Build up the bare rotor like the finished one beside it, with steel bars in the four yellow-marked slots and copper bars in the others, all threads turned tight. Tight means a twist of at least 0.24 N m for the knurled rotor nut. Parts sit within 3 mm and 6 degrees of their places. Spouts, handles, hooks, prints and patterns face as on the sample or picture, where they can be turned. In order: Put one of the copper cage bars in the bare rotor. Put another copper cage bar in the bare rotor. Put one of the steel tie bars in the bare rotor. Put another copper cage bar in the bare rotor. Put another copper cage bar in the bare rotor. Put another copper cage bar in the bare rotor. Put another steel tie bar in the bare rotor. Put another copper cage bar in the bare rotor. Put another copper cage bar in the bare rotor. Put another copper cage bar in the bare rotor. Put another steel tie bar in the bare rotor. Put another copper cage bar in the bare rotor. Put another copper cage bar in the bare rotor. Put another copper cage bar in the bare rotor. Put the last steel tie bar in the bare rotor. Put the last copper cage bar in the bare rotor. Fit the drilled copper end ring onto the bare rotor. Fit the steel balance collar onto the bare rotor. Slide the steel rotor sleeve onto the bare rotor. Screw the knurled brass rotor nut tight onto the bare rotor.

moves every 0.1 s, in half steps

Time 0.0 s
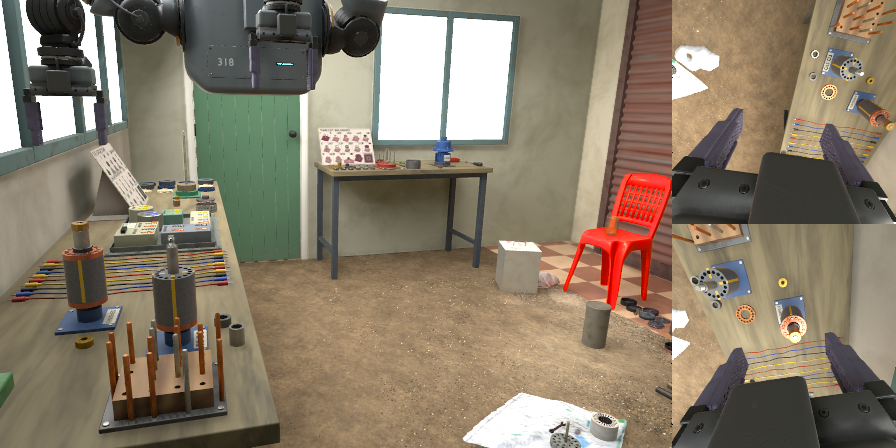C514 R385522474500600500404500474094e334410509 L478496492500600500404500473094e529384536

hold
B500504504
B501513515
B501525529
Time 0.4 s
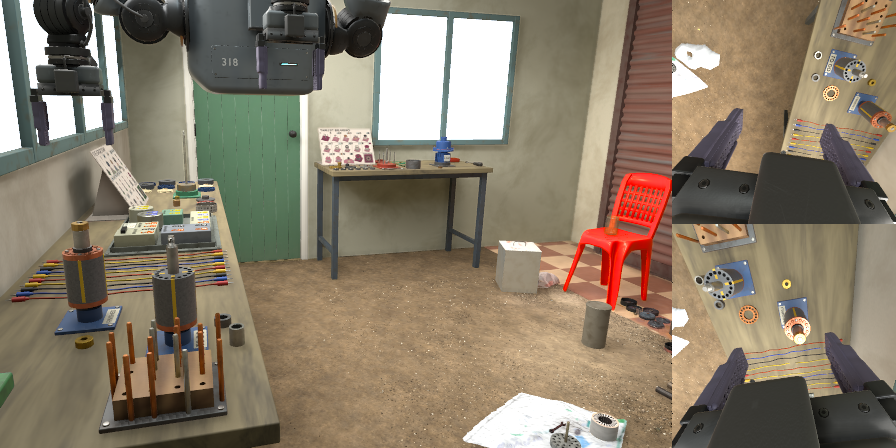C514 R391522472500600500404500471094e337410507 L484496493500600500404500471094e532384538

B501537543
B501547555
B500554563
B500558568
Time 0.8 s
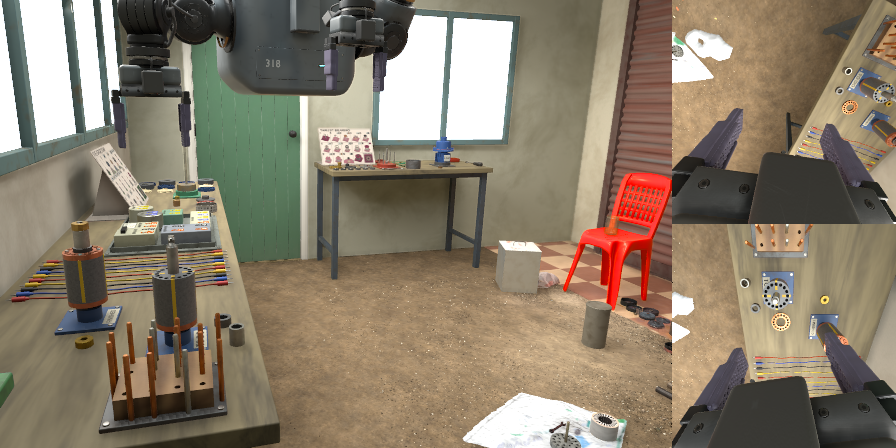C514 R430522469500600500411500454094e367410495 L517496506500600500411500454094e555384556

B500560571
B500560570
B500557566
B500550559
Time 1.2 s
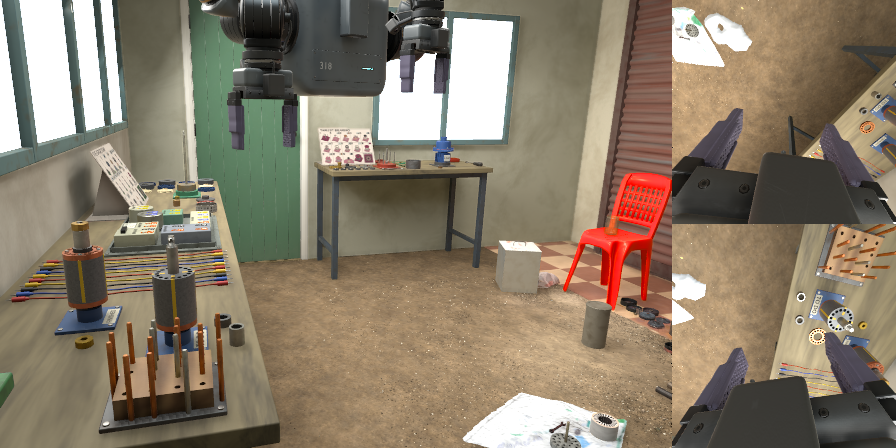C514 R476522475500600500423500437094e410410486 L554496529500600500423500436094e580384587

B501541549
B501531537
B501520523
B500508509
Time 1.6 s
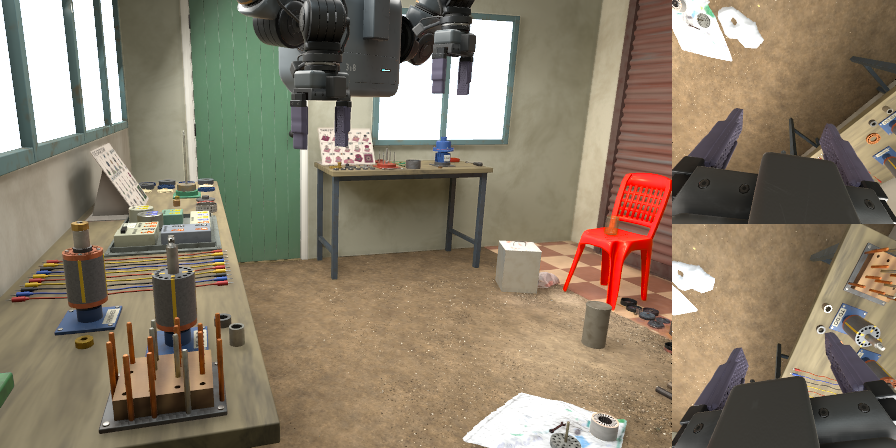C514 R497522481500600500429500429094e435410485 L569496543500600500429500429094e591384606

hold
hold
hold
hold
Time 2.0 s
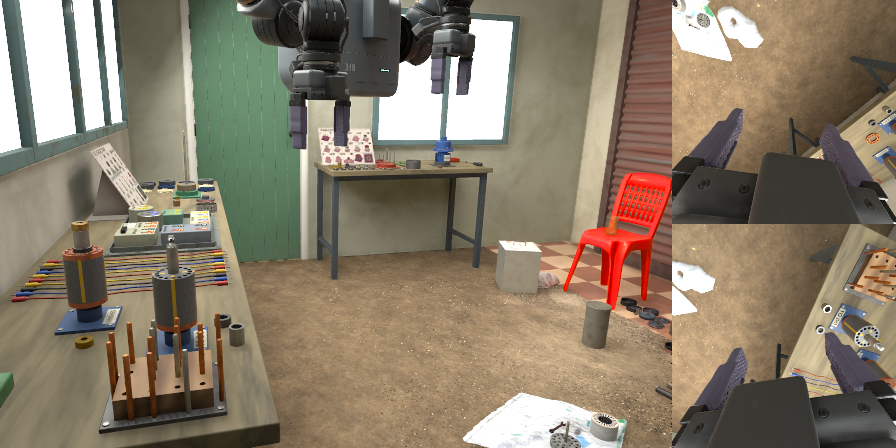C514 R496522480500600500429500429094e434410485 L569496542500600500429500429094e591384606

hold
R488504497500504500500
R471510490500512500500
R448520481500520500500
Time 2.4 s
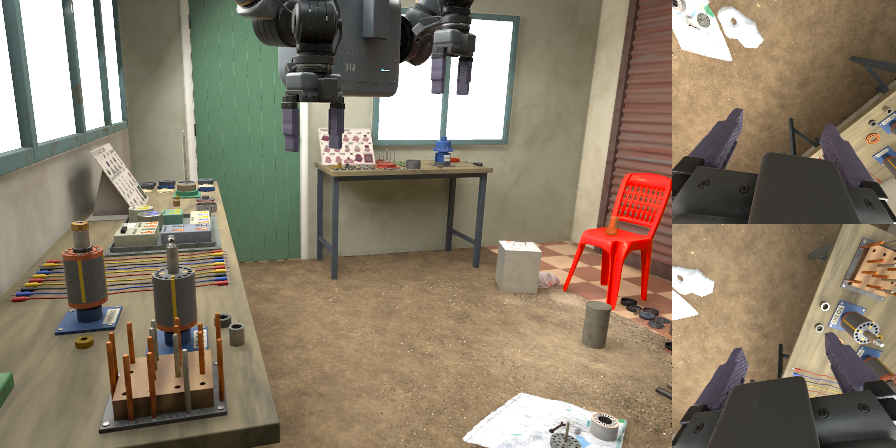C514 R492523479500600500425500434094e431412486 L569496542500600500429500429094e591384606

R428528475500528500500e445518528
R415532471500534500500e450506538
R411532471500536500500e457496541
R411532471499536502500e470492537
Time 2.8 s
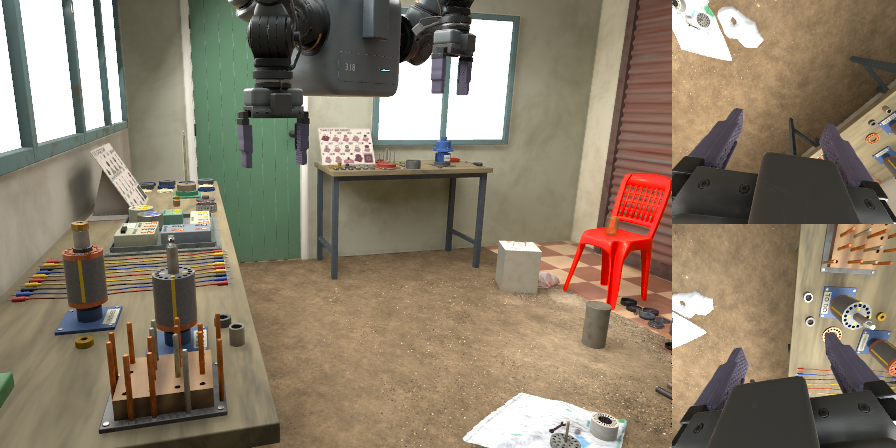C514 R473530473501600500411501455094e420414494 L569496542500600500429500429094e591384606

R409532469499534502500e480490532
R408534471500534500500
R409534469500536500500
R411534471499536502500
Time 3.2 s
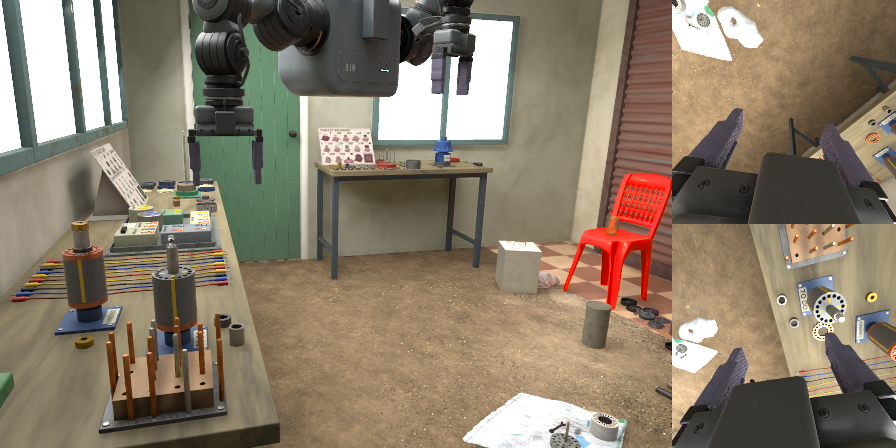C514 R453538466501600500402501481094e416413500 L569496542500600500429500429094e591384606

R411532471499536502500
R413530472500534500500
R420528472500530500500
R441522479500522500500
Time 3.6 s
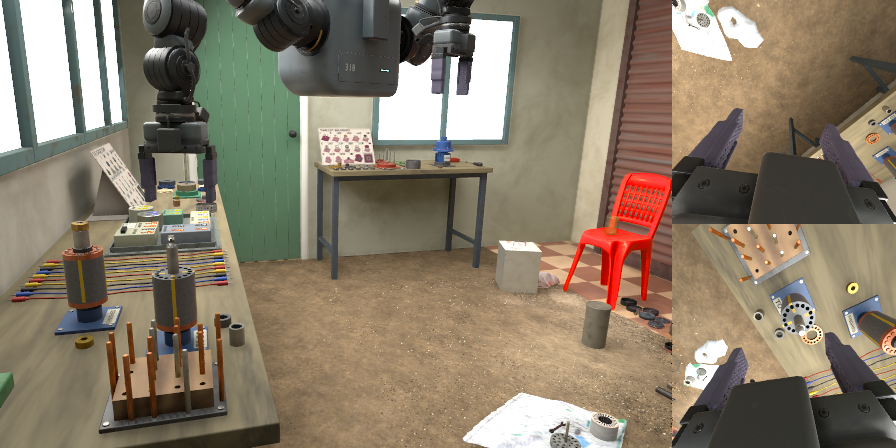C514 R434545460500600500400500506094e413415502 L569496542500600500429500429094e591384606

R465514488499514502500
R485506494499508502500
hold
R500500500
hold
R500502500500500500460
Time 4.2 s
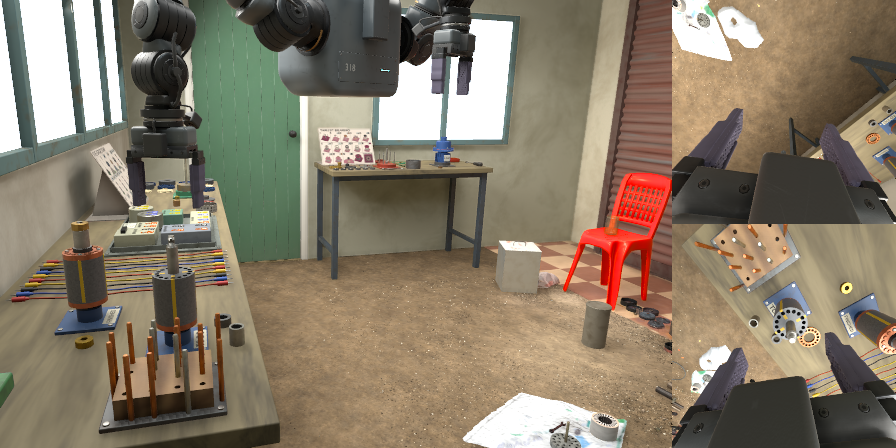C514 R431546459500600500401500511094e412416502 L569496542500600500429500429094e591384606

R503508492500500500460
R506518485500502500460
R512538472500506500500
R515558460500510500460
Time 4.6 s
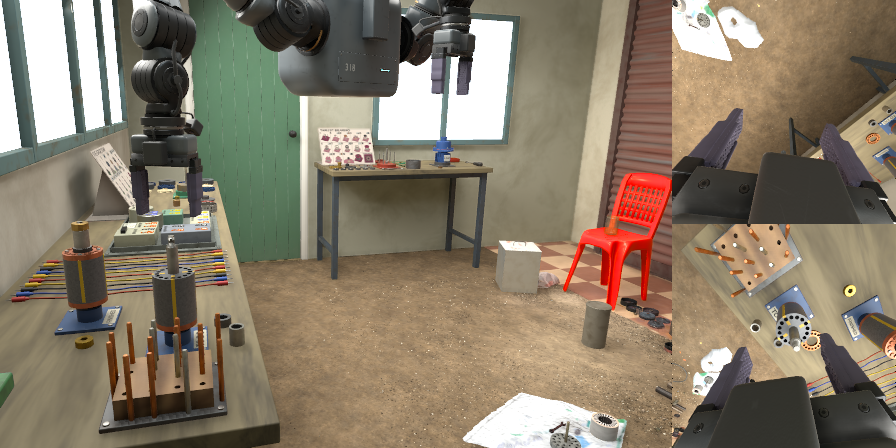C514 R433551456500600500401500513076e412421497 L569496542500600500429500429094e591384606

R517570454500512500460
R518574452500510500460
R518578452500510500464
R517578451499512502500
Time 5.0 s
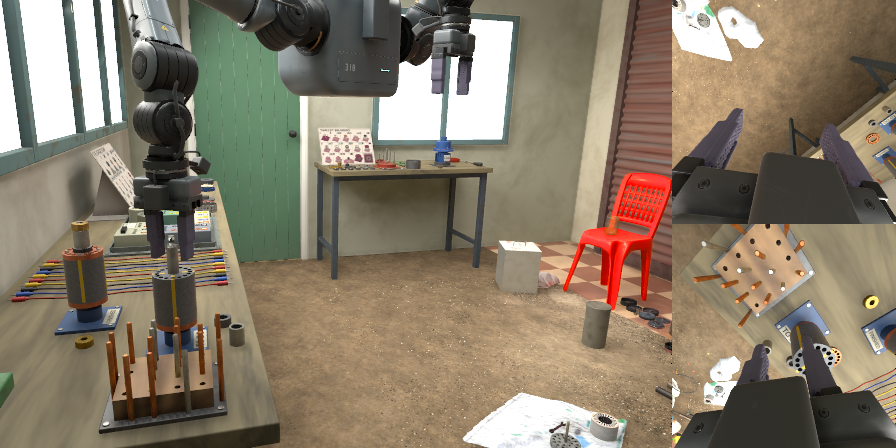C514 R436567445500600500402500521034e413440487 L569496542500600500429500429094e591384606

R516574455499512502500
R514568461500510500500
R509552472498508499500
R506534485
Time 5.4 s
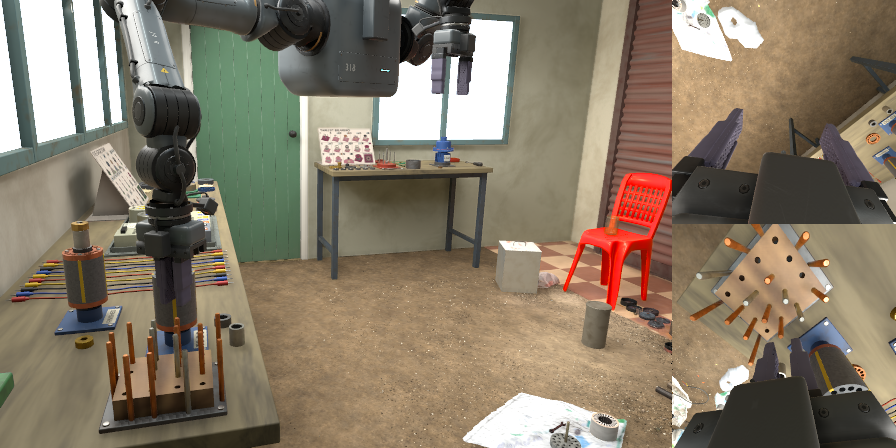C514 R439582437500600500404500529018e415458482 L569496542500600500429500429094e591384606

R501516491499502502500
hold
hold
hold
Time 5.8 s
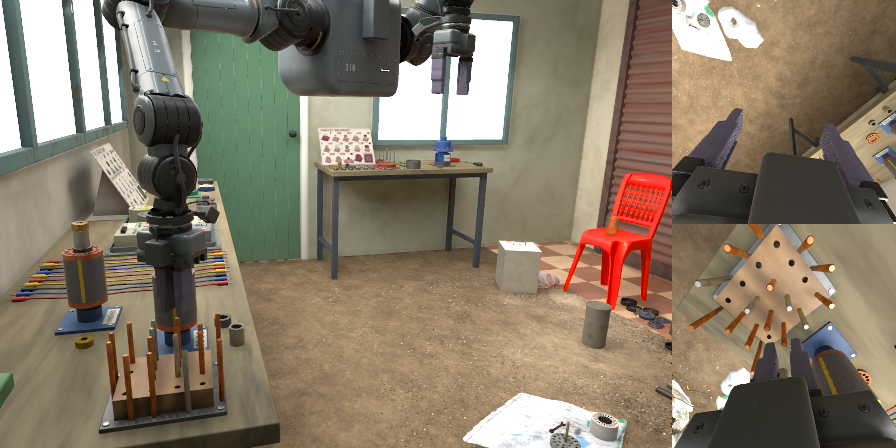C514 R440584435500600500405500530018e416461482 L569496542500600500429500429094e591384606

hold
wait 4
R500512500
R500524500
R500524500
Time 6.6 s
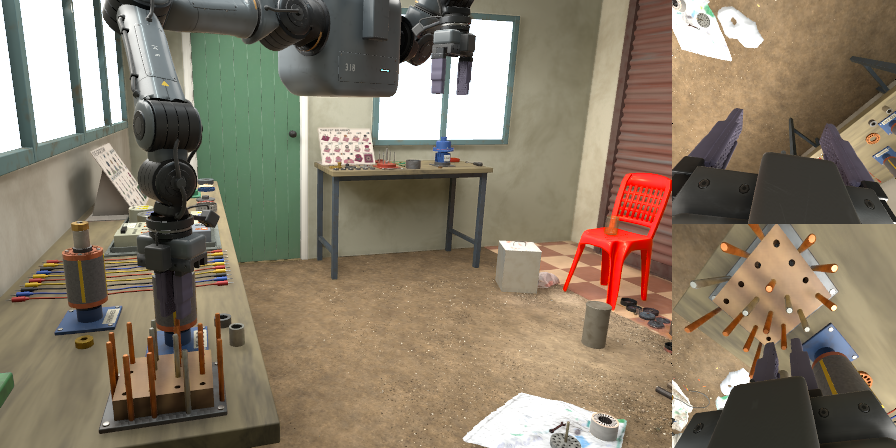C514 R440587436500600500404500530018e416463481 L569496542500600500429500429094e591384606

R498516499
hold
R500502500
R500500500500500500482
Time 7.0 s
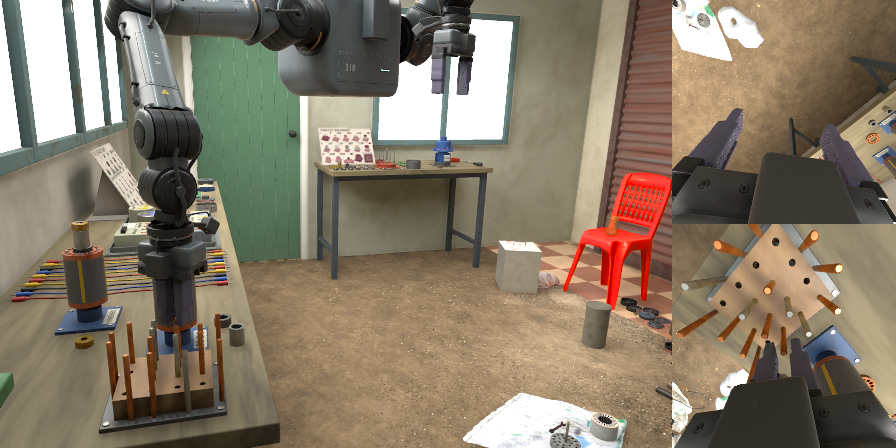C514 R439589435500600500405500530018e416464481 L569496542500600500429500429094e591384606

hold
hold
hold
hold
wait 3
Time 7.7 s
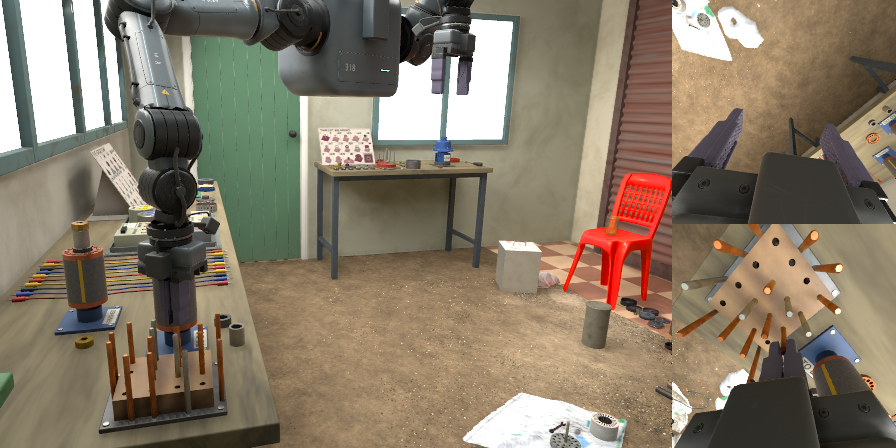C514 R439589435500600500405500530006e416464481 L569496542500600500429500429094e591384606

R500476500
R500450500
R499428497
R500420500
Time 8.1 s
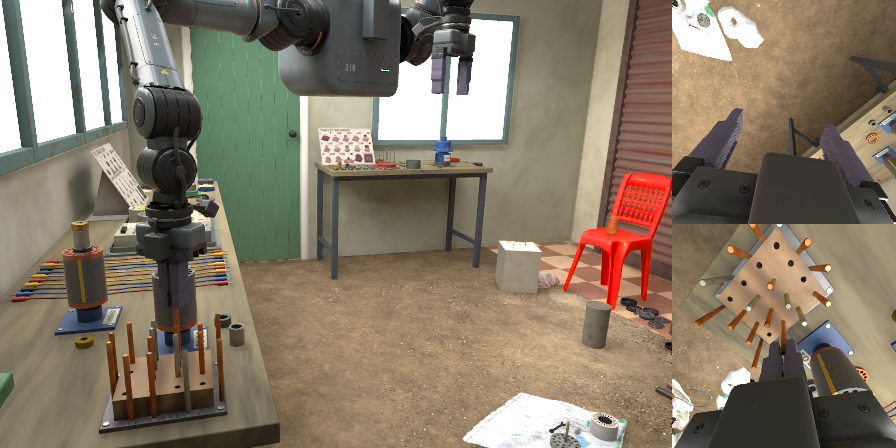C514 R439579435500600500405500530006e415456482 L569496542500600500429500429094e591384606

R501426506
R503436514
R504440527
R502442540
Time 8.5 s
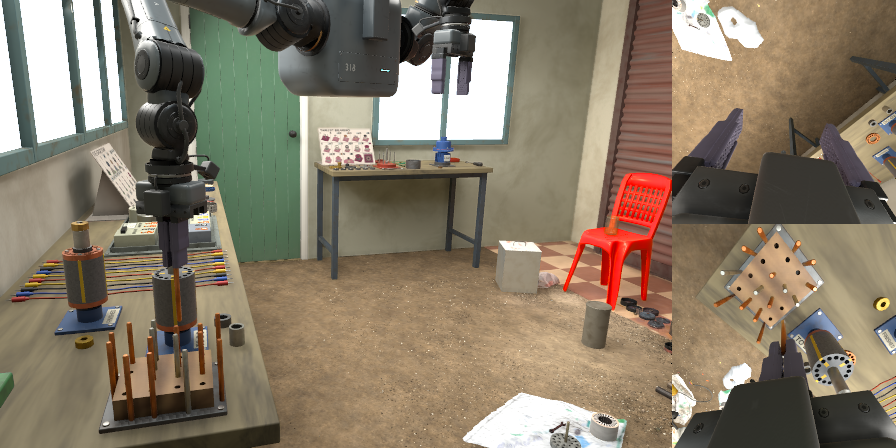C514 R440564439500600500405500530006e413443486 L569496542500600500429500429094e591384606

R500444556
R499450572
R494460583
R489470587
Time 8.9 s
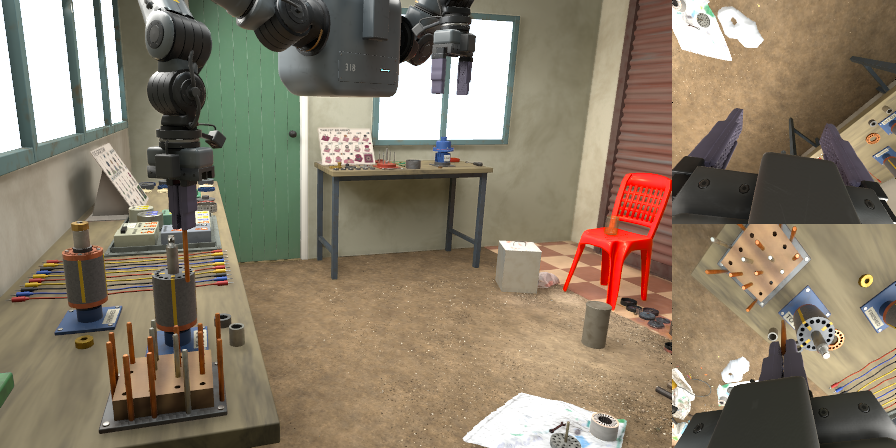C514 R440553454499600500405500530006e411427495 L569496542500600500429500429094e591384606

R479482580
R474490570
R472498551
R475502534
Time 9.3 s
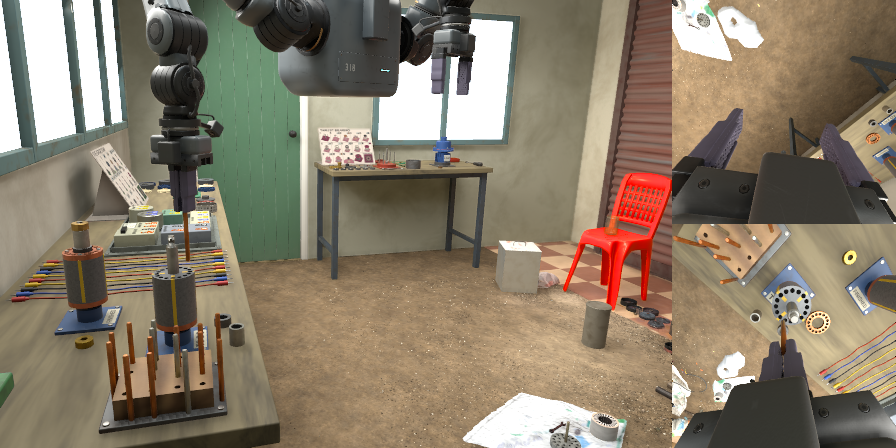C514 R435550469500600500405500530006e410418503 L569496542500600500429500429094e591384606

R486502517
hold
hold
hold
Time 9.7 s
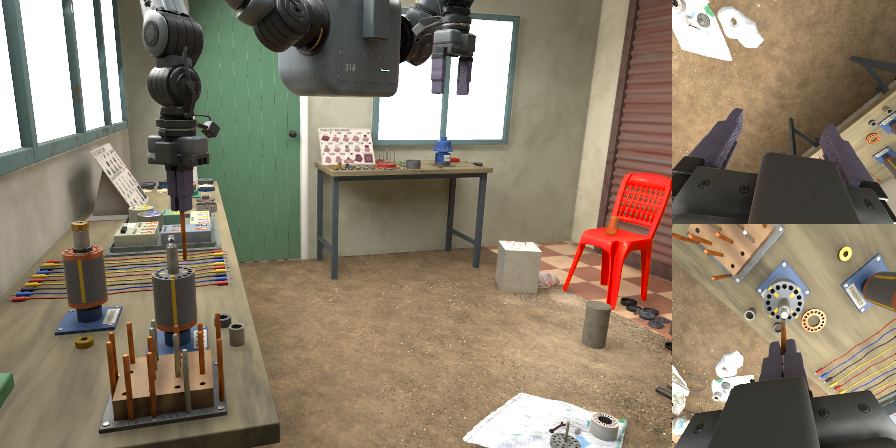C514 R433550471500600500405500530006e410417504 L569496542500600500429500429094e591384606

R498512499
R497524501
R499524502
R500518500
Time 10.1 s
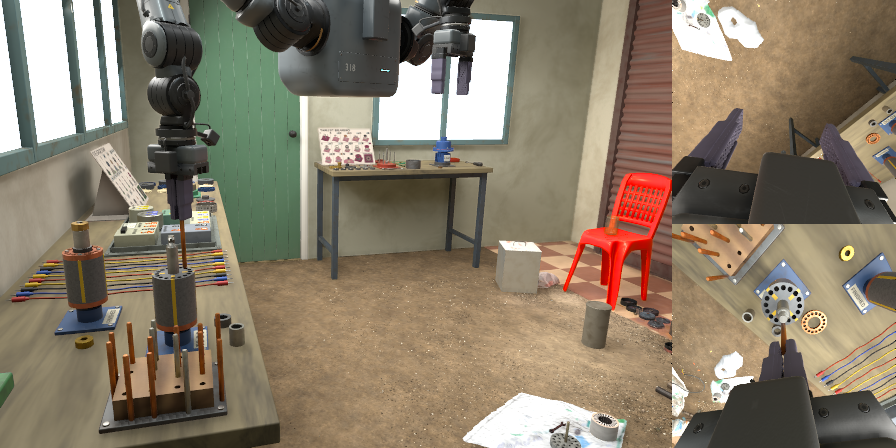C514 R433555472500600500405500530006e409420502 L569496542500600500429500429094e591384606

R501510498
hold
hold
R500518500
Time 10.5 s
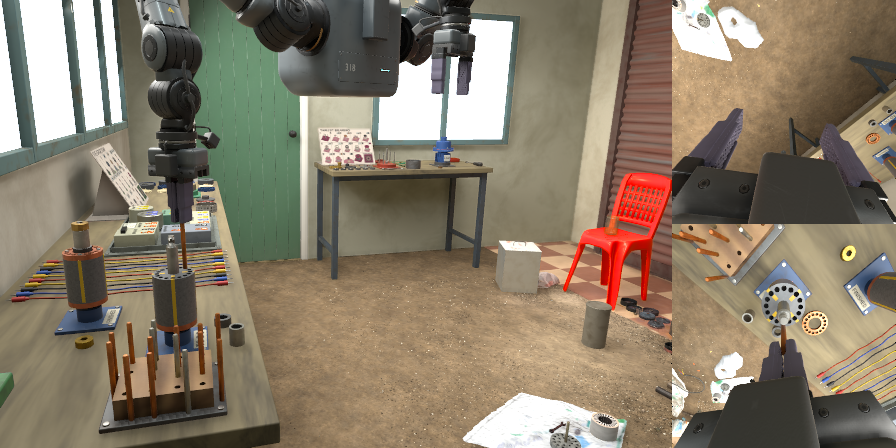C514 R433556471500600500405500530006e409421501 L569496542500600500429500429094e591384606

R500538500
R502560501
R501574498
R500570500
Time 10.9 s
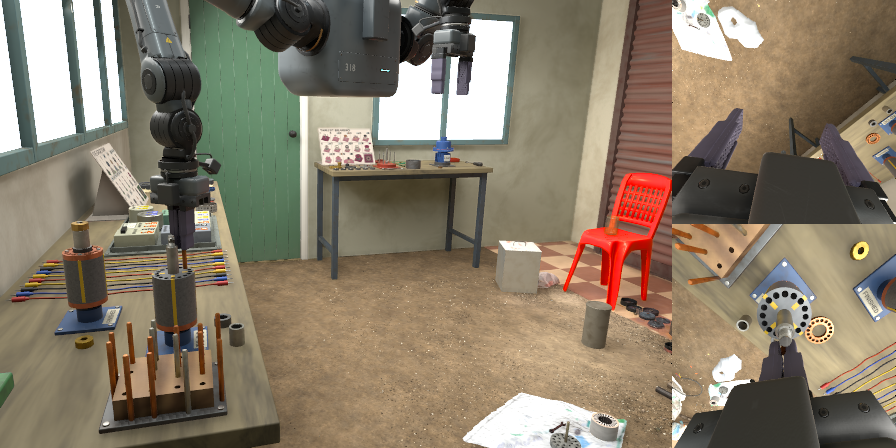C514 R433570471500600500405500530006e409431495 L569496542500600500429500429094e591384606

R500556500
R500536500
R500518500500500500511
R500506500
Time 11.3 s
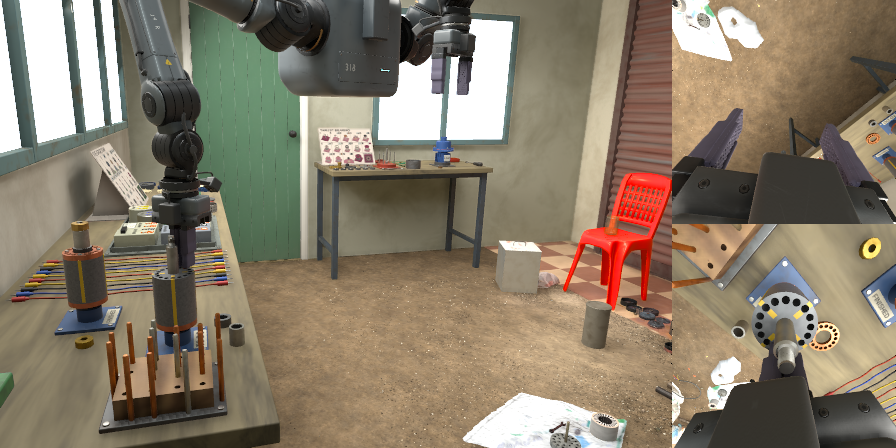C514 R433577471500600500405500530006e409439491 L569496542500600500429500429094e591384606

hold
hold
hold
hold
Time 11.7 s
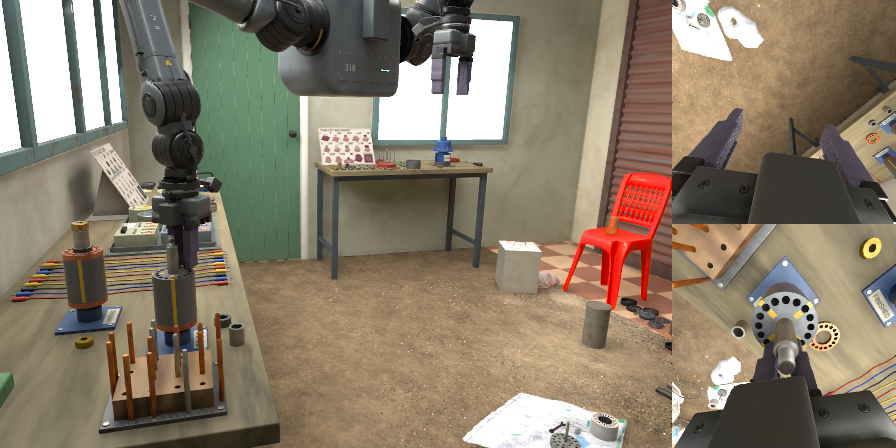C514 R433577471500600500405500530017e409439491 L569496542500600500429500429094e591384606

hold
hold
R500486500
R500468500
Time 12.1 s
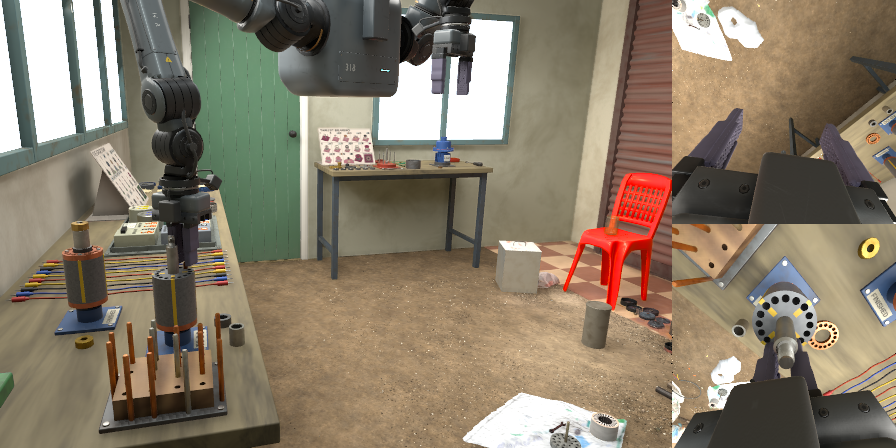C514 R433575471500600500405500530017e409438492 L569496542500600500429500429094e591384606

R499442497500496500500
R499422494500494500500
R497418491500494500500
R497424486
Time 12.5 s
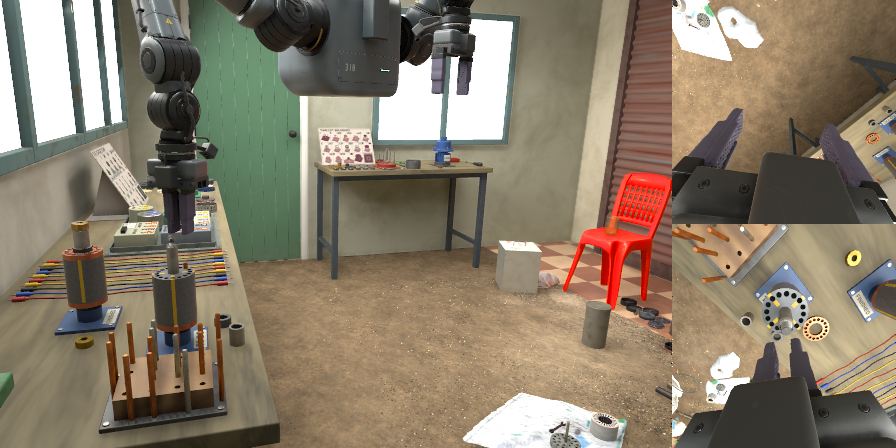C514 R432558470500600500403500526017e409425498 L569496542500600500429500429094e591384606

R496442481500496500500
R493462475
R491484467500498500500
R491502460500496500500
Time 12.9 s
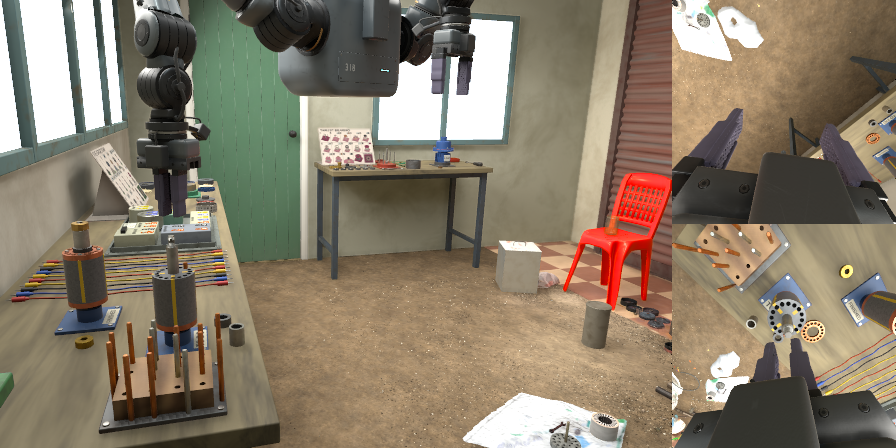C514 R431552463500600500403500524017e410419502 L569496542500600500429500429094e591384606

R488524453501496498500
R486542447500496500500
R485562441500494500500
R484574435500494500500
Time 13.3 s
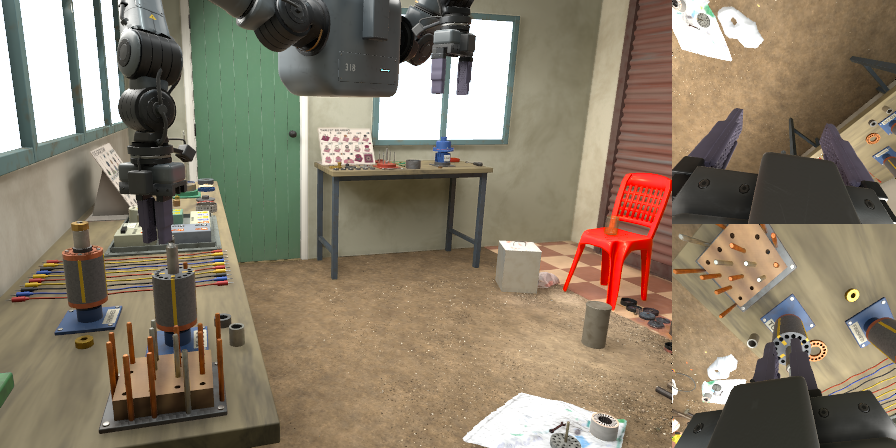C514 R427562451500600500402500520017e410430494 L569496542500600500429500429094e591384606

R484578435499494502500
R485578437499492502500
R485574437500492500500
R486564439498494499500
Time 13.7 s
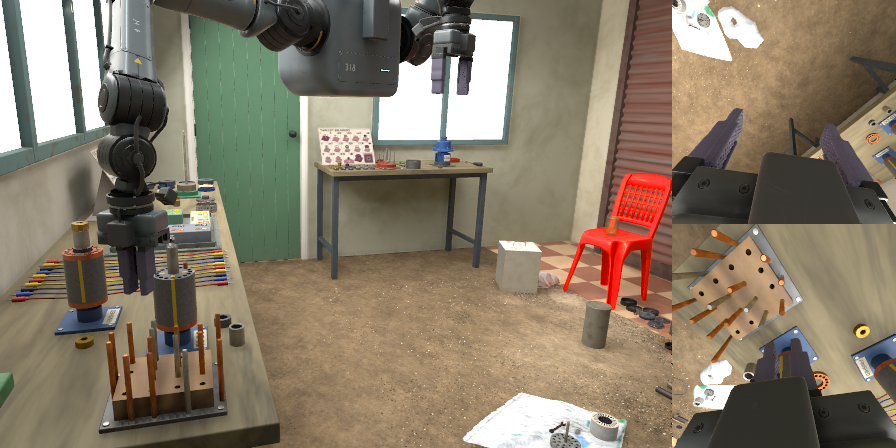C514 R424579437501600501401500515017e413449485 L569496542500600500429500429094e591384606

R487544452497496501500
R491524467499498502500
R495510482
hold
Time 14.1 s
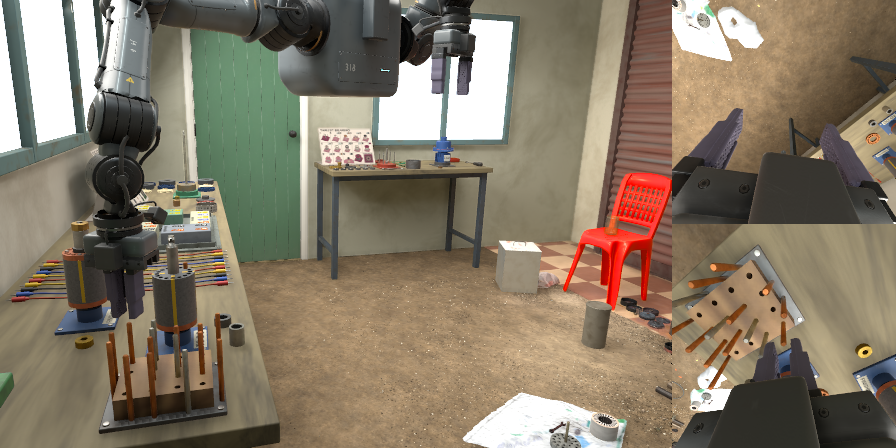C514 R422584431500600500401500513017e415460482 L569496542500600500429500429094e591384606

hold
hold
R499512497
R501524498
R502522501
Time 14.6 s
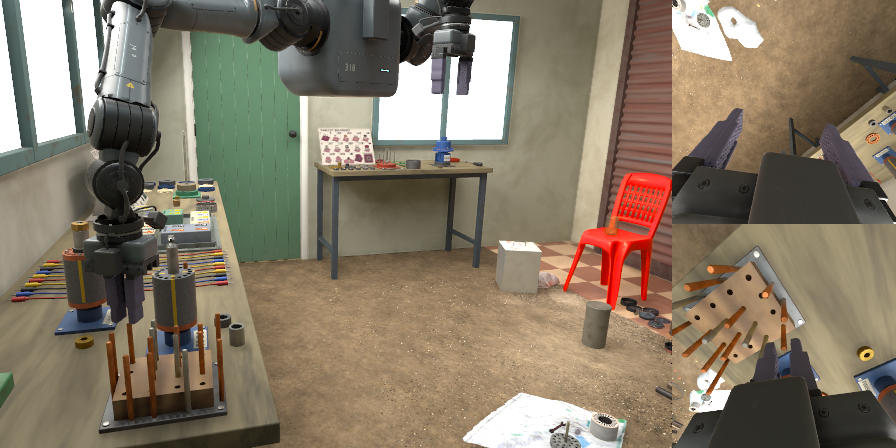C514 R422587431500600500401500513017e415462482 L569496542500600500429500429094e591384606

R499514502
R498508499
hold
hold
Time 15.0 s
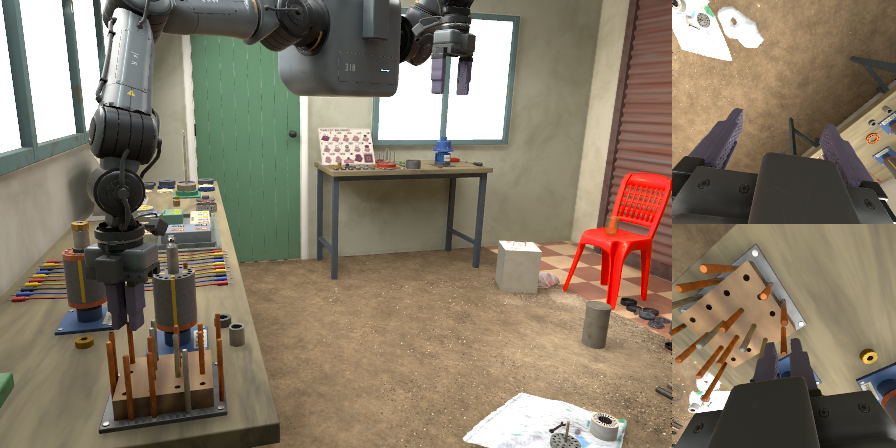C514 R422589431500600500401500513017e416464482 L569496542500600500429500429094e591384606

R500498500500500500483
hold
hold
hold
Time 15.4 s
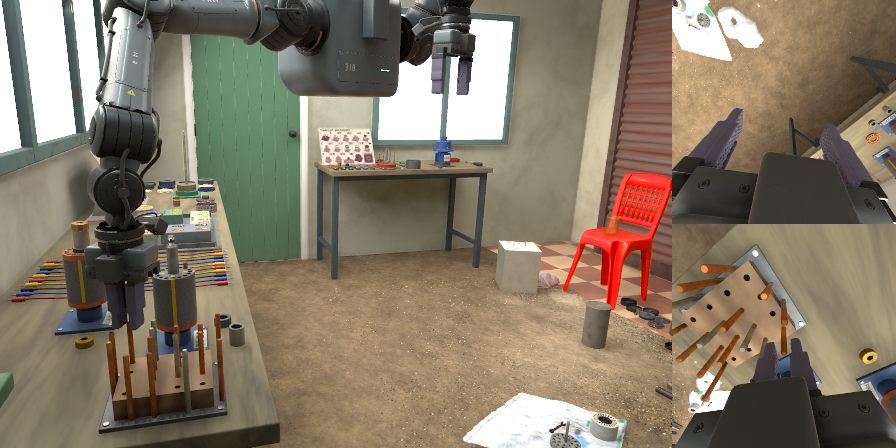C514 R422589431500600500401500513016e416464482 L569496542500600500429500429094e591384606

hold
hold
hold
hold
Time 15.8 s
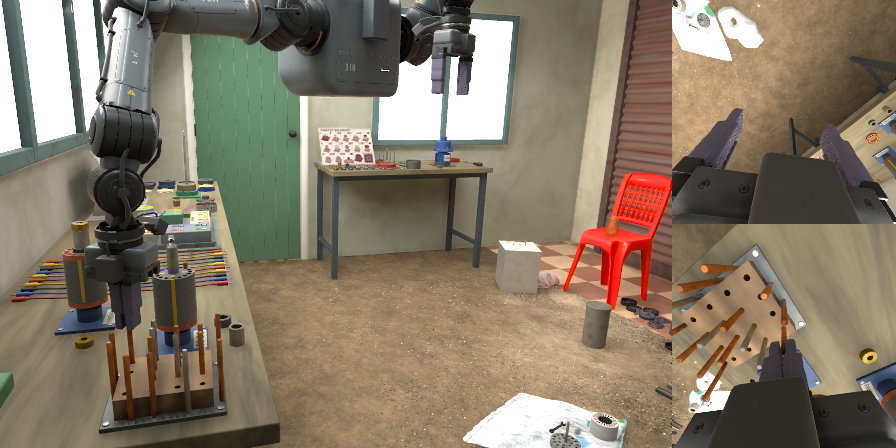C514 R422589431500600500401500513006e416463482 L569496542500600500429500429094e591384606

R500488500
R500472500
R498450499
R500434500
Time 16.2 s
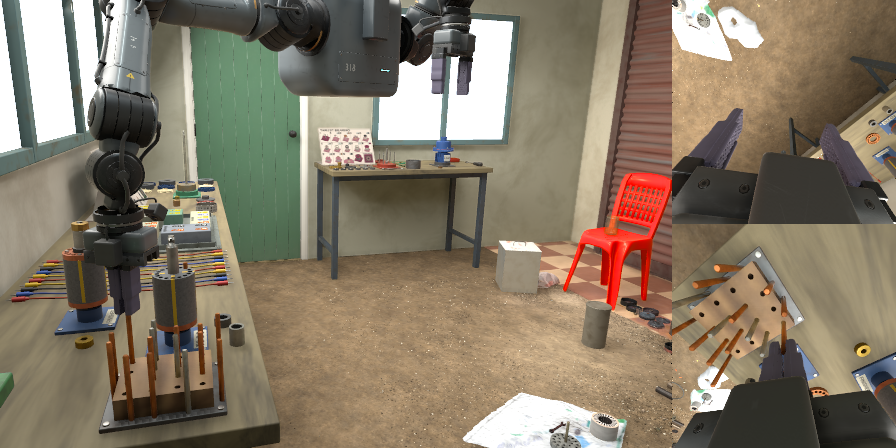C514 R422580431500600500401500513006e415458483 L569496542500600500429500429094e591384606

R500440500
R501454503
R499464516
R494462530
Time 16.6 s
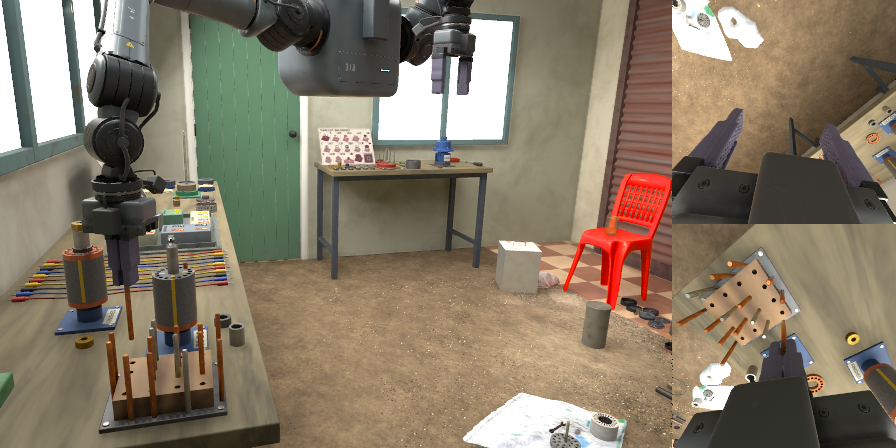C514 R422570433500600500401500513006e413448485 L569496542500600500429500429094e591384606

R490450554
R490440575
R490436585
R493438588
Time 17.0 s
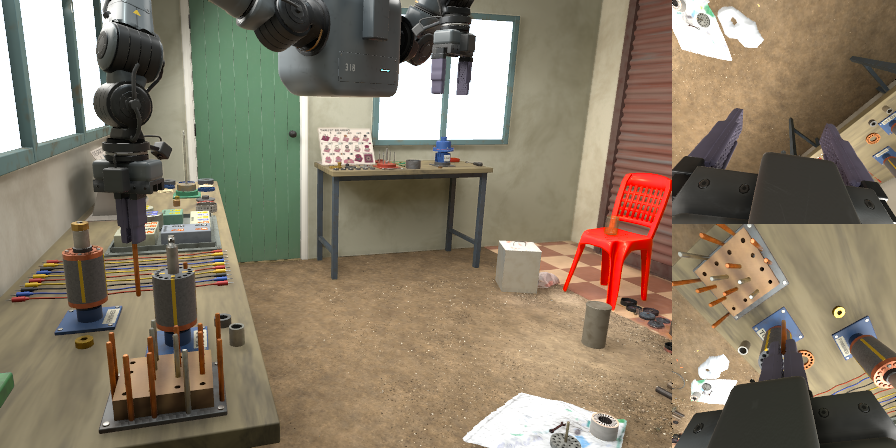C514 R420557450500600500401500513006e410430494 L569496542500600500429500429094e591384606

R499444589
R506450587
R513464572
R519480557
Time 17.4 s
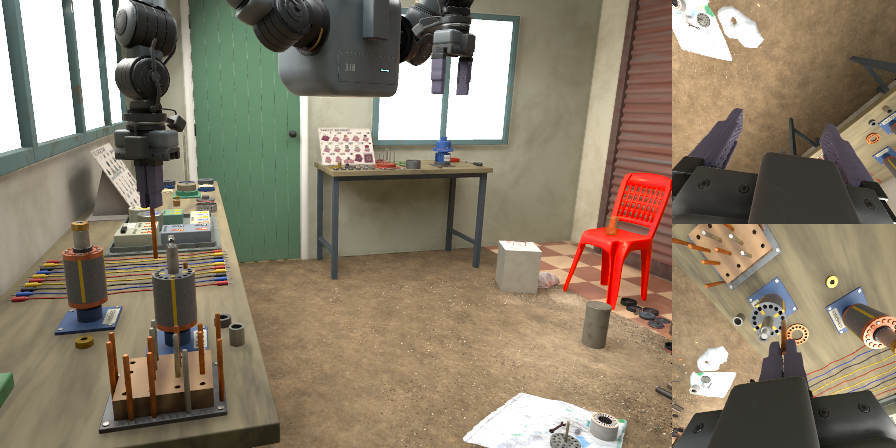C514 R422547467500600500401500513006e410415506 L569496542500600500429500429094e591384606

R525496541
R531506526
R533514513
R528518505
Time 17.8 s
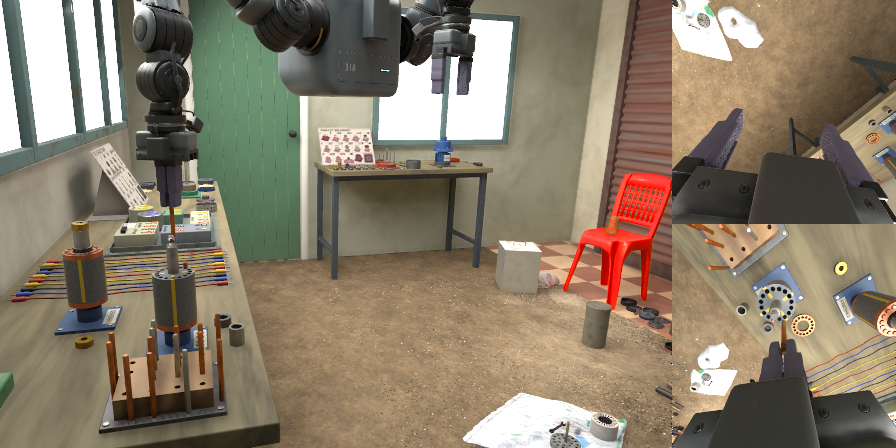C514 R429549472500600500401500513006e410415507 L569496542500600500429500429094e591384606

R516514501
hold
hold
hold
R500510500
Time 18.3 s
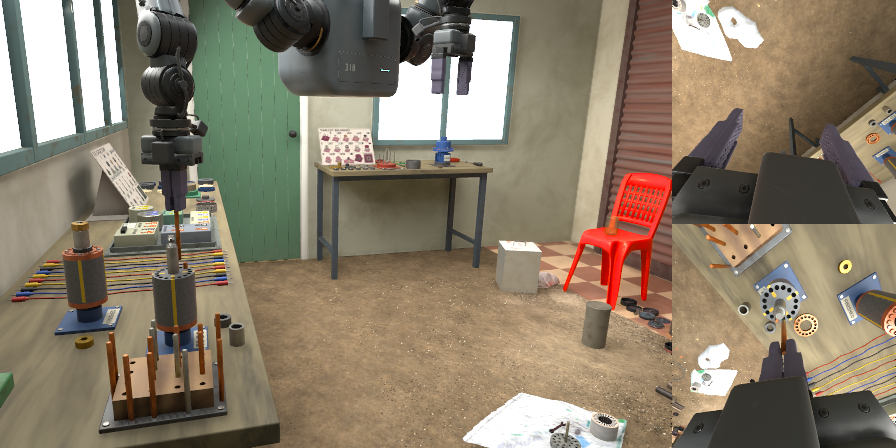C514 R430550472500600500401500513006e409416506 L569496542500600500429500429094e591384606

R500520500
R500522500
R500520500
hold
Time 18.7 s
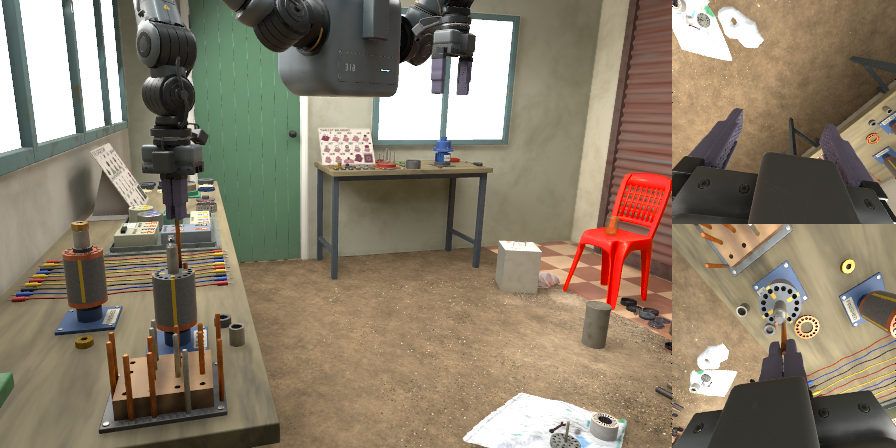C514 R430555472500600500401500513006e409420503 L569496542500600500429500429094e591384606

hold
hold
R500518500
R501538498
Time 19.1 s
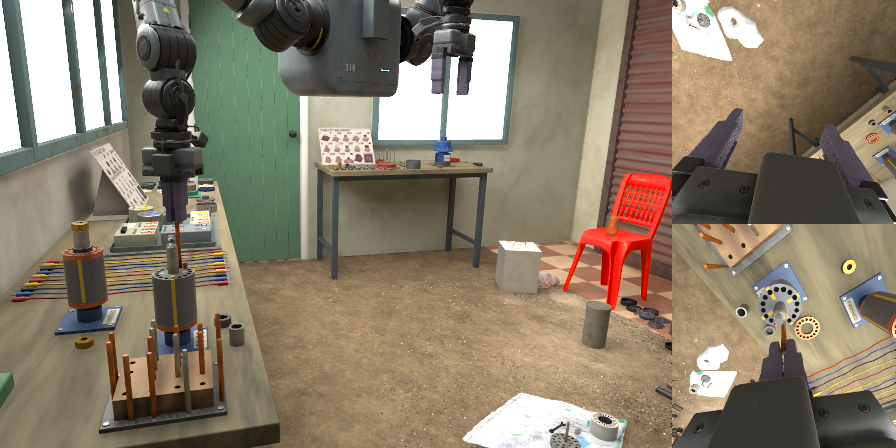C514 R430557472500600500401500513006e409421502 L569496542500600500429500429094e591384606

R500560500
R500572500
R500564500
R500546500
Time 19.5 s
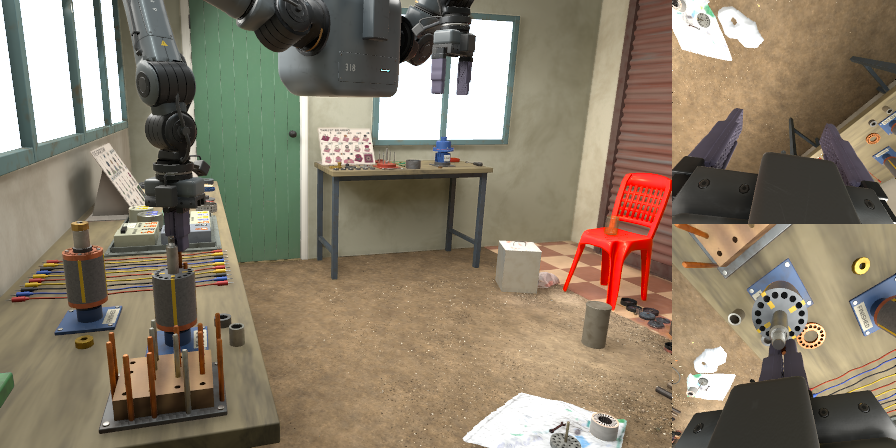C514 R430571472500600500401500513006e408433495 L569496542500600500429500429094e591384606

R500528500
R500516500500498500511
hold
hold
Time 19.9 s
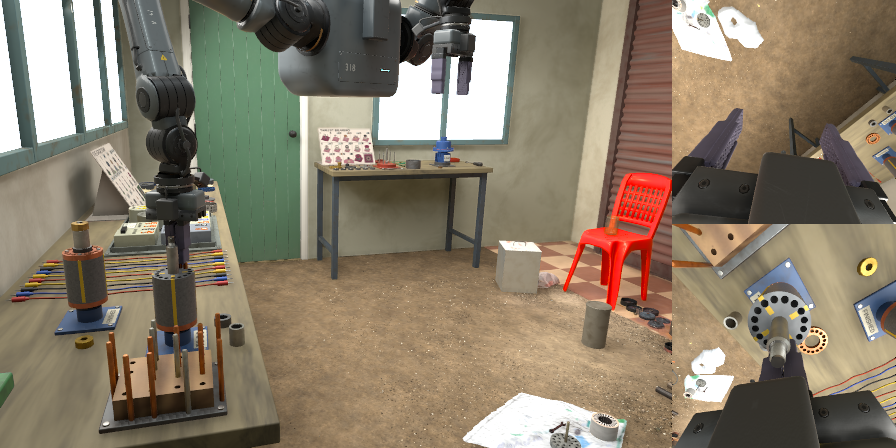C514 R430575472500600500401500512006e409436493 L569496542500600500429500429094e591384606

hold
R500500500
hold
hold
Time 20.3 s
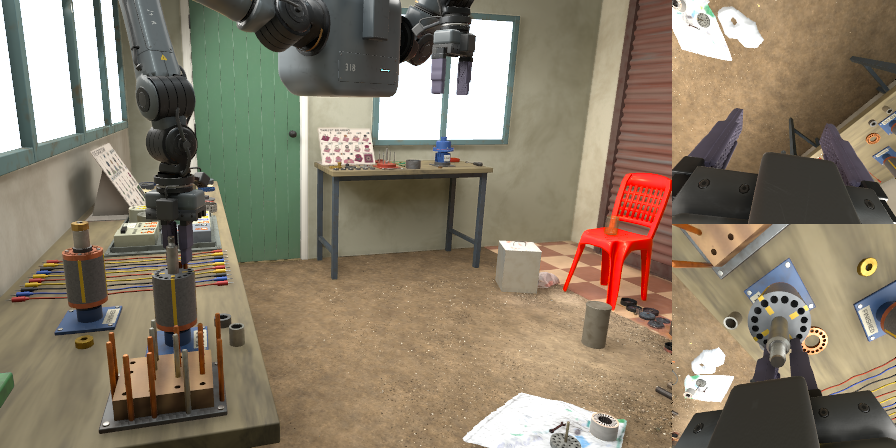C514 R430575472500600500401500512017e409436493 L569496542500600500429500429094e591384606

hold
R500486500
R500468500
R499450497500496500500
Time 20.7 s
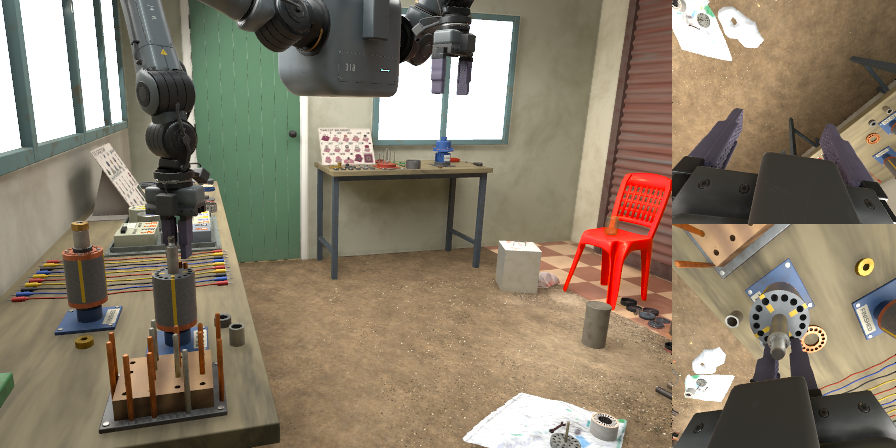C514 R430572472500600500401500512017e409433494 L569496542500600500429500429094e591384606

R500438493500490500500
R501440488500488500500
R501450481500490500500
R502464472500492500500
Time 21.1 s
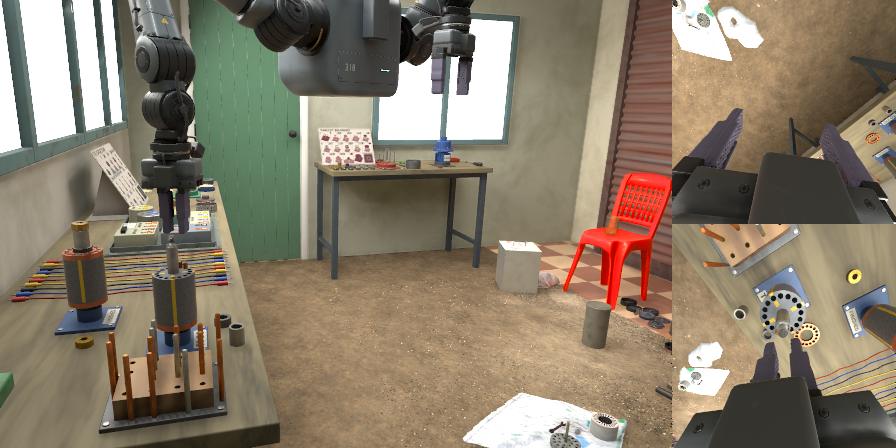C514 R430559469500600500400500505017e409424500 L569496542500600500429500429094e591384606

R502480465500492500500
R501498457500490500500
R502514451500490500500
R503534439500488500500
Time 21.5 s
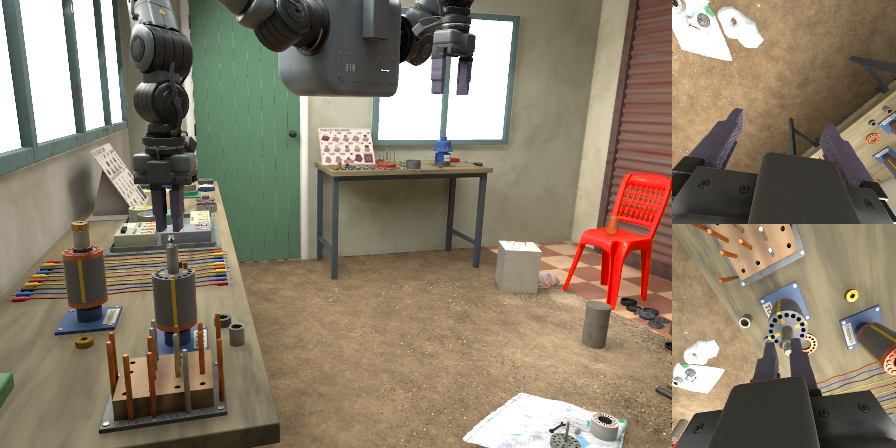C514 R430558460500600500400500498017e410426497 L569496542500600500429500429094e591384606

R503552429500484500500
R502564426500482500500
R503570429500482500500
R503572432500482500500
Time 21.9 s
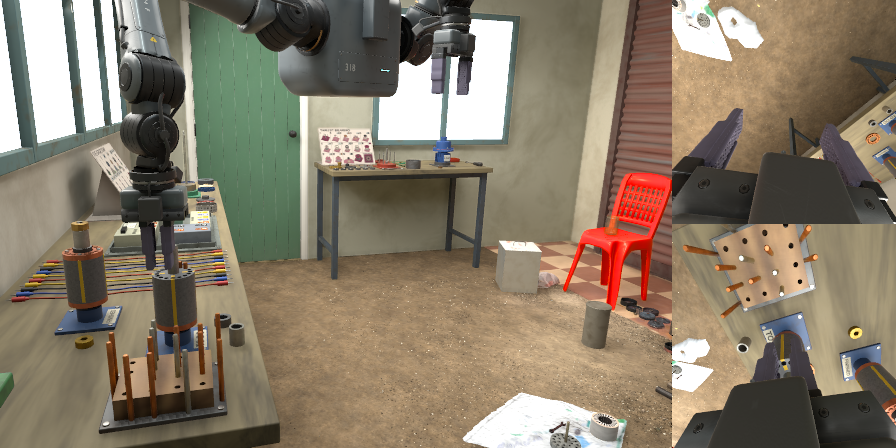C514 R431571444500600501401500485017e412443487 L569496542500600500429500429094e591384606

R501570438499482502500
R501554452499486502500
R500534471499492502500
R500514486
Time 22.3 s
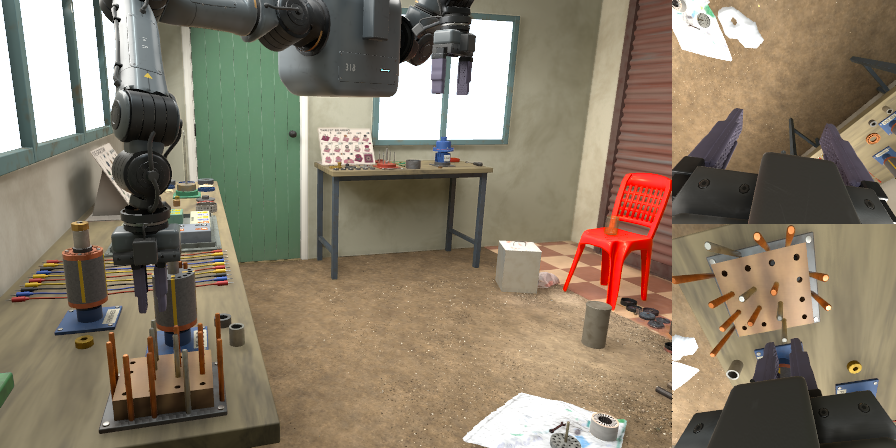C514 R431583434500600501403500474017e415459482 L569496542500600500429500429094e591384606

hold
R498500499498500499500
hold
R500500500
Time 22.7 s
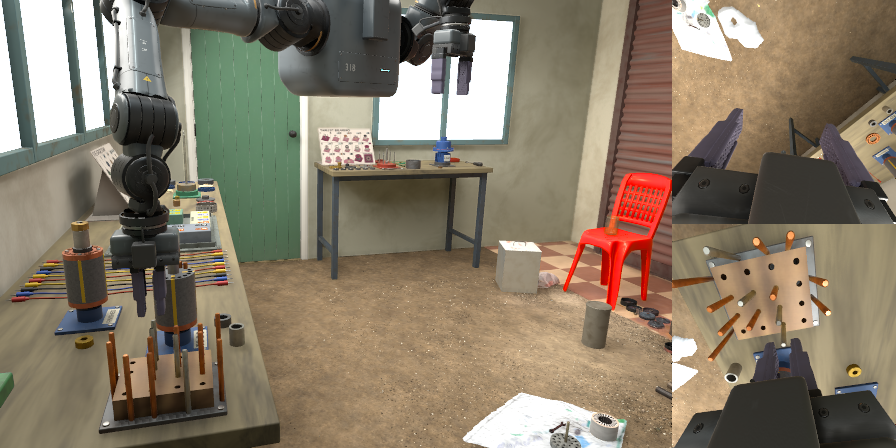C514 R431584433500600500403500474017e415459482 L569496542500600500429500429094e591384606

hold
hold
R500512500
R502524501
R502524501
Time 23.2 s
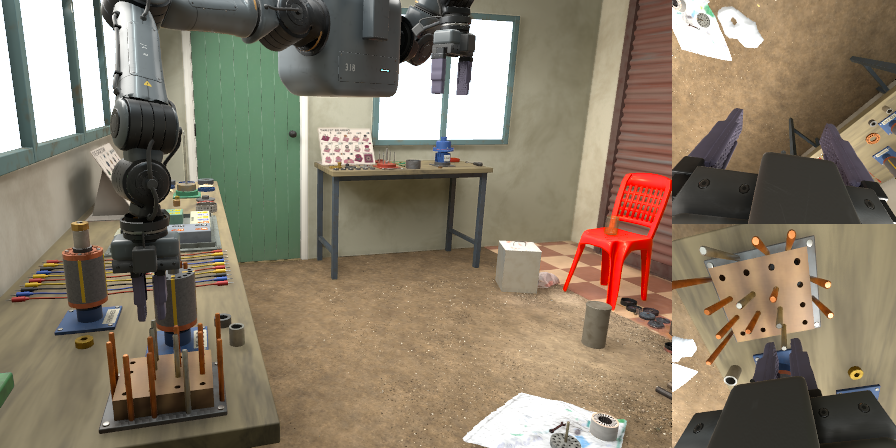C514 R431586433500600500403500474017e416462482 L569496542500600500429500429094e591384606

R500516500
R498508499
hold
hold
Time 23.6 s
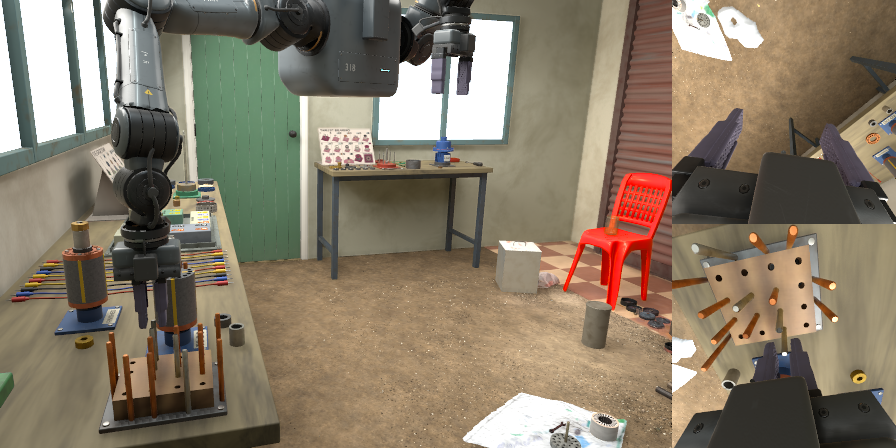C514 R431589433500600500403500474017e416464481 L569496542500600500429500429094e591384606

R500500500500500500482
hold
hold
hold
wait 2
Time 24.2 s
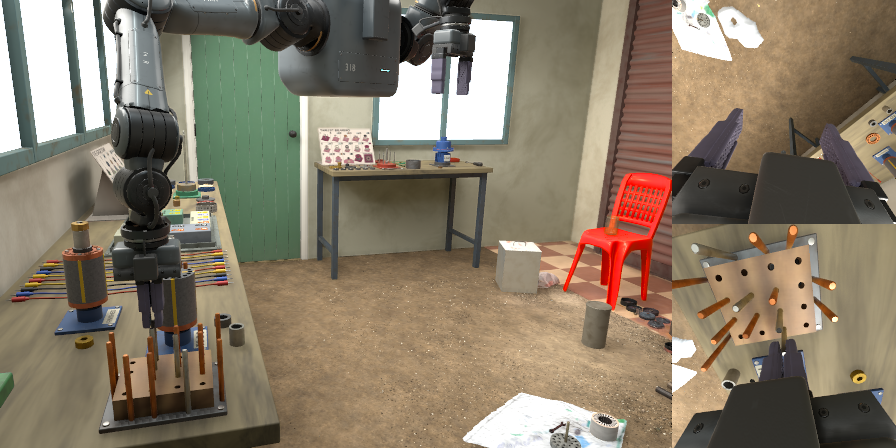C514 R431589433500600500403500474006e416464481 L569496542500600500429500429094e591384606

hold
hold
R500488500
R500474500
R500454500
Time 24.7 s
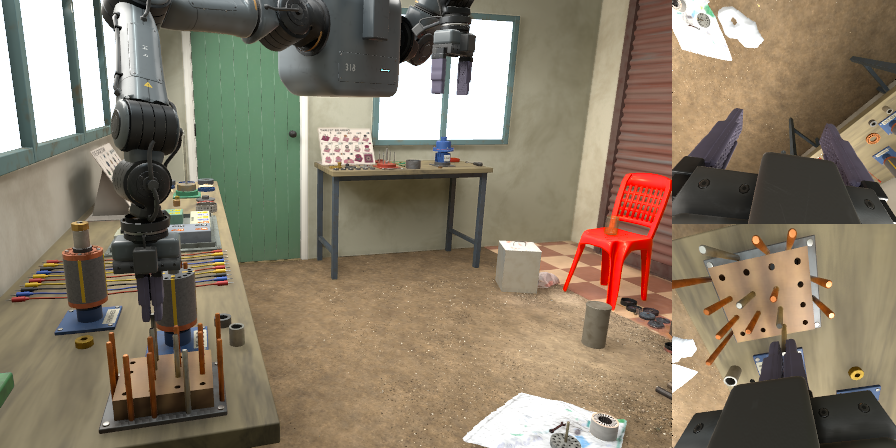C514 R431585433500600500403500474006e415461482 L569496542500600500429500429094e591384606

R500440500
R498438499
R500446500
R497450505
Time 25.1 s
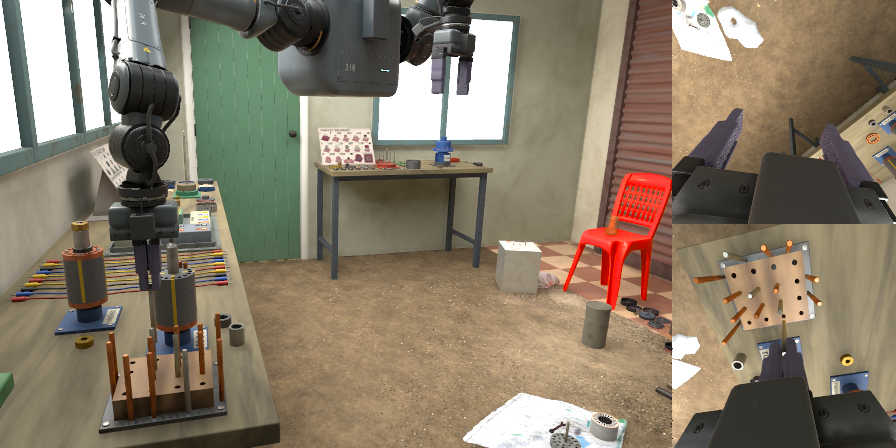C514 R431572433500600500403500474006e413451484 L569496542500600500429500429094e591384606

R493450510
R485446521
R477444533
R470446547
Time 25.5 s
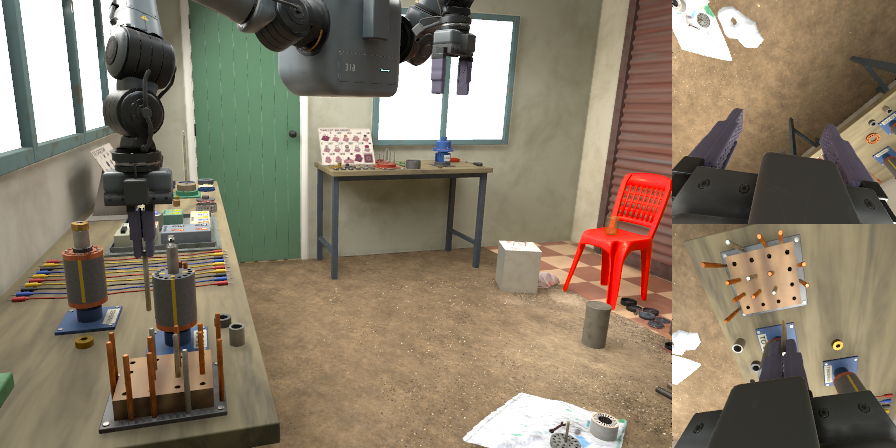C514 R427560439500600500403500474006e411438489 L569496542500600500429500429094e591384606

R467452562
R470460572
R477468576
R488476574
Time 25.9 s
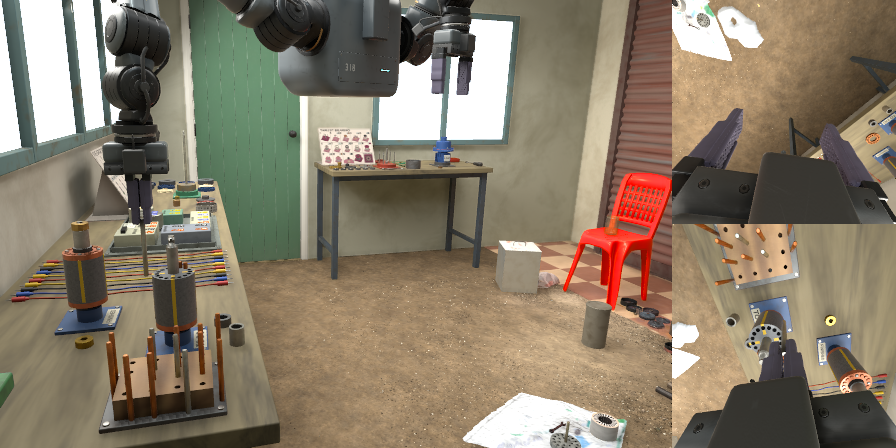C514 R421551455500600500403500474006e410423499 L569496542500600500429500429094e591384606

R499486572
R514494565
R522498556
R526502544
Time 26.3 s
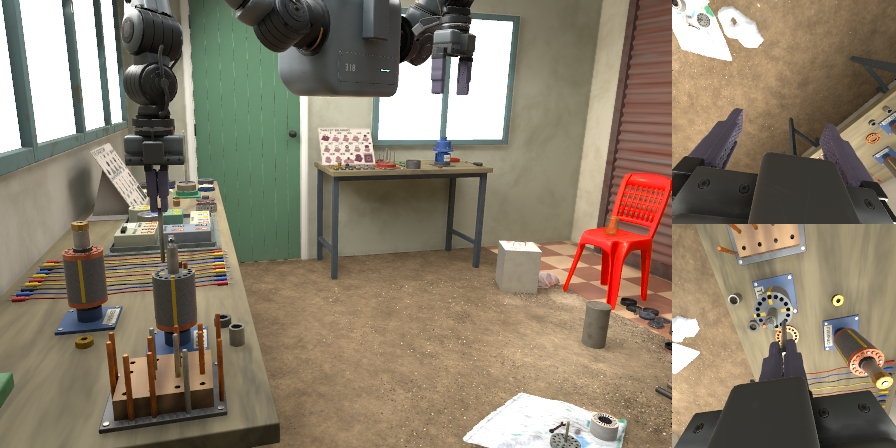C514 R425550469500600500403500474006e409417506 L569496542500600500429500429094e591384606

R523502530
R514502515
hold
R500500500
hold
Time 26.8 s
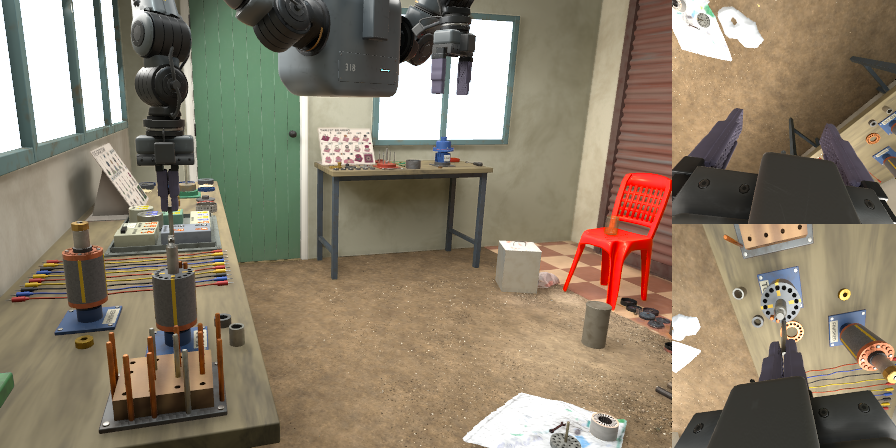C514 R428550472500600500403500474006e409416507 L569496542500600500429500429094e591384606

R500502500
R500512500
R500522500
R500522500
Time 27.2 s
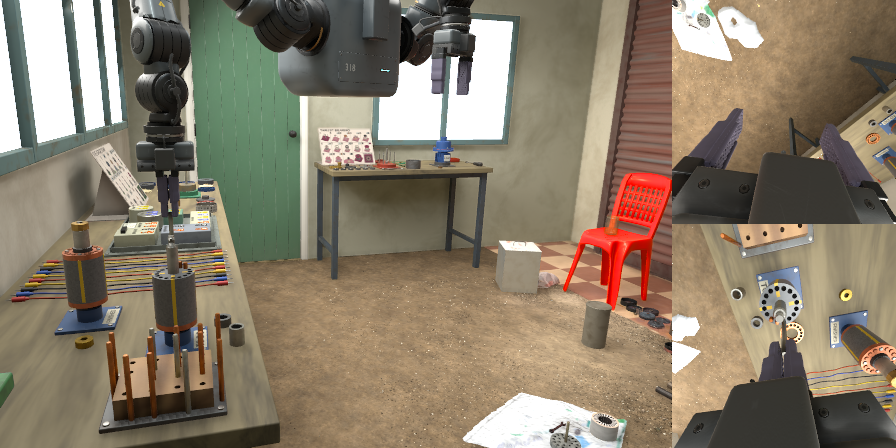C514 R428554472500600500403500474006e409418505 L569496542500600500429500429094e591384606

R502518501
R500510500
hold
hold
hold
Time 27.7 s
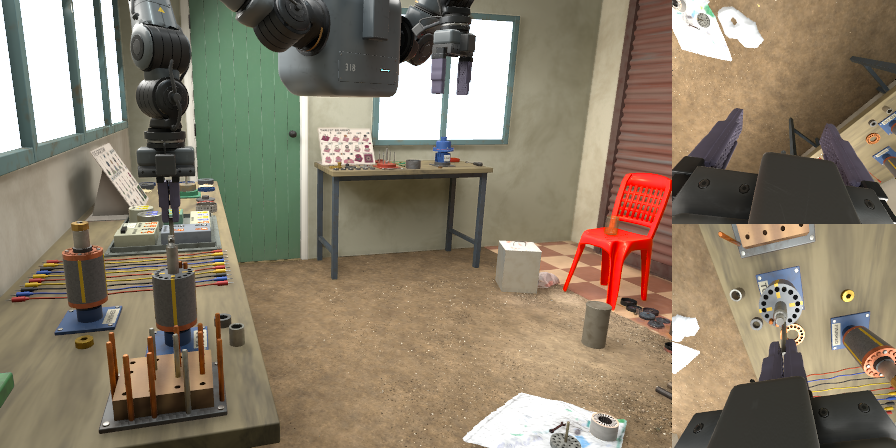C514 R428556472500600500403500474006e408420504 L569496542500600500429500429094e591384606

R500518500
R500538500
R500560500
R500572500
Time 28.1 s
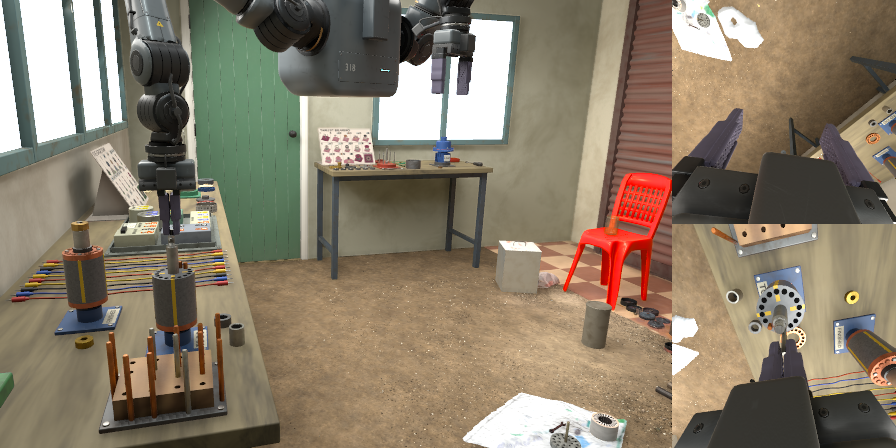C514 R428564472500600500403500474006e408426499 L569496542500600500429500429094e591384606

R500564500
R500544500
R500526500
R500514500500500500511
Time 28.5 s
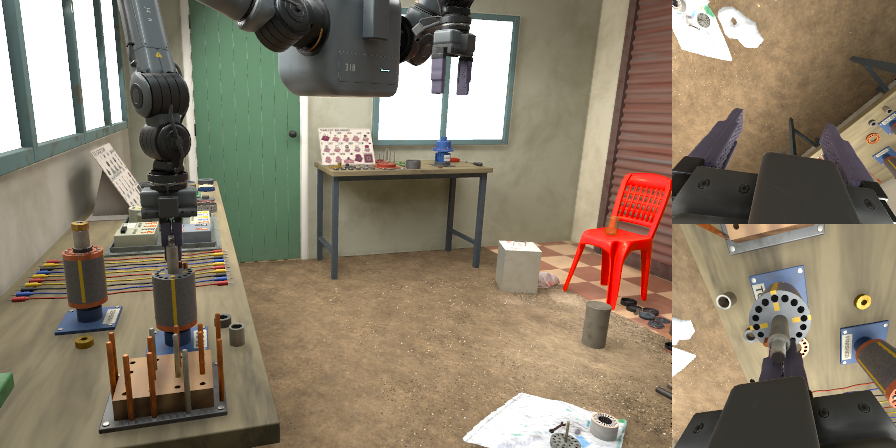C514 R428575472500600500403500474006e408435494 L569496542500600500429500429094e591384606

R498506499
R500502500
hold
hold
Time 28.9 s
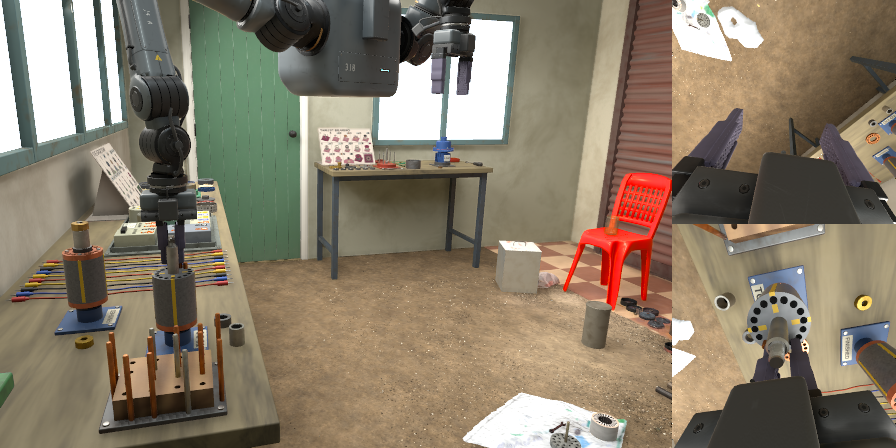C514 R427575472500600500403500474017e408436494 L569496542500600500429500429094e591384606

hold
hold
hold
R500486500
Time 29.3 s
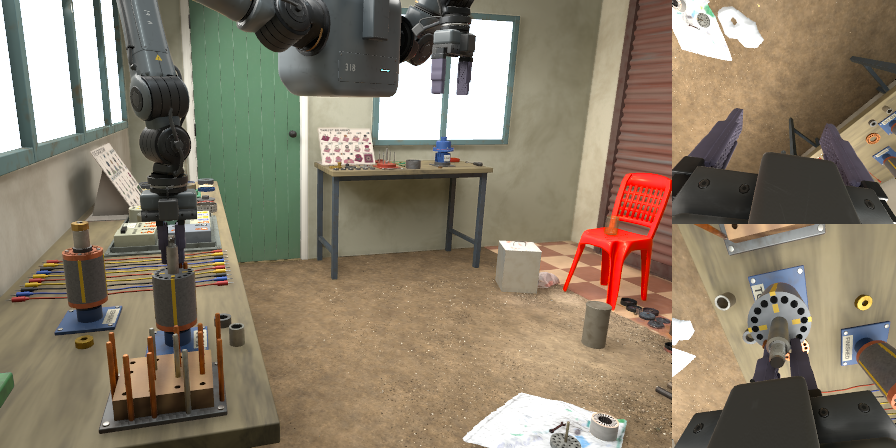C514 R428575472500600500403500474017e408436494 L569496542500600500429500429094e591384606

R503472502500498500500
R515476510500496500500
R532488520500492500500
R544494518500490500500
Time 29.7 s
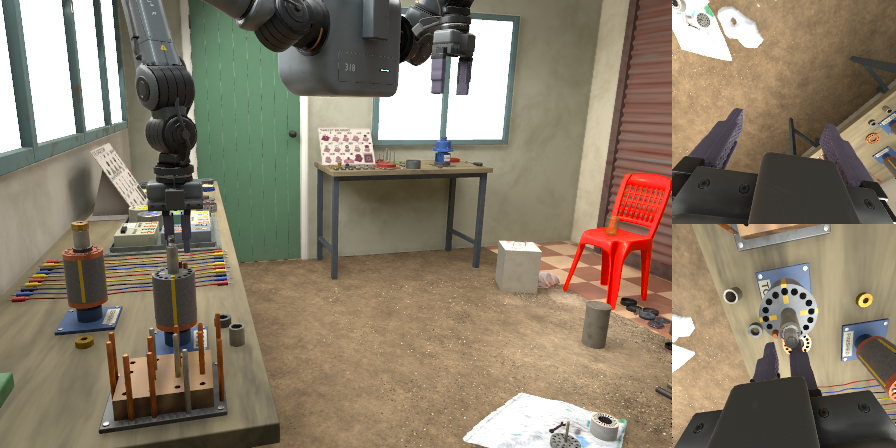C514 R431571474500600500404500471017e408432495 L569496542500600500429500429094e591384606

R546496510500490500500
R551500493500488500500
R549506478500488500500
R547514460500486500500
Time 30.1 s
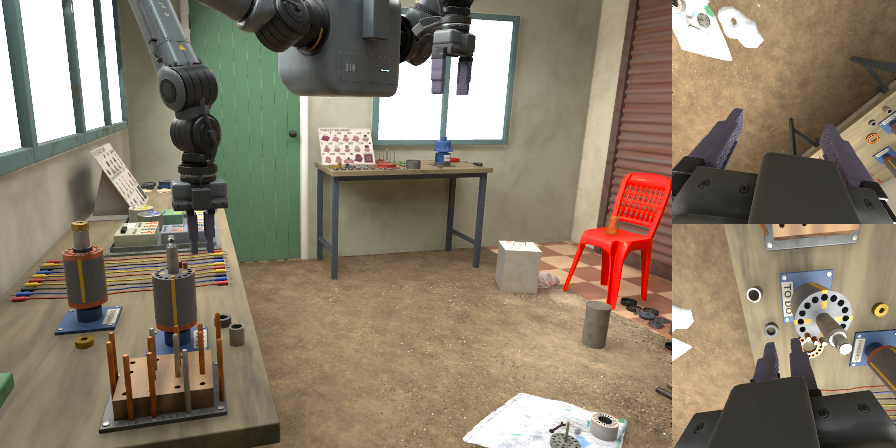C514 R442571473500600500407500463017e409436493 L569496542500600500429500429094e591384606

R545520441500484500500
R543526420500482500500
R539532408500478500500
R531536405500478500500
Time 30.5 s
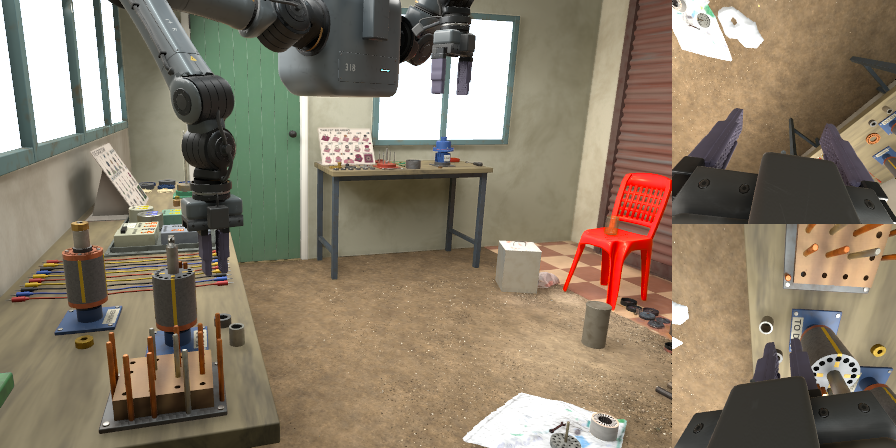C514 R451577456500600500414500449017e412450485 L569496542500600500429500429094e591384606

R525536410500480500500
R516530434499484502500
R508522460499490502500
R502512482
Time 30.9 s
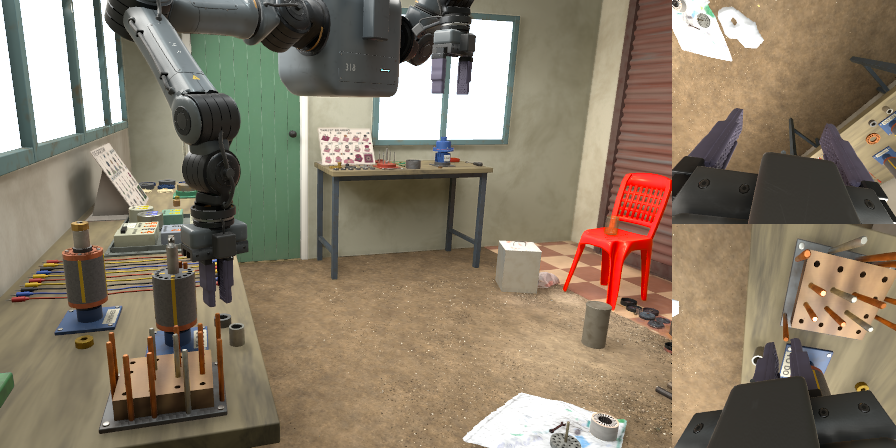C514 R455583441500600500420500439017e417464481 L569496542500600500429500429094e591384606

R499504494
hold
hold
R499514502
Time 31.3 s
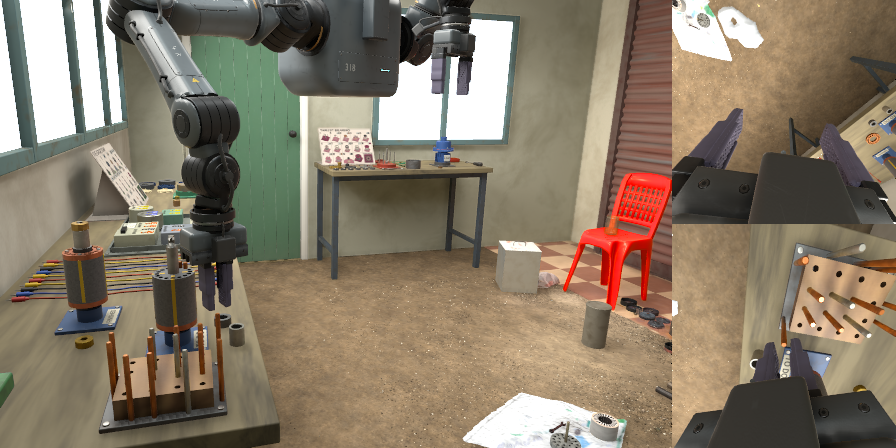C514 R455584440500600500421500439017e417464480 L569496542500600500429500429094e591384606

R499526502
R500524500
R500516500
hold
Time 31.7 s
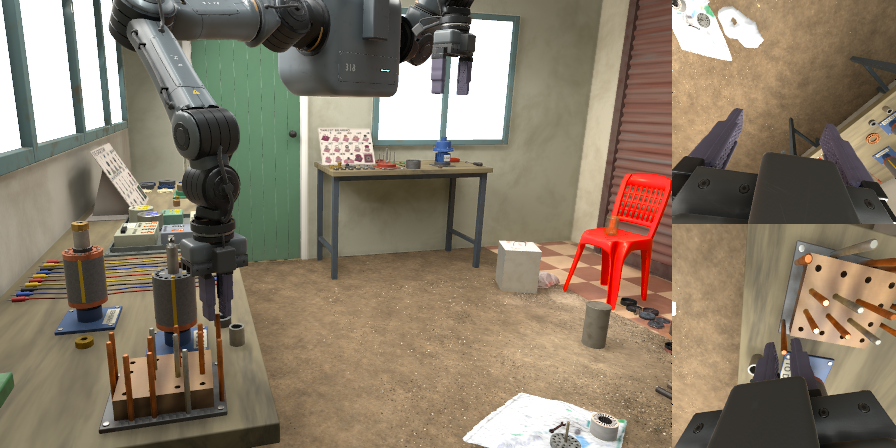C514 R455589440500600500420500439017e418467480 L569496542500600500429500429094e591384606

hold
R503500499500498500483
hold
R500500500
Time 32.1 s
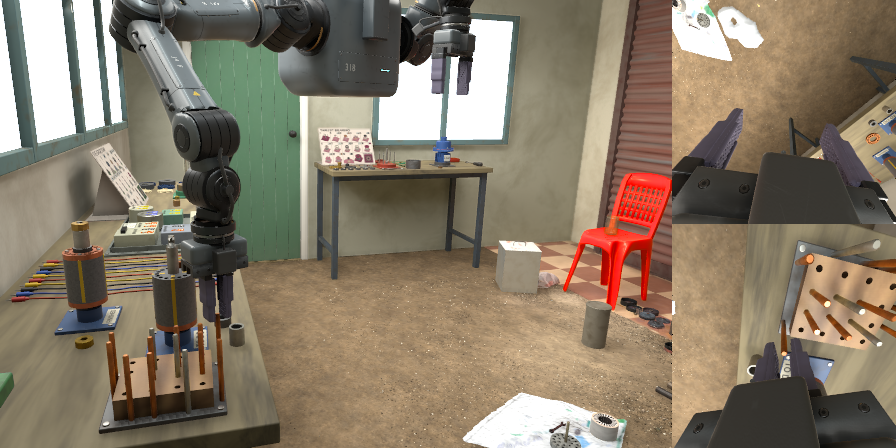C514 R455589440500600500421500439017e419468480 L569496542500600500429500429094e591384606

hold
hold
hold
hold
hold
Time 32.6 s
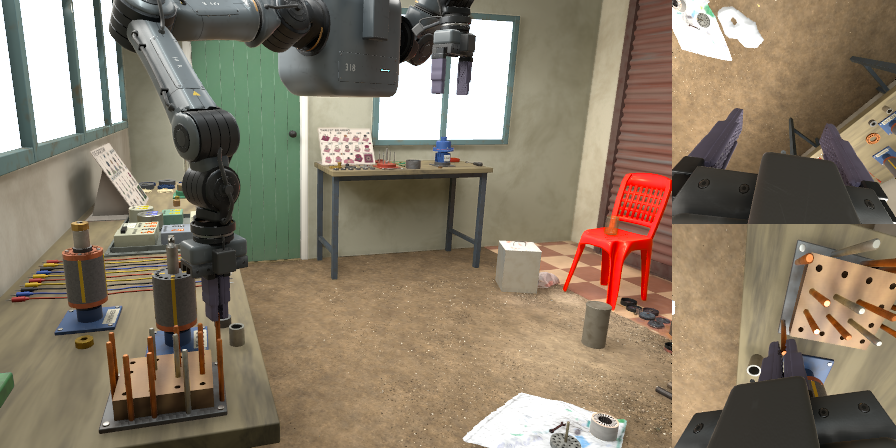C514 R455589440500600500421500439007e418468480 L569496542500600500429500429094e591384606

hold
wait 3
R500488500
R500472500
R498448499
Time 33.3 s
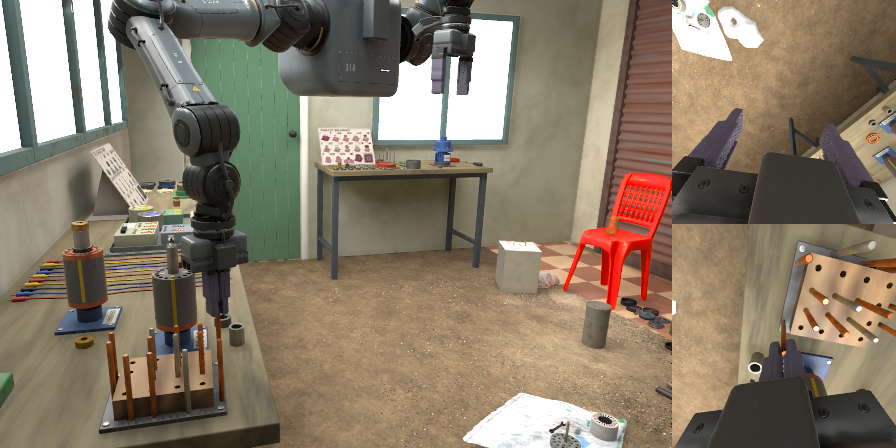C514 R455586441500600500421500439006e418466480 L569496542500600500429500429094e591384606

R500434500
R500440500
R502454501
R495464514
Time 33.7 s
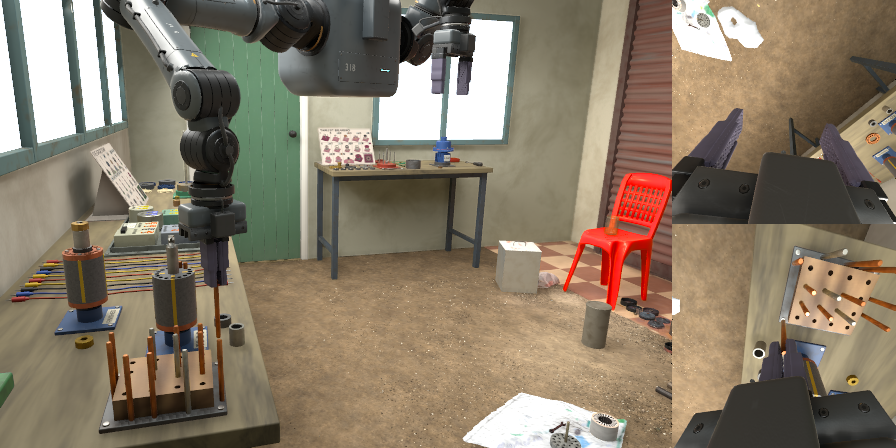C514 R455573441500600500421500439006e415457482 L569496542500600500429500429094e591384606

R485464529
R472452551
R464440567e467416548
R458436575
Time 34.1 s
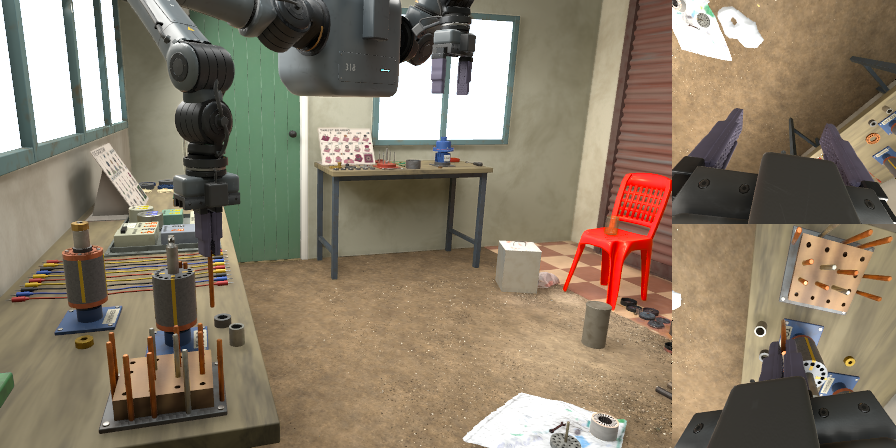C514 R449562451499600500421499439006e410443489 L569496542500600500429500429094e591384606

R455438576
R449444574
R445450566
R446464550
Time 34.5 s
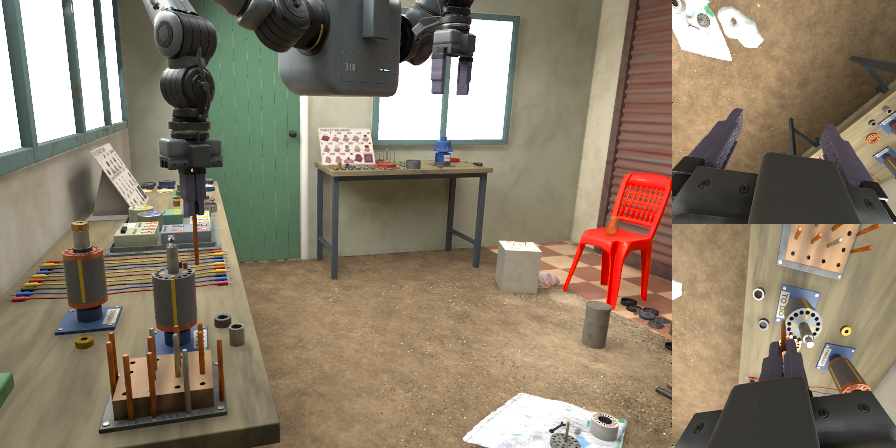C514 R439550468500600500421499439006e406424504 L569496542500600500429500429094e591384606

R452480535
R456494518
R458506505
R464516492
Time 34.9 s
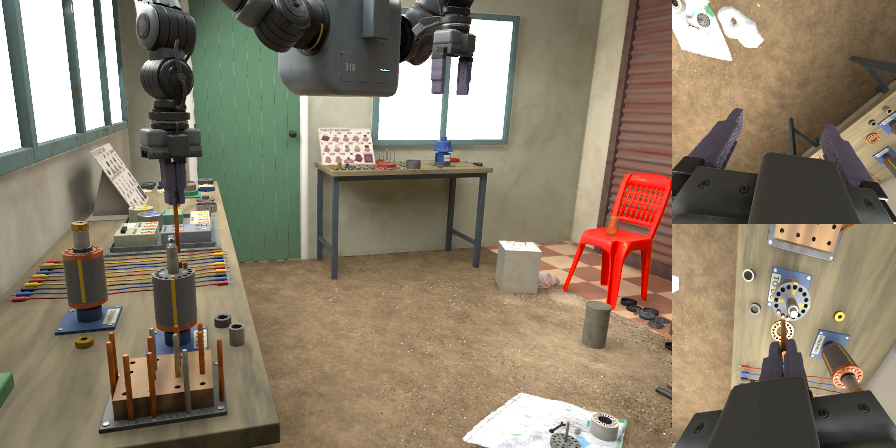C514 R429548473500600500421500439006e405418511 L569496542500600500429500429094e591383606

R473518486
R487512491
hold
R498500499
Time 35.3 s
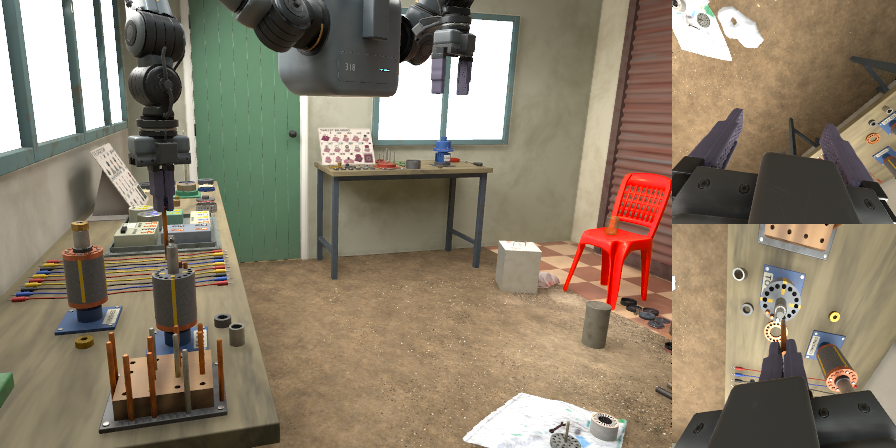C514 R425551471500600500421500439006e405420510 L569496542500600500429500429094e591383606

hold
R500502500
R500512500
R499522497
R501522498
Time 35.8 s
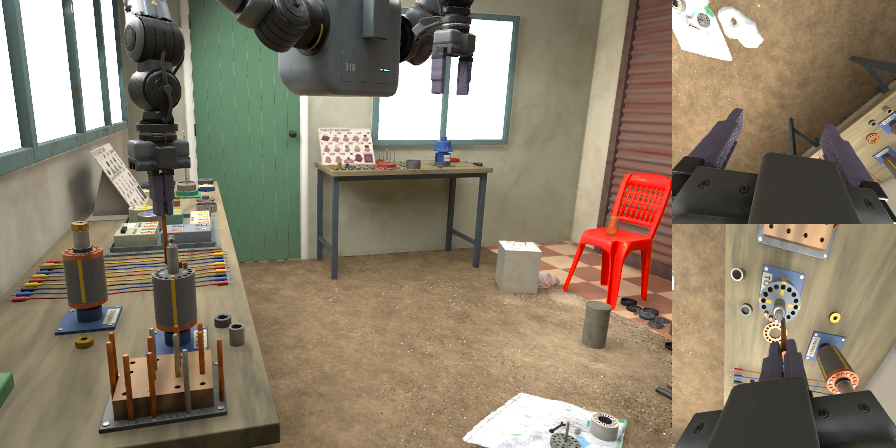C514 R425553471500600500421500439006e405421508 L569496542500600500429500429094e591383606

R502518501
R500510500
hold
hold
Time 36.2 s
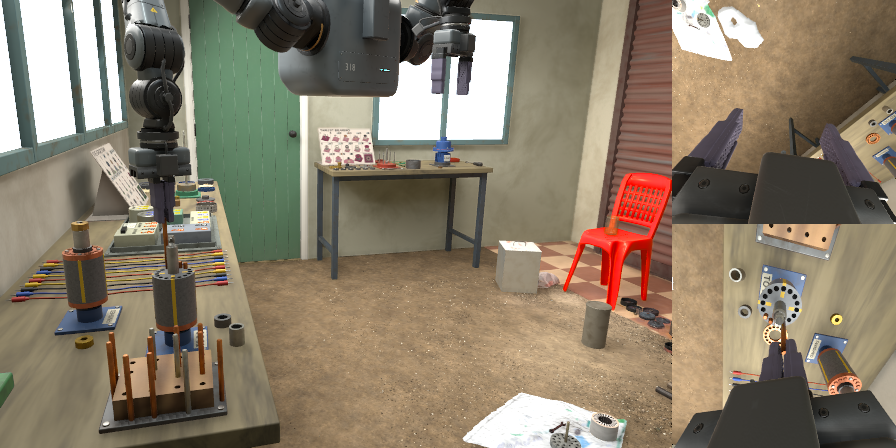C514 R425556471500600500421500439006e405423507 L569496542500600500429500429094e591383606

hold
R500518500
R500538500
R500560500
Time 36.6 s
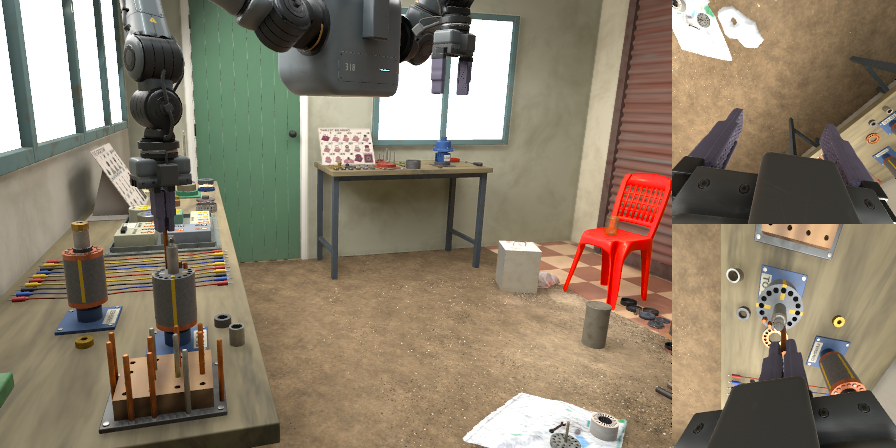C514 R425561471500600500421500439006e405426504 L569496542500600500429500429094e591383606

R500572500
R502562501
R500544500
R500528500
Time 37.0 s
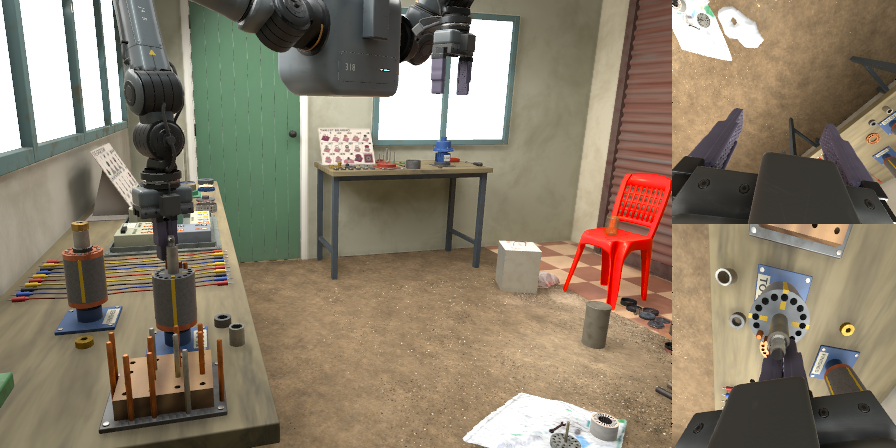C514 R425574471500600500421500439006e405436497 L569496542500600500429500429094e591383606

R500516500500500500511
hold
hold
hold
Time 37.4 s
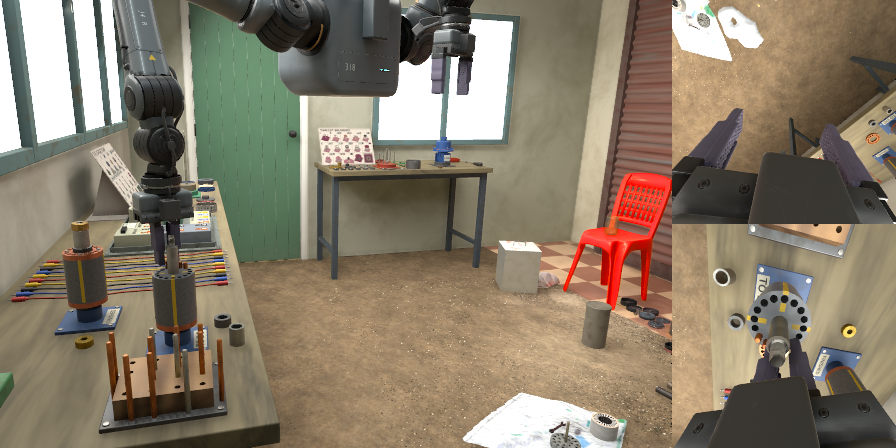C514 R425575471500600500421500439017e406437496 L569496542500600500429500429094e591383606

R500500500
hold
hold
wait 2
R500486500
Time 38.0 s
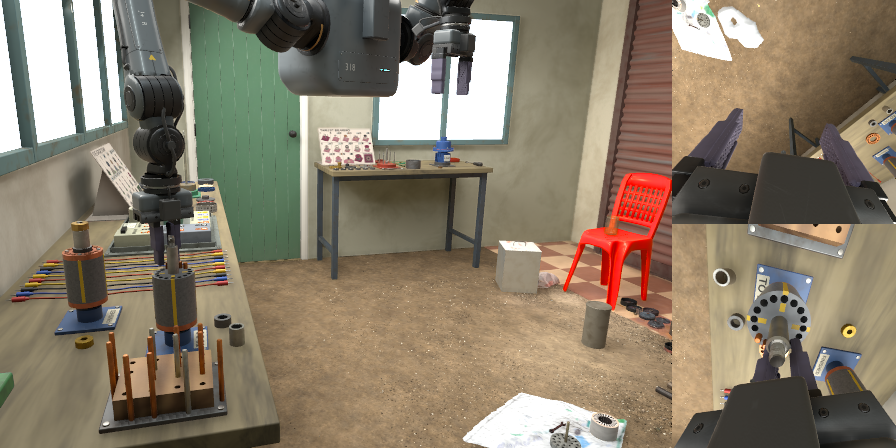C514 R425575471500600500421500439017e406437496 L569496542500600500429500429094e591383606

R500468500
R501448496500498500500
R503434492500494500500e492458536
R506434485500492500500
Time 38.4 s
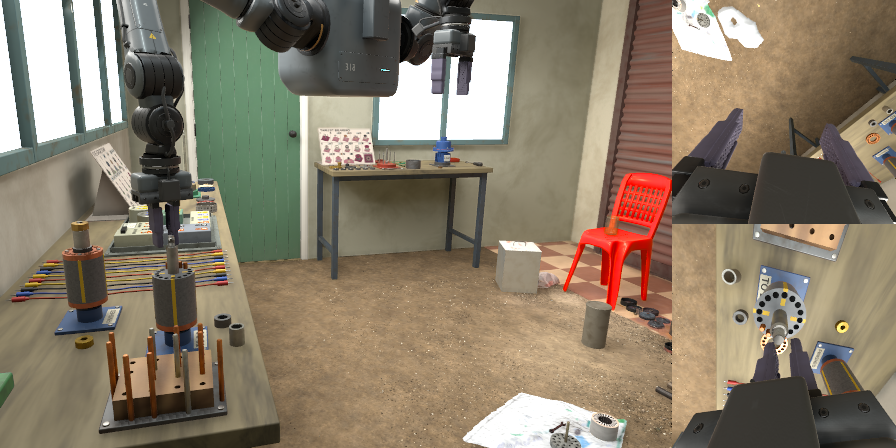C514 R425565470500600500422500437017e405430502 L569496542500600500429500429094e591384606

R509444480500492500500
R514460469500494500500
R515478460500494500500
R520496450500494500500
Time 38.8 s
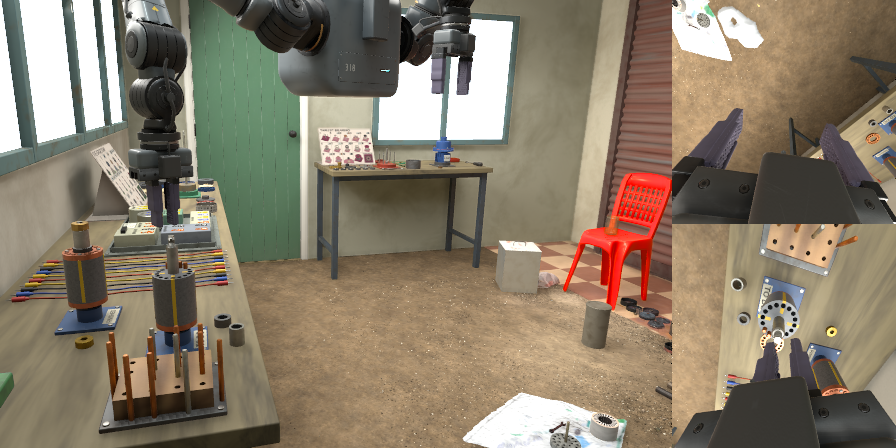C514 R428555463500600500426500433017e405426504 L569496542500600500429500429094e591384606

R524512441500494500500
R530532431500492500500
R533550423500488500500
R533564421500488500500
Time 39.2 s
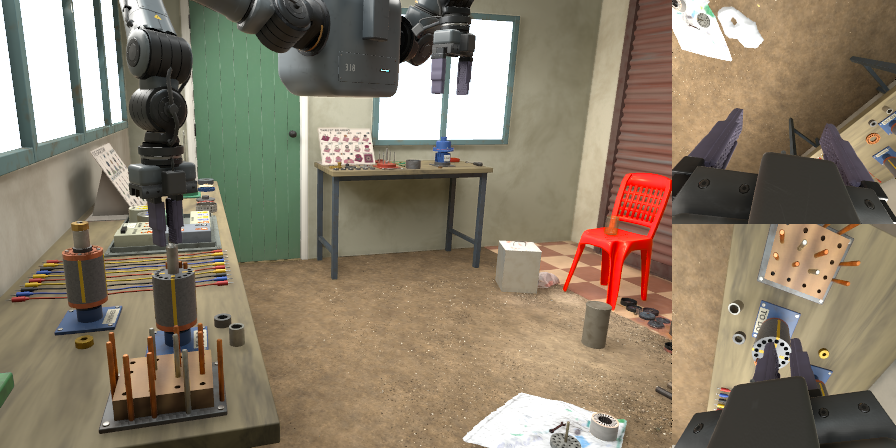C514 R434562448500600500431500428017e408438493 L569496542500600500429500429094e591384606

R530572424500488500500
R529578430500488500500
R527576436499490502500
R520560453497492501500
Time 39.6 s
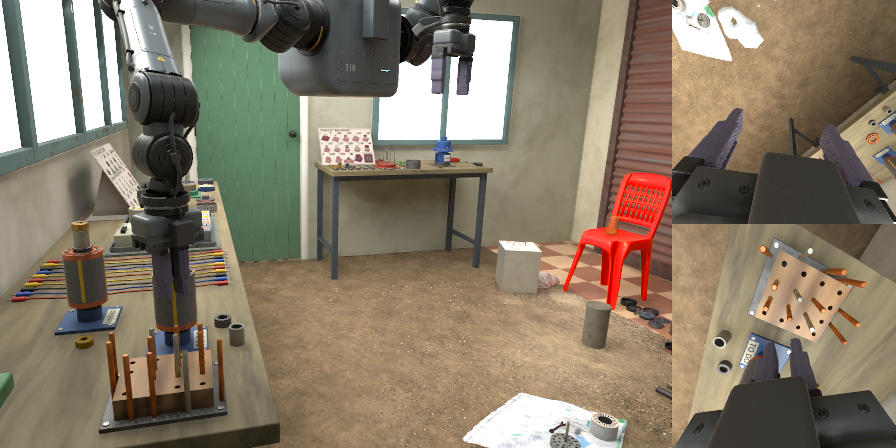C514 R440578432500600501437501422017e415460482 L569496542500600500429500429094e591384606

R512540472497494501500
R502520487
hold
hold
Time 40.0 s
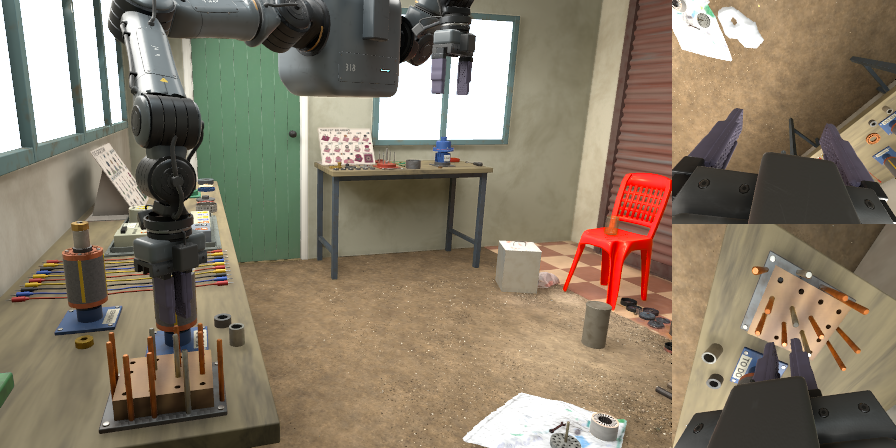C514 R442584428500600500439500421017e418466480 L569496542500600500429500429094e591384606

hold
R500512500
R500524500
R500524500
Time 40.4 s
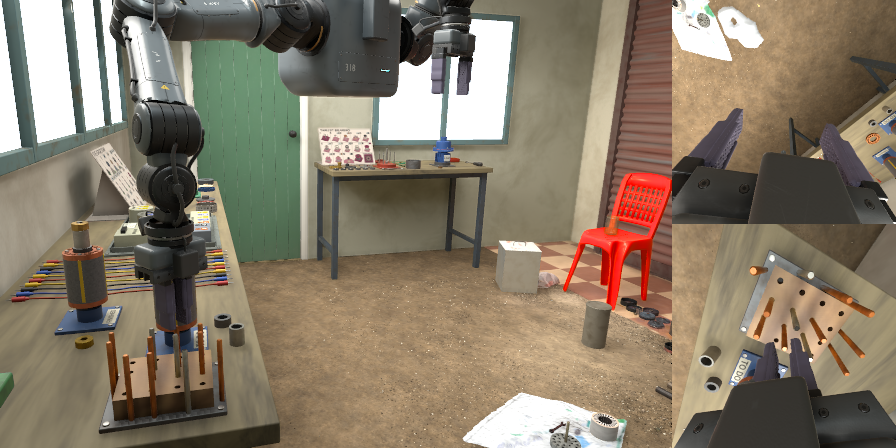C514 R441587428500600500439500421017e419468480 L569496542500600500429500429094e591384606

R498516499
hold
R500502500
R500500500500500500483
hold
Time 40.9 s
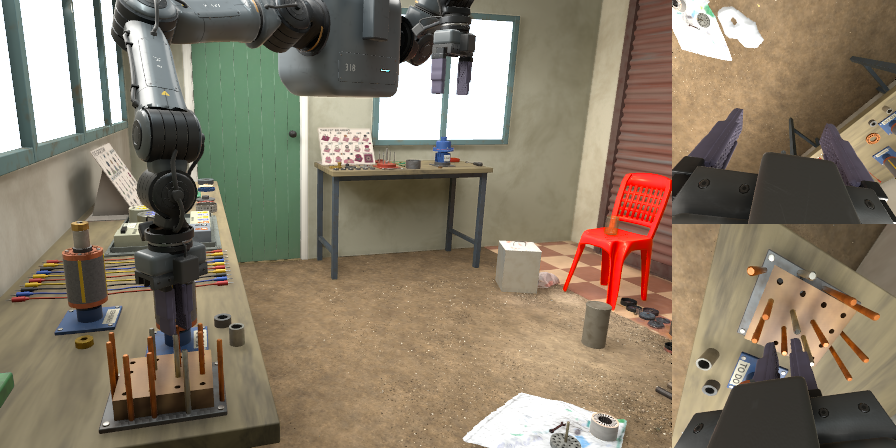C514 R441589428500600500439500421017e419469479 L569496542500600500429500429094e591384606

hold
hold
hold
hold
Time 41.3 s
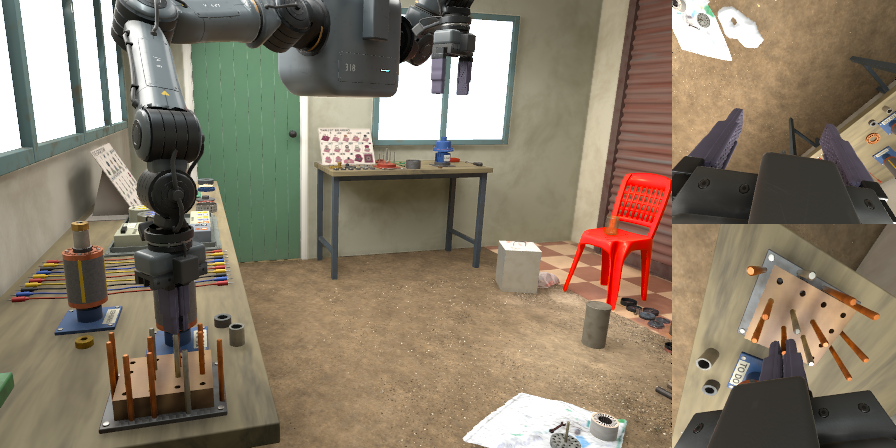C514 R441589428500600500439500421006e419469479 L569496542500600500429500429094e591384606

hold
hold
R500488500
R500472500
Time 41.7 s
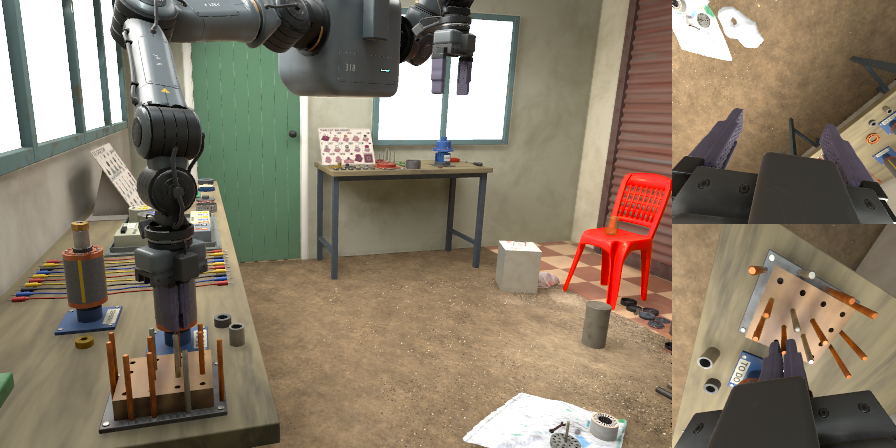C514 R441587428500600500439500421006e419468479 L569496542500600500429500429094e591384606

R499450497
R501434498
R500440500
R499454502
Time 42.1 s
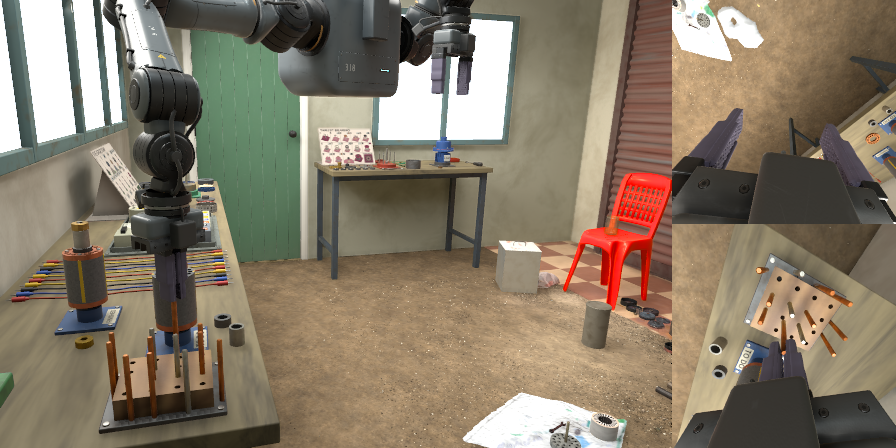C514 R441574428500600500439500421006e416460481 L569496542500600500429500429094e591384606

R494462513501498498500
R480460525500496500500
R465450544500494500500
R454440560500494500500e469418545
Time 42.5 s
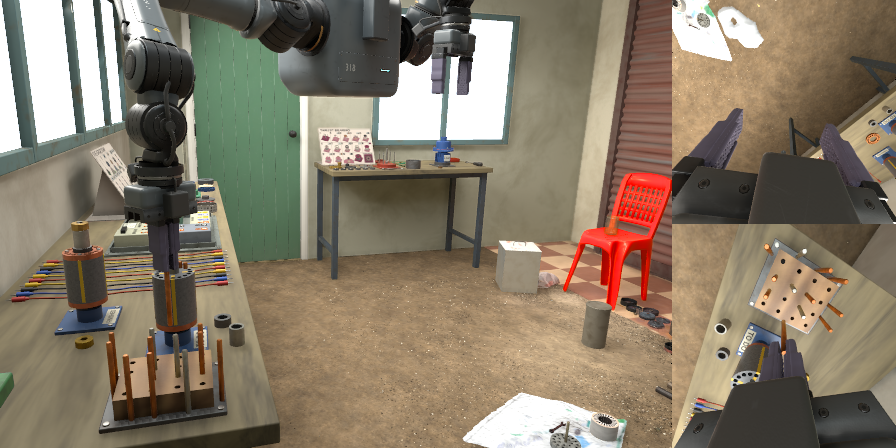C514 R436564436500600499442499419006e412449486 L569496542500600500429500429094e591384606

R451438571500492500500e469414556
R452442576501492498500
R456452582503492499500
R462460580503492499500
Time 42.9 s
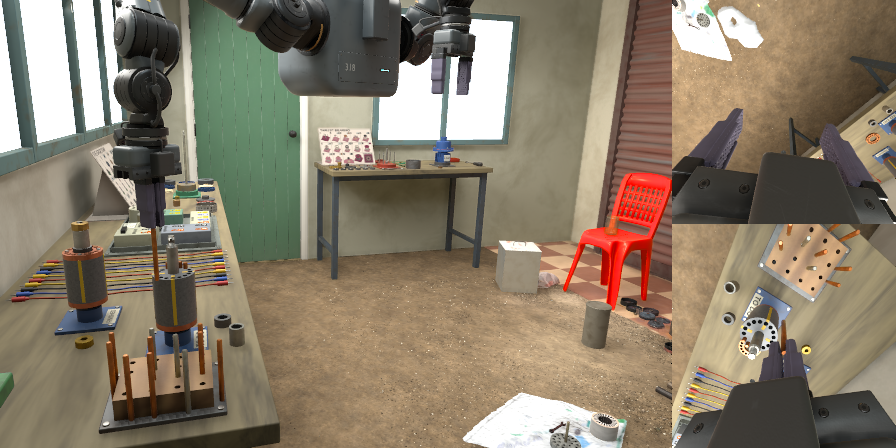C514 R426552453500600500447500415006e406430500 L569496542500600500429500429094e591384606

R472474576500494500500
R482488568500496500500
R493500553500496500500
R498506538
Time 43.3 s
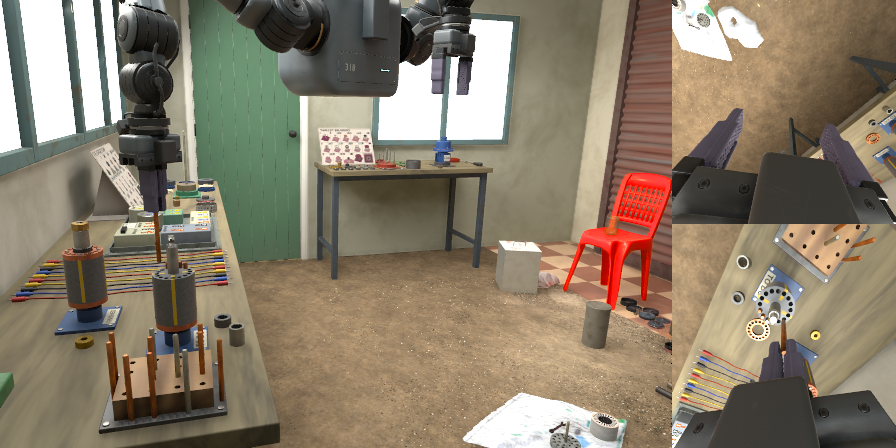C514 R423550467500600500450499414006e404421509 L569496542500600500429500429094e591384606

R500506522
hold
hold
hold
R500512500
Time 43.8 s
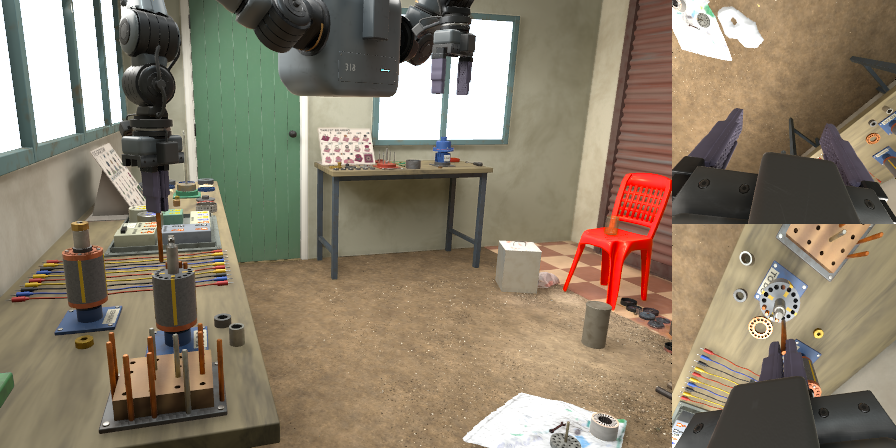C514 R423550469500600500450500414006e404421510 L569496542500600500429500429094e591384606

R499522502
R502524501
R500518500
R500510500
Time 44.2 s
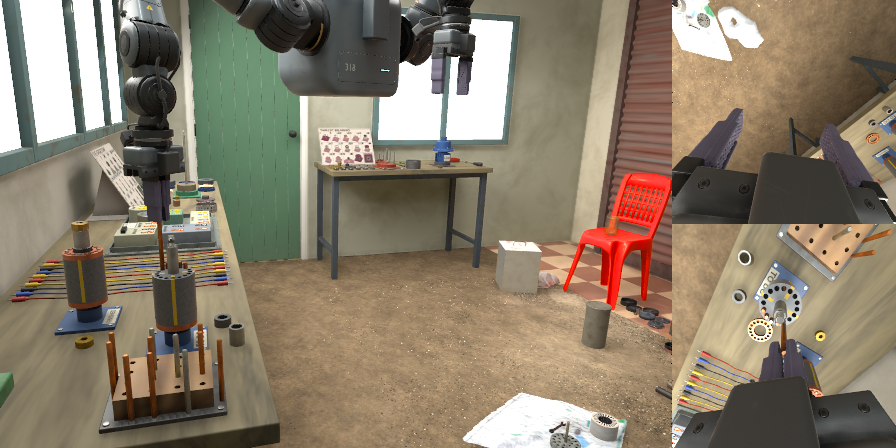C514 R423555469500600500450500414006e404424508 L569496542500600500429500429094e591384606

hold
hold
hold
R500516500
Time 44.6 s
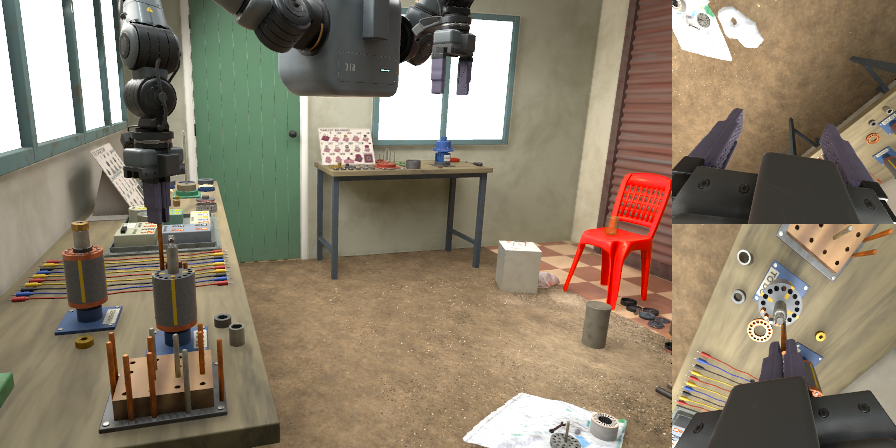C514 R423556469500600500450499414006e404424507 L569496542500600500429500429094e591384606

R500538500
R500560500
R500572500
R500564500
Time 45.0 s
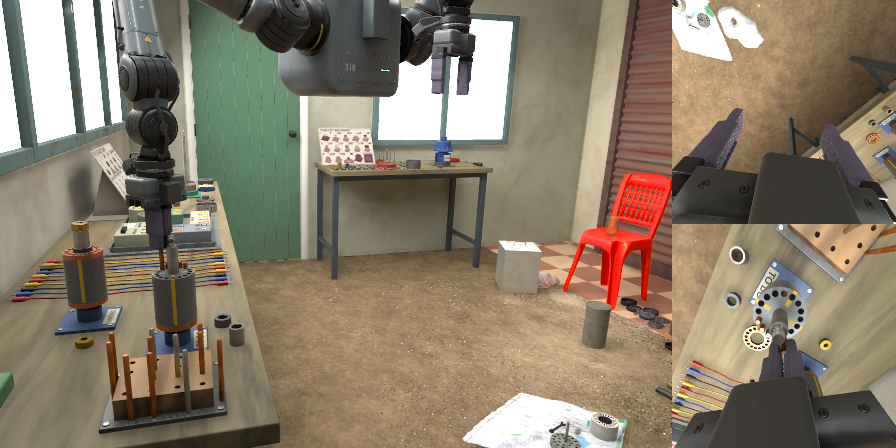C514 R423570469500600500450500414006e404432501 L569496542500600500429500429094e591384606

R500544500
R500526500
R500516500500500500511
R498508499
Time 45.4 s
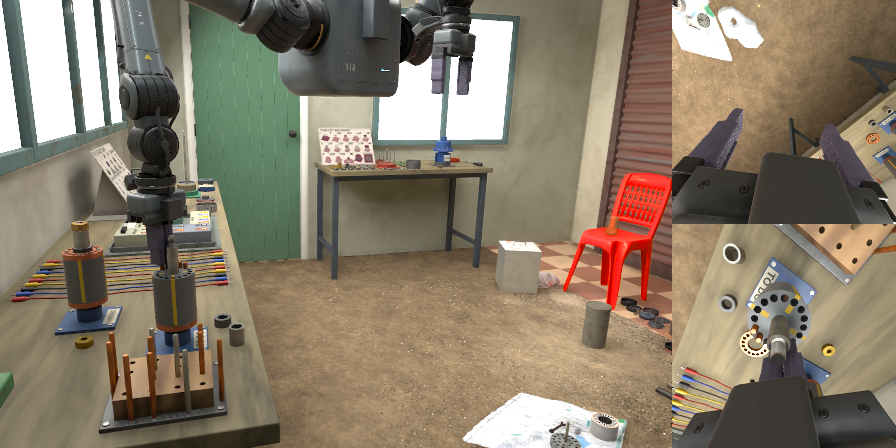C514 R423575469500600500450500414006e405438497 L569496542500600500429500429094e591384606

hold
hold
hold
hold
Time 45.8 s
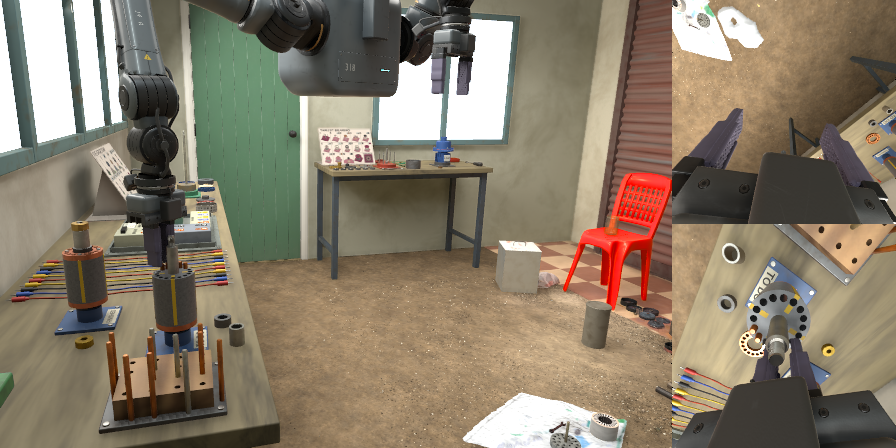C514 R423575469500600500450500414017e405438497 L569496542500600500429500429094e591384606

hold
hold
hold
R502486501
R499474497500498500500
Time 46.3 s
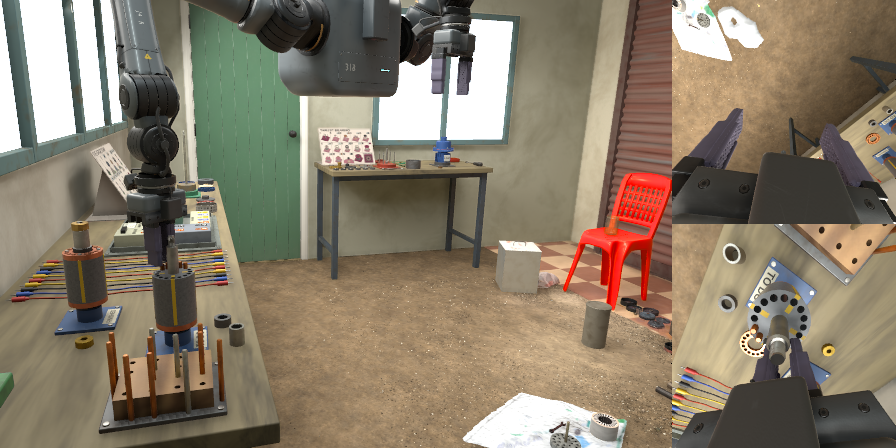C514 R423574469500600500450500413017e405437497 L569496542500600500429500429094e591384606

R486478485500494500500
R475492476500492500500
R475498466500490500500
R481500460500488500500
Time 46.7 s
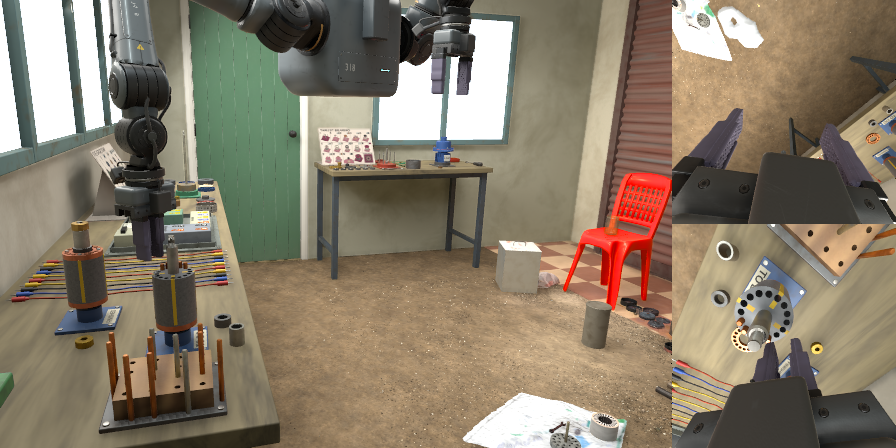C514 R419571464500600500455500411017e405435498 L569496542500600500429500429094e591384606

R492504456500488500500
R504508452500486500500
R521510449500484500500
R535512446500484500500
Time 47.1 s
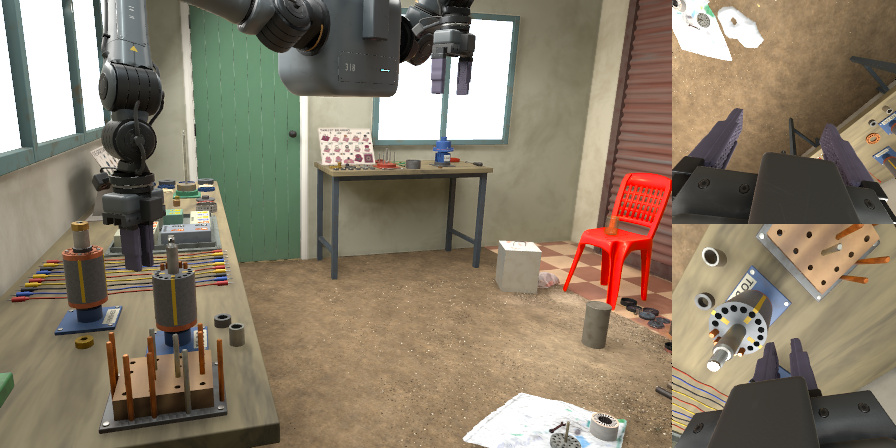C514 R419573453500600500465500406017e407440494 L569496542500600500429500429094e591384606

R553518444500480500500
R567522442500476500500
R576524443500476500500
R579524448499476502500
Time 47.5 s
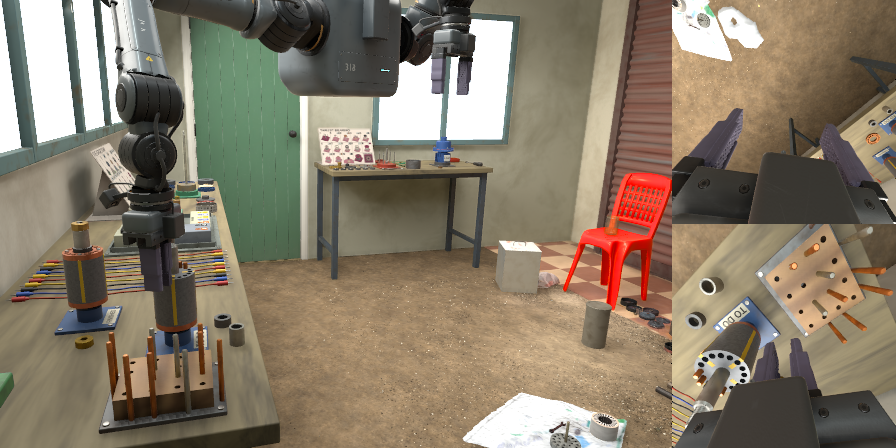C514 R433577440501600500482500402017e411452486 L569496542500600500429500429094e591384606

R579526455499476502500
R575526462500476500500
R554522471500482500500
R531516483500490500500
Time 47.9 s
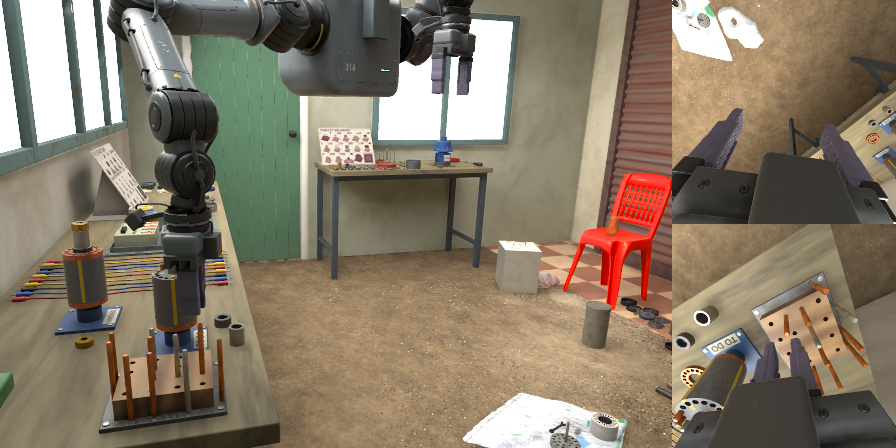C514 R449583431500600500498500400017e418465480 L569496542500600500429500429094e591384606

R513508495
hold
R500500500
hold
R500504500
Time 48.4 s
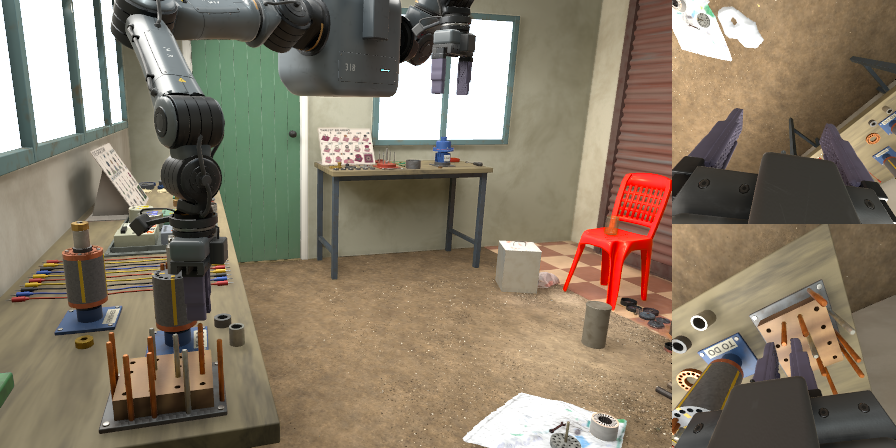C514 R450584431500600500500500400017e419467479 L569496542500600500429500429094e591384606

R500514500
R500524500
R500524500
R500516500
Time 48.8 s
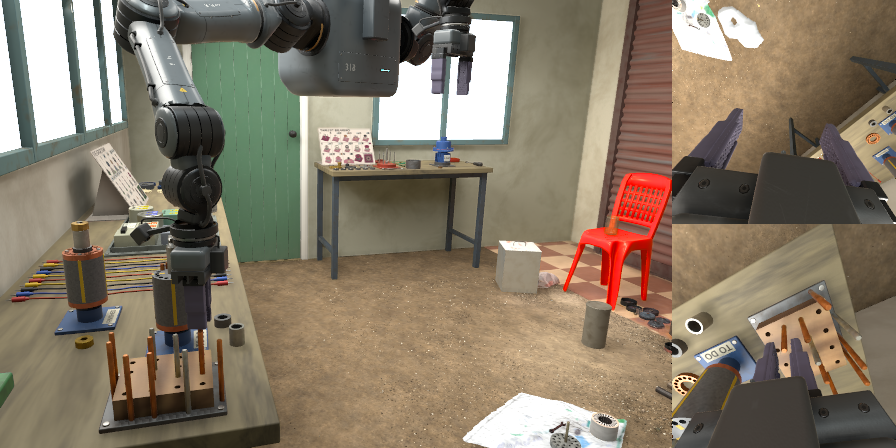C514 R450588431500600501500501400017e421470478 L569496542500600500429500429094e591384606

R500508500
hold
hold
R500500500500500500482
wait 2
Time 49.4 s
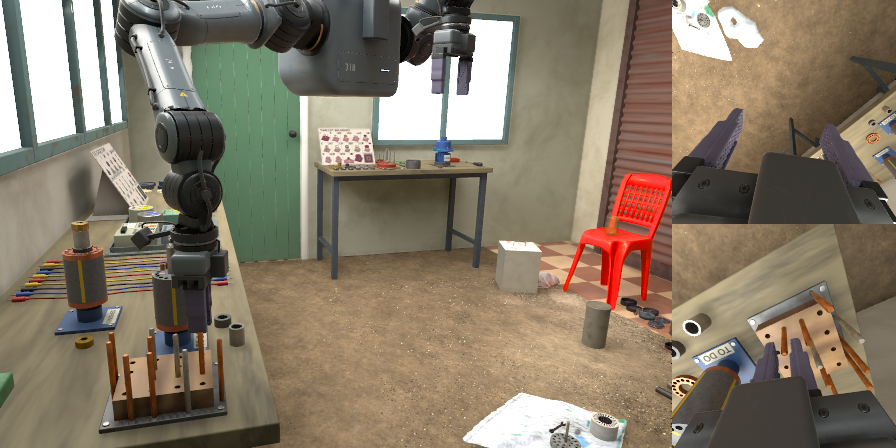C514 R450589431500600500500500400017e421471478 L569496542500600500429500429094e591384606

hold
hold
hold
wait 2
R500486500
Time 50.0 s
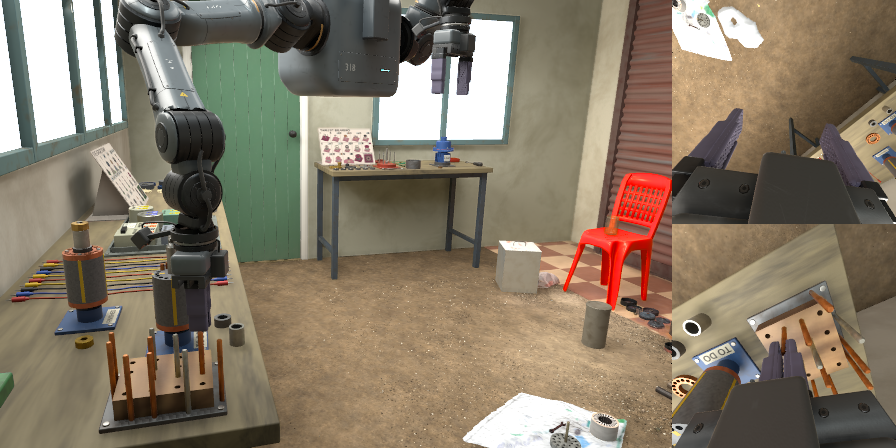C514 R450589431500600500500500400006e421471478 L569496542500600500429500429094e591384606

R500472500
R498450499
R500434500
R498440499
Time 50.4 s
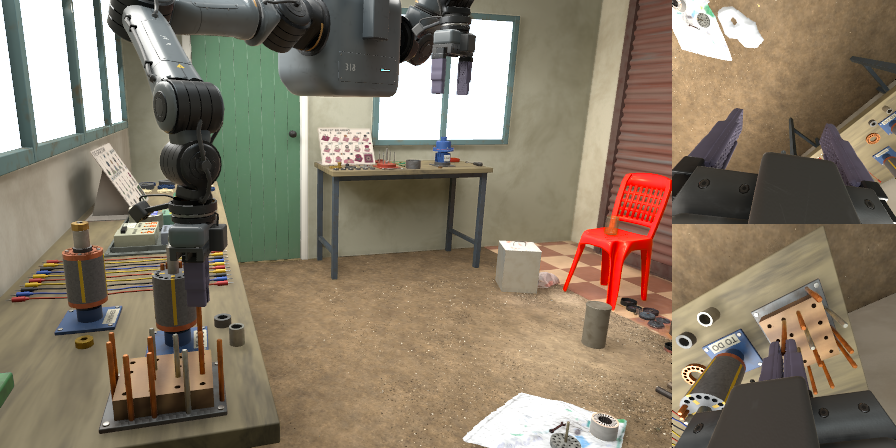C514 R450577431500600500500500400006e418464480 L569496542500600500429500429094e591384606

R499456502500500500500
R490462510
R475460519500502500500
R455450534500506500500e463446536
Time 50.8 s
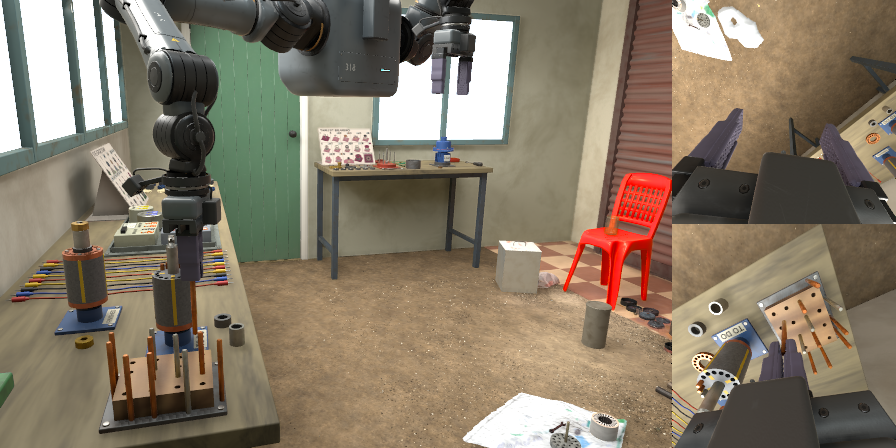C514 R446568434500600500499500400006e414456483 L569496542500600500429500429094e591384606

R440440549500508500500e460428548
R435440560501508498500e460418558
R434444564501508498500e466420564
R439450567500506500500e472426566
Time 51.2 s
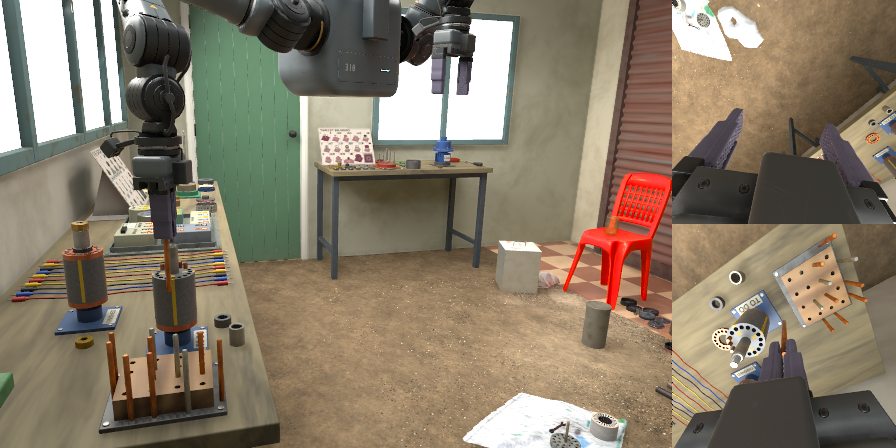C514 R432555447500600499492499400006e405439496 L569496542500600500429500429094e591384606

R443460570502506501500e478434565
R454474568501506498500e482452558
R467488562500506500500
R478500553
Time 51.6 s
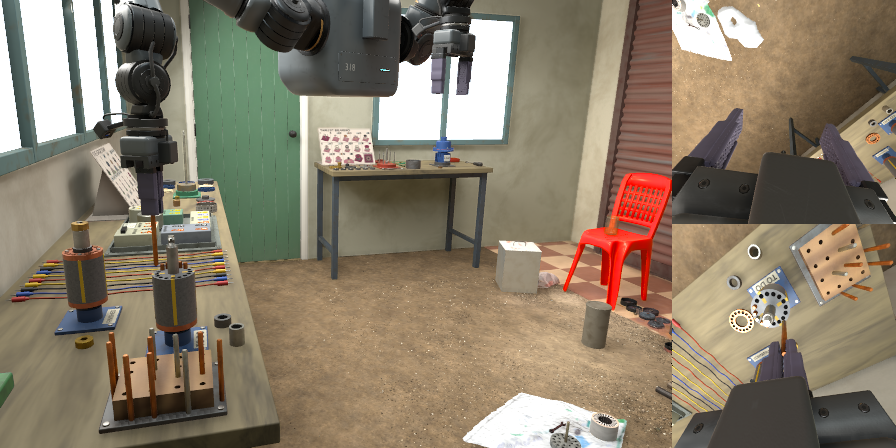C514 R423550462500600500488500401006e401427509 L569496542500600500429500429094e591384606

R488506538500502500500
R494506520501502498500
hold
hold
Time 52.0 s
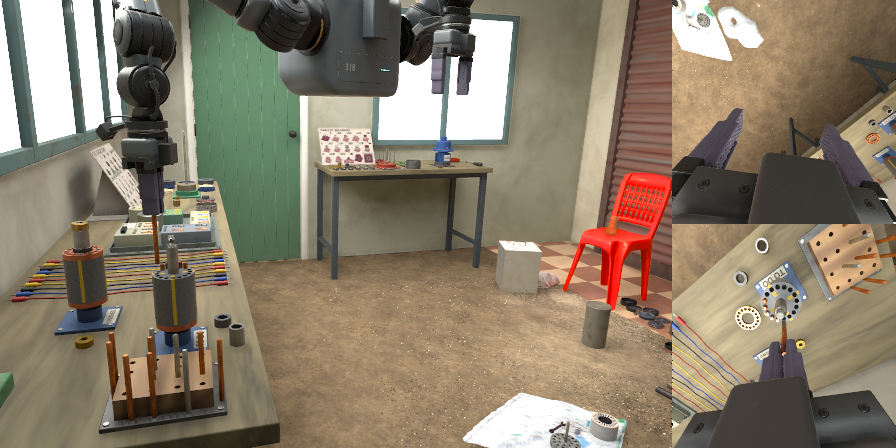C514 R422551466501600500487500401006e401426512 L569496542500600500429500429094e591384606

hold
R500510500
R500520500
R500522500
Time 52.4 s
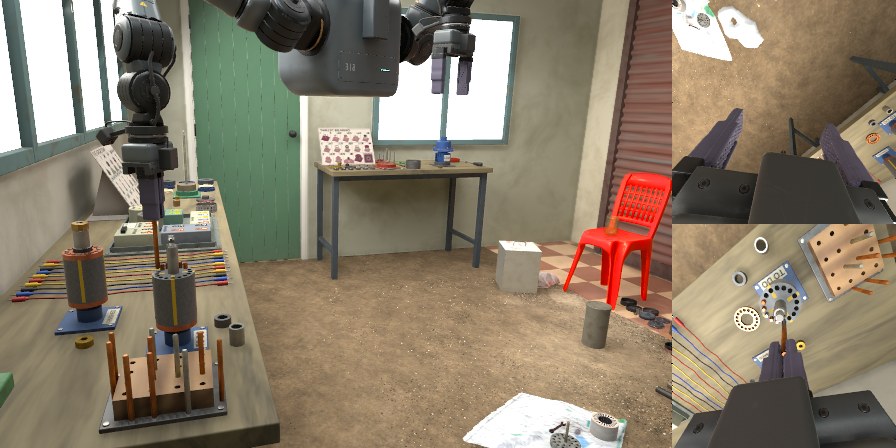C514 R422554466500600500487500401006e401427511 L569496542500600500429500429094e591384606

R500520500
hold
hold
R500500500
hold
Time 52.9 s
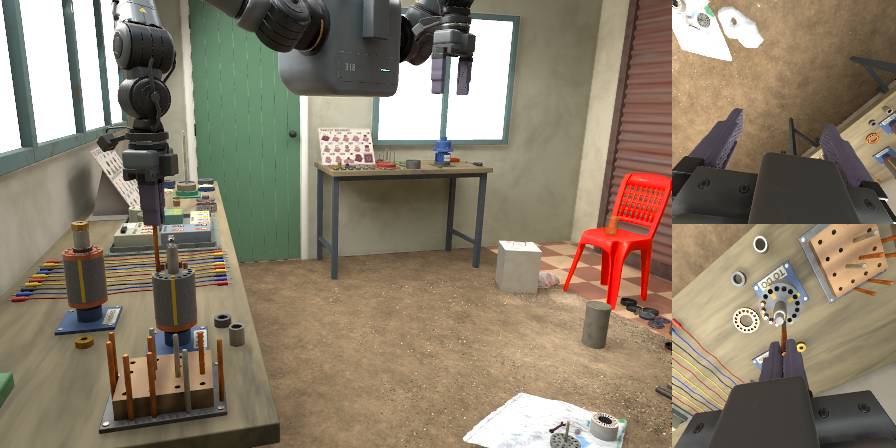C514 R422556466500600500487500401006e401428509 L569496542500600500429500429094e591384606

R500504500
R500518500
R500536500
R500558500
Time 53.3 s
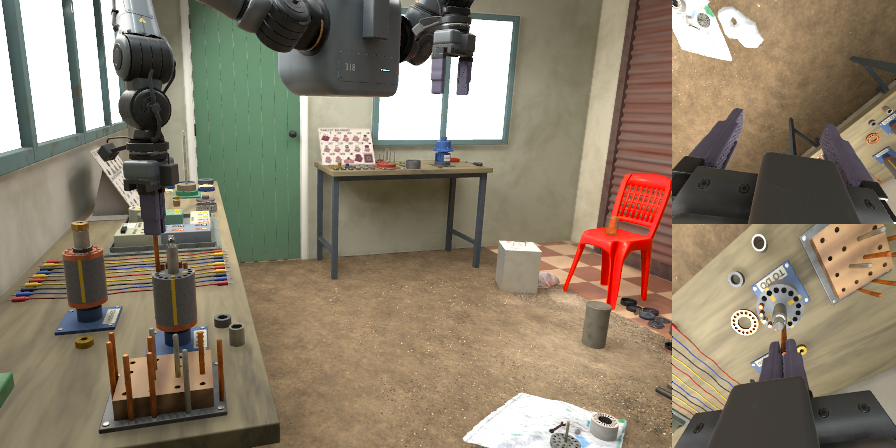C514 R422562466501600500487500401006e401431507 L569496542500600500429500429094e591384606

R500572500
R500562500499500502500
R500542500
R500524500
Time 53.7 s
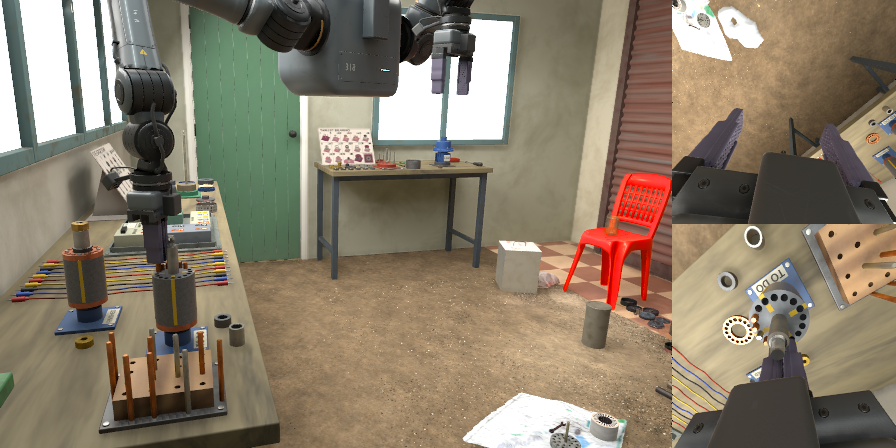C514 R422574466500600500487500401006e403439500 L569496542500600500429500429094e591383606

R500514500500500500511
R500506500
R500502500
hold
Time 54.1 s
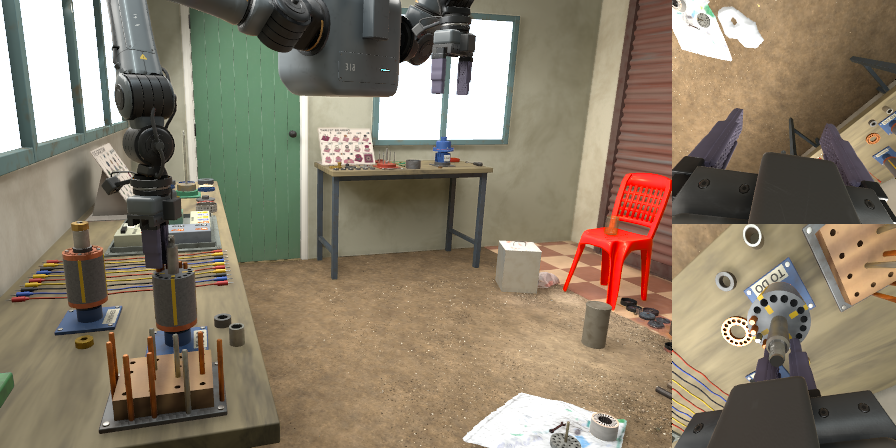C514 R422575466500600500487500401017e403440498 L569496542500600500429500429094e591384606

hold
hold
hold
hold
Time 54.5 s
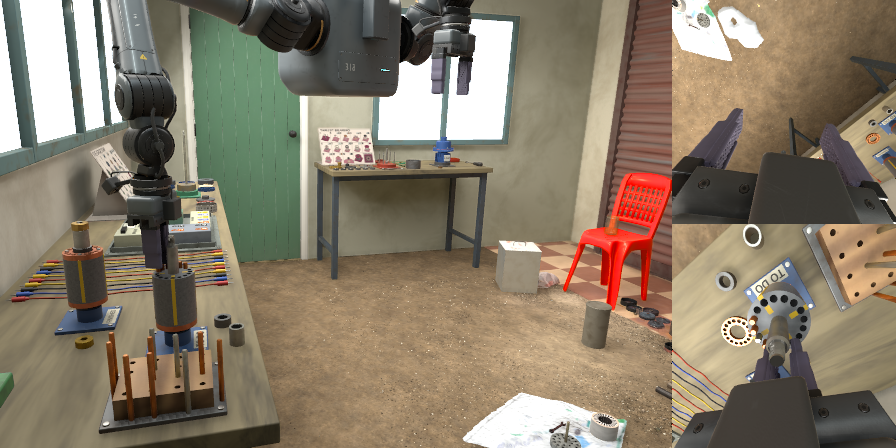C514 R422575466500600500487500401017e403440498 L569496542500600500429500429094e591384606

R500486500
R498472499
R491474492500496500500
R485486483500494500500
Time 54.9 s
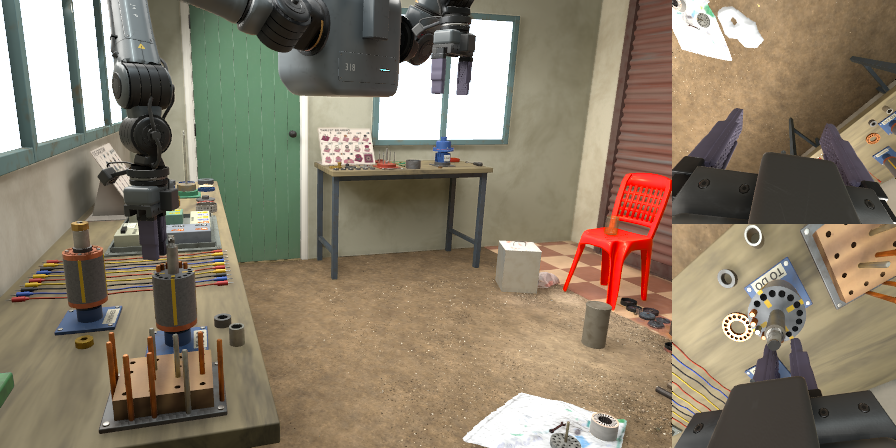C514 R421571465500600500489500401017e403437501 L569496542500600500429500429094e591384606

R492496470500492500500
R501504457500488500500
R514518437500484500500
R525528420500478500500
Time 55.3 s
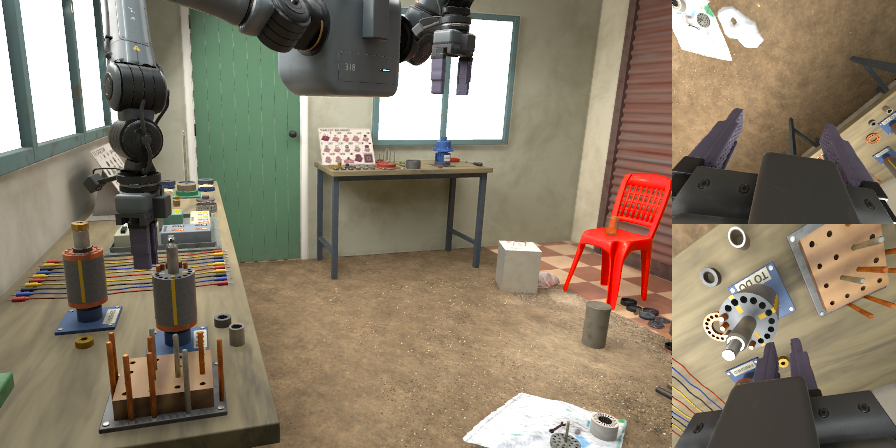C514 R422573453500600500500500400017e405441496 L569496542500600500429500429094e591384606

R536534413500476500500
R538538412500476500500
R538538412500474500500
R537534418499476502500
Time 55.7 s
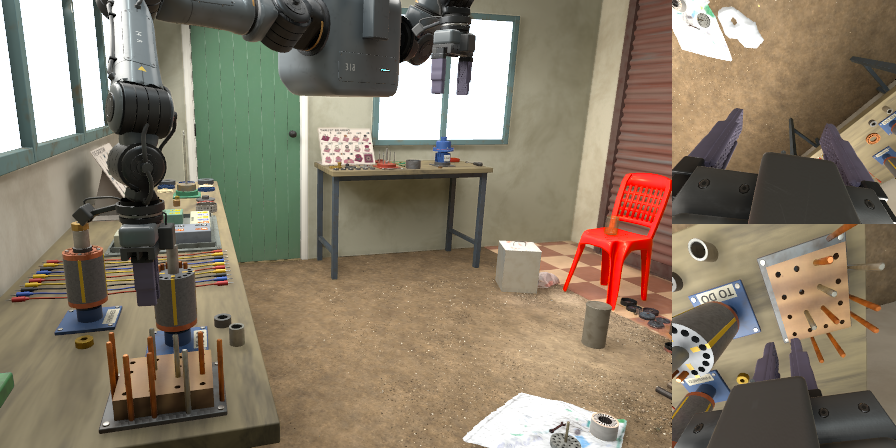C514 R430581433500600501519501402017e412457485 L569496542500600500429500429094e591383606

R527524439499484502500
R514514461500490500500
R504506481
R502500494497498501500
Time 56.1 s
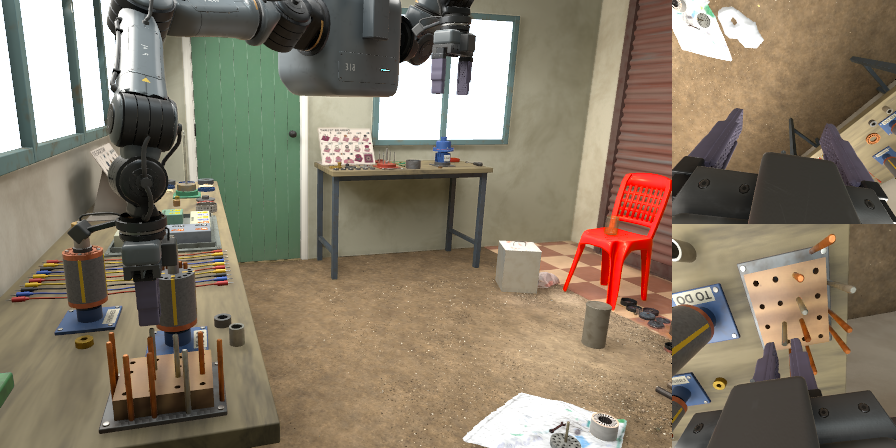C514 R433584426500600501526500403017e418465480 L569496542500600500429500429094e591383606

hold
hold
R498514499
R498526499
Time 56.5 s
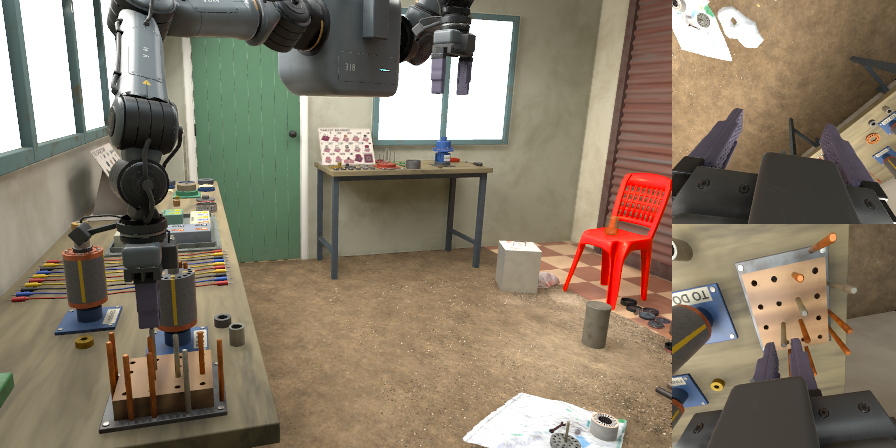C514 R433586426500600500526500403017e418465480 L569496542500600500429500429094e591384606

R502526501
R500516500
hold
R500502500
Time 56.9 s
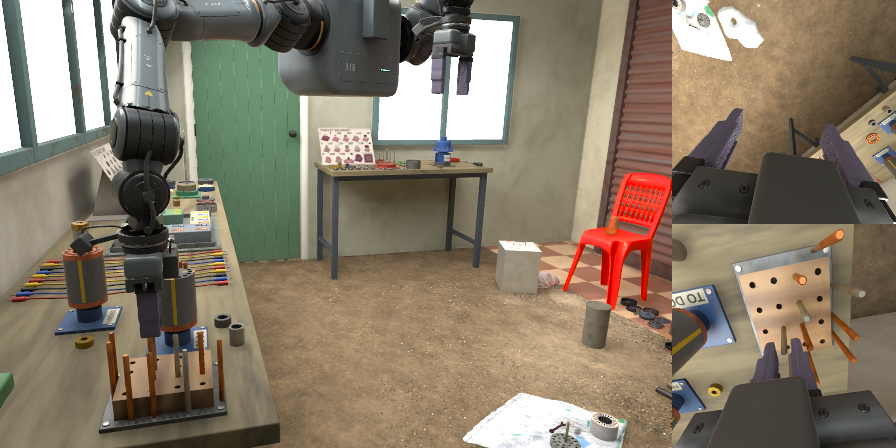C514 R433589426500600500526500403017e419468479 L569496542500600500429500429094e591384606

R500502500500500500482
hold
hold
hold
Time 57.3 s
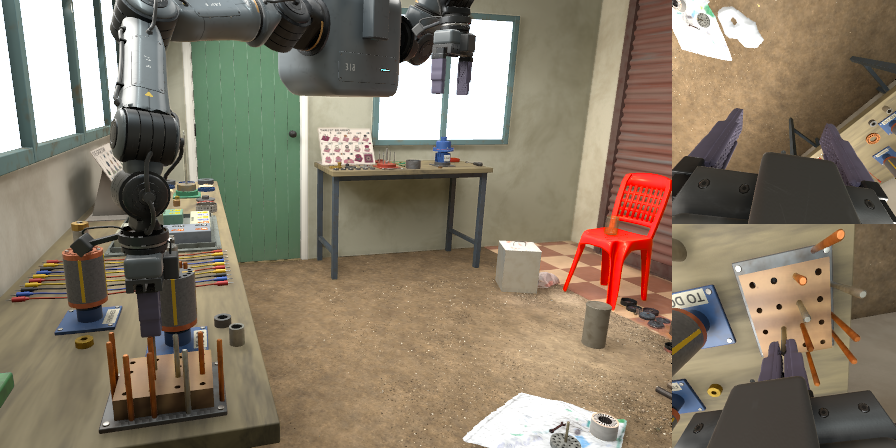C514 R433589426500600500526500403007e419468479 L569496542500600500429500429094e591384606

hold
hold
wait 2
R500486500
R500470500
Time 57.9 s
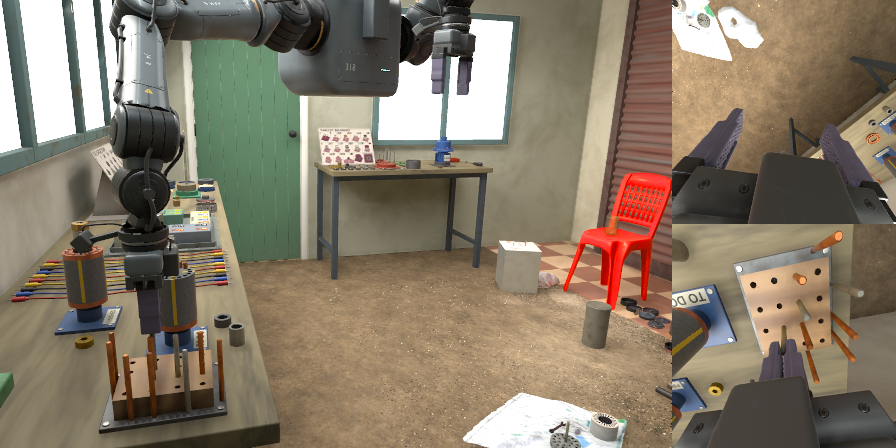C514 R433587426500600500526500403006e419467479 L569496542500600500429500429094e591384606

R500450500
R500436500
R500440500
R499454502
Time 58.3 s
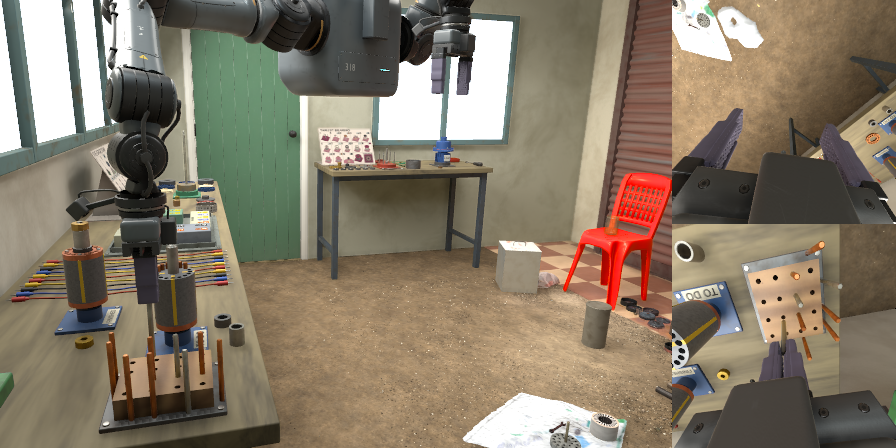C514 R433574426500600499526499403006e415460482 L569496542500600500429500429094e591384606

R497460515
R490460532
R483448554e461450543
R476438573
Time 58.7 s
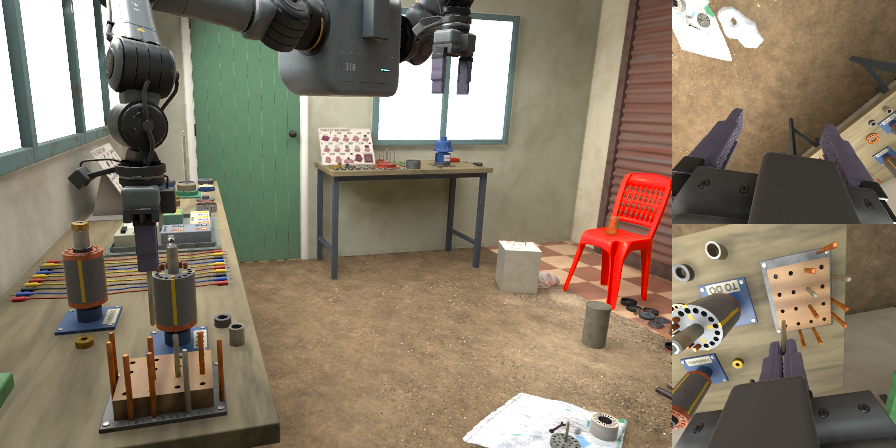C514 R430564435500600499526499403006e409451489 L569496542500600500429500429094e591383606

R473438586
R472444590
R475454590
R477466583
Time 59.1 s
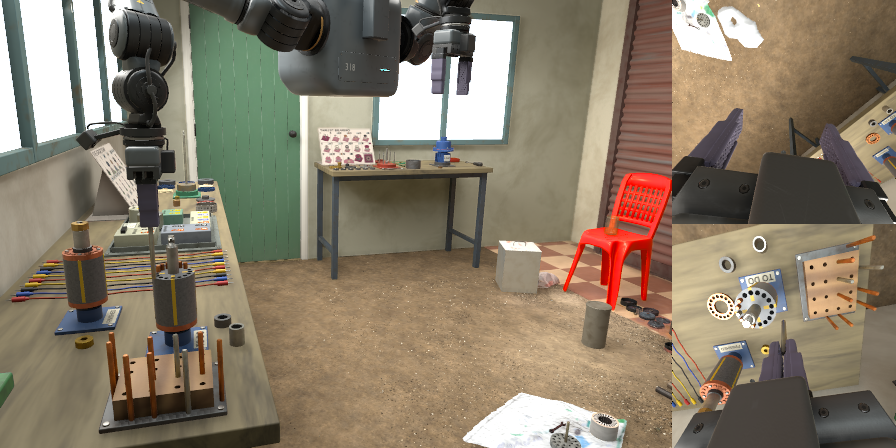C514 R425552455500600499526499403006e401436505 L569496542500600500429500429094e591383606

R480482564
R487494544
R494500523
hold
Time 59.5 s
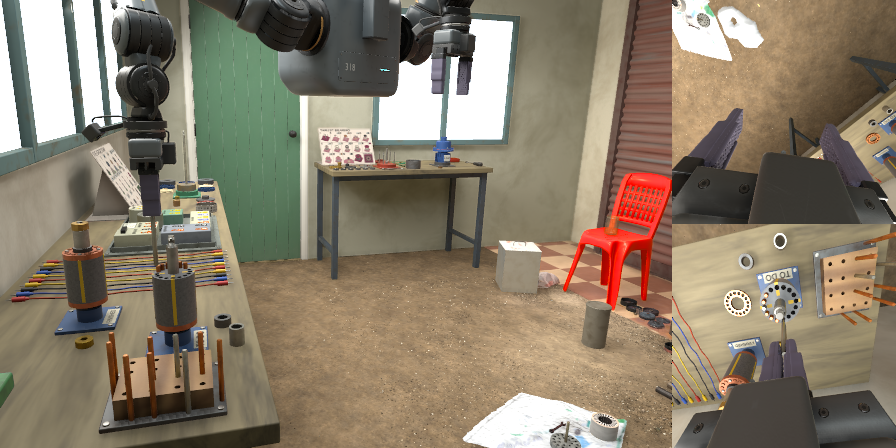C514 R423551463500600500526500403006e399430512 L569496542500600500429500429094e591383606

hold
hold
hold
R499512502
R497522501
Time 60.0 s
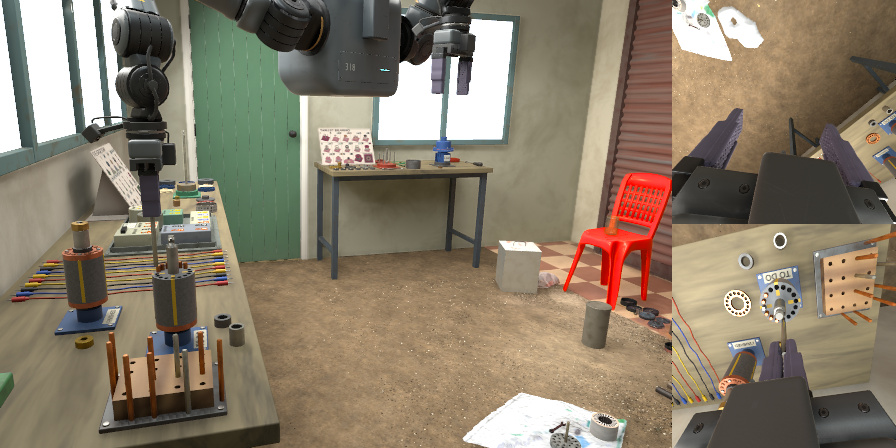C514 R422552463500600500526500403006e399430512 L569496542500600500429500429094e591383606

R499522502
R500518500
R500512500
hold
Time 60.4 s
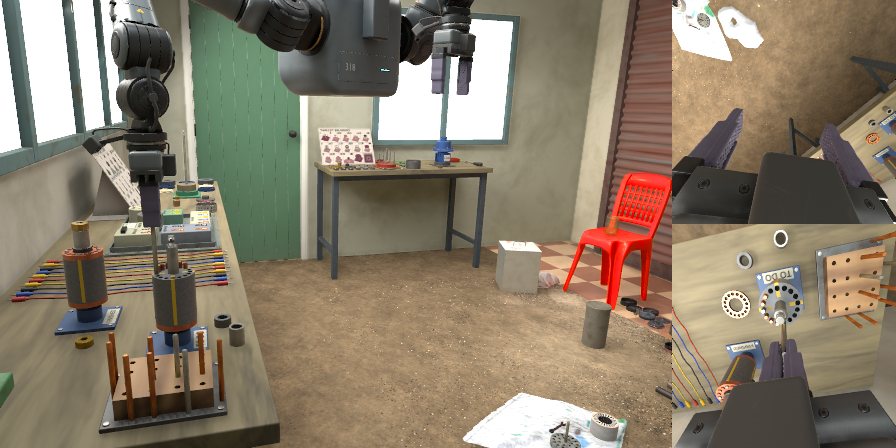C514 R422556463500600500526500403006e399432510 L569496542500600500429500429094e591383606

hold
hold
R500516500
R500538500e501524484
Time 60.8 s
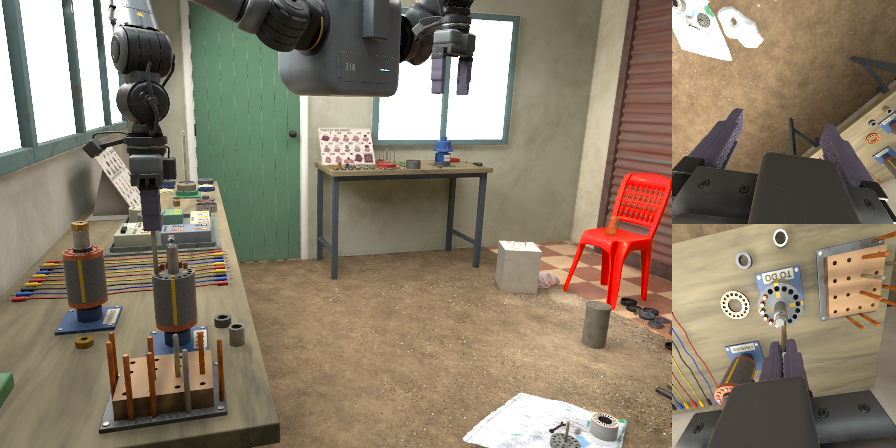C514 R422559463500600500526500403006e399433509 L569496542500600500429500429094e591383606

R500560500e505536472
R500572500e510538464
R500562500e510534468
R500542500
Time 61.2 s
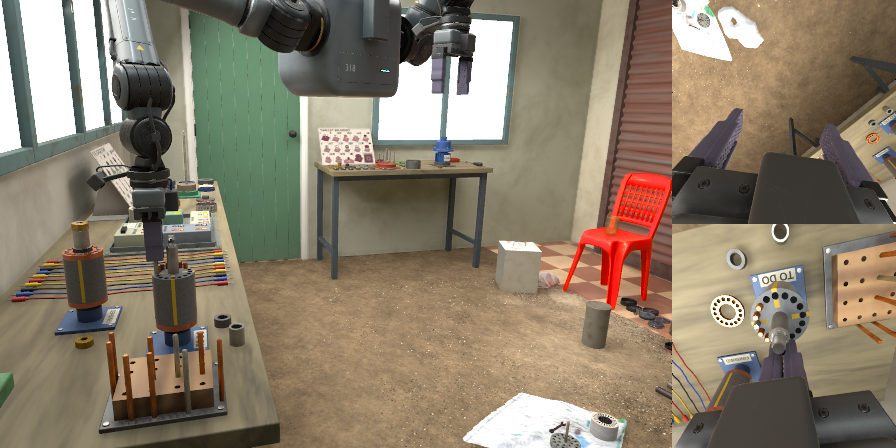C514 R422572463500600500526500403006e401441502 L569496542500600500429500429094e591384606

R498524499
R500514500500500500511
R500508500
hold
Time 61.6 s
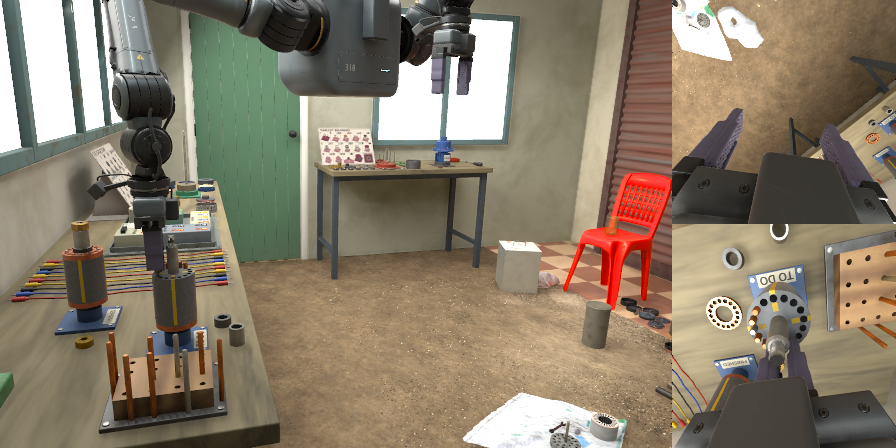C514 R422575463500600500526500403017e402443500 L569496542500600500429500429094e591384606

R499500502
hold
hold
hold
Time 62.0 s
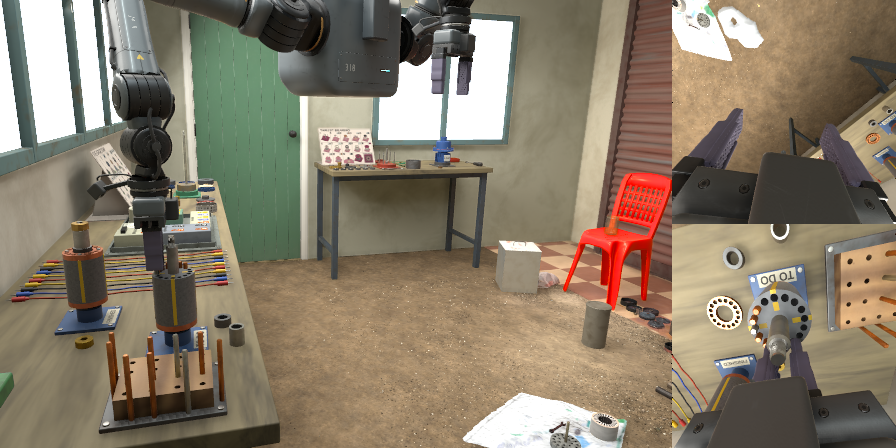C514 R422575463500600500526500403017e402443500 L569496542500600500429500429094e591384606

R500486500
R499474497
R500480483500496500500
R498494464500490500500
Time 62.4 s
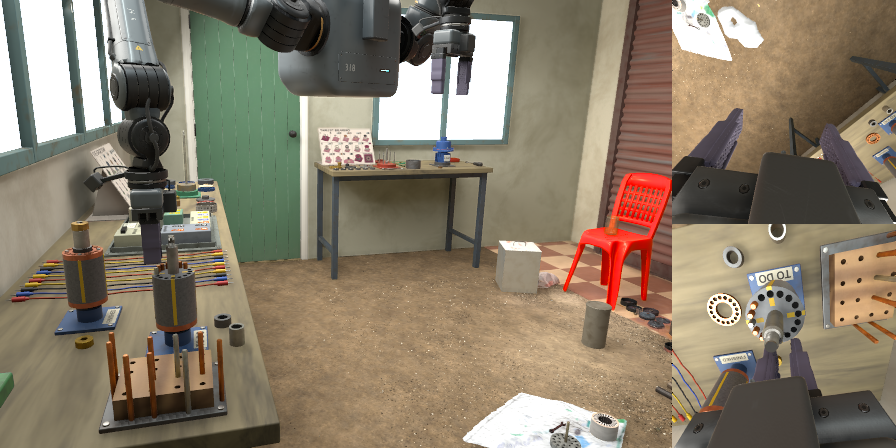C514 R422572461500600500528500404017e401442501 L569496542500600500429500429094e591384606

R496510434500482500500
R495520409500476500500
R497526398500474500500
R495530397500472500500
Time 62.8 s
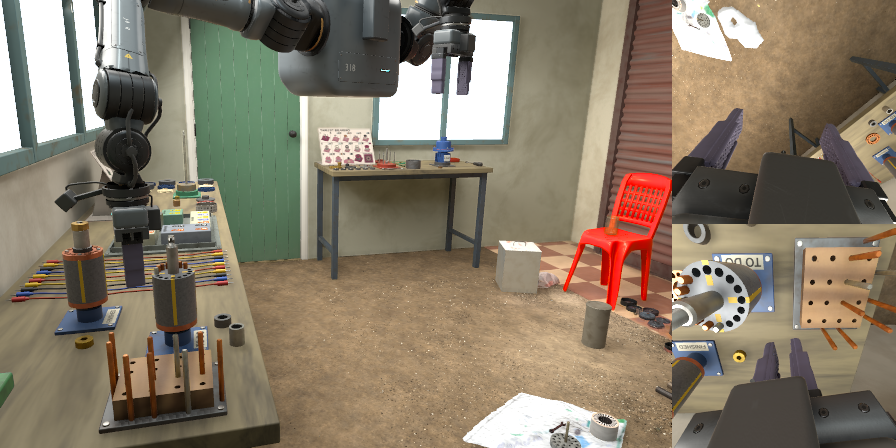C514 R421576441500600500545500411017e406450492 L569496542500600500429500429094e591384606

R494534399500472500500
R494534406499474502500
R496528432499482502500
R498520460499488502500
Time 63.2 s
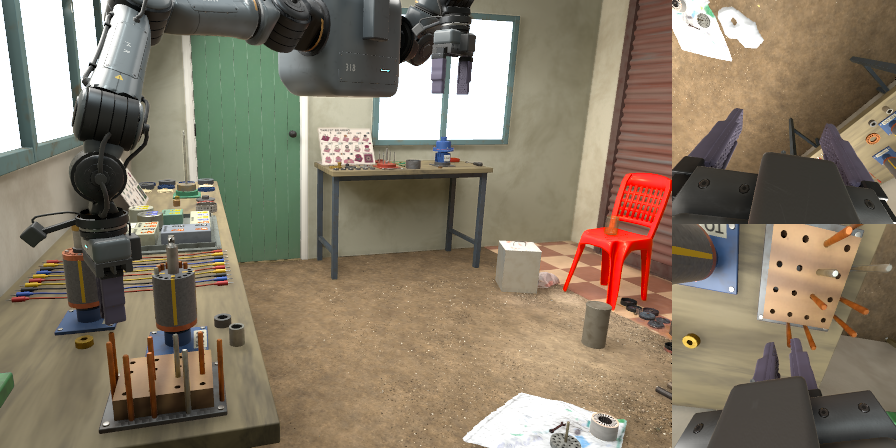C514 R419583423500600501560500420017e416464481 L569496542500600500429500429094e591384606

R498510482
hold
hold
hold
R497514501
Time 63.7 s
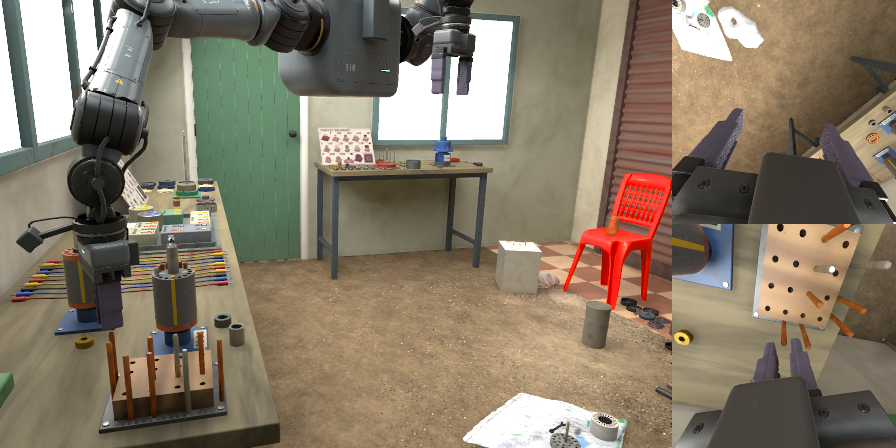C514 R419584422500600500561500421017e418466480 L569496542500600500429500429094e591384606

R497528501
R500526500
R503516499
R500506500
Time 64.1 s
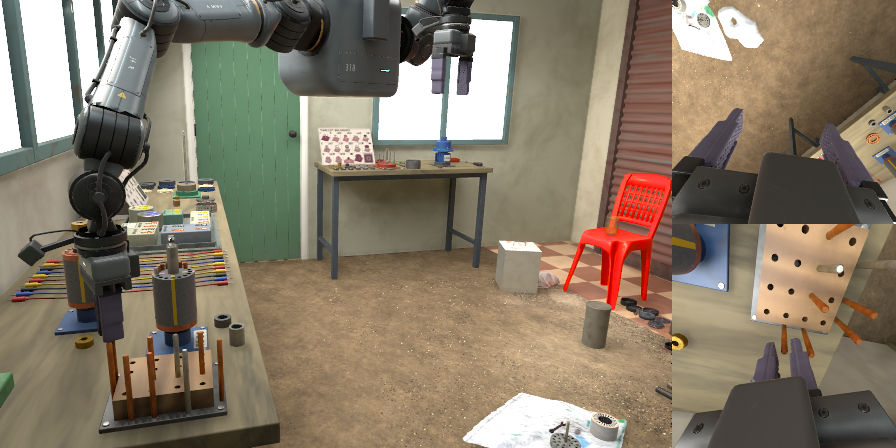C514 R419589422500600500561500421017e420469479 L569496542500600500429500429094e591384606

hold
hold
R500500500500500500483
hold
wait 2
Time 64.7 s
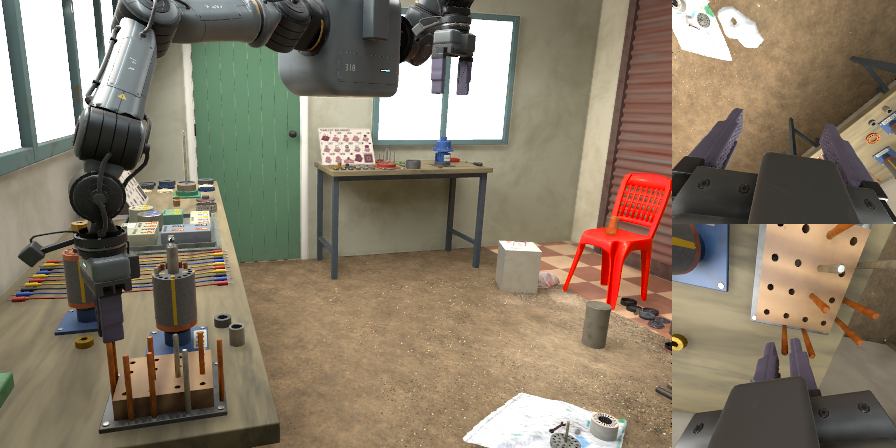C514 R419589422500600500561500421009e420469479 L569496542500600500429500429094e591384606

hold
hold
hold
hold
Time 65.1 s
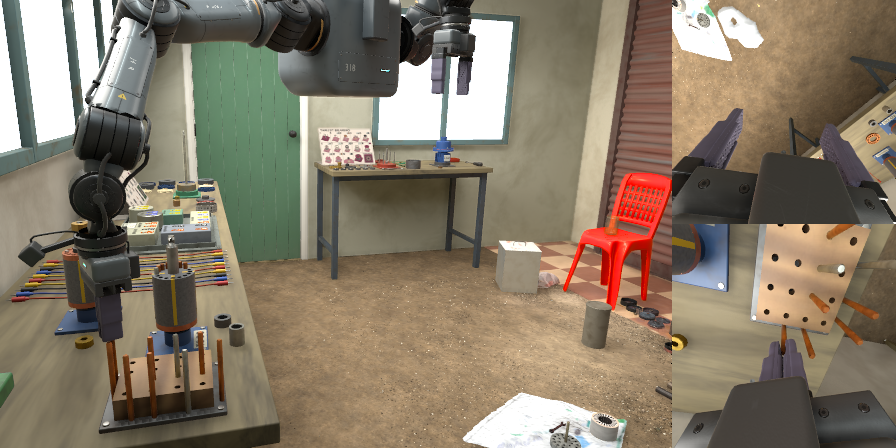C514 R419589422500600500561500421006e420469479 L569496542500600500429500429094e591384606

R500488500
R500472500
R498450499
R501434498
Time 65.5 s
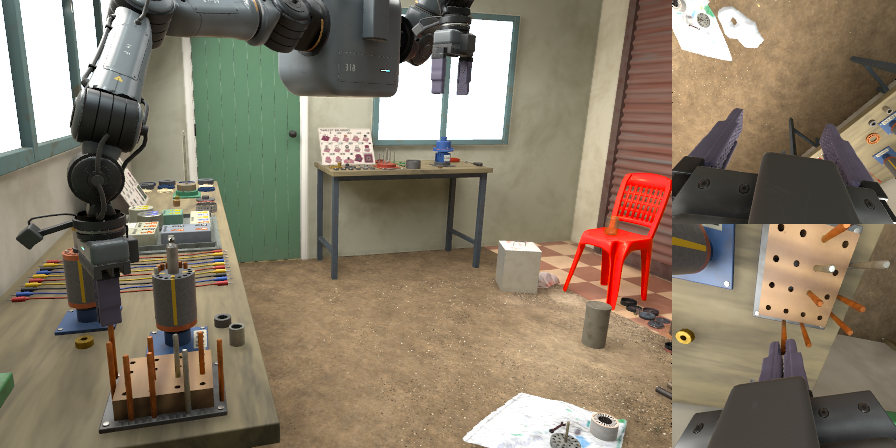C514 R419581422500600500561500421006e417465480 L569496542500600500429500429094e591384606

R500440500
R499456502
R502466511
R501466523
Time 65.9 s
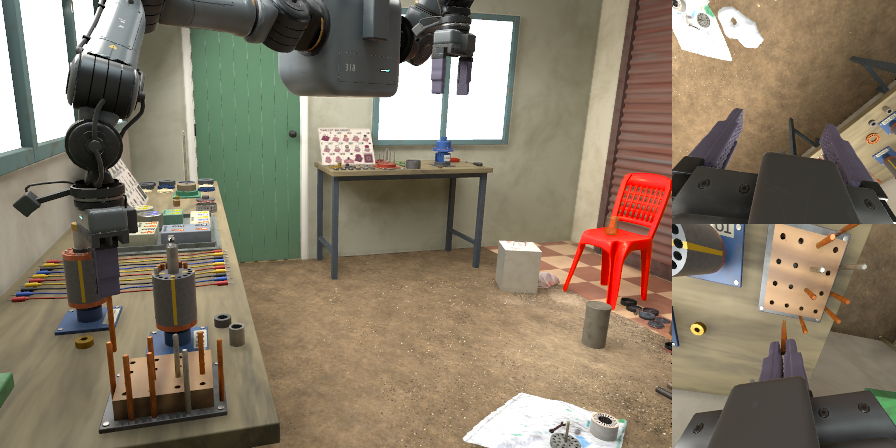C514 R419571423500600500561500421006e413459484 L569496542500600500429500429094e591384606

R504458544
R507448561e456454550
R507446571e456452557
R508450576
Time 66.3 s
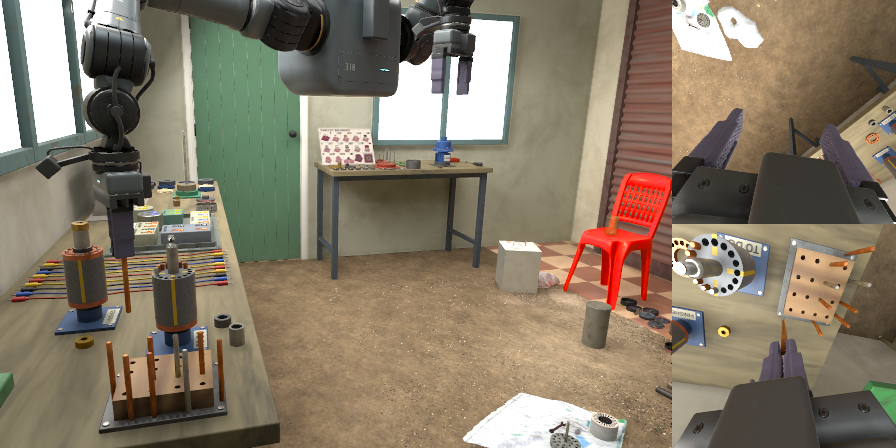C514 R421560437500600499561500421006e405448494 L569496542500600500429500429094e591383606

R506454579
R509458579
R510468574
R507478568
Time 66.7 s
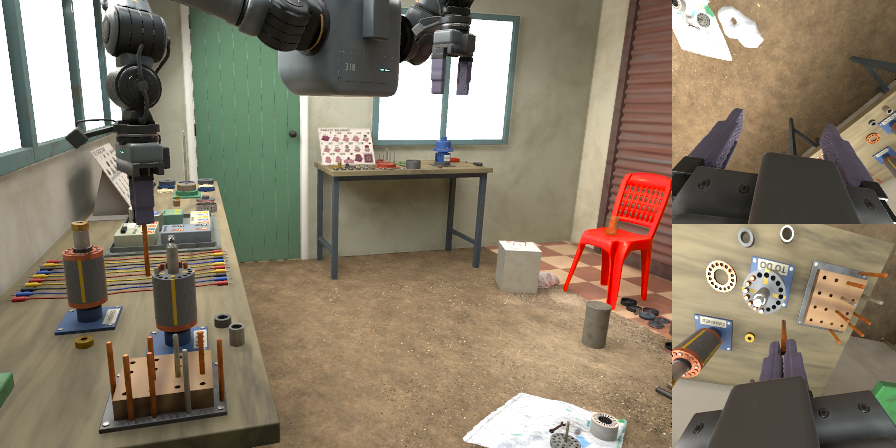C514 R423551454500600500561500421006e399438507 L569496542500600500429500429094e591383606

R504490551
R503500534
R503502517
hold
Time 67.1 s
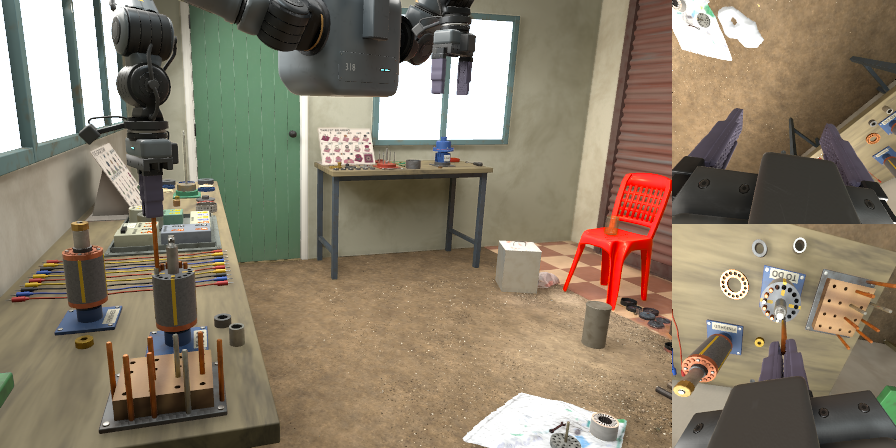C514 R424551461500600500561500421006e397435512 L569496542500600500429500429094e591383606

hold
hold
R500510500
R498522499
R498524499
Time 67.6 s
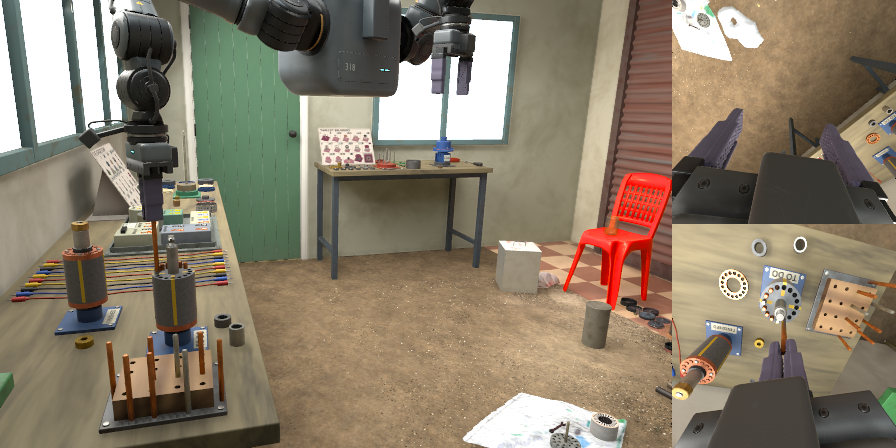C514 R423553461500600500561500421006e397436511 L569496542500600500429500429094e591383606

R500518500
R502510501
hold
hold
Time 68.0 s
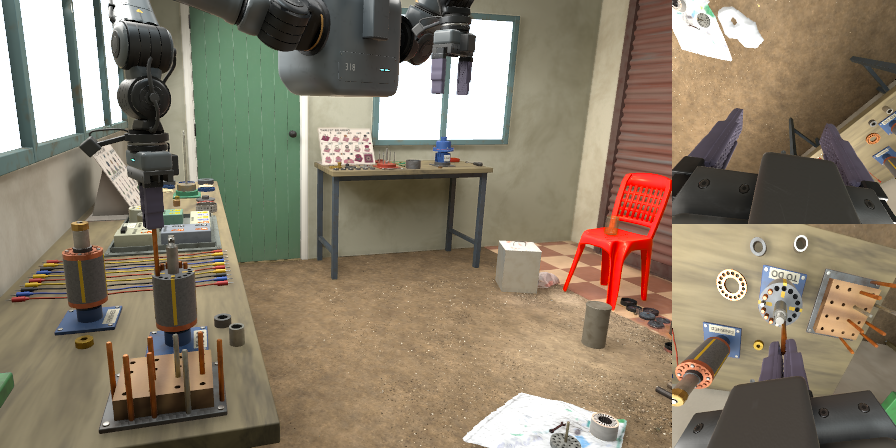C514 R424556461500600500561500421006e398437510 L569496542500600500429500429094e591383606

hold
R500516500
R500538500
R501560498e506532473
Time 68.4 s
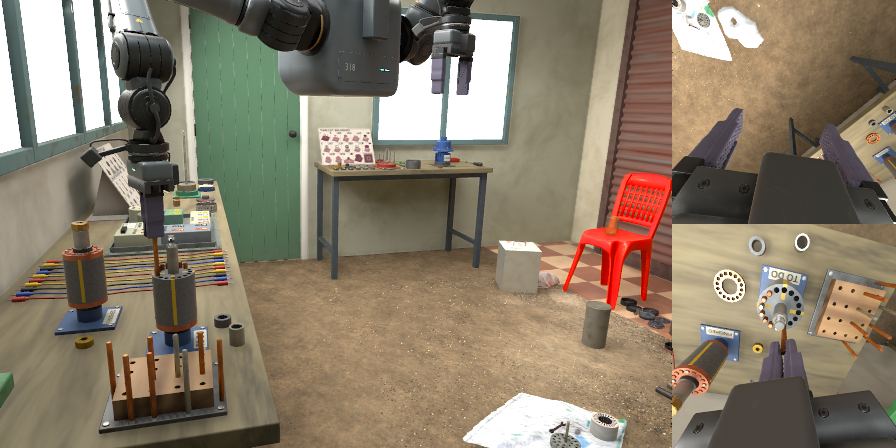C514 R424562461500600500561500421006e398438508 L569496542500600500429500429094e591383606

R500572500
R500562500
R500542500
R500526500
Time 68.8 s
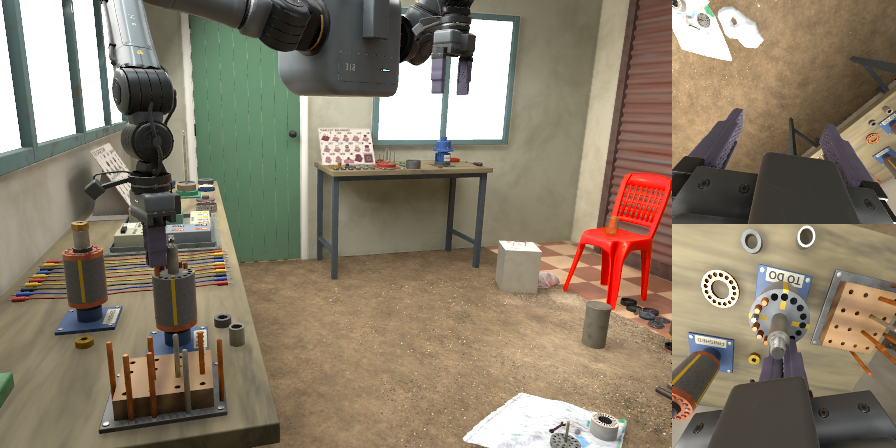C514 R424574461500600500561500421006e401445501 L569496542500600500429500429094e591384606

R500516500500500500511
hold
hold
R500500500
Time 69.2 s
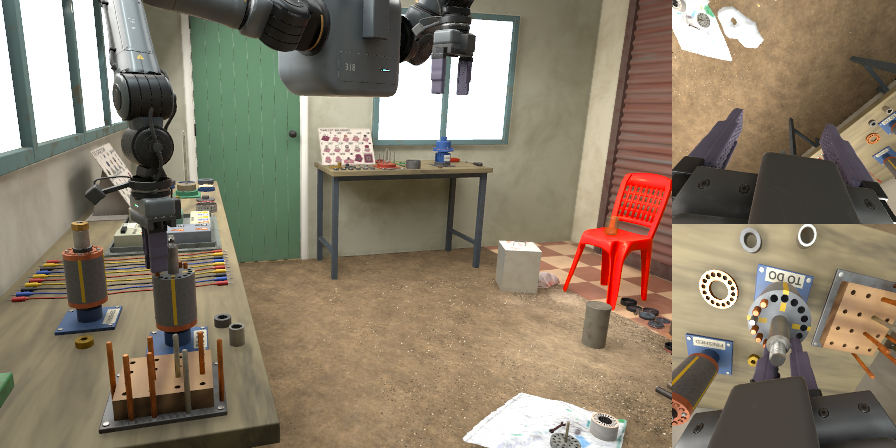C514 R424575461500600500561500421017e401446500 L569496542500600500429500429094e591384606

hold
hold
hold
hold
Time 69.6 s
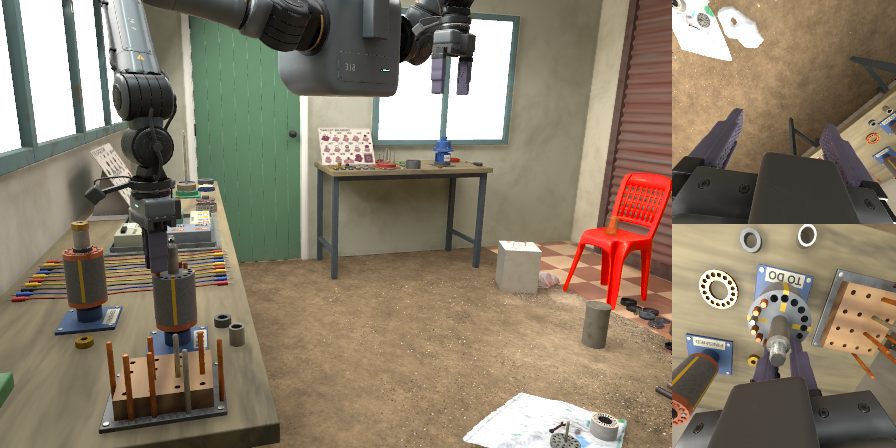C514 R424575461500600500561500421017e401446500 L569496542500600500429500429094e591384606

hold
R500486500
R501474498
R502480489500496500500
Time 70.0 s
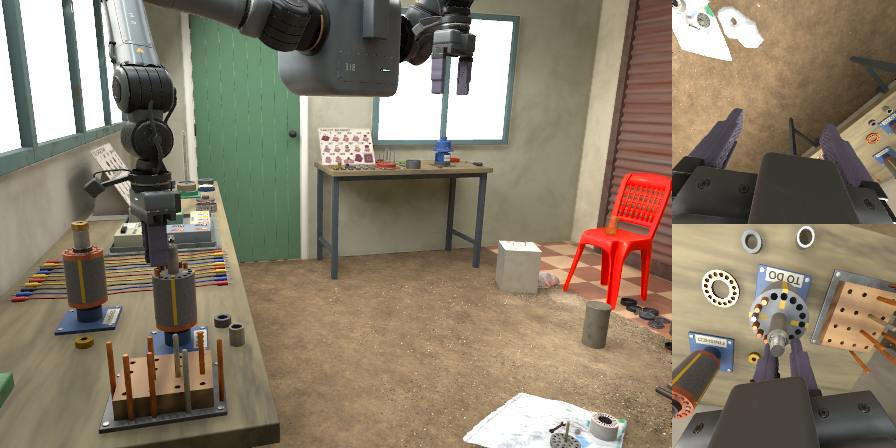C514 R424572460500600500561500421017e400445501 L569496542500600500429500429094e591384606

R507494476500492500500
R513508453500488500500
R519520433500482500500
R523526421500480500500
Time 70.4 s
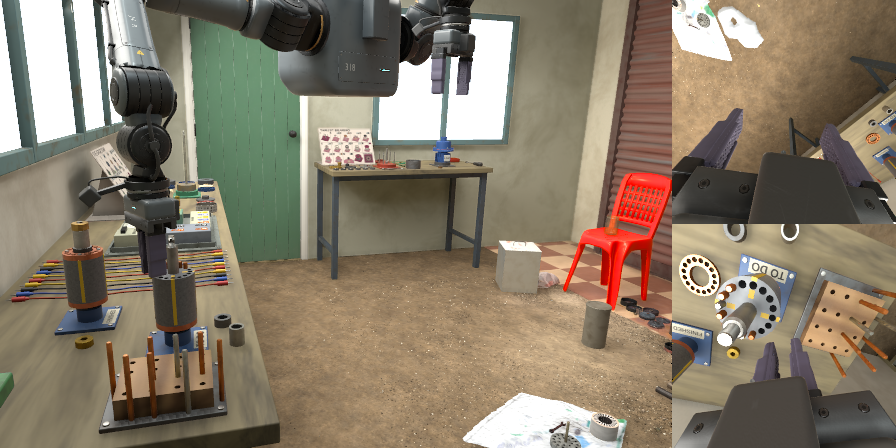C514 R427574448500600500570500428017e404449496 L569496542500600500429500429094e591384606

R523528417500478500500
R524528415500476500500
R526528416500476500500
R524526419499478502500
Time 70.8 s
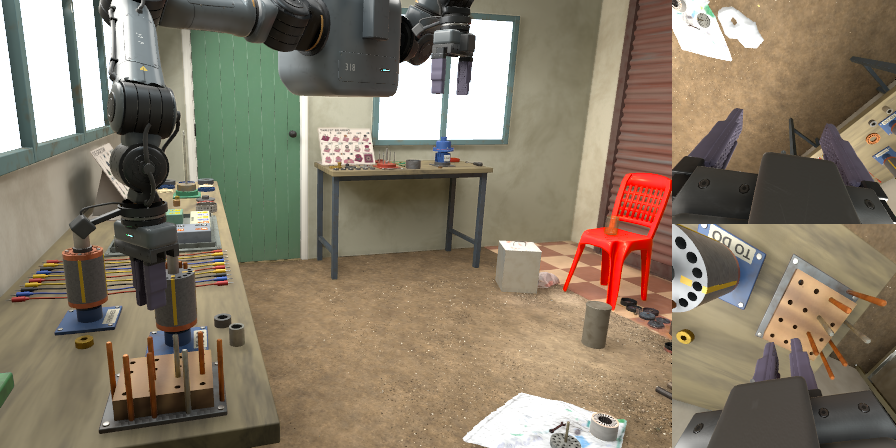C514 R432581429500600501581500442017e413460484 L569496542500600500429500429094e591384606

R521522427499480502500
R516516445500486500500
R509510465498492499500
R504504483
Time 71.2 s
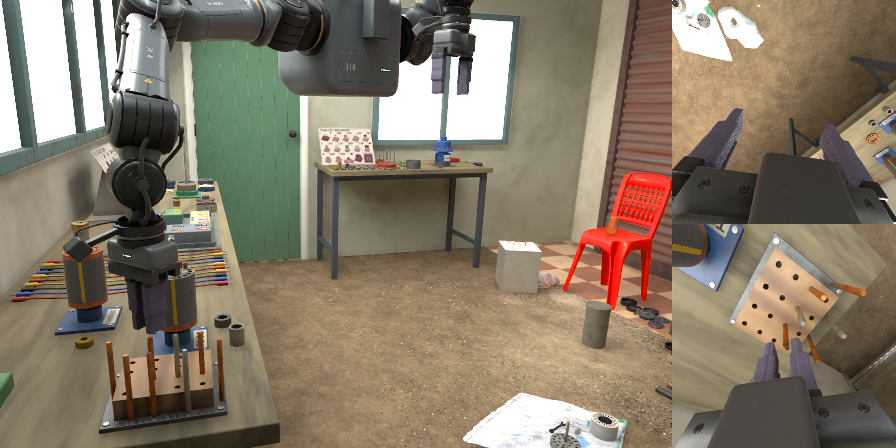C514 R435584419501600500587500450017e422468477 L569496542500600500429500429094e591383606

hold
R498500499499500502500
hold
hold
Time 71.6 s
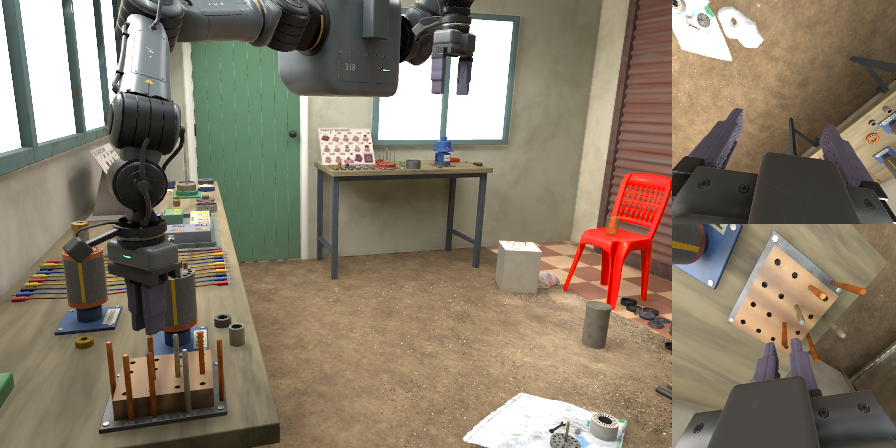C514 R435584419500600500587500450017e423469477 L569496542500600500429500429094e591384606

R500512500
R500524500
R502524501
R500516500
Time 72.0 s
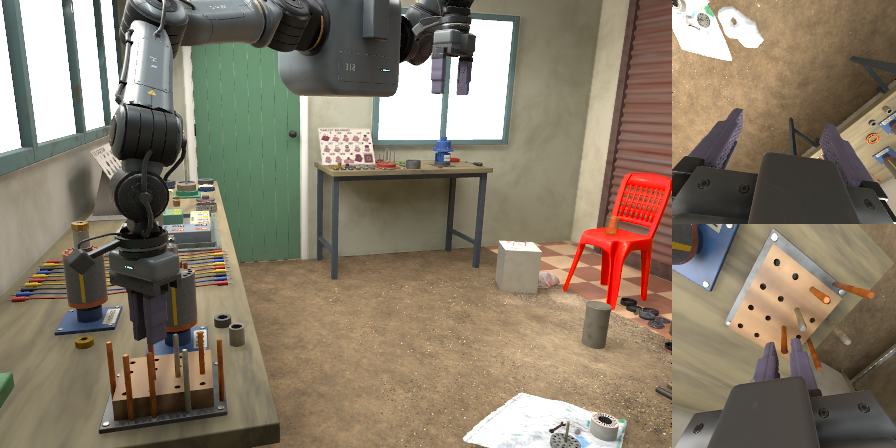C514 R435588419500600500587500450017e424471476 L569496542500600500429500429094e591384606

R498506499
hold
R502500501500500500482
hold
hold
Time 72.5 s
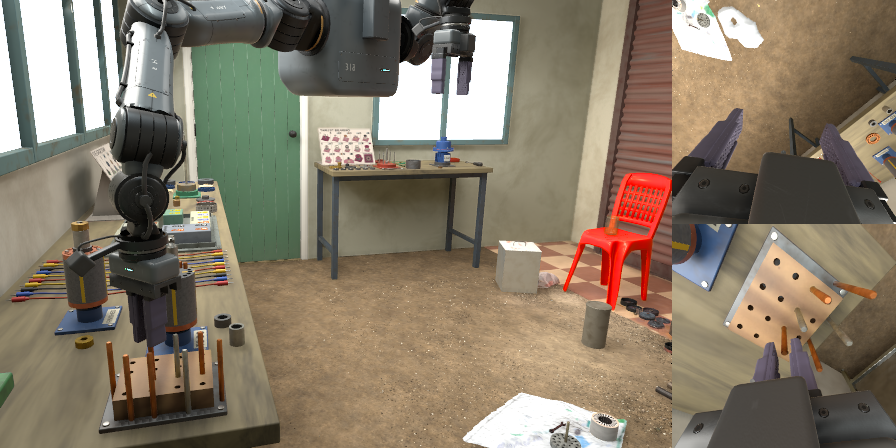C514 R435589419500600500587500450017e425471476 L569496542500600500429500429094e591384606

hold
hold
hold
hold
hold
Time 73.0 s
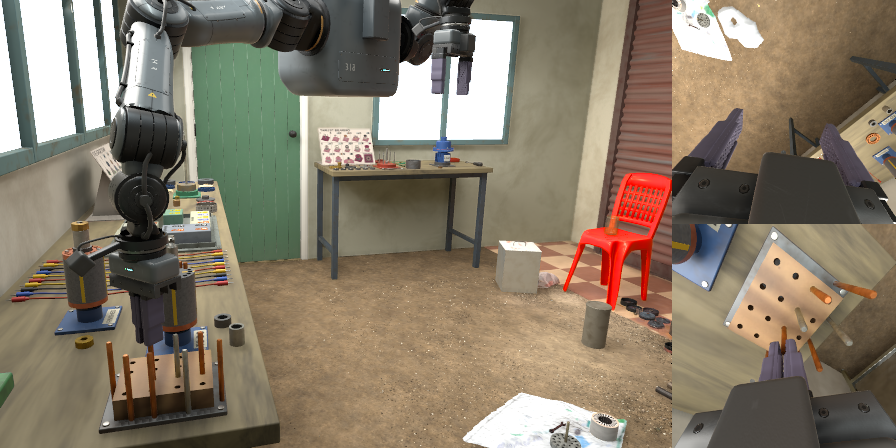C514 R435589419500600500587500450006e425471476 L569496542500600500429500429094e591384606

R500488500
R500472500
R498448499
R498434499
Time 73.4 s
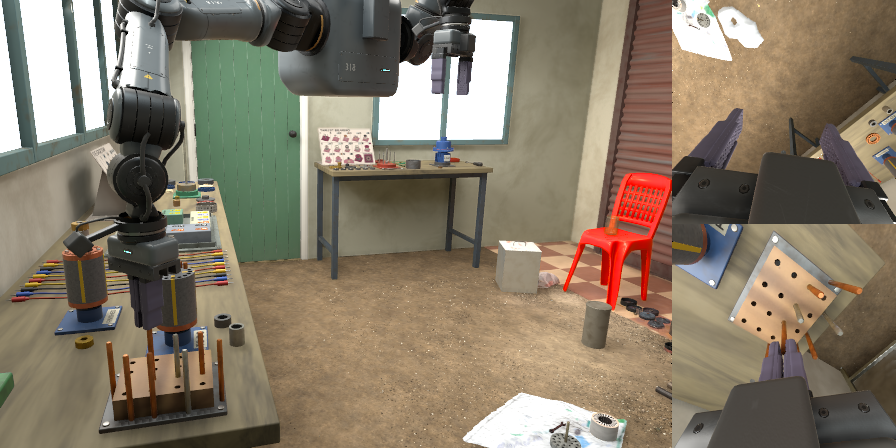C514 R435580419500600499587500450006e422468477 L569496542500600500429500429094e591384606

R498442499
R501456503
R499468512
R495472525
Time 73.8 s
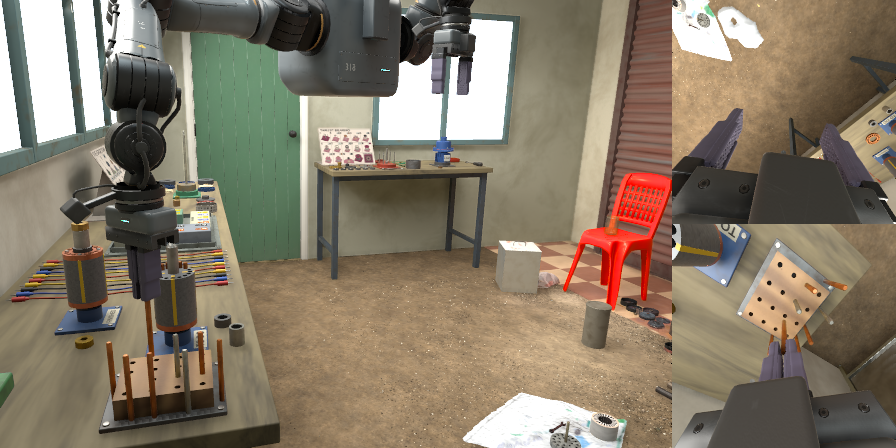C514 R435572420500600500587500450006e417462480 L569496542500600500429500429094e591384606

R487466547
R482458565e444460549
R480454576
R482454580
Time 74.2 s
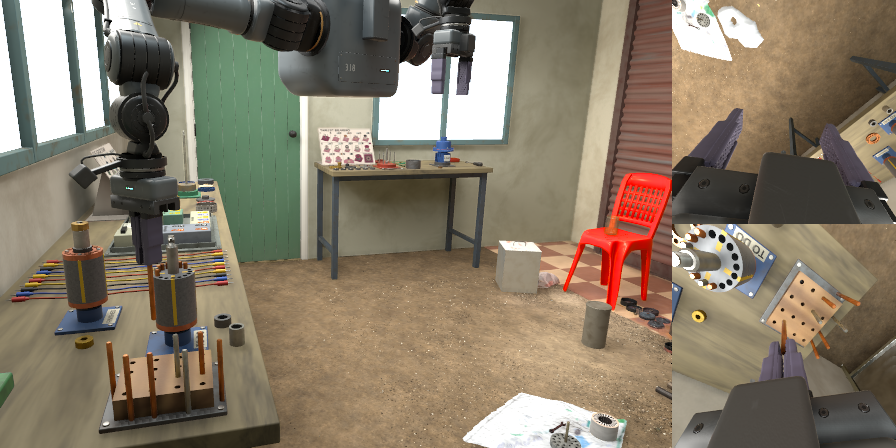C514 R431561435500600499587500450006e407454491 L569496542500600500429500429094e591384606

R482456580
R482458580
R481462577
R483468571
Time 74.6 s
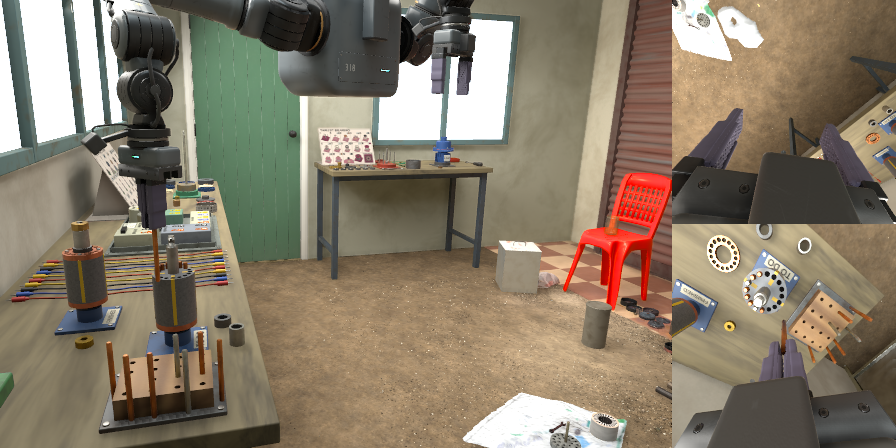C514 R427552453500600499587500450006e398444506 L569496542500600500429500429094e591384606

R489480551
R493492532
R498498513
hold
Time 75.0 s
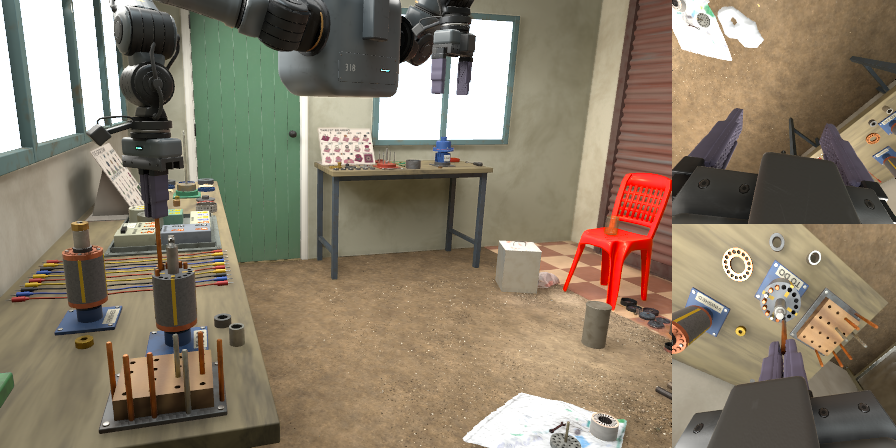C514 R426551459500600500587500450006e396440513 L569496542500600500429500429094e591384606

hold
hold
R497510501
R497520501e498514496
R500522500e500514493
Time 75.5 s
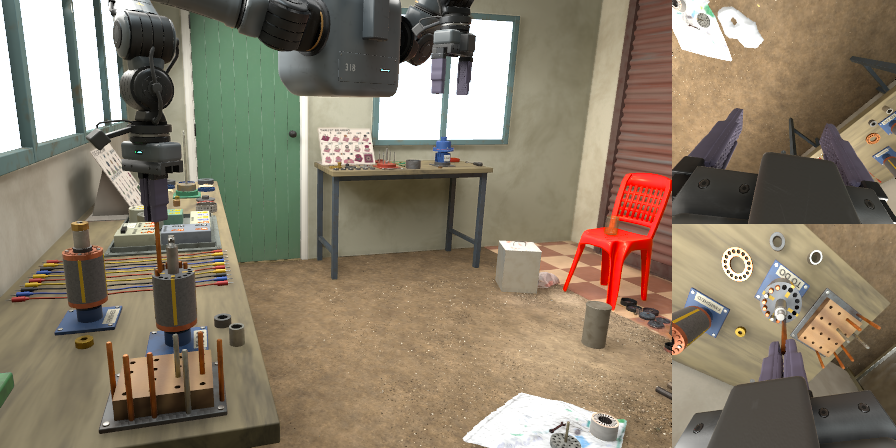C514 R426553459500600500587500450006e396441512 L569496542500600500429500429094e591383606

R500518500
R499512502
hold
hold
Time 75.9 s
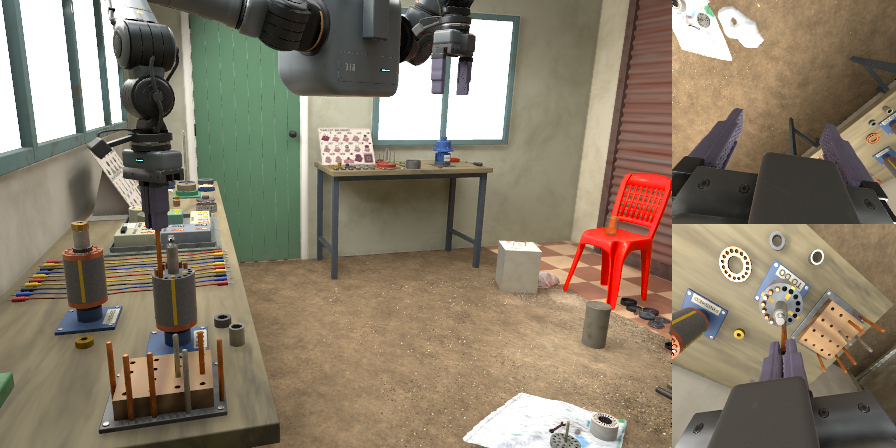C514 R426556459500600500587500450006e396442511 L569496542500600500429500429094e591384606

hold
R500516500
R501536498
R501560498
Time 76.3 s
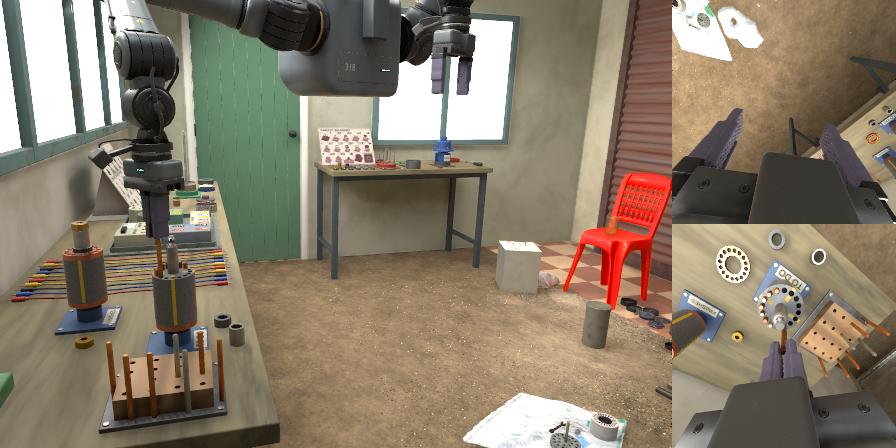C514 R426561459500600500587500450006e397444509 L569496542500600500429500429094e591384606

R500574500
R500564500
R500544500
R498526499
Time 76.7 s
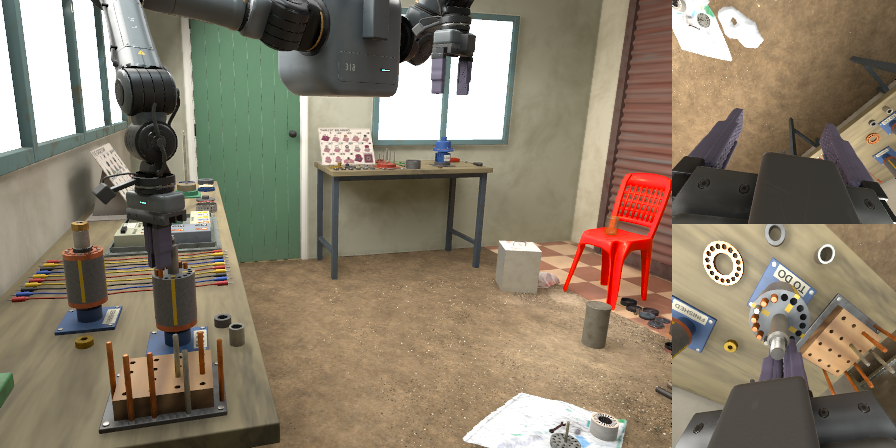C514 R426574459500600500587500450006e400448501 L569496542500600500429500429094e591384606

R500514500500500500511
R500506500
R500502500
hold
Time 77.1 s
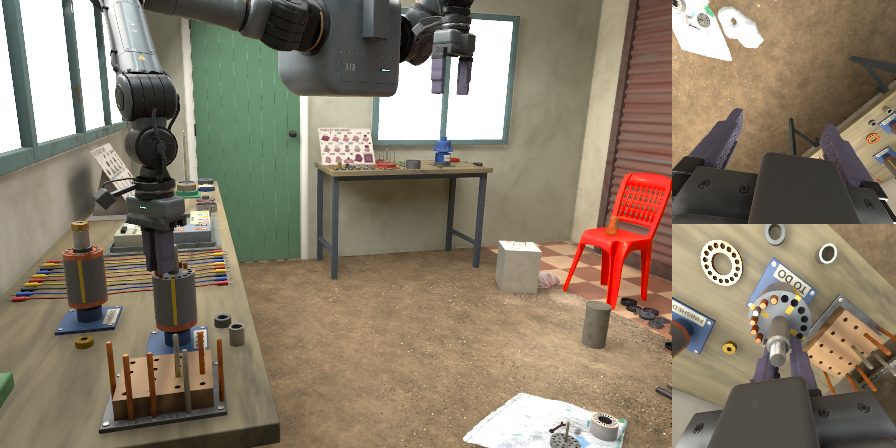C514 R426575459500600500587500450017e400449500 L569496542500600500429500429094e591384606

hold
hold
R500486500
R501474498e491494516
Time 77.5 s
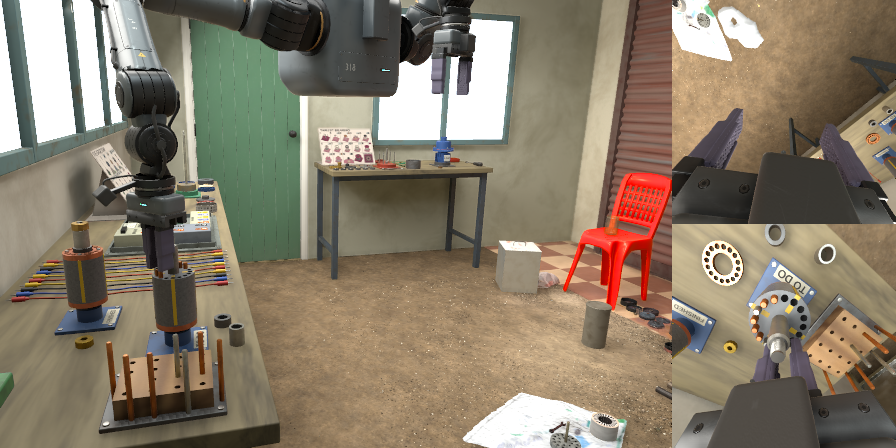C514 R426573459500600500587500450017e400448501 L569496542500600500429500429094e591384606

R507480490500496500500e494502508
R516494480500492500500
R532508461500488500500
R543520445500482500500
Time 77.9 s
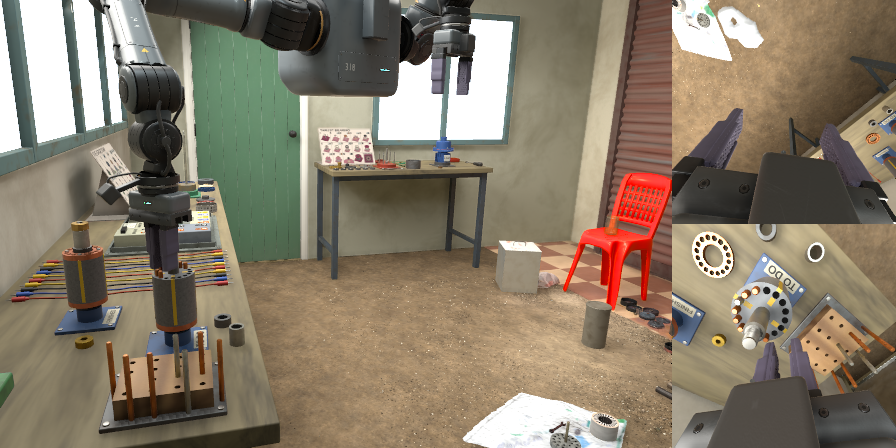C514 R431573452500600500590500457017e401450499 L569496542500600500429500429094e591383606

R552526434500478500500
R555528431500478500500
R556528429500478500500
R553528430500478500500
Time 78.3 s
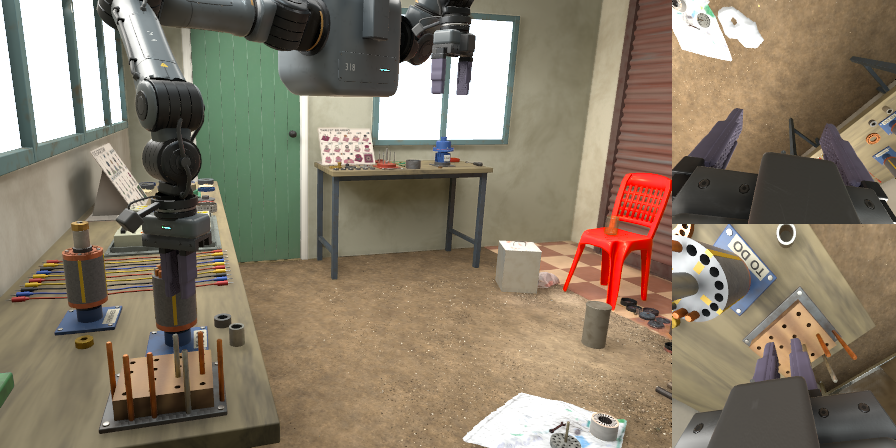C514 R442579436500600500596500473017e412459485 L569496542500600500429500429094e591383606

R554526432500478500500
R547522438499480502500
R537516453498484499500
R522510471500490500500
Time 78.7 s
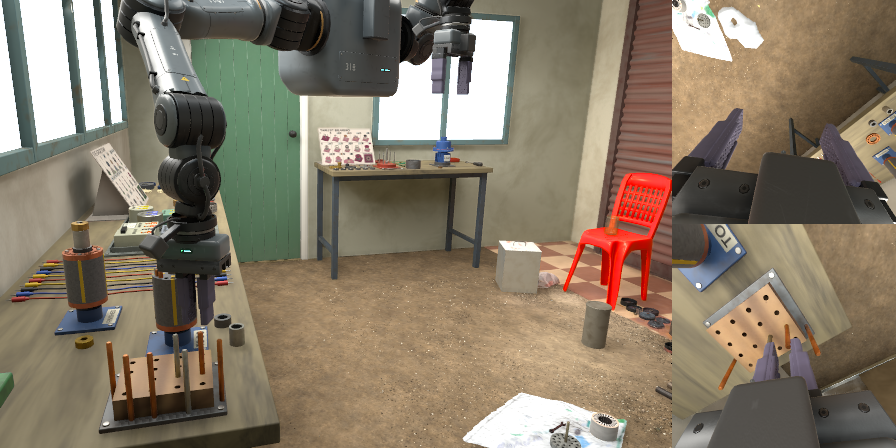C514 R452584424500600500599500486017e423467476 L569496542500600500429500429094e591383606

R506504487
R503500495
hold
hold
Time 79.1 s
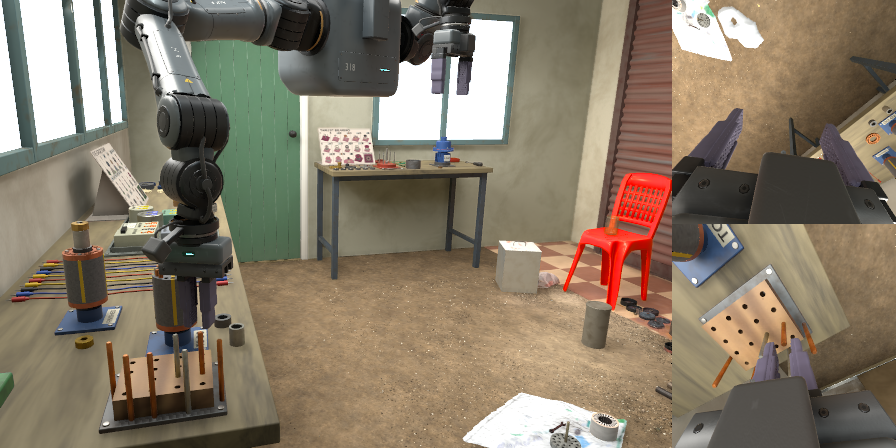C514 R452584423500600500599500487017e425468475 L569496542500600500429500429094e591383606

R499512502
R497526501
R499524502
R502516501
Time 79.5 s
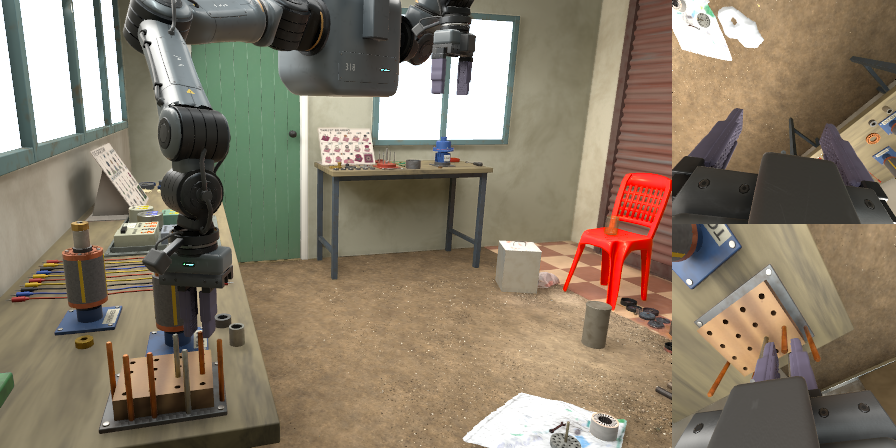C514 R452588423500600500599500487017e427470474 L569496542500600500429500429094e591383606

R500508500
hold
hold
R498500499500500500482
hold
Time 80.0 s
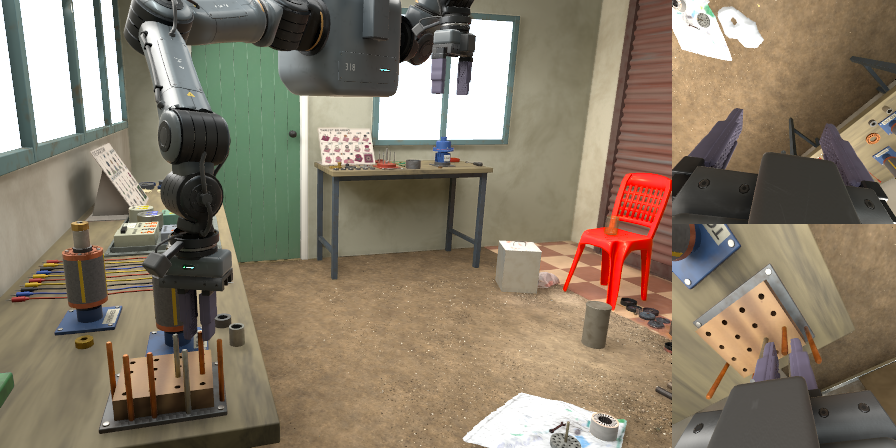C514 R452589423500600500599500487017e427471474 L569496542500600500429500429094e591383606

hold
hold
hold
hold
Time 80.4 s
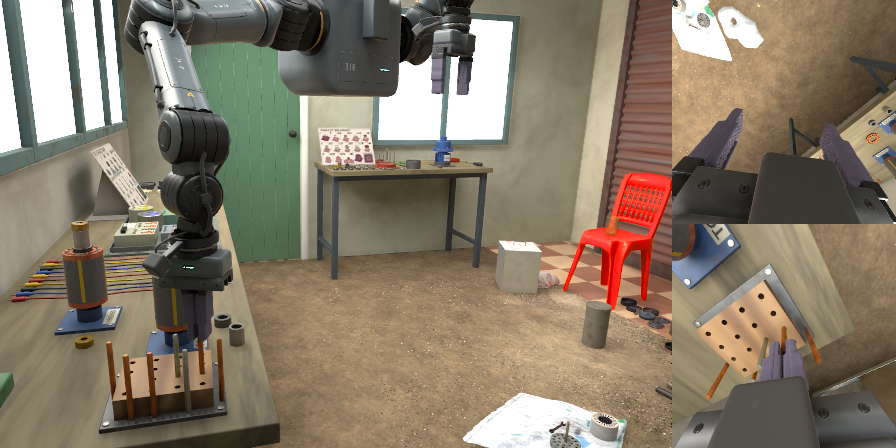C514 R452589423500600500599500487006e427471474 L569496542500600500429500429094e591383606

hold
hold
R500488500
R500472500
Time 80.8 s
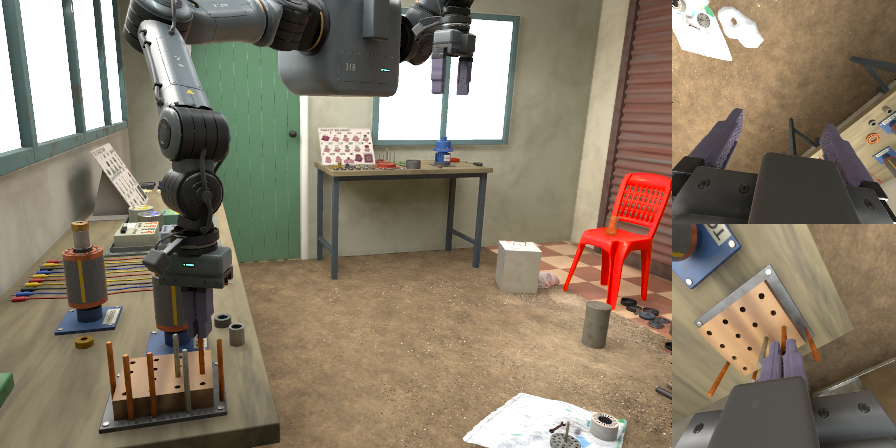C514 R452587423500600500599500487006e427470474 L569496542500600500429500429094e591383606

R500448500
R500434500
R500440500
R499456502500500500500
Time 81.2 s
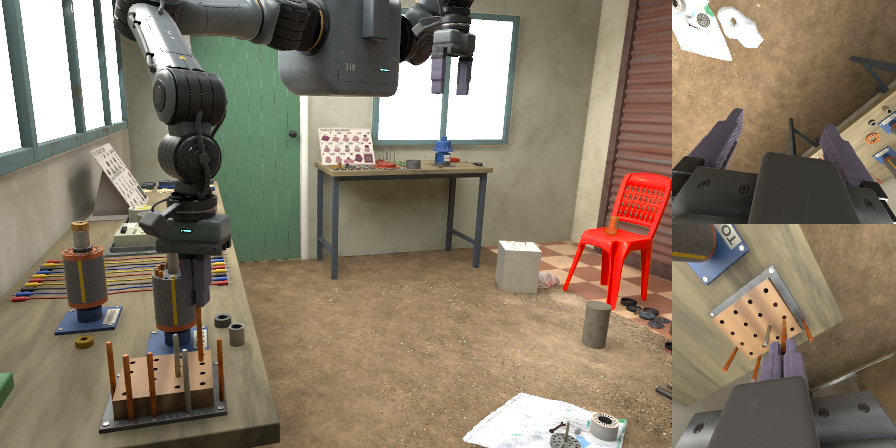C514 R452574423500600500599500487006e422465477 L569496542500600500429500429094e591383606

R493468510
R485472521
R473466540
R460458555
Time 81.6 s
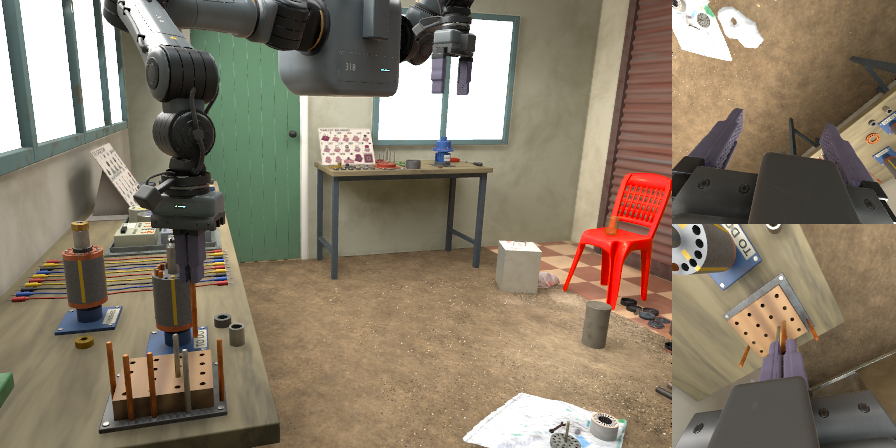C514 R448567430500600500599500487006e415460482 L569496542500600500429500429094e591383606

R453454565e438468559
R452454567e439472567
R453456569
R451458568
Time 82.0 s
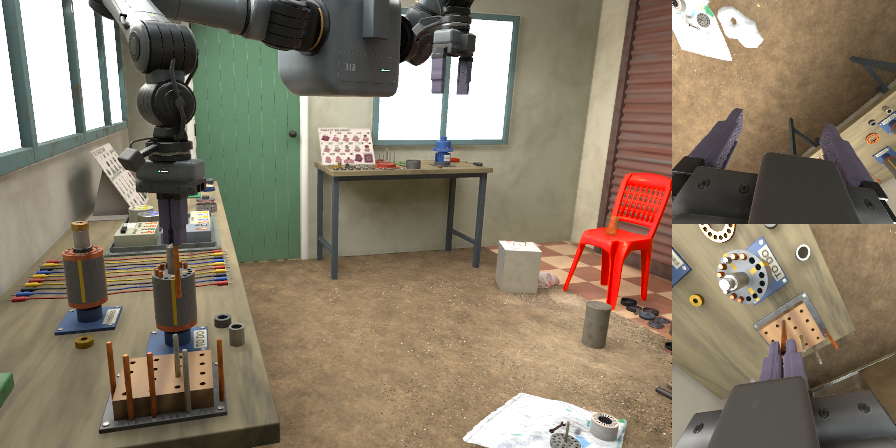C514 R437557445500600500599500487006e402453497 L569496542500600500429500429094e591384606

R453462565
R459466559
R469480545
R482492526
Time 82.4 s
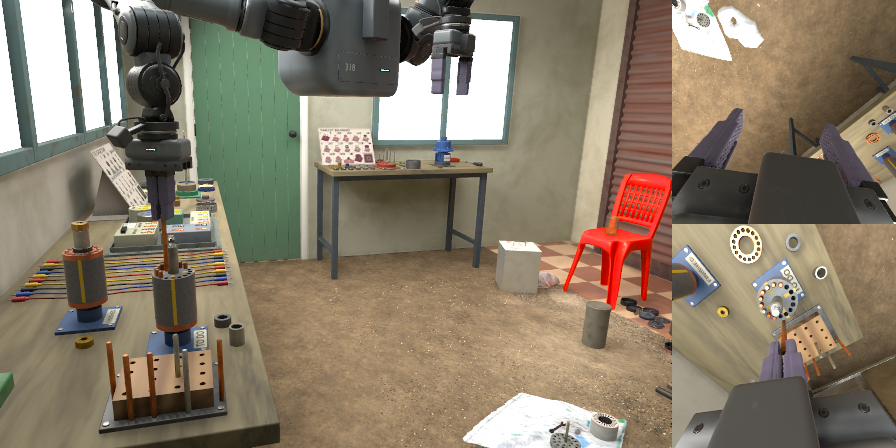C514 R429551457500600500599500487006e395446511 L569496542500600500429500429094e591384606

R492498512
hold
hold
hold
R498512499e497510501
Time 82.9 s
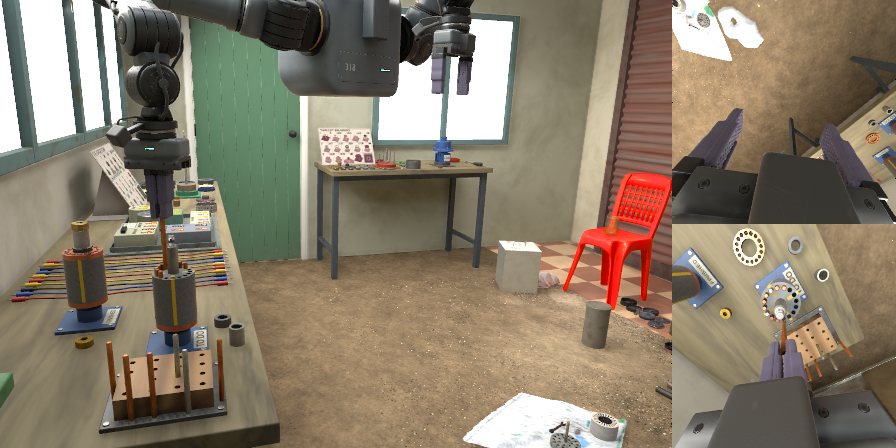C514 R429551458500600500599500487006e395445512 L569496542500600500429500429094e591384606

R497522501
R500524500
R500518500
R500510500
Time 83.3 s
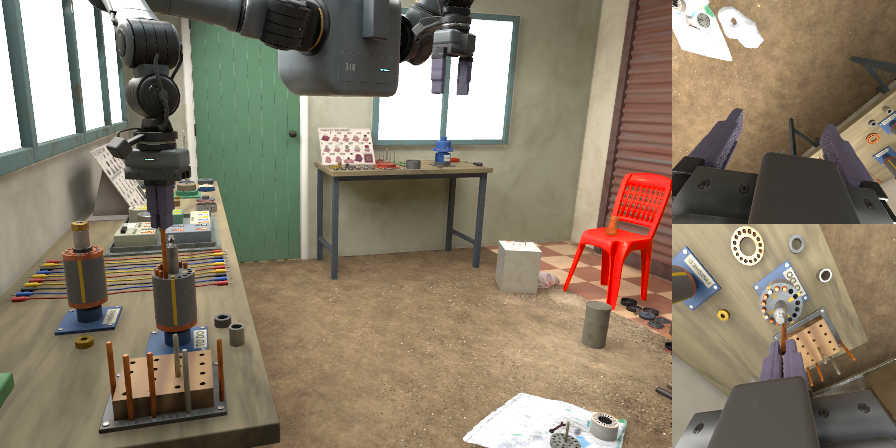C514 R428555458500600500599500487006e395447511 L569496542500600500429500429094e591383606

hold
hold
hold
R500516500
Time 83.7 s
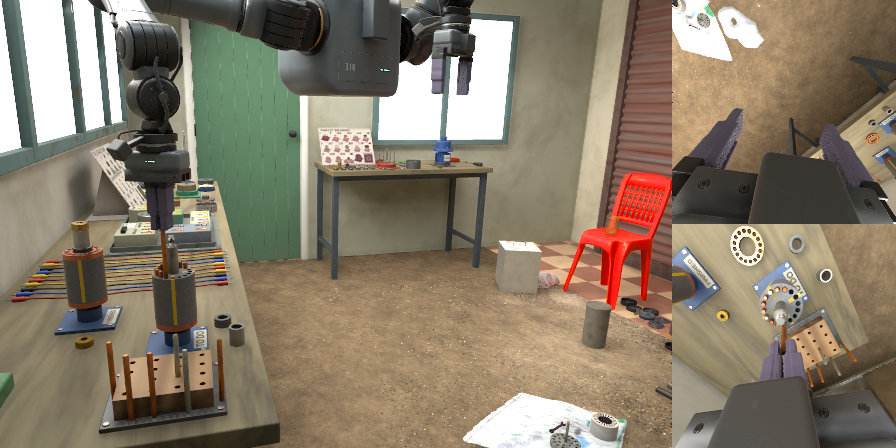C514 R428556458500600500599500487006e395447511 L569496542500600500429500429094e591383606

R500538500
R501560498
R501572498
R500562500
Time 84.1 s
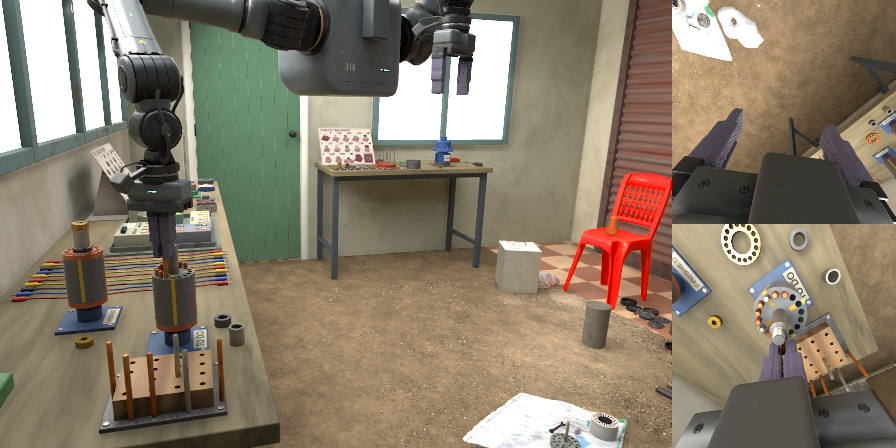C514 R429570458500600500599500487006e398450505 L569496542500600500429500429094e591383606

R500544500
R500526500
R500514500500500500511
R499508502e500510500
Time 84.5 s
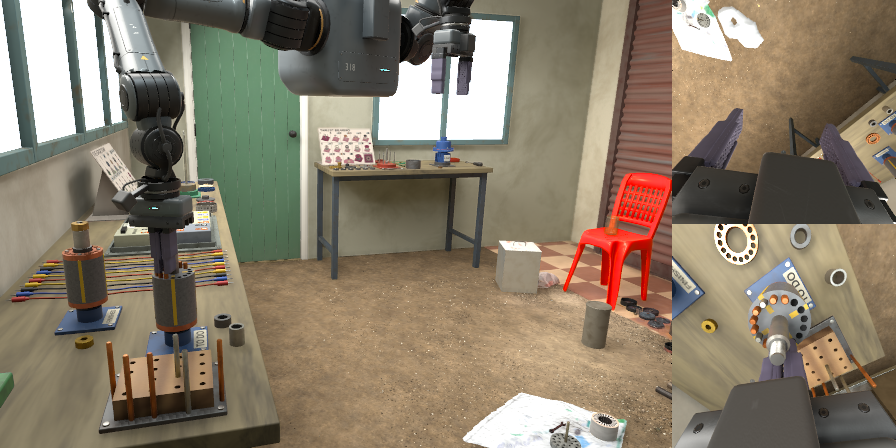C514 R429575458500600500599500487006e400452501 L569496542500600500429500429094e591383606

hold
R499500502
hold
hold
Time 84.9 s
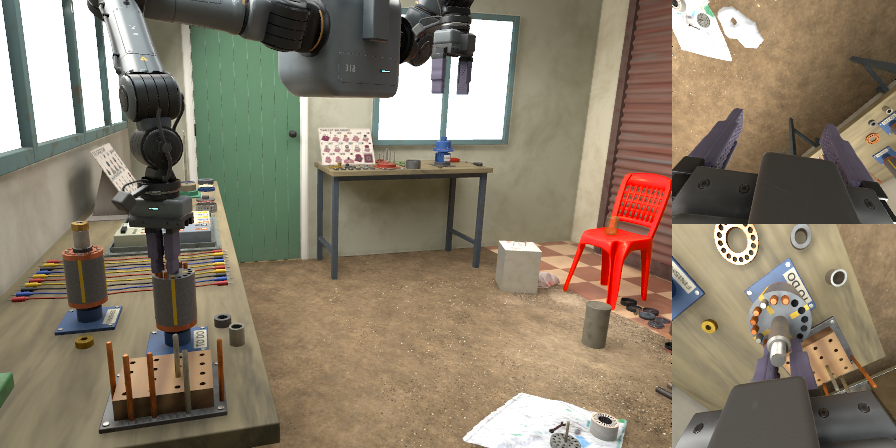C514 R428575458500600500599500487017e399453502 L569496542500600500429500429094e591384606

hold
hold
hold
R501486498
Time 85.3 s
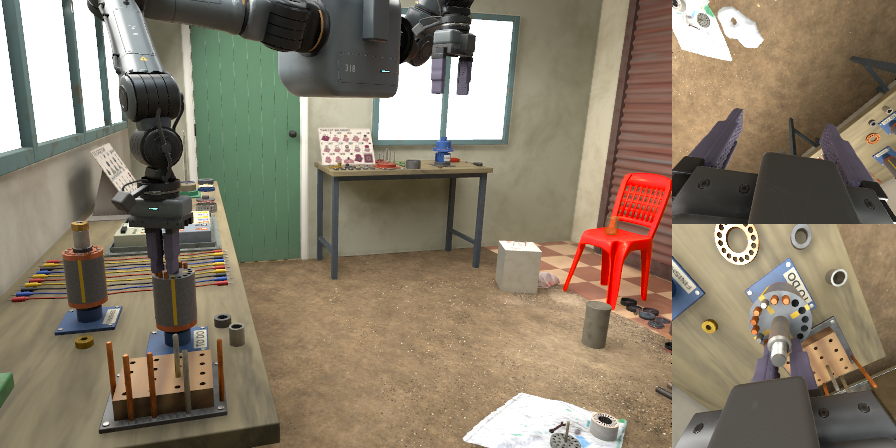C514 R428575458500600500599500487017e399453502 L569496542500600500429500429094e591384606

R502474497
R506482487500496500500
R512498472500490500500
R523514445500484500500
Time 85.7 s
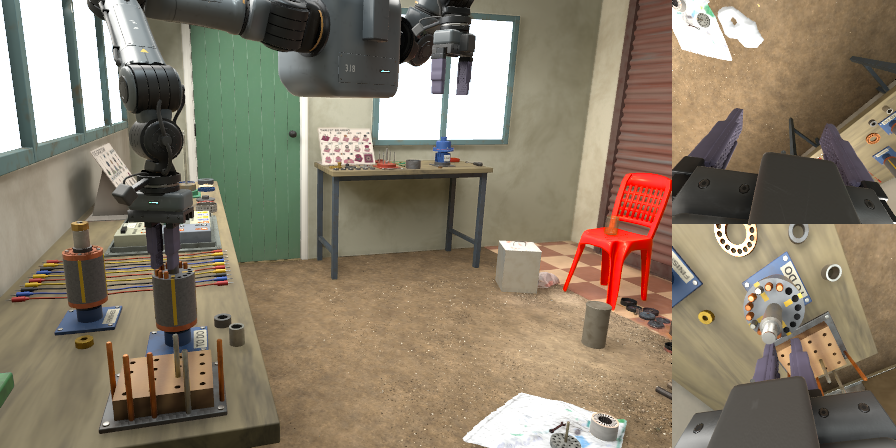C514 R430572453500600500600500492017e400453501 L569496542500600500429500429094e591384606

R533524423500478500500
R538530412500472500500
R539534411500472500500
R539534411500472500500
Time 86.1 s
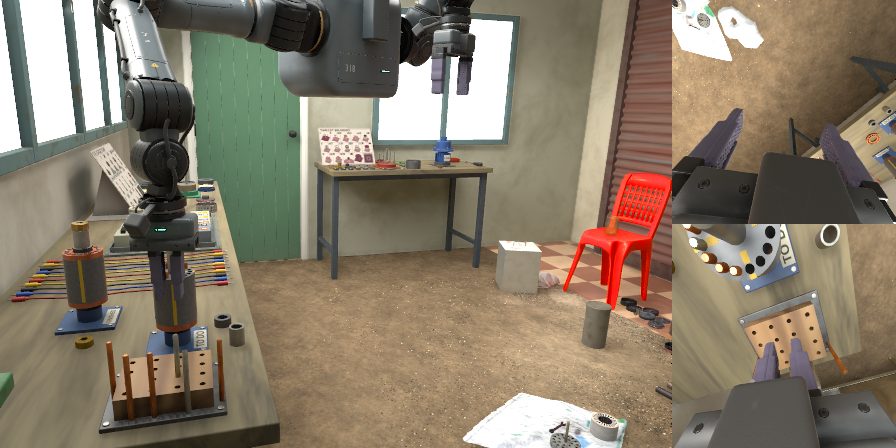C514 R438580434500600501599500513017e411460486 L569496542500600500429500429094e591384606

R536530416500474500500
R527522436497480501500
R518514459497488501500e537514474
R508506481
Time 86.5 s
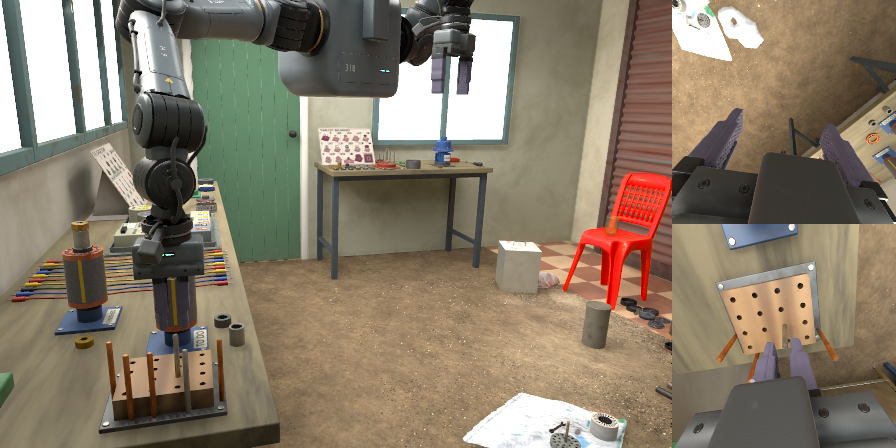C514 R444584421500600500597500526017e423467476 L569496542500600500429500429094e591384606

R503500492
R497500501500500500500
hold
R500502500
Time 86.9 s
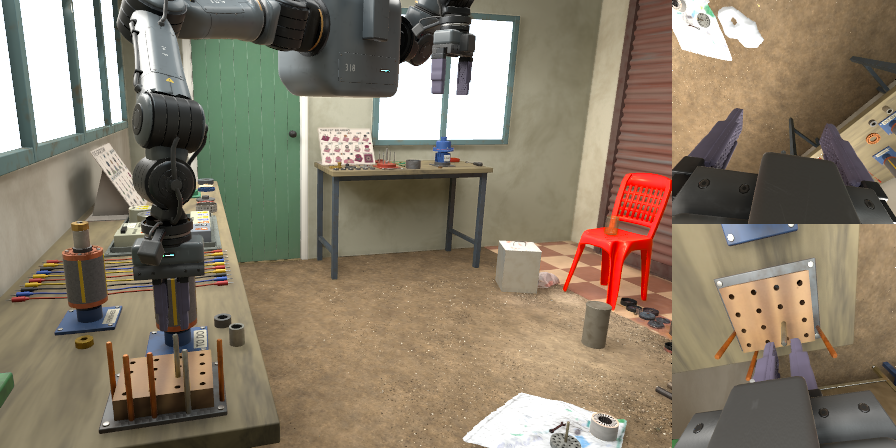C514 R444584421500600500597500526017e424467475 L569496542500600500429500429094e591384606

R499514502
R499524502
R500524500
R499516502
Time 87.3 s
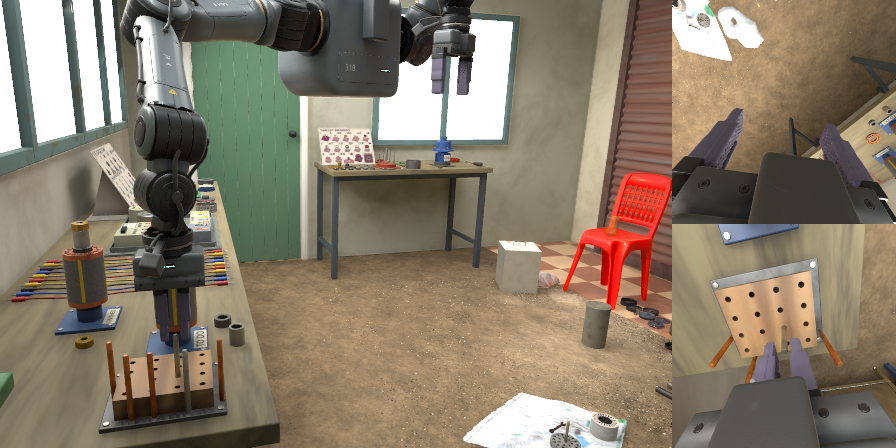C514 R443588421500600500597500526017e426469474 L569496542500600500429500429094e591384606

hold
R500502500
R501500498500500500482
R500500500
hold
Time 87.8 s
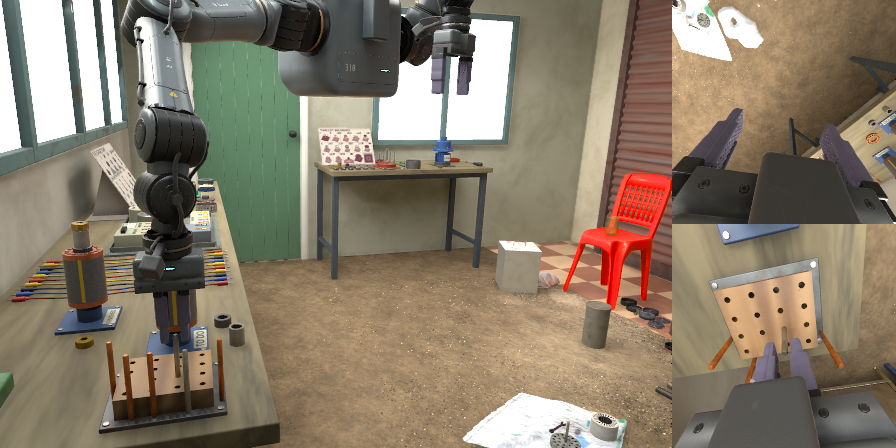C514 R443589421500600500597500526011e426469474 L569496542500600500429500429094e591384606

hold
hold
hold
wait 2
R500488500
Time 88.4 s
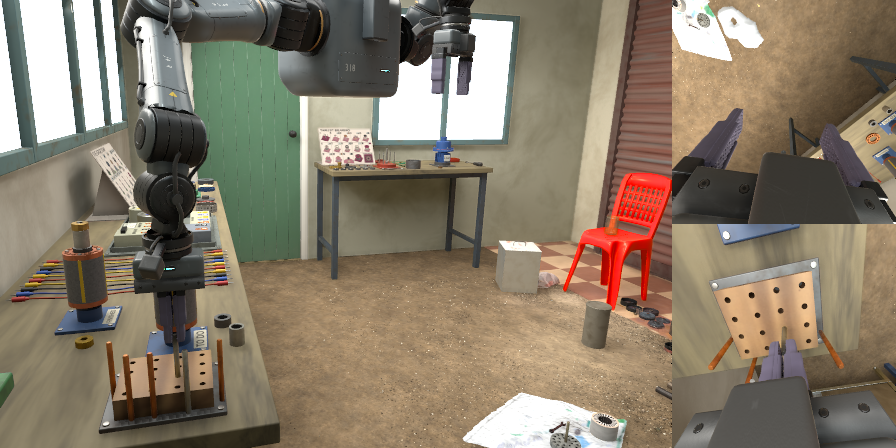C514 R443589421500600500597500526006e426469474 L569496542500600500429500429094e591384606

R500472500
R500450500
R500434500
R500440500
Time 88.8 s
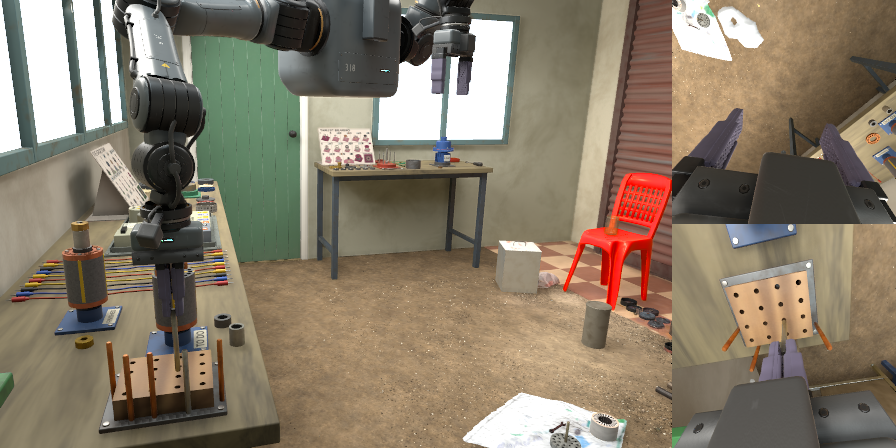C514 R443577421500600500597500526006e421465477 L569496542500600500429500429094e591384606

R499456502
R496464517
R490464532
R479458556
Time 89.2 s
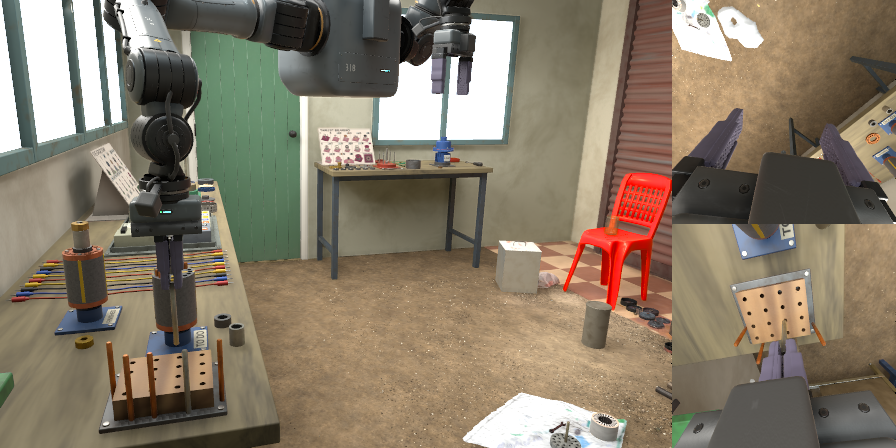C514 R442568426500600500597500526006e415461482 L569496542500600500429500429094e591384606

R472448576
R469444588
R471446589e436478582
R471450589
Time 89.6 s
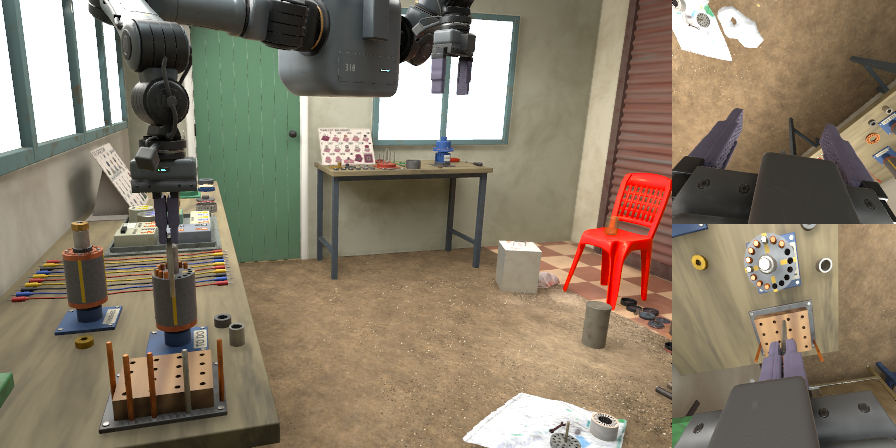C514 R435556446500600499597500526006e401455499 L569496542500600500429500429094e591384606

R472456583
R477472562
R487486540
R494496520
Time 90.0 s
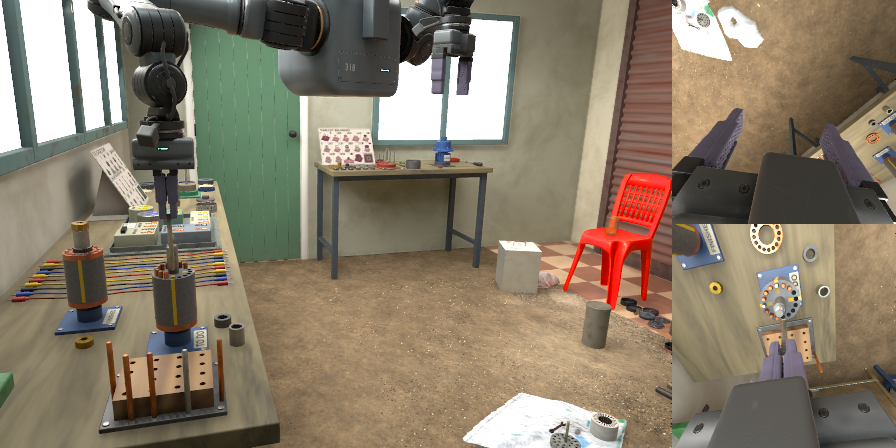C514 R431550458500600500597500526006e394451512 L569496542500600500429500429094e591384606

hold
hold
hold
R500512500
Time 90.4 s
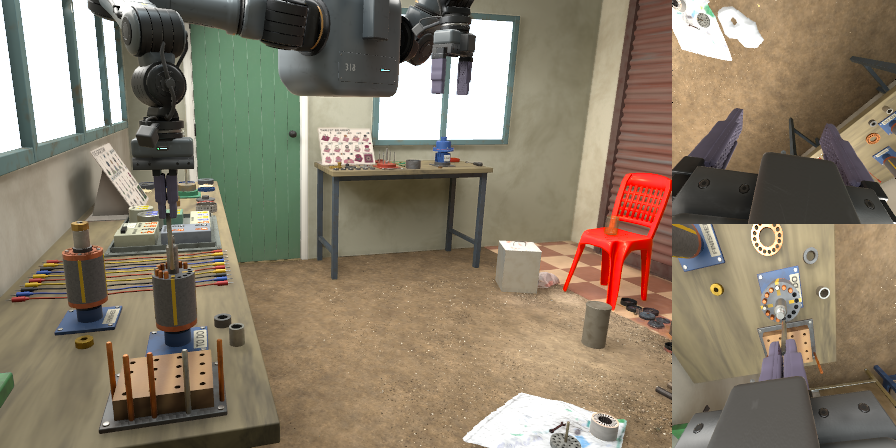C514 R431551458500600500597500526006e394451513 L569496542500600500429500429094e591384606

R499522502
R500524500
R500520500
hold
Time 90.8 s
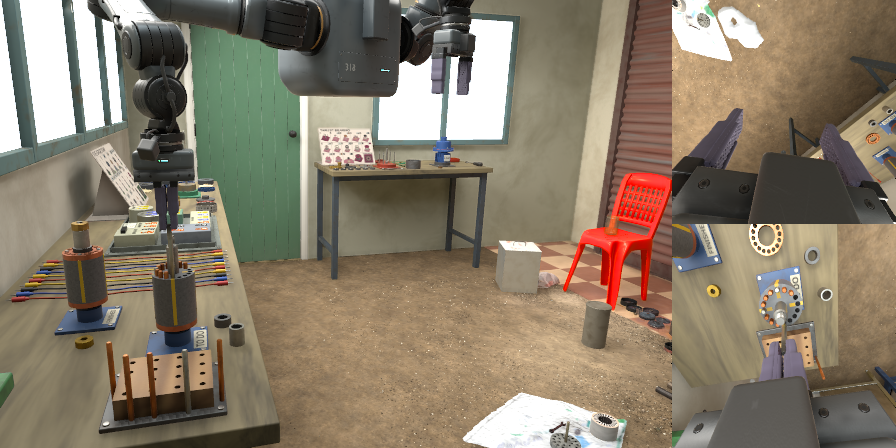C514 R431556458500600500597500526006e394451511 L569496542500600500429500429094e591384606

hold
hold
R501518498e502510494
R501538498e503512488
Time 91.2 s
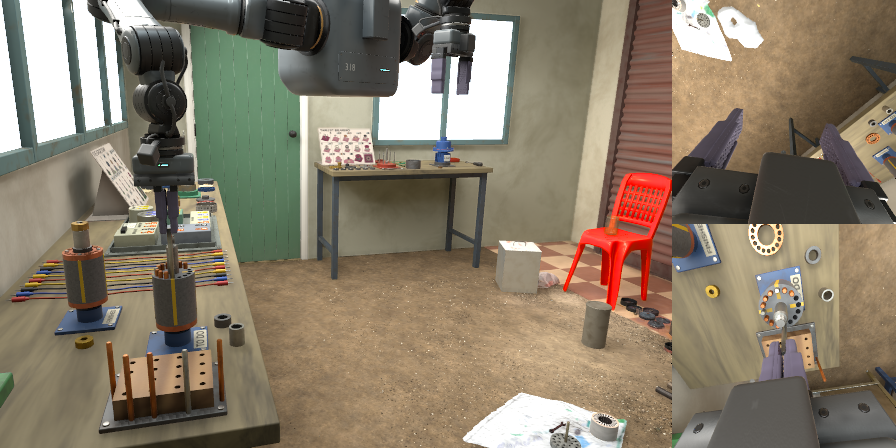C514 R431559458500600500597500526006e395452511 L569496542500600500429500429094e591383606

R501560498e513516475
R500572500
R501562503
R500542500
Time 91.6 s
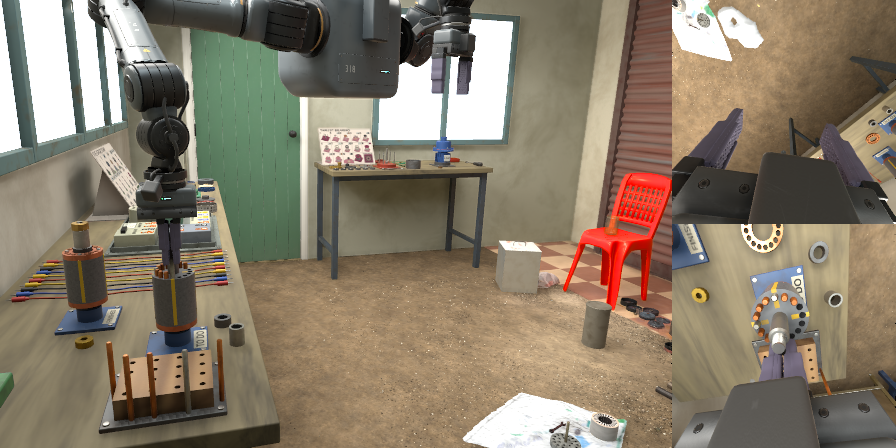C514 R431572458500600500597500526006e397455505 L569496542500600500429500429094e591384606

R500528500
R500516500500500500511
R500508500
hold
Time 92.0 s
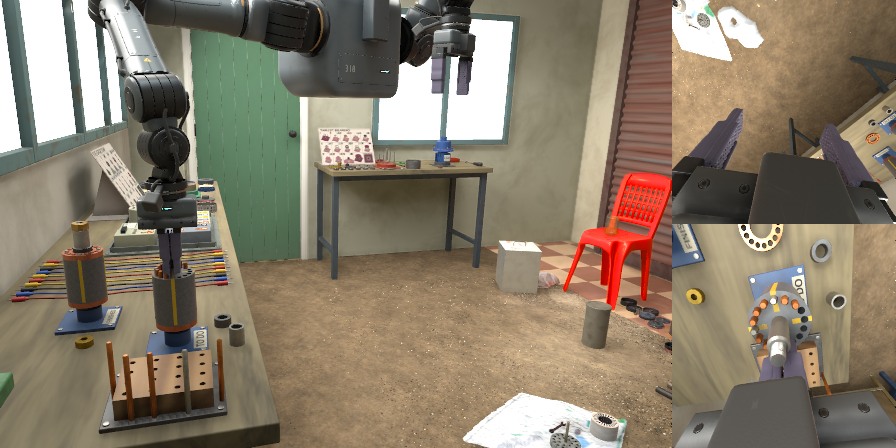C514 R431575458500600500597500526006e399456502 L569496542500600500429500429094e591384606

hold
hold
hold
hold
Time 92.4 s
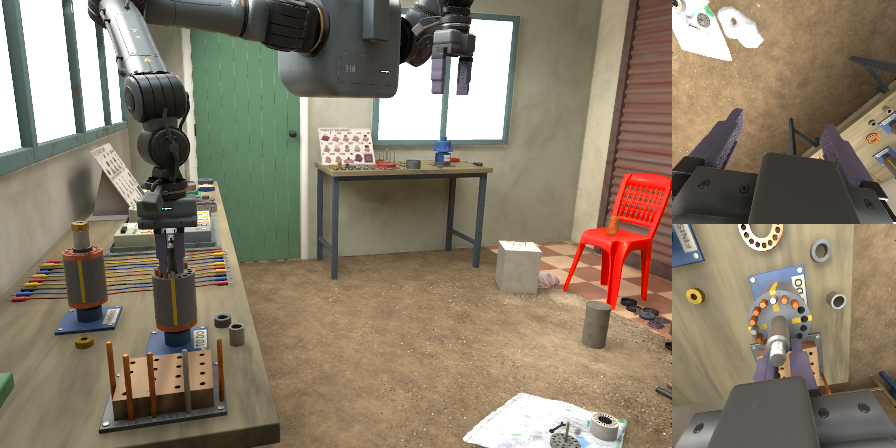C514 R431575458500600500597500526017e399456502 L569496542500600500429500429094e591384606

hold
hold
R499486502
R500474500
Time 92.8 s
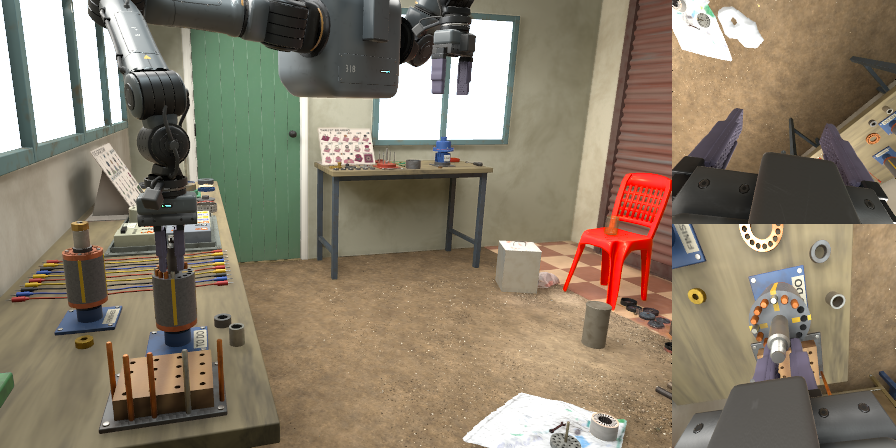C514 R431573458500600500597500526017e398455503 L569496542500600500429500429094e591384606

R499480487500496500500
R495496472500492500500
R491508450500488500500
R485518429500482500500
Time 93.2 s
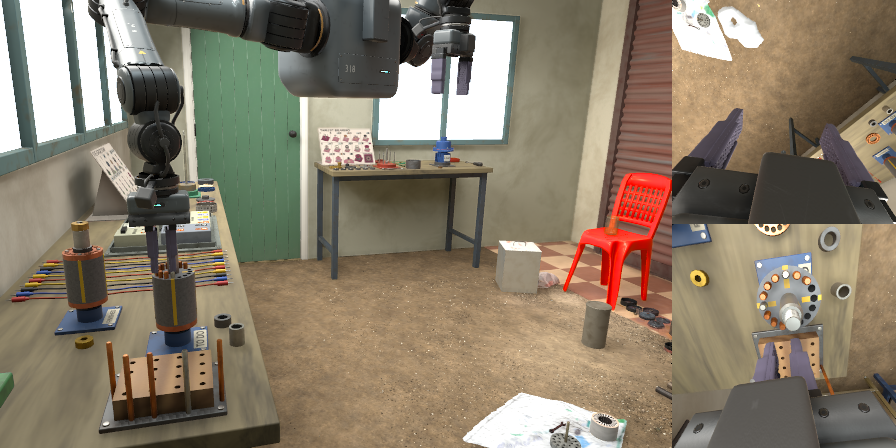C514 R429573450500600500594500533017e400456500 L569496542500600500429500429094e591384606

R484524417500478500500
R482526413500478500500
R482528410500478500500
R481528412499478502500
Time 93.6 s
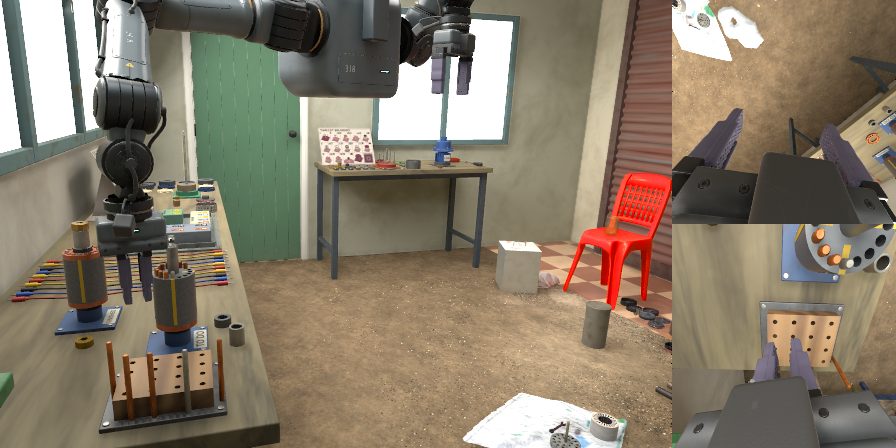C514 R425579430500600501587499549017e410460487 L569496542500600500429500429094e591384606

R483526415497478501500
R485522422498480499500e564528449
R487516440499486502500e557522459
R494508459499490502500
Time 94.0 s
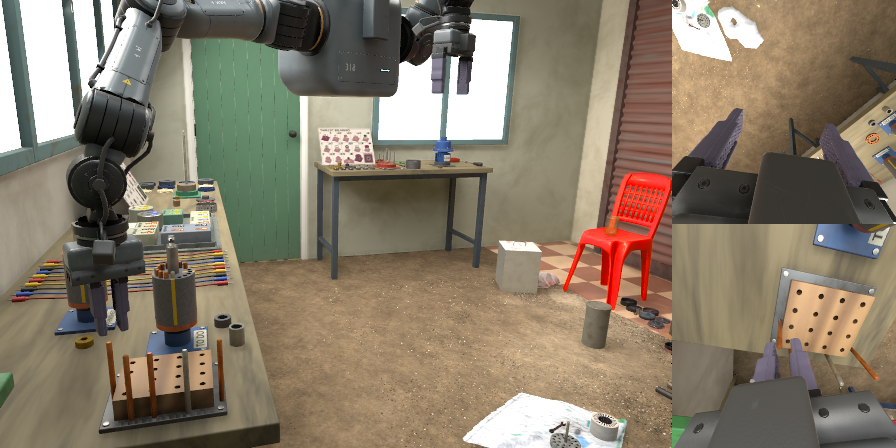C514 R422583415500600500580500560017e424467476 L569496542500600500429500429094e591384606

R494504484
hold
hold
hold
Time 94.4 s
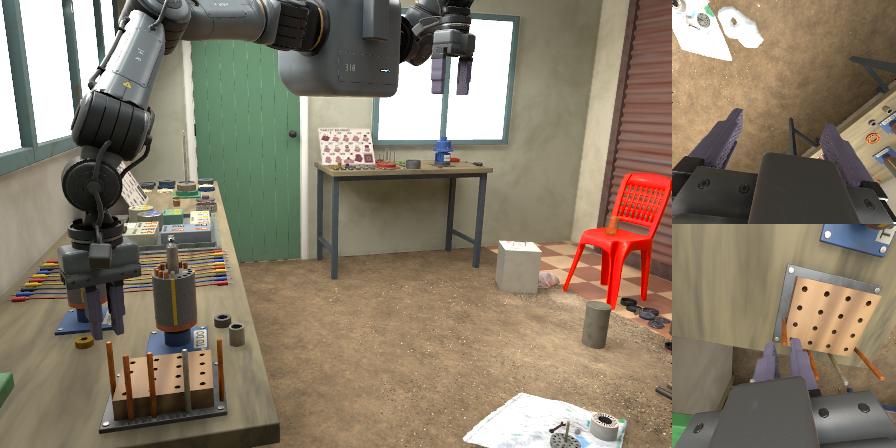C514 R422584414500600500579500561017e426468474 L569496542500600500429500429094e591384606

R500514500
R500528500
R502526501
R500516500
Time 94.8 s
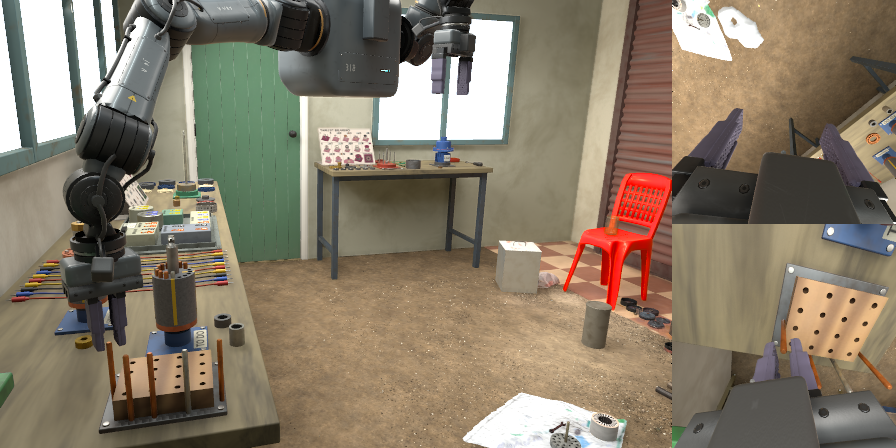C514 R422588414500600500579500561017e428470473 L569496542500600500429500429094e591384606

hold
R500502500
R500500500500500500483
hold
hold
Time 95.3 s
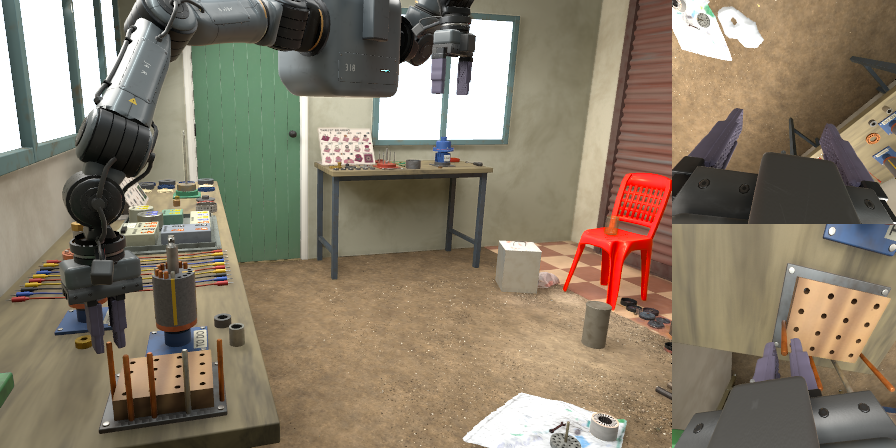C514 R422589414500600500579500561014e429471473 L569496542500600500429500429094e591384606

hold
hold
hold
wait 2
R500488500
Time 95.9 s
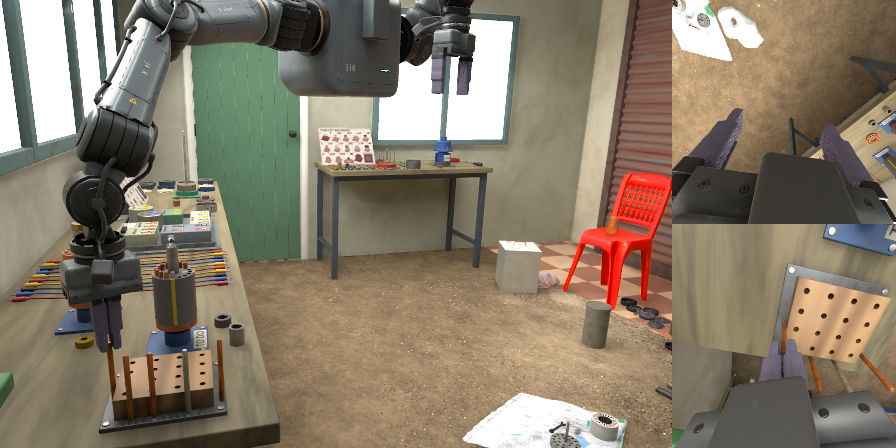C514 R422589414500600500579500561006e429471473 L569496542500600500429500429094e591384606

R500472500
R498450499
R500434500
R500440500
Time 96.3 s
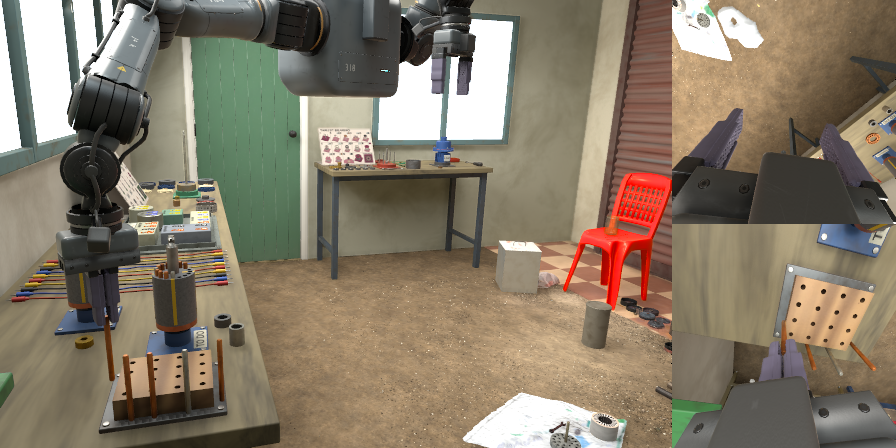C514 R422577414500600500579500561006e423466476 L569496542500600500429500429094e591384606

R501456503
R504464515500500500500
R508462530
R513452552
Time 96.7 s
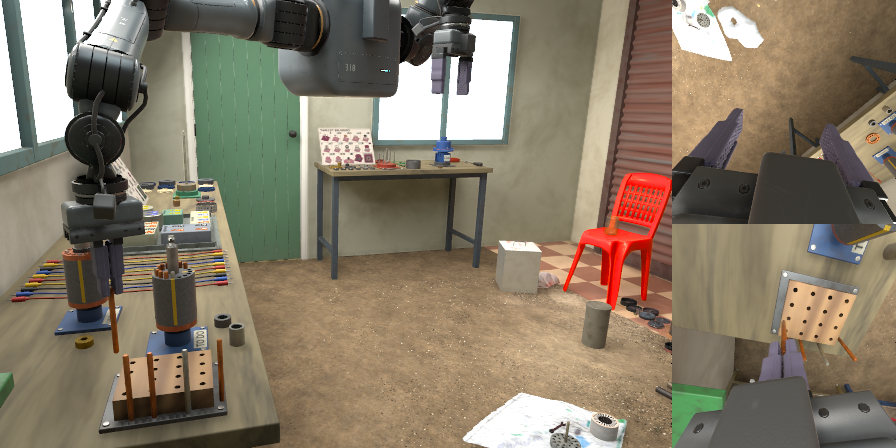C514 R423568419500600500579500561006e416462482 L569496542500600500429500429094e591384606

R518442573
R520440584
R522444588
R524452592
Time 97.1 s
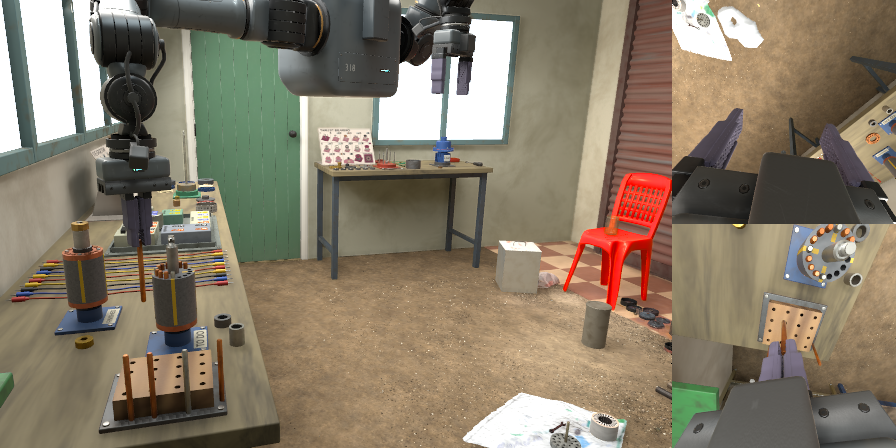C514 R428555437500600499579501561006e402458498 L569496542500600500429500429094e591384606

R523460593e463472562 Le500498500
R522472588e471464553
R520486577
R516500557
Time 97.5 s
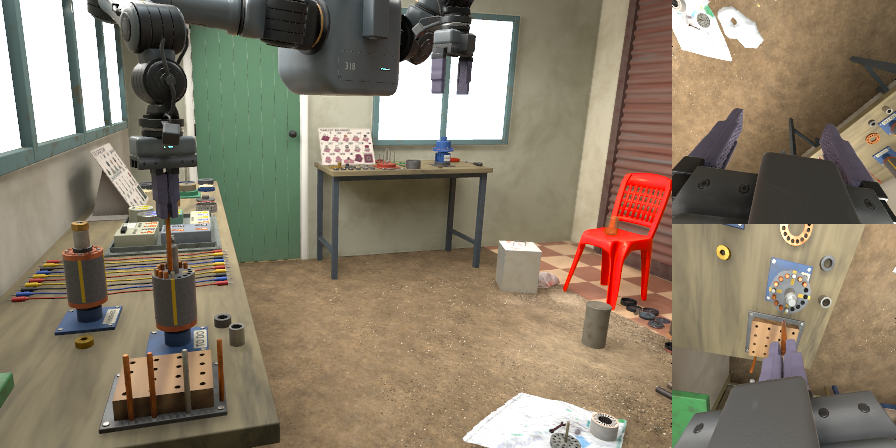C514 R433550455500600499579501561006e395453510 L569496542500600500429500429094e591383605

R511508541
R505506521
R501502506
hold
hold
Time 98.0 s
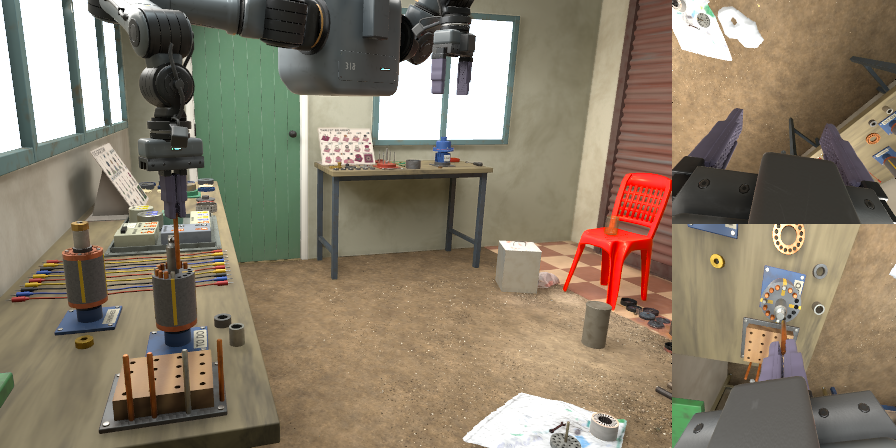C514 R434551459500600500579500561006e394452513 L569496542500600500429500429094e591383605

R500512500
R500522500
R500522500
R500518500
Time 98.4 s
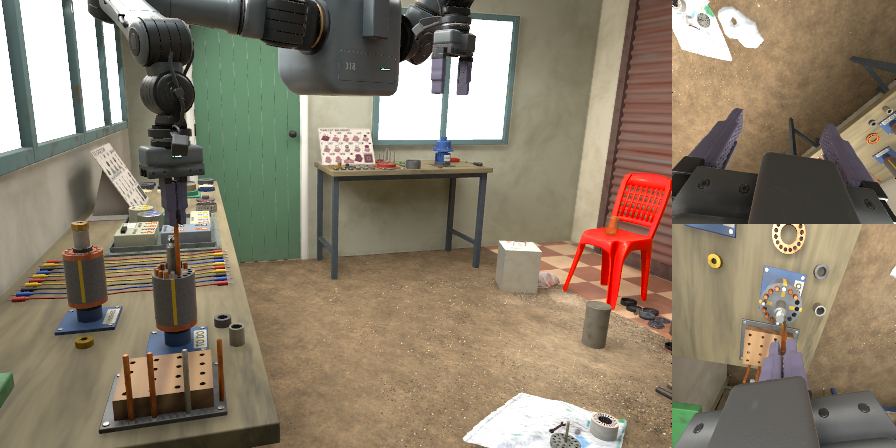C514 R434554459500600500579500561006e394452511 L569496542500600500429500429094e591383605

R500510500
hold
R500500500
hold
R500502500
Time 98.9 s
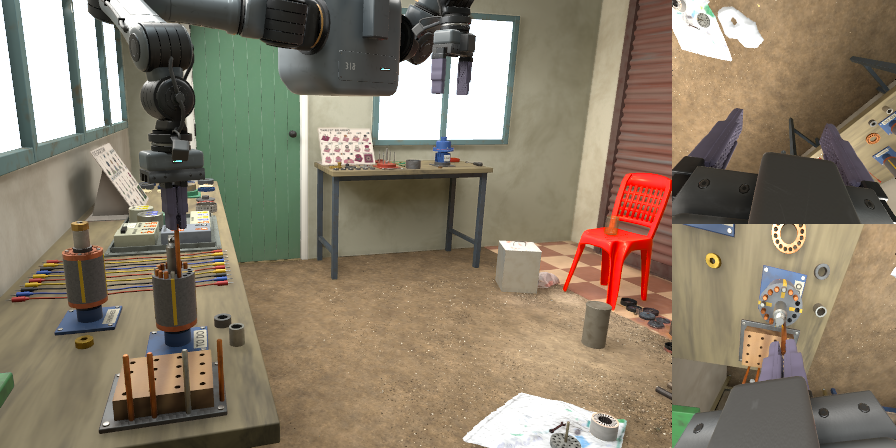C514 R434556459500600500579500561006e394452511 L569496542500600500429500429094e591383605

R500518500
R500536500e507512486
R500558500e509516480
R500572500e516518470
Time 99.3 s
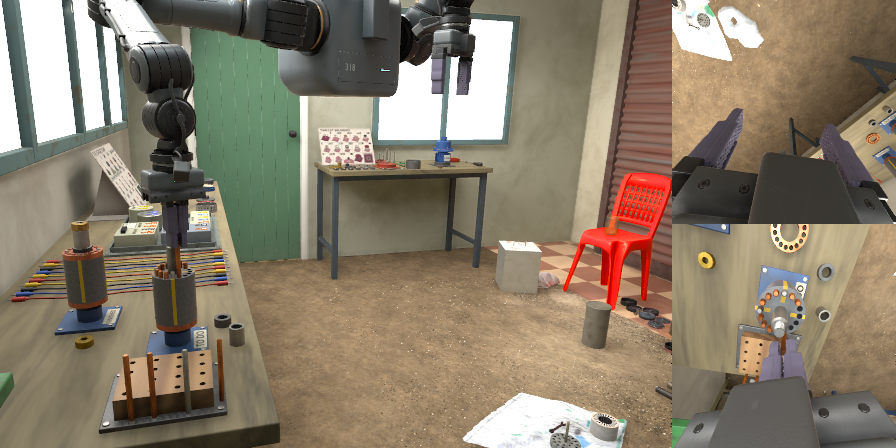C514 R434566459500600500579500561006e396454508 L569496542500600500429500429094e591384606

R500562500
R500542500
R500524500
R500516500500500500511
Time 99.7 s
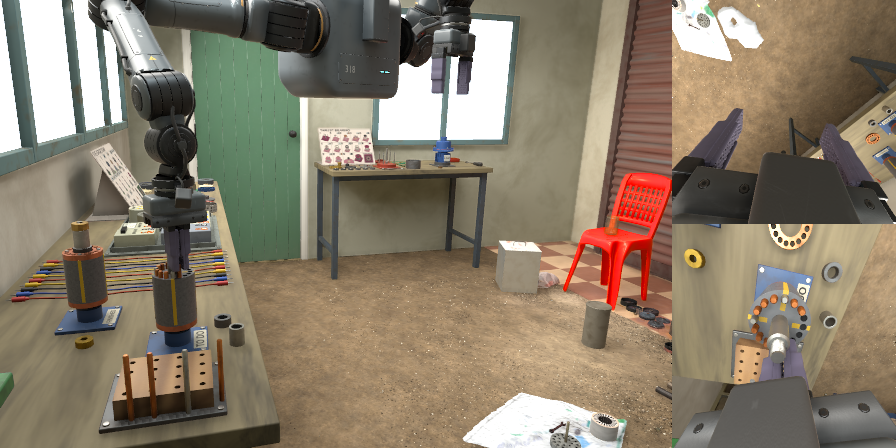C514 R434575459500600500579500561006e398456503 L569496542500600500429500429094e591384606

hold
R500502500
hold
hold
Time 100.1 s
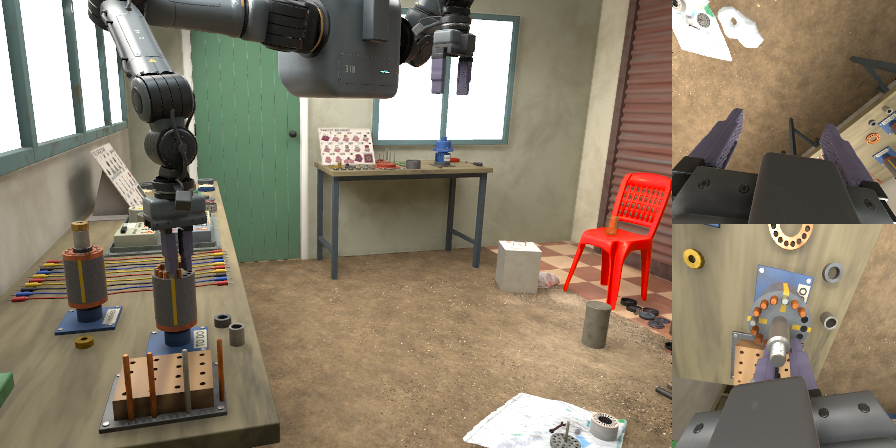C514 R434575459500600500579500561017e399456502 L569496542500600500429500429094e591384606

hold
hold
hold
hold
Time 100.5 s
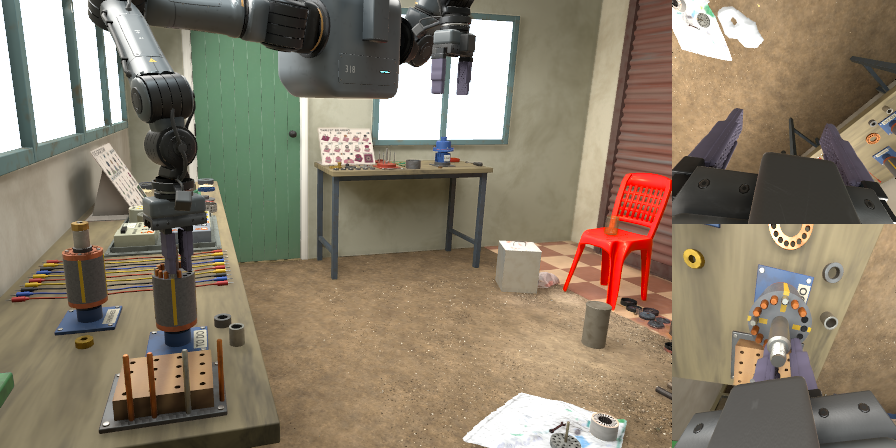C514 R434575459500600500579500561017e399456502 L569496542500600500429500429094e591384606

R500486500
R501474498
R508480488500496500500
R518496474500492500500
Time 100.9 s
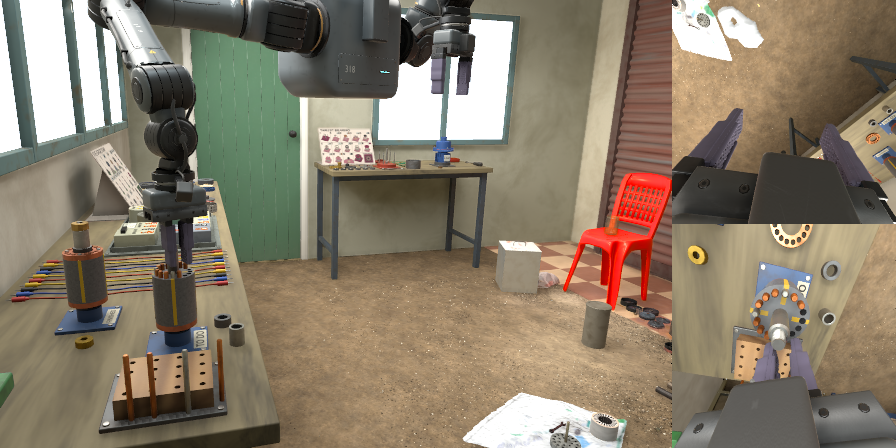C514 R435572458500600500578500563017e398456503 L569496542500600500429500429094e591384606

R533510452500488500500
R545518434500482500500
R551524421500478500500
R554528418500478500500
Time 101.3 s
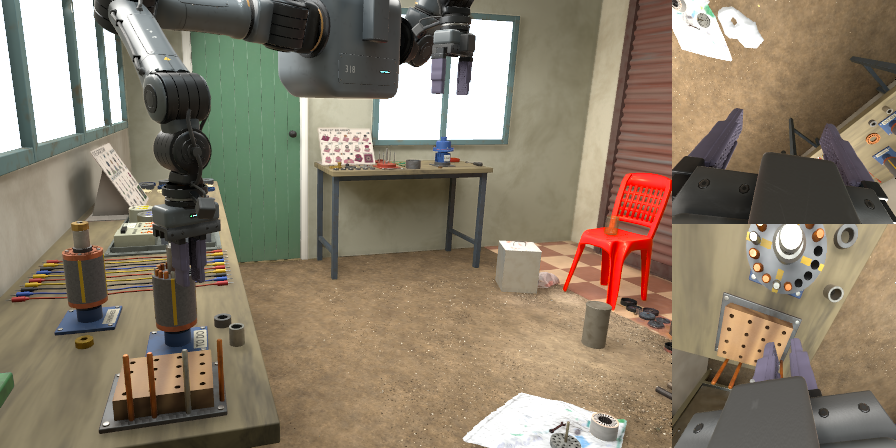C514 R445576442500600500568500573017e407460490 L569496542500600500429500429094e591384606

R555528419500478500500
R555526419500478500500
R551526421500478500500
R548524426497480501500
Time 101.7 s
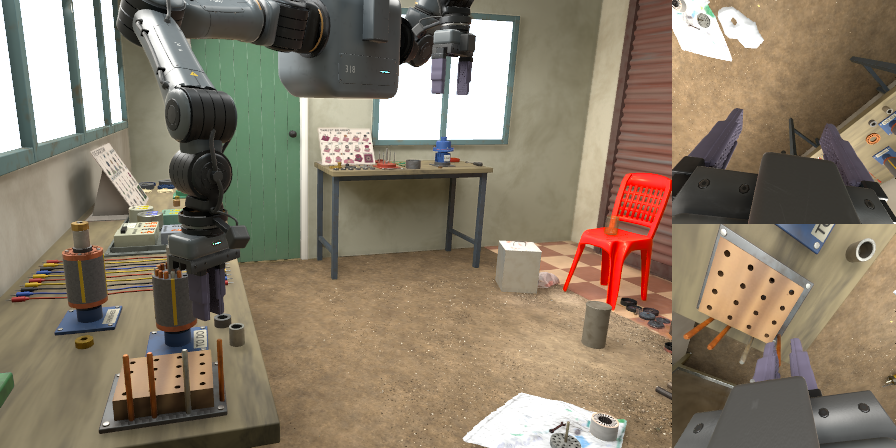C514 R456582424500600501555499584017e424466475 L569496542500600500429500429094e591384606

R537516446497486501500e561514464
R524508465500492500500e541508479
R511502481500496500500e520504492
hold
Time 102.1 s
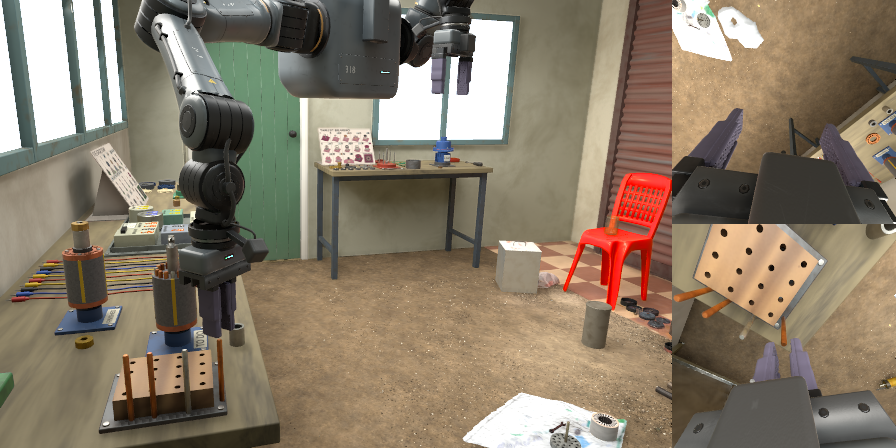C514 R461584417500600501550500587017e434469470 L569496542500600500429500429094e591384607

hold
hold
R500514500
R500526500
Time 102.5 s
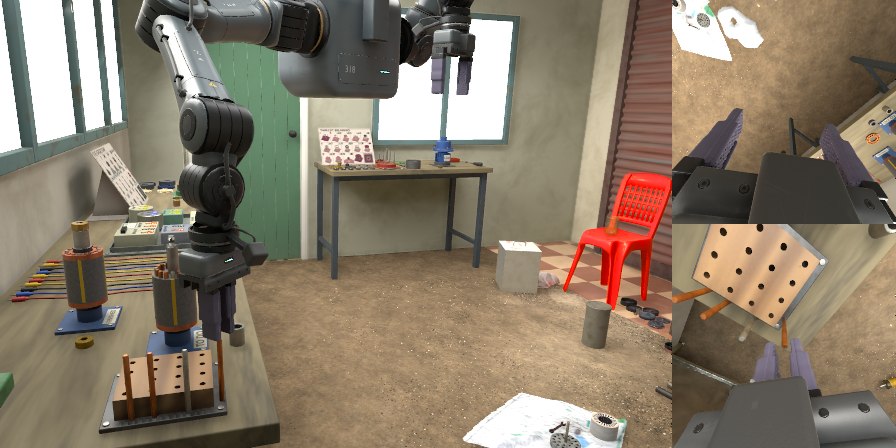C514 R461586417500600500550500587017e434470470 L569496542500600500429500429094e591384606

R499524502
R500516500
hold
R500502500
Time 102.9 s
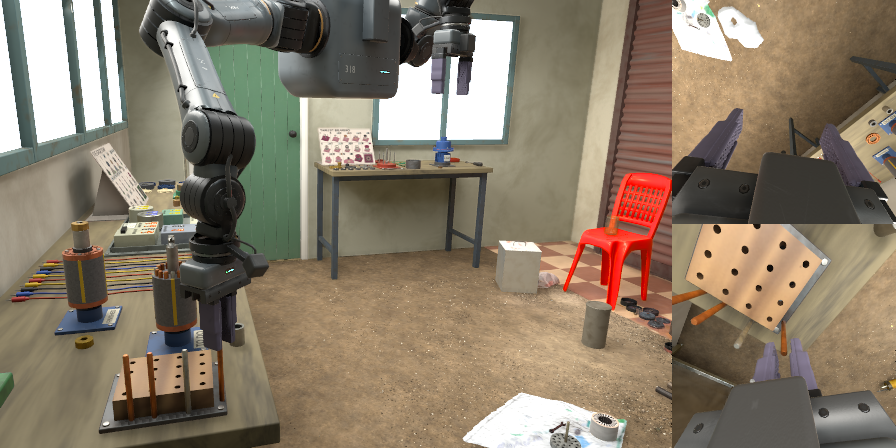C514 R461589417500600501550500587017e436471469 L569496542500600500429500429094e591384606

R498500499498500499483
hold
hold
hold
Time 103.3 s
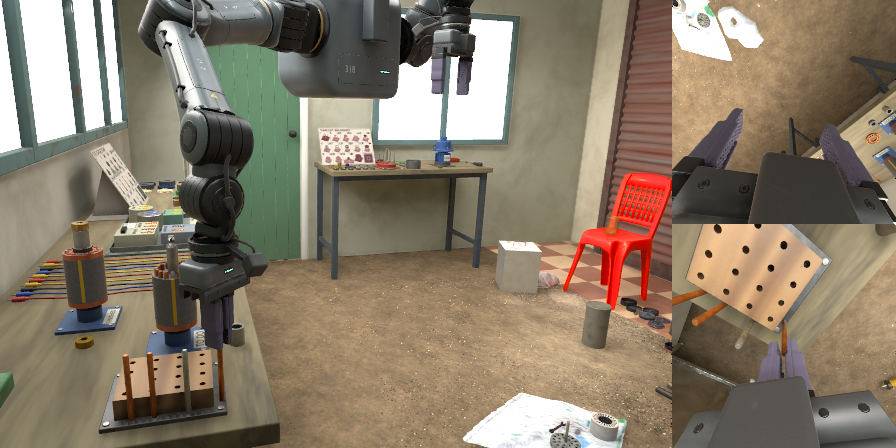C514 R461589417500600500550500587007e436471469 L569496542500600500429500429094e591384606

hold
hold
hold
hold
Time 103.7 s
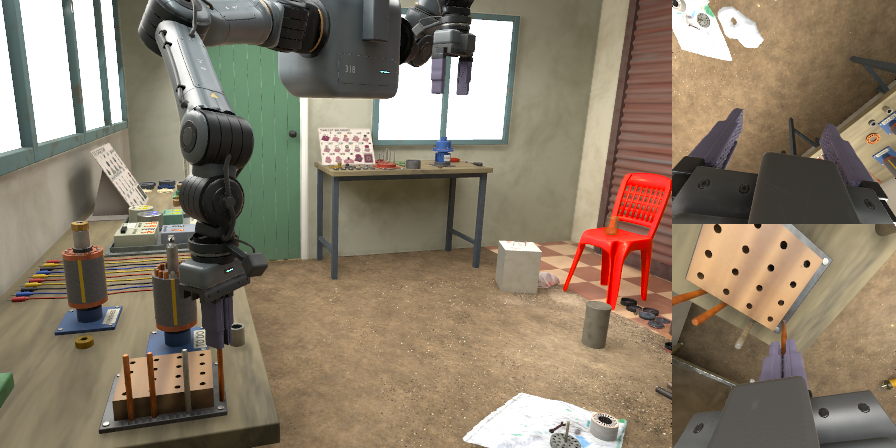C514 R461589417500600500550500587006e436471469 L569496542500600500429500429094e591384606

R500488500
R500472500
R500450500
R500434500
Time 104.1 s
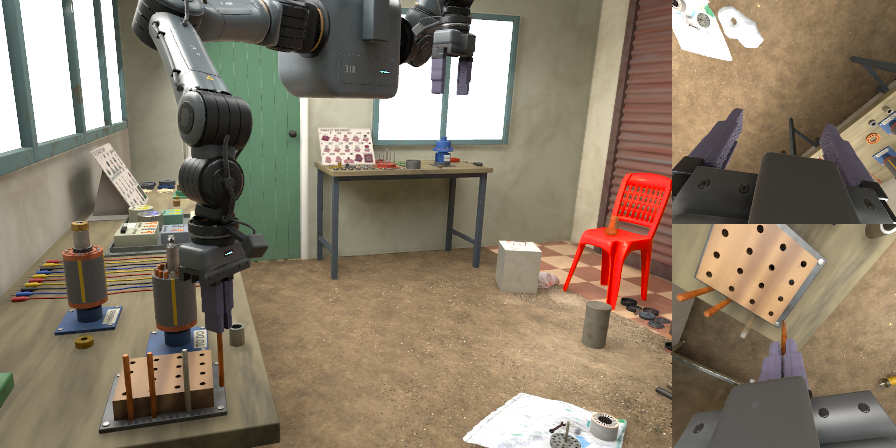C514 R461581417500600499550500587006e432469470 L569496542500600500429500429094e591384606

R498440499
R499456502
R494468513
R486472524
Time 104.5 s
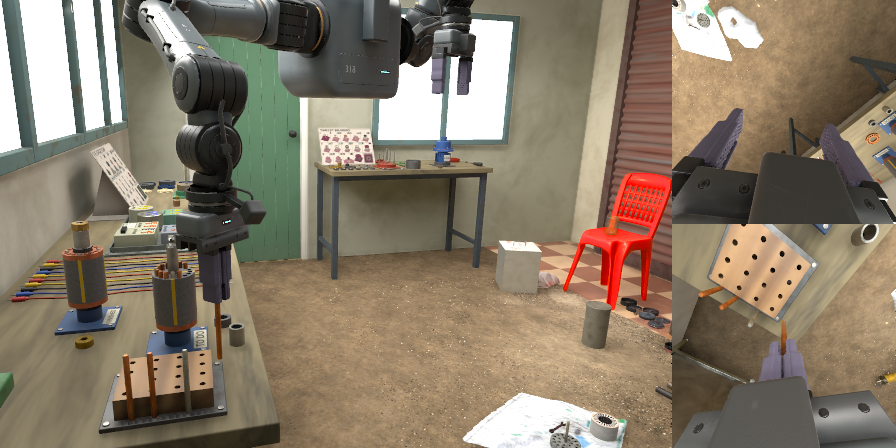C514 R460571419500600500550500587006e427465473 L569496542500600500429500429094e591384606

R472468544
R464458560
R457454570
R456456574502500501500
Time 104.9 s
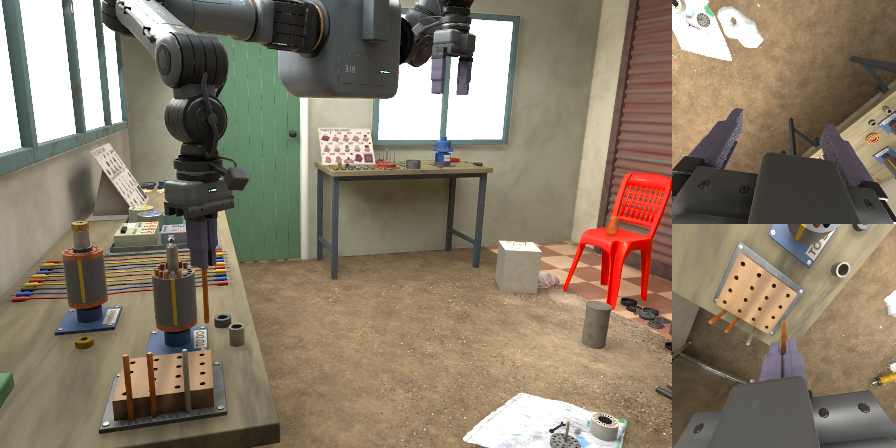C514 R452562433500600499550500587006e413461484 L569496542500600500429500429094e591384606

R458458575e439492567
R456460574e440496570
R455462576e444488575
R456466574e455466573
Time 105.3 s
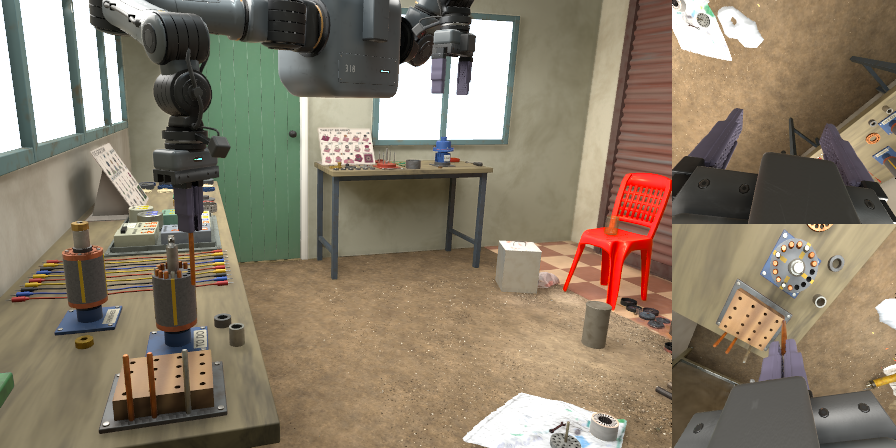C514 R442553450500600499550500587006e400459501 L569496542500600500429500429094e591384606

R459474567e467460562
R466482557e477464552
R480494537e487470533
R488506521e494478515
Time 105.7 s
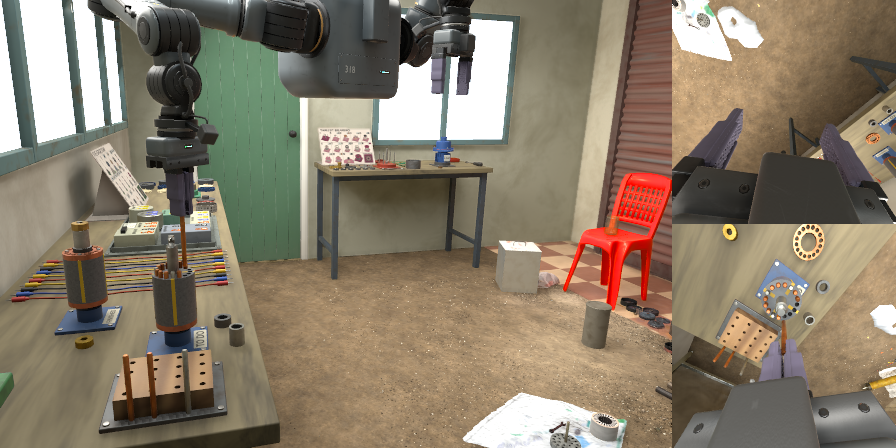C514 R436550461500600500550500587006e394451512 L569496542500600500429500429094e591384607

R494506508
hold
hold
hold
R501510498
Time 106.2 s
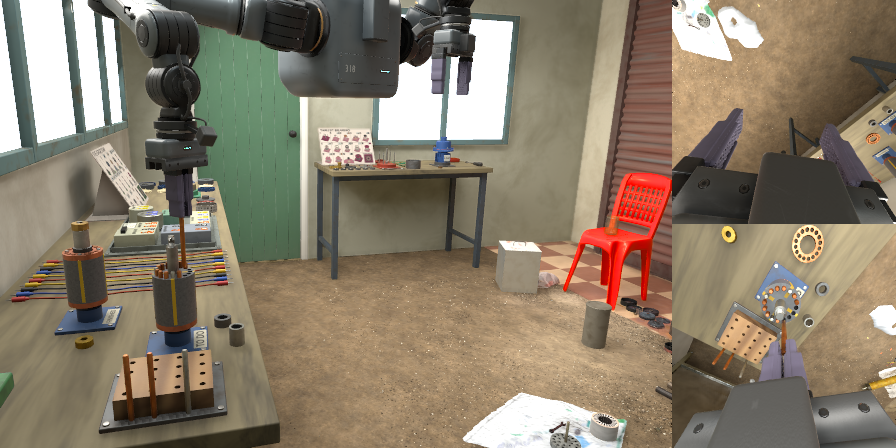C514 R436551462500600500550500587006e394450513 L569496542500600500429500429094e591384606

R501522498
R500524500
R500518500
R500510500
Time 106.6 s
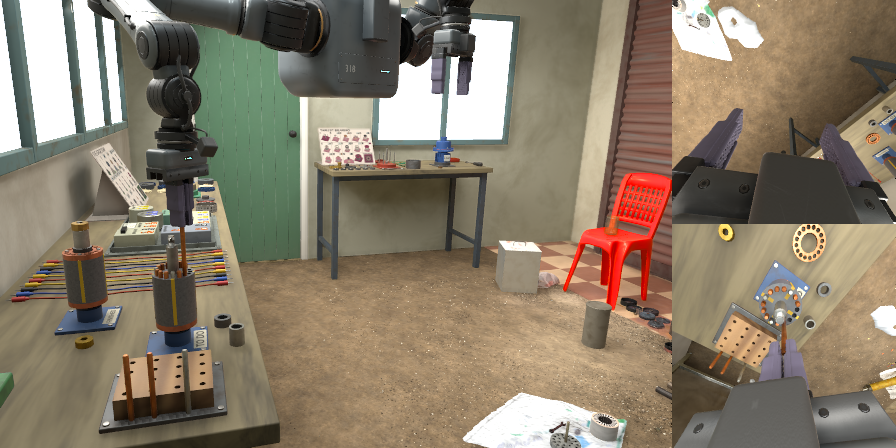C514 R436555462500600500550500587006e395450511 L569496542500600500429500429094e591384606

hold
R500500500
hold
R500502500
R500516500
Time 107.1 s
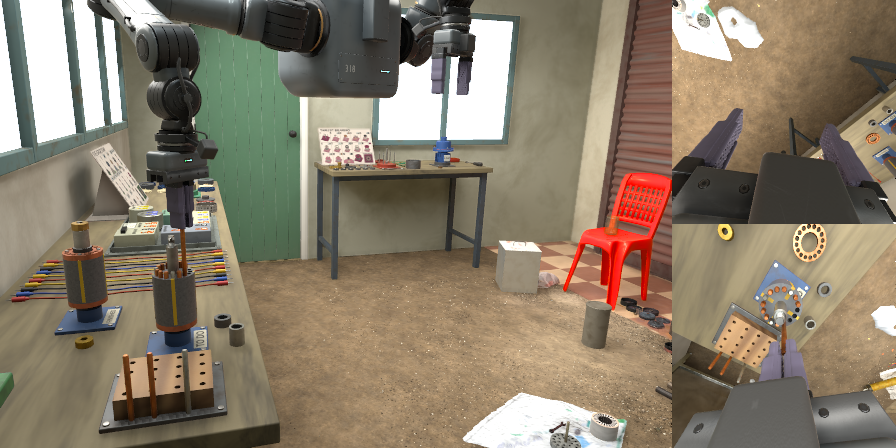C514 R436556461500600500550500587006e395450510 L569496542500600500429500429094e591384606

R500536500
R499560502
R499572502e512518472
R500562500e513520475 Le499502502
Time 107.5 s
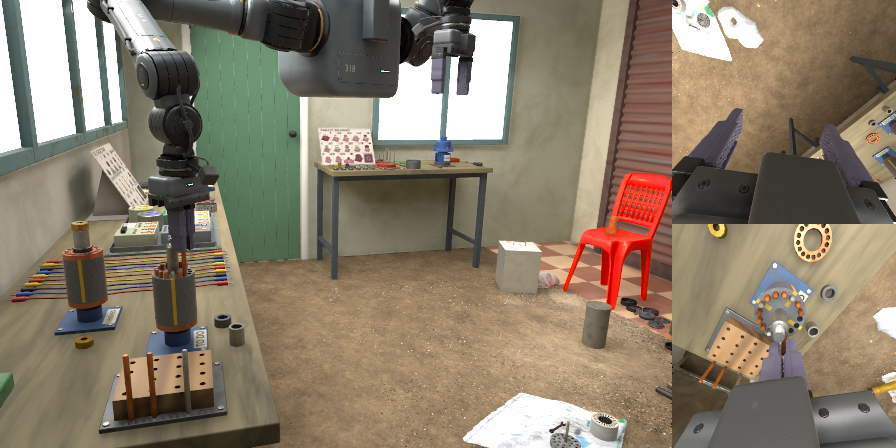C514 R436568462500600500550500587006e397453505 L569496542500600500429500429094e591384606

R501542498
R500526500
R498514499500500500511
R500508500
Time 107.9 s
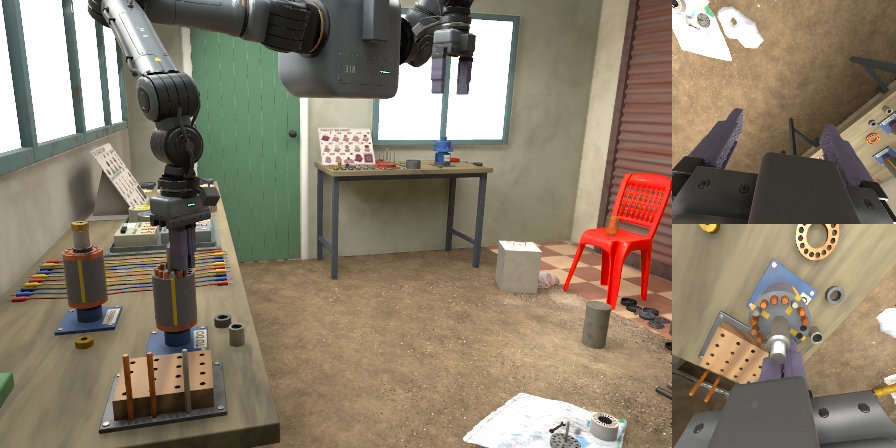C514 R436575461500600500550500587006e399455502 L569496542500600500429500429094e591384607

R500502500
hold
hold
hold
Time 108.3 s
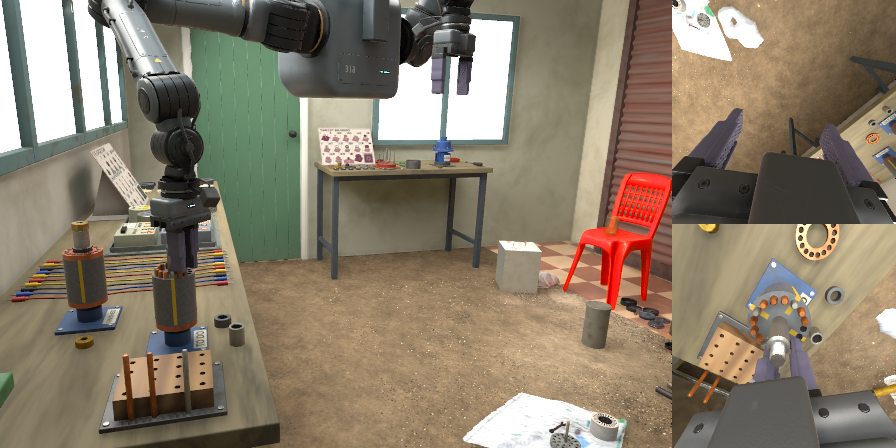C514 R436575462500600500550500587017e399455501 L569496542500600500429500429094e591384606

hold
hold
hold
R500486500
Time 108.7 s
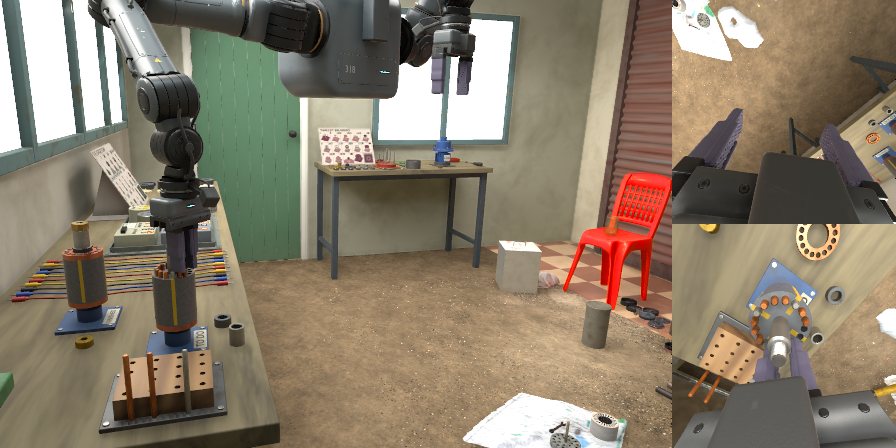C514 R436575461500600500550500587017e399455501 L569496542500600500429500429094e591384606

R501474498
R501480484500496500500
R503496463500492500500
R505510436500486500500
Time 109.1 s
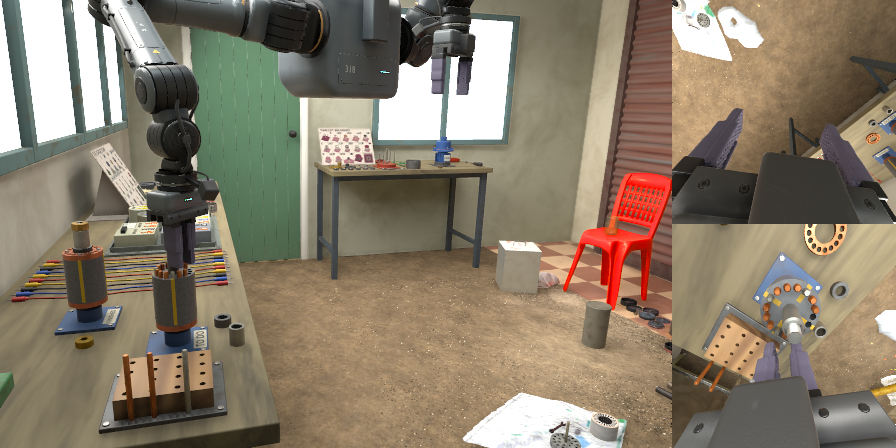C514 R436572456500600500546500589017e400455501 L569496542500600500429500429094e591384606

R508520411500482500500
R510524397500480500500
R509526395500478500500
R508526396500478500500
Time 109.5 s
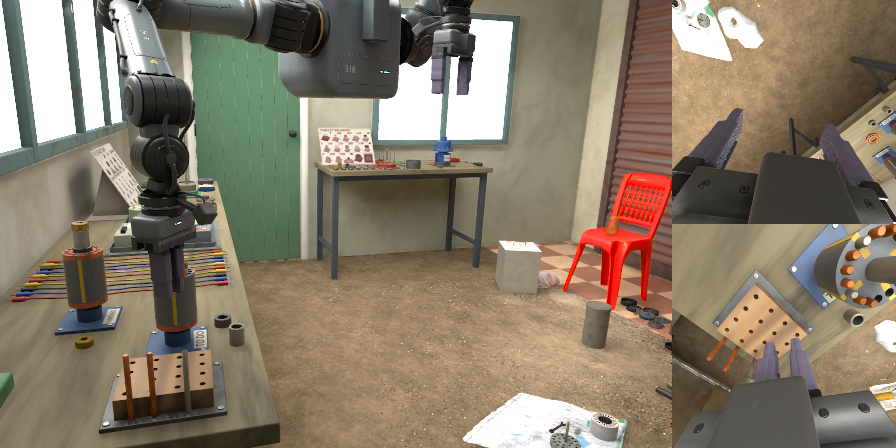C514 R437578433500600501531499595017e411460487 L569496542500600500429500429094e591384606

R508526396498478499500
R508526396497478501500
R507524401499480502500
R506516424499486502500
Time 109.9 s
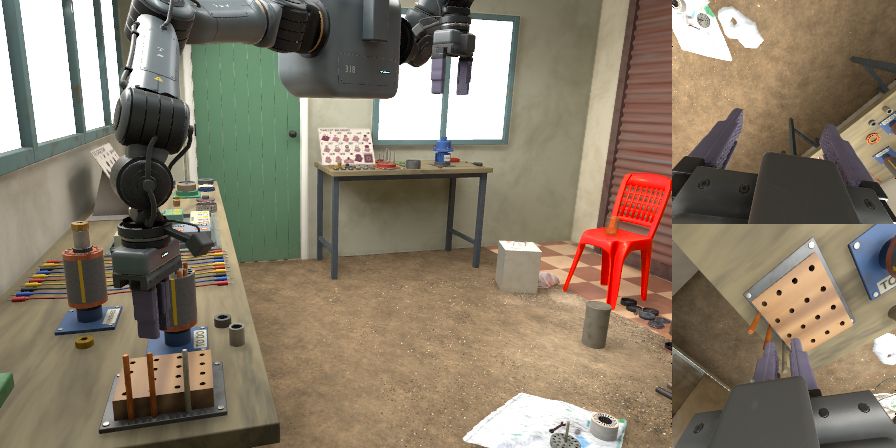C514 R439583411500600501516499599017e428470473 L569496542500600500429500429094e591384606

R502508451497490501500e552516473
R497504476e526506486
hold
hold
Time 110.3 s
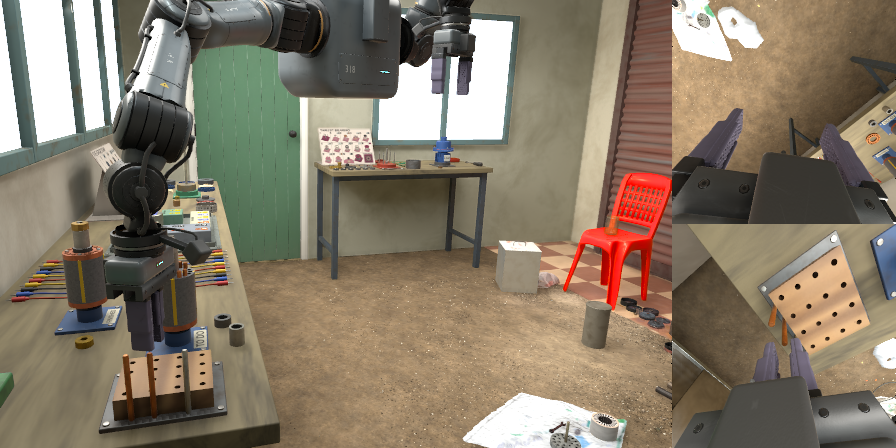C514 R439584407500600500513500599017e435473470 L569496542500600500429500429094e591384606

hold
R500514500
R499526502
R501526503
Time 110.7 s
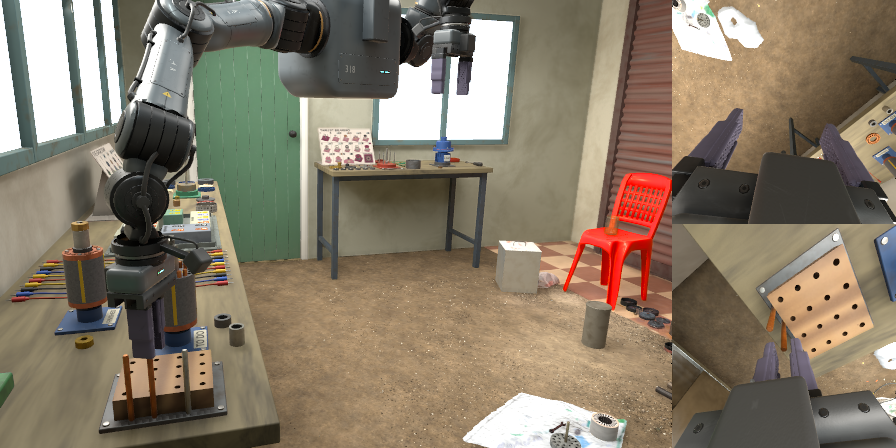C514 R439588407500600500513500599017e437474469 L569496542500600500429500429094e591384606

R500516500
R498506499
R500502500
hold
R500500500500500500482
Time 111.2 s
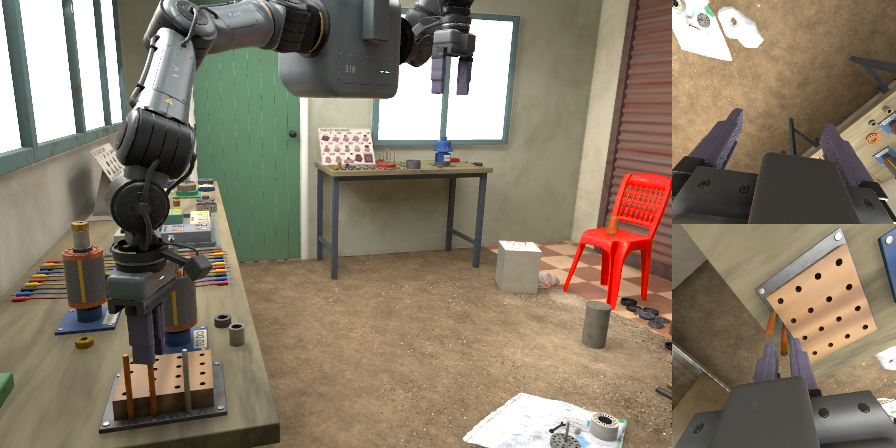C514 R439589407500600500513500599017e438476469 L569496542500600500429500429094e591384606

R500500500
hold
hold
hold
hold
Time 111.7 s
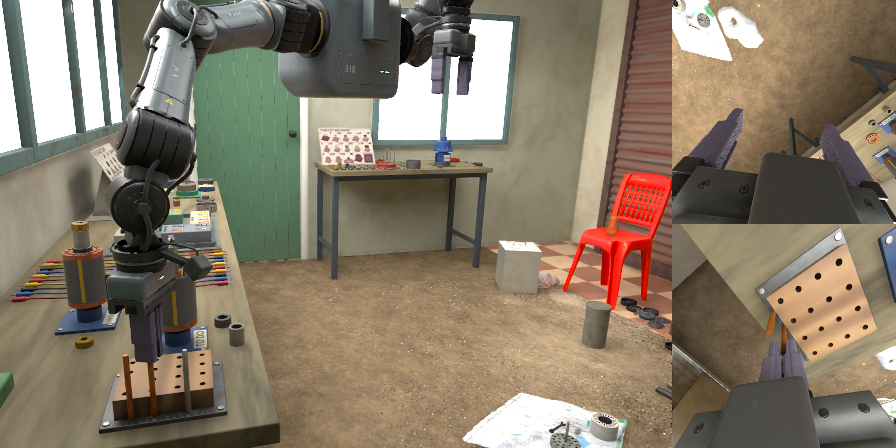C514 R439589407500600500513500599006e438476469 L569496542500600500429500429094e591384606

hold
hold
R500488500
R500472500
R498448499
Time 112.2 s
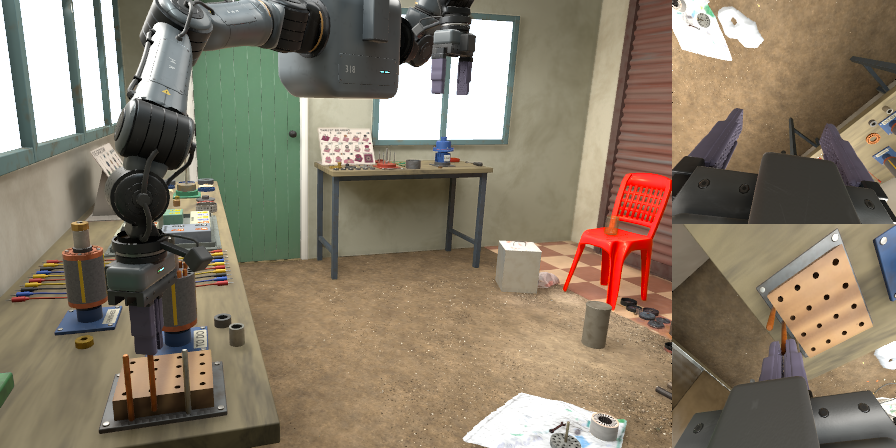C514 R439585407500600499513501599006e436474469 L569496542500600500429500429094e591384606

R498434499
R500440500
R501456503
R503466517
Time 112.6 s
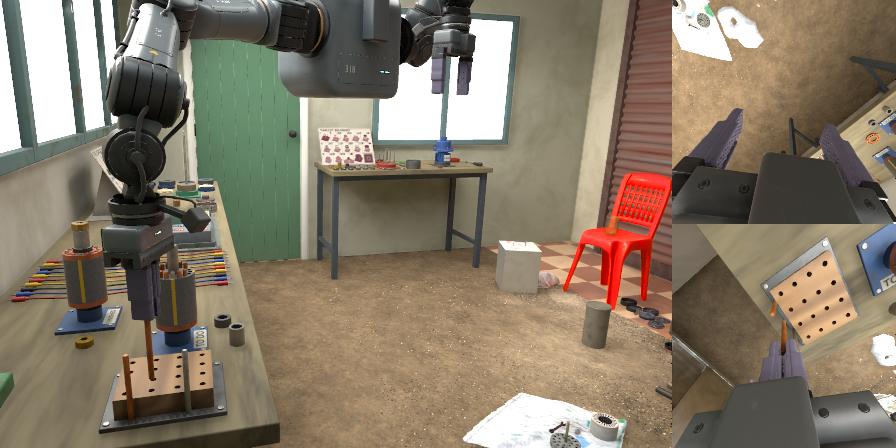C514 R439573407500600499513501599006e430467472 L569496542500600500429500429094e591384606

R502470536
R502464564
R504456585
R505456595
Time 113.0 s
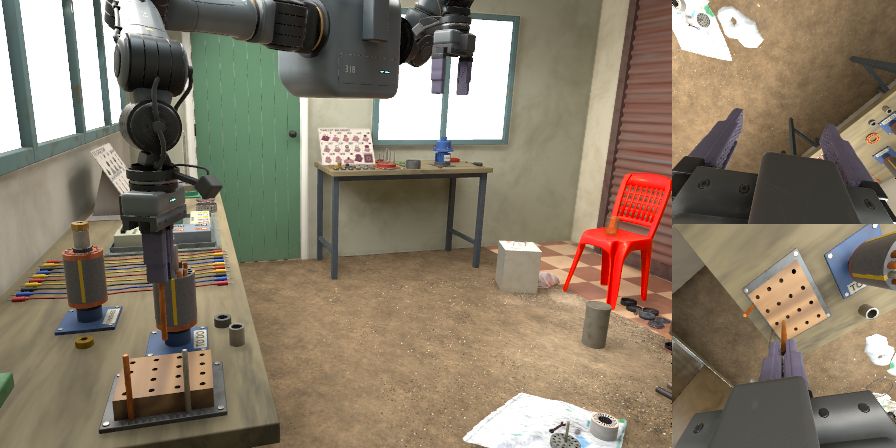C514 R440564423500600499513501599006e416462481 L569496542500600500429500429094e591384606

R505456598503500499500
R503458602e439490567
R500458602e443494572
R499462604e449486574
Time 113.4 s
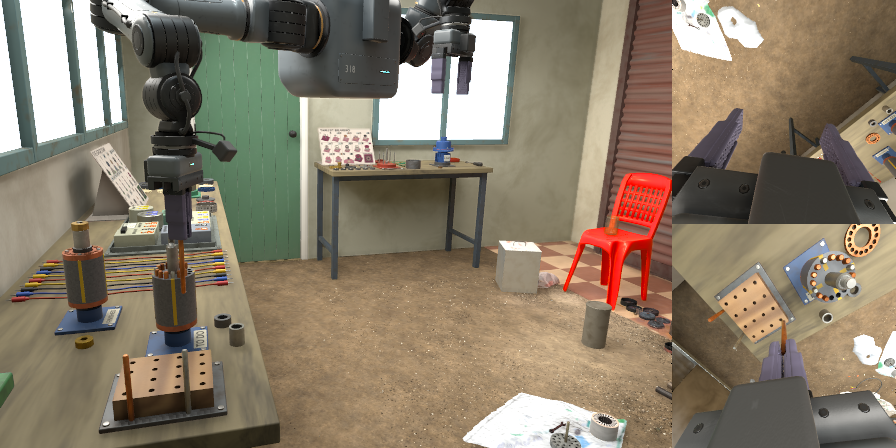C514 R441554445500600499513501599006e402459498 L569496542500600500429500429094e591384606

R494468600e461466568
R487476586e469458559
R484486566
R483498542
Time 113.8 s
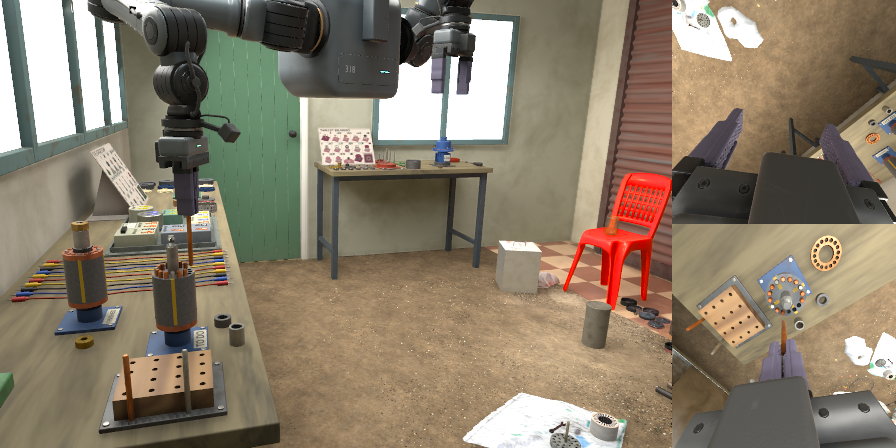C514 R439550462500600500513500599006e394452511 L569496542500600500429500429094e591384607

R481508524
R489506509
hold
R500500500
hold
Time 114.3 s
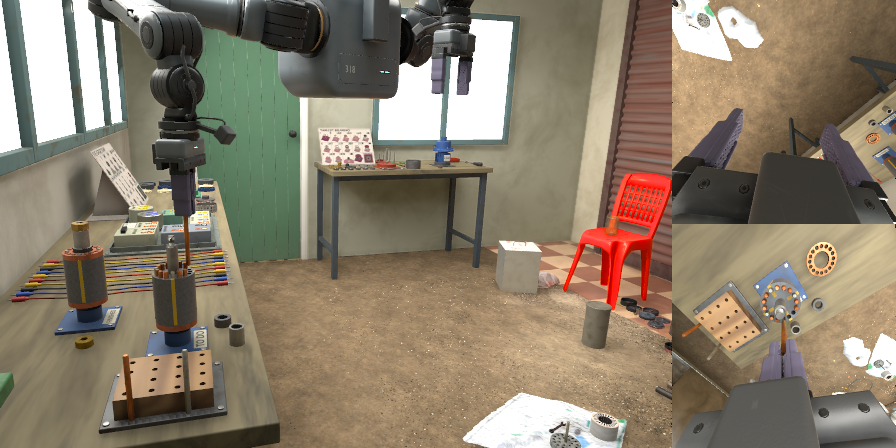C514 R437551464500600500513500599006e393451514 L569496542500600500429500429094e591384606

hold
R500510500
R500520500
R500522500
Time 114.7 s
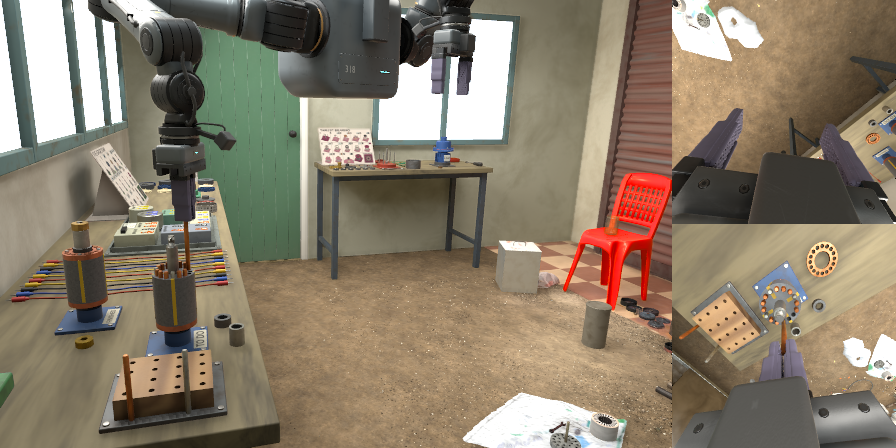C514 R437554464500600500513500599006e394451514 L569496542500600500429500429094e591384606

R498518499
R498512499
R500504500
hold
hold
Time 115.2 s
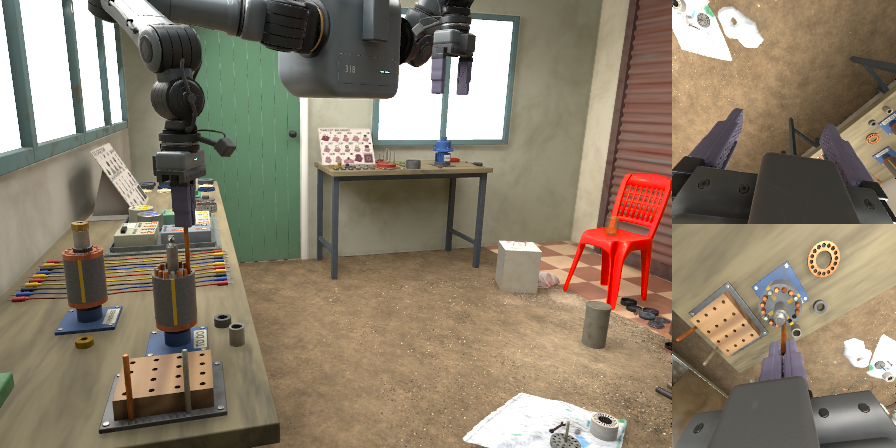C514 R436556464500600500513500599006e394451512 L569496542500600500429500429094e591384606

R500516500
R500538500
R500560500e507514478
R500572500e513520470
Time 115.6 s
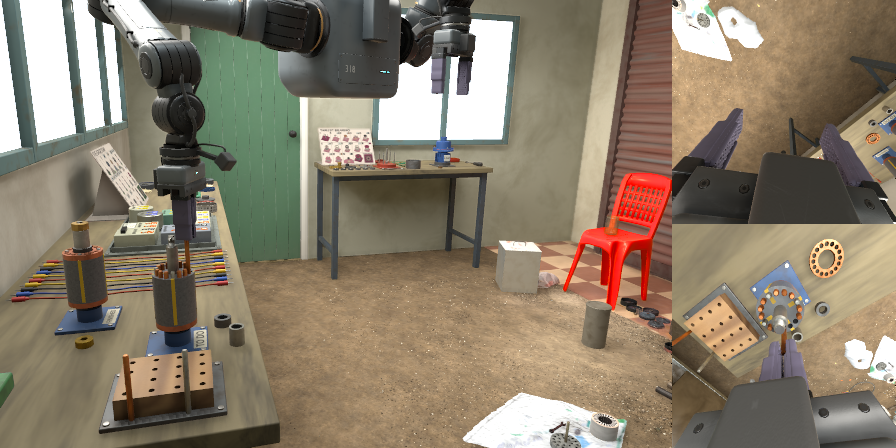C514 R436564464500600501513499599006e395453509 L569496542500600500429500429094e591384606

R501562498
R500542500
R500524500
R500516500500500500511
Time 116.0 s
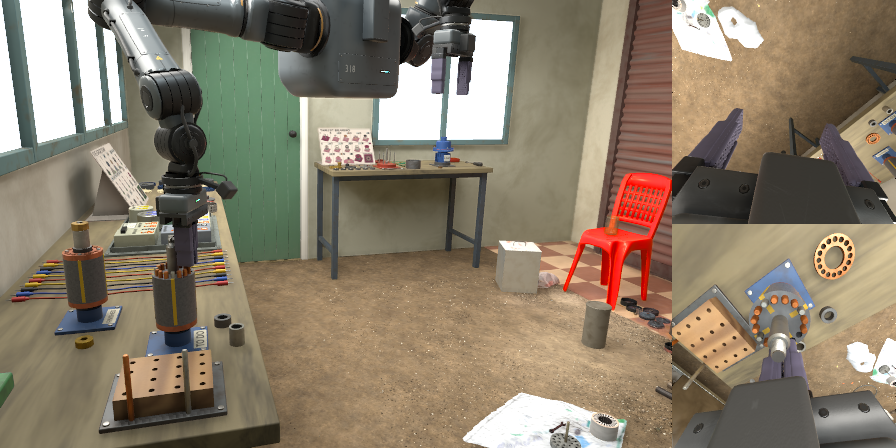C514 R437574464500600500513500599006e398455504 L569496542500600500429500429094e591384606

hold
hold
R500500500
hold
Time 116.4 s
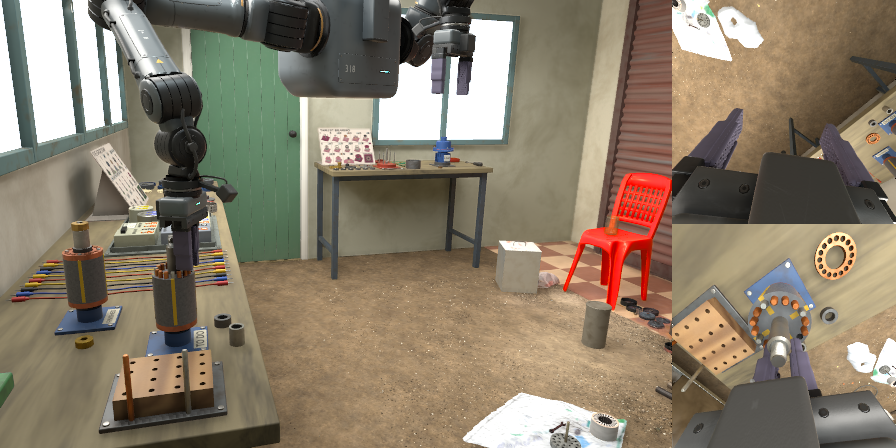C514 R437575464500600500513500599017e398456503 L569496542500600500429500429094e591384606

hold
hold
hold
R500486500
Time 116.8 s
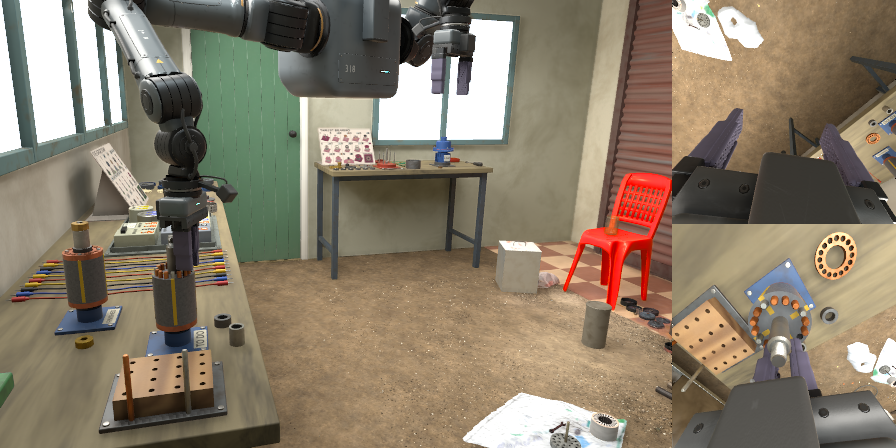C514 R437575464500600500513500599017e398456503 L569496542500600500429500429094e591384606

R501474498
R502480487500498500500
R509494470500494500500
R517504446500488500500
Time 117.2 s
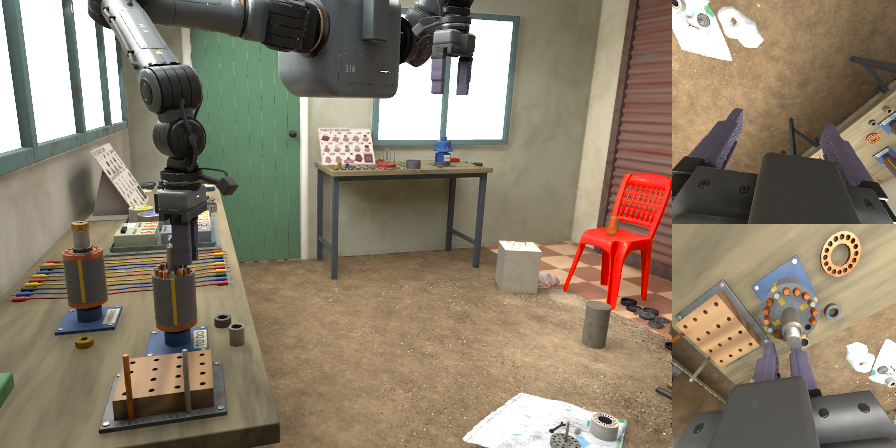C514 R438572459500600500510500600017e398455503 L569496542500600500429500429094e591384606

R522510425500484500500
R523514414500482500500
R525516410500482500500
R525518410500482500500
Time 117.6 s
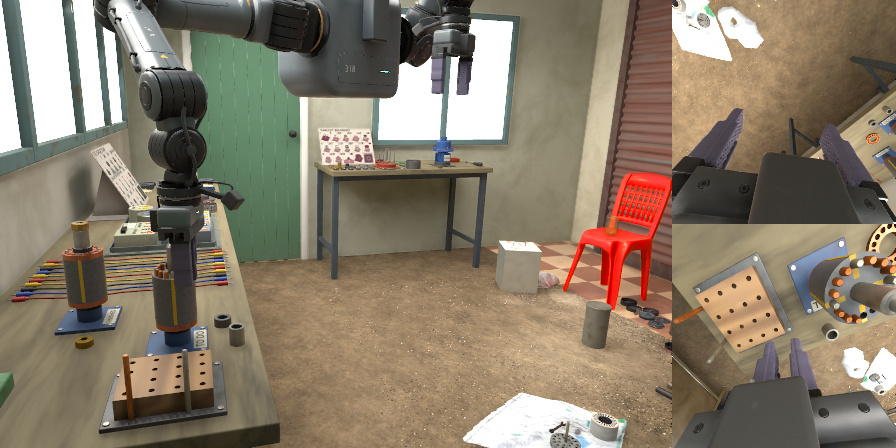C514 R443575440500600501496499600017e408459489 L569496542500600500429500429094e591384606

R525520410498482499500
R525520410497482501500
R524522412499482502500
R524524415500482500500
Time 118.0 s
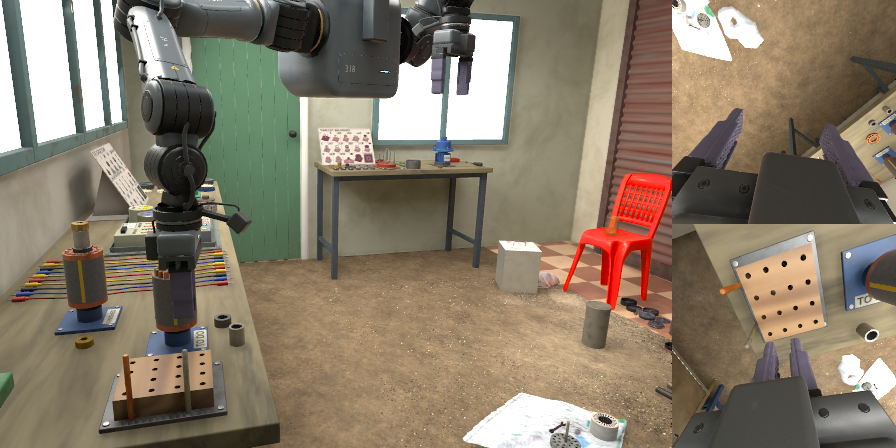C514 R448580420500600501482499598017e422466477 L569496542500600500429500429094e591384606

R522522423500484500500
R514520444499488502500e562522470
R507516466497494501500e540510481
R501506484
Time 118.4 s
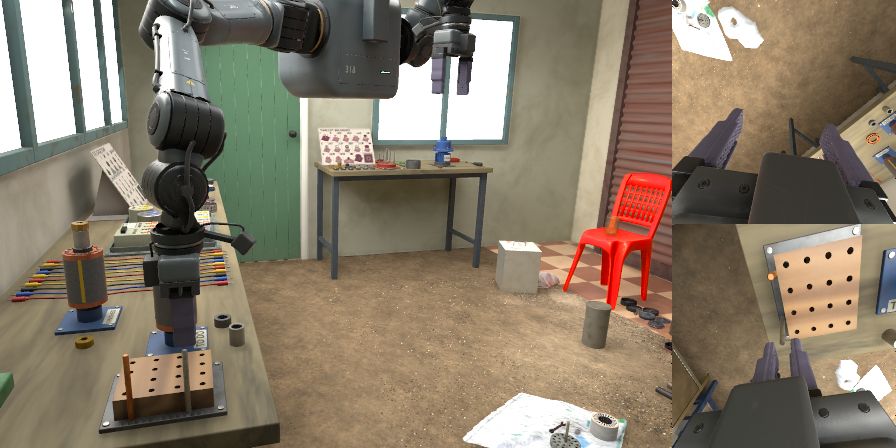C514 R451584409500600500474500597017e436471469 L569496542500600500429500429094e591384607

hold
hold
R499500502500498500500
hold
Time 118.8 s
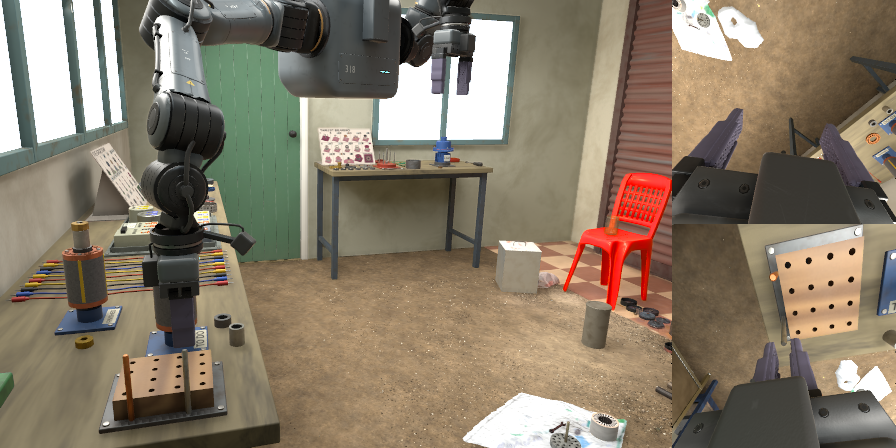C514 R451584409500600500474500596017e436471469 L569496542500600500429500429094e591384606

hold
R498514499
R498526499
R500526500
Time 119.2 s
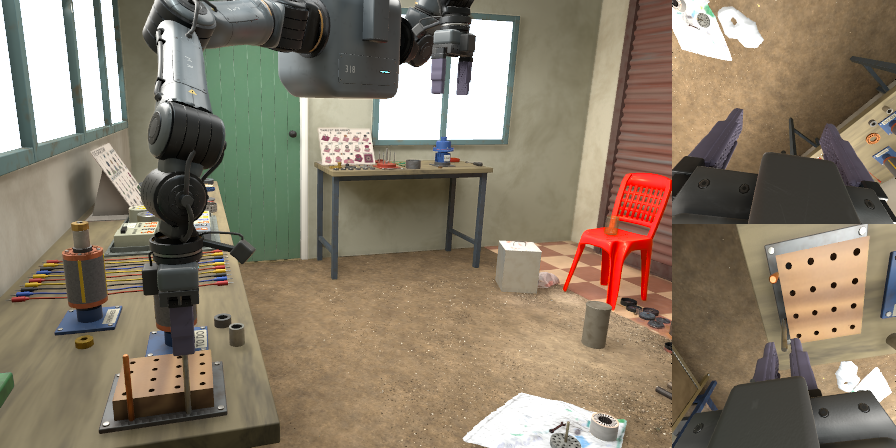C514 R450587409500600500473500596017e438472468 L569496542500600500429500429094e591384606

R500516500
R500508500
hold
hold
R500498500500500500483
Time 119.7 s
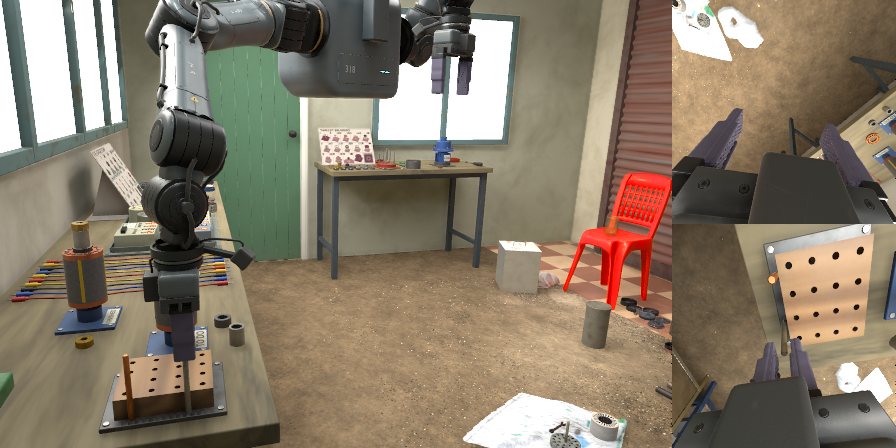C514 R450589409500600500474500596017e439474468 L569496542500600500429500429094e591384606

hold
R500500500
hold
hold
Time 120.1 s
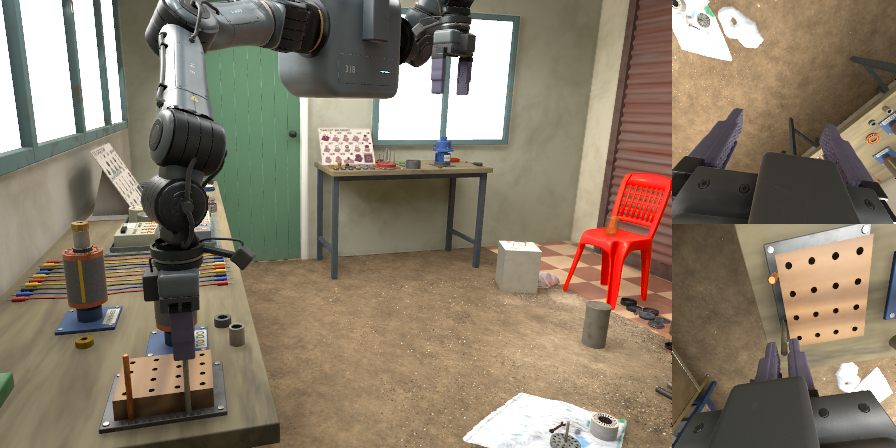C514 R450589409500600500474500596007e439474468 L569496542500600500429500429094e591384606

hold
hold
hold
R500488500
R500472500
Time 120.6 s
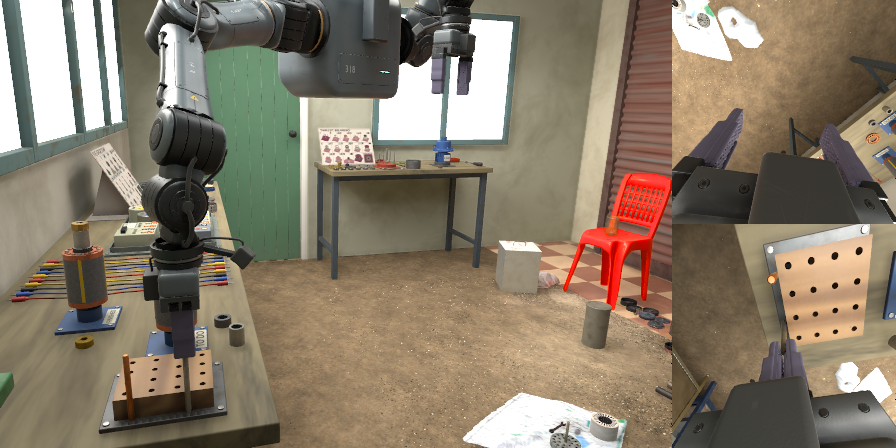C514 R450588409500600500473500596006e438473468 L569496542500600500429500429094e591384606

R498450499
R500434500
R500440500
R501456503
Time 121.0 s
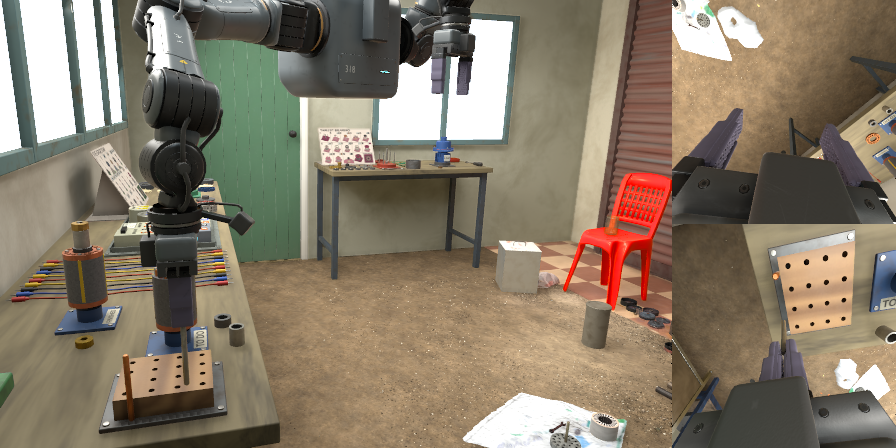C514 R450576409500600500473500596006e432467470 L569496542500600500429500429094e591384606

R499466519
R494470537
R490464564
R489456587
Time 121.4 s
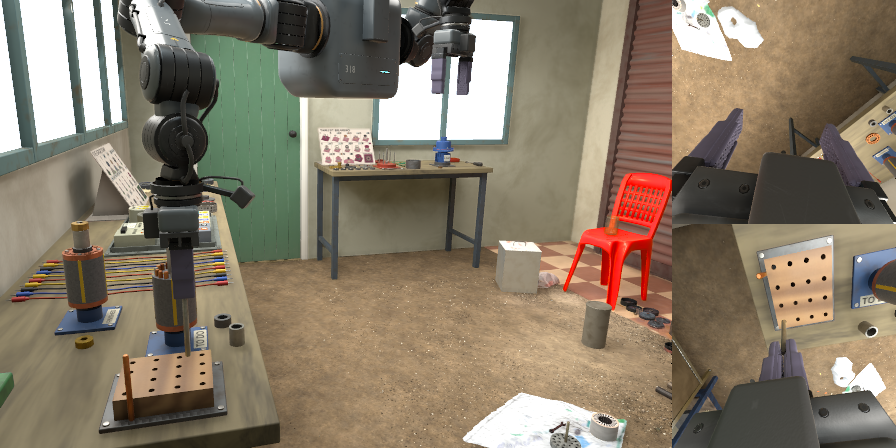C514 R450568418500600500473500596006e422463477 L569496542500600500429500429094e591384606

R485456599
R484456601
R481458601
R480460603
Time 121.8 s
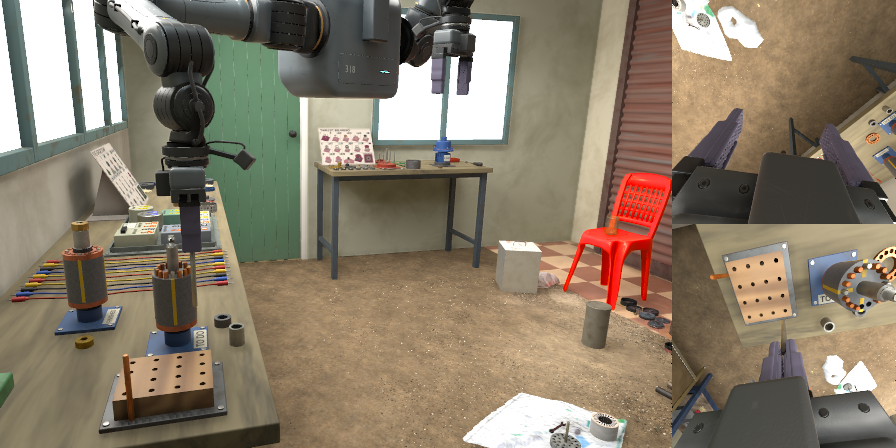C514 R446558440500600499473501596006e405459493 L569496542500600500429500429094e591384606

R478462603e448474576 Le500500500
R474466598e456454574
R472476583e468450565
R472486566
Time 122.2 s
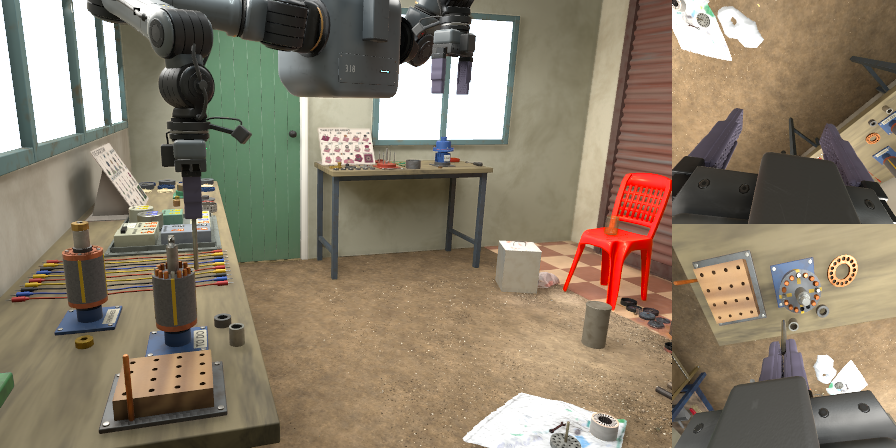C514 R441550461500600499474500596006e395451510 L569496542500600500429500429094e591384606

R475498541
R476506520
R485506507
hold
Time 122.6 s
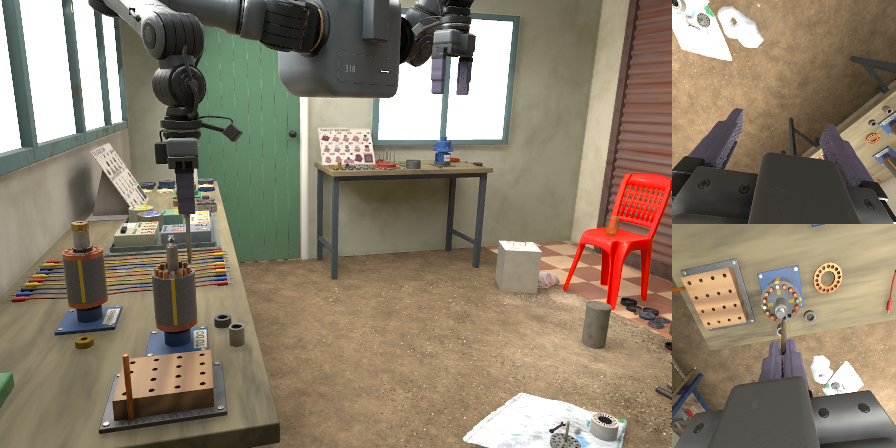C514 R437551467500600500473500596006e393448516 L569496542500600500429500429094e591384606

hold
hold
R500510500
R500522500
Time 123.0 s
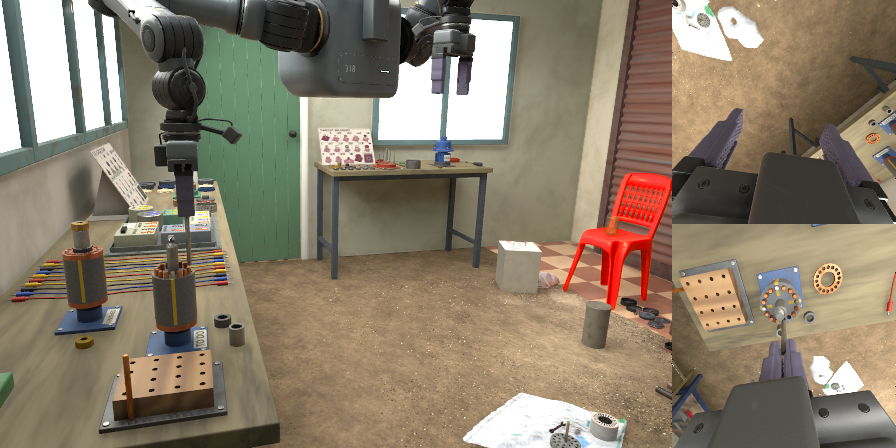C514 R436552467500600500474500596006e393449516 L569496542500600500429500429094e591384606

R500524500
R500518500
R498510499
hold
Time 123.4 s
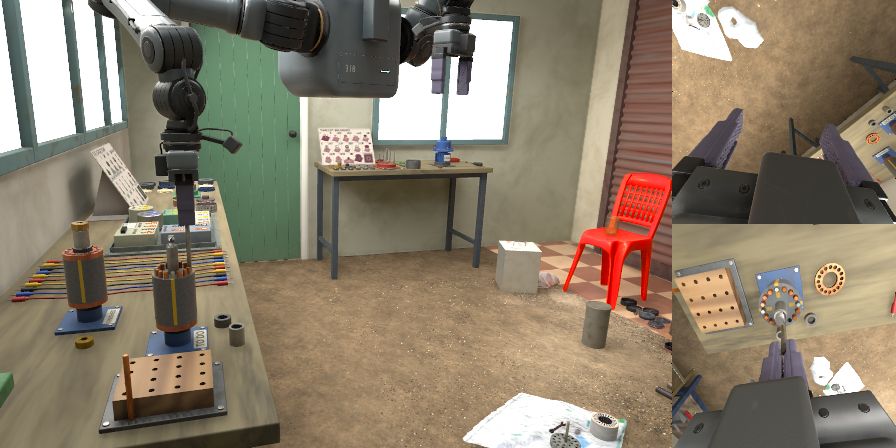C514 R436556467500600500473500596006e394449514 L569496542500600500429500429094e591384606

hold
hold
R500516500
R500536500e505512486
R501560498e512522472
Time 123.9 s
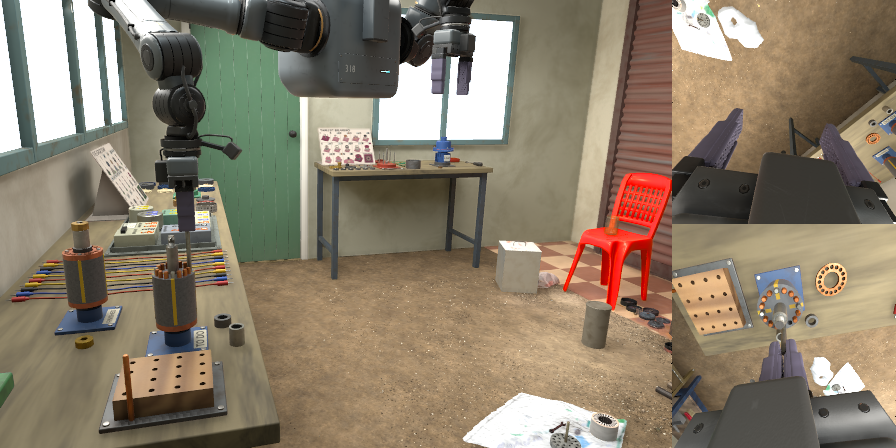C514 R436560467500600500474500596006e394450512 L569496542500600500429500429094e591384606

R501574498
R502562501
R500540500
R500526500
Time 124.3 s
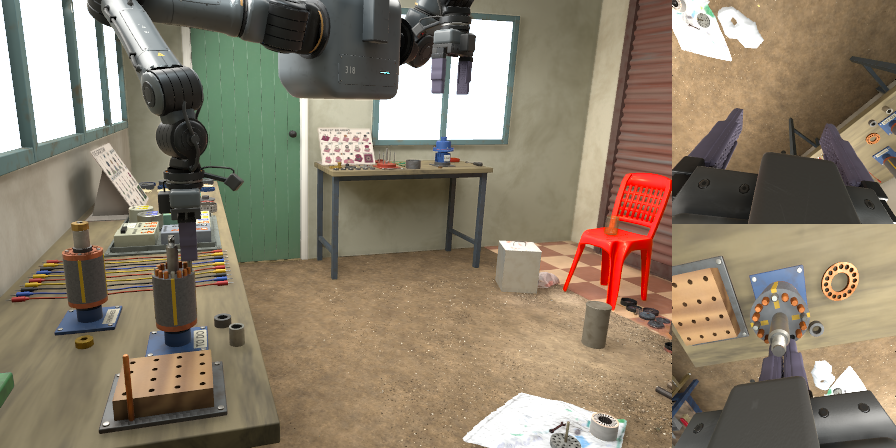C514 R436573467500600500474500596006e397454505 L569496542500600500429500429094e591385607

R500516500500500500511
hold
hold
R500500500
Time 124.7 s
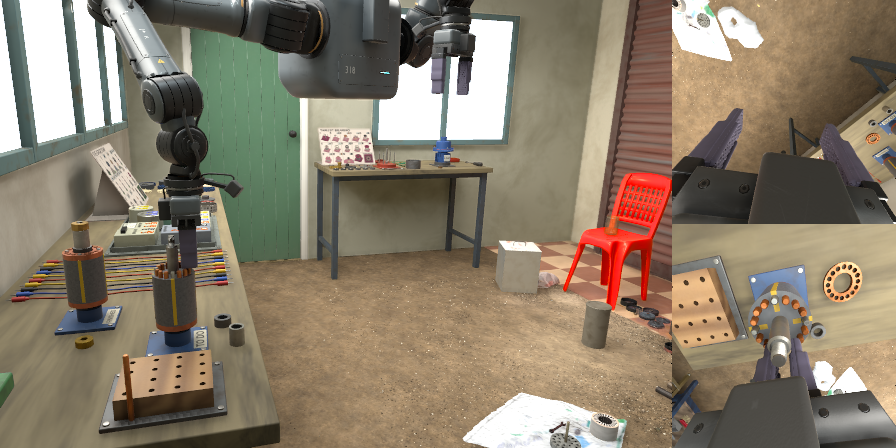C514 R436575467500600500474500596017e398454504 L569496542500600500429500429094e591385607

hold
hold
R500486500e499488502 Le503492492
R500472500
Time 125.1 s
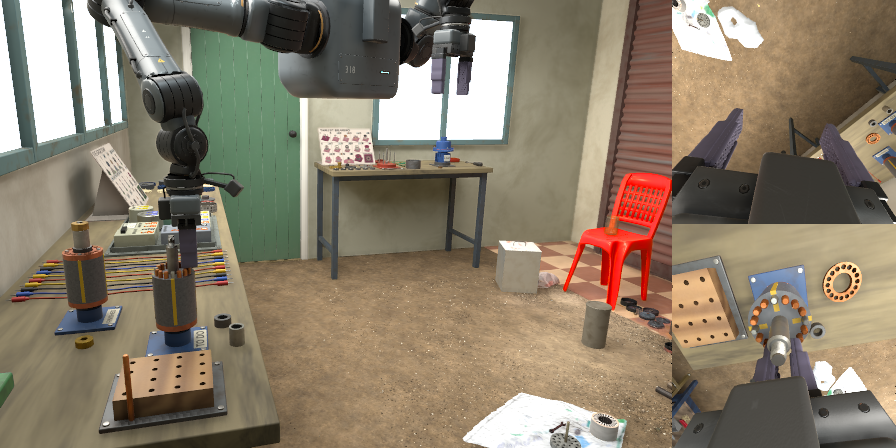C514 R437574467500600500473500596017e398453504 L569496542500600500429500429094e591384606

R507476493500502500500
R516486487
R518494471500502500500
R511500452500504500500
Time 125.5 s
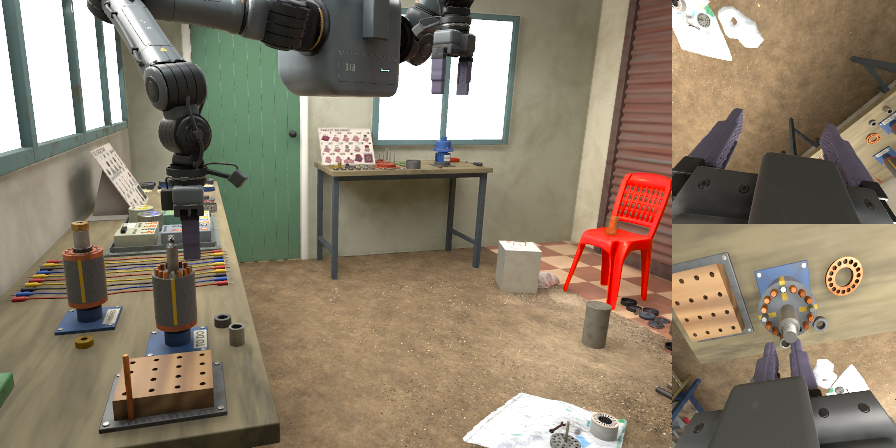C514 R439570463500600500475500597017e399453503 L569496543500600500429500429094e591384606

R503508432500504500500
R496516417500506500500
R492520409500506500500
R490522406499506502500
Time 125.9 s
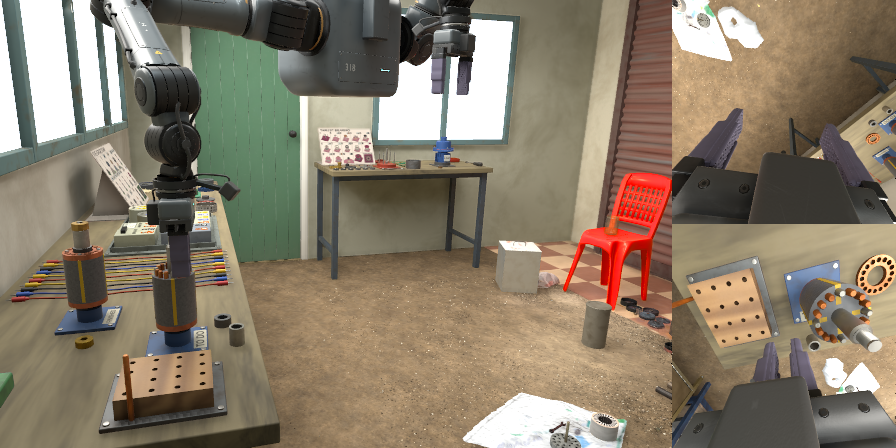C514 R438573446500600501479500598017e405457493 L569496542500600500429500429094e591384606

R487524406499506502500
R486526408500506500500
R484526407498506499500
R484524407497506501500
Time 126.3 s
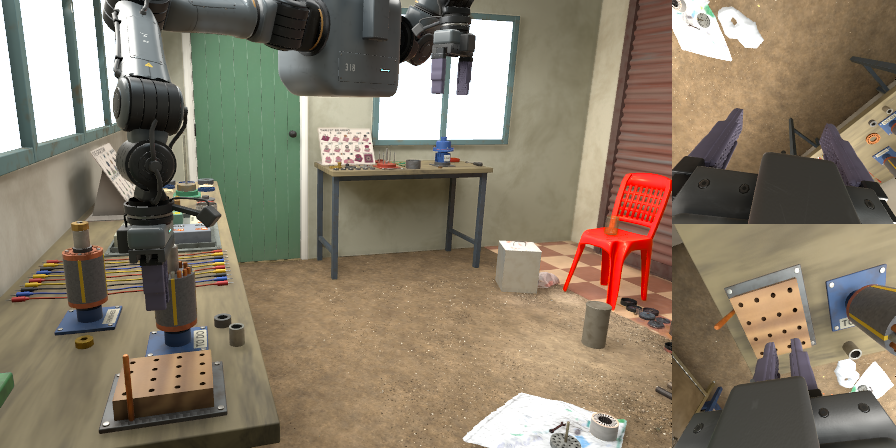C514 R435579425500600501484500599017e417463480 L569496542500600500429500429094e591384606

R485522409499506502500
R487520416499506502500
R491514436
R494508459499502502500
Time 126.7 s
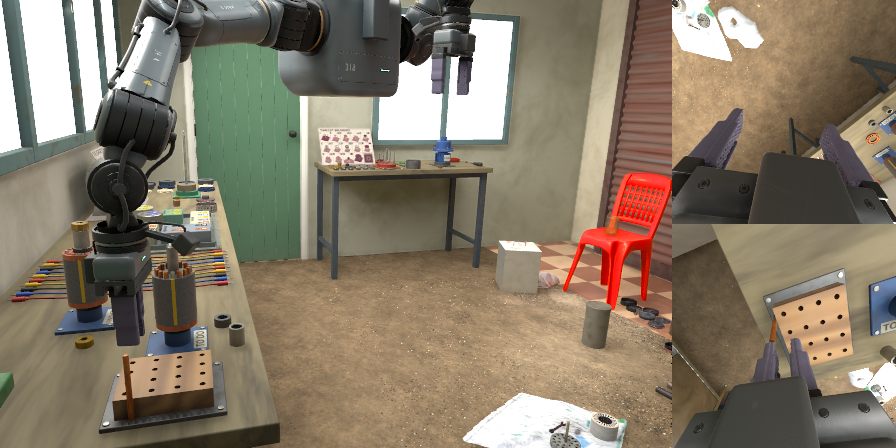C514 R432583407500600500487500599017e434473471 L569496542500600500429500429094e591384606

R496504481
hold
hold
R498498499
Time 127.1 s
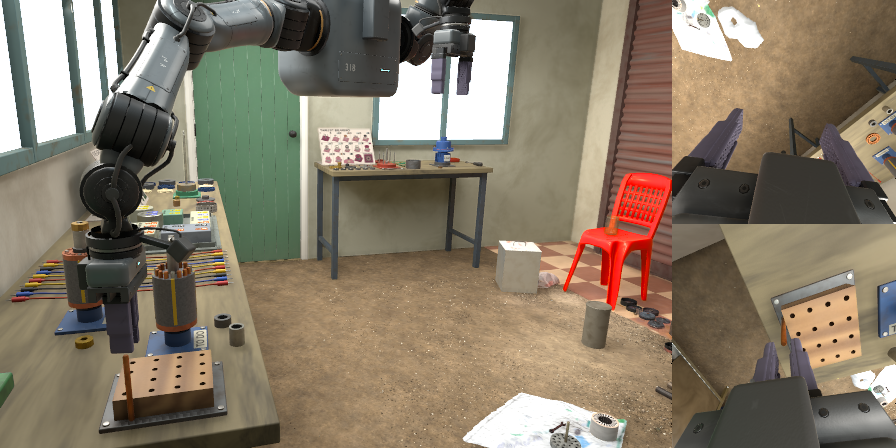C514 R432584405499600500488500599017e437475469 L569496542500600500429500429094e591384606

hold
R500502500
R499514502e507502497
R500526500
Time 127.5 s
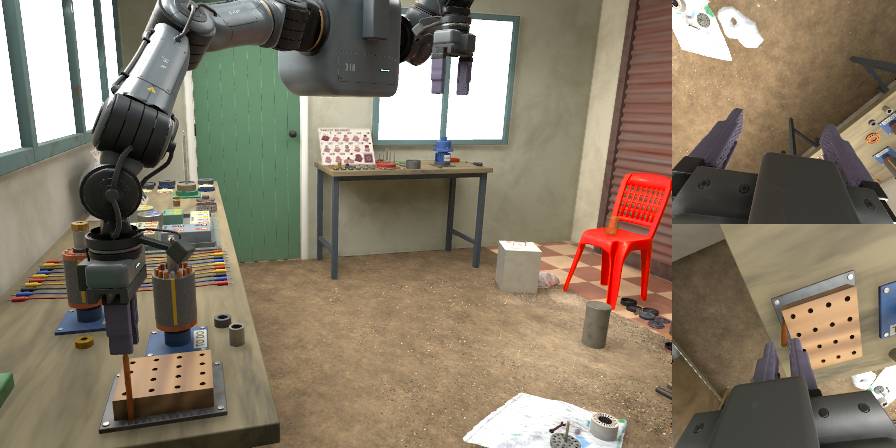C514 R431585405499600500488500599017e438475469 L569496542500600500429500429094e591384606

R501524498
R497516501
hold
R498502499
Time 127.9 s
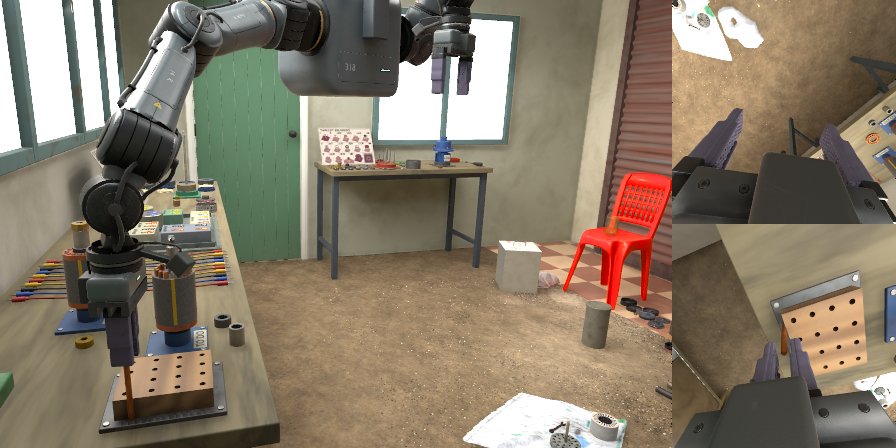C514 R431589405499600500488500599017e440477469 L569496542500600500429500429094e591384606

R501500498500500500482
hold
hold
hold
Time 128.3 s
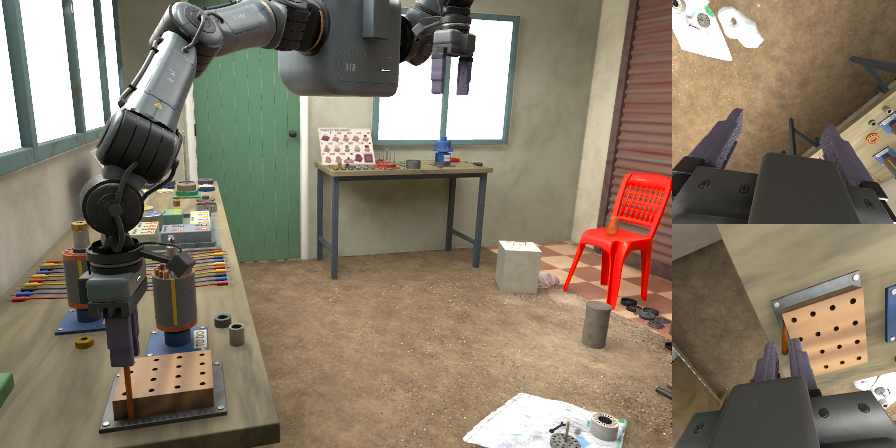C514 R431589405499600500488500599011e440478469 L569496542500600500429500429094e591384606

hold
hold
hold
hold
R500488500
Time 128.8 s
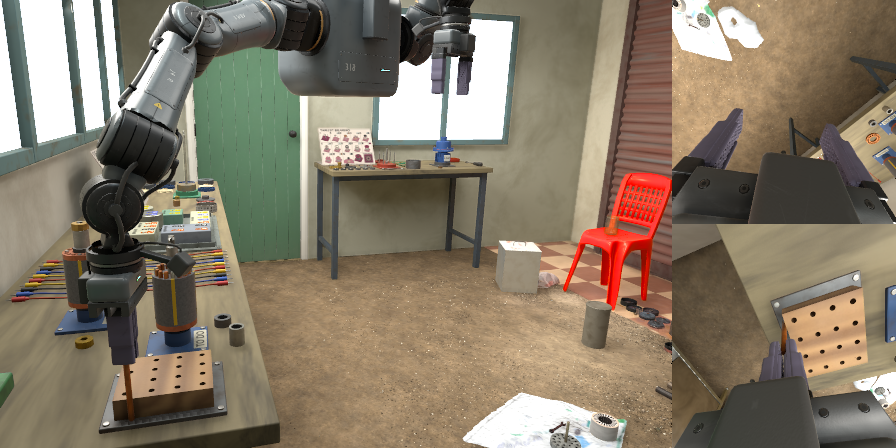C514 R432589405499600500488500599006e440478469 L569496542500600500429500429094e591384606

R500472500
R498450499
R500434500
R500440500
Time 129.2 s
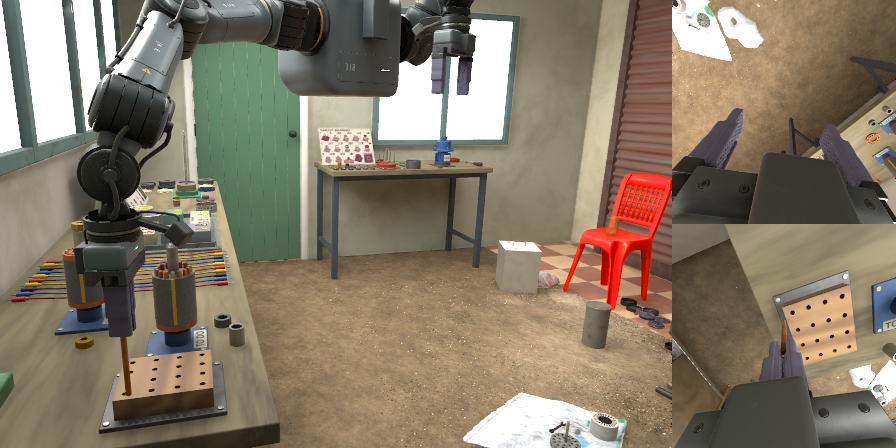C514 R431577405499600500488500599006e434470470 L569496542500600500429500429094e591384606

R501454503
R504464515501498498500
R505466528500496500500
R509458550500494500500
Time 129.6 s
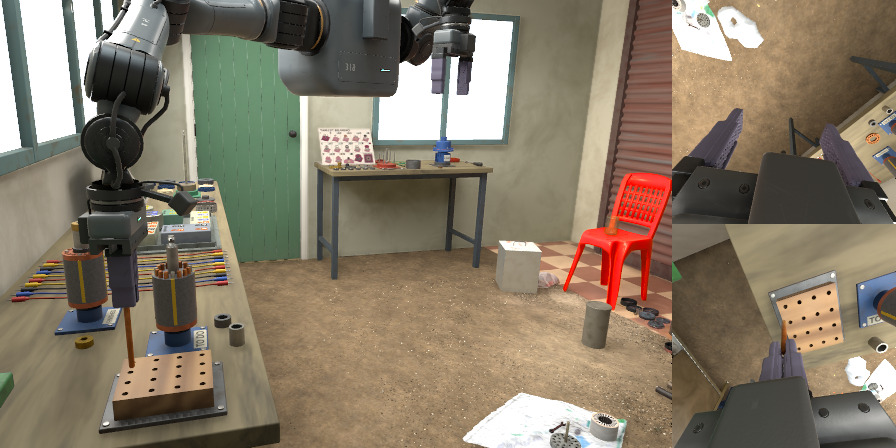C514 R432568409499600500486500599006e427465474 L569496542500600500429500429094e591384606

R515448571501492498500
R513444584501490498500
R513446587501490498500
R514452589502490501500
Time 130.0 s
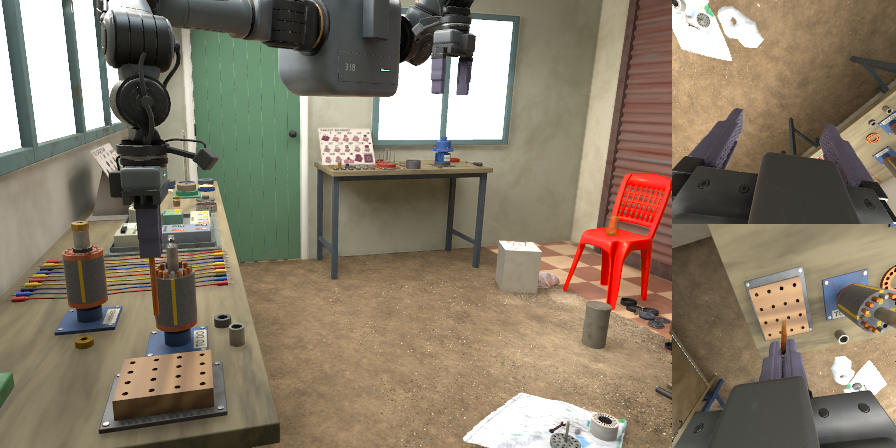C514 R436556428500600499478501598006e409459488 L569496542500600500429500429094e591384606

R512456593502490501500
R509462596501488498500e453470565 Le502500501
R504468597501490498500e464452560
R499478597503490499500e472446556
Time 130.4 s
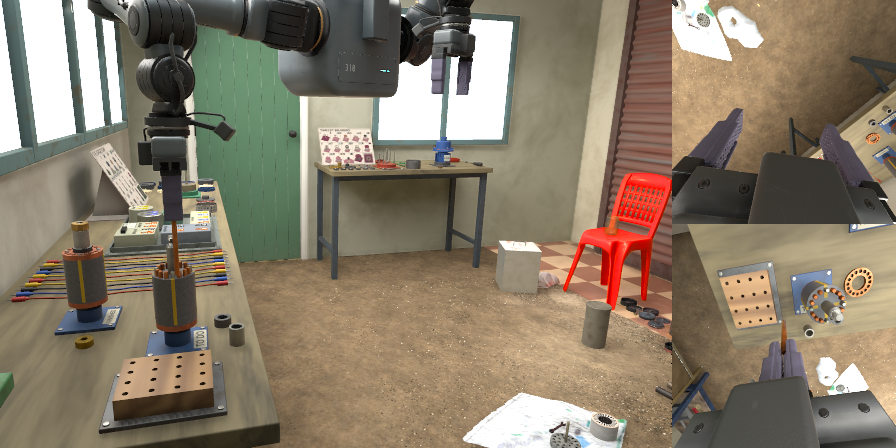C514 R438548449499600499470501595006e399453502 L569496542500600500429500429094e591384606

R497488593503490499500e474458555
R494500583501492498500
R492512572501494498500
R490518554500494500500
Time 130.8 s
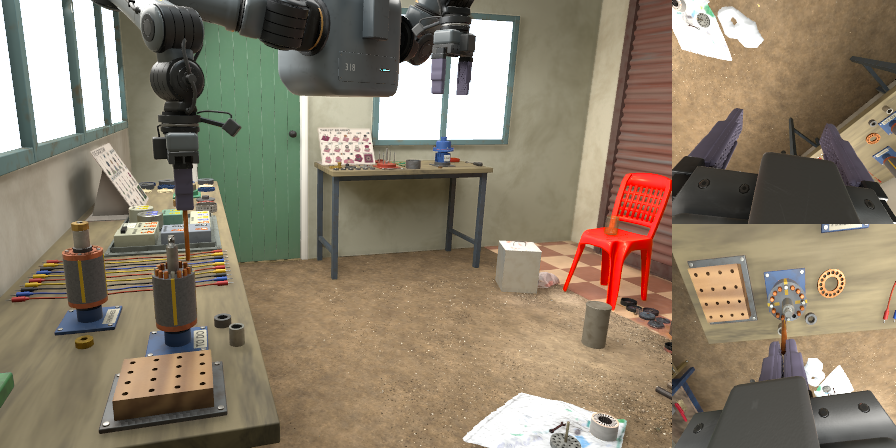C514 R436549466500600500464500593006e394446514 L569496542500600500429500429094e591384606

R491516535500496500500
R493510517
R497502505
hold
hold
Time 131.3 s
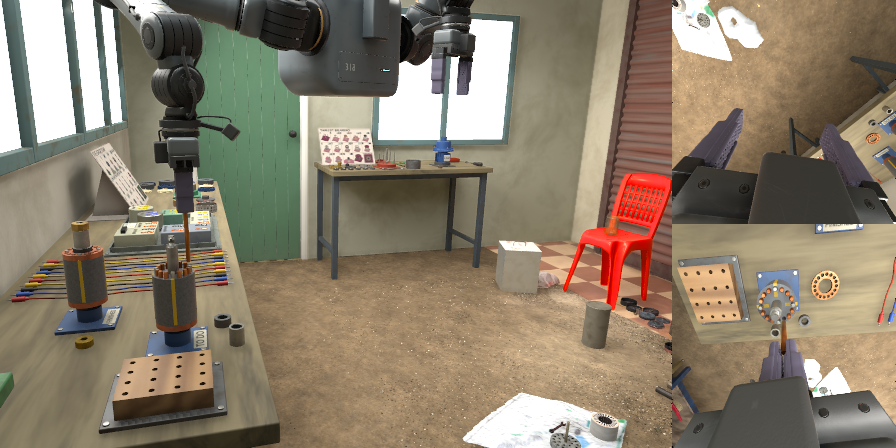C514 R435550469500600500463500593006e393444517 L569496542500600500429500429094e591384606

R500512500
R499524502
R499524502500498500500
R498518499e503510492
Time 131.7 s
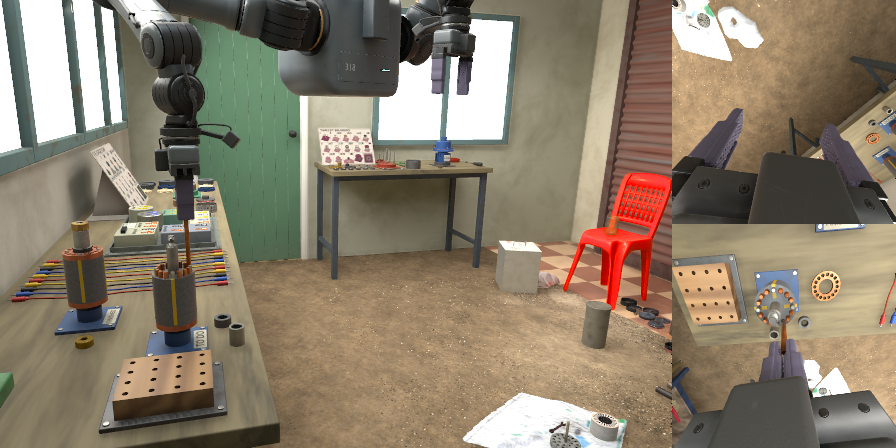C514 R435554470500600500463500593006e393445516 L569496542500600500429500429094e591384606

R499510497500500500500e499510497
hold
hold
hold
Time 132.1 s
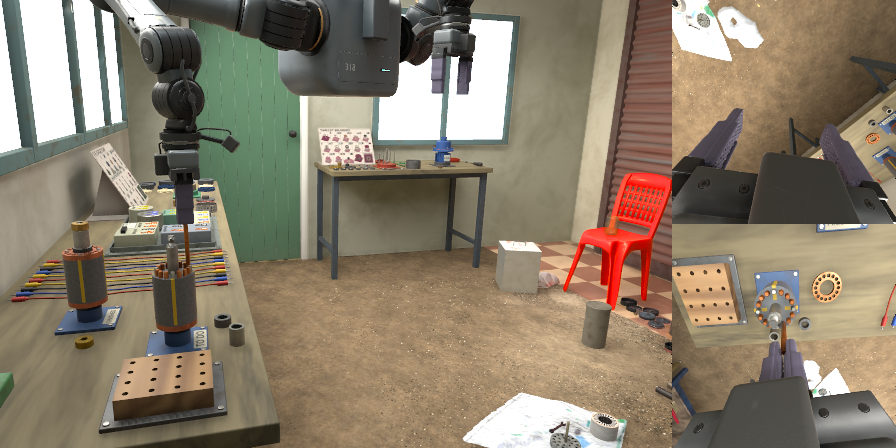C514 R435556470500600500463500593006e393446515 L569496542500600500429500429094e591384606

R502516501
R502536501
R500560500
R500574500
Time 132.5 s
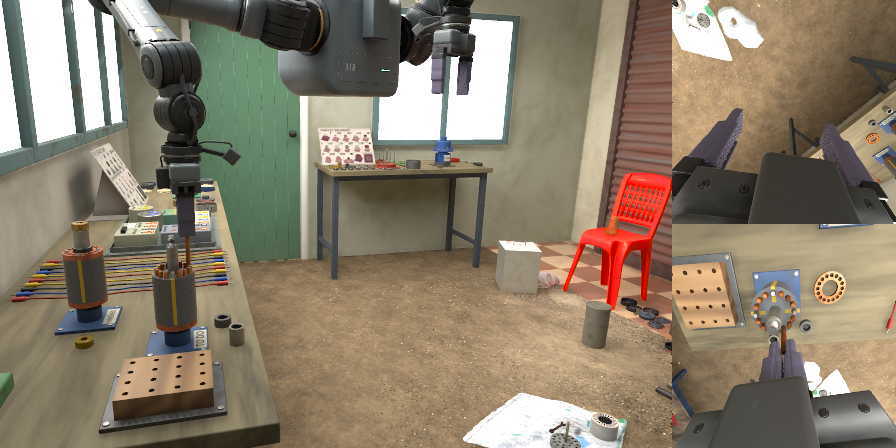C514 R435564470500600500463500593006e395448511 L569496542500600500429500429094e591384606

R500562500e514524469
R500542500
R500526500
R500516500500500500511
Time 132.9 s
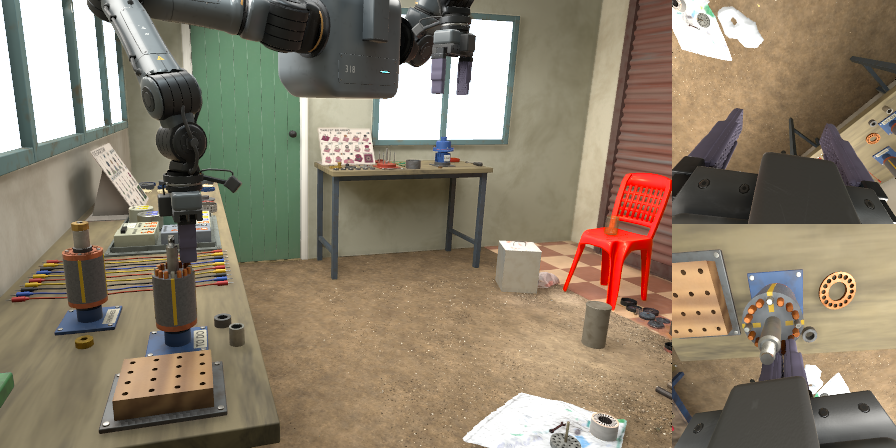C514 R435574470500600500463500593006e397452505 L569496542500600500429500429094e591384606

hold
hold
hold
hold
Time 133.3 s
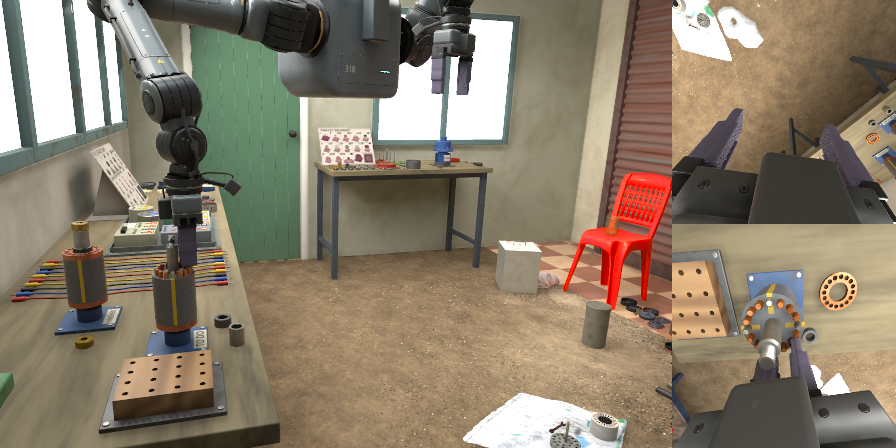C514 R435575470500600500463500593017e398452505 L569496542500600500429500429094e591384606

hold
R500486500
R500472500500500500540
R499472509500502500540
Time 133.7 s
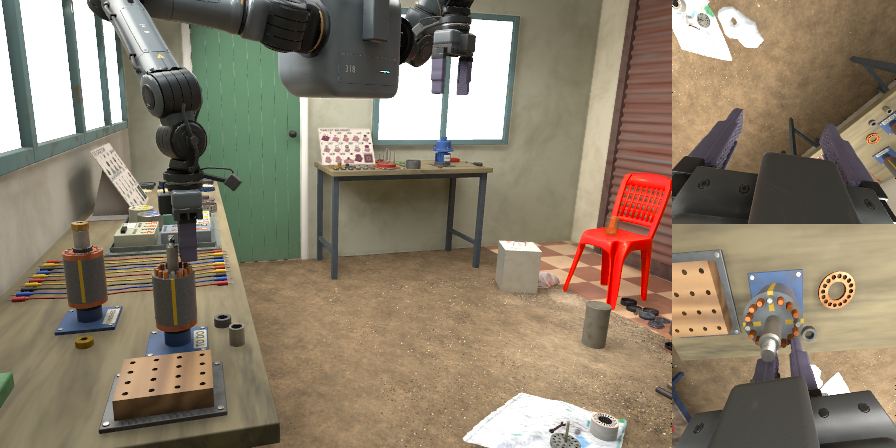C514 R435572470500600500463500593017e397451507 L569496542500600500429500429094e591384606

R498478521500502500540
R496486538500502500540
R494494552500504500540e483492539
R488506560500506500538e484492538
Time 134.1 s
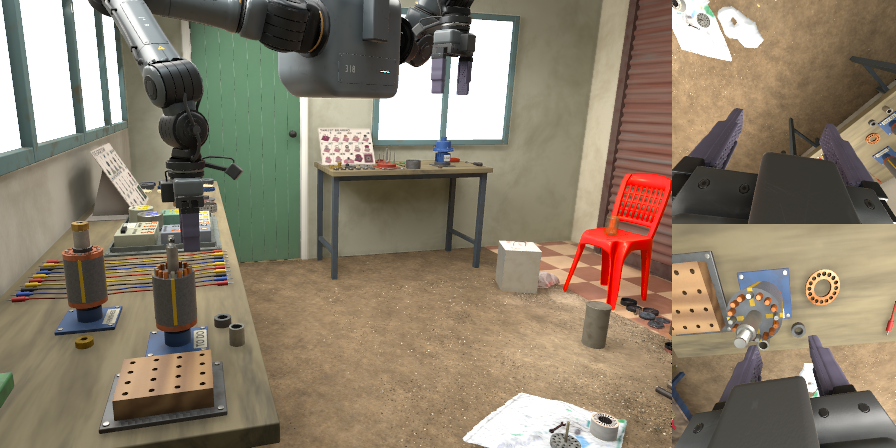C514 R434569477500600500465500594057e394448513 L569496542500600500429500429094e591384606

R486520563e489490526
R482532558500504500500e494494515
R479544551500506500500e501496498
R476556542500506500500e512498472
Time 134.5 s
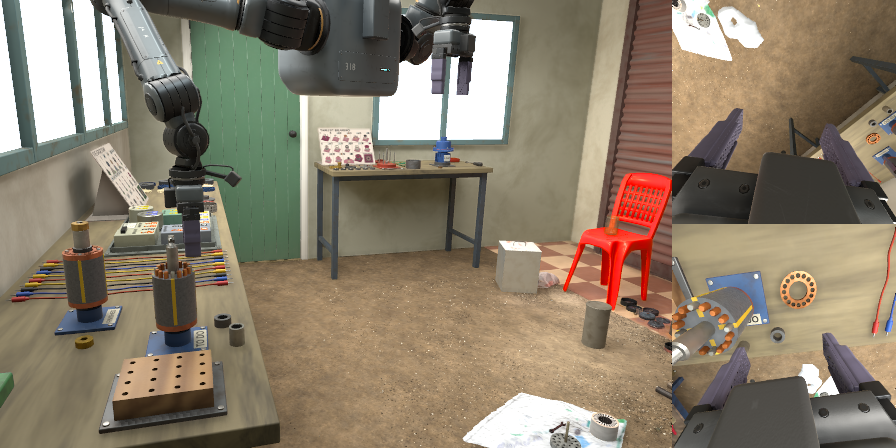C514 R431576490500600500469500595090e393447516 L569496542500600500429500429094e591384605

R473566532500506500500e525502442
R471578521500506500500e538520420
R467588513500506500500e551540404
R469590503500506500500e561556404
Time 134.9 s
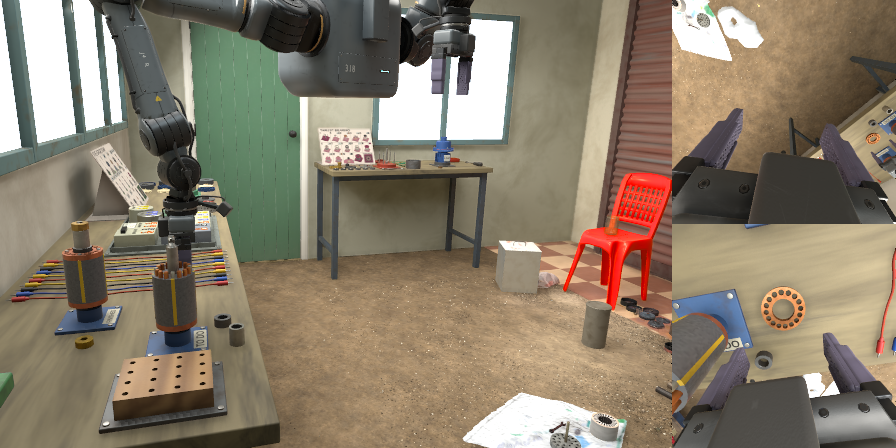C514 R424593496499600500473500596090e401451499 L569496542500600500429500429094e591384606

R472584495500506500500e560564420
R481566492498506499500e542556449
R487542494498504499500
R492520497
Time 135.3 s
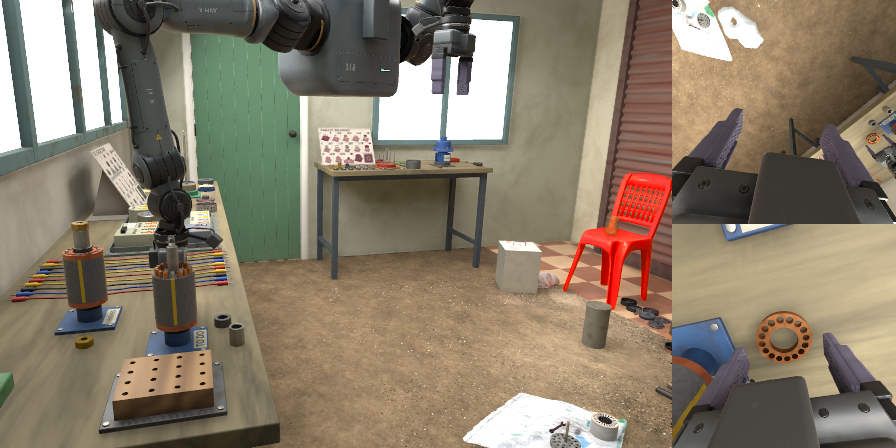C514 R419608495500600500477500597090e411463487 L569496542500600500429500429094e591384606

hold
hold
hold
R501512498
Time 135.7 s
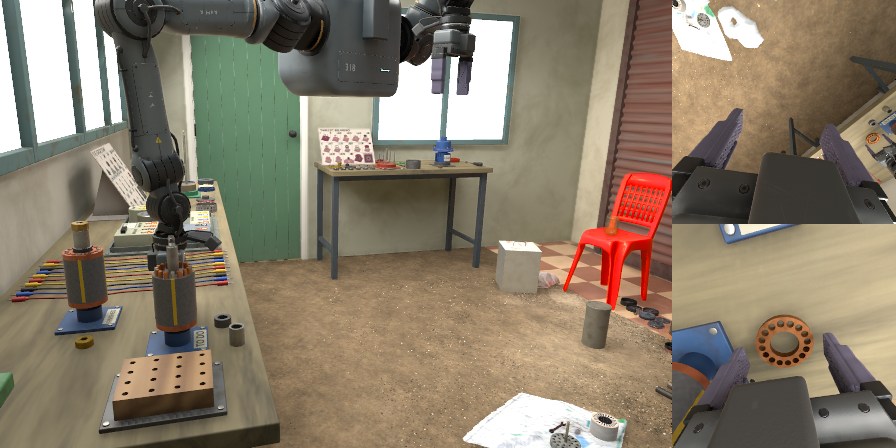C514 R419609495500600500477500597090e411464486 L569496542500600500429500429094e591384606

R502526501
R503526502
R500518500
R498510499
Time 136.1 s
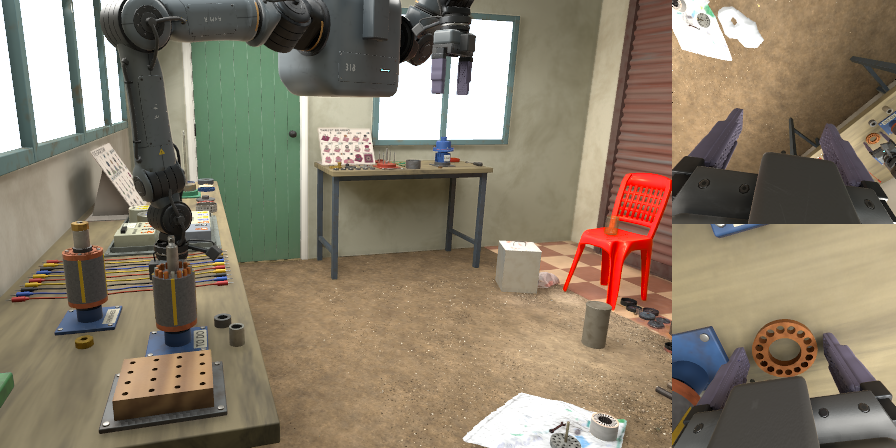C514 R419614495500600500477500597090e414469484 L569496542500600500429500429094e591384606

hold
hold
R499500502500500500460
R500500500500500500460
R500500500500500500460
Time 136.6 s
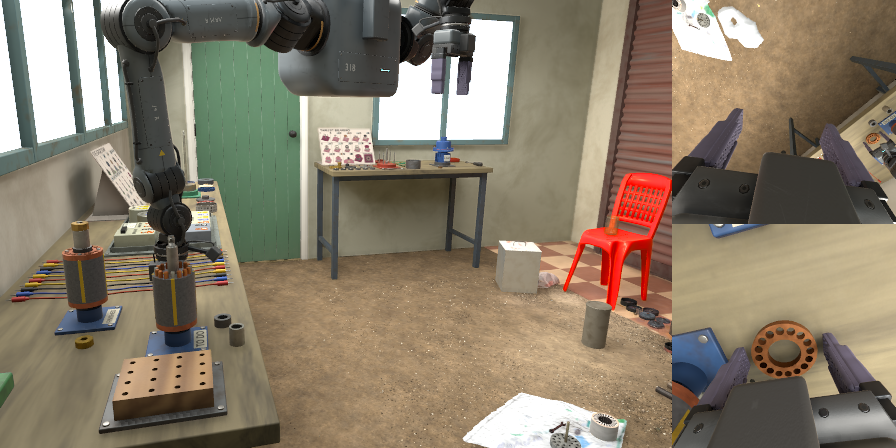C514 R419614495500600500477500597081e414469484 L569496542500600500429500429094e591384606

hold
R500498500500500500460
R500498500500500500490
R500500500500500500490
R500500500500500500490
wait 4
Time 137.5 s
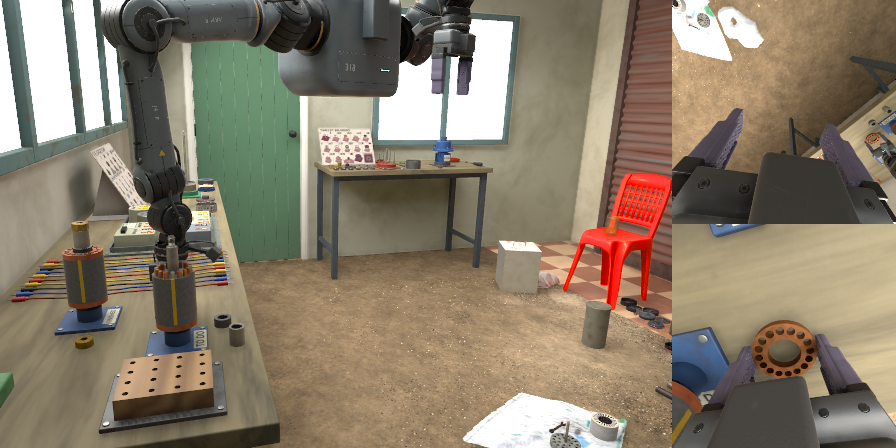C514 R419614495500600500477500597073e414469484 L569496542500600500429500429094e591384606

R500482500
R500460500
R497434498e467434526 Le500500500
R501412496
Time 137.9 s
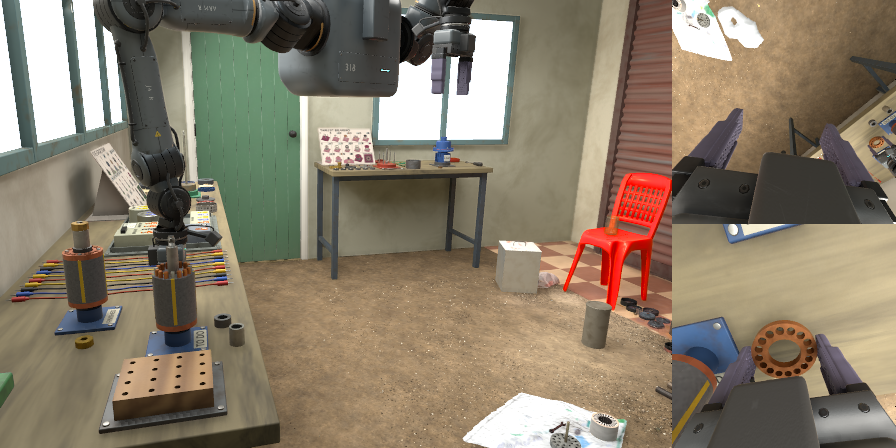C514 R419603495500600500477500597073e410461487 L569496542500600500429500429094e591384606

R500402493500498500500
R505400489
R506400487501498498500
R507402483500496500500
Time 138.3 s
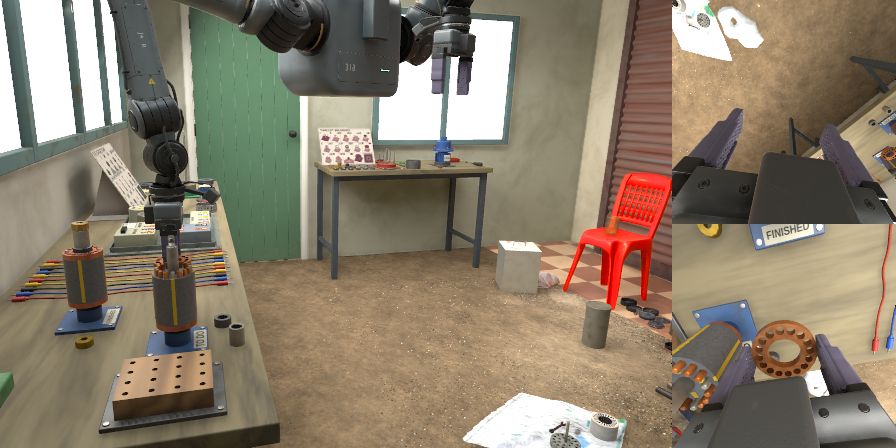C514 R420581492500600500475500597073e404440498 L569496542500600500429500429094e591384606

R508406474e491426552
R513414467502498501500e494438547
R515428460
R516442455
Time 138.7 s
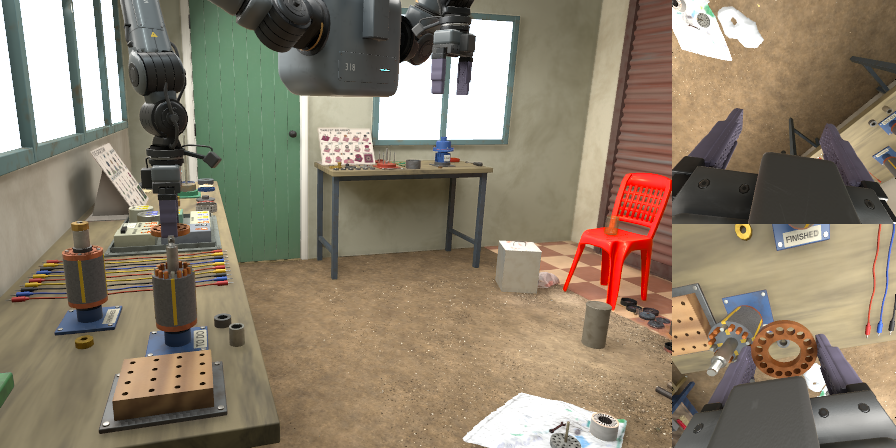C514 R423563484499600500474500597073e403426508 L569496542500600500429500429094e591384606

R518458452501498498500
R519470448
R522484440
R524496437
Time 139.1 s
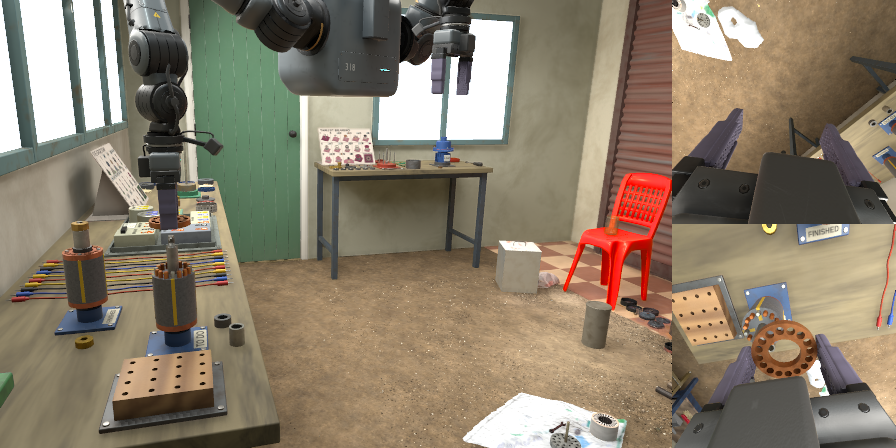C514 R427557472500600501473499596073e404424507 L569496542500600500429500429094e591384606

R521504449497498501500
R513506463
R505504482
R502500494500500500500
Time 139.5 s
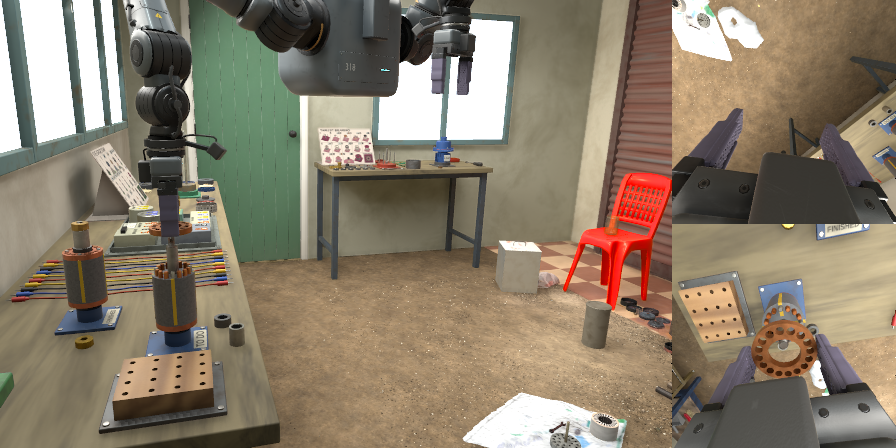C514 R430558465500600500472500596073e405428502 L569496542500600500429500429094e591384606

hold
hold
R500512500
R500526500
R500544500
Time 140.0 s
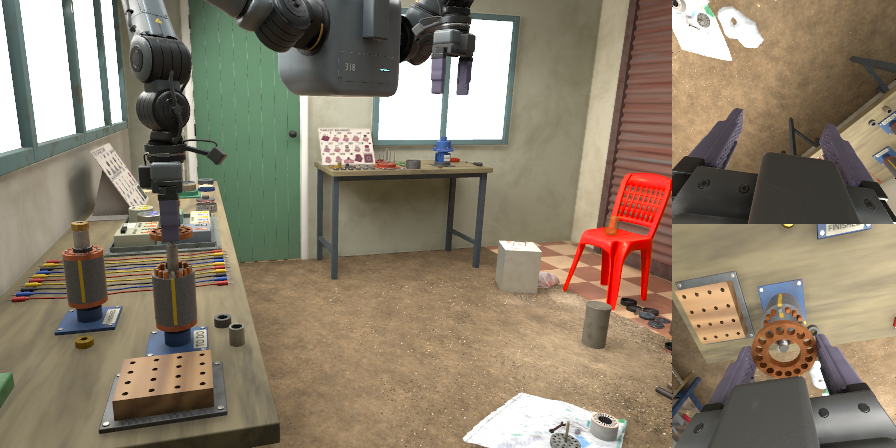C514 R430561465500600500472500596073e405430501 L569496542500600500429500429094e591384606

R498556499
R500554500e503542478
R500544500
R498532499
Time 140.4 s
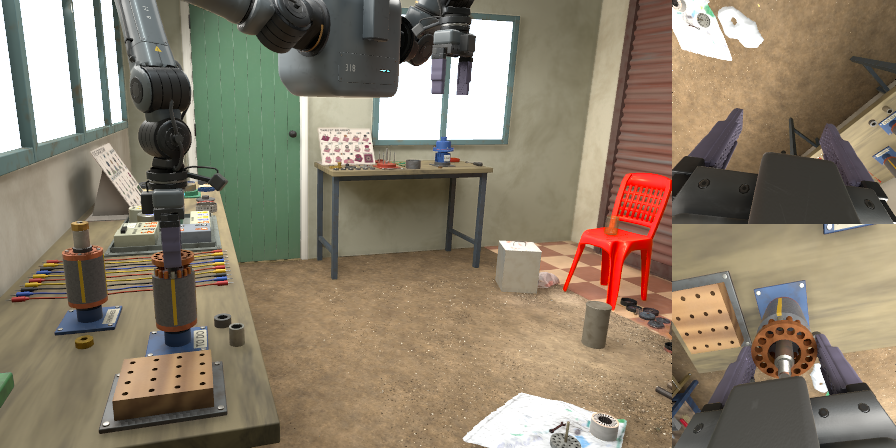C514 R430573465500600500472500596073e406439495 L569496543500600500429500429094e591384606

R500522500
R500510500
hold
hold
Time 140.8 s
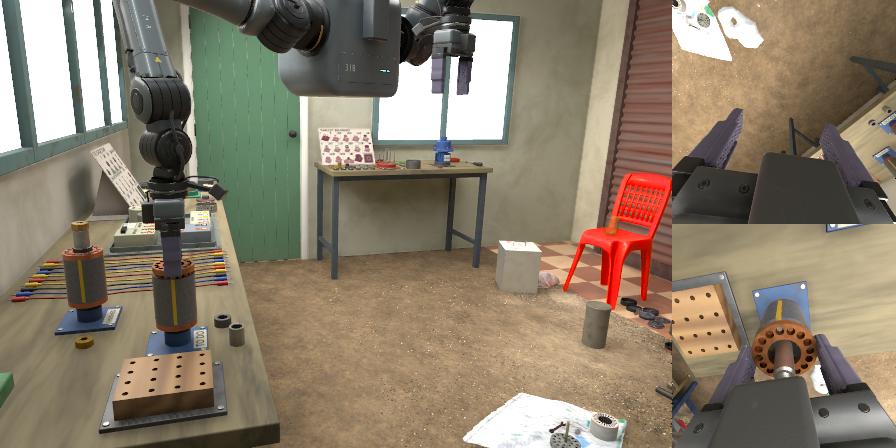C514 R430576465500600500472500596073e407441494 L569496542500600500429500429094e591384606

R500506500
R500514500500500500510
hold
hold
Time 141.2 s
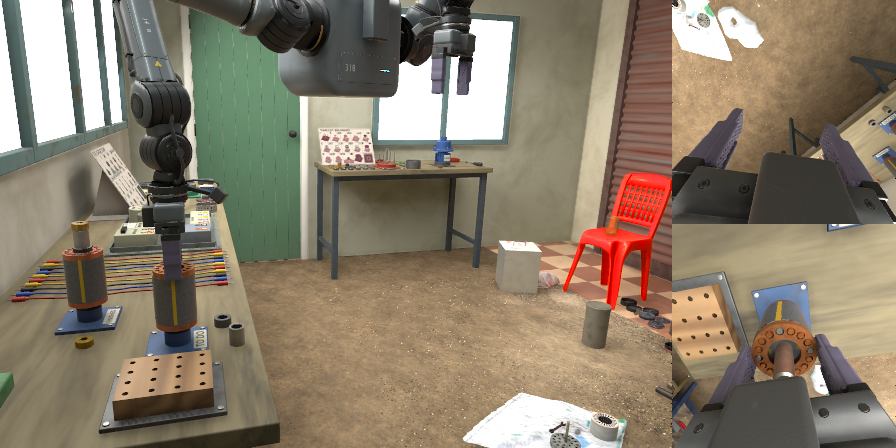C514 R430578465500600500472500596073e407442493 L569496542500600500429500429094e591384606

hold
hold
hold
hold
hold
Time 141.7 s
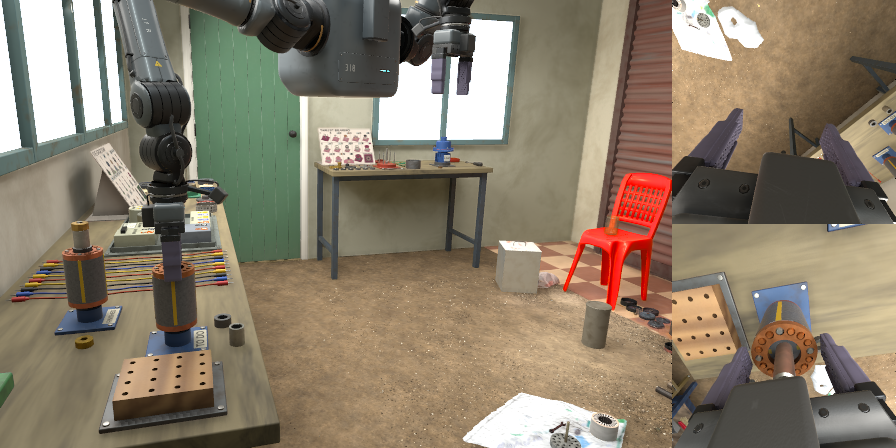C514 R430578465500600500472500596083e407442493 L569496542500600500429500429094e591384606

R500486500
R502472501500498500468
R507466505
R515468510500496500500
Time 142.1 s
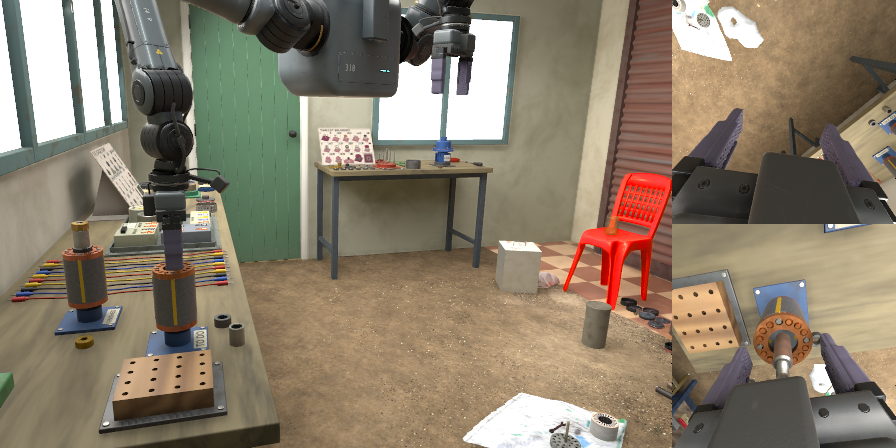C514 R431572466500600500471500596083e406438495 L569496542500600500429500429094e591384606

R526476518500494500500
R537488528500492500500
R539506534502492501500
R538522536500492500500
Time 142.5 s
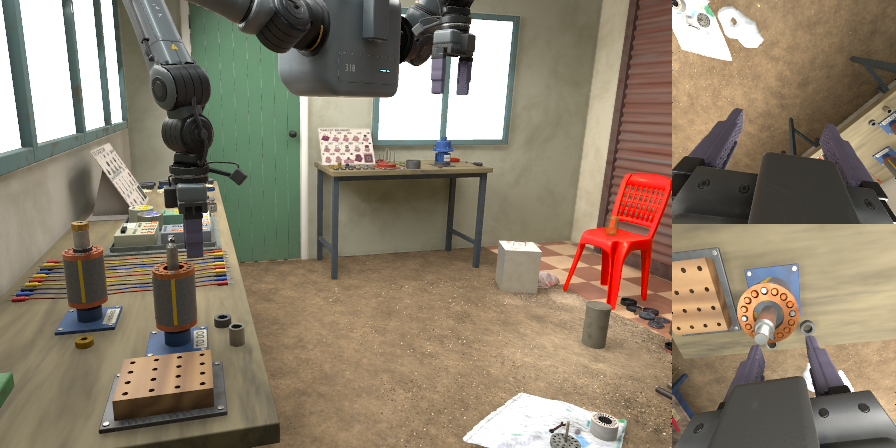C514 R439571472499600500465500594051e406437496 L569496542500600500429500429094e591384606

R534542538500490500500
R531560540501488498500
R523578540501488498500
R516592540500486500500
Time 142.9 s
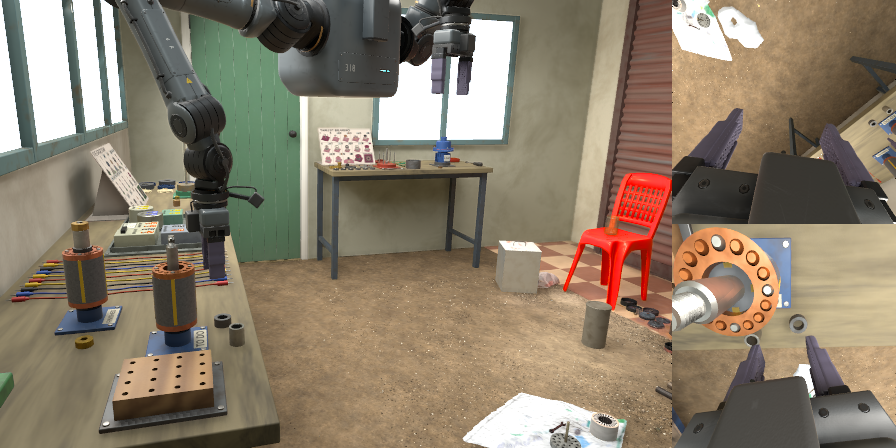C514 R445586481500600500457500590051e409448489 L569496542500600500429500429094e591384606

R510600538500484500500
R505598532500486500500
R500574522500490500500
R499546512500494500500
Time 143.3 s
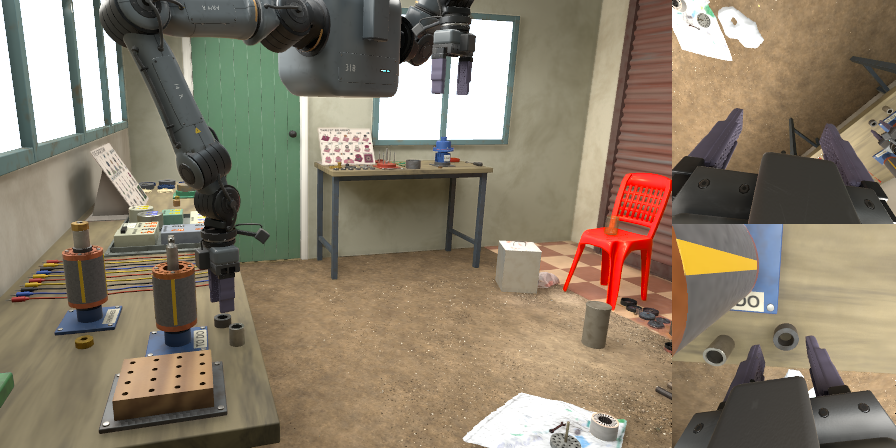C514 R446605487500600501448500586051e414465484 L569496542500600500429500429094e591384606

R498522503
R499506502
hold
hold
R500512500
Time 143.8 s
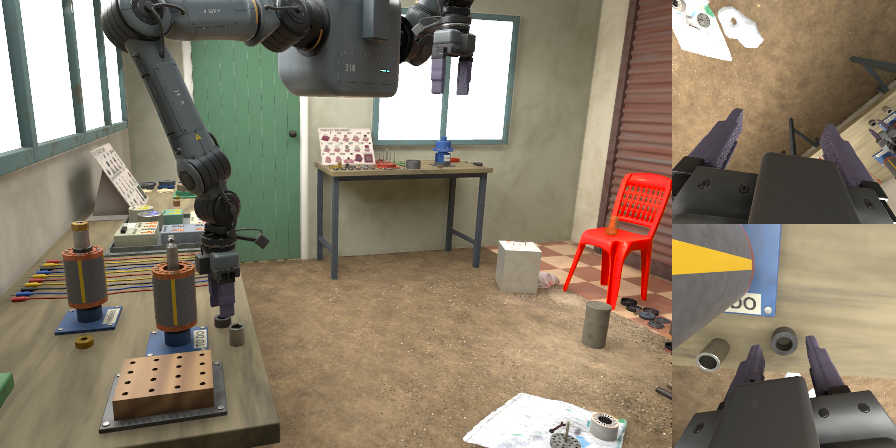C514 R446607487500600501448500585051e415467483 L569496542500600500429500429094e591384606

R500522500
R502522501
R500516500
R498510499
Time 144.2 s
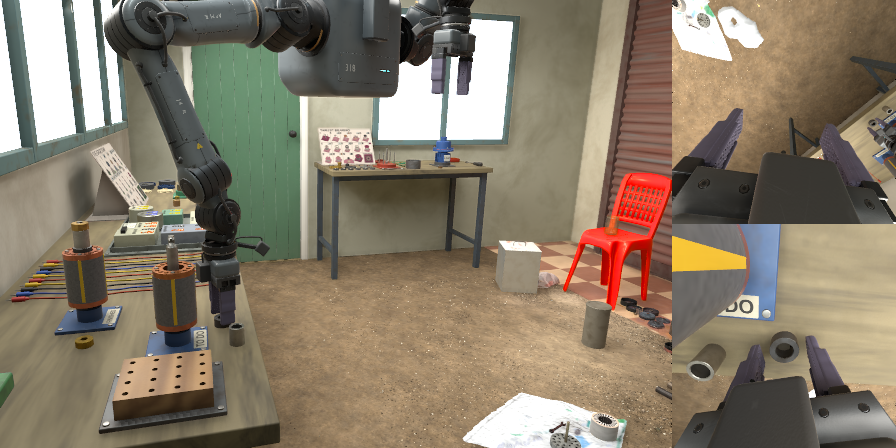C514 R446611487500600501448500585051e416471483 L569496542500600500429500429094e591384606

hold
hold
R500498500498498499460
R500500500498498499460
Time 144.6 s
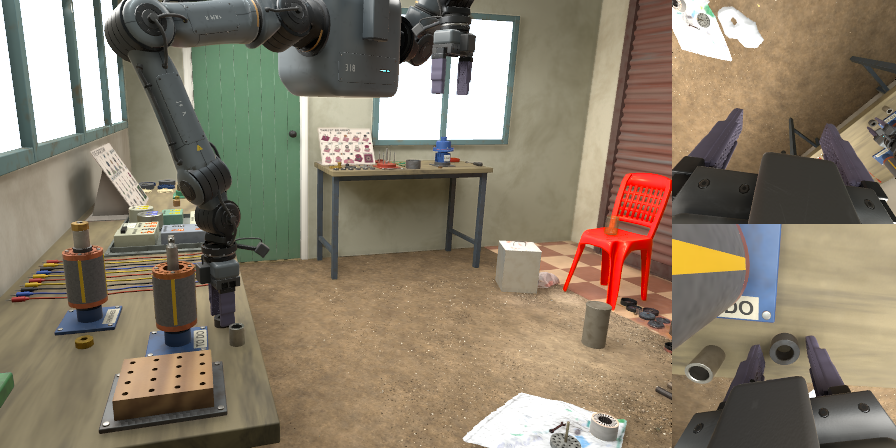C514 R446611487500600500447500585051e416471483 L569496542500600500429500429094e591384606

R500500500500500500460
hold
R501500498500500500463
R500500500
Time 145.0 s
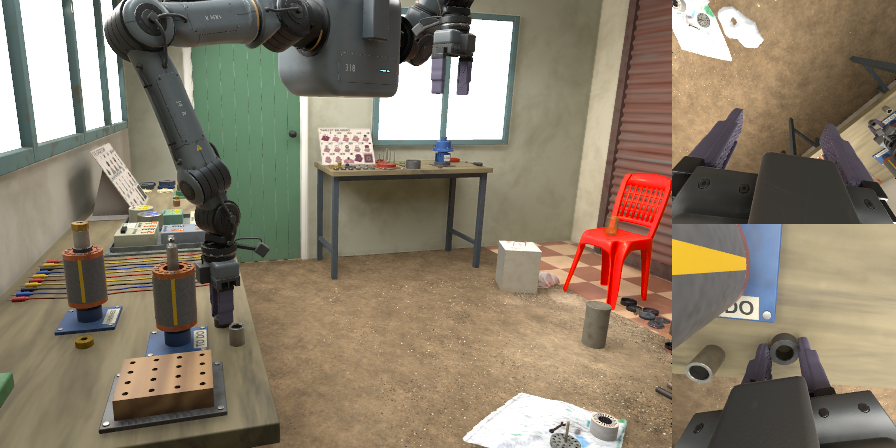C514 R446611487500600500447500585034e416472483 L569496542500600500429500429094e591384606

hold
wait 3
R500482500
R500460500
R499432497500502500500
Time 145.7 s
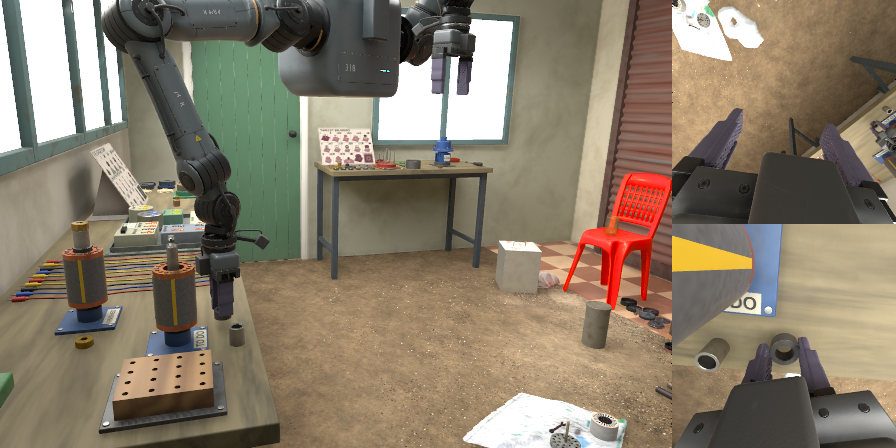C514 R446605487500600500448500585034e415468483 L569496542500600500429500429094e591384606

R498410496500504500500
R495396494500504500500e471410528
R491392489502504501500e467406541
R488392482502504501500
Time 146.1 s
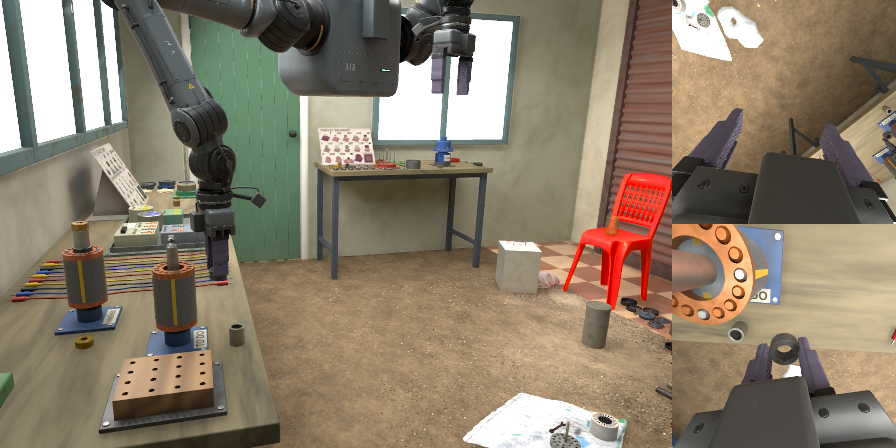C514 R444582485500600500450500587034e409449489 L569496542500600500429500429094e591384606

R483396476500504500500
R478402468
R474412460500502500500
R470430455500504500500
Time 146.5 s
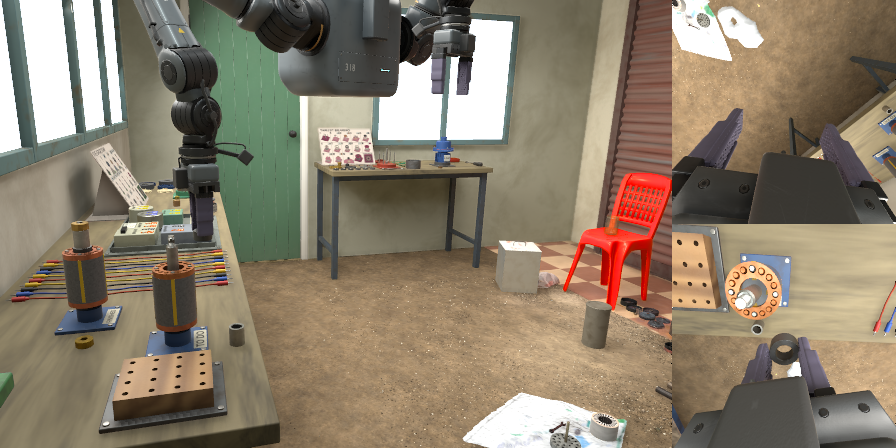C514 R439561478500600500452500588034e405430501 L569496542500600500429500429094e591384606

R467448453
R463466451500502500500
R465482452500502500500e498498506
R474496460500502500500
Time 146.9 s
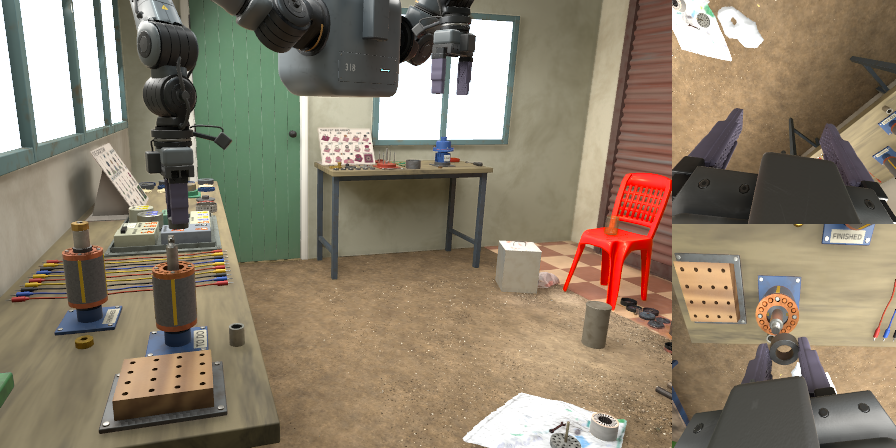C514 R431555468500600500454500589034e405425505 L569496542500600500429500429094e591384606

R482506473
R490506486
hold
hold
hold
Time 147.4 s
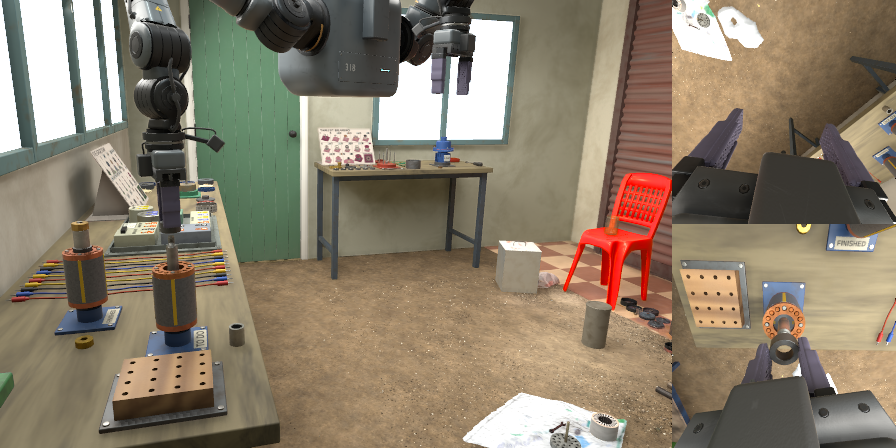C514 R429556465500600500454500589034e405426504 L569496542500600500429500429094e591384606

R500508500
R500518500
R500524500
R500526500
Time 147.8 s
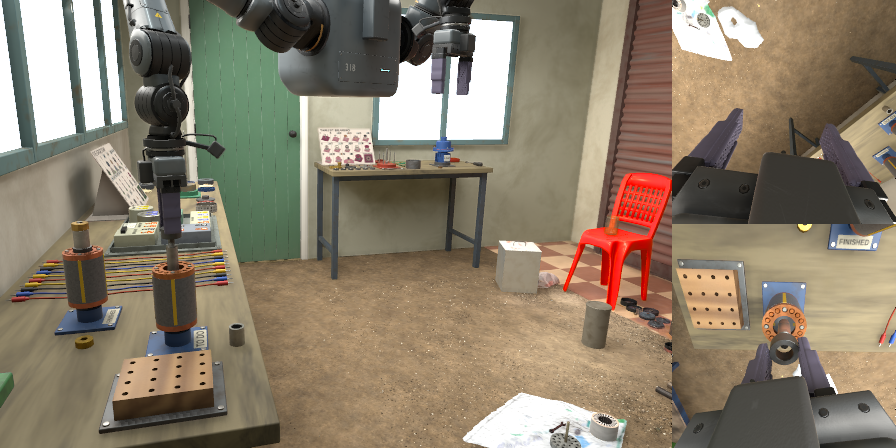C514 R430559465500600500454500589034e405428502 L569496542500600500429500429094e591384606

R498526499
R500520500
R500510500
hold
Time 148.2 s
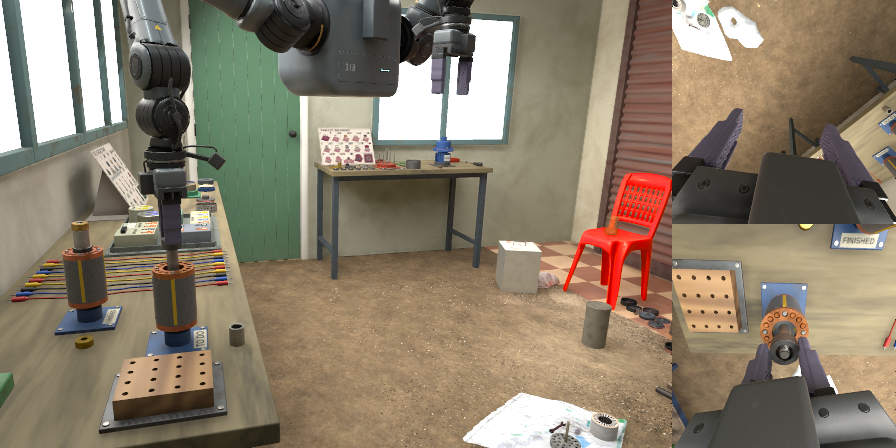C514 R429563465500600500454500589034e406431499 L569496542500600500429500429094e591384606

hold
hold
R500514500
R500530500
R500544500
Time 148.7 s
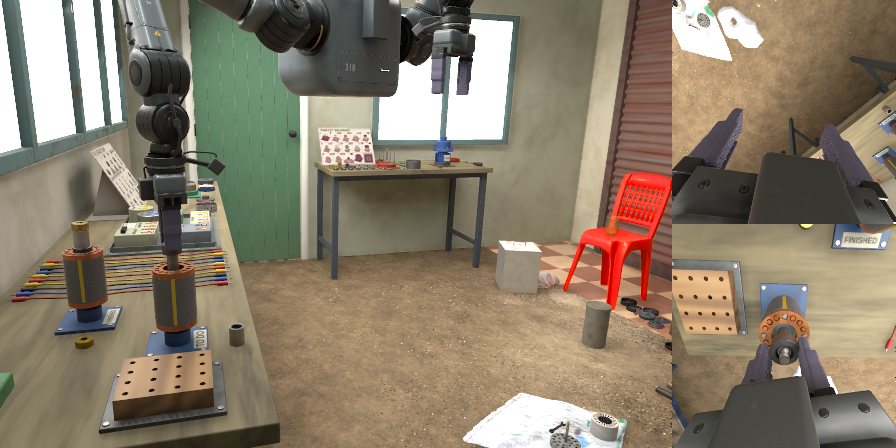C514 R429567465500600500454500589034e406433498 L569496542500600500429500429094e591384606

R500548500
R500538500
R500524500500502500510
R500510500
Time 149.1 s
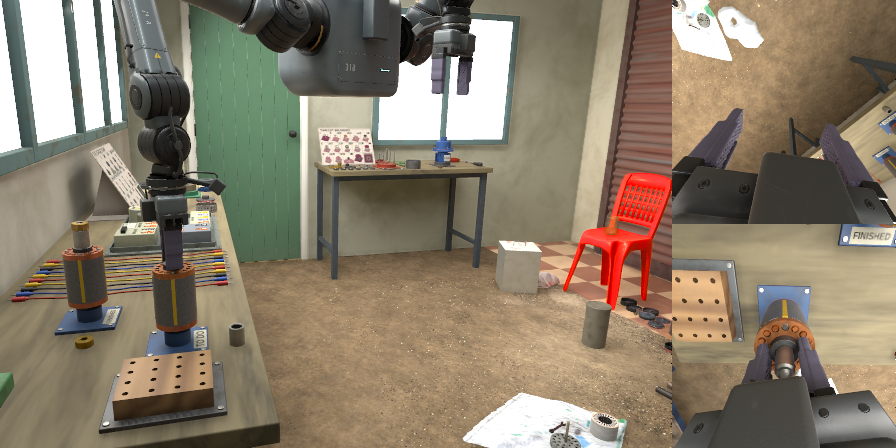C514 R429575465500600500455500589034e407440494 L569496542500600500429500429094e591384606

hold
hold
hold
hold
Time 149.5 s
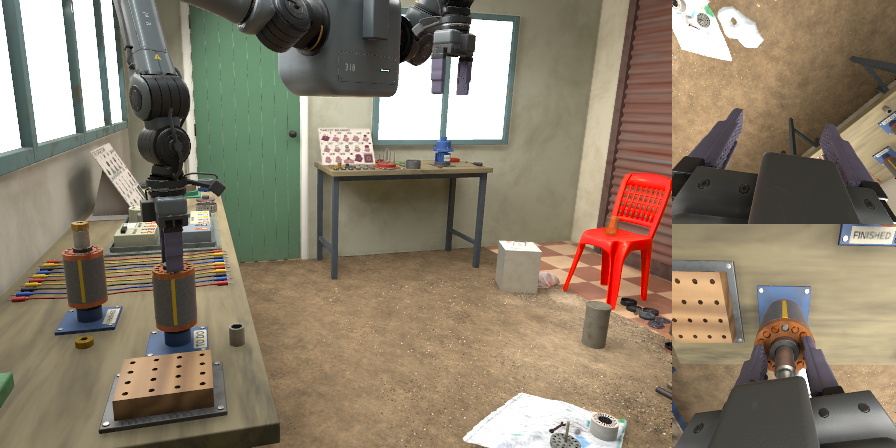C514 R429575465500600500455500589044e407440494 L569496542500600500429500429094e591384606

R500488500
R502474501
R508470503500498500500
R514474507e493488514
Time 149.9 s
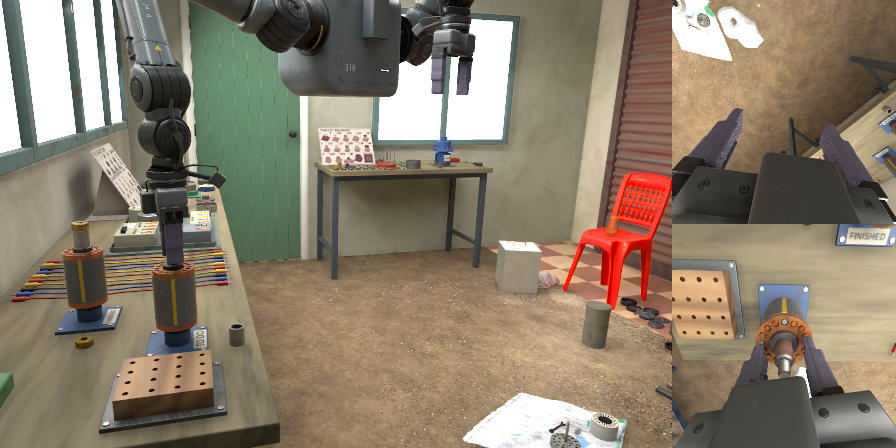C514 R430571465500600500454500589044e407436495 L569496542500600500429500429094e591384606

R527484514500498500500
R538496516500498500500
R546512517500496500500
R552524516500496500500
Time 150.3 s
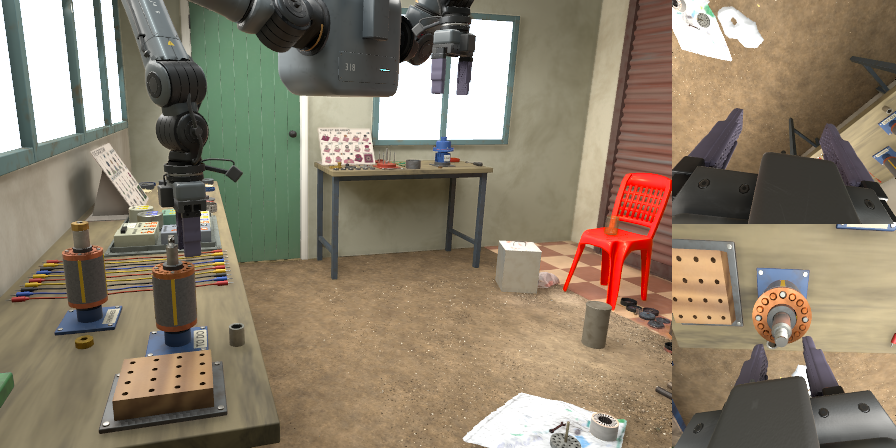C514 R438570468500600500453500588044e406438495 L569496542500600500429500429094e591384606

R553540512500496500500
R552556509500496500500
R549572502500496500500
R545582494500494500500
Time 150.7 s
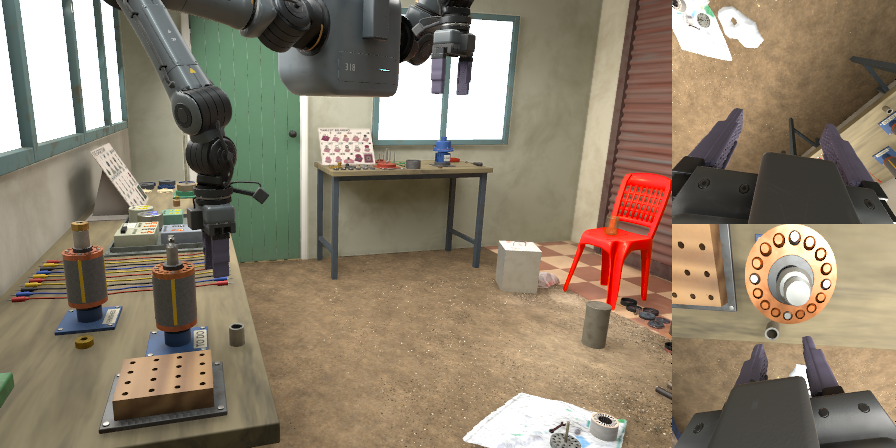C514 R449582470500600500450500587044e410451487 L569496542500600500429500429094e591384606

R538588490500494500500
R532584488500496500500
R521564490500496500500
R510540492
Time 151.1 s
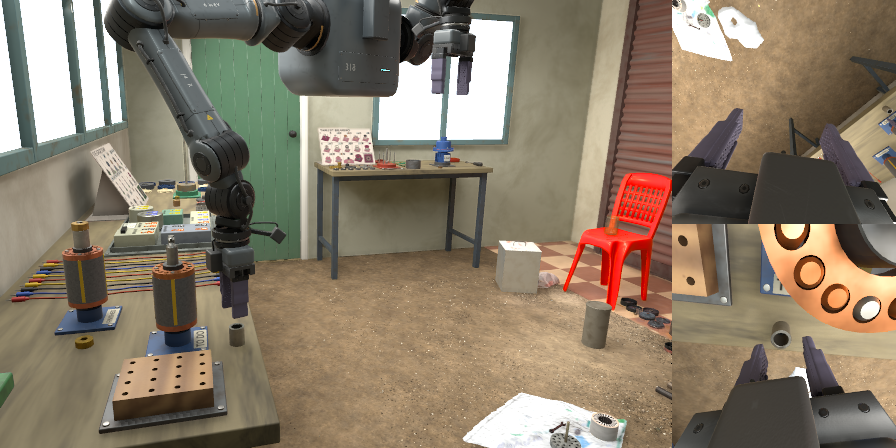C514 R457600468500600501447500585044e417467481 L569496542500600500429500429094e591384606

R503518495
hold
R500500500
hold
R500502500
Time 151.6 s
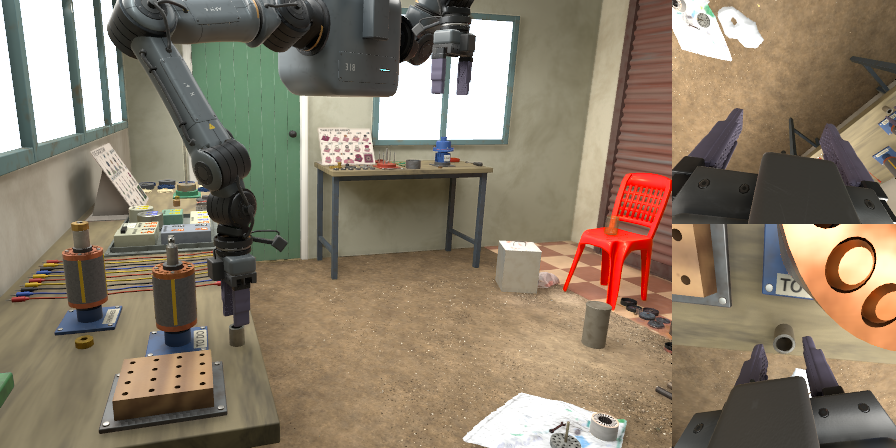C514 R457602467500600500446500584044e418470481 L569496542500600500429500429094e591384606

R500512500
R500522500
R500530500
R500532500
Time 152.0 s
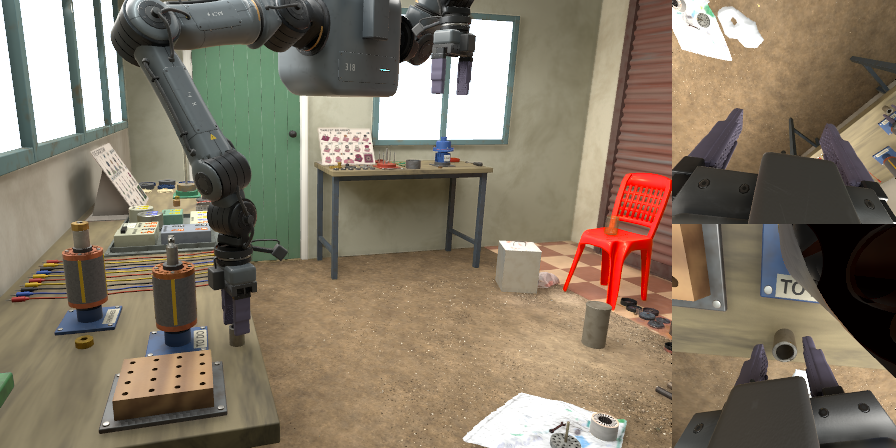C514 R457608467500600500446500584044e419473480 L569496542500600500429500429094e591384606

R500526500
R500516500
R500508500
hold
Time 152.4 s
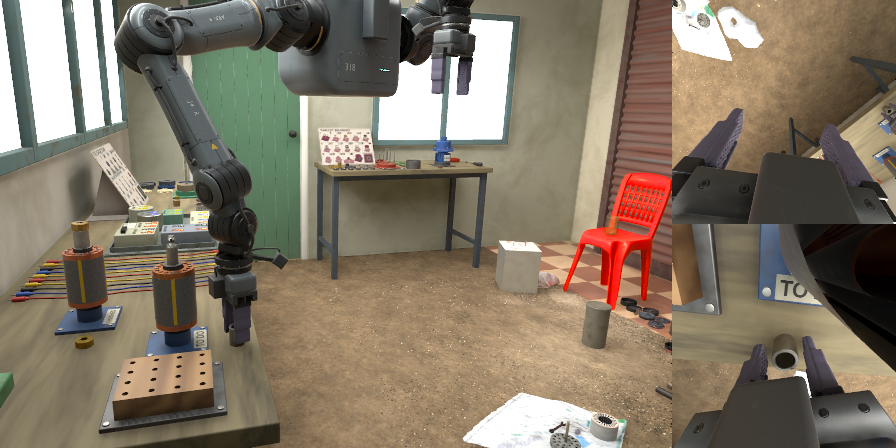C514 R457611467500600500446500584044e421476480 L569496542500600500429500429094e591384606

hold
R500500500500500500460
R500500500500500500460
R500500500500500500460
R500500500500500500460
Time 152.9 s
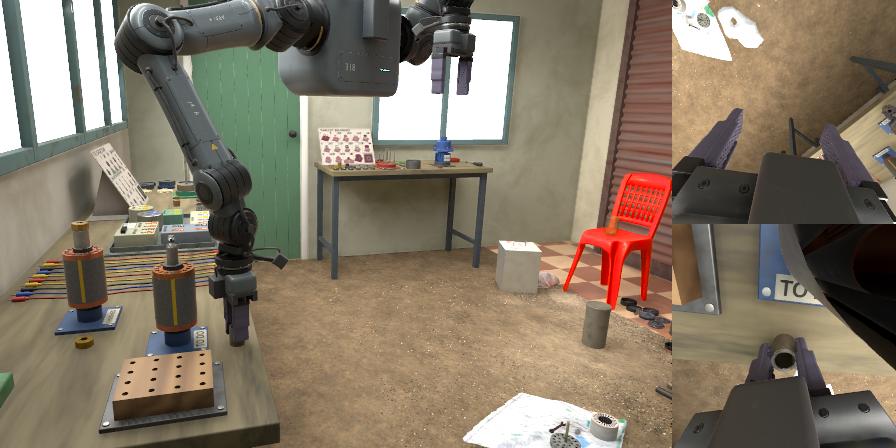C514 R457611467500600500446500584028e421476480 L569496542500600500429500429094e591384606

R500500500500500500471
hold
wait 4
R500482500
R499462502
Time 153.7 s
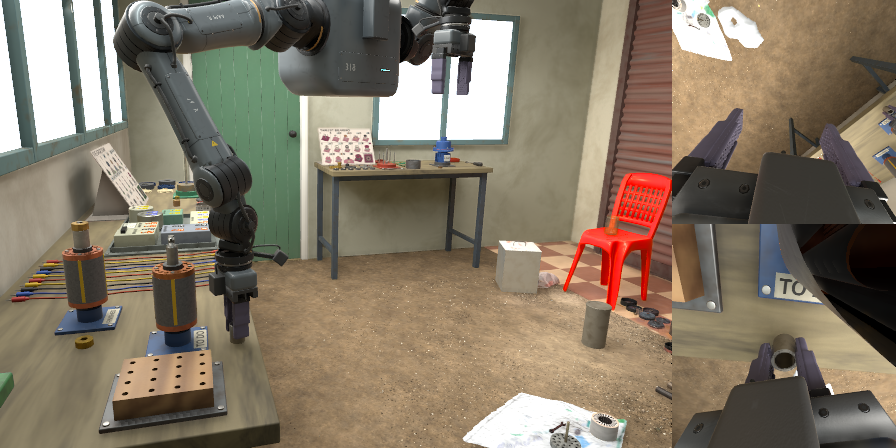C514 R457608467500600500446500584028e420475480 L569496542500600500429500429094e591384606

R497436498
R494416498500502500500
R488404497500504500500
R479400498500504500500
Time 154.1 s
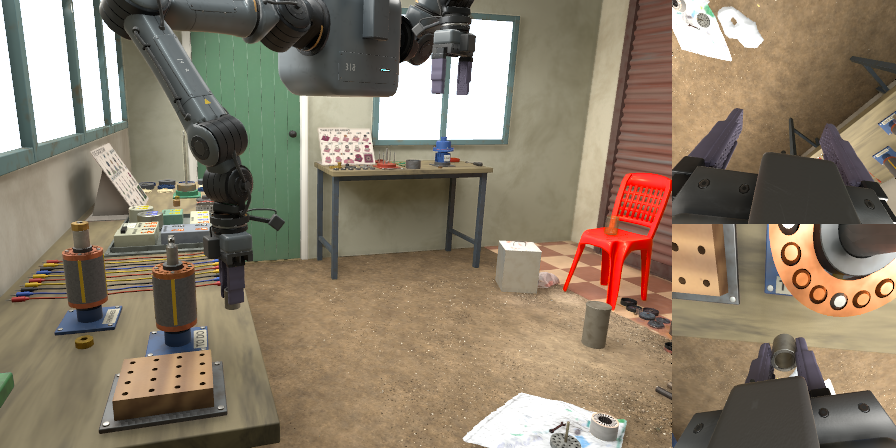C514 R455589467500600500448500585028e414461483 L569496542500600500429500429094e591384606

R473398496500504500500
R468400497500504500500e469422542
R459404496500504500500e467424552
R452410496503504499500
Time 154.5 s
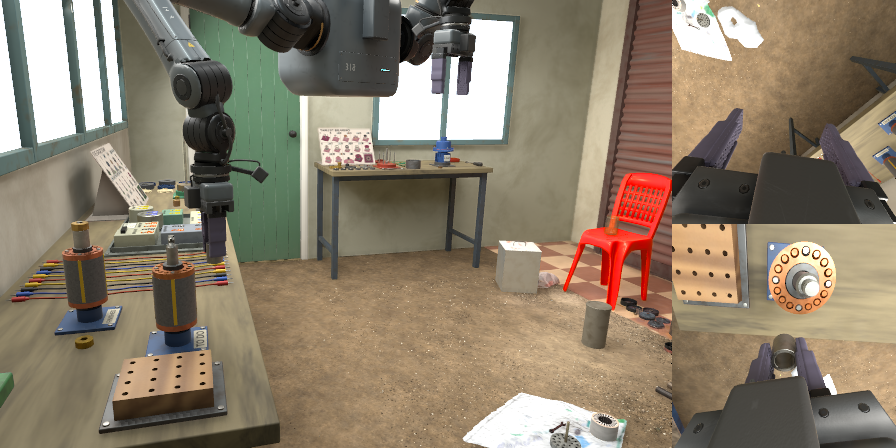C514 R447567467500600499451500587028e407443492 L569496542500600500429500429094e591384606

R445422496503504499500
R444436493500504500500
R448456494
R453476494500502500500
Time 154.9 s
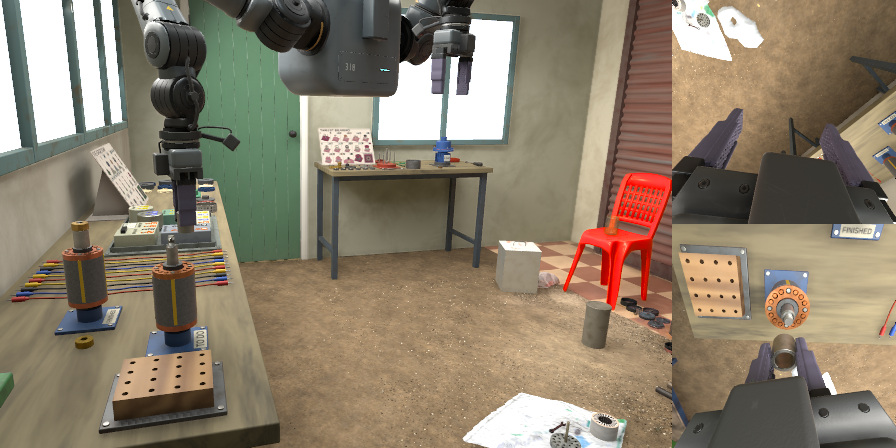C514 R435554466500600500453500588028e404429503 L569496542500600500429500429094e591384606

R459494496
R468504497
R484506499
hold
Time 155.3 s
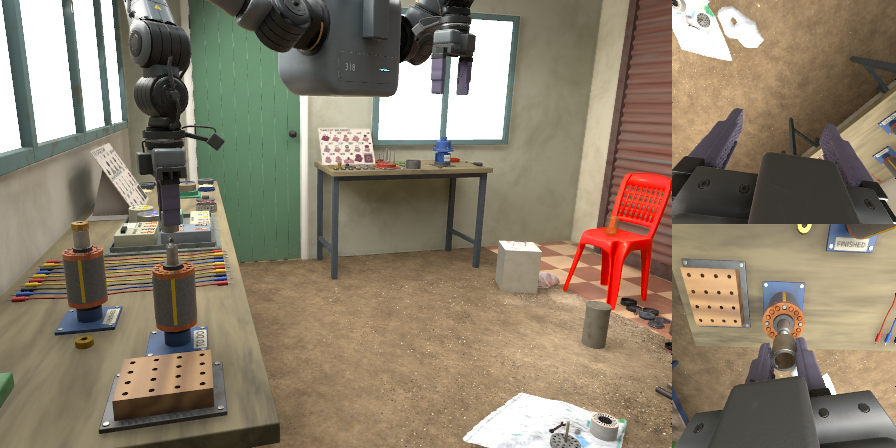C514 R429555465500600500453500588028e404427505 L569496542500600500429500429094e591384606

hold
hold
R500508500
R500516500
R500524500
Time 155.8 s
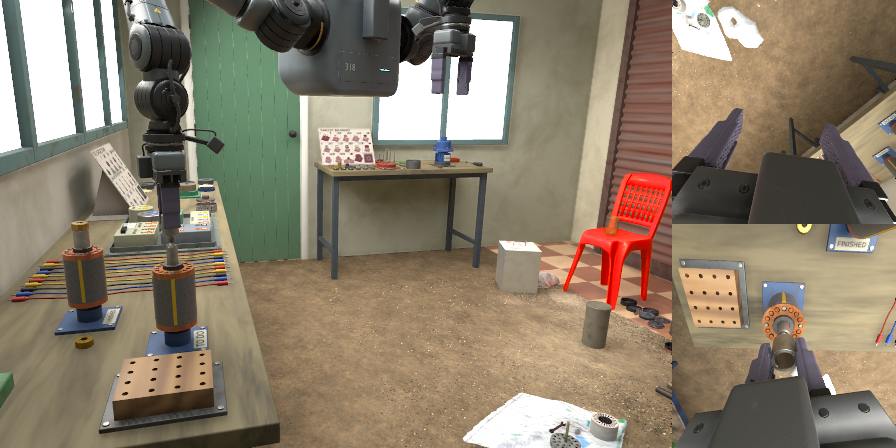C514 R429557465500600500453500588028e404428504 L569496542500600500429500429094e591384606

R501528498
R501524498
R500520500
hold
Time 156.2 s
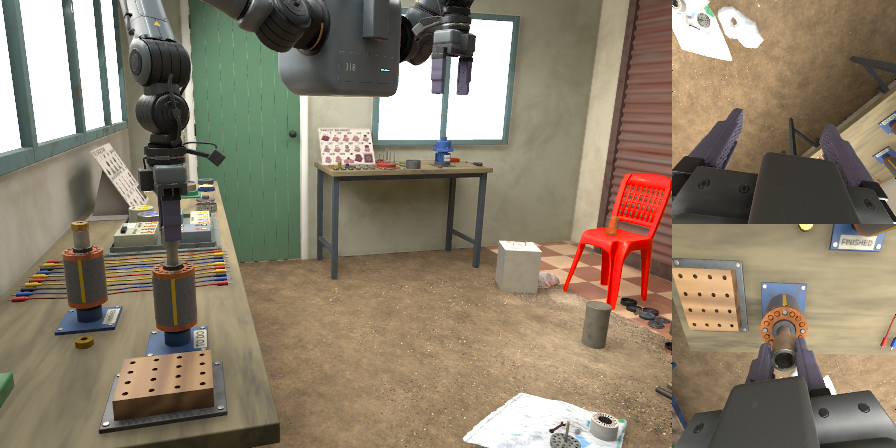C514 R429562465500600500453500588028e404432501 L569496542500600500429500429094e591384606

R500502500
hold
R500500500
R500502500
R500518500
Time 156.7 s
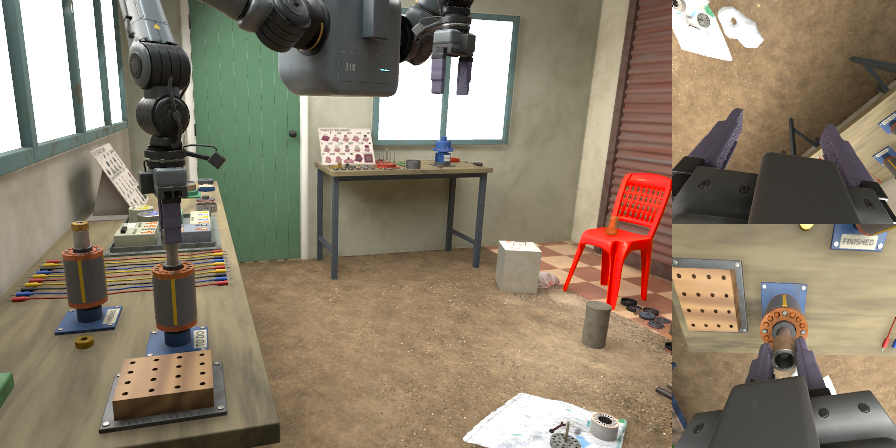C514 R429563465500600500453500588028e404432501 L569496542500600500429500429094e591384606

R500534500
R500534500
R500526500500500500510
R500514500
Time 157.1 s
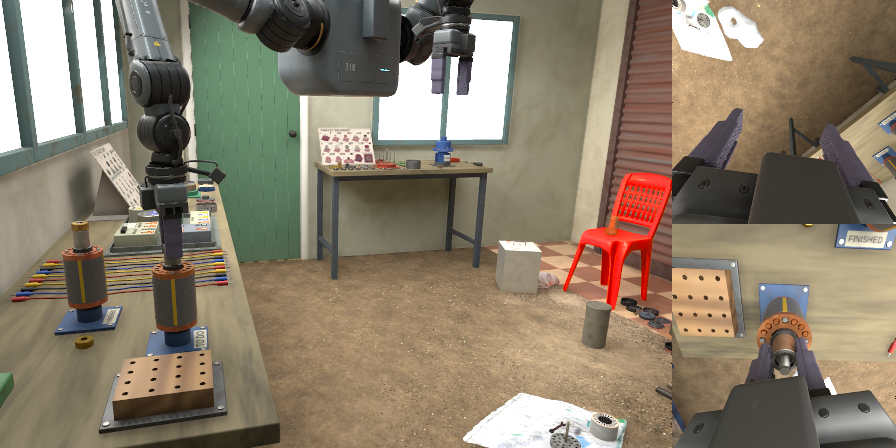C514 R429570465500600500453500588028e405437497 L569496542500600500429500429094e591384606

hold
hold
hold
hold
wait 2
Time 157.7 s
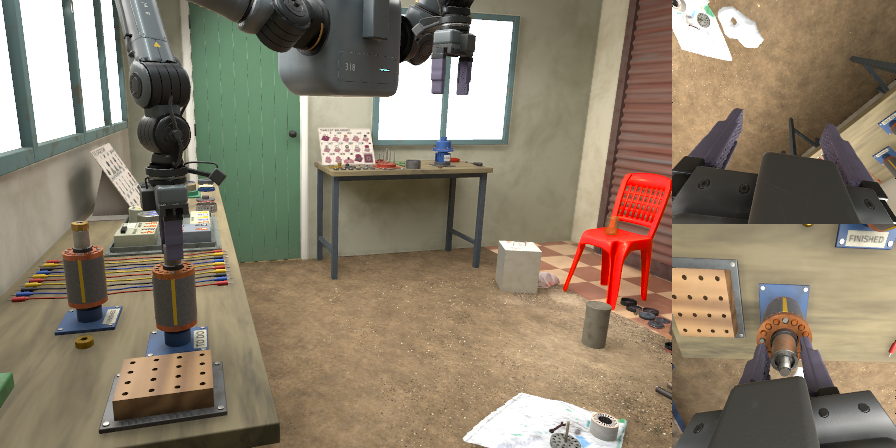C514 R430570465500600500453500588038e405437497 L569496542500600500429500429094e591384606

R500490500
R500480500e493490514
R500472500
R500468500500500500509
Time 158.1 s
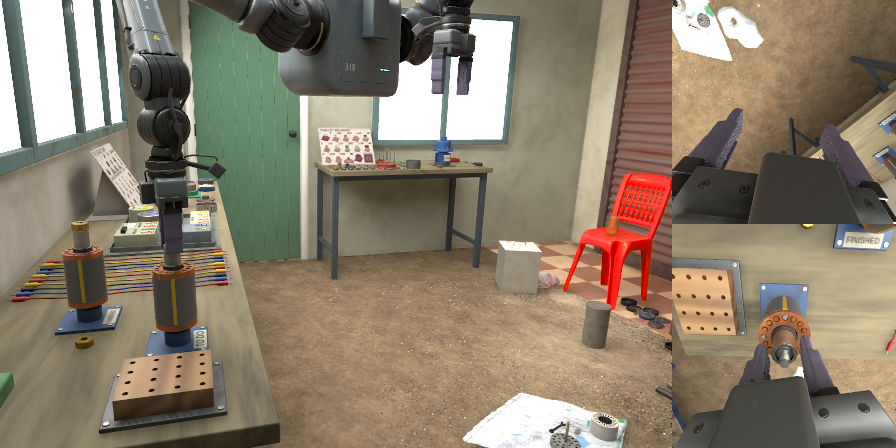C514 R430566465500600500453500588038e404435499 L569496542500600500429500429094e591384606

R494466498500502500500
R488472497500506500500
R476486493500508500500
R465502488500508500500
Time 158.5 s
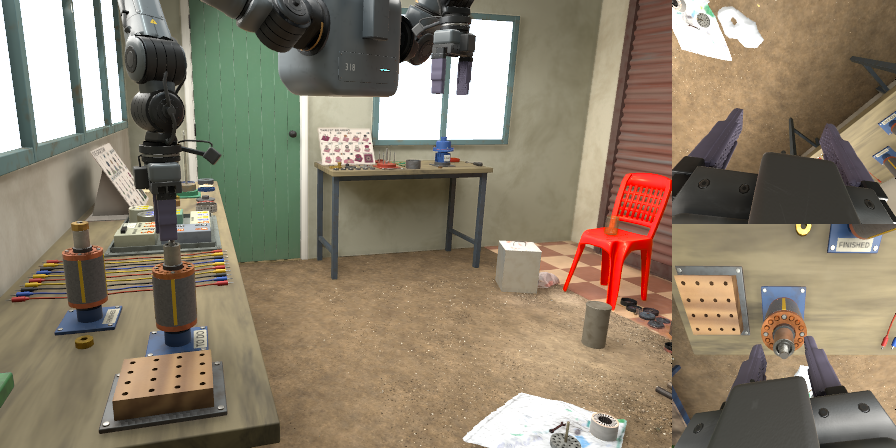C514 R427561464500600500457500590047e404430502 L569496542500600500429500429094e591384606

R447524485500510500500
R435544485500512500500
R428560485500516500500
R427570486500518500500
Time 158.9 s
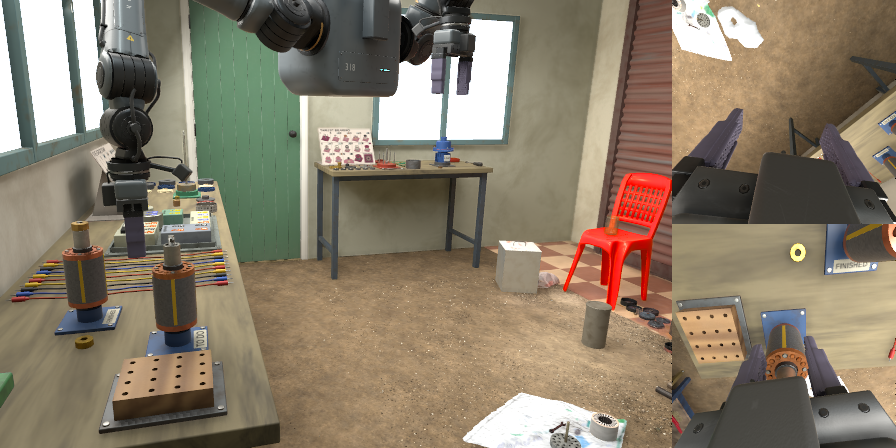C514 R413570461500600500466500594047e404435499 L569496542500600500429500429094e591384606

R428578492500518500500e504558473
R433582495500518500500
R438584499499516502500
R439584504499516502500
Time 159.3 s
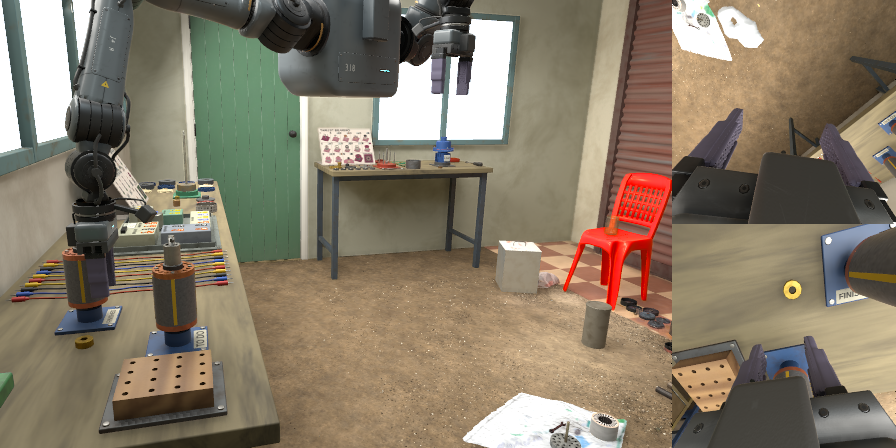C514 R398588460500600501479499598047e406449492 L569496542500600500429500429094e591384606

R443586509498518499500
R450582512498516499500
R466562511499512502500
R479540510499508502500
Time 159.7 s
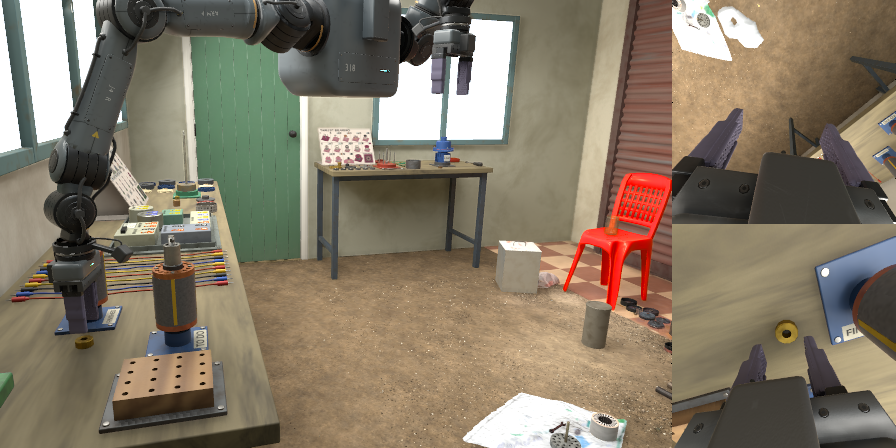C514 R387605462500600500490500599047e412466485 L569496542500600500429500429094e591384606

R489520505
R496506502
hold
hold
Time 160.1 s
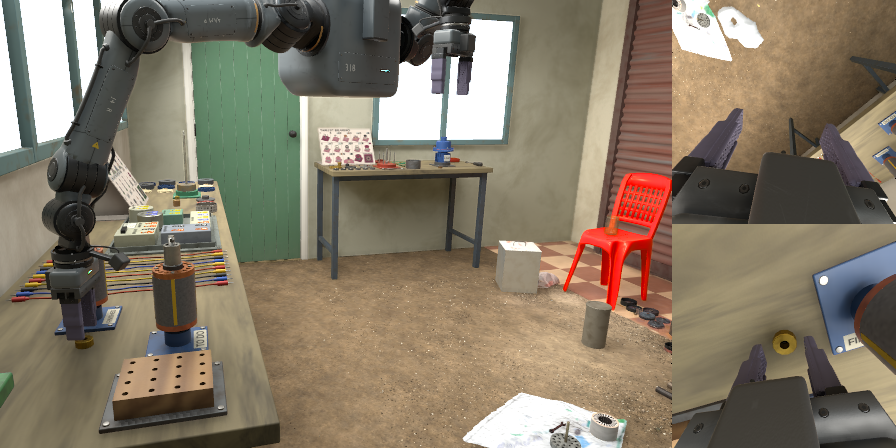C514 R386608463500600500491500600047e413469485 L569496542500600500429500429094e591384606

R500508500500508500500
R500516500500514500500
R502522501500516500500
R502522501500518500500
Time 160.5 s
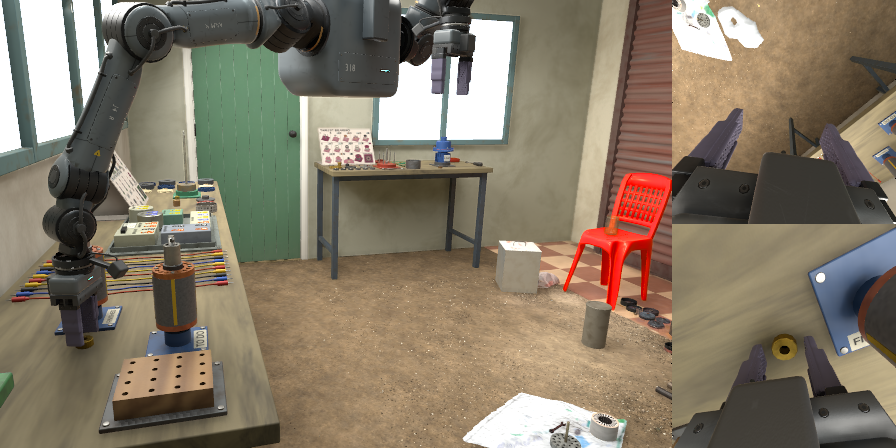C514 R386611463500600500502500600047e415473484 L569496542500600500429500429094e591384606

R502520501
R500516500
hold
hold
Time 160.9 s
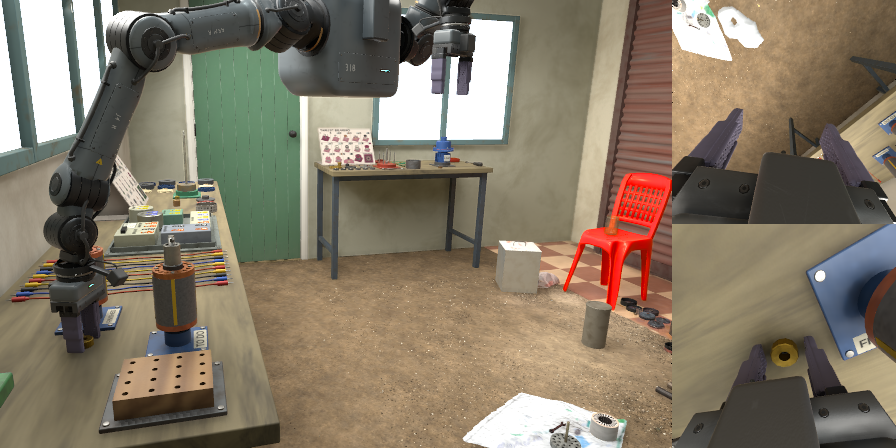C514 R386614463500600500505500600047e416476484 L569496542500600500429500429094e591384606

R500500500500500500460
R500500500500500500460
R500500500500500500460
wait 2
R500500500500500500467
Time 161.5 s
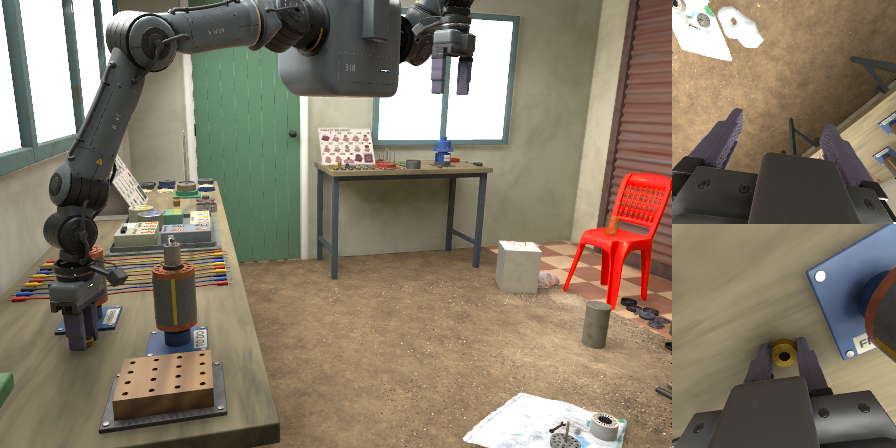C514 R386614463500600500505500600030e416476484 L569496542500600500429500429094e591384606

hold
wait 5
R500482500
R502464501
R508454498
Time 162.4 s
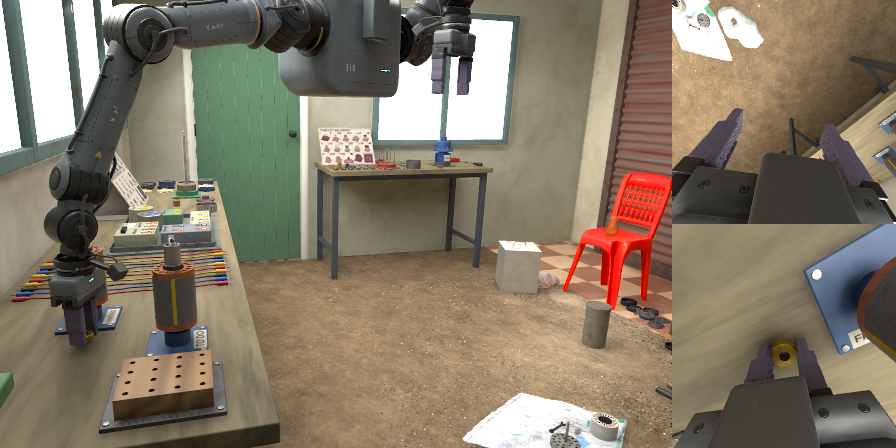C514 R386610463500600500505500600030e414472484 L569496542500600500429500429094e591384606

R517446500
R533428501
R544412503
R549406502500498500500
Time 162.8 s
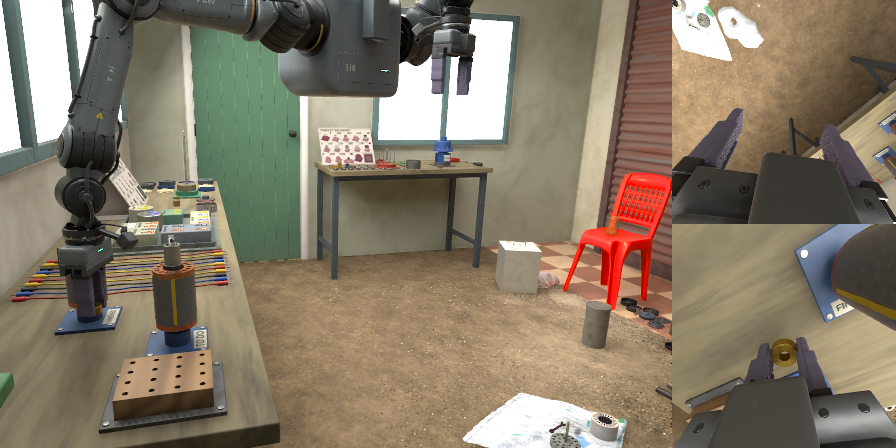C514 R393595464500600500505500600030e408454490 L569496542500600500429500429094e591384606

R554406503
R555408504503498499500e481424545
R557410502503498499500e485434543
R561414503e490442539
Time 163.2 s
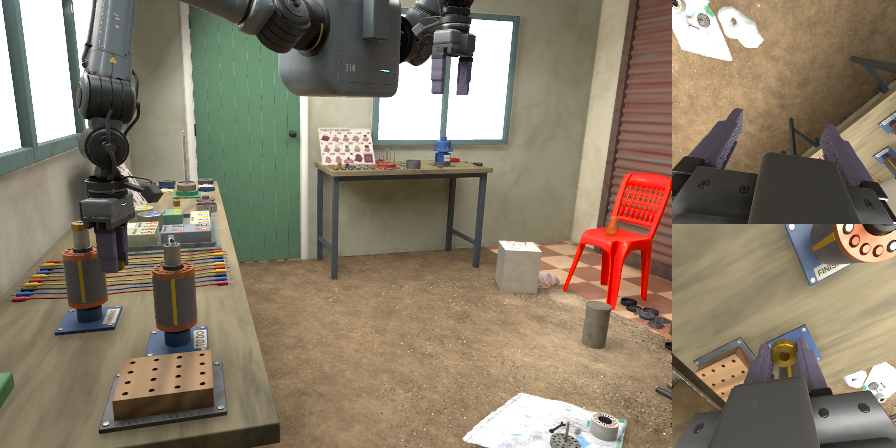C514 R405574464500600500503500600030e404437499 L569496542500600500429500429094e591384606

R565418504500498500500
R567432505
R563446504
R557468502
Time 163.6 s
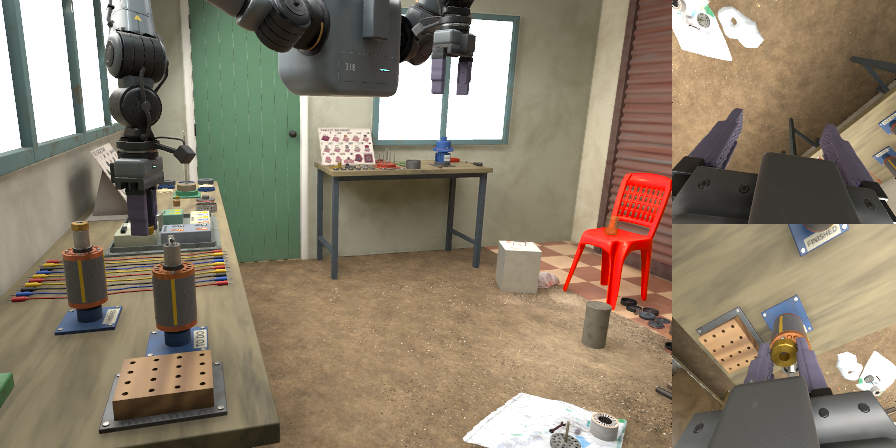C514 R420558465499600500502500600030e403427506 L569496542500600500429500429094e591384606

R549488502501498498500
R540504501
R530512502
R516510501
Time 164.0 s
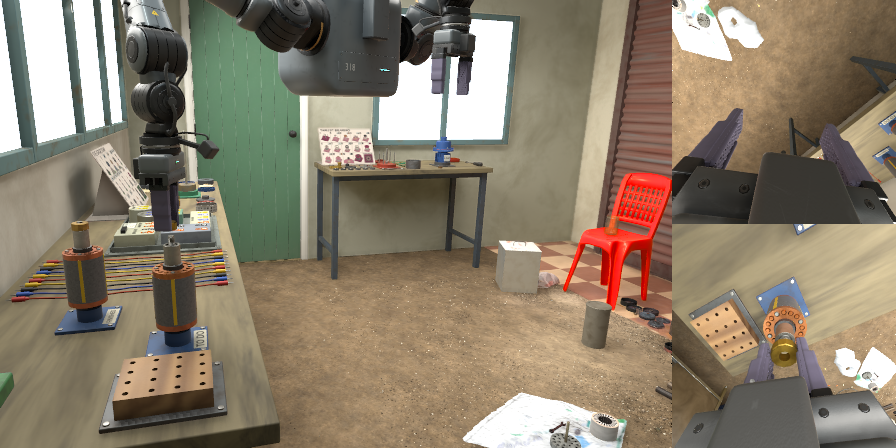C514 R428557465500600500501500600030e404428504 L569496542500600500429500429094e591384606

R504504501
hold
hold
R500506500
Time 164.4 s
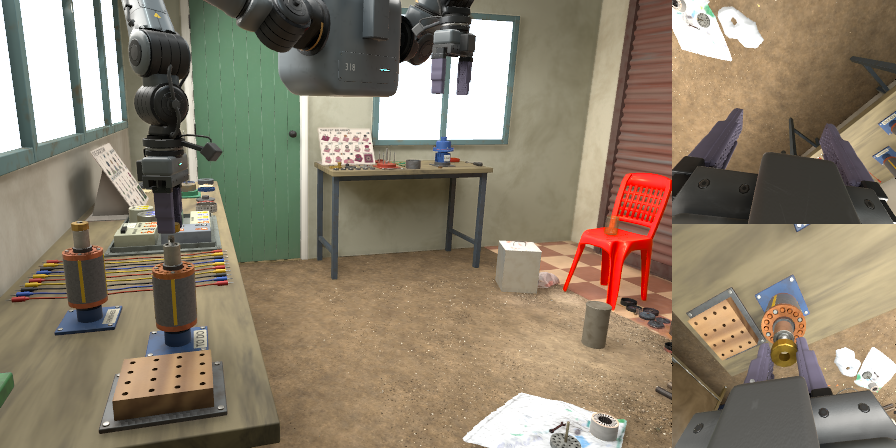C514 R429558465500600500501500600030e404429503 L569496542500600500429500429094e591384606

R498512499
R500514500
R500514500
R500512500
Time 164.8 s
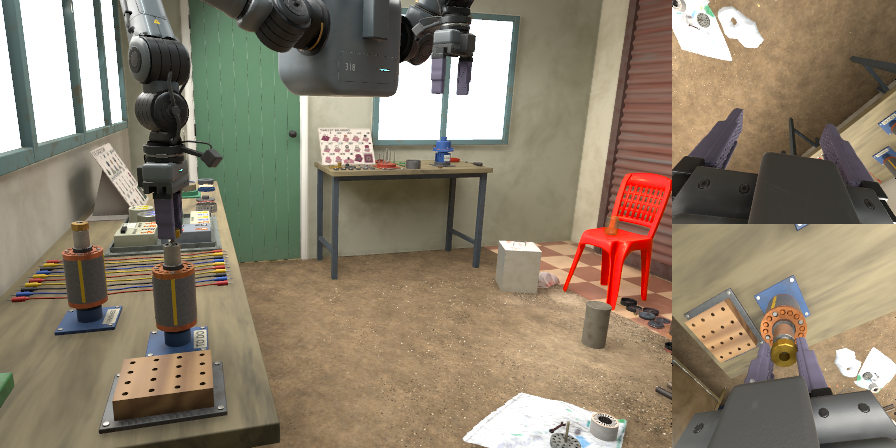C514 R429561465500600500501500600030e404431501 L569496542500600500429500429094e591384606

R501512498
hold
hold
R500502500500530500500
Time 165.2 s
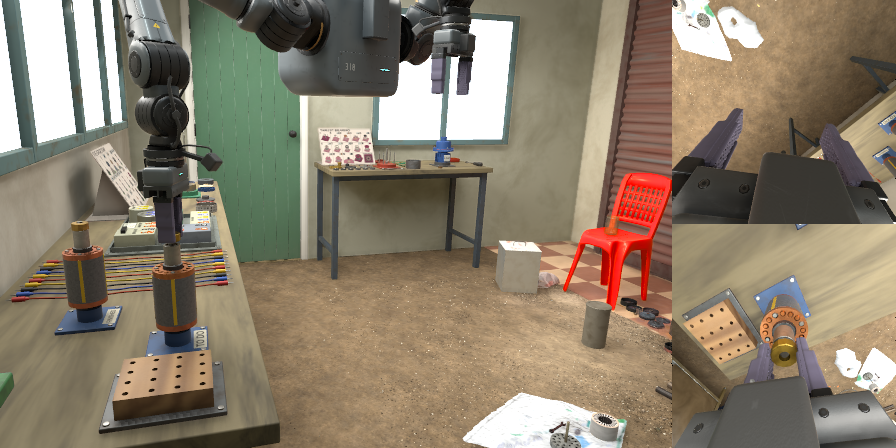C514 R429563465500600500501500600030e405432501 L569496542500600500429500429094e591384606

R500502500500564500500e493510507
R500502500500588500500
R500502500500602500500
R500502500500608500500e489516509
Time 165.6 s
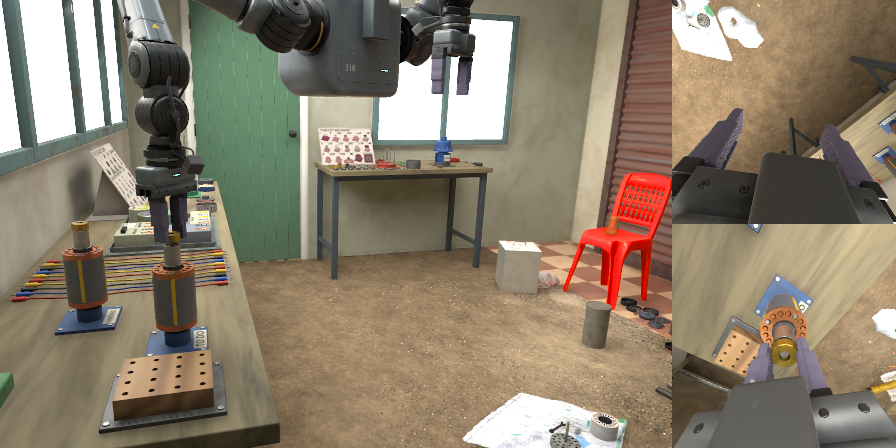C514 R429563465500600500559500581030e403433502 L569496542500600500429500429094e591384606

R500502500500608500500
R498502499500608500500
R498502499500610500500
R498502499500610500500e493516507
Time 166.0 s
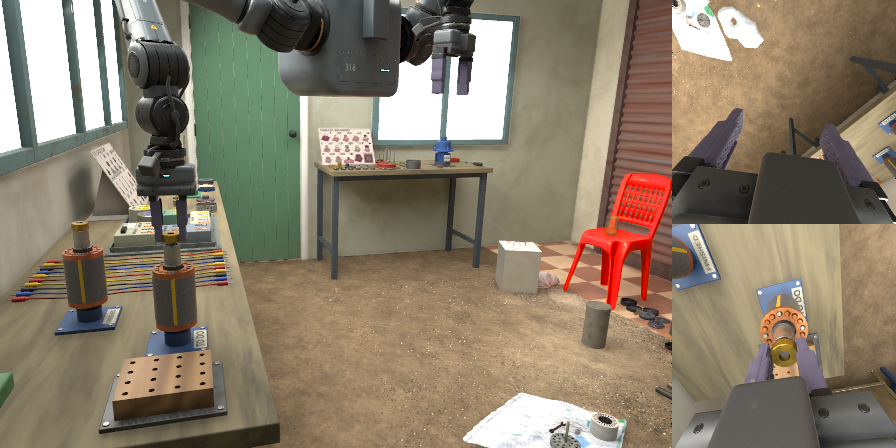C514 R429563465500600500599500511030e401436504 L569496542500600500429500429094e591384606

R498502499500610500500
R498502499500608500500
R498502499500608500500e494516505
R498502499500610500500
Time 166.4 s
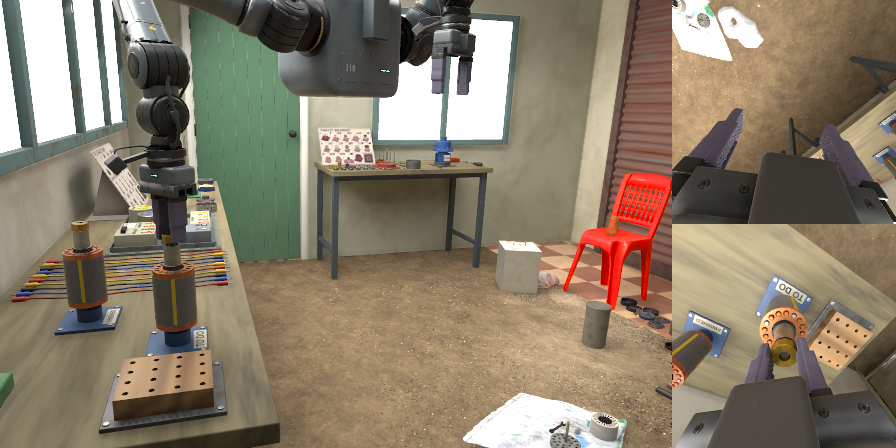C514 R430563465500600500576500435030e399438506 L569496542500600500429500429094e591384606

R498502499500610500500
R498502499500610500500e494518505
R498502499500608500500
R498502499500608500500
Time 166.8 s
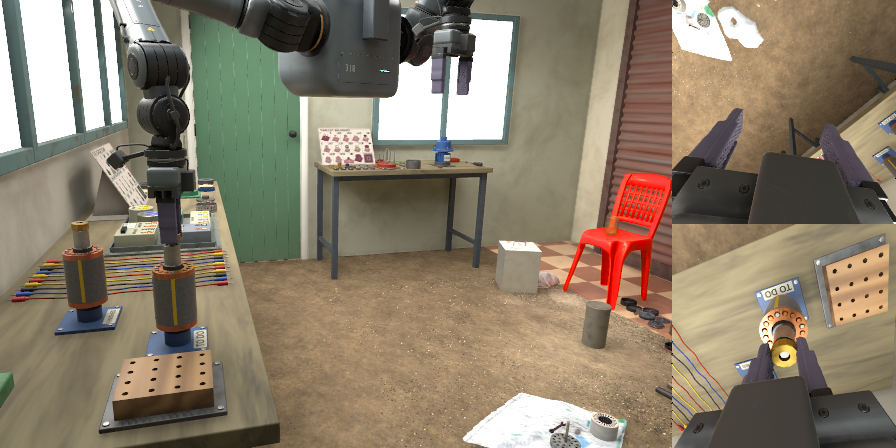C514 R430563465500600500503500400030e398441508 L569496542500600500429500429094e591384606

R497502501500610500500e493516507
R497502501500610500500
R497502501500608500500
R497502501500608500500e493516510
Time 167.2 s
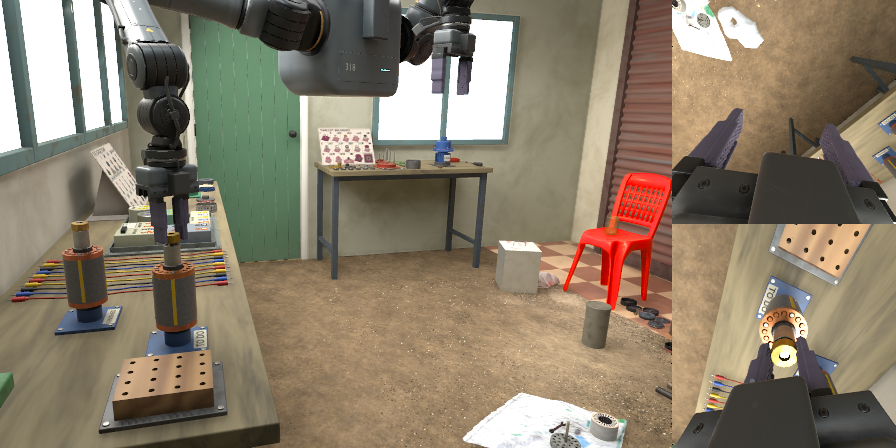C514 R430563465500600500428500431030e396444510 L569496542500600500429500429094e591384606

R497502501500608500500
R497502501500608500500
R499502502500606500500e494516508
R499502502500594500500
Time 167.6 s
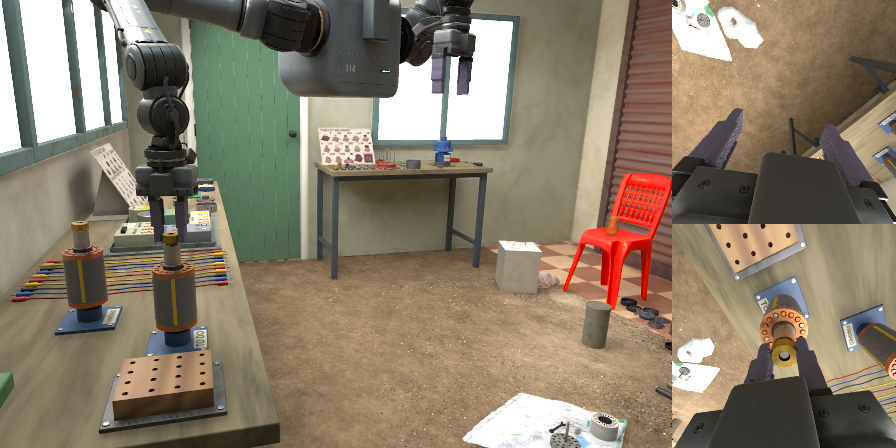C514 R429563465500600500400500506030e395447511 L569496542500600500429500429094e591384606

R499502502500574500500
R499502502500542500500
hold
hold
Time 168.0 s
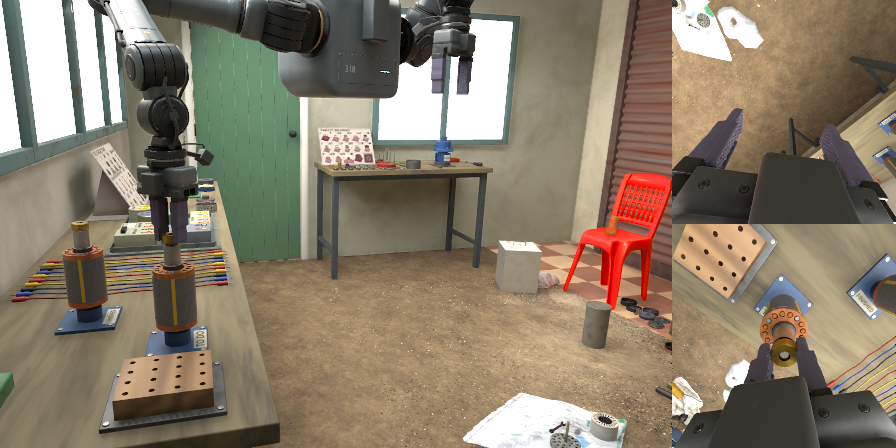C514 R429563465500600500408500540030e395448512 L569496542500600500429500429094e591384606

R499502502500500500510
R499502502500500500509
hold
hold
R501500498500492500500
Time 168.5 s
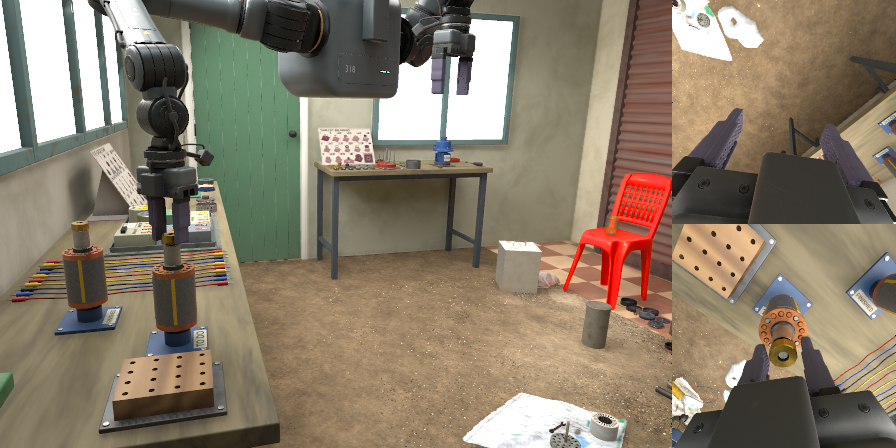C514 R429563465500600500409500541040e394449512 L569496542500600500429500429094e591384606

R501500498500462500500
R500500500500430500500e501494498
R500500500500408500500
R500500500500398500500
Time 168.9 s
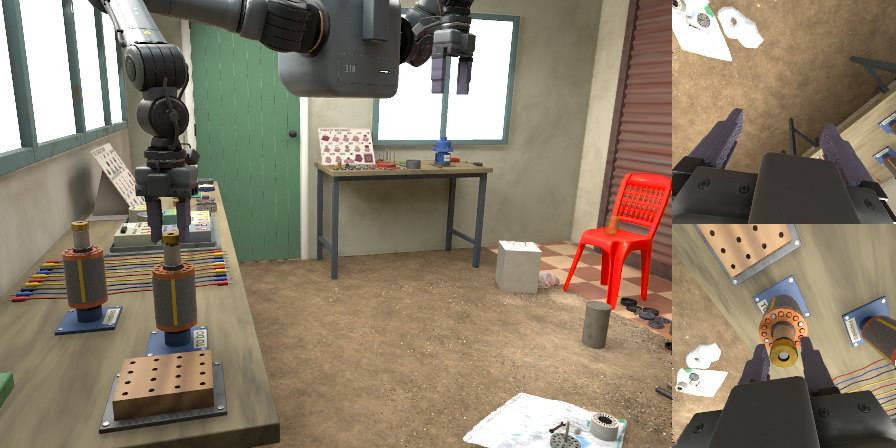C514 R429563465500600500400500494039e395447511 L569496542500600500429500429094e591384606

R500500500501394498500
R500500500501392498500e505490493
R500500500500392500500
R500500500498390499500
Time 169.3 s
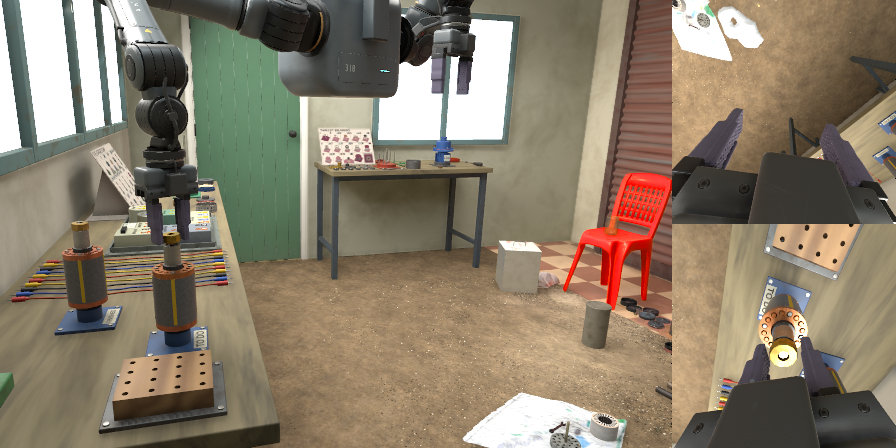C514 R429563465500600500436500423039e396444509 L569496542500600500429500429094e591384606

R500500500500390500500e505490493
R500500500500392500500
R502500501500392500500
R500500500500392500500
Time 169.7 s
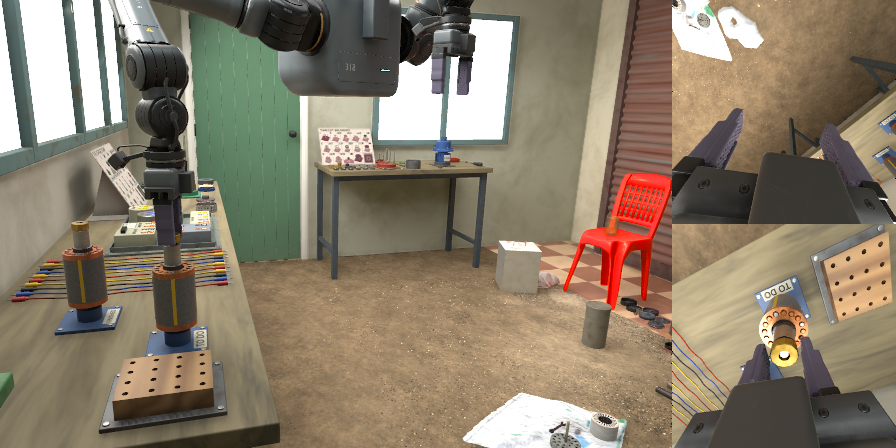C514 R429563465500600500515500401039e398441507 L569496542500600500429500429094e591384606

R500500500500392500500e507488493
R500500500500392500500
R500500500498392499500e506490495
R500500500498392499500
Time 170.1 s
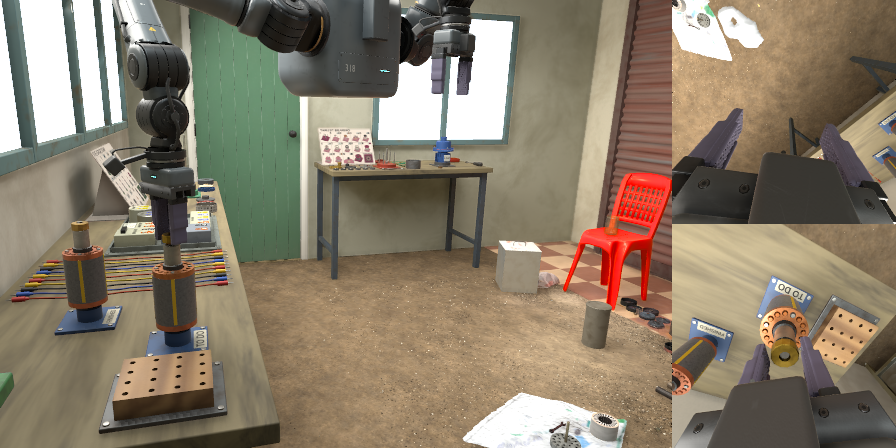C514 R429563465500600500583500445039e400438506 L569496542500600500429500429094e591384606

R498500499500392500500
R500500500500392500500e508492491
R501500498500392500500
R499500502500392500500e507490493
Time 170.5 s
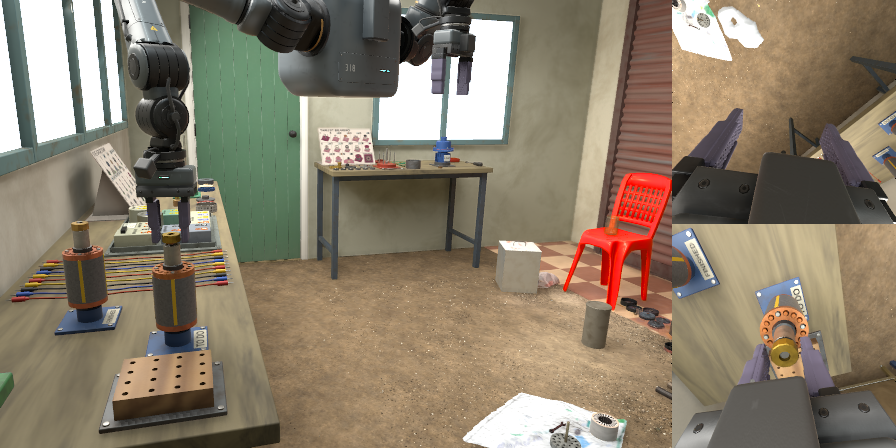C514 R429563465500600500597500524039e401436504 L569496542500600500429500429094e591384606

R500500500500392500500
R500500500500392500500
R500500500500392500500e506492495
R500500500500394500500
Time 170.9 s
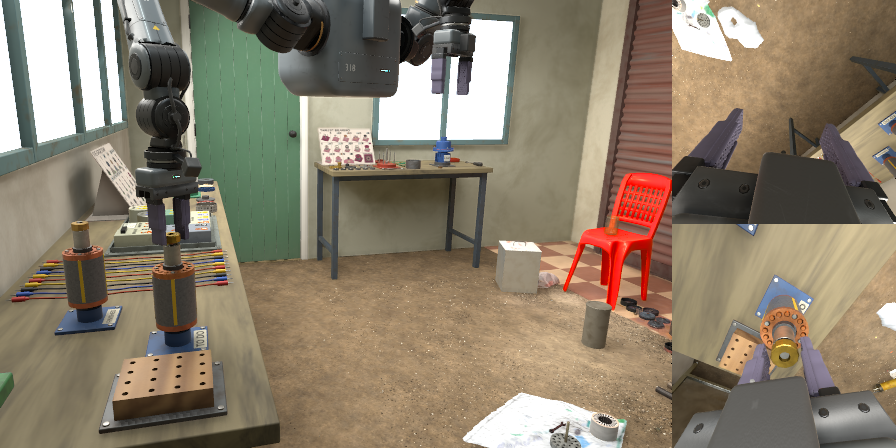C514 R429563465500600500547500588039e403434502 L569496542500600500429500429094e591384606

R500500500500402500500
R500500500500416500500
R500500500500450500500
hold
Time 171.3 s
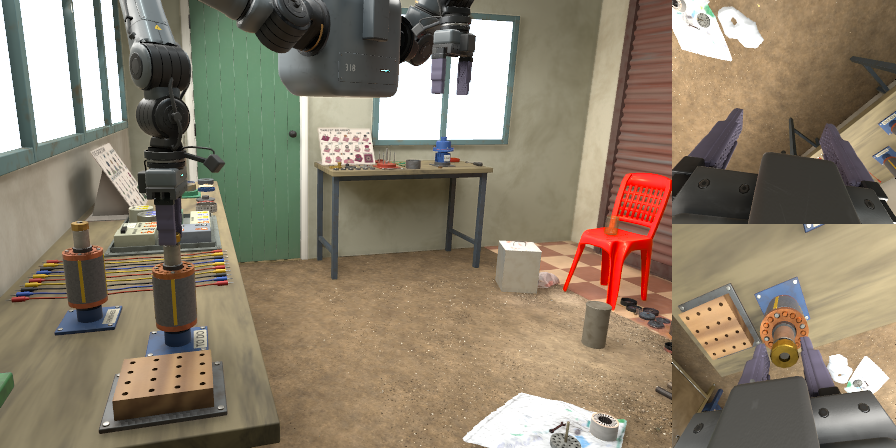C514 R429563465500600500489500599039e405432500 L569496542500600500429500429094e591384606

hold
R500500500500500500461
hold
hold
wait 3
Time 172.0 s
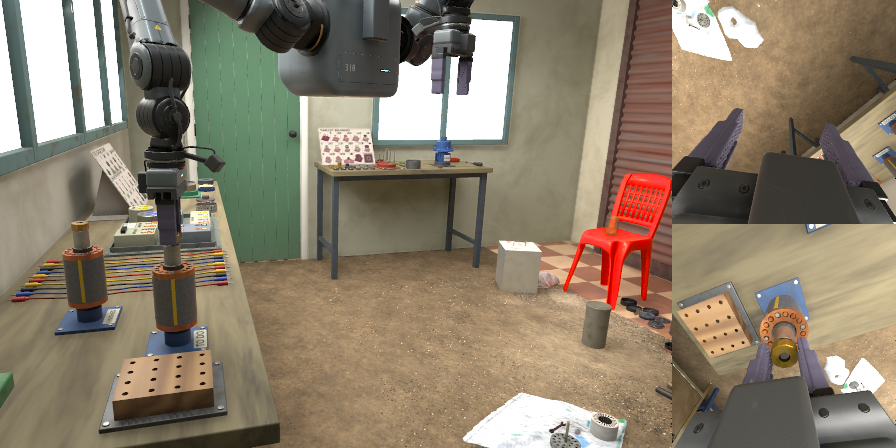C514 R429563465500600500488500599031e405432500 L569496542500600500429500429094e591384606

hold
hold
R500500500500506500500
R500500500500536500500e494504505
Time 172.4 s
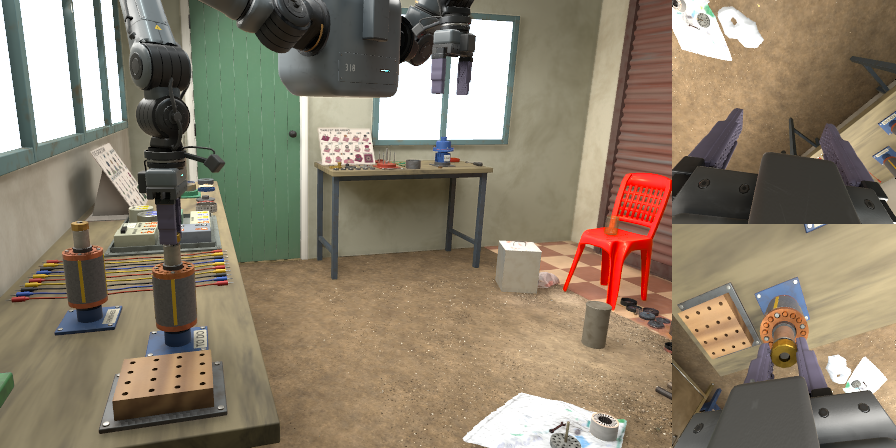C514 R429563465500600500494500600030e405432500 L569496542500600500429500429094e591384606

R500500500500570500500
R500500500500592500500
R500500500500604500500e488512511
R500500500500608500500
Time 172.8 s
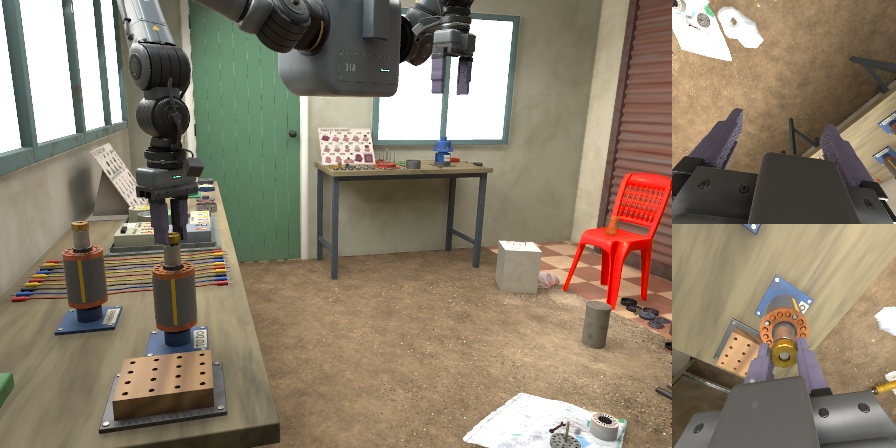C514 R429563465500600500562500579030e403434502 L569496542500600500429500429094e591384606

R500500500498608499500
R498500499500608500500
R498500499500608500500e490512510
R498500499500608500500
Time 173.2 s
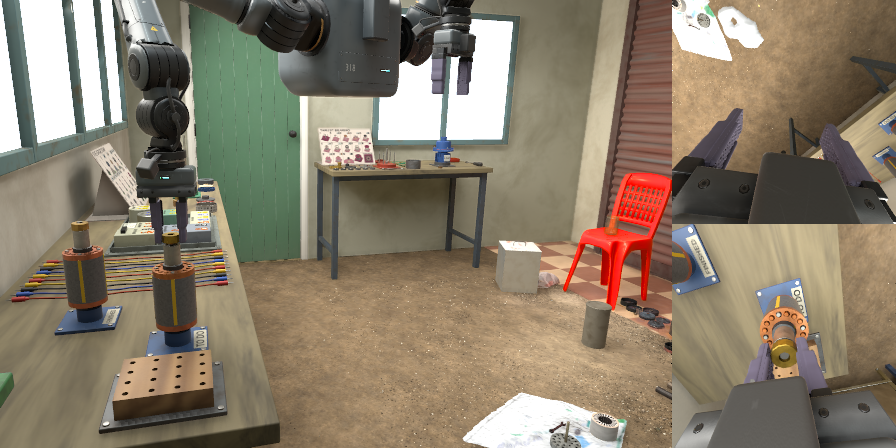C514 R429563465500600500600500508030e401436504 L569496542500600500429500429094e591384606

R498500499500610500500
R498500499500610500500e492512509
R498500499500608500500
R498500499500608500500
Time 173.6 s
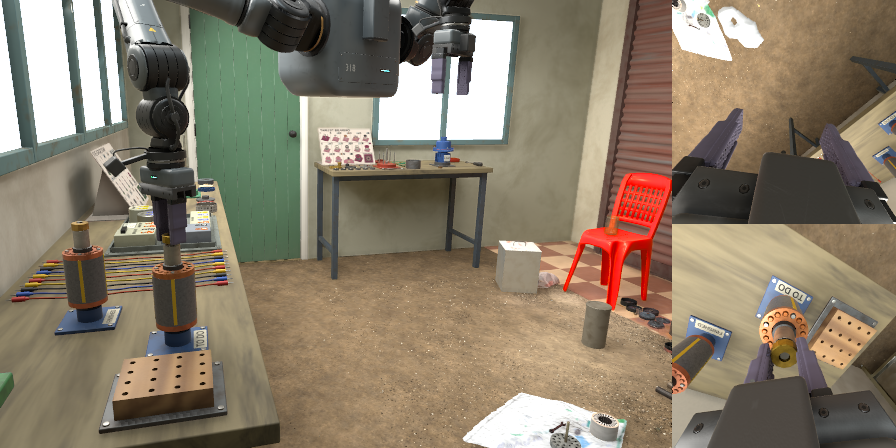C514 R430563465500600500572500431030e399439506 L569496542500600500429500429094e591384606

R498500499500608500500e490514510
R498500499500608500500
R498500499500608500500
R498500499500608500500e490516510
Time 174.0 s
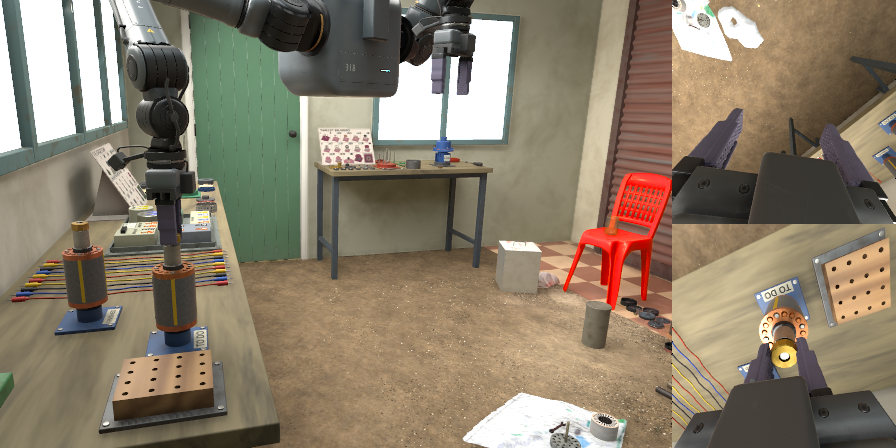C514 R430564465500600500498500400030e398441508 L569496542500600500429500429094e591384606

R498500499500608500500
R497500501500610500500
R497500501500610500500
R497500501502608501500e495514507
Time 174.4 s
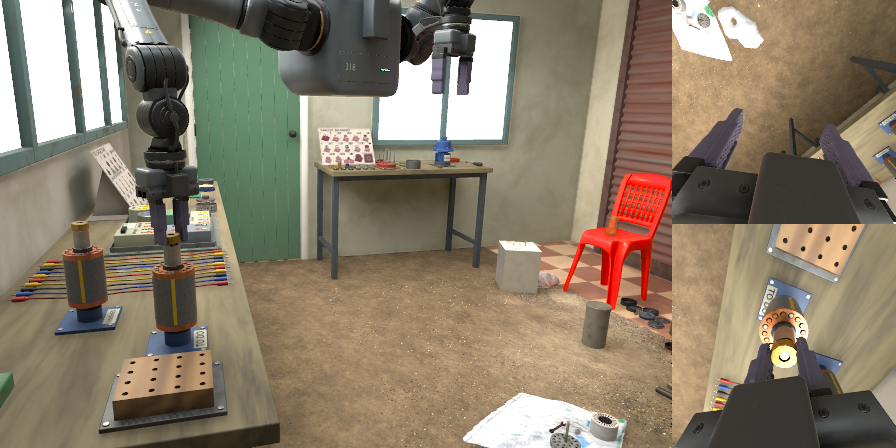C514 R430564465500600500424500435030e396444509 L569496542500600500429500429094e591384606

R497500501502608501500
R497500501500608500500
R497500501500606500500e493516510
R499500502500598500500
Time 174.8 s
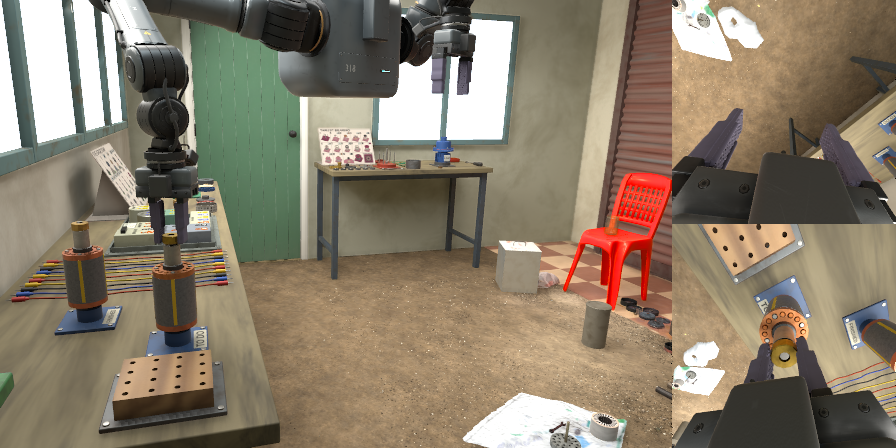C514 R429564465500600500401500510030e395447511 L569496542500600500429500429094e591384606

R499500502500584500500
R499500502500550500500
hold
R499500502500502500500
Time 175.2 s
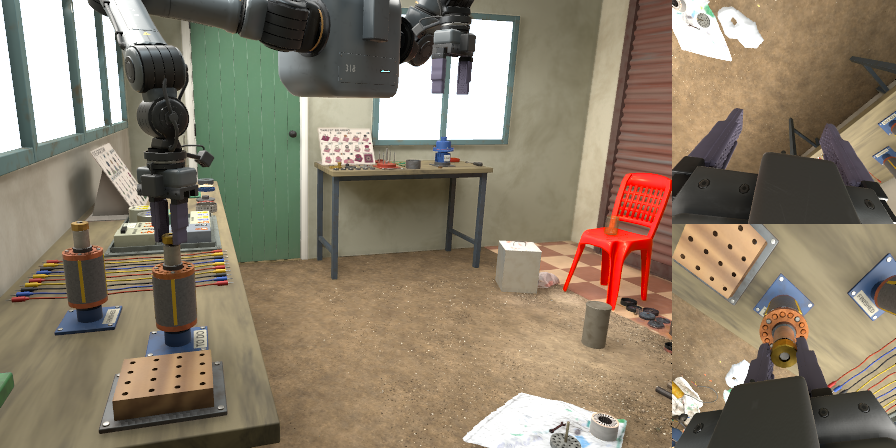C514 R429564465500600500408500540030e395449512 L569496542500600500429500429094e591384606

hold
R500500500500500500510
R500500500500500500509
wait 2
R500500500500494500500
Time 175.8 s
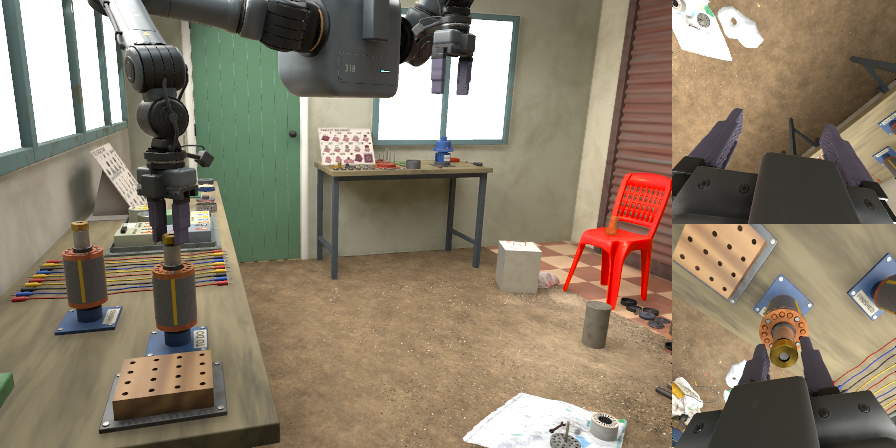C514 R429564465500600500408500540039e395449512 L569496542500600500429500429094e591384606

R500500500500464500500
R500498500500430500500e502494497
R500498500500408500500
R500500500500396500500
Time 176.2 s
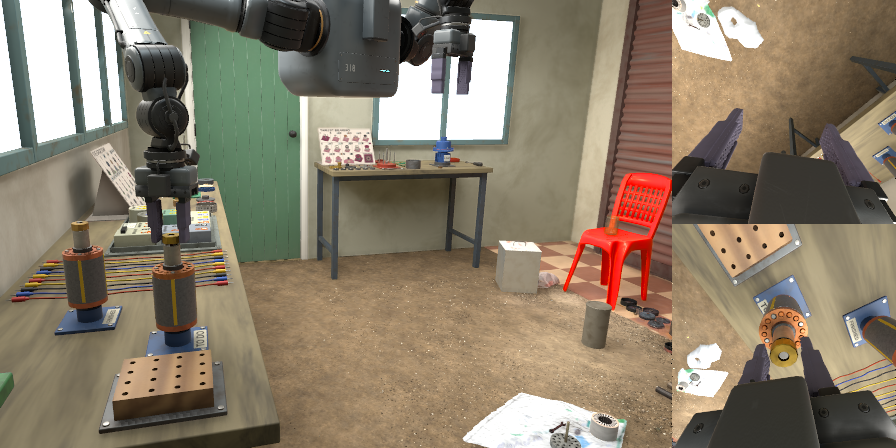C514 R429563465500600500400500494039e395447511 L569496542500600500429500429094e591384606

R500500500500392500500e506490492
R500500500500392500500
R501500498500392500500
R500500500500392500500e505490493
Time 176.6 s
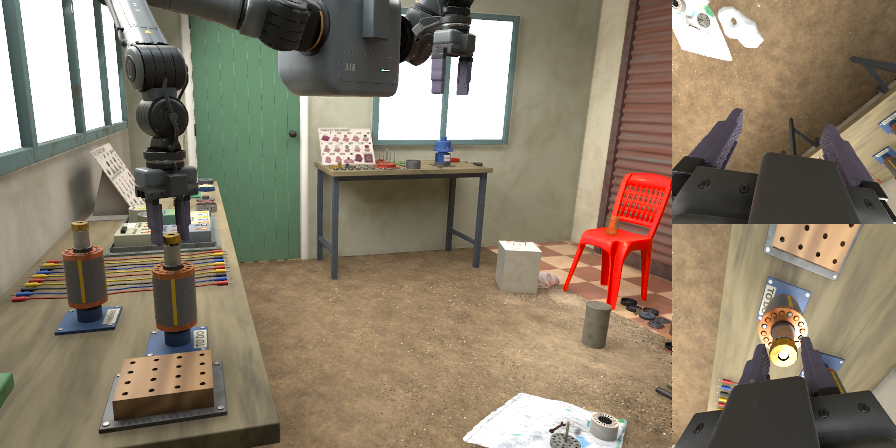C514 R429563465500600500437500423039e396444509 L569496542500600500429500429094e591384606

R500500500500392500500
R500500500500392500500
R500500500500392500500
R500500500500392500500e507488493
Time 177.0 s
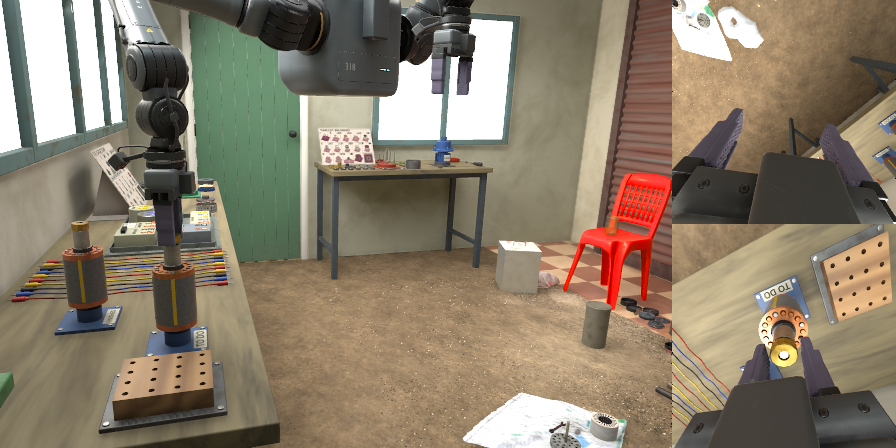C514 R429563465500600500515500401039e398441507 L569496542500600500429500429094e591383605

R500500500500392500500
R500500500500392500500e507492493
R500500500500390500500
R499500502500392500500
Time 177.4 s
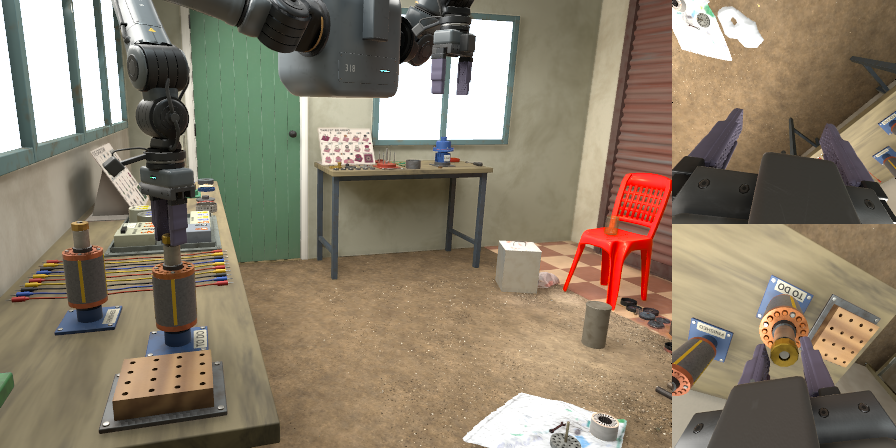C514 R429564465500600500583500445039e400439505 L569496542500600500429500429094e591384606

R500500500498392499500e507490493
R500500500500392500500
R500500500500392500500
R500500500500392500500e507490493
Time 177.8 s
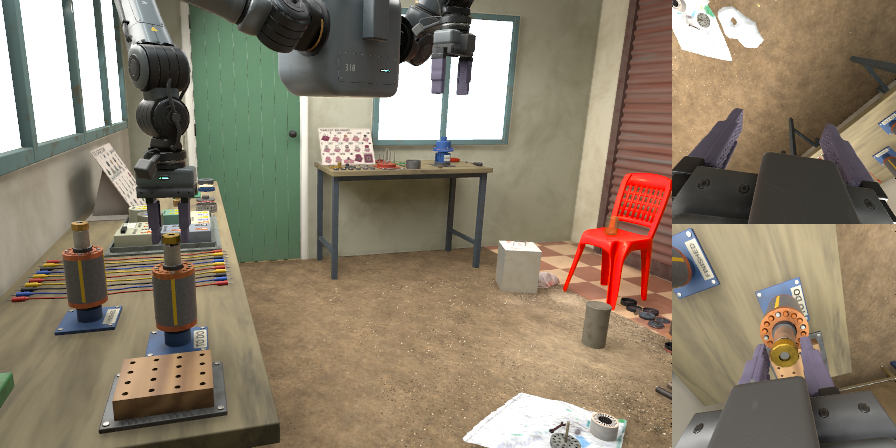C514 R429564465500600500597500524039e402436503 L569496542500600500429500429094e591384606

R500500500500392500500
R500500500500392500500e506492495
R500500500500392500500
R500500500500394500500
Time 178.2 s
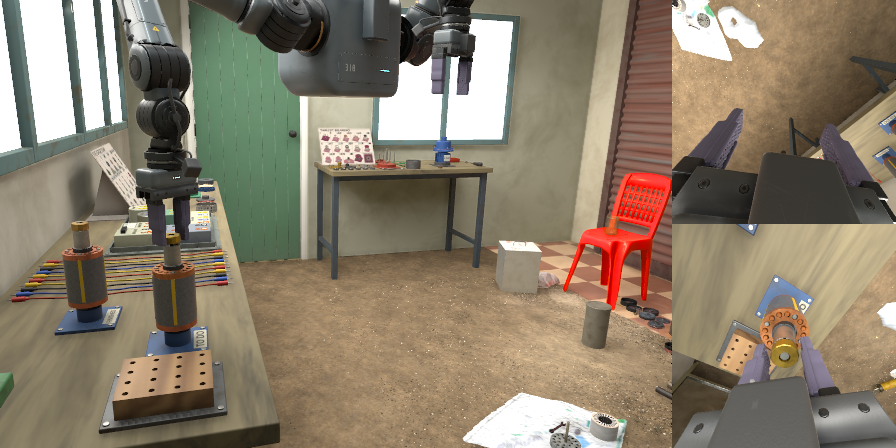C514 R429564465500600500547500588039e403434502 L569496542500600500429500429094e591384606

R500500500500402500500
R500500500500416500500e506492495
R500500500500450500500
R500500500
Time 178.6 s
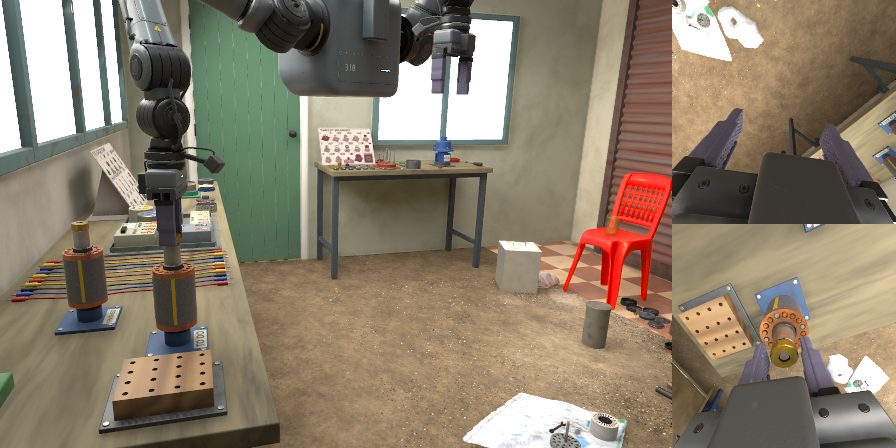C514 R429564465500600500489500599039e405432500 L569496542500600500429500429094e591384606

hold
R498500499500500500461
hold
R500500500
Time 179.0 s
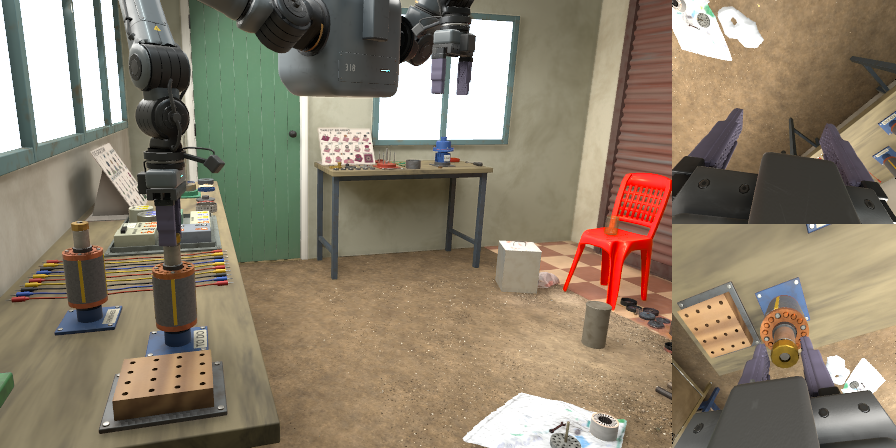C514 R429564465500600500488500599039e405432500 L569496542500600500429500429094e591384606

hold
hold
hold
R500500500500506500500
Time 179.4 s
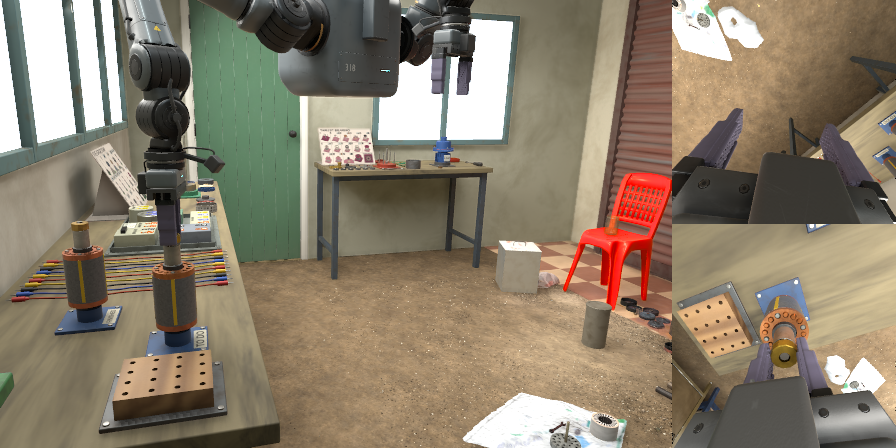C514 R429564465500600500488500599030e405432500 L569496542500600500429500429094e591384606

R500500500500536500500
R500500500500570500500
R500500500500592500500e489512509
R500500500500604500500
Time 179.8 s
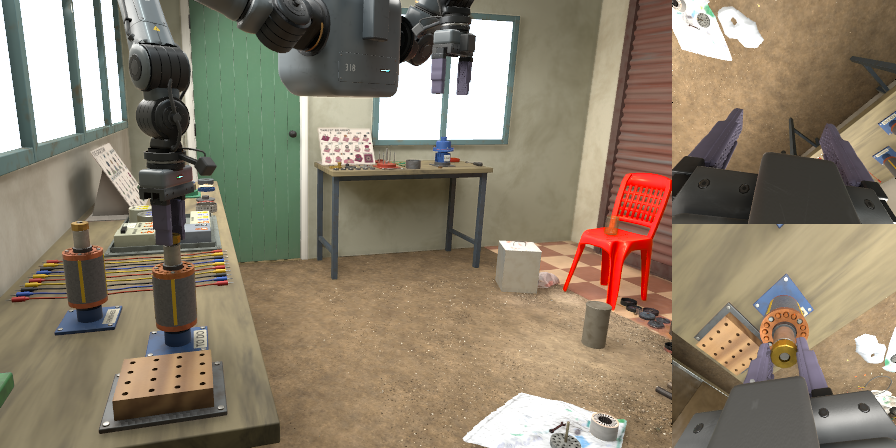C514 R429564465500600500534500594030e403434501 L569496542500600500429500429094e591384606

R500500500500608500500
R500500500500608500500
R501500498500608500500e487514513
R499500497500608500500
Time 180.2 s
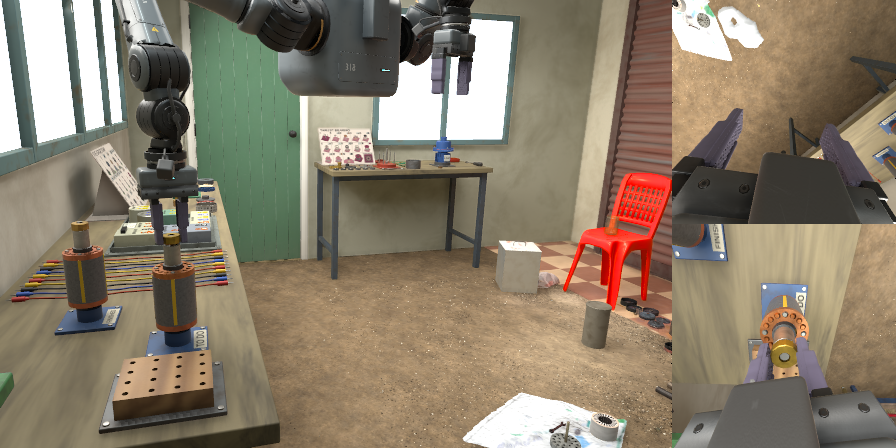C514 R429564465500600500593500538030e401436503 L569496542500600500429500429094e591384606

R499500497500608500500
R498500499500608500500
R498500499500610500500e490512510
R498500499500610500500
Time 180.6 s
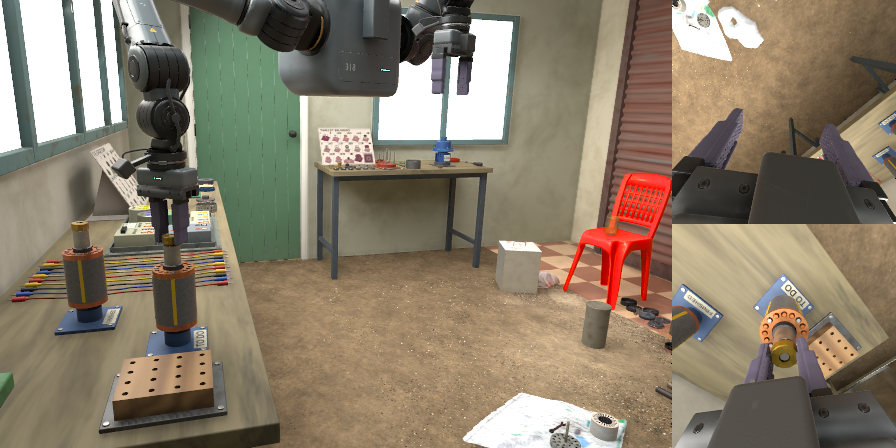C514 R430564465500600500590500457030e400439505 L569496542500600500429500429094e591384606

R498500499500608500500
R498500499500608500500
R498500499500610500500e490514510
R498500499500608500500
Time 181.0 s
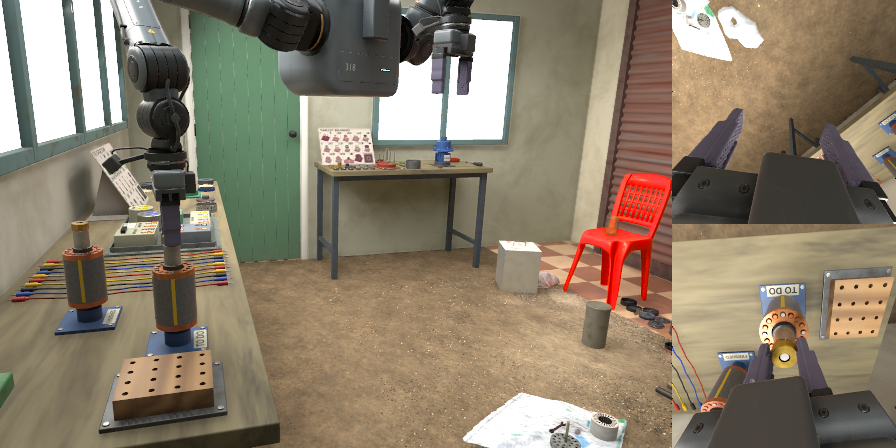C514 R430564465500600500528500404030e398441507 L569496542500600500429500429094e591384606

R498500499500608500500
R497500501500608500500e492514512
R497500501500608500500
R497500501500608500500
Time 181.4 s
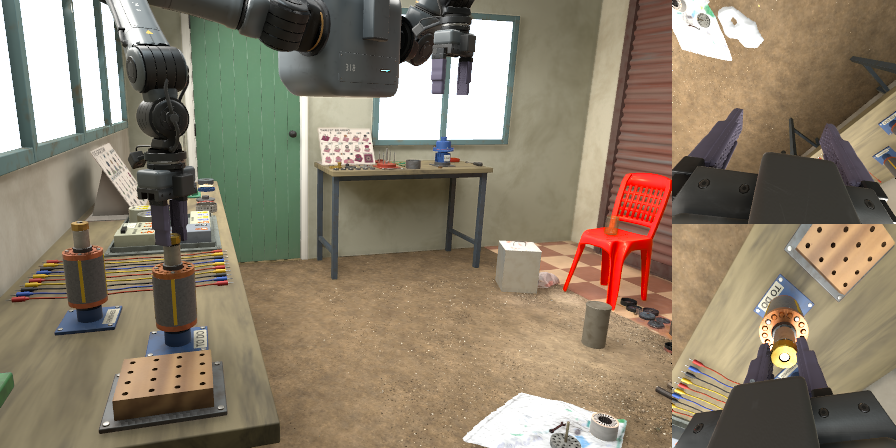C514 R430564465500600500448500414030e397444509 L569496542500600500429500429094e591384606

R497500501500608500500
R497500501500610500500e493516510
R497500501500610500500
R497500501500606500500
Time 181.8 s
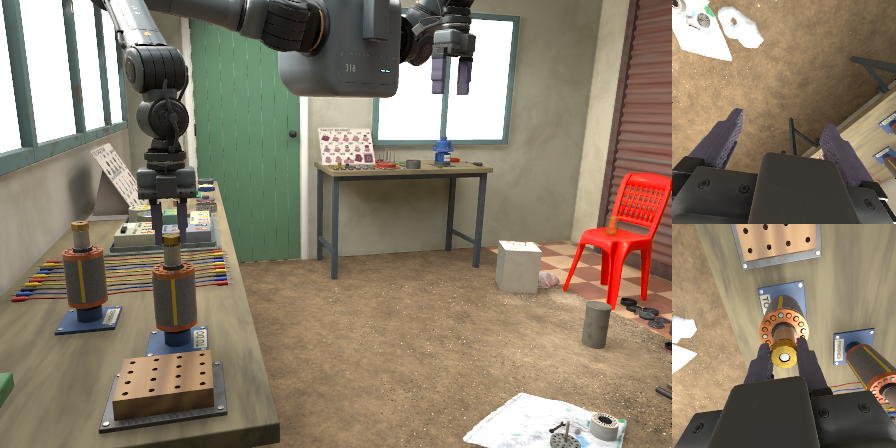C514 R430564465500600500402500481030e395447511 L569496542500600500429500429094e591384606

R499500502502598501500e495516507
R499500502500584500500
R499498502500550500500
hold
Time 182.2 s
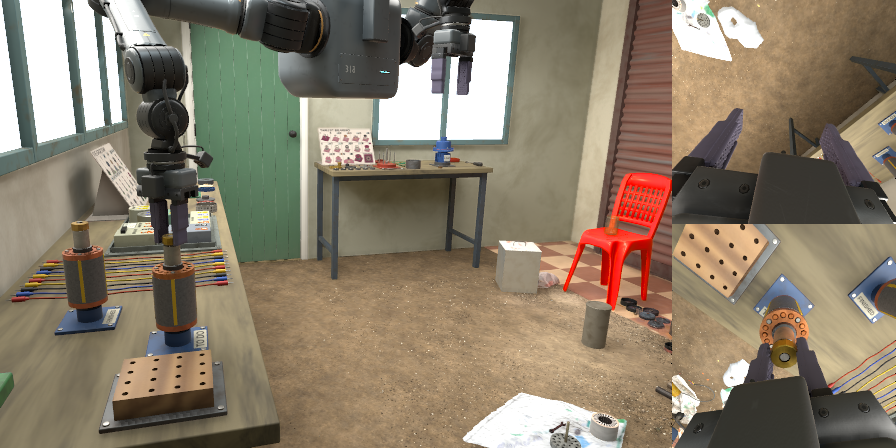C514 R429564465500600500408500539030e394449512 L569496542500600500429500429094e591384606

hold
hold
R499498502500500500510
R499498502500500500509
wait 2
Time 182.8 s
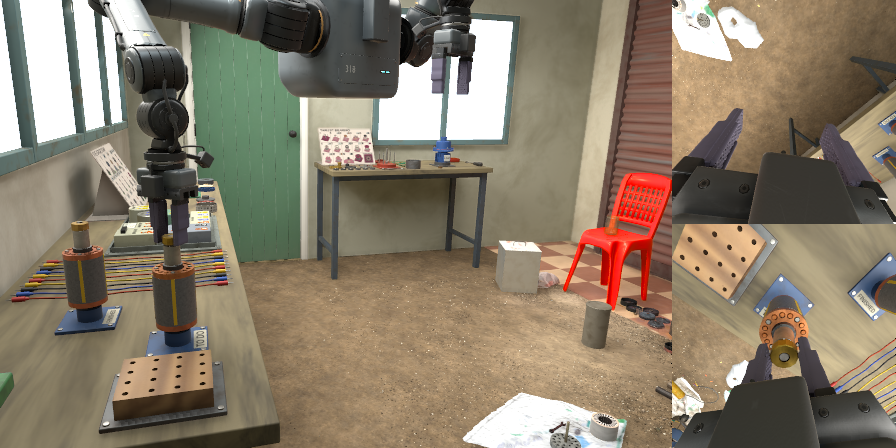C514 R429564465500600500409500541039e394449512 L569496542500600500429500429094e591384606

hold
hold
R501502498500480500500
R501502498500446500500
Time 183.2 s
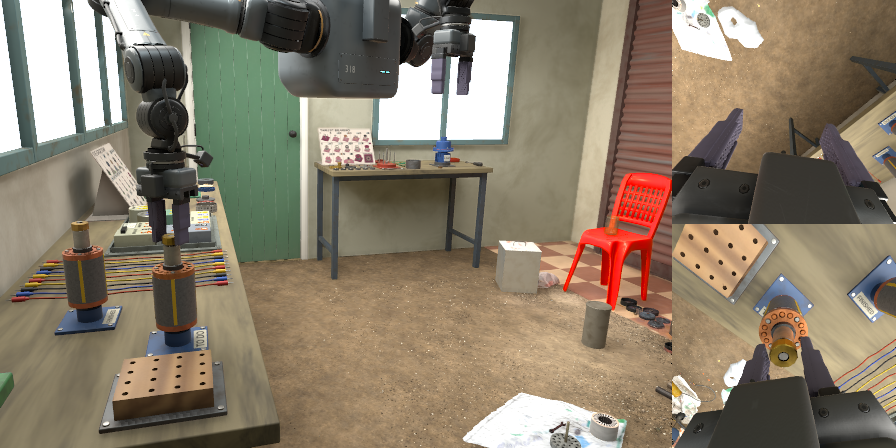C514 R429564465500600500406500535039e395449512 L569496542500600500429500429094e591384606

R500500500500418500500
R500498500500400500500e505490493
R500500500500394500500
R500500500500392500500
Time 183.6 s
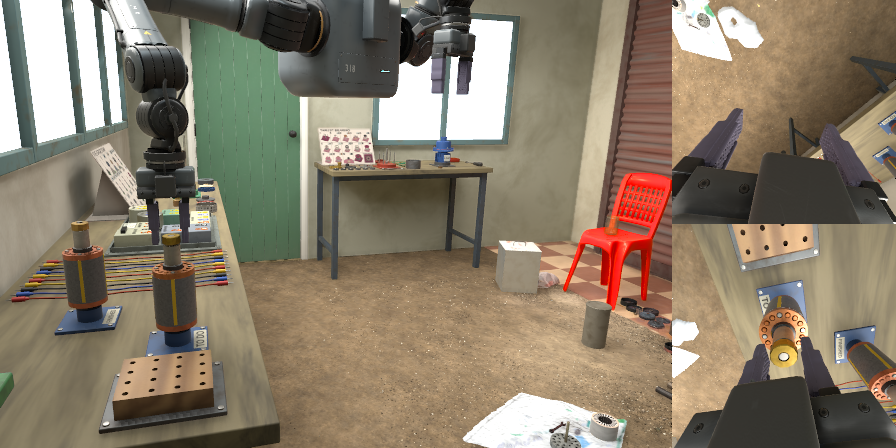C514 R429564465500600500407500464039e396446510 L569496542500600500429500429094e591384606

R500500500500392500500e506490492
R500500500500392500500
R500500500500392500500
R500500500500392500500e506490492
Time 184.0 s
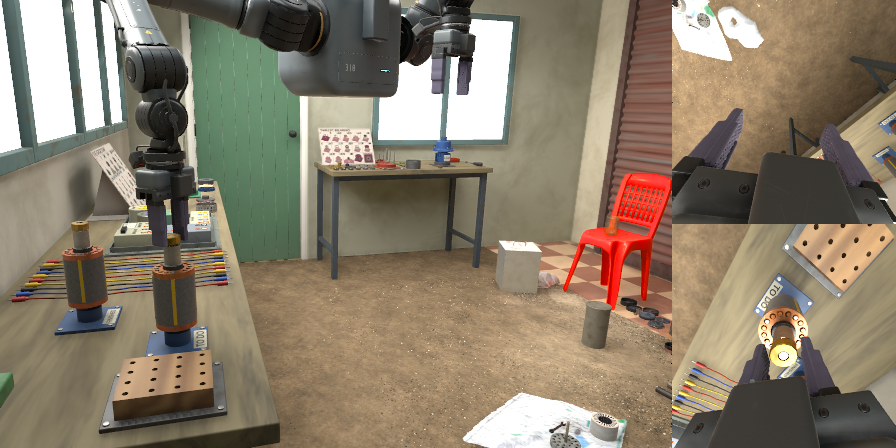C514 R429564465500600500464500407039e397443508 L569496542500600500429500429094e591384606

R502500501500392500500
R500500500500392500500
R500500500500392500500e507488493
R500500500498392499500
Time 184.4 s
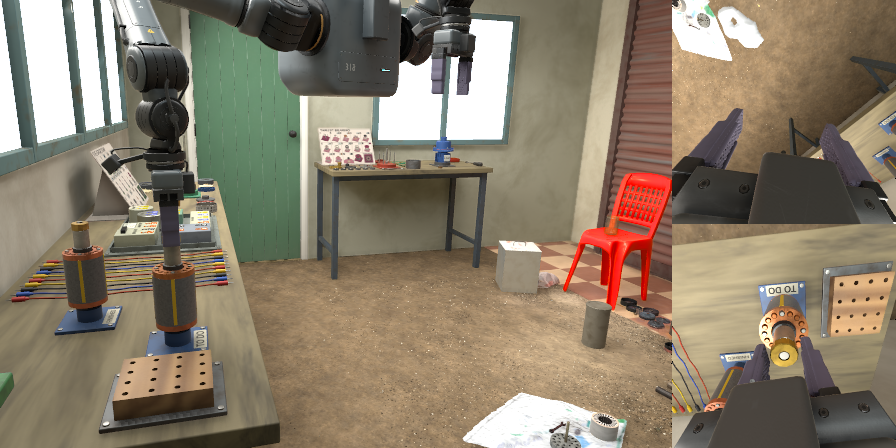C514 R429564465500600501544500410039e399440506 L569496542500600500429500429094e591384606

R500500500498392499500
R498498499500392500500e503494495
R501500498500390500500
R500500500500392500500
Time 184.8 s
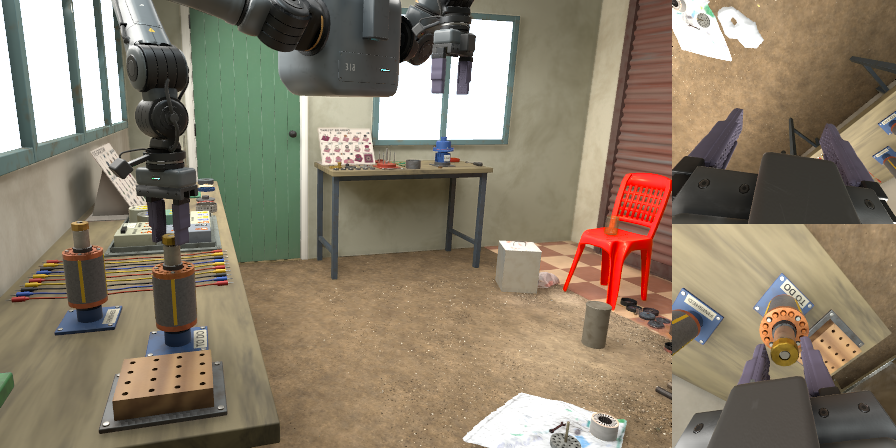C514 R429564465500600500596500473039e400438505 L569496542500600500429500429094e591384606

R499500502500392500500
R500500500500392500500
R500500500500392500500e506492495
R500500500498390499500
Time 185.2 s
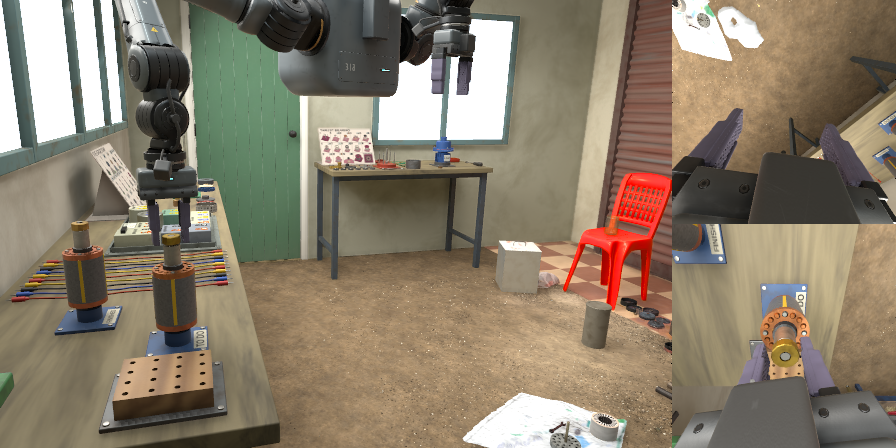C514 R429564465500600500585500553039e402436503 L569496542500600500429500429094e591384606

R500500500500392500500
R500500500500392500500
R501500498500398500500e506492495
R499500502500408500500
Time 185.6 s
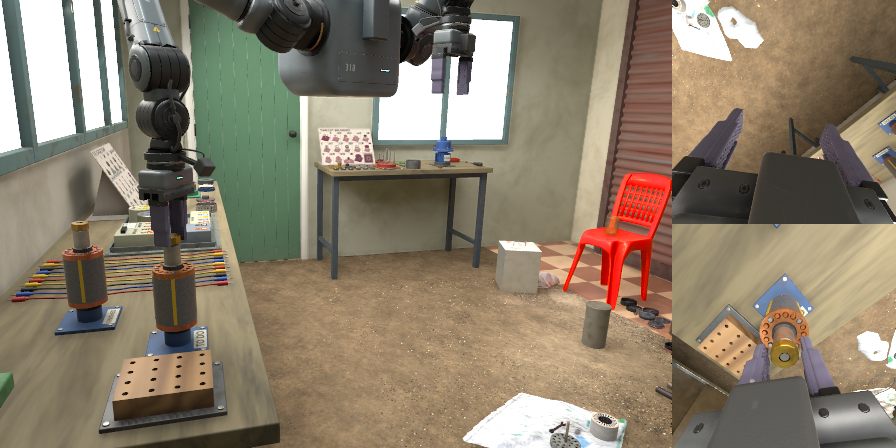C514 R429564465500600500519500598039e404433501 L569496542500600500429500429094e591384606

R500500500500432500500
R500500500500470500500
hold
R500500500500500500500
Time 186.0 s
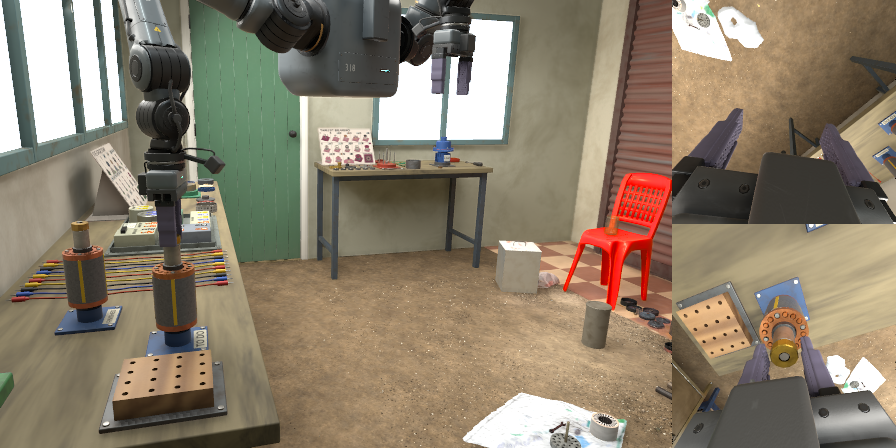C514 R429564465500600500489500599039e405433500 L569496542500600500429500429094e591384606

R498500499500500500461
hold
hold
hold
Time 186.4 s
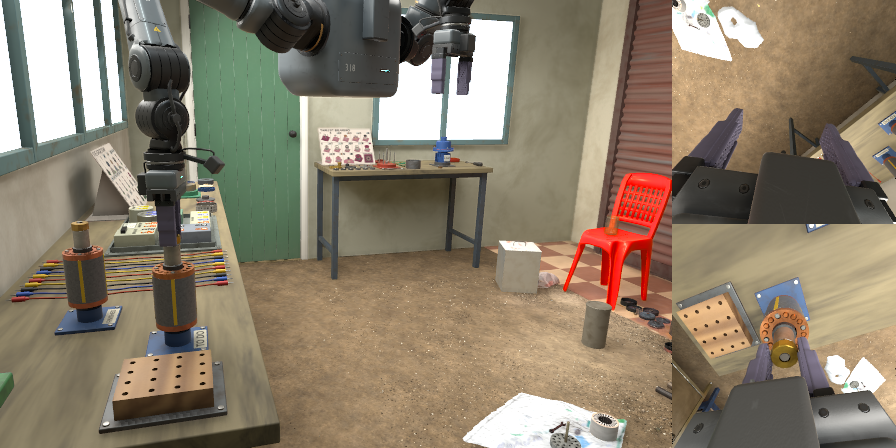C514 R429564465500600500489500599031e405433500 L569496542500600500429500429094e591384606

hold
hold
R500498500500520500500
R500500500500554500500
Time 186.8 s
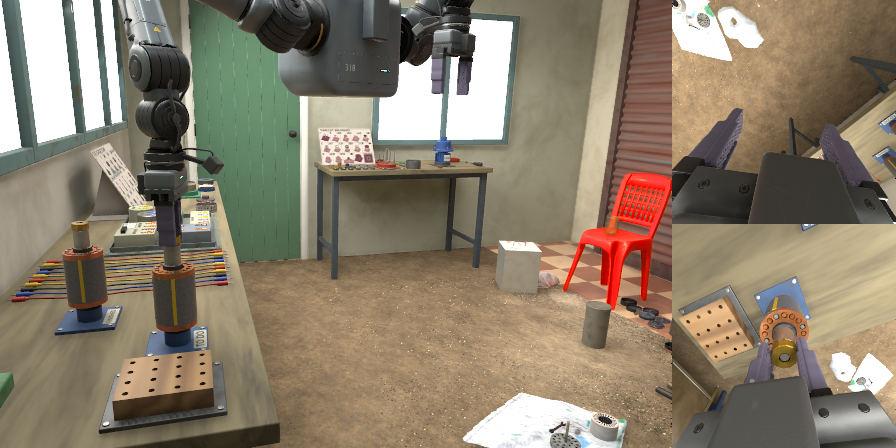C514 R429564465500600500501500600030e405433500 L569496542500600500429500429094e591384606

R500500500500582500500
R500500500500598500500e488512511
R500500500500606500500
R501500498500608500500
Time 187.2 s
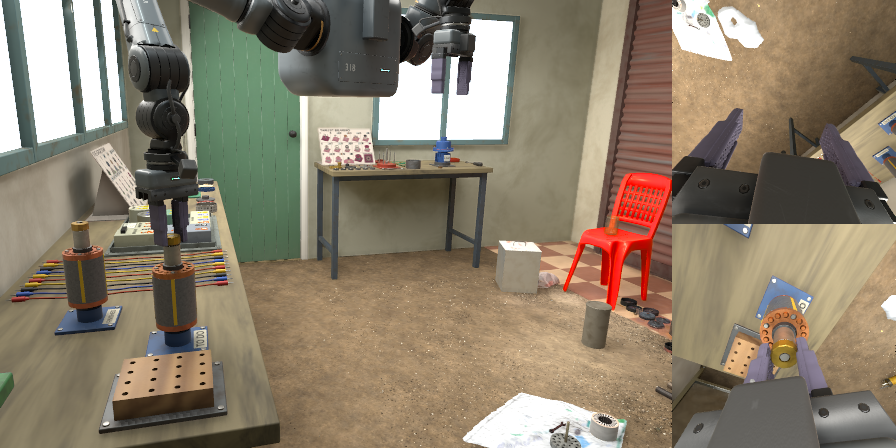C514 R429564465500600500569500572030e403435502 L569496542500600500429500429094e591384606

R501500498500608500500
R501500498500608500500e492510509
R499500497500608500500
R499500497500608500500e487516513
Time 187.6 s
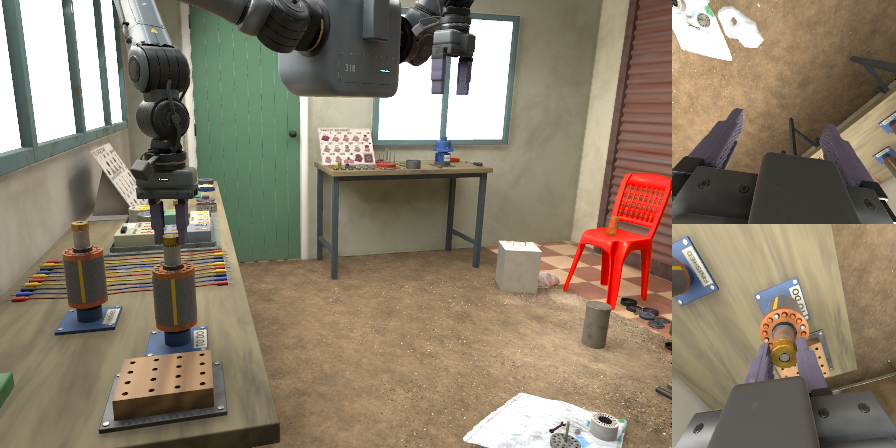C514 R429564465500600500600500497030e401437504 L569496543500600500429500429094e591384606

R499500497500610500500
R498500499500610500500
R498500499500608500500
R498498499500608500500
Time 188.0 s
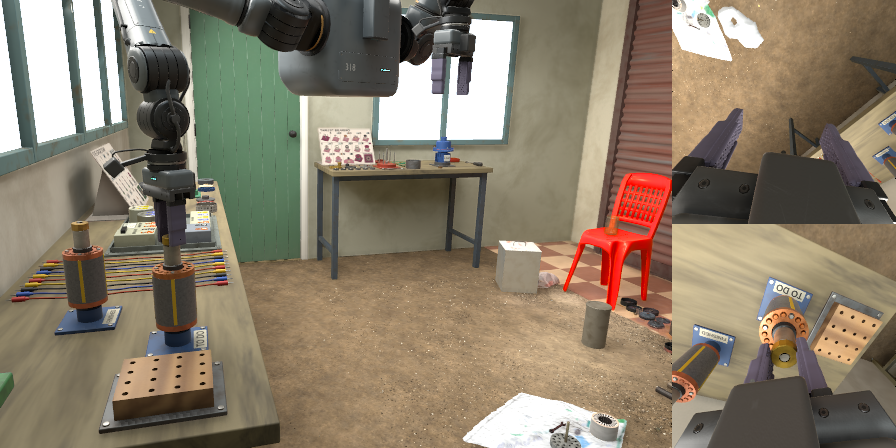C514 R430564465500600500565500424030e399439506 L569496542500600500429500429094e591384606

R497498498500608500500e489514512
R497498498500608500500
R497498498500610500500
R497498501500608500500
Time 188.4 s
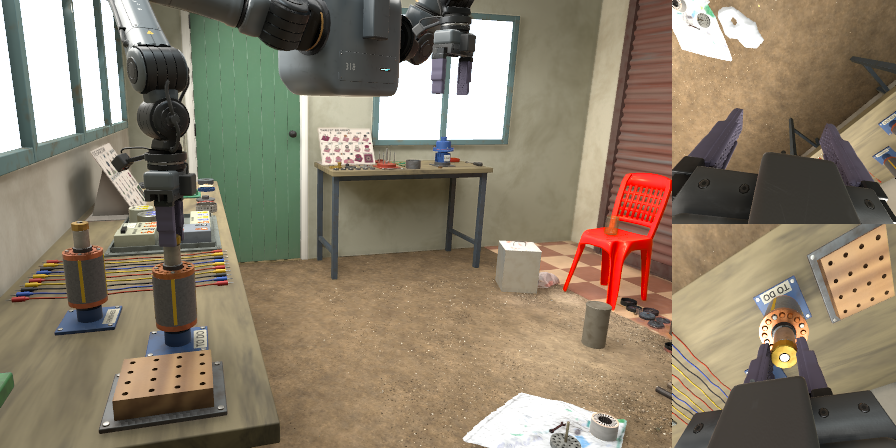C514 R430564465500600500487500401030e398442507 L569496542500600500429500429094e591383605

R497498501500608500500e492514512
R497498501500608500500
R497498501500610500500
R497498501500610500500e493514510
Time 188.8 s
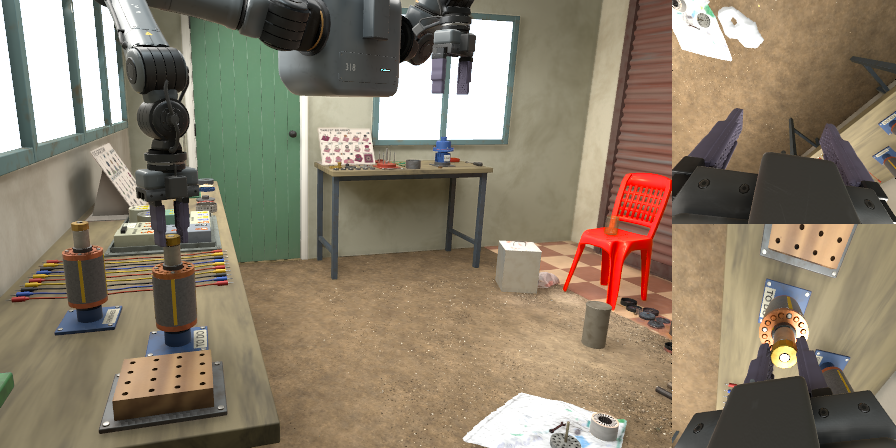C514 R430564465500600500418500443030e396445509 L569496542500600500429500429094e591384606

R497498501500608500500
R497498501500608500500
R499498502500602500500e492516512
R499498502500592500500
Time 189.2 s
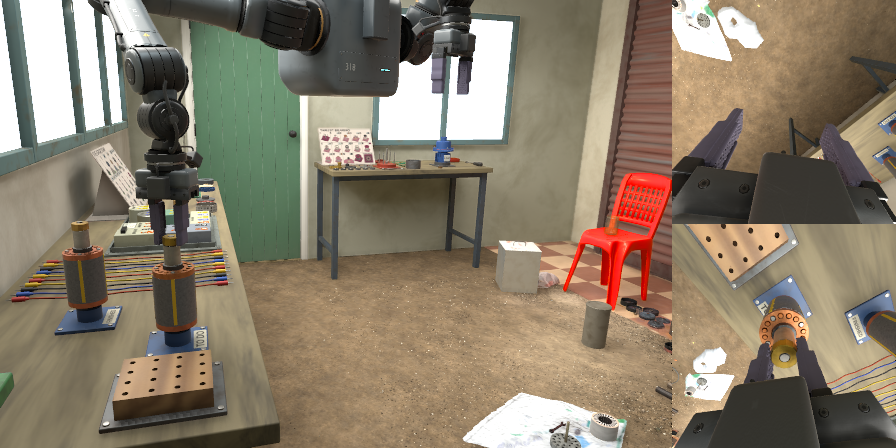C514 R429564465500600500402500519030e395448511 L569496542500600500429500429094e591384606

R499498502500568500500
R499498502500532500500
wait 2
R499498502500498500510
R499498502500498500509
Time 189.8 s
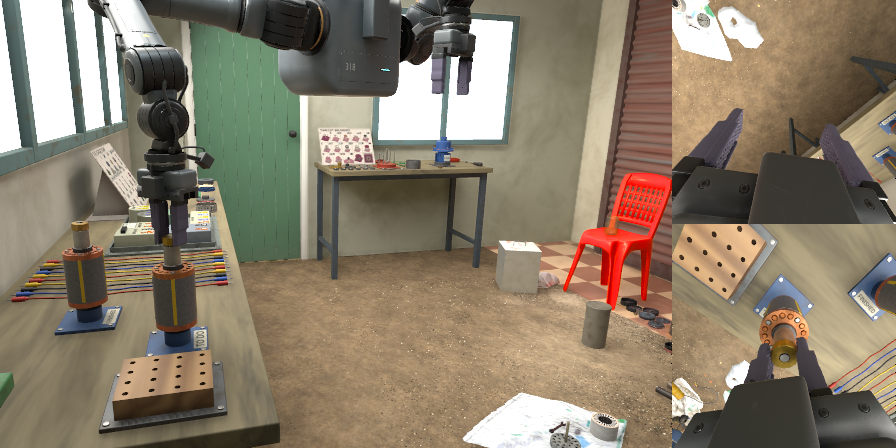C514 R429564465500600500409500540030e394449512 L569496542500600500429500429094e591383605

hold
hold
hold
hold
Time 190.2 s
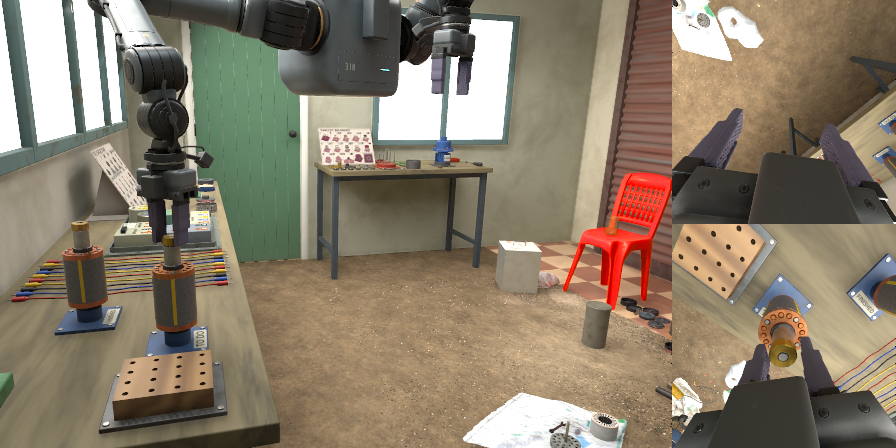C514 R429564465500600500408500540039e394449512 L569496542500600500429500429094e591383605

R501500498500494500500
R500500500500464500500
R500500500500430500500
R500500500500408500500e505488493
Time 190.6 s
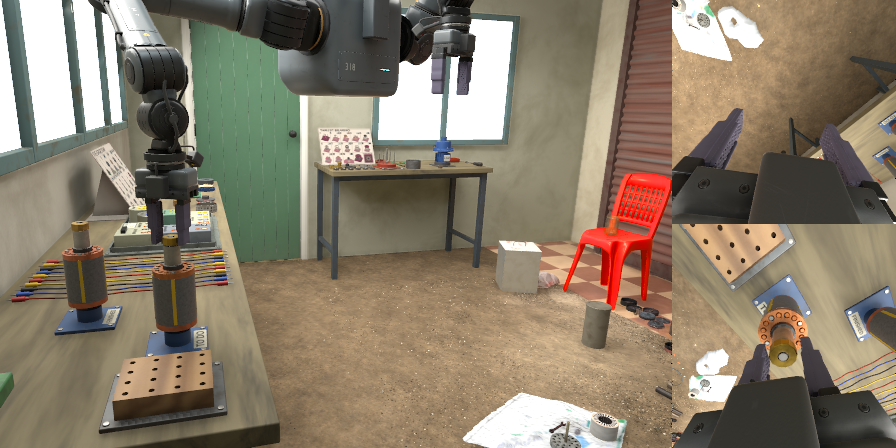C514 R429564465500600500400500504039e395448511 L569496542500600500429500429094e591383605

R501500498500396500500
R502500501500392500500e506490492
R502500501500392500500
R500500500500392500500
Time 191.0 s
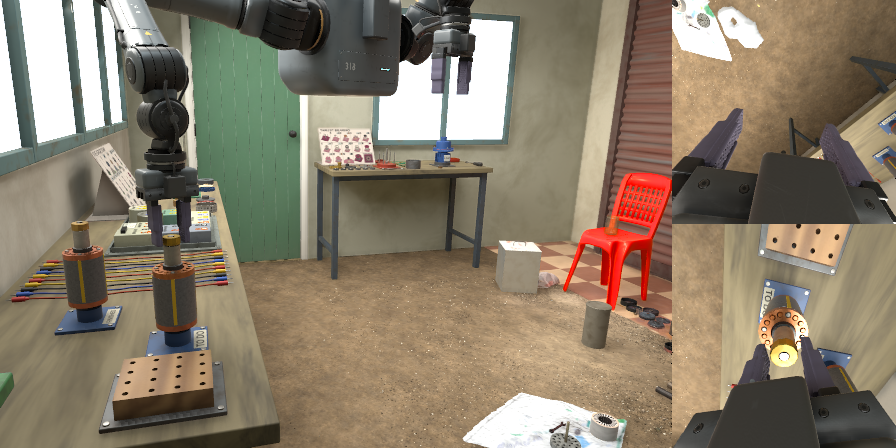C514 R429564465500600500429500429039e396445509 L569496542500600500429500429094e591383605

R500500500500392500500e508490491
R500500500500392500500
R499500502500392500500
R500500500500392500500e506490492
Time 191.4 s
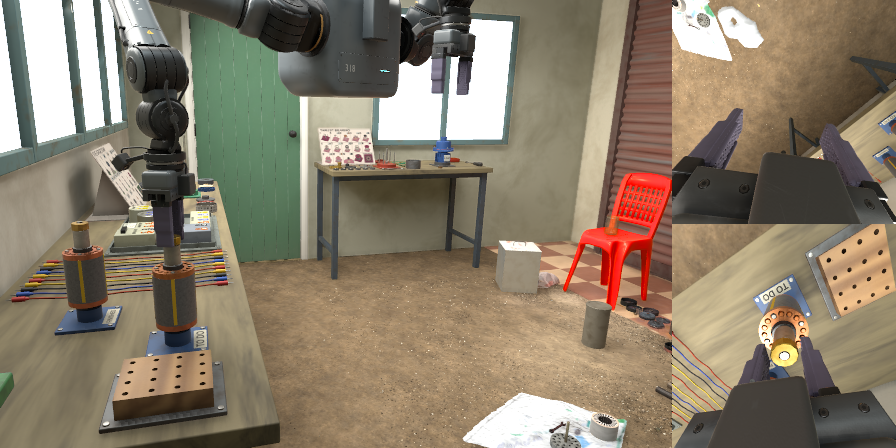C514 R429564465500600500504500400039e398442507 L569496542500600500429500429094e591384606

R500500500500392500500
R501500498500392500500
R500500500500392500500e508490491
R500500500500392500500
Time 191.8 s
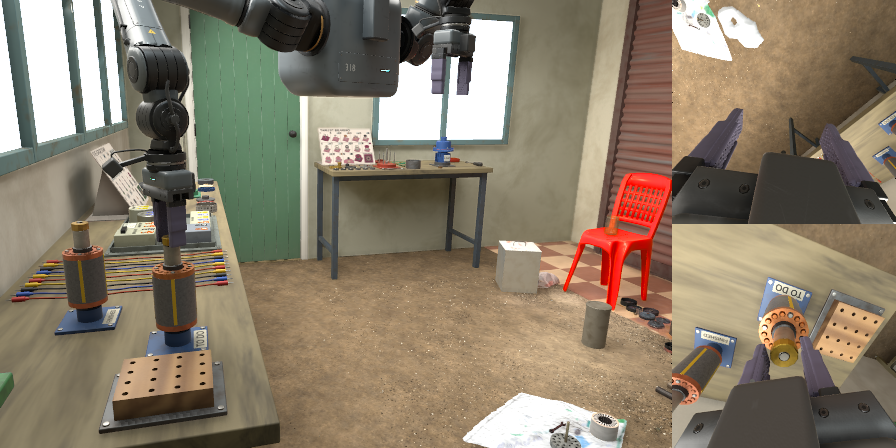C514 R429564465500600500577500436039e399440505 L569496542500600500429500429094e591384606

R499500502500392500500e506490495
R500500500500390500500
R500500500500390500500
R500500500498392499500e506490495
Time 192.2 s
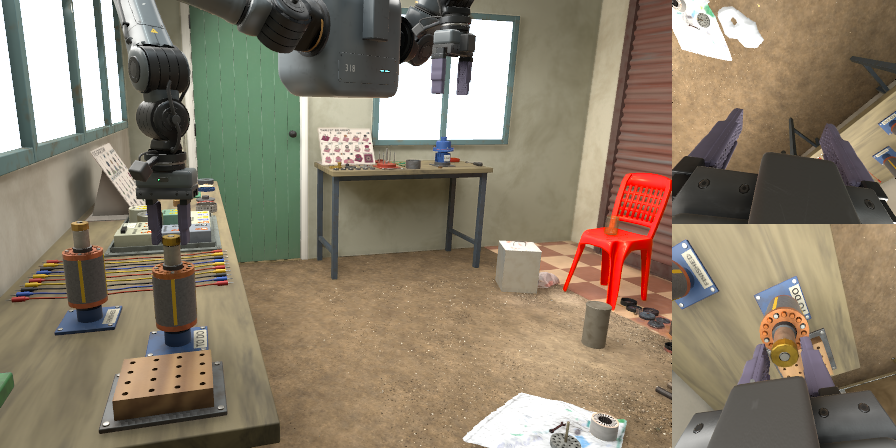C514 R429564465500600500599500515039e401437503 L569496542500600500429500429094e591384606

R500500500500394500500
R498500499500392500500
R501500498500392500500e507490493
R500498500500392500500
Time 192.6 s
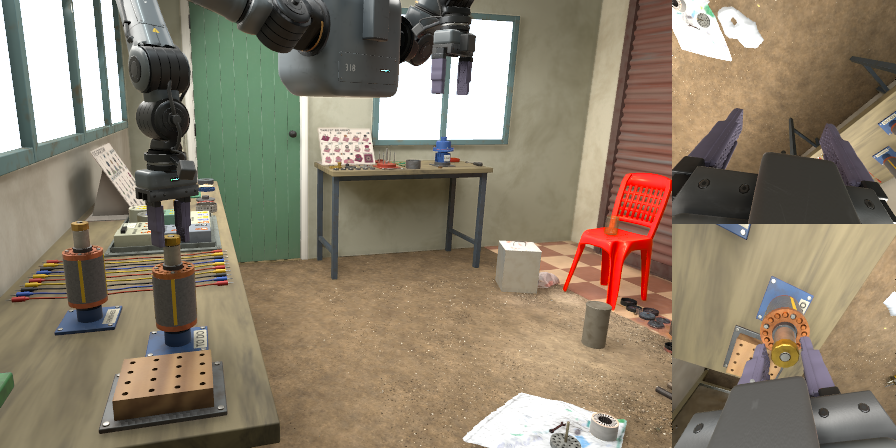C514 R429564465500600500556500583039e403435502 L569496542500600500429500429094e591384606

R500500500500392500500
R497500501500402500500e506492495
R500500500500418500500
R500500500500452500500
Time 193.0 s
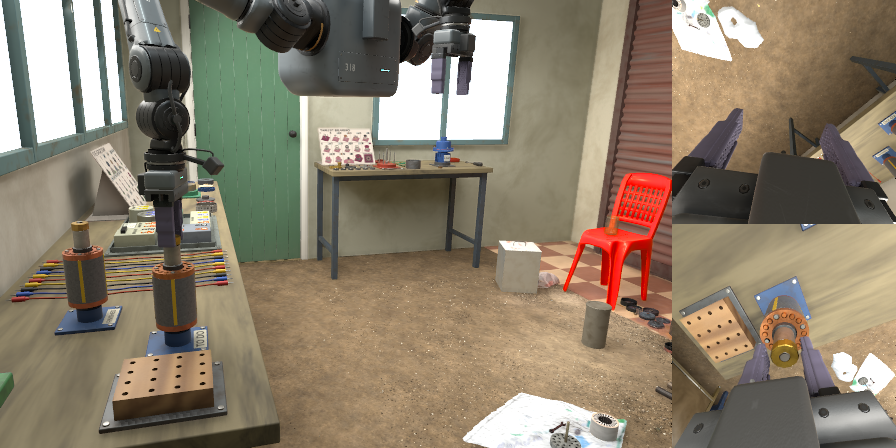C514 R429564465500600500492500600039e405433500 L569496542500600500429500429094e591384606

R500500500500484500500
hold
R500500500500500500461
hold
hold
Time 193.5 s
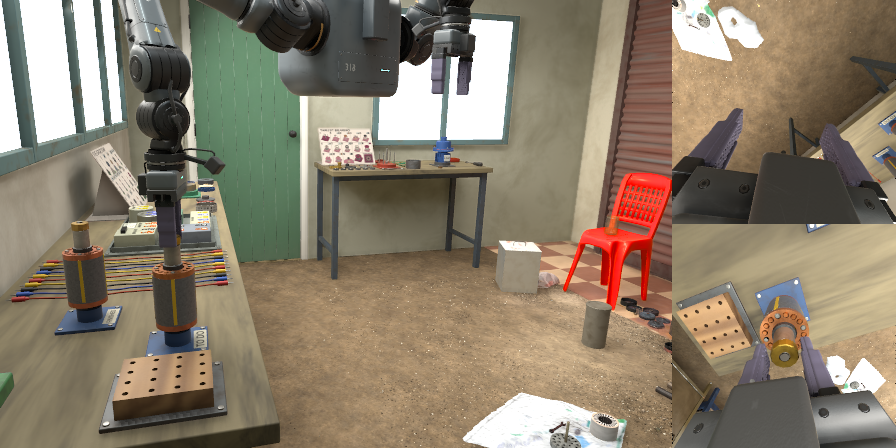C514 R429564465500600500489500599034e405433500 L569496542500600500429500429094e591384606

hold
hold
hold
R500500500500506500500
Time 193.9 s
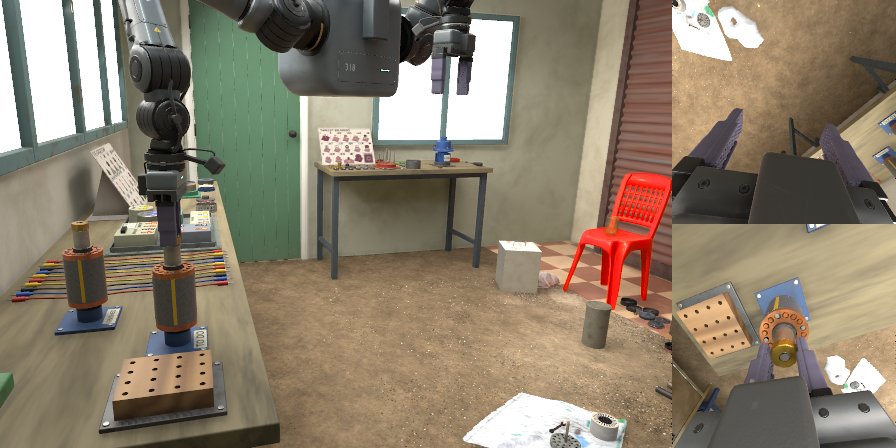C514 R429564465500600500489500599030e405433500 L569496542500600500429500429094e591384606

R500500500500530500500
R500500500500560500500
R500500500500584500500e488510511
R500500500500598500500
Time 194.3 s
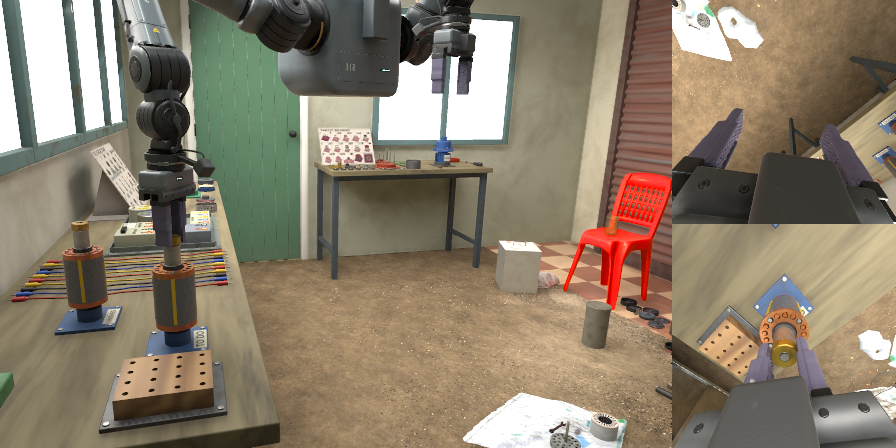C514 R429564465500600500539500592030e403434501 L569496542500600500429500429094e591384606

R500500500500604500500
R500500500500604500500
R500500500500606500500
R498500499500606500500e489512512
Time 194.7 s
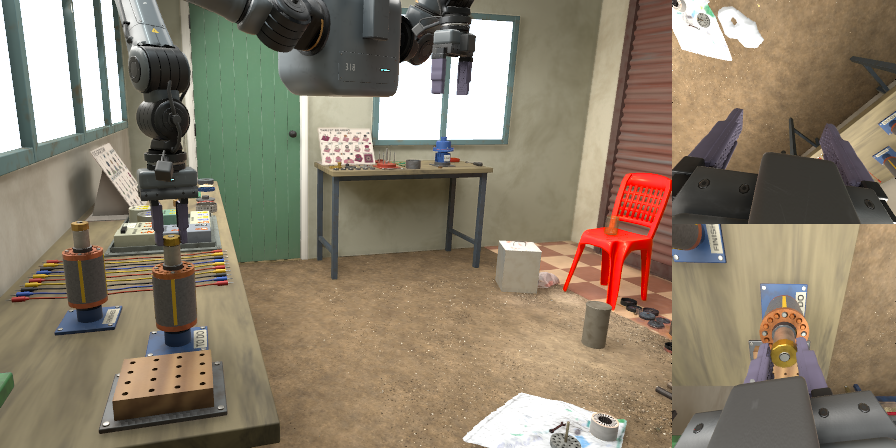C514 R429564465500600500594500535030e402436502 L569496542500600500429500429094e591384606

R498500499500606500500
R498500499500606500500
R498500499500606500500
R498500499500606500500e492512509
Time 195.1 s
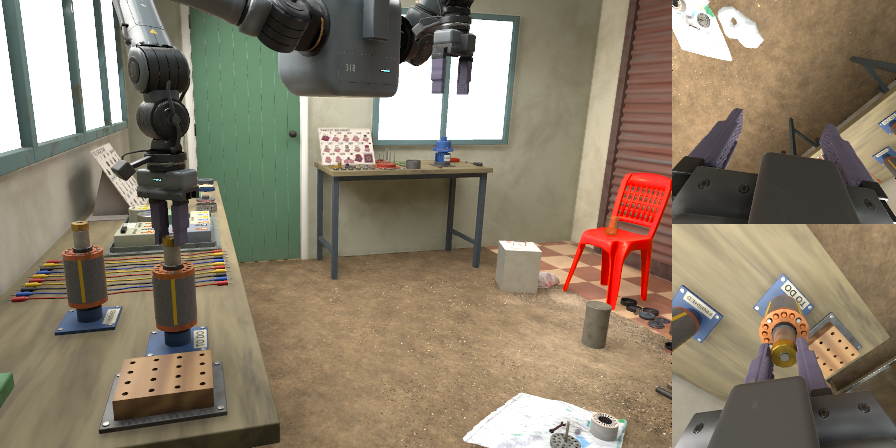C514 R430564465500600500590500457030e400438504 L569496542500600500429500429094e591384606

R498500499500606500500
R498500499500606500500
R498500499500606500500e490514510
R498500499500606500500
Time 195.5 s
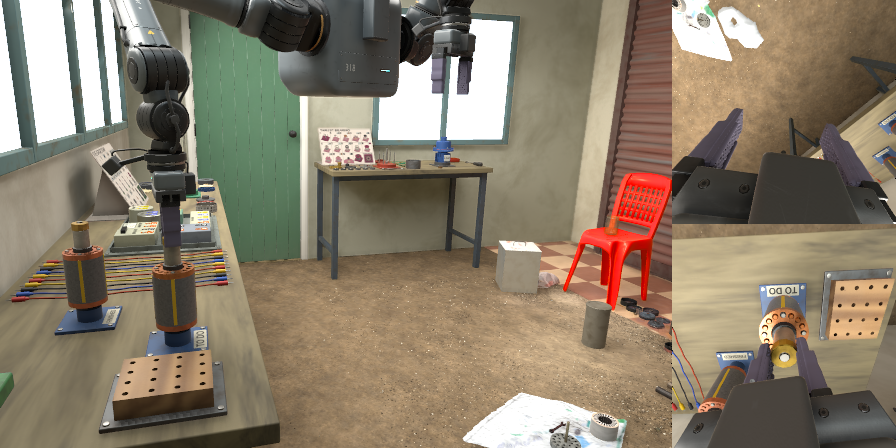C514 R430564465500600500530500405030e398441506 L569496542500600500429500429094e591384606

R498500499500606500500
R498500499500606500500
R497500501500606500500e493514510
R497500501500606500500
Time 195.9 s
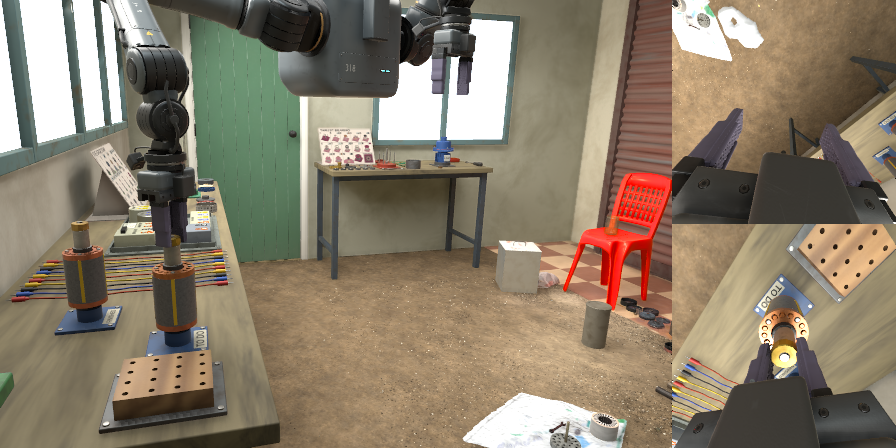C514 R430564465500600500451500413030e397443508 L569496542500600500429500429094e591384606

R497500501500606500500
R497500501500604500500e492516509
R497500501500604500500
R497500501500604500500
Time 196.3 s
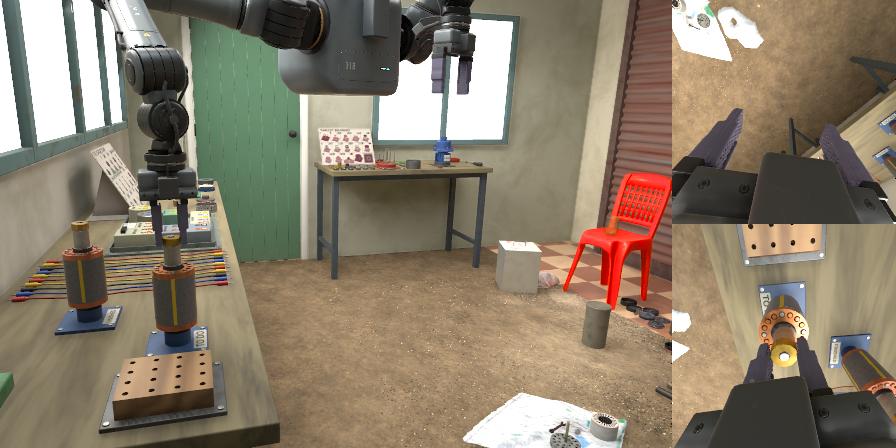C514 R429565465500600500404500473031e395446510 L569496542500600500429500429094e591383605

R498500499500594500500
R499500497500574500500e495514507
R498500499500544500500
hold
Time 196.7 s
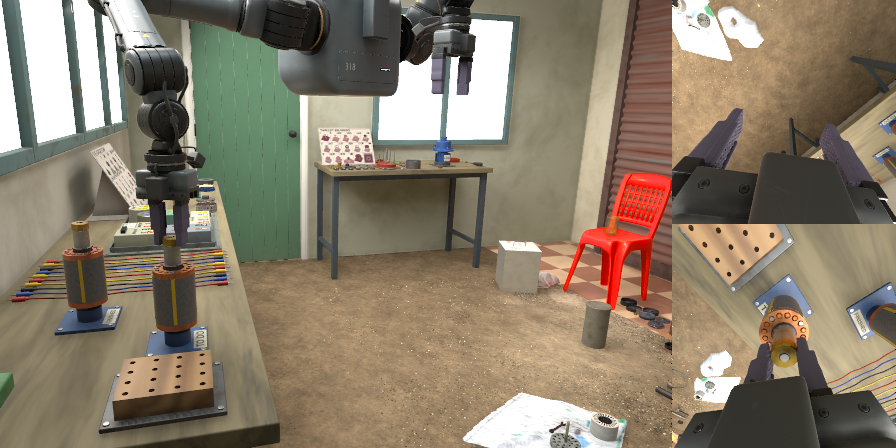C514 R429565465500600500402500518030e395448511 L569496542500600500429500429094e591383605

hold
hold
R498500499500502500520
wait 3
R500500500
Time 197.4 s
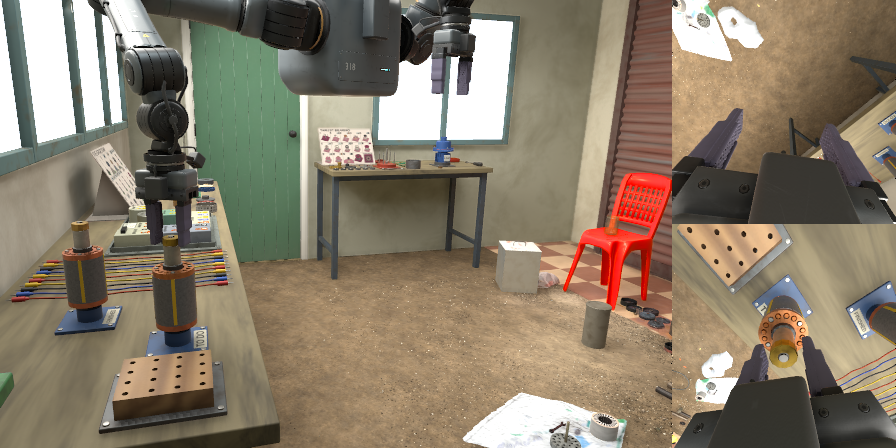C514 R429565465500600500402500518050e395448511 L569496542500600500429500429094e591383605

hold
R502490501
R500472500
R501448506
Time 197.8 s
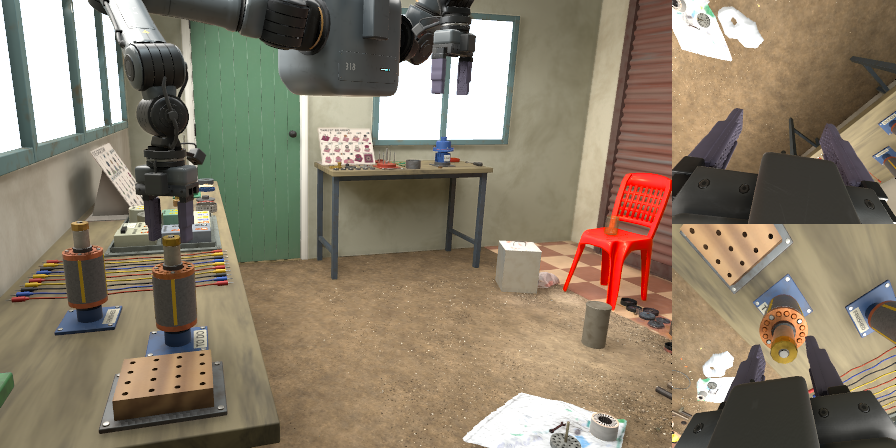C514 R429562465500600500402500519050e394447513 L569496542500600500429500429094e591383605

R507422515
R518422534
R531440560e490484546
R534462567e491492542
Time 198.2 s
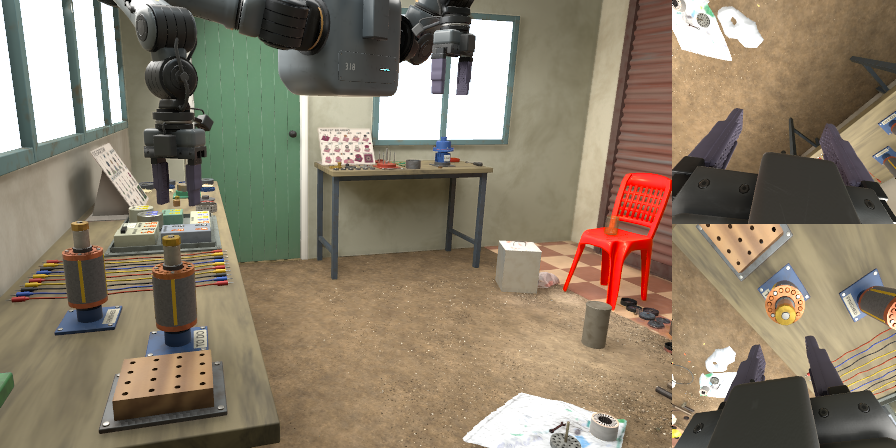C514 R433546473500600499402500519050e392442523 L569496542500600500429500429094e591384606

R527480552
R517490531
hold
R502500504
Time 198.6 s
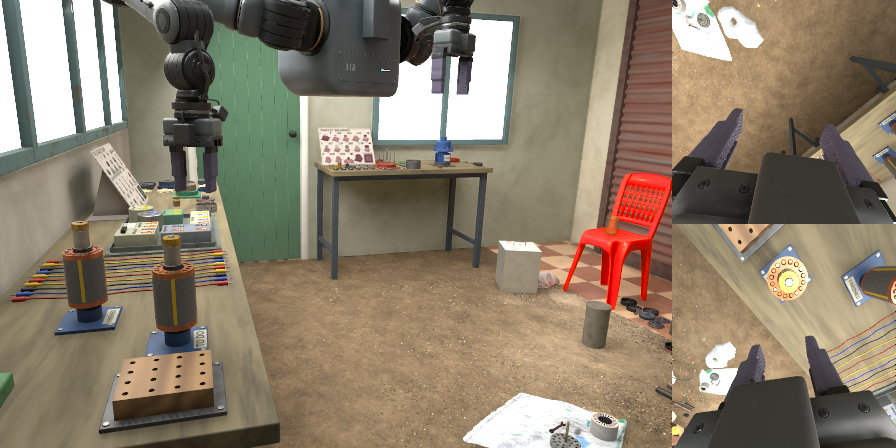C514 R437543480500600499402500519050e391441527 L569496542500600500429500429094e591384606

hold
hold
hold
hold
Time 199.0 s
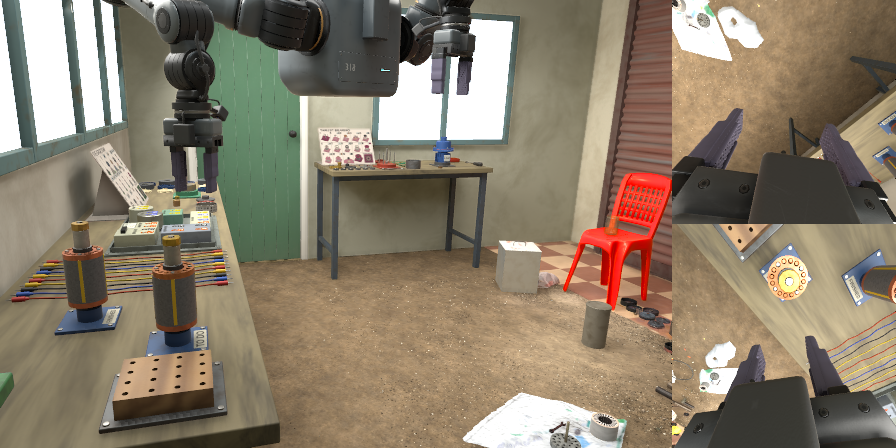C514 R438543481500600500402500519050e391441527 L569496542500600500429500429094e591384606

hold
hold
hold
hold
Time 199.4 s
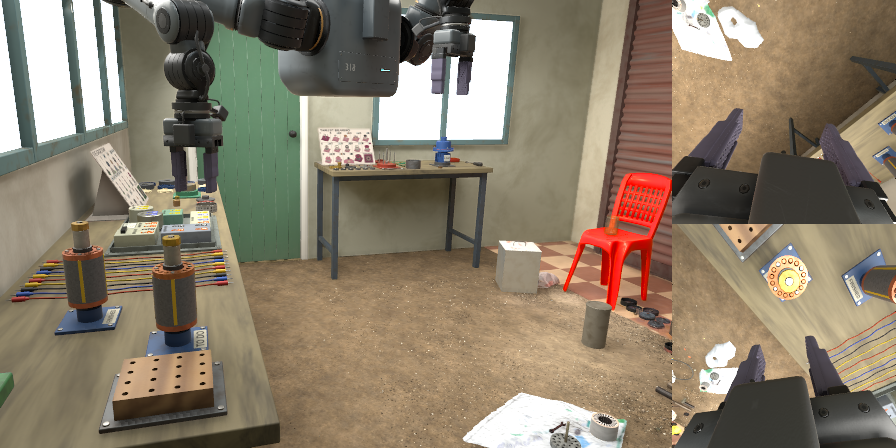C514 R438543481500600500402500519050e391441527 L569496542500600500429500429094e591384606

done
